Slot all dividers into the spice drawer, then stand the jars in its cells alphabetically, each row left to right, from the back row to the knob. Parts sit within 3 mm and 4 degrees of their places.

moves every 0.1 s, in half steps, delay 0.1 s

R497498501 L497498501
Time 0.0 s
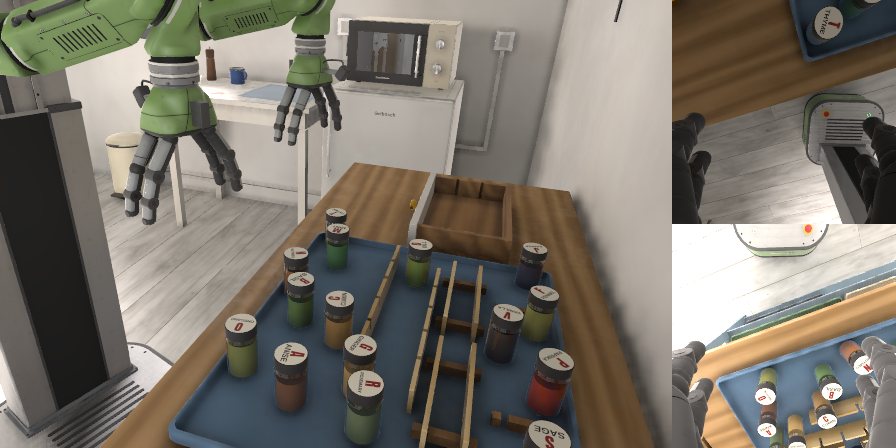C526 R452564405500600500559500580126t518426647i518574647m482574647r482426647e377517417 L490565495500600500441500420126t518574647i518426647m482426647r482574647e413511500

hold
Re500498500 Le503518499
hold
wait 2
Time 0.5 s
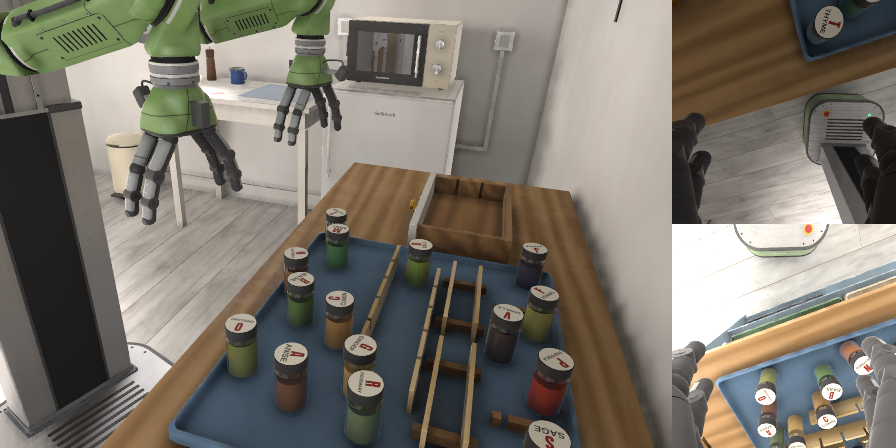C526 R452564406500600500559500580126t518426647i518574647m482574647r482426647e377517417 L489565495500600500441500420126t518574647i518426647m482426647r482574647e413513500

hold
hold
B501501505
B503502512
R498500499 B505504520
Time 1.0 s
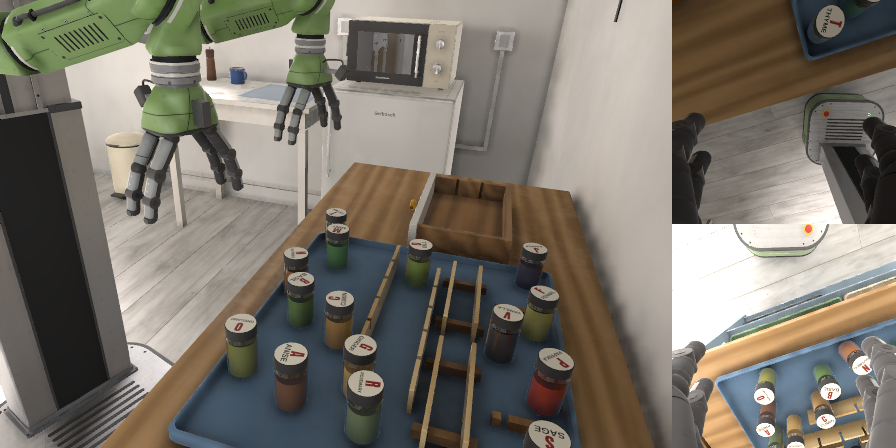C526 R453564406500600500559500581126t518426647i518574647m482574647r482426647e377517417 L489565496500600500441500419126t518574647i518426647m482426647r482574647e413513500

L500500500 B507506528
B509507537
B511508544
B512510551
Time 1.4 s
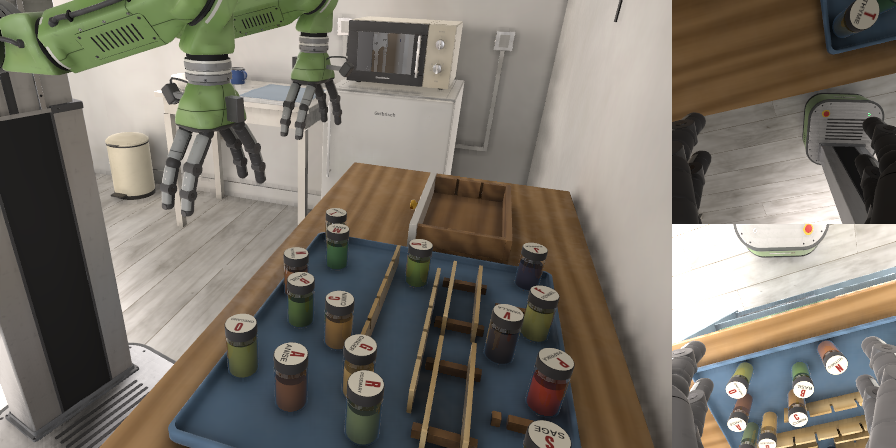C526 R464565417500600500550500587126t518426647i518574647m482574647r482426647e389517419 L491565510500600500450500413126t518574647i518426647m482426647r482574647e415513506

B513512558
B515513564
B516514569
B517515574
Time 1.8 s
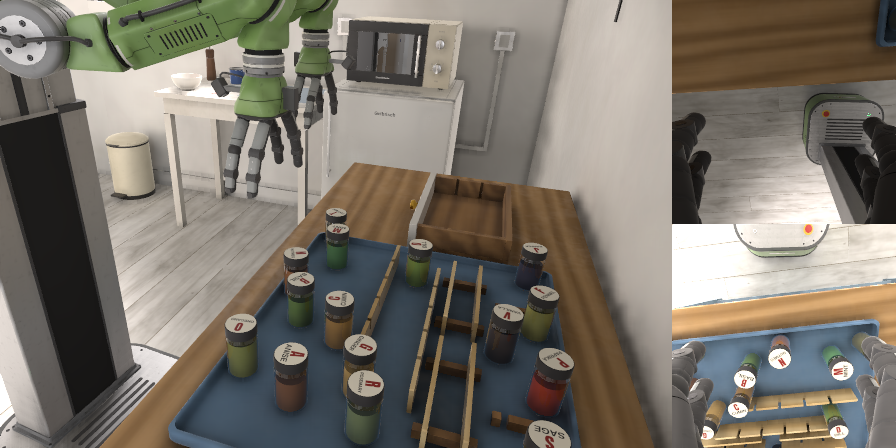C526 R478564434500600500536500593126t518426647i518574647m482574647r482426647e401517424 L490565531500600500464500407126t518574647i518426647m482426647r482574647e416513514

B518516578
B520517581
B520517584
B520518586
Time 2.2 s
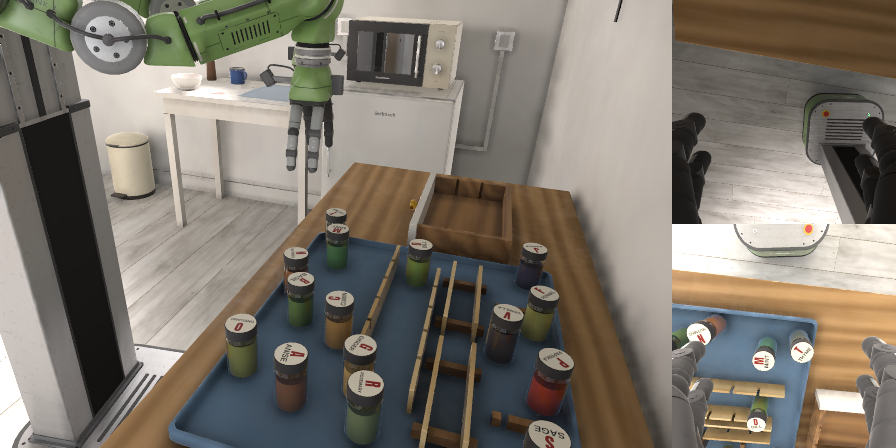C526 R494565464500600500514500599126t518426647i518574647m482574647r482426647e421517436 L484565560500600500486500401126t518574647i518426647m482426647r482574647e415513527

B520518587
B520518587
B519518586
B519518585
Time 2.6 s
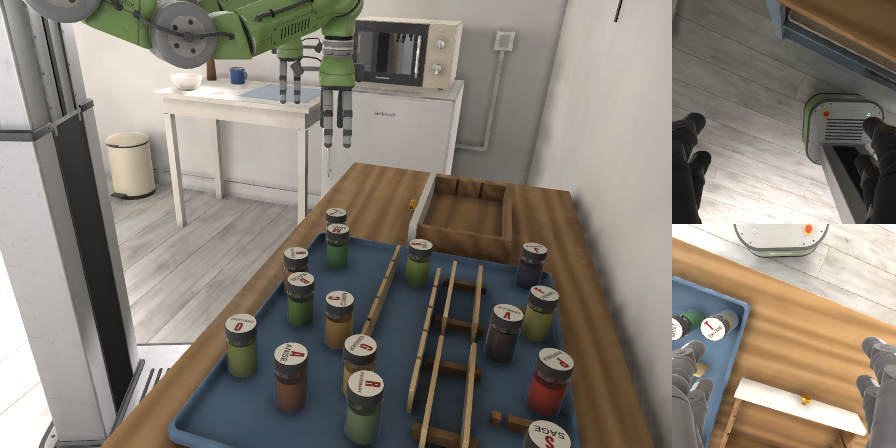C526 R504565504500600500485500599126t518426647i518574647m482574647r482426647e443517459 L467565594500600500515500401126t518574647i518426647m482426647r482574647e410513544

B519517583
B519516579
B518515575
B517514571
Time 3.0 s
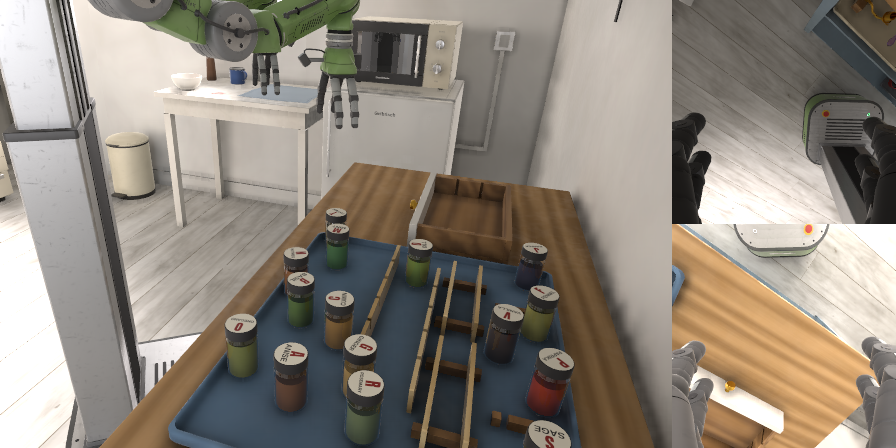C526 R503565538500600500463500593126t518426647i518574647m482574647r482426647e454517480 L446565617500600500537500407126t518574647i518426647m482426647r482574647e402513555

B515513566
B514512559
B512511553
B511509546
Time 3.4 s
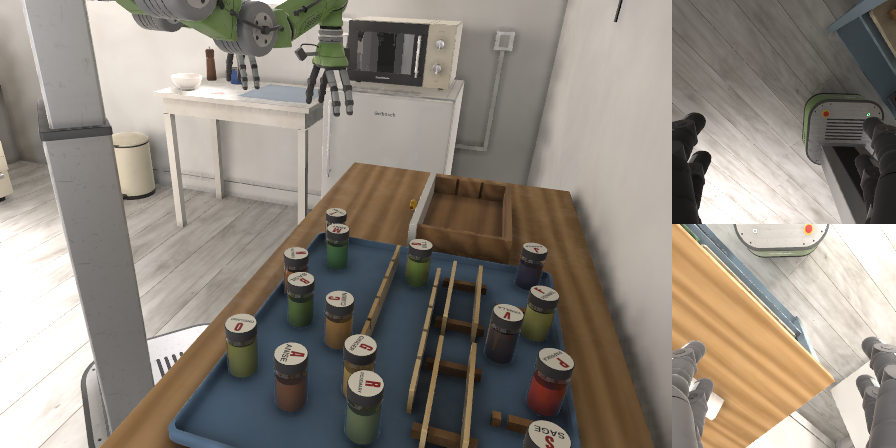C526 R498565561500600500449500586126t518426647i518574647m482574647r482426647e458517494 L429565630500600500551500414126t518574647i518426647m482426647r482574647e396513560

B509507539
B508506531
B506505523
B504503515
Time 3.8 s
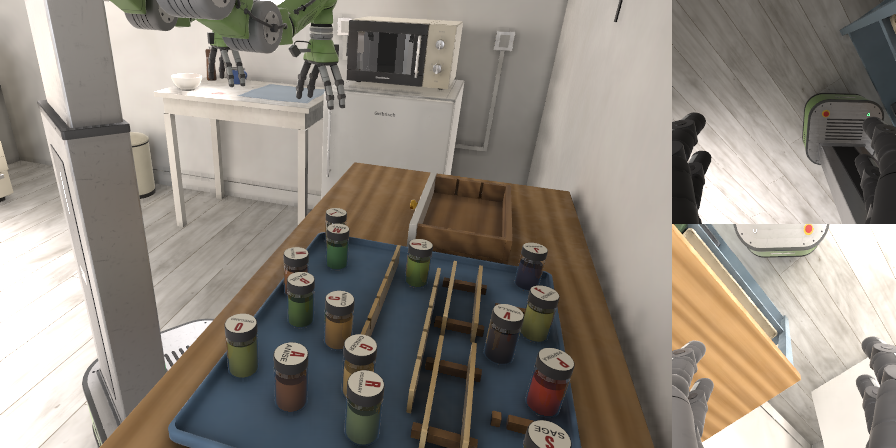C526 R492565576500600500439500579126t518426647i518574647m482574647r482426647e460517507 L416565637500600500561500421126t518574647i518426647m482426647r482574647e390513565

hold
hold
hold
R509500489t500505500i500495500m500495500r500505500 B500500500
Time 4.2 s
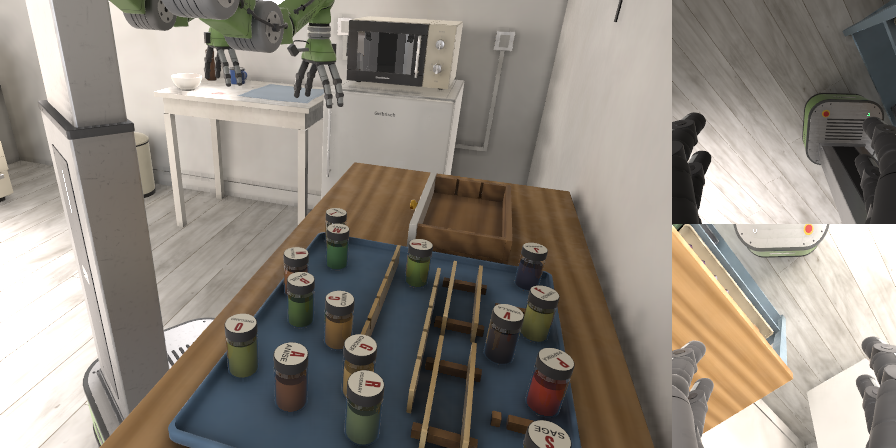C526 R491565578500600500438500579126t518426647i518574647m482574647r482426647e460517508 L415565638500600500562500421126t518574647i518426647m482426647r482574647e390513565

R523504481500498500500t500510500i500490500m500490500r500510500
R544510463500496500500t500511500i500489500m500489500r500511500
R563516446500494500500t500509500i500489500m500489500r500511500
R576518433500492500500t500507500i500489500m500489500r500511500
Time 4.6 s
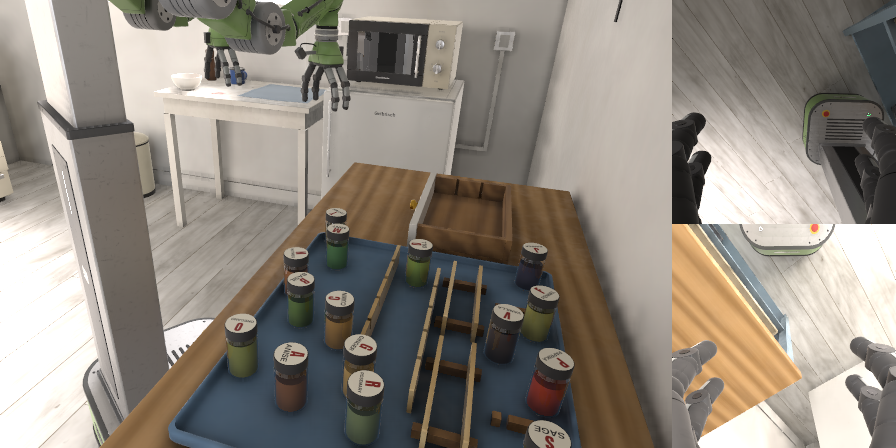C526 R500567571500600500436500577106t518439647i518561647m482561647r482439647e462518505 L415565638500600500562500421126t518574647i518426647m482426647r482574647e390513566

R581520424500490500500t500505500i500489500m500489500r500511500
R580520417501490498500t500505500i500489500m500489500r500511500
R577520415501490498500t500506500i500489500m500489500r500511500
R573518413498492499500t500508500i500489500m500489500r500511500
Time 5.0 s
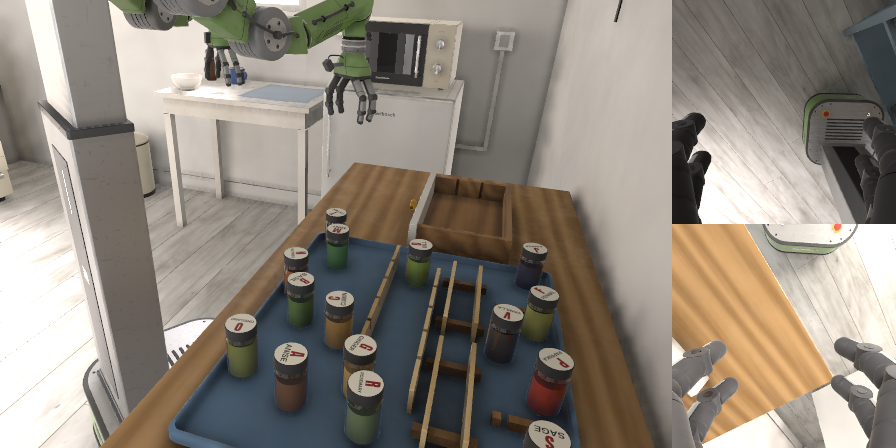C526 R516571554500600501431499572085t518446647i518547647m482547647r482453647e465519498 L415565637500600500562500421126t518574647i518426647m482426647r482574647e390513566

R569520408498492499500t500509500i500489500m500489500r500511500
R564520405499490497500t500509500i500489500m500489500r500511500
R561520403499488497500t500509500i500488500m500488500r500512500
R555518400498490499500t500508500i500488500m500488500r500512500e508494474 Le500502500
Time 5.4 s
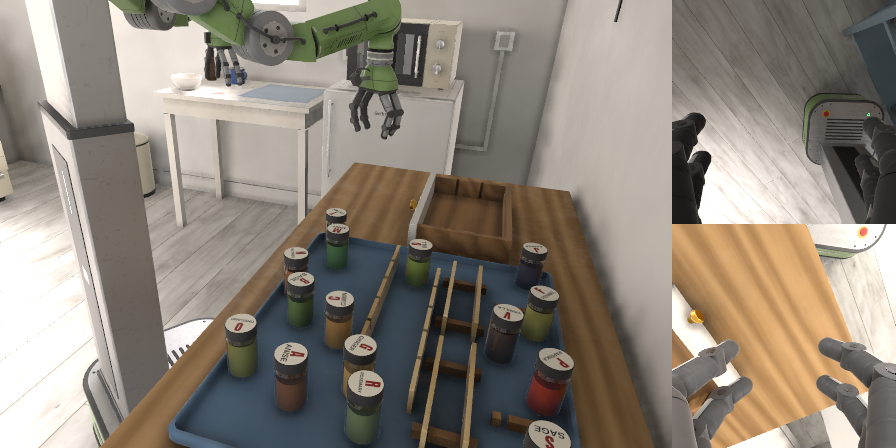C526 R530575535500600501426499567060t518458647i518534647m482534647r482467647e467521492 L415565637500600500562500421126t518574647i518426647m482426647r482574647e390513566

R549516395498490499500t500510500i500493500m500493500r500507500
R543516393498490499500t500512499i500494499m500494499r500506499
R535518391498488499500t500512499i500496499m500496499r500504499
R529516390498490499500t500503499i500493498m500493498r500507498
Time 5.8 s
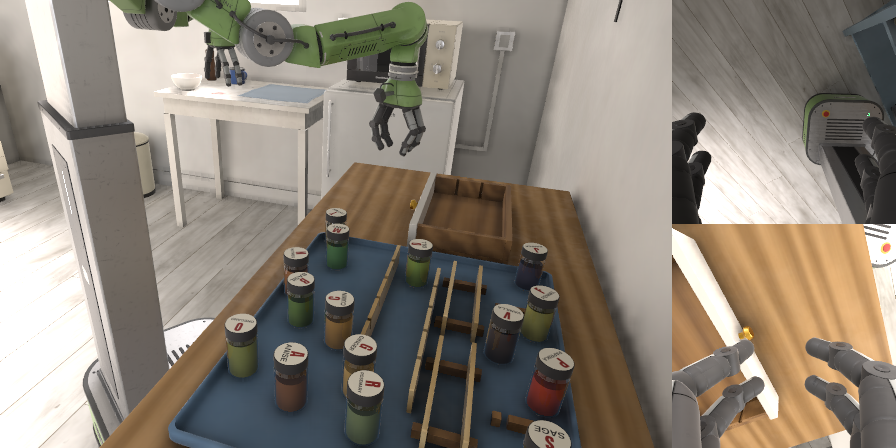C526 R539579516499600501422499562039t518470647i518525647m482525647r482475647e468520488 L415565637500600500562500421126t518574647i518426647m482426647r482574647e390513566

R523514388498490499500t500509497i500481494m500481494r500519494
R515512386498490499500t500504501i500500501m500500501r500500501
R509512385498488499500t500508498i500493498m500493498r500507498
R501510383498488499500t500499502i500509503m500509503r500491503
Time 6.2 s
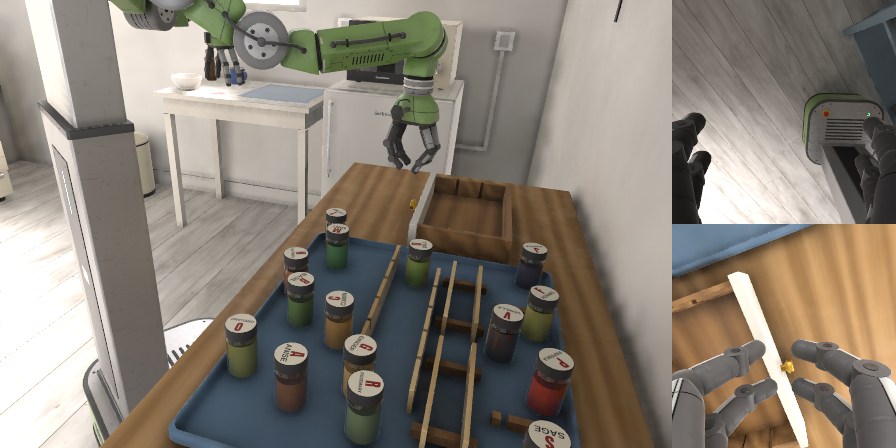C526 R544582490499600501416499555022t518479646i518516645m482516645r482484645e467520481 L415565637500600500562500421126t518574647i518426647m482426647r482574647e390513566

R495510384498490499500
R488508385498490499500
R483508386498490499500
R477506388498490499500
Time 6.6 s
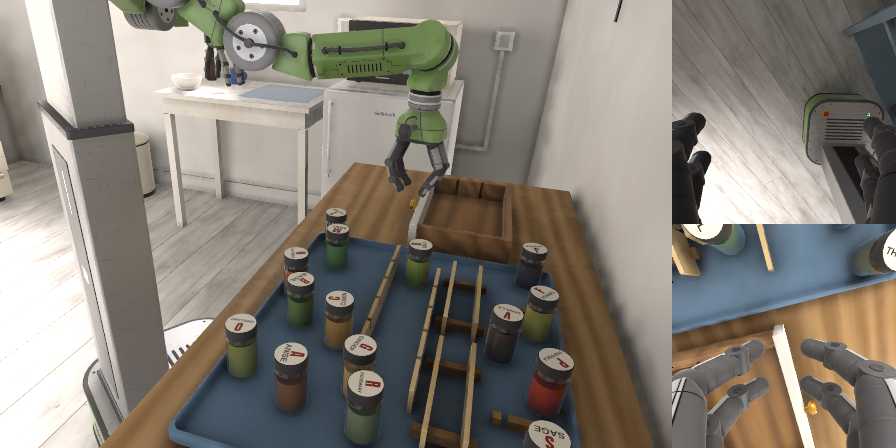C526 R542584466500600501412499548030t518477647i518522647m482522647r482478647e466520477 L415565637500600500562500421126t518574647i518426647m482426647r482574647e390513566

R473506387498490499500
R467504389498490499500
R463502388497492501500
R459502391497492501500
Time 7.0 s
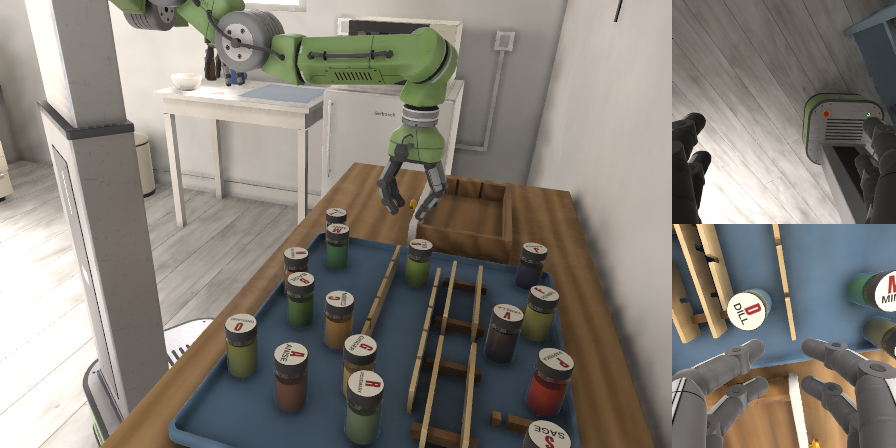C526 R536585442500600501409500542030t518477647i518523647m482523647r482477647e465520472 L415565637500600500562500421126t518574647i518426647m482426647r482574647e390513566

R456502392497492501500
R453502394498492499500
R450502399498492499500
R455500414497492501500
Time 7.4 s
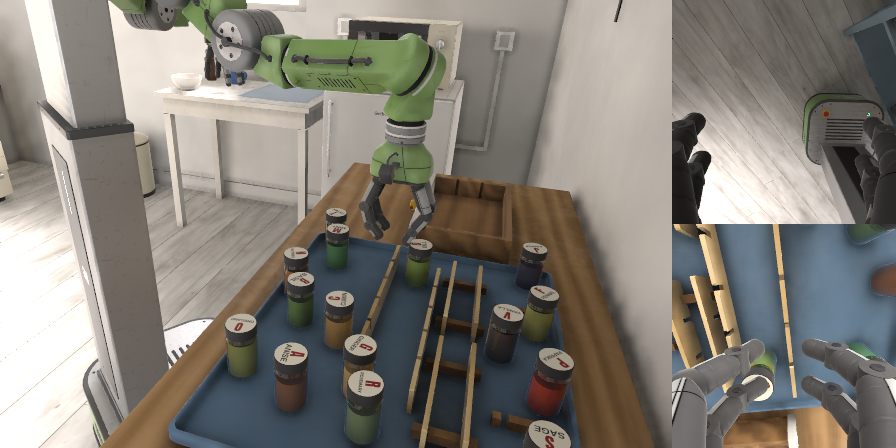C526 R527586423501600501407500537030t518477647i518523647m482523647r482477647e465519468 L415565637500600500562500421126t518574647i518426647m482426647r482574647e390513566

R462502434499494502500
R476508458
R487514479
R497510494
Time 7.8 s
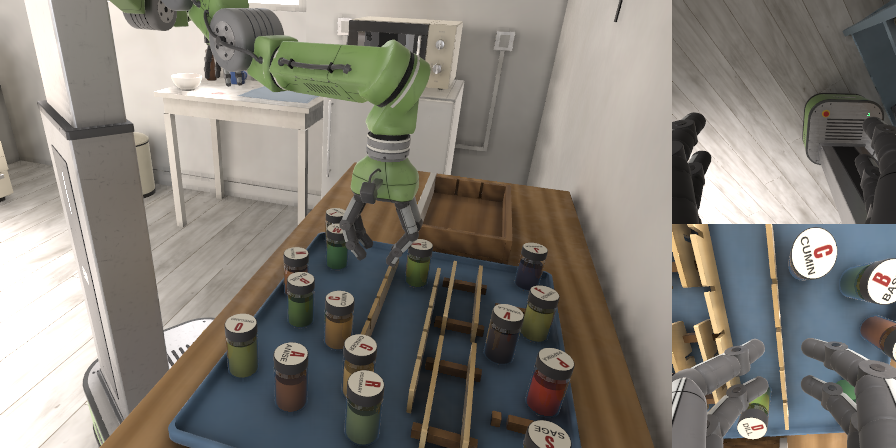C526 R521587411500600501406500534030t518477647i518523647m482523647r482477647e465519463 L415565637500600500562500421126t518574647i518426647m482426647r482574647e390513566

R498504499
hold
hold
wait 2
R497498501
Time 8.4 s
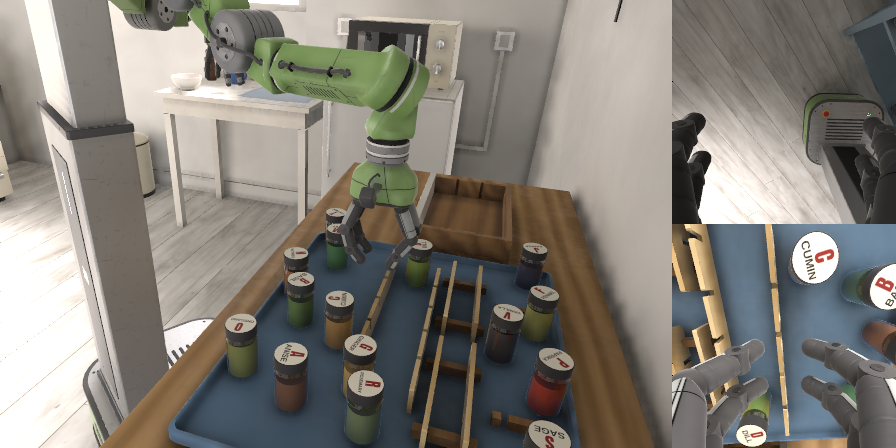C526 R521588410500600500406500534030t518477647i518523647m482523647r482477647e465519463 L415565637500600500562500421126t518574647i518426647m482426647r482574647e390513566

hold
hold
hold
R506502510500496500500
R512506519498494499500
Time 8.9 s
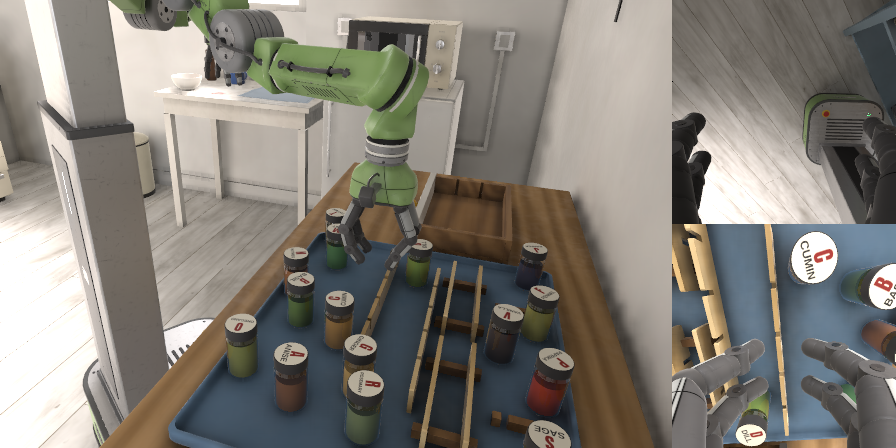C526 R521588411500600500406500533030t518477647i518523647m482523647r482477647e465519463 L415565637500600500562500421126t518574647i518426647m482426647r482574647e390513566

R515510522498494499500
R511510520500494500500
R508506514500496500500
hold
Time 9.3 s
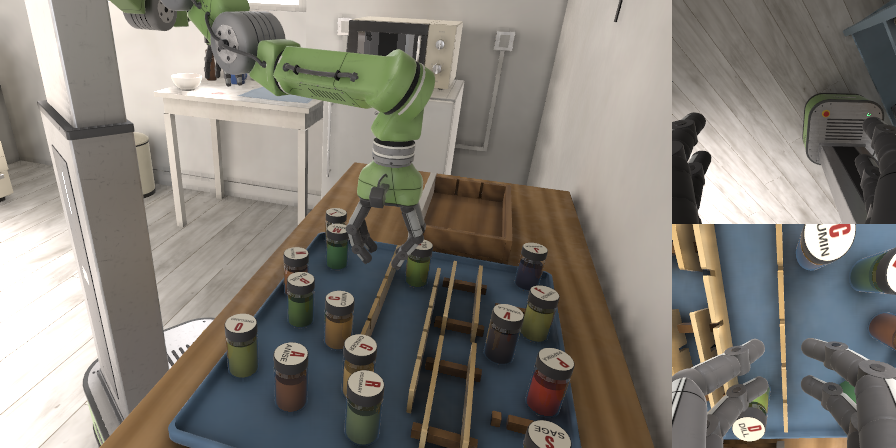C526 R524590415500600500404500529030t518477647i518523647m482523647r482477647e465520464 L415565637500600500562500421126t518574647i518426647m482426647r482574647e390513566

hold
hold
R498520499t500506500i500495500m500495500r500505500
R498542499
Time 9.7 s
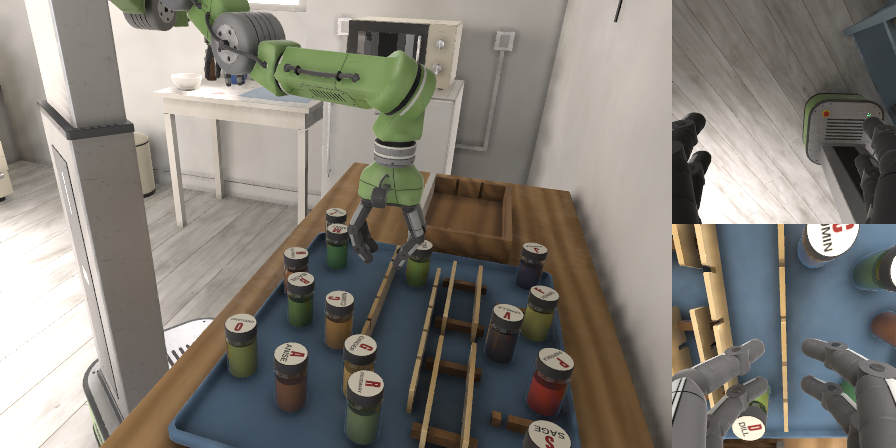C526 R524591415500600500404500529030t518477647i518523647m482523647r482477647e465520465 L415565637500600500562500421126t518574647i518426647m482426647r482574647e390513566

R498560499t500506500i500495500m500495500r500505500
R498562499t500506500i500495500m500495500r500505500
R497554501t500506500i500495500m500495500r500505500
R498536499t500506500i500495500m500495500r500505500
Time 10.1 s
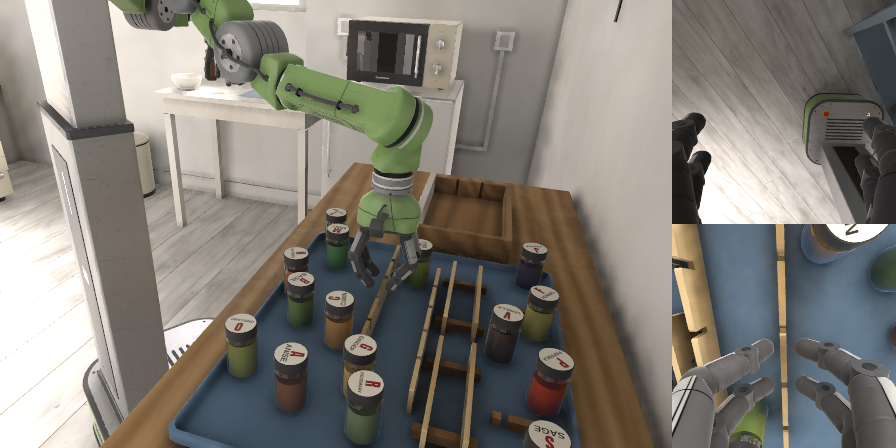C526 R524604415500600500404500529013t518487647i518515647m482515647r482485647e467524463 L415565637500600500562500421126t518574647i518426647m482426647r482574647e390513566

R498518499t500506500i500495500m500495500r500505500
Rt500506500i500495500m500495500r500505500
Rt500506500i500495500m500495500r500506500
R497498501t500501499i500499500m500499500r500506500
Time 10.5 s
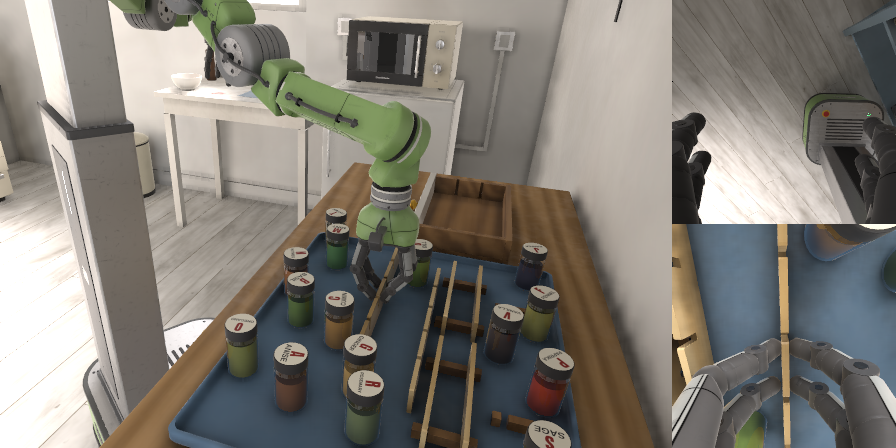C526 R524607415500600500404500529003t518492648i518511647m482511647r482490647e467525463 L415565637500600500562500421126t518574647i518426647m482426647r482574647e390513566

Rt500503498i500497499m500498499r500503499
Rt500512494i500484493m500484493r500513493
Rt500521489i500471484m500472484r500525485
Rt500526485i500464477m500464477r500532479
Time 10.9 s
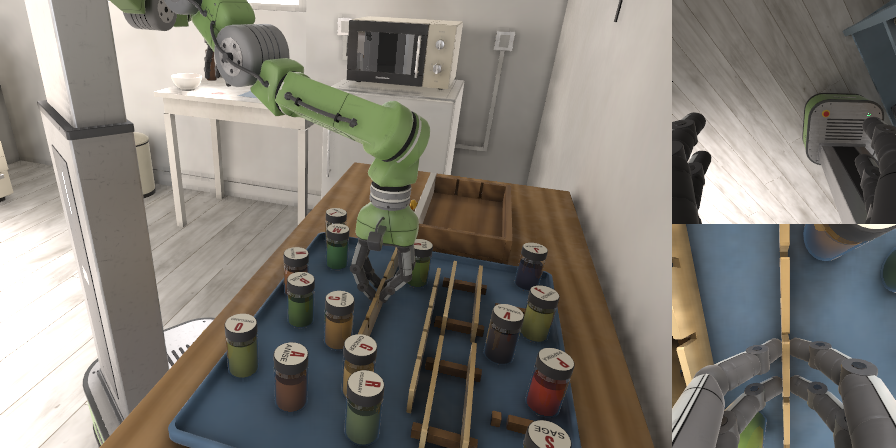C526 R524607415500600500404500529000t518494647i518510647m482509647r482493646e467525463 L415565637500600500562500421126t518574647i518426647m482426647r482574647e390513566

Ri500464477r500532479e505490496
Rm500466478
hold
R497498501
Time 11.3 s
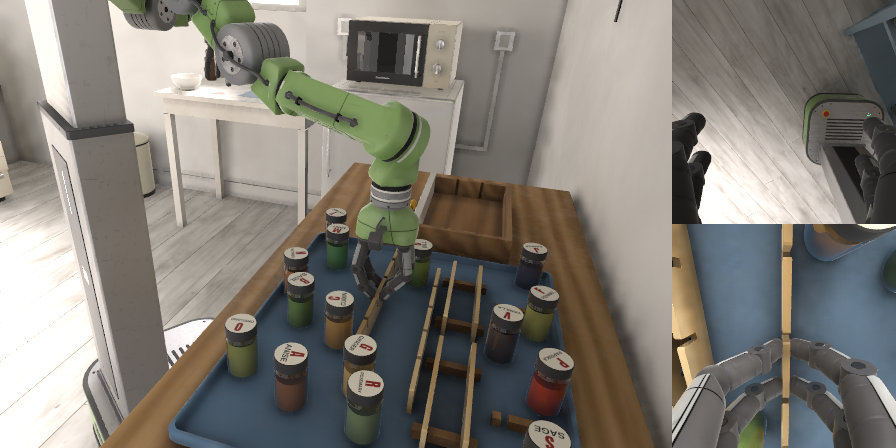C526 R524607415500600500404500529000t518495646i518510647m482509646r482493646e467524463 L415565637500600500562500421126t518574647i518426647m482426647r482574647e390513566

R498486499
R500466500
R504434505
R506406510
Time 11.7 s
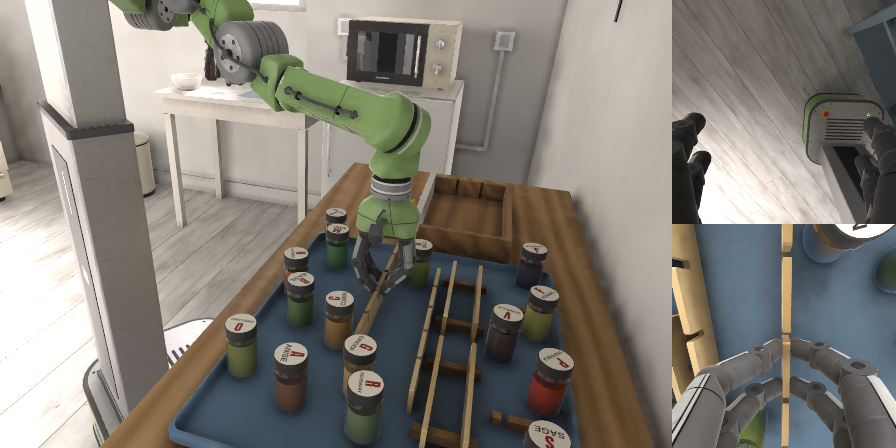C526 R524602415500600500404500529000t518495646i518510647m482509646r482493646e466524464 L415565637500600500562500421126t518574647i518426647m482426647r482574647e390513566

R508388514
R511384518502498501500
R515386522
R518386524
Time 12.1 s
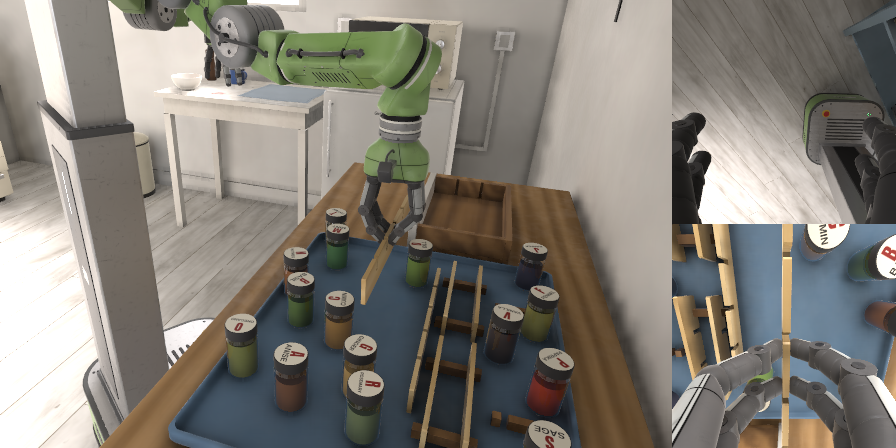C526 R526580418501600499404501529000t518495646i518510647m482509646r482493646e465518466 L415565637500600500562500421126t518574647i518426647m482426647r482574647e390513566

R522388526
R521390531502498501500
R525398533e523468497
R523410532502498501500e526478494
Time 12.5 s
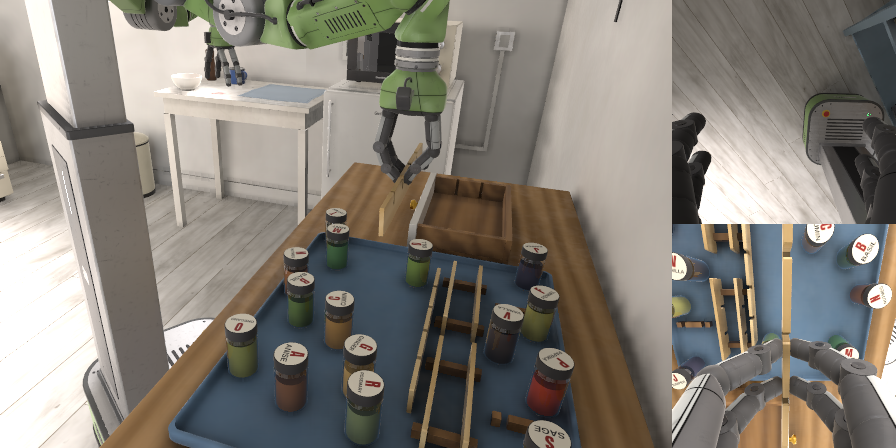C526 R531554425501600499404501528000t518495646i518510647m482509646r482493646e468508466 L415565637500600500562500421126t518574647i518426647m482426647r482574647e390514566

R518434524e522484494
R512456516e516486496
R503480506e509492496
hold
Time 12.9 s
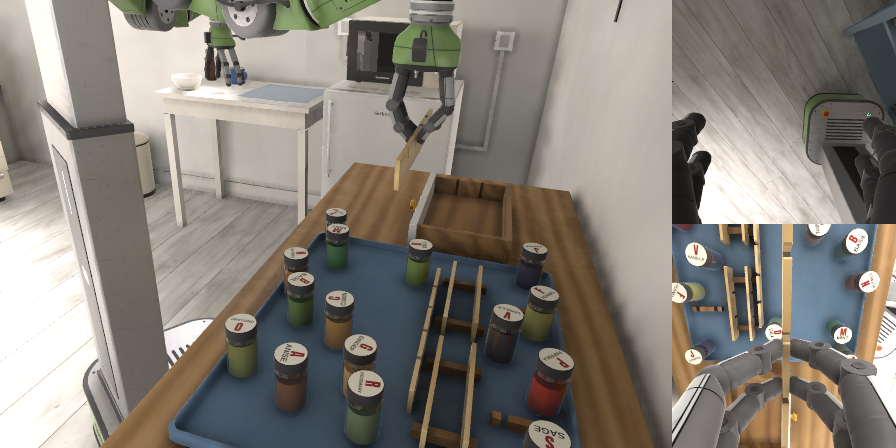C526 R534545429500600500404501527000t518495646i518510647m482509646r482493646e470506466 L415565637500600500562500421126t518574647i518426647m482426647r482574647e390514566

hold
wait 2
R497500501
R497506501t500524486i500464476e500504500 L498506499e500504500
R497518501e500516500 L498518499e500516500
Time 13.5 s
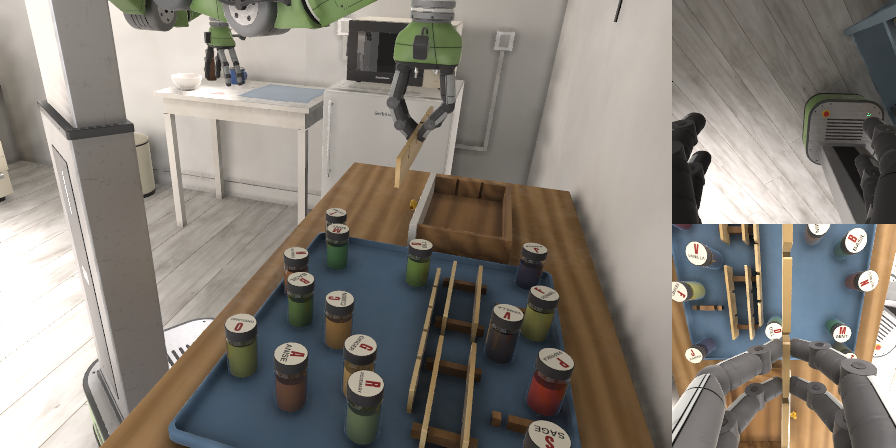C526 R534545429500600500404500527000t518495646i518510647m482509646r482493646e471506466 L415565637500600500562500421126t518574647i518426647m482426647r482574647e390514566

R498532499e500530500 L497532501e500528500
R498542499e500542500 L497544501e500536500
R498544499e500544500 L498546499e500540500
R497542501e500544500 L498544499e500544500
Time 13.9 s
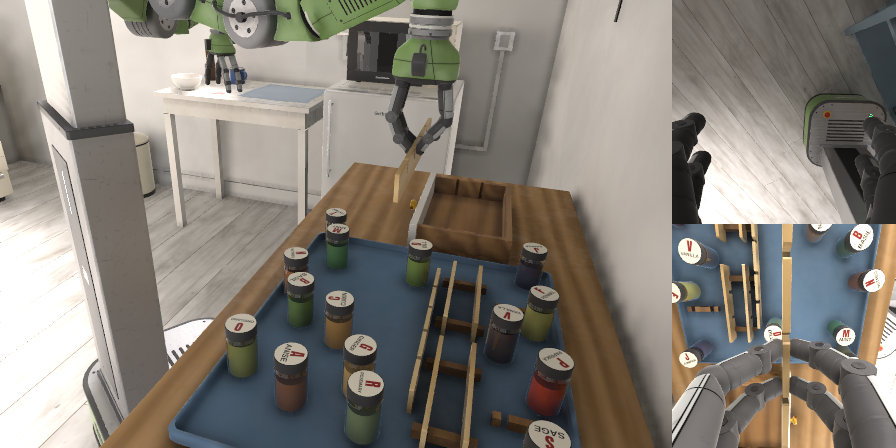C526 R534552429500600500404500527000t519495647i518510647m482509646r482493646e471514466 L415572637500600500562500421126t518574647i518426647m482426647r482574647e390521566

R497540501e500542500 L498540499e500544500
R498540499e500542500 L497542501e500542500
R498540499e501540498 L497542501e500542500
R498542499e500542500 L498542499e500542500
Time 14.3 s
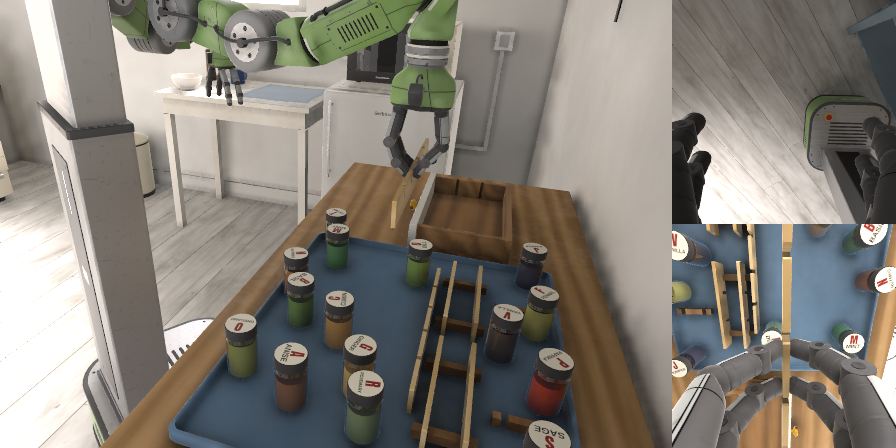C526 R534561429500600500404500527000t519495647i518510647m482509646r482493646e471522466 L415581637500600500562500421126t518574647i518426647m482426647r482574647e390530566

R497538501e500540500 L498538499e500542500
R497538501e500540500 L498538499e500540500
R498538499e501540498 L497538501e500540500
R498540499e501540498 L498542499e500540500
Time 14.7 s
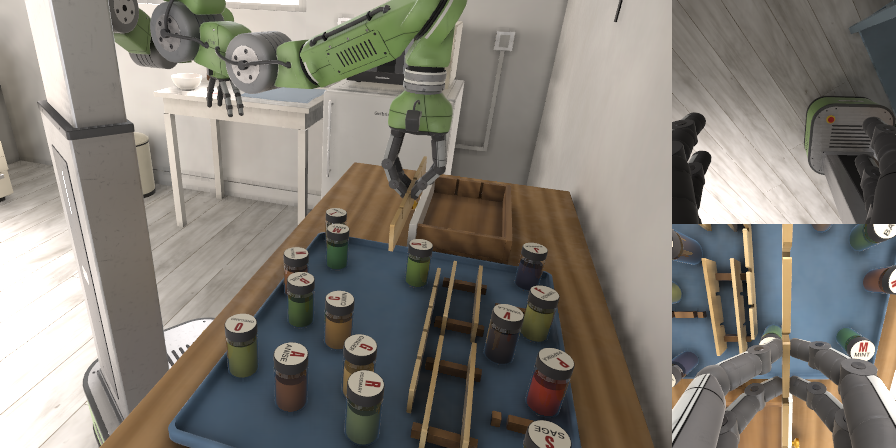C526 R534569429500600500404500527000t519495647i518510647m482509646r482493646e470529466 L415589637500600500562500421126t518574647i518426647m482426647r482574647e390536565

R498538499e500540500 L500540500e500540500
R497538501e500540500 L498540499e500540500
R497536501e500538500 L497538501e500540500
R497530501e503534499 L497532501e500536500
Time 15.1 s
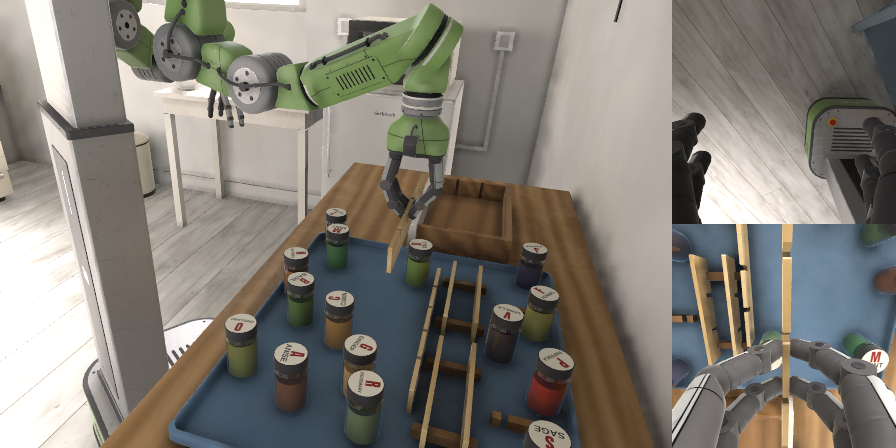C526 R534578429500600500404500527000t519495647i518510647m482509646r482493646e470539466 L415598637500600500562500421126t518574647i518426647m482426647r482574647e390547565

R498518499e504526498 L497520501e501528503
R498506499e503510499
Re503500499 L498500499e501504503
hold
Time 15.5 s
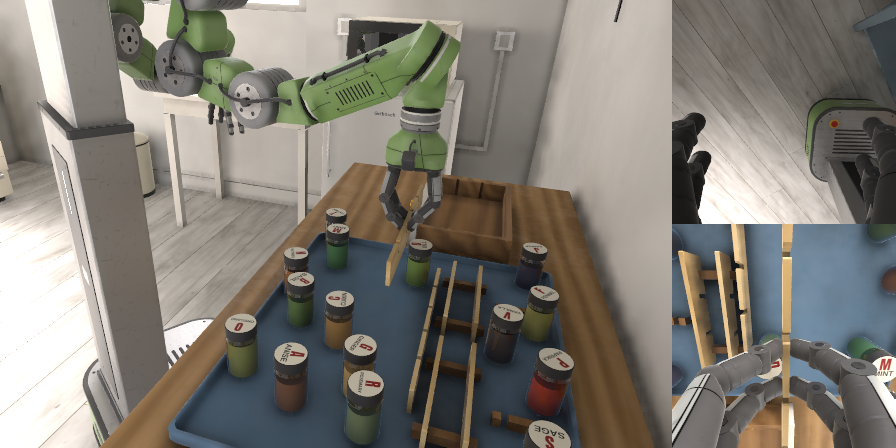C526 R534582429500600500404500527000t519495647i518510647m482509646r482493646e471543466 L415602637500600500562500421126t518574647i518426647m482426647r482574647e390551566

hold
hold
R506500510
R516500525
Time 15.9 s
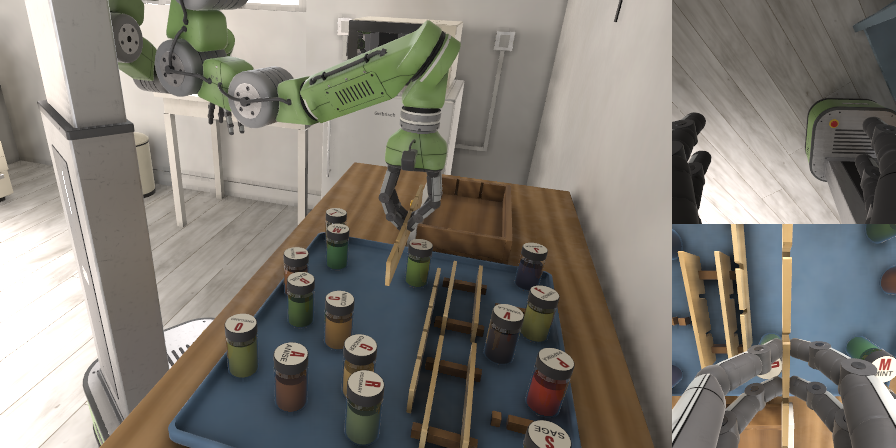C526 R534582429500600500404500527000t519495647i518510647m482509646r482493646e471543466 L415602637500600500562500421126t518574647i518426647m482426647r482574647e390551566

R531500546
R545498565
R557498581
R564498590
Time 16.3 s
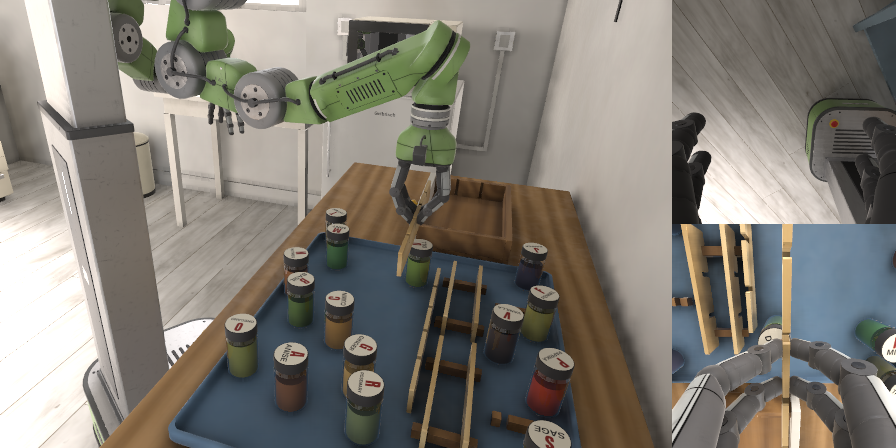C526 R540582438500600500404500527000t519495647i518510647m482509646r482493646e474543468 L415602637500600500562500421126t518574647i518426647m482426647r482574647e390551566

R566500594
R566498594t500523487i500463475
R564498593
R564498593501498498500
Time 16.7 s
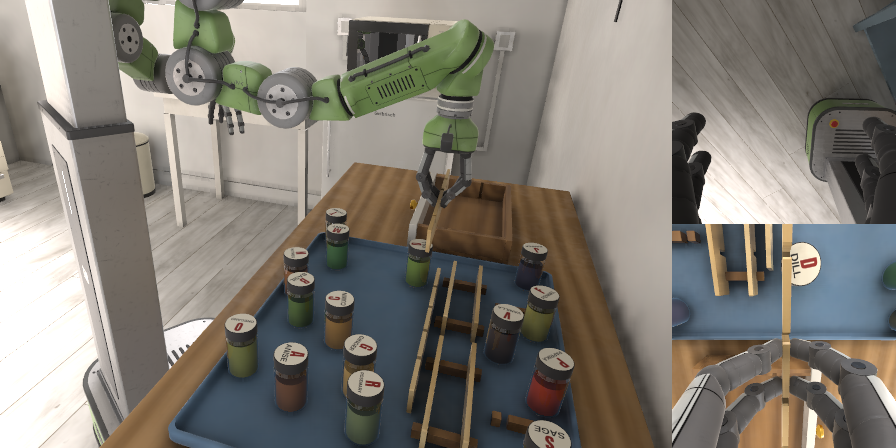C526 R554582457499600500404500527000t519494647i518510647m482509646r482493646e483543472 L415602637500600500562500421126t518574647i518426647m482426647r482574647e390551566

R564498593
R566498594
R567498592
R565500591
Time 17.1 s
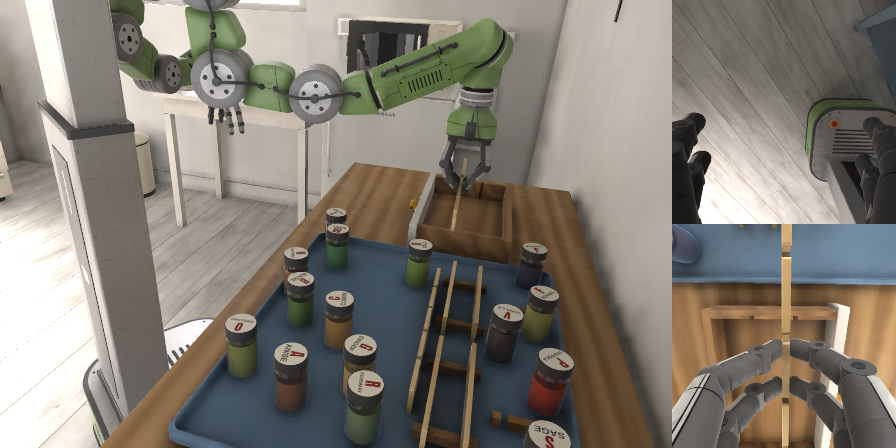C526 R568582476499600499403499526000t519494647i518510647m482509646r482493646e495542478 L415602637500600500562500421126t518574647i518426647m482426647r482574647e390551566

R561508586
R554520578
R541538561
R526550538
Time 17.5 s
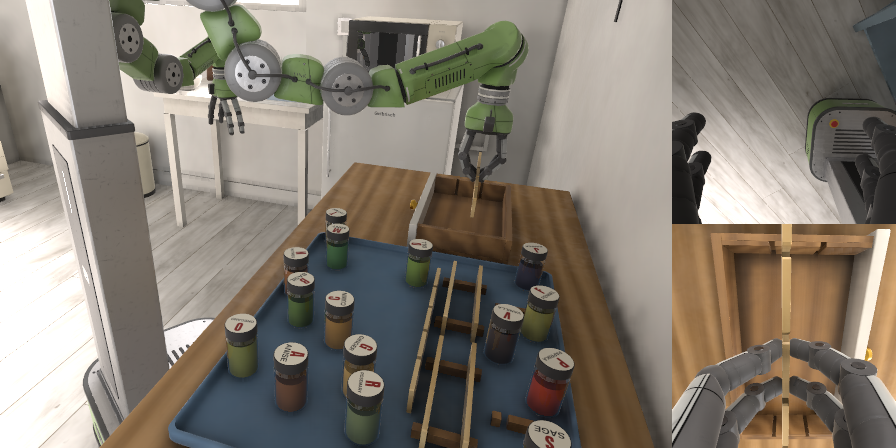C526 R582585494499600499403499526000t519494647i518510647m482509646r482493646e508540486 L415602637500600500562500421126t518574647i518426647m482426647r482574647e390551565

R512546519
R502530504
R499514497
R498504496
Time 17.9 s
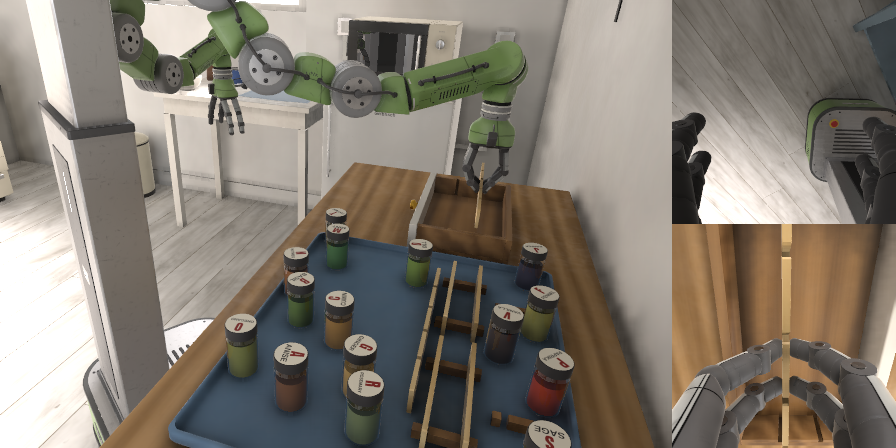C526 R586594500499600500403499526000t519494647i518510647m482509646r482493646e510542489 L415602637500600500562500421126t518574647i518426647m482426647r482574647e390551565

hold
hold
R498504499499502502500
R499510497501502503500
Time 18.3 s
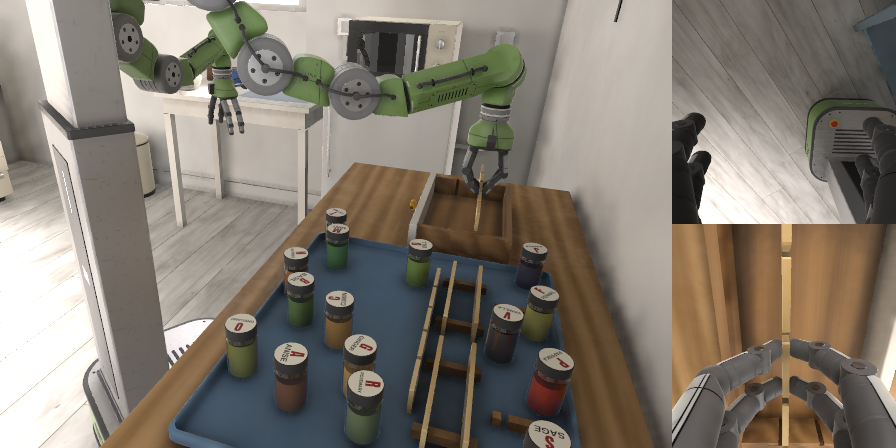C526 R586594500500600500404500526000t519494647i518510647m482509646r482493646e510543488 L415602637500600500562500421126t518574647i518426647m482426647r482574647e390551565

R499510497501500503500
R498508499
R500506500
R501506498
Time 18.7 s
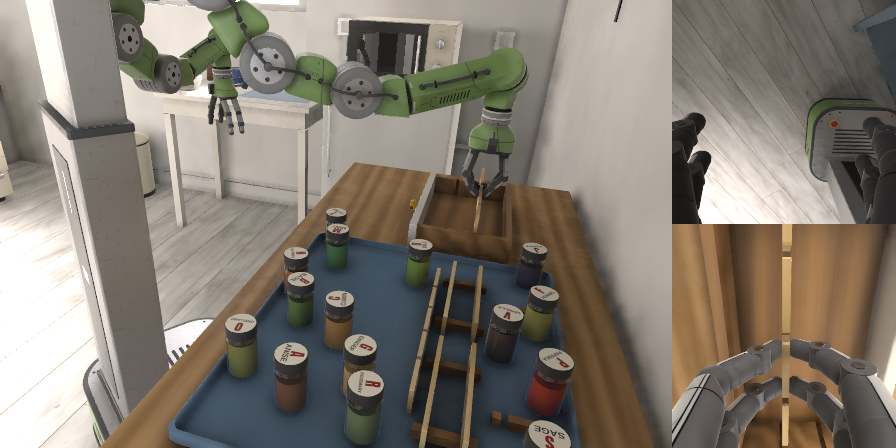C526 R586596500498600500404498527000t519494647i518510646m482509646r482493646e511542488 L415602637500600500562500421126t518574647i518426647m482426647r482574647e390551565

R504506498
R506508497
R506508497
R505508496i500464476m500467480
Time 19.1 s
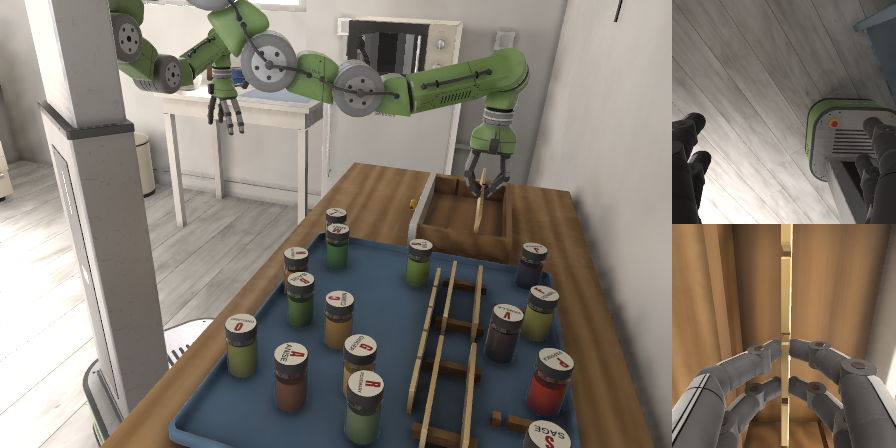C526 R587596499498600500404498527000t519494647i518509646m482508646r482493646e512541488 L415602637500600500562500421126t518574647i518426647m482426647r482574647e390551566

R502508497
R501502498
R498500499
R496502500
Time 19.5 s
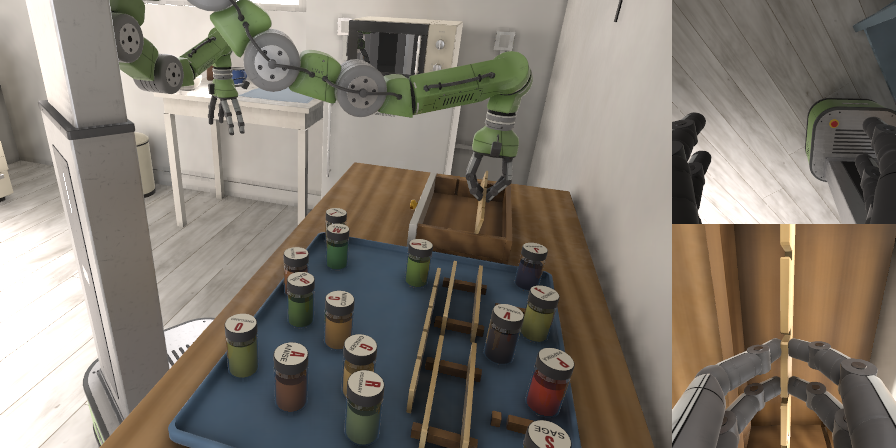C526 R588598499498600500404498527000t519494647i518509646m482508646r482493646e513541488 L415602637500600500562500421126t518574647i518426647m482426647r482574647e390551566

hold
hold
hold
hold
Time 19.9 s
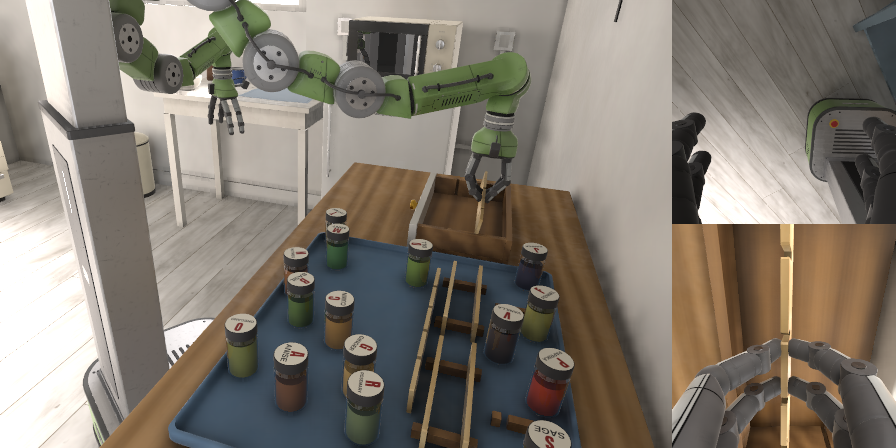C526 R587598499498600500404498527000t519494647i518509646m482508646r482493646e512542488 L415602637500600500562500421126t518574647i518426647m482426647r482574647e390551565

R497504501
R496508500
R495512501
R495516501 L500500500
R495516501
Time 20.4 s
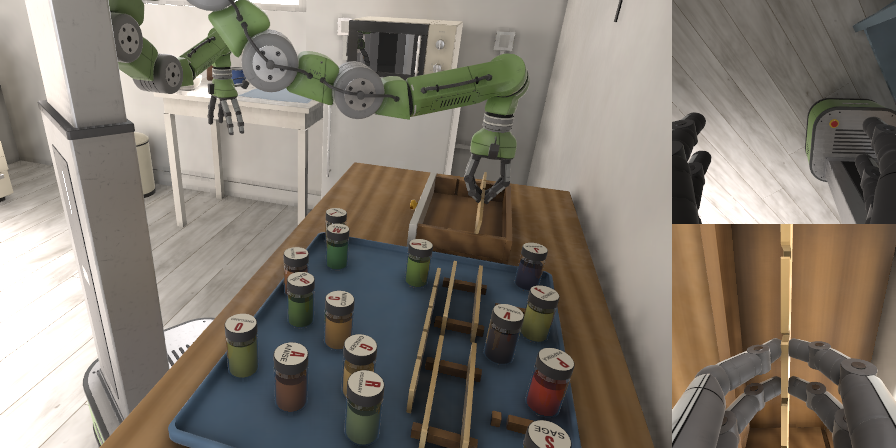C526 R587599499499600500404499527000t519494647i518509646m482508646r482493646e512542488 L415602637500600500562500421126t518574647i518426647m482426647r482574647e390551565

R495518501
R495512501
R496512500
R496516500
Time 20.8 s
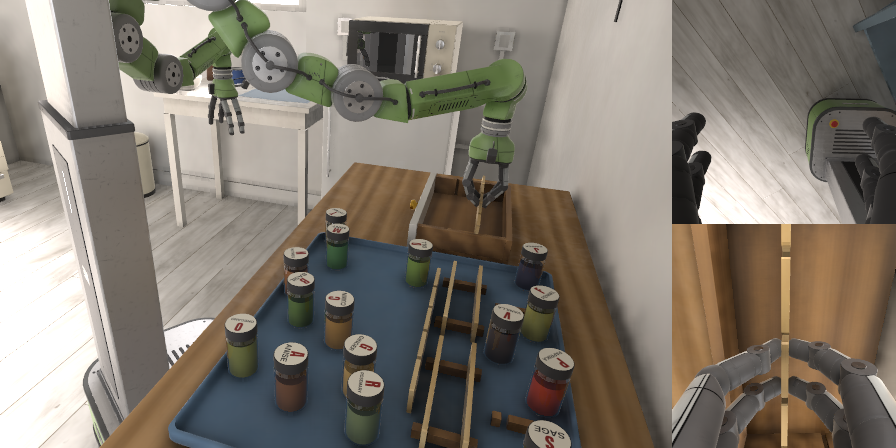C526 R587602500499600500404499527000t519494647i518509646m482508646r482493646e511543488 L415602637500600500562500421126t518574647i518426647m482426647r482574647e390551566

R497510501
R496510500
R496508500
R496510500
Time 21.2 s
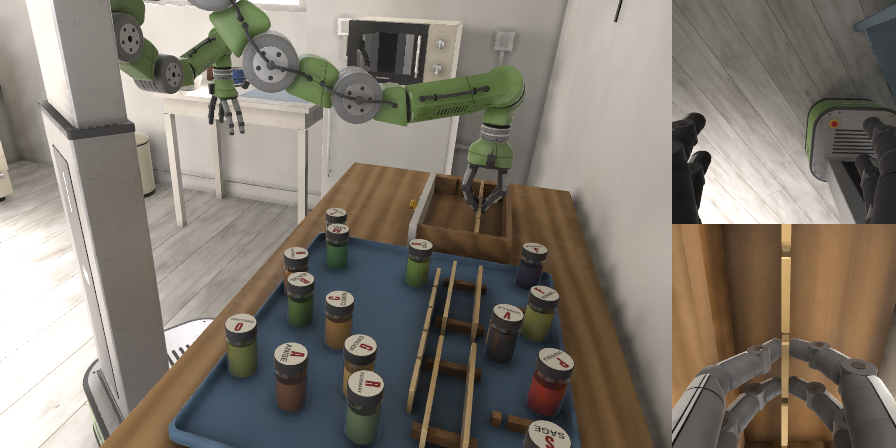C526 R587605500499600500404499527000t519494647i518509646m482508646r482493646e511544488 L415602637500600500562500421126t518574647i518426647m482426647r482574647e390551566

R497510501
R497510501m500468480r500533478
R497508501
R497504501
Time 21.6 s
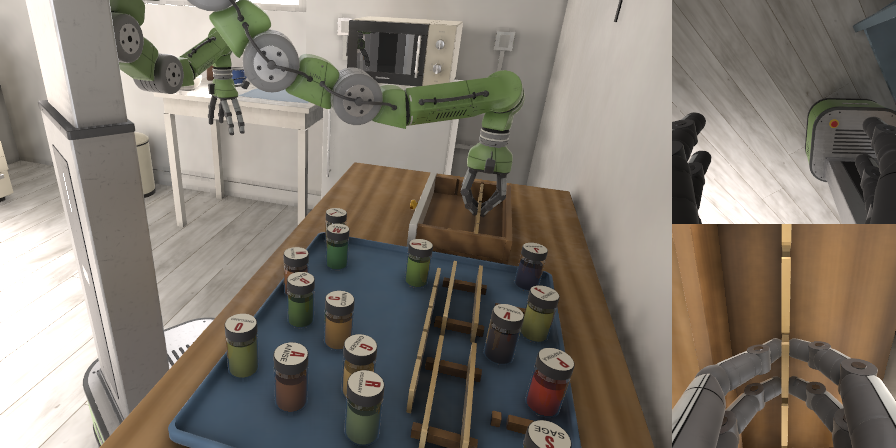C526 R587607500498600500404499527000t519494647i518509646m482508646r482493646e511545488 L415602637500600500562500421126t518574647i518426647m482426647r482574647e390551565

hold
hold
R498498499500500500500
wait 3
R497502501t500521489i500469481m500472484r500529482
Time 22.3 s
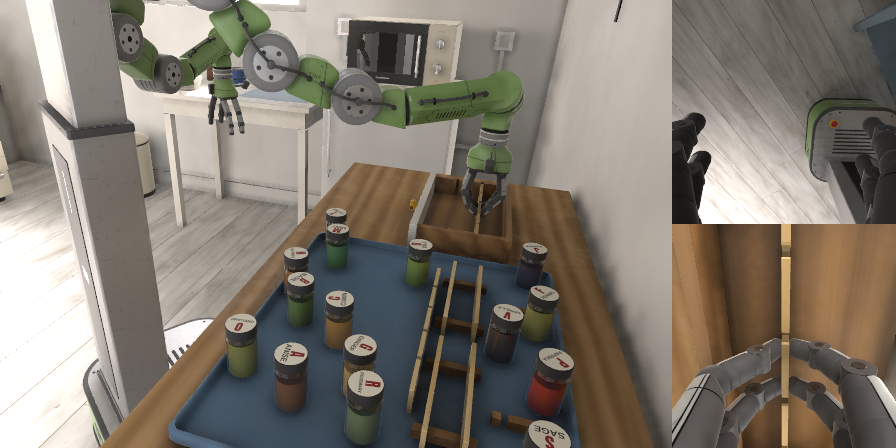C526 R587607500499600500404499527000t519494647i518509646m482508646r482493646e511545488 L415602637500600500562500421126t518574647i518426647m482426647r482574647e390551566

Rt500509496i500486494m500488495r500513494
Rt500499500i500500501m500500501r500500501
R497504501t500499500i500501500m500501500r500499500
Rt500498499i500501499m500501499r500499499
R497502501t500498499i500501499m500501499r500498499
R498488499t500496500i500504500m500504500r500496500
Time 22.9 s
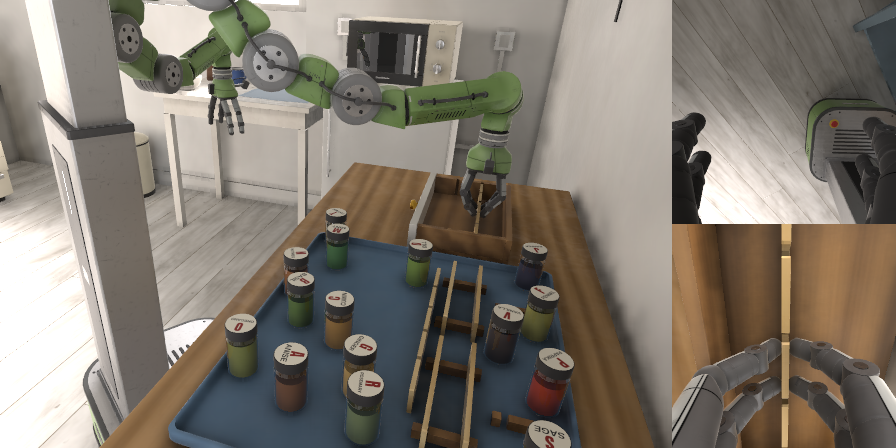C526 R587607500499600500404499527004t519491647i518512647m482511647r482490647e511545489 L415602637500600500562500421126t518574647i518426647m482426647r482574647e390551566

R497470498499500497500t500490500i500509500m500510500r500490500
R497444489t500492500i500507500m500507500r500493500
R497426477i500503500m500503500
R497420454t500499500
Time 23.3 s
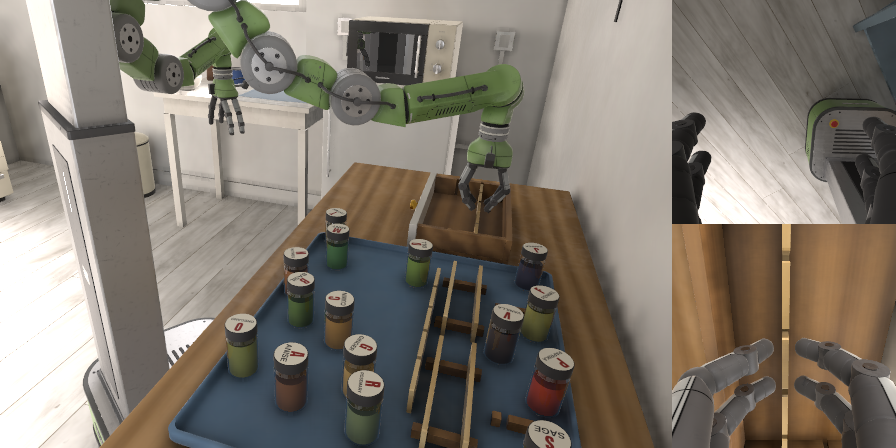C526 R586602499500600499404500527019t519483647i518518646m482518646r482483646e510545488 L415602637500600500562500421126t518574647i518426647m482426647r482574647e390551566

R494428430i500499500
R493448408
R488472396
R482490391
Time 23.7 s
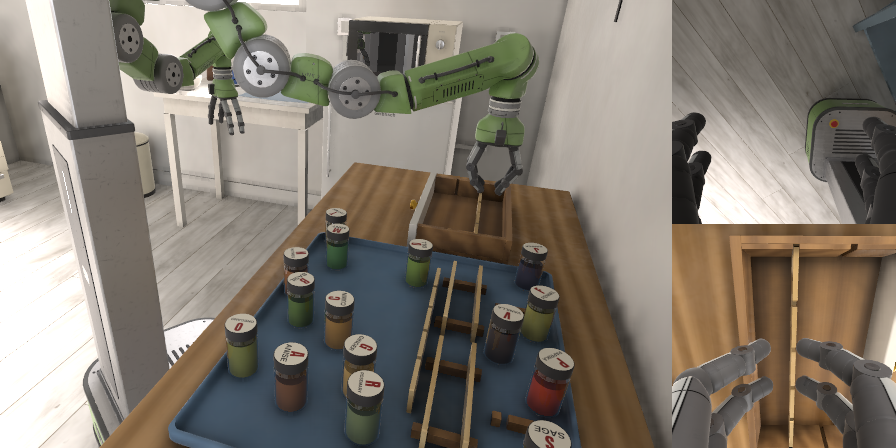C526 R586587483500600500404500527020t519482647i518518646m482518646r482482646e510540480 L415602637500600500562500421126t518574647i518426647m482426647r482574647e390551566

R478496390
R473498392
R469498394500502500500
R463498396
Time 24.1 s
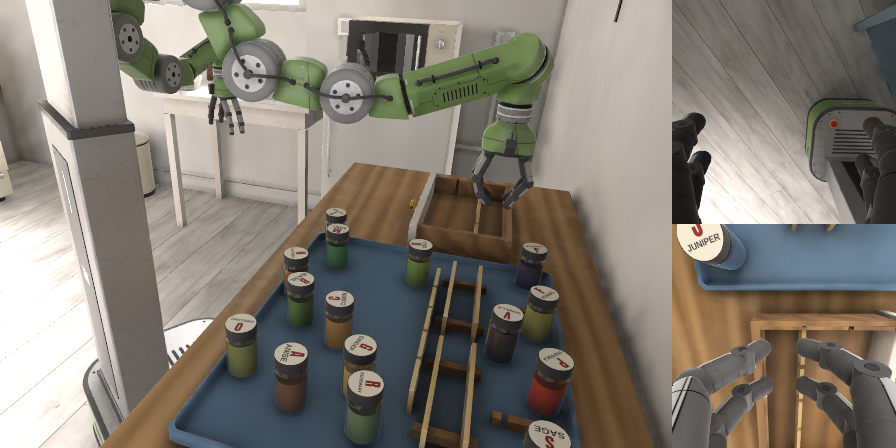C526 R581587460500600500404500527020t519482647i518518646m482518646r482482646e506541470 L415602637500600500562500421126t518574647i518426647m482426647r482574647e390551566

R459498395
R455498398
R451498400
R448498403
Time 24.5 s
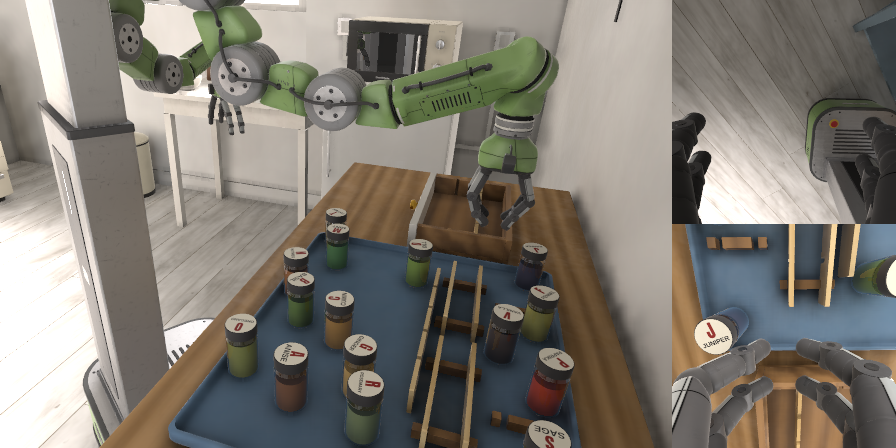C526 R574587441500600500404500528020t519482647i518518646m482518646r482482646e502542463 L415602637500600500562500421126t518574647i518426647m482426647r482574647e390551566

R442500404
R438498407
R436498410499502502500
R433498413
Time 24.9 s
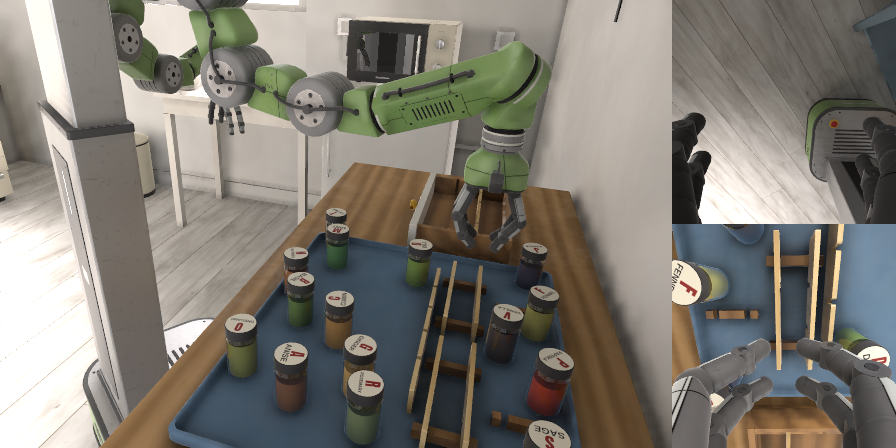C526 R561587419500600500404500528020t519482647i518518646m482518646r482482646e494542453 L415602637500600500562500421126t518574647i518426647m482426647r482574647e390551566

R430498413
R428498417
R430498425
R440504440
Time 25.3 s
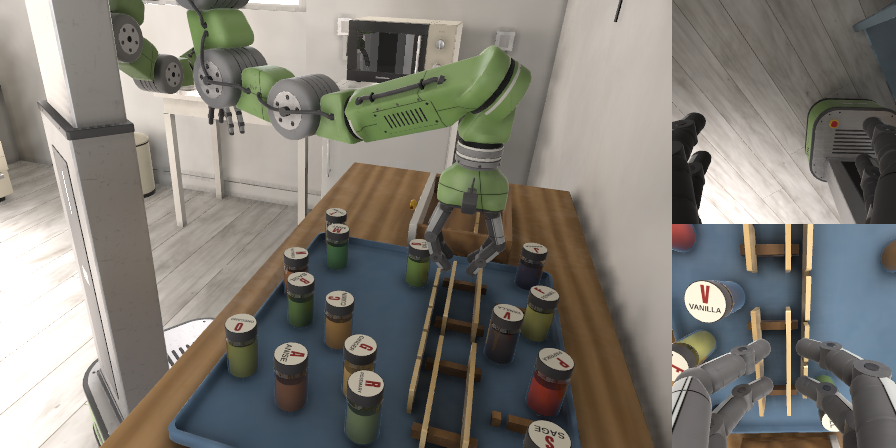C526 R547587401500600500404500529020t519482647i518518646m482518646r482482646e487542447 L415602637500600500562500421126t518574647i518426647m482426647r482574647e390551566

R453514457500500500500
R473520475
R486520488
R497512498
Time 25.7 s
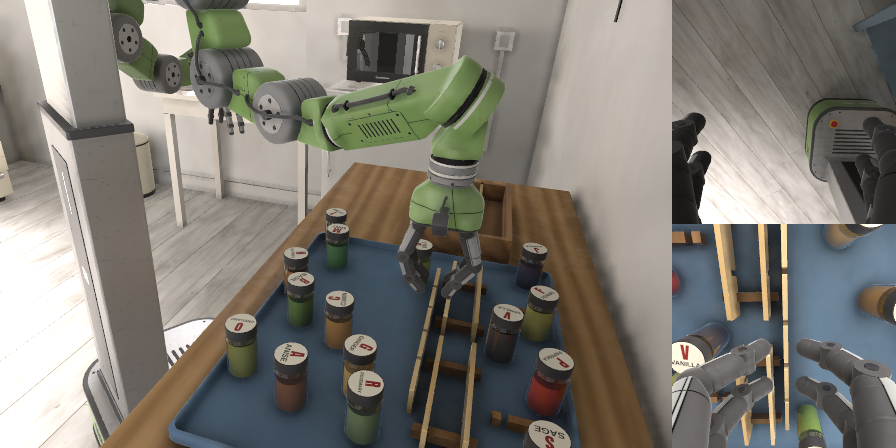C526 R539589393500600501404500529020t519482647i518518646m482518646r482482646e484543444 L415602637500600500562500421126t518574647i518426647m482426647r482574647e390551566

hold
hold
hold
R497498501
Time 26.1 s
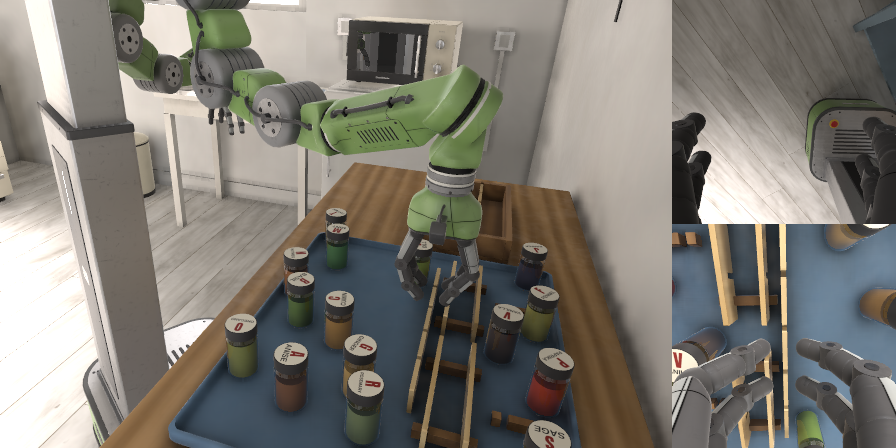C526 R539591393500600500404499529020t519482647i518518646m482518646r482482646e484544444 L415602637500600500562500421126t518574647i518426647m482426647r482574647e390551566

hold
R496498500
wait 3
R496516502496502491500t500505500i500495500m500495500r500504500
R494534503494502483500
R491548504494502478500t500505500i500495500r500504500
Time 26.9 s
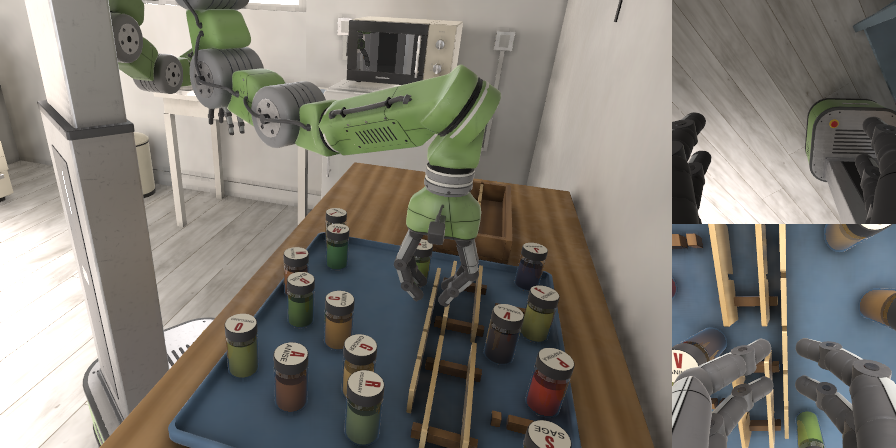C526 R539594393503600499404504529015t519484647i518516647m482516646r482484646e481549447 L415602637500600500562500421126t518574647i518426647m482426647r482574647e390551566

R492548502493500480500t500503499i500496499m500496499r500504499
R495544501496500486500t500509496i500488495m500488495r500512495
R497534501t499500500i500500501m500500501r500501500
R498522499t500497502i500503502m500503502r500498502
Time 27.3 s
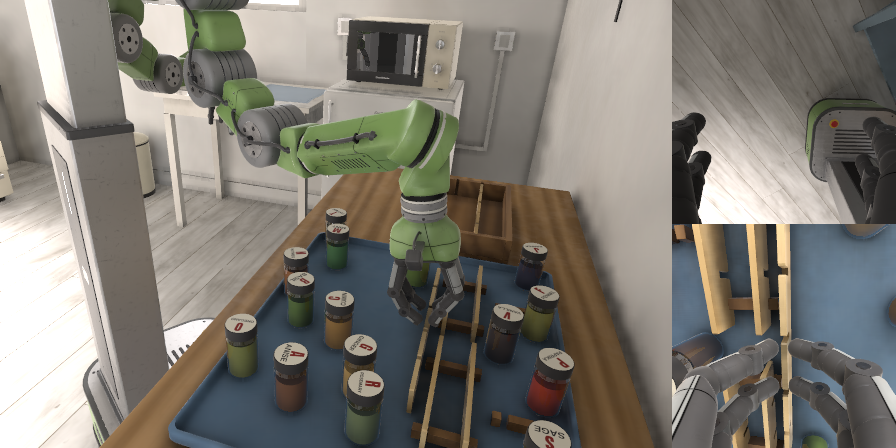C526 R538603393515599496406516529000t519492644i518507644m482507644r482492644e476556450 L415602637500600500562500421126t518574647i518426647m482426647r482574647e390551566

R497514501t500496502i500505502
R494508503r500498501
R491506504m500501500
R492502502
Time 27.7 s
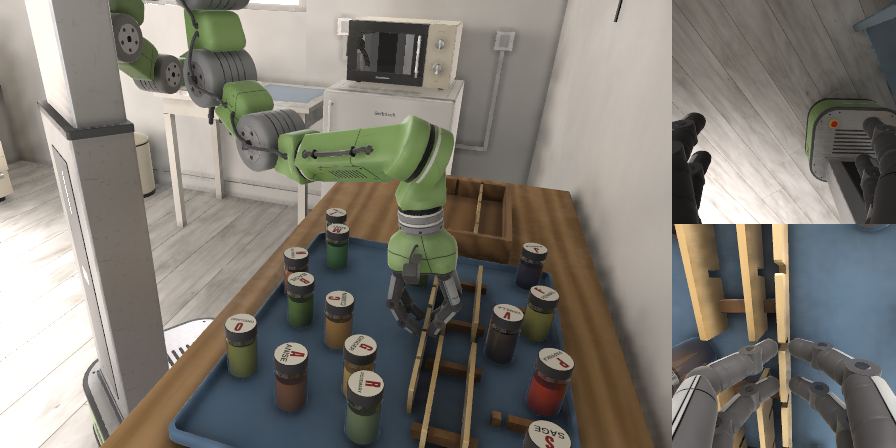C526 R537606393515599496406515529008t518488647i518512646m482512647r482488647e475558451 L415602637500600500562500421126t518574647i518426647m482426647r482574647e390551566

hold
hold
hold
Rt500505500i500495500m500495500r500505500
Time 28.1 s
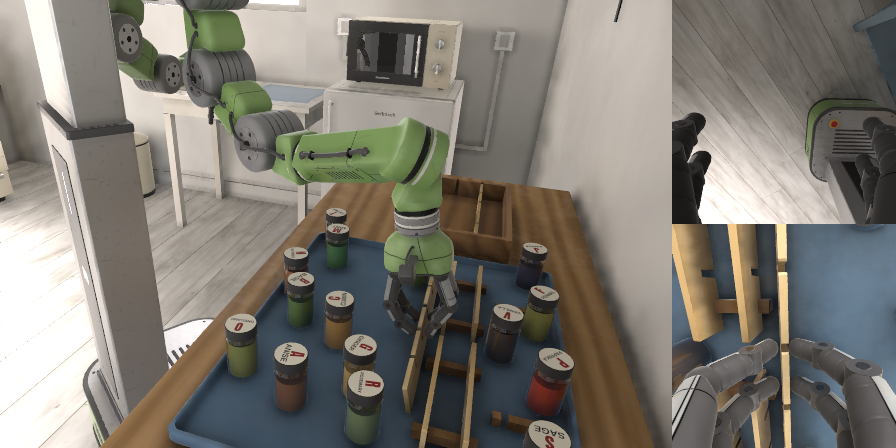C526 R537607394515599496406516529008t518488647i518512646m482512647r482488647e475558451 L415602637500600500562500421126t518574647i518426647m482426647r482574647e390551566

R500500500
Rt500505500i500495500m500495500r500505500
Rt500502499i500498499m500497499r500502499
Rt500510495i500486493m500485493r500514493
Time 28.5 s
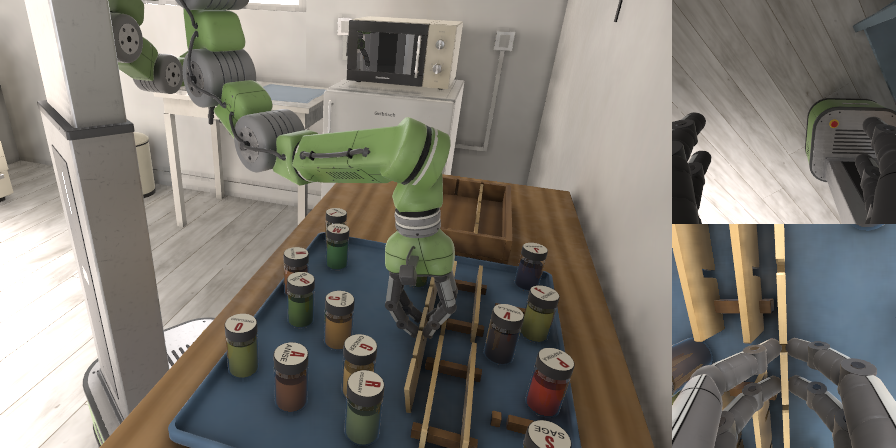C526 R537607393515599496406516529002t518491647i518510647m482510647r482491647e475558451 L415602637500600500562500421126t518574647i518426647m482426647r482574647e390551566

Rt500519490i500473485m500472484r500526485
Rt500524485i500467478m500466477r500533478
Rt500523486i500468479m500467478
hold
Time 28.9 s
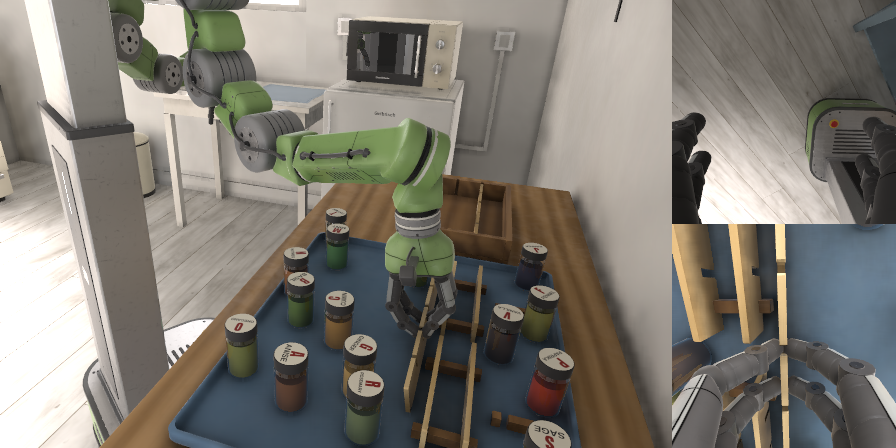C526 R537607393515599496406516529000t518493646i518507646m482508646r482492646e475558451 L415602637500600500562500421126t518574647i518426647m482426647r482574647e390551566

Rr500532480
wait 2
R498484499501500503500
R500468500502500508500
R506442506504500514500
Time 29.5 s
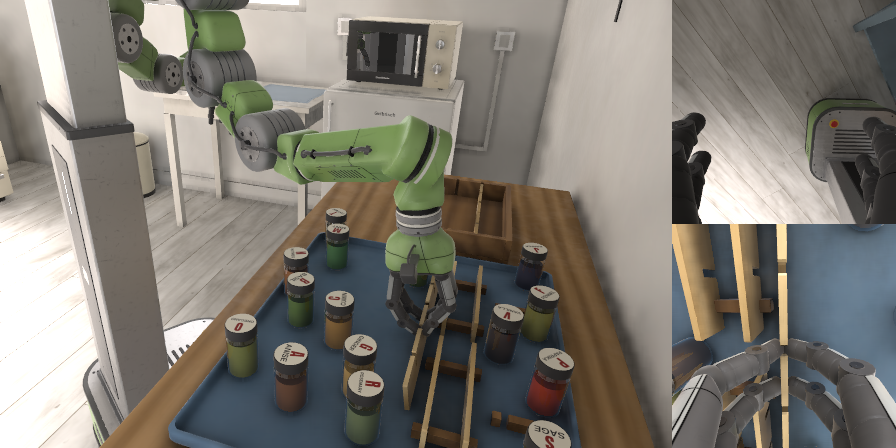C526 R537605393514599496405514529000t519493646i518507646m482508646r482492646e475557451 L415602637500600500562500421126t518574647i518426647m482426647r482574647e390551566

R512422516504500516500
R526410531504500514500
R538416550505500512500
R552434569504500509500
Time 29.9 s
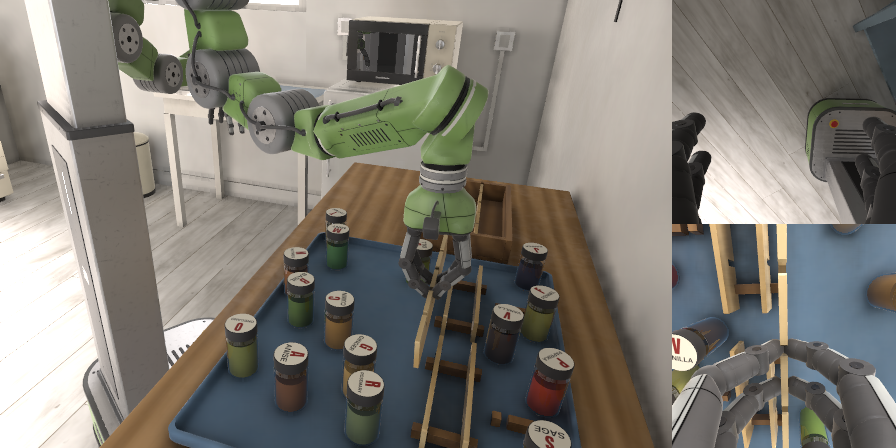C526 R542588399503600499405503530000t519493646i518507646m482508646r482492646e484546448 L415602637500600500562500421126t518574647i518426647m482426647r482574647e390551566

R558456584
R558476591501500503500
R555490597
R553496600
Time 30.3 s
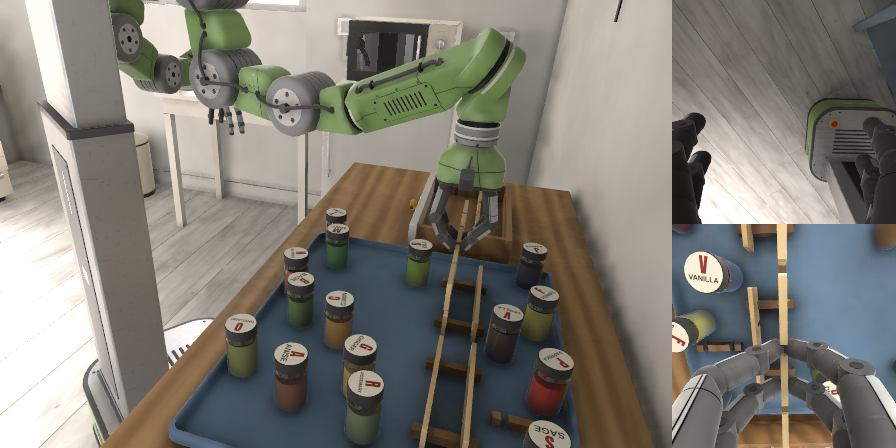C526 R554582418500600499405500530000t519493646i518507646m482508646r482492646e490542455 L415602637500600500562500421126t518574647i518426647m482426647r482574647e390551566

R548498601
R544498604
R538500605e516498540
R533498607e513492542 Le500500500
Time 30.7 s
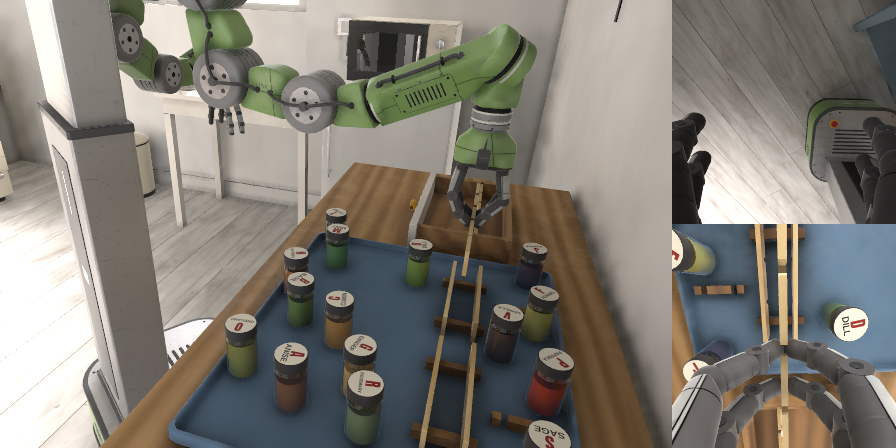C526 R564582439500600499405500530000t519493646i518507646m482508646r482492646e494542463 L415602637500600500562500421126t518574647i518426647m482426647r482574647e390551566

R527496608e512496544
R523498608e512504544
R519498610e510504543
R514498612
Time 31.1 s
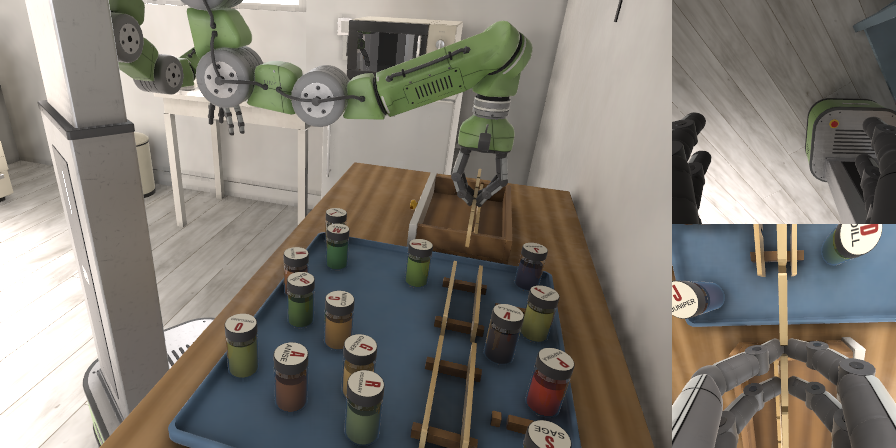C526 R570582462500600499405500530000t519493646i518507646m482508646r482492646e497542473 L415602637500600500562500421126t518574647i518426647m482426647r482574647e390551566

R509498612
R505498611
R500500611e502494545 Le500502500
R496510604
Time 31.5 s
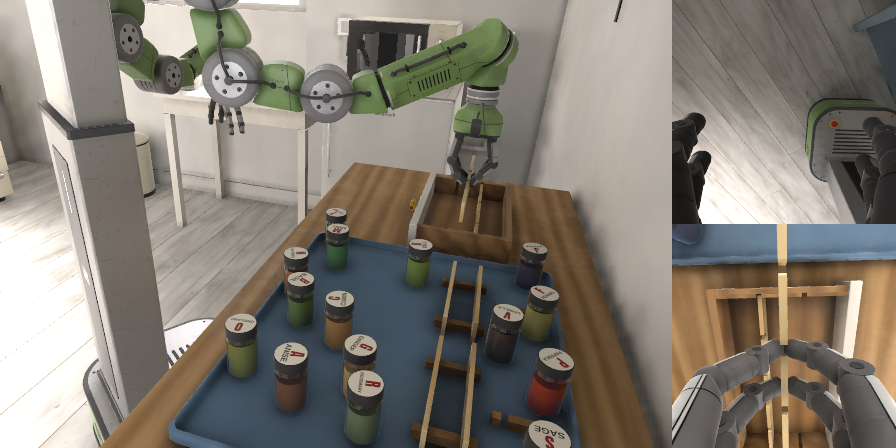C526 R572582486500600499405500530000t519493646i518507646m482508646r482492646e498542482 L415602637500600500562500421126t518574647i518426647m482426647r482574647e390551566

R492522594503502499500
R491540571
R495552545
R497546521
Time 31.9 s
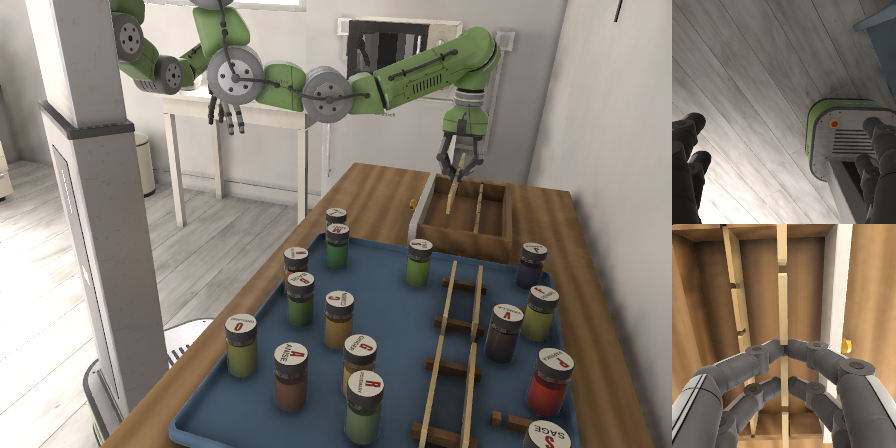C526 R571590501500600500405500531000t519493646i518507646m482508646r482492646e497546488 L415602637500600500562500421126t518574647i518426647m482426647r482574647e390551566

R499530506
R498512499
R497504498
hold
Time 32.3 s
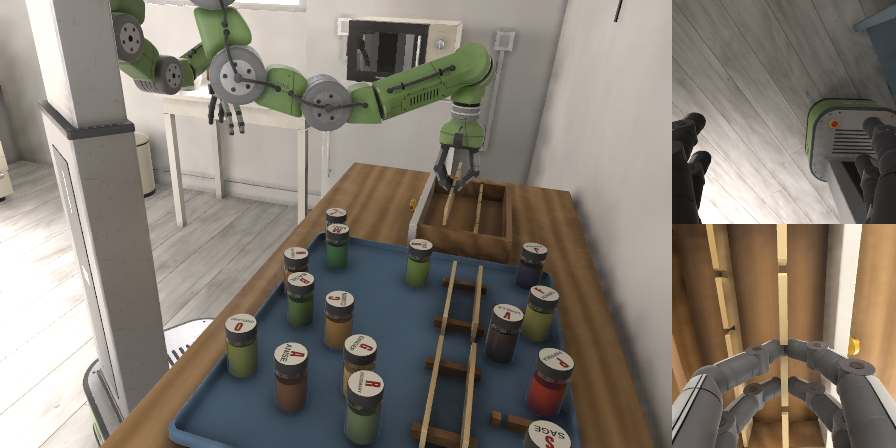C526 R571595502500600500405500531000t519493646i518507646m482508646r482492646e497549488 L415602637500600500562500421126t518574647i518426647m482426647r482574647e390551566

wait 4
R499498497
hold
hold
hold
R496502500500498500500
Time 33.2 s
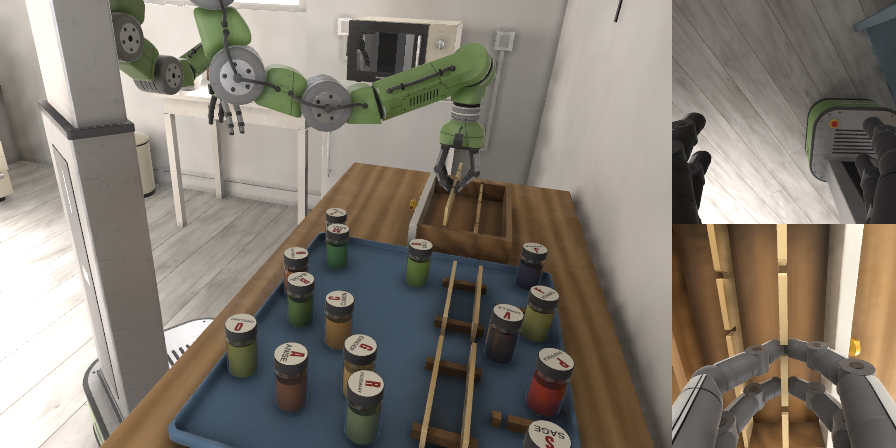C526 R571595502500600500405500531000t519493646i518507646m482508646r482492646e497549488 L415602637500600500562500421126t518574647i518426647m482426647r482574647e390551566

R496506500500496500500
R496508500
R498506499
R501504498
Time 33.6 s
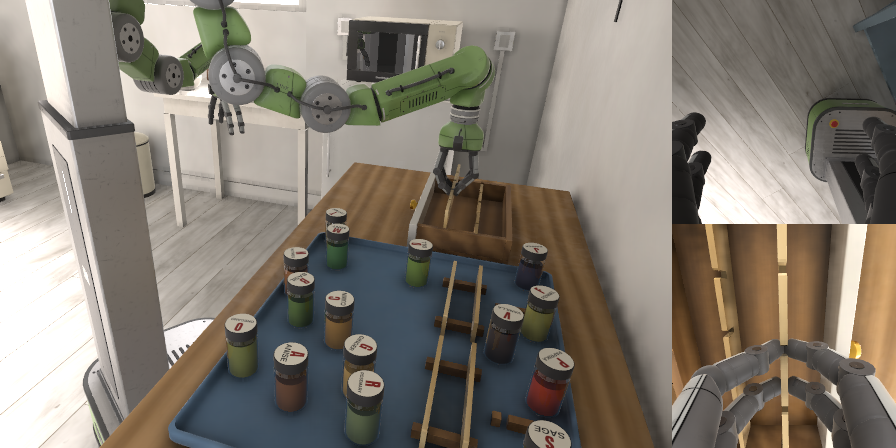C526 R571596502500600500404500529000t519493646i518507646m482508646r482492646e496549488 L415602637500600500562500421126t518574647i518426647m482426647r482574647e390551566

R502504497
R504504498
R506506497
R506506497
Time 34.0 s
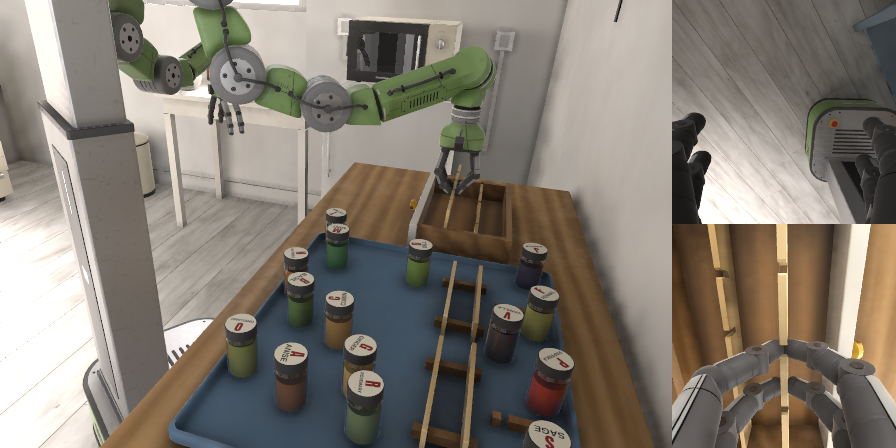C526 R571596502500600500404500529000t519493646i518507645m482508646r482492646e497549488 L415602637500600500562500421126t518574647i518426647m482426647r482574647e390551566

R505506496
R505502496500500500500
R502500497
R499502497
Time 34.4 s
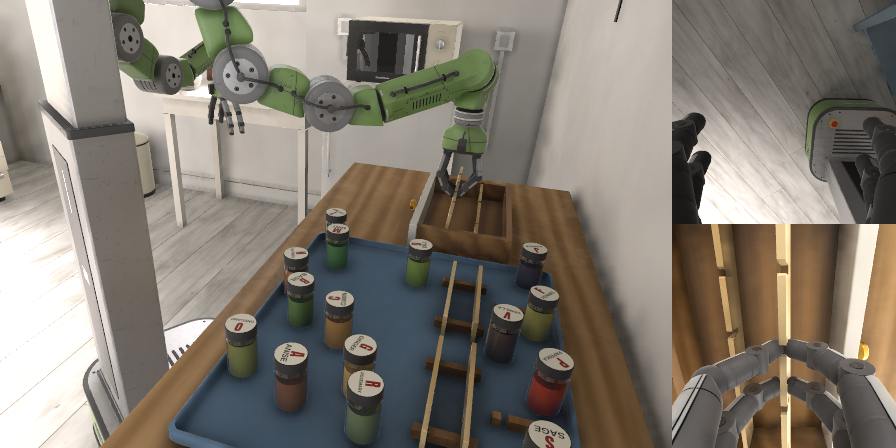C526 R572597502499600500404499529000t519493646i518507645m482508646r482492646e498549488 L415602637500600500562500421126t518574647i518426647m482426647r482574647e390551566

R497504498
hold
hold
hold
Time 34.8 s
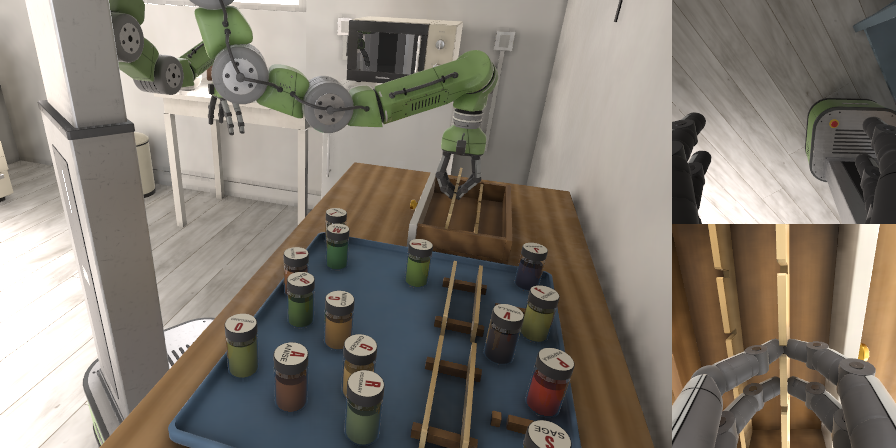C526 R572598502500600500404500529000t519493646i518507645m482507646r482492646e498549488 L415602637500600500562500421126t518574647i518426647m482426647r482574647e390551566

hold
R498502499
R498506499
R497510501
R497510501
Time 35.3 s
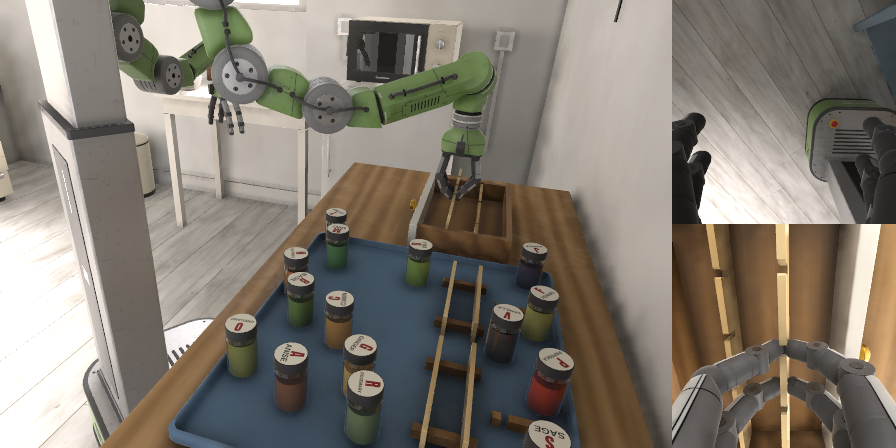C526 R572599502500600500404500529000t519493646i518507645m482507646r482492646e497550488 L415602637500600500562500421126t518574647i518426647m482426647r482574647e390551566

R496512500
R496512500m501468480r501533479
R496510500
R497508501
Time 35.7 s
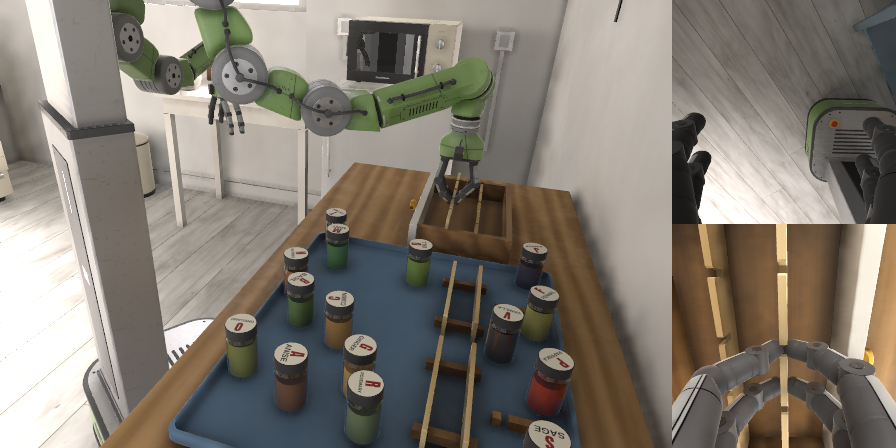C526 R571602502500600500404500529000t519493646i518507645m482507646r482492646e496551488 L415602637500600500562500421126t518574647i518426647m482426647r482574647e390551566

R497508501
R497508501
R498510499
R498510499
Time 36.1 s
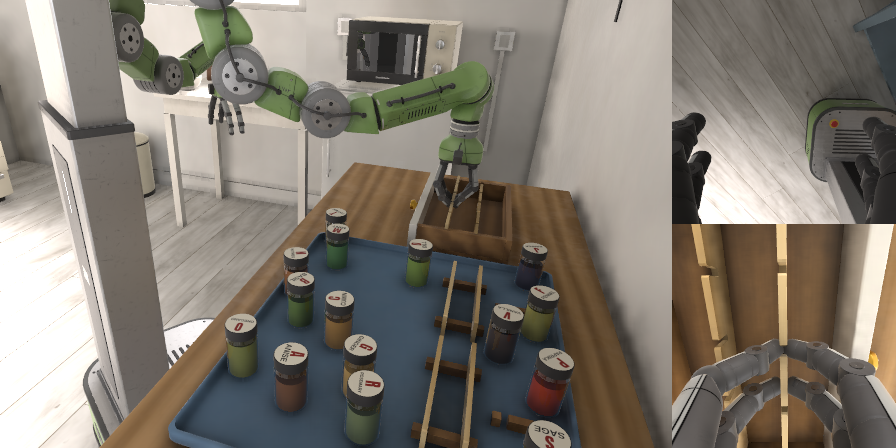C526 R571604502500600500404500529000t519493646i518507645m482507646r482492646e496552488 L415602637500600500562500421126t518574647i518426647m482426647r482574647e390551566

R498510499
R498510499
R498510499
R498510499
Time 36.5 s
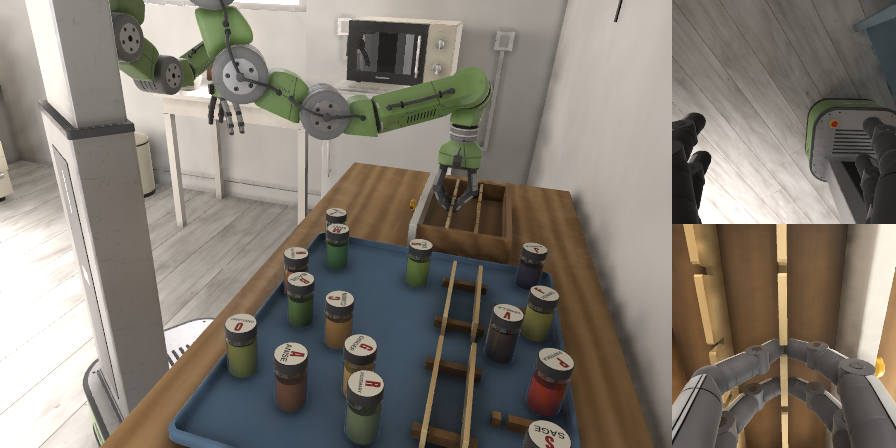C526 R571606502500600500404500529000t519493646i518507645m482508646r482492646e496553488 L415602637500600500562500421126t518574647i518426647m482426647r482574647e390551566

R498508499
Rt499522487i501469480m501468479r501533478
Ri501469480m501468479r501533478
Ri501469480m501468479r501533478
Ri501469480m501468479r501533479
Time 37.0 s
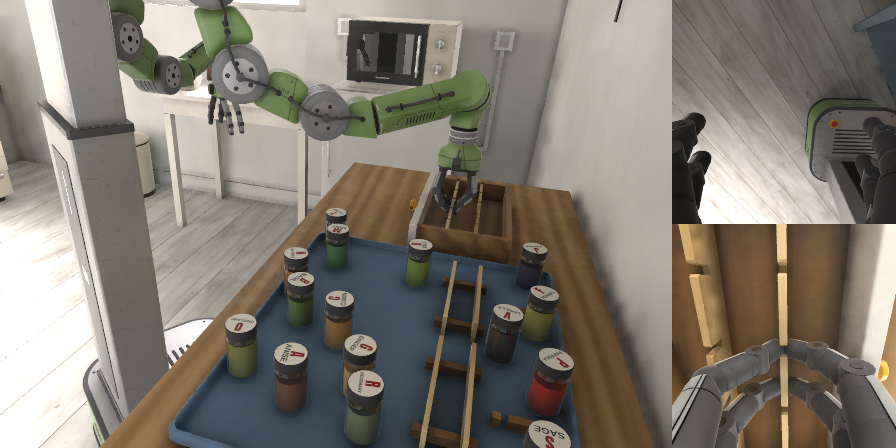C526 R571607502500600500404500529000t518493646i518507645m482508646r482492646e496553488 L415602637500600500562500421126t518574647i518426647m482426647r482574647e390551566

R498498499
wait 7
R498500499t500516492i501477488m501476487r501524487
R498502499t500505498i500493497m500493497r500508497
Rt500499500i500501500m500501500r500499500
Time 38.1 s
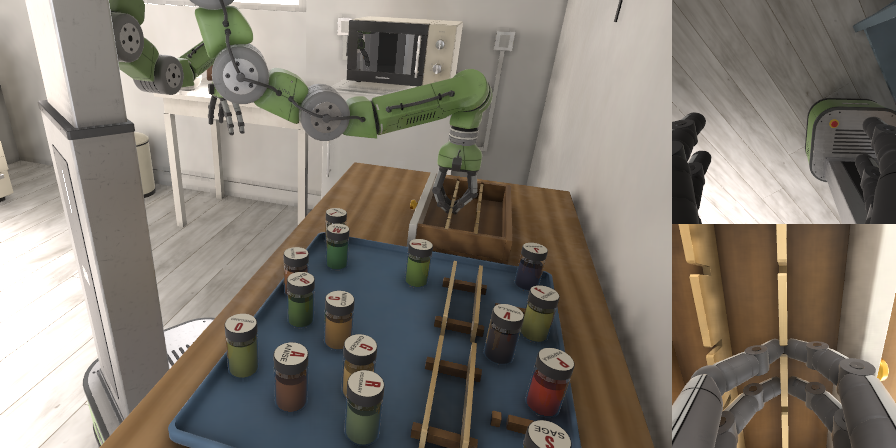C526 R571607502500600500404500529000t519493646i518508646m482508646r482492646e496553488 L415602637500600500562500421126t518574647i518426647m482426647r482574647e390551566

Rt500499500m500501500r500499500
Rt500498500i500501500m500501500r500499500
Rt500498500i500501500m500501500r500498500
R498490499t500494500i500506500m500506500r500494500
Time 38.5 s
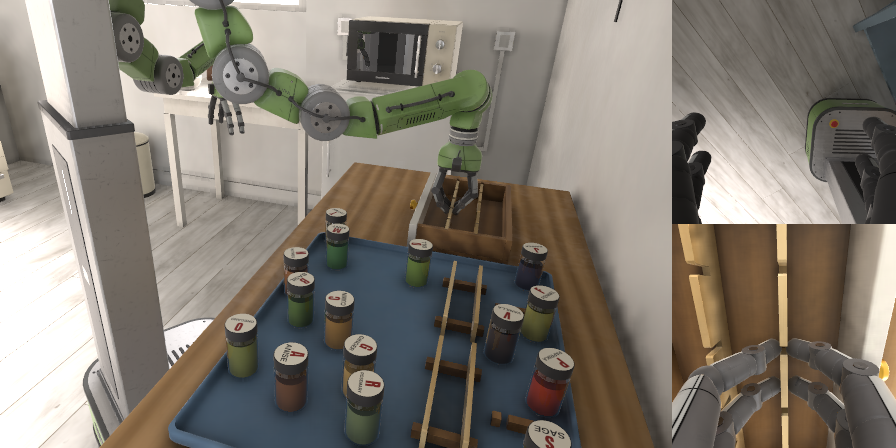C526 R571607502500600500404500529004t519490646i518510646m482510646r482490646e496553488 L415602637500600500562500421126t518574647i518426647m482426647r482574647e390551566

R497472498t500488500i500514500m500513500r500488500
R499446490t500489500i500512500m500511500
R501426478
R505420455
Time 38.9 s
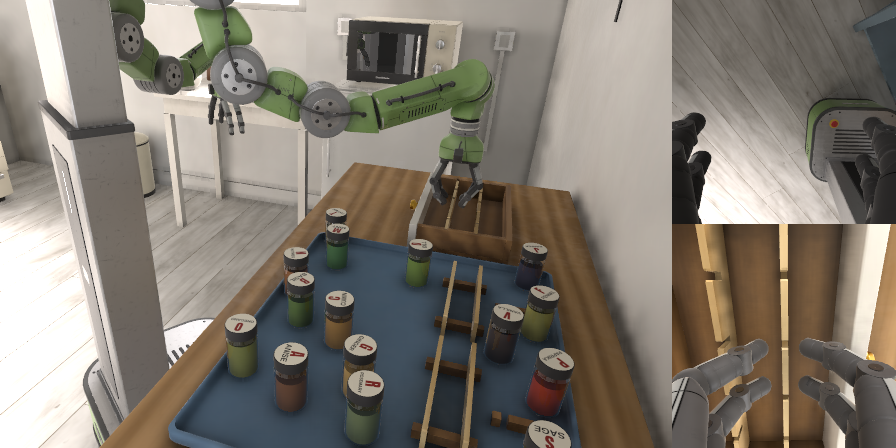C526 R571600501500600500404500529027t519479646i518522646m482521646r482479646e496552488 L415602637500600500562500421126t518574647i518426647m482426647r482574647e390551566

R505428431
R505450411
R506472397
R503488391
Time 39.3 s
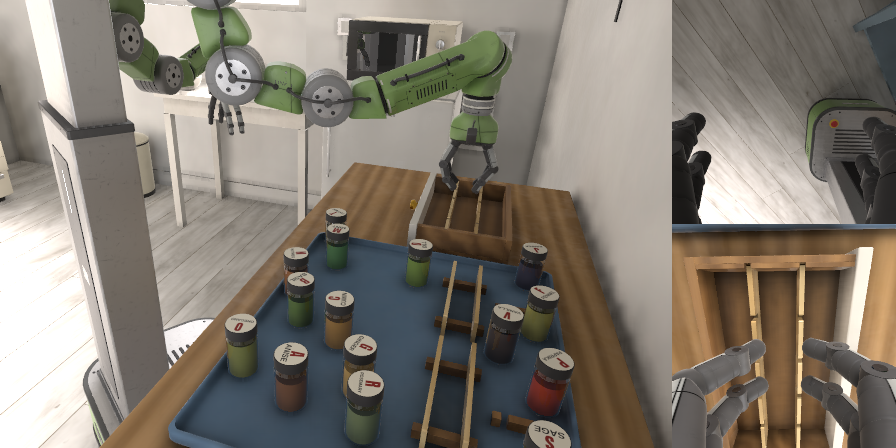C526 R573588485500600500404500529030t519477646i518523646m482523646r482478646e498545483 L415602637500600500562500421126t518574647i518426647m482426647r482574647e390551566

R501494390
R497498390
R491498391
R487500391498502499500
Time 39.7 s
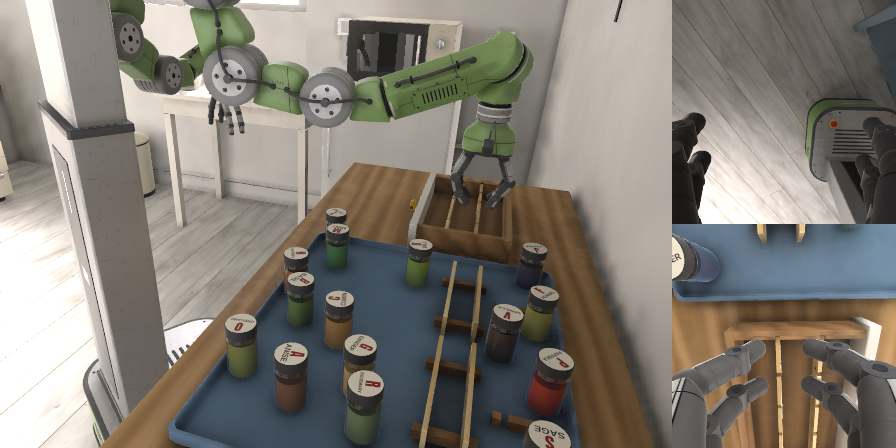C526 R573587460500600501404499529030t519477646i518523646m482523646r482478646e499543471 L415602637500600500562500421126t518574647i518426647m482426647r482574647e390551566

R487498391
R484498392
R479498393
R474498393
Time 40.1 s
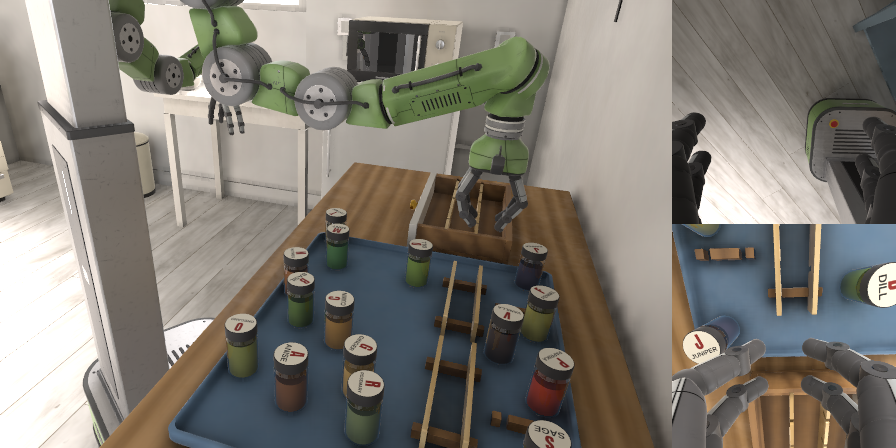C526 R570587440500600501404500530030t519477646i518523646m482523646r482478646e499542464 L415602637500600500562500421126t518574647i518426647m482426647r482574647e390551566

R472498393
R470498397
R468500403
R472506421
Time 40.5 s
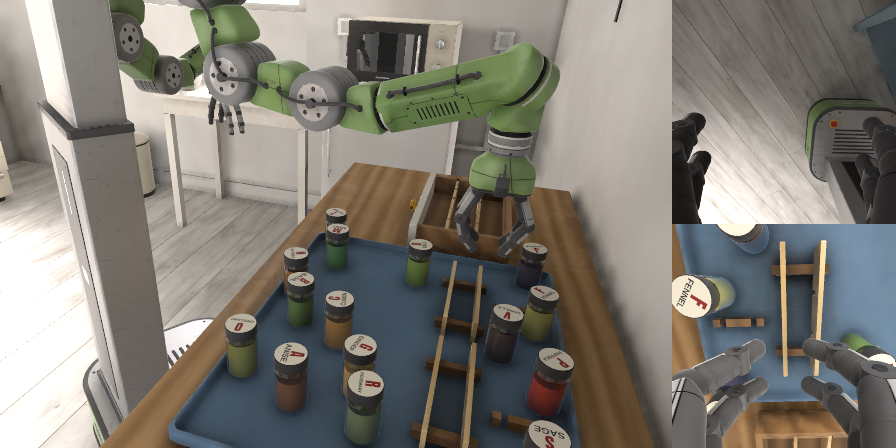C526 R565587418500600501404500530030t519477646i518523646m482523646r482478646e498540454 L415602637500600500562500421126t518574647i518426647m482426647r482574647e390551566

R477512443
R486518469
R492520486
R497512498
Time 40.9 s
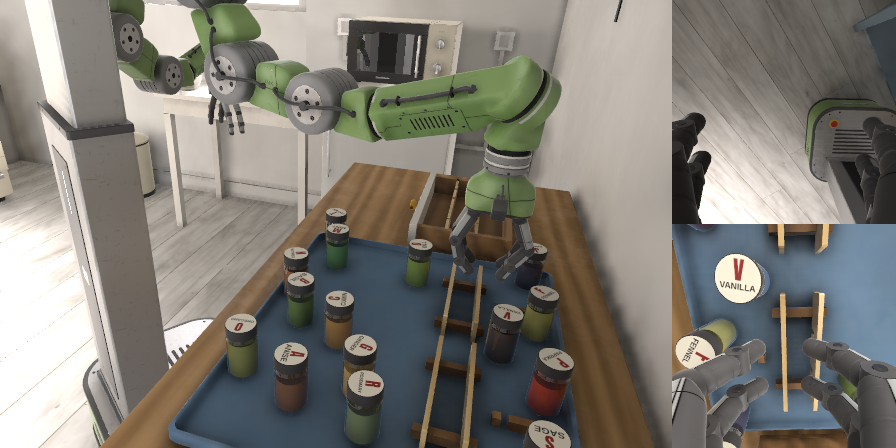C526 R561591407500600500404500530030t519477646i518523646m482523646r482477646e497540448 L415602637500600500562500421126t518574647i518426647m482426647r482574647e390551566

hold
hold
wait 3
R496498502
hold
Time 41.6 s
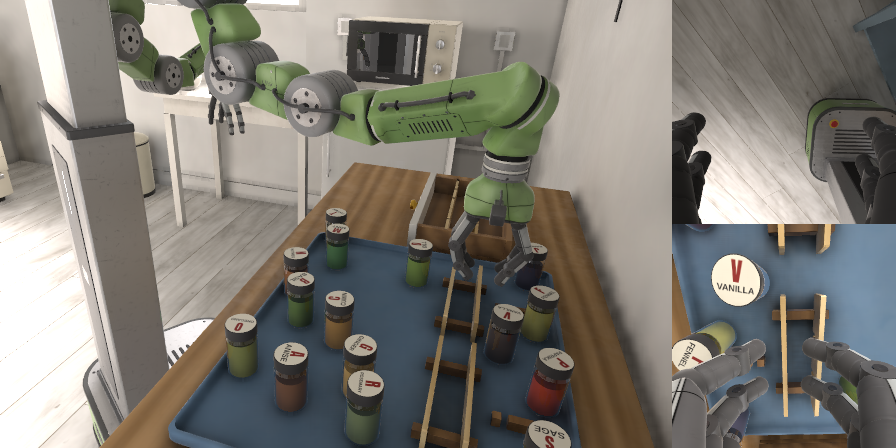C526 R561592407500600500405500530030t519477646i518523646m482523646r482477646e497540448 L415602637500600500562500421126t518574647i518426647m482426647r482574647e390551566

hold
hold
hold
R497516498500502500500t500504500i500496500m500495500r500505500
R497538498
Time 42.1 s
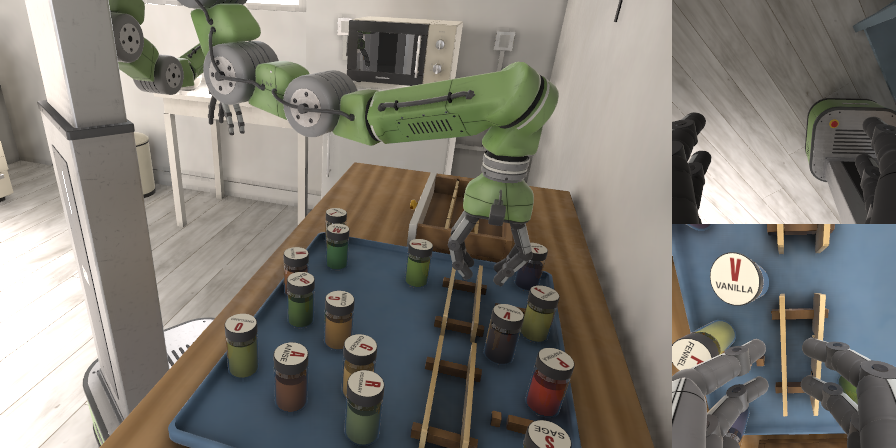C526 R561592407500600500405500530030t519477646i518523646m482523646r482477646e496540448 L415602637500600500562500421126t518574647i518426647m482426647r482574647e390551566

R498554499t500504500m500495500r500505500
R498558499t500504500i500496500m500495500r500505500
R497550501t500504500m500495500r500505500
R496534502t500504500i500496500m500495500r500505500
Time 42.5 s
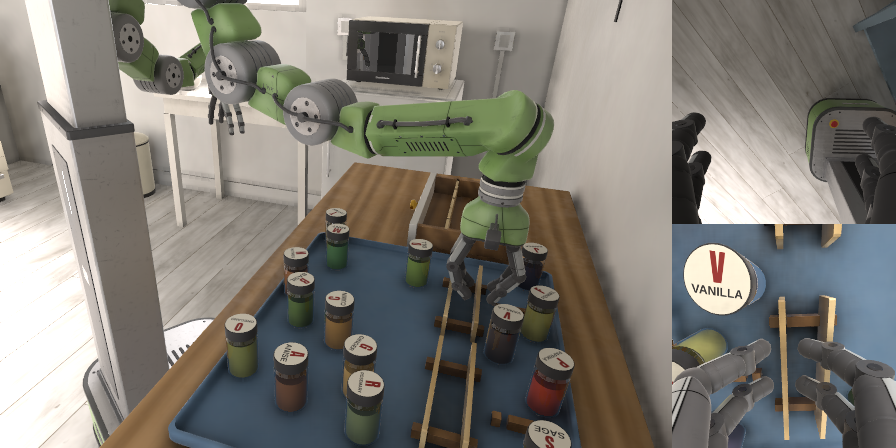C526 R561602407499600500405499530020t519483646i518519646m482517647r482483646e496544448 L415602637500600500562500421126t518574647i518426647m482426647r482574647e390551566

R497514501t500504500i500496500m500495500r500505500
Rt500504500i500496500m500495500r500505500
Rt500504500i500496500m500495500r500505500
R497498501t500504500i500496500m500495500r500505500
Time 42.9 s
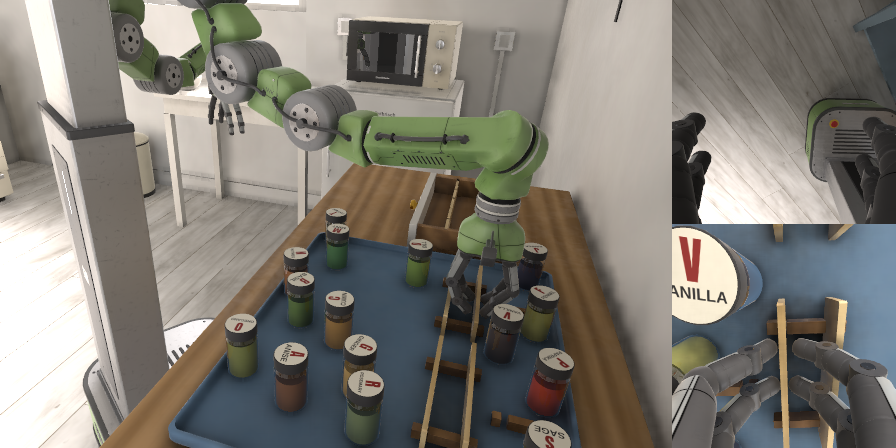C526 R561607407500600500405500531009t519489646i518514646m482510647r482490647e496546448 L415602637500600500562500421126t518574647i518426647m482426647r482574647e390551566

Rt500504501i500496501m500499500r500500499
Rt500499500i500496500m500500499r500500499
Ri500495500
Rt500507497i500493497m500490496r500509497
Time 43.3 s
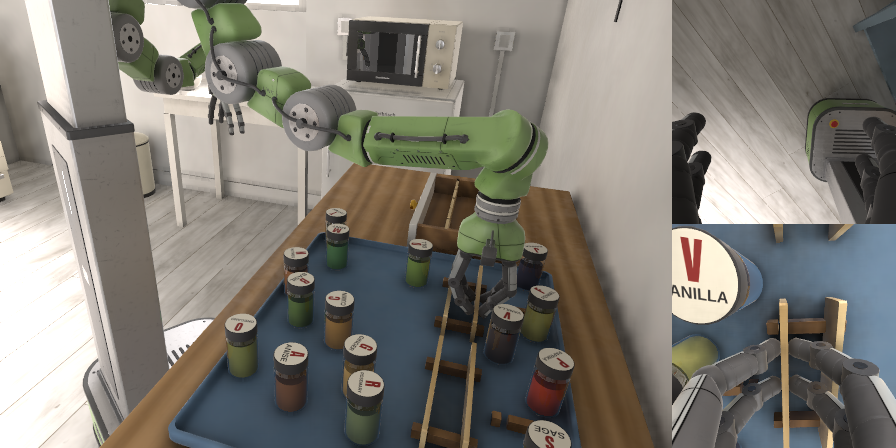C526 R561607407500600500405500530004t519490647i518510647m482510647r482490647e496546448 L415602637500600500562500421126t518574647i518426647m482426647r482574647e390551566

Rt500518492i500482490m500478489r500522489
Rt500525487i500471482m500467481r500532481
R497496501t500525486i500468479m500466479r500534479
R497484501t500524486r500533479
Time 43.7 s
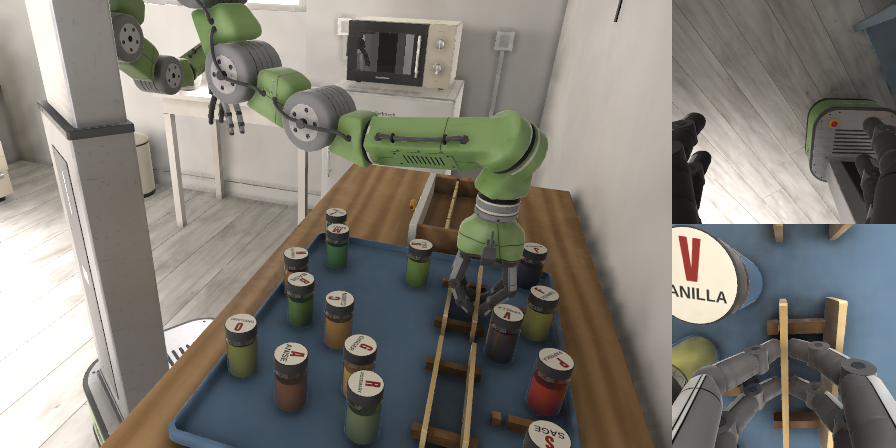C526 R561607407500600500405500530000t519493646i518509646m482508646r482492646e496546448 L415602637500600500562500421126t518574647i518426647m482426647r482574647e390551566

R497468501
R501442505500504500500
R507420516500508500500
R520410537500514500500
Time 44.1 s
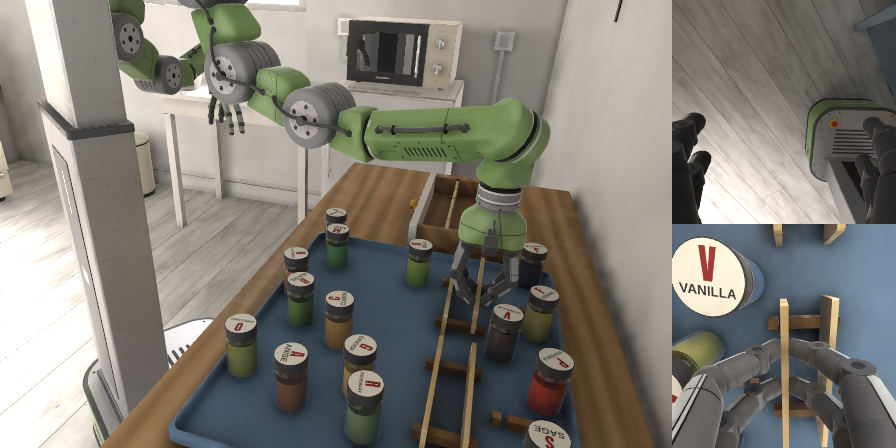C526 R561599408500600500405500532000t519493646i518509646m482508646r482493646e496543449 L415602637500600500562500421126t518574647i518426647m482426647r482574647e390551566

R529416558502522501500
R538436578502530501500
R542458591502536501500
R544478599502538501500
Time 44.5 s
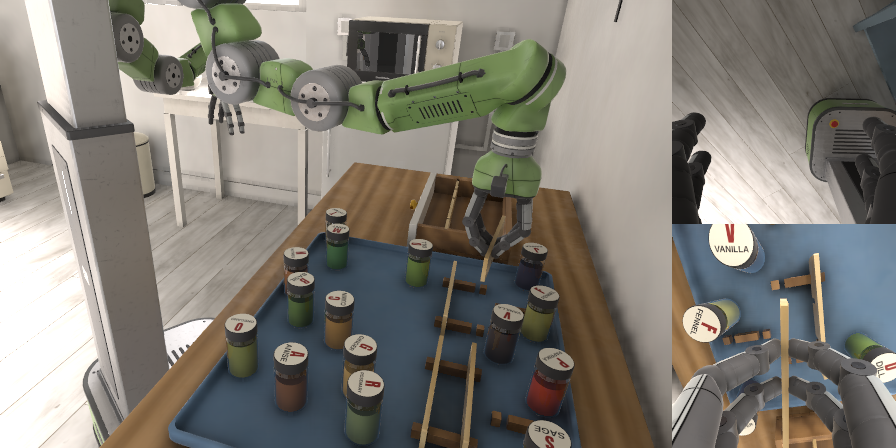C526 R568584421500600500412500548000t519493646i518509646m482508646r482493646e501538455 L415602637500600500562500421126t518574647i518426647m482426647r482574647e390551566

R540490602503538499500
R534496601503540499500
R530496600501540498500
R527496601500538500500
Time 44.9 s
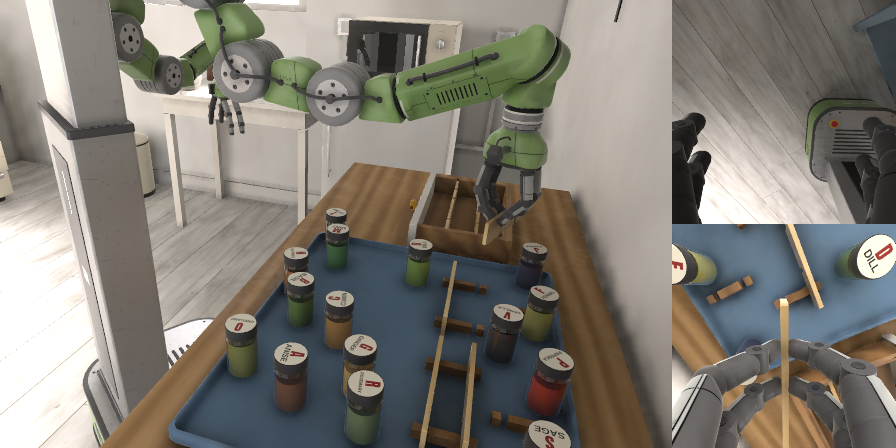C526 R576582439500600501427500568000t519493646i518509646m482508646r482493646e504539461 L415602637500600500562500421126t518574647i518426647m482426647r482574647e390551566

R524498602500538500500
R519498603503540499500
R516496604501540498500
R512496604501538498500
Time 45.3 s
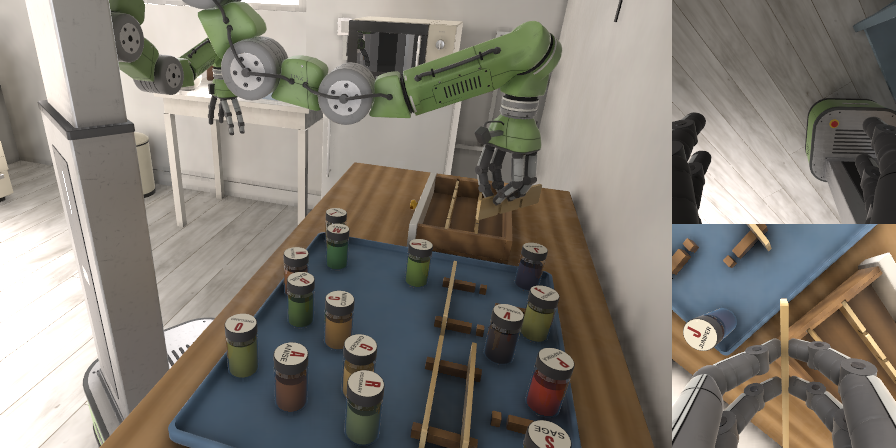C526 R582582460500600500449500586000t519493646i518509646m482508646r482493646e508540470 L415602637500600500562500421126t518574647i518426647m482426647r482574647e390551566

R507498603501538498500
R503498603503540499500
R500496604503540499500
R496496604500538500500
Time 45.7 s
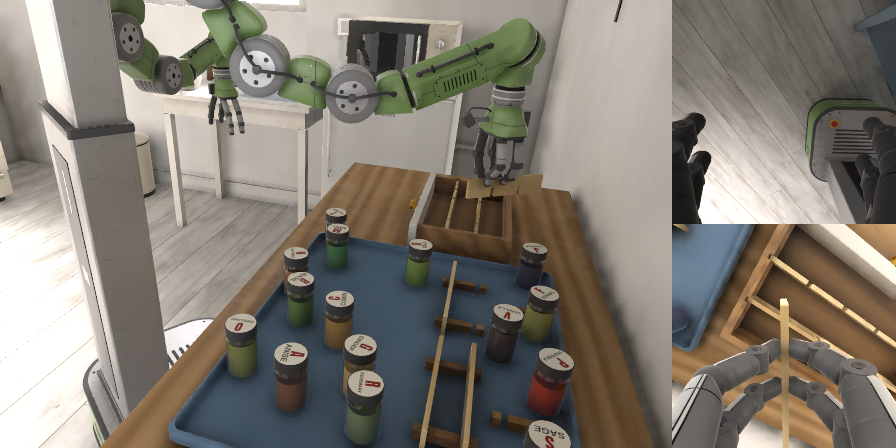C526 R584582485501600500479500598000t519493646i518509646m482508646r482493646e510542483 L415602637500600500562500421126t518574647i518426647m482426647r482574647e390551566

R493496604500538500500
R487498606501540498500
R486498605501540498500
R482506598501536498500i500467478
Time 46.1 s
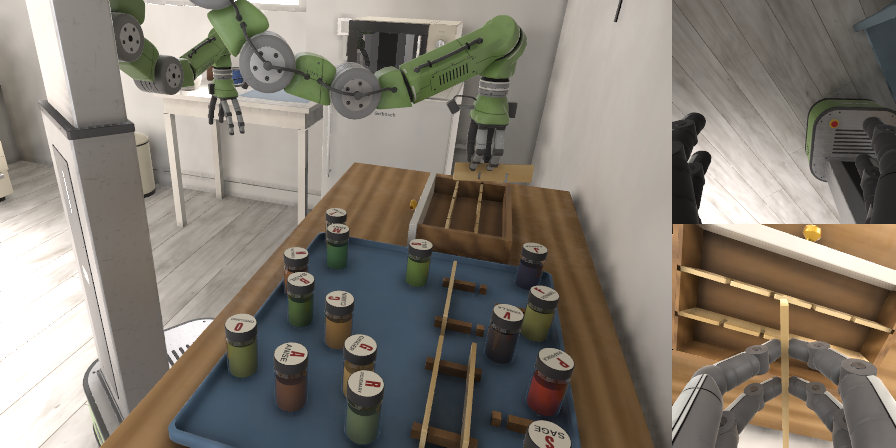C526 R583582504501600500503500600000t519493646i518509646m482508646r482493646e510543491 L415602637500600500562500421126t518574647i518426647m482426647r482574647e390551566

R480516590503532499500
R481536570502526501500
R487546546502518501500
R492544521501508498500
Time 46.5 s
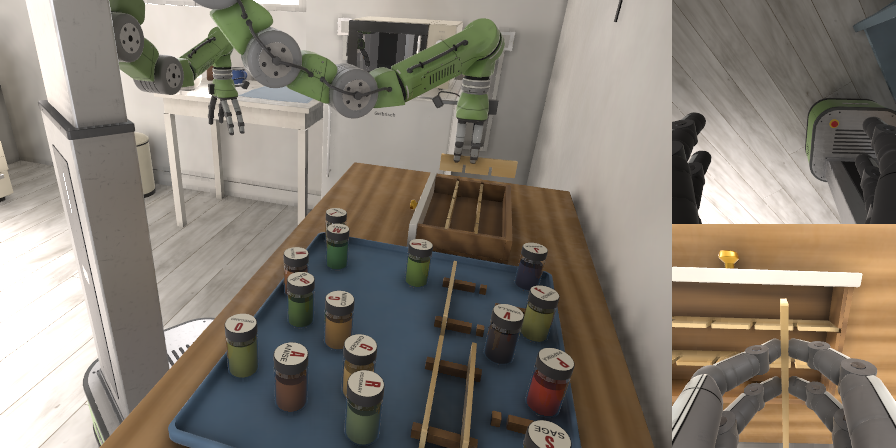C526 R579587524501600499528500596000t519493646i518509646m482508646r482493646e508546500 L415602637500600500562500421126t518574647i518426647m482426647r482574647e390551566

R496530507
R497514501
hold
R498498499
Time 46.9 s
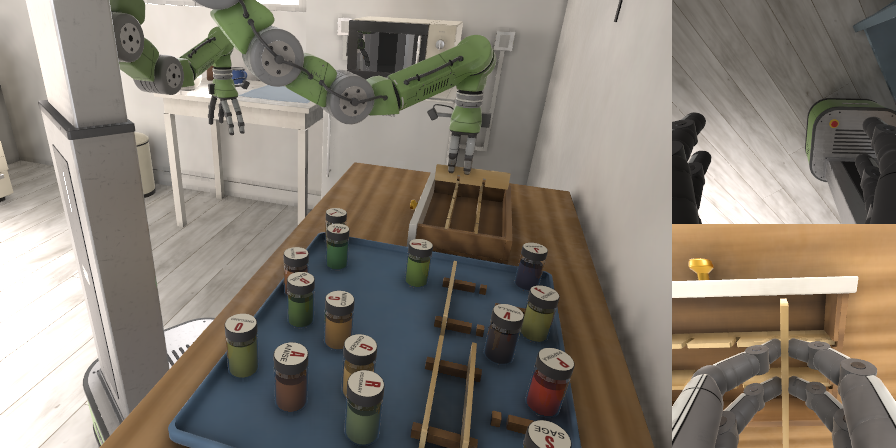C526 R579593526502600500530500595000t519493646i518509646m482508646r482493646e507548501 L415602637500600500562500421126t518574647i518426647m482426647r482574647e390551566

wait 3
R499498497
hold
R498498496500502500500
hold
R498498499500500500500
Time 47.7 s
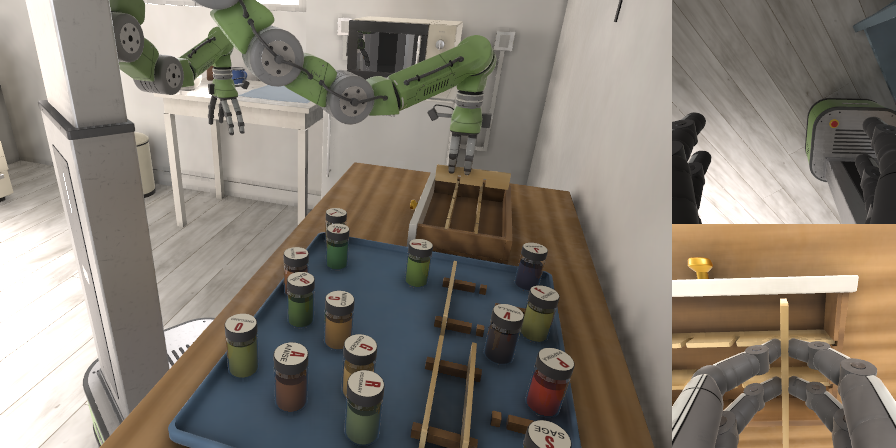C526 R579593525502600500531500595000t519493646i518509646m482508646r482493646e507548500 L415602637500600500562500421126t518574647i518426647m482426647r482574647e390551566

hold
R498498499500498500500
R496500500500496500500
R496502500
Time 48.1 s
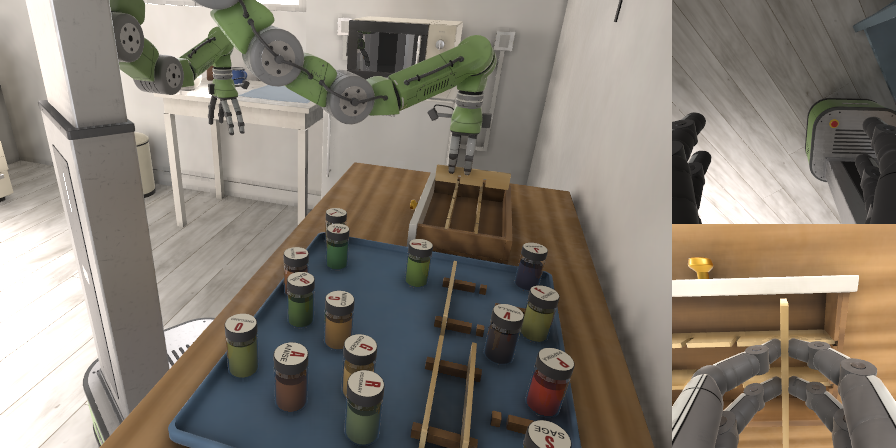C526 R579593526502600500529500596000t519493646i518509646m482508646r482493646e507548500 L415602637500600500562500421126t518574647i518426647m482426647r482574647e390551566

R497506501
R498508499499500497500
R497510501
R495508501
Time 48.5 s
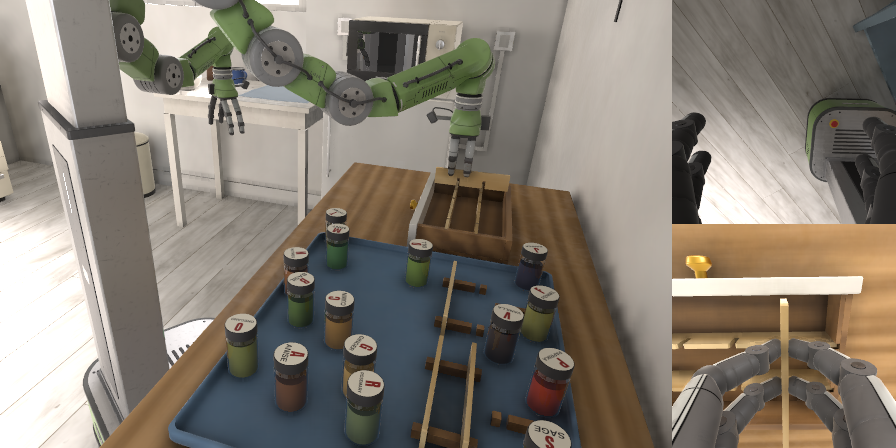C526 R579595526503600499529500596000t519493646i518509646m482508646r482493646e507549500 L415602637500600500562500421126t518574647i518426647m482426647r482574647e390551566

R493502500
R493500500m500467481r500532480
R496502500501500503500
R498506499501500505500
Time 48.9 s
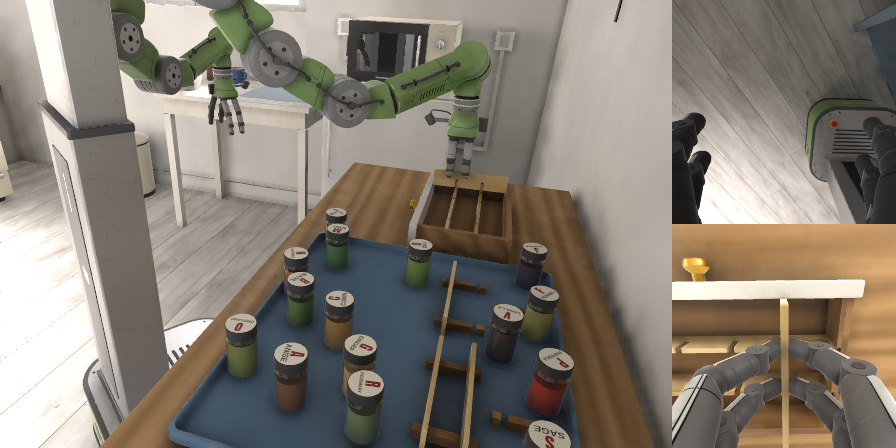C526 R578596526503600499529500596000t519493646i518509646m482508646r482493646e506550500 L415602637500600500562500421126t518574647i518426647m482426647r482574647e390551566

R499508497
R499510497
R498508499
R498508499
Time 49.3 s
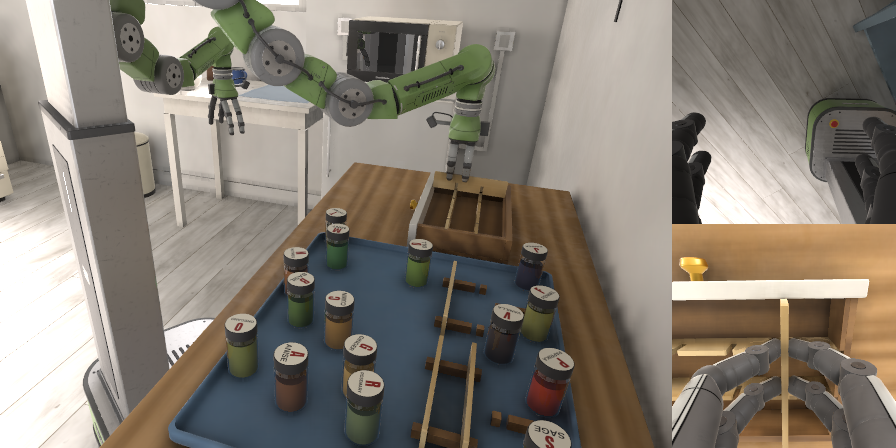C526 R579598526500600500529500596000t519493646i518509646m482508647r482493646e507549500 L415602637500600500562500421126t518574647i518426647m482426647r482574647e390551566

R498508499
R498510499
R498510499
R498510499
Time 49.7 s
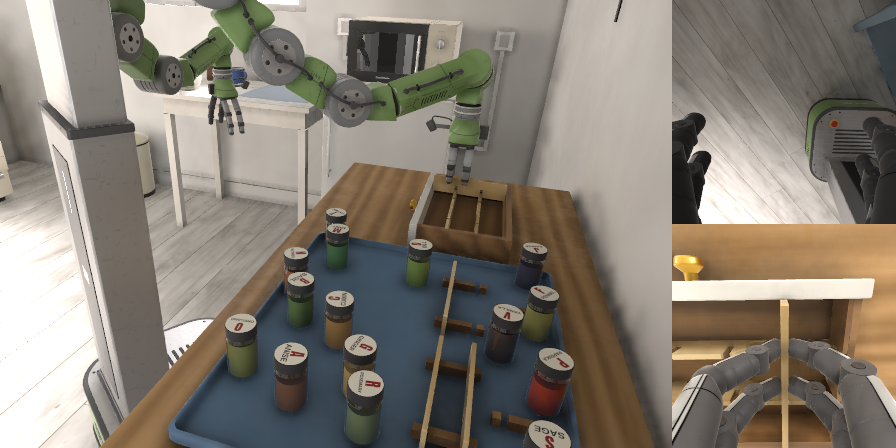C526 R579600526500600500529500596000t519493646i518509646m482508647r482493646e507550500 L415602637500600500562500421126t518574647i518426647m482426647r482574647e390551566

R498508499
R498508499
R498508499
R498508499
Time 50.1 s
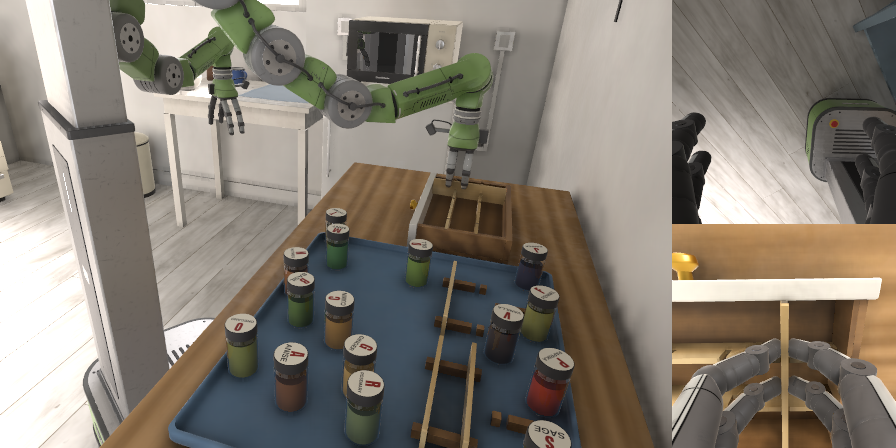C526 R579602526500600500529500596000t519493646i518509646m482508647r482493646e506550500 L415602637500600500562500421126t518574647i518426647m482426647r482574647e390551566

R498510499
R498510499
R498510499
R498508499
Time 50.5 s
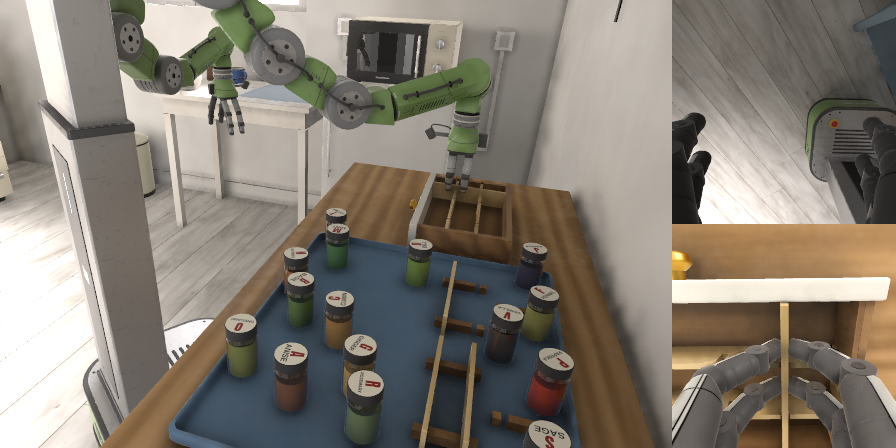C526 R579605526500600500529500596000t519493646i518509646m482508647r482493646e506551500 L415602637500600500562500421126t518574647i518426647m482426647r482574647e390551566

R498508499
R498508499
R498506499
hold
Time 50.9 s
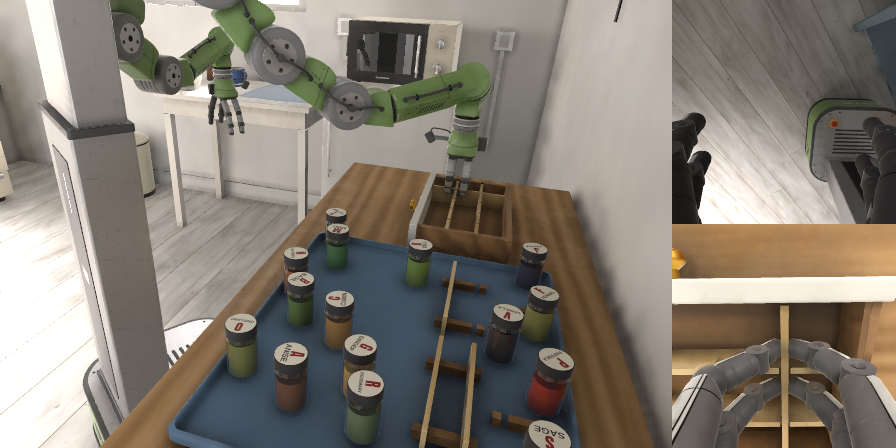C526 R579607526500600500529500596000t519493646i518509646m482508646r482493646e506551500 L415602637500600500562500421126t518574647i518426647m482426647r482574647e390551566

hold
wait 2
R497502498t500512494i500481490m500482491r500518491
Rt500499500i500499500m500499500r500501500
Ri500501500m500501500r500499500
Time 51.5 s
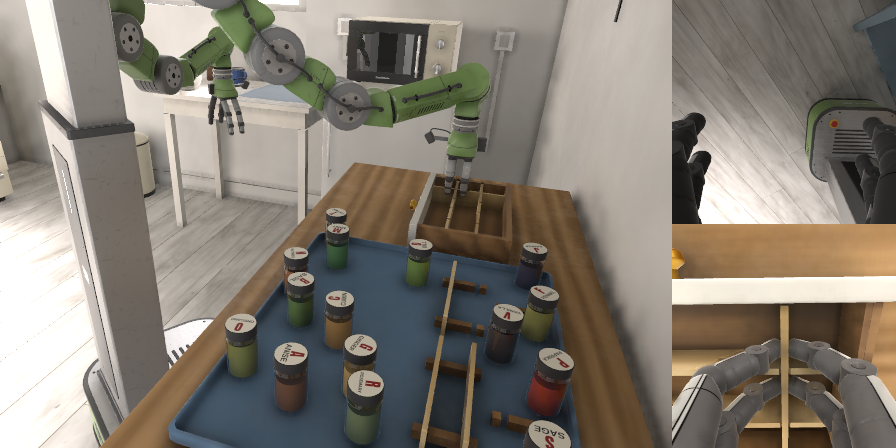C526 R579607526501600500529500596000t519493646i518509646m482508647r482492646e506551500 L415602637500600500562500421126t518574647i518426647m482426647r482574647e390551566

R498502499t500499500i500501500m500501500r500499500
Rt500499500i500501500m500501500r500499500
R498498499t500498500i500502500m500502500r500498500
R498486499t500491500i500509500m500509500r500491500
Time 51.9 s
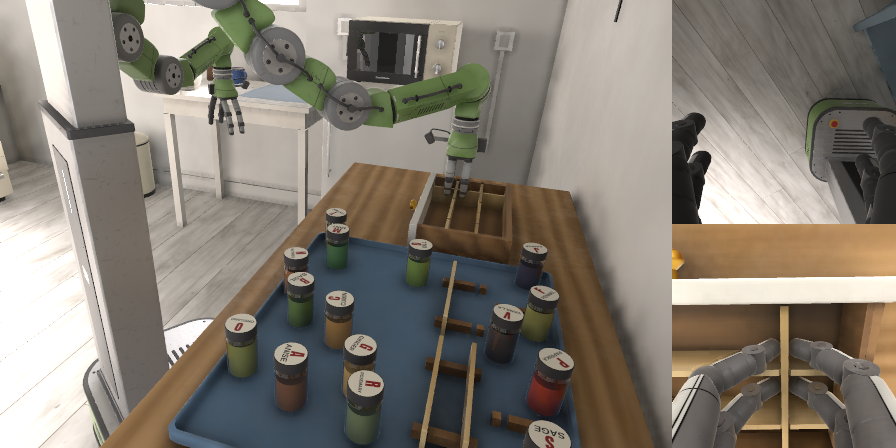C526 R579607526500600500529500596005t519490647i518511647m482511647r482490647e506551500 L415602637500600500562500421126t518574647i518426647m482426647r482574647e390551566

R499468497t500487500i500513500m500513500r500487500
R500442488500502500500i500509500m500510500r500490500
R501422475500506500500
R502420448500514500500
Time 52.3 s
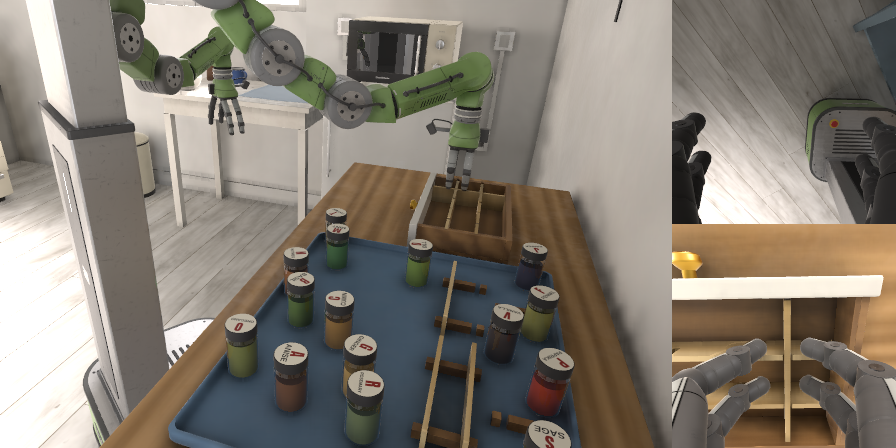C526 R579599524501600500529500596028t519478647i518522647m482522647r482478647e506550500 L415602637500600500562500421126t518574647i518426647m482426647r482574647e390551566

R506430422499520502500
R507454400501526503500
R507478388501530503500
R503494384499532502500
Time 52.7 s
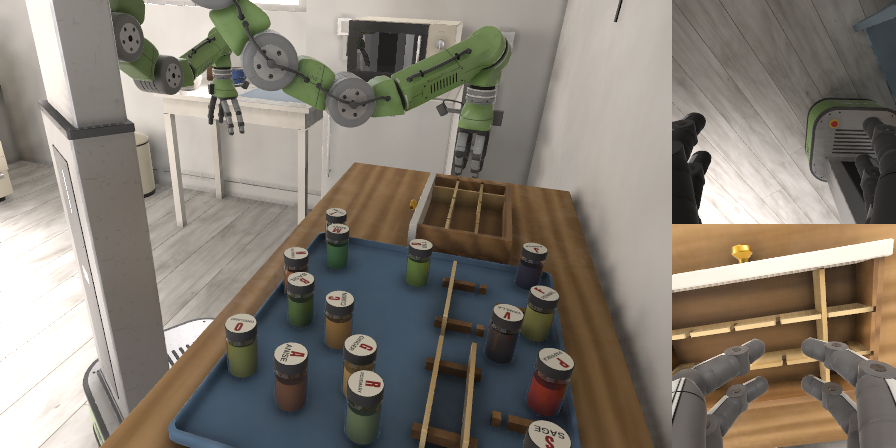C526 R580587508501600501544499590030t519477647i518523647m482523647r482477647e508548493 L415602637500600500562500421126t518574647i518426647m482426647r482574647e390551566

R500496384499532502500
R496498382499532502500
R495498384497532501500
R493498385498532499500
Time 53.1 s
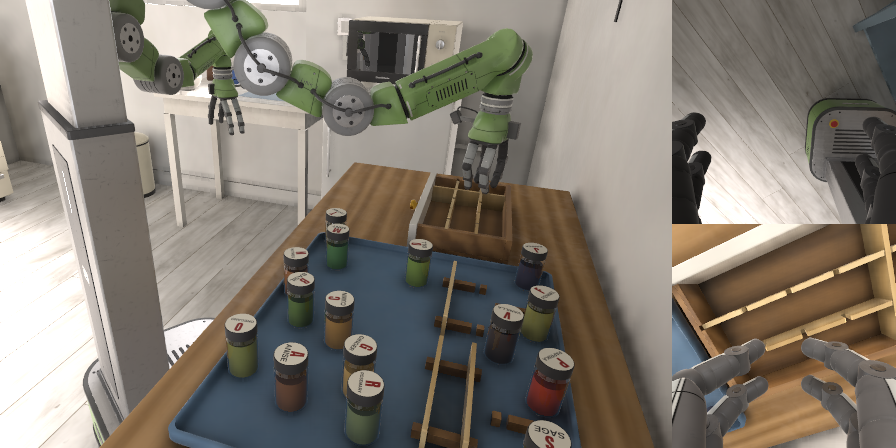C526 R580587483500600501563500577030t519477647i518523647m482523647r482477647e508549482 L415602637500600500562500421126t518574647i518426647m482426647r482574647e390551566

R490498386500532500500
R487500386499532502500
R485500385497532501500
R483498386498532499500
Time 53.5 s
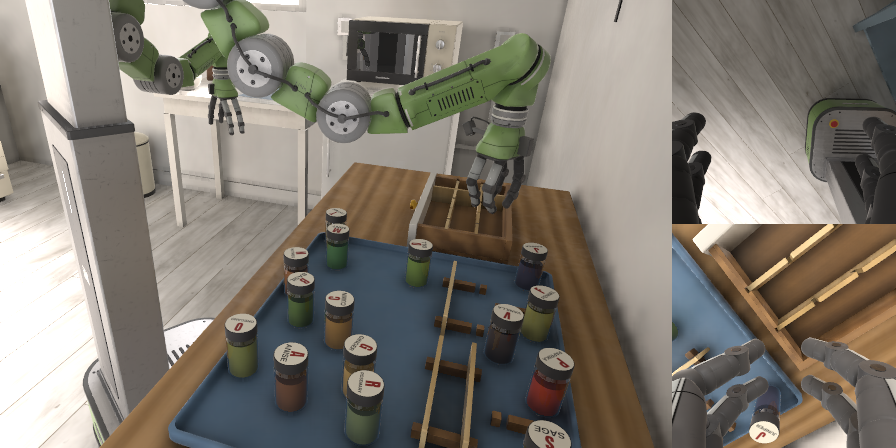C526 R579587460499600501580500561030t519477647i518523647m482523647r482477647e507549471 L415602637500600500562500421126t518574647i518426647m482426647r482574647e390551566

R480498387498532499500
R475498388500534500500
R474498390500534500500
R472498389499532502500
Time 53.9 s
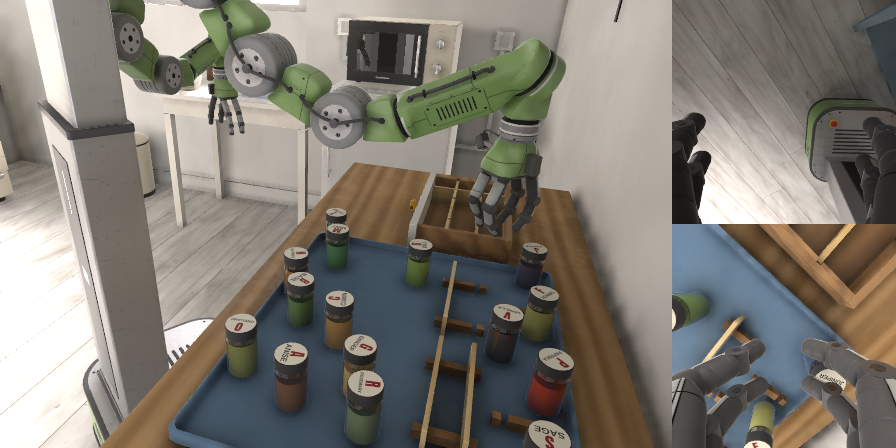C526 R575587436500600501592500540030t519477647i518523647m482523647r482477647e506549461 L415602637500600500562500421126t518574647i518426647m482426647r482574647e390551566

R469498390497532501500
R466498390498532499500
R464498391498532499500
R461496392498532499500
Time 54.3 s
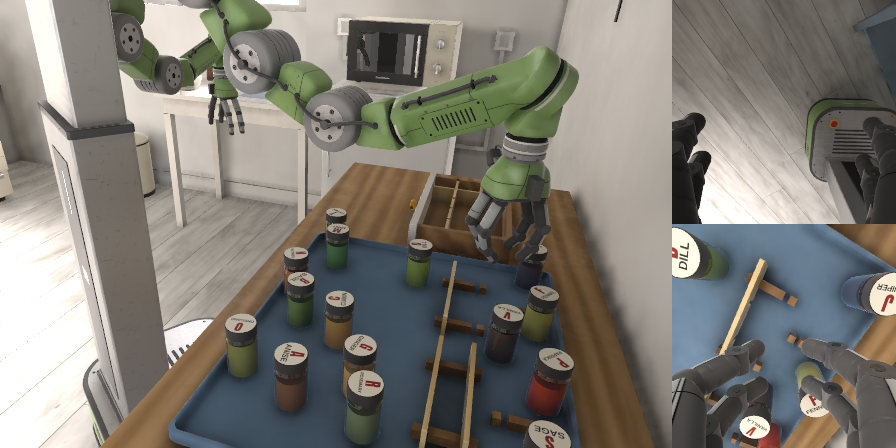C526 R569587413499600501598500518030t519477647i518523647m482523647r482477647e504547449 L415602637500600500562500421126t518574647i518426647m482426647r482574647e390551566

R458496393498532499500
R456498396500534500500
R453498397500534500500
R452498399498532499500
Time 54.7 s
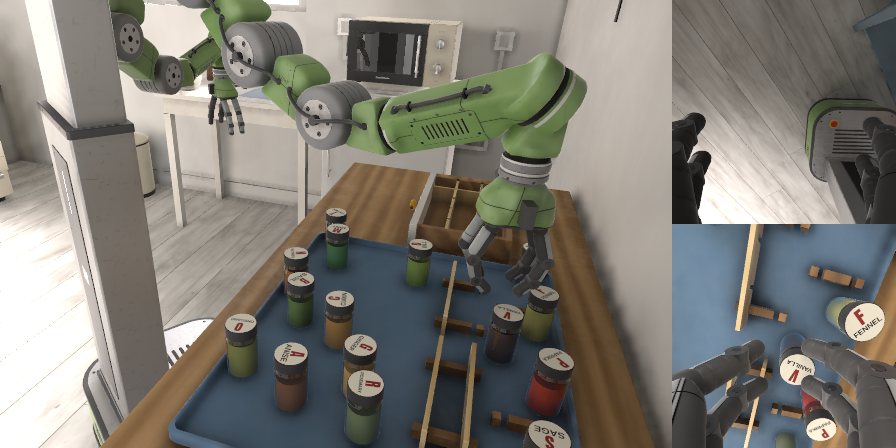C526 R560587390499600501600501493030t519477647i518523647m482523647r482477647e502542438 L415602637500600500562500421126t518574647i518426647m482426647r482574647e390551566

R452498403497530501500
R458504420497524501500
R468510440498518499500
R481518466498510499500
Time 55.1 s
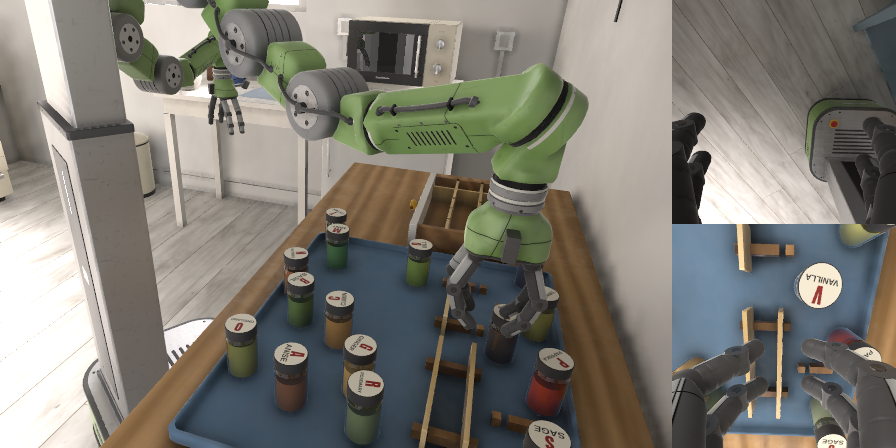C526 R551588372499600501597501474030t519477647i518523647m482523647r482477647e499536427 L415602637500600500562500421126t518574647i518426647m482426647r482574647e390551566

R490520485498506499500
hold
R497502501
hold
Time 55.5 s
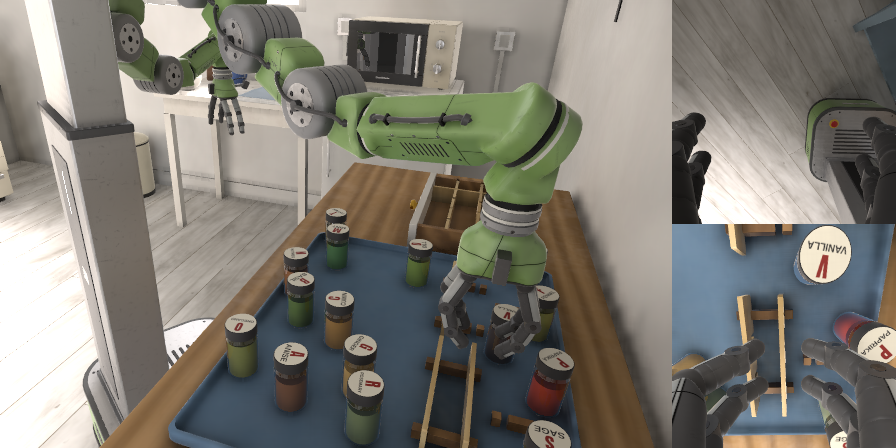C526 R550591368499600501595501470030t519477647i518523647m482523647r482477647e498535425 L415602637500600500562500421126t518574647i518426647m482426647r482574647e390551566

hold
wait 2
R496498502
hold
hold
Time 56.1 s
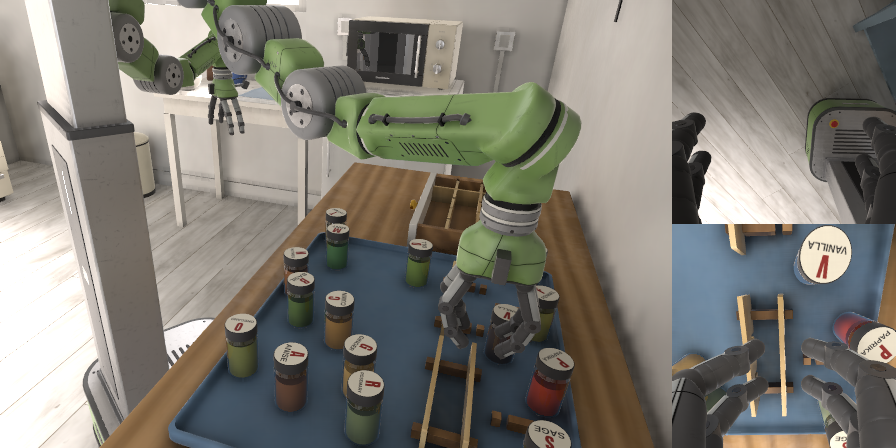C526 R550592368499600500595501470030t519477647i518523647m482523647r482477647e498535425 L415602637500600500562500421126t518574647i518426647m482426647r482574647e390551566

hold
R496518502t500505500i500495500m500494499r500505500
R496538502
R495556504t500505500i500495500m500494500r500505500
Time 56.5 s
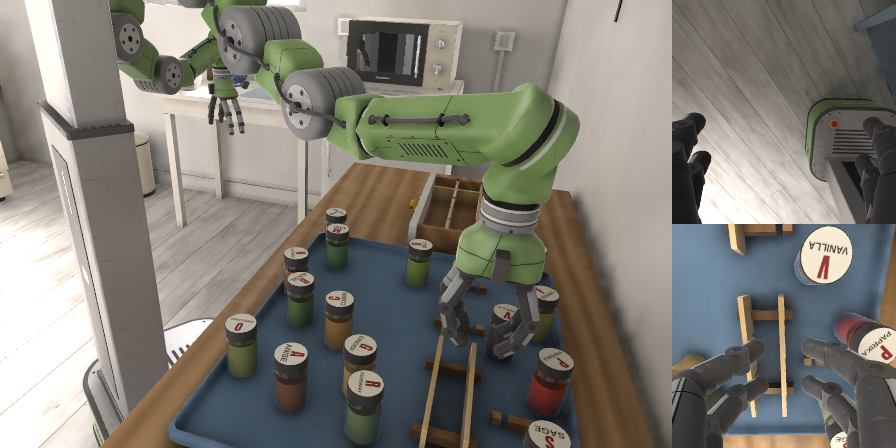C526 R549593369499600500595501470027t519478647i518522647m482522647r482478647e498536425 L415602637500600500562500421126t518574647i518426647m482426647r482574647e390551566

R497558501499500497500t500505500i500495500m500495500r500505500
R496552502t500505500i500495500m500495500r500505500
R497532501t500505500i500495500m500495500r500505500
R497514501t500505500i500495500m500495500r500505500
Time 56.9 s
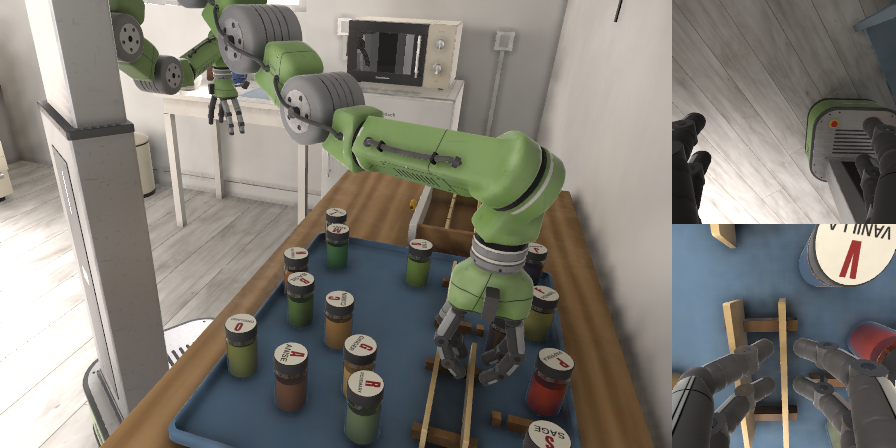C526 R549605369500600501595501470014t519485647i518515647m482515647r482485647e497537425 L415602637500600500562500421126t518574647i518426647m482426647r482574647e390551566

Rt500505500i500495500m500495500r500505500
Rt500505500i500495500m500495500r500505500
Rt500505500i500495500m500495500r500505500
Rt500504498i500494497m500493497r500506497
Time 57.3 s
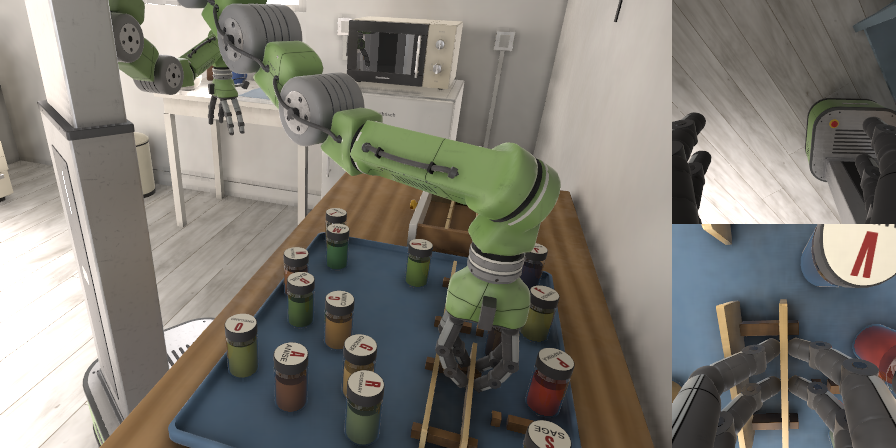C526 R549607369500600500595500470003t519491647i518510647m482510647r482490647e497538425 L415602637500600500562500421126t518574647i518426647m482426647r482574647e390551566

Rt500513493i500480490m500480490r500519490
Rt500521487i500469481m500469480r500530481
Rt500524485i500467478m500466477r500533478
Rt500523486m500467478r500532479
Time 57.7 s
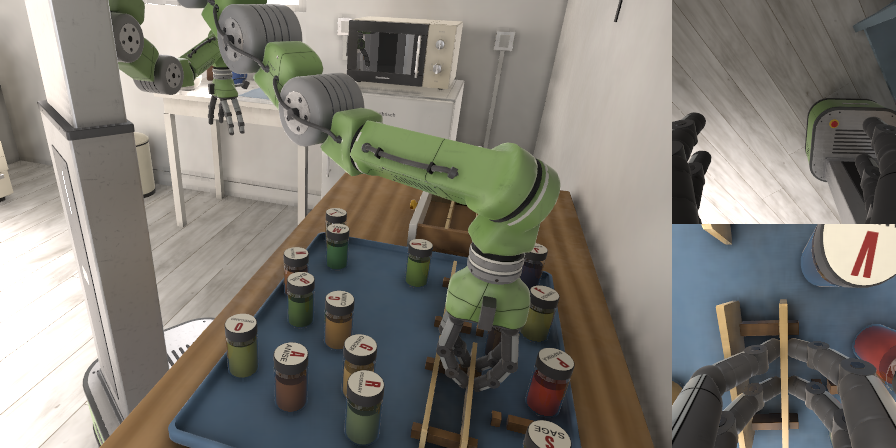C526 R549607369500600500595500470000t519493646i518508646m482508646r482492646e497538426 L415602637500600500562500421126t518574647i518426647m482426647r482574647e390551566

R497498501t500522487
hold
R497496501
R497484501
R497468501
R499442502
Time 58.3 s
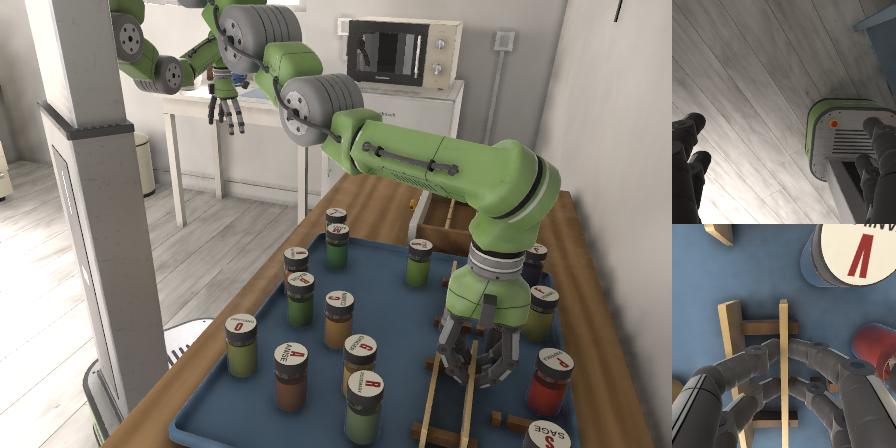C526 R549605369500600500595500470000t519493646i518508646m482508646r482492646e497538426 L415602637500600500562500421126t518574647i518426647m482426647r482574647e390551566

R502420508500496500500
R515408522500492500500
R530414540499486502500
R546434564499476502500
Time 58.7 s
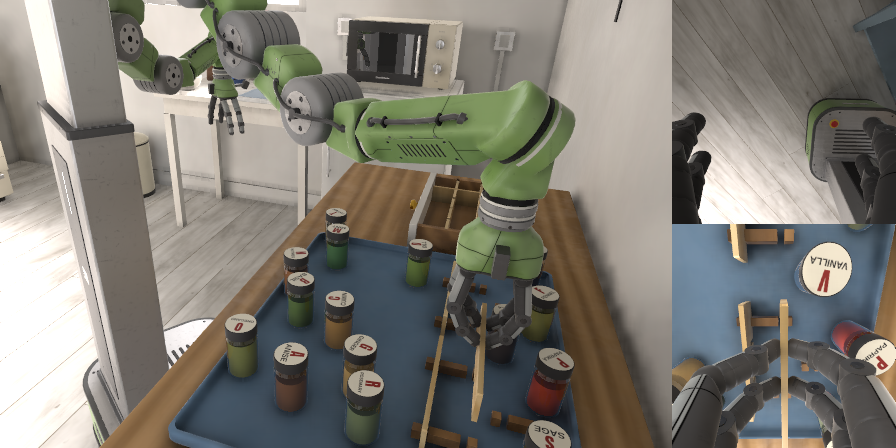C526 R551589372501600500596499474000t519493646i518508646m482508646r482492646e497538427 L415602637500600500562500421126t518574647i518426647m482426647r482574647e390551566

R557460581502470501500
R560482592502466501500
R559494599502466501500
R555498601500464500500
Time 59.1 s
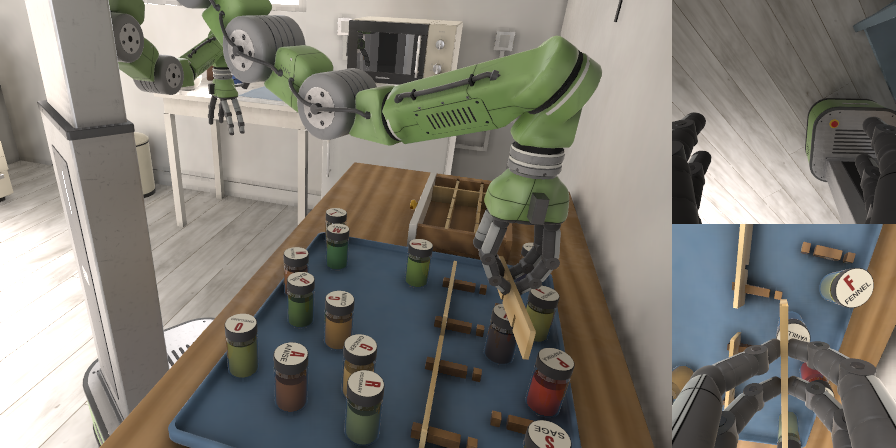C526 R563582388500600499600500495000t519493646i518508646m482508646r482492646e503537434 L415602637500600500562500421126t518574647i518426647m482426647r482574647e390551566

R549498602500464500500
R544498604500464500500
R540498606500464500500
R535498608500464500500
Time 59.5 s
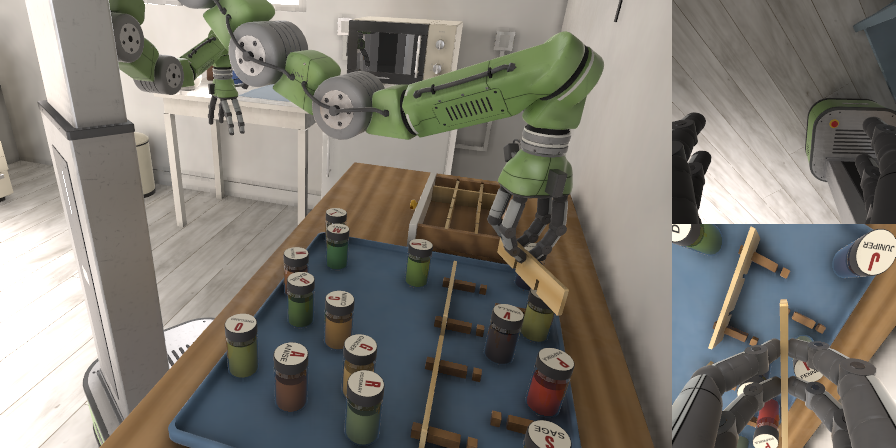C526 R574582410500600499598500521000t519493646i518508646m482508646r482492646e508540445 L415602637500600500562500421126t518574647i518426647m482426647r482574647e390551566

R529498609500464500500
R524498611500464500500
R518498612502466501500
R513498614502466501500
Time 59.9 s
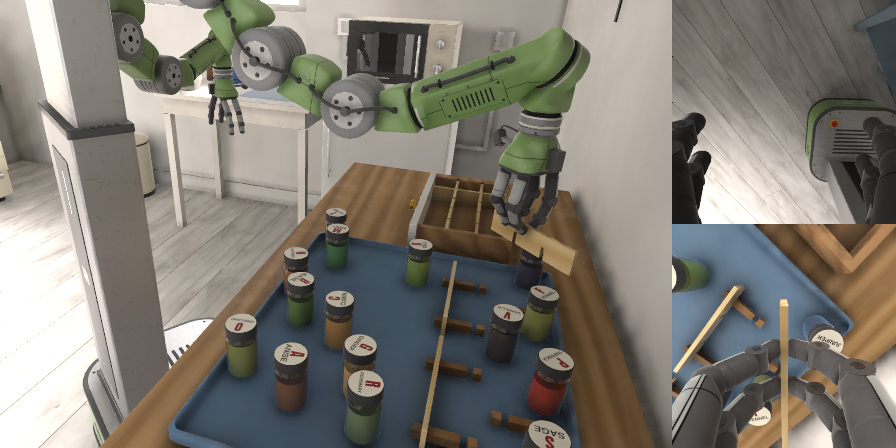C526 R581582436500600499588501548000t519493646i518508646m482508646r482492646e511543459 L415602637500600500562500421126t518574647i518426647m482426647r482574647e390551566

R509498612500466500500
R504498613501466498500
R499498613501466498500
R494498614502466501500
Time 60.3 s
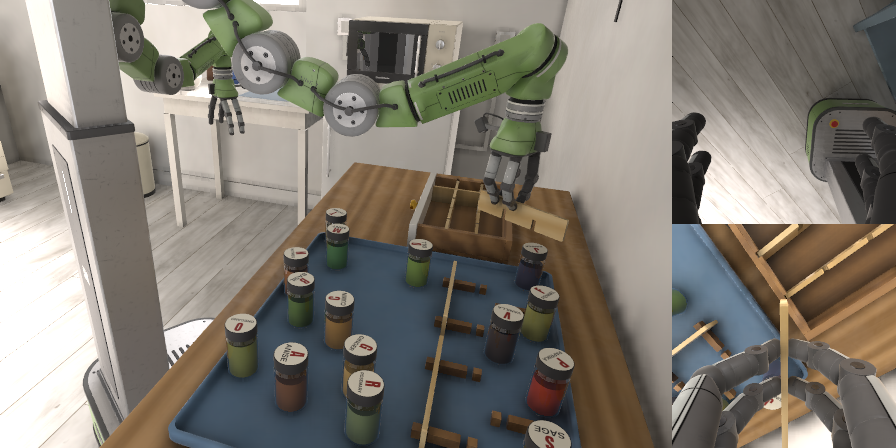C526 R583583460501600498573500568000t519493646i518508646m482508646r482492646e510546470 L415602637500600500562500421126t518574647i518426647m482426647r482574647e390551566

R492498613502466501500
R488498613500466500500
R483498613500468500500
R479498613500470500500
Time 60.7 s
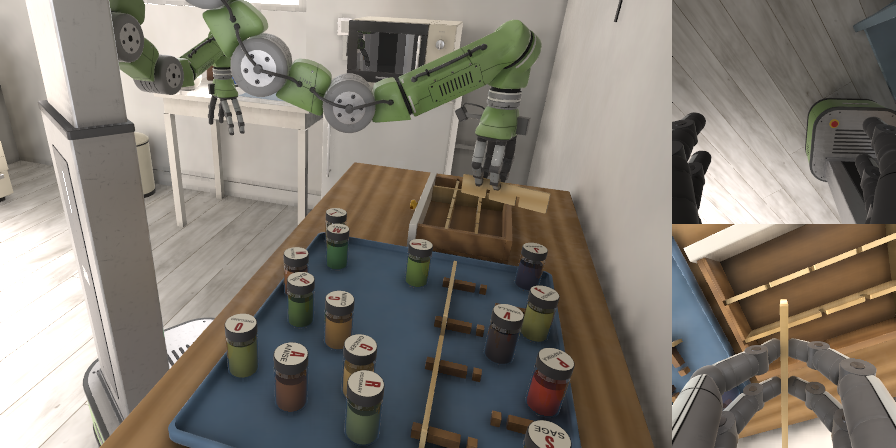C526 R581583480501600498557501582000t519493646i518508646m482508646r482492646e508546479 L415602637500600500562500421126t518574647i518426647m482426647r482574647e390551566

R475500611500470500500
R474506605502470501500
R474518593502474501500
R478536570503480499500
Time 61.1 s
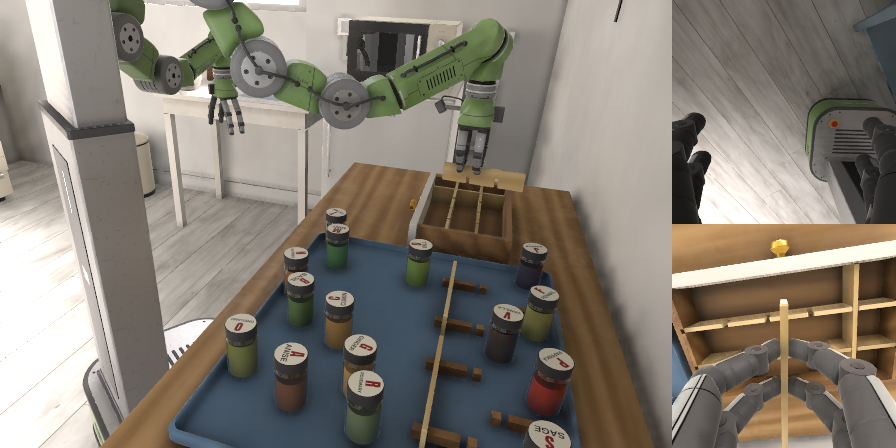C526 R576584503501600498538501593000t519493646i518508646m482508646r482492646e505548489 L415602637500600500562500421126t518574647i518426647m482426647r482574647e390551566

R485548547501486498500
R491544523
R496530507
R498514499
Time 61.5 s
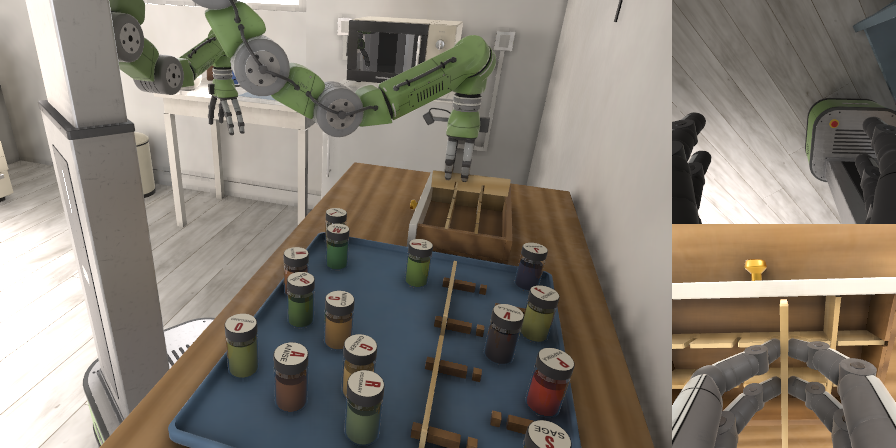C526 R574593512502600499530501595000t519493646i518508646m482508646r482492646e502554494 L415602637500600500562500421126t518574647i518426647m482426647r482574647e390551566

hold
hold
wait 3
R498500496
Re496472500
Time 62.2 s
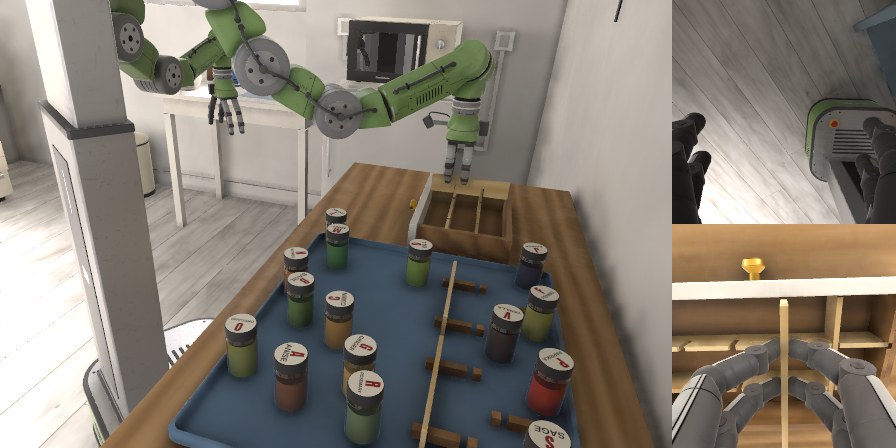C526 R574594512502600499530500595000t519493646i518508646m482508646r482492646e502554493 L415602637500600500562500421126t518574647i518426647m482426647r482574647e390551566

Re497472498
Re497470501
Re497470501
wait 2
R498496499
R500494500502498501500
R500492500502496501500
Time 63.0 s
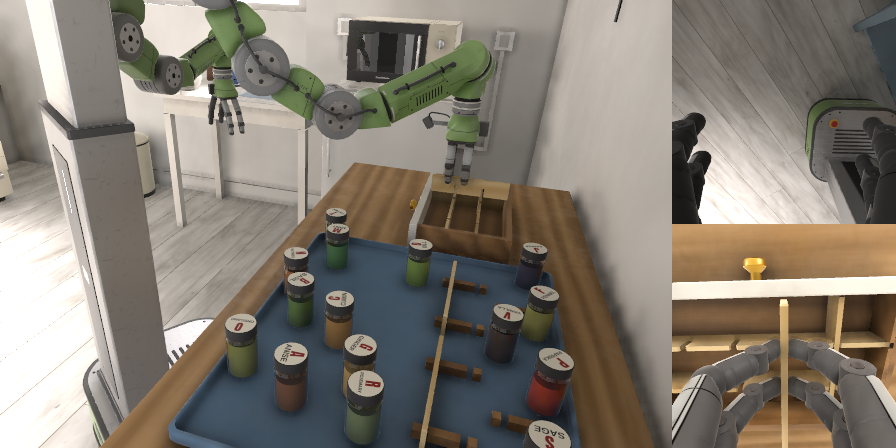C526 R574594512501600499530500595000t519493646i518508646m482508646r482492646e502554493 L415602637500600500562500421126t518574647i518426647m482426647r482574647e390551566

R500498500
R498504499
R497508501
R496508500499500497500
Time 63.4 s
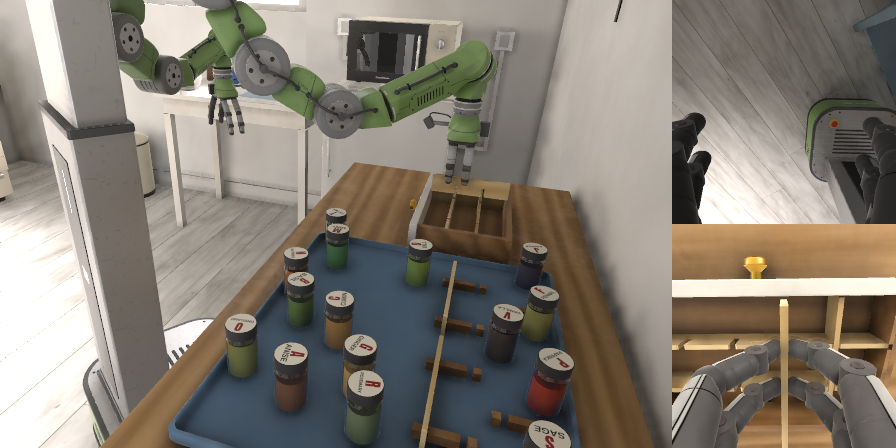C526 R574594512501600500528500596000t519493646i518508646m482508646r482492646e502554493 L415602637500600500562500421126t518574647i518426647m482426647r482574647e390551566

R493506500
R490504501
R495502501501500503500
R497504501501500505500i500467479r500531481
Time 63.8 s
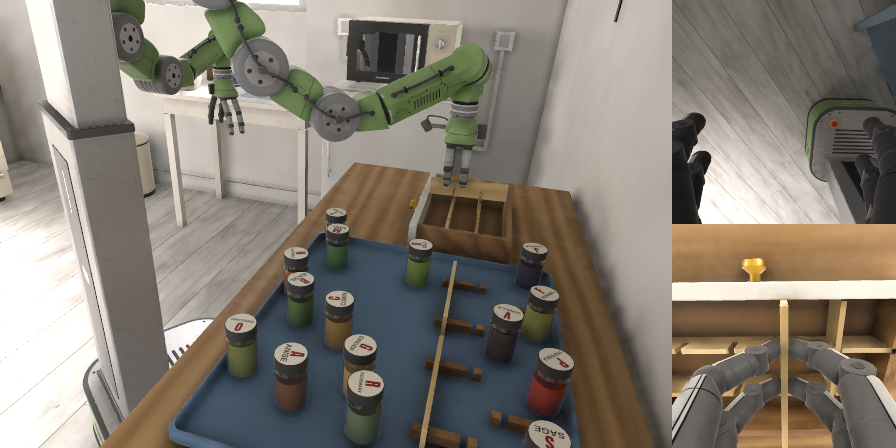C526 R574596512502600499528500596000t519493646i518508646m482508646r482492646e501555493 L415602637500600500562500421126t518574647i518426647m482426647r482574647e390551566

R498506499
R498508499502500504500
R498510499
R498508499
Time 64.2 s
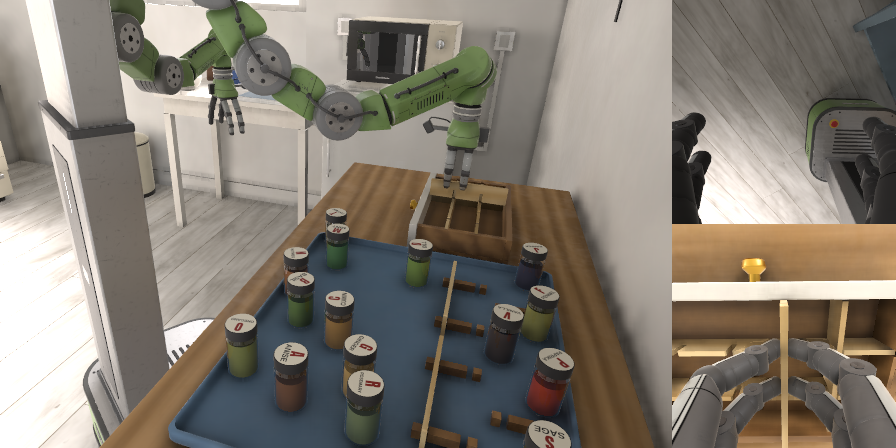C526 R574598512499600501528500596000t519493646i518508646m482508646r482492646e502554493 L415602637500600500562500421126t518574647i518426647m482426647r482574647e390551566

R498508499
R498510499
R498510499
R498510499
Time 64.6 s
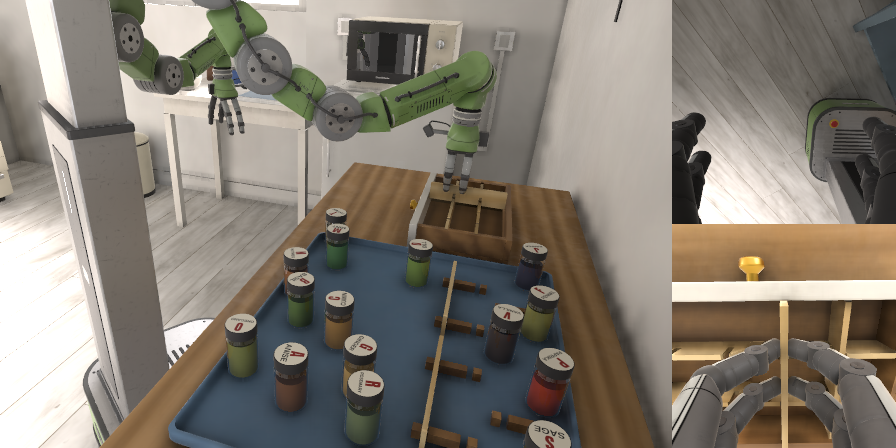C526 R574600512499600501528500596000t519493646i518508646m482508646r482492646e502555493 L415602637500600500562500421126t518574647i518426647m482426647r482574647e390551566

R498508499
R497508501
R498508499
R498510499
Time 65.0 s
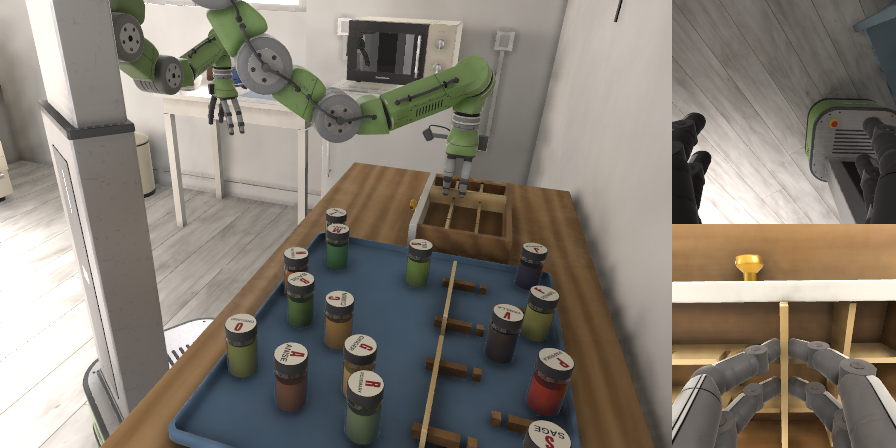C526 R574602512499600501528500596000t519493646i518508646m482508646r482492646e502556493 L415602637500600500562500421126t518574647i518426647m482426647r482574647e390551566

R498510499
R497510501
R498510499
R498510499
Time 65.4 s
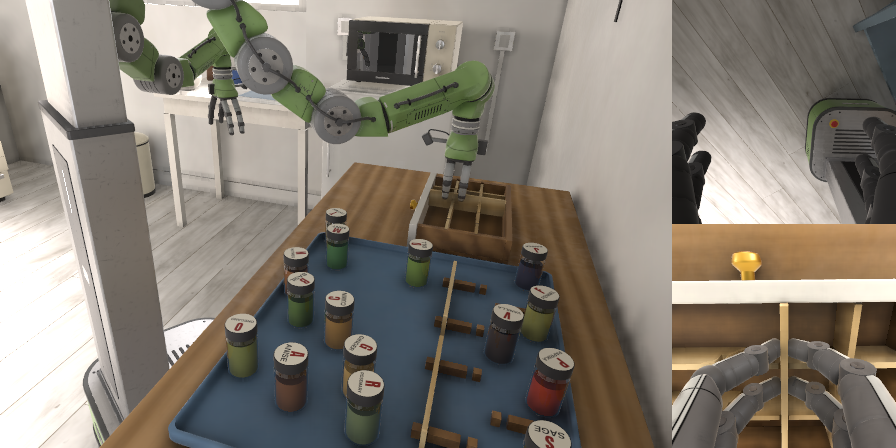C526 R574604512499600501528500596000t519493646i518508646m482508646r482492646e501556493 L415602637500600500562500421126t518574647i518426647m482426647r482574647e390551566

R498508499
R497508501
R498506499
R498504499
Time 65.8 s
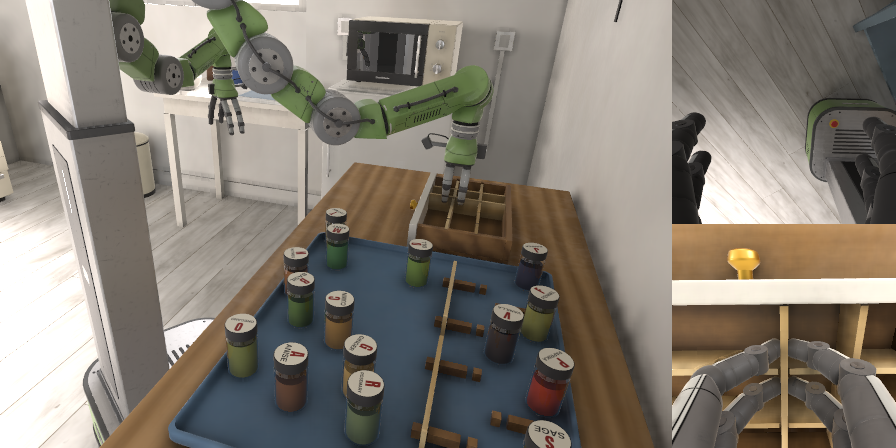C526 R574607512499600501528500596000t519493646i518508646m482508646r482492646e501557493 L415602637500600500562500421126t518574647i518426647m482426647r482574647e390551566

R498502499
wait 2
Rt500512494i500482491m500482491r500517492
Rt500499500i500499500m500499500r500501500
Ri500501500m500501500r500499500
Rt500499500i500501500m500501500r500499500
Rt500499499i500501499m500501499r500499499
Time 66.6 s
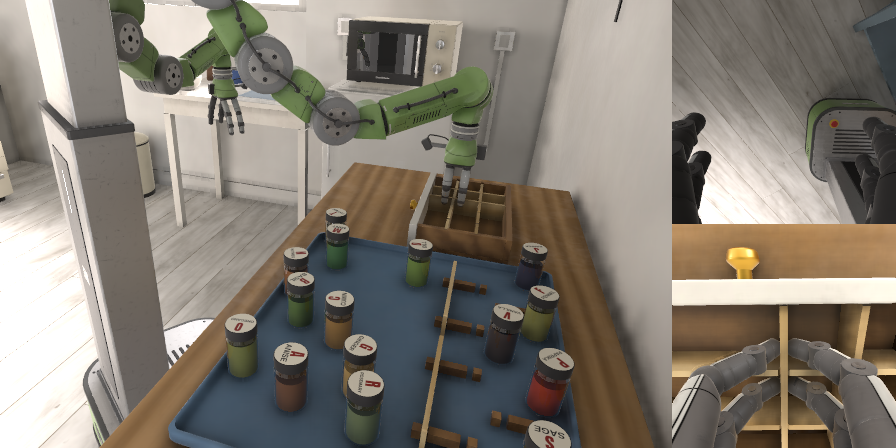C526 R574607512499600501528500596003t519491646i518510647m482510647r482490646e501557493 L415602637500600500562500421126t518574647i518426647m482426647r482574647e390551566

R498498499t500498500i500502500m500502500r500498500
R498486499t500491500i500509500m500509500r500491500
R497470498498500499500t500488500i500512500m500513500r500487500
R499444490498502499500t500490500m500510500r500490500
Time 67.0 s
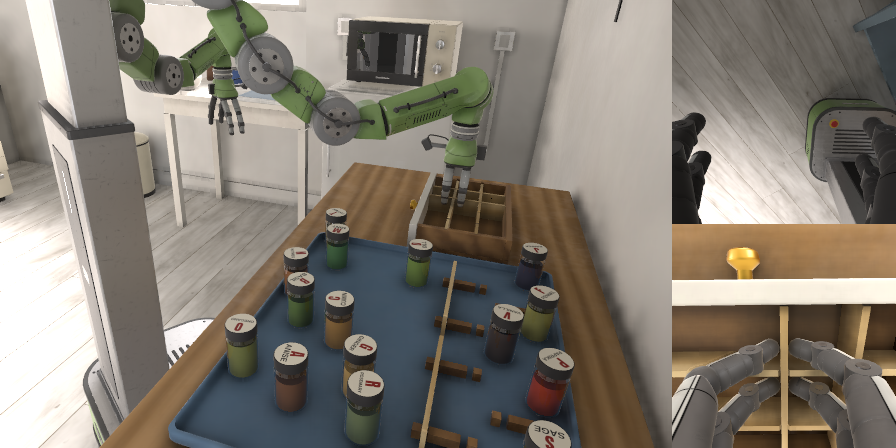C526 R574607512499600501528500596010t519487646i518513646m482513646r482487646e501557493 L415602637500600500562500421126t518574647i518426647m482426647r482574647e390551566

R500424477500506500500
R503418451500514500500
R504428426500522500500
R501450406499528502500
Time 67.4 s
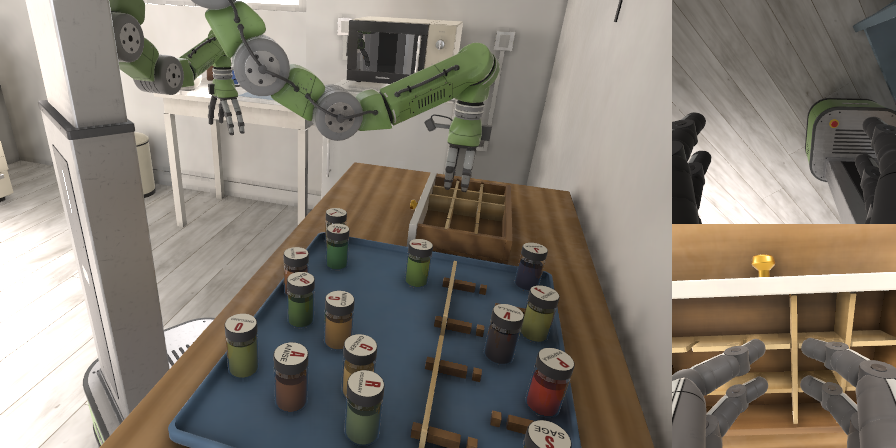C526 R574593507500600500533500594030t519477646i518523646m482522646r482477646e502553491 L415602637500600500562500421126t518574647i518426647m482426647r482574647e390551566

R499472393499532502500
R497490385499534502500
R495496384500534500500
R492498387500534500500
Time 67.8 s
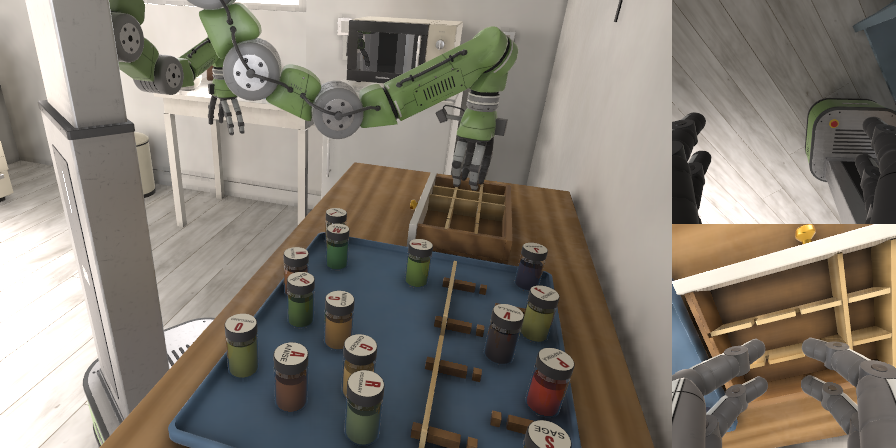C526 R575586486500600500553500585030t519477646i518523646m482523646r482477646e503551482 L415602637500600500562500421126t518574647i518426647m482426647r482574647e390551566

R489498387500536500500
R484498387499536502500
R482498388497536501500
R479498389498536499500
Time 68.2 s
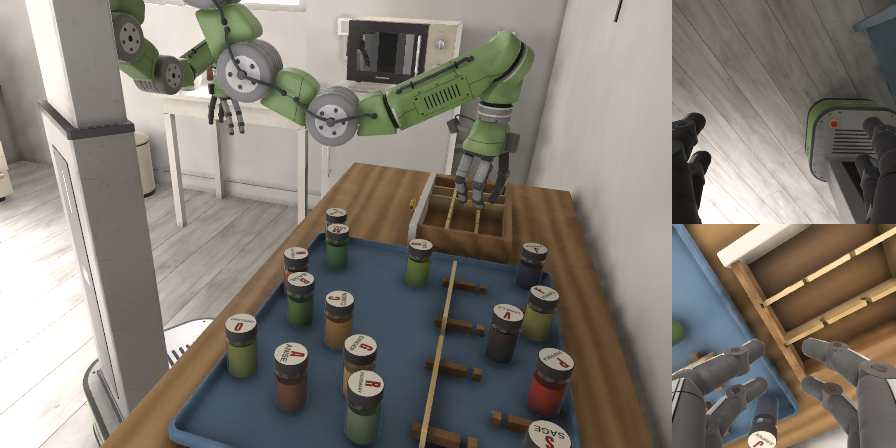C526 R573586462499600501572500569030t519477646i518523646m482523646r482477646e502551471 L415602637500600500562500421126t518574647i518426647m482426647r482574647e390551566

R476498389498534499500
R474496390498534499500
R470498392498536499500
R467498393500536500500
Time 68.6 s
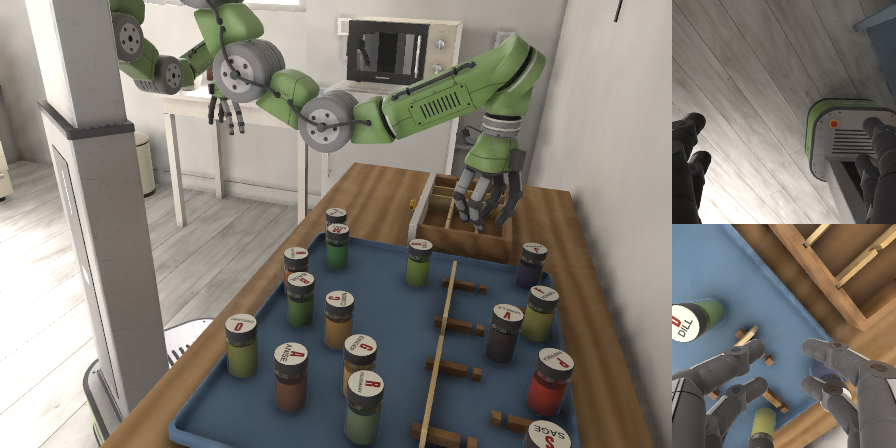C526 R568586439500600501587500549030t519477646i518523646m482523646r482477646e500551461 L415602637500600500562500421126t518574647i518426647m482426647r482574647e390551566

R464496394499536502500
R462498395497536501500
R459498395498536499500
R454498395498536499500
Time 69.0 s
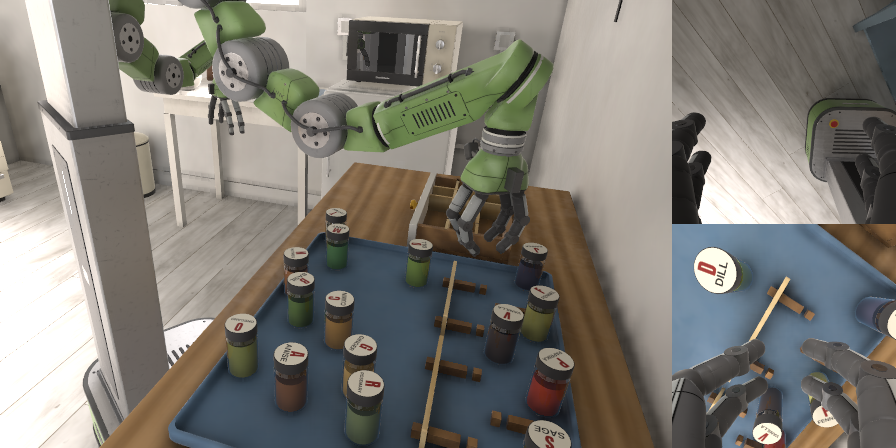C526 R561586414500600501598500521030t519477646i518523646m482523646r482477646e498550448 L415602637500600500562500421126t518574647i518426647m482426647r482574647e390551566

R451496398498534499500
R447496400498534499500
R448496403498536499500
R445498403497534501500
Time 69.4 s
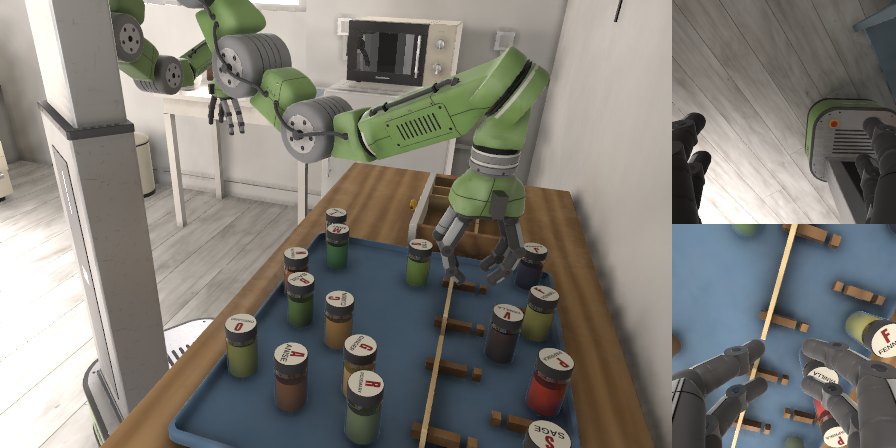C526 R551586392500600500600500495030t519477646i518523646m482523646r482477646e494548438 L415602637500600500562500421126t518574647i518426647m482426647r482574647e390551566

R446500409499532502500
R452506426500526500500
R462510446498520499500
R476518470498512499500
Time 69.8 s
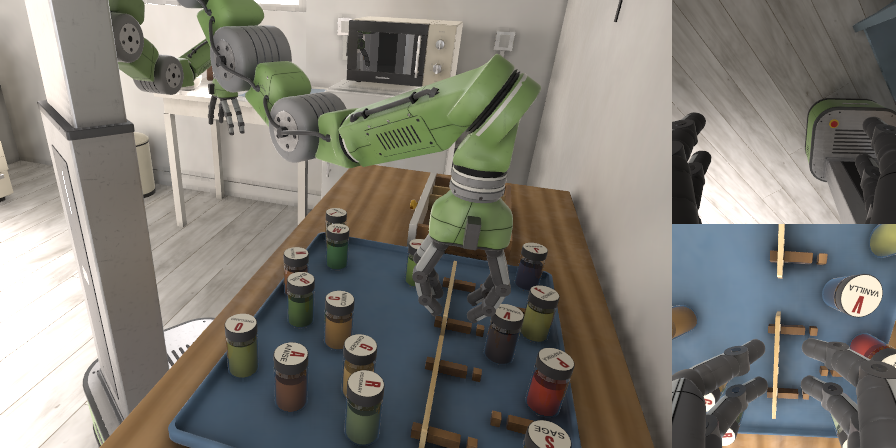C526 R541587375500600501597500474030t519477646i518523646m482523646r482477646e491546429 L415602637500600500562500421126t518574647i518426647m482426647r482574647e390551566

R490520490498506499500
R496514500
hold
hold
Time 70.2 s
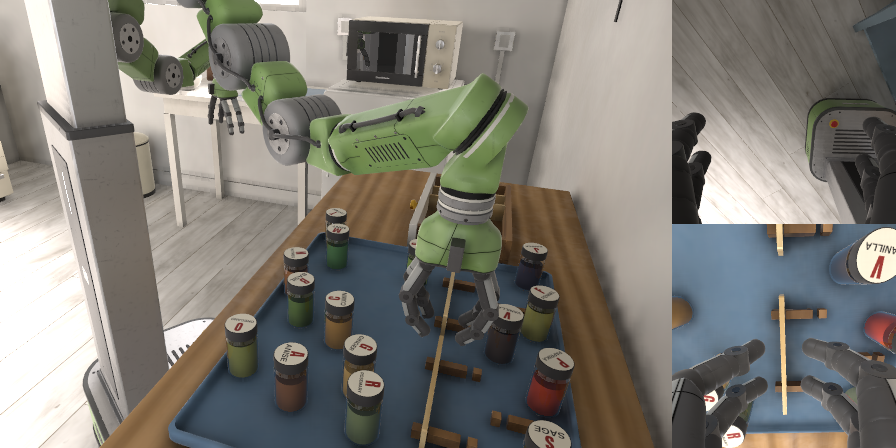C526 R539591372500600500595500470030t519477646i518523646m482523646r482477646e490547429 L415602637500600500562500421126t518574647i518426647m482426647r482574647e390551566

hold
hold
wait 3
R496518502t500504500i500496500m500496500r500504500
R496540502
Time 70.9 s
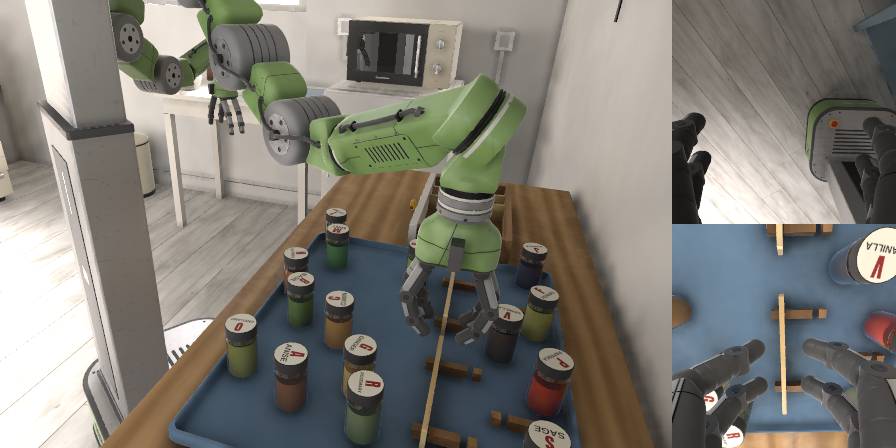C526 R539591372500600500596500470030t519477646i518523646m482523646r482477646e490547429 L415602637500600500562500421126t518574647i518426647m482426647r482574647e390551566

R496560502t500504500i500496500m500496500r500504500
R497562501t500504500i500496500m500495500r500504500
R497554501t500504500i500496500r500504500
R497536501t500504500i500496500m500495500r500504500
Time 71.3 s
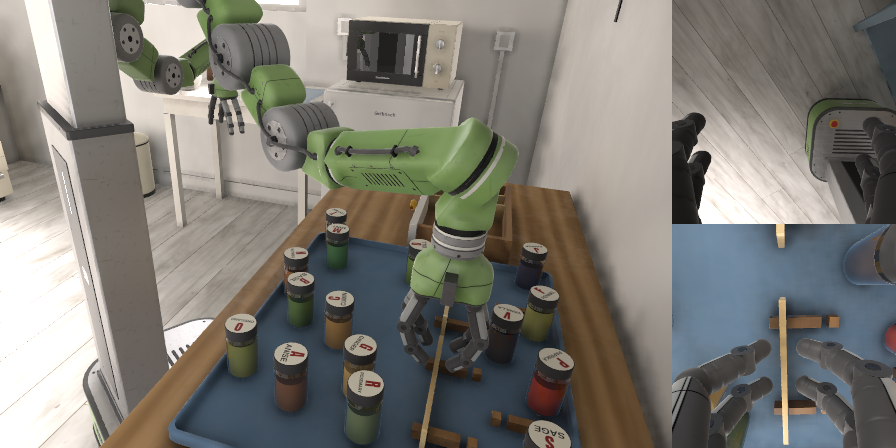C526 R538604372500600500596501470017t519484646i518517646m482516646r482483646e489550431 L415602637500600500562500421126t518574647i518426647m482426647r482574647e390551566

R497516501t500504500i500496500m500495500r500504500
Rt500504500i500496500m500495500r500504500
Rt500504500i500496500m500495500r500504500
Rt500504500i500496500m500495500r500504500
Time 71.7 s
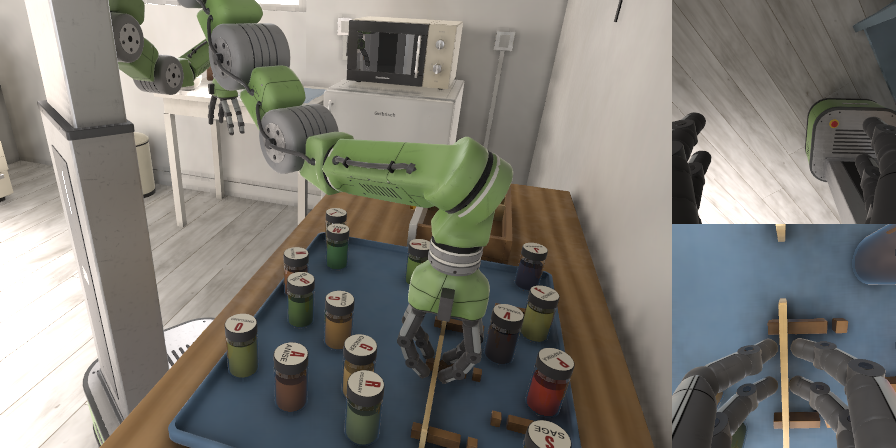C526 R538607372500600500596500470008t519489646i518513646m482511647r482487646e488550431 L415602637500600500562500421126t518574647i518426647m482426647r482574647e390551566

Rt500504500i500496500m500495500r500504500
Rt500499500i500496500m500499500r500504500
Ri500498500m500500499r500500501
Rt500509496i500488494m500486493r500512494
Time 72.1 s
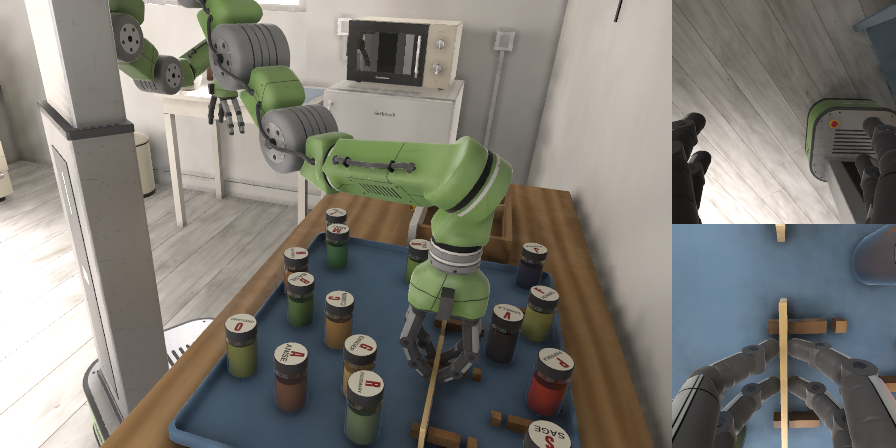C526 R538607372500600500596500470005t519489646i518510647m482510647r482489647e488550431 L415602637500600500562500421126t518574647i518426647m482426647r482574647e390551566

Rt500519491i500476486m500473485r500525486
Rt500524486i500468479m500466478r500534478
R499496502t500523487i500469480r500533479
R499486502m500467479
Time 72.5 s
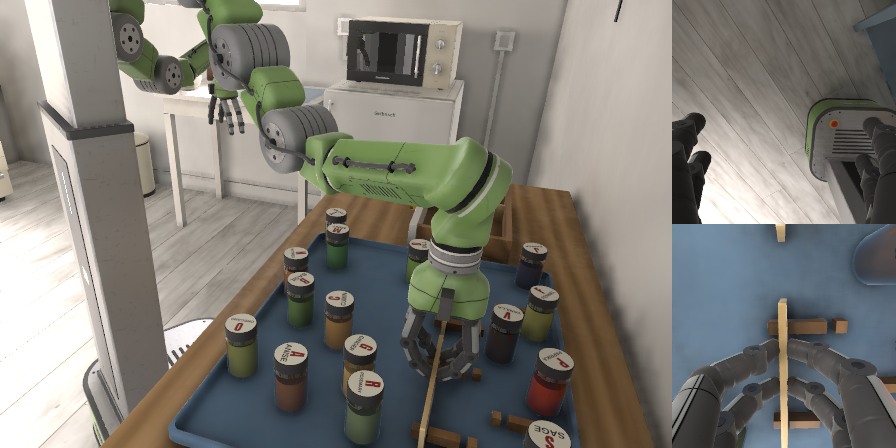C526 R538607372500600500596500470000t519492645i518508645m482507646r482492646e488551431 L415602637500600500562500421126t518574647i518426647m482426647r482574647e390551566

R499470502r500532480
R500442507500498500500
R502420520500494500500
R509410540500486500500
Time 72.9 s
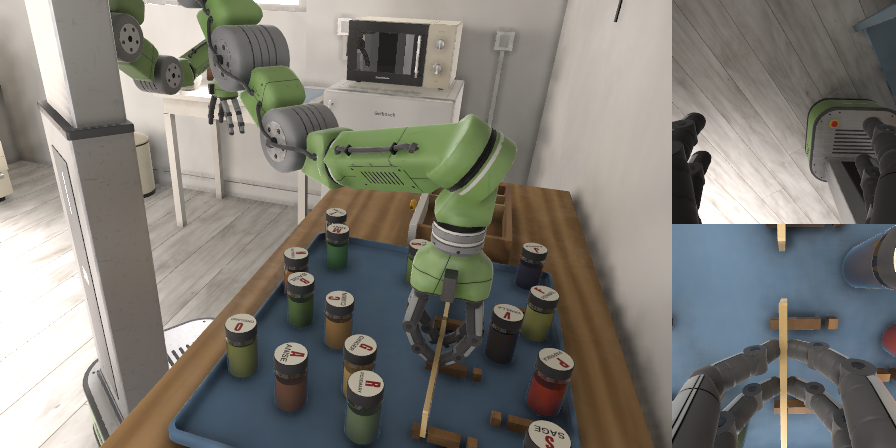C526 R539596374500600500596499472000t519492645i518508645m482507646r482491646e489550431 L415602637500600500562500421126t518574647i518426647m482426647r482574647e390551566

R515416562502478501500
R521434584502470501500
R524458599501464503500
R526478607501462503500
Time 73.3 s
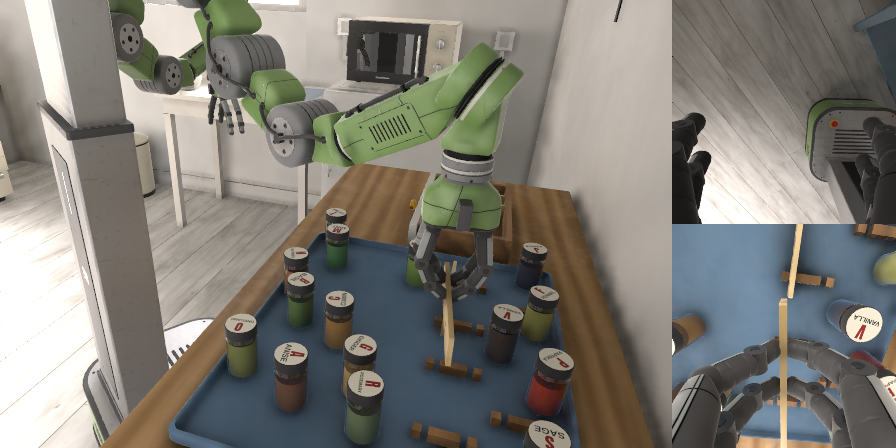C526 R542584387501600499599499488000t519492645i518508645m482507646r482491646e490549436 L415602637500600500562500421126t518574647i518426647m482426647r482574647e390551566

R525492612502460501500
R525498612502460501500
R526500610502460501500
R526500610502460501500
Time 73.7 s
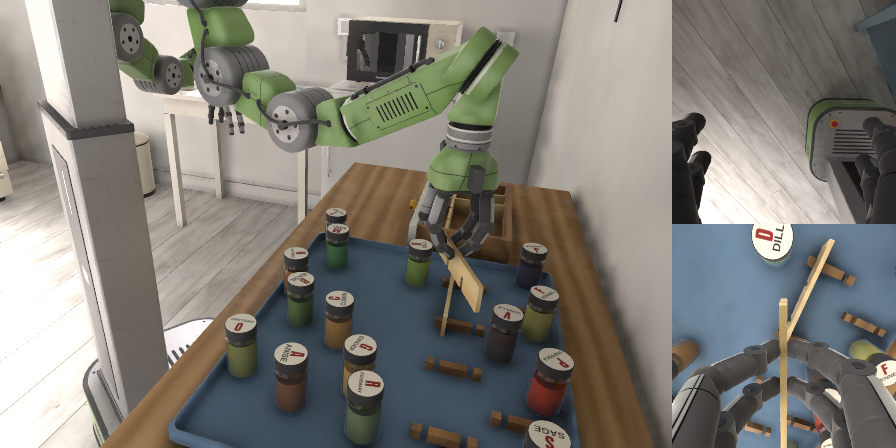C526 R548582410500600499599500516000t519492645i518508645m482507646r482491646e489548449 L415602637500600500562500421126t518574647i518426647m482426647r482574647e390551566

R526498610500460500500
R526498610500460500500
R526498610502460501500
R525500609502460501500
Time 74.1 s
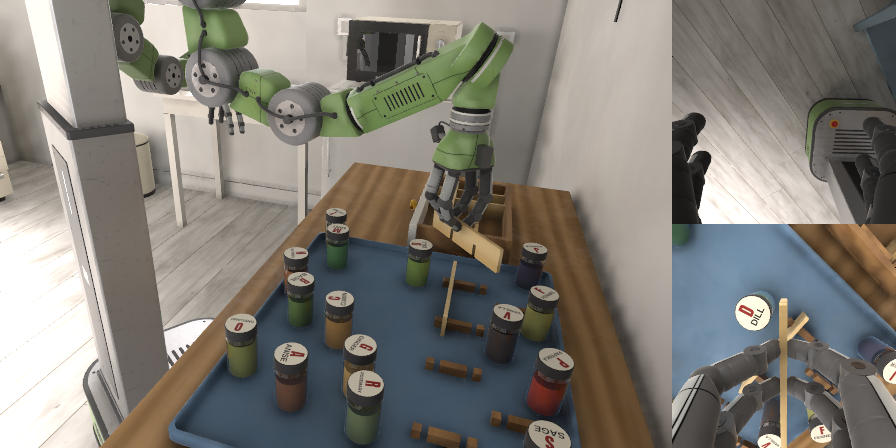C526 R554582433500600498590500544000t519492645i518508645m482507646r482491646e488548461 L415602637500600500562500421126t518574647i518426647m482426647r482574647e390551566

R525498609503462499500
R526498607501462498500
R526498607501462498500
R526498607500460500500
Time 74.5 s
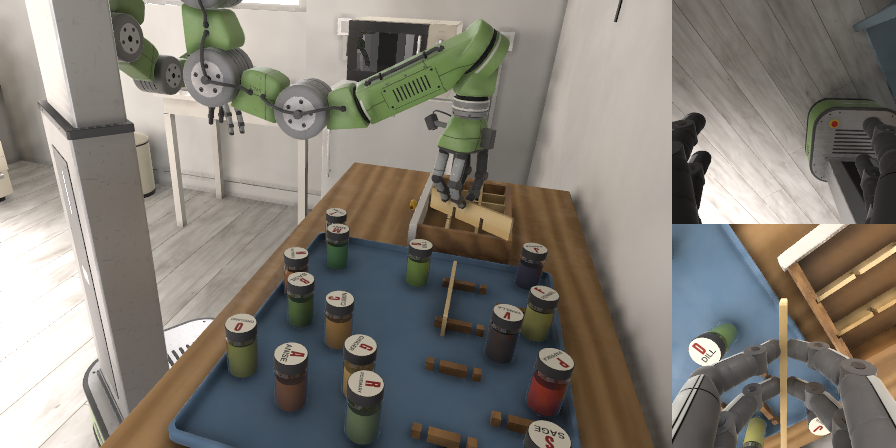C526 R560582455501600498574501567000t519492645i518508645m482507646r482491646e489548470 L415602637500600500562500421126t518574647i518426647m482426647r482574647e390551566

R525498609500460500500
R525498609503462499500
R526500607503462499500
R524506602501462498500
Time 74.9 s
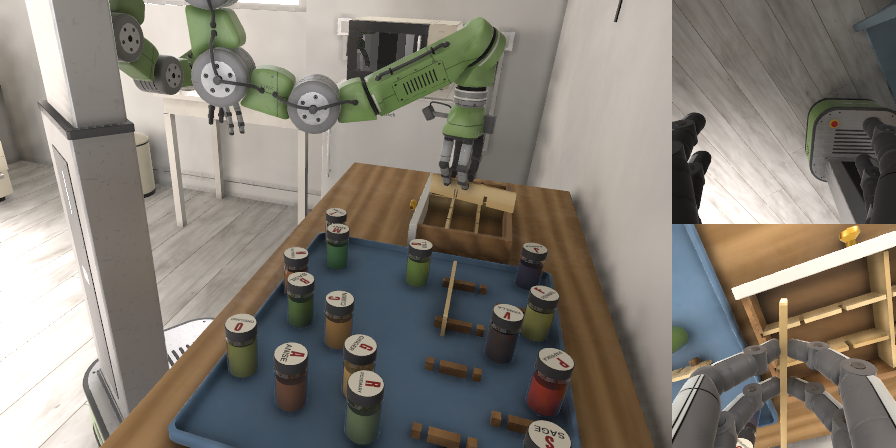C526 R567582481501600499550501587000t519492645i518508645m482507646r482491646e494547480 L415602637500600500562500421126t518574647i518426647m482426647r482574647e390551566

R521516591501466498500
R516534569501474498500
R511548545501484498500
R503544523501492498500
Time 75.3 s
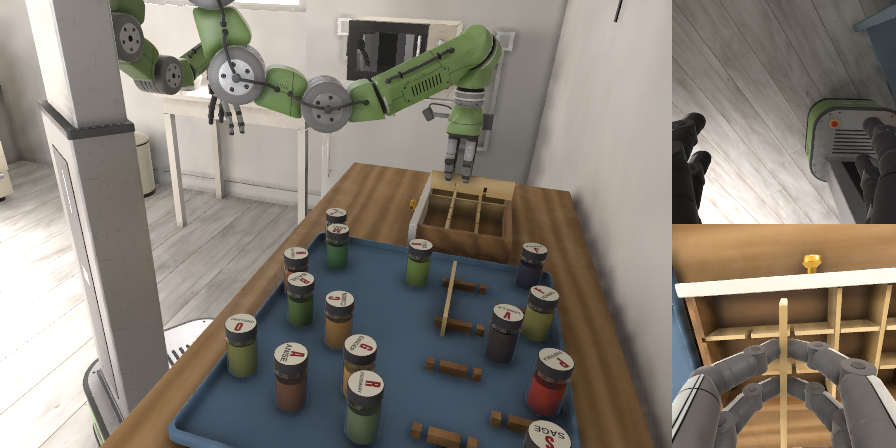C526 R570587496501600499533501595000t519492645i518508645m482507646r482491646e497549486 L415602637500600500562500421126t518574647i518426647m482426647r482574647e390551566

R500528504
R497514498
hold
hold
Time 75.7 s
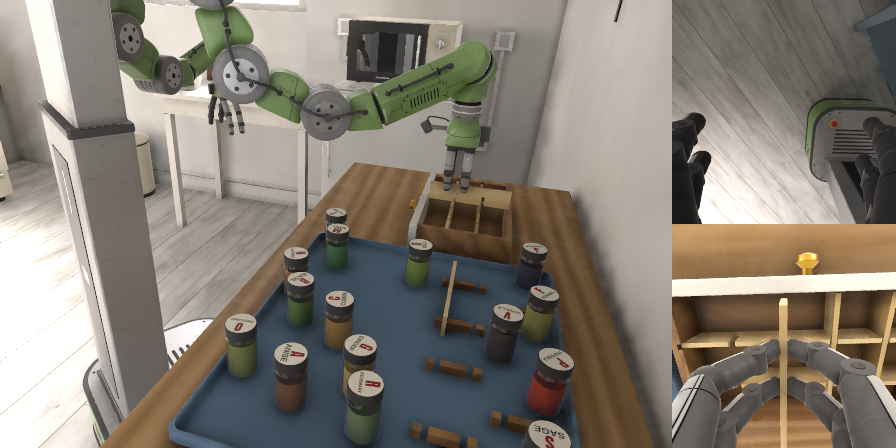C526 R571593497501600499530500595000t519492645i518508645m482507646r482491646e497553487 L415602637500600500562500421126t518574647i518426647m482426647r482574647e390551566

hold
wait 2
R499498497
hold
hold
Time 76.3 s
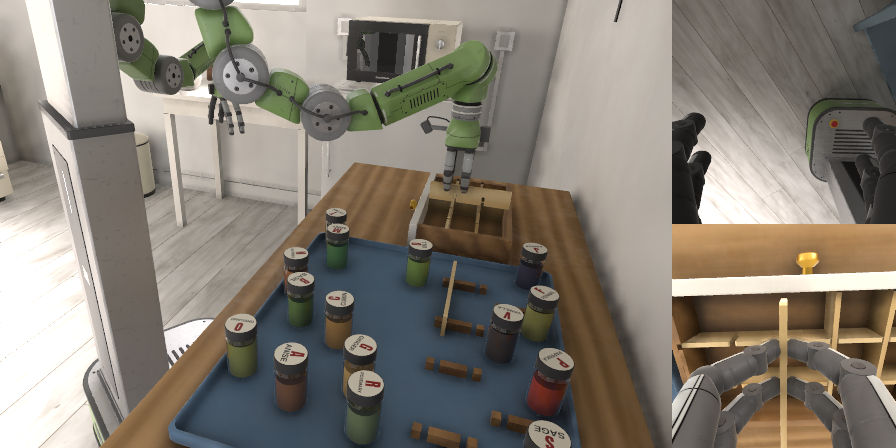C526 R571593497502600499531500595000t519492645i518508645m482507646r482491646e497553487 L415602637500600500562500421126t518574647i518426647m482426647r482574647e390551566

hold
R498498499500498500500
R496500500500494500500
R493502500501494498500
R493504500
R496508500
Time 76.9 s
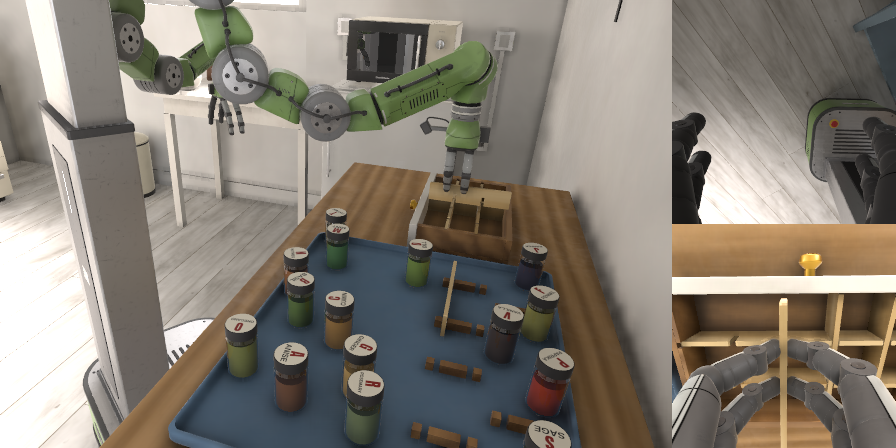C526 R570594497502600499528500596000t519492645i518508645m482507646r482491646e496553487 L415602637500600500562500421126t518574647i518426647m482426647r482574647e390551566

R498510499
R497508501499500497500
R493504500
R492502502500500500500
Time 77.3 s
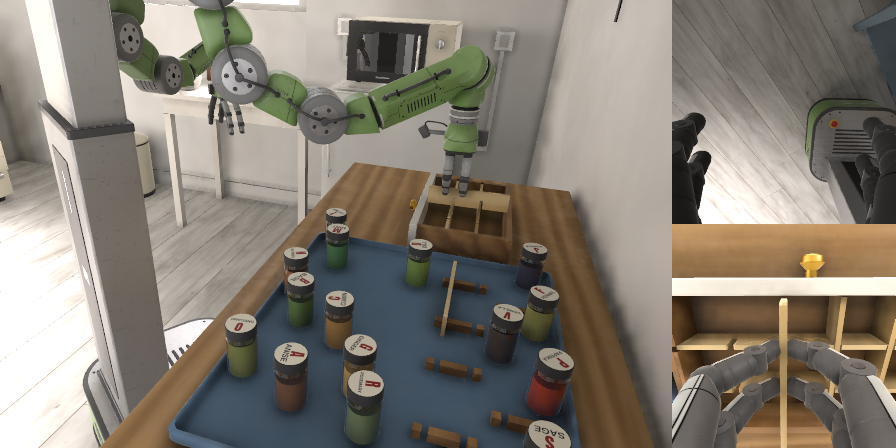C526 R570596497503600499528500596000t519492645i518508645m482507646r482491646e494555486 L415602637500600500562500421126t518574647i518426647m482426647r482574647e390551566

R496502500500500504500
R498504499501500505500
R500506500
R500508500
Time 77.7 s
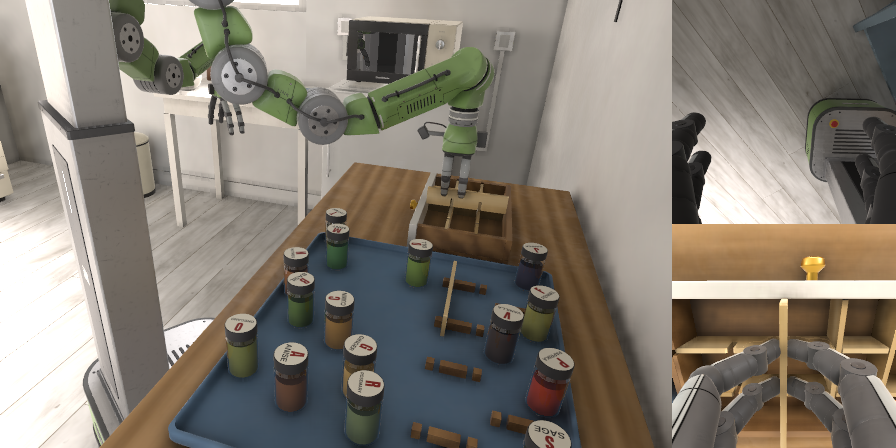C526 R570596497501600500528500596000t519492645i518508645m482507646r482491646e495555486 L415602637500600500562500421126t518574647i518426647m482426647r482574647e390551566

R498508499
R499508497
R499510497500500500500
R498510499
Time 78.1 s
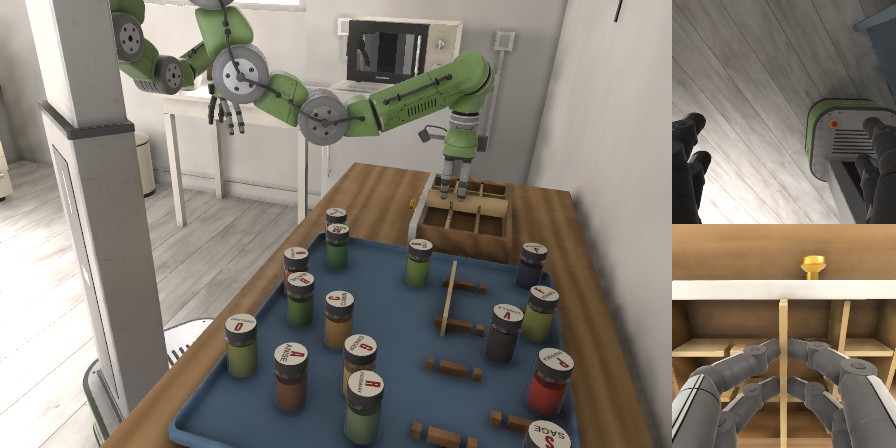C526 R570599497500600500528500596000t519492645i518508645m482507646r482491646e496556486 L415602637500600500562500421126t518574647i518426647m482426647r482574647e390551566

R497510501
R500508500
R498508499
R498508499
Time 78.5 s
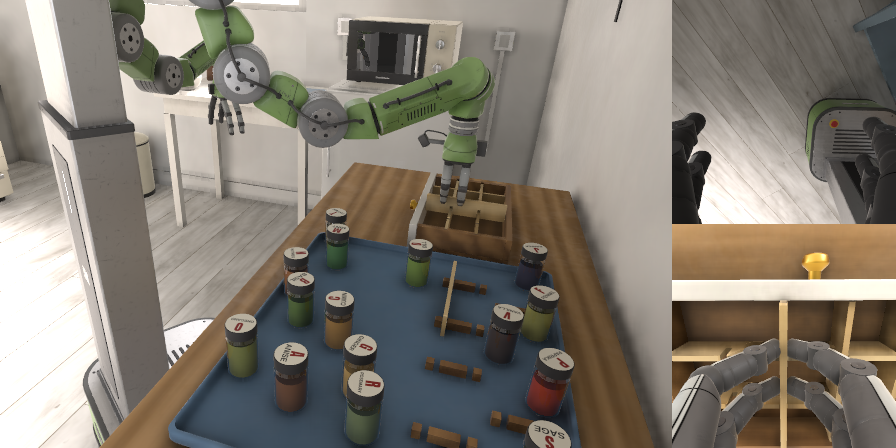C526 R570601497500600500528500596000t519492645i518508645m482507646r482491646e495556486 L415602637500600500562500421126t518574647i518426647m482426647r482574647e390551566

R498510499
R498508499
R498510499
R497510501
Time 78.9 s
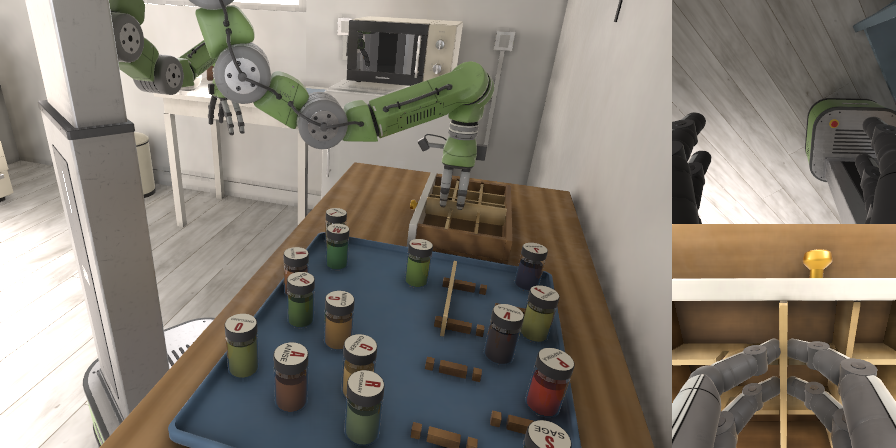C526 R570603497500600500528500596000t519492645i518508645m482507646r482491646e495557486 L415602637500600500562500421126t518574647i518426647m482426647r482574647e390551566

R497510501t499523487i500470482r500531481
R498510499
R498510499
R498508499
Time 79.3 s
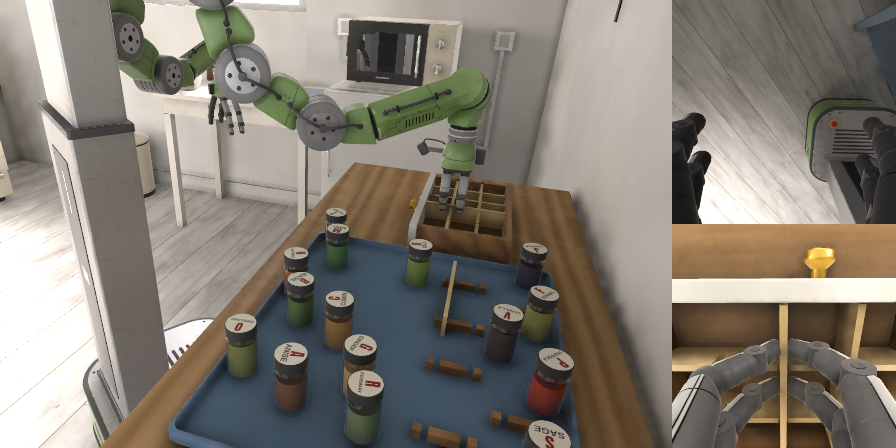C526 R570606497500600500528500596000t518492645i518508645m482507646r482491646e495558486 L415602637500600500562500421126t518574647i518426647m482426647r482574647e390551566

R498506499
hold
hold
Rt500517491i500476487m500474485r500524487
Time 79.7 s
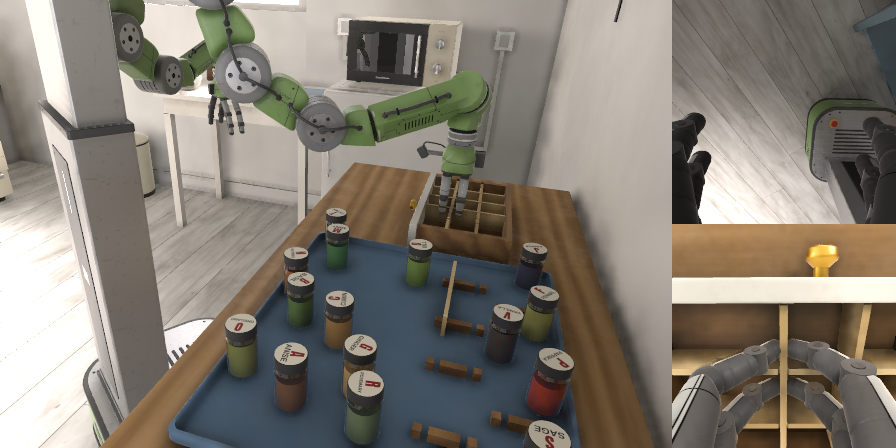C526 R570607497500600500528500596000t518493645i518508645m482507646r482491646e495558486 L415602637500600500562500421126t518574647i518426647m482426647r482574647e390551566

Rt500506497i500491496m500490496r500509496
Rt500499500i500501500m500501500r500499500
Rt500499500i500501500m500501500
R498502499t500499500i500501500m500501500r500499500
R498500499t500498500i500502500m500502500r500498500
R497488501t500494500i500505500m500507500r500494500
R498472499t500488500i500512500m500513500r500489500
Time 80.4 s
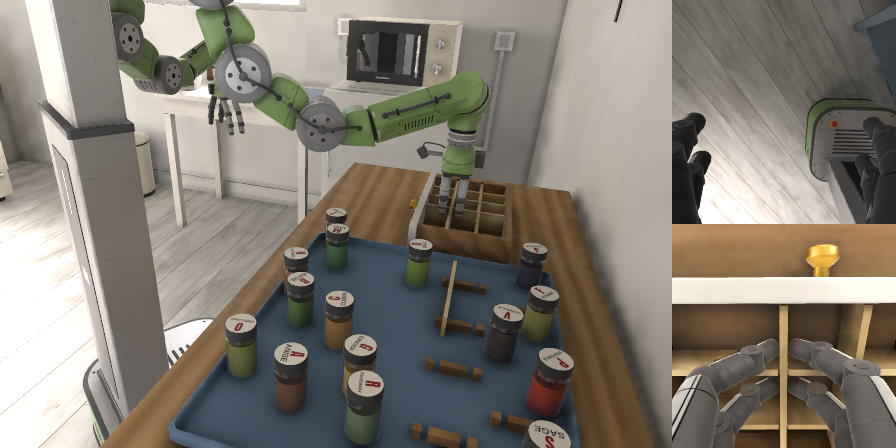C526 R570607497500600500528500596005t518489646i518511646m482510646r482489646e495559486 L415602637500600500562500421126t518574647i518426647m482426647r482574647e390551566

R500446493500496500500r500490500
R498428483500492500500
R500420468500486500500
R500428452500478500500t500499501i500501501
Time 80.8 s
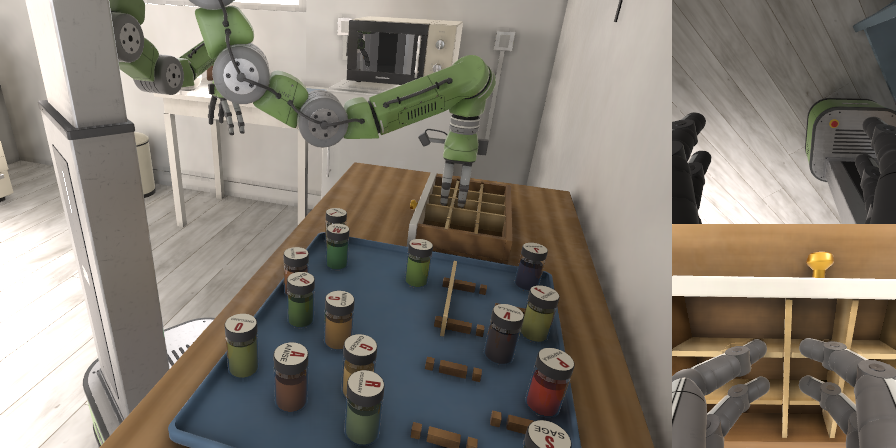C526 R570598496501600500525500597028t518478646i518522646m482522646r482478646e496555486 L415602637500600500562500421126t518574647i518426647m482426647r482574647e390551566

R498450436501470503500
R496472426499464502500
R496488424500462500500
R496494424500462500500
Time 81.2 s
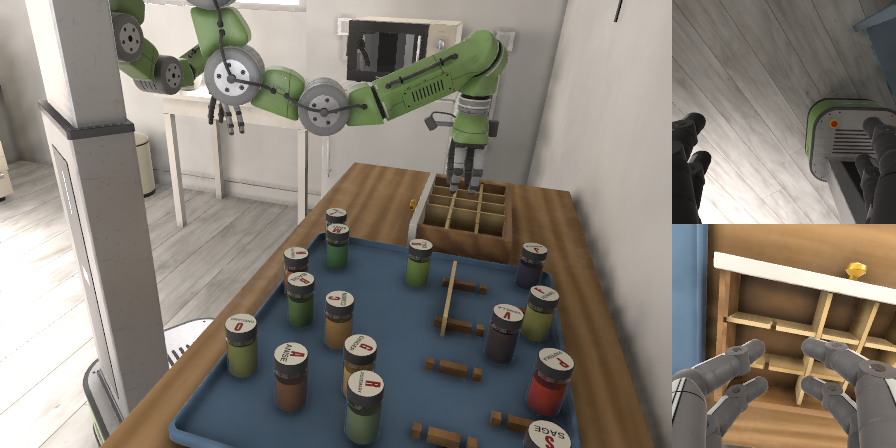C526 R570587482500600500502500600030t518477647i518523647m482523646r482477646e496548479 L415602637500600500562500421126t518574647i518426647m482426647r482574647e390551566

R493498424499462502500
R491498423498464499500
R488498424498464499500
R486500425500462500500
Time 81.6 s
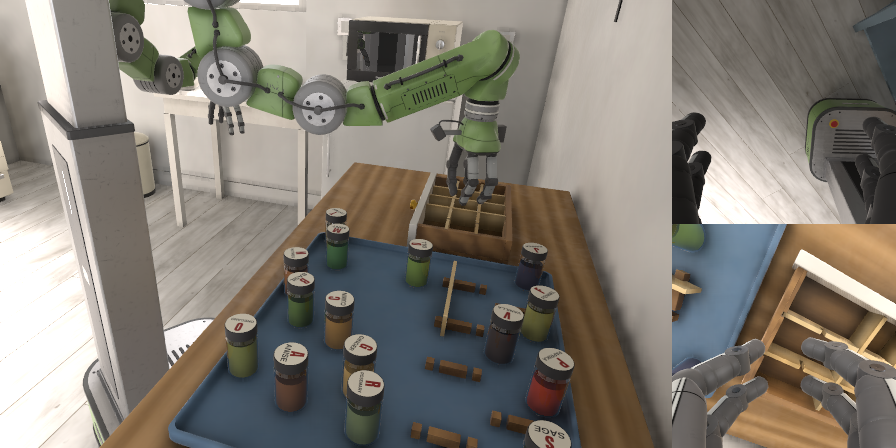C526 R569586468500600501478499598030t518477647i518523647m482523646r482477646e495547475 L415602637500600500562500421126t518574647i518426647m482426647r482574647e390551566

R485498426500462500500
R482498427498462499500
R482498427498464499500
R479498428500464500500
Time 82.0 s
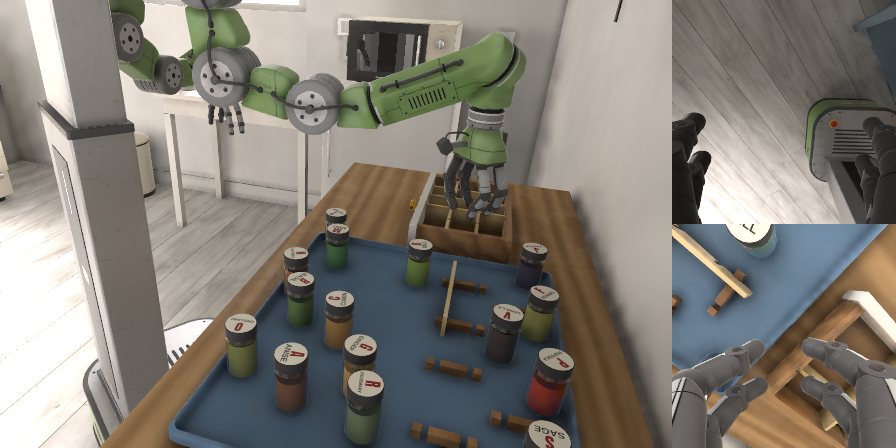C526 R566587452500600501452499588030t518477647i518523647m482523646r482477646e494545469 L415602637500600500562500421126t518574647i518426647m482426647r482574647e390551566

R479498428500462500500
R477498429498462499500
R474500429498462499500
R471498430498464499500
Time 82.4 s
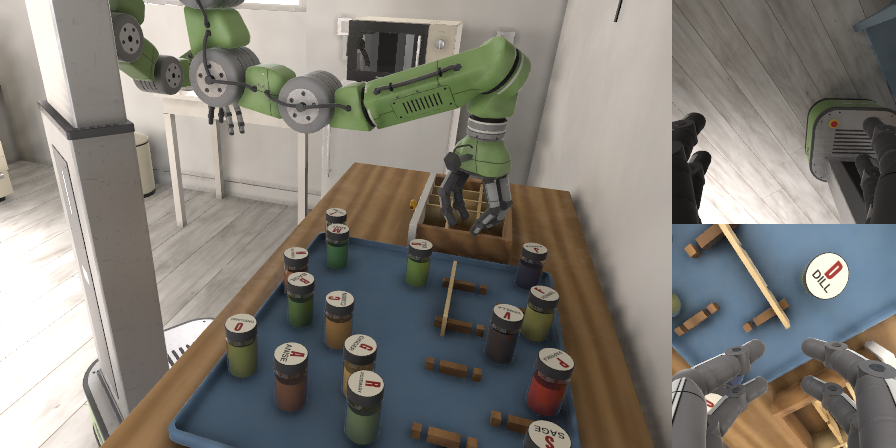C526 R562587437500600501431499572030t518477647i518523647m482523646r482477646e492543463 L415602637500600500562500421126t518574647i518426647m482426647r482574647e390551566

R469498429499464502500
R468498431499464502500
R468498431498464499500
R468500435498466499500
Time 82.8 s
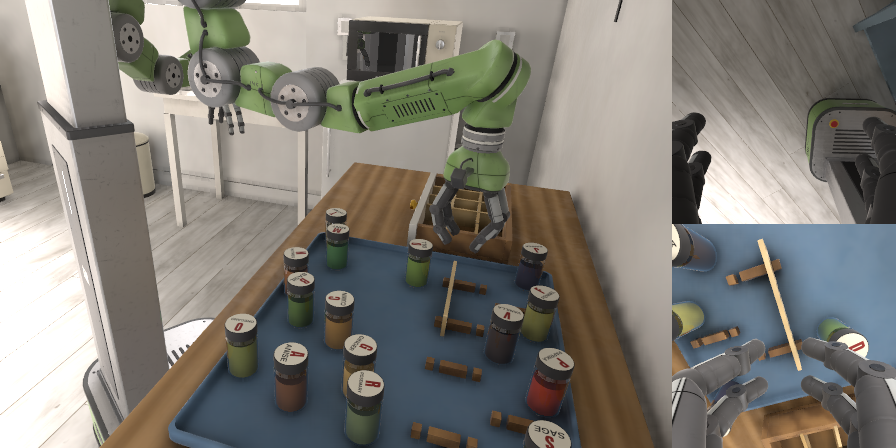C526 R556587422499600501414499551030t518477647i518523647m482523646r482477646e490541457 L415602637500600500562500421126t518574647i518426647m482426647r482574647e390551566

R472506449498472499500
R479512465500478500500e491486488 Le500502500
R486520480500488500500
R493518492
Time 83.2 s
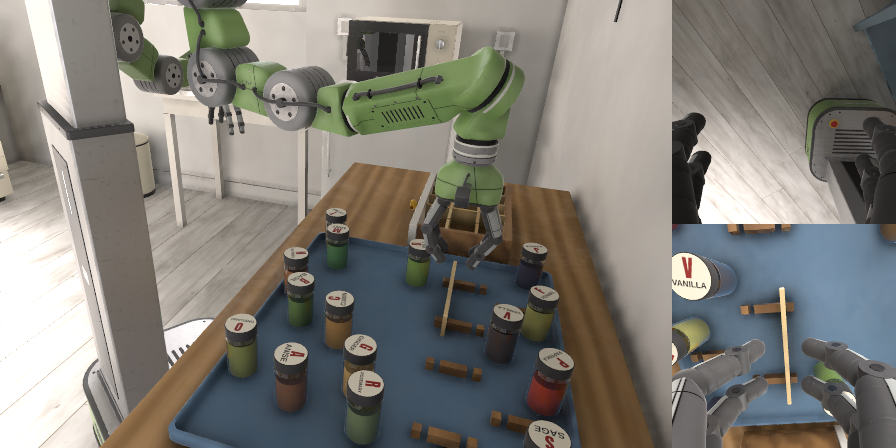C526 R551589411500600501405499531030t518477647i518523647m482523646r482477646e487538453 L415602637500600500562500421126t518574647i518426647m482426647r482574647e390551566

R497514498
R498502499498500499500
hold
hold
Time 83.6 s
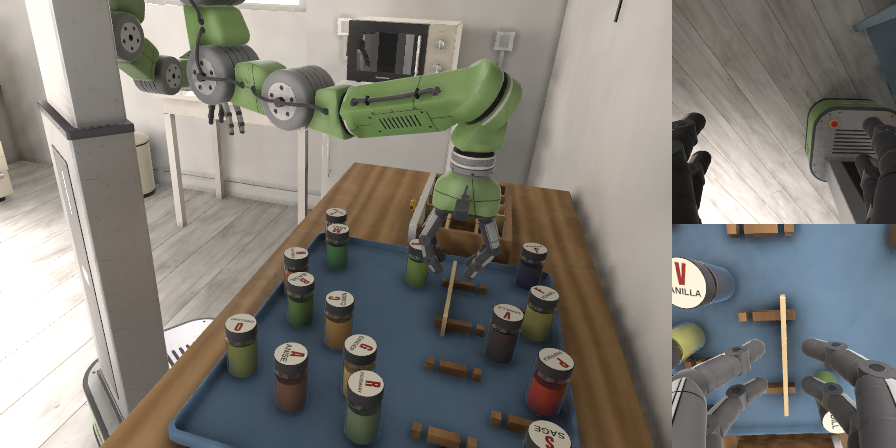C526 R550591410500600500405500530030t518477647i518523647m482523646r482477646e487539453 L415602637500600500562500421126t518574647i518426647m482426647r482574647e390552566

hold
hold
R497496501
hold
hold
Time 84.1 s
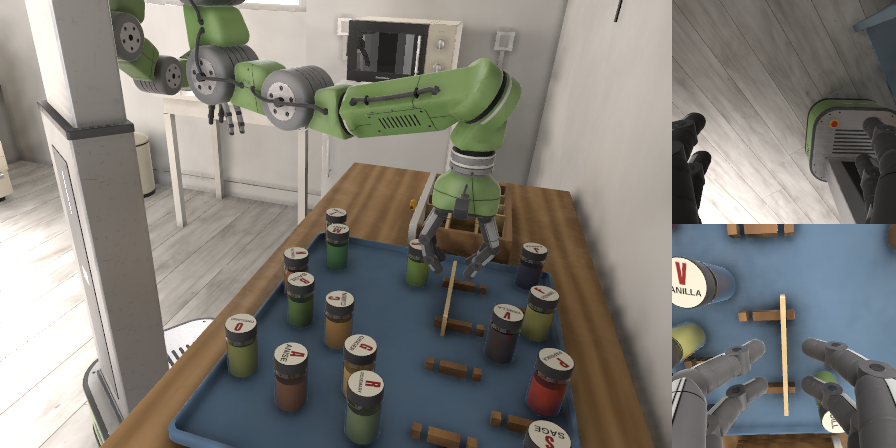C526 R550591410500600500405500530030t518477647i518523647m482523646r482477646e487540453 L415602637500600500562500421126t518574647i518426647m482426647r482574647e390552566

R497498501
hold
R497502501t500503500i500496500m500498500r500502500
R497518501500498500500t500505500i500494500m500495500r500505500
R497538501t500505500i500494500
R497556501t500505500i500494500m500495500r500505500
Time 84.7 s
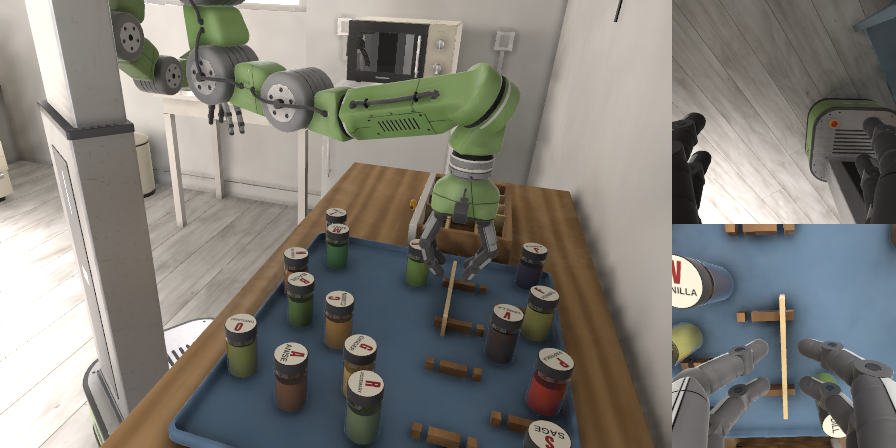C526 R550594410500600500404500530022t518481647i518519647m482520646r482480646e487540453 L415602637500600500562500421126t518574647i518426647m482426647r482574647e390552566

R497562501t500505500i500494500m500495500r500505500
R497552501t500505500i500494500m500495500r500505500
R497534501t500505500i500494500m500495500r500505500
R498516499t500505500i500494500m500495500r500505500
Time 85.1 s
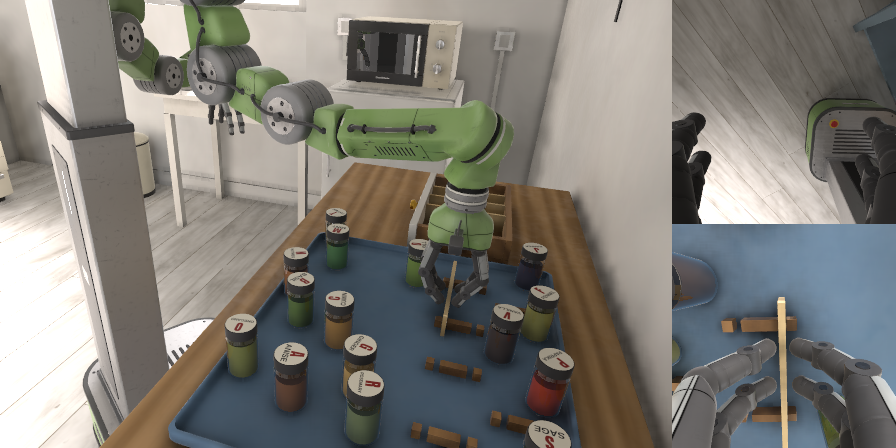C526 R550606410500600500404499529007t518488647i518511647m482513646r482486646e486546453 L415602637500600500562500421126t518574647i518426647m482426647r482574647e390552566

Rt500505500i500494500m500495500r500505500
Rt500501500i500498499m500495500r500505500
Ri500499499m500495500r500505500
Rt500506497i500490496m500494497r500506497
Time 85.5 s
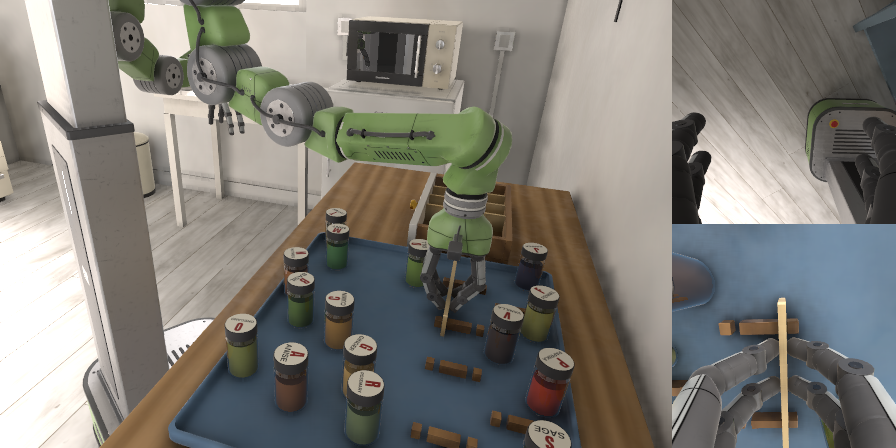C526 R550607410500600500404500530004t518490647i518510647m482509647r482490647e486546453 L415602637500600500562500421126t518574647i518426647m482426647r482574647e390552566

Rt500516493i500477489m500482490r500519490
Rt500523487i500466480m500470481r500530481
R497498501t500525485i500464477m500468479r500533479
Ri500465477
Rt500524486
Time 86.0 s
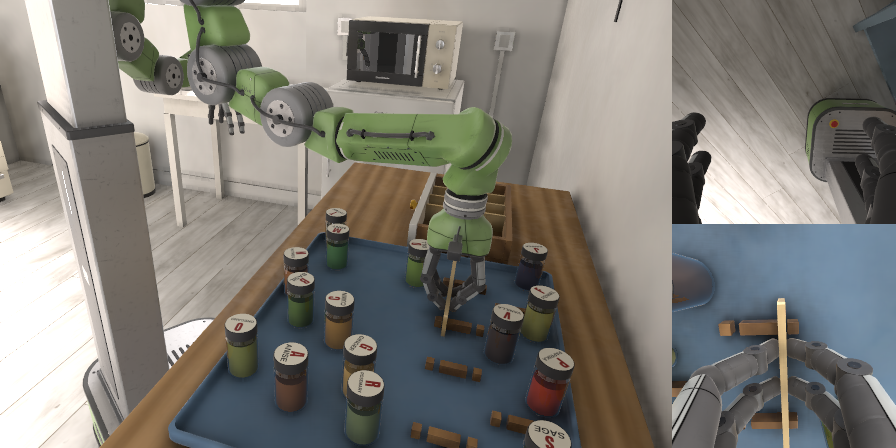C526 R550607410500600500404500530000t518492646i518507647m482508646r482492646e486546453 L415602637500600500562500421126t518574647i518426647m482426647r482574647e390552566

R497496501
R497486501
R499470502
R502442504500498500500
R507418508500494500500
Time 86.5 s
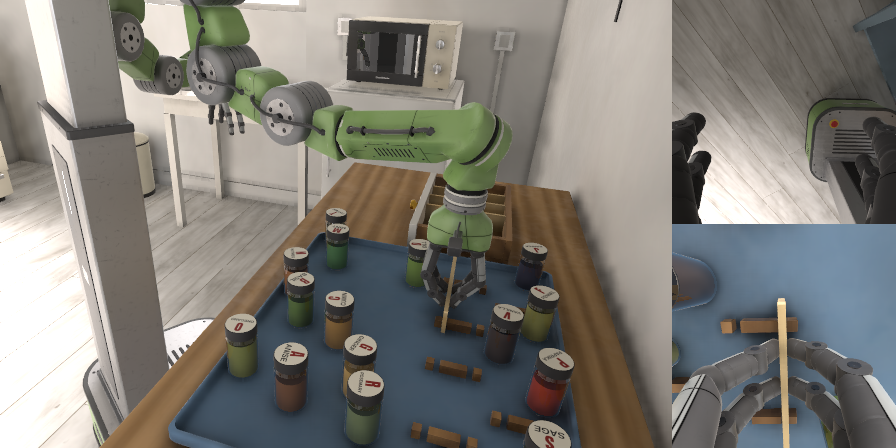C526 R550603411500600500404500529000t518492646i518507647m482508646r482492646e486544453 L415602637500600500562500421126t518574647i518426647m482426647r482574647e390552566

R514408520501484498500
R523414532503476499500
R532434544502468501500
R537458552502464501500
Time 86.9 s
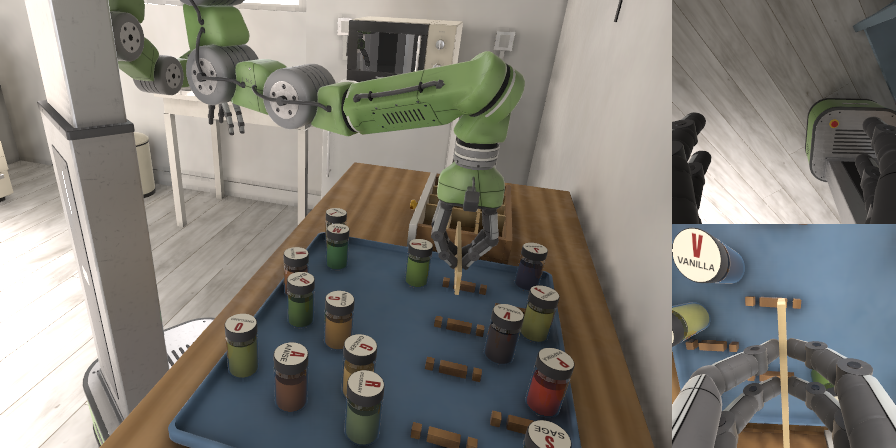C526 R554585415501600500401501517000t518492646i518507647m482508646r482492646e490536455 L415602637500600500562500421126t518574647i518426647m482426647r482574647e390552566

R537482556502462501500
R537492556503460499500
R532498556503460499500
R531496555503462499500
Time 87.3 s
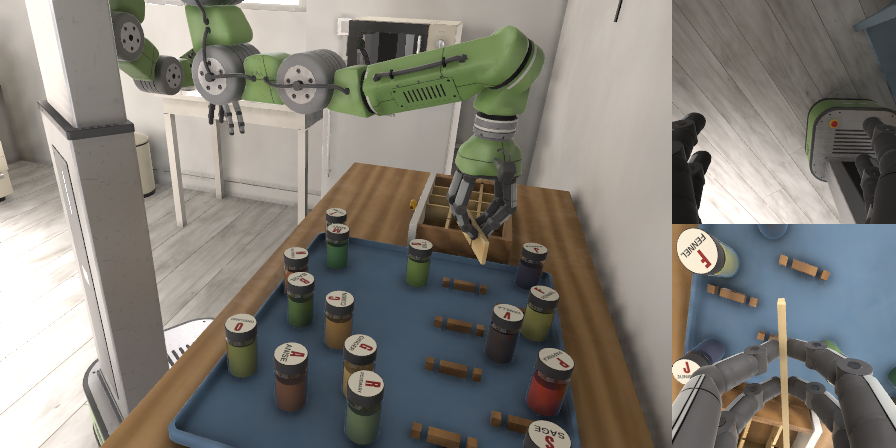C526 R563582427500600502401500489000t518492646i518507647m482508646r482492646e494533458 L415602637500600500562500421126t518574647i518426647m482426647r482574647e390552566

R528498555503462499500
R529498558503462499500
R526498559502462501500
R524496558500460500500
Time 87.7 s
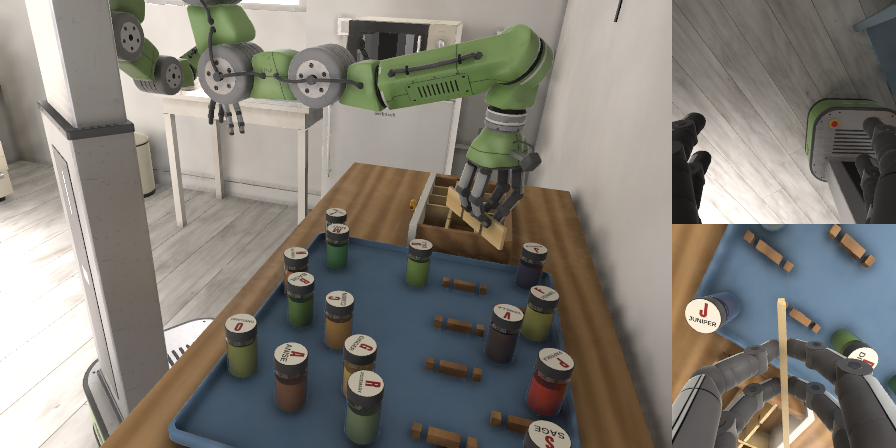C526 R569582439499600503408500462000t518492646i518507647m482508646r482492646e498531463 L415602637500600500562500421126t518574647i518426647m482426647r482574647e390552566

R522498559501460498500
R519498559503462499500
R519496559502462501500
R516496560502462501500
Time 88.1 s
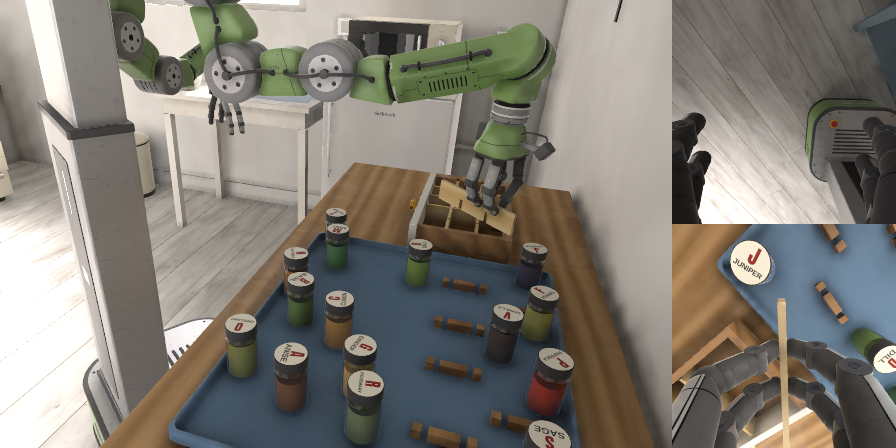C526 R574582451497600503422500437000t518492646i518507647m482508646r482492646e502529467 L415602637500600500562500421126t518574647i518426647m482426647r482574647e390552566

R515498562503462499500
R512498563503462499500
R511498562502462501500
R509498561502462501500
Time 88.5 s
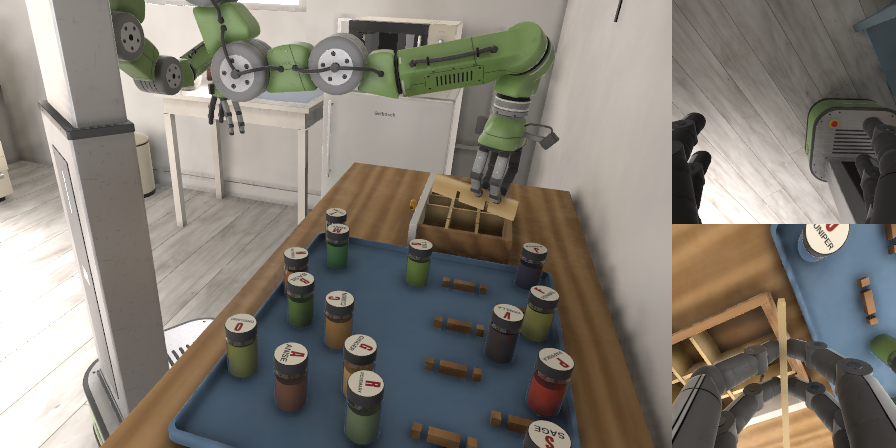C526 R577582463496600503440500420000t518492646i518507647m482508646r482492646e504527471 L415602637500600500562500421126t518574647i518426647m482426647r482574647e390552566

R507508560502464501500
R506516554500466500500
R501536542500474500500
R500548528500484500500
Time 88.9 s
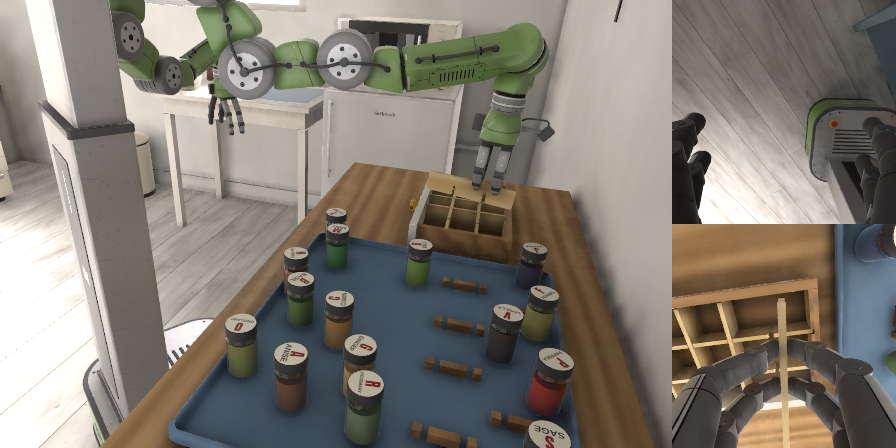C526 R579584475494600502463500407000t518492646i518507647m482508646r482492646e506526477 L415602637500600500562500421126t518574647i518426647m482426647r482574647e390552566

R497546512
R498530503501498498500
R498514499
hold
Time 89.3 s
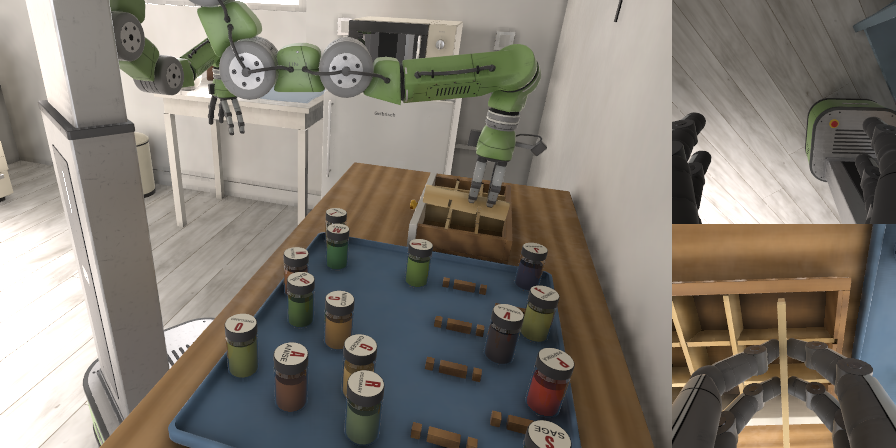C526 R580593479494600502470500405000t518492646i518507647m482508646r482492646e506531478 L415602637500600500562500421126t518574647i518426647m482426647r482574647e390552566

hold
hold
R498500499
R497506498
R497510498
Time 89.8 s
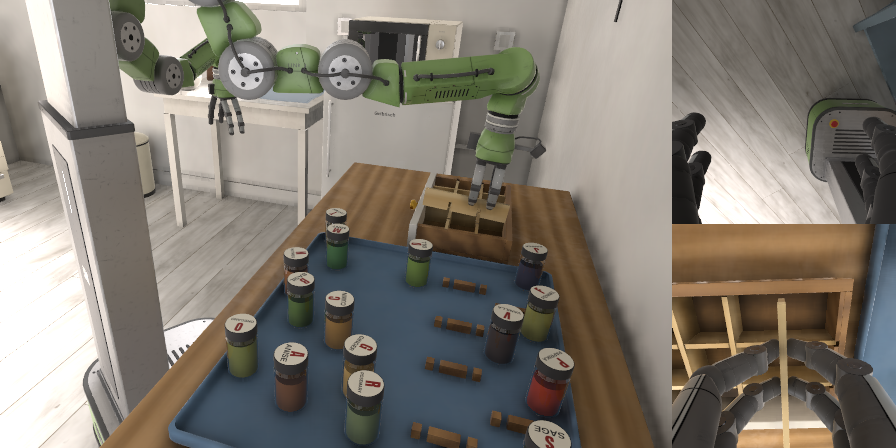C526 R580594478494600502470500405000t518492646i518507647m482508646r482492646e506531478 L415602637500600500562500421126t518574647i518426647m482426647r482574647e390552566

R498510499
R500506500
R503502499
R504500498499500497500
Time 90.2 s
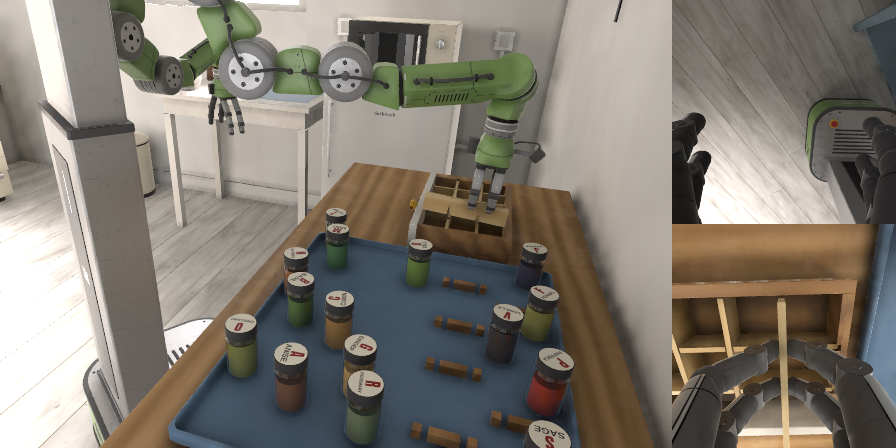C526 R580596478494600502470500405000t518492646i518507647m482508646r482492646e506532478 L415602637500600500562500421126t518574647i518426647m482426647r482574647e390552566

R501500498499500495500
R496502500498500492500
R495504501
R495504501499500495500
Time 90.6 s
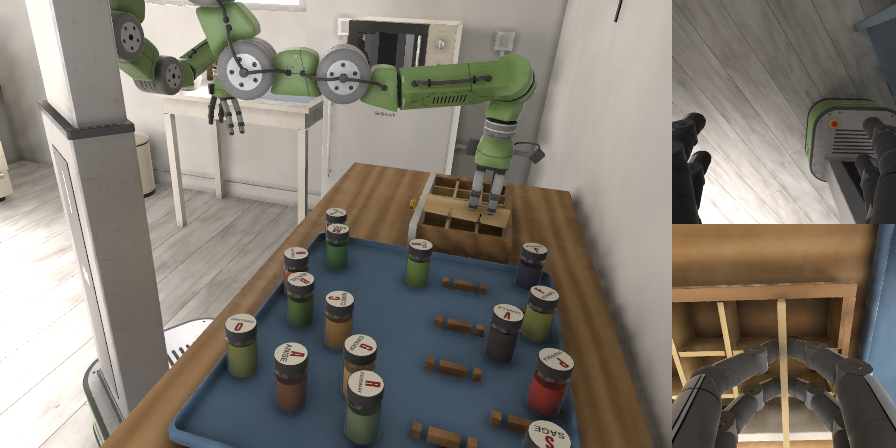C526 R580597478497600501470500405000t518492646i518507647m482508646r482492646e505534478 L415602637500600500562500421126t518574647i518426647m482426647r482574647e390552566

R495506501
R496508500499500497500
R497508501499500497500
R496510500
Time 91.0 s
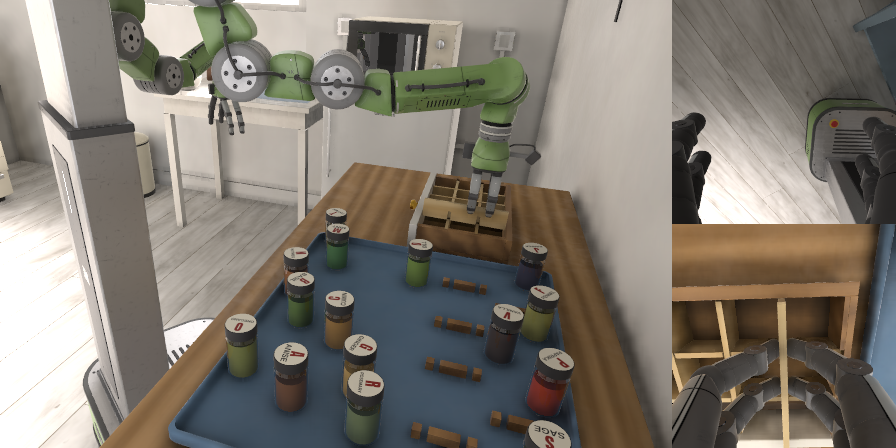C526 R580598478500600500470500405000t518492646i518507647m482508646r482492646e503536479 L415602637500600500562500421126t518574647i518426647m482426647r482574647e390552566

R496510500
R498510499
R497510501
R497508501
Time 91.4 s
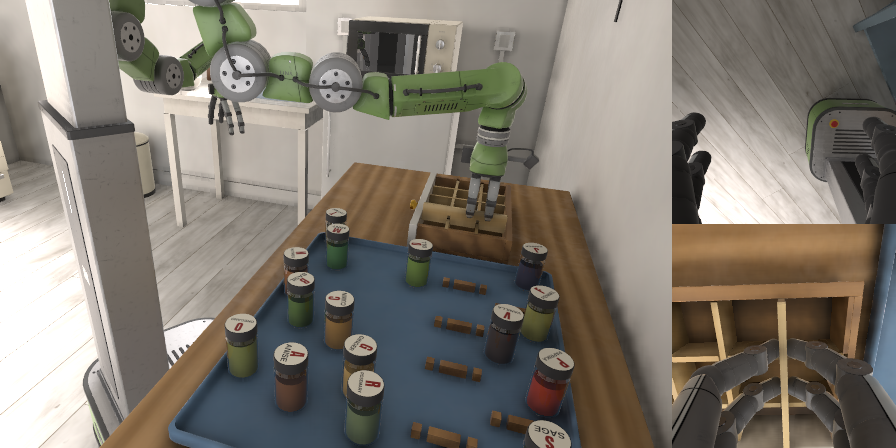C526 R580601478500600500470500405000t518492646i518507647m482508646r482492646e502537479 L415602637500600500562500421126t518574647i518426647m482426647r482574647e390552566

R497508501
R497510501
R497510501
R498510499
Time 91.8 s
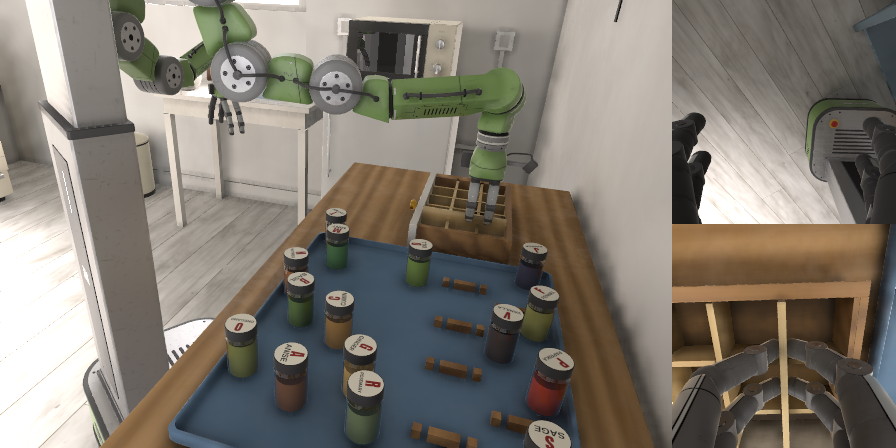C526 R580603478500600500470500405000t518492646i518507647m482508646r482492646e502538479 L415602637500600500562500421126t518574647i518426647m482426647r482574647e390552566

R498510499
R498510499
R497508501
R497508501
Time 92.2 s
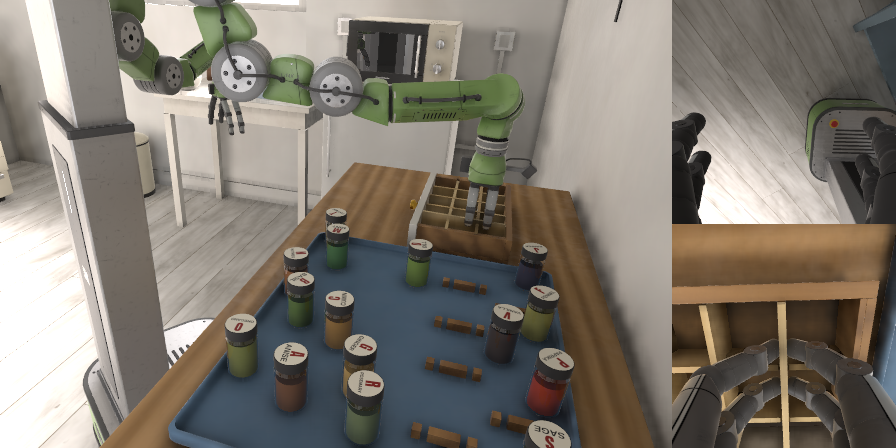C526 R580606478500600500470500405000t518492646i518507647m482508646r482492646e502539479 L415602637500600500562500421126t518574647i518426647m482426647r482574647e390552566

R497506501
R498504499
R498502499
hold
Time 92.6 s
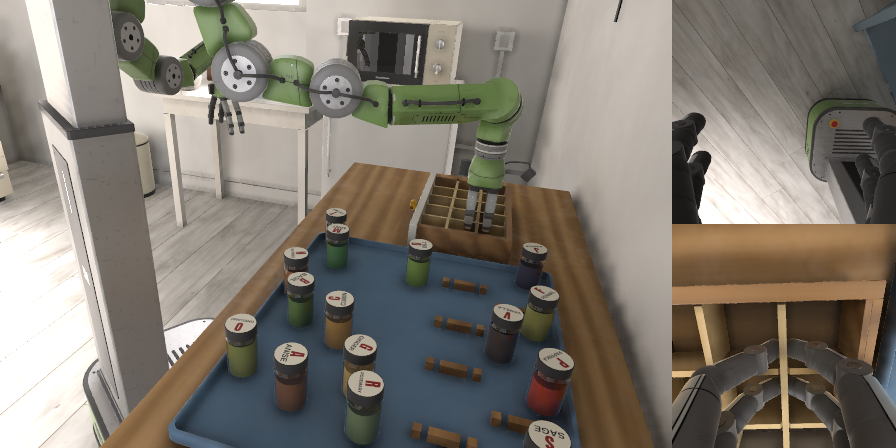C526 R580607478500600500470500405000t518492646i518507647m482508646r482492646e502540479 L415602637500600500562500421126t518574647i518426647m482426647r482574647e390552566

hold
Rt500518491i500473485m500475486r500525486
Rt500506497i500490496m500491496r500509496
Rt500499500i500501500m500501500r500499500
Rt500499500m500501500r500499500
Rt500499500i500501500m500501500r500499500
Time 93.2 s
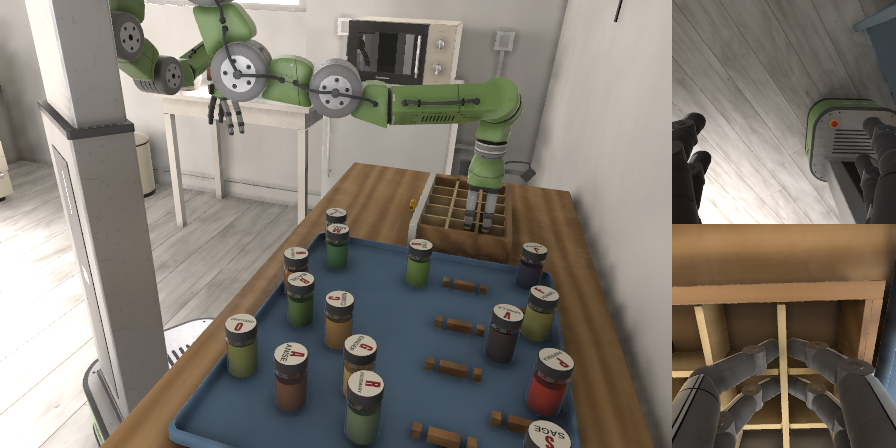C526 R580607478501600500470500405003t518490647i518509647m482510646r482490646e502540479 L415602637500600500562500421126t518574647i518426647m482426647r482574647e390552566

R498500499t500498500i500502500m500502500r500498500
R498488499t500495500i500507500m500505500r500495500
R497470498t500489500i500513499m500512500r500488500
R493442492499502497500t500485500i500516499m500516500r500484500
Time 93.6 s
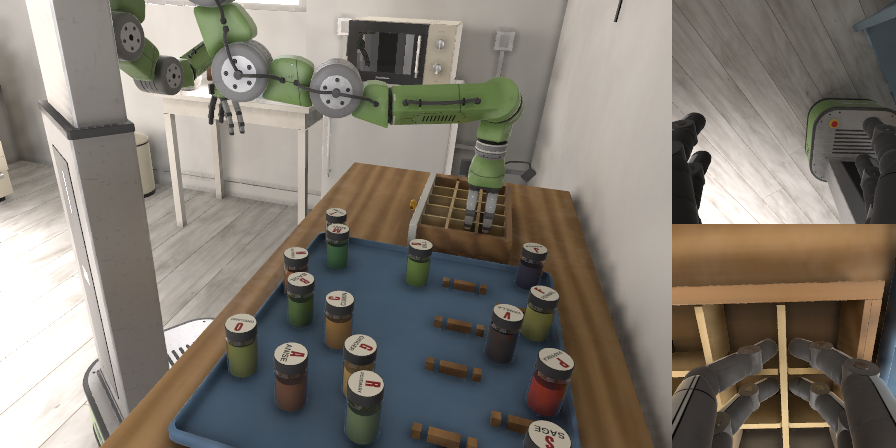C526 R580606478500600500470500405012t518486647i518514647m482513646r482487646e502540479 L415602637500600500562500421126t518574647i518426647m482426647r482574647e390552566

R490422478499506497500t500483500i500517500m500518501r500482501
R484414456499516497500t500486500i500515500m500515500r500485500
R474422434498524496500m500510500
R464446414498530496500
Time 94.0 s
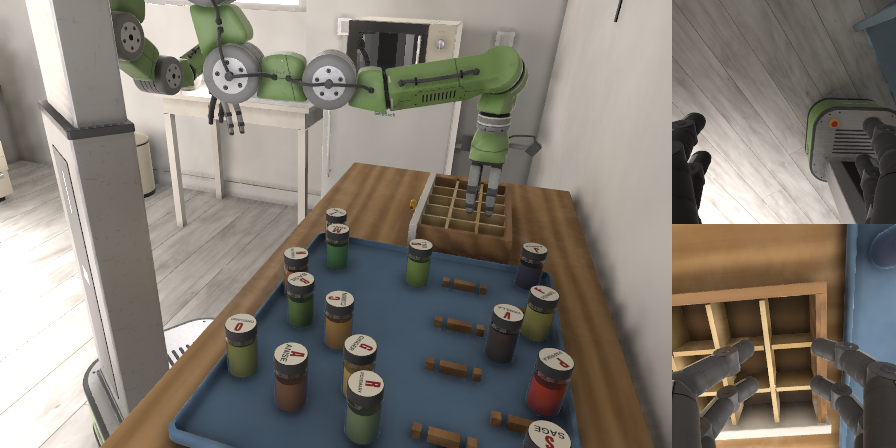C526 R577589470504600499460500408053t518465647i518534647m482534647r482466647e498535476 L415602637500600500562500421126t518574647i518426647m482426647r482574647e390552566

R458468402496532495500
R453486397496536495500
R450494395494538494500
R446500397494538494500
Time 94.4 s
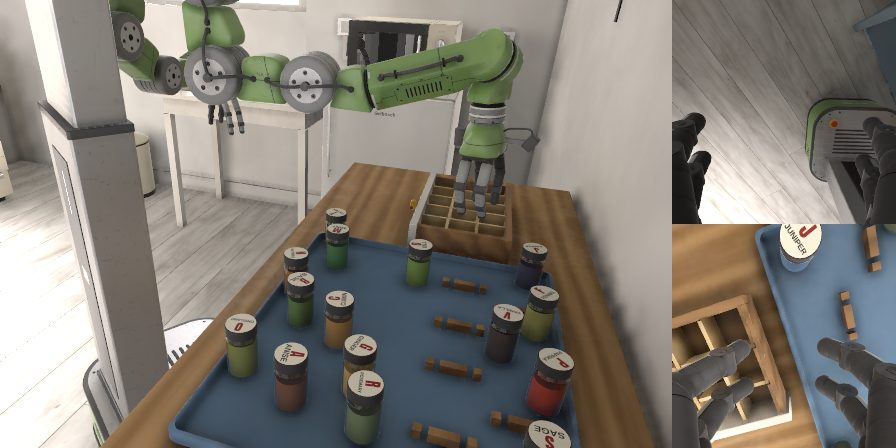C526 R569585452507600496442501419055t518464647i518536647m482536646r482464646e491536471 L415602637500600500562500421126t518574647i518426647m482426647r482574647e390552566

R444500401494536494500
R441500401493536496500
R440498403493538496500
R437498406490538497500
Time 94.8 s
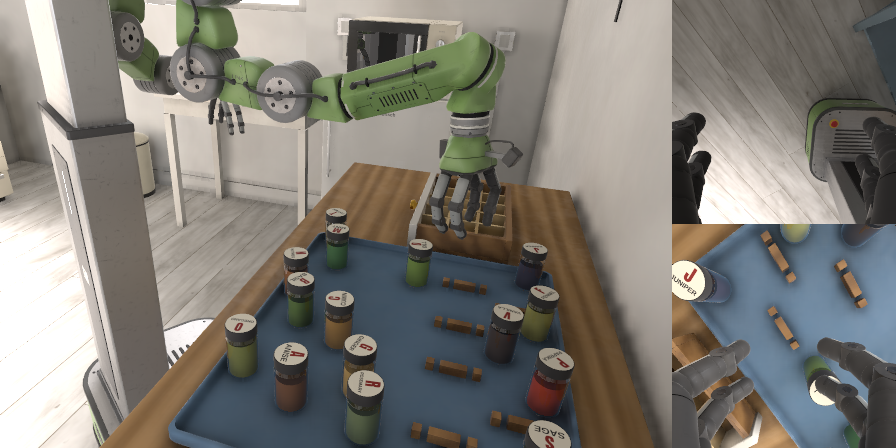C526 R558585431509599490422501437055t518464647i518536647m482536646r482464646e483540466 L415602637500600500562500421126t518574647i518426647m482426647r482574647e390552566

R434500406490538497500
R430500409492536498500
R429498411492536498500
R427498414490536497500
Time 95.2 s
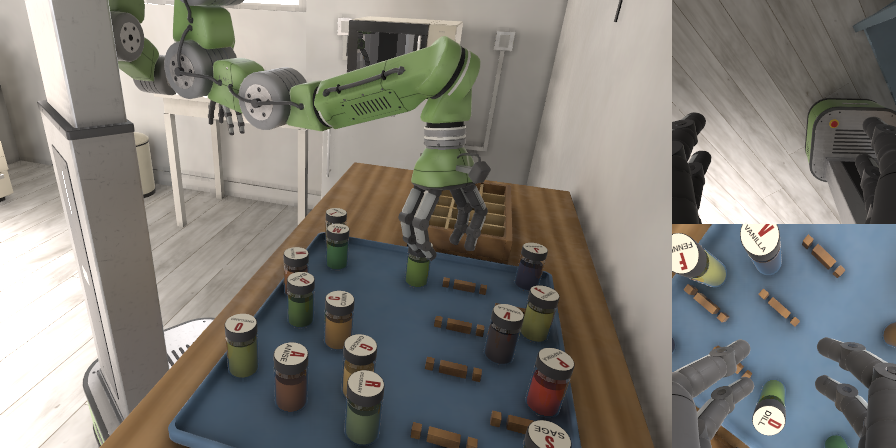C526 R544585411508598482408501460055t518464647i518536647m482536646r482464646e476542462 L415602637500600500562500421126t518574647i518426647m482426647r482574647e390552566

R425500415489538498500
R423500418491538499500
R420498419491536499500
R419500421491536499500
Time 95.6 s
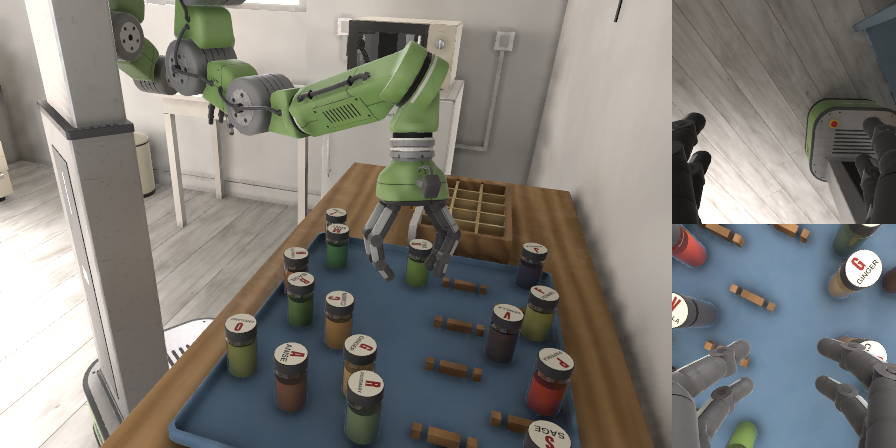C526 R528585394504597475401501486055t518464647i518536647m482536646r482464646e471544460 L415602637500600500562500421126t518574647i518426647m482426647r482574647e390552566

R417500424490536501500
R416498426490536501500
R414498429492536502500
R413498431492534502500
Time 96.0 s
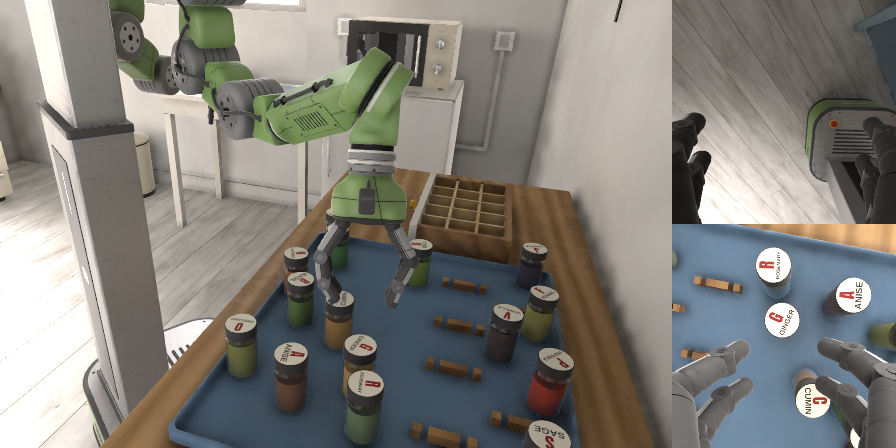C526 R508585376496595468401501515055t518464647i518536647m482536646r482464646e466546455 L415602637500600500562500421126t518574647i518426647m482426647r482574647e390552566

R414500437491532504500
R429506447492528502500
R446514462495520501500
R468520479496512502500
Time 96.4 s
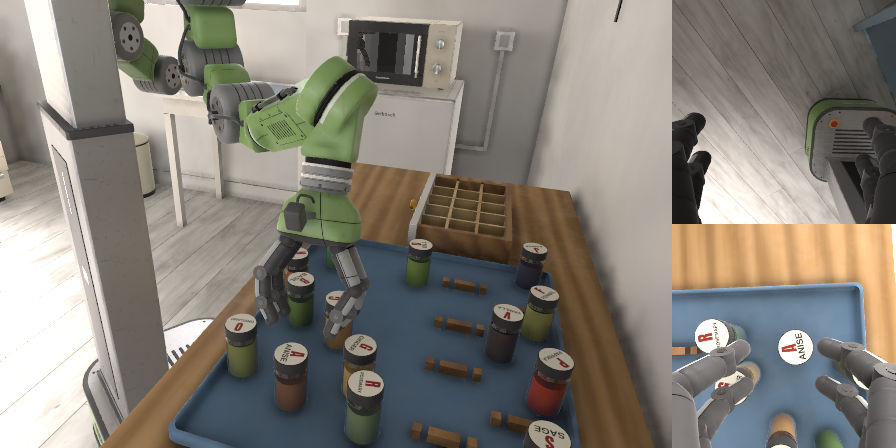C526 R495586365489593466406501533055t518464647i518536647m482536646r482464646e464546451 L415602637500600500562500421126t518574647i518426647m482426647r482574647e390552566

R486520492
R496514500
hold
R499500502
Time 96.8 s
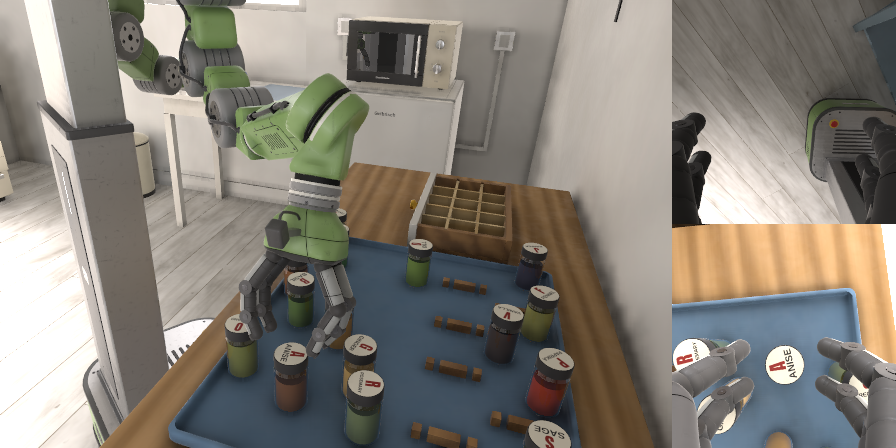C526 R492589363486593465407500536055t518464647i518536647m482536646r482464646e464548451 L415602637500600500562500421126t518574647i518426647m482426647r482574647e390552566

hold
hold
hold
R500500500
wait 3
R499512502t500505500i500495500m500495500r500505500
R498524503
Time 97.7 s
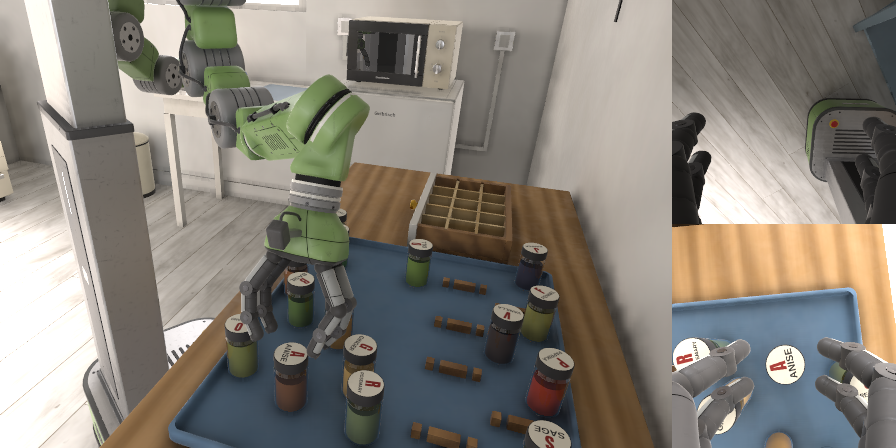C526 R492590363486593465407500536055t518465647i518536647m482536646r482464646e464548451 L415602637500600500562500421126t518574647i518426647m482426647r482574647e390552566

R498534503t500505500i500495500m500495500r500505500
R497534501t500505500i500495500m500495500r500505500
R498530499t500505500i500495500m500495500r500505500
R500518500t500505500i500495500m500495500r500505500
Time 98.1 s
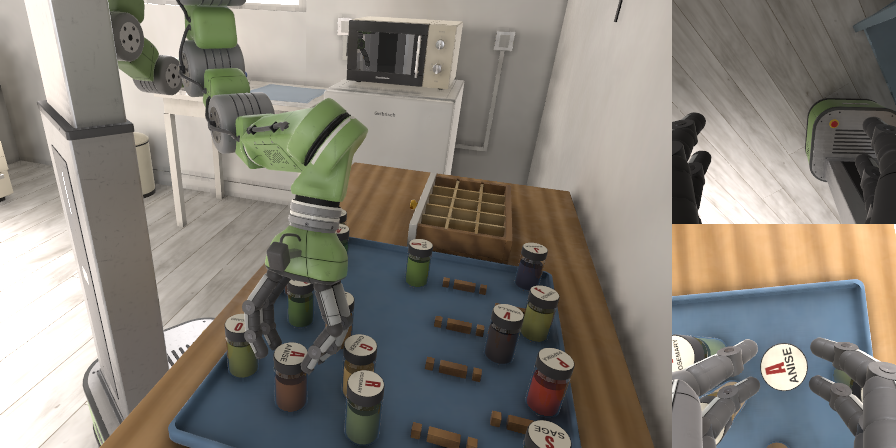C526 R492597363486593465407500536040t518473647i518529647m482528647r482471646e463551452 L415602637500600500562500421126t518574647i518426647m482426647r482574647e390552566

R499508502t500505500i500495500m500495500r500505500
Rt500505500i500495500m500495500r500505500
R497500501t500505500i500495500m500495500r500505500
Rt500505500i500495500m500495500r500505500
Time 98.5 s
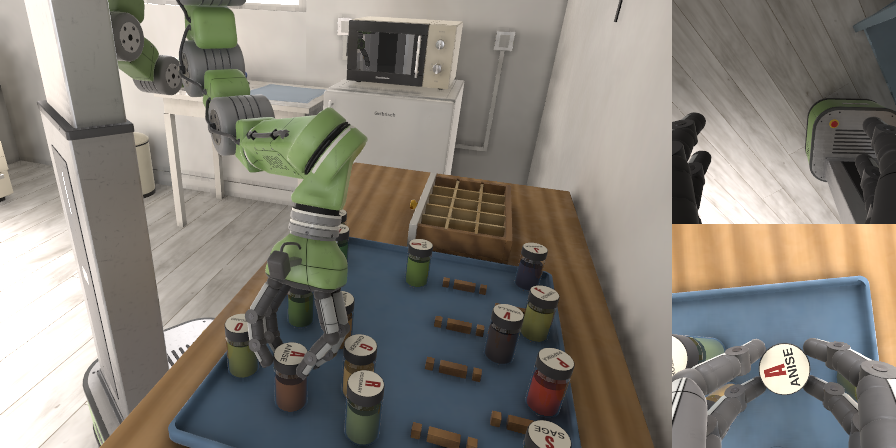C526 R492599364486593465407500536030t518478647i518524647m482523646r482477646e463552452 L415602637500600500562500421126t518574647i518426647m482426647r482574647e390552566

Rt500500499i500499500m500495500r500505500
Rm500501500r500505500
Rt500505498i500494498m500495498r500504498
Rt500508498i500491497m500492497r500506497
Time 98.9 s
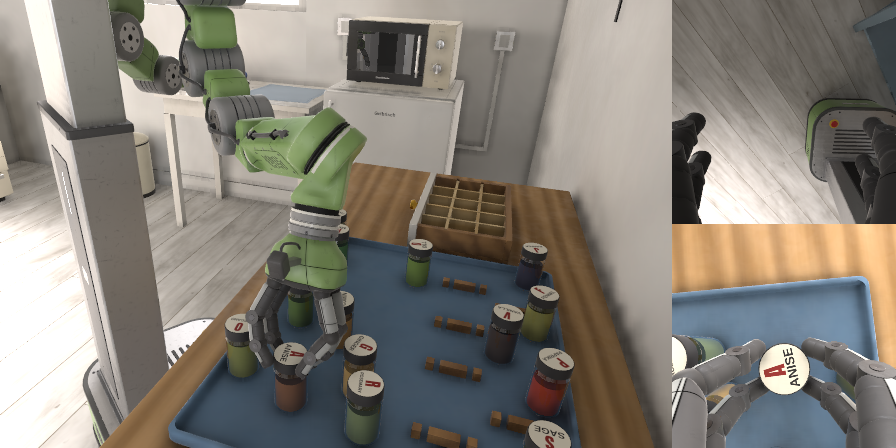C526 R492599364486593465407500536028t518479646i518522647m482522647r482480647e463552452 L415602637500600500562500421126t518574647i518426647m482426647r482574647e390552566

R500498500t500507499r500506498
R500486500
R499470502i500492498
R503442506500498500500
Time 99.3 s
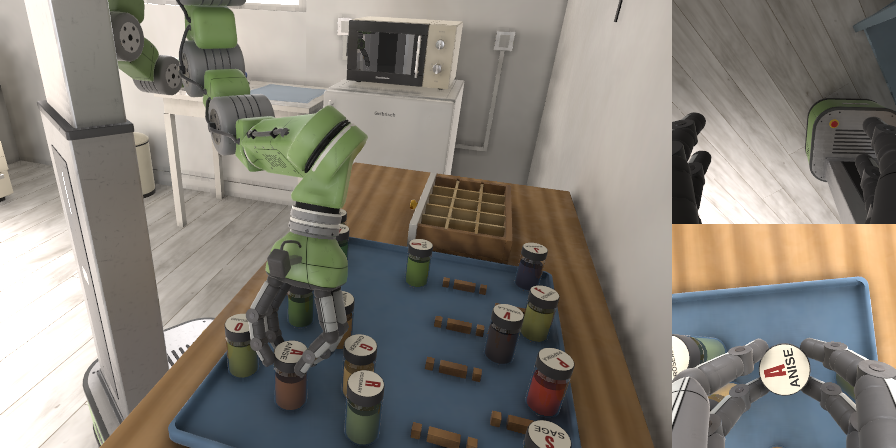C526 R492597364486593465407500536026t519480647i518522646m482521646r482480646e463551452 L415602637500600500562500421126t518574647i518426647m482426647r482574647e390552566

R513418514500494500500
R530408529500488500500t500507498i500491498m500492498r500507498
R546414545503482499500i500490497m500491497r500508497
R561436563503476499500t500508497i500489497m500490497r500509497
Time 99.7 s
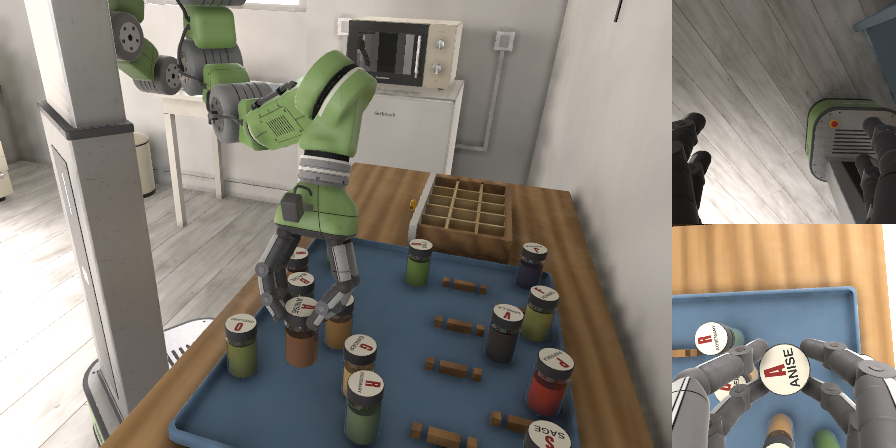C526 R496582368489593464405500530025t519480647i518521647m482521646r482480646e464547452 L415602637500600500562500421126t518574647i518426647m482426647r482574647e390552566

R573456574500470500500
R577478582500466500500
R579492583503466499500
R578498584503466499500
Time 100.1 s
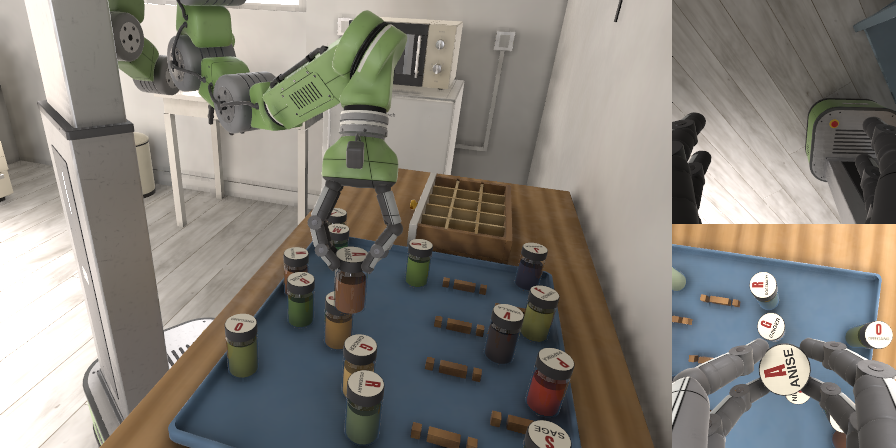C526 R513574385498593463400500506025t519480646i518521647m482521646r482480646e465544460 L415602637500600500562500421126t518574647i518426647m482426647r482574647e390552566

R575498585502464501500
R574498584502464501500
R573500586503466499500e510512522
R573498589501464498500e515520518 Le500504500
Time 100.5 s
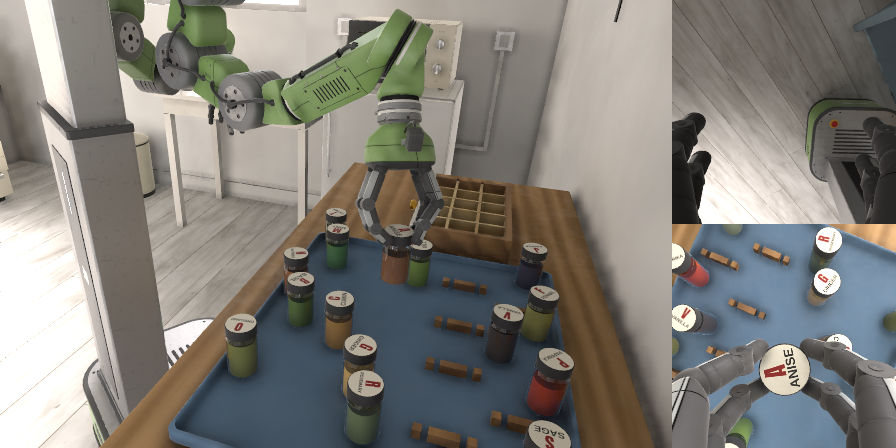C526 R530574403506593464402499481025t519480646i518521646m482521646r482480646e467545466 L415602637500600500562500421126t518574647i518426647m482426647r482574647e390552566

R571498589501464498500
R571496589501464498500
R569498588503464499500
R568498590503464499500
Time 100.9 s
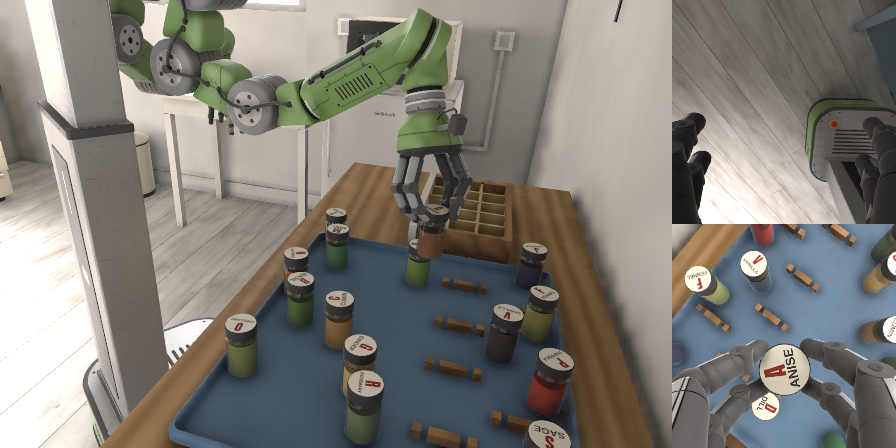C526 R545574421515593467410499457025t519480646i518521646m482521646r482480646e470546470 L415602637500600500562500421126t518574647i518426647m482426647r482574647e390552566

R565498591503464499500
R563498592503464499500
R562498593503462499500
R562498593501462498500
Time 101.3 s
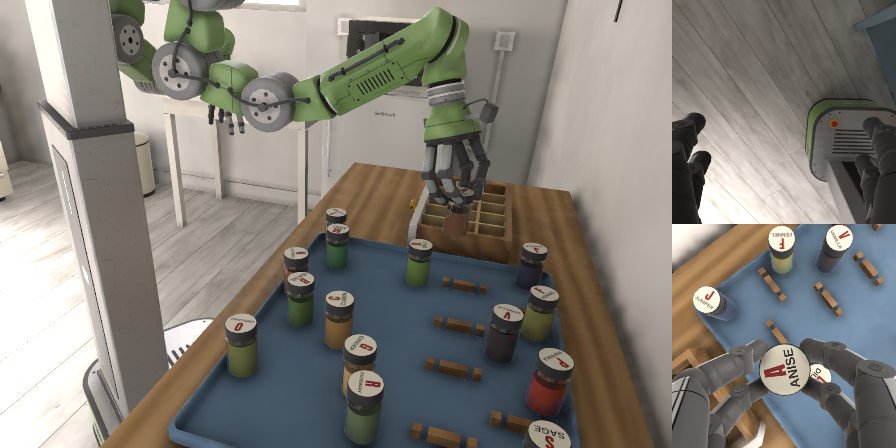C526 R557574438522593472422499438025t519480646i518521646m482521646r482480646e474546472 L415602637500600500562500421126t518574647i518426647m482426647r482574647e390552566

R561498595501464498500
R558496596501464498500
R556496595501462498500
R555498597503462499500
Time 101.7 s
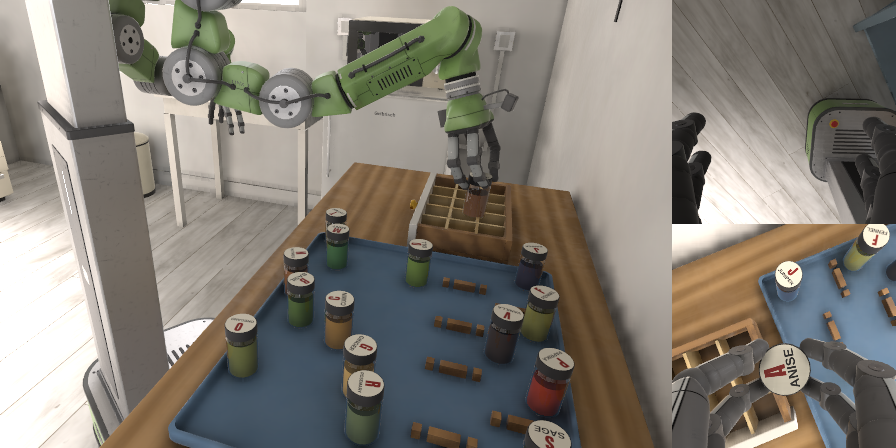C526 R572574461529593479444499417025t519480646i518521646m482521646r482480646e482544478 L415602637500600500562500421126t518574647i518426647m482426647r482574647e390552566

R554496598503462499500
R553496600501462498500
R551498599501462498500
R549498600503462499500
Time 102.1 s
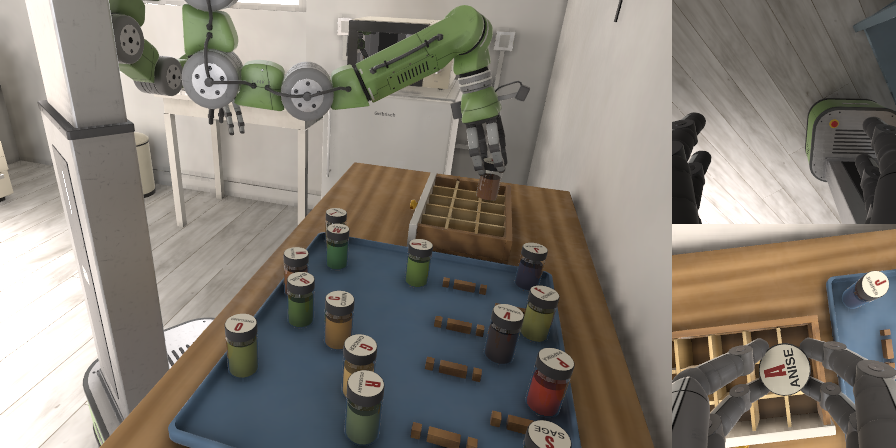C526 R582574480533594487465499406025t519480646i518521646m482521646r482480646e489542482 L415602637500600500562500421126t518574647i518426647m482426647r482574647e390552566

R549496600503462499500
R548496601501462498500
R545496602501462498500
R542496603501462498500
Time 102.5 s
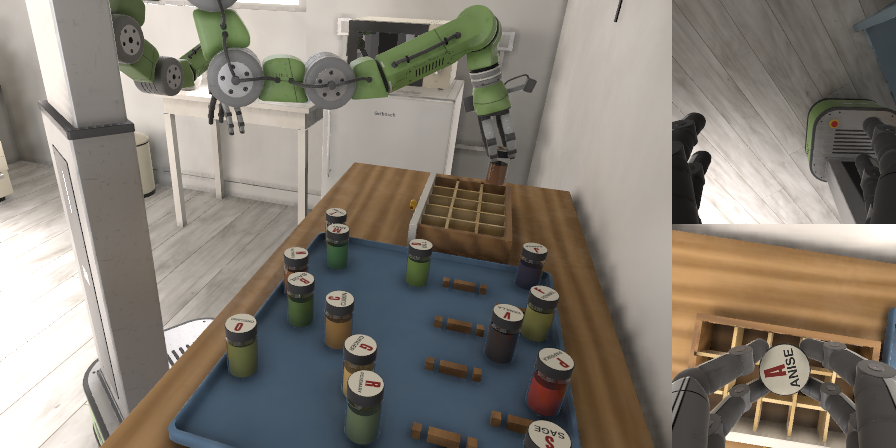C526 R593574501534594496491499400025t519480646i518521646m482521646r482480646e498538488 L415602637500600500562500421126t518574647i518426647m482426647r482574647e390552566

R541496600502464497500
R534496589504468498500
R526496571503474499500
R516502544501482498500
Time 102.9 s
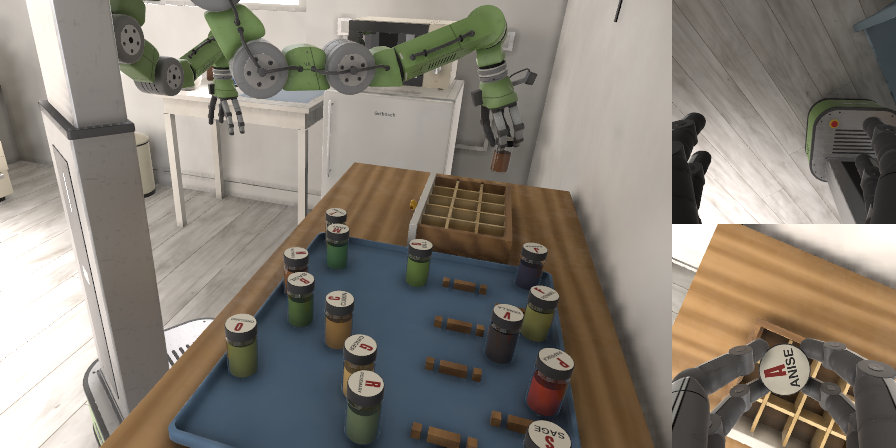C526 R601574523533594506517500401025t519480646i518521646m482521646r482480646e508531497 L415602637500600500562500421126t518574647i518426647m482426647r482574647e390552566

R506508522
R500508504501496498500
hold
R499498497
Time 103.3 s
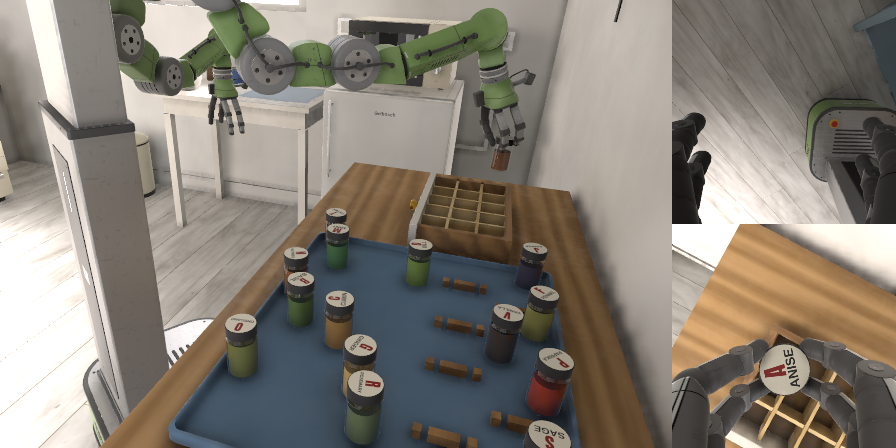C526 R603575526534594507522500402025t519480646i518521646m482521646r482480646e509531499 L415602637500600500562500421126t518574647i518426647m482426647r482574647e390552566

hold
R498500499
R496516500
R494536499501500498500
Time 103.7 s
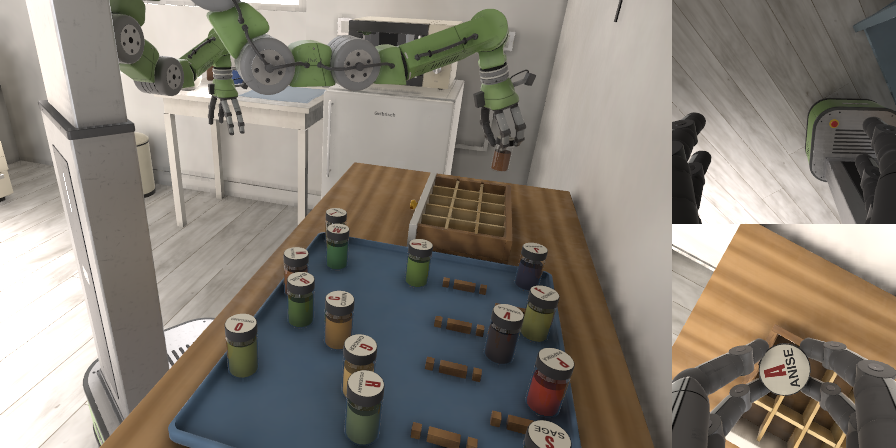C526 R603576526534594507522500402025t519480646i518521646m482521646r482480646e509532498 L415602637500600500562500421126t518574647i518426647m482426647r482574647e390552566

R496558500
R497570501
R497574501
R497566501
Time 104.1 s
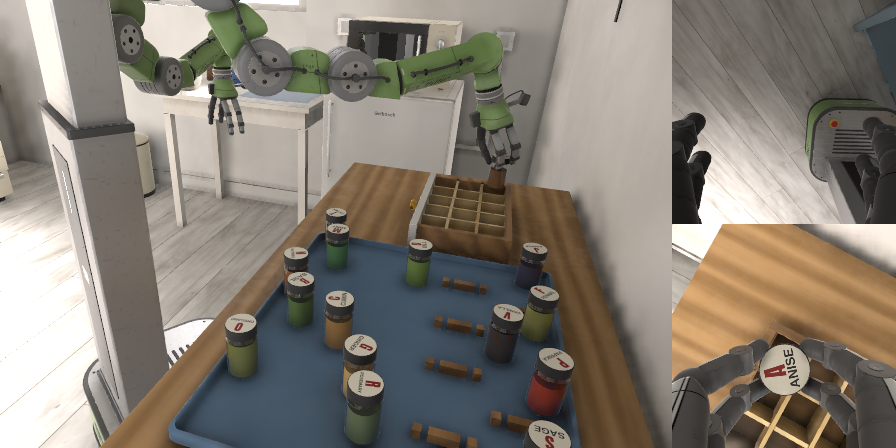C526 R602589526534594508522500402025t519480646i518521646m482521646r482480646e508536498 L415602637500600500562500421126t518574647i518426647m482426647r482574647e390552566

R497550498
R496534500
R497518498
Rt499507498i501489496m501490497r501509496
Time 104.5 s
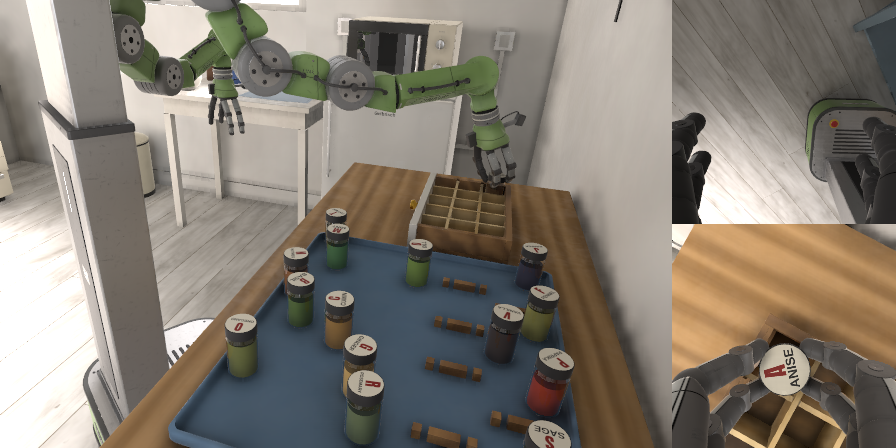C526 R602599526534594508522500402025t519480646i518521646m482521646r482480646e507540498 L415602637500600500562500421126t518574647i518426647m482426647r482574647e390552566

Ri501489496m501490497r501509497
hold
Ri501490497m501490497r501509497
hold
R498500499t500504499i501495499m501495499r501505499
R498500499500502500500t501500500i500499500m500499500r500500501
Rt500499500i500501500m500501500r500499500
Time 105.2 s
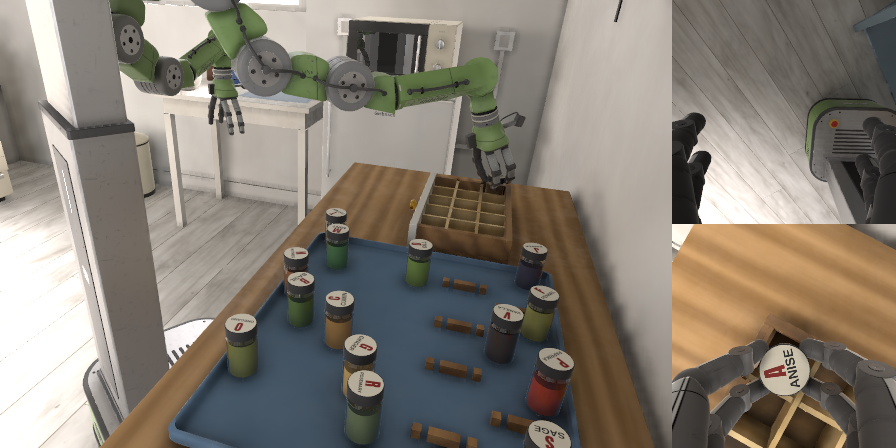C526 R602599526535593508522500402025t518480647i518521646m482521646r482480646e507541498 L415602637500600500562500421126t518574647i518426647m482426647r482574647e390552566

Rt500498500i500501500m500502500r500499500
R500498500t499498500i500502500m500502500r500498500
R500492500t500497500i500503500m500503500r500497500
R498486499t500492500i500509500m500509500r500490500
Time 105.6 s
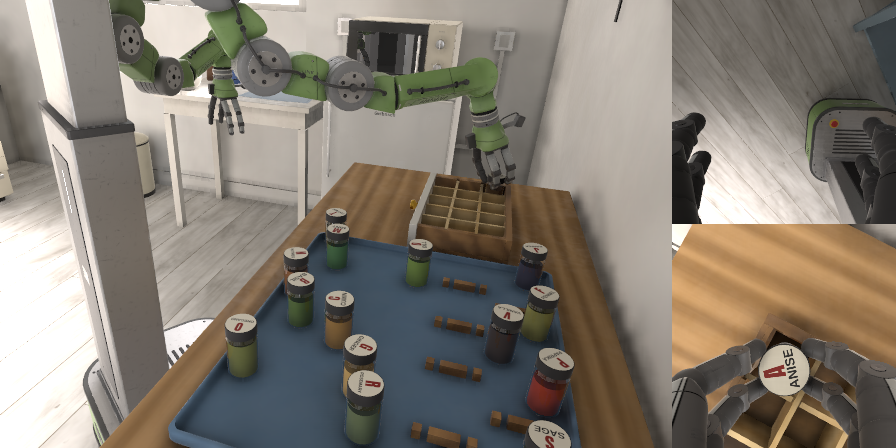C526 R602599526534594508521500402030t518477647i518523647m482523646r482478646e507541498 L415602637500600500562500421126t518574647i518426647m482426647r482574647e390552566

R498482499t500487500i500513500m500513500r500486500
R496468495i500510500m500510500r500489500
R493444489500502500500i500505500
R485438473499508502500
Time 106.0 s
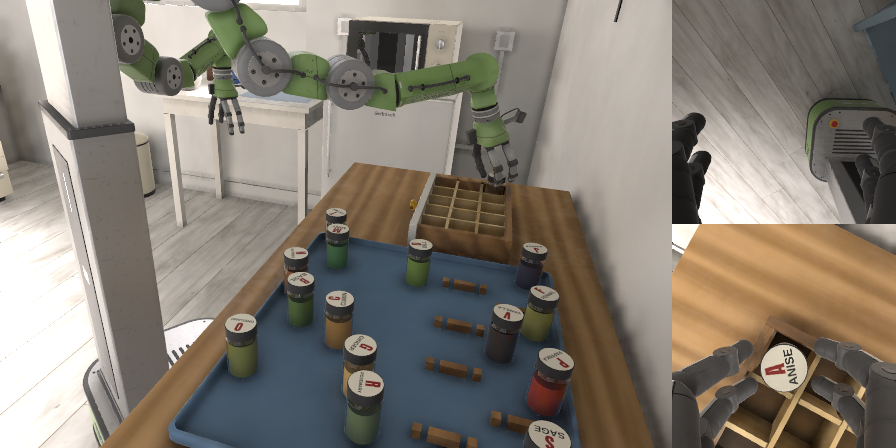C526 R602595526535594508521500402053t518465647i518534647m482534646r482466647e507540498 L415602637500600500562500421126t518574647i518426647m482426647r482574647e390552566

R475450451499514502500
R462470430500522504500
R451486414500528504500
R446496406500530504500e456518465
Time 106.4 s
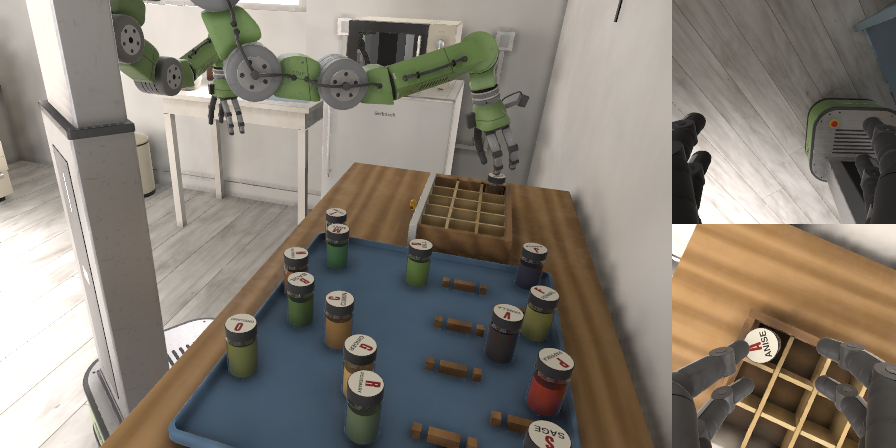C526 R597585517534594504512500401055t518464647i518535647m482536646r482464646e502540494 L415602637500600500562500421126t518574647i518426647m482426647r482574647e390552566

R441500406499530506500e455518467
R439500405499530506500
R437502406499530506500
R433500408500530504500
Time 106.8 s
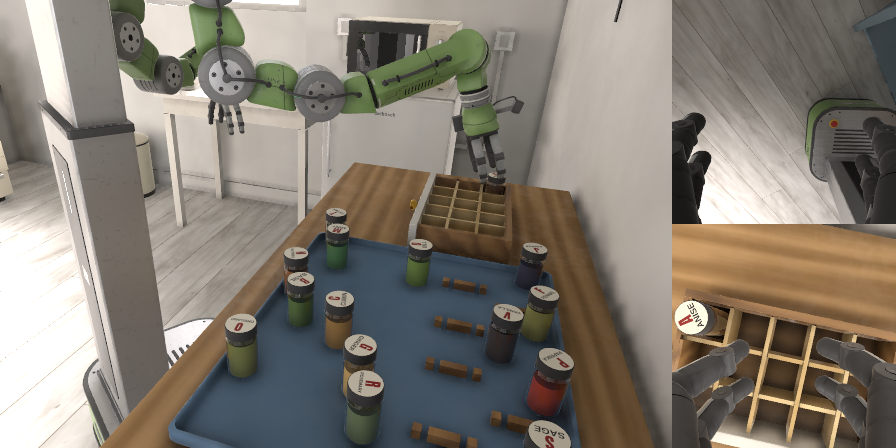C526 R584585495532595497488501401056t518464647i518535647m482536646r482464646e489546485 L415602637500600500562500421126t518574647i518426647m482426647r482574647e390551566

R432500410501530505500
R429500411500530507500
R429500411499528506500
R427502411499528506500
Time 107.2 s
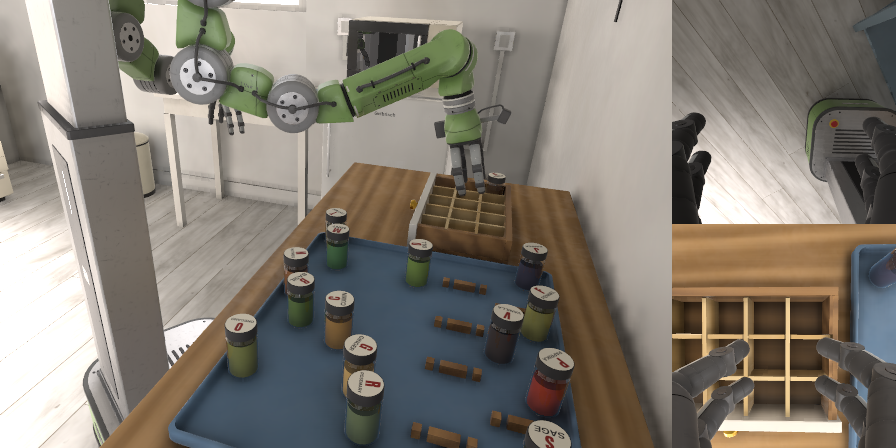C526 R570585477528596492468501405056t518464647i518535647m482536646r482464646e478549479 L415602637500600500562500421126t518574647i518426647m482426647r482574647e390551566

R425502415501528505500
R424500417501528505500
R423500418500528504500
R421500417500528504500
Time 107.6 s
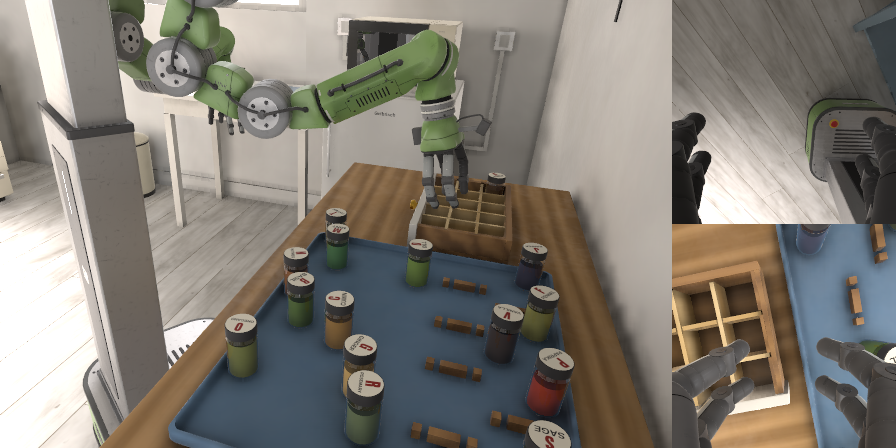C526 R557585461524596489452501412056t518464647i518535647m482536646r482464646e470550477 L415602637500600500562500421126t518574647i518426647m482426647r482574647e390551566

R420500419501526505500
R419500421501526505500
R418500422501526505500
R415502423501526505500
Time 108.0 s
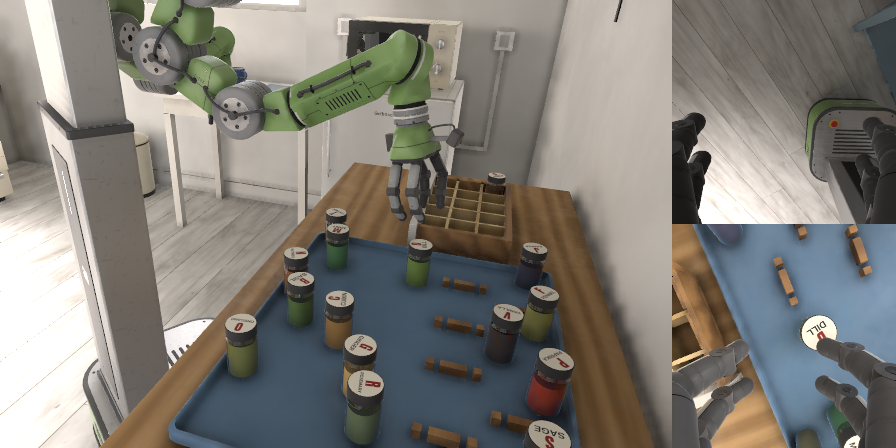C526 R538585443519597485435501424056t518464647i518535647m482536646r482464646e457551476 L415602637500600500562500421126t518574647i518426647m482426647r482574647e390551566

R415500423501526505500
R412500424502526504500
R413500427501526503500
R412500428501524503500
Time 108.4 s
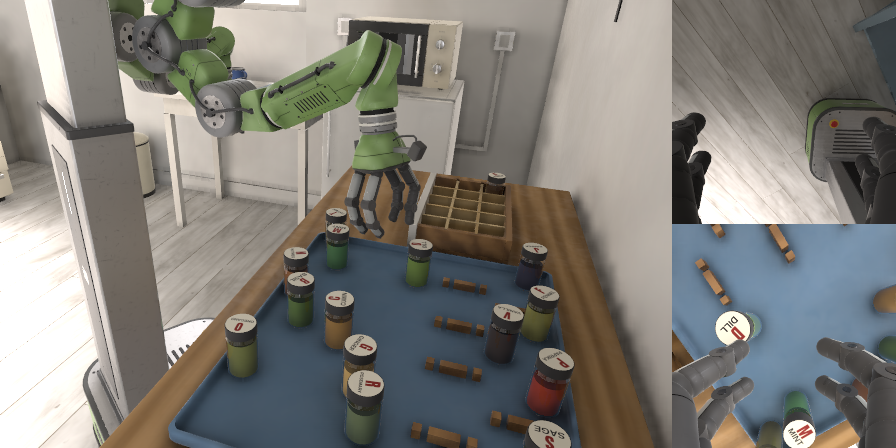C526 R523585429514598485424501435056t518464647i518535647m482536646r482464646e452550476 L415602637500600500562500421126t518574647i518426647m482426647r482574647e390551566

R411500430501524505500
R411502430501524505500
R412502433502524504500e498504496
R422506443501520503500e499508497
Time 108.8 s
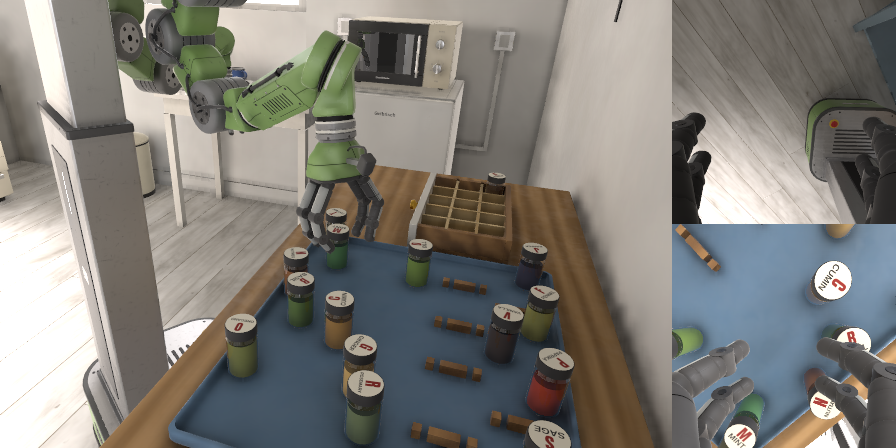C526 R505585415510598484414501449056t518464647i518535647m482536646r482464646e449549478 L415602637500600500562500421126t518574647i518426647m482426647r482574647e390551566

R438516455501516503500e499508497
R460524470501510503500e499510497 Le500498500
R479526484
R492518493499502502500
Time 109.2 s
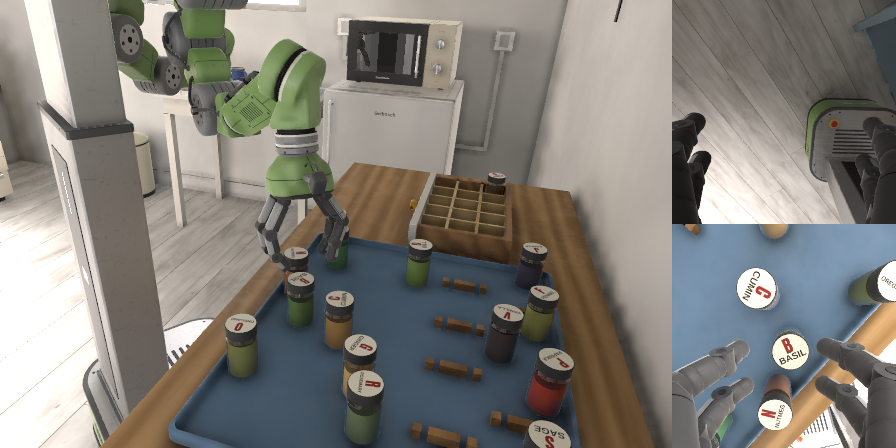C526 R491588405507599485408501460056t518464647i518535647m482536646r482464646e449552477 L415602637500600500562500421126t518574647i518426647m482426647r482574647e390552566

R498508499
hold
hold
hold
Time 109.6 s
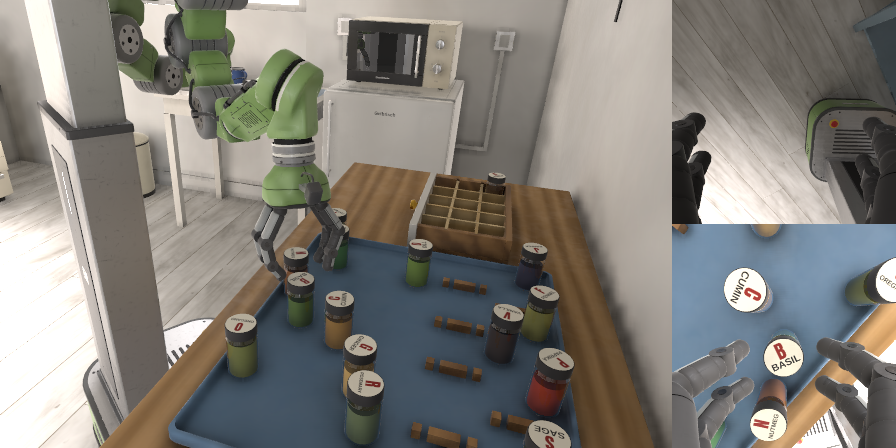C526 R491590405507599484408500460056t518464647i518535647m482536646r482464646e449552477 L415602637500600500562500421126t518574647i518426647m482426647r482574647e390552566

R498512499t500505500i500495500m500495500r500505500
R501522498498500499500
R501528498t500505500i500495500m500495500r500505500
R499530497t500506500i500495500m500495500r500505500
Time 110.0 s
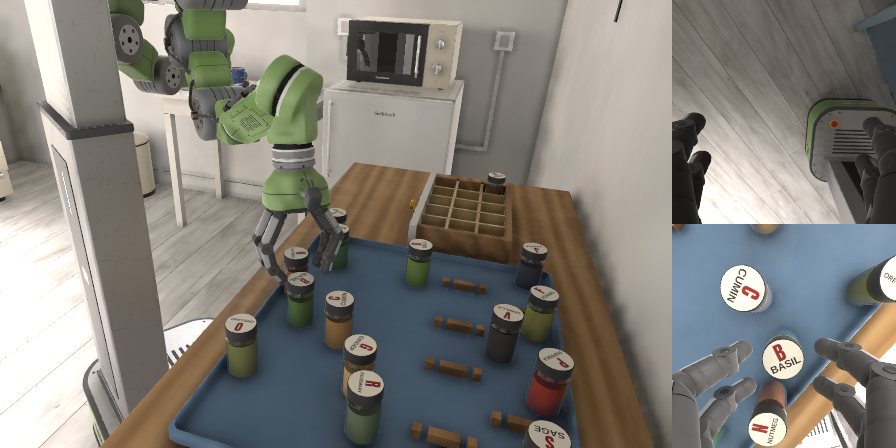C526 R491593405507599484408500460049t518467647i518532647m482533646r482467647e449554477 L415602637500600500562500421126t518574647i518426647m482426647r482574647e390552566

R498526499t500506500i500495500m500495500r500505500
R498518499t500506500i500495500m500495500r500505500
R500508500t500506500i500495500m500495500r500505500
R500502500t500506500i500495500m500495500r500505500
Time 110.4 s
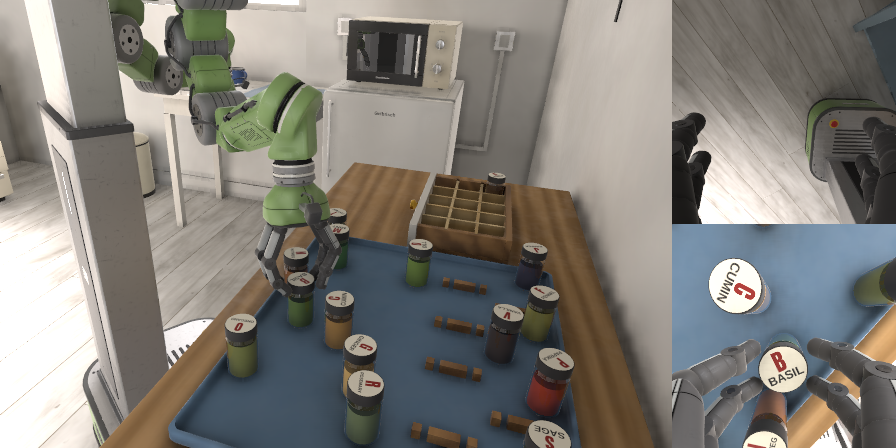C526 R491598404507598484408500460036t518474647i518527647m482527646r482473647e448556478 L415602637500600500562500421126t518574647i518426647m482426647r482574647e390552566

Rt500506500i500495500m500495500r500505500
Rt500506500i500495500m500495500r500505500
Rt500501500i500498500m500495500r500505500
Rt500500499i500500499m500501500r500505500
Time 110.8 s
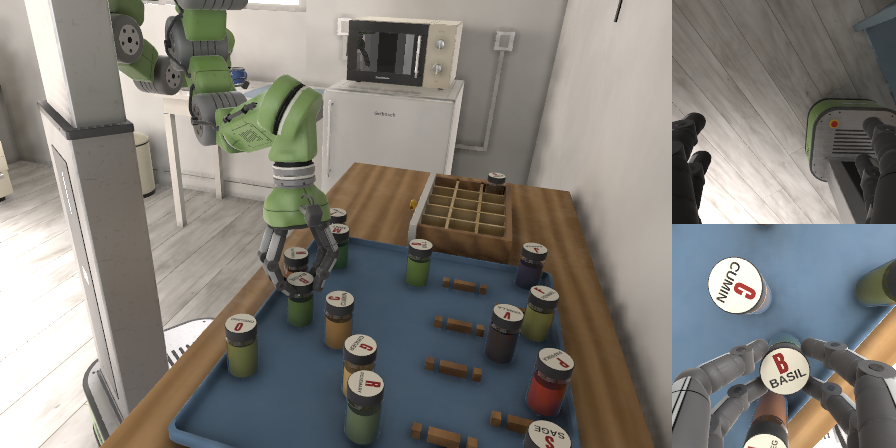C526 R491598404507598484408500460025t518481647i518522647m482522647r482479647e448556478 L415602637500600500562500421126t518574647i518426647m482426647r482574647e390552566

Rt500505498i500495498m500497499r500503499
Rt500509497i500490497m500492497r500507497
Rr500506498
Rt500506498i500491498
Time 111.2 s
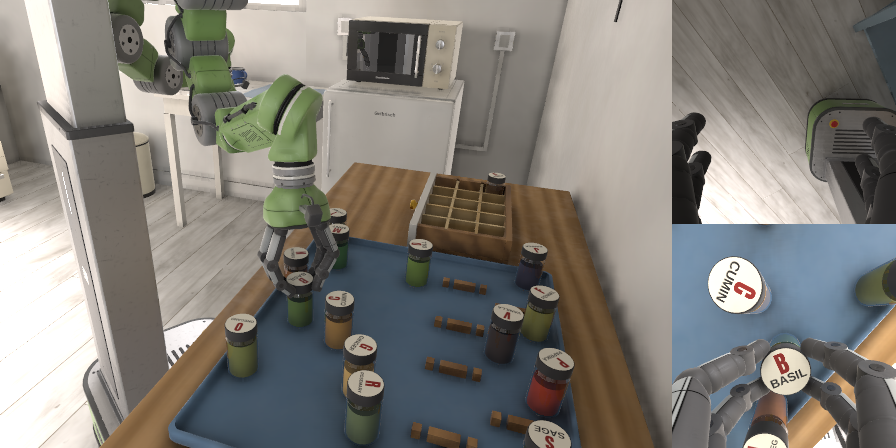C526 R491598405507598484408500460023t519482647i518522646m482521646r482481646e448556478 L415602637500600500562500421126t518574647i518426647m482426647r482574647e390552566

R498492499
R498480499r500506498
R502456504
R508430509
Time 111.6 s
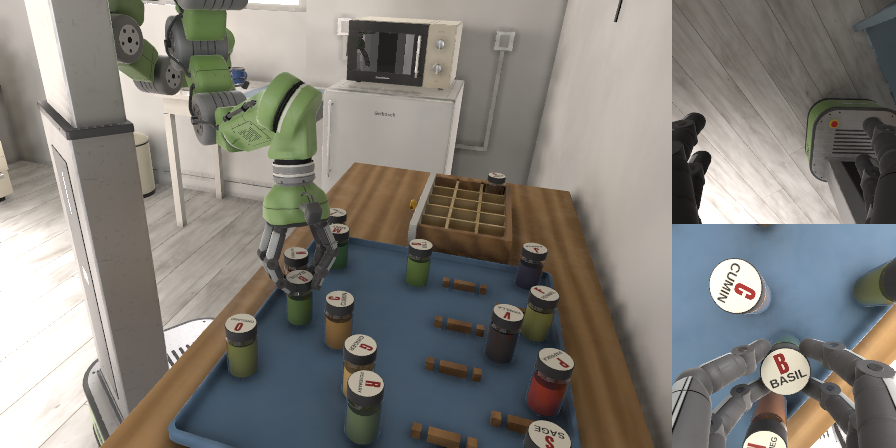C526 R491597404507598484408500460023t519482647i518521647m482521646r482481646e448555478 L415602637500600500562500421126t518574647i518426647m482426647r482574647e390552566

R522412522500502500500
R538412538t500507498i500490497m500491497r500507497e510466490
R556426555502502501500t500508498i500489497m500490497r500508497e513480489
R569448568502504501500m500489497r500509497e514488492
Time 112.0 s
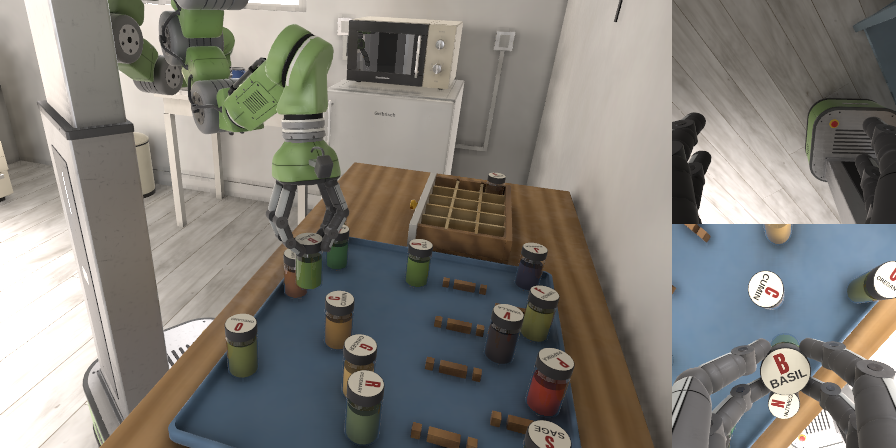C526 R497579410507598483408500461022t519482647i518521647m482521646r482481646e450548476 L415602637500600500562500421126t518574647i518426647m482426647r482574647e390551566

R578472577
R582488582503504499500m500490497
R582498582503504499500t499508497
R582498582501504498500
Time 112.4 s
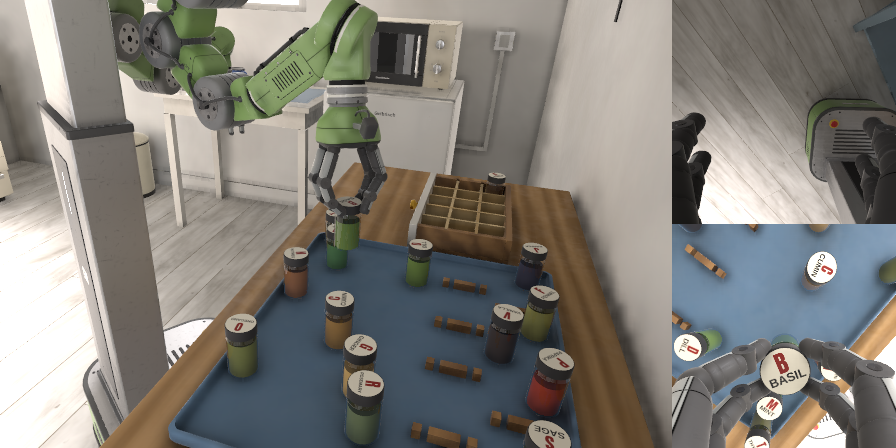C526 R513573426506598483407499464022t519482647i518520647m482520646r482481646e454547475 L415602637500600500562500421126t518574647i518426647m482426647r482574647e390551566

R582498582501504498500
R581498584503504499500
R581500584503504499500
R581500584501504498500
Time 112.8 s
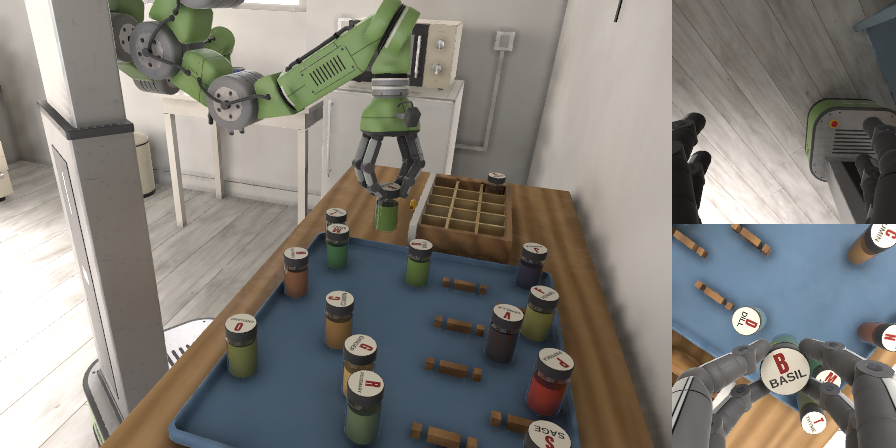C526 R528573441505598483406499467022t519482647i518520647m482520646r482481646e460546475 L415602637500600500562500421126t518574647i518426647m482426647r482574647e390551566

R582498582501504498500
R582498582502504497500
R580498581502504497500e564482516 Le500502500
R579498583501504498500e564472521 Le500504500
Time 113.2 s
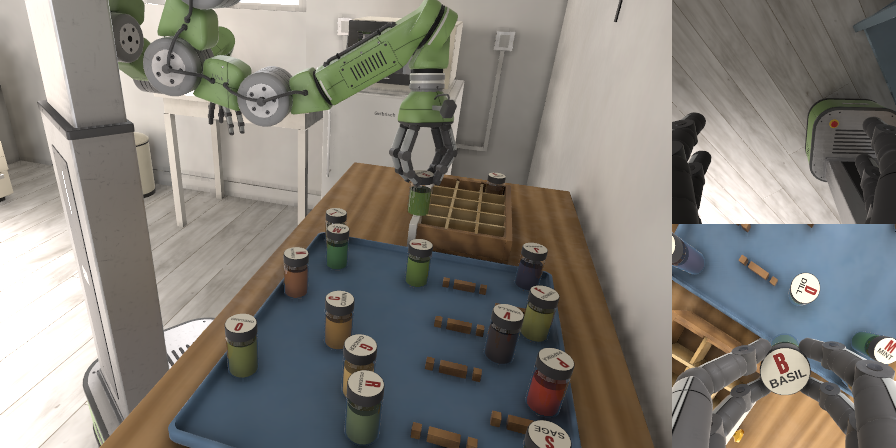C526 R548574461504598483405499470022t519482647i518520647m482520646r482481646e477543477 L415602637500600500562500421126t518574647i518426647m482426647r482574647e390551566

R579496583501504498500
R581498584502504497500
R582498582502504497500
R582498582502504497500
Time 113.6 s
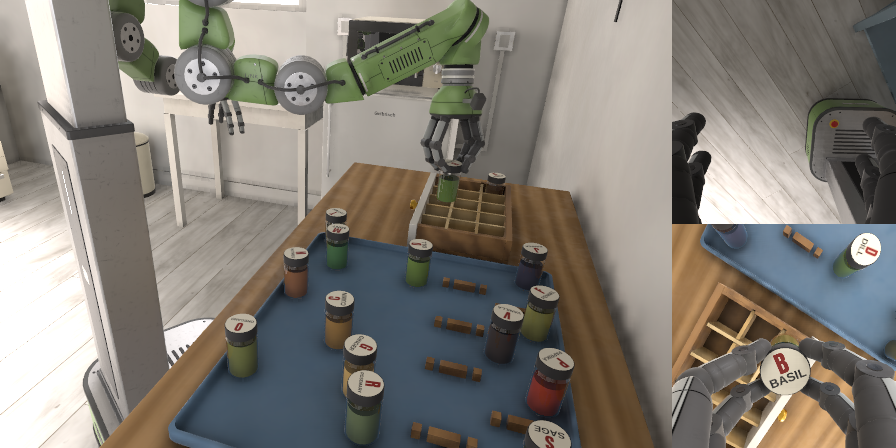C526 R562574476503599483404499472022t519482647i518520647m482520646r482481646e488539482 L415602637500600500562500421126t518574647i518426647m482426647r482574647e390552566

R582496582502504497500
R579496583502504497500
R579496583501504498500
R579496583
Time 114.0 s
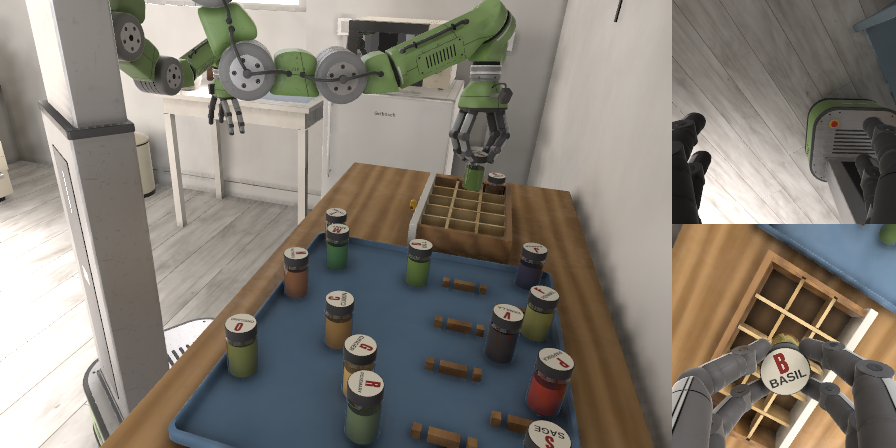C526 R580574493503599483403499476022t519482647i518520647m482520646r482481646e505535490 L415602637500600500562500421126t518574647i518426647m482426647r482574647e390552566

R574496575502502497500
R562496564503504495500
R545500547
R525506528
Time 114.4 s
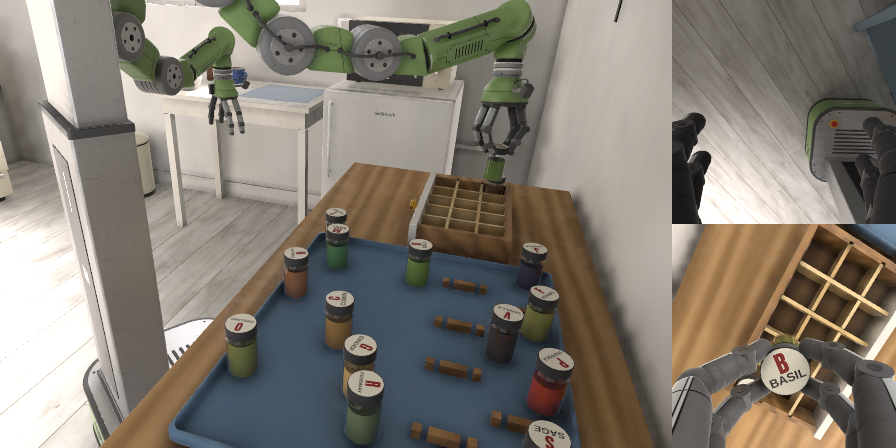C526 R595574508502599483402498478022t519482647i518520647m482520646r482481646e520524499 L415602637500600500562500421126t518574647i518426647m482426647r482574647e390552566

R510508510
hold
hold
hold
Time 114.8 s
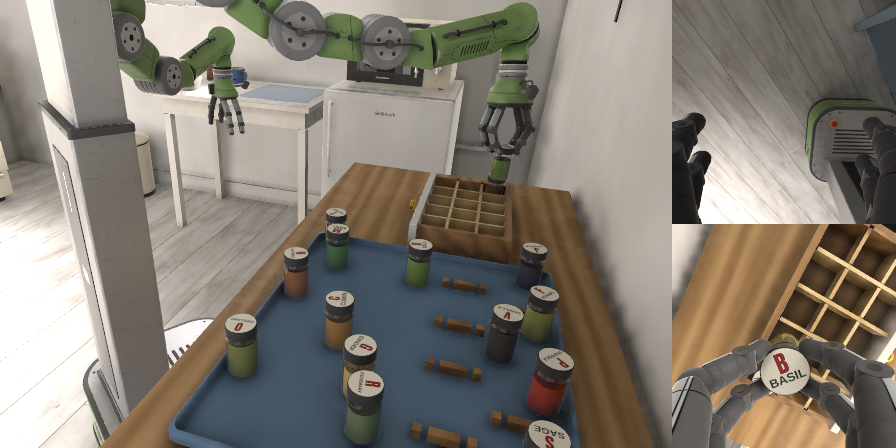C526 R599575512503599484402500479022t519482647i518520647m482520646r482481646e523521501 L415602637500600500562500421126t518574647i518426647m482426647r482574647e390552566

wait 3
R496496500
hold
R497496498
R497496498
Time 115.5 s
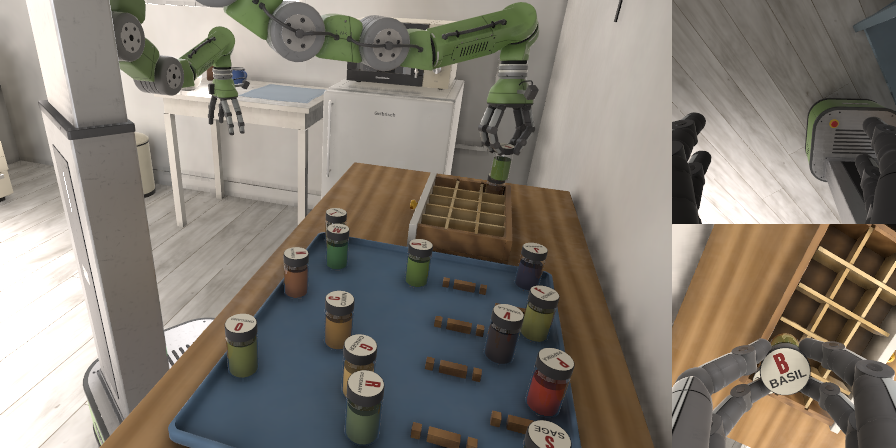C526 R599575512504599484402500479022t519482647i518520647m482520646r482481646e522521501 L415602637500600500562500421126t518574647i518426647m482426647r482574647e390552566

hold
R496500500
R496516500
R493534500
R493556500
R496570500
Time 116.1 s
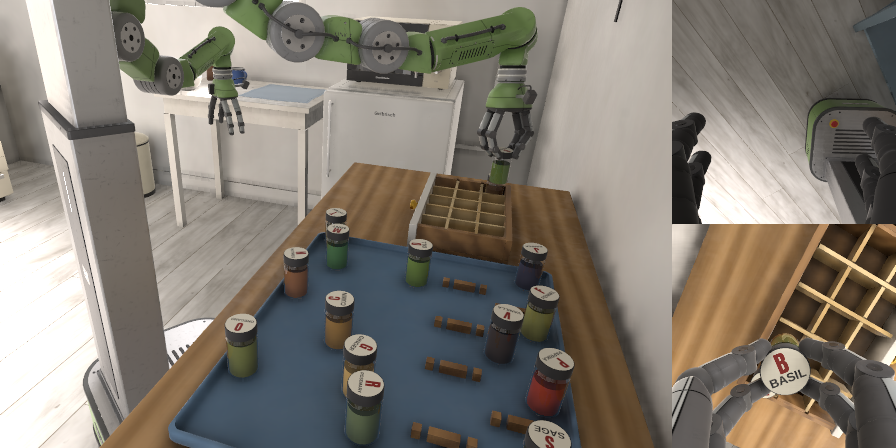C526 R598580512503599484402500479022t519482647i518520647m482520646r482481646e522525500 L415602637500600500562500421126t518574647i518426647m482426647r482574647e390552566

R498570499
R498562499
R496548500
R496534500
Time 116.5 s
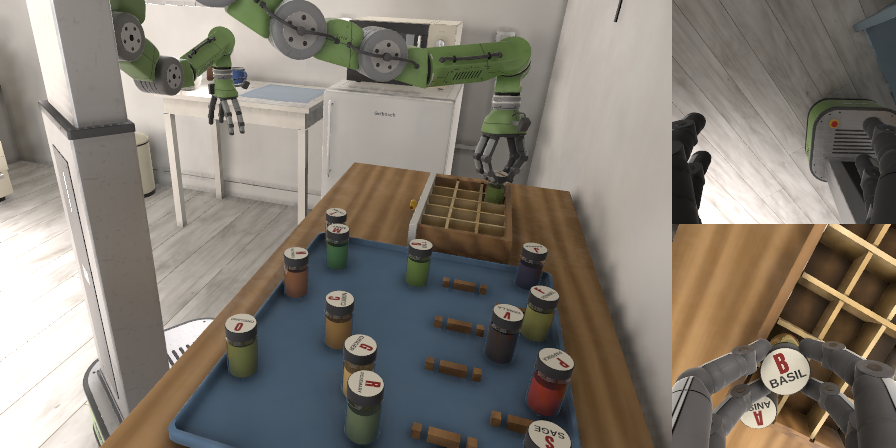C526 R598593512503599484402499479022t519482647i518520647m482520646r482481646e522527500 L415602637500600500562500421126t518574647i518426647m482426647r482574647e390552566

R497516501
Ri501489496m501490497r501508498
hold
hold
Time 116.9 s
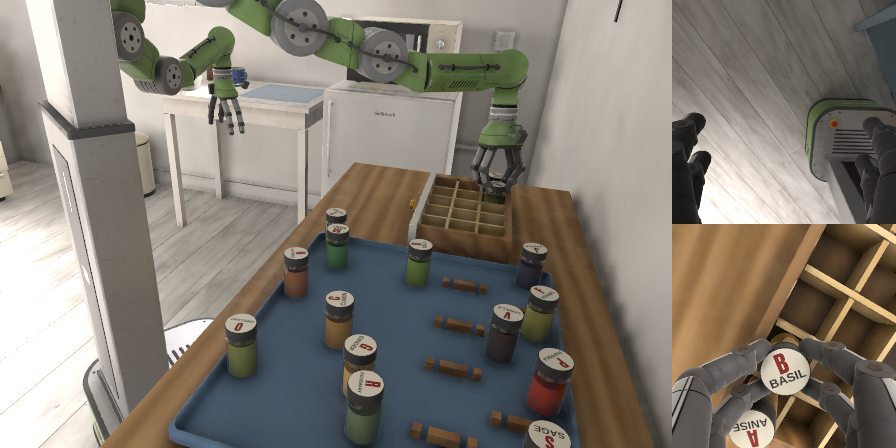C526 R598598512503599484402500479022t519482647i518520646m482520646r482481646e522527501 L415602637500600500562500421126t518574647i518426647m482426647r482574647e390552566

Rt500506498i501492498m501493498r501506498
Rt500502499i500497499m500498499r500502499
Rt500499500i500501500m500501500r500499500
Rt500499500i500501500m500501500r500499500
Rt500498500i500501500m500502500r500498500
Rt500498500i500502500m500502500r500497500
R497494498t500493500i500506500m500506500r500494500
R497488498t500488500i500512500m500512500r500489500
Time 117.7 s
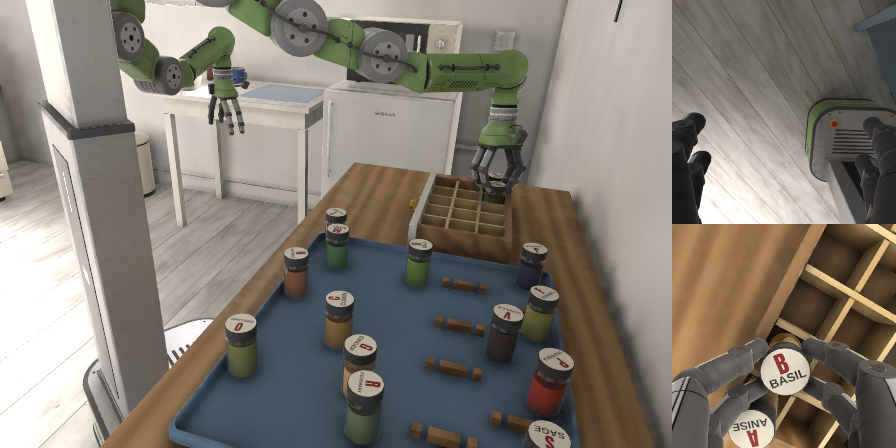C526 R598598512503599484402500479028t519479647i518523647m482523646r482478646e522527501 L415602637500600500562500421126t518574647i518426647m482426647r482574647e390552566

R497482498t500486499i500513499m500514500r500487500
R497478498i500508499m500509500
R496460495i500503500m500503500
R492444491
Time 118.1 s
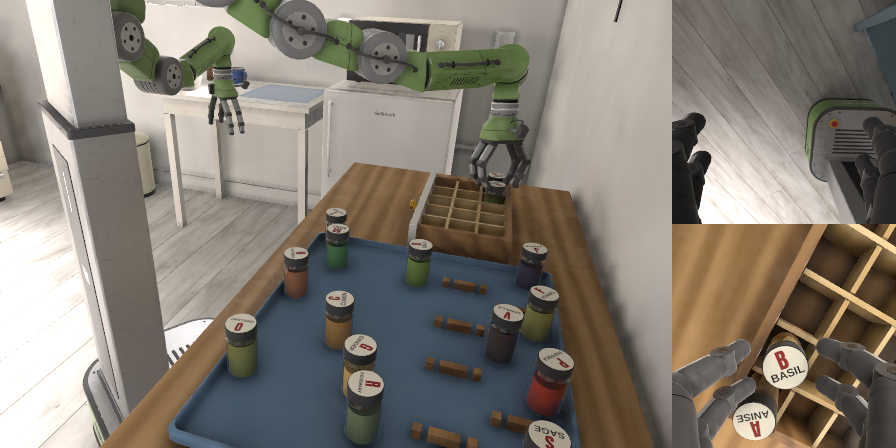C526 R598595512504599484402500478055t519464646i518535646m482536646r482465646e522528500 L415602637500600500562500421126t518574647i518426647m482426647r482574647e390552566

R481448473499502502500
R470464452499504502500
R458484429499506502500
R449494413499508502500
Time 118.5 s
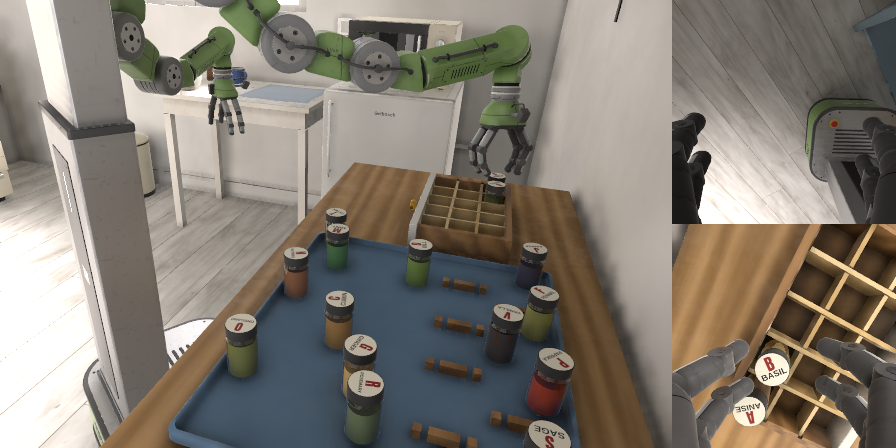C526 R594586505504599484402500480056t519464646i518536647m482536646r482464646e518531497 L415602637500600500562500421126t518574647i518426647m482426647r482574647e390552566

R442500404499508502500
R440500403499508502500
R438500404499508502500
R438500404499508502500
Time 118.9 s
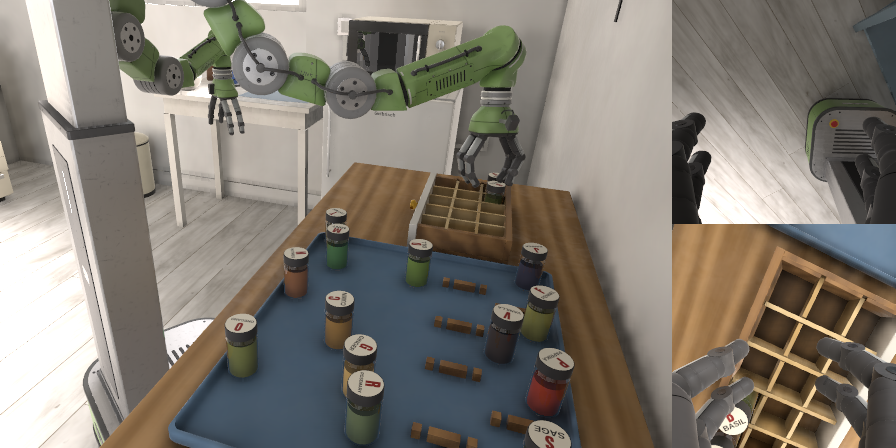C526 R583585486503599484401501486056t519464646i518536647m482536646r482464646e508542488 L415602637500600500562500421126t518574647i518426647m482426647r482574647e390552566

R437500406498506503500
R436500407498506503500
R434500406498508503500
R434500406497508501500
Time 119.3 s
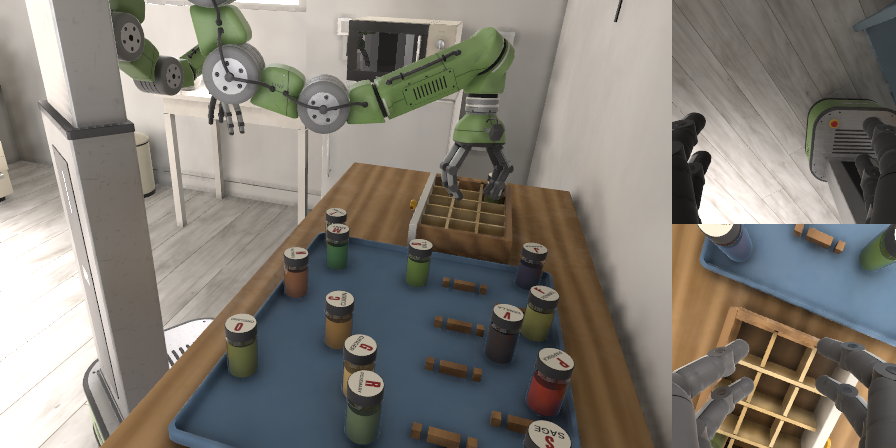C526 R570585467502599484400501490056t519464646i518536647m482536646r482464646e497547479 L415602637500600500562500421126t518574647i518426647m482426647r482574647e390552566

R433500408499508502500
R430500409499508502500
R429500411499508502500
R428500412499506502500
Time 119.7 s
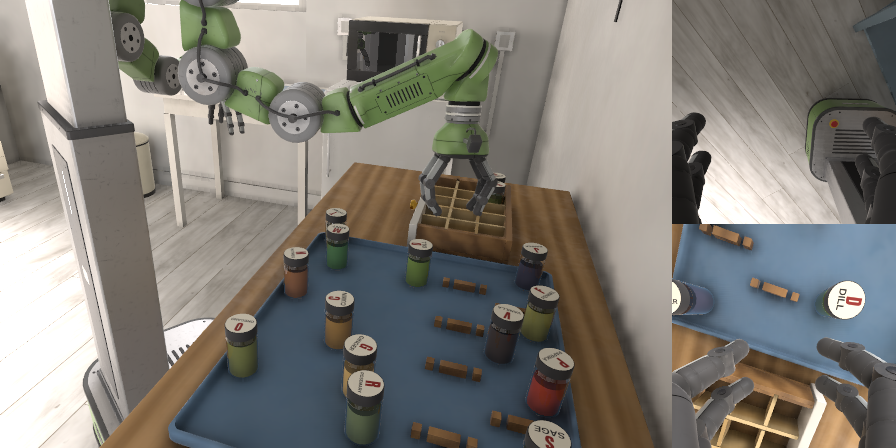C526 R556585448502599484400501496056t519464646i518536647m482536646r482464646e486550473 L415602637500600500562500421126t518574647i518426647m482426647r482574647e390552566

R428500412498506503500
R427500411498508503500
R426500413499508502500
R425500415499508502500
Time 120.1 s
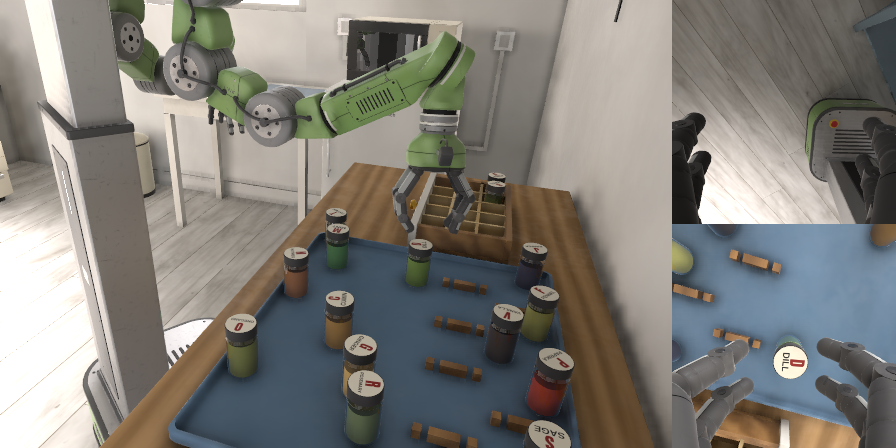C526 R542585430500599483400500501056t519464646i518536647m482536646r482464646e476551468 L415602637500600500562500421126t518574647i518426647m482426647r482574647e390552566

R425498415497508501500
R424500417497506501500
R423500418499506502500
R423498418499508502500
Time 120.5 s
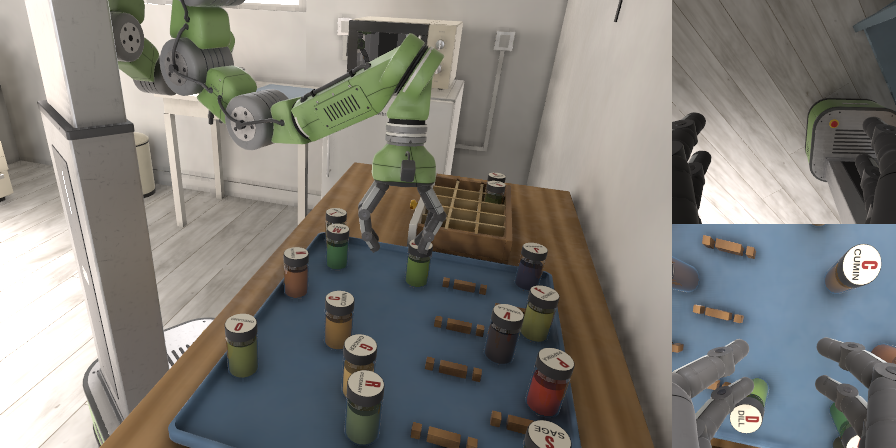C526 R526585413500598483400501505056t519464646i518536647m482536646r482464646e469552465 L415602637500600500562500421126t518574647i518426647m482426647r482574647e390552566

R423500421499508502500
R427500426499506502500
R440506440499504502500
R454514455497504501500
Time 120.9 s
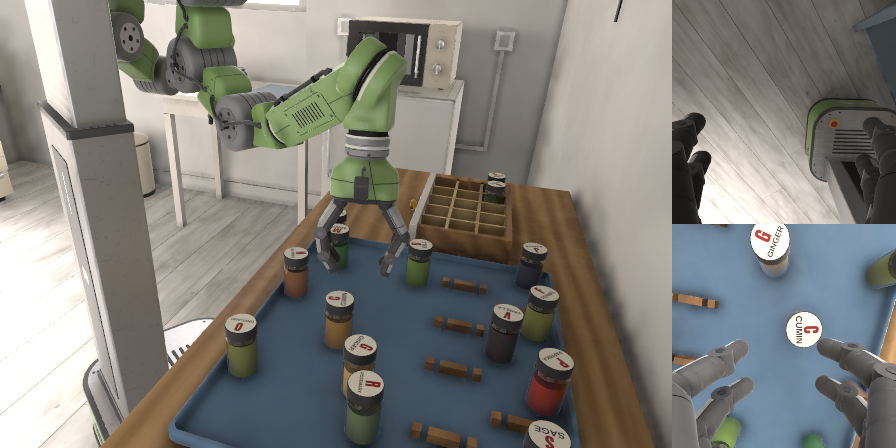C526 R511585397498599483400500510056t519464646i518536647m482536646r482464646e465552461 L415602637500600500562500421126t518574647i518426647m482426647r482574647e390552566

R473520475
R487520490
R497514498500500500500
hold
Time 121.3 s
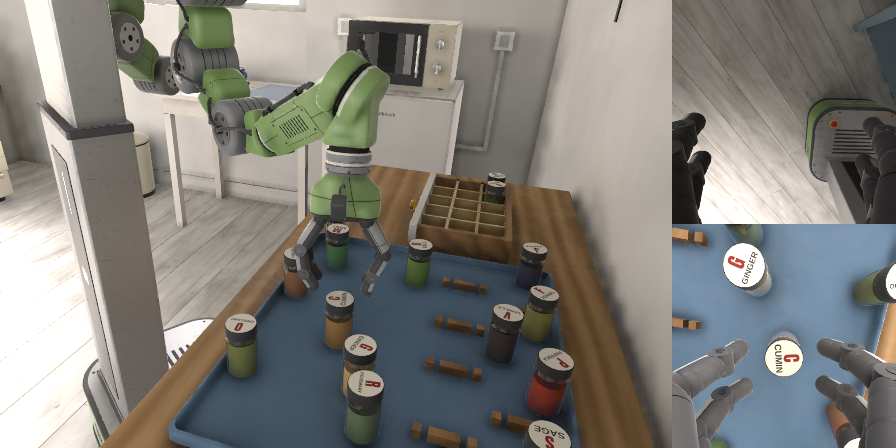C526 R506589392498598482401500511056t519464646i518536647m482536646r482464646e463555460 L415602637500600500562500421126t518574647i518426647m482426647r482574647e390552566

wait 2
R497498501
R497500501t499502500i500497500m500497500r500503500
R499510502t499505500i500495500m500495500r500505500
R499522502i500495500
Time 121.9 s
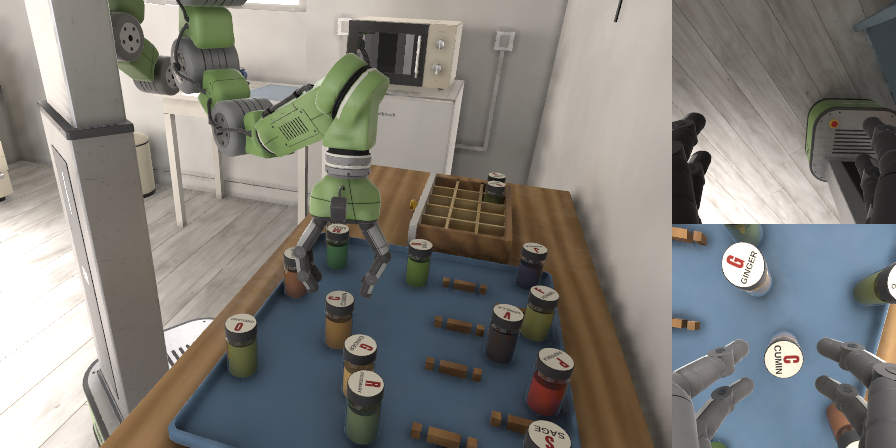C526 R506590392498598482401500511055t519464646i518535647m482535646r482465646e463555460 L415602637500600500562500421126t518574647i518426647m482426647r482574647e390552566

R499530502t500504500i500495500m500495500r500505500
R497532501t500504500i500495500m500495500r500505500
R498526499t500504500i500495500m500495500
R498518499t500504500i500495500m500495500r500504500
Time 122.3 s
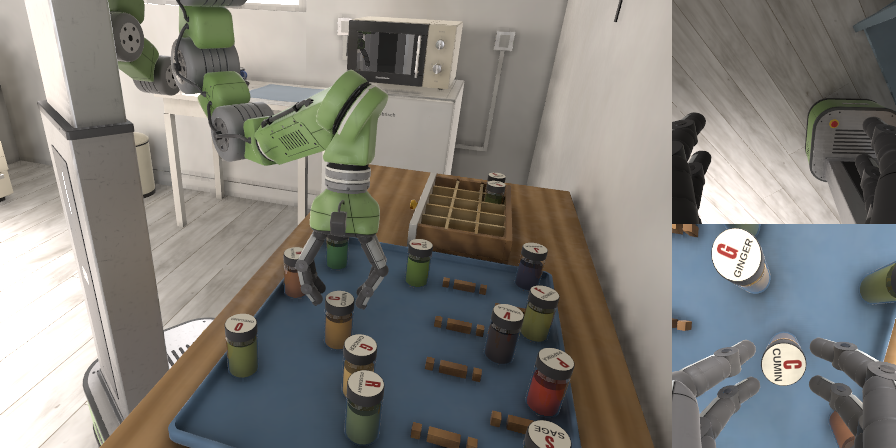C526 R506596392498598483401500511042t518470646i518528647m482529646r482471646e462558461 L415602637500600500562500421126t518574647i518426647m482426647r482574647e390552566

R499510502t500504500i500495500m500495500r500504500
Rt500504500i500495500m500495500r500504500
Rt500504500i500495500m500496500r500504500
Rt500504500i500495500m500496500r500504500
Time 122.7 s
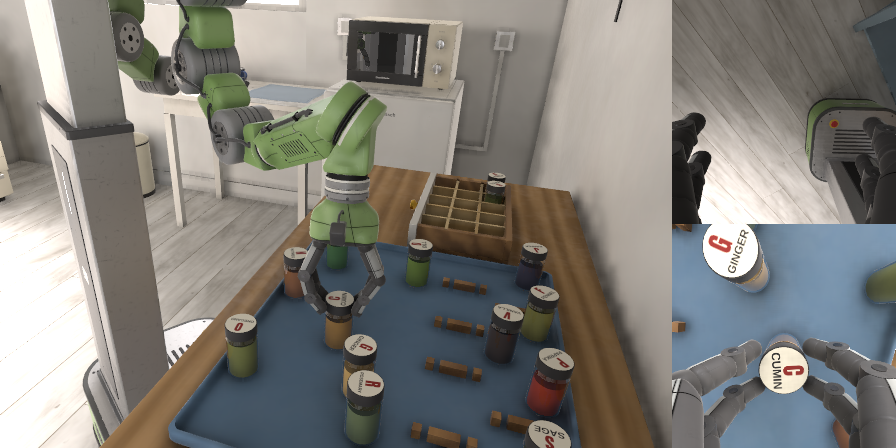C526 R506598392498598482401500511032t518475646i518523647m482523646r482475646e462559461 L415602637500600500562500421126t518574647i518426647m482426647r482574647e390552566

Rt500504500i500495500m500496500r500504500
Rt500499500i500500499m500496500r500504500
Rt501500500i500498499m500499500r500501500
Rt500504499i500493498m500495499r500505499
Rt500506499i500491498m500493498r500507498
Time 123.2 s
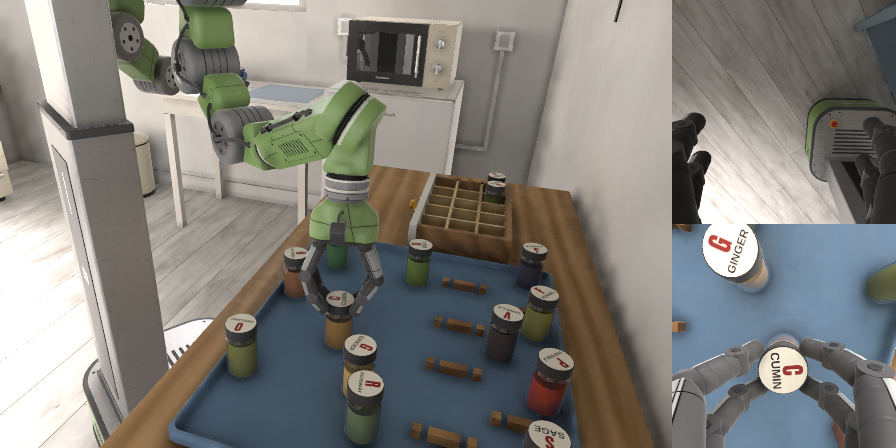C526 R506598392498598482401500511028t518477646i518521647m482520647r482479647e462559461 L415602637500600500562500421126t518574647i518426647m482426647r482574647e390552566

hold
hold
R500500500
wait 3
R498488499
R500472500
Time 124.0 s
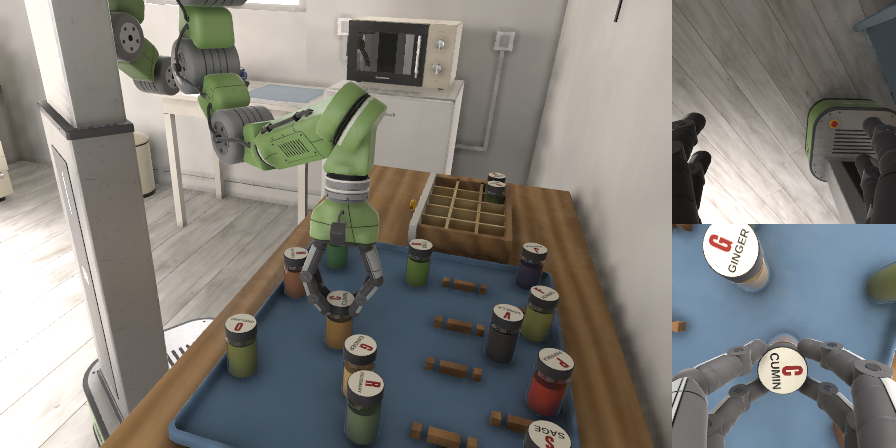C526 R506598393498598482401500511024t518479646i518519647m482519646r482479646e462559461 L415602637500600500562500421126t518574647i518426647m482426647r482574647e390552566

R504442505
R516418512
R534408524t500505498i500491497m500493497r500508497
R552414537i500490497m500492497r500509497
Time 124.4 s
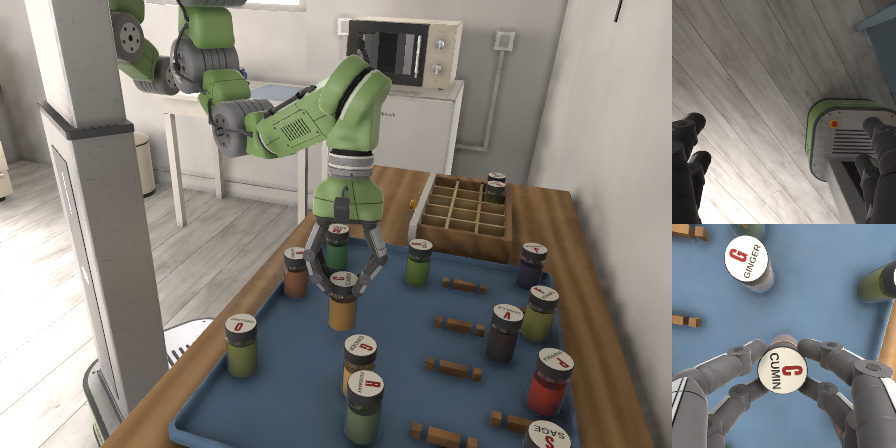C526 R509585394498598482401500511024t518479647i518519647m482519646r482479646e465551460 L415602637500600500562500421126t518574647i518426647m482426647r482574647e390552566

R571436553t500506498i500489496r500510497
R582458561503498499500r500509497
R588480567
R589492570i500490497
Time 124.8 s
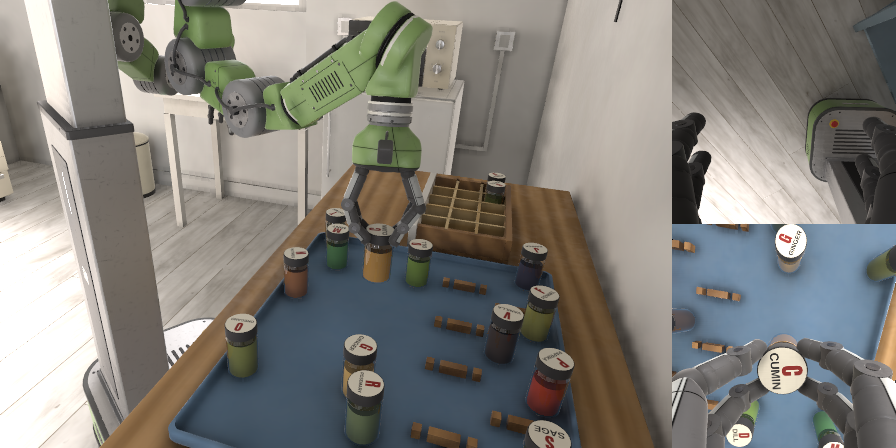C526 R524574405498598483401500510023t519479646i518519646m482518646r482480646e472544460 L415602637500600500562500421126t518574647i518426647m482426647r482574647e390552566

R586498575500498500500
R583498576
R582496578501498498500
R580496581
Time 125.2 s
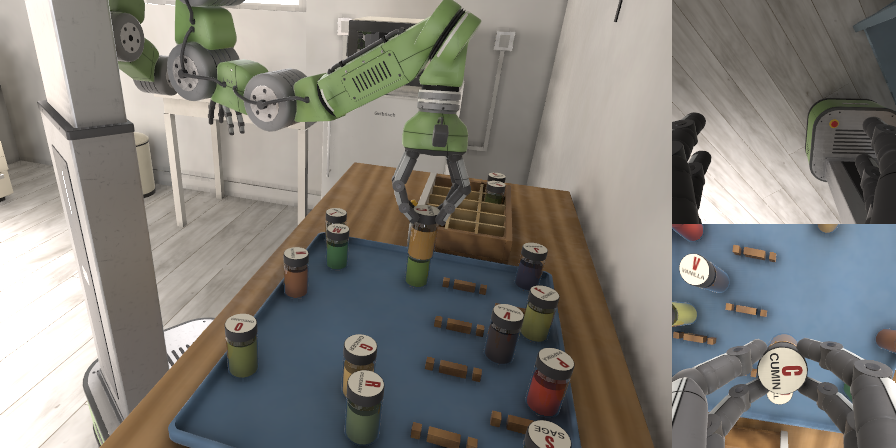C526 R540573419497598483400499510024t519479646i518519646m482518646r482480646e479542463 L415602637500600500562500421126t518574647i518426647m482426647r482574647e390552566

R579498583
R575498585502498497500
R573496586
R569496588501498498500
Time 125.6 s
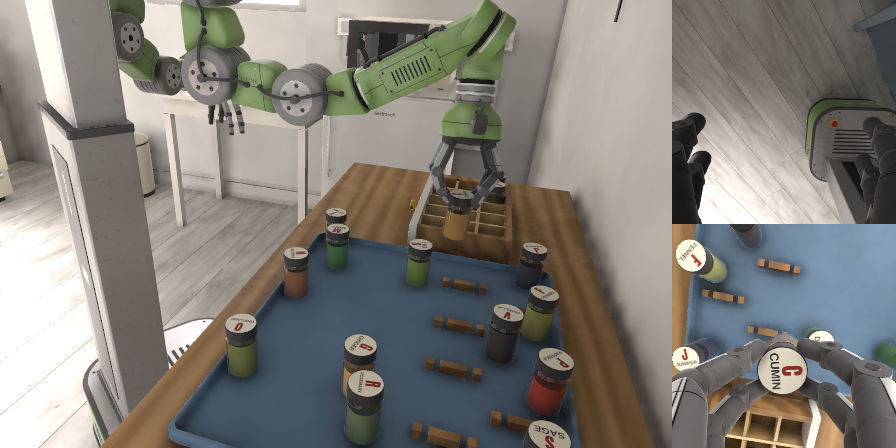C526 R559573438498599483400499508024t519479646i518519646m482518646r482480646e493540468 L415602637500600500562500421126t518574647i518426647m482426647r482574647e390552566

R567496592501498498500
R564498593
R561498595501498498500
R560498597
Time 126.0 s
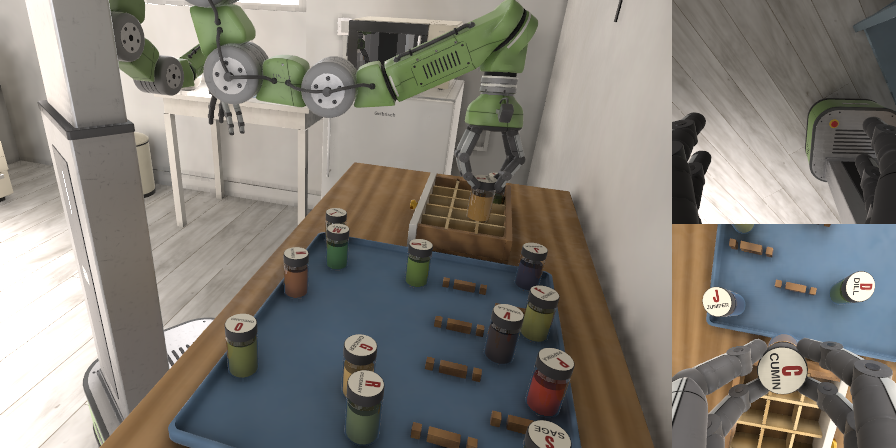C526 R572573455498599483400499508024t519479646i518519646m482518646r482480646e501538473 L415602637500600500562500421126t518574647i518426647m482426647r482574647e390552566

R556496599502498497500
R550496601502498497500
R548496601
R543496601501496498500
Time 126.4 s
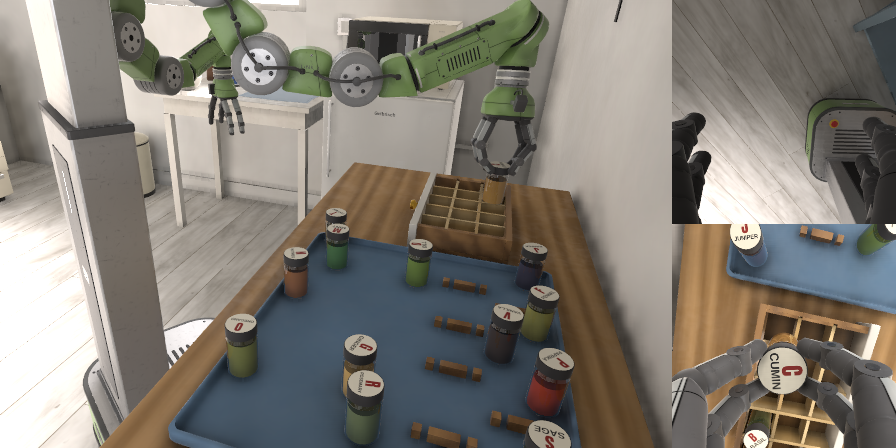C526 R586573479498599483400499506024t519479646i518519646m482518646r482480646e514533485 L415602637500600500562500421126t518574647i518426647m482426647r482574647e390552566

R534496589
R525498572
R515504546
R506510522502500497500
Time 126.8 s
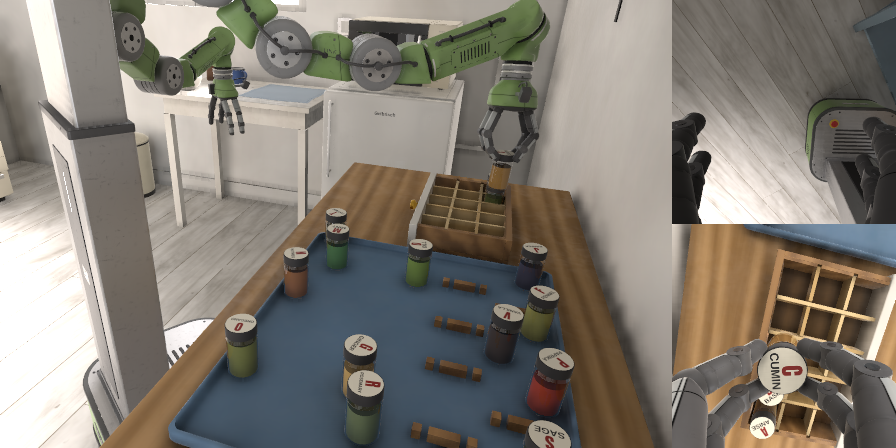C526 R593573496498599483400499505024t519479646i518519646m482518646r482480646e520528493 L415602637500600500562500421126t518574647i518426647m482426647r482574647e390552566

R501506505
hold
R498498499
hold
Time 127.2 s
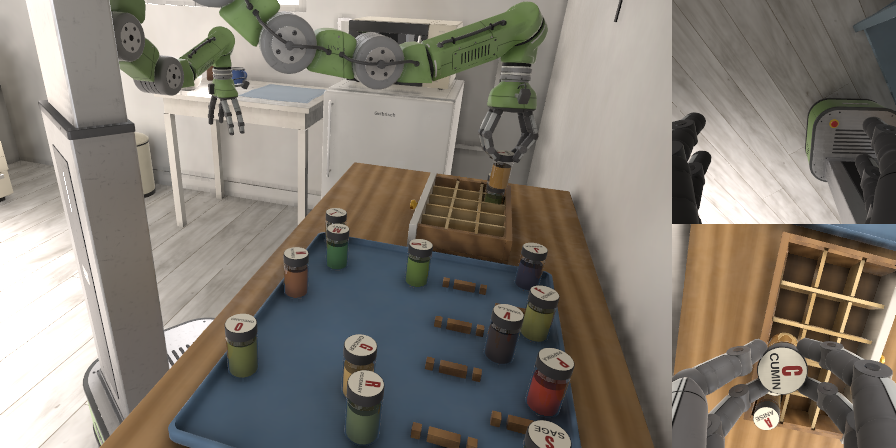C526 R594575498499599484400500505024t519479646i518519646m482518646r482480646e520529493 L415602637500600500562500421126t518574647i518426647m482426647r482574647e390552566

R496500500
R496514500
R496534500499500497500
R496556500
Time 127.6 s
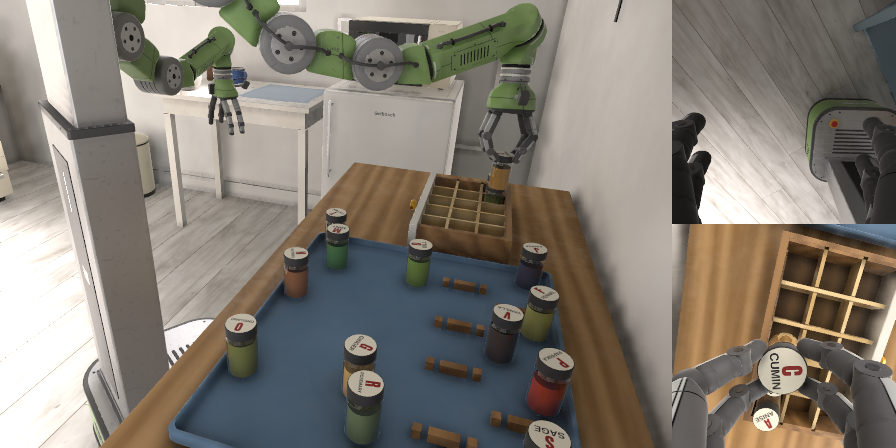C526 R593576498499599484400500505024t519479646i518519646m482518646r482480646e520530493 L415602637500600500562500421126t518574647i518426647m482426647r482574647e390552566

R496570500
R497572498
R497564498
R498548499
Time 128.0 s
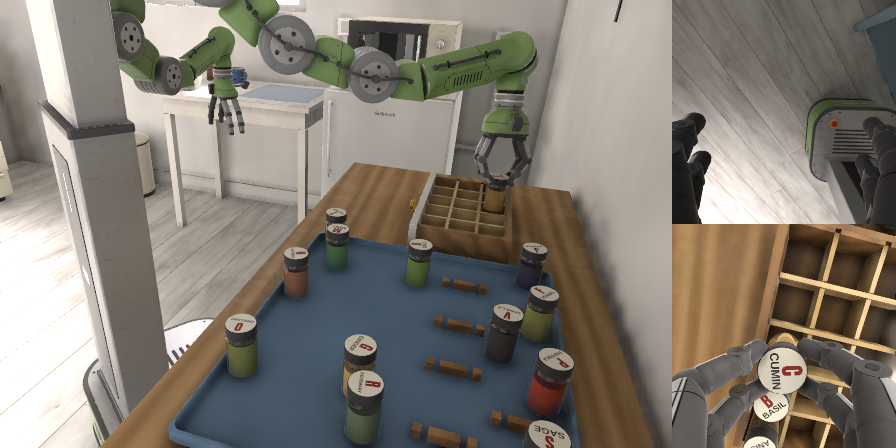C526 R593590498500599484400500505024t519479646i518519646m482518646r482480646e518536493 L415602637500600500562500421126t518574647i518426647m482426647r482574647e390552566

R497534501
R497518501
hold
hold
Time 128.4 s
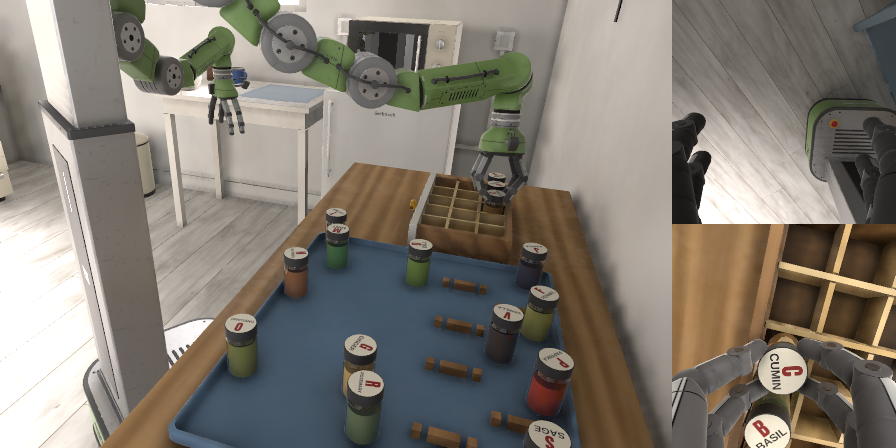C526 R593598498500599484400501505023t519479646i518519646m482518646r482480646e517538493 L415602637500600500562500421126t518574647i518426647m482426647r482574647e390552566

hold
Rt500505498i500492497m500495498r500507498
Rt500502499i500497499m500498499r500502499
Rt500499500i500501500m500501500r500499500
Rt500498500i500501500m500501500r500499500
R497494498t500498500i500502500m500502500r500498500
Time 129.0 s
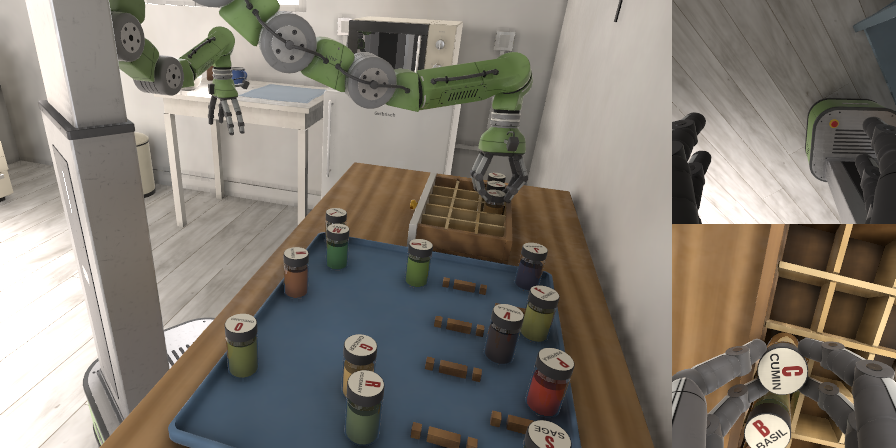C526 R593598498500599484400501505026t519478646i518520646m482519646r482479646e517538493 L415602637500600500562500421126t518574647i518426647m482426647r482574647e390552566

R497490498t500497500i500502500m500502500r500498500
R498484499499500502500t500494500i500507500m500508500r500494500
R498478499t500489500i500512500m500513500r500489500
R497458498t500490500i500513500m500513500r500488500
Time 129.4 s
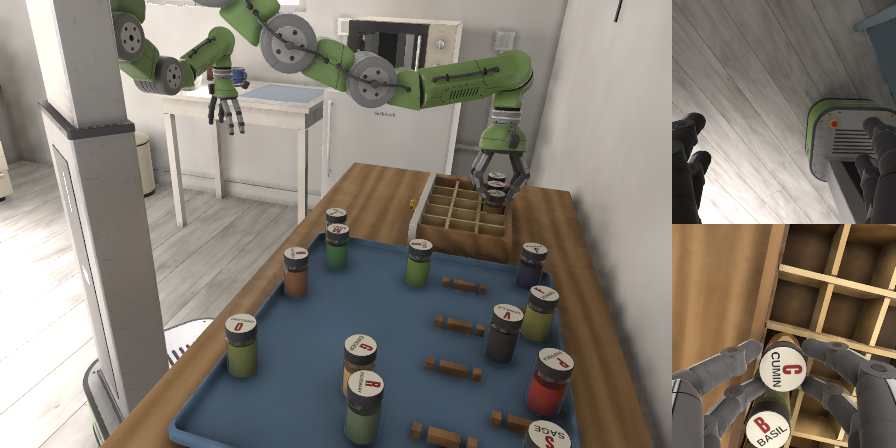C526 R593596498499599483400500505040t519470646i518527647m482527646r482472646e518537493 L415602637500600500562500421126t518574647i518426647m482426647r482574647e390552566

R491442492
R478446478499500502500
R465464461
R450482439497502501500
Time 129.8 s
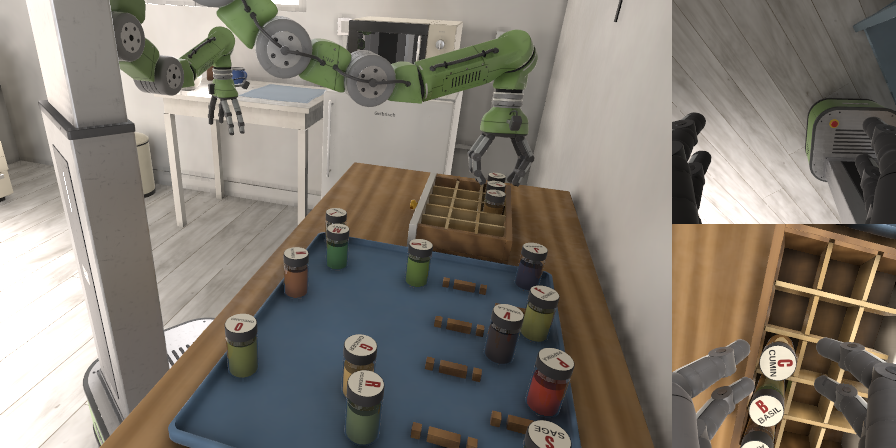C526 R591587495499599483400500505055t519464646i518535646m482535646r482464646e517537492 L415602637500600500562500421126t518574647i518426647m482426647r482574647e390552566

R437492422
R429498415496504502500
R427500414494504503500
R429500415
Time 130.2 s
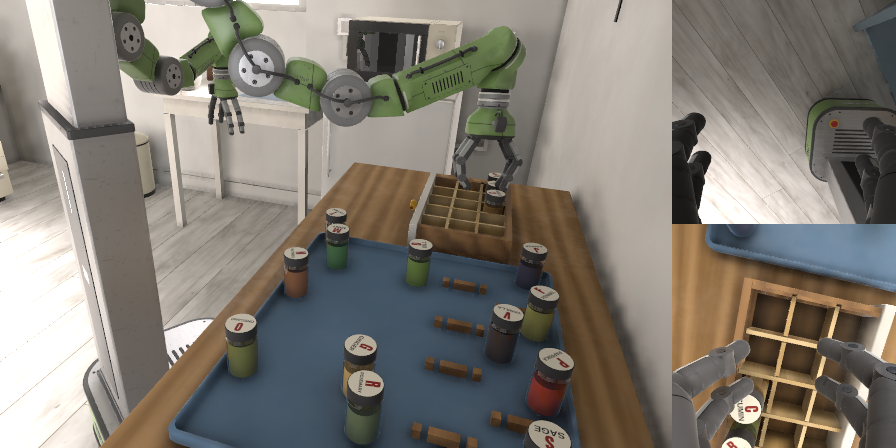C526 R578585479500598481400501507055t519464646i518536646m482535646r482464646e506545485 L415602637500600500562500421126t518574647i518426647m482426647r482574647e390552566

R428500412494502503500
R428498412
R427500414495504504500
R427500414496504502500
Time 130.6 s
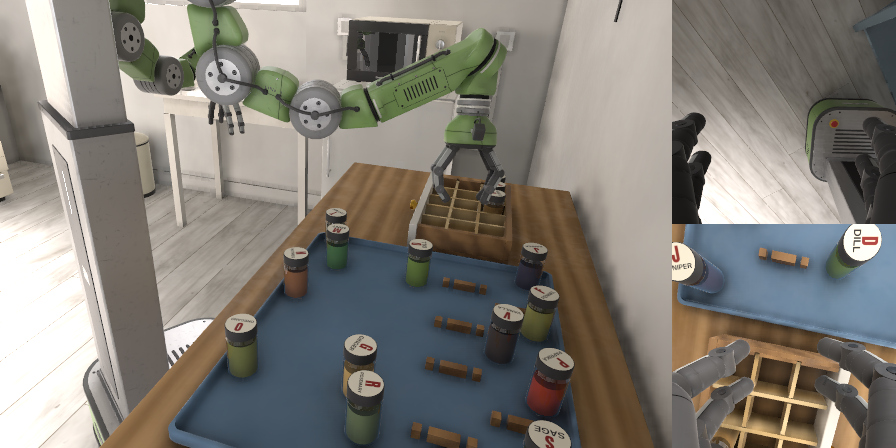C526 R564585462499598478400501508055t519464646i518536646m482535646r482464646e493550478 L415602637500600500562500421126t518574647i518426647m482426647r482574647e390552566

R428500412495504501500
R430498413
R434500418494502503500
R444508433
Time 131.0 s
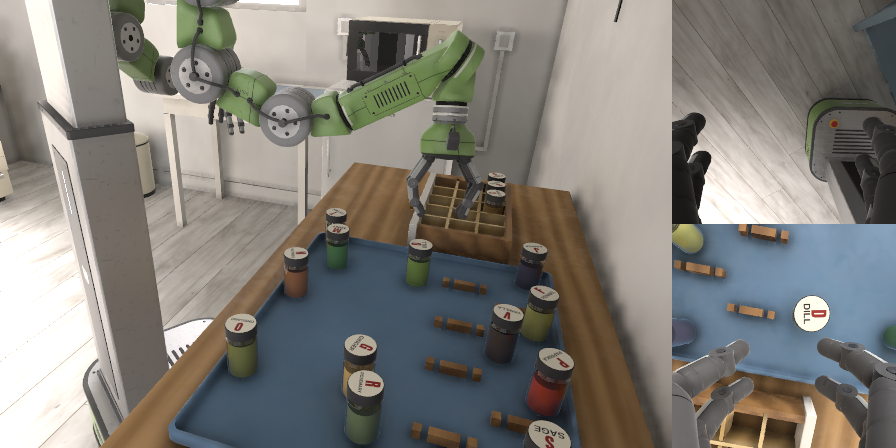C526 R549585444498597476400501510055t519464646i518536646m482535646r482464646e482552473 L415602637500600500562500421126t518574647i518426647m482426647r482574647e390552566

R457514450496502502500
R475520472
R489520487
R496514495
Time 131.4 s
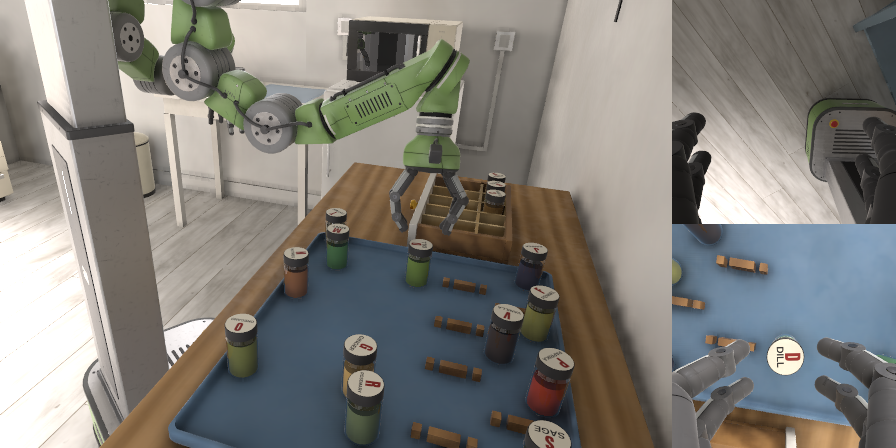C526 R542589435497597474401499511055t519464646i518536646m482535646r482464646e475556471 L415602637500600500562500421126t518574647i518426647m482426647r482574647e390552566

hold
hold
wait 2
R497512501t500502500i500497500m500498500r500502500
R497524501t500504500i500495500m500496500r500505500
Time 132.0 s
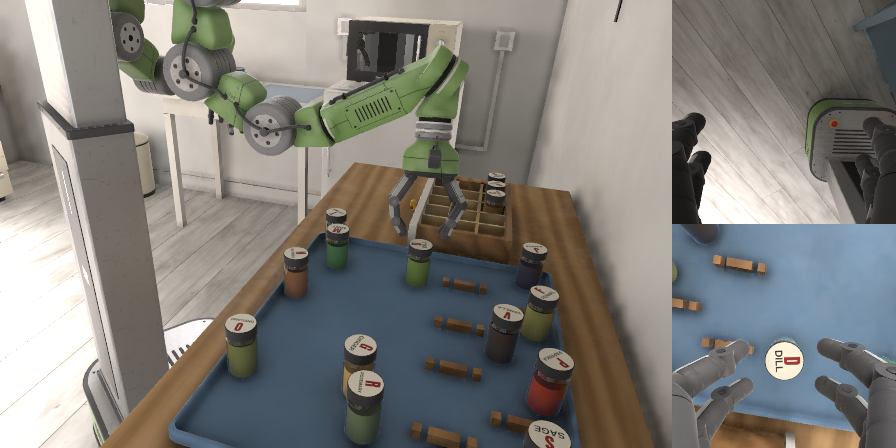C526 R542589435497597474401499511055t519464646i518536646m482535646r482464646e475557471 L415602637500600500562500421126t518574647i518426647m482426647r482574647e390552566

R497534501
R497534501499500497500t500504500i500495500m500496500r500505500
R498528499t500504500i500495500m500496500r500504500
R498518499t500504500i500495500m500496500r500504500
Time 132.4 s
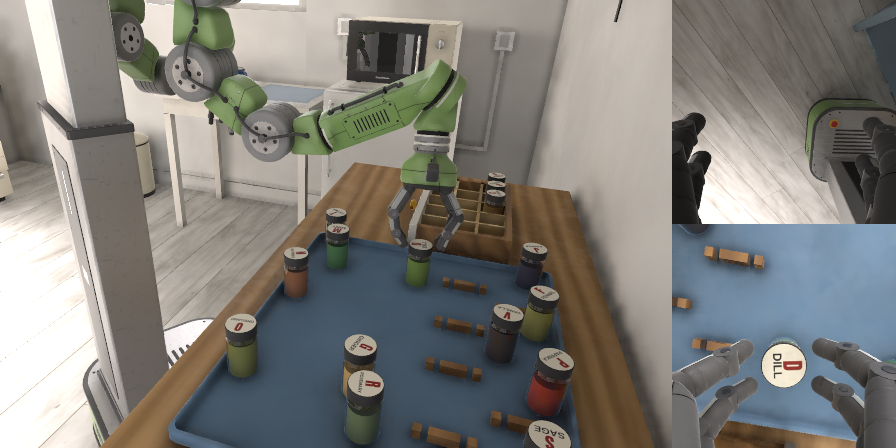C526 R542596435497596474401500511046t519468646i518531646m482532646r482469646e474560472 L415602637500600500562500421126t518574647i518426647m482426647r482574647e390552566

R497510498t500504500i500495500m500496500r500504500
Rt500504500i500495500m500496500r500504500
Rt500504500i500495500m500496500r500504500
Rt500504500i500495500m500496500r500504500
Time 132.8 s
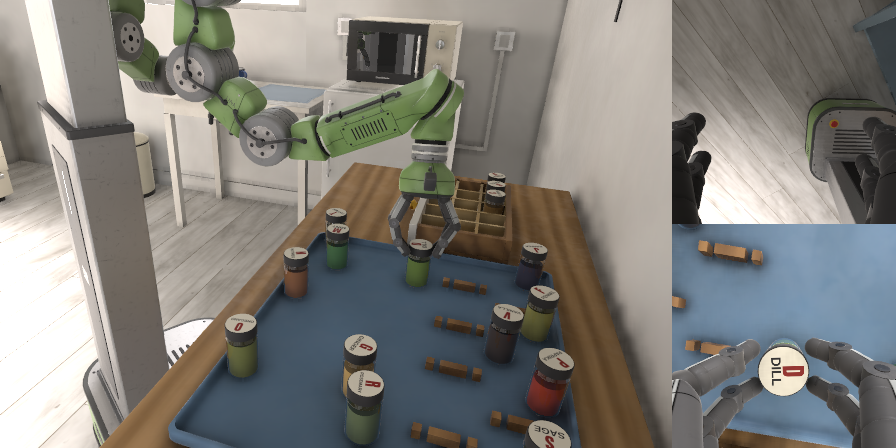C526 R542599435497596474401500511033t519474646i518524646m482526646r482474646e473562472 L415602637500600500562500421126t518574647i518426647m482426647r482574647e390552566

Rt500504500i500495500m500496500r500504500
Rt500504500i500495500m500496500r500504500
Rt500504501i500500499m500496501r500504501
Rt500499500i500501499m500496500r500499500
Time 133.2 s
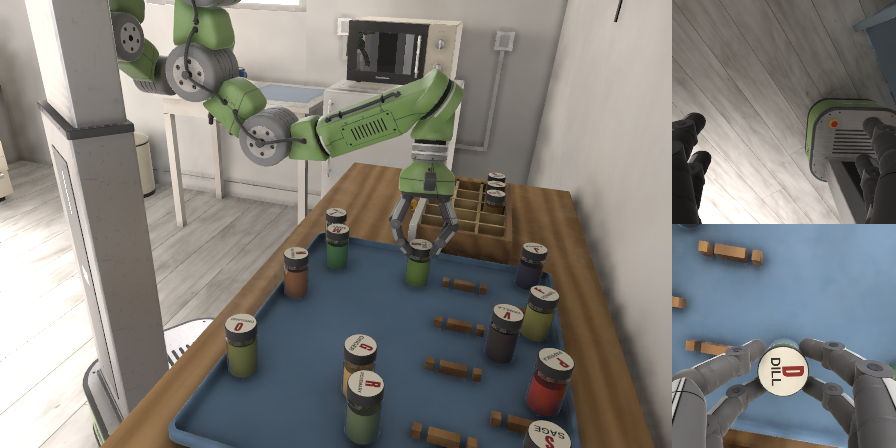C526 R542599435498596474401500511026t519478646i518520647m482522646r482478646e473562472 L415602637500600500562500421126t518574647i518426647m482426647r482574647e390552566

Rt500501500i500497500m500499500r500502500
Rt500504498i500491498m500494498r500507498
Rt500506499i500491498r500508498
Rm500494498
Rt500505499r500507498
Ri500492498m500494498
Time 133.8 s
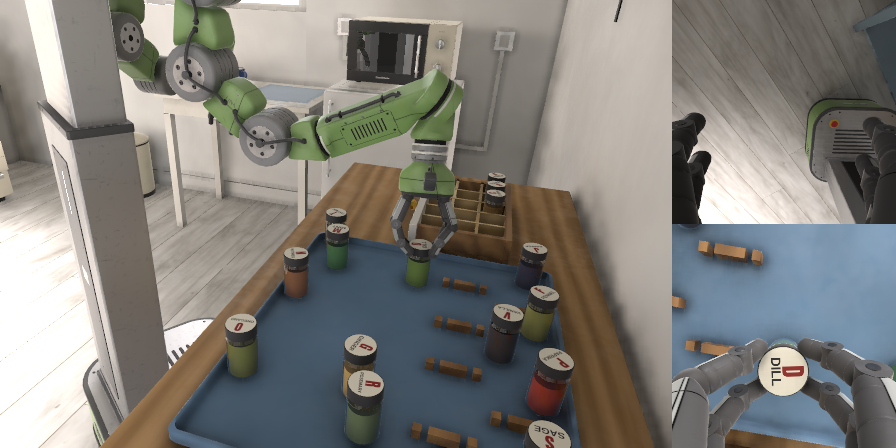C526 R542599435498596474401500511023t519480647i518519647m482520646r482479647e473562472 L415602637500600500562500421126t518574647i518426647m482426647r482574647e390552566

Rr500508498
hold
Rr500508497
R500496500t499505498i500491497m500493498
R500486500
R499468502502500501500
R503442506
R513418514t500506498i500490497m500492497r500509497
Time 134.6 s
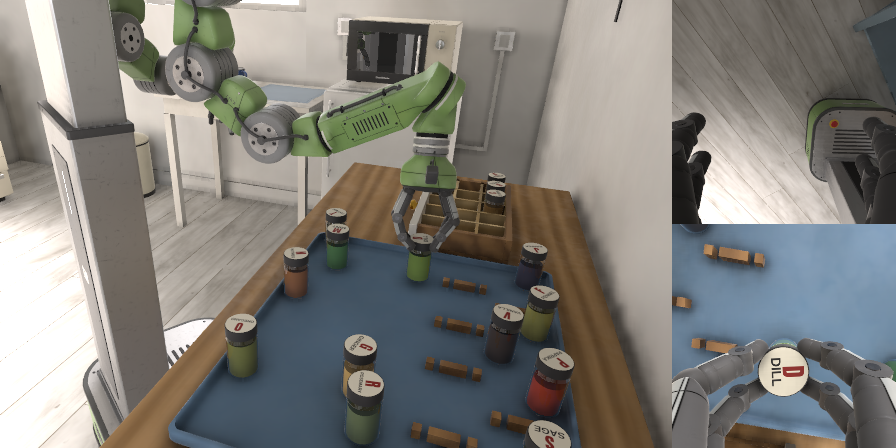C526 R542592436497597474401500511023t518480646i518519647m482520646r482479646e474558472 L415602637500600500562500421126t518574647i518426647m482426647r482574647e390552566

R529410530
R545416547500498500500
R562436564
R573458574502498501500
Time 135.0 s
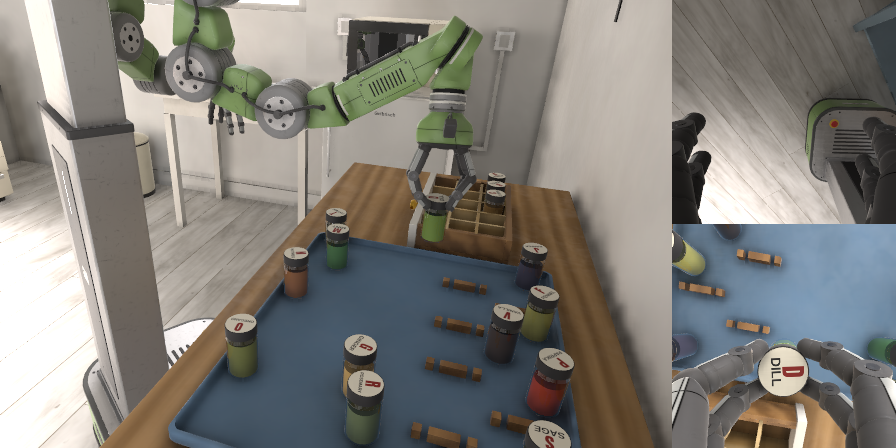C526 R549577443497597474400500510023t518480646i518519646m482520646r482479646e480549472 L415602637500600500562500421126t518574647i518426647m482426647r482574647e390552566

R578480580503496499500
R577492582
R577498582501496498500
R579496583
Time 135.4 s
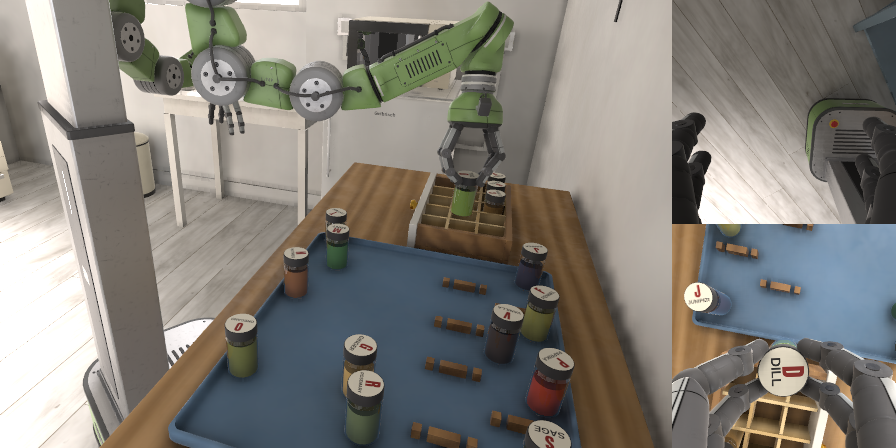C526 R566574460497597475400499508023t518480646i518519646m482520646r482479646e494541477 L415602637500600500562500421126t518574647i518426647m482426647r482574647e390552566

R578498584502496497500
R576498581
R567498571502496497500
R555498557
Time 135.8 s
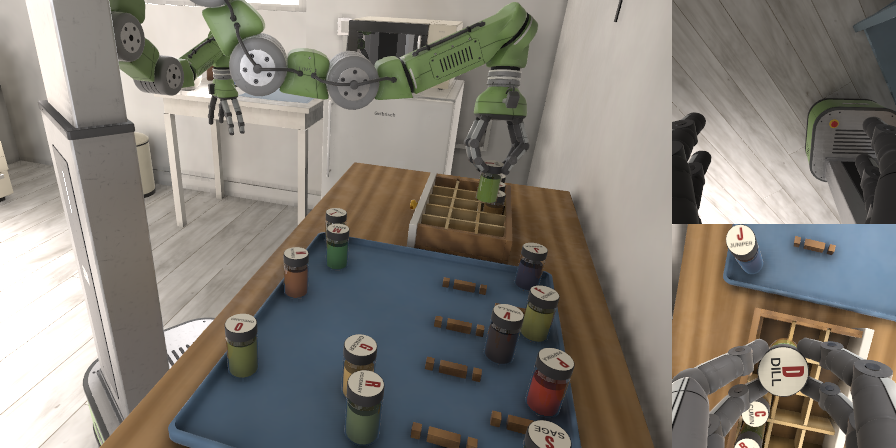C526 R582574477497597475400499506023t518480646i518519646m482520646r482479646e509537484 L415602637500600500562500421126t518574647i518426647m482426647r482574647e390552566

R532504537
R515510518
hold
hold
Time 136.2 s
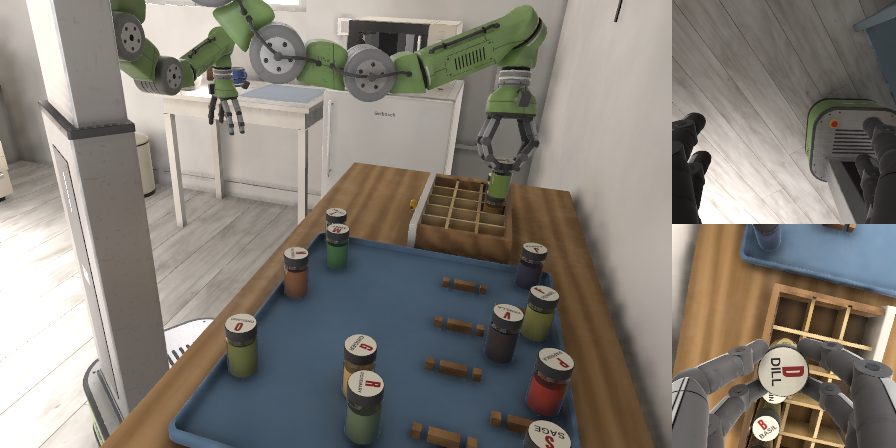C526 R589575484498597475400499505023t518480646i518519646m482520646r482479646e516534489 L415602637500600500562500421126t518574647i518426647m482426647r482574647e390552566

hold
hold
R497518501
R496538500
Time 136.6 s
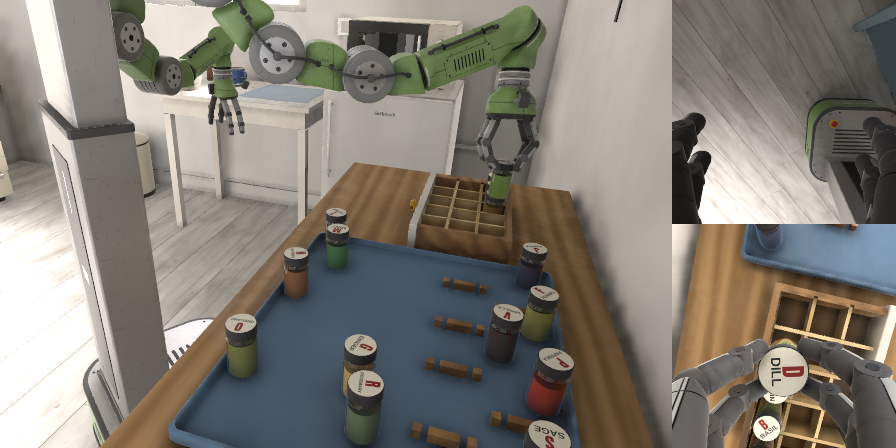C526 R589575483499597476400500505023t518480646i518519646m482520646r482479646e516534489 L415602637500600500562500421126t518574647i518426647m482426647r482574647e390552566

R496558500
R496568500
R496570500501500498500
R497564501
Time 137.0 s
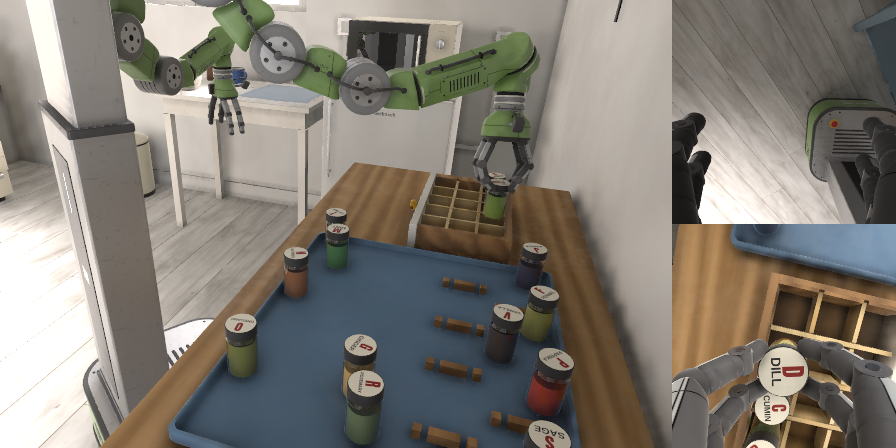C526 R589589484498597476400500505023t518480646i518519646m482520646r482479646e515540488 L415602637500600500562500421126t518574647i518426647m482426647r482574647e390552566

R498550499
R497534501
R497516501
hold
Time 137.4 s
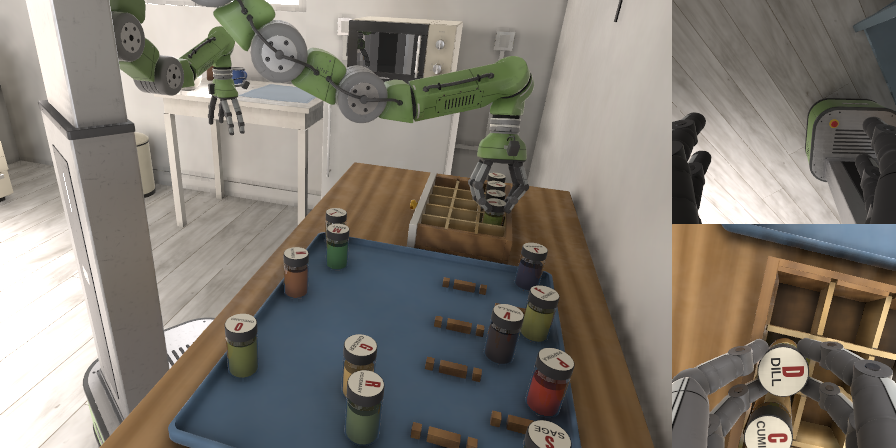C526 R589599484499597476400500505023t518480646i518519646m482520646r482479646e513544488 L415602637500600500562500421126t518574647i518426647m482426647r482574647e390552566

hold
hold
R498502499t500505498i500493498m500494498r500507498
Rt500502499i500497499m500498499r500502499
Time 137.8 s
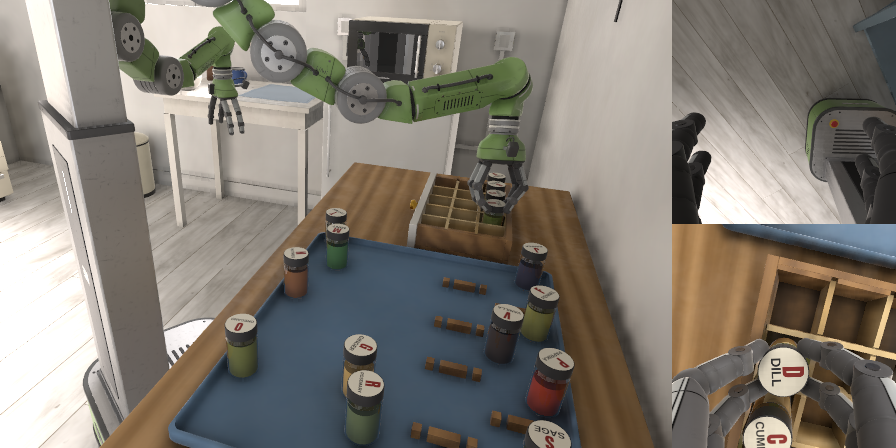C526 R589599484499597476400501505023t519480646i518519646m482520646r482480646e513544488 L415602637500600500562500421126t518574647i518426647m482426647r482574647e390552566

Rt500499500i500501500m500501500r500499500
R497500498t500498500i500501500m500501500r500499500
R497494498t500498500i500502500m500502500r500498500
R497488498t500497500i500502500m500503500r500498500
R498484499t500494500i500508500m500506500r500494500
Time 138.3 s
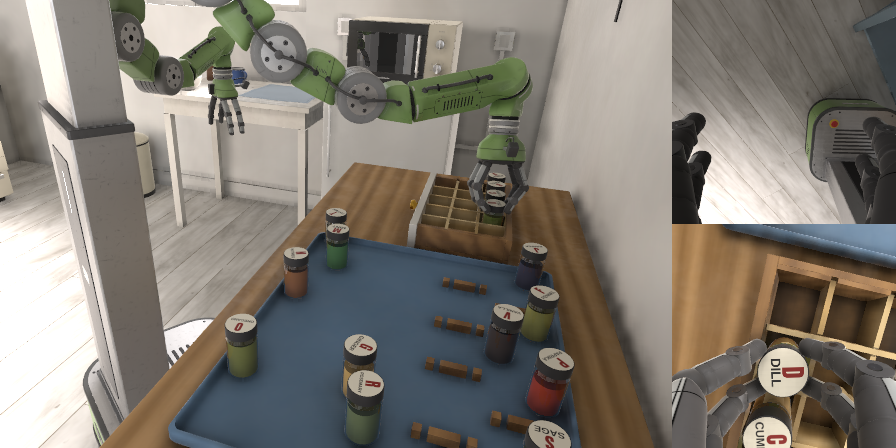C526 R589599484499597476400500505027t519478646i518521647m482522646r482477646e513544488 L415602637500600500562500421126t518574647i518426647m482426647r482574647e390552566

R498476499t500489500i500512500m500511500r500489500
R500456496t500489500i500513500m500511500r500488500
R500438488r500492500
R504444470499498502500m500504501
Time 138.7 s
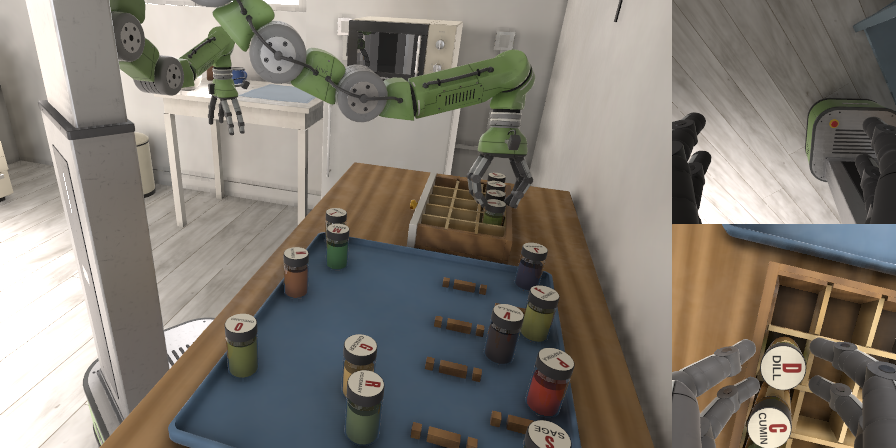C526 R589594483499597476400501505048t519467646i518532647m482531646r482468646e513543488 L415602637500600500562500421126t518574647i518426647m482426647r482574647e390552566

R506464446499496502500
R509484417499494502500
R511494398500494500500
R508498389500494500500
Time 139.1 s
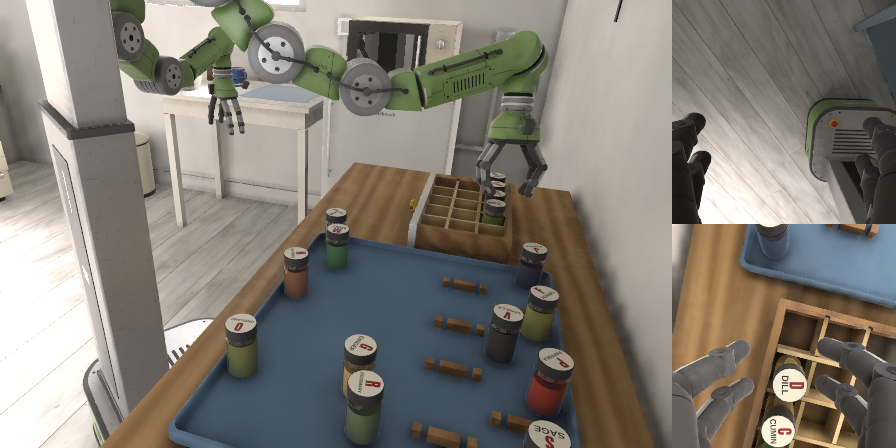C526 R591586470499597475400500502055t519464646i518536647m482536647r482464646e516539481 L415602637500600500562500421126t518574647i518426647m482426647r482574647e390552566

R503498386498492499500
R499498386498492499500
R495496389498492499500
R491496388498492499500
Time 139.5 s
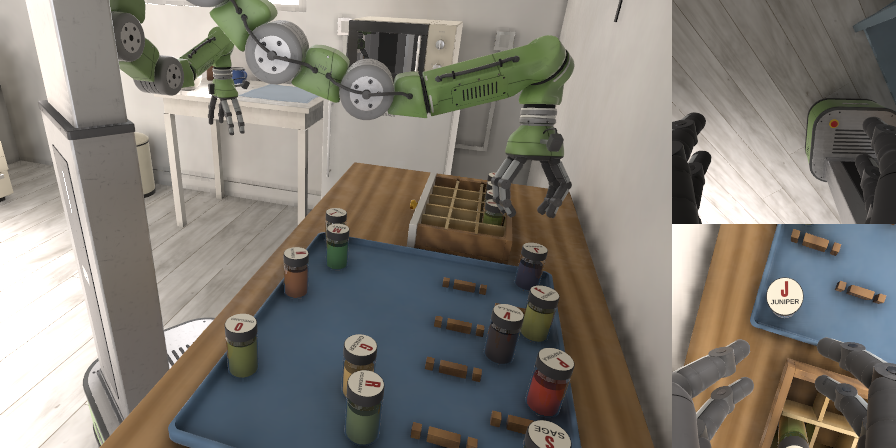C526 R592586449500597475400500497055t519464646i518536647m482536647r482464646e516539472 L415602637500600500562500421126t518574647i518426647m482426647r482574647e390552566

R483498389498492499500
R479498389498492499500
R476498389498492499500
R473496392498492499500
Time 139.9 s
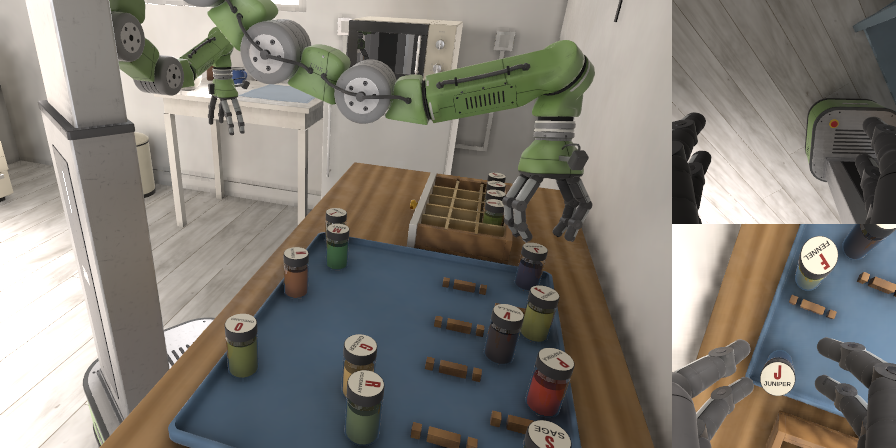C526 R590586426502597475400500491055t519464646i518536647m482536647r482464646e515538461 L415602637500600500562500421126t518574647i518426647m482426647r482574647e390552566

R469496399498494499500
R470504416498494499500
R476512438
R485518466
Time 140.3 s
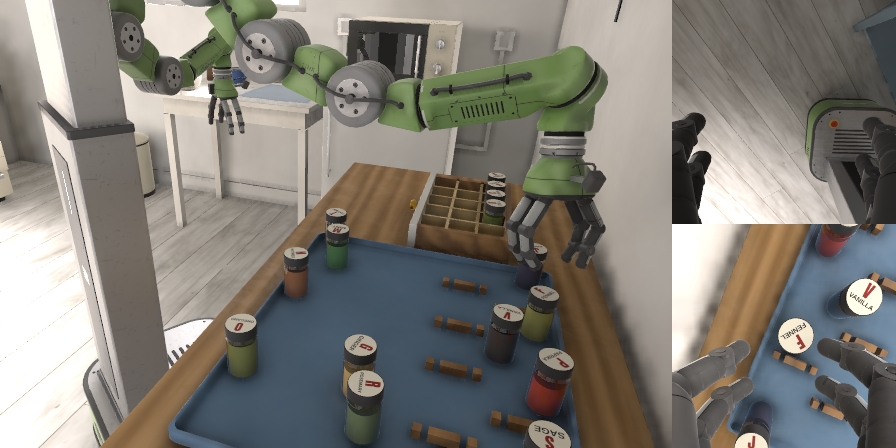C526 R584586403503597475401500486055t519464646i518536647m482536647r482464646e512537450 L415602637500600500562500421126t518574647i518426647m482426647r482574647e390552566

R492520486
R497512498
hold
hold
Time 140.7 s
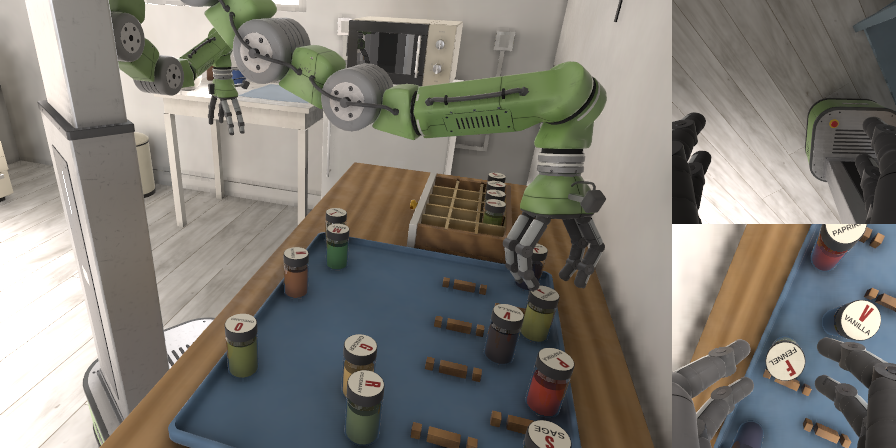C526 R583590400503597474401500486055t519464646i518536647m482536647r482464646e511538449 L415602637500600500562500421126t518574647i518426647m482426647r482574647e390552566

hold
R497498501500498500500
R497504501t500505501i500495500m500495500r500505501
R495516501
R495526501t500505500i500495500m500495500r500505500
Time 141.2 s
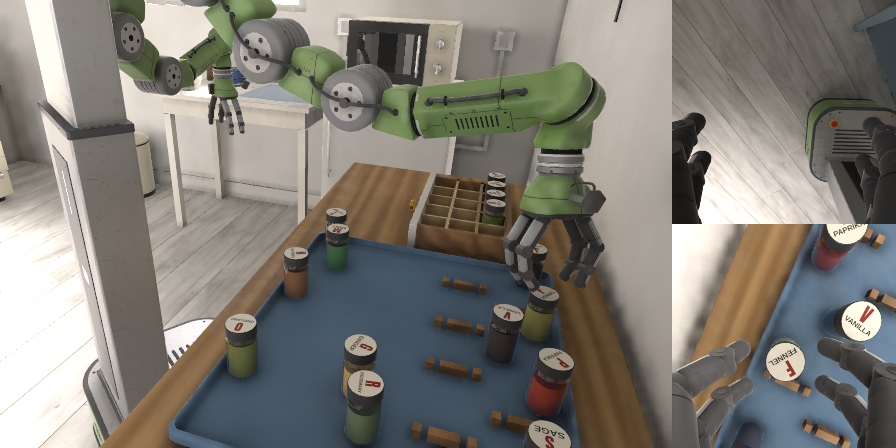C526 R583591400504597474401500485051t519467647i518534647m482533647r482466647e511538449 L415602637500600500562500421126t518574647i518426647m482426647r482574647e390552566

R496532500501500498500t500506500i500495500m500494500r500506500
R497528501t500506500i500495500m500494500r500506500
R496522500t500505500i500495500m500494500r500506500
R497512501t500506500i500495500m500494500r500506500
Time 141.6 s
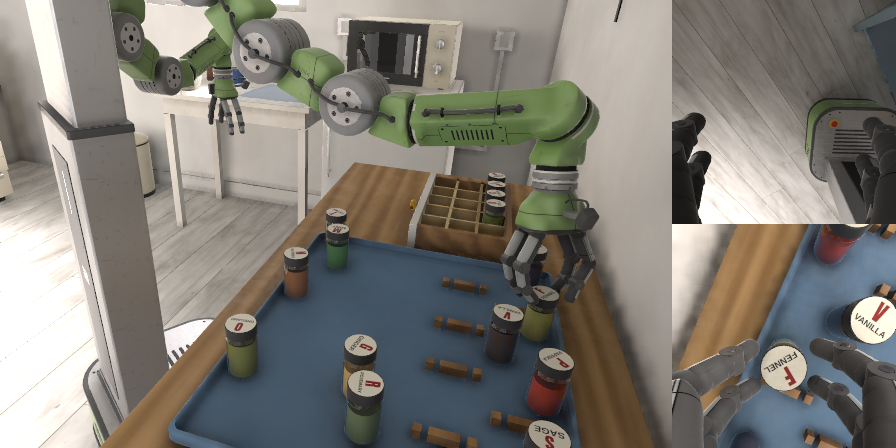C526 R582597400504597475401500485039t519474647i518529647m482527647r482472647e510540449 L415602637500600500562500421126t518574647i518426647m482426647r482574647e390552566

Rt500506500i500495500m500494500r500506500
Rt500505500i500495500m500494500r500506500
Rt500501500i500495500m500497500r500506500
Ri500495500m500499499r500501499
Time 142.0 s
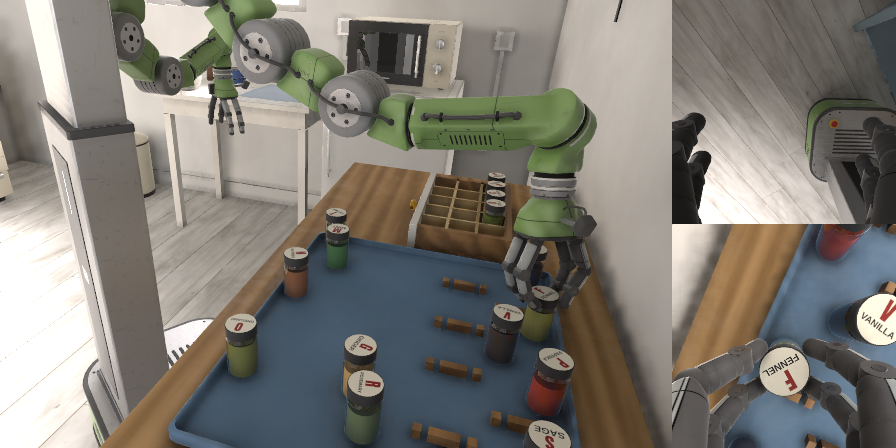C526 R582598400504597475401500485027t519480647i518523647m482522647r482478647e510540449 L415602637500600500562500421126t518574647i518426647m482426647r482574647e390552566

Rt500502499i500498499m500496498r500503498
Rt500507498i500494498m500491497r500509497
Rt500508497i500492497m500489497r500511497
Rt500506498i500494498m500491498r500509498
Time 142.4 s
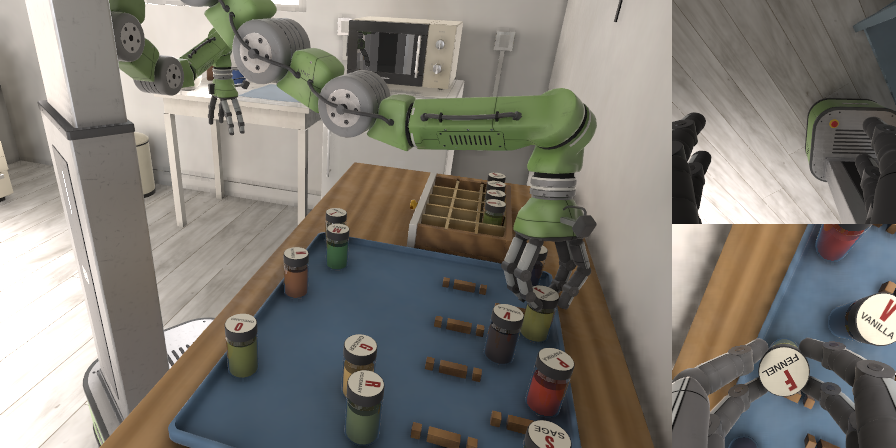C526 R582599400504597475401500485024t519480647i518521647m482521647r482479647e510540449 L415602637500600500562500421126t518574647i518426647m482426647r482574647e390552566

hold
hold
R496496500i500493498
hold
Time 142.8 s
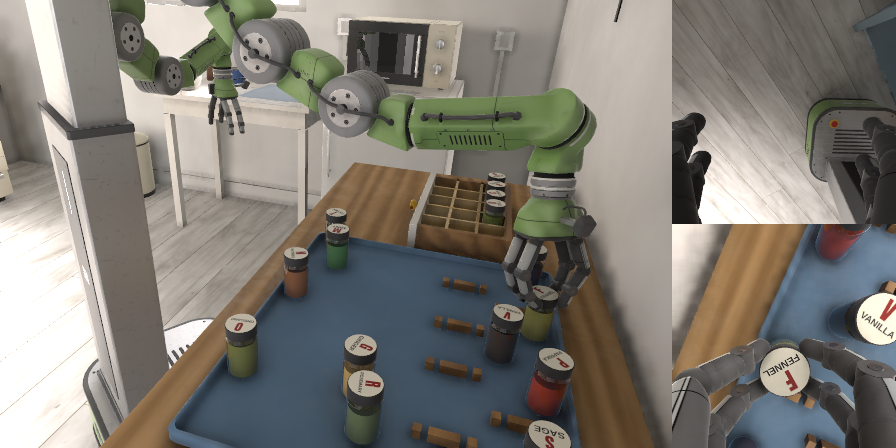C526 R582598400504597475401500485023t519481646i518521646m482521647r482480647e510540449 L415602637500600500562500421126t518574647i518426647m482426647r482574647e390552566

R497496501
hold
hold
R497484501
R497470501
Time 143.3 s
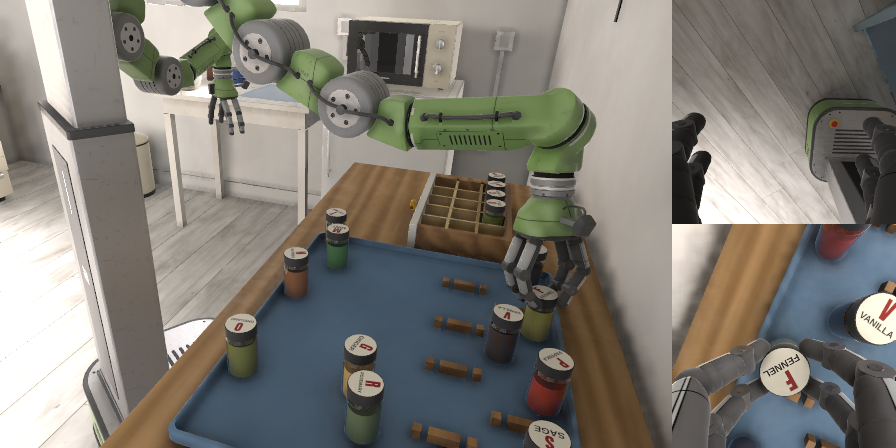C526 R582598400504597475401500485023t519481646i518521646m482521647r482480647e510540449 L415602637500600500562500421126t518574647i518426647m482426647r482574647e390552566

R497446505
R498428515500502500500
R499414534500504500500i500492497m500489496r500509497
R498416555t499506498i500491497m500488496r500510497
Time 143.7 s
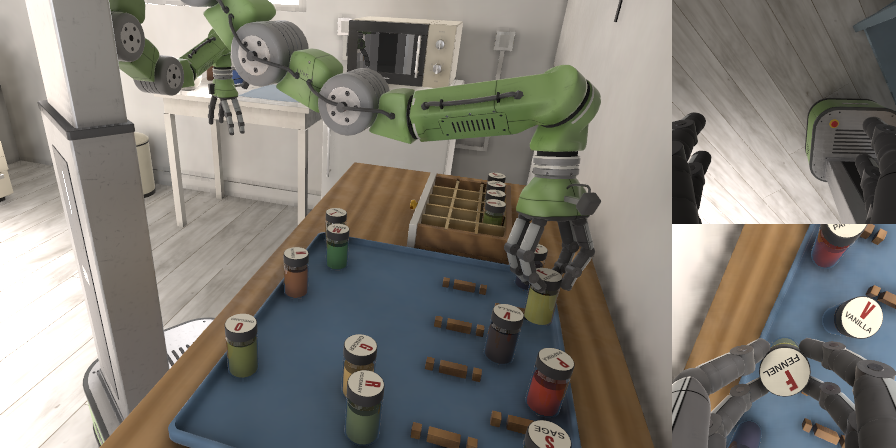C526 R582587402504597474401501486023t519481646i518521646m482521647r482480647e510538451 L415602637500600500562500421126t518574647i518426647m482426647r482574647e390552566

R500430576502506501500t499507498i500490497r500511496
R503448592502508501500i500491497
R504470601501510503500
R503486606501510503500
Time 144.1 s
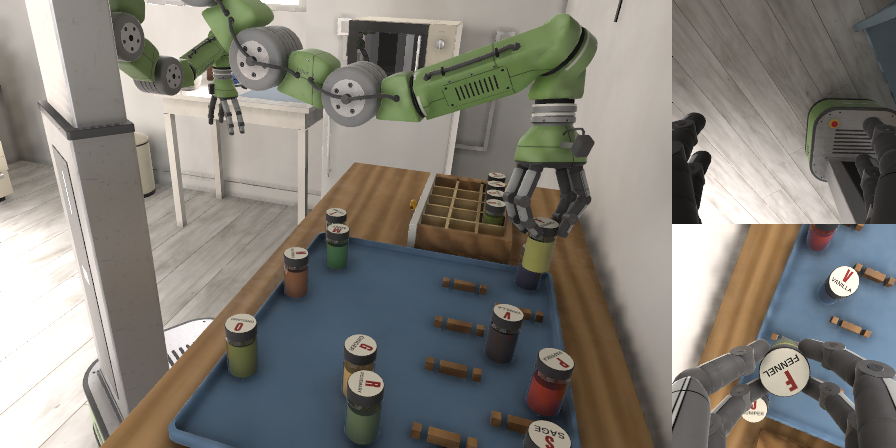C526 R583575415504597475401501489022t518481646i518520646m482521647r482480647e511537456 L415602637500600500562500421126t518574647i518426647m482426647r482574647e390552566

R502496608502508501500
R502498608502508501500
R501498607502510501500
R501498607502510501500
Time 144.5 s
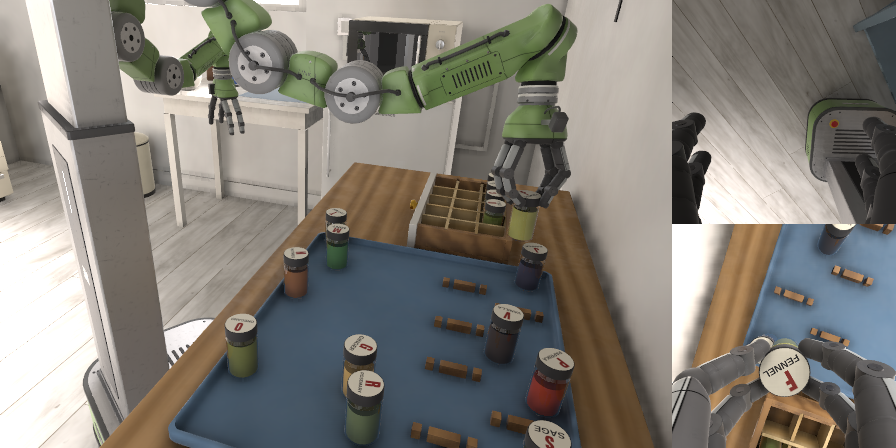C526 R584573437502597475400501495022t518481646i518520646m482521647r482481647e511538467 L415602637500600500562500421126t518574647i518426647m482426647r482574647e390552566

R501498607502508501500
R503498603502508501500
R501498586502506501500e503484539 Le502502501
R500498567502506501500e501484531
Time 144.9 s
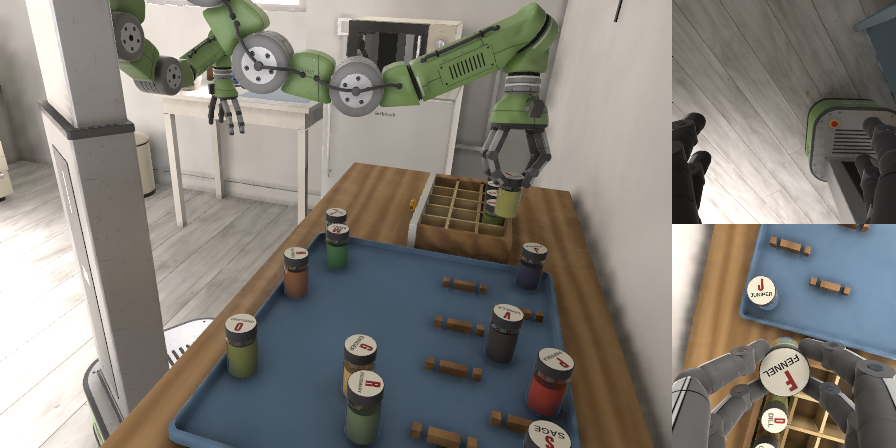C526 R585574462499597475400500503022t518481646i518520646m482521647r482481647e512537479 L415602637500600500562500421126t518574647i518426647m482426647r482574647e390552566

R499504541e502496520
R498510520e501508510
R497506505e501506503
R497500501501500498500e501500503
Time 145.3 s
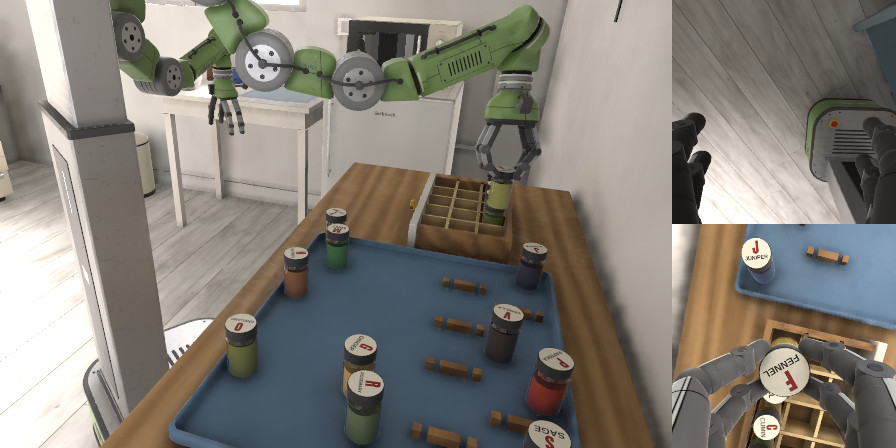C526 R585575469499597476400500505022t518481646i518520646m482521647r482481647e512537482 L415602637500600500562500421126t518574647i518426647m482426647r482574647e390552566

Re502500501
hold
R497496501
R497498501
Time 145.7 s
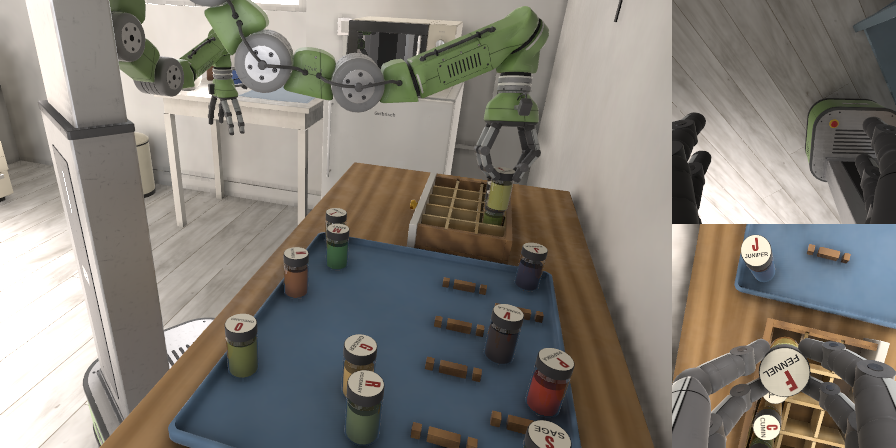C526 R585575469499597476400500505022t518481646i518520646m482521647r482481647e512537482 L415602637500600500562500421126t518574647i518426647m482426647r482574647e390552566

R498516499
R497536498
R497556498
R497568498
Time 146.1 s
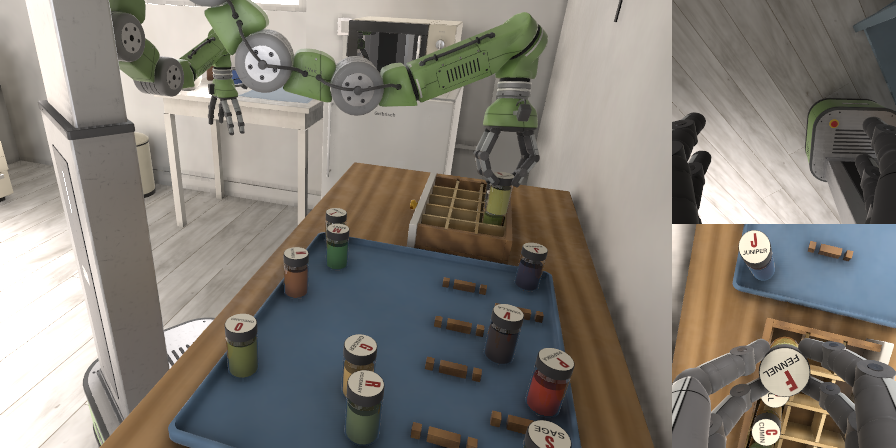C526 R585579469499597476400500505022t518481646i518520646m482521647r482481647e511540481 L415602637500600500562500421126t518574647i518426647m482426647r482574647e390552566

R497570498
R497562501501500498500
R497548501
R496536500
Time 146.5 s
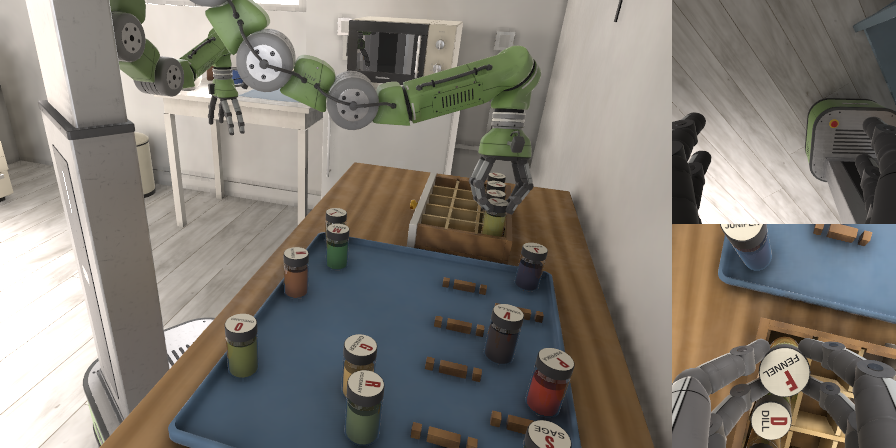C526 R585593469499597476400500505022t518481646i518520646m482521647r482481647e509546481 L415602637500600500562500421126t518574647i518426647m482426647r482574647e390552566

R496518500
R497504501
hold
hold
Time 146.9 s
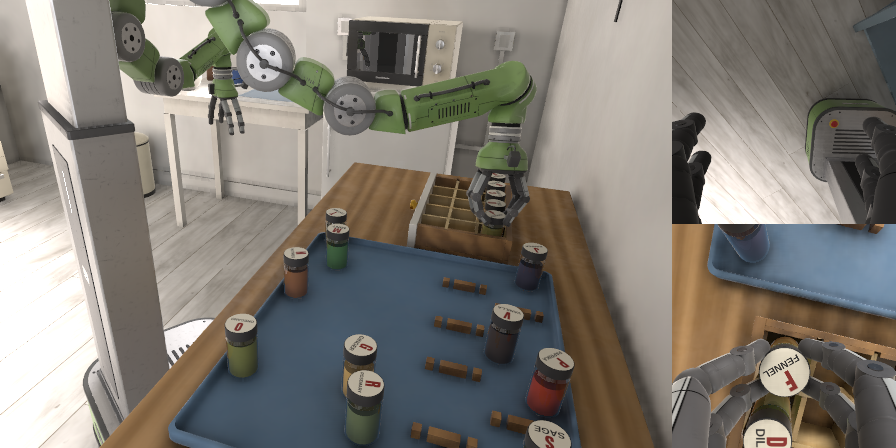C526 R585599469499597476400500505022t518481646i518520646m482521647r482481647e509548481 L415602637500600500562500421126t518574647i518426647m482426647r482574647e390552566

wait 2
Rt500504499i500496499m500494499r500505499
Rt500501500i500499500m500499500r500501500
Rt500499500i500501500m500501500r500499500
Rt500498500i500501500m500501500r500498500
Rt500498500i500502500m500502500r500498500
Rt500497500i500503500m500503500r500497500
R498494499t500491500i500510500m500508500r500492500
R498488499t500487499i500514500m500512499r500487499
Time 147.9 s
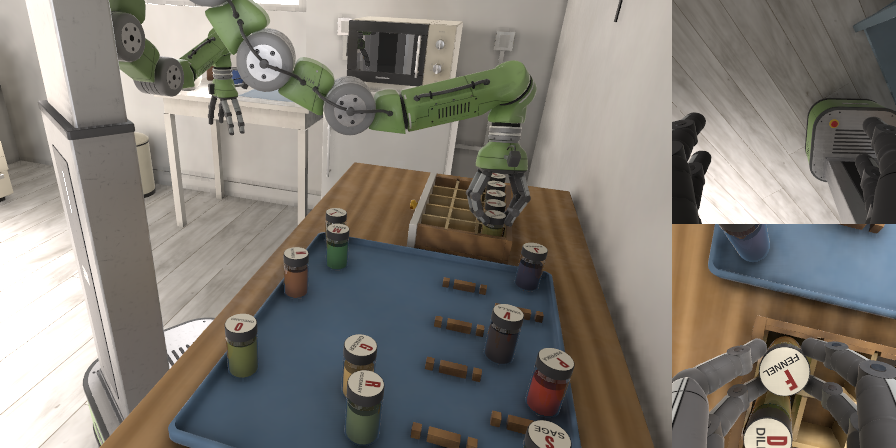C526 R585599469499597476400500505031t519477647i518524646m482524647r482477647e509548481 L415602637500600500562500421126t518574647i518426647m482426647r482574647e390552566

R498482499t500489499i500511500
R497478498501500503500t500494500i500505500r500493500
R496460495
R496442491
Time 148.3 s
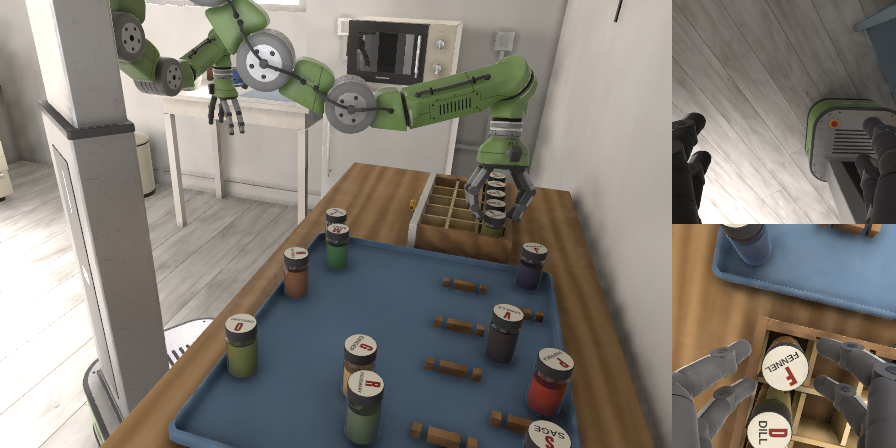C526 R585595469498597477400499505055t519464646i518535646m482535646r482465647e510546481 L415602637500600500562500421126t518574647i518426647m482426647r482574647e390552566

R491444472501496498500
R485462450503494499500
R477480424502492501500
R469492406502492501500
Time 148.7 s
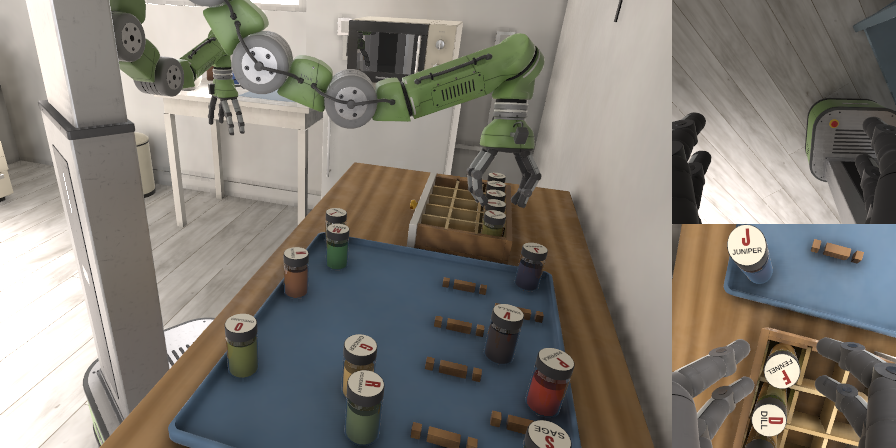C526 R583586464500598478400500502055t519464647i518535646m482536646r482464647e509544478 L415602637500600500562500421126t518574647i518426647m482426647r482574647e390552566

R462500397503490502500
R459500395504488500500
R455498398503488499500
R451498400503488499500
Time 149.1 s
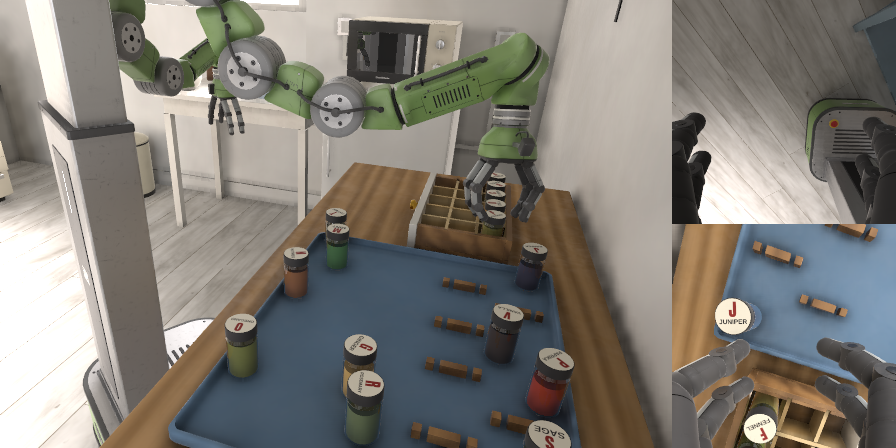C526 R576585443501598480400500495055t519464647i518535646m482536646r482464647e503547469 L415602637500600500562500421126t518574647i518426647m482426647r482574647e390552566

R448498403503488502500
R443498402503490502500
R441498406502490501500
R437498408502488501500
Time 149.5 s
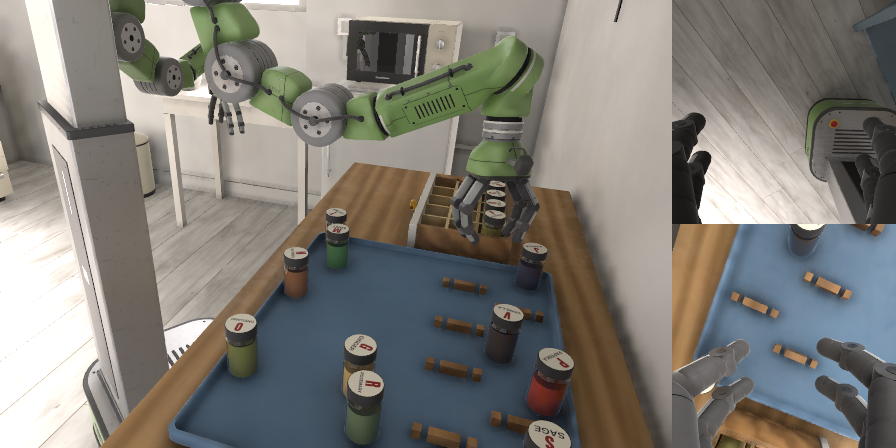C526 R566585423502599483401500486055t519464647i518535646m482536646r482464647e497548460 L415602637500600500562500421126t518574647i518426647m482426647r482574647e390552566

R434498411503488502500
R429498411504488500500
R427498414503490499500
R425498418502490501500
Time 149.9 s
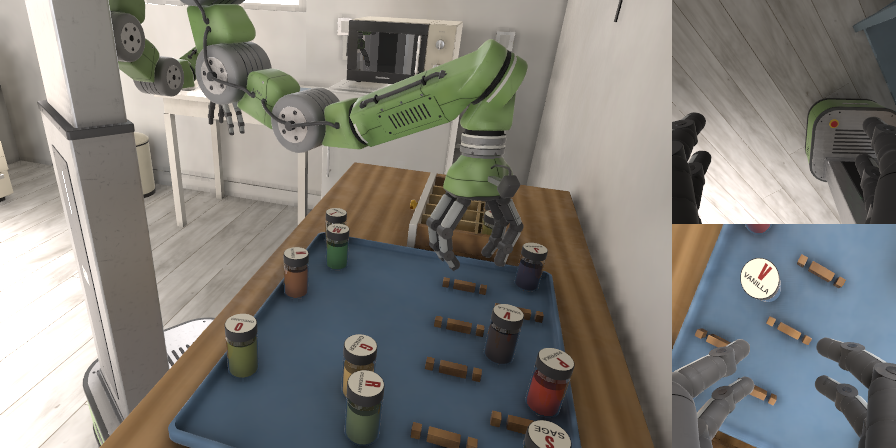C526 R553585404503599486402500478055t519464647i518535646m482536646r482464647e490549452 L415602637500600500562500421126t518574647i518426647m482426647r482574647e390552566

R422498420503488502500
R418498422503488502500
R416498426502490501500
R414498429502490501500
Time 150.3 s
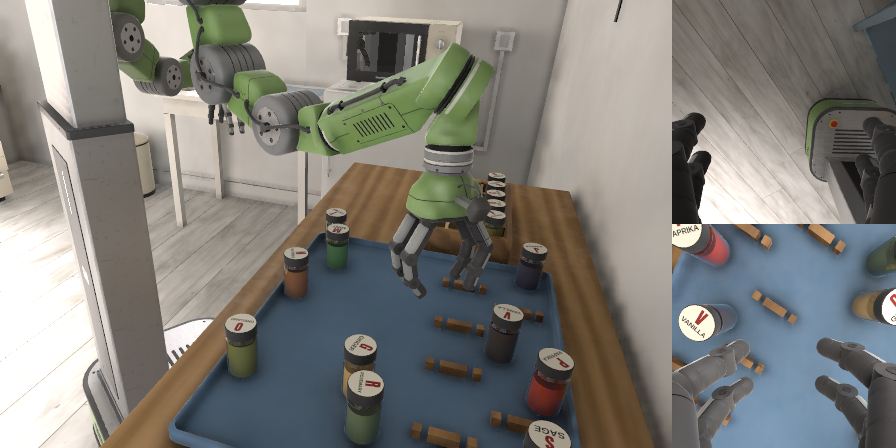C526 R537585387504599489405500470055t519464647i518535646m482536646r482464647e483548445 L415602637500600500562500421126t518574647i518426647m482426647r482574647e390552566

R414496434503490502500
R418500439503490502500
R431508451501492503500
R448518466499494502500
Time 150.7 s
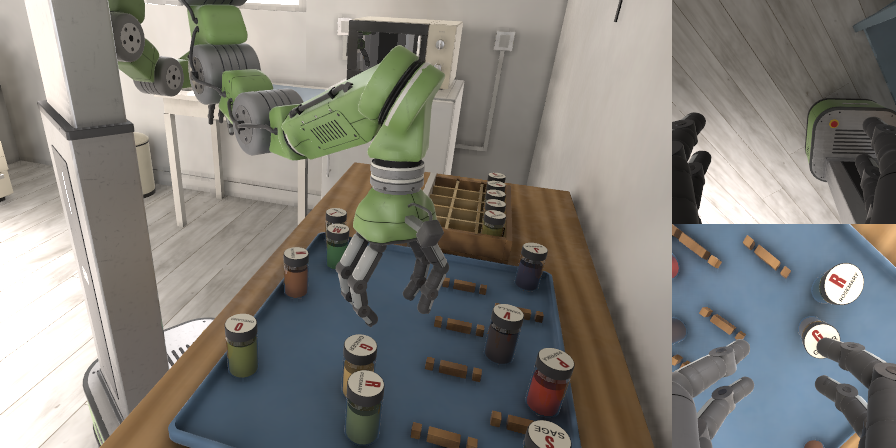C526 R520585373504600492407500463055t519464647i518535646m482536646r482464647e476546438 L415602637500600500562500421126t518574647i518426647m482426647r482574647e390552566

R471522483
R488520493500500500500
R497512501
hold
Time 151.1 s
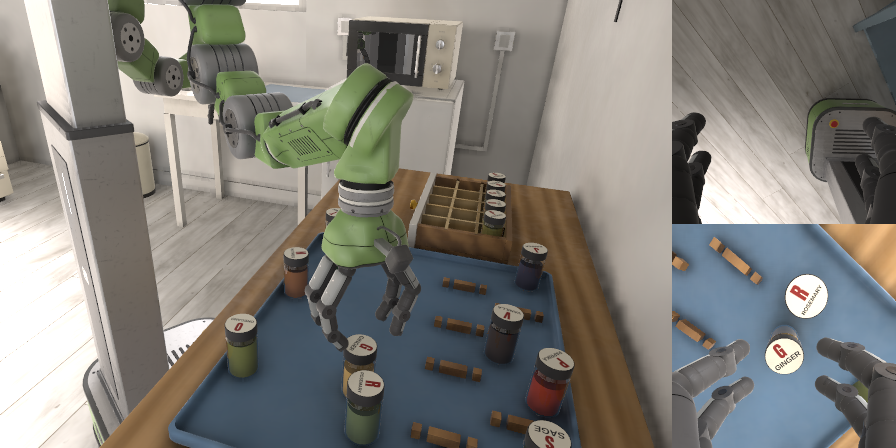C526 R513590368503600492408500460055t519464647i518535646m482536646r482464647e473548436 L415602637500600500562500421126t518574647i518426647m482426647r482574647e390552566

R497500501
hold
R497500501t500503500i500497500m500498500r500503500
R499508502t500505500i500495500m500495500r500505500
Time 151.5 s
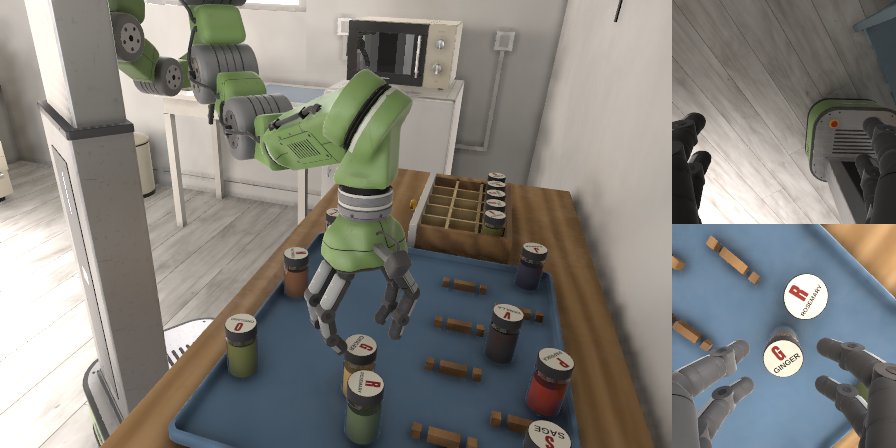C526 R512590368503600492408500461055t519464647i518535646m482536646r482464647e473548436 L415602637500600500562500421126t518574647i518426647m482426647r482574647e390552566

R498518503t500505500i500495500r500505500
R498526503t500505500i500495500m500495500r500505500
R497528501t500505500i500495500m500495500r500506500
R499522502t500505500i500495500m500495500r500506500
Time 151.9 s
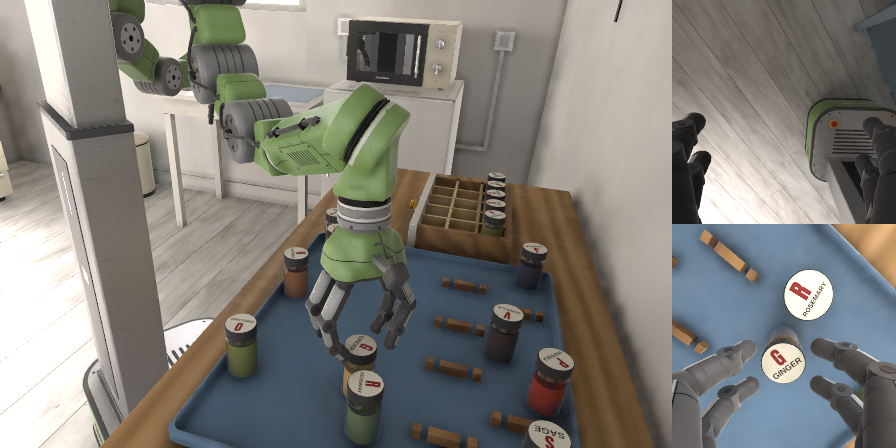C526 R512595368503600492408500461043t519471647i518530647m482530646r482470647e472550437 L415602637500600500562500421126t518574647i518426647m482426647r482574647e390552566

R499514502t500505500i500495500m500495500r500506500
Rt500505500i500495500m500495500r500506500
R497502501498498499500t500505500i500495500m500496500r500506500
Rt500505500i500495500m500496500r500506500
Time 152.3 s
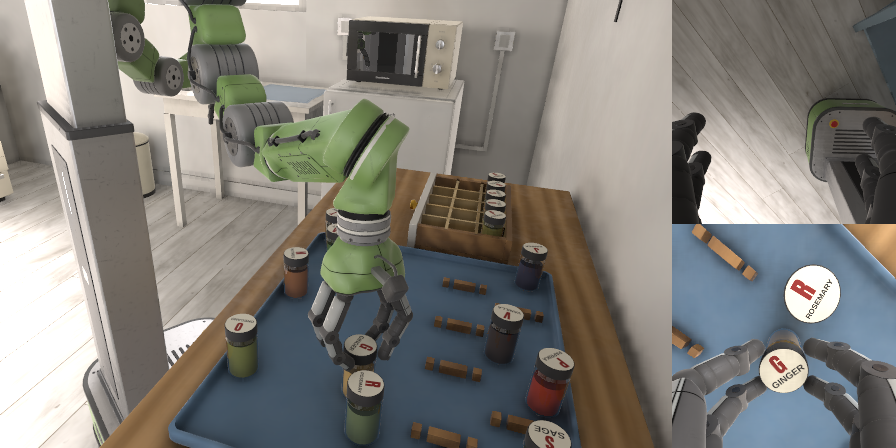C526 R512598368503600492408500460030t519477647i518524647m482524646r482477647e472551438 L415602637500600500562500421126t518574647i518426647m482426647r482574647e390552566

Rt500505500i500495500m500496500r500506500
Rt500503500i500499500m500496500r500501499
Rt500502499i500498499m500499500r500503499
Rt500505498i500492497m500494498r500509497
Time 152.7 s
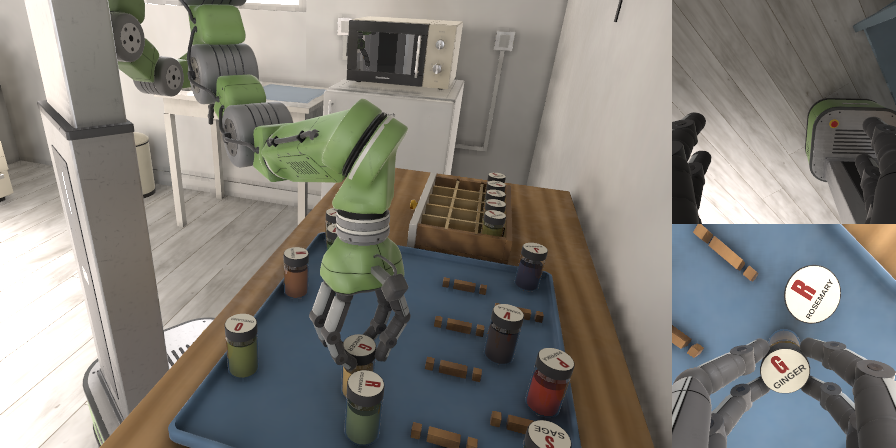C526 R512598368503600492408500460025t519481647i518522647m482522647r482480647e472551438 L415602637500600500562500421126t518574647i518426647m482426647r482574647e390552566

Rt500508497i500488496m500490497r500513496
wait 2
R499484502
R499468502m500491497
R504442505
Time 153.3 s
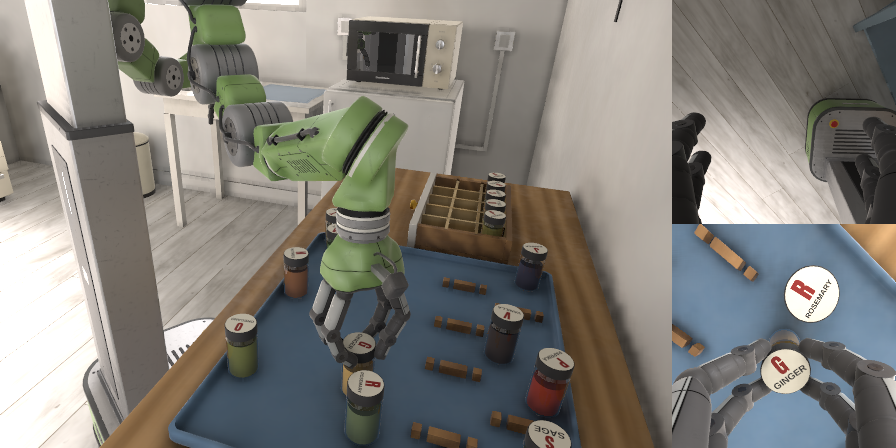C526 R512596368504600492408500460022t519482646i518520646m482521646r482482647e472551438 L415602637500600500562500421126t518574647i518426647m482426647r482574647e390552566

R513420514
R529408530500496500500
R545414547502494501500
R561436563502492501500
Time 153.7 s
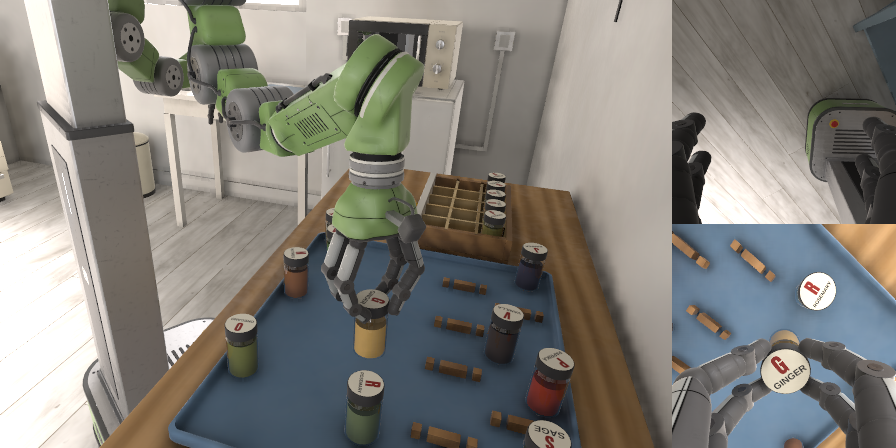C526 R518578373504600492409500458022t519482646i518520646m482521646r482482647e475543438 L415602637500600500562500421126t518574647i518426647m482426647r482574647e390552566

R573456574502492501500
R575478582502492501500
R575492585500490500500
R573498586501490498500
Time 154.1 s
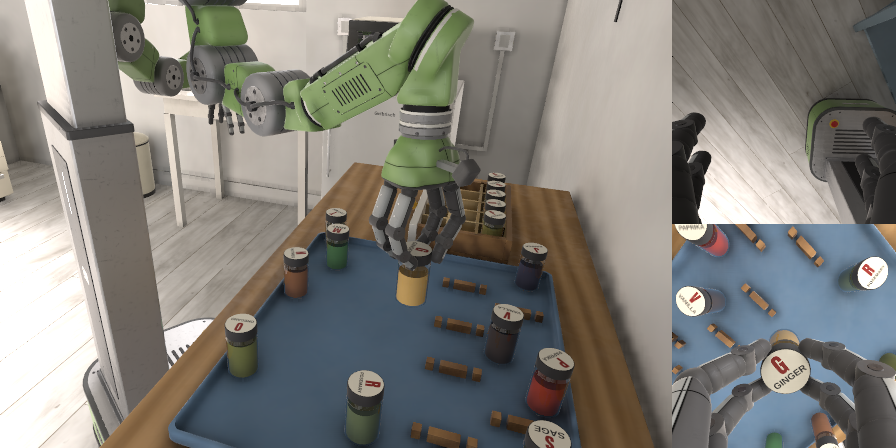C526 R534573390504600492412499452022t519482646i518520646m482521646r482482647e481540445 L415602637500600500562500421126t518574647i518426647m482426647r482574647e390552566

R572498588501490498500
R568496590501490498500
R566498594501490498500
R563498594503490499500
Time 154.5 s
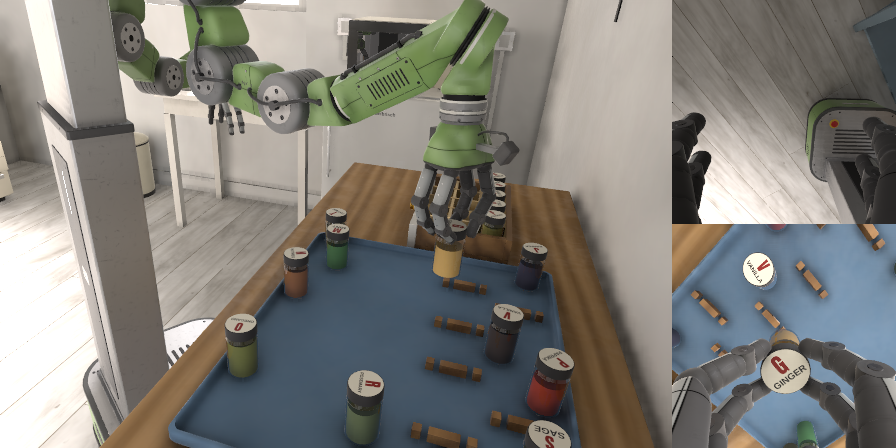C526 R547573406505600492415500447022t519482646i518520646m482520646r482482647e486540451 L415602637500600500562500421126t518574647i518426647m482426647r482574647e390552566

R562498593502490501500
R558496596500490500500
R555496597501488498500
R551496599501488498500
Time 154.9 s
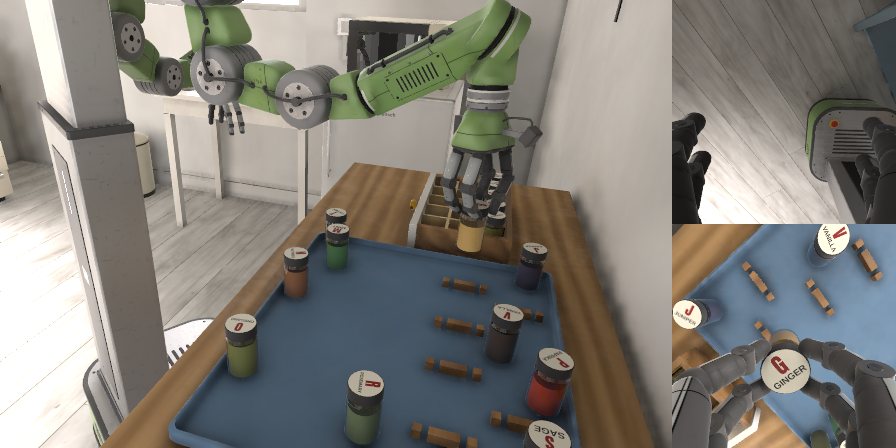C526 R560573426504600493420499441022t519482646i518520646m482520646r482482647e492540458 L415602637500600500562500421126t518574647i518426647m482426647r482574647e390552566

R550496601501490498500
R548498601501490498500
R544498604501488498500
R541496605501488498500
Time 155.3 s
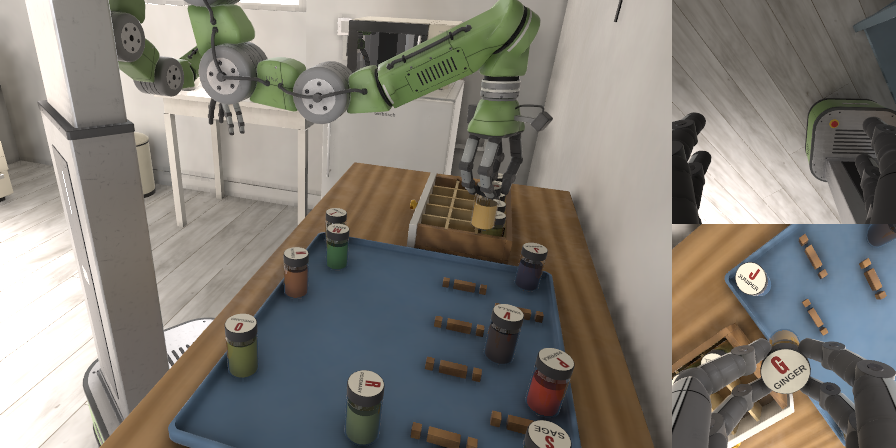C526 R571573447505600493425499434022t519482646i518520646m482521646r482482647e498539466 L415602637500600500562500421126t518574647i518426647m482426647r482574647e390552566

R539496608501490498500
R535496608503490499500
R532498609503488499500
R529496609501488498500
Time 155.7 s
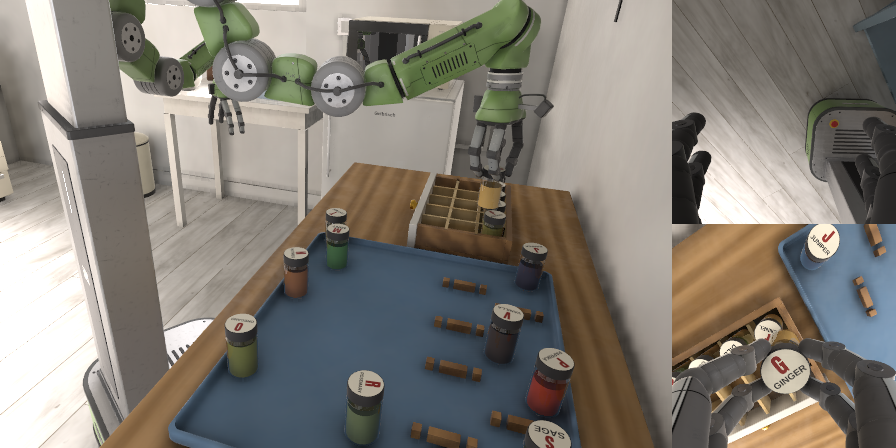C526 R581573472506600494431500428022t519482646i518520646m482520646r482482647e505538478 L415602637500600500562500421126t518574647i518426647m482426647r482574647e390552566

R525496609500490500500
R521496611501490498500
R518498612501488498500
R514496612501488498500
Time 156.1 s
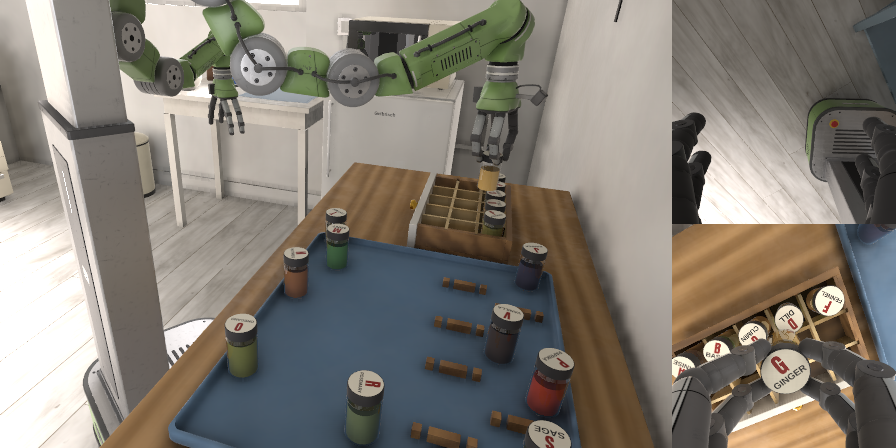C526 R586573493506600494436499423022t519482646i518520646m482520646r482482647e509536486 L415602637500600500562500421126t518574647i518426647m482426647r482574647e390552566

R511496613501490498500
R509496612501490498500
R506496610501488498500
R502496596501490498500
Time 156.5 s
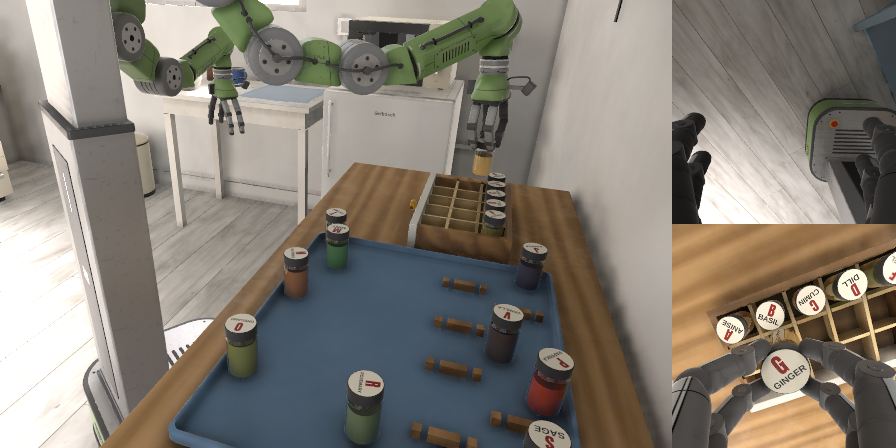C526 R589573516506600495442499419022t519482646i518520646m482520646r482482647e513532497 L415602637500600500562500421126t518574647i518426647m482426647r482574647e390552566

R500498576501494498500
R499504546503496499500
R497508521
R497508505
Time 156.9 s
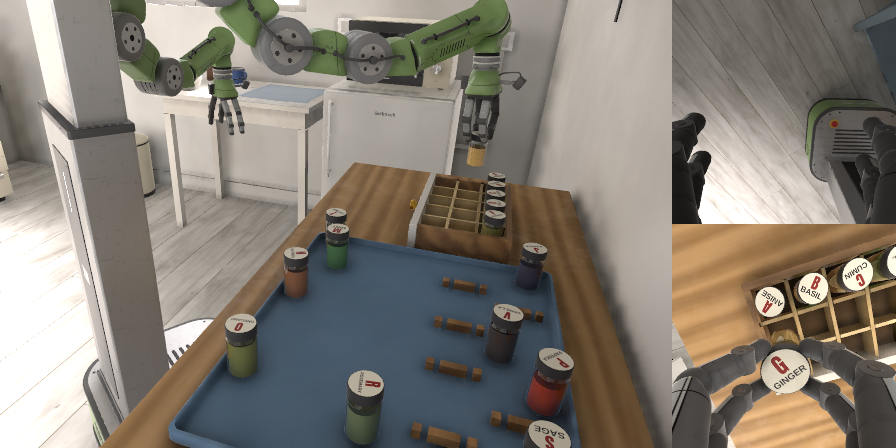C526 R589574530506600495446499416022t519482646i518520646m482520646r482482647e515529505 L415602638500600500562500421126t518574647i518426647m482426647r482574647e390552566

hold
Rt499506498m500490497r500510497
hold
hold
hold
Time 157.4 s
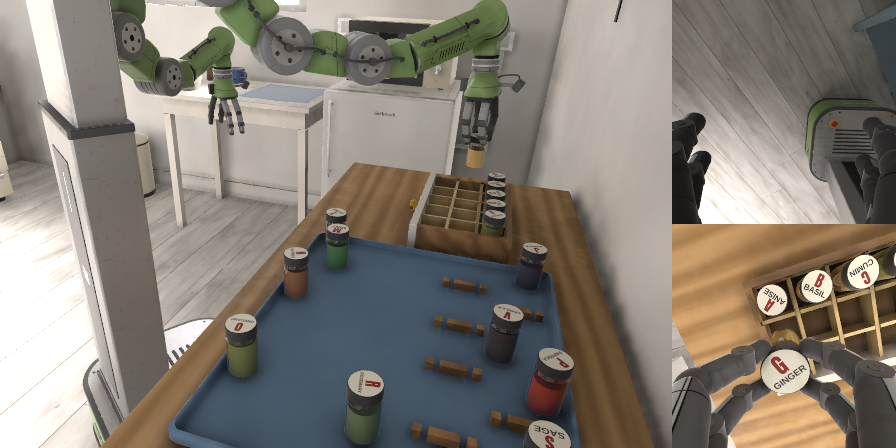C526 R589575531506600496446500416022t518482646i518520646m482520646r482482647e515530506 L415602637500600500562500421126t518574647i518426647m482426647r482574647e390552566

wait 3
R497516498
R495536497
R494558499498500499500
R496568500
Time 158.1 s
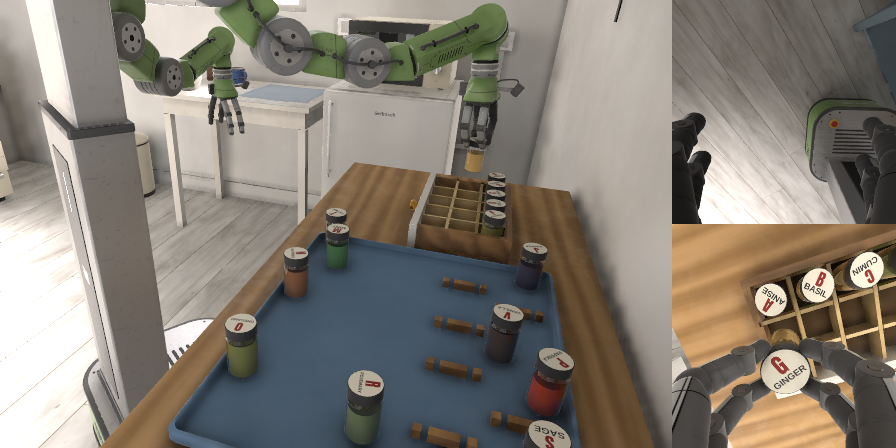C526 R589578531506600496446500416022t518482646i518520646m482520646r482482647e514532505 L415602637500600500562500421126t518574647i518426647m482426647r482574647e390552566

R498572499
R498564499
R498548499
R497536498
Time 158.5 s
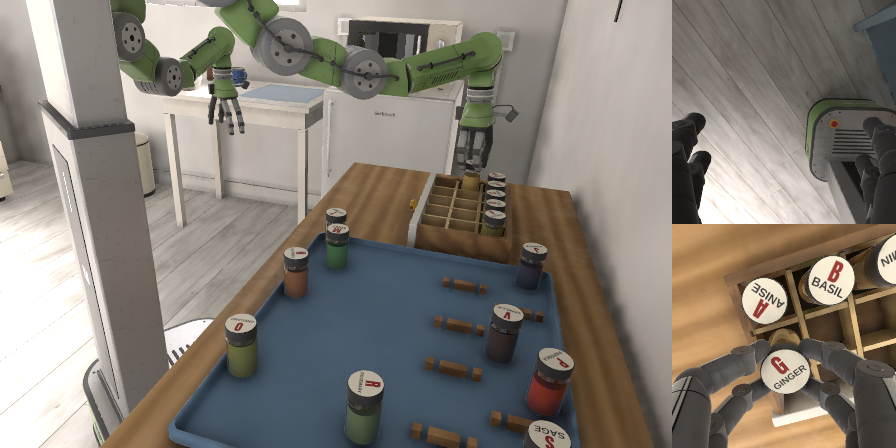C526 R589594531506600495446499416022t518482646i518520646m482520646r482482647e513538505 L415602637500600500562500421126t518574647i518426647m482426647r482574647e390552566

R497518498
hold
hold
hold
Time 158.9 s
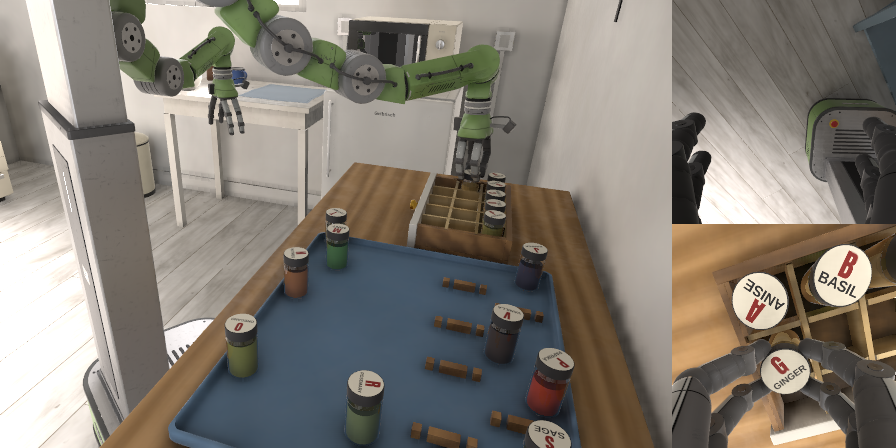C526 R589598531507600495446500416022t518482646i518520646m482520646r482482647e512538505 L415602637500600500562500421126t518574647i518426647m482426647r482574647e390552566

R498500499t500504498i500493498m500492497r500508497
Rt500501499i500497499m500497499r500503499
Rt500499500i500501500m500501500r500499500
Rt500499500i500501500m500501500r500499500
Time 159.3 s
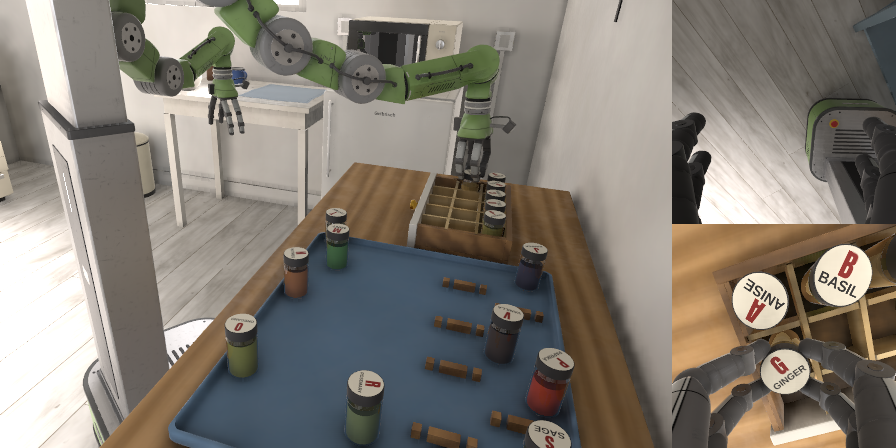C526 R589598531507600495446500416025t519480646i518522646m482522646r482480647e512538505 L415602637500600500562500421126t518574647i518426647m482426647r482574647e390552566

Rt500499500i500502500m500502500r500498500
R498498499t500498500i500502500m500503500r500498500
R498494499t500493500i500506500m500506500r500493500
R498488499t500487500i500512500m500511500r500487499
R498482499t500486500i500513500m500513500r500486499
R499478497t500491500i500508500m500508500r500490500
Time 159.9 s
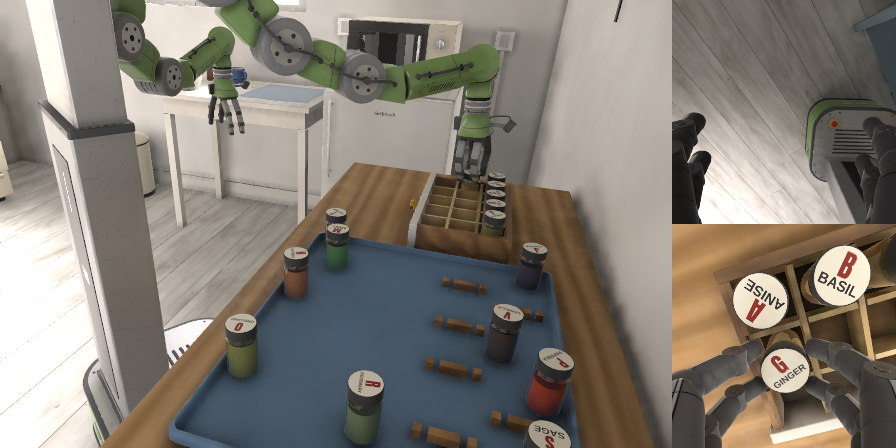C526 R589597531507600495446500416039t519473646i518528646m482528646r482473647e512538505 L415602637500600500562500421126t518574647i518426647m482426647r482574647e390552566

R501460491500502500500
R503446479500506500500
R510450455502514501500
R515470430502522501500
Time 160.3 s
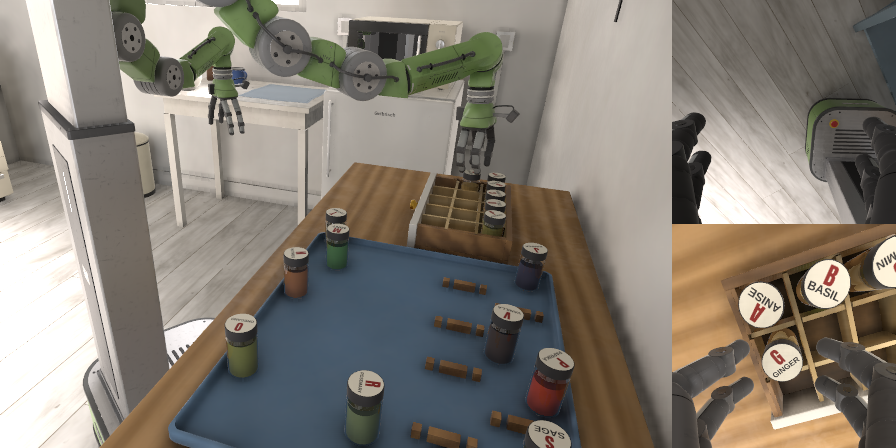C526 R589588528507600495443500418055t519464646i518535646m482536646r482464647e513536503 L415602637500600500562500421126t518574647i518426647m482426647r482574647e390552566

R521486408501530503500
R521496396502534504500
R519498391503536502500
R516498389502536501500
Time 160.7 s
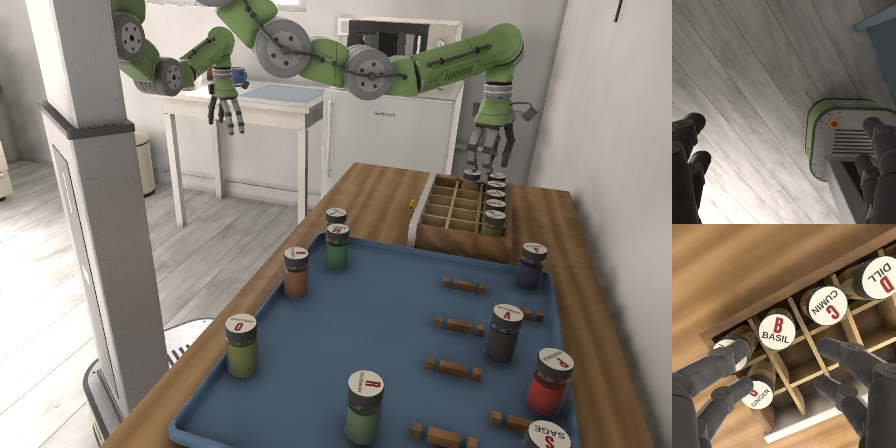C526 R593586512505600495429500430055t519464646i518535646m482536646r482464647e516535496 L415602637500600500562500421126t518574647i518426647m482426647r482574647e390552566

R513496390502538501500
R508498389501538503500
R504498389502536501500
R500500389502536501500
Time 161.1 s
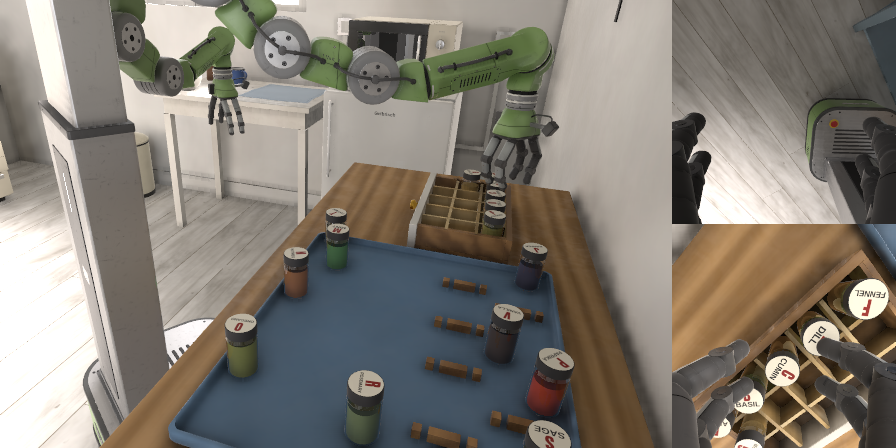C526 R597586486502600497411500454055t519464646i518535646m482536646r482464647e519534482 L415602637500600500562500421126t518574647i518426647m482426647r482574647e390552566

R497498390502536501500
R494498390502536501500
R491496391502536501500
R487498391502536501500
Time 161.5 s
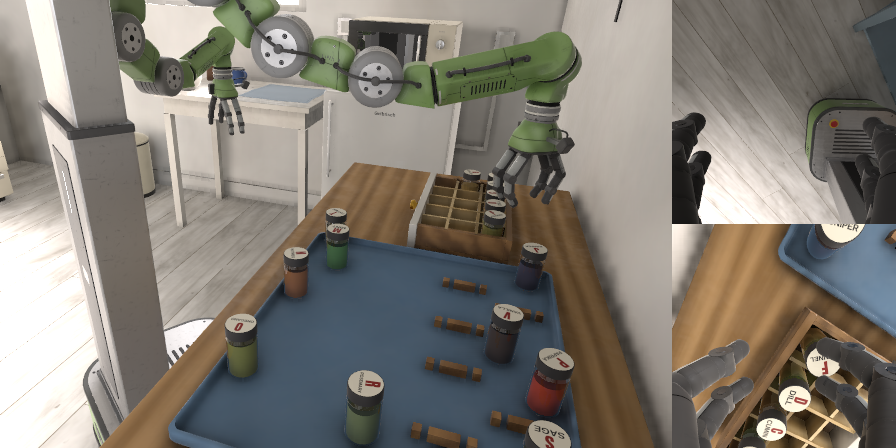C526 R596586463500600499402500479055t519464646i518535646m482536646r482464647e520533470 L415602637500600500562500421126t518574647i518426647m482426647r482574647e390552566

R486496393501536498500
R482500399500534500500
R483506418500528500500
R486514441500520500500e496488470 Le502502501
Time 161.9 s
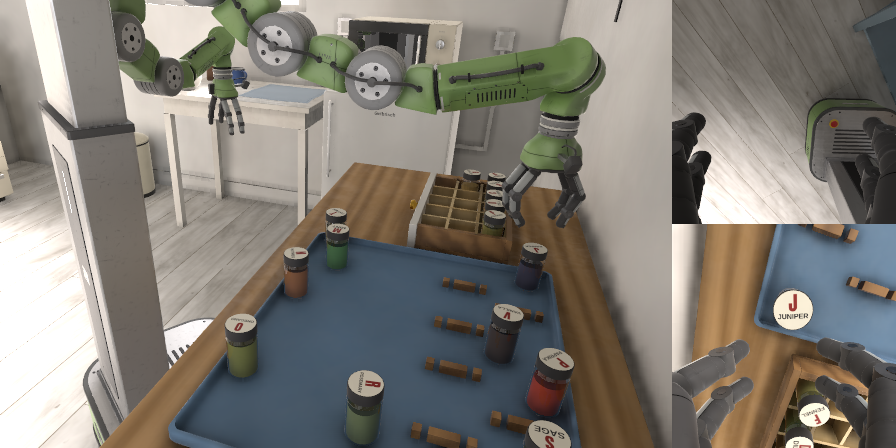C526 R594586443500600500400500501055t519464646i518535646m482536646r482464647e519531462 L415602637500600500562500421126t518574647i518426647m482426647r482574647e390552566

R490522466500510500500
R496518486501504498500
R497512498
R497502501
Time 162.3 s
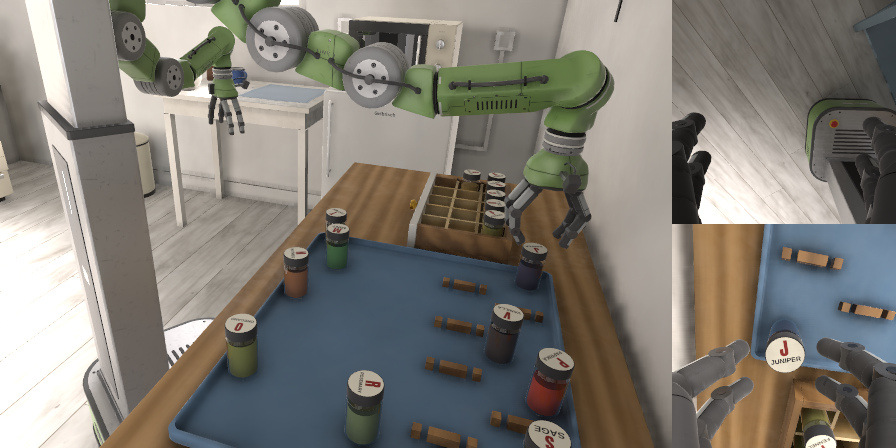C526 R592591435500600501401499511055t519464646i518535646m482536646r482464647e519530457 L415602637500600500562500421126t518574647i518426647m482426647r482574647e390553566

R497498501498500499500
hold
R497498501t500503500i500497500m500498500r500503500
R496506502t500505500i500495500m500495500r500505500
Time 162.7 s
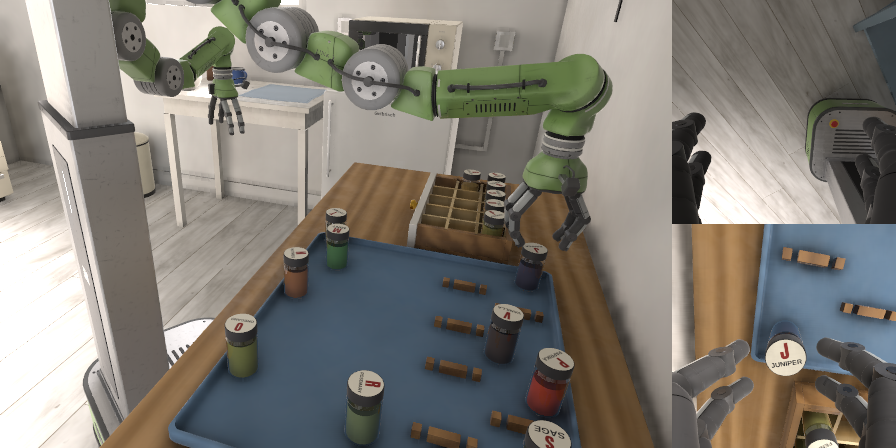C526 R592591434500600500401500511055t519464646i518535646m482536646r482464647e518531457 L415602637500600500562500421126t518574647i518426647m482426647r482574647e390553566

R495514501t500505500r500505500
R495520501t500505500i500495500m500495500r500505500
R496520500t500505500i500495500m500495500r500505500
R497518501t500505500i500495500r500505500
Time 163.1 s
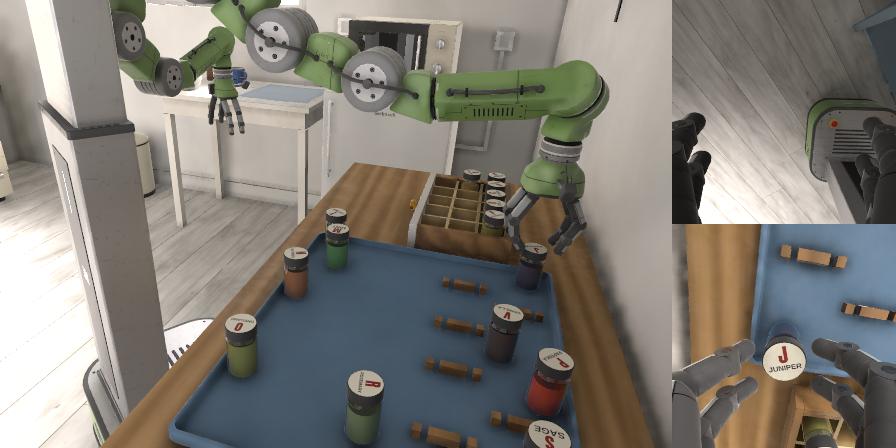C526 R592595435500600500401500511043t519470647i518530646m482530646r482470647e518532457 L415602637500600500562500421126t518574647i518426647m482426647r482574647e390553566

R497512501498500499500t500505500i500495500m500496500r500505500
R497504501t500505500i500495500m500496500r500505500
Rt500505500i500495500m500496500r500505500
Rt500505500i500495500m500496500r500505500
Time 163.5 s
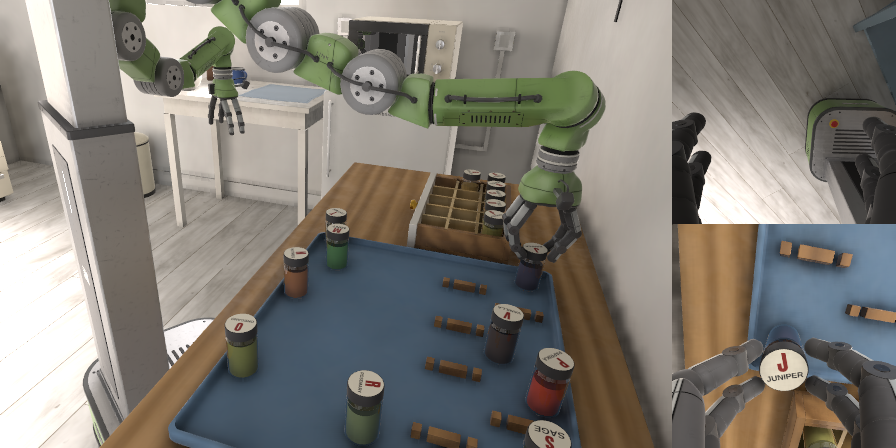C526 R592597435500600500401500511032t519476646i518524646m482526646r482475647e518533458 L415602637500600500562500421126t518574647i518426647m482426647r482574647e390553566

Rt500505500i500495500m500496500r500505500
Rt499500500i500495500m500496500r500505500
Rt500499500i500501500m500496501r500502500
Rt500502499i500498499m500499500r500502499
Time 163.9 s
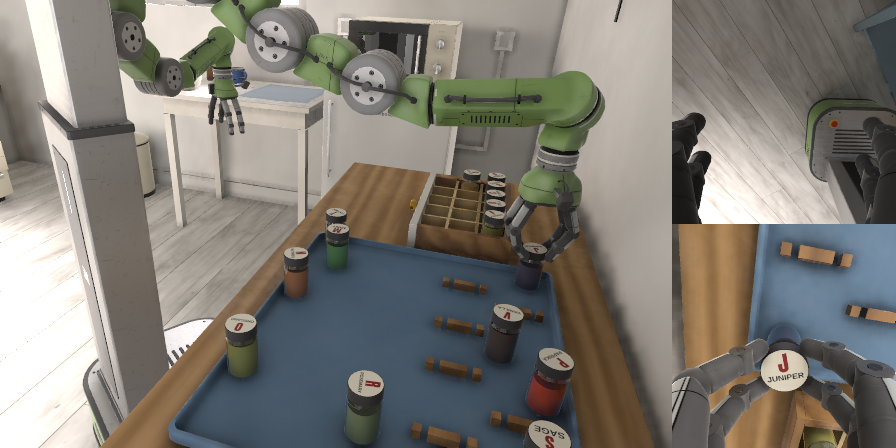C526 R592597435500600499401500511025t518479647i518521647m482521646r482479647e518533458 L415602637500600500562500421126t518574647i518426647m482426647r482574647e390553566

Rt500507498i500493498m500495498r500507497
Ri500491497m500494497r500509497
Rm500493498
hold
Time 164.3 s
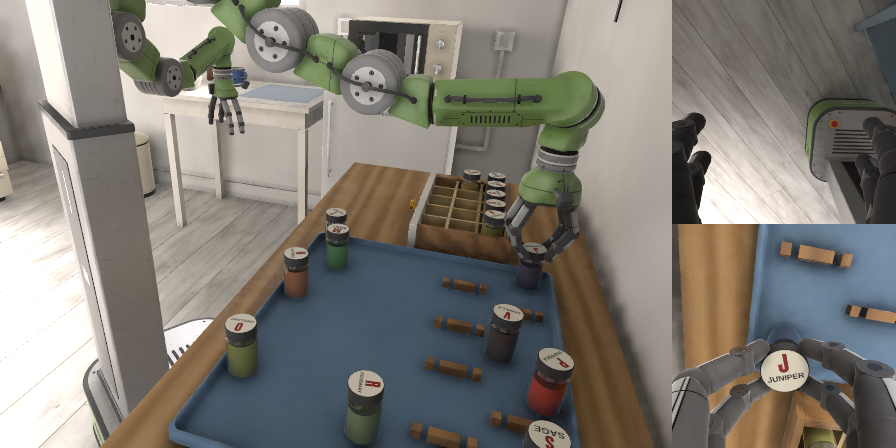C526 R592597435500600499401500511023t518481646i518520647m482521646r482481646e518533458 L415602637500600500562500421126t518574647i518426647m482426647r482574647e390553566

R496496502
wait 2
Ri500491498m500493498
Rr500508498
R497490501t500506498i500491497
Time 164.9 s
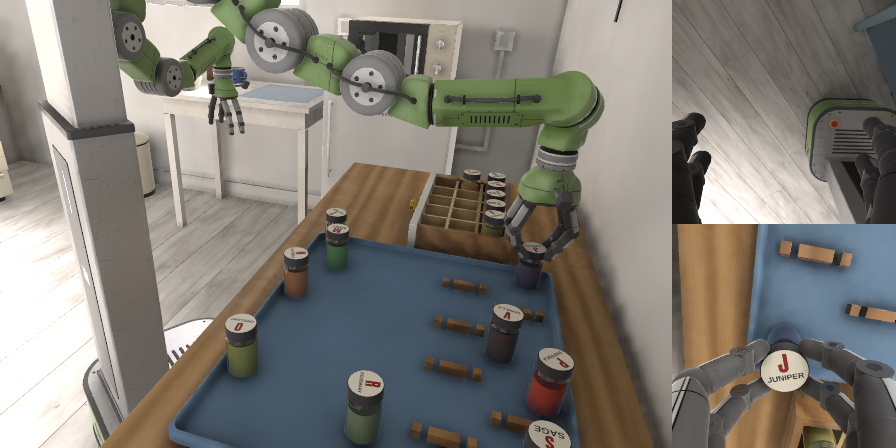C526 R592597435500600499401500511023t518481646i518520647m482520646r482481646e518533458 L415602637500600500562500421126t518574647i518426647m482426647r482574647e390553566

R497480501r500509497
R498460503m500492497
R499436509i500491497
R502416524500502500500t500507498i500489497m500491497r500510497
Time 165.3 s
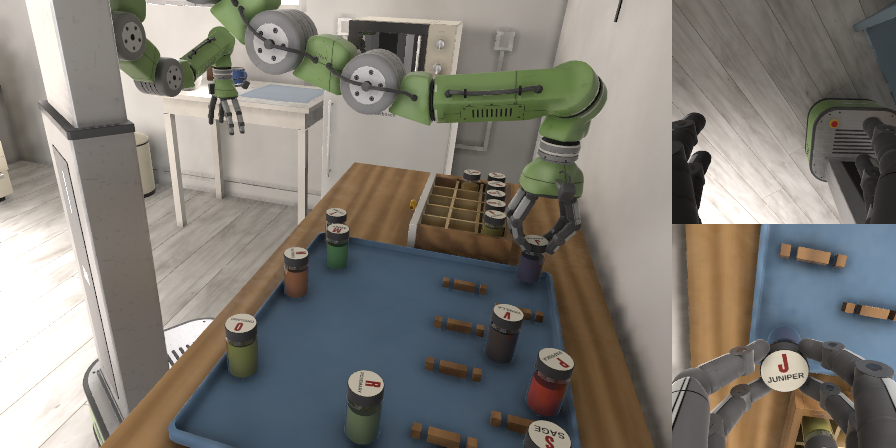C526 R592592435500600499401500511023t518481646i518520646m482520646r482481646e518533458 L415602637500600500562500421126t518574647i518426647m482426647r482574647e390553566

R506410545501504503500
R507422569501504503500
R507438587500506500500
R506462601500506500500
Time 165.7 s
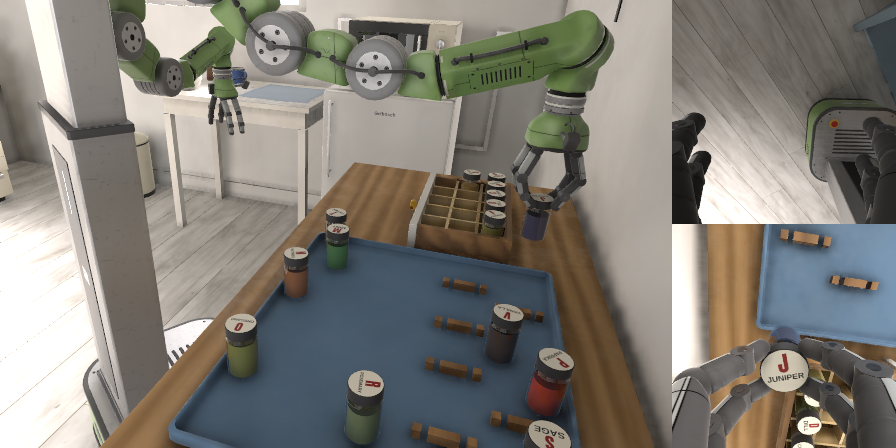C526 R594575448500600499401500514022t519481646i518520647m482520646r482481646e519527464 L415602637500600500562500421126t518574647i518426647m482426647r482574647e390553566

R503480606502508501500
R498492607501508503500
R494496610502508501500
R490496610500506500500
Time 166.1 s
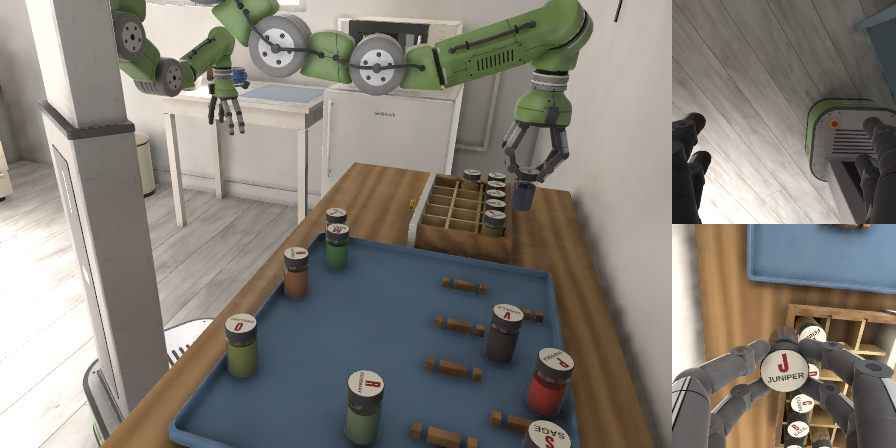C526 R595572471500600499402500520022t519481646i518520647m482520646r482481646e520528475 L415602637500600500562500421126t518574647i518426647m482426647r482574647e390553566

R484498608500506500500
R479496608500508500500
R476498606502508501500
R472496604502506501500
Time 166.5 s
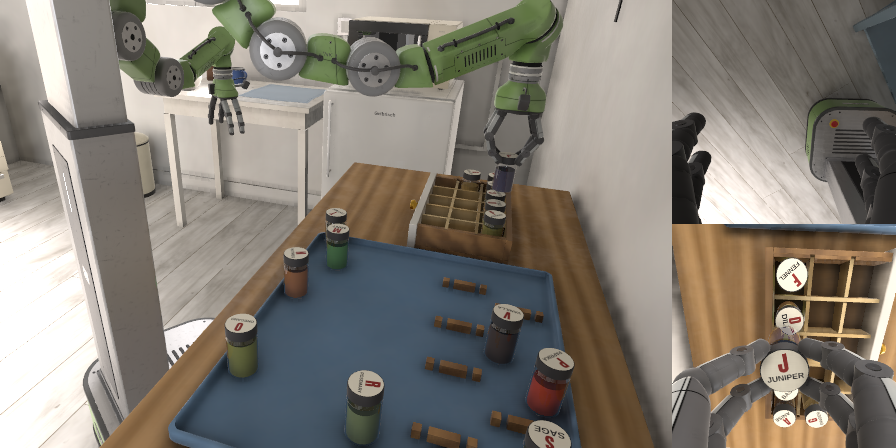C526 R592572490500600499403500525022t519481646i518520647m482520646r482481646e518530484 L415602637500600500562500421126t518574647i518426647m482426647r482574647e390553566

R469496602502506501500
R468498592500506500500
R470498575500506500500
R479502552
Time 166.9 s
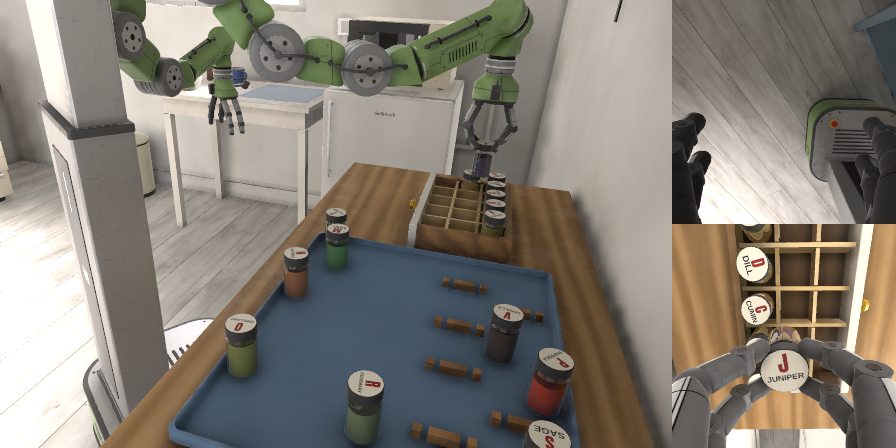C526 R586572511500600499404500529022t519481646i518520647m482520646r482481646e515532494 L415602637500600500562500421126t518574647i518426647m482426647r482574647e390553566

R488508528
R494510510
hold
R496498500
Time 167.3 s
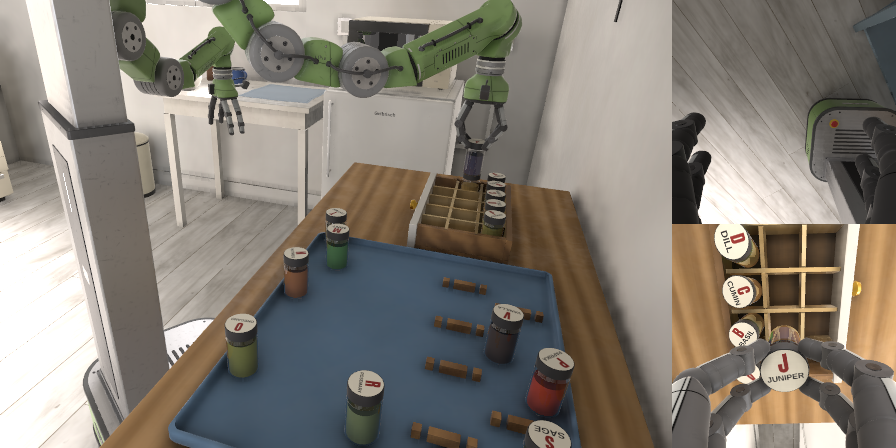C526 R584574517500600499405500530022t519481646i518520647m482520646r482481646e513534497 L415602637500600500562500421126t518574647i518426647m482426647r482574647e390553566

hold
hold
R497516498
R497538498
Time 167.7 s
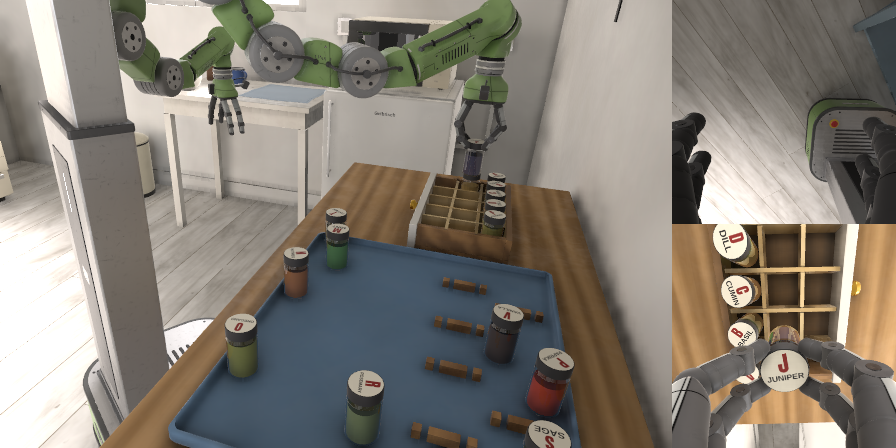C526 R584575517500600500404500530022t519481646i518520647m482520646r482481646e513535497 L415602637500600500562500421126t518574647i518426647m482426647r482574647e390553566

R497560498
R498570499499502497500
R497572498i500489496m500492498
R496564500501500498500
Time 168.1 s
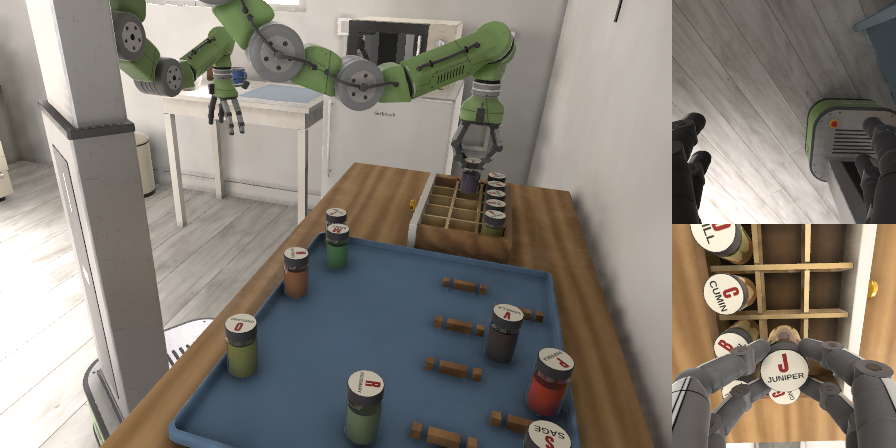C526 R584589516500600499405500530022t519481646i518520647m482520646r482481646e511542497 L415602637500600500562500421126t518574647i518426647m482426647r482574647e390553566

R498548499
R498536499
R498518499
hold
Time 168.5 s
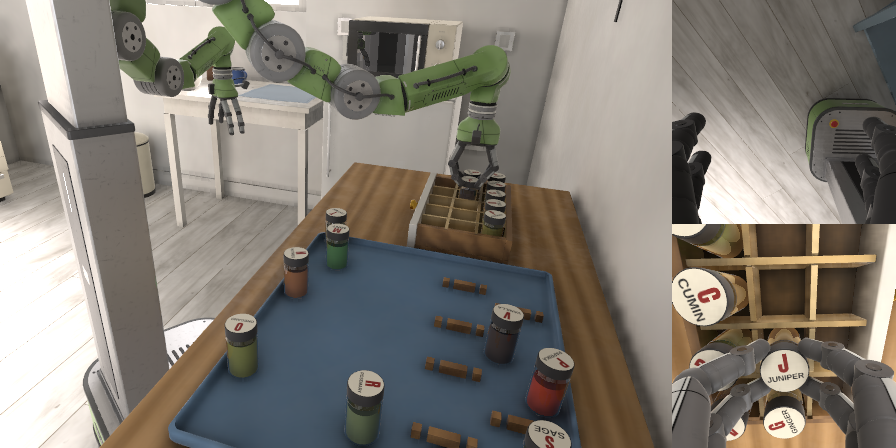C526 R584597516500600499405500530022t519481646i518520646m482520646r482481646e510544496 L415602637500600500562500421126t518574647i518426647m482426647r482574647e390553566

hold
Rt500505498i500492497m500494498r500507498
Rt500502499i500497499m500498499r500503499
Rt500499500i500501500m500501500r500499500
Rt500499500i500501500m500501500r500499500
Rt500498500i500502500m500502500r500498500
Rt500498500i500502500m500502500r500498500
R498494499t500494500i500506500m500506500r500494500
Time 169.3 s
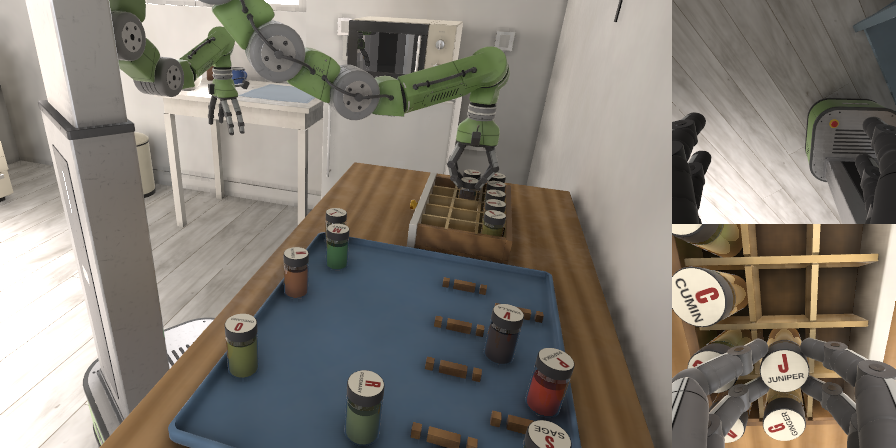C526 R584597516500600500405500530027t519479646i518522646m482522646r482479647e510545496 L415602637500600500562500421126t518574647i518426647m482426647r482574647e390553566

R498488499t500489500i500510500m500511500r500489500
R498482499t500487500i500512500m500512500r500487500
R496476500
R498460499
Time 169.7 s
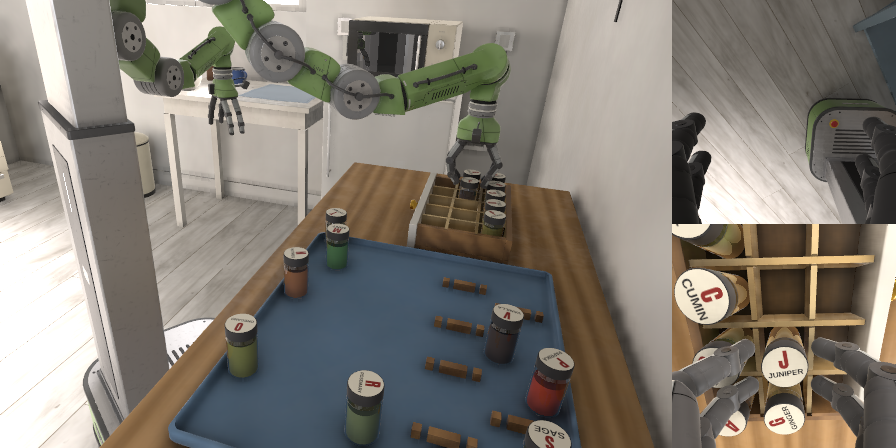C526 R584594516500600500405500530052t519465646i518534647m482534646r482466647e510544496 L415602637500600500562500421126t518574647i518426647m482426647r482574647e390553566

R498448499
R498458499
hold
R498512499
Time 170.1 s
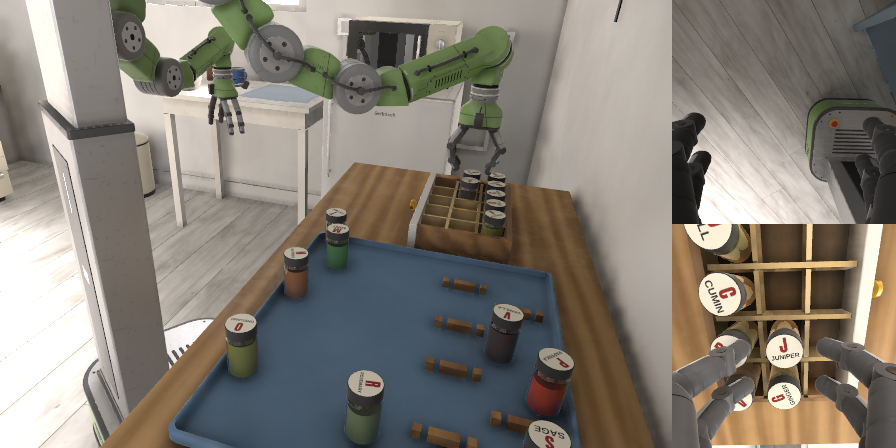C526 R584587516500600500405500530055t519464646i518535646m482536646r482464647e511542496 L415602637500600500562500421126t518574647i518426647m482426647r482574647e390553566

R498532499
R498538499
R498528499
R497514501
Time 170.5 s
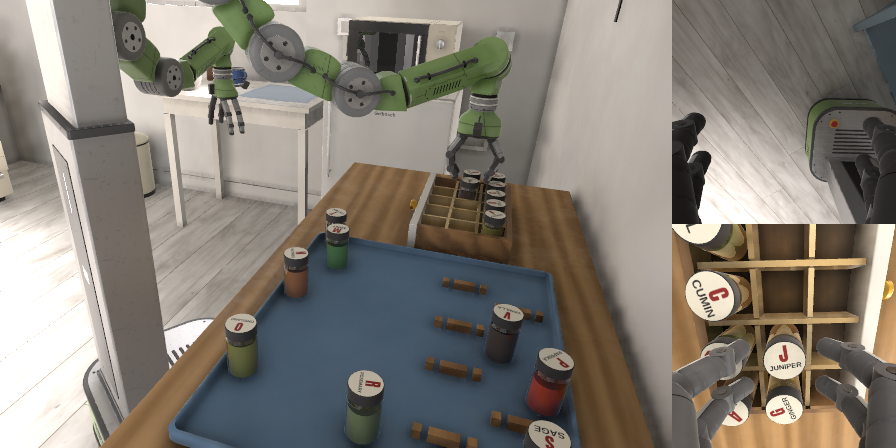C526 R584593516500600499405500530055t519464646i518536646m482536646r482464647e510543496 L415602637500600500562500421126t518574647i518426647m482426647r482574647e390553566

hold
hold
hold
L498498499
R498488499e502498501 L498488499e500482500
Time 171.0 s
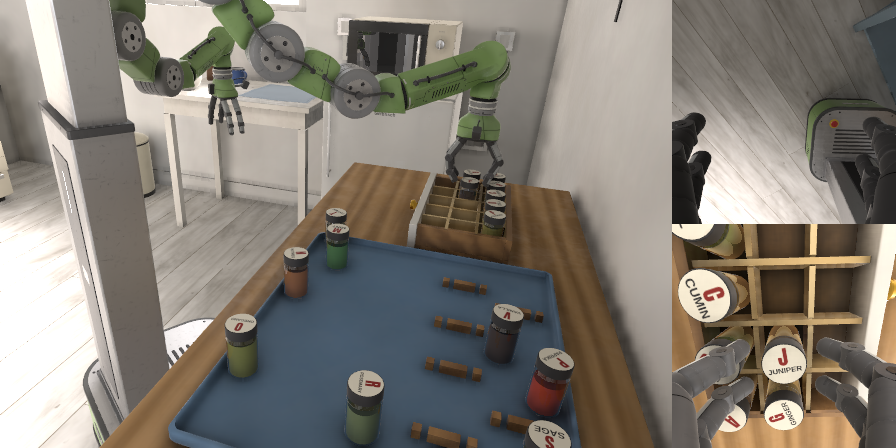C526 R584595517500600500405500530055t519464646i518536646m482536646r482464647e510544496 L415602637500600500562500421126t518574647i518426647m482426647r482574647e390553566

R498472499e502472501 L498472499e500466500
R498454499e502450501 L498458499e501456503
R497448498e502444501 L498450499e501450503
R497452498e502452501 L498454499e501452503
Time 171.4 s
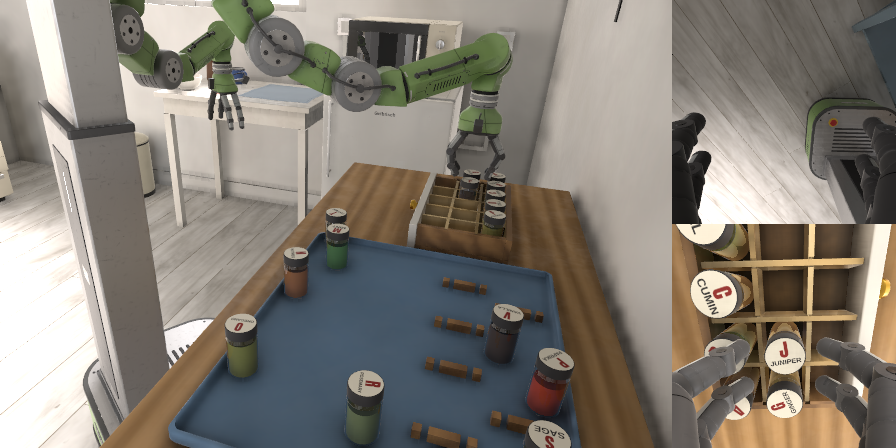C526 R584589517500600500405500530055t519464646i518536646m482536646r482464647e510539496 L415597637500600500562500421126t518574647i518426647m482426647r482574647e390547566

R498462499e502462501 L498464499e501464503
R498478499 L498480499e501482503
Le501496503
L498500499
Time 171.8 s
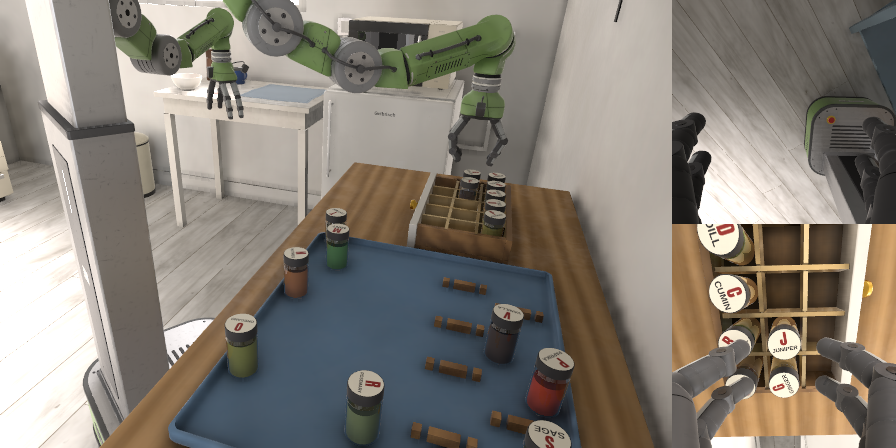C526 R584582516500600500405500530055t519464646i518536646m482536646r482464647e510532496 L415589637500600500562500421126t518574647i518426647m482426647r482574647e390539566

hold
hold
R498498487
R497500473
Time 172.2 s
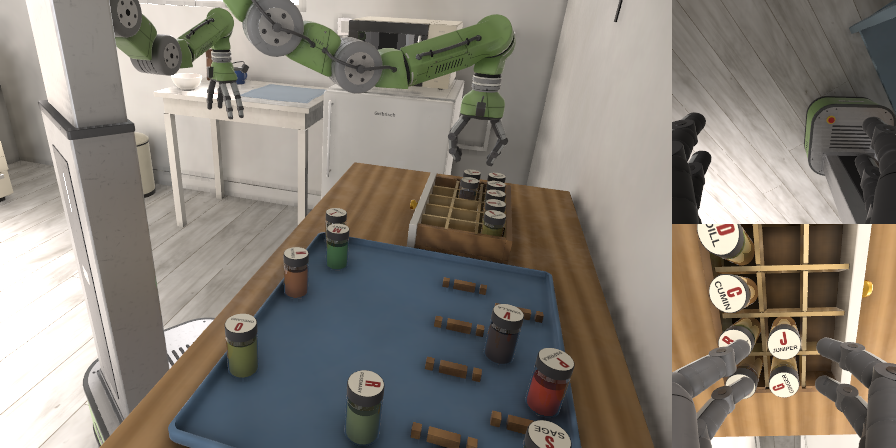C526 R584582516500600500405500530055t519464646i518536646m482536646r482464647e510532496 L415589637500600500562500421126t518574647i518426647m482426647r482574647e390539566

R491502448500502500500
R479504428
R464504410500504500500
R450504406
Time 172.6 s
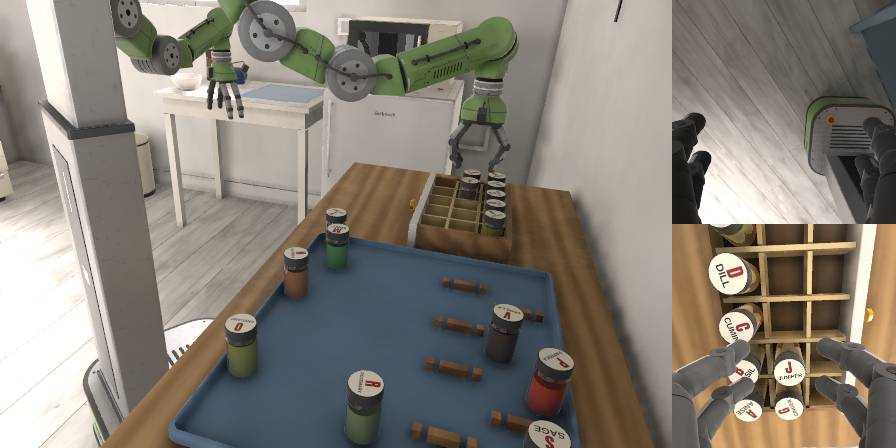C526 R580583502501600500405501532055t519464646i518536646m482536646r482464647e505537489 L415589637500600500562500421126t518574647i518426647m482426647r482574647e390539566

R439504409499502502500
R429504415499502502500
R423502421
R419504425499502502500
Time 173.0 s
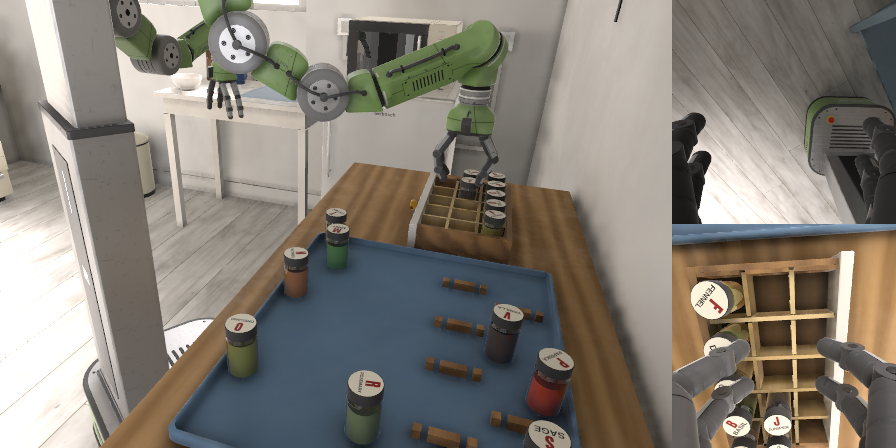C526 R568584486501600500406501533055t519464646i518536646m482536646r482464647e496542483 L415589637500600500562500421126t518574647i518426647m482426647r482574647e390539566

R414504429
R409504434499502502500
R407504437
R406504439500502504500
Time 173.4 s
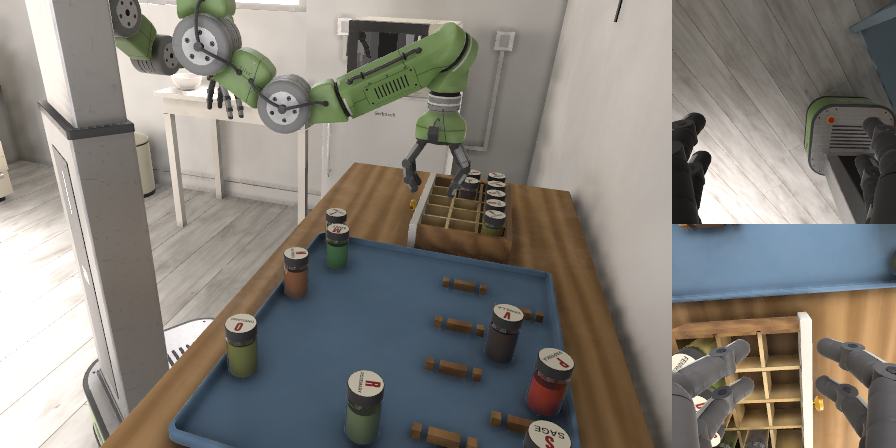C526 R550584472502600500406501534055t519464646i518536646m482536646r482464647e479547477 L415589637500600500562500421126t518574647i518426647m482426647r482574647e390539566

R407504441
R405504445499502502500
R402504446499502502500
R401504447
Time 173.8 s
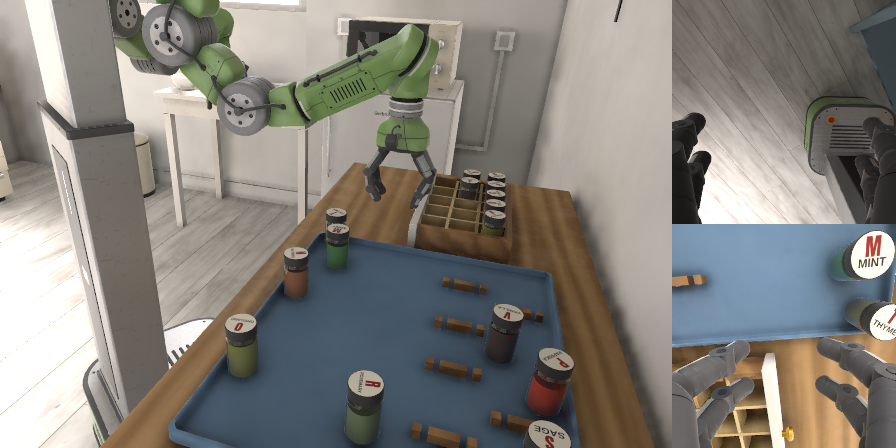C526 R531585460501600500406501535055t519464646i518536646m482536646r482464647e462549476 L415589637500600500562500421126t518574647i518426647m482426647r482574647e390539566

R402502450
R406504455499502502500
R423512465
R443518474
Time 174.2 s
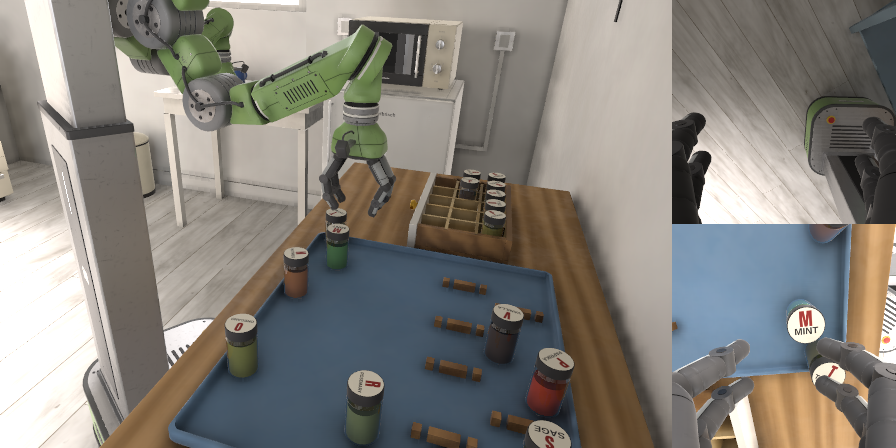C526 R512586450501600500407501536055t519464646i518536646m482536646r482464647e447549480 L415589637500600500562500421126t518574647i518426647m482426647r482574647e390539566

R468524484
R486524492
R496514495
R498506499
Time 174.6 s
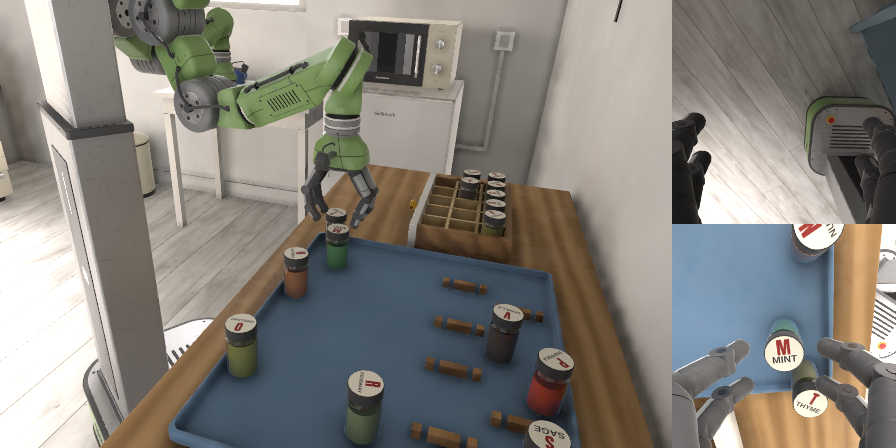C526 R506590447500600500407500536055t519464646i518536646m482536646r482464647e441550483 L415589637500600500562500421126t518574647i518426647m482426647r482574647e390539566

Re493456505
hold
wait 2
R501500498
hold
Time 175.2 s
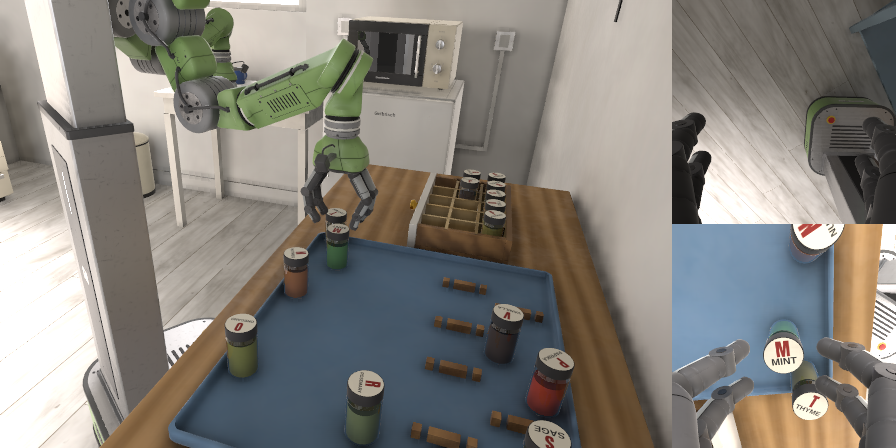C526 R506590447500600500407500536055t519464646i518536646m482536646r482464647e441551483 L415589637500600500562500421126t518574647i518426647m482426647r482574647e390539566

hold
hold
R498510499t500505500i500495500m500495500r500505500
R498520499
R498526499t500505500i500495500r500505500
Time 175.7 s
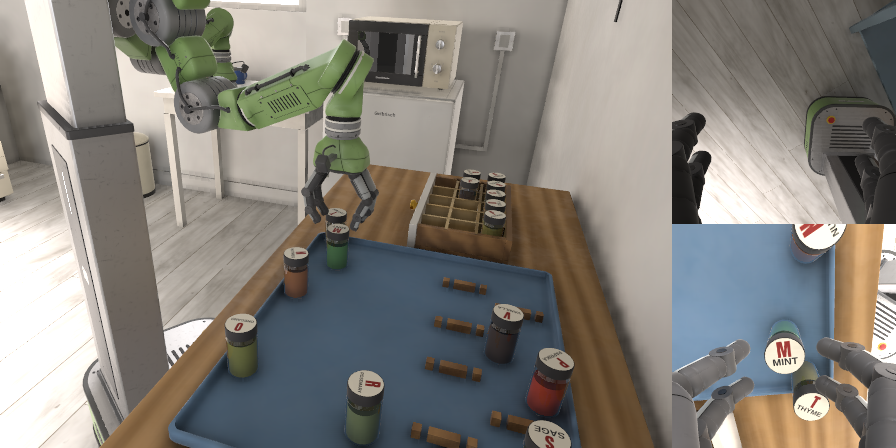C526 R506592447500600500407500536050t519467646i518533647m482534646r482466647e441552483 L415589637500600500562500421126t518574647i518426647m482426647r482574647e390539566

R498526499t500505500i500495500m500495500r500505500
R498520499t500505500i500495500r500505500
R498514499t500505500i500495500m500496500r500505500
R498508499t500505500i500495500m500496500r500505500
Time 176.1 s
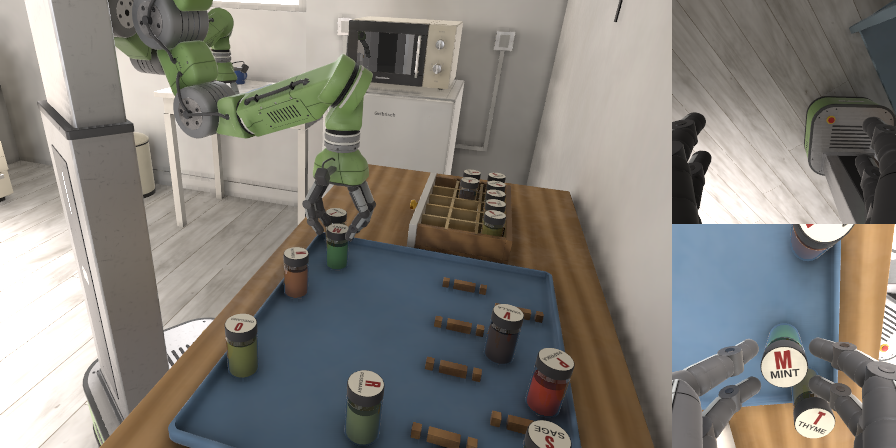C526 R506596447500600500407500536040t519472646i518528647m482529646r482471647e441553483 L415589637500600500562500421126t518574647i518426647m482426647r482574647e390539566

Rt500505500i500495500m500496500r500505500
Rt500505500i500495500m500496500r500505500
Rt500505500i500495500m500496500r500505500
Rt500505500i500495500m500496500r500505500
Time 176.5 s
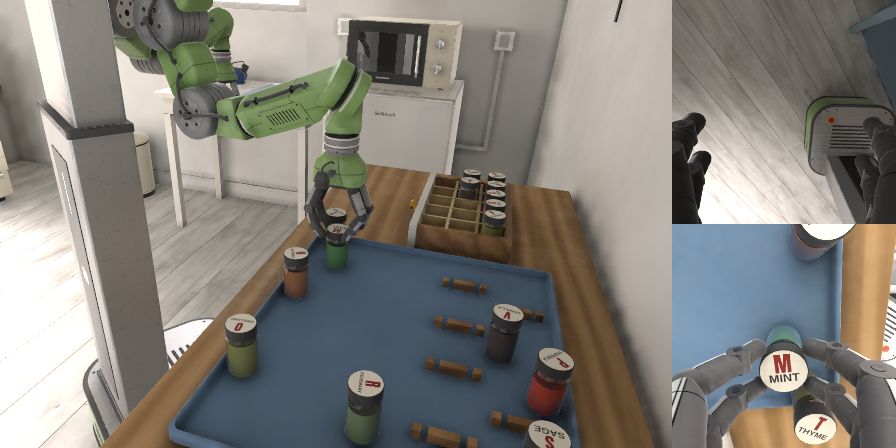C526 R506597447500600500407500536027t519479646i518522646m482524646r482477647e440554483 L415589637500600500562500421126t518574647i518426647m482426647r482574647e390539566

Rt500499500i500499500m500496500r500502500
Rt500499500i500500499m500496501r500500499
Rt500504499i500494498m500497499r500506498
R498498499t500508498i500492498m500495498r500509497
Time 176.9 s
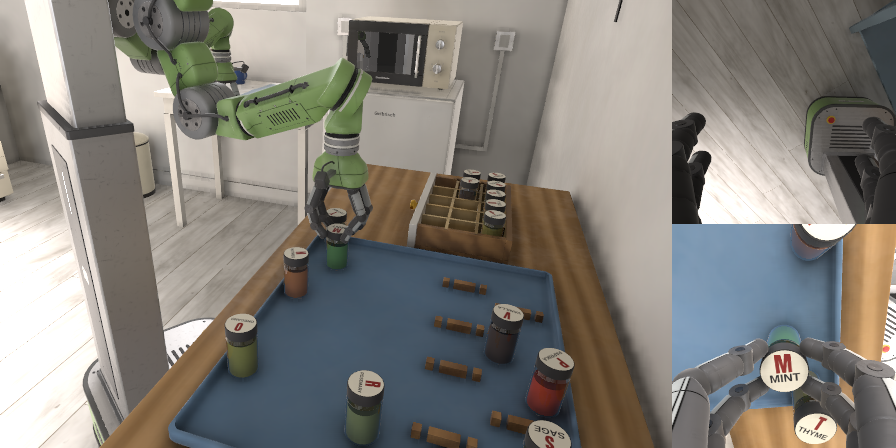C526 R506597447500600500407500536026t519479647i518521647m482521647r482479647e440554483 L415589637500600500562500421126t518574647i518426647m482426647r482574647e390539566

R500486500
R501470498t500505498i500492498m500494498
R508442502
R517418510
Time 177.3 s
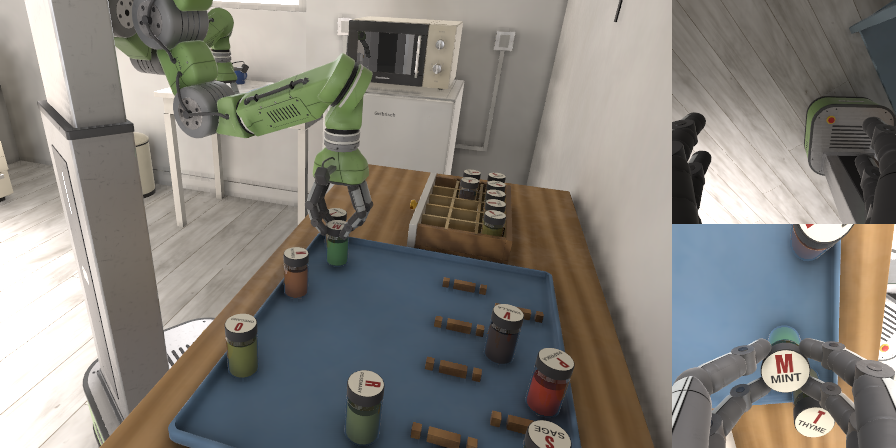C526 R506595447500600500407500536022t519482646i518520647m482521646r482481646e441553483 L415589637500600500562500421126t518574647i518426647m482426647r482574647e390539566

R538410522t500505498i500491497m500493498r500508498
R558416531t500506498i500490497m500492497r500509498
R579438543502498501500t499507498i500489496m500491497r500510497
R590460552
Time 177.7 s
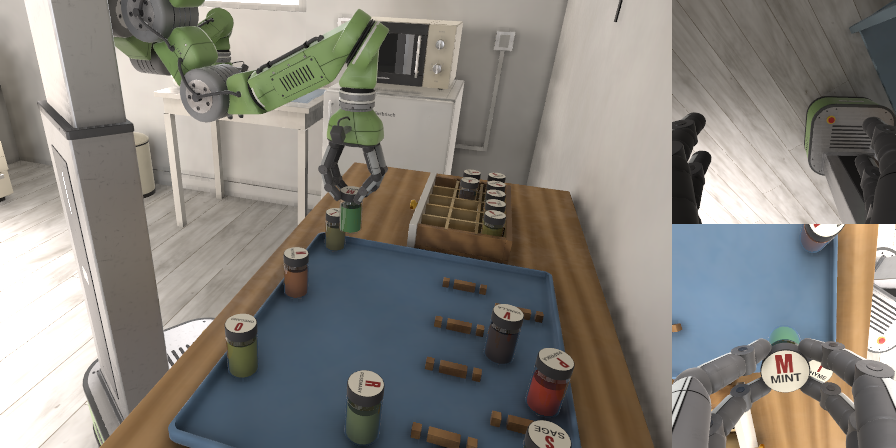C526 R513578451500600499407500537022t519482646i518520646m482521646r482481646e447543480 L415589637500600500562500421126t518574647i518426647m482426647r482574647e390539566

R596480558500498500500i500489497e570466487 Le500502500
R598492562501498498500e575478495
R597498563e578482501 Le500504500
R595500564502498497500e578480506 Le500506500
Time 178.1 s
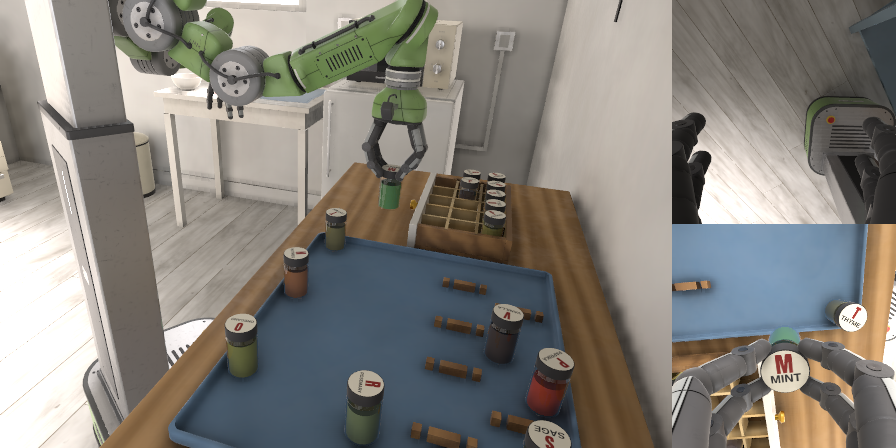C526 R535573465498600500406499535021t518482646i518520646m482521646r482481646e466534477 L415589637500600500562500421126t518574647i518426647m482426647r482574647e390540566

R595498567502496497500e579476511 Le500504500
R593498570e581482517
R591498571500498496500 Le500494500
R590498573500498496500
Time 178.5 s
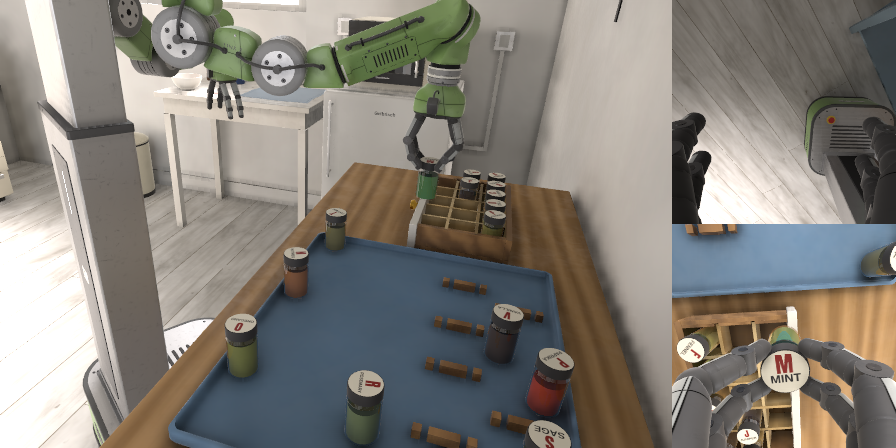C526 R555573479498600500406498533021t518482646i518520647m482521646r482481646e484530480 L415589637500600500562500421126t518574647i518426647m482426647r482574647e390540566

R588498576
R583498576502498497500
R569498568502496497500
R555498557
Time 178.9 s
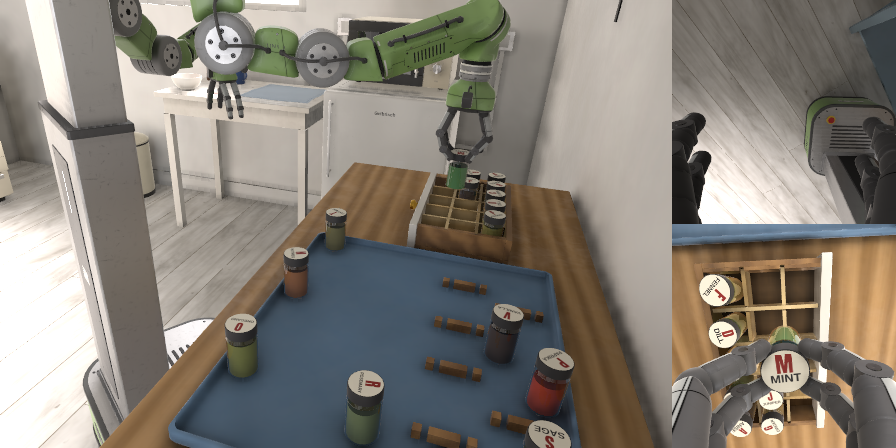C526 R573573495498600500405498531021t518482646i518520647m482521646r482481646e500525486 L415589637500600500562500421126t518574647i518426647m482426647r482574647e390540566

R534504538
R517508519
R504508505
hold
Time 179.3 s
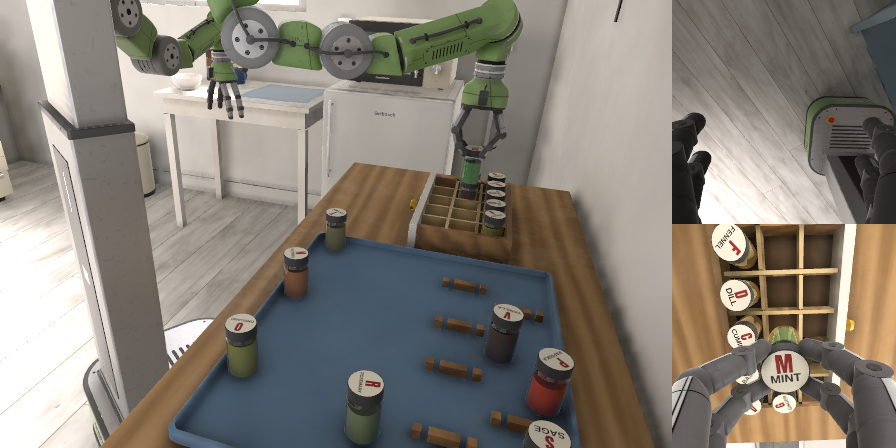C526 R579574502499600500405499530021t518482646i518520647m482521646r482481646e505524489 L415589637500600500562500421126t518574647i518426647m482426647r482574647e390540566

hold
hold
R498516499
R498538499498500499500
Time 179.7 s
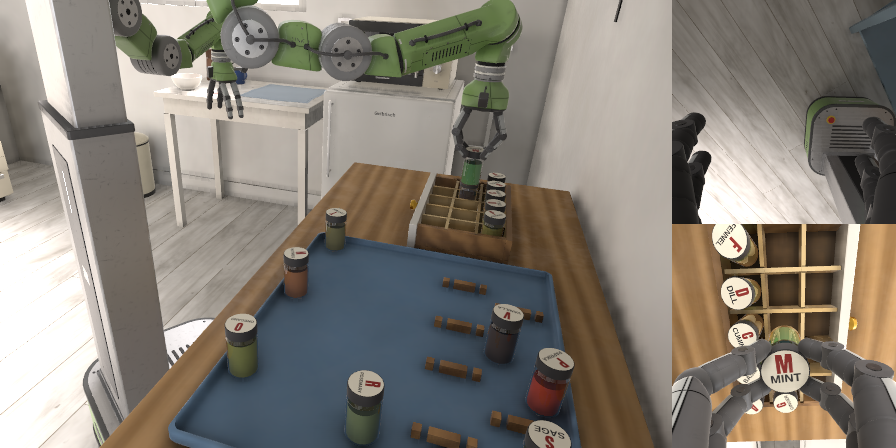C526 R580574502500600500405500530021t518482646i518520647m482521646r482481646e505525489 L415589637500600500562500421126t518574647i518426647m482426647r482574647e390540566

R498558499
R498570499
R498570499
R498564499
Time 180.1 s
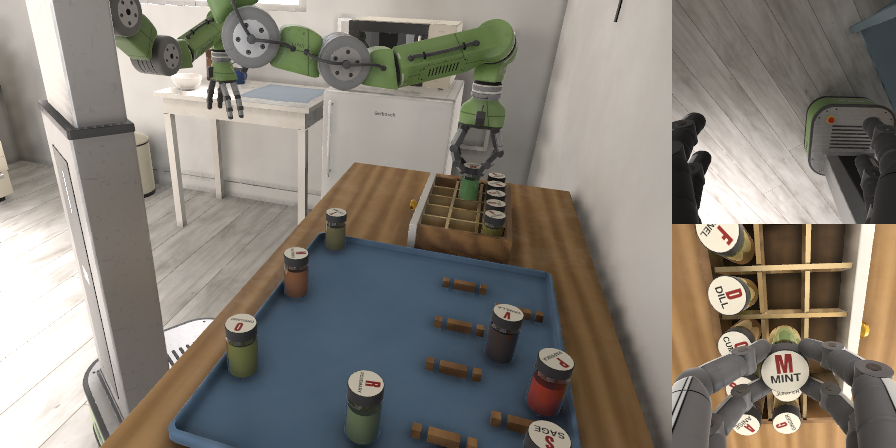C526 R580586502500600499405500530021t518482646i518520647m482521646r482481646e504530489 L415589637500600500562500421126t518574647i518426647m482426647r482574647e390540566

R498550499
R497536501
R497516501
hold
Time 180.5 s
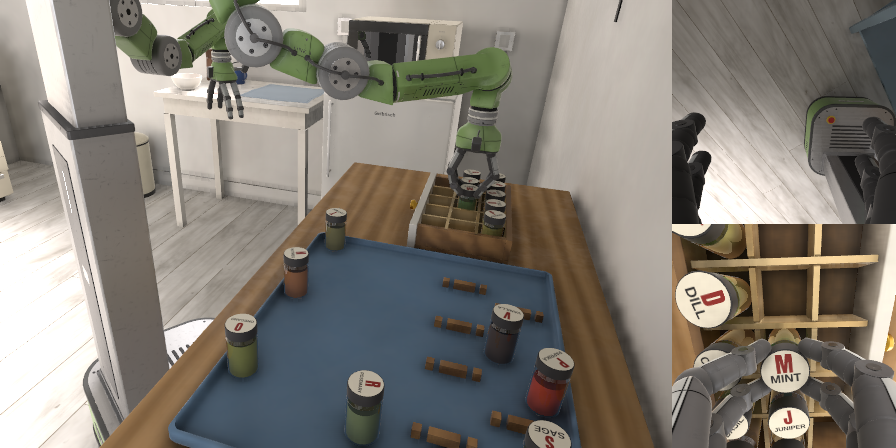C526 R580597502500600499405500530021t518482646i518520647m482521646r482481646e504534489 L415589637500600500562500421126t518574647i518426647m482426647r482574647e390540566

R497500498
hold
Rt500505498i500492498m500493498r500507498
Rt500502499i500497499m500498499r500502499
Rt500499500i500501500m500501500r500499500
Rt500499500i500501500m500501500r500499500
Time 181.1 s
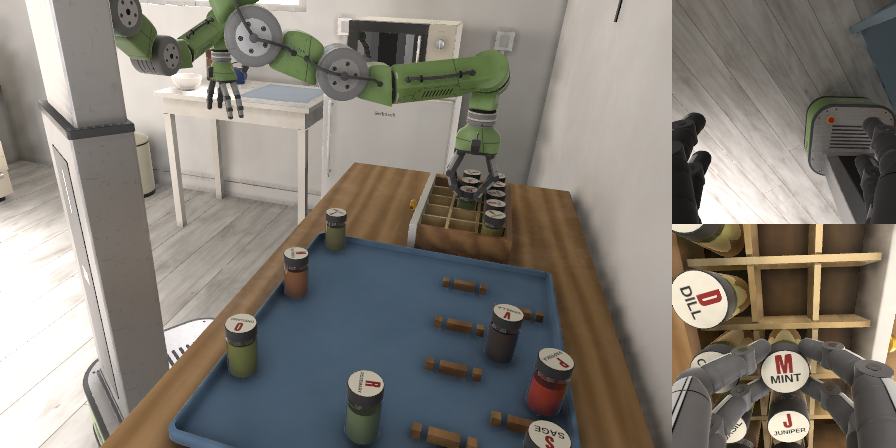C526 R580598502500600499405500530023t519481646i518521647m482522646r482480646e504534489 L415589637500600500562500421126t518574647i518426647m482426647r482574647e390540566

R498502499t500498500i500502500m500502500r500498500
Rt500498500i500502500m500503500r500498500
R498498499t500493500i500506500m500506500r500494500
R498492499t500488500i500511500m500511500r500488500
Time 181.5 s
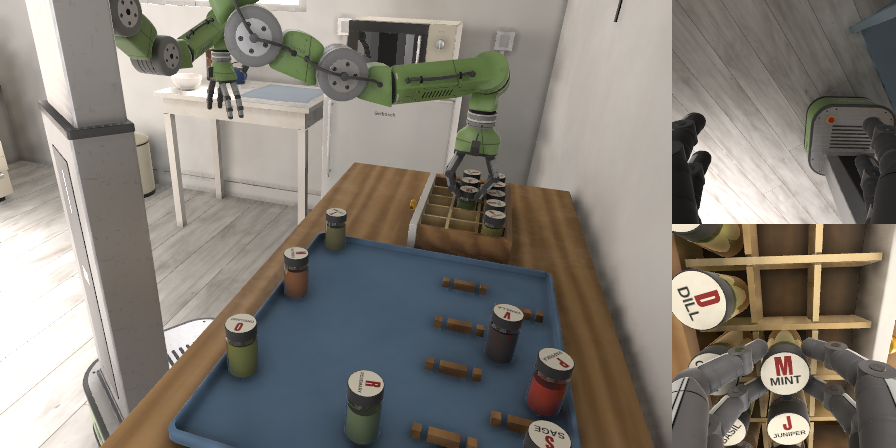C526 R580598502500600499405500530027t519479647i518523647m482524646r482478646e504534489 L415589637500600500562500421126t518574647i518426647m482426647r482574647e390540566

R498486499t500486500i500512500m500513501r500483500
R498482499t500491500i500509500m500508500r500487500
R498476496m500503500r500495500
R493458484497500501500
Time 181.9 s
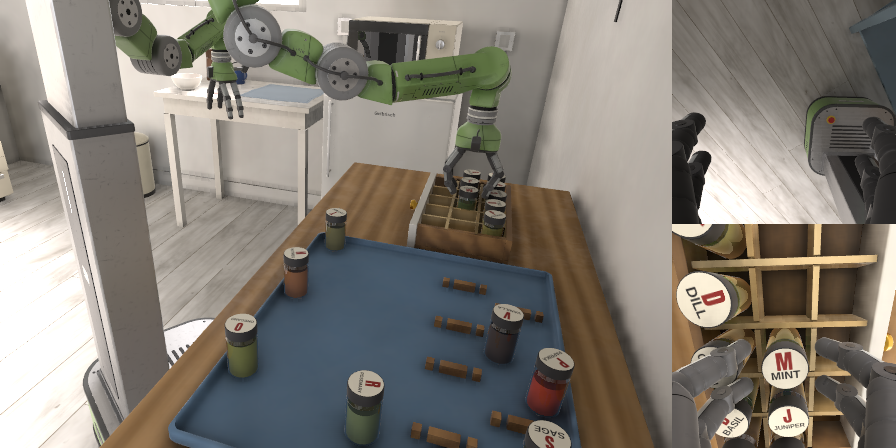C526 R580595502500600499405500530054t519465647i518535647m482536647r482463647e503533489 L415589637500600500562500421126t518574647i518426647m482426647r482574647e390540566

R490440466496498502500r500501500
R480446438494496503500r500501500
R471466414491496504500
R460486401488496505500
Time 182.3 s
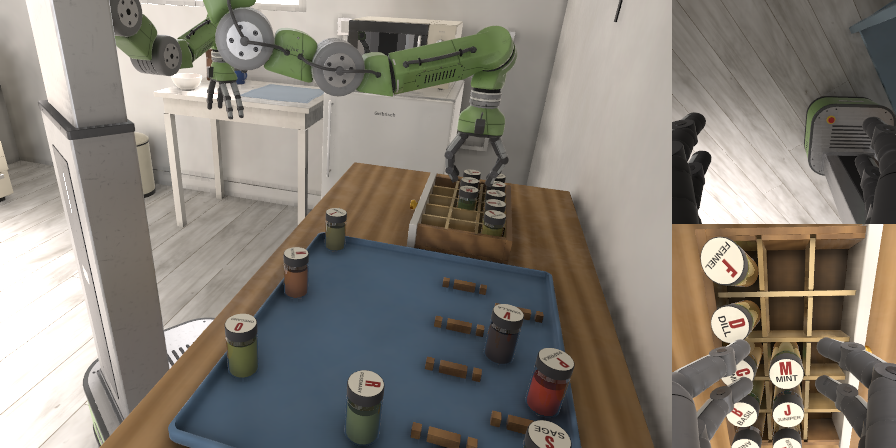C526 R577586492499600496404500529055t519464647i518536647m482536647r482463647e502531486 L415589637500600500562500421126t518574647i518426647m482426647r482574647e390540566

R455494398486496504500
R449498397485496505500
R443500398485494505500
R434500402485494505500
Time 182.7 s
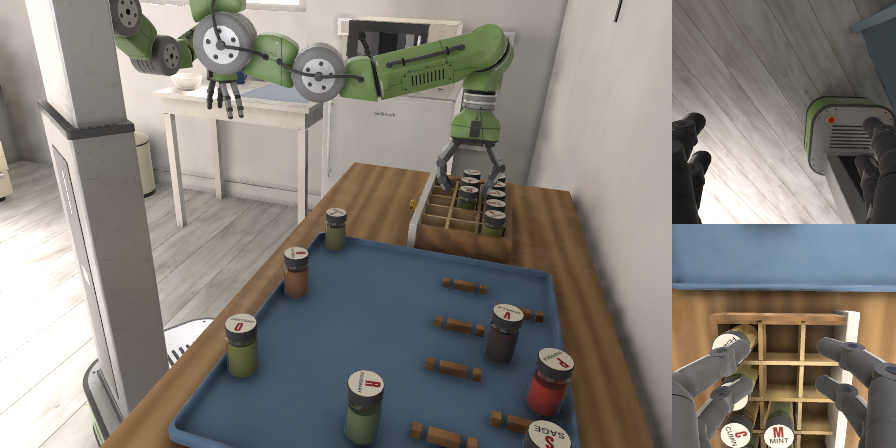C526 R568584471497599487403501526055t519464647i518536647m482536647r482463647e494533480 L415589637500600500562500421126t518574647i518426647m482426647r482574647e390540566

R430500406485496505500
R425500410485496505500
R420500415486494504500
R414500420486494504500
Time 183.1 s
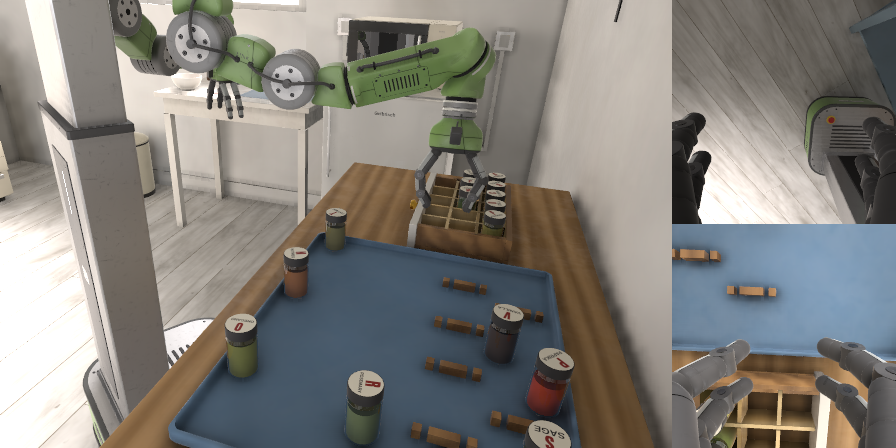C526 R551584450496597477402501521055t519464647i518536647m482536647r482463647e479537475 L415589637500600500562500421126t518574647i518426647m482426647r482574647e390540566

R409500426485496505500
R404500431485496505500
R400502437485496505500
R396502444484496504500
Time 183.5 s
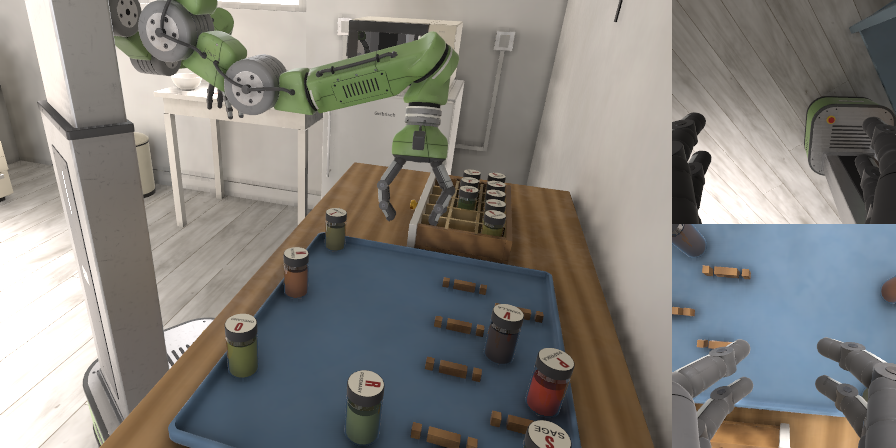C526 R535584437495595469402501519055t519464647i518536647m482536647r482463647e467539475 L415589637500600500562500421126t518574647i518426647m482426647r482574647e390540566

R392502451485494503500
R390500459486494504500
R388500465486496504500e407494537 Le500502500
R388502474485496505500e406500543
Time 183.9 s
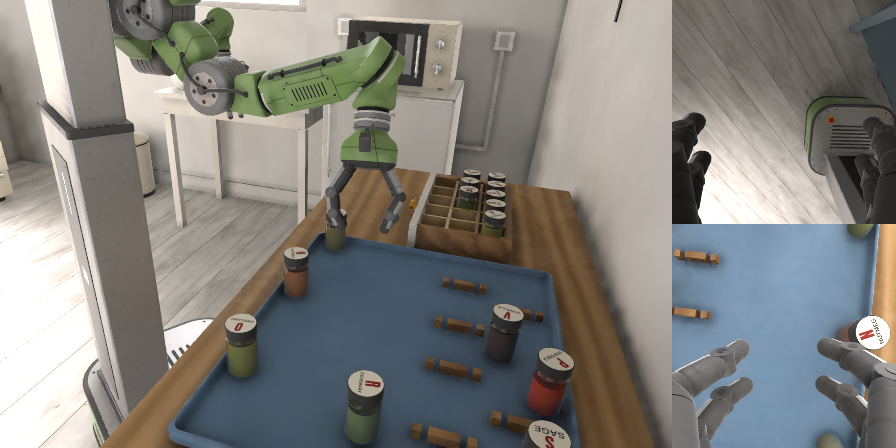C526 R510584426495591459401501514055t519464647i518536647m482536647r482463647e443541481 L415589637500600500562500421126t518574647i518426647m482426647r482574647e390540566

R392504484486496504500e411514546 Le500494500
R406510492489496503500
R428514497491498504500
R457522498494500503500
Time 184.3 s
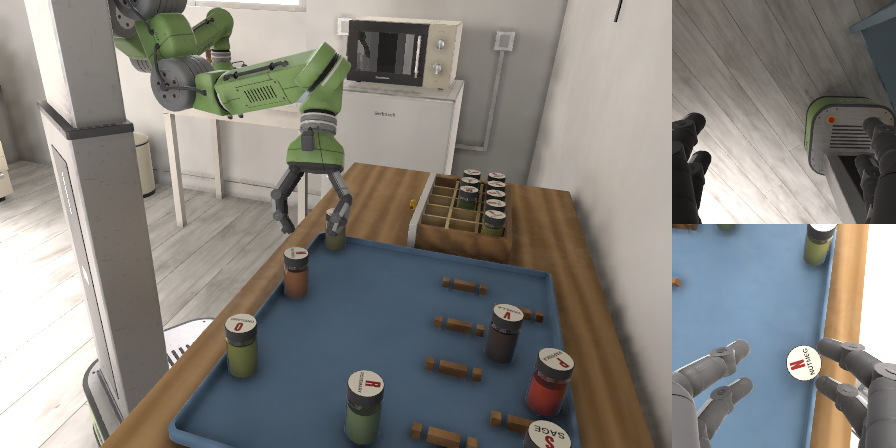C526 R492585424495588452401501511055t519464647i518536647m482536647r482463647e430542489 L415589637500600500562500421126t518574647i518426647m482426647r482574647e390539566

R480524498
R494516499
hold
hold
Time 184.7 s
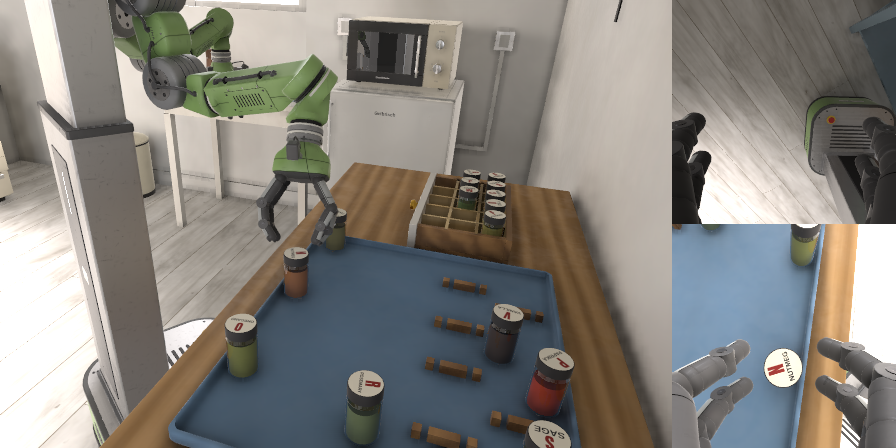C526 R488589424494587450401500512055t519464647i518536647m482536647r482463647e425542492 L415589637500600500562500421126t518574647i518426647m482426647r482574647e390539566

hold
R500514500t500505500i500495500m500495500r500505500
R503528499
R503538499t500505500i500495500m500495500r500505500
R501540498t500505500i500495500m500495500r500505500
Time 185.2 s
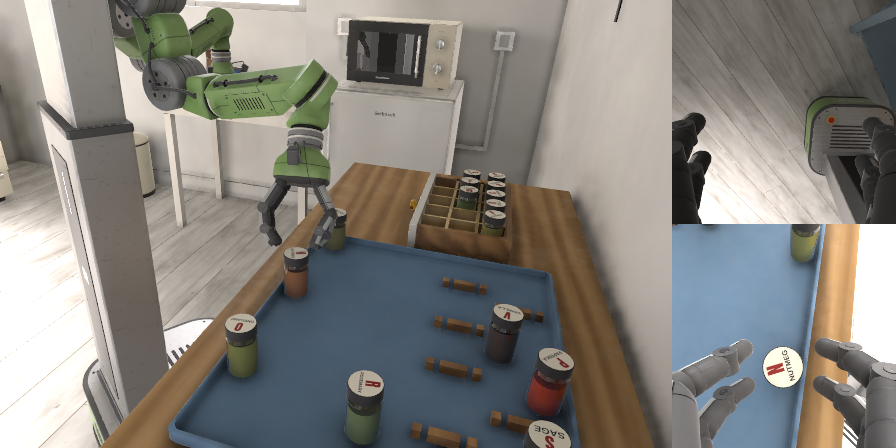C526 R488592424494587451401500512049t519468647i518533647m482533647r482467647e425543492 L415589637500600500562500421126t518574647i518426647m482426647r482574647e390539566

R498536499t500505500i500495500m500495500r500505500
R498524499t500505500i500495500m500495500r500505500
R498512499t500505500i500495500m500495500r500505500
R500504500t500505500i500495500m500495500r500505500
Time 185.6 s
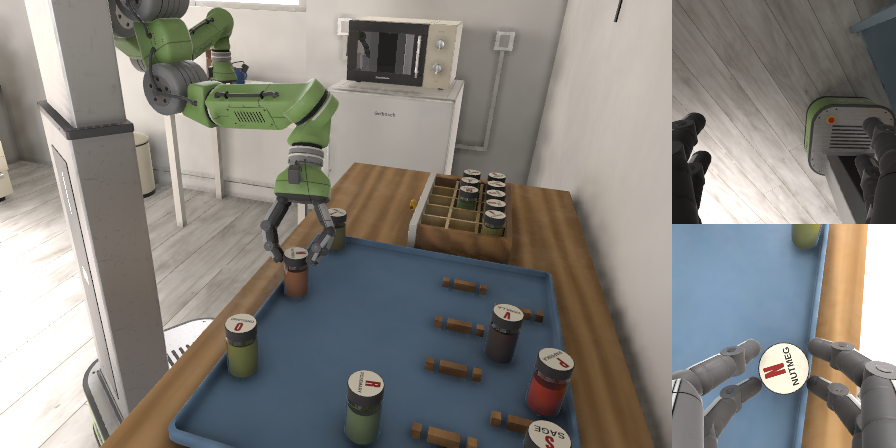C526 R488599424494587450401500512037t519474647i518527647m482527647r482472647e425545492 L415589637500600500562500421126t518574647i518426647m482426647r482574647e390539566

Rt500505500i500495500m500495500r500505500
Rt500505500i500495500m500495500r500505500
Rt500500499i500499500m500499500r500505500
Rt500503499i500496499m500497499r500503499
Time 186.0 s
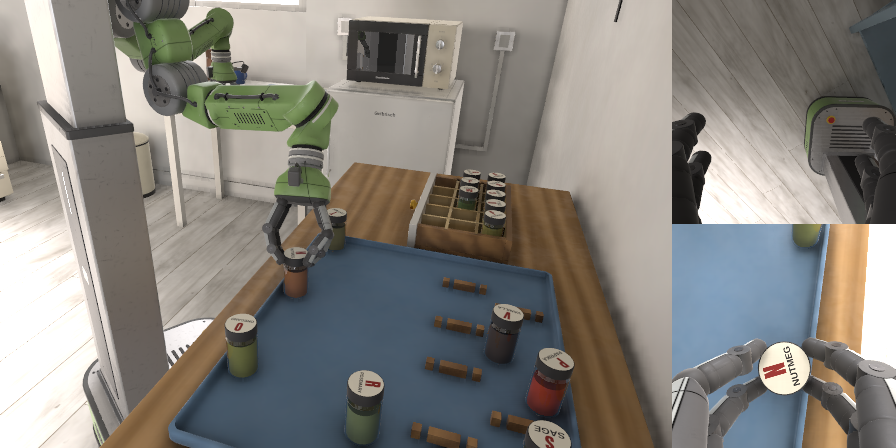C526 R489599424494587450401500512029t519478647i518523647m482523647r482478647e425545492 L415589637500600500562500421126t518574647i518426647m482426647r482574647e390539566

Rt500507498i500491497m500492497r500507497
hold
R499498497
R499486497m500493498
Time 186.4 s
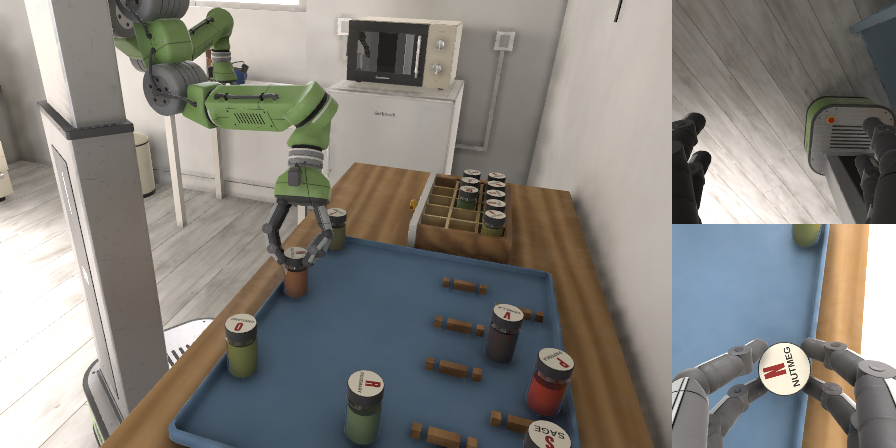C526 R488599424494587450401500512026t519479647i518522647m482522646r482479646e424545492 L415589637500600500562500421126t518574647i518426647m482426647r482574647e390539566

R501470498r500506499e501508498 Le500498500
R508444498500496500500
R520420498500492500500
R542410495500486500500t500507498i500491498m500491498r500508498
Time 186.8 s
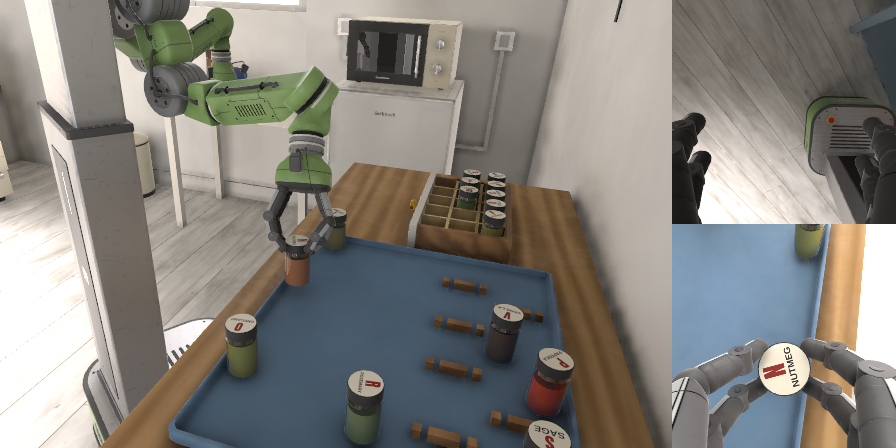C526 R490589424496587450400500509026t519479647i518522646m482522646r482479647e426545491 L415589637500600500562500421126t518574647i518426647m482426647r482574647e390539566

R565418491500480500500i500490497m500490497r500509497
R587438490500474500500
R601460494502468501500
R608480500502464501500t499507497i500490497
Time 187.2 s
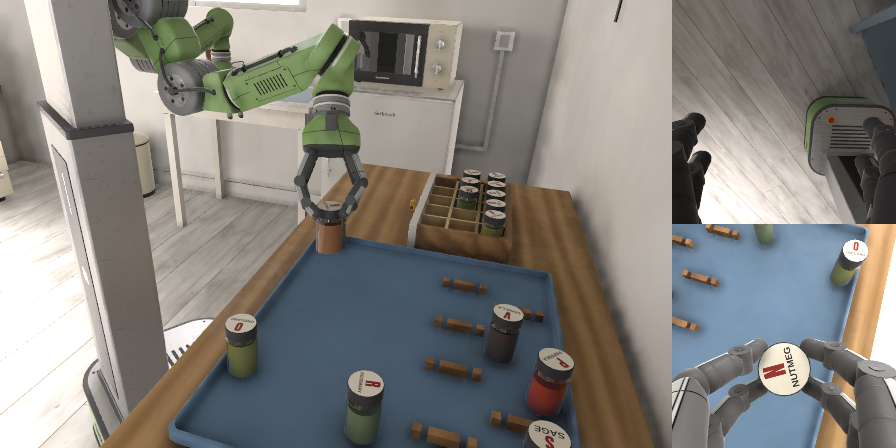C526 R504576423503587450400500494026t519480647i518522646m482522646r482479646e434543486 L415589637500600500562500421126t518574647i518426647m482426647r482574647e390539566

R612492507500462500500
R612498514501460498500
R609500519501460498500
R607498527501460498500
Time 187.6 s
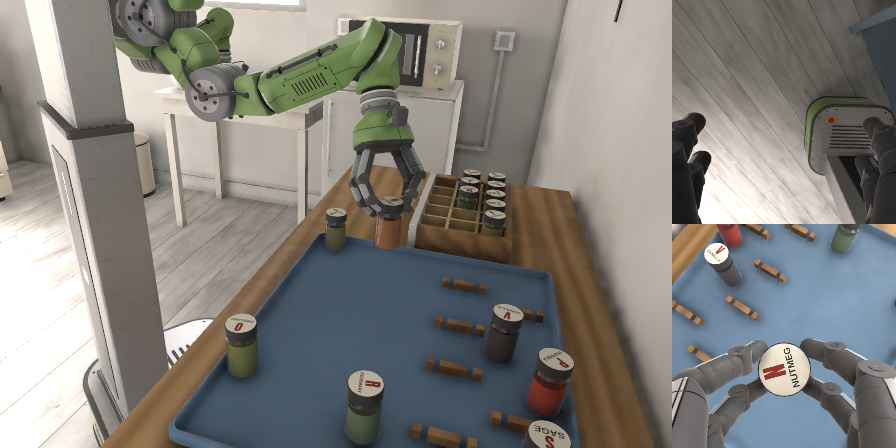C526 R531575425517587454407499464026t518480646i518521646m482522646r482479646e451544478 L415589637500600500562500421126t518574647i518426647m482426647r482574647e390539566

R603498534501460498500
R600500539501460498500
R594502545501460498500
R589500549502458497500
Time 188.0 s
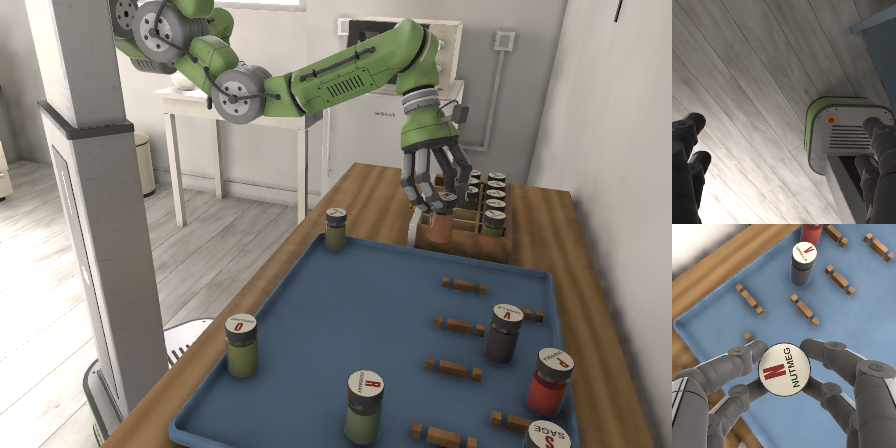C526 R550575432527587459418498443026t518480646i518521646m482522646r482479646e461544476 L415589637500600500562500421126t518574647i518426647m482426647r482574647e390539566

R585498556504458498500
R580498562501460498500
R573500565501460498500
R567500569501458498500
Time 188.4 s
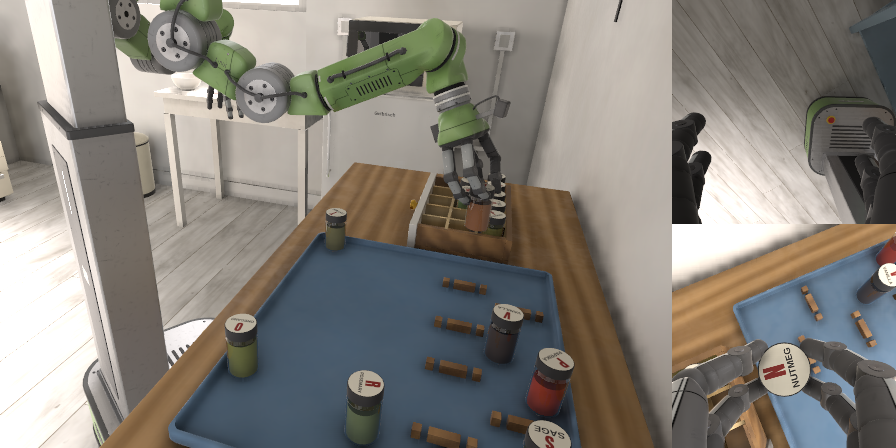C526 R568575444537588469438499422026t518480646i518521646m482522646r482479646e471542475 L415589637500600500562500421126t518574647i518426647m482426647r482574647e390539566

R562500573503458499500
R555498576503460499500
R552500578501460498500
R544500581501460498500
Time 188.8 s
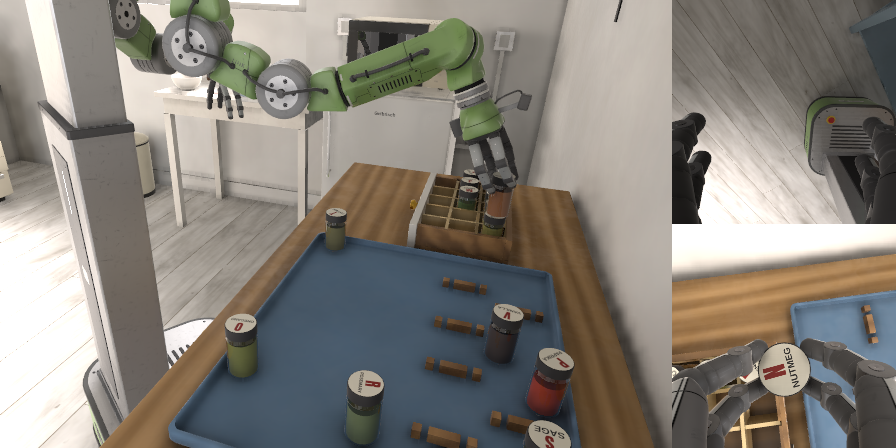C526 R583575462544588483466499406026t518480646i518521646m482522646r482479646e481540477 L415589637500600500562500421126t518574647i518426647m482426647r482574647e390539566

R537500584501460498500
R529498586502460501500
R523500587502460501500
R519498587503460499500
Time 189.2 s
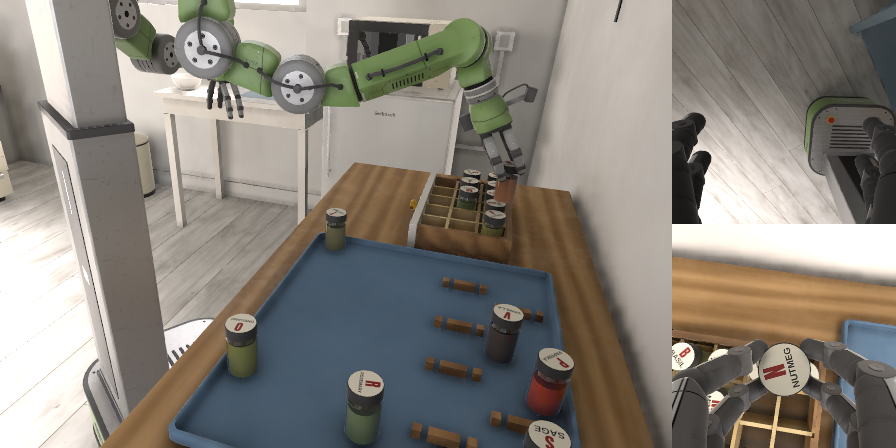C526 R590575478546589495491499400026t518480646i518521646m482522646r482479646e485539479 L415589637500600500562500421126t518574647i518426647m482426647r482574647e390539566

R511498585503460499500
R505500575500466500500
R500500560500472500500
R497504537501482498500
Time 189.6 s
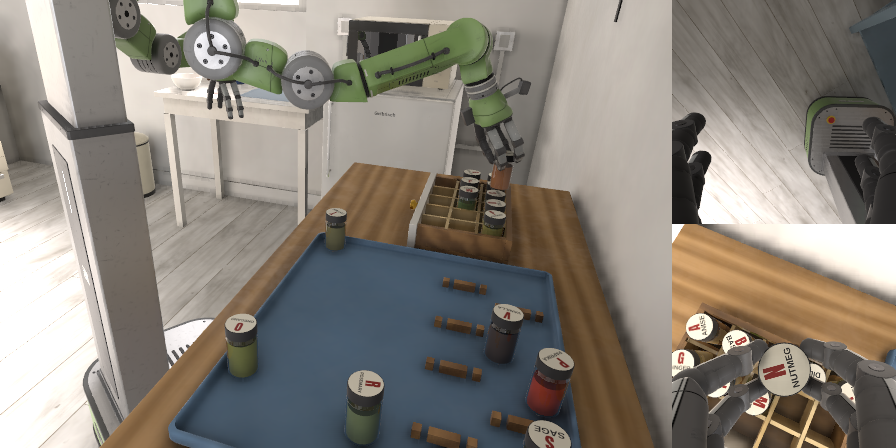C526 R592575495546589507516499401026t518480646i518521646m482522646r482479646e489537483 L415589637500600500562500421126t518574647i518426647m482426647r482574647e390539566

R496510519503490499500
R497508505
hold
hold
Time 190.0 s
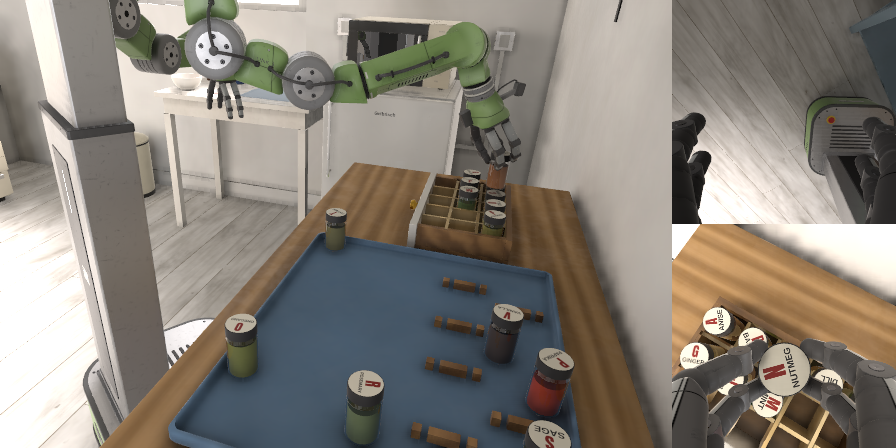C526 R592577499545589511523500403026t518480646i518521646m482522646r482479646e489538484 L415589637500600500562500421126t518574647i518426647m482426647r482574647e390539566

hold
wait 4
R497496501 B497498502
B490494507
R497496498 B478487515
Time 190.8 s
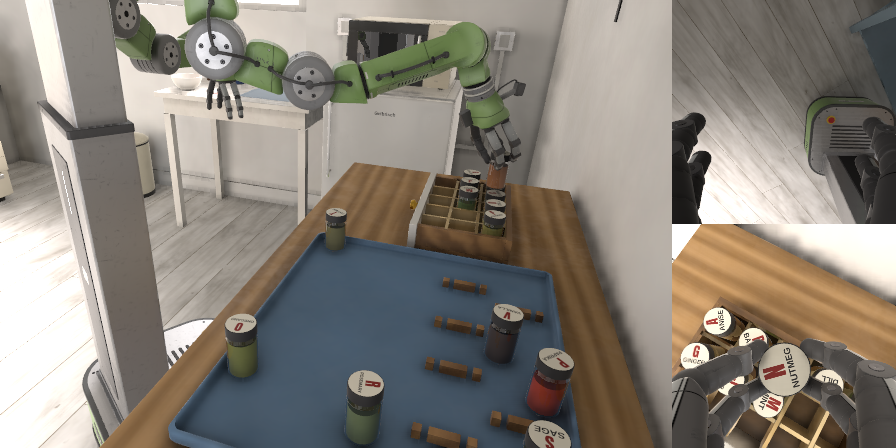C526 R592577500545589511524500403026t518480646i518521646m482522646r482479646e488538483 L414590636500600499562500422126t518574647i518426647m482426647r482574647e389539564

B467479523
B457472530
B451468535
B447466537
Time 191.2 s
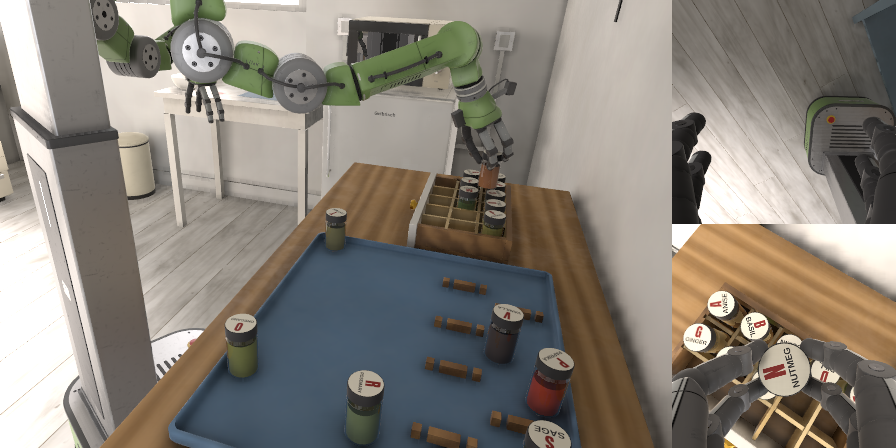C526 R585576496544589515531500405026t518480646i518521646m482522646r482479646e483538471 L396589618500600500568500427126t518574647i518426647m482426647r482574647e378539544

B445464539
B447465538
B451468536
B457472531
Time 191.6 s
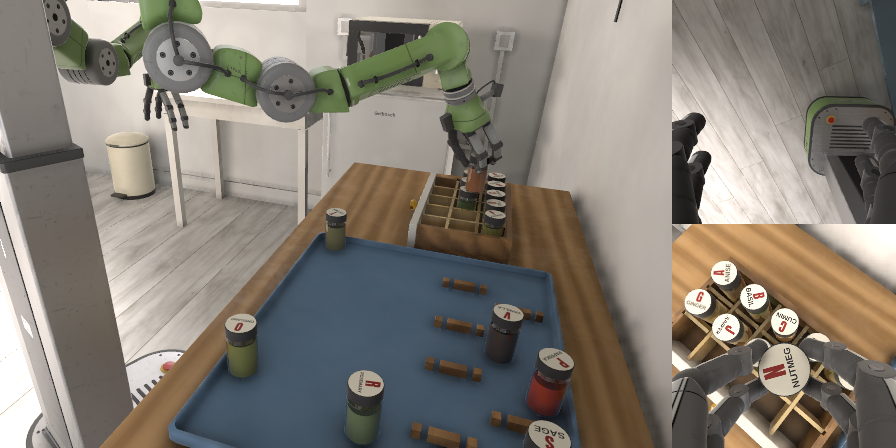C526 R577576490542589519542500409026t518480646i518521646m482522646r482479646e479538456 L376589591500600500576500435126t518574647i518426647m482426647r482574647e366539517

B465477525
B475484517
B487492509
hold
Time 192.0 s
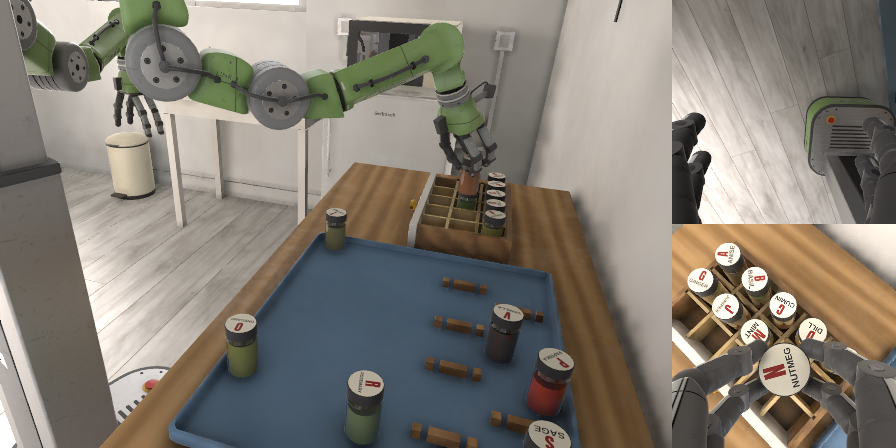C526 R573576486541588522547500412026t518480646i518521646m482522646r482479646e477538447 L367589576500600500579500439126t518574647i518426647m482426647r482574647e361539502

hold
hold
hold
hold
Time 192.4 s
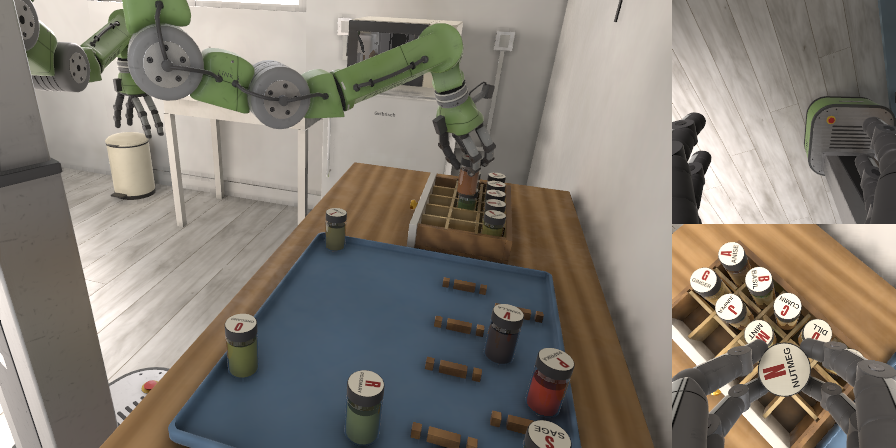C526 R574577489541589521547500412026t518480646i518521646m482522646r482479646e477538448 L368590578500600499579500439126t518574647i518426647m482426647r482574647e361539502

hold
hold
hold
hold
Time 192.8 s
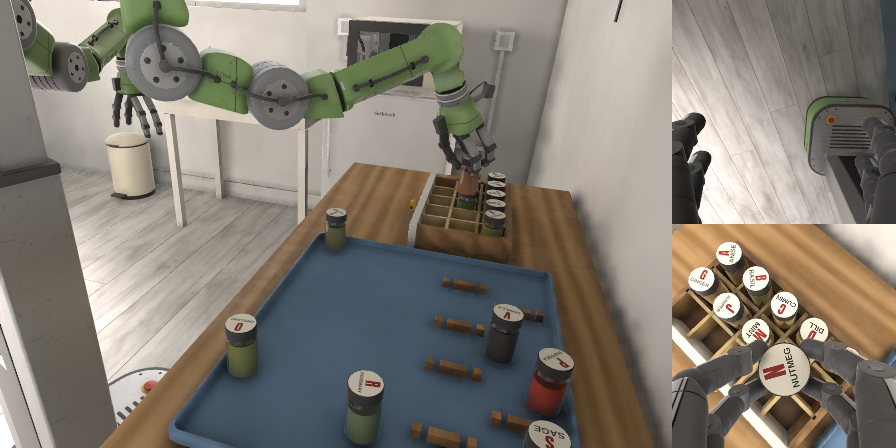C526 R573576487541589522547500412026t518480646i518521646m482522646r482479646e477538447 L367589577500600500579500439126t518574647i518426647m482426647r482574647e361539502

hold
R499514497
R502534497
R502558497
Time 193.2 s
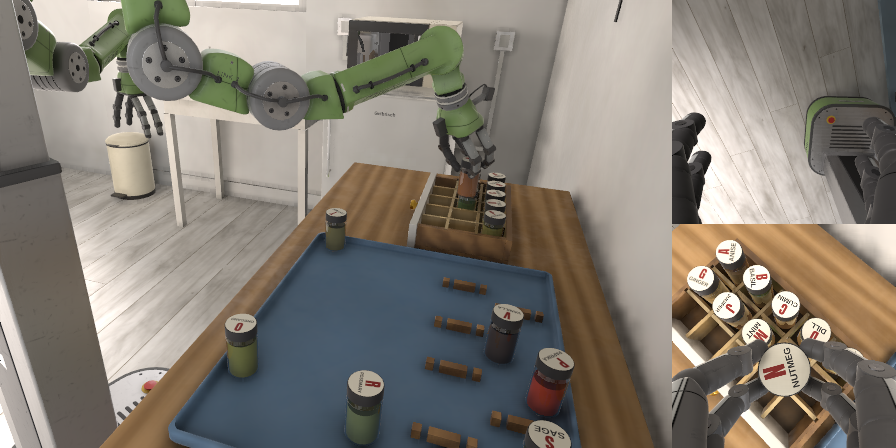C526 R574580488541589522547500412026t518480646i518521646m482522646r482479646e477539447 L367589578500600500579500439126t518574647i518426647m482426647r482574647e361539502

R501568498
R498572499
R497564501
R498550499
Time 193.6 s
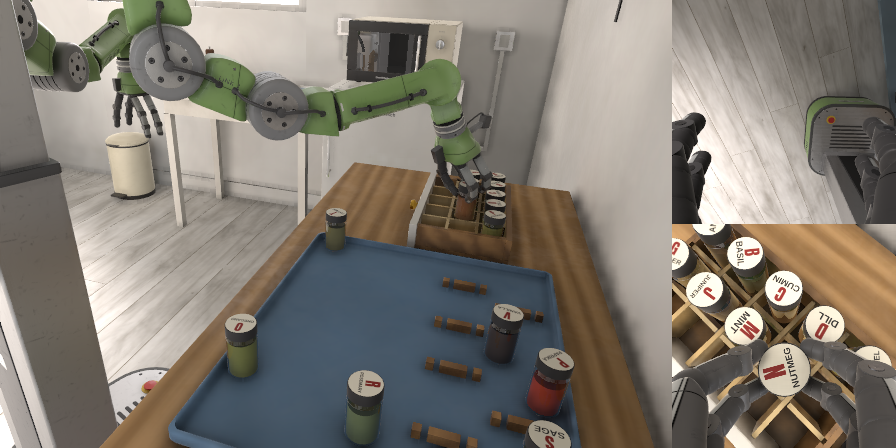C526 R574593488541589521547500412026t518480646i518521646m482522646r482479646e477542447 L368589578500600500579500439126t518574647i518426647m482426647r482574647e361539502

R498534499t500506499m499490497r499510497
R498516499
hold
R497500498
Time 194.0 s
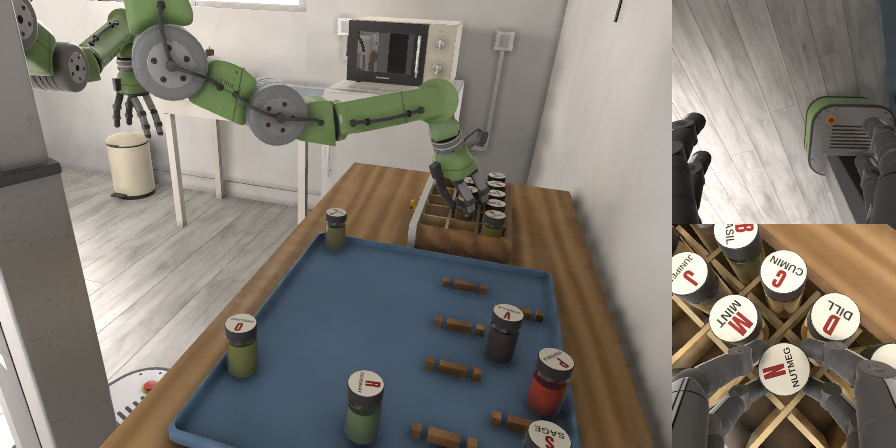C526 R574599488541589522547500412026t519479647i518521646m482522646r482479646e476544447 L368589578500600500579500439126t518574647i518426647m482426647r482574647e361539502

hold
Rt500505498i500493498m500492497r500507497
Rt500502499i500498499m500497499r500502499
R498500499t500499500i500501500m500501500r500499500
Rt500499500i500501500m500501500r500499500
R498498499t500498500i500501500m500502500r500498500
R498494499t500497500i500502500m500502500r500498500
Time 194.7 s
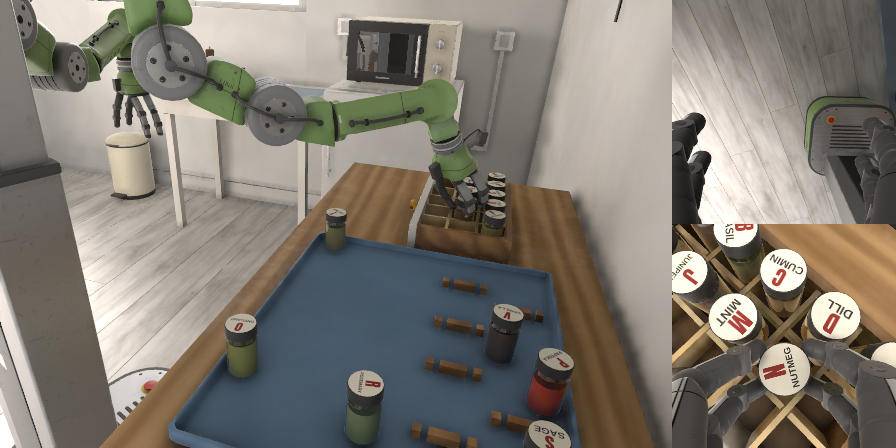C526 R574600488541589522547500412029t519478647i518523646m482523646r482478646e476544447 L368589578500600500579500439126t518574647i518426647m482426647r482574647e361539502

R498488499t500493500i500506500m500506500r500494500
R500482500t500489500i500511500m500511500r500489500
R500476500t500489500i500511500m500511500r500489500
R498456499t500493500i500507500m500507500
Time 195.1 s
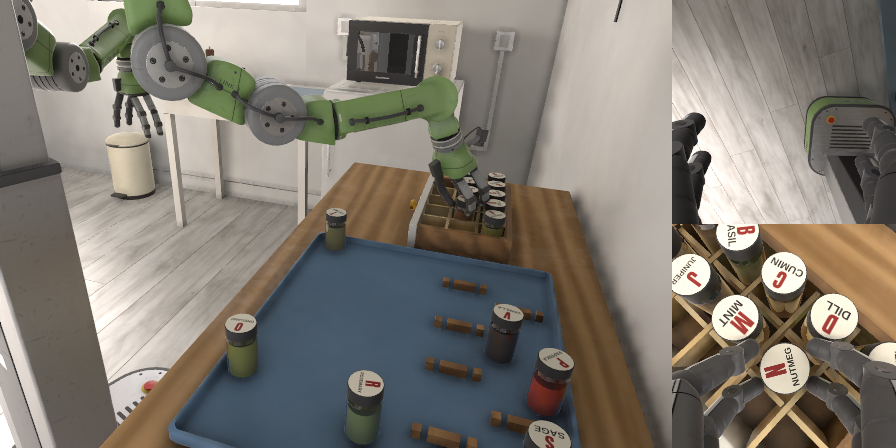C526 R574597488541589522547500412046t519468647i518531647m482531646r482470646e476544447 L368589578500600500579500439126t518574647i518426647m482426647r482574647e361539502

R499436495
R505438484500504500500
R510456467500508500500
R516478440499516502500
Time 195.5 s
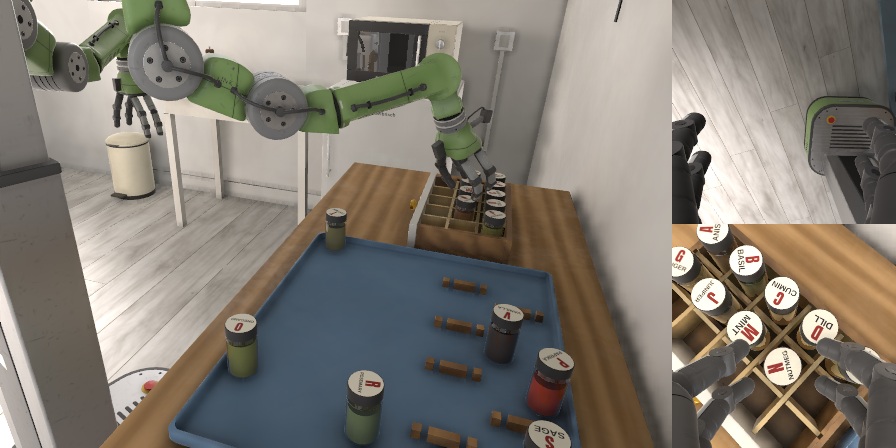C526 R575587487542588521546500411055t519464647i518536647m482536646r482465646e477541447 L368589578500600500579500439126t518574647i518426647m482426647r482574647e361539502

R519490416499524502500
R510498399499532502500
R499498393499536502500
R486498397498538503500
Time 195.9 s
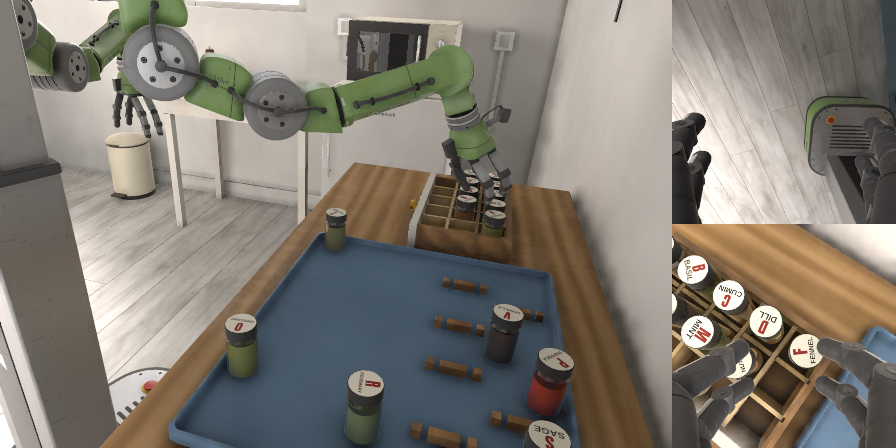C526 R578584471544589514531500405056t519464647i518536647m482536646r482465646e477541443 L368589578500600500579500439126t518574647i518426647m482426647r482574647e361539502

R474498404498538503500
R463498412499540502500
R457500418499540502500
R452500424500540504500
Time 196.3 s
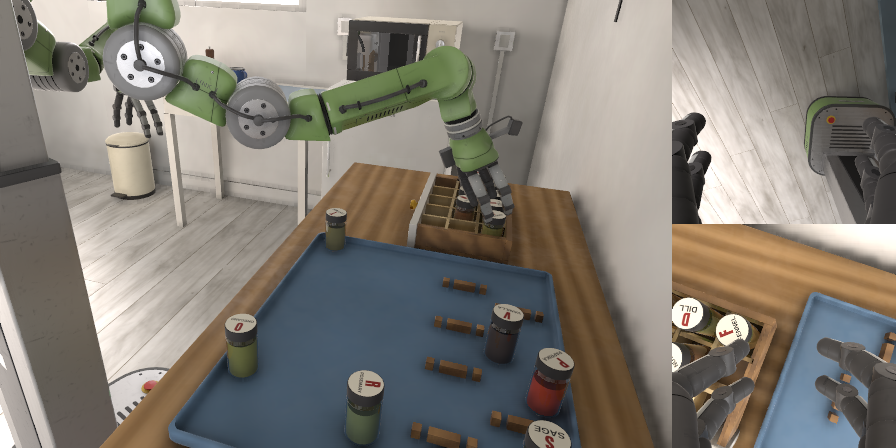C526 R573584450544590502504500400056t519464647i518536647m482536646r482465646e471543438 L368589577500600500579500439126t518574647i518426647m482426647r482574647e361539502

R446500425500538504500
R442500429500538504500
R438500432500540504500
R434500434500540504500
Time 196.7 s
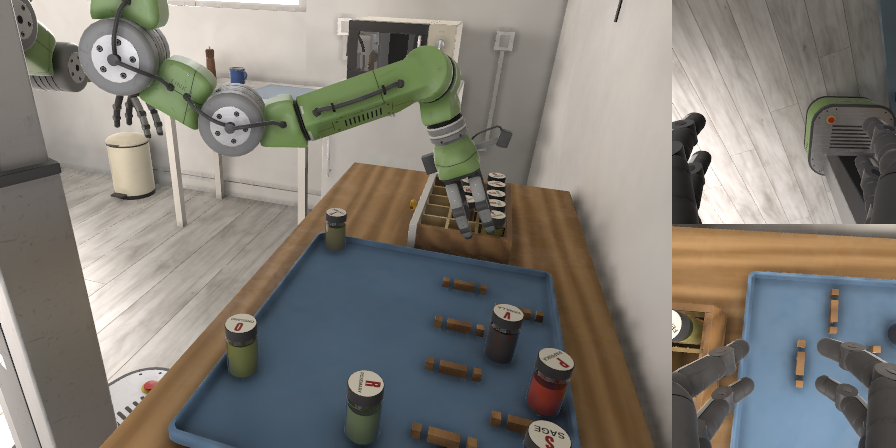C526 R561584432541591489473501404056t519464647i518536647m482536646r482465646e460546434 L368589578500600500579500439126t518574647i518426647m482426647r482574647e361539502

R430498437499540502500
R428500437501540503500
R427500439500540504500
R423500442500540504500
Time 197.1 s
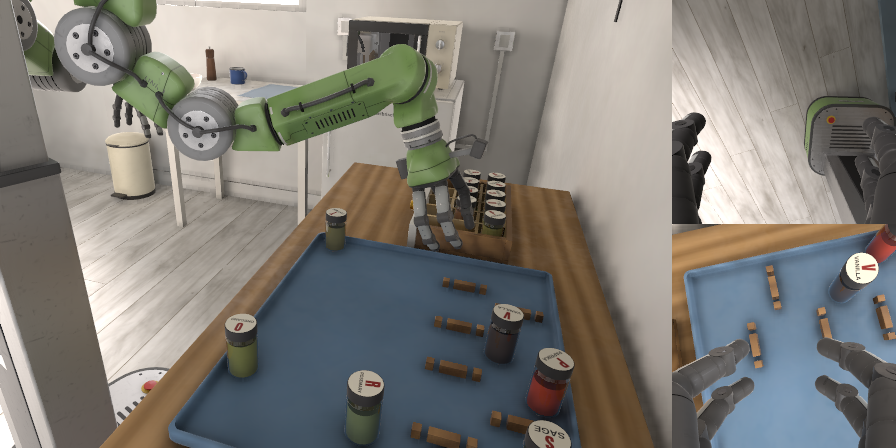C526 R549584421536591481450501413056t519464647i518536647m482536646r482465646e452547433 L368589578500600500579500439126t518574647i518426647m482426647r482574647e361539502

R422500443500540504500
R419500444501540503500
R418500446501538503500e450490503
R415500446502538504500
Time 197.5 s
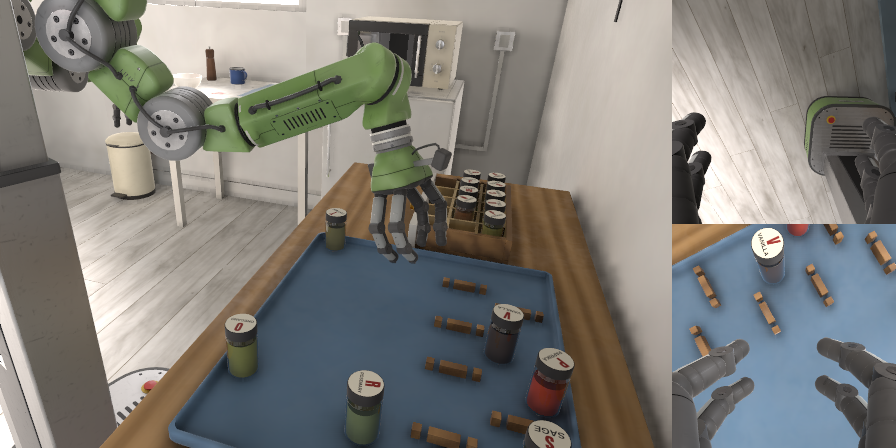C526 R533584408527592472428501431056t519464647i518536647m482536646r482465646e441547433 L368589578500600500579500439126t518574647i518426647m482426647r482574647e361539502

R414500448502540504500
R413502450502540504500
R413500450501540503500
R411502451501540503500
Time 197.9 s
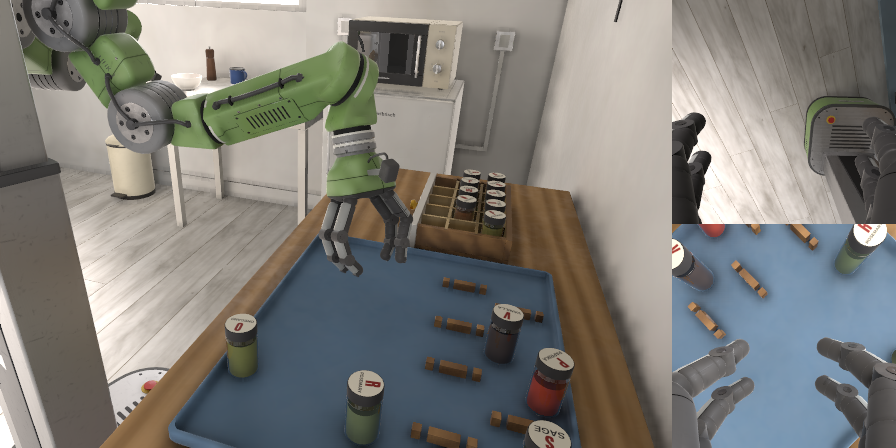C526 R512584396517593468410501457056t519464647i518536647m482536646r482465646e429545436 L367589578500600500579500439126t518574647i518426647m482426647r482574647e361538502

R408502451502540504500e468510523
R408500451502540504500
R407500453501540503500
R409500454501538503500
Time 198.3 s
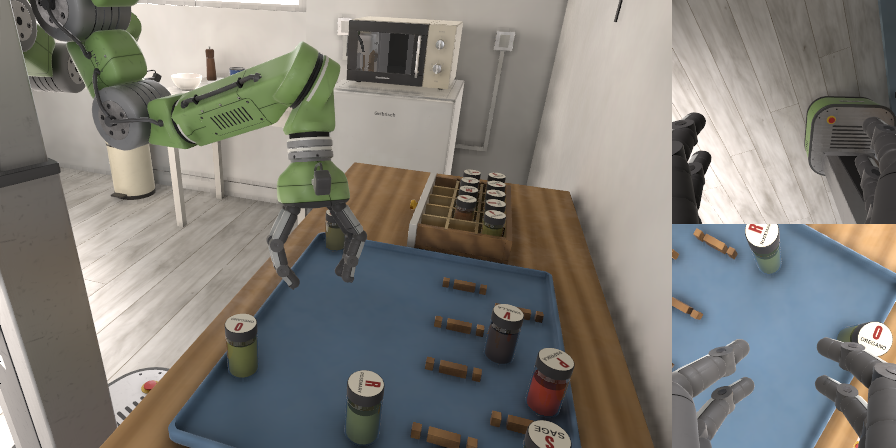C526 R493584386507594467401501484056t519464647i518536647m482536646r482465646e422545442 L367589578500600500579500439126t518574647i518426647m482426647r482574647e361539502

R411504458502536501500
R426510464502530501500
R443520474501522503500
R468526484501514503500
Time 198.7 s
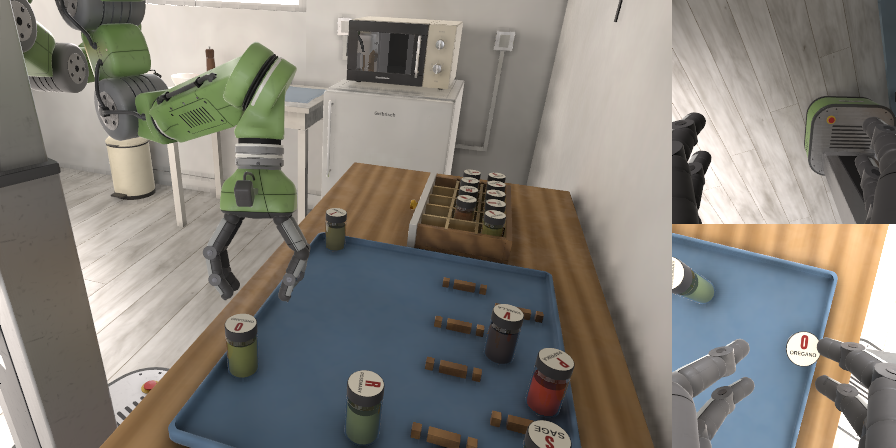C526 R476586379499595468400501507056t519464647i518536647m482536646r482465646e421545449 L367589578500600500579500439126t518574647i518426647m482426647r482574647e361539502

R486524492
R497516498
hold
hold
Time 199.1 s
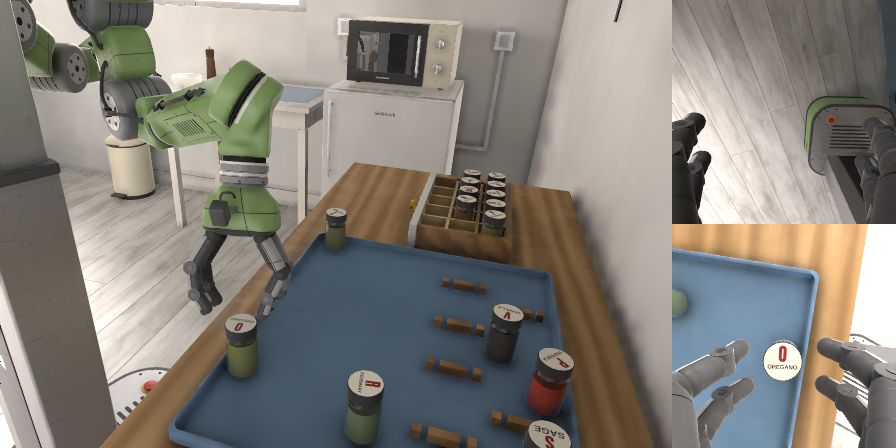C526 R474590377497595468401501511056t519464647i518536647m482536646r482465646e421546450 L367589578500600500579500439126t518574647i518426647m482426647r482574647e361539502

hold
hold
R501500498
R501502498
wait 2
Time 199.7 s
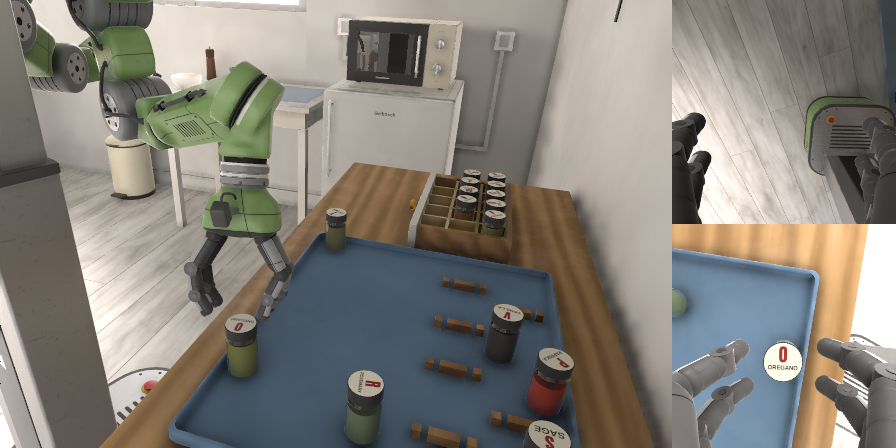C526 R474590377497595468401500511056t519464647i518536647m482536646r482465646e421546449 L367589578500600500579500439126t518574647i518426647m482426647r482574647e361539502

hold
R501512498t500505500i500495500m500495500r500505500
R501524498
R502532497499500502500t500505500i500495500m500495500
R501534498t500505500i500495500m500495500r500505500
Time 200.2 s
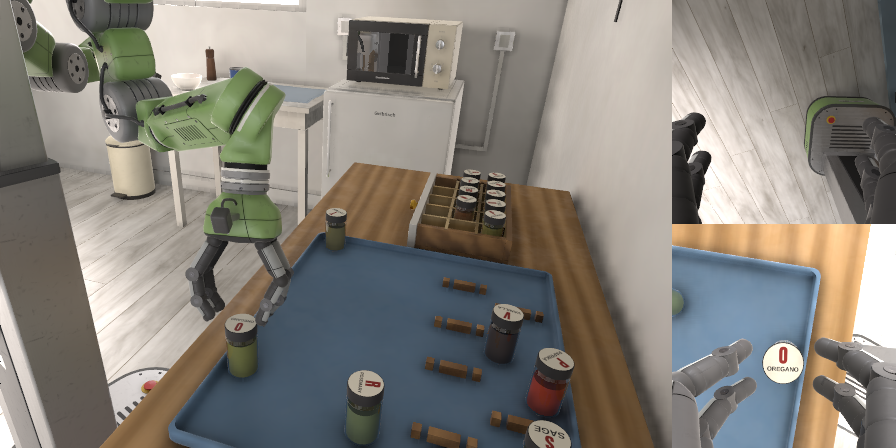C526 R474592377497595468401500511049t519467647i518533647m482533646r482468646e421547450 L367589578500600500579500439126t518574647i518426647m482426647r482574647e361539502

R501528498t500505500i500495500m500495500
R500520500t500506500i500495500m500495500r500504500
R500510500t500506500i500495500m500495500r500504500e500516500 Le500498500
Rt500506500i500495500m500495500r500504500
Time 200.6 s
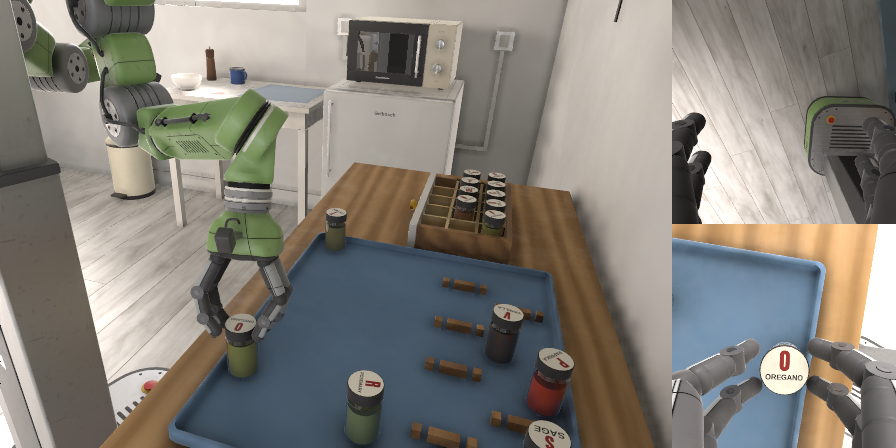C526 R474598377496594467401499511035t519475647i518526647m482526646r482473646e421549449 L367589578500600500579500439126t518574647i518426647m482426647r482574647e361539502

Rt500506500i500495500m500495500r500504500
Rt500506500i500495500m500495500r500504500
Rt500501500i500495500m500500501r500504500
Ri500500499m500501500r500504500
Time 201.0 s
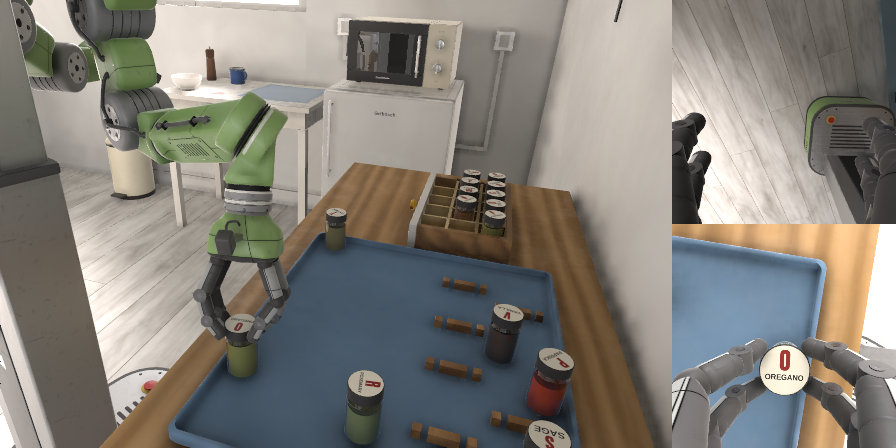C526 R474598377496594467401500511026t519480647i518522647m482522647r482478646e421550449 L367589578500600500579500439126t518574647i518426647m482426647r482574647e361539502

Ri500500499r500504500
Rt500505498i500495498m500495498r500502499
Rt500508497i500490497m500490497r500505498
R499488497t500507498i500490498r500505498
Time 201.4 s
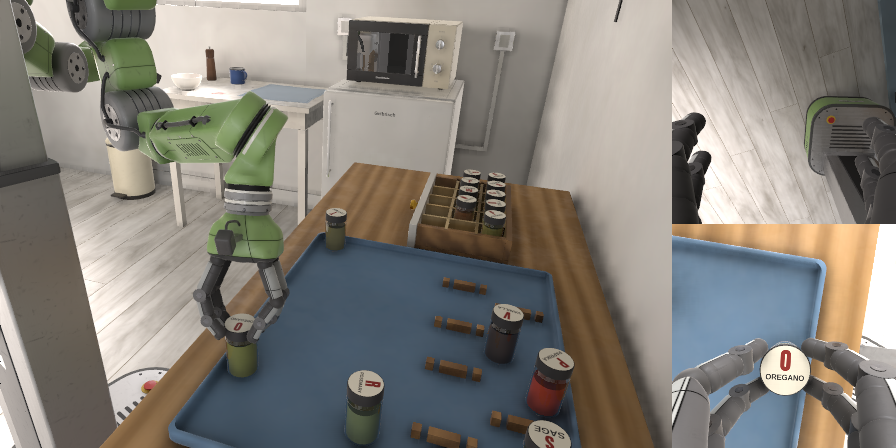C526 R474598377496594467401500511026t519480647i518522646m482523647r482480646e421550449 L367589578500600500579500439126t518574647i518426647m482426647r482574647e361539502

R501472498m500492498r500506498
R506448501
R515426506501496498500
R532414516501492498500i500491498m500492498r500507498
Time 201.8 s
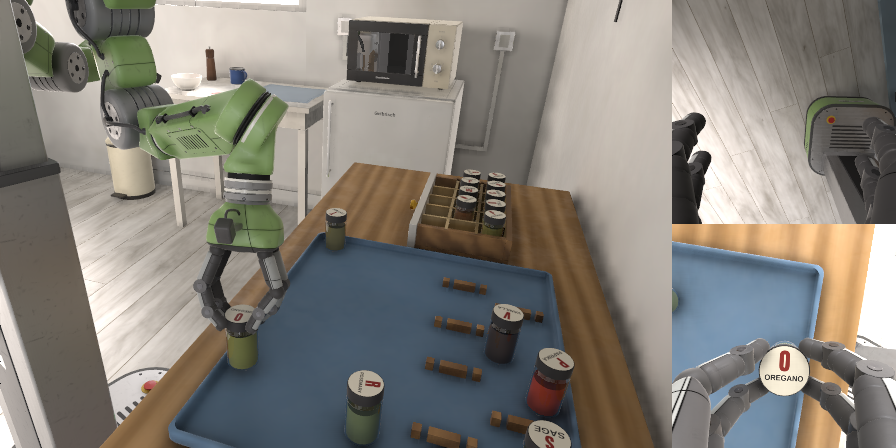C526 R474593377496594467401500511023t519481647i518520647m482521646r482480646e421549449 L367589578500600500579500439126t518574647i518426647m482426647r482574647e361539502

R551416527500488500500t499507498i500490497m500491498r500508498e520488461 Le500498500
R570434538502484501500t499508497i500489496m500490497r500509497
R585454545502480501500
R591476550502478501500i500490497
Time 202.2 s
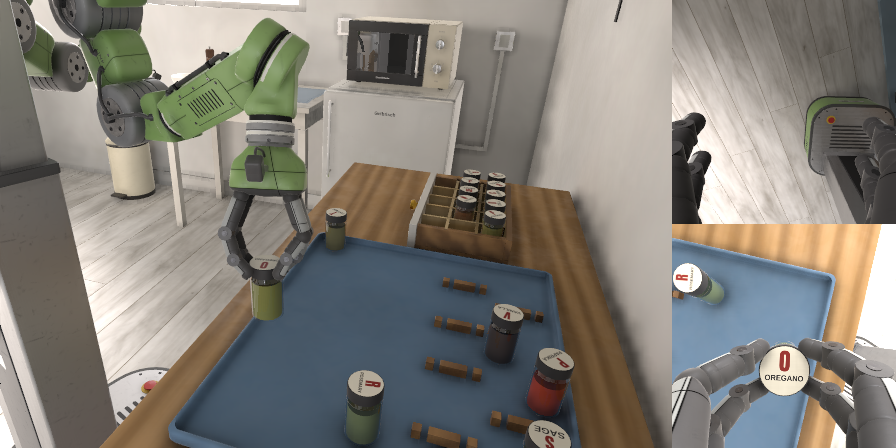C526 R484577383499594467400500503023t519481647i518520646m482521646r482480646e425546442 L367589578500600500579500439126t518574647i518426647m482426647r482574647e361539502

R594490554501476498500
R594498557501474498500
R593498559501474498500
R592498560503472499500
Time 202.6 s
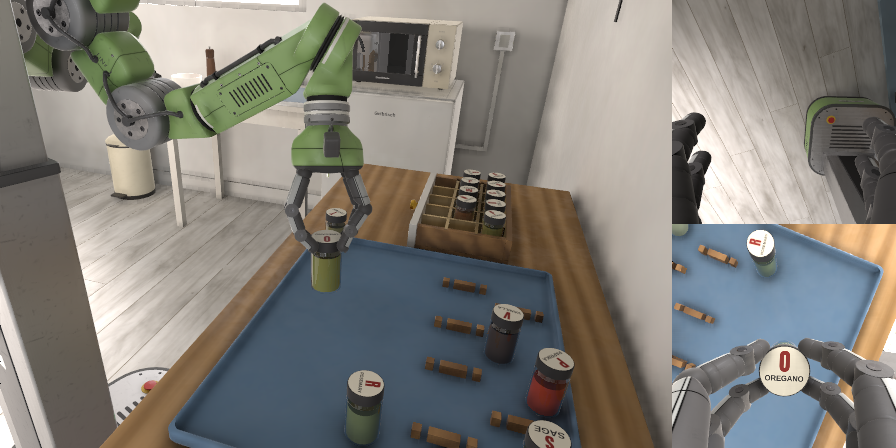C526 R503574394504594467401499486022t519481646i518520646m482521646r482480646e433544435 L367589577500600500579500439126t518574647i518426647m482426647r482574647e361539502

R590500564503472499500
R589500565501472498500
R588498567502472497500
R584498570504470498500
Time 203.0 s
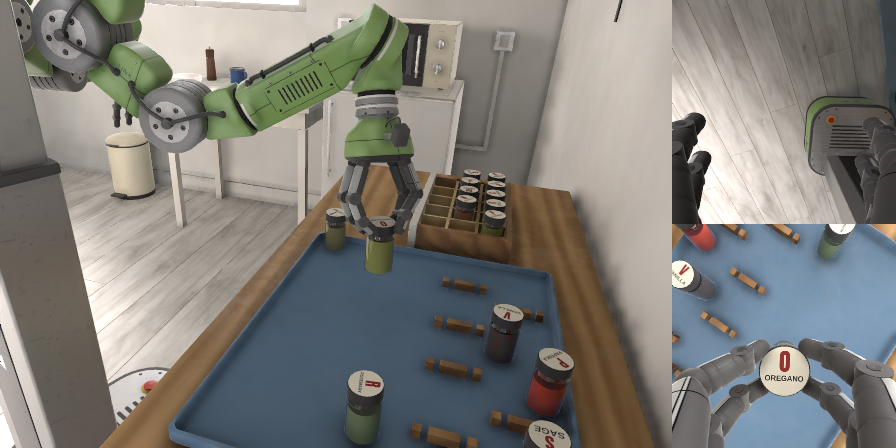C526 R525574409510595469406499465022t519481646i518520646m482521646r482480646e449544432 L368589578500600500579500439126t518574647i518426647m482426647r482574647e361539502

R581498572503468499500
R580498574501468498500
R578498577501466498500
R574498580502466497500
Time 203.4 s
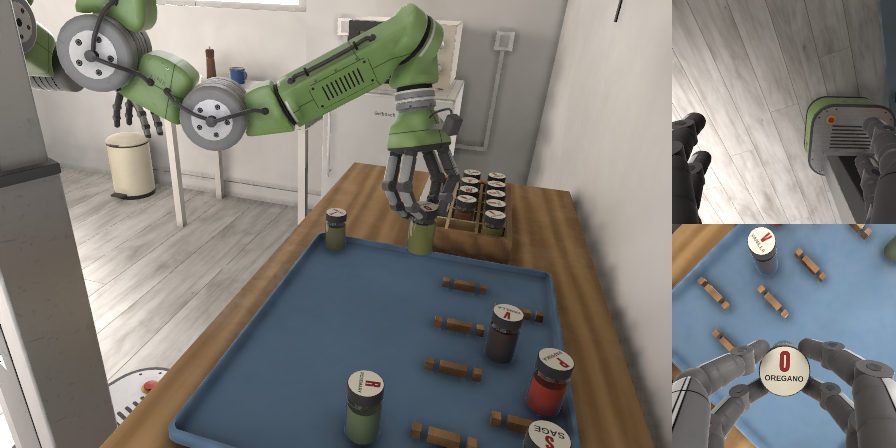C526 R542574424516595473416499446022t519481646i518520646m482521646r482480646e462542435 L368589578500600500579500439126t518574647i518426647m482426647r482574647e361539502

R570498582504464498500
R566498586503464499500
R561496591501462498500
R554496594502462497500
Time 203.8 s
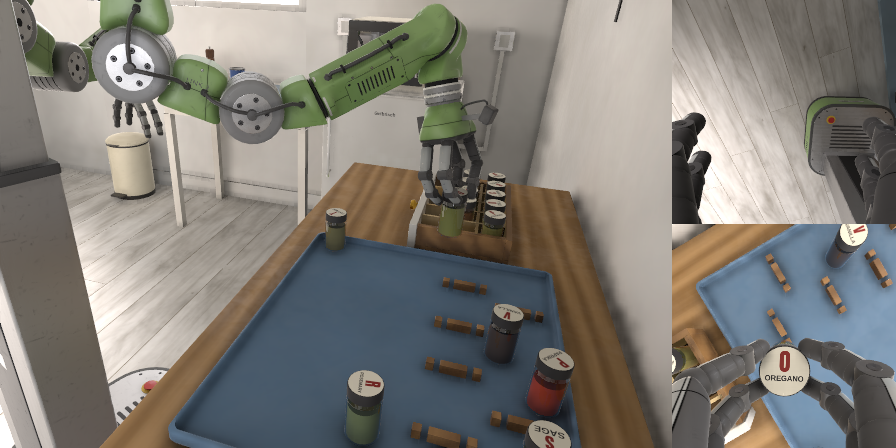C526 R557574442522595478432499427022t519481646i518520646m482521646r482480646e474540441 L368589578500600500579500439126t518574647i518426647m482426647r482574647e361539502

R547498594504462498500
R541498593503460499500
R533496591501462498500
R523496580501468498500
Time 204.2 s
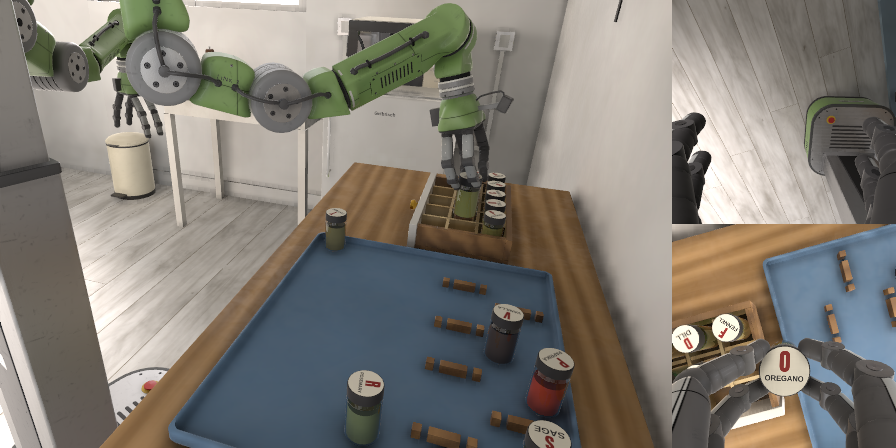C526 R566574459526595484451499413022t519481646i518520646m482521646r482480646e480538446 L368589578500600500579500439126t518574647i518426647m482426647r482574647e361539502

R514498564503474499500
R507504539503482499500
R502510520
R499508506501496498500
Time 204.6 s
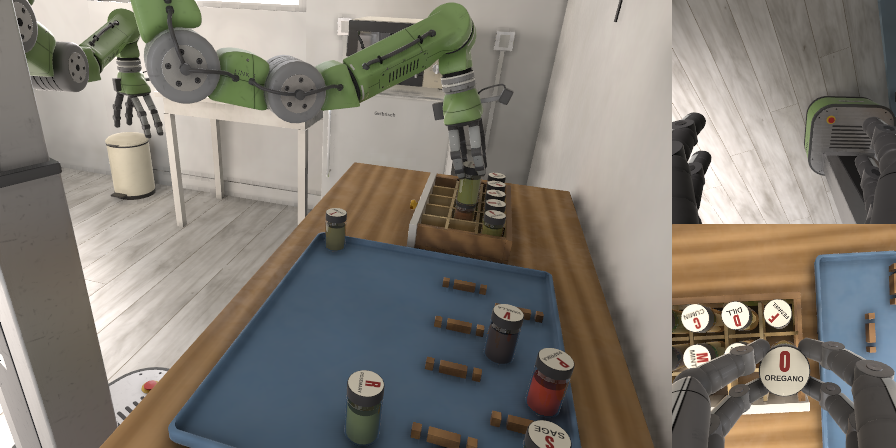C526 R570575473528595490469499405022t519481646i518520646m482521646r482480646e483536451 L368589578500600500579500439126t518574647i518426647m482426647r482574647e361539502

hold
R498498499
hold
hold
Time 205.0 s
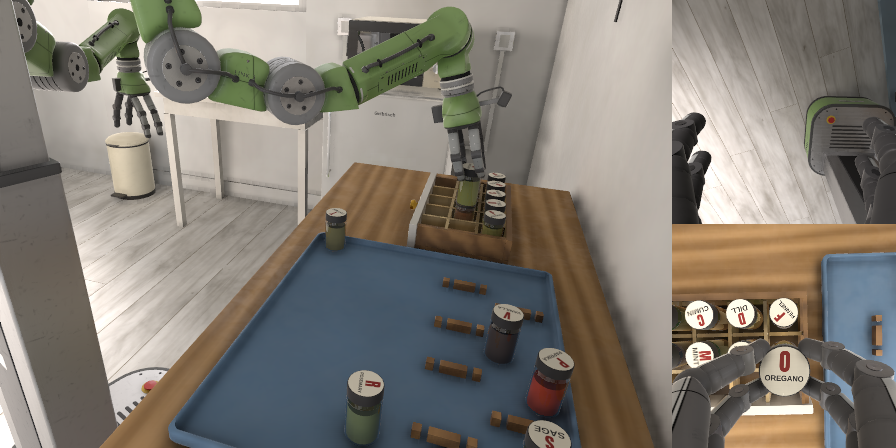C526 R570575474529595491470500405022t519481646i518520646m482521646r482480646e483536451 L368589578500600500579500439126t518574647i518426647m482426647r482574647e361539502

hold
hold
R497496498
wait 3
R498516499
R500536500
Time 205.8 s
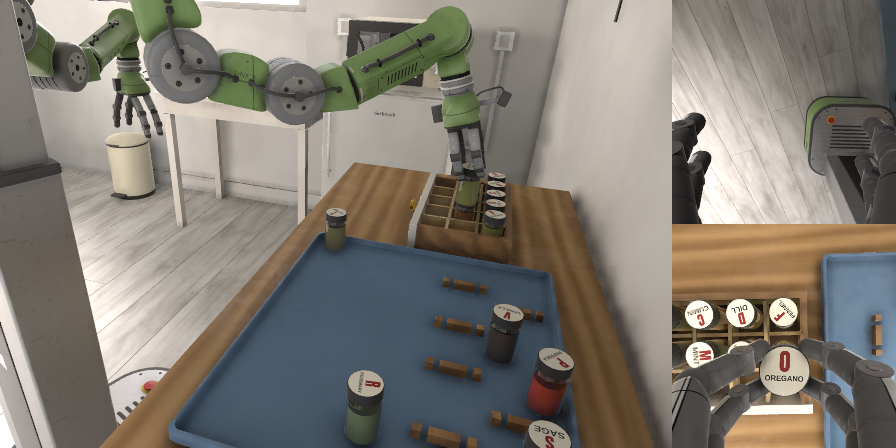C526 R570576474529595491470500405022t519481646i518520646m482521646r482480646e483537451 L368589578500600500579500439126t518574647i518426647m482426647r482574647e361539502

R498558499
R497568501
R498572499
R498564499
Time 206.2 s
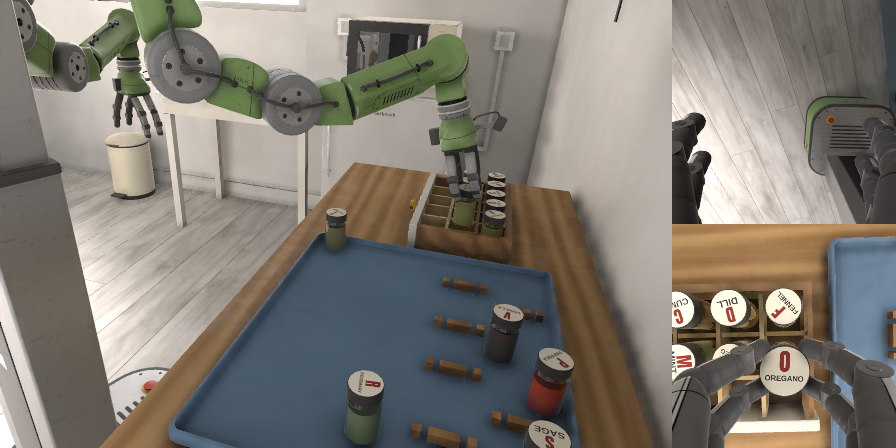C526 R570590474529595490470499405022t519481646i518520646m482521646r482480646e482542450 L368589578500600500579500439126t518574647i518426647m482426647r482574647e361539502

R498550499
R498534499
R498516499
hold
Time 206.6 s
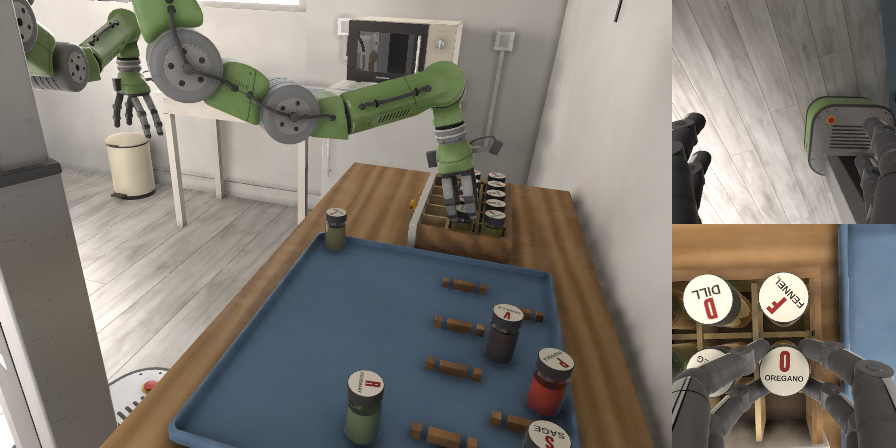C526 R570598474529595491470500405022t519481646i518520646m482521646r482480646e481544450 L368589578500600500579500439126t518574647i518426647m482426647r482574647e361539502

hold
hold
R498500499t500505499i499492498m499492498r499507498
R498500499500502500500t500502499i500497499m500497499r500502499
Rt500499500i500501500m500501500r500499500
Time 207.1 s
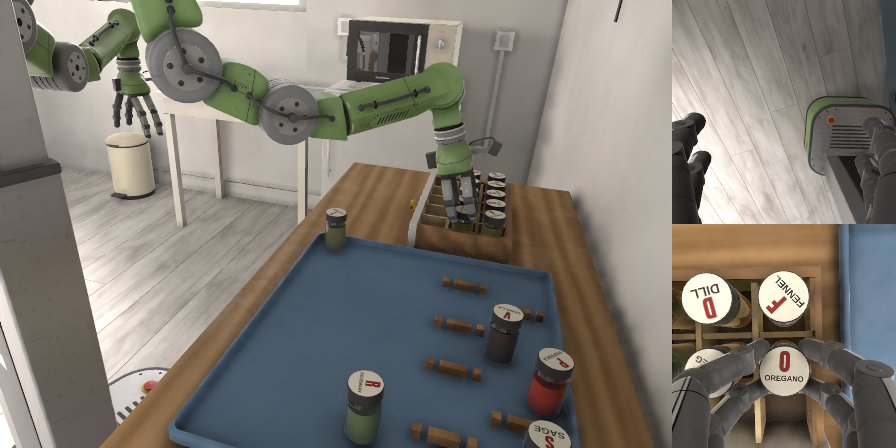C526 R570598474529595491470500405023t519481647i518520646m482521646r482480646e481545450 L368589578500600500579500439126t518574647i518426647m482426647r482574647e361539502

Rt500499500r500499500
R498494499t500499500i500502500m500502500r500498500
R498488499t500498500i500502500m500503500r500498500
R498484499t500493500i500506500m500506500r500494500
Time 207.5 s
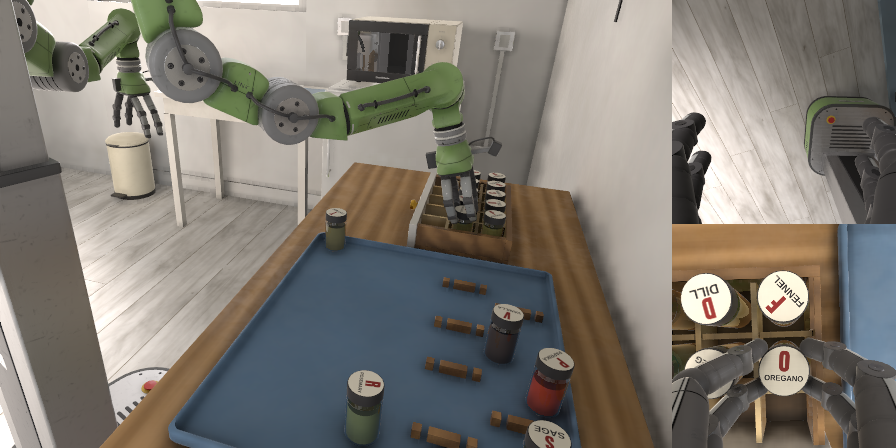C526 R570598474529595490469500405026t519479647i518522647m482523647r482478646e481544450 L368589578500600500579500439126t518574647i518426647m482426647r482574647e361539502

R498478499t500488500i500511500m500511500r500489501
R500460496t500488500i500512500m500511500r500488501
R503442490r500492500
R510444475502500501500
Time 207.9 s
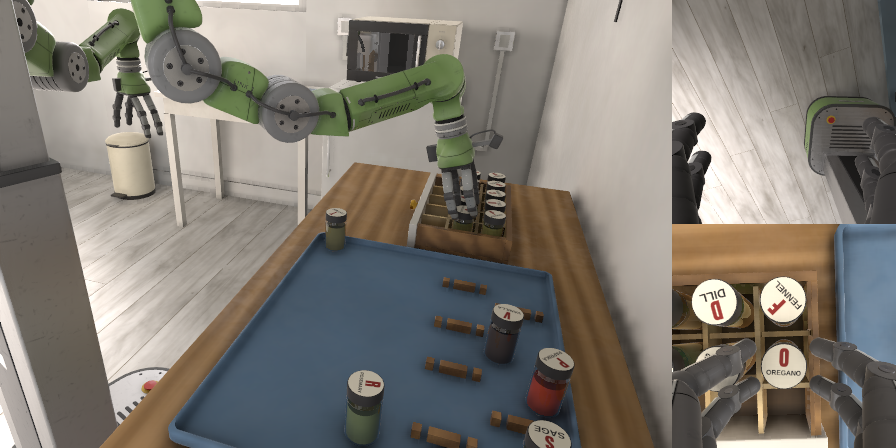C526 R570592473529595490469500405051t519466647i518533647m482534647r482467647e481542450 L368589578500600500579500439126t518574647i518426647m482426647r482574647e361539502

R517462454
R525482429501500503500r500499500
R531492410500502504500
R533498399
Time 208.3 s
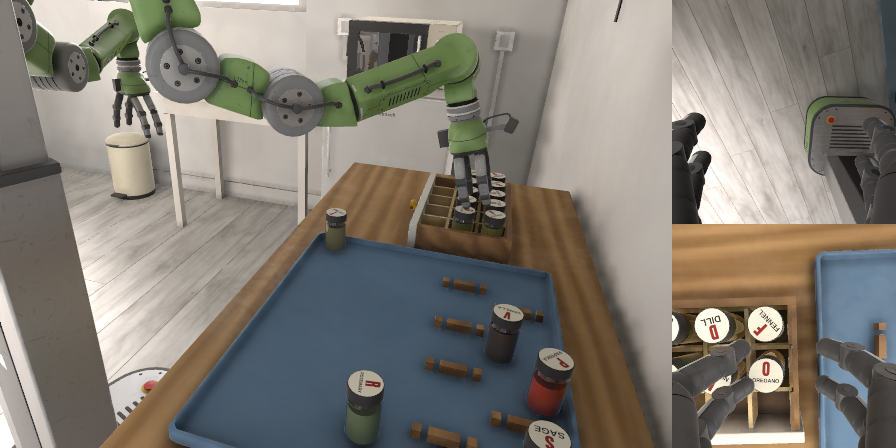C526 R574585462528596491469500405055t519465647i518535647m482536647r482465646e485540445 L367589578500600500579500439126t518574647i518426647m482426647r482574647e361539502

R530498397501502503500
R524498394501502503500
R520496394501502503500
R515498391501502503500e518482457
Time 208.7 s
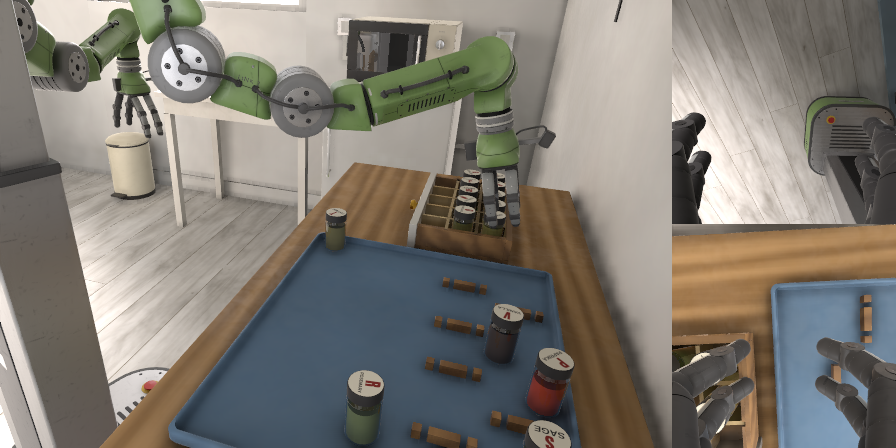C526 R581585441525596491468500405055t519465647i518536647m482536647r482464646e490537437 L368589577500600500579500439126t518574647i518426647m482426647r482574647e361539502

R512498391501502503500 Le501502503
R507498391501502503500
R500498392501502503500
R496496391501502503500
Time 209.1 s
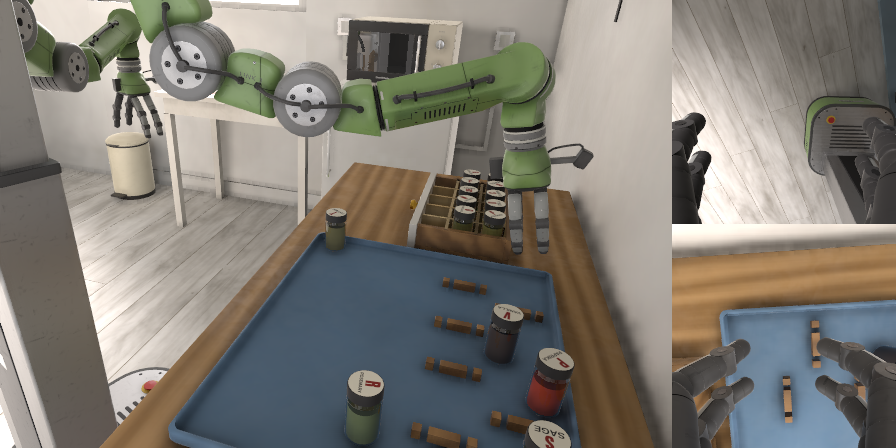C526 R583585418522597492467500406055t519465647i518536647m482536647r482464646e493534427 L368589577500600500579500439126t518574647i518426647m482426647r482574647e361539502

R490498393501502503500
R486496393501502503500
R481496392501502503500
R474498393501502503500
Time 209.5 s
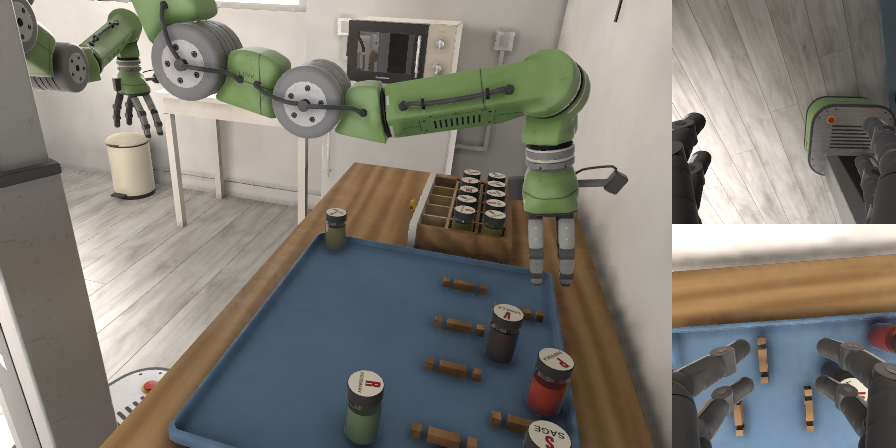C526 R582585398520598493466501406055t519465647i518536647m482536647r482464646e494533420 L368589577500600500579500439126t518574647i518426647m482426647r482574647e361539502

R471498395500504504500
R468498400
R466498407501502503500
R468510424
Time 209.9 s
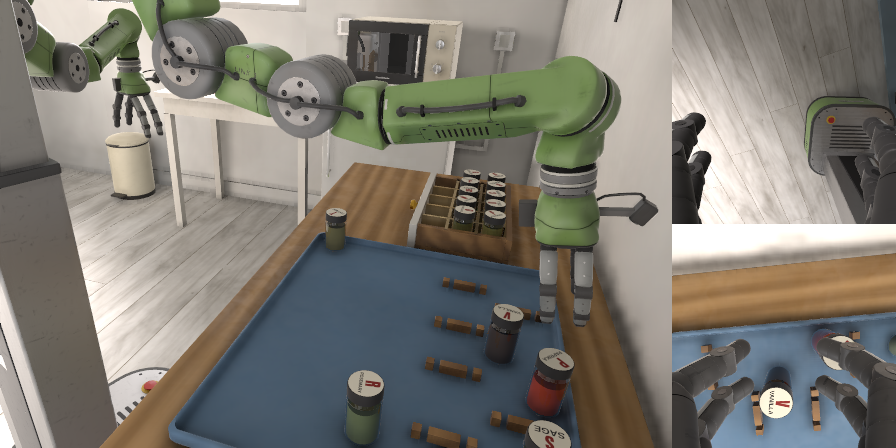C526 R577585376518598493464500407055t519465647i518536647m482536647r482464647e494530410 L368589577500600500579500439126t518574647i518426647m482426647r482574647e361539502

R476516445
R485522470499502502500
R493520489
R497510498
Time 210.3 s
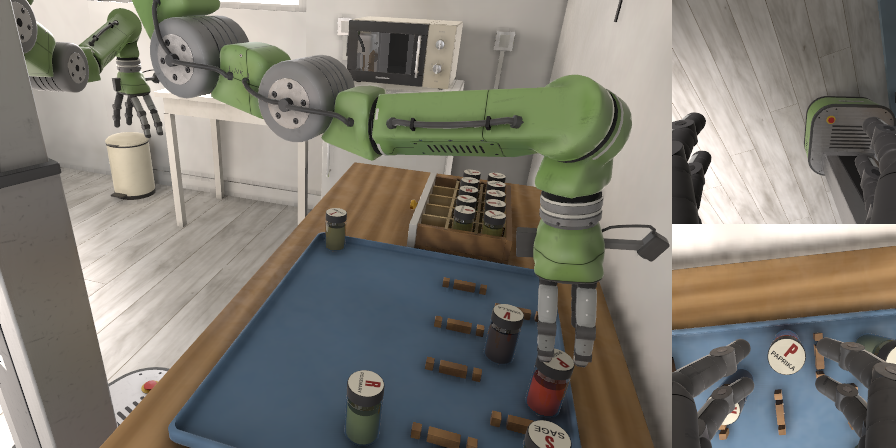C526 R572589364516599494463500407055t519465647i518536647m482536647r482464647e493529404 L368589577500600500579500439126t518574647i518426647m482426647r482574647e361539502

hold
hold
hold
hold
R498508499t500505500i500495500m500495500r500505500
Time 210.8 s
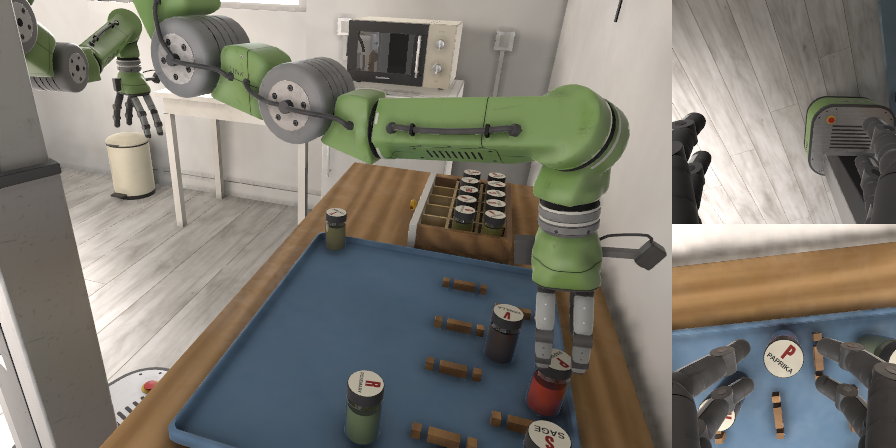C526 R571590364516599494463500407055t519465647i518536647m482536647r482464646e493530404 L368589577500600500579500439126t518574647i518426647m482426647r482574647e361539502

R498520499
R498528499t500506500i500495500m500495500r500505500
R497528501t500506500i500495500m500495500r500505500
R497524501t500506500i500495500m500495500r500505500
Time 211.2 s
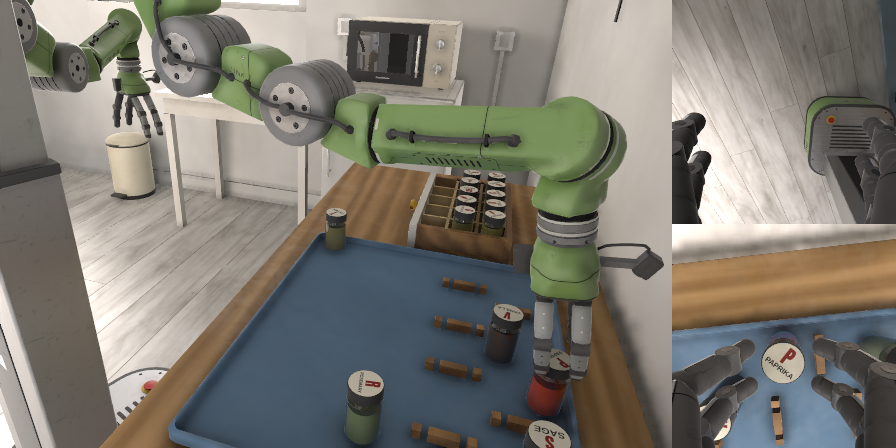C526 R572595364516599494463500407044t519471647i518531647m482531647r482469647e493531404 L368589577500600500579500439126t518574647i518426647m482426647r482574647e361539502

R497516501t500506500i500495500m500495500r500505500
Rt500506500i500495500m500495500r500505500
Rt500506500i500495500m500495500r500505500
R498498499t500506500i500495500m500495500r500505500
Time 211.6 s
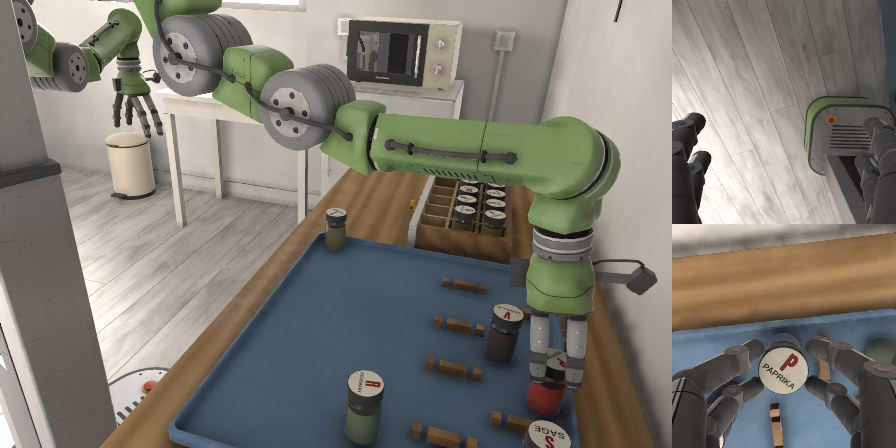C526 R571598364516599494463500407032t519478647i518525647m482526647r482475647e493532404 L368589577500600500579500439126t518574647i518426647m482426647r482574647e361539502

Rt500506500i500495500m500495500r500505500
Rt500501500i500495500m500499500r500505500
Ri500500499r500505500
Rt499504498i500497499m500497499r500502499
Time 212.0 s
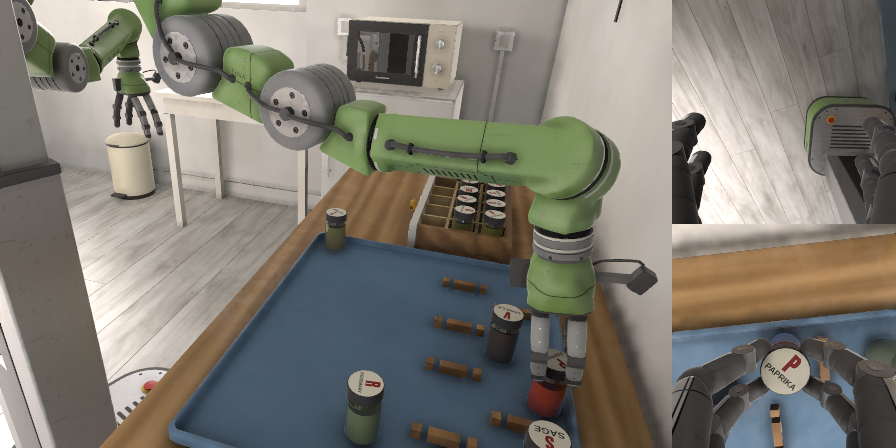C526 R572598364516599494463500407024t519481648i518522647m482522647r482480647e493532404 L368589577500600500579500439126t518574647i518426647m482426647r482574647e361539502

Rt499509497i500492497m500491497r500506497
R497496501i500490498
R498486499t500507498r500506498
R497468501i500492498m500491498
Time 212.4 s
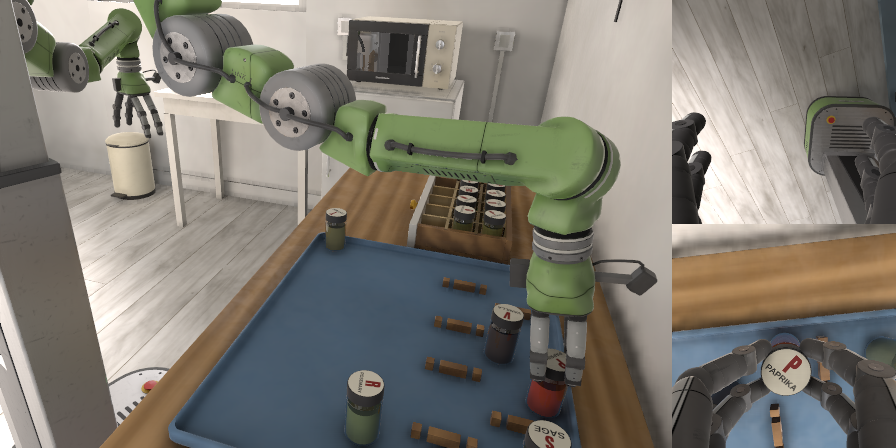C526 R571598364516599494463500407022t518483647i518521647m482522646r482481646e493532404 L368589577500600500579500439126t518574647i518426647m482426647r482574647e361539502

R500442507501498498500
R504420516
R514408536500498500500t500507498i500491497m500491497r500507498
R523412557500496500500t500508498i500490497m500490497r500508498
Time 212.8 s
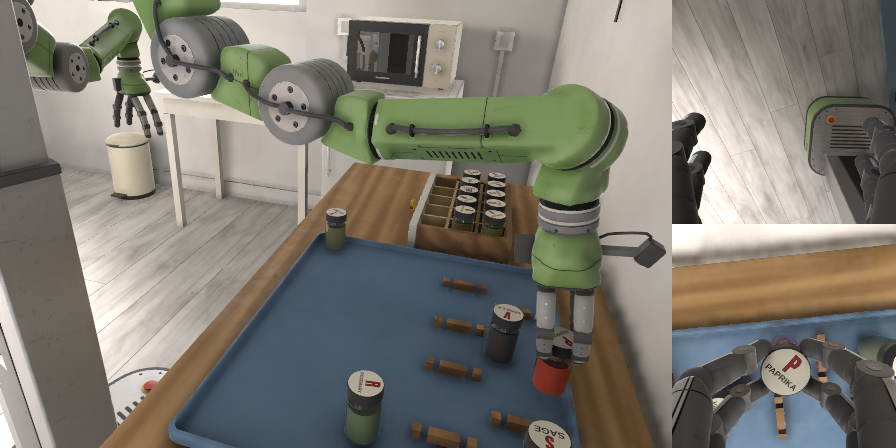C526 R572588366517598494464501407022t519483647i518521647m482522647r482481646e493530405 L368589577500600500579500439126t518574647i518426647m482426647r482574647e361539502

R532434581t500509497i500489496m500489496r500509497
R536456594500494500500m500489497
R535478603501494503500
R533488607502492501500
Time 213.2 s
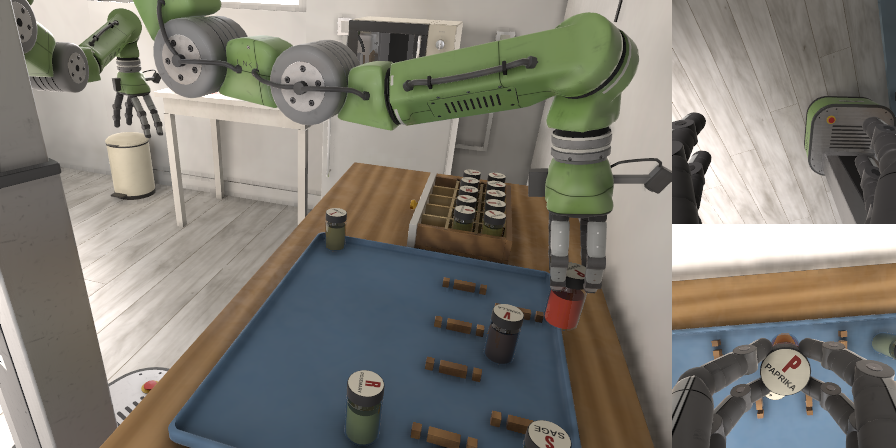C526 R579574383517598494467500406021t519483647i518520647m482521646r482481646e498525413 L368589577500600500579500439126t518574647i518426647m482426647r482574647e361539502

R529496609500492500500
R526496607500494500500
R522496610500494500500
R518496609503492499500
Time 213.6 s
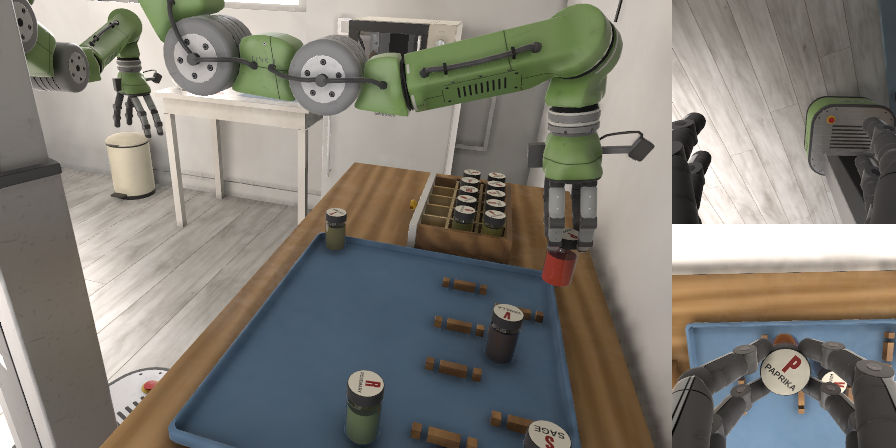C526 R586573406516599495471500404021t519483647i518520646m482521647r482481646e501524423 L368589577500600500579500439126t518574647i518426647m482426647r482574647e361539502

R512498611503492499500
R509496612500494500500
R505496611500494500500
R500496611500492500500
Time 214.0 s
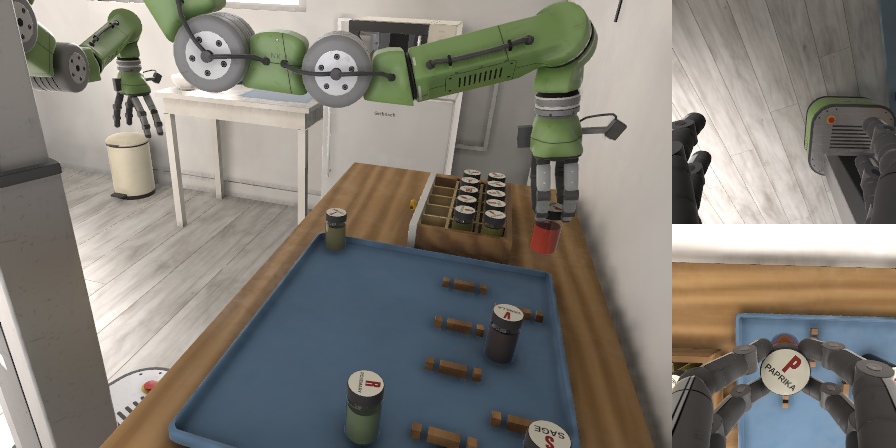C526 R589573427516599496476500403021t519483647i518520646m482521647r482481646e502524431 L368589577500600500579500439126t518574647i518426647m482426647r482574647e361539502

R495498613501492498500
R491496612501492498500
R484496611502492501500
R483496610502492501500
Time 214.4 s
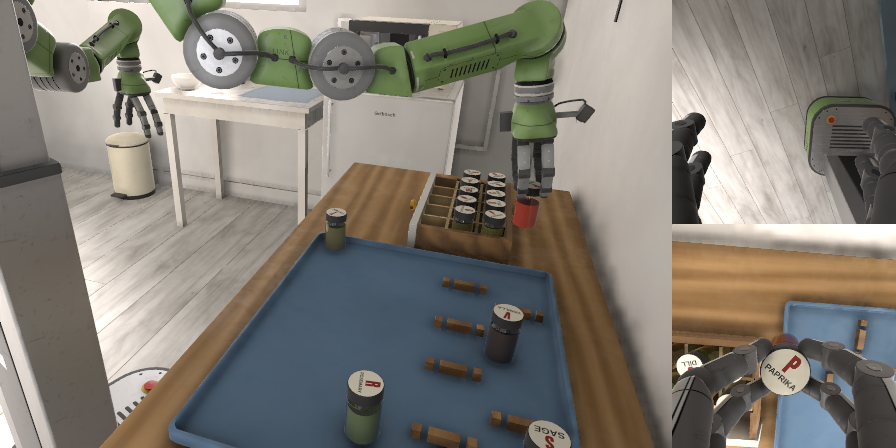C526 R589573453517599496482500402021t519483647i518520646m482521647r482481646e503523444 L368589577500600500579500439126t518574647i518426647m482426647r482574647e361539502

R478498610500494500500
R472498609501494498500
R467496608503492499500
R464496606502492501500
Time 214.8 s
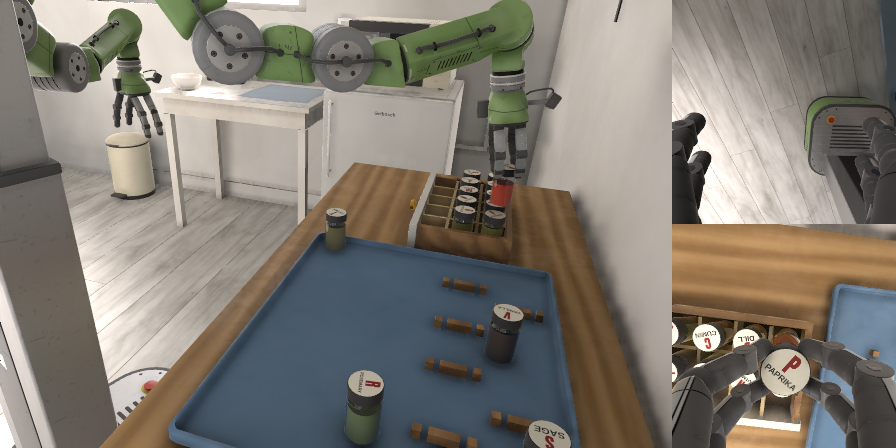C526 R584573476517599497486500401021t519483647i518520646m482521647r482481646e501523455 L368589578500600500579500439126t518574647i518426647m482426647r482574647e361539502

R461496604500494500500
R458498605500494500500e484488551
R454498603502492501500e484486548
R453496598502492501500
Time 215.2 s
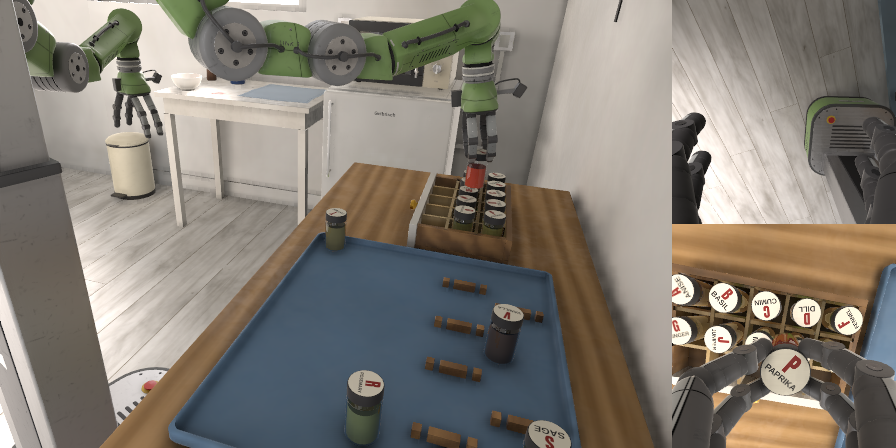C526 R576573499516599498491499400021t519483647i518520646m482521647r482481646e498521465 L368589578500600500579500439126t518574647i518426647m482426647r482574647e361539502

R455498582
R462498566501496498500
R474504541
R486510520
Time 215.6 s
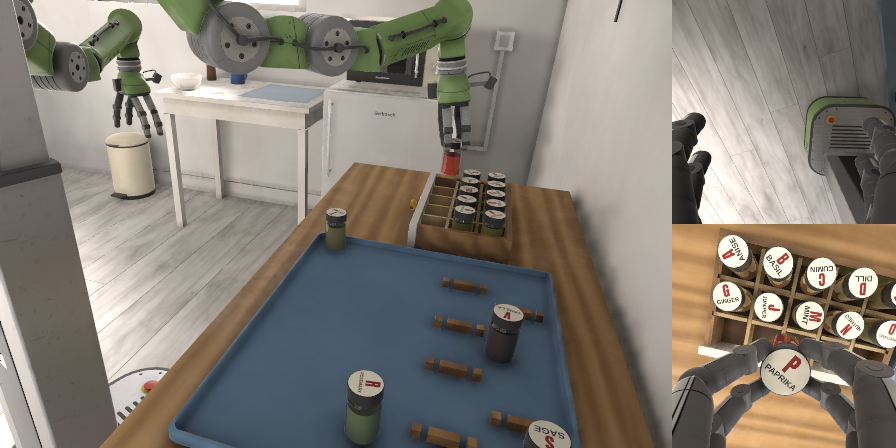C526 R569573514516599499495500400021t519483647i518520646m482521647r482481646e495520471 L368589578500600500579500439126t518574647i518426647m482426647r482574647e361539502

hold
hold
hold
hold
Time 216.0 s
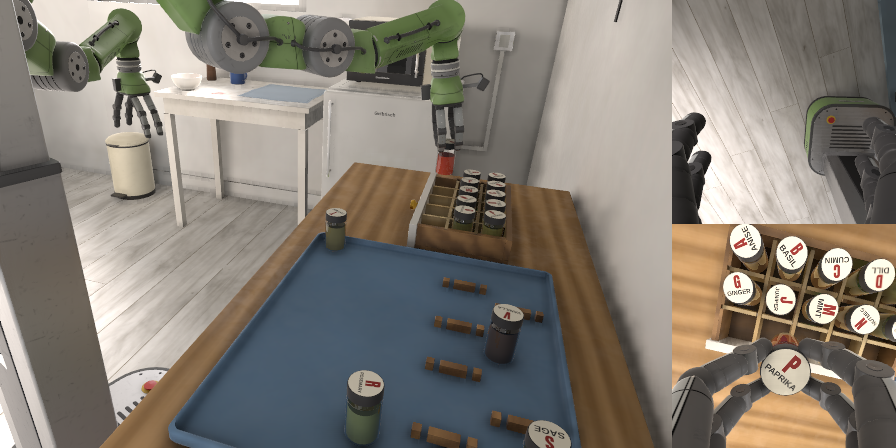C526 R567575516517599499495500400021t519483647i518520646m482521647r482481646e494521472 L368589578500600500579500439126t518574647i518426647m482426647r482574647e361539502

hold
Re502496501 Le500514504
hold
hold
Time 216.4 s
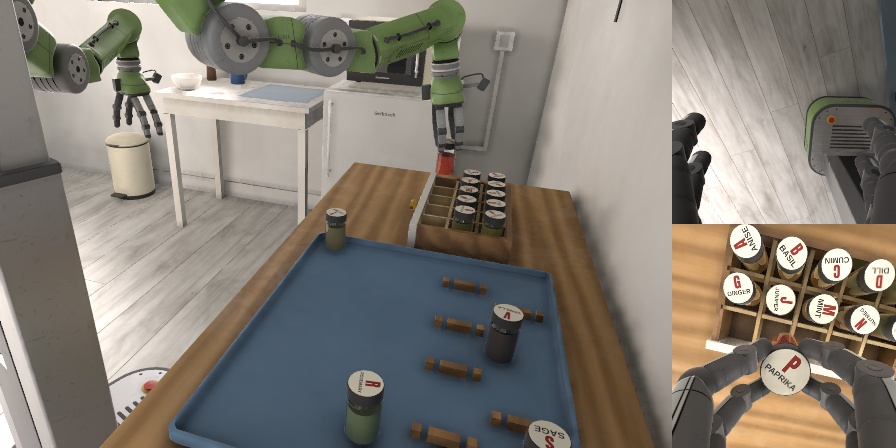C526 R567575516517599499495500400021t519483647i518520646m482521647r482481646e494521472 L368589578500600500579500439126t518574647i518426647m482426647r482574647e361541502

hold
hold
B501500500
B508503500
B520508500
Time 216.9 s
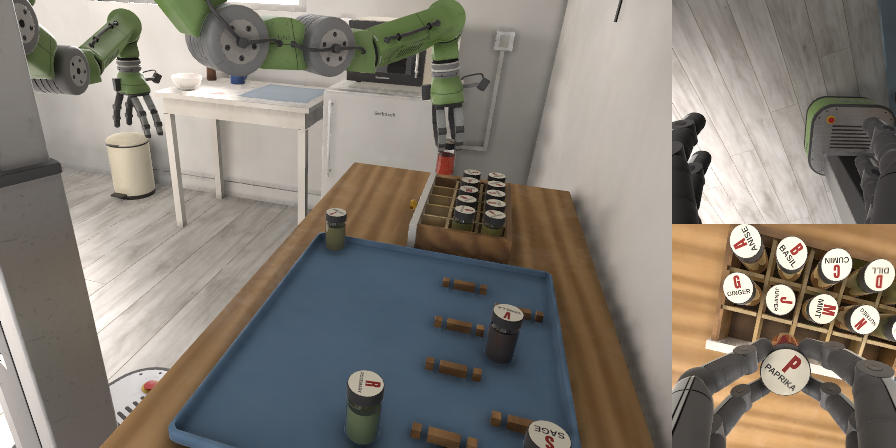C526 R567575517517599499495500400021t519483647i518520646m482521647r482481646e495521473 L368589578500600500579500439126t518574647i518426647m482426647r482574647e361540503

B532513500
B538515500
B537514500
B528511500
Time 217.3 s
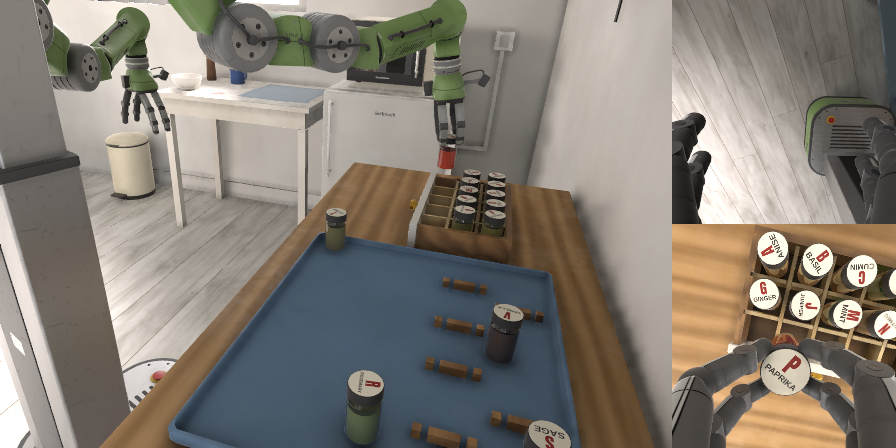C526 R571575530517599499495500400021t519483647i518520646m482521647r482481646e499521488 L372589591500600500579500439126t518574647i518426647m482426647r482574647e366540518

B515506500
hold
hold
hold
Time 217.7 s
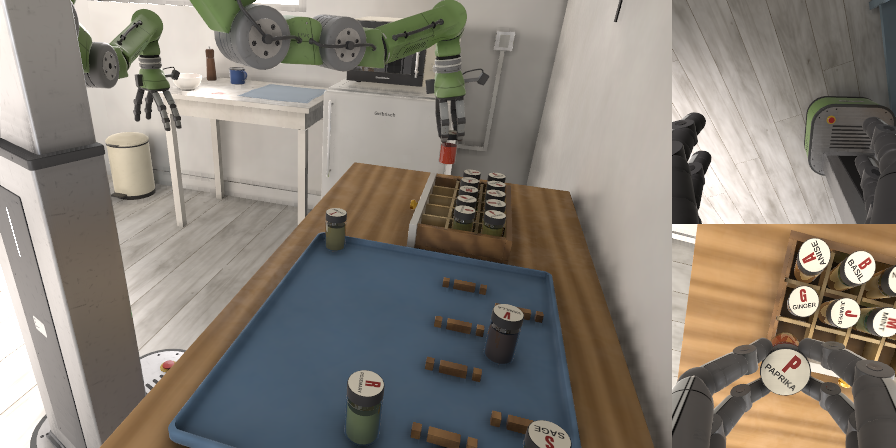C526 R573575537517599499495500400021t519483647i518520646m482521647r482481646e499521491 L373589598500600500579500439126t518574647i518426647m482426647r482574647e367540521

R501502503
hold
hold
hold
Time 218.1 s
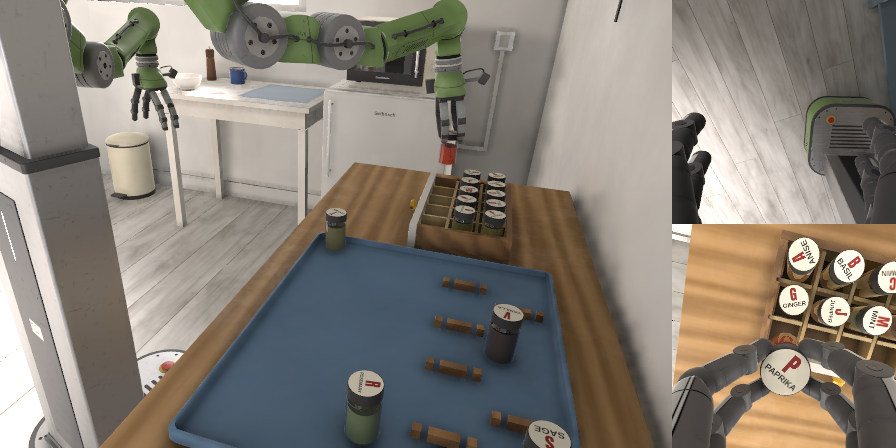C526 R573575535517599499495500400021t519483647i518520646m482521647r482481646e500521492 L373589597500600500579500439126t518574647i518426647m482426647r482574647e367540522

hold
hold
hold
R502516497
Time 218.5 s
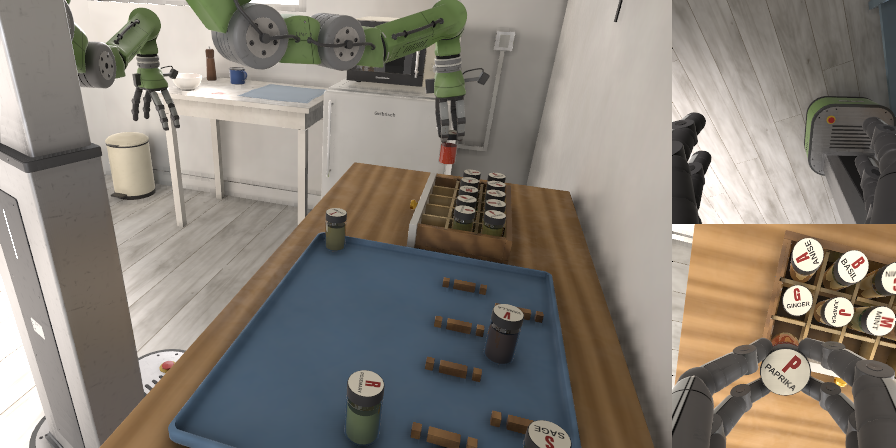C526 R573575536517599499495500400021t519483647i518520646m482521647r482481646e500521492 L373589597500600500579500439126t518574647i518426647m482426647r482574647e367540521

R505538496499500502500
R503558495
R500568496
R498570496
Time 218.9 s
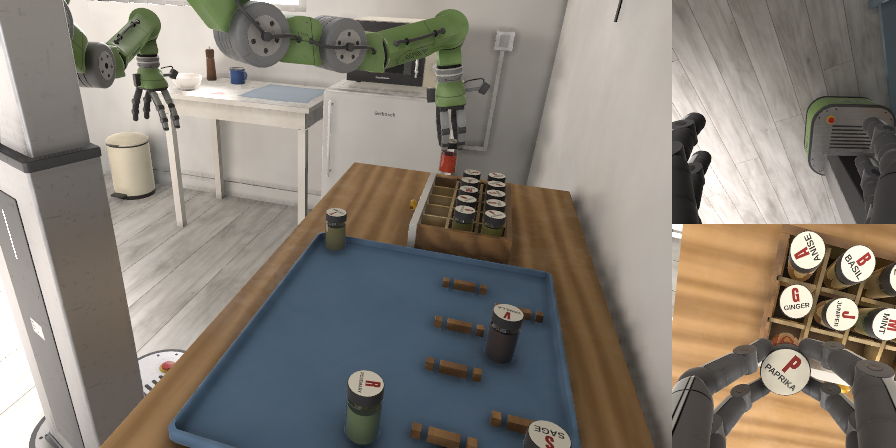C526 R574584535516599499495499400021t519483647i518520646m482521647r482481646e501524491 L373589597500600500579500439126t518574647i518426647m482426647r482574647e367540522

R498560496
R498546499
R498536499
R498518499
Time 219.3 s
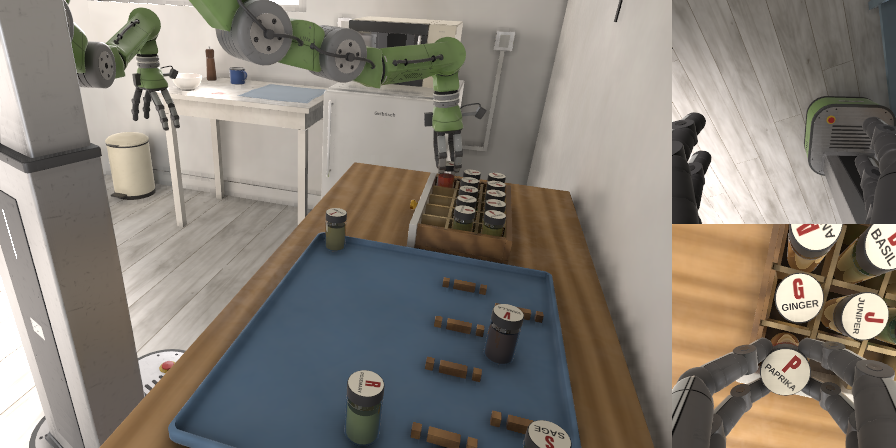C526 R574595535516599499495499400021t519483647i518520646m482521647r482481646e501526491 L373589597500600500579500439126t518574647i518426647m482426647r482574647e367540521

hold
hold
hold
R498494499
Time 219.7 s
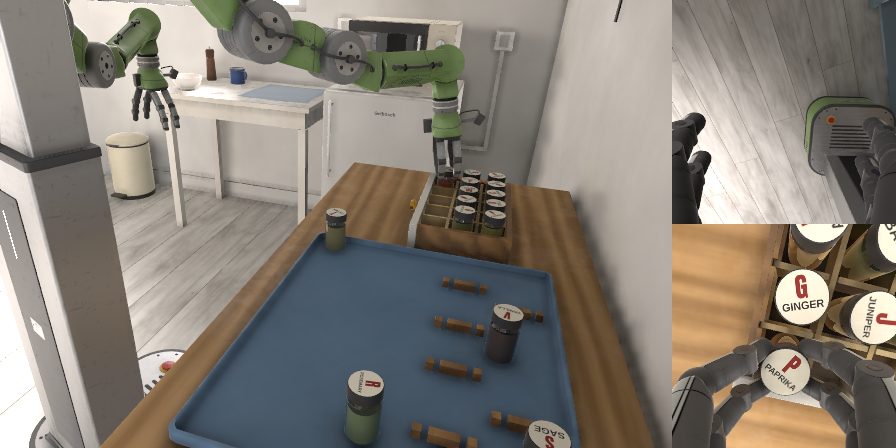C526 R574598535516599499495500400021t519483647i518520646m482521647r482481646e501527491 L373589597500600500579500439126t518574647i518426647m482426647r482574647e367540521

hold
R497494501
R496496502t499508497i501490497m501489496r501509497
R496498502
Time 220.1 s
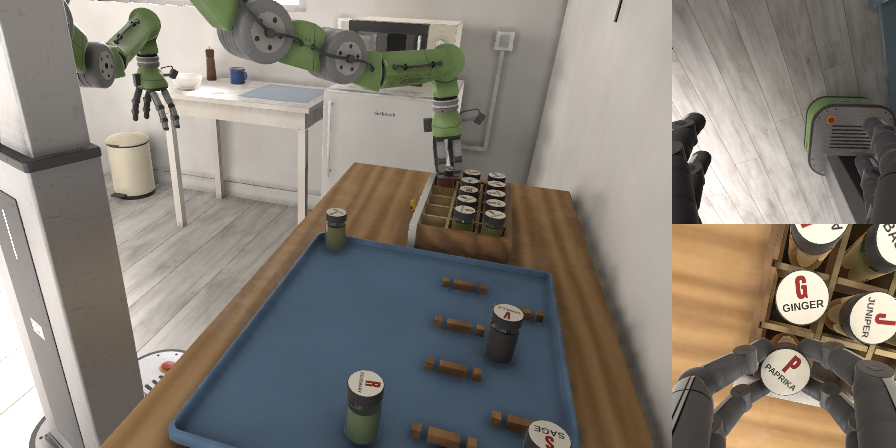C526 R574598535516599499495500400021t519483647i518520646m482521647r482481646e501527492 L373589597500600500579500439126t518574647i518426647m482426647r482574647e367540521

R497502501
hold
hold
hold
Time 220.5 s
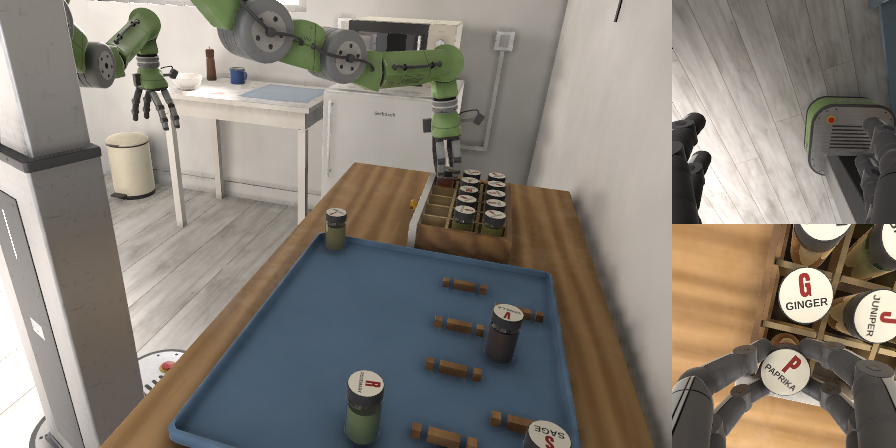C526 R574598536516599499495500400021t519483647i518520646m482521646r482481646e501527492 L373589597500600500579500439126t518574647i518426647m482426647r482574647e367540521

R499498497t500504499i500495499m500494499r500504499
Rt500499500i500499500m500499500r500501500
Ri500501500m500501500r500499500
Rt500499500i500502500m500502500r500499500
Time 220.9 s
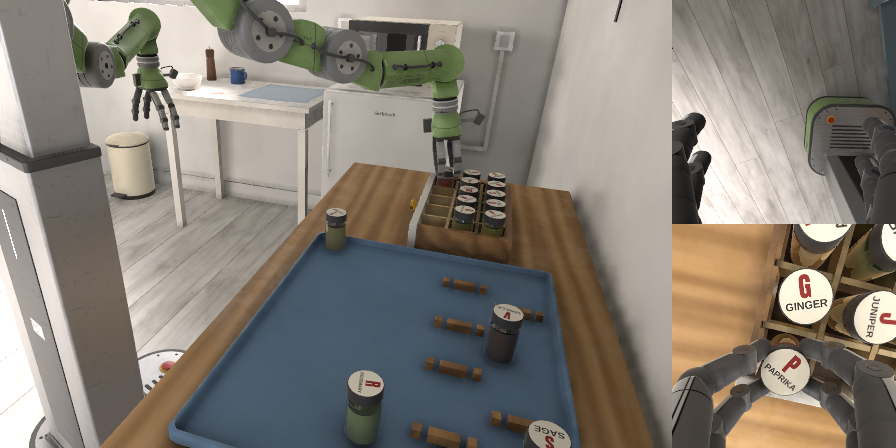C526 R574598536516599499495500400024t519481647i518521647m482522647r482480646e501527492 L373589597500600500579500439126t518574647i518426647m482426647r482574647e367540521

Rt500498500i500502500m500502500r500498500
R498498499t500497500i500503500m500503500r500497500
R498494499t499489499i500508500m500508500r500491500
R497488498t499486499i500513500m500513500r500485500
R497482498502500501500t500487500i500512500m500512500
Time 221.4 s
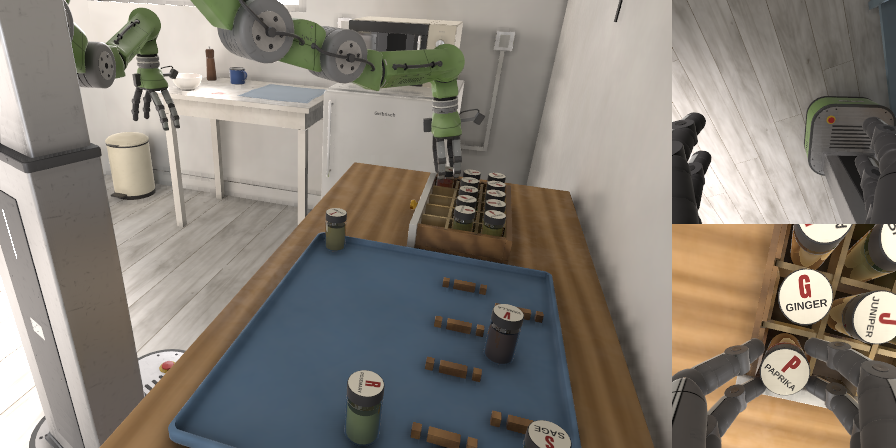C526 R574597536516599499495500400043t518471647i518530647m482530647r482471647e501527492 L373589597500600500579500439126t518574647i518426647m482426647r482574647e367540521

R498478496t500493500i500506500m500506500r500493500
R502458489500502500500
R503442479500504500500
R508446458501510498500
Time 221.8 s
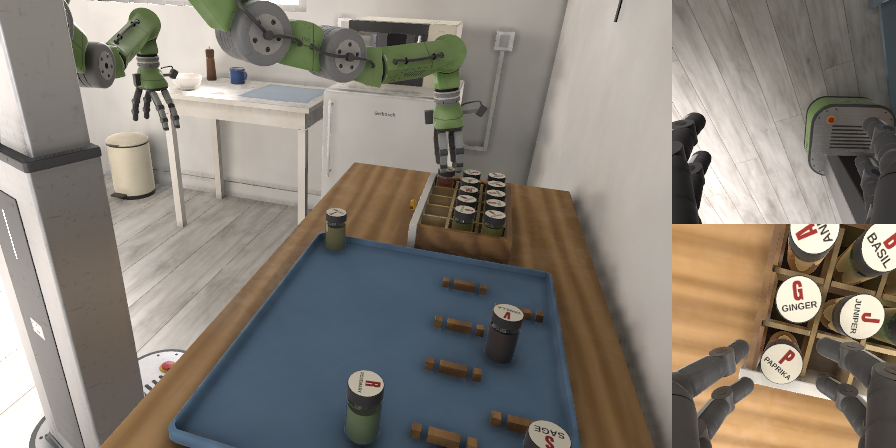C526 R574591534516599500495500400055t519464647i518535647m482536647r482464647e501526491 L373589597500600500579500439126t518574647i518426647m482426647r482574647e367540521

R511462433499516497500
R515482410498522499500
R516494396498526499500
R514500388499528497500
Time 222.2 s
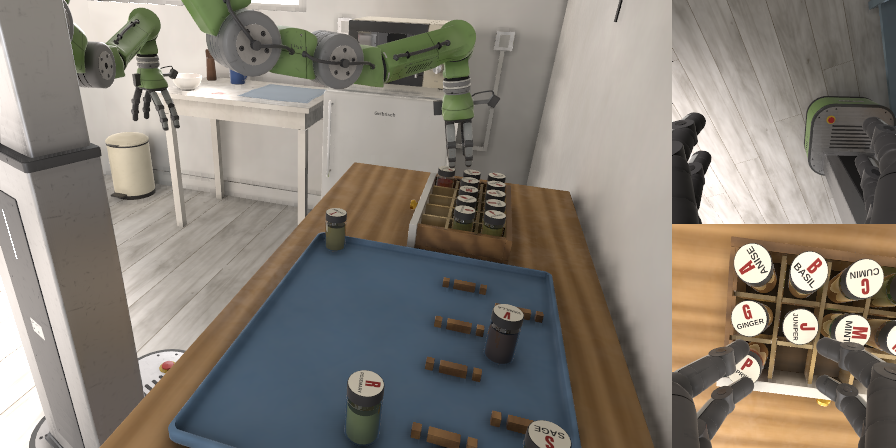C526 R577585520517598498482501402056t518464647i518535647m482536647r482464647e499528484 L373589597500600500579500439126t518574647i518426647m482426647r482574647e367540521

R509500388498528496500
R505500387498528496500
R502500388497528498500
R498500388497528498500
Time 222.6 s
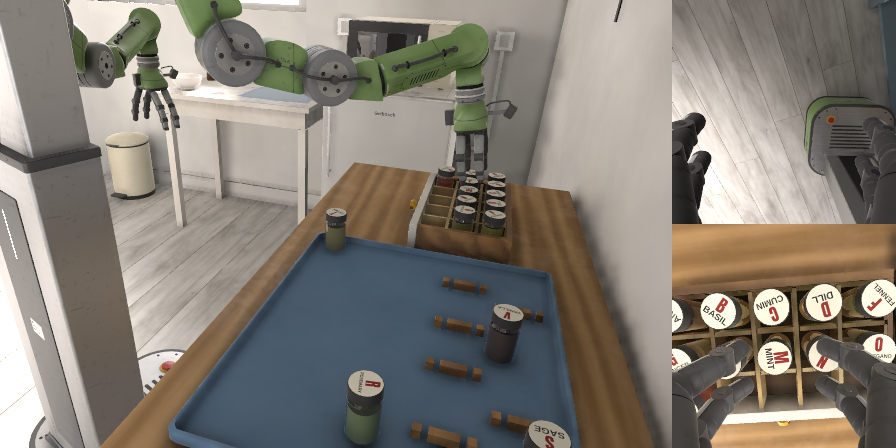C526 R579585493519598493461501408056t518464647i518535647m482536647r482464647e496535471 L373589597500600500579500439126t518574647i518426647m482426647r482574647e367540522

R495498389497528498500
R490500390498528496500
R485498390497528498500
R481500390497528498500
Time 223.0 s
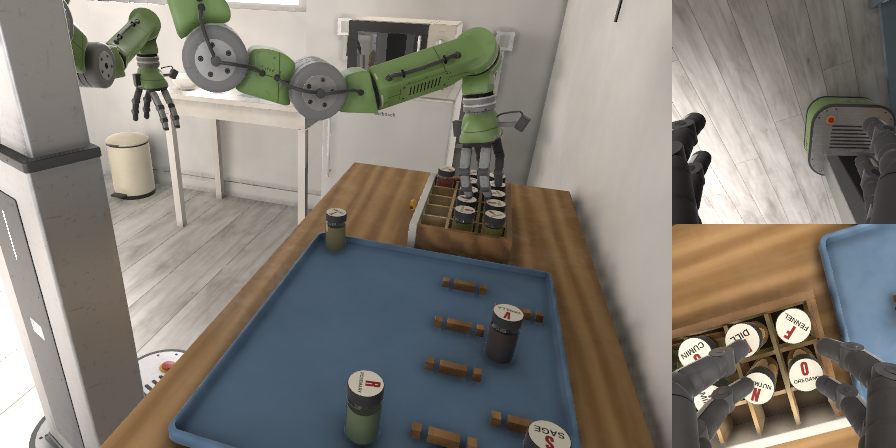C526 R578585473519597489445501416056t518464647i518535647m482536647r482464647e493537464 L373589597500600500579500439126t518574647i518426647m482426647r482574647e367540522

R480498391495528497500
R474500393495528497500
R472498393497528498500
R467500393497528498500
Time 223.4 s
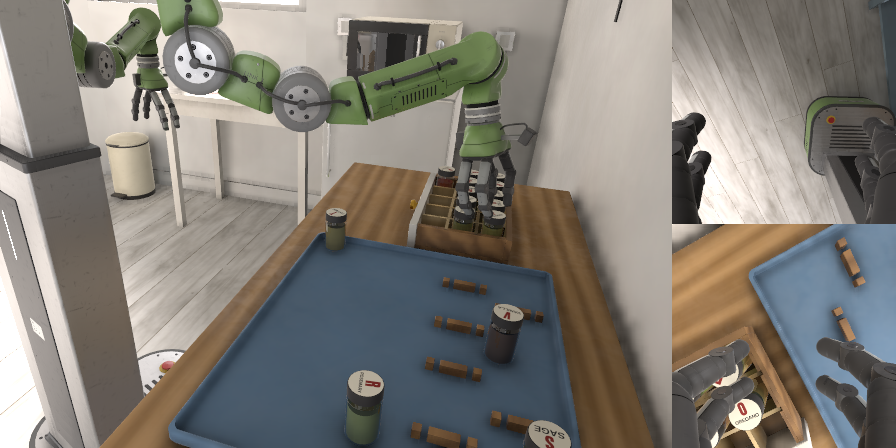C526 R573585450518597483429501429056t518464647i518535647m482536647r482464647e488541456 L373589597500600500579500439126t518574647i518426647m482426647r482574647e367540522

R463500396496528500500
R459500395496528500500
R458498397496526500500
R454498400495526497500
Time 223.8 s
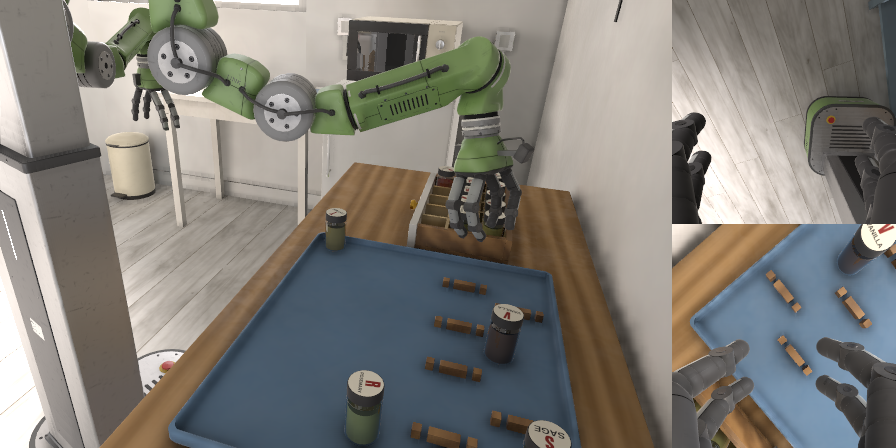C526 R566585428515596477417500445056t518464647i518535647m482536647r482464647e482543450 L373589597500600500579500439126t518574647i518426647m482426647r482574647e367540522

R451498400495526497500
R447500400496526500500
R445500403496526500500
R442498404496526500500
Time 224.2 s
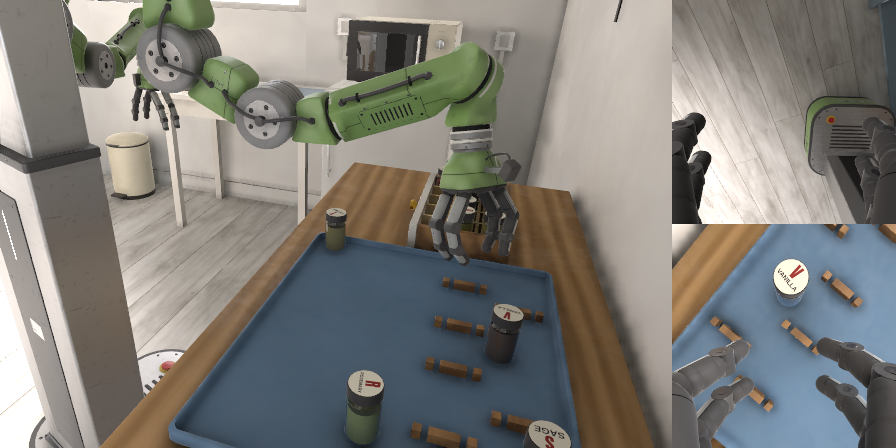C526 R556585407512595473408500461056t518464647i518535647m482536647r482464647e477545444 L373589597500600500579500439126t518574647i518426647m482426647r482574647e367540522

R441498406496526500500
R438498407496524500500
R435500409496524500500
R434498411496524500500
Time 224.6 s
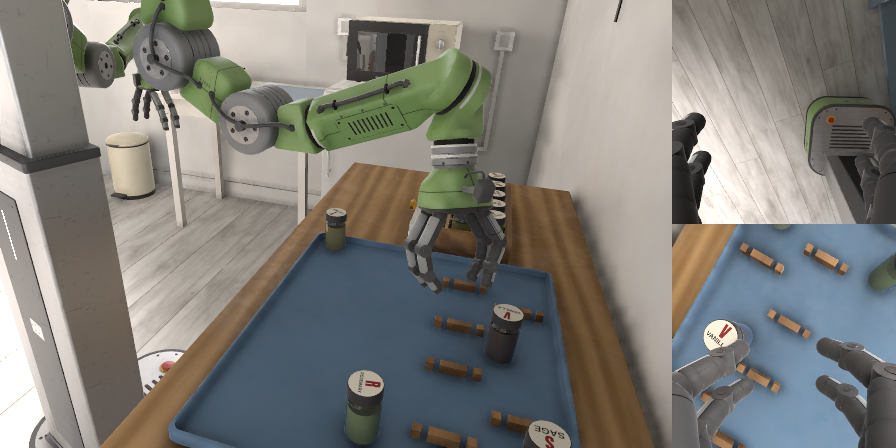C526 R541585385507595468402500480056t518464647i518535647m482536647r482464647e471546439 L373589597500600500579500439126t518574647i518426647m482426647r482574647e367540522

R433498413495524501500
R430500413496524502500
R429500415497522501500
R428498417496522500500
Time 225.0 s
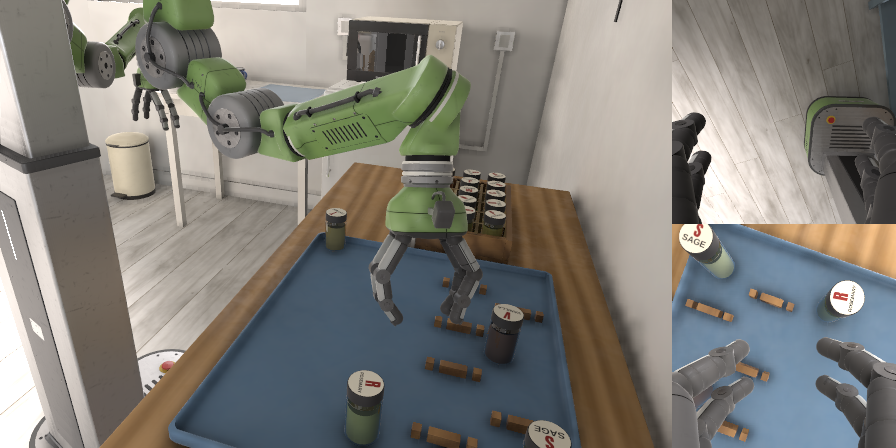C526 R529585369501594466400500495056t518464647i518535647m482536647r482464647e469546435 L373589597500600500579500439126t518574647i518426647m482426647r482574647e367540522

R431500423495520501500
R441506438495518501500
R454514455497512501500
R473520475497508501500
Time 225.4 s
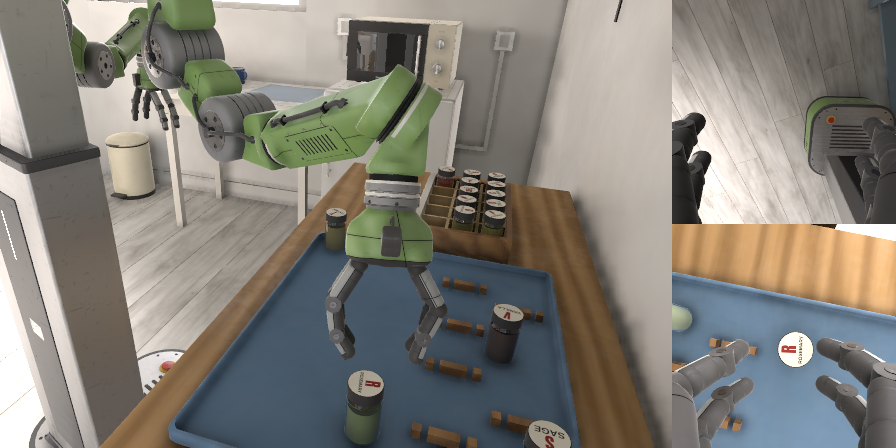C526 R516586354496593464400500509056t518464647i518535647m482536647r482464647e466547431 L373589597500600500579500439126t518574647i518426647m482426647r482574647e367540522

R488520489
R498514499
R500504500500500500500
hold
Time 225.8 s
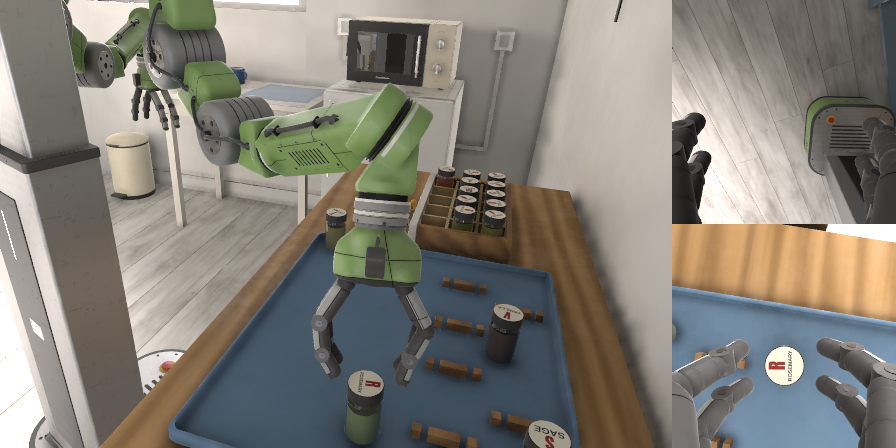C526 R513590352495593463401499511056t518464647i518535647m482536647r482464647e465548430 L373589597500600500579500439126t518574647i518426647m482426647r482574647e367540522

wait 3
R499498502
hold
R499498502
hold
hold
R499512502t500503500i500497500m500497500r500503500
R499526502499500497500t500505500i500495500m500495500r500505500
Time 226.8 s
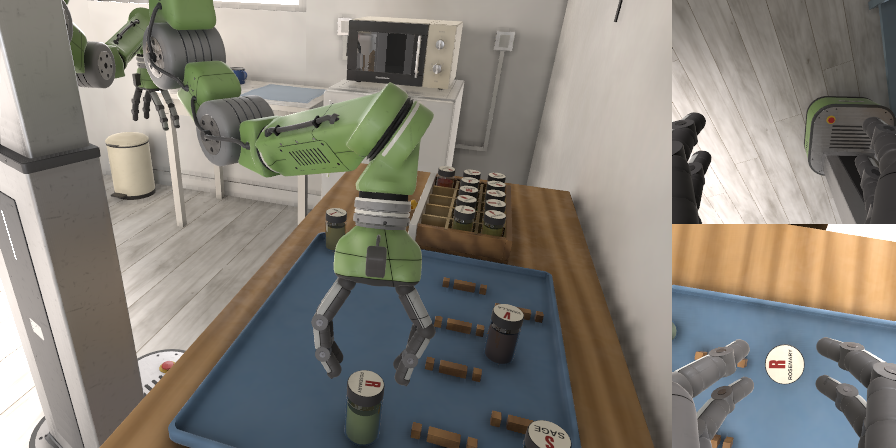C526 R513590352495593463401499511055t518464647i518535647m482536647r482464647e465548430 L373589597500600500579500439126t518574647i518426647m482426647r482574647e367540522

R497534501t500505500i500494500m500495500r500505500
R497534501t500505500i500494500m500495500r500505500
R497530501t500505500i500494500m500495500r500505500
R499520502t500506500i500494500m500495500r500505500
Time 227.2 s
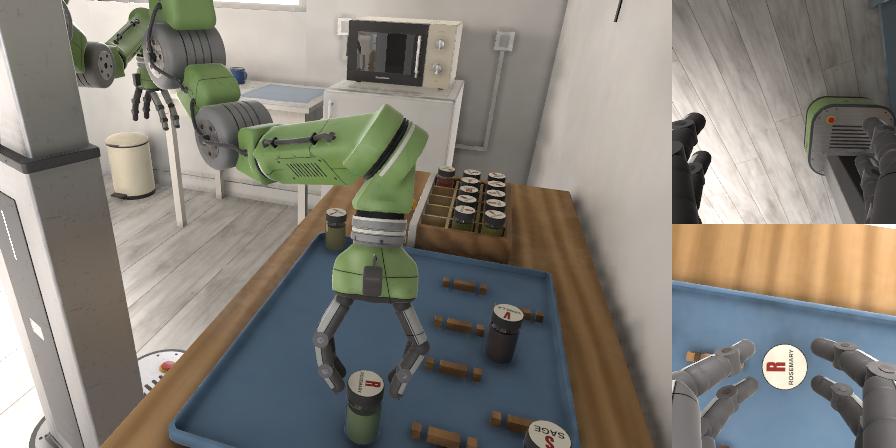C526 R513597352496593463401500511042t518470647i518529647m482531647r482470647e464551431 L373589597500600500579500439126t518574647i518426647m482426647r482574647e367540522

Rt500506500i500494500m500494500r500505500
R499502502t500506500i500494500m500494500r500505500
Rt500506500i500494500m500494500r500505500
R498500499t500506500i500498500m500494500r500505500
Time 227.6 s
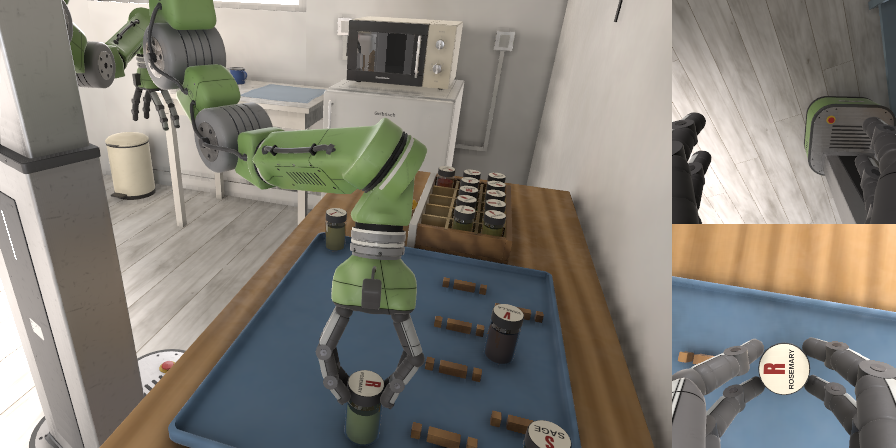C526 R513599353496593463401500511030t518477647i518523647m482525647r482475647e464551431 L373589597500600500579500439126t518574647i518426647m482426647r482574647e367540522

Rt500500499i500499499m500494500r500505500
Rm500499499r500505500
Rt500504499i500495499m500497499r500502500
Rt500509498i500490497m500492497r500506497
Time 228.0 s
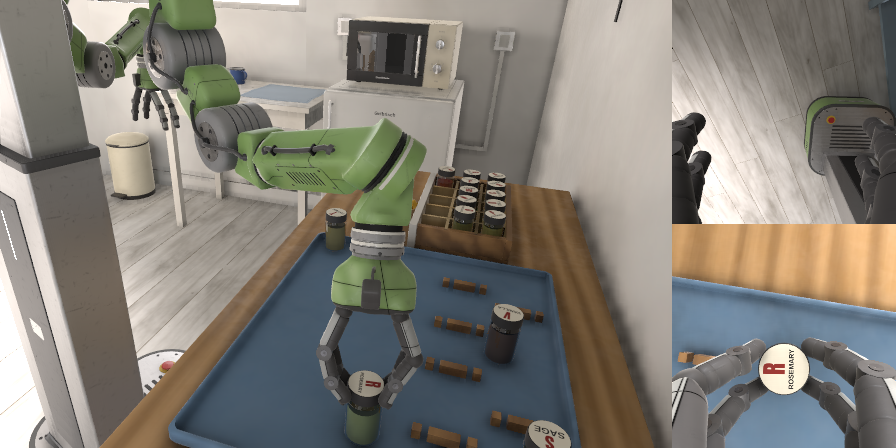C526 R513599352496593463401500511029t519478647i518523647m482522647r482479647e464551431 L373589597500600500579500439126t518574647i518426647m482426647r482574647e367540522

R498496499m500491497r500507497
R497486501
R499470502
R505442507500498500500
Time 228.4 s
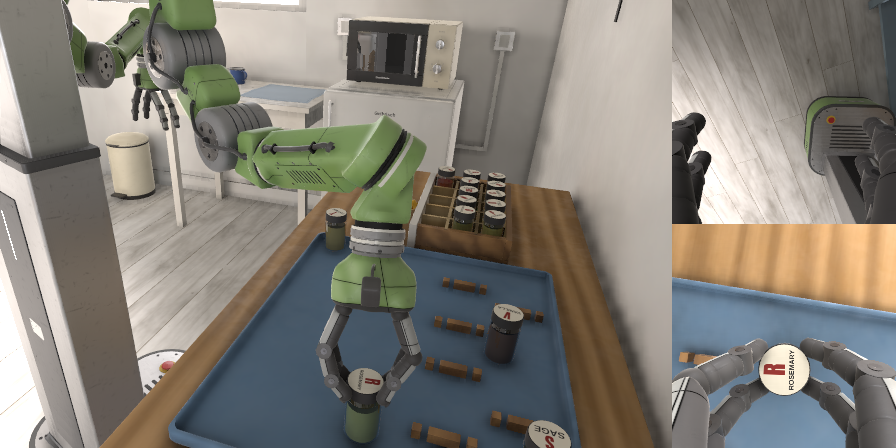C526 R513596352496593463401500511025t519480647i518521647m482521646r482480646e464550431 L373589597500600500579500439126t518574647i518426647m482426647r482574647e367540522

R512420516500494500500
R525410533500486500500t500507498i500490498m500491498r500507498
R540416551502480501500t500508498i500489497m500490497r500509498
R553434568502474501500t500509498i500488497m500489497r500509497
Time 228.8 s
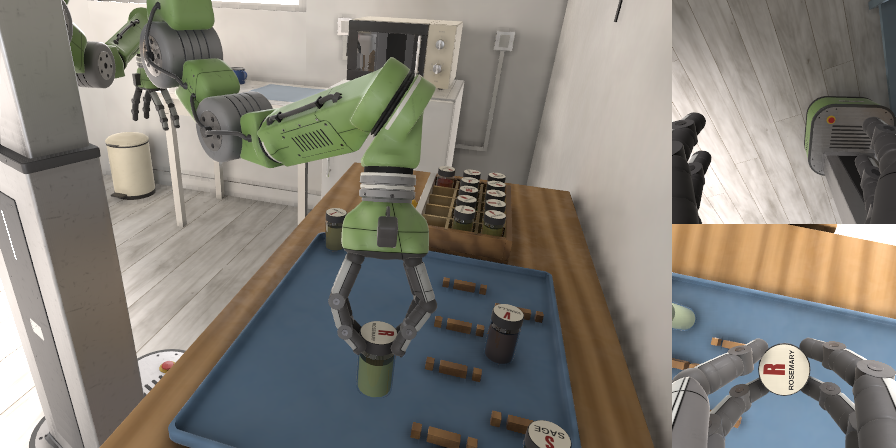C526 R517582357499593462400501504025t519480647i518521647m482521647r482480646e465547432 L373589597500600500579500439126t518574647i518426647m482426647r482574647e367540522

R560456581502468501500
R564478590500464500500r500509497
R564492593500464500500
R563500594502464501500
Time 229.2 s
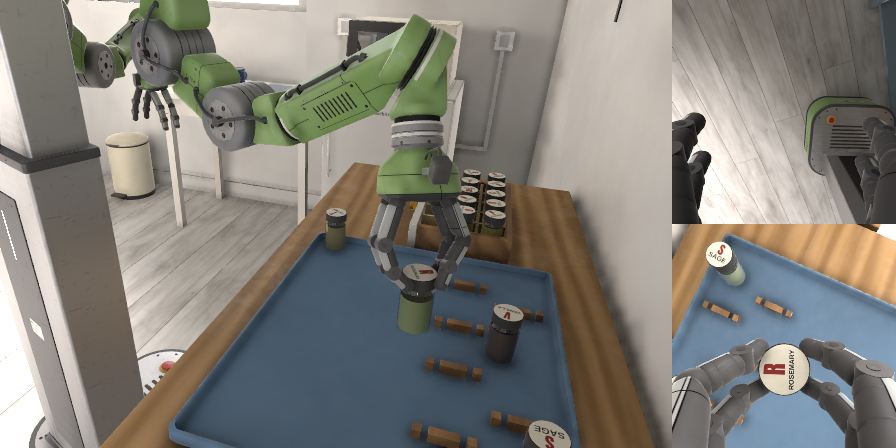C526 R532574377508593463402500479024t519480647i518521647m482520647r482481646e467544438 L373589597500600500579500439126t518574647i518426647m482426647r482574647e367540522

R561500595502462501500
R557500598503462499500
R554498598503462499500
R551498599503462499500
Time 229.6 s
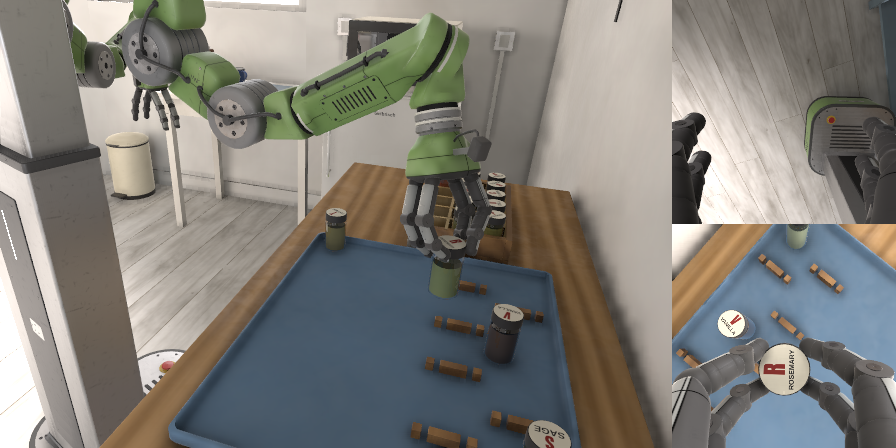C526 R543574394516593467410499456024t519480647i518521647m482520647r482481646e467544442 L373589597500600500579500439126t518574647i518426647m482426647r482574647e367540522

R548498601503460499500
R547498603501460498500
R545498602500460500500
R540498602502460501500
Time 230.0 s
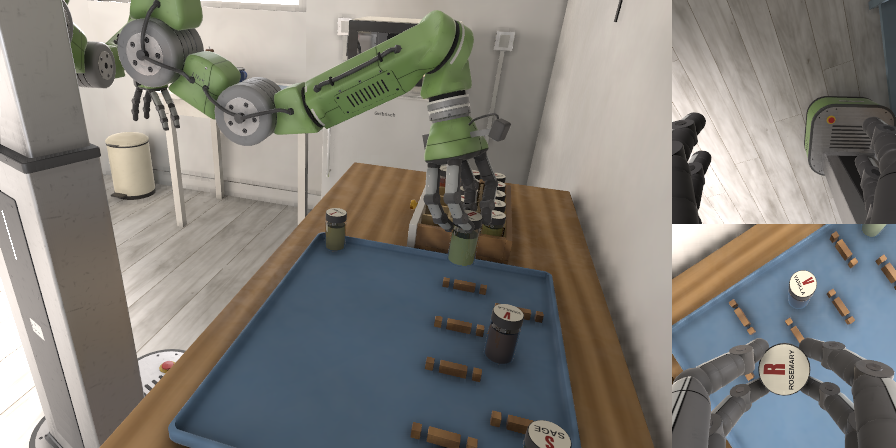C526 R555574418525593473428499430024t519480647i518521647m482520647r482481646e469544448 L373589597500600500579500439126t518574647i518426647m482426647r482574647e367540522

R538500603503460499500
R533498602503462499500
R529498605503460499500
R528496604503460499500
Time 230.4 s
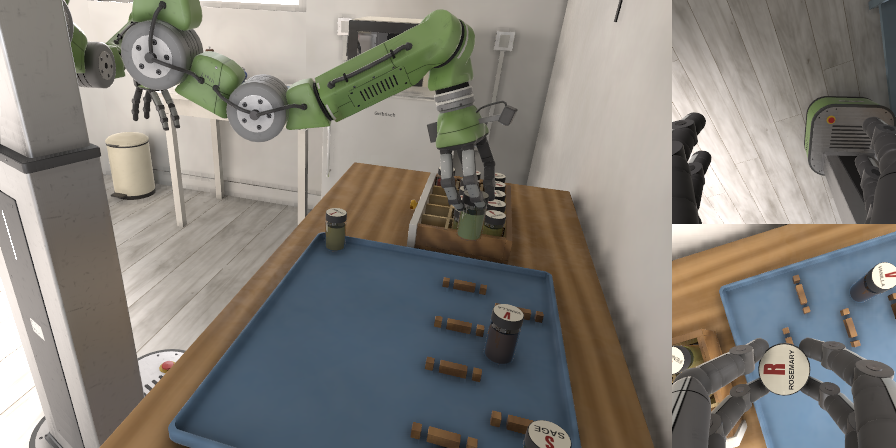C526 R562574438530593480447499415024t519480647i518521647m482520647r482481646e471544451 L373589597500600500579500439126t518574647i518426647m482426647r482574647e367540522

R523498604503460499500
R521498604501460498500
R518498605500460500500
R515498606502462501500
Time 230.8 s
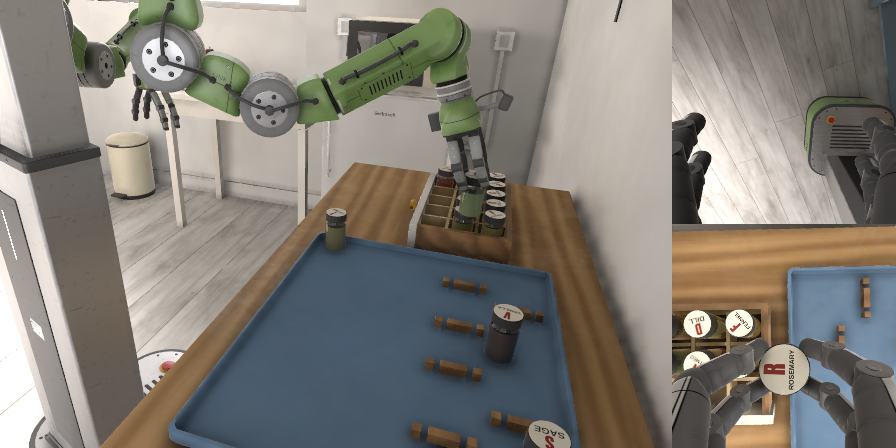C526 R568574460534593490474499403024t519480647i518521647m482520647r482481646e474543456 L373589597500600500579500439126t518574647i518426647m482426647r482574647e367540522

R512498606503462499500
R508498606503460499500
R504498609502460501500
R502496608500460500500
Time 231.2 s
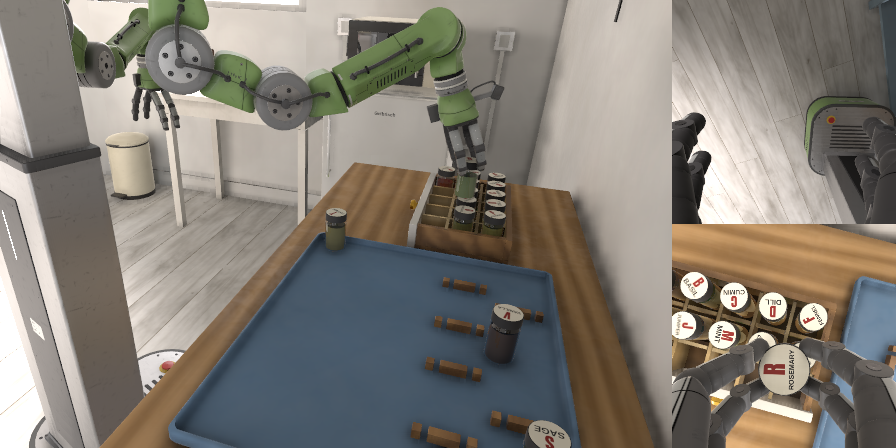C526 R570574486534594501505499400024t519480647i518521647m482520647r482481646e479541463 L373589597500600500579500439126t518574647i518426647m482426647r482574647e367540522

R500496608501460498500
R495498608503460499500
R493498604503462499500
R491498592502466501500
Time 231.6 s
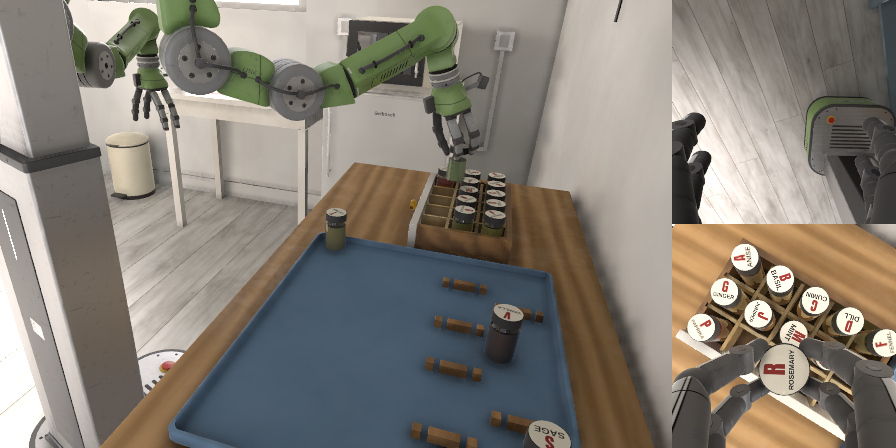C526 R570575506533594509530499405024t519480647i518521647m482520647r482481646e482539469 L373589597500600500579500439126t518574647i518426647m482426647r482574647e367540522

R492498574502472501500
R494504547501482498500
R496508523501492498500
R496506507
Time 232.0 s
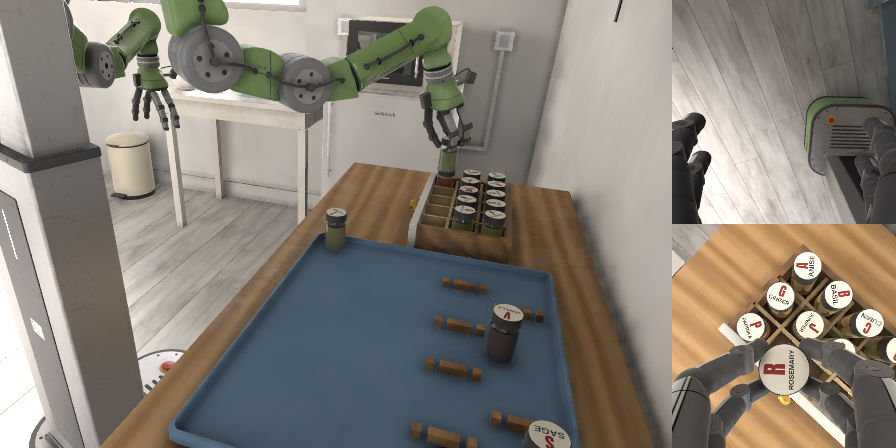C526 R569576520531594515546499411024t519480647i518521647m482520647r482481646e485537475 L373589597500600500579500439126t518574647i518426647m482426647r482574647e367540522

hold
hold
R499498497
hold
hold
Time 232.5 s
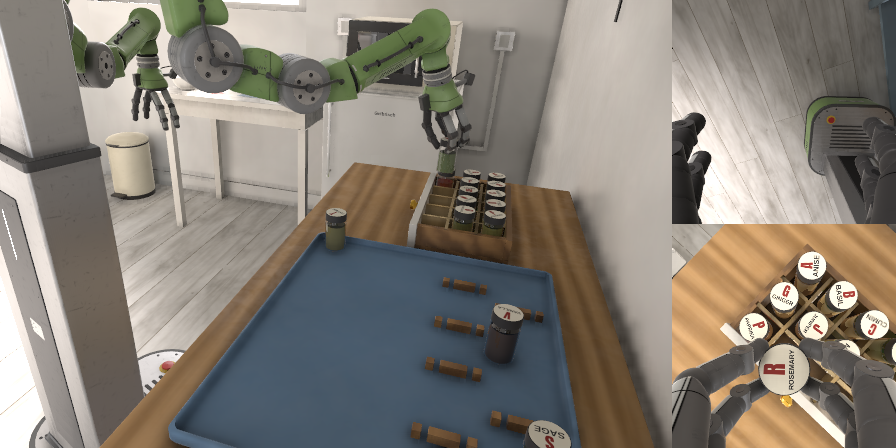C526 R569576521531594515546499411024t519480647i518521647m482520647r482481646e485538475 L373589597500600500579500439126t518574647i518426647m482426647r482574647e367540522

Rt499509497i501489496m501489497r501509497
Ri501489496m501489497r501509497
Ri501489496m501489497r501509497
Ri501489497m501489497r501509497
R499498497i501489497m501489497r501509497
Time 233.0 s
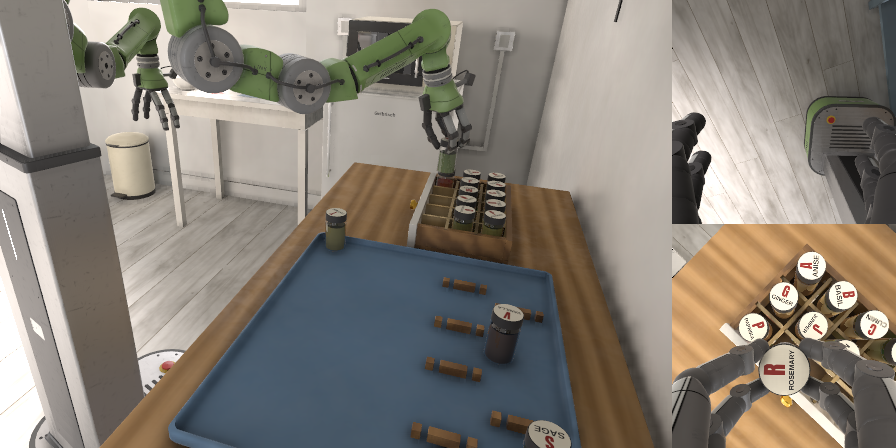C526 R569576521531594515546499411024t519480647i518521647m482520647r482481646e485538475 L373589597500600500579500439126t518574647i518426647m482426647r482574647e367540522

Ri501489497m501489497r501509497
R497506498i501488496m501489496r501509497
R497524498502500501500i501488496m501489496r501509497
R497546498i501488496m501489496r501509497
R499564497i501489497m501489497r501509497
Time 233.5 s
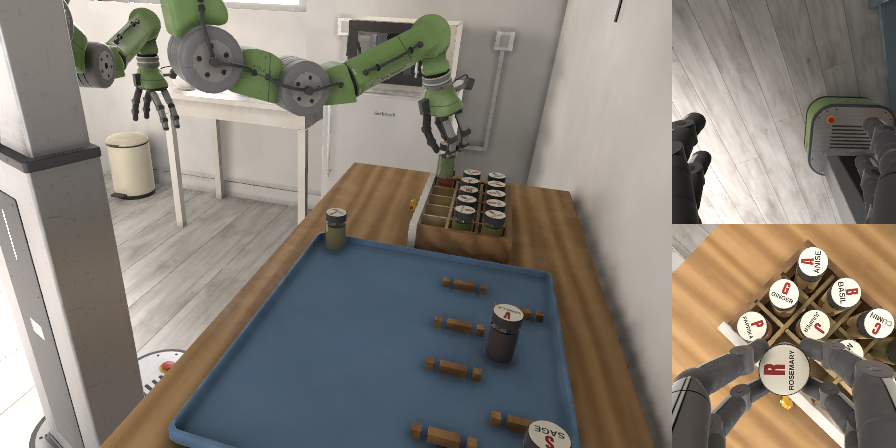C526 R569581521530594516546500411024t519480647i518521647m482520647r482481646e484540474 L373589597500600500579500439126t518574647i518426647m482426647r482574647e367540522

R498570499i501489497m501489497r501509497
R498566499i501489497m501489497r501509497
R498554499i501489497m501489497r501509497
R498542499i501489496m501489496r501509497
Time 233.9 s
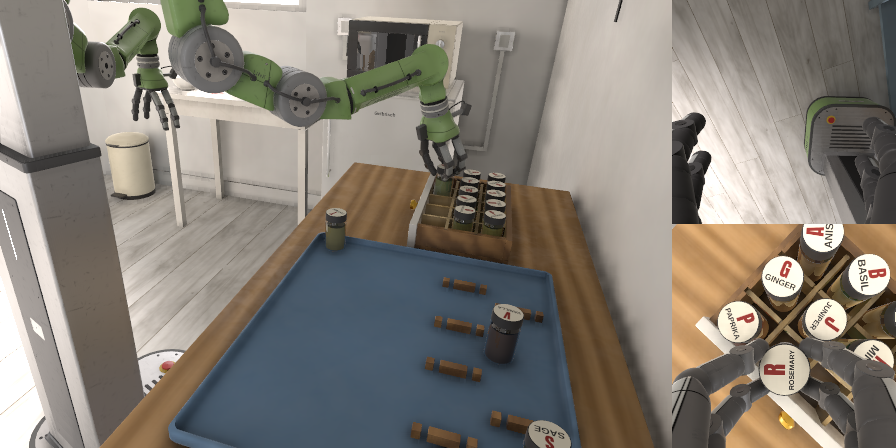C526 R569595521530594516546500411024t519480647i518521647m482520647r482481646e483544473 L373589597500600500579500439126t518574647i518426647m482426647r482574647e367540522

R498526499i501488496m501489496r501509497
R497510498i501489496m501489496r501509497
Ri501489497m501489497r501509497
Ri501489497m501489497r501509497
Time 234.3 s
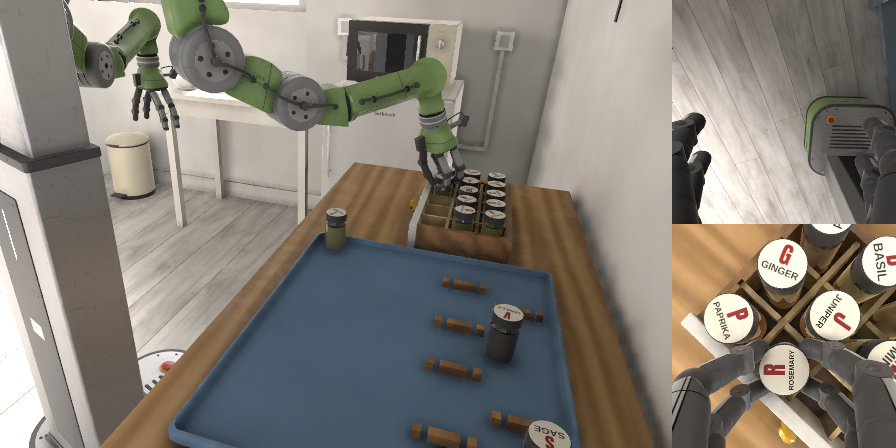C526 R569599521530594516546500411024t519480647i518521647m482520647r482481646e482545473 L373589597500600500579500439126t518574647i518426647m482426647r482574647e367540522

Ri501489497m501489497r501509497
Rt500504498i501494498m501494498r501505498
Rt500499500i500499500m500499500r500500501
Ri500501500m500501500r500499500
Rt500499500i500502500m500502500r500499500
Rt500498500i500502500m500502500r500498500
R500500500t500497500i500503500m500503500r500497500
R500496500t500491499i500508499m500509499r500491499
R498490499t500488499i500512499m500513499r500487499
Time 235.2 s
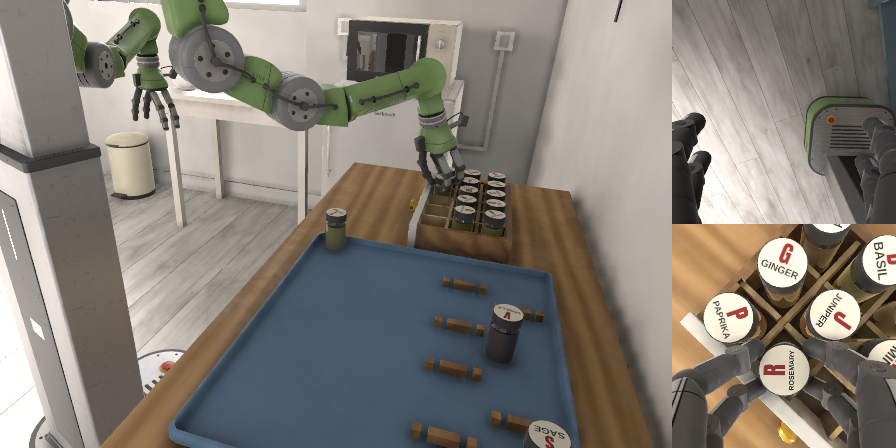C526 R569599521530594516546500411033t519476647i518525647m482524647r482477647e482545473 L373589597500600500579500439126t518574647i518426647m482426647r482574647e367540522

R498484499t500490500r500489500
R498482499m500506500
R499468497
R501446494
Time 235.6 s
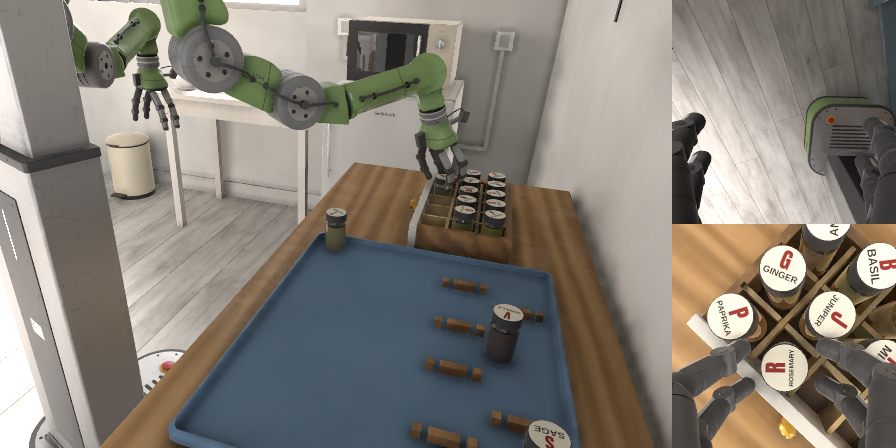C526 R569595521530594516546500411055t519464647i518535646m482536646r482465646e482544473 L373589597500600500579500439126t518574647i518426647m482426647r482574647e367540522

R505438480500502500500r500499500
R511450460500508500500
R518470437500514500500
R525486413501518498500e501494470 Le499502502
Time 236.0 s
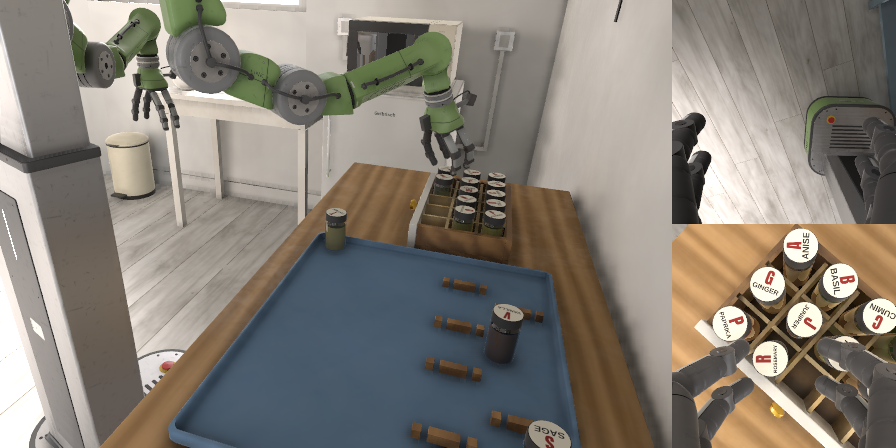C526 R571585515531594515542500409055t519464647i518536646m482536646r482464646e483542472 L373589597500600500579500439126t518574647i518426647m482426647r482574647e367540522

R528498396501520498500
R528500391498522499500
R526500390498522499500
R525498389499522497500
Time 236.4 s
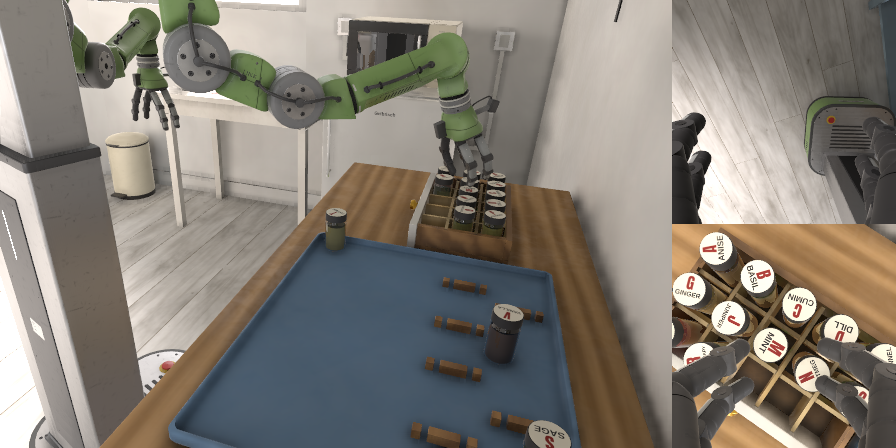C526 R577585494534593511529500404055t519464647i518536646m482536646r482464646e483542465 L373589597500600500579500439126t518574647i518426647m482426647r482574647e367541522

R520498389501522498500
R517498390498524499500
R514498388498524499500
R512500387499524497500
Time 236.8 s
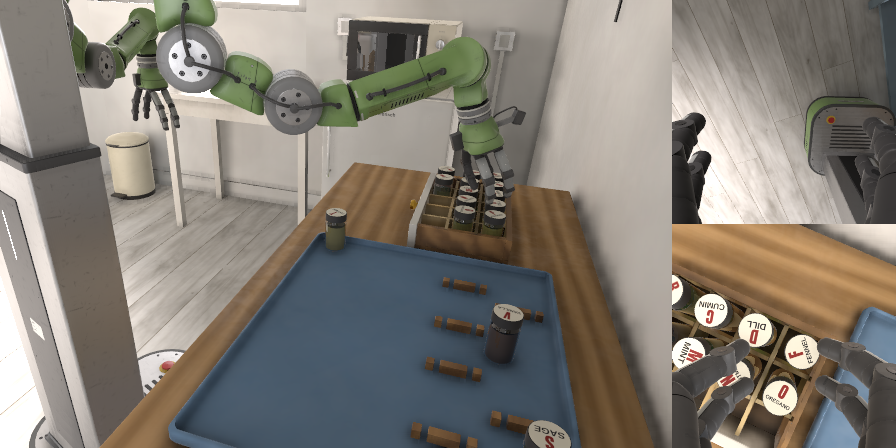C526 R581585471536593505513500401055t519464647i518536646m482536646r482464646e484542458 L373589597500600500579500439126t518574647i518426647m482426647r482574647e367541522

R509500388499524497500
R507498388498524499500
R504496389498524499500
R502498388499524497500
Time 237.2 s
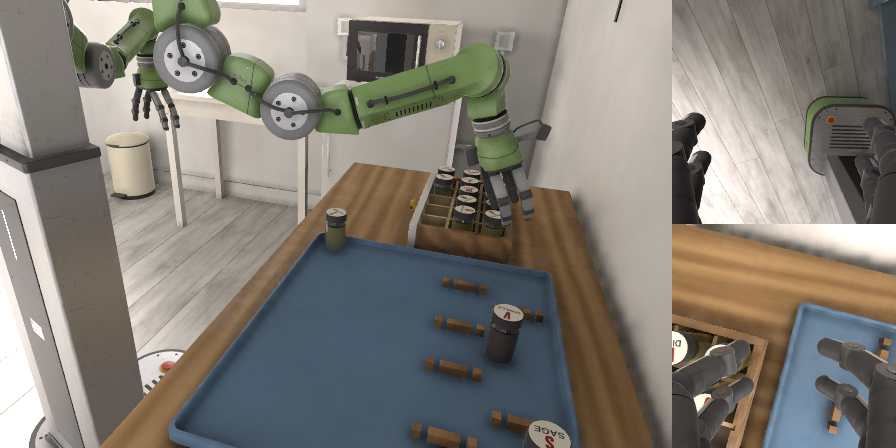C526 R583585447537593499496501400055t519464647i518536646m482536646r482464646e484543451 L373589597500600500579500439126t518574647i518426647m482426647r482574647e367541522

R498500388499524497500
R495500389498524499500
R493498388498524499500
R491498388498524499500
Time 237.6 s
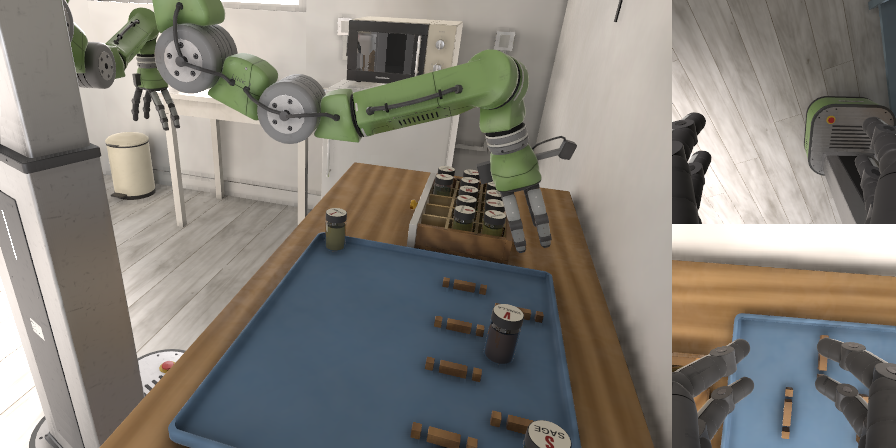C526 R583585424538592492479501402055t519464647i518536646m482536646r482464646e485542444 L373589597500600500579500439126t518574647i518426647m482426647r482574647e367541522

R486498388498524499500
R481498390498524499500
R479496389499526497500
R476498389499526497500
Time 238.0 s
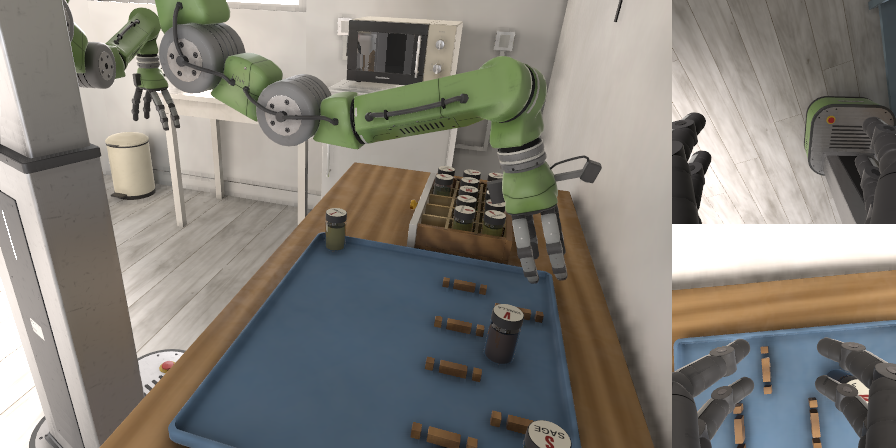C526 R581585400536592486462501407055t519464647i518536646m482536646r482464646e487541437 L373589597500600500579500439126t518574647i518426647m482426647r482574647e367541522

R474496390497524498500
R470498392498524499500
R467498393498524499500
R465498392498526499500
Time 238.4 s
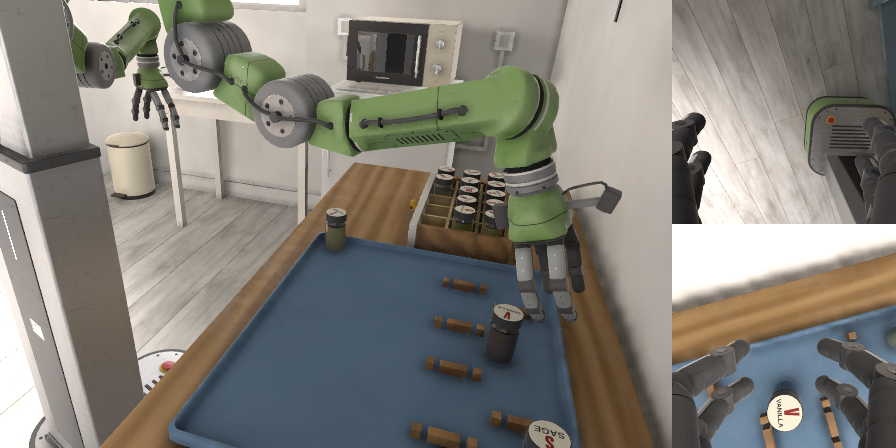C526 R575585377534592479446501416055t519464647i518536646m482536646r482464646e487539429 L373589597500600500579500439126t518574647i518426647m482426647r482574647e367541522

R462498395497524498500
R459498395497524498500
R457498399498524499500
R453498401498524499500
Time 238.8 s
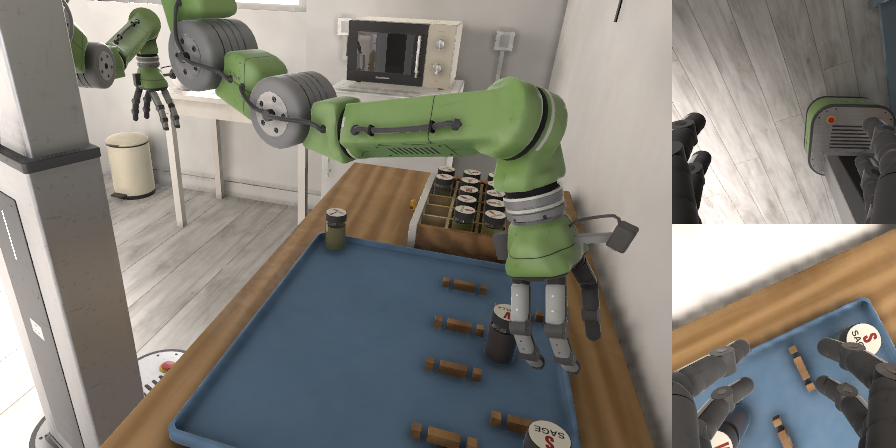C526 R566585352530591472431501428055t519464647i518536646m482536646r482464646e488536417 L373589597500600500579500439126t518574647i518426647m482426647r482574647e367541522

R458502413498520499500
R464508431498516499500
R476514454498512499500
R487520479
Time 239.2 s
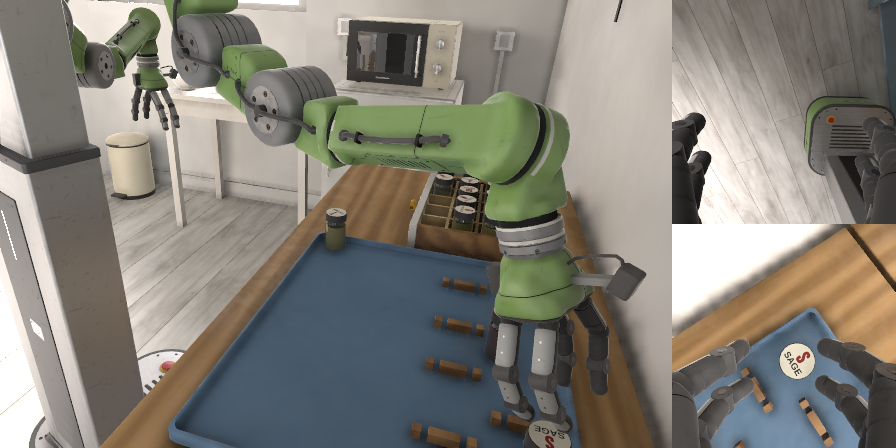C526 R559587337527591469423501436055t519464647i518536646m482536646r482464646e487534411 L373589597500600500579500439126t518574647i518426647m482426647r482574647e367541522

R494516494
R497508501
hold
hold
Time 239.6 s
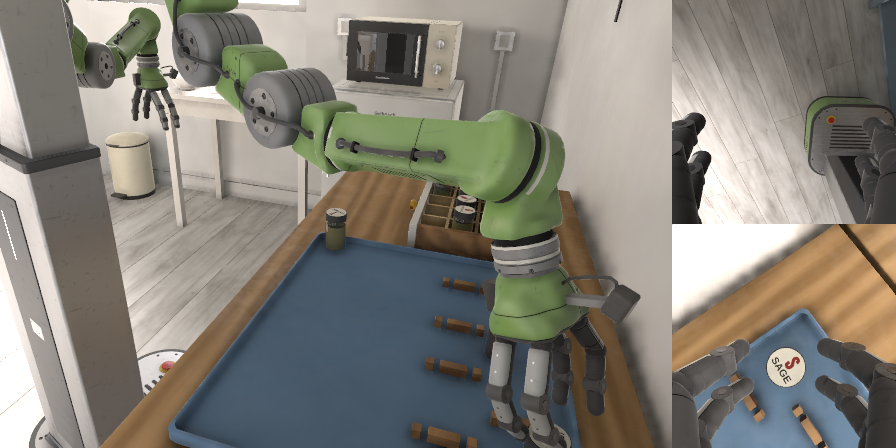C526 R559590336527591468422501437055t519464647i518536646m482536646r482464646e487534410 L373589597500600500579500439126t518574647i518426647m482426647r482574647e367541522

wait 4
R496498502
hold
hold
hold
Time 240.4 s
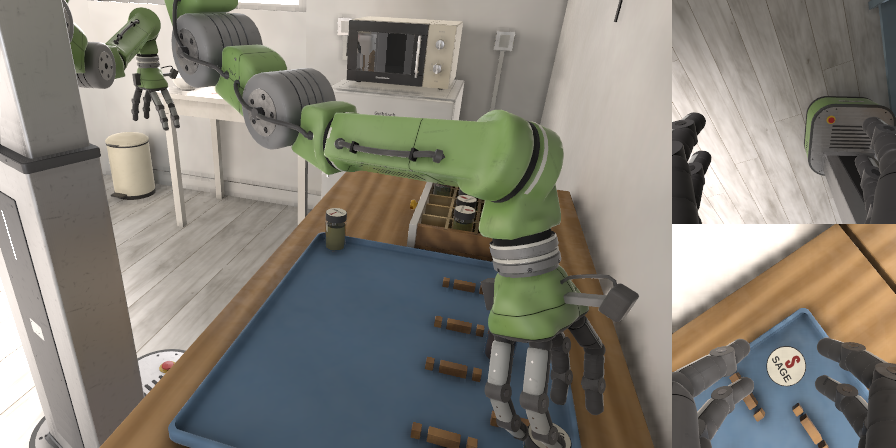C526 R558590336527591468422501437055t519464647i518536646m482536646r482464646e487534410 L373589597500600500579500439126t518574647i518426647m482426647r482574647e367541522

R498512499t500506499i500495500m500495500r500505500
R496524500497500501500
R496534500t500505500i500495500m500495500r500505500
R497534501t500504500i500495500m500495500r500505500
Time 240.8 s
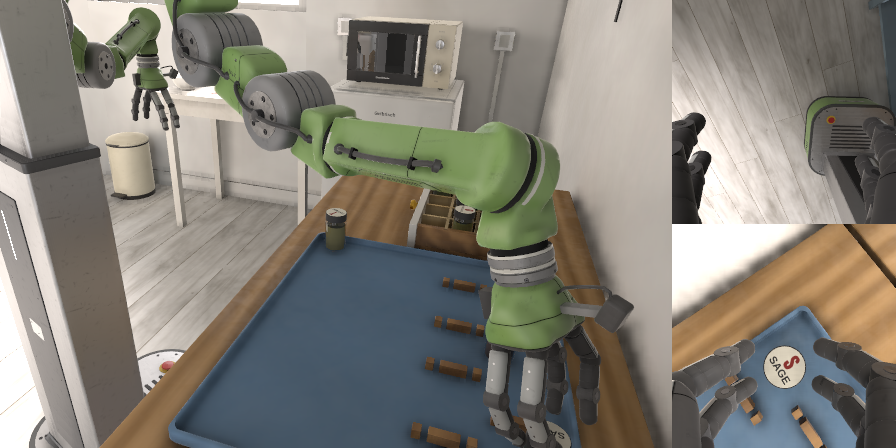C526 R558593336526591467422500437047t519469646i518532646m482532647r482468647e487535410 L373589597500600500579500439126t518574647i518426647m482426647r482574647e367541522

R497530501t500504500i500495500m500495500r500505500
R497518501t500505500i500495500m500495500r500505500
R497508501t500505500i500495500m500495500r500505500
Rt500505500i500496500m500495500r500505500
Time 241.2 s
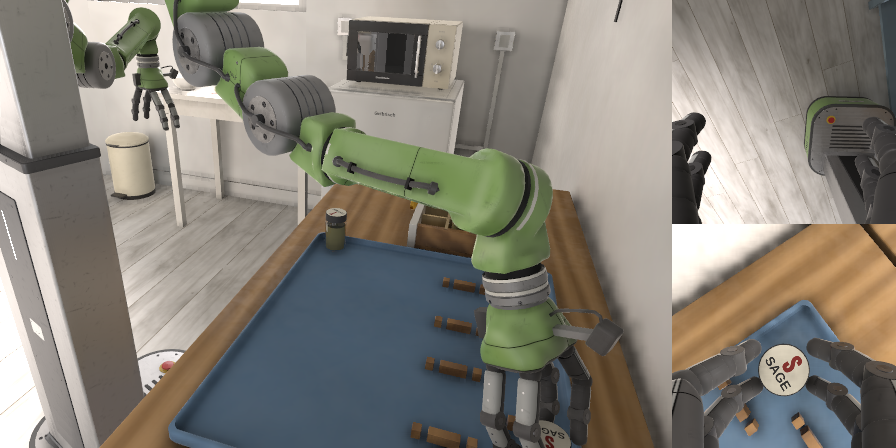C526 R558599336526591467422500437034t519476646i518526646m482526646r482474647e486537411 L373589597500600500579500439126t518574647i518426647m482426647r482574647e367541522

Rt500505500i500496500m500495500r500505500
Rt500505500i500496500m500495500r500505500
Rt499500500i500496500m500499500r500505500
Rt500502499i500498499m500497499r500503499
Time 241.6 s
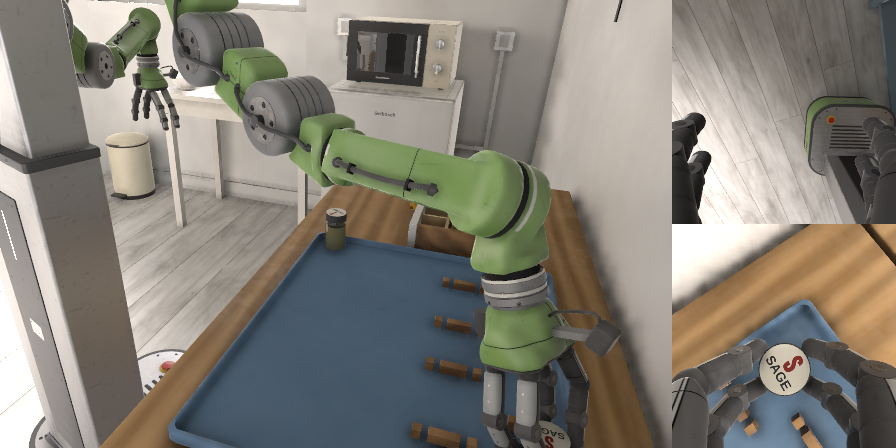C526 R558599336526590467422500437028t519479647i518523647m482522647r482478647e486537411 L373589597500600500579500439126t518574647i518426647m482426647r482574647e367541522

Rt500506498i500493498m500492498r500507498
Rt500508498i500490497m500489497r500510497
Rt500507498
R498486499m500490497r500509497
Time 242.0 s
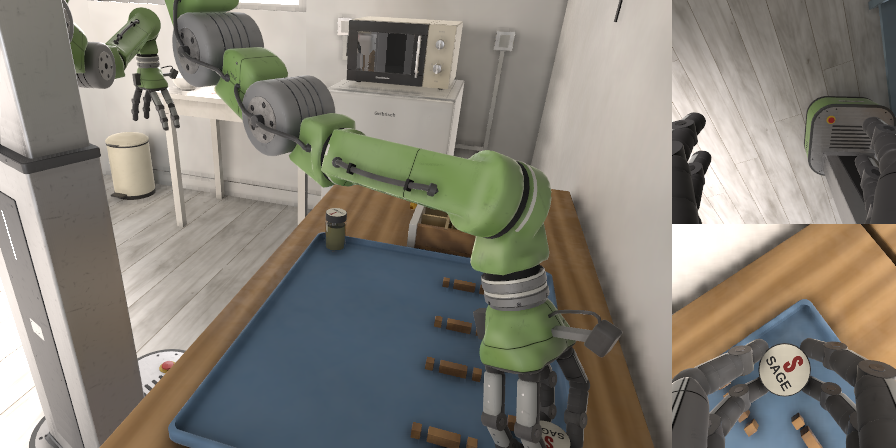C526 R558599336526591467422500437025t519480646i518521646m482521647r482480647e486537411 L373589597500600500579500439126t518574647i518426647m482426647r482574647e367541522

R499468502
R502440508501498498500
R504420521501496498500
R509410540500492500500
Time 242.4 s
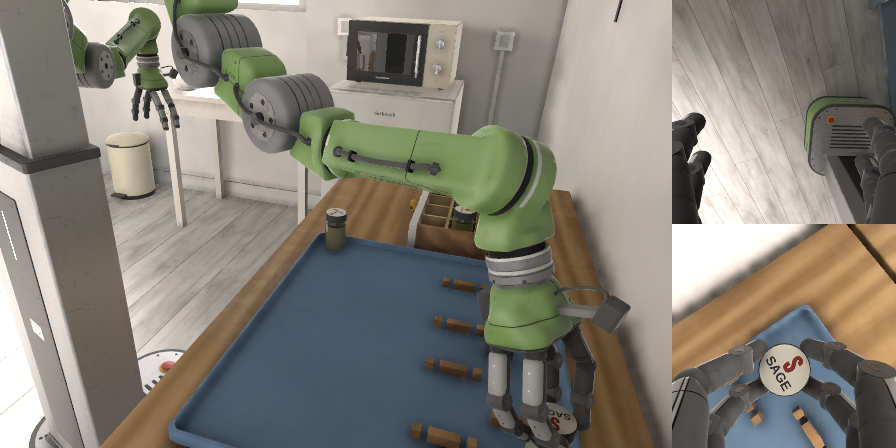C526 R558591337527590467423500436025t519480646i518521646m482521647r482480647e486536411 L373589597500600500579500439126t518574647i518426647m482426647r482574647e367541522

R518416561502486501500
R524434583502480501500
R526456598502476501500
R527480608502472501500
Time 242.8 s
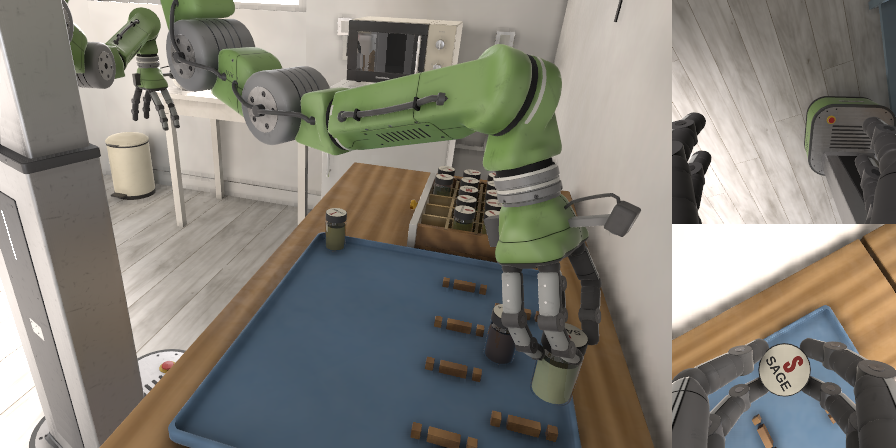C526 R563576351531590470430500428025t519480646i518521646m482521647r482480647e486535416 L373589597500600500579500439126t518574647i518426647m482426647r482574647e367541522

R526492610502472501500
R523498612502472501500
R520498613502472501500
R517500614502472501500
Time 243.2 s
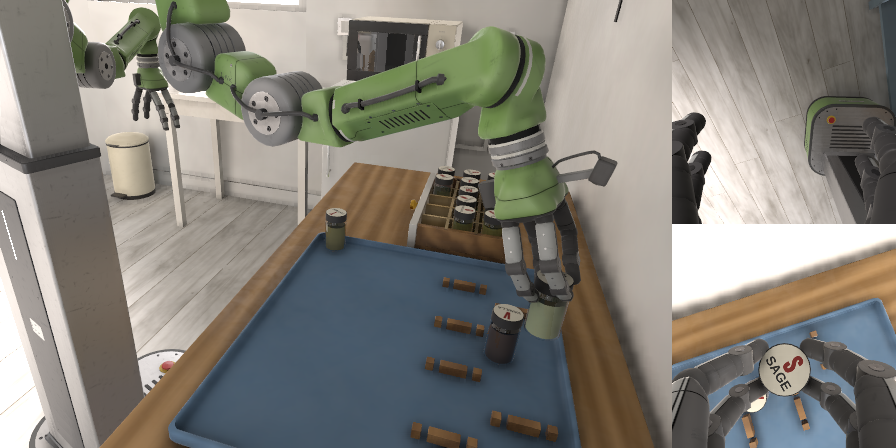C526 R568574374536591477446500416025t519480646i518521646m482521647r482480647e484538426 L373589597500600500579500439126t518574647i518426647m482426647r482574647e367541522

R516500613502472501500
R513498614502472501500
R511498613502472501500
R508498613502474501500
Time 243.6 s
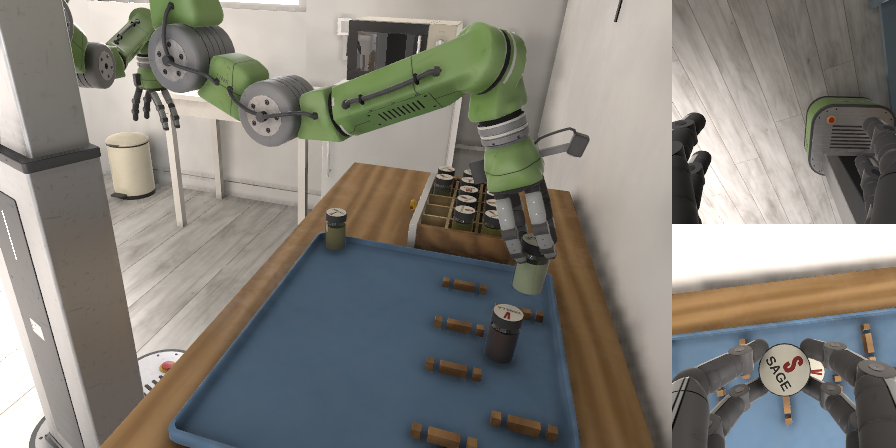C526 R572574400539591485465500406025t519480646i518521646m482521647r482480647e480541437 L373589597500600500579500439126t518574647i518426647m482426647r482574647e367541522

R507498612502474501500
R504498613502474501500
R502498612502472501500
R499498613502472501500
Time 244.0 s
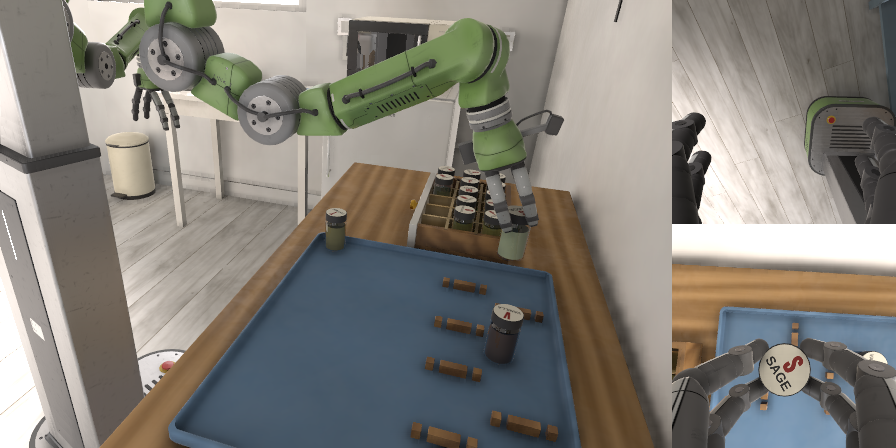C526 R574574421540591492481499402025t519480646i518521646m482521647r482480647e478543443 L373589597500600500579500439126t518574647i518426647m482426647r482574647e367541522

R497498614502474501500
R493498612500474500500
R493496612501474498500
R492498611502474501500
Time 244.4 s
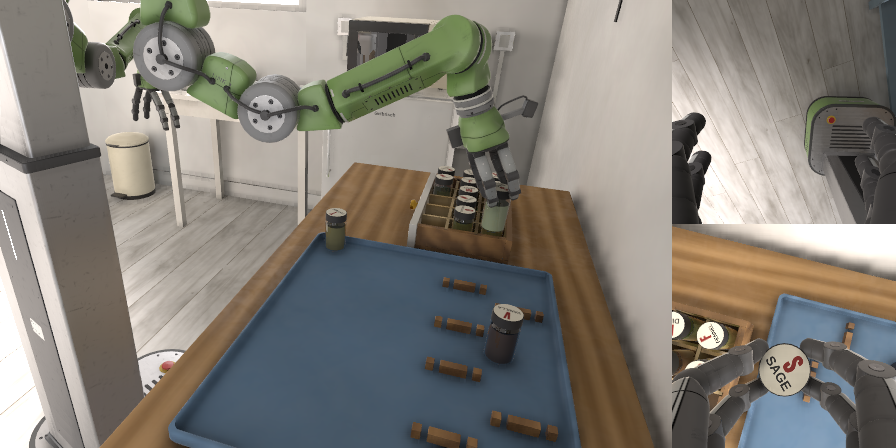C526 R573574445541591499500499400025t519480646i518521646m482521647r482480647e476544449 L373589597500600500579500439126t518574647i518426647m482426647r482574647e367541522

R490498610502474501500
R487498610502474501500
R484498611502474501500
R483496610502474501500
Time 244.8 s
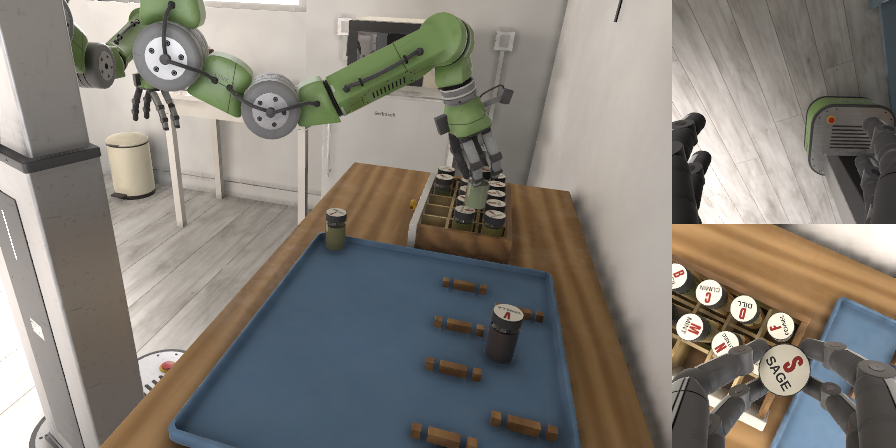C526 R571574469539592507519499402025t519480646i518521646m482521647r482480647e475544455 L373589597500600500579500439126t518574647i518426647m482426647r482574647e367541522

R481496609502476501500
R481498609503476499500
R477498607503476499500
R479498592500478500500
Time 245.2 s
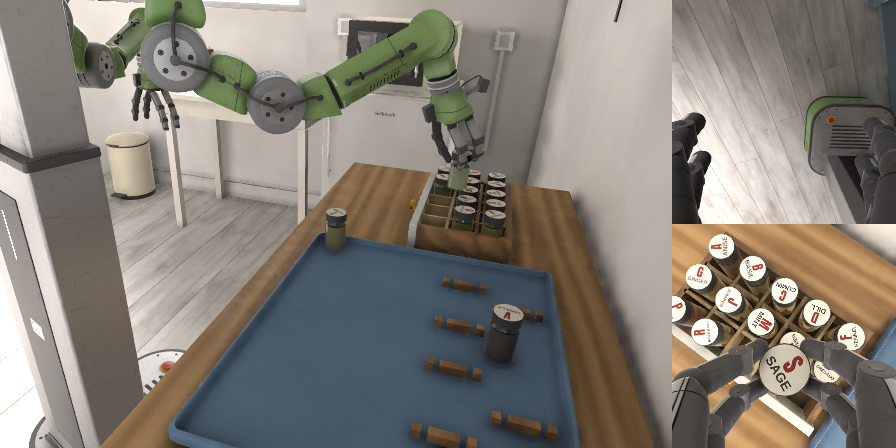C526 R567574495537592515538500407025t519480646i518521646m482521647r482480647e476543463 L373589597500600500579500439126t518574647i518426647m482426647r482574647e367541522

R483498573500482500500
R487504546
R493508524502494501500
R496506507
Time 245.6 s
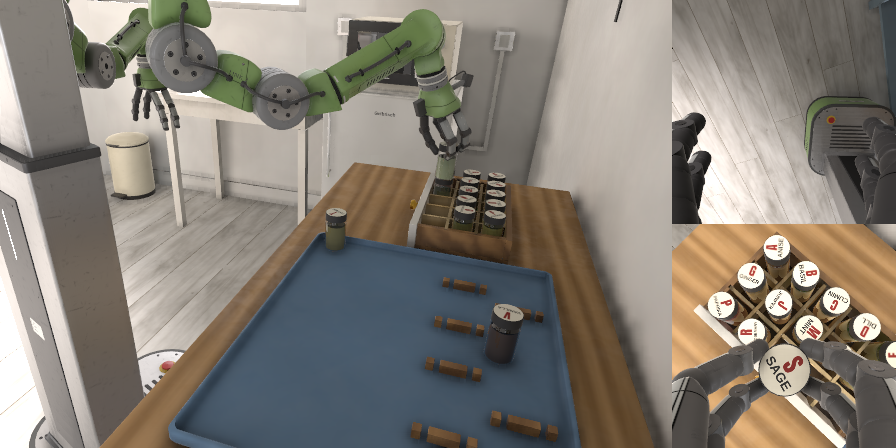C526 R565575506535592517545500411025t519480646i518521646m482521647r482480647e476543466 L373589597500600500579500439126t518574647i518426647m482426647r482574647e367541522

hold
Re494494499
R499498497501500498500
hold
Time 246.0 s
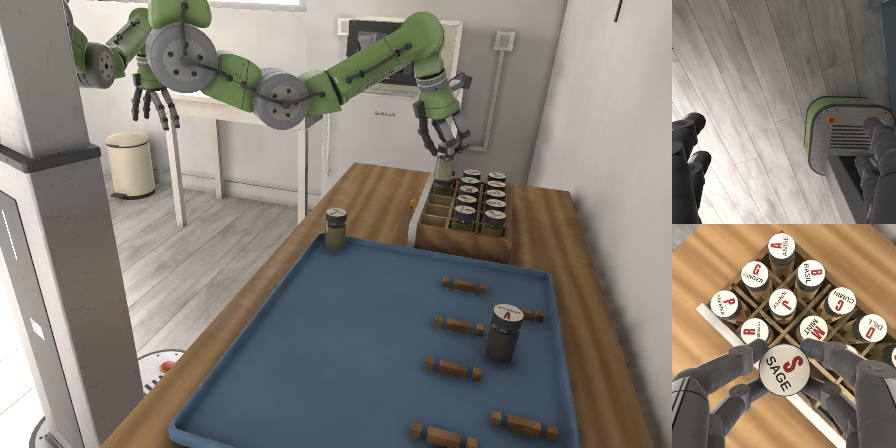C526 R565576507535592518546500411025t519480646i518521646m482521647r482480647e476543466 L373589597500600500579500439126t518574647i518426647m482426647r482574647e367541522

hold
R498498499
hold
R498508499
R497524498
R496546500
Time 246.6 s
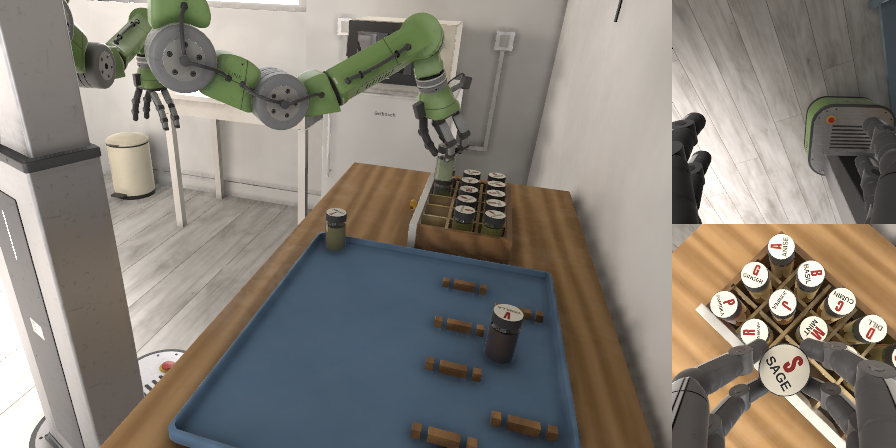C526 R565577507535592518546500411025t519480646i518521646m482521647r482480647e475544466 L373589597500600500579500439126t518574647i518426647m482426647r482574647e367541522

R496564500
R497574498
R498570499
R498558499
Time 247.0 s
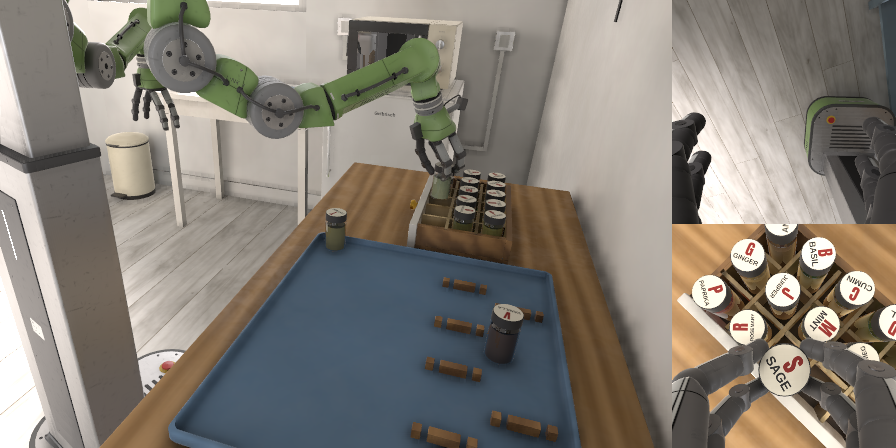C526 R564589507535592518546500411025t519480646i518521646m482521647r482480647e473547465 L373589597500600500579500439126t518574647i518426647m482426647r482574647e367541522

R498544499
R497526498
hold
hold
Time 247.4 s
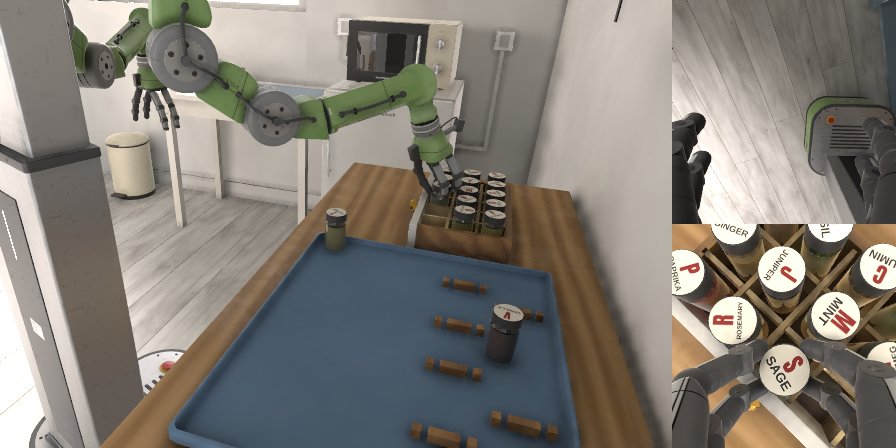C526 R564599507535592518546500411025t519480646i518521646m482521647r482480646e472550464 L373589597500600500579500439126t518574647i518426647m482426647r482574647e367541522

R499500497t500505499i500494499m500492498r500507498
Rt500502499i500498499m500497499r500502499
Rt500499500i500501500m500501500r500499500
Rt500499500i500501500r500499500
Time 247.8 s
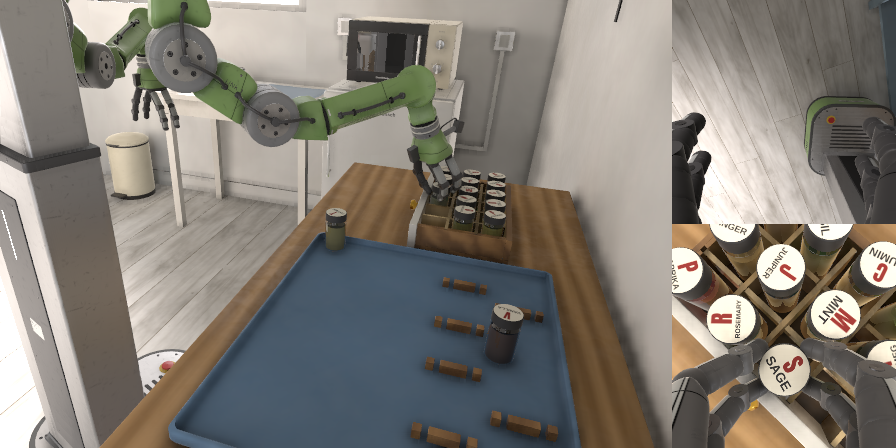C526 R564599506535592518546500411026t519480646i518522646m482522647r482479647e472550464 L373589597500600500579500439126t518574647i518426647m482426647r482574647e367541522

R498494499t500498500i500502500m500502500r500498500
R498490499t500497500i500502500m500502500r500497500
R500482500500502500500t500494500i500506500m500506500r500494500
R498476499t500489500i500511500m500510500r500489500
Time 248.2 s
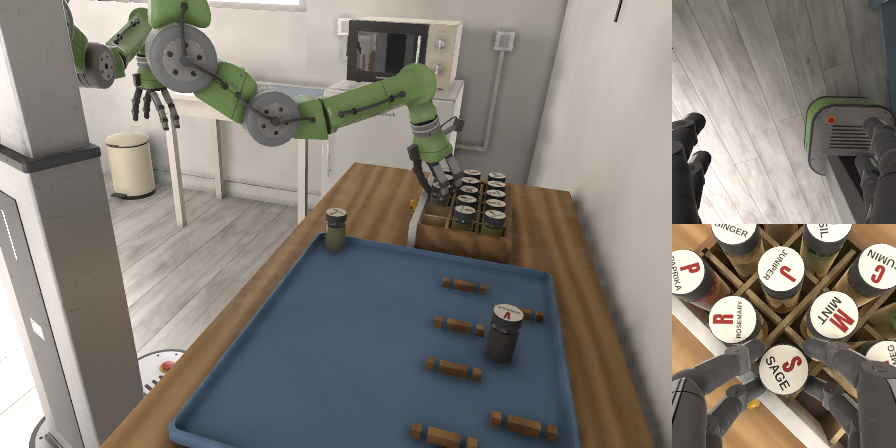C526 R564597506535592518546500411034t519475647i518525646m482525647r482475647e472550464 L373589597500600500579500439126t518574647i518426647m482426647r482574647e367541522

R497456498500508500500t500489500i500511500m500511500r500489500
R495438497500516500500i500507500r500492500
R495442497498528499500
R493460496497536501500
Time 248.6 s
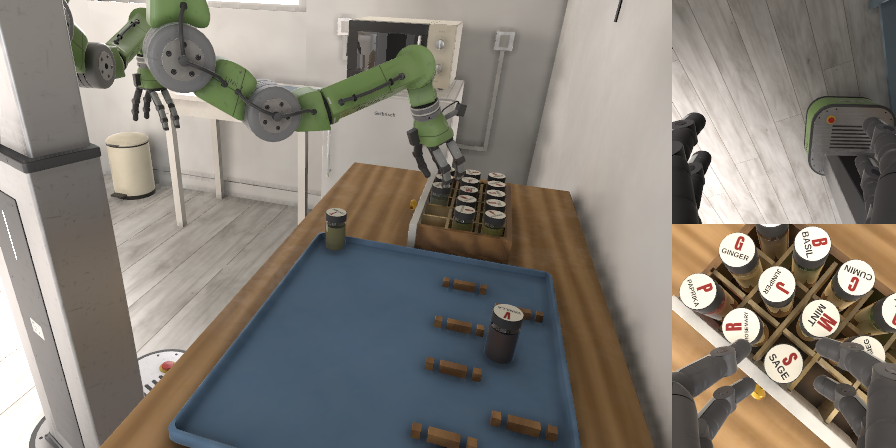C526 R564587506538592514535500406054t519465647i518535646m482535647r482465647e472547465 L373589597500600500579500439126t518574647i518426647m482426647r482574647e367541522

R491480495499538502500
R491492495500538500500
R491500495500540500500
R494500494500540500500
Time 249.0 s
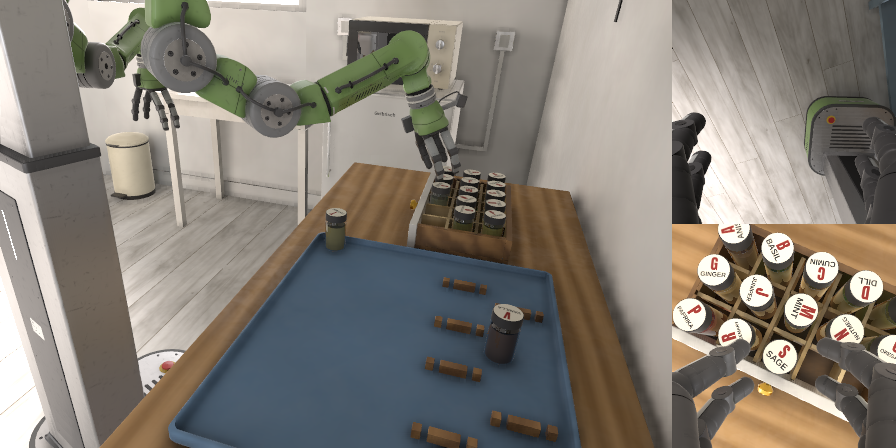C526 R563585505540592504512500401055t519464647i518536646m482536647r482464647e472547467 L373589597500600500579500439126t518574647i518426647m482426647r482574647e367541522

R492498493500540500500
R491498495500540500500
R491498495500540500500
R491500495500538500500
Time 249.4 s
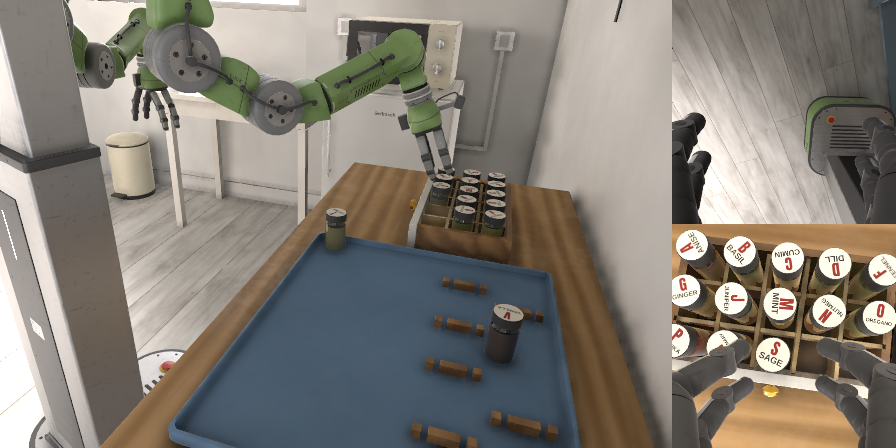C526 R561585504539592493482500402055t519464647i518536646m482536647r482464647e473546469 L373589597500600500579500439126t518574647i518426647m482426647r482574647e367541522

R492500493499538502500
R492498493499540502500
R491498495500540500500
R491498495500540500500
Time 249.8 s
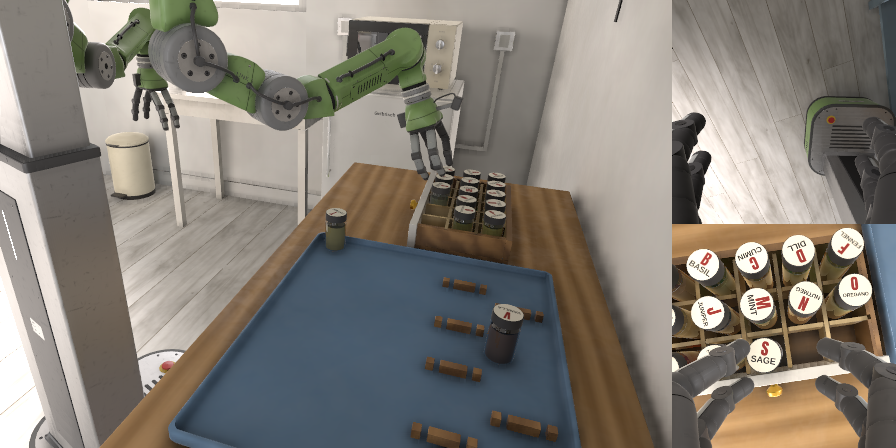C526 R560585502535592482455500411055t519464647i518536646m482536647r482464647e475545472 L373589597500600500579500439126t518574647i518426647m482426647r482574647e367541522

R492498493500540500500
R492498493500538500500
R491500492500538500500
R491498492500540500500
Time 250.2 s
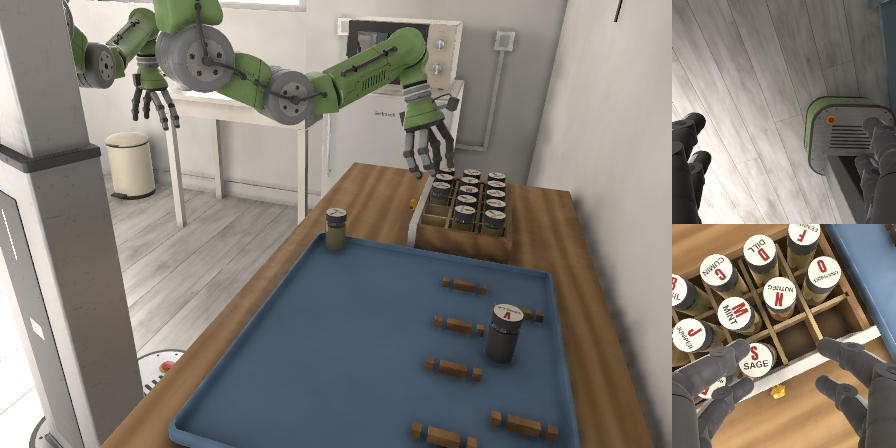C526 R558585501529592473432500427055t519464647i518536646m482536647r482464647e477543475 L373589597500600500579500439126t518574647i518426647m482426647r482574647e367541522

R491498492500540500500
R492498493500540500500
R491498492499540502500
R492498491499538502500
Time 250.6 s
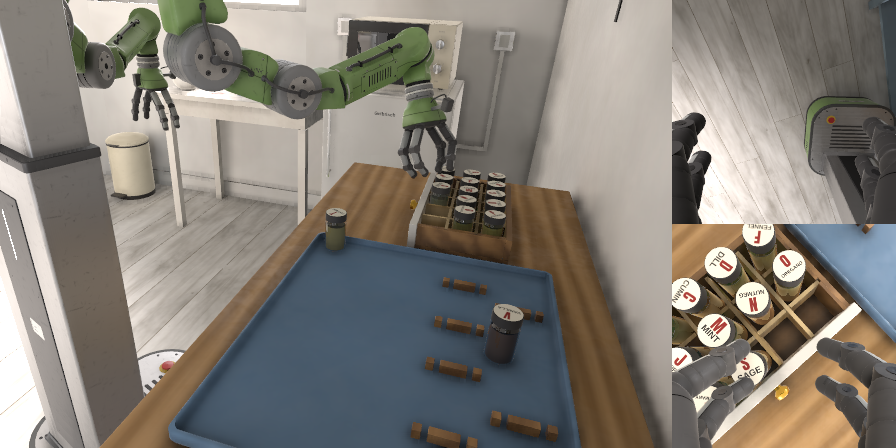C526 R556585499518592465412500453055t519464647i518536646m482536647r482464647e482540478 L373589597500600500579500439126t518574647i518426647m482426647r482574647e367541522

R492498491500538500500
R491498492500540500500
R491498492500540500500
R491498492500540500500
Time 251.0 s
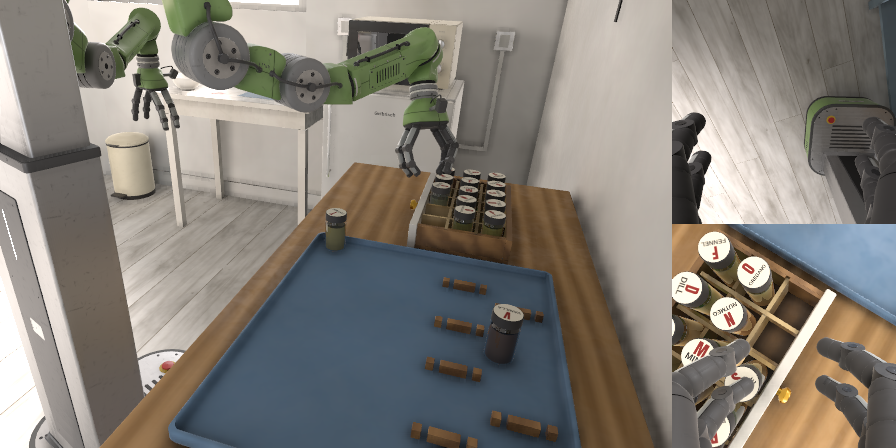C526 R554585498508592462402500479055t519464647i518536646m482536647r482464647e485537479 L373589597500600500579500439126t518574647i518426647m482426647r482574647e367541522

R490500490500538500500
R490498490500538500500
R490498490500540500500
R489498491500540500500
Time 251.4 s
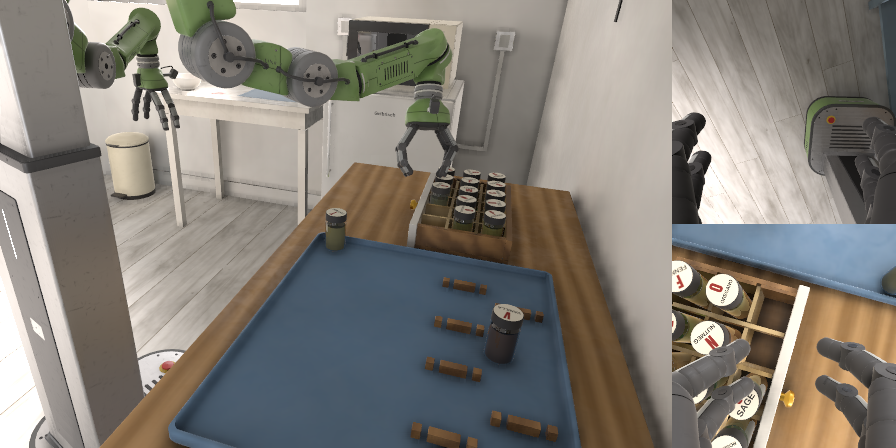C526 R552585496498592461400500504055t519464647i518536646m482536647r482464647e488536480 L373589597500600500579500439126t518574647i518426647m482426647r482574647e367541522

R487500490500540500500
R490498490500540500500
R490498490500540500500
R488498489500536500500
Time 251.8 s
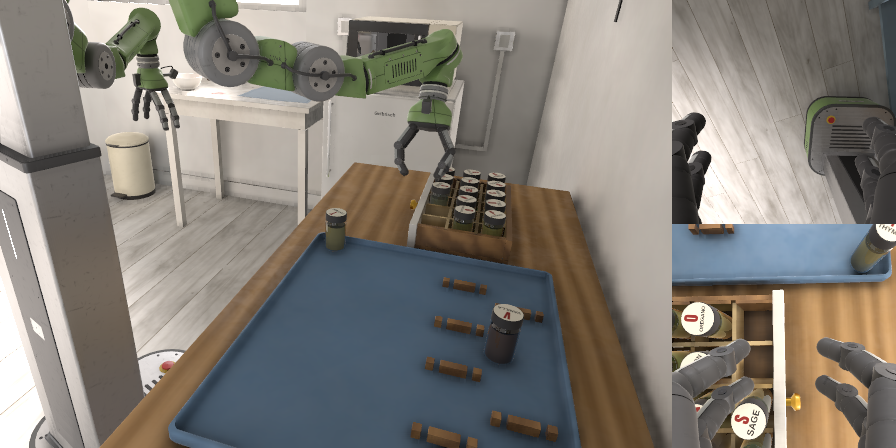C526 R550585495487592463406500533055t519464647i518536646m482536647r482464647e491533479 L373589597500600500579500439126t518574647i518426647m482426647r482574647e367541522

R491498492500522500500
hold
R498498499
hold
R498498499500504500500
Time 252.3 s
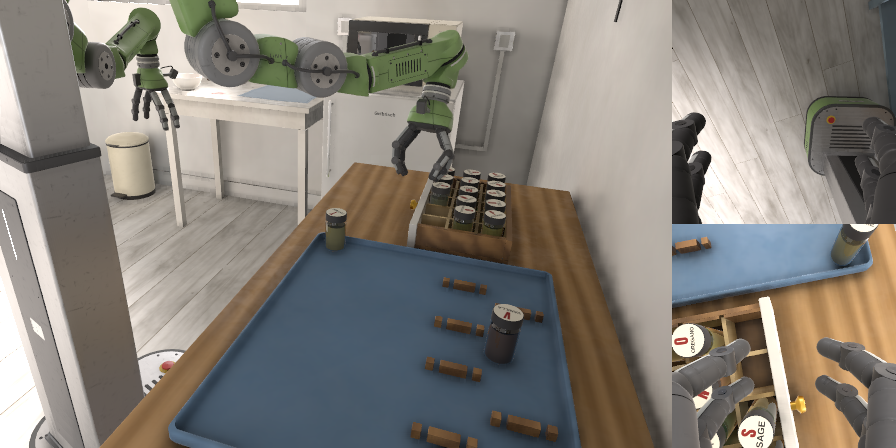C526 R548585493482592465411500545055t519464647i518536646m482536647r482464647e492531478 L373589597500600500579500439126t518574647i518426647m482426647r482574647e367541522

R494498494501516498500
R489498491501530498500
R486500488500538500500
R486498488502540501500
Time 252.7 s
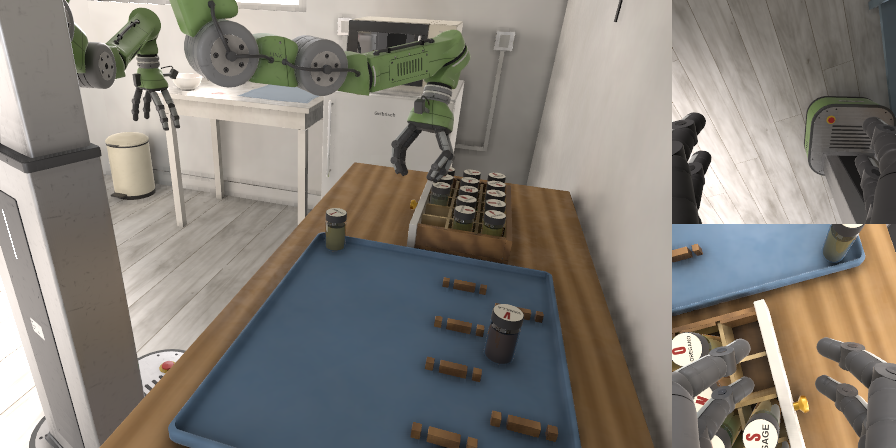C526 R547585493479592467416501555055t519464647i518536646m482536647r482464647e492530477 L373589597500600500579500439126t518574647i518426647m482426647r482574647e367541522

R486498488502540501500
R485498487500540500500
R485498487500540500500
R485498487500540500500
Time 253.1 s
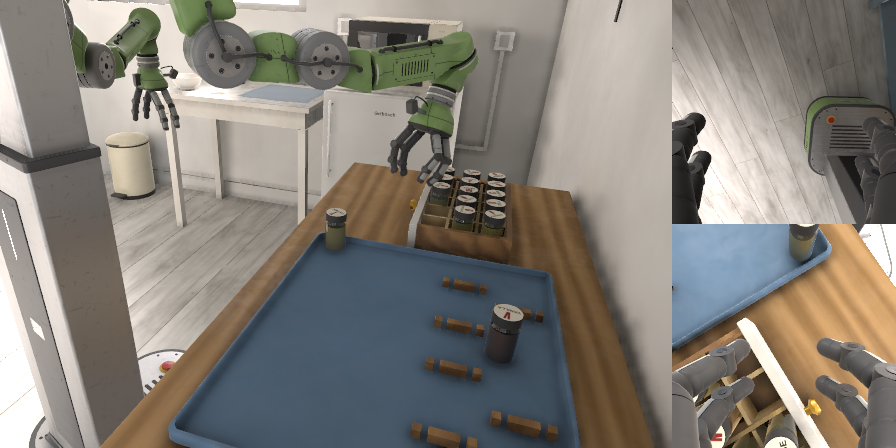C526 R544585490470592476438500579055t519464647i518536646m482536647r482464647e492526473 L373589597500600500579500439126t518574647i518426647m482426647r482574647e367541522

R485498487500540500500
R483500486500540500500
R483498486500538500500
R483498486500538500500
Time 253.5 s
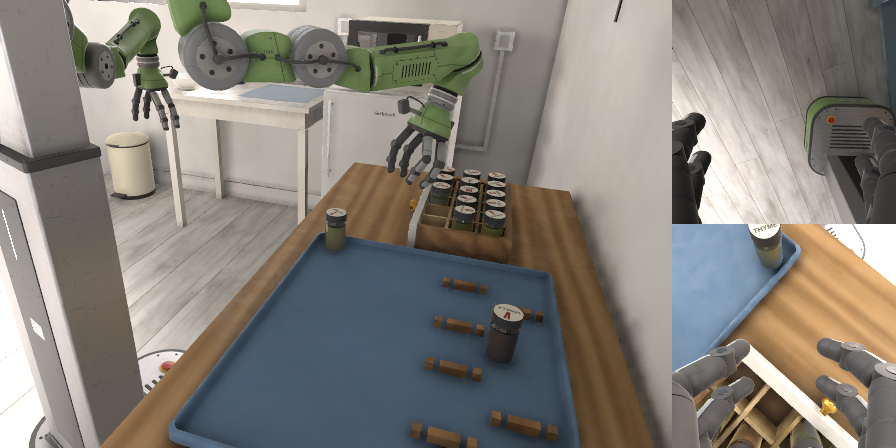C526 R541585488465592485463501593055t519464647i518536646m482536647r482464647e491525469 L373589597500600500579500439126t518574647i518426647m482426647r482574647e367541522

R482498487500540500500
R480498486500540500500
R481498485500538500500
R481500485500538500500
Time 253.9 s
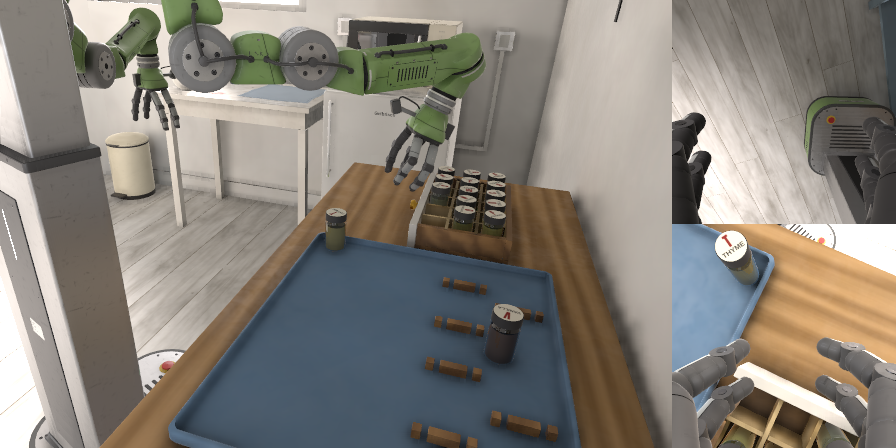C526 R538585486462592495488501599055t519464647i518536646m482536647r482464647e488526466 L373589597500600500579500439126t518574647i518426647m482426647r482574647e367541522

R479500484500540500500
R477500484500540500500
R478498483500540500500e470506480
R478498483500538500500e470500480 Le500500500
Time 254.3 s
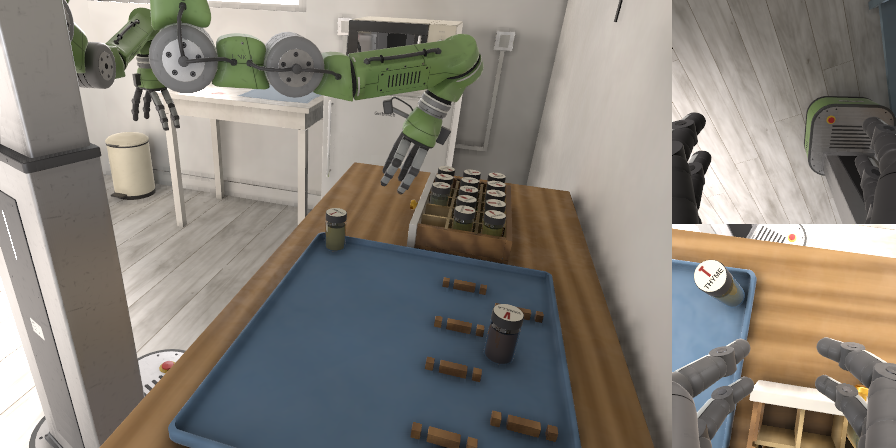C526 R534585483463593505516501599055t519464647i518536646m482536647r482464647e482528461 L373589597500600500579500439126t518574647i518426647m482426647r482574647e367541522

R477498484500538500500e465500480 Le500504500
R475500483502540501500e463512481
R473498482502540501500e460518481
R472498481500538500500
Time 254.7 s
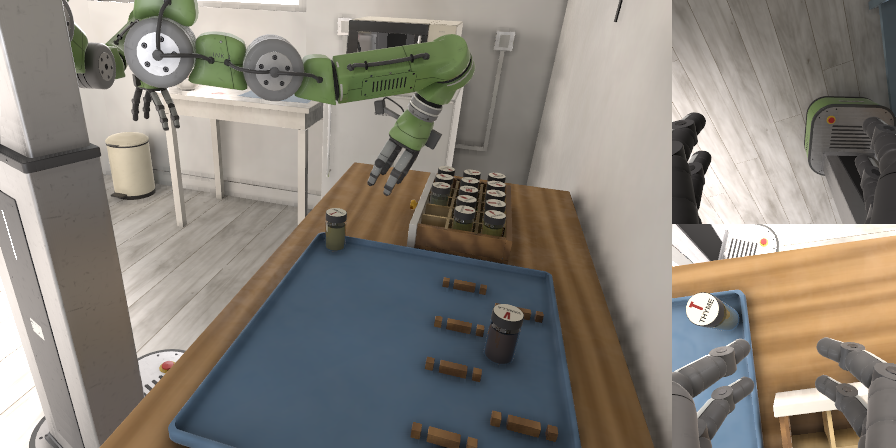C526 R529585480466593516544500590055t519464647i518536646m482536647r482464647e475529457 L373589597500600500579500439126t518574647i518426647m482426647r482574647e367541522

R472500481500538500500
R472500481500540500500
R469500478499540502500
R468500479499538502500
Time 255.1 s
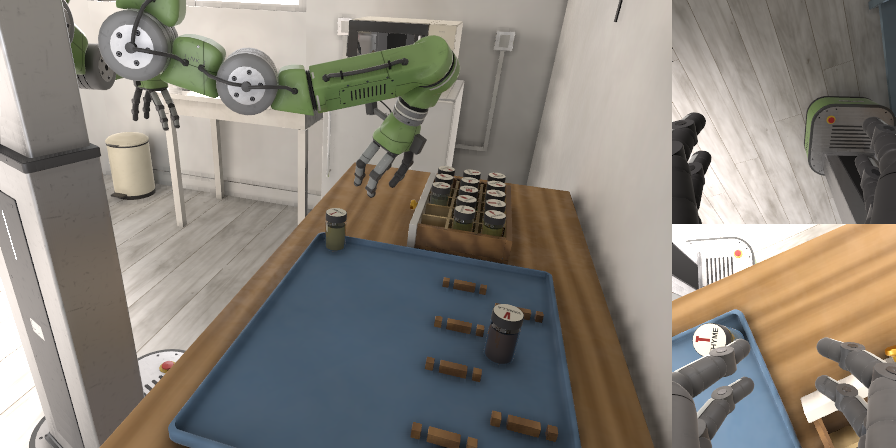C526 R523584476474593526570500571055t519464647i518536646m482536647r482464647e462536453 L373589597500600500579500439126t518574647i518426647m482426647r482574647e367541522

R466500478500538500500
R465500477500538500500e444516493
R461500475499540502500e440508495
R459500474499540502500
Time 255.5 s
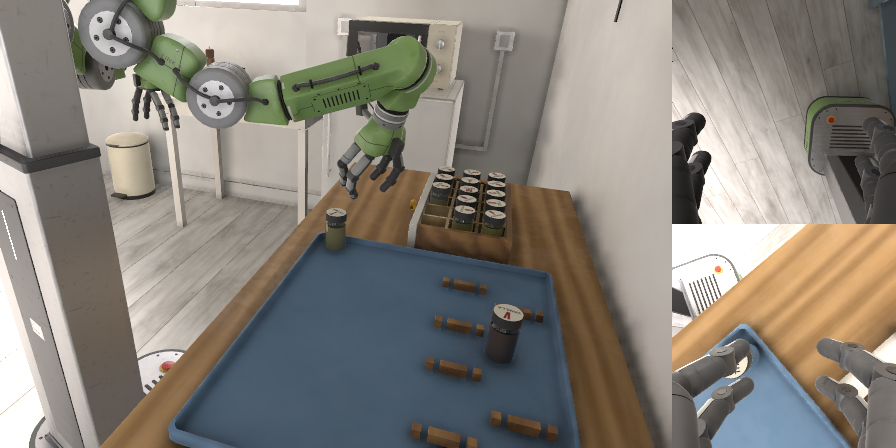C526 R517584472482593532587500549055t519464647i518536646m482536647r482464647e450540452 L373589597500600500579500439126t518574647i518426647m482426647r482574647e367541522

R456500472500538500500
R456500472500536500500
R460508477500530500500
R469514482502522501500
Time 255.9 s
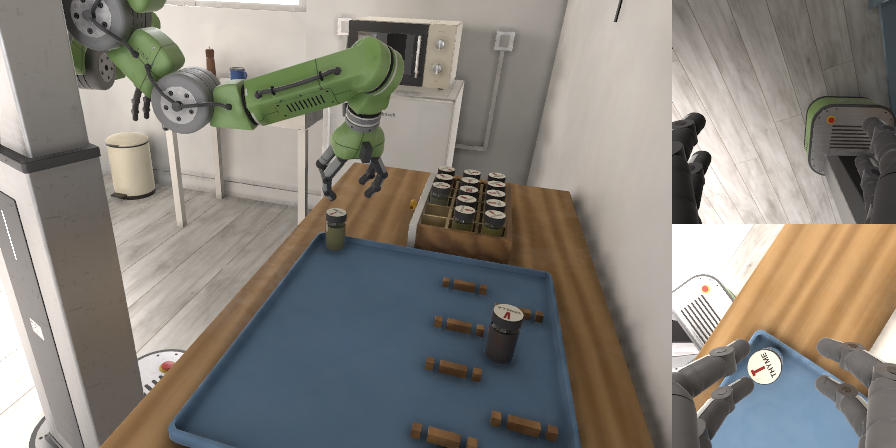C526 R508584467492593536597499523055t519464647i518536646m482536647r482464647e437543453 L373589597500600500579500439126t518574647i518426647m482426647r482574647e367541522

R481522489501512503500
R491524495499506502500
R499516497
hold
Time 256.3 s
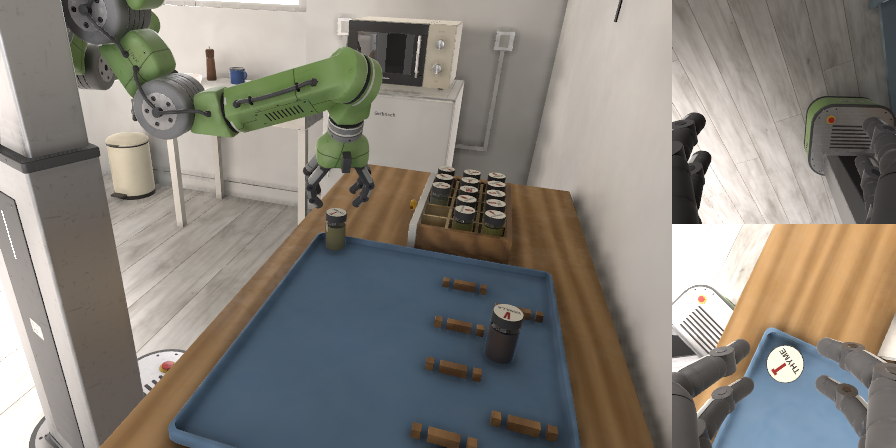C526 R505588465495593537599500515055t519464647i518536646m482536647r482464647e434546454 L373589597500600500579500439126t518574647i518426647m482426647r482574647e367541522

hold
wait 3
R499500497
hold
R499500497
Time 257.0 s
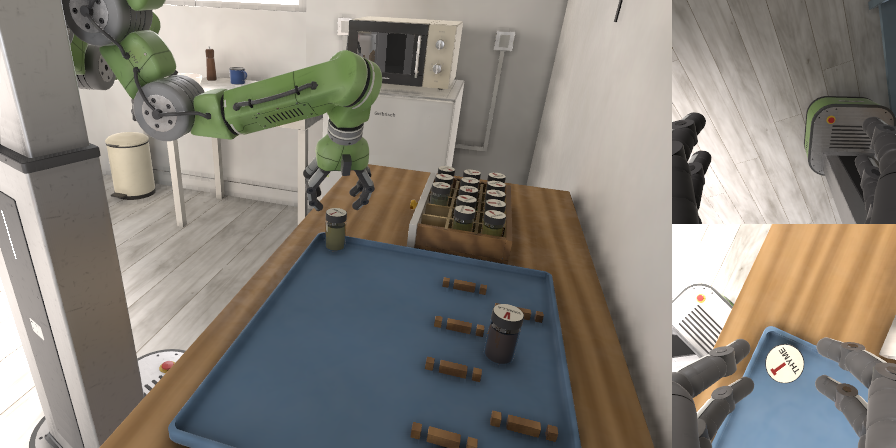C526 R505589465495593536599500515055t519464647i518536646m482536647r482464647e434546454 L373589597500600500579500439126t518574647i518426647m482426647r482574647e367541522

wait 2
R501514498t499505500i500495500m500495500r500505500
R501528498502500501500
R500536500t500505500i500495500m500495500r500505500
R500536500t500505500i500495500m500495500r500505500
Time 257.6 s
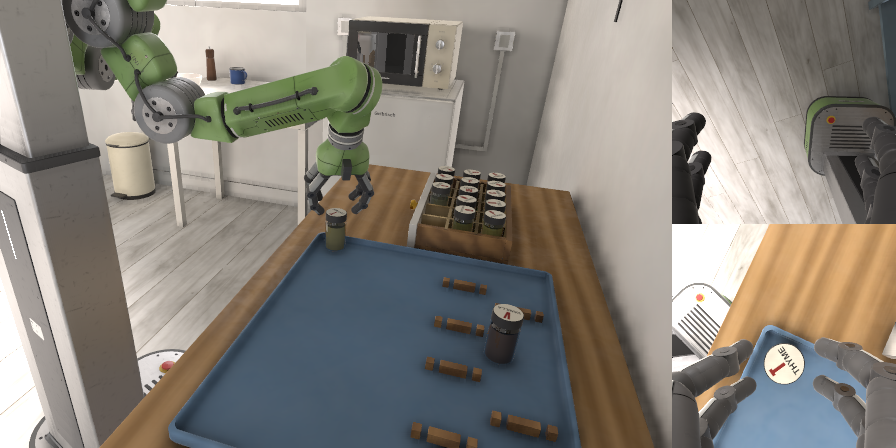C526 R505593465494593537599501515047t518469647i518532647m482532647r482468647e434548454 L373589597500600500579500439126t518574647i518426647m482426647r482574647e367541522

R498530499t500505500i500495500m500495500r500505500
R499522497t500505500i500495500m500495500r500505500
R499512497t500505500i500495500m500495500r500505500
Rt500505500i500495500m500495500r500505500
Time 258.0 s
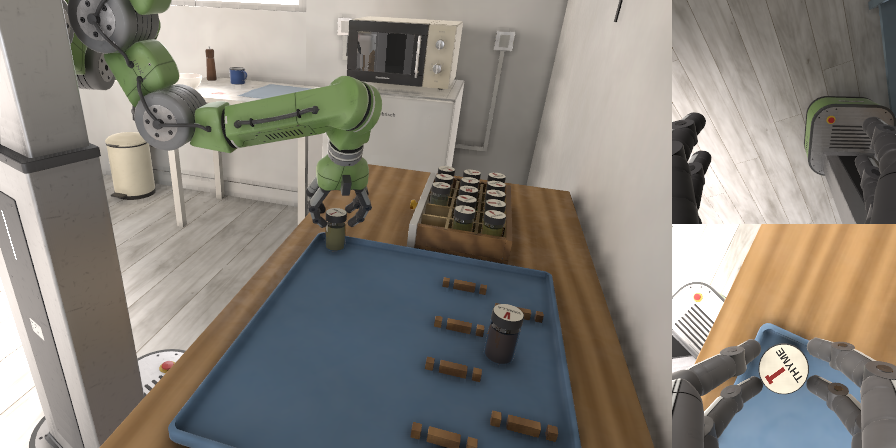C526 R505598465494593537599501515036t518474647i518527647m482527647r482473647e434550454 L373589597500600500579500439126t518574647i518426647m482426647r482574647e367541522

Rt500505500i500495500m500495500r500505500
Rt500502500i500495500m500495500r500505500
Rt500499500i500499500m500494500r500505500
Rt500501500i500499500m500499500r500501500
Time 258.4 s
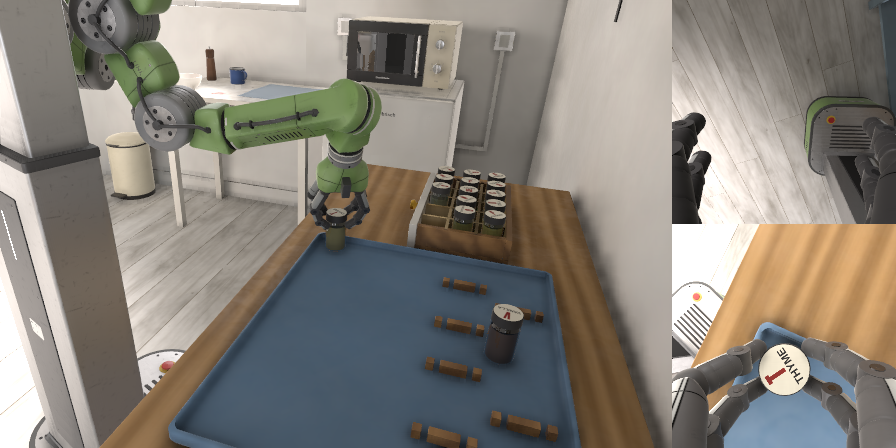C526 R505599464494593537599500515028t518478647i518522647m482522647r482479647e434550454 L373589597500600500579500439126t518574647i518426647m482426647r482574647e367541522

Rt500506498i500494498m500494498r500505498
Rt500508497i500492497m500493497r500507497
R498498499t500506498m500492497
R498486499
R500470500i500493498
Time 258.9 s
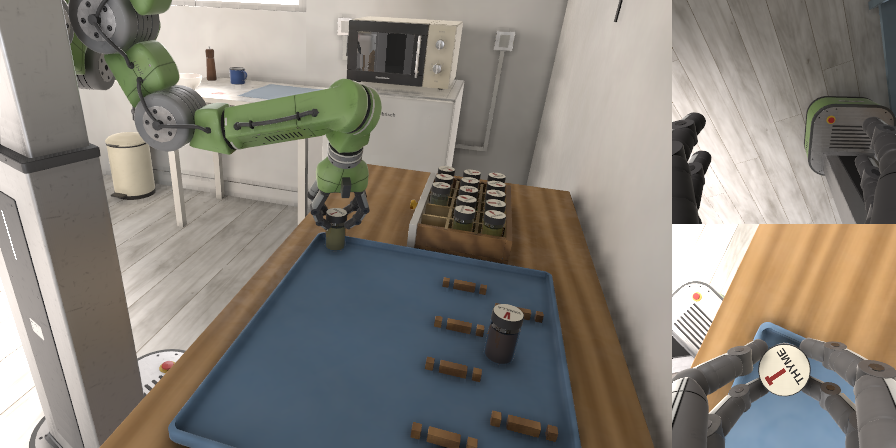C526 R505599464494593537599500515026t519479646i518521646m482521647r482480646e433550454 L373589597500600500579500439126t518574647i518426647m482426647r482574647e367541522

R508444502501498498500
R518422506500496500500
R539412513500490500500t500506498i500492498r500508498
R561416522500484500500t500507498i500491497m500491497
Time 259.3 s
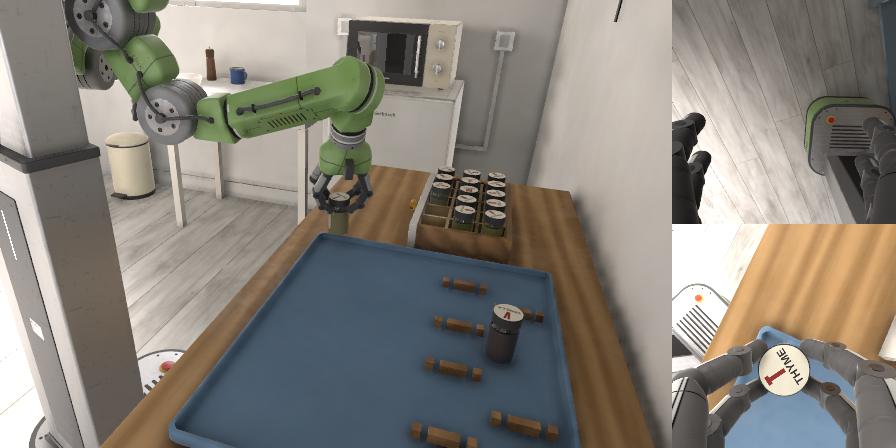C526 R507588465494593537599500516026t519479646i518521646m482521646r482480646e436546454 L373589597500600500579500439126t518574647i518426647m482426647r482574647e367541522

R582436529500478500500t500508498i500490497m500490497r500510497
R595458536500474500500
R602478540501470498500
R605490542501468498500r500509497e619470511
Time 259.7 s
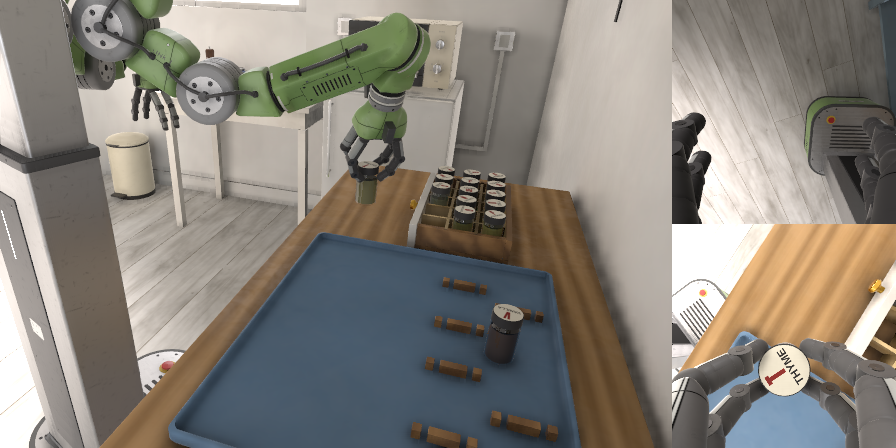C526 R525575472487593535594501533025t519480647i518521646m482521646r482480646e462535452 L373589597500600500579500439126t518574647i518426647m482426647r482574647e367541522

R603498541499464497500e618460515 Le500500500
R599498541500462496500e613460521
R589498538500462496500e604466523
R578498536500462496500e594466525
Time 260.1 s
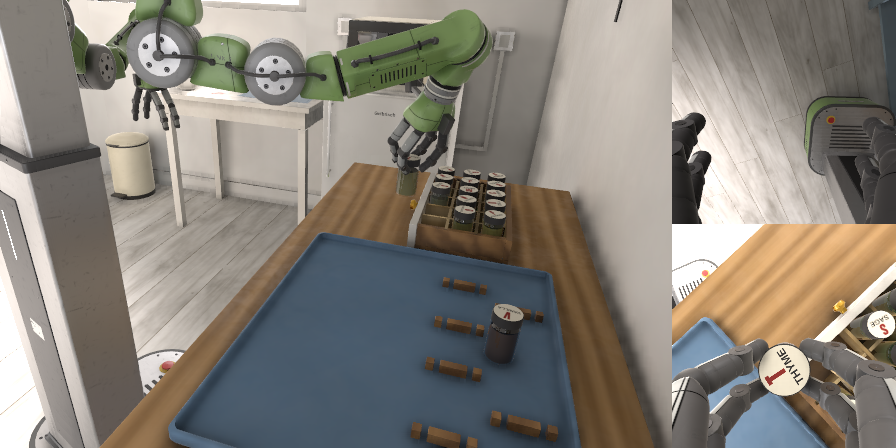C526 R543574480479593531584501554025t519480647i518521646m482521646r482480646e480529455 L373589597500600500579500439126t518574647i518426647m482426647r482574647e367541522

R566498534500462496500e551484516 Le500492500
R555498529500462496500e570464527 Le500494500
R543498525499462497500e561462526
R531496522500462496500
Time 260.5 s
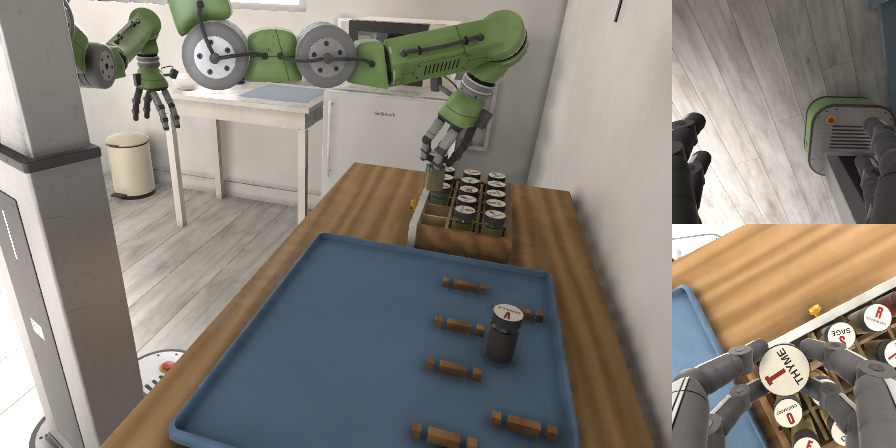C526 R559574488471593523564501577025t519480647i518521646m482521646r482480646e502518462 L373589597500600500579500439126t518574647i518426647m482426647r482574647e367541522

R517500519500462496500
R507498516500462496500
R497498510499468497500
R492498507499474497500e504500514
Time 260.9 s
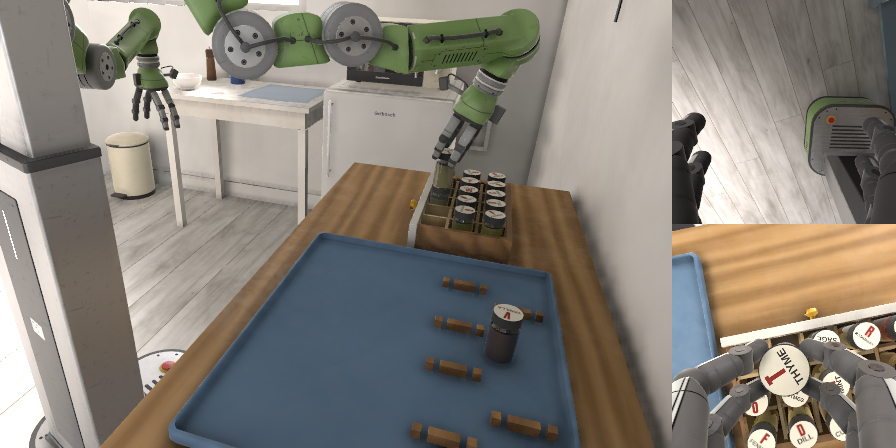C526 R562574491468593515543500590025t519480647i518521646m482521646r482480646e507514465 L373589597500600500579500439126t518574647i518426647m482426647r482574647e367541522

R491504504501484498500e499514509 Le500496500
R493510500500492500500e500516504
R496508500e501508503
Re501504503
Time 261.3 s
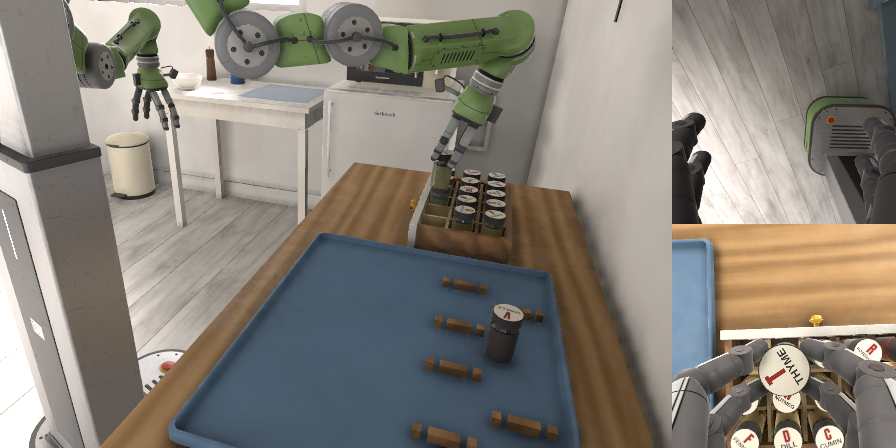C526 R561576492467594511531500595025t519480647i518521646m482521646r482480646e507516467 L373589597500600500579500439126t518574647i518426647m482426647r482574647e367541522

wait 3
R497496498
hold
R497496498
hold
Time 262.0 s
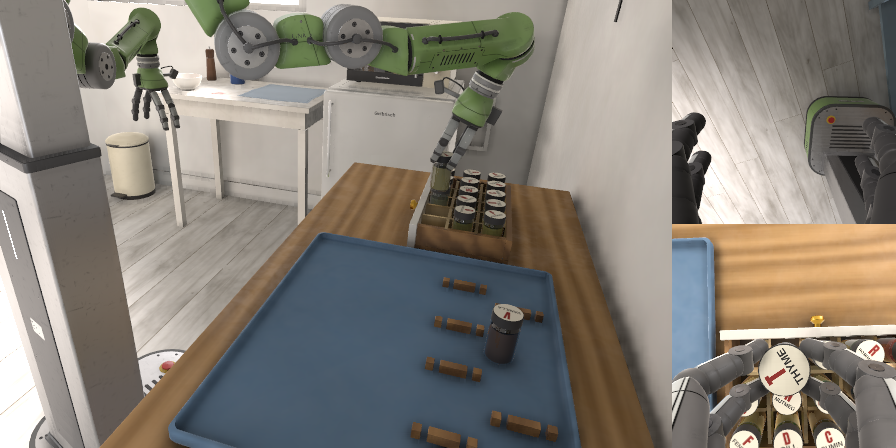C526 R561576492467594511531500595025t519480647i518521646m482521646r482480646e506516467 L373589597500600500579500439126t518574647i518426647m482426647r482574647e367541522

hold
R497514501
R497534501
R497558501
R498570499
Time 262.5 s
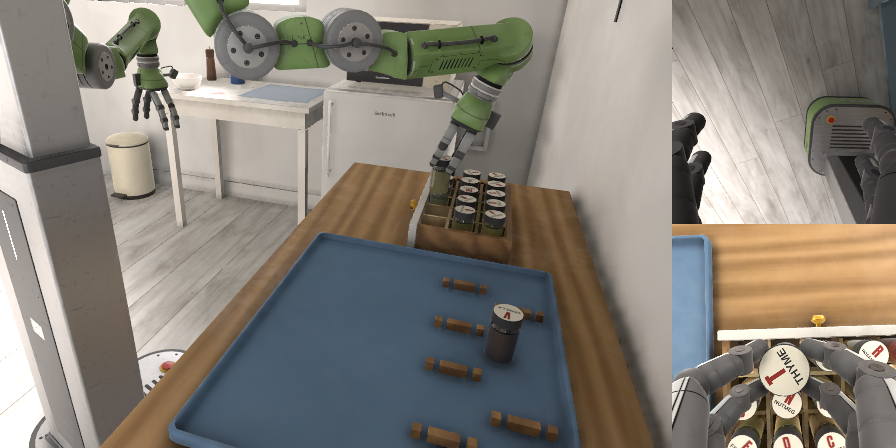C526 R561581492467594511531500595025t519480647i518521646m482521646r482480646e507520467 L373589597500600500579500439126t518574647i518426647m482426647r482574647e367541522

R498572499
R498564499
R498548499
R498534499
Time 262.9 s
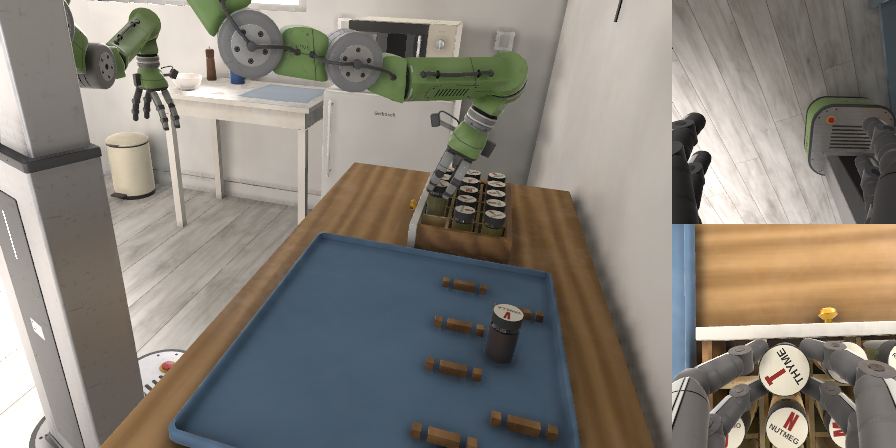C526 R561594492466593511531500595025t519480647i518521646m482521646r482480646e507526467 L373589597500600500579500439126t518574647i518426647m482426647r482574647e367541522

R498518499
hold
hold
hold
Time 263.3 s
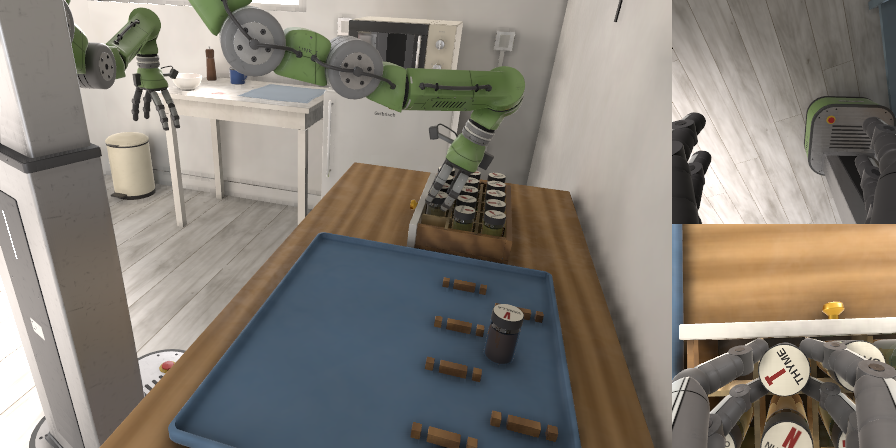C526 R561599492466594511531500595025t519480647i518521646m482521646r482480646e508529467 L373589597500600500579500439126t518574647i518426647m482426647r482574647e367541522

Rt500504499i500495499m500495499r500505499
Rt500501500i500499500m500499500r500501500
Rt500499500i500501500m500501500r500499500
Rt500498500i500501500m500501500r500498500
R496494500t500498500i500502500m500502500r500498500
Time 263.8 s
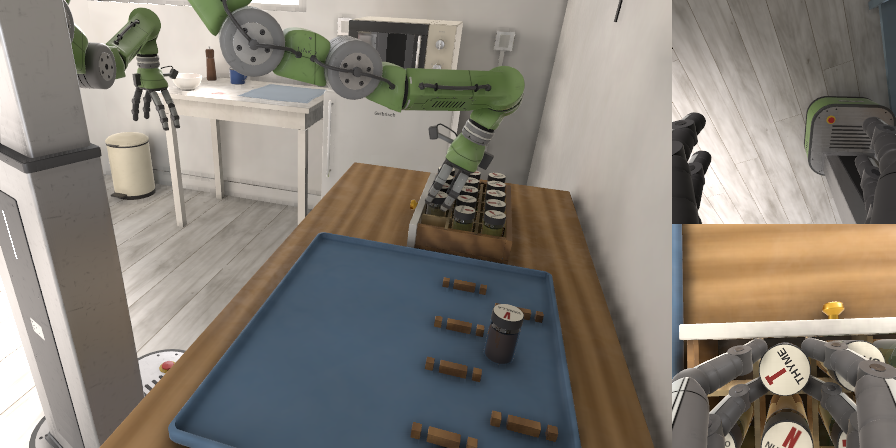C526 R561599492467594511531500595028t519479647i518523647m482522647r482479647e507529467 L373589597500600500579500439126t518574647i518426647m482426647r482574647e367541522

R496488500t500497500i500502500m500503500r500497500
R498482499t500492500i500509500m500509500r500491500
R498478499t500487500i500513500m500512500r500487500
R498460492501498498500i500510500r500489500
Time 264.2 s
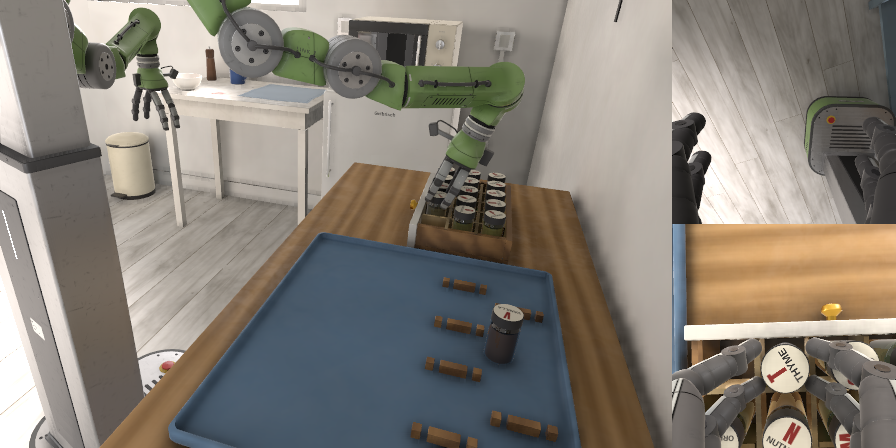C526 R561597492467594511531500595040t519472647i518528647m482528647r482473647e507528467 L373589597500600500579500439126t518574647i518426647m482426647r482574647e367541522

R497440482499500497500
R497440461498500496500
R499456437499500495500
R499476414497502494500
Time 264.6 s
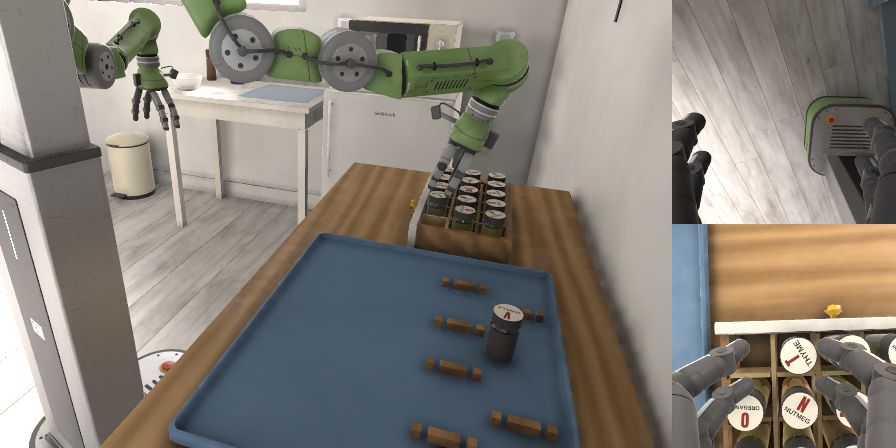C526 R561586487470595510531500595056t519464647i518536647m482536647r482465647e505525465 L373589597500600500579500439126t518574647i518426647m482426647r482574647e367541522

R502490397495502493500
R501498390496502491500
R501500390496502491500e481502457
R501500390496502491500e483500458
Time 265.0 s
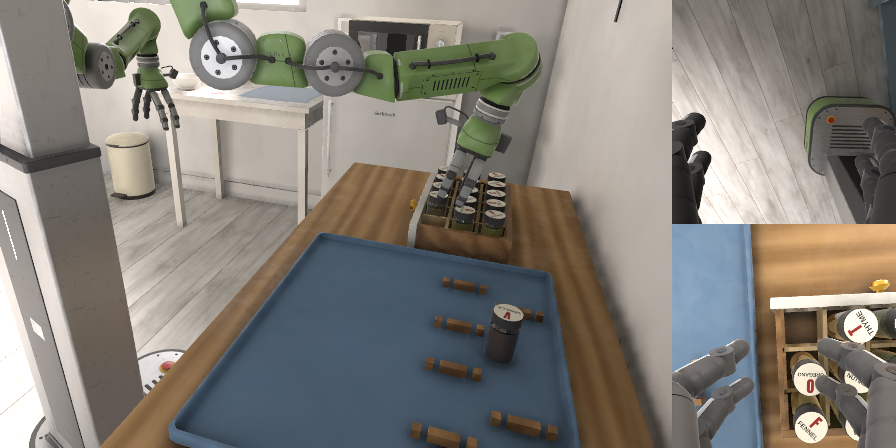C526 R562585463477597509532499595056t519464647i518536647m482536647r482465647e499526454 L373589597500600500579500439126t518574647i518426647m482426647r482574647e367541522

R501496390496500491500e486500460
R500498392494500490500e488506461
R500498392494502490500e490504462
R500498392494502490500e493504461
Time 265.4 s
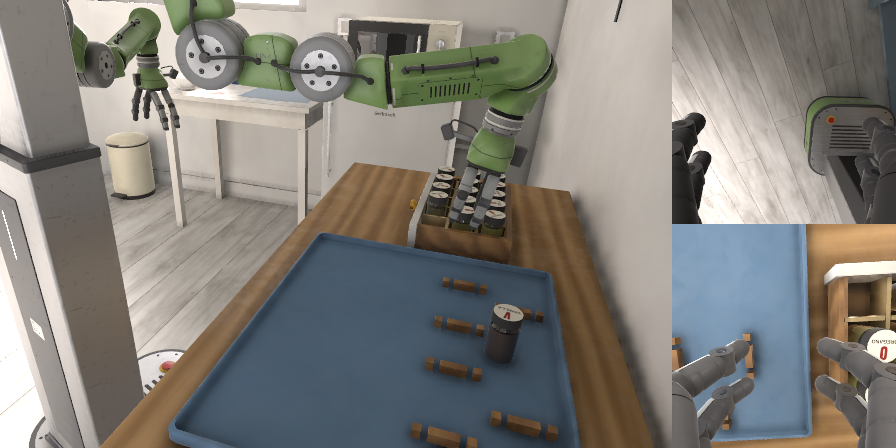C526 R563585443483598507533499594056t519464647i518536647m482536647r482464647e497526448 L373589597500600500579500439126t518574647i518426647m482426647r482574647e367540522

R503498391494502490500e494502459
R503498391494502490500e496500459
R501498390497502489500
R501496390495502488500
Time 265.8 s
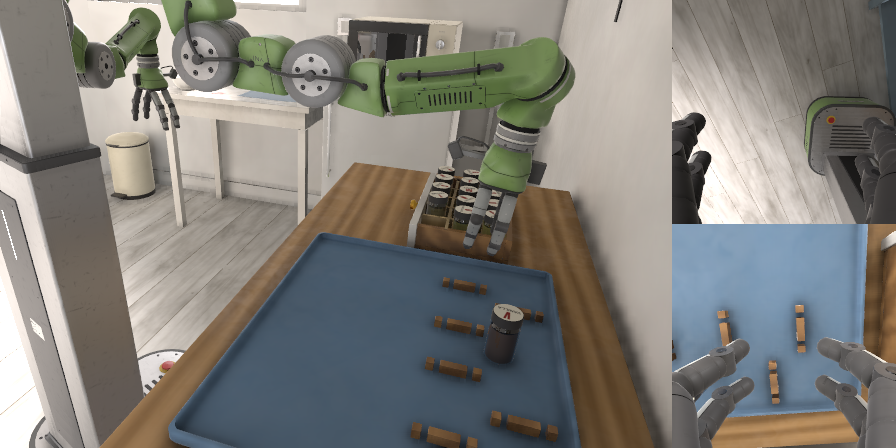C526 R564585420490599504534500594056t519464647i518536647m482536647r482464647e496526439 L373589597500600500579500439126t518574647i518426647m482426647r482574647e367541522

R500498392494502490500
R500498396494502490500
R500500403496502491500
R499510421496502491500
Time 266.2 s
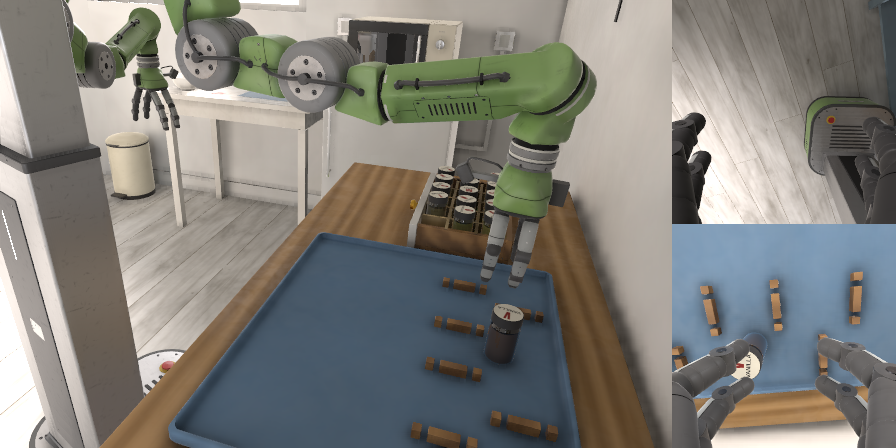C526 R565585395498600502536499593056t519464647i518536647m482536647r482464647e497526427 L373589597500600500579500439126t518574647i518426647m482426647r482574647e367541522

R500522444
R499528469498500496500
R498522487
R498512499
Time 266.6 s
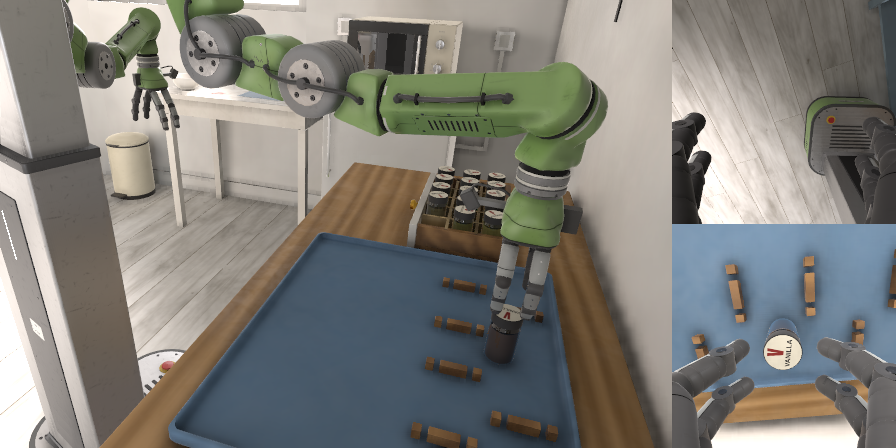C526 R565590387500600501536499593056t519464647i518536647m482536647r482464647e497527423 L373589597500600500579500439126t518574647i518426647m482426647r482574647e367541522

hold
hold
hold
R497508501t500503500i500497500m500497500r500503500
R496518500t500506500i500495500m500495500r500505500
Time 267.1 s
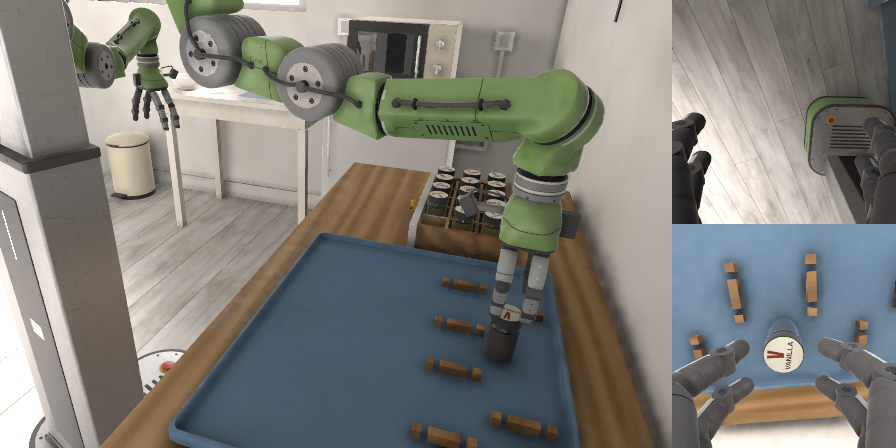C526 R565591387500600500536500593056t519464647i518536647m482536647r482465647e497528424 L373589597500600500579500439126t518574647i518426647m482426647r482574647e367541522

R496524500i500495500m500495500r500505500
R497524501t500506500i500495500m500494500r500505500
R497520501t500506500i500495500m500494500r500505500
R497514501t500506500i500495500m500494500r500505500
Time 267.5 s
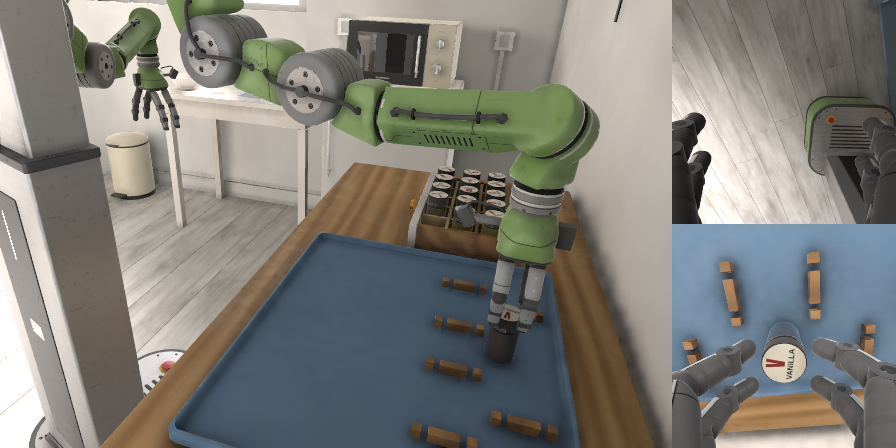C526 R565595387500600500536500593044t519470647i518531647m482531647r482470647e497529424 L373589597500600500579500439126t518574647i518426647m482426647r482574647e367541522

R498506499t500506500i500495500m500494500r500505500
Rt500506500i500495500m500494500r500505500
Rt500506500i500495500m500494500r500505500
Rt500506500i500495500m500494500r500505500
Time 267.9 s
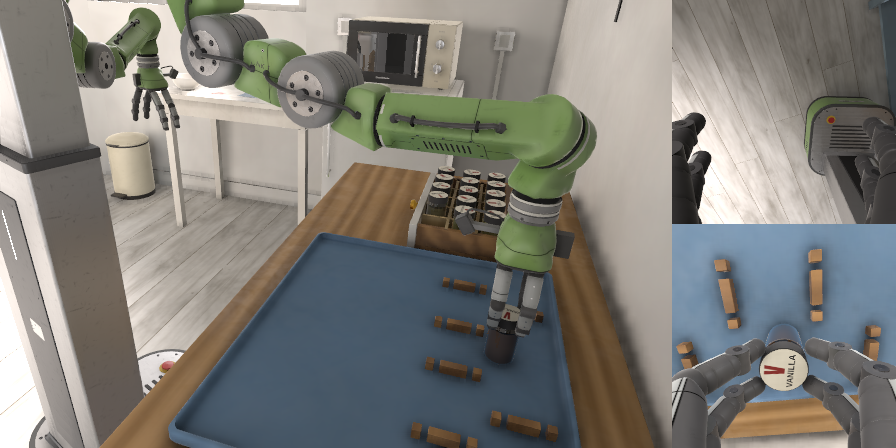C526 R565597387500600500536500593030t519478647i518525647m482523647r482476647e497530424 L373589597500600500579500439126t518574647i518426647m482426647r482574647e367541522

R497498501t500501500i500495500m500499500r500505500
Ri500499500r500505500
Rr500505500
Rt499507498i500494498m500493498r500504498
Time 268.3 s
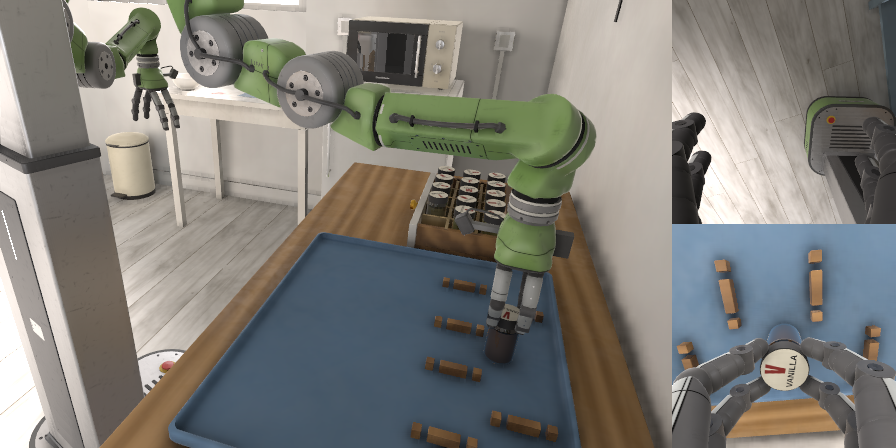C526 R565597387500600500536500593026t519480648i518522647m482521647r482480647e497530424 L373589597500600500579500439126t518574647i518426647m482426647r482574647e367541522

R497496501t499509497i500490497m500489496r500506497
R497486501m500489497
R497468501497500501500t500507498
R498440508m500491498
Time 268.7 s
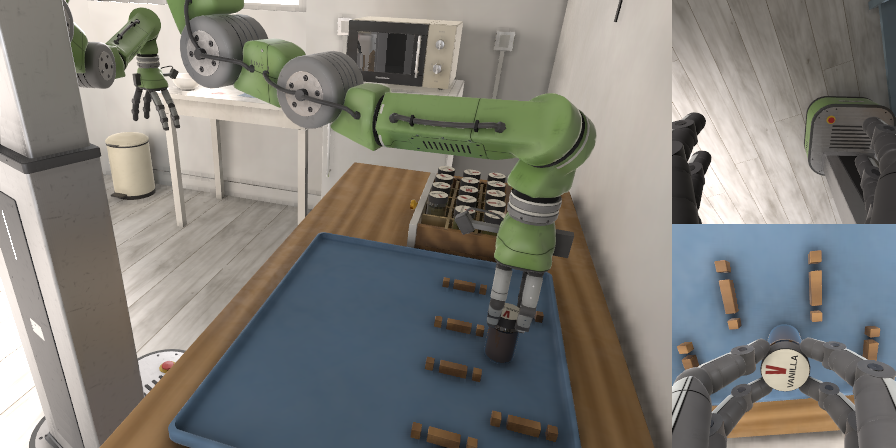C526 R565596387500600500536500593024t519481647i518521647m482520647r482482646e496530424 L373589597500600500579500439126t518574647i518426647m482426647r482574647e367541522

R497416521
R493410544t500508497i500491497m500490497r500507498
R490414566500498500500i500490497m500489496r500508498
R490436589t500509497i500489496r500509497
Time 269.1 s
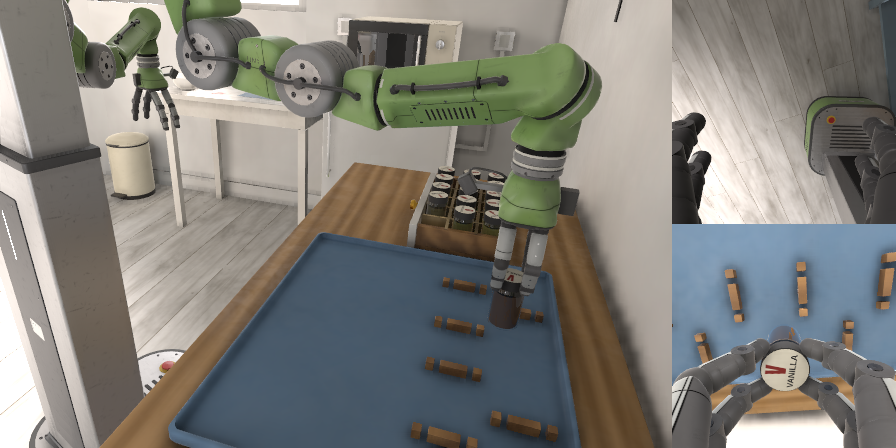C526 R564580393501600499536501593023t519481647i518521647m482519647r482482646e494526429 L373589597500600500579500439126t518574647i518426647m482426647r482574647e367541522

R488458604502498501500m500489496e479488548 Le500502500
R486480612t499509497e475496550 Le500504500
R487492615502498501500
R486500617502496501500
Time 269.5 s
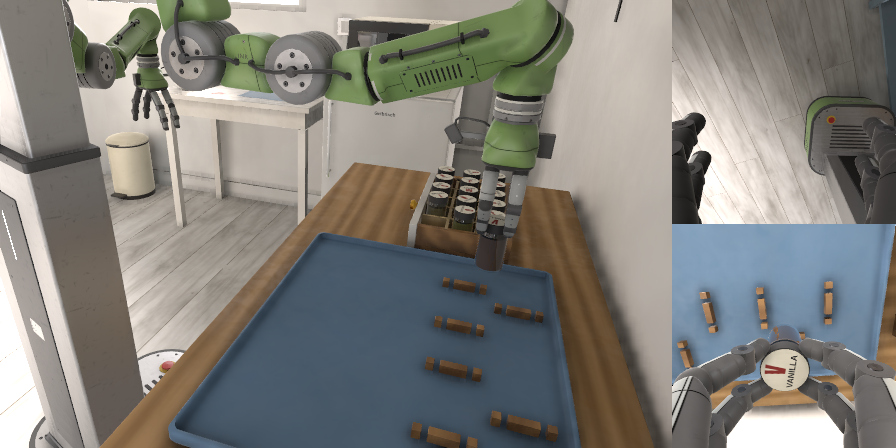C526 R562572412501600499535501594023t519482647i518521646m482519647r482482646e490525437 L373589597500600500579500439126t518574647i518426647m482426647r482574647e367541522

R486500617
R486500617502498501500
R484498616502498501500
R485498614502498501500
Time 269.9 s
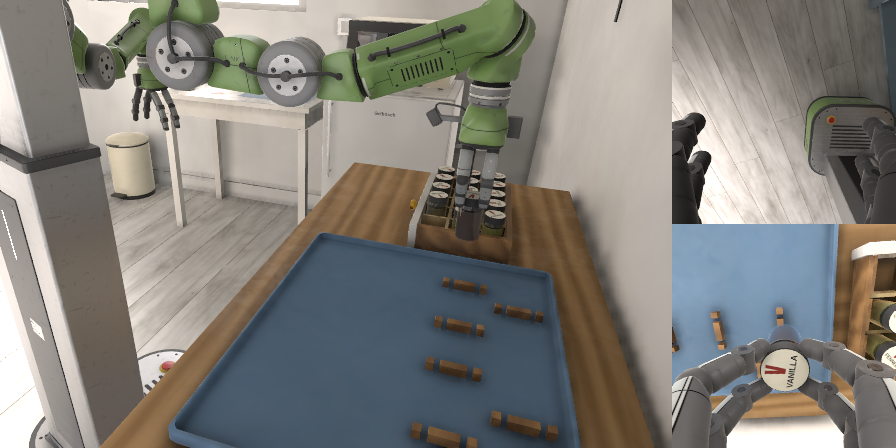C526 R560573436501600499533501594023t519481647i518521646m482519647r482482646e485528447 L373589597500600500579500439126t518574647i518426647m482426647r482574647e367541522

R487500615502498501500
R487500615502498501500
R487498610502496501500
R488498597
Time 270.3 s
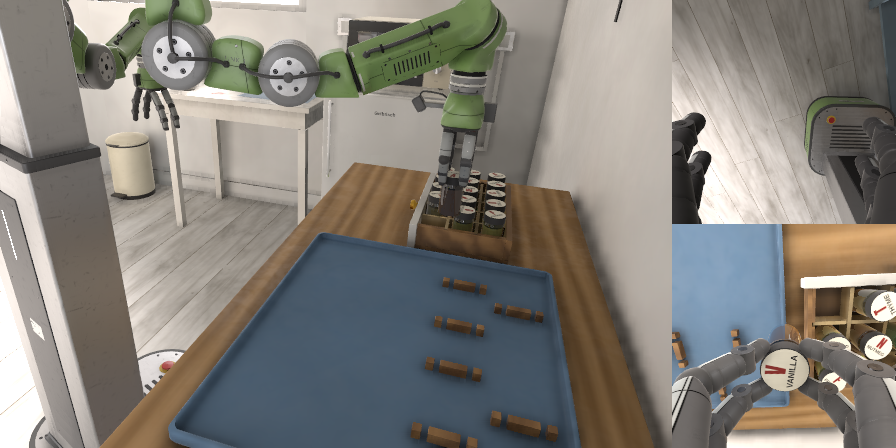C526 R557573463501600498531501595023t519481647i518521646m482519647r482482646e483530457 L373589597500600500579500439126t518574647i518426647m482426647r482574647e367541522

R490498577
R493504549
R495510525
R498508508
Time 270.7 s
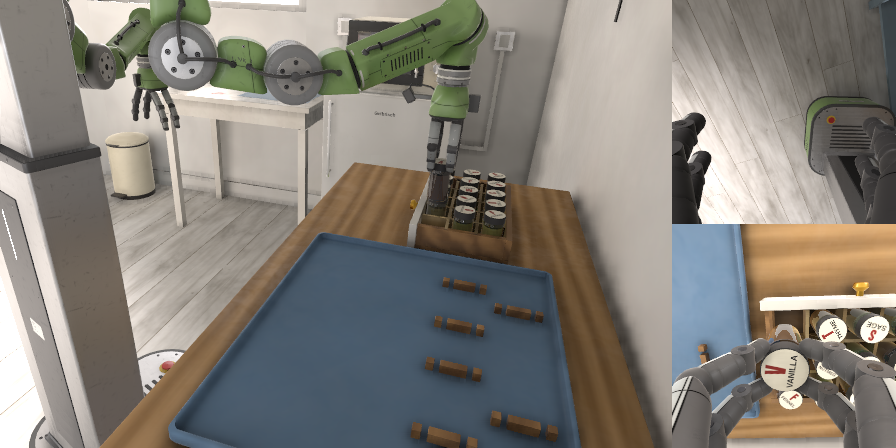C526 R556574477500600499531501595023t519481647i518521646m482519647r482482646e483531461 L373589597500600500579500439126t518574647i518426647m482426647r482574647e367541522

hold
hold
hold
R497516498e497504498 Le500502500
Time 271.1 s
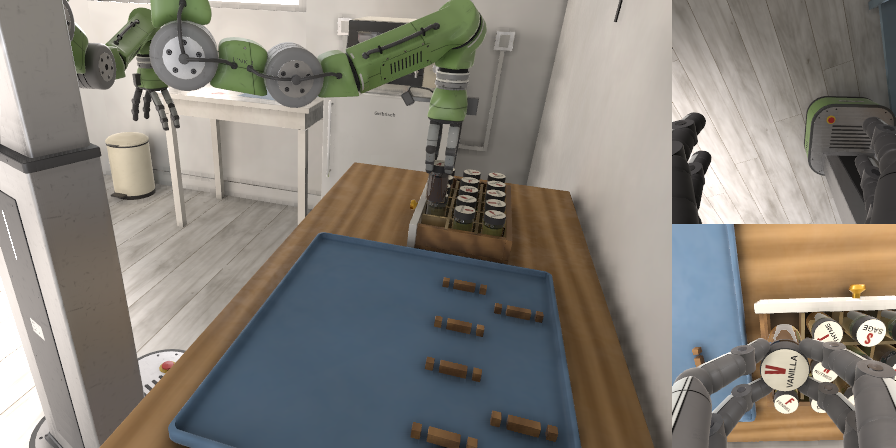C526 R556575478500600499530501595023t519481647i518521646m482519647r482482646e483532461 L373589597500600500579500439126t518574647i518426647m482426647r482574647e367541522

R497536498503500499500
R498556499
R499566497
R498568499
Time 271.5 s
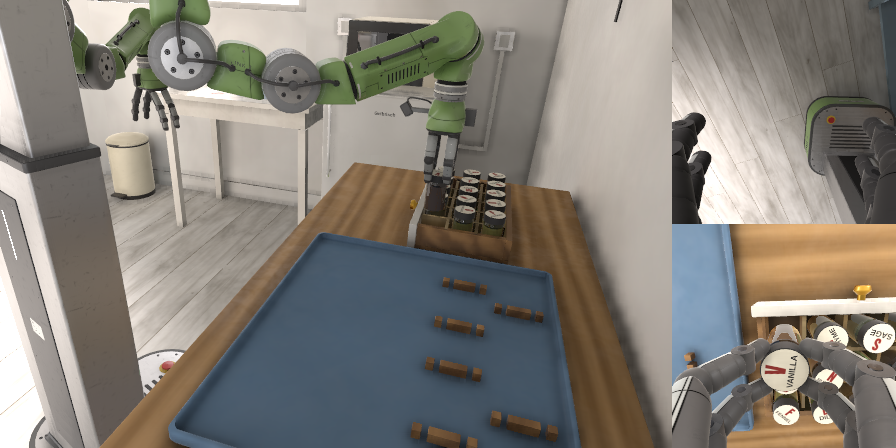C526 R556584478500600500530500595023t519482647i518521646m482519647r482482646e482537461 L373589597500600500579500439126t518574647i518426647m482426647r482574647e367541522

R498562499
R498548499
R498534499
R498518499
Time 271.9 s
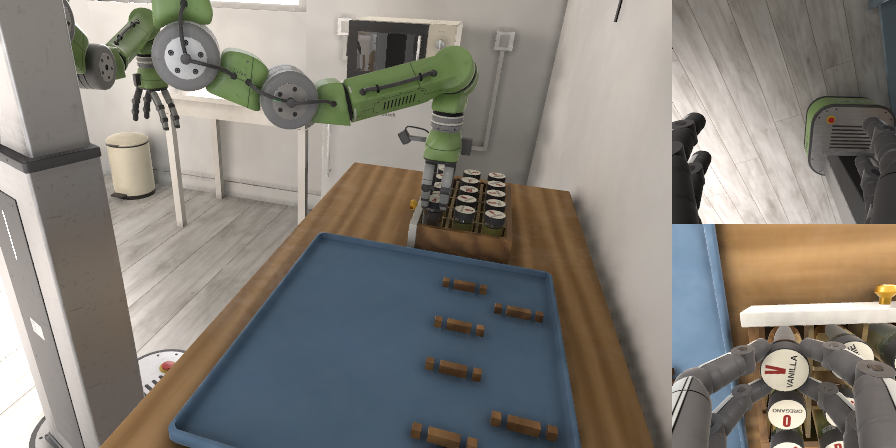C526 R556595478500600500530500595023t519481647i518521646m482519647r482482646e481541460 L373589597500600500579500439126t518574647i518426647m482426647r482574647e367541522

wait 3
Rt500504499i500494499m500495499r500504499
Rt500501500i500499500m500499500r500501500
Rt500499500i500501500m500501500r500499500
Rt500498500i500501500m500501500r500498500
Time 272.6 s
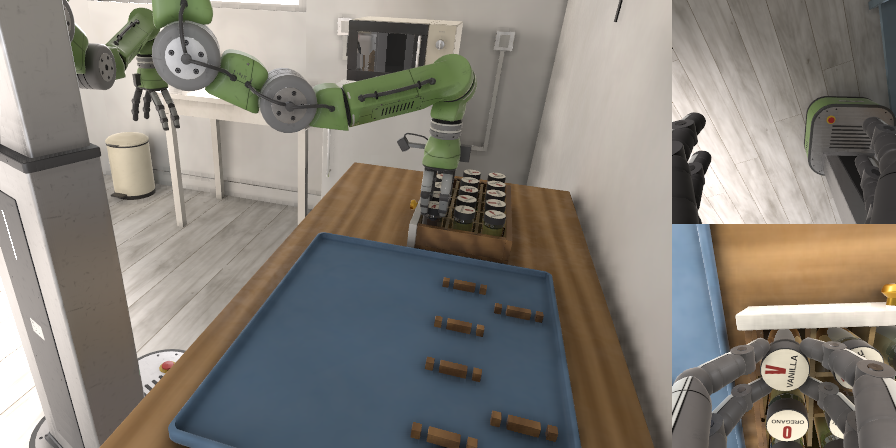C526 R556597478501600501530499595026t519480647i518522647m482521647r482481646e481542460 L373589597500600500579500439126t518574647i518426647m482426647r482574647e367541522

Rt500498500i500502500m500502500r500498500
Rt500497500i500503500m500502500r500497500
R498494499t500491499i500509499m500509499r500492500
R498488499t499487499i500513499m500513499r500487500
R498486499t499488500i500511500m500512500r500487500
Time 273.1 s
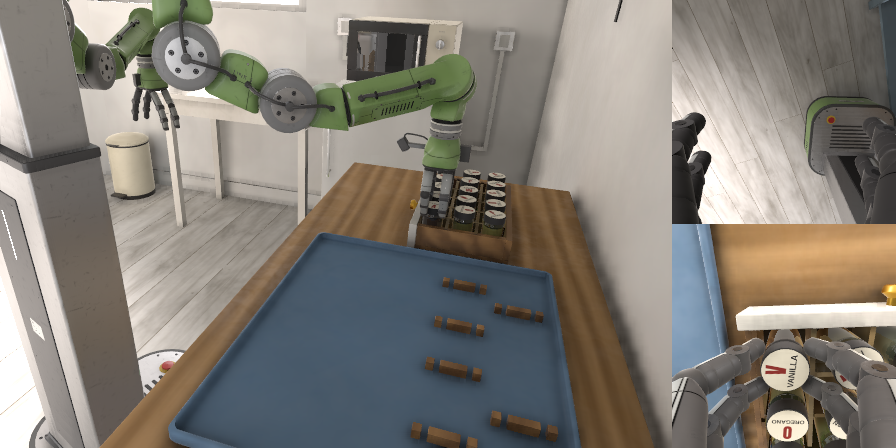C526 R556597478500600501530499595039t519473647i518528646m482526647r482475647e481542460 L373589597500600500579500439126t518574647i518426647m482426647r482574647e367541522

R496482500499500502500i500505500
R488458497t500498500m500503500
R478434494
R459424490
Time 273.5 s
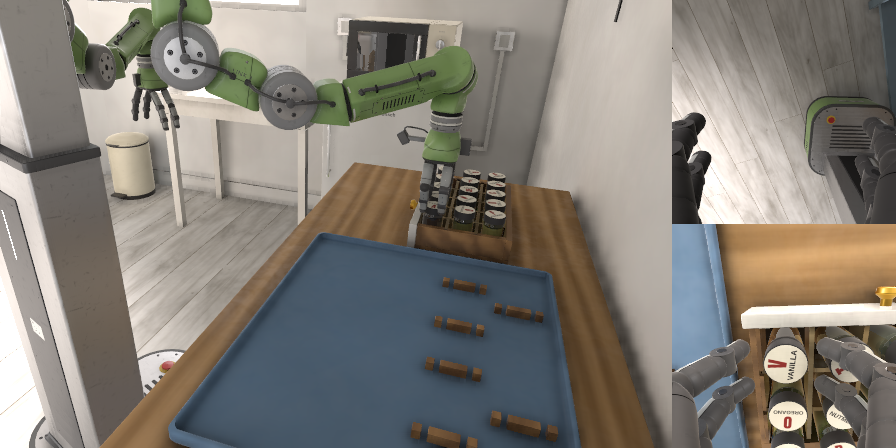C526 R555592478500600500531500595055t518464647i518536646m482535647r482465646e481541460 L373589597500600500579500439126t518574647i518426647m482426647r482574647e367541522

R445426487
R439436486
R442448485
R456464488
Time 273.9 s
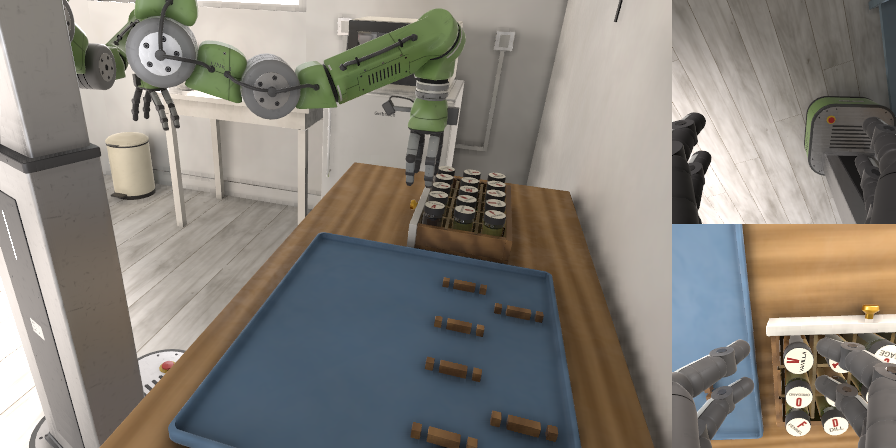C526 R545578475501600500530499595055t518464647i518535646m482536647r482464646e472536459 L373589597500600500579500439126t518574647i518426647m482426647r482574647e367541522

R472478493
R486490496
hold
hold
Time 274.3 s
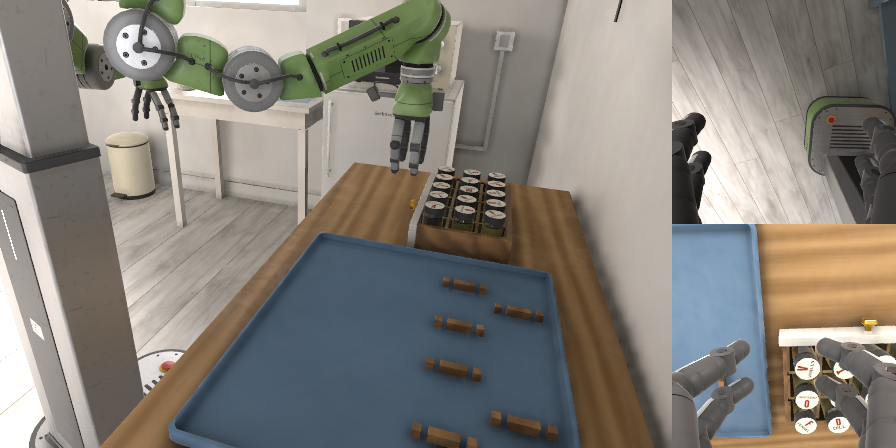C526 R539573474500600500530500595055t518464647i518535646m482536647r482464646e467533457 L373589597500600500579500439126t518574647i518426647m482426647r482574647e367541522

hold
hold
R498498499
hold
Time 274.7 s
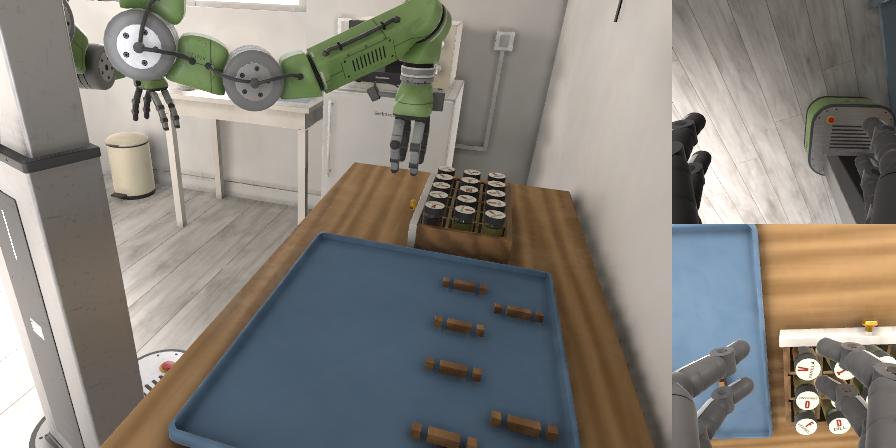C526 R539573474500600500530500595055t518464647i518535646m482536647r482464646e467533457 L373589597500600500579500439126t518574647i518426647m482426647r482574647e367541522

hold
hold
hold
hold
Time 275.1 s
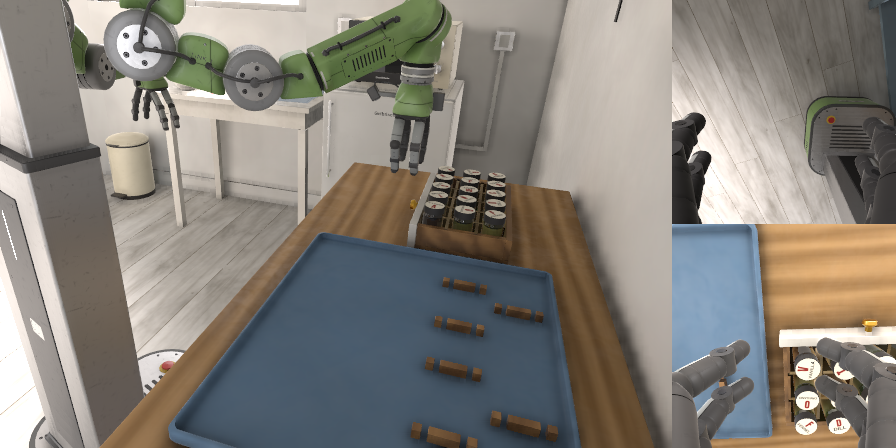C526 R539572474500600500530500595055t518464647i518535646m482536647r482464646e467533457 L373589597500600500579500439126t518574647i518426647m482426647r482574647e367541522

hold
hold
hold
hold
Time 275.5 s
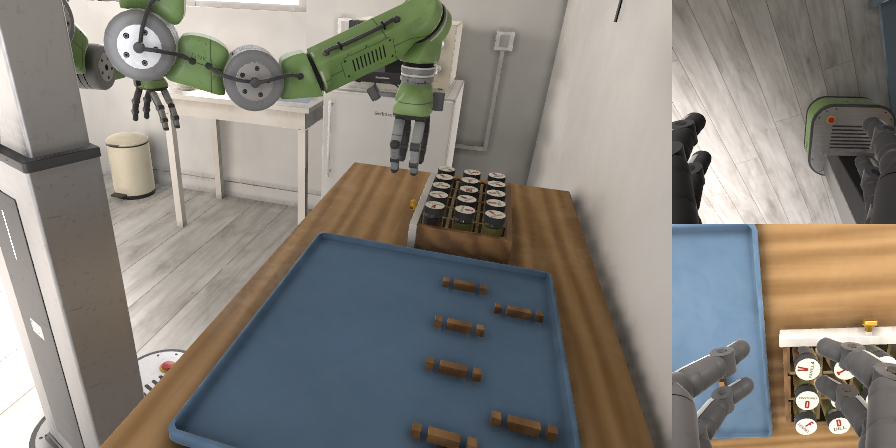C526 R539572474500600500530500595055t518464647i518535646m482536647r482464646e467533457 L373589597500600500579500439126t518574647i518426647m482426647r482574647e367541522

done
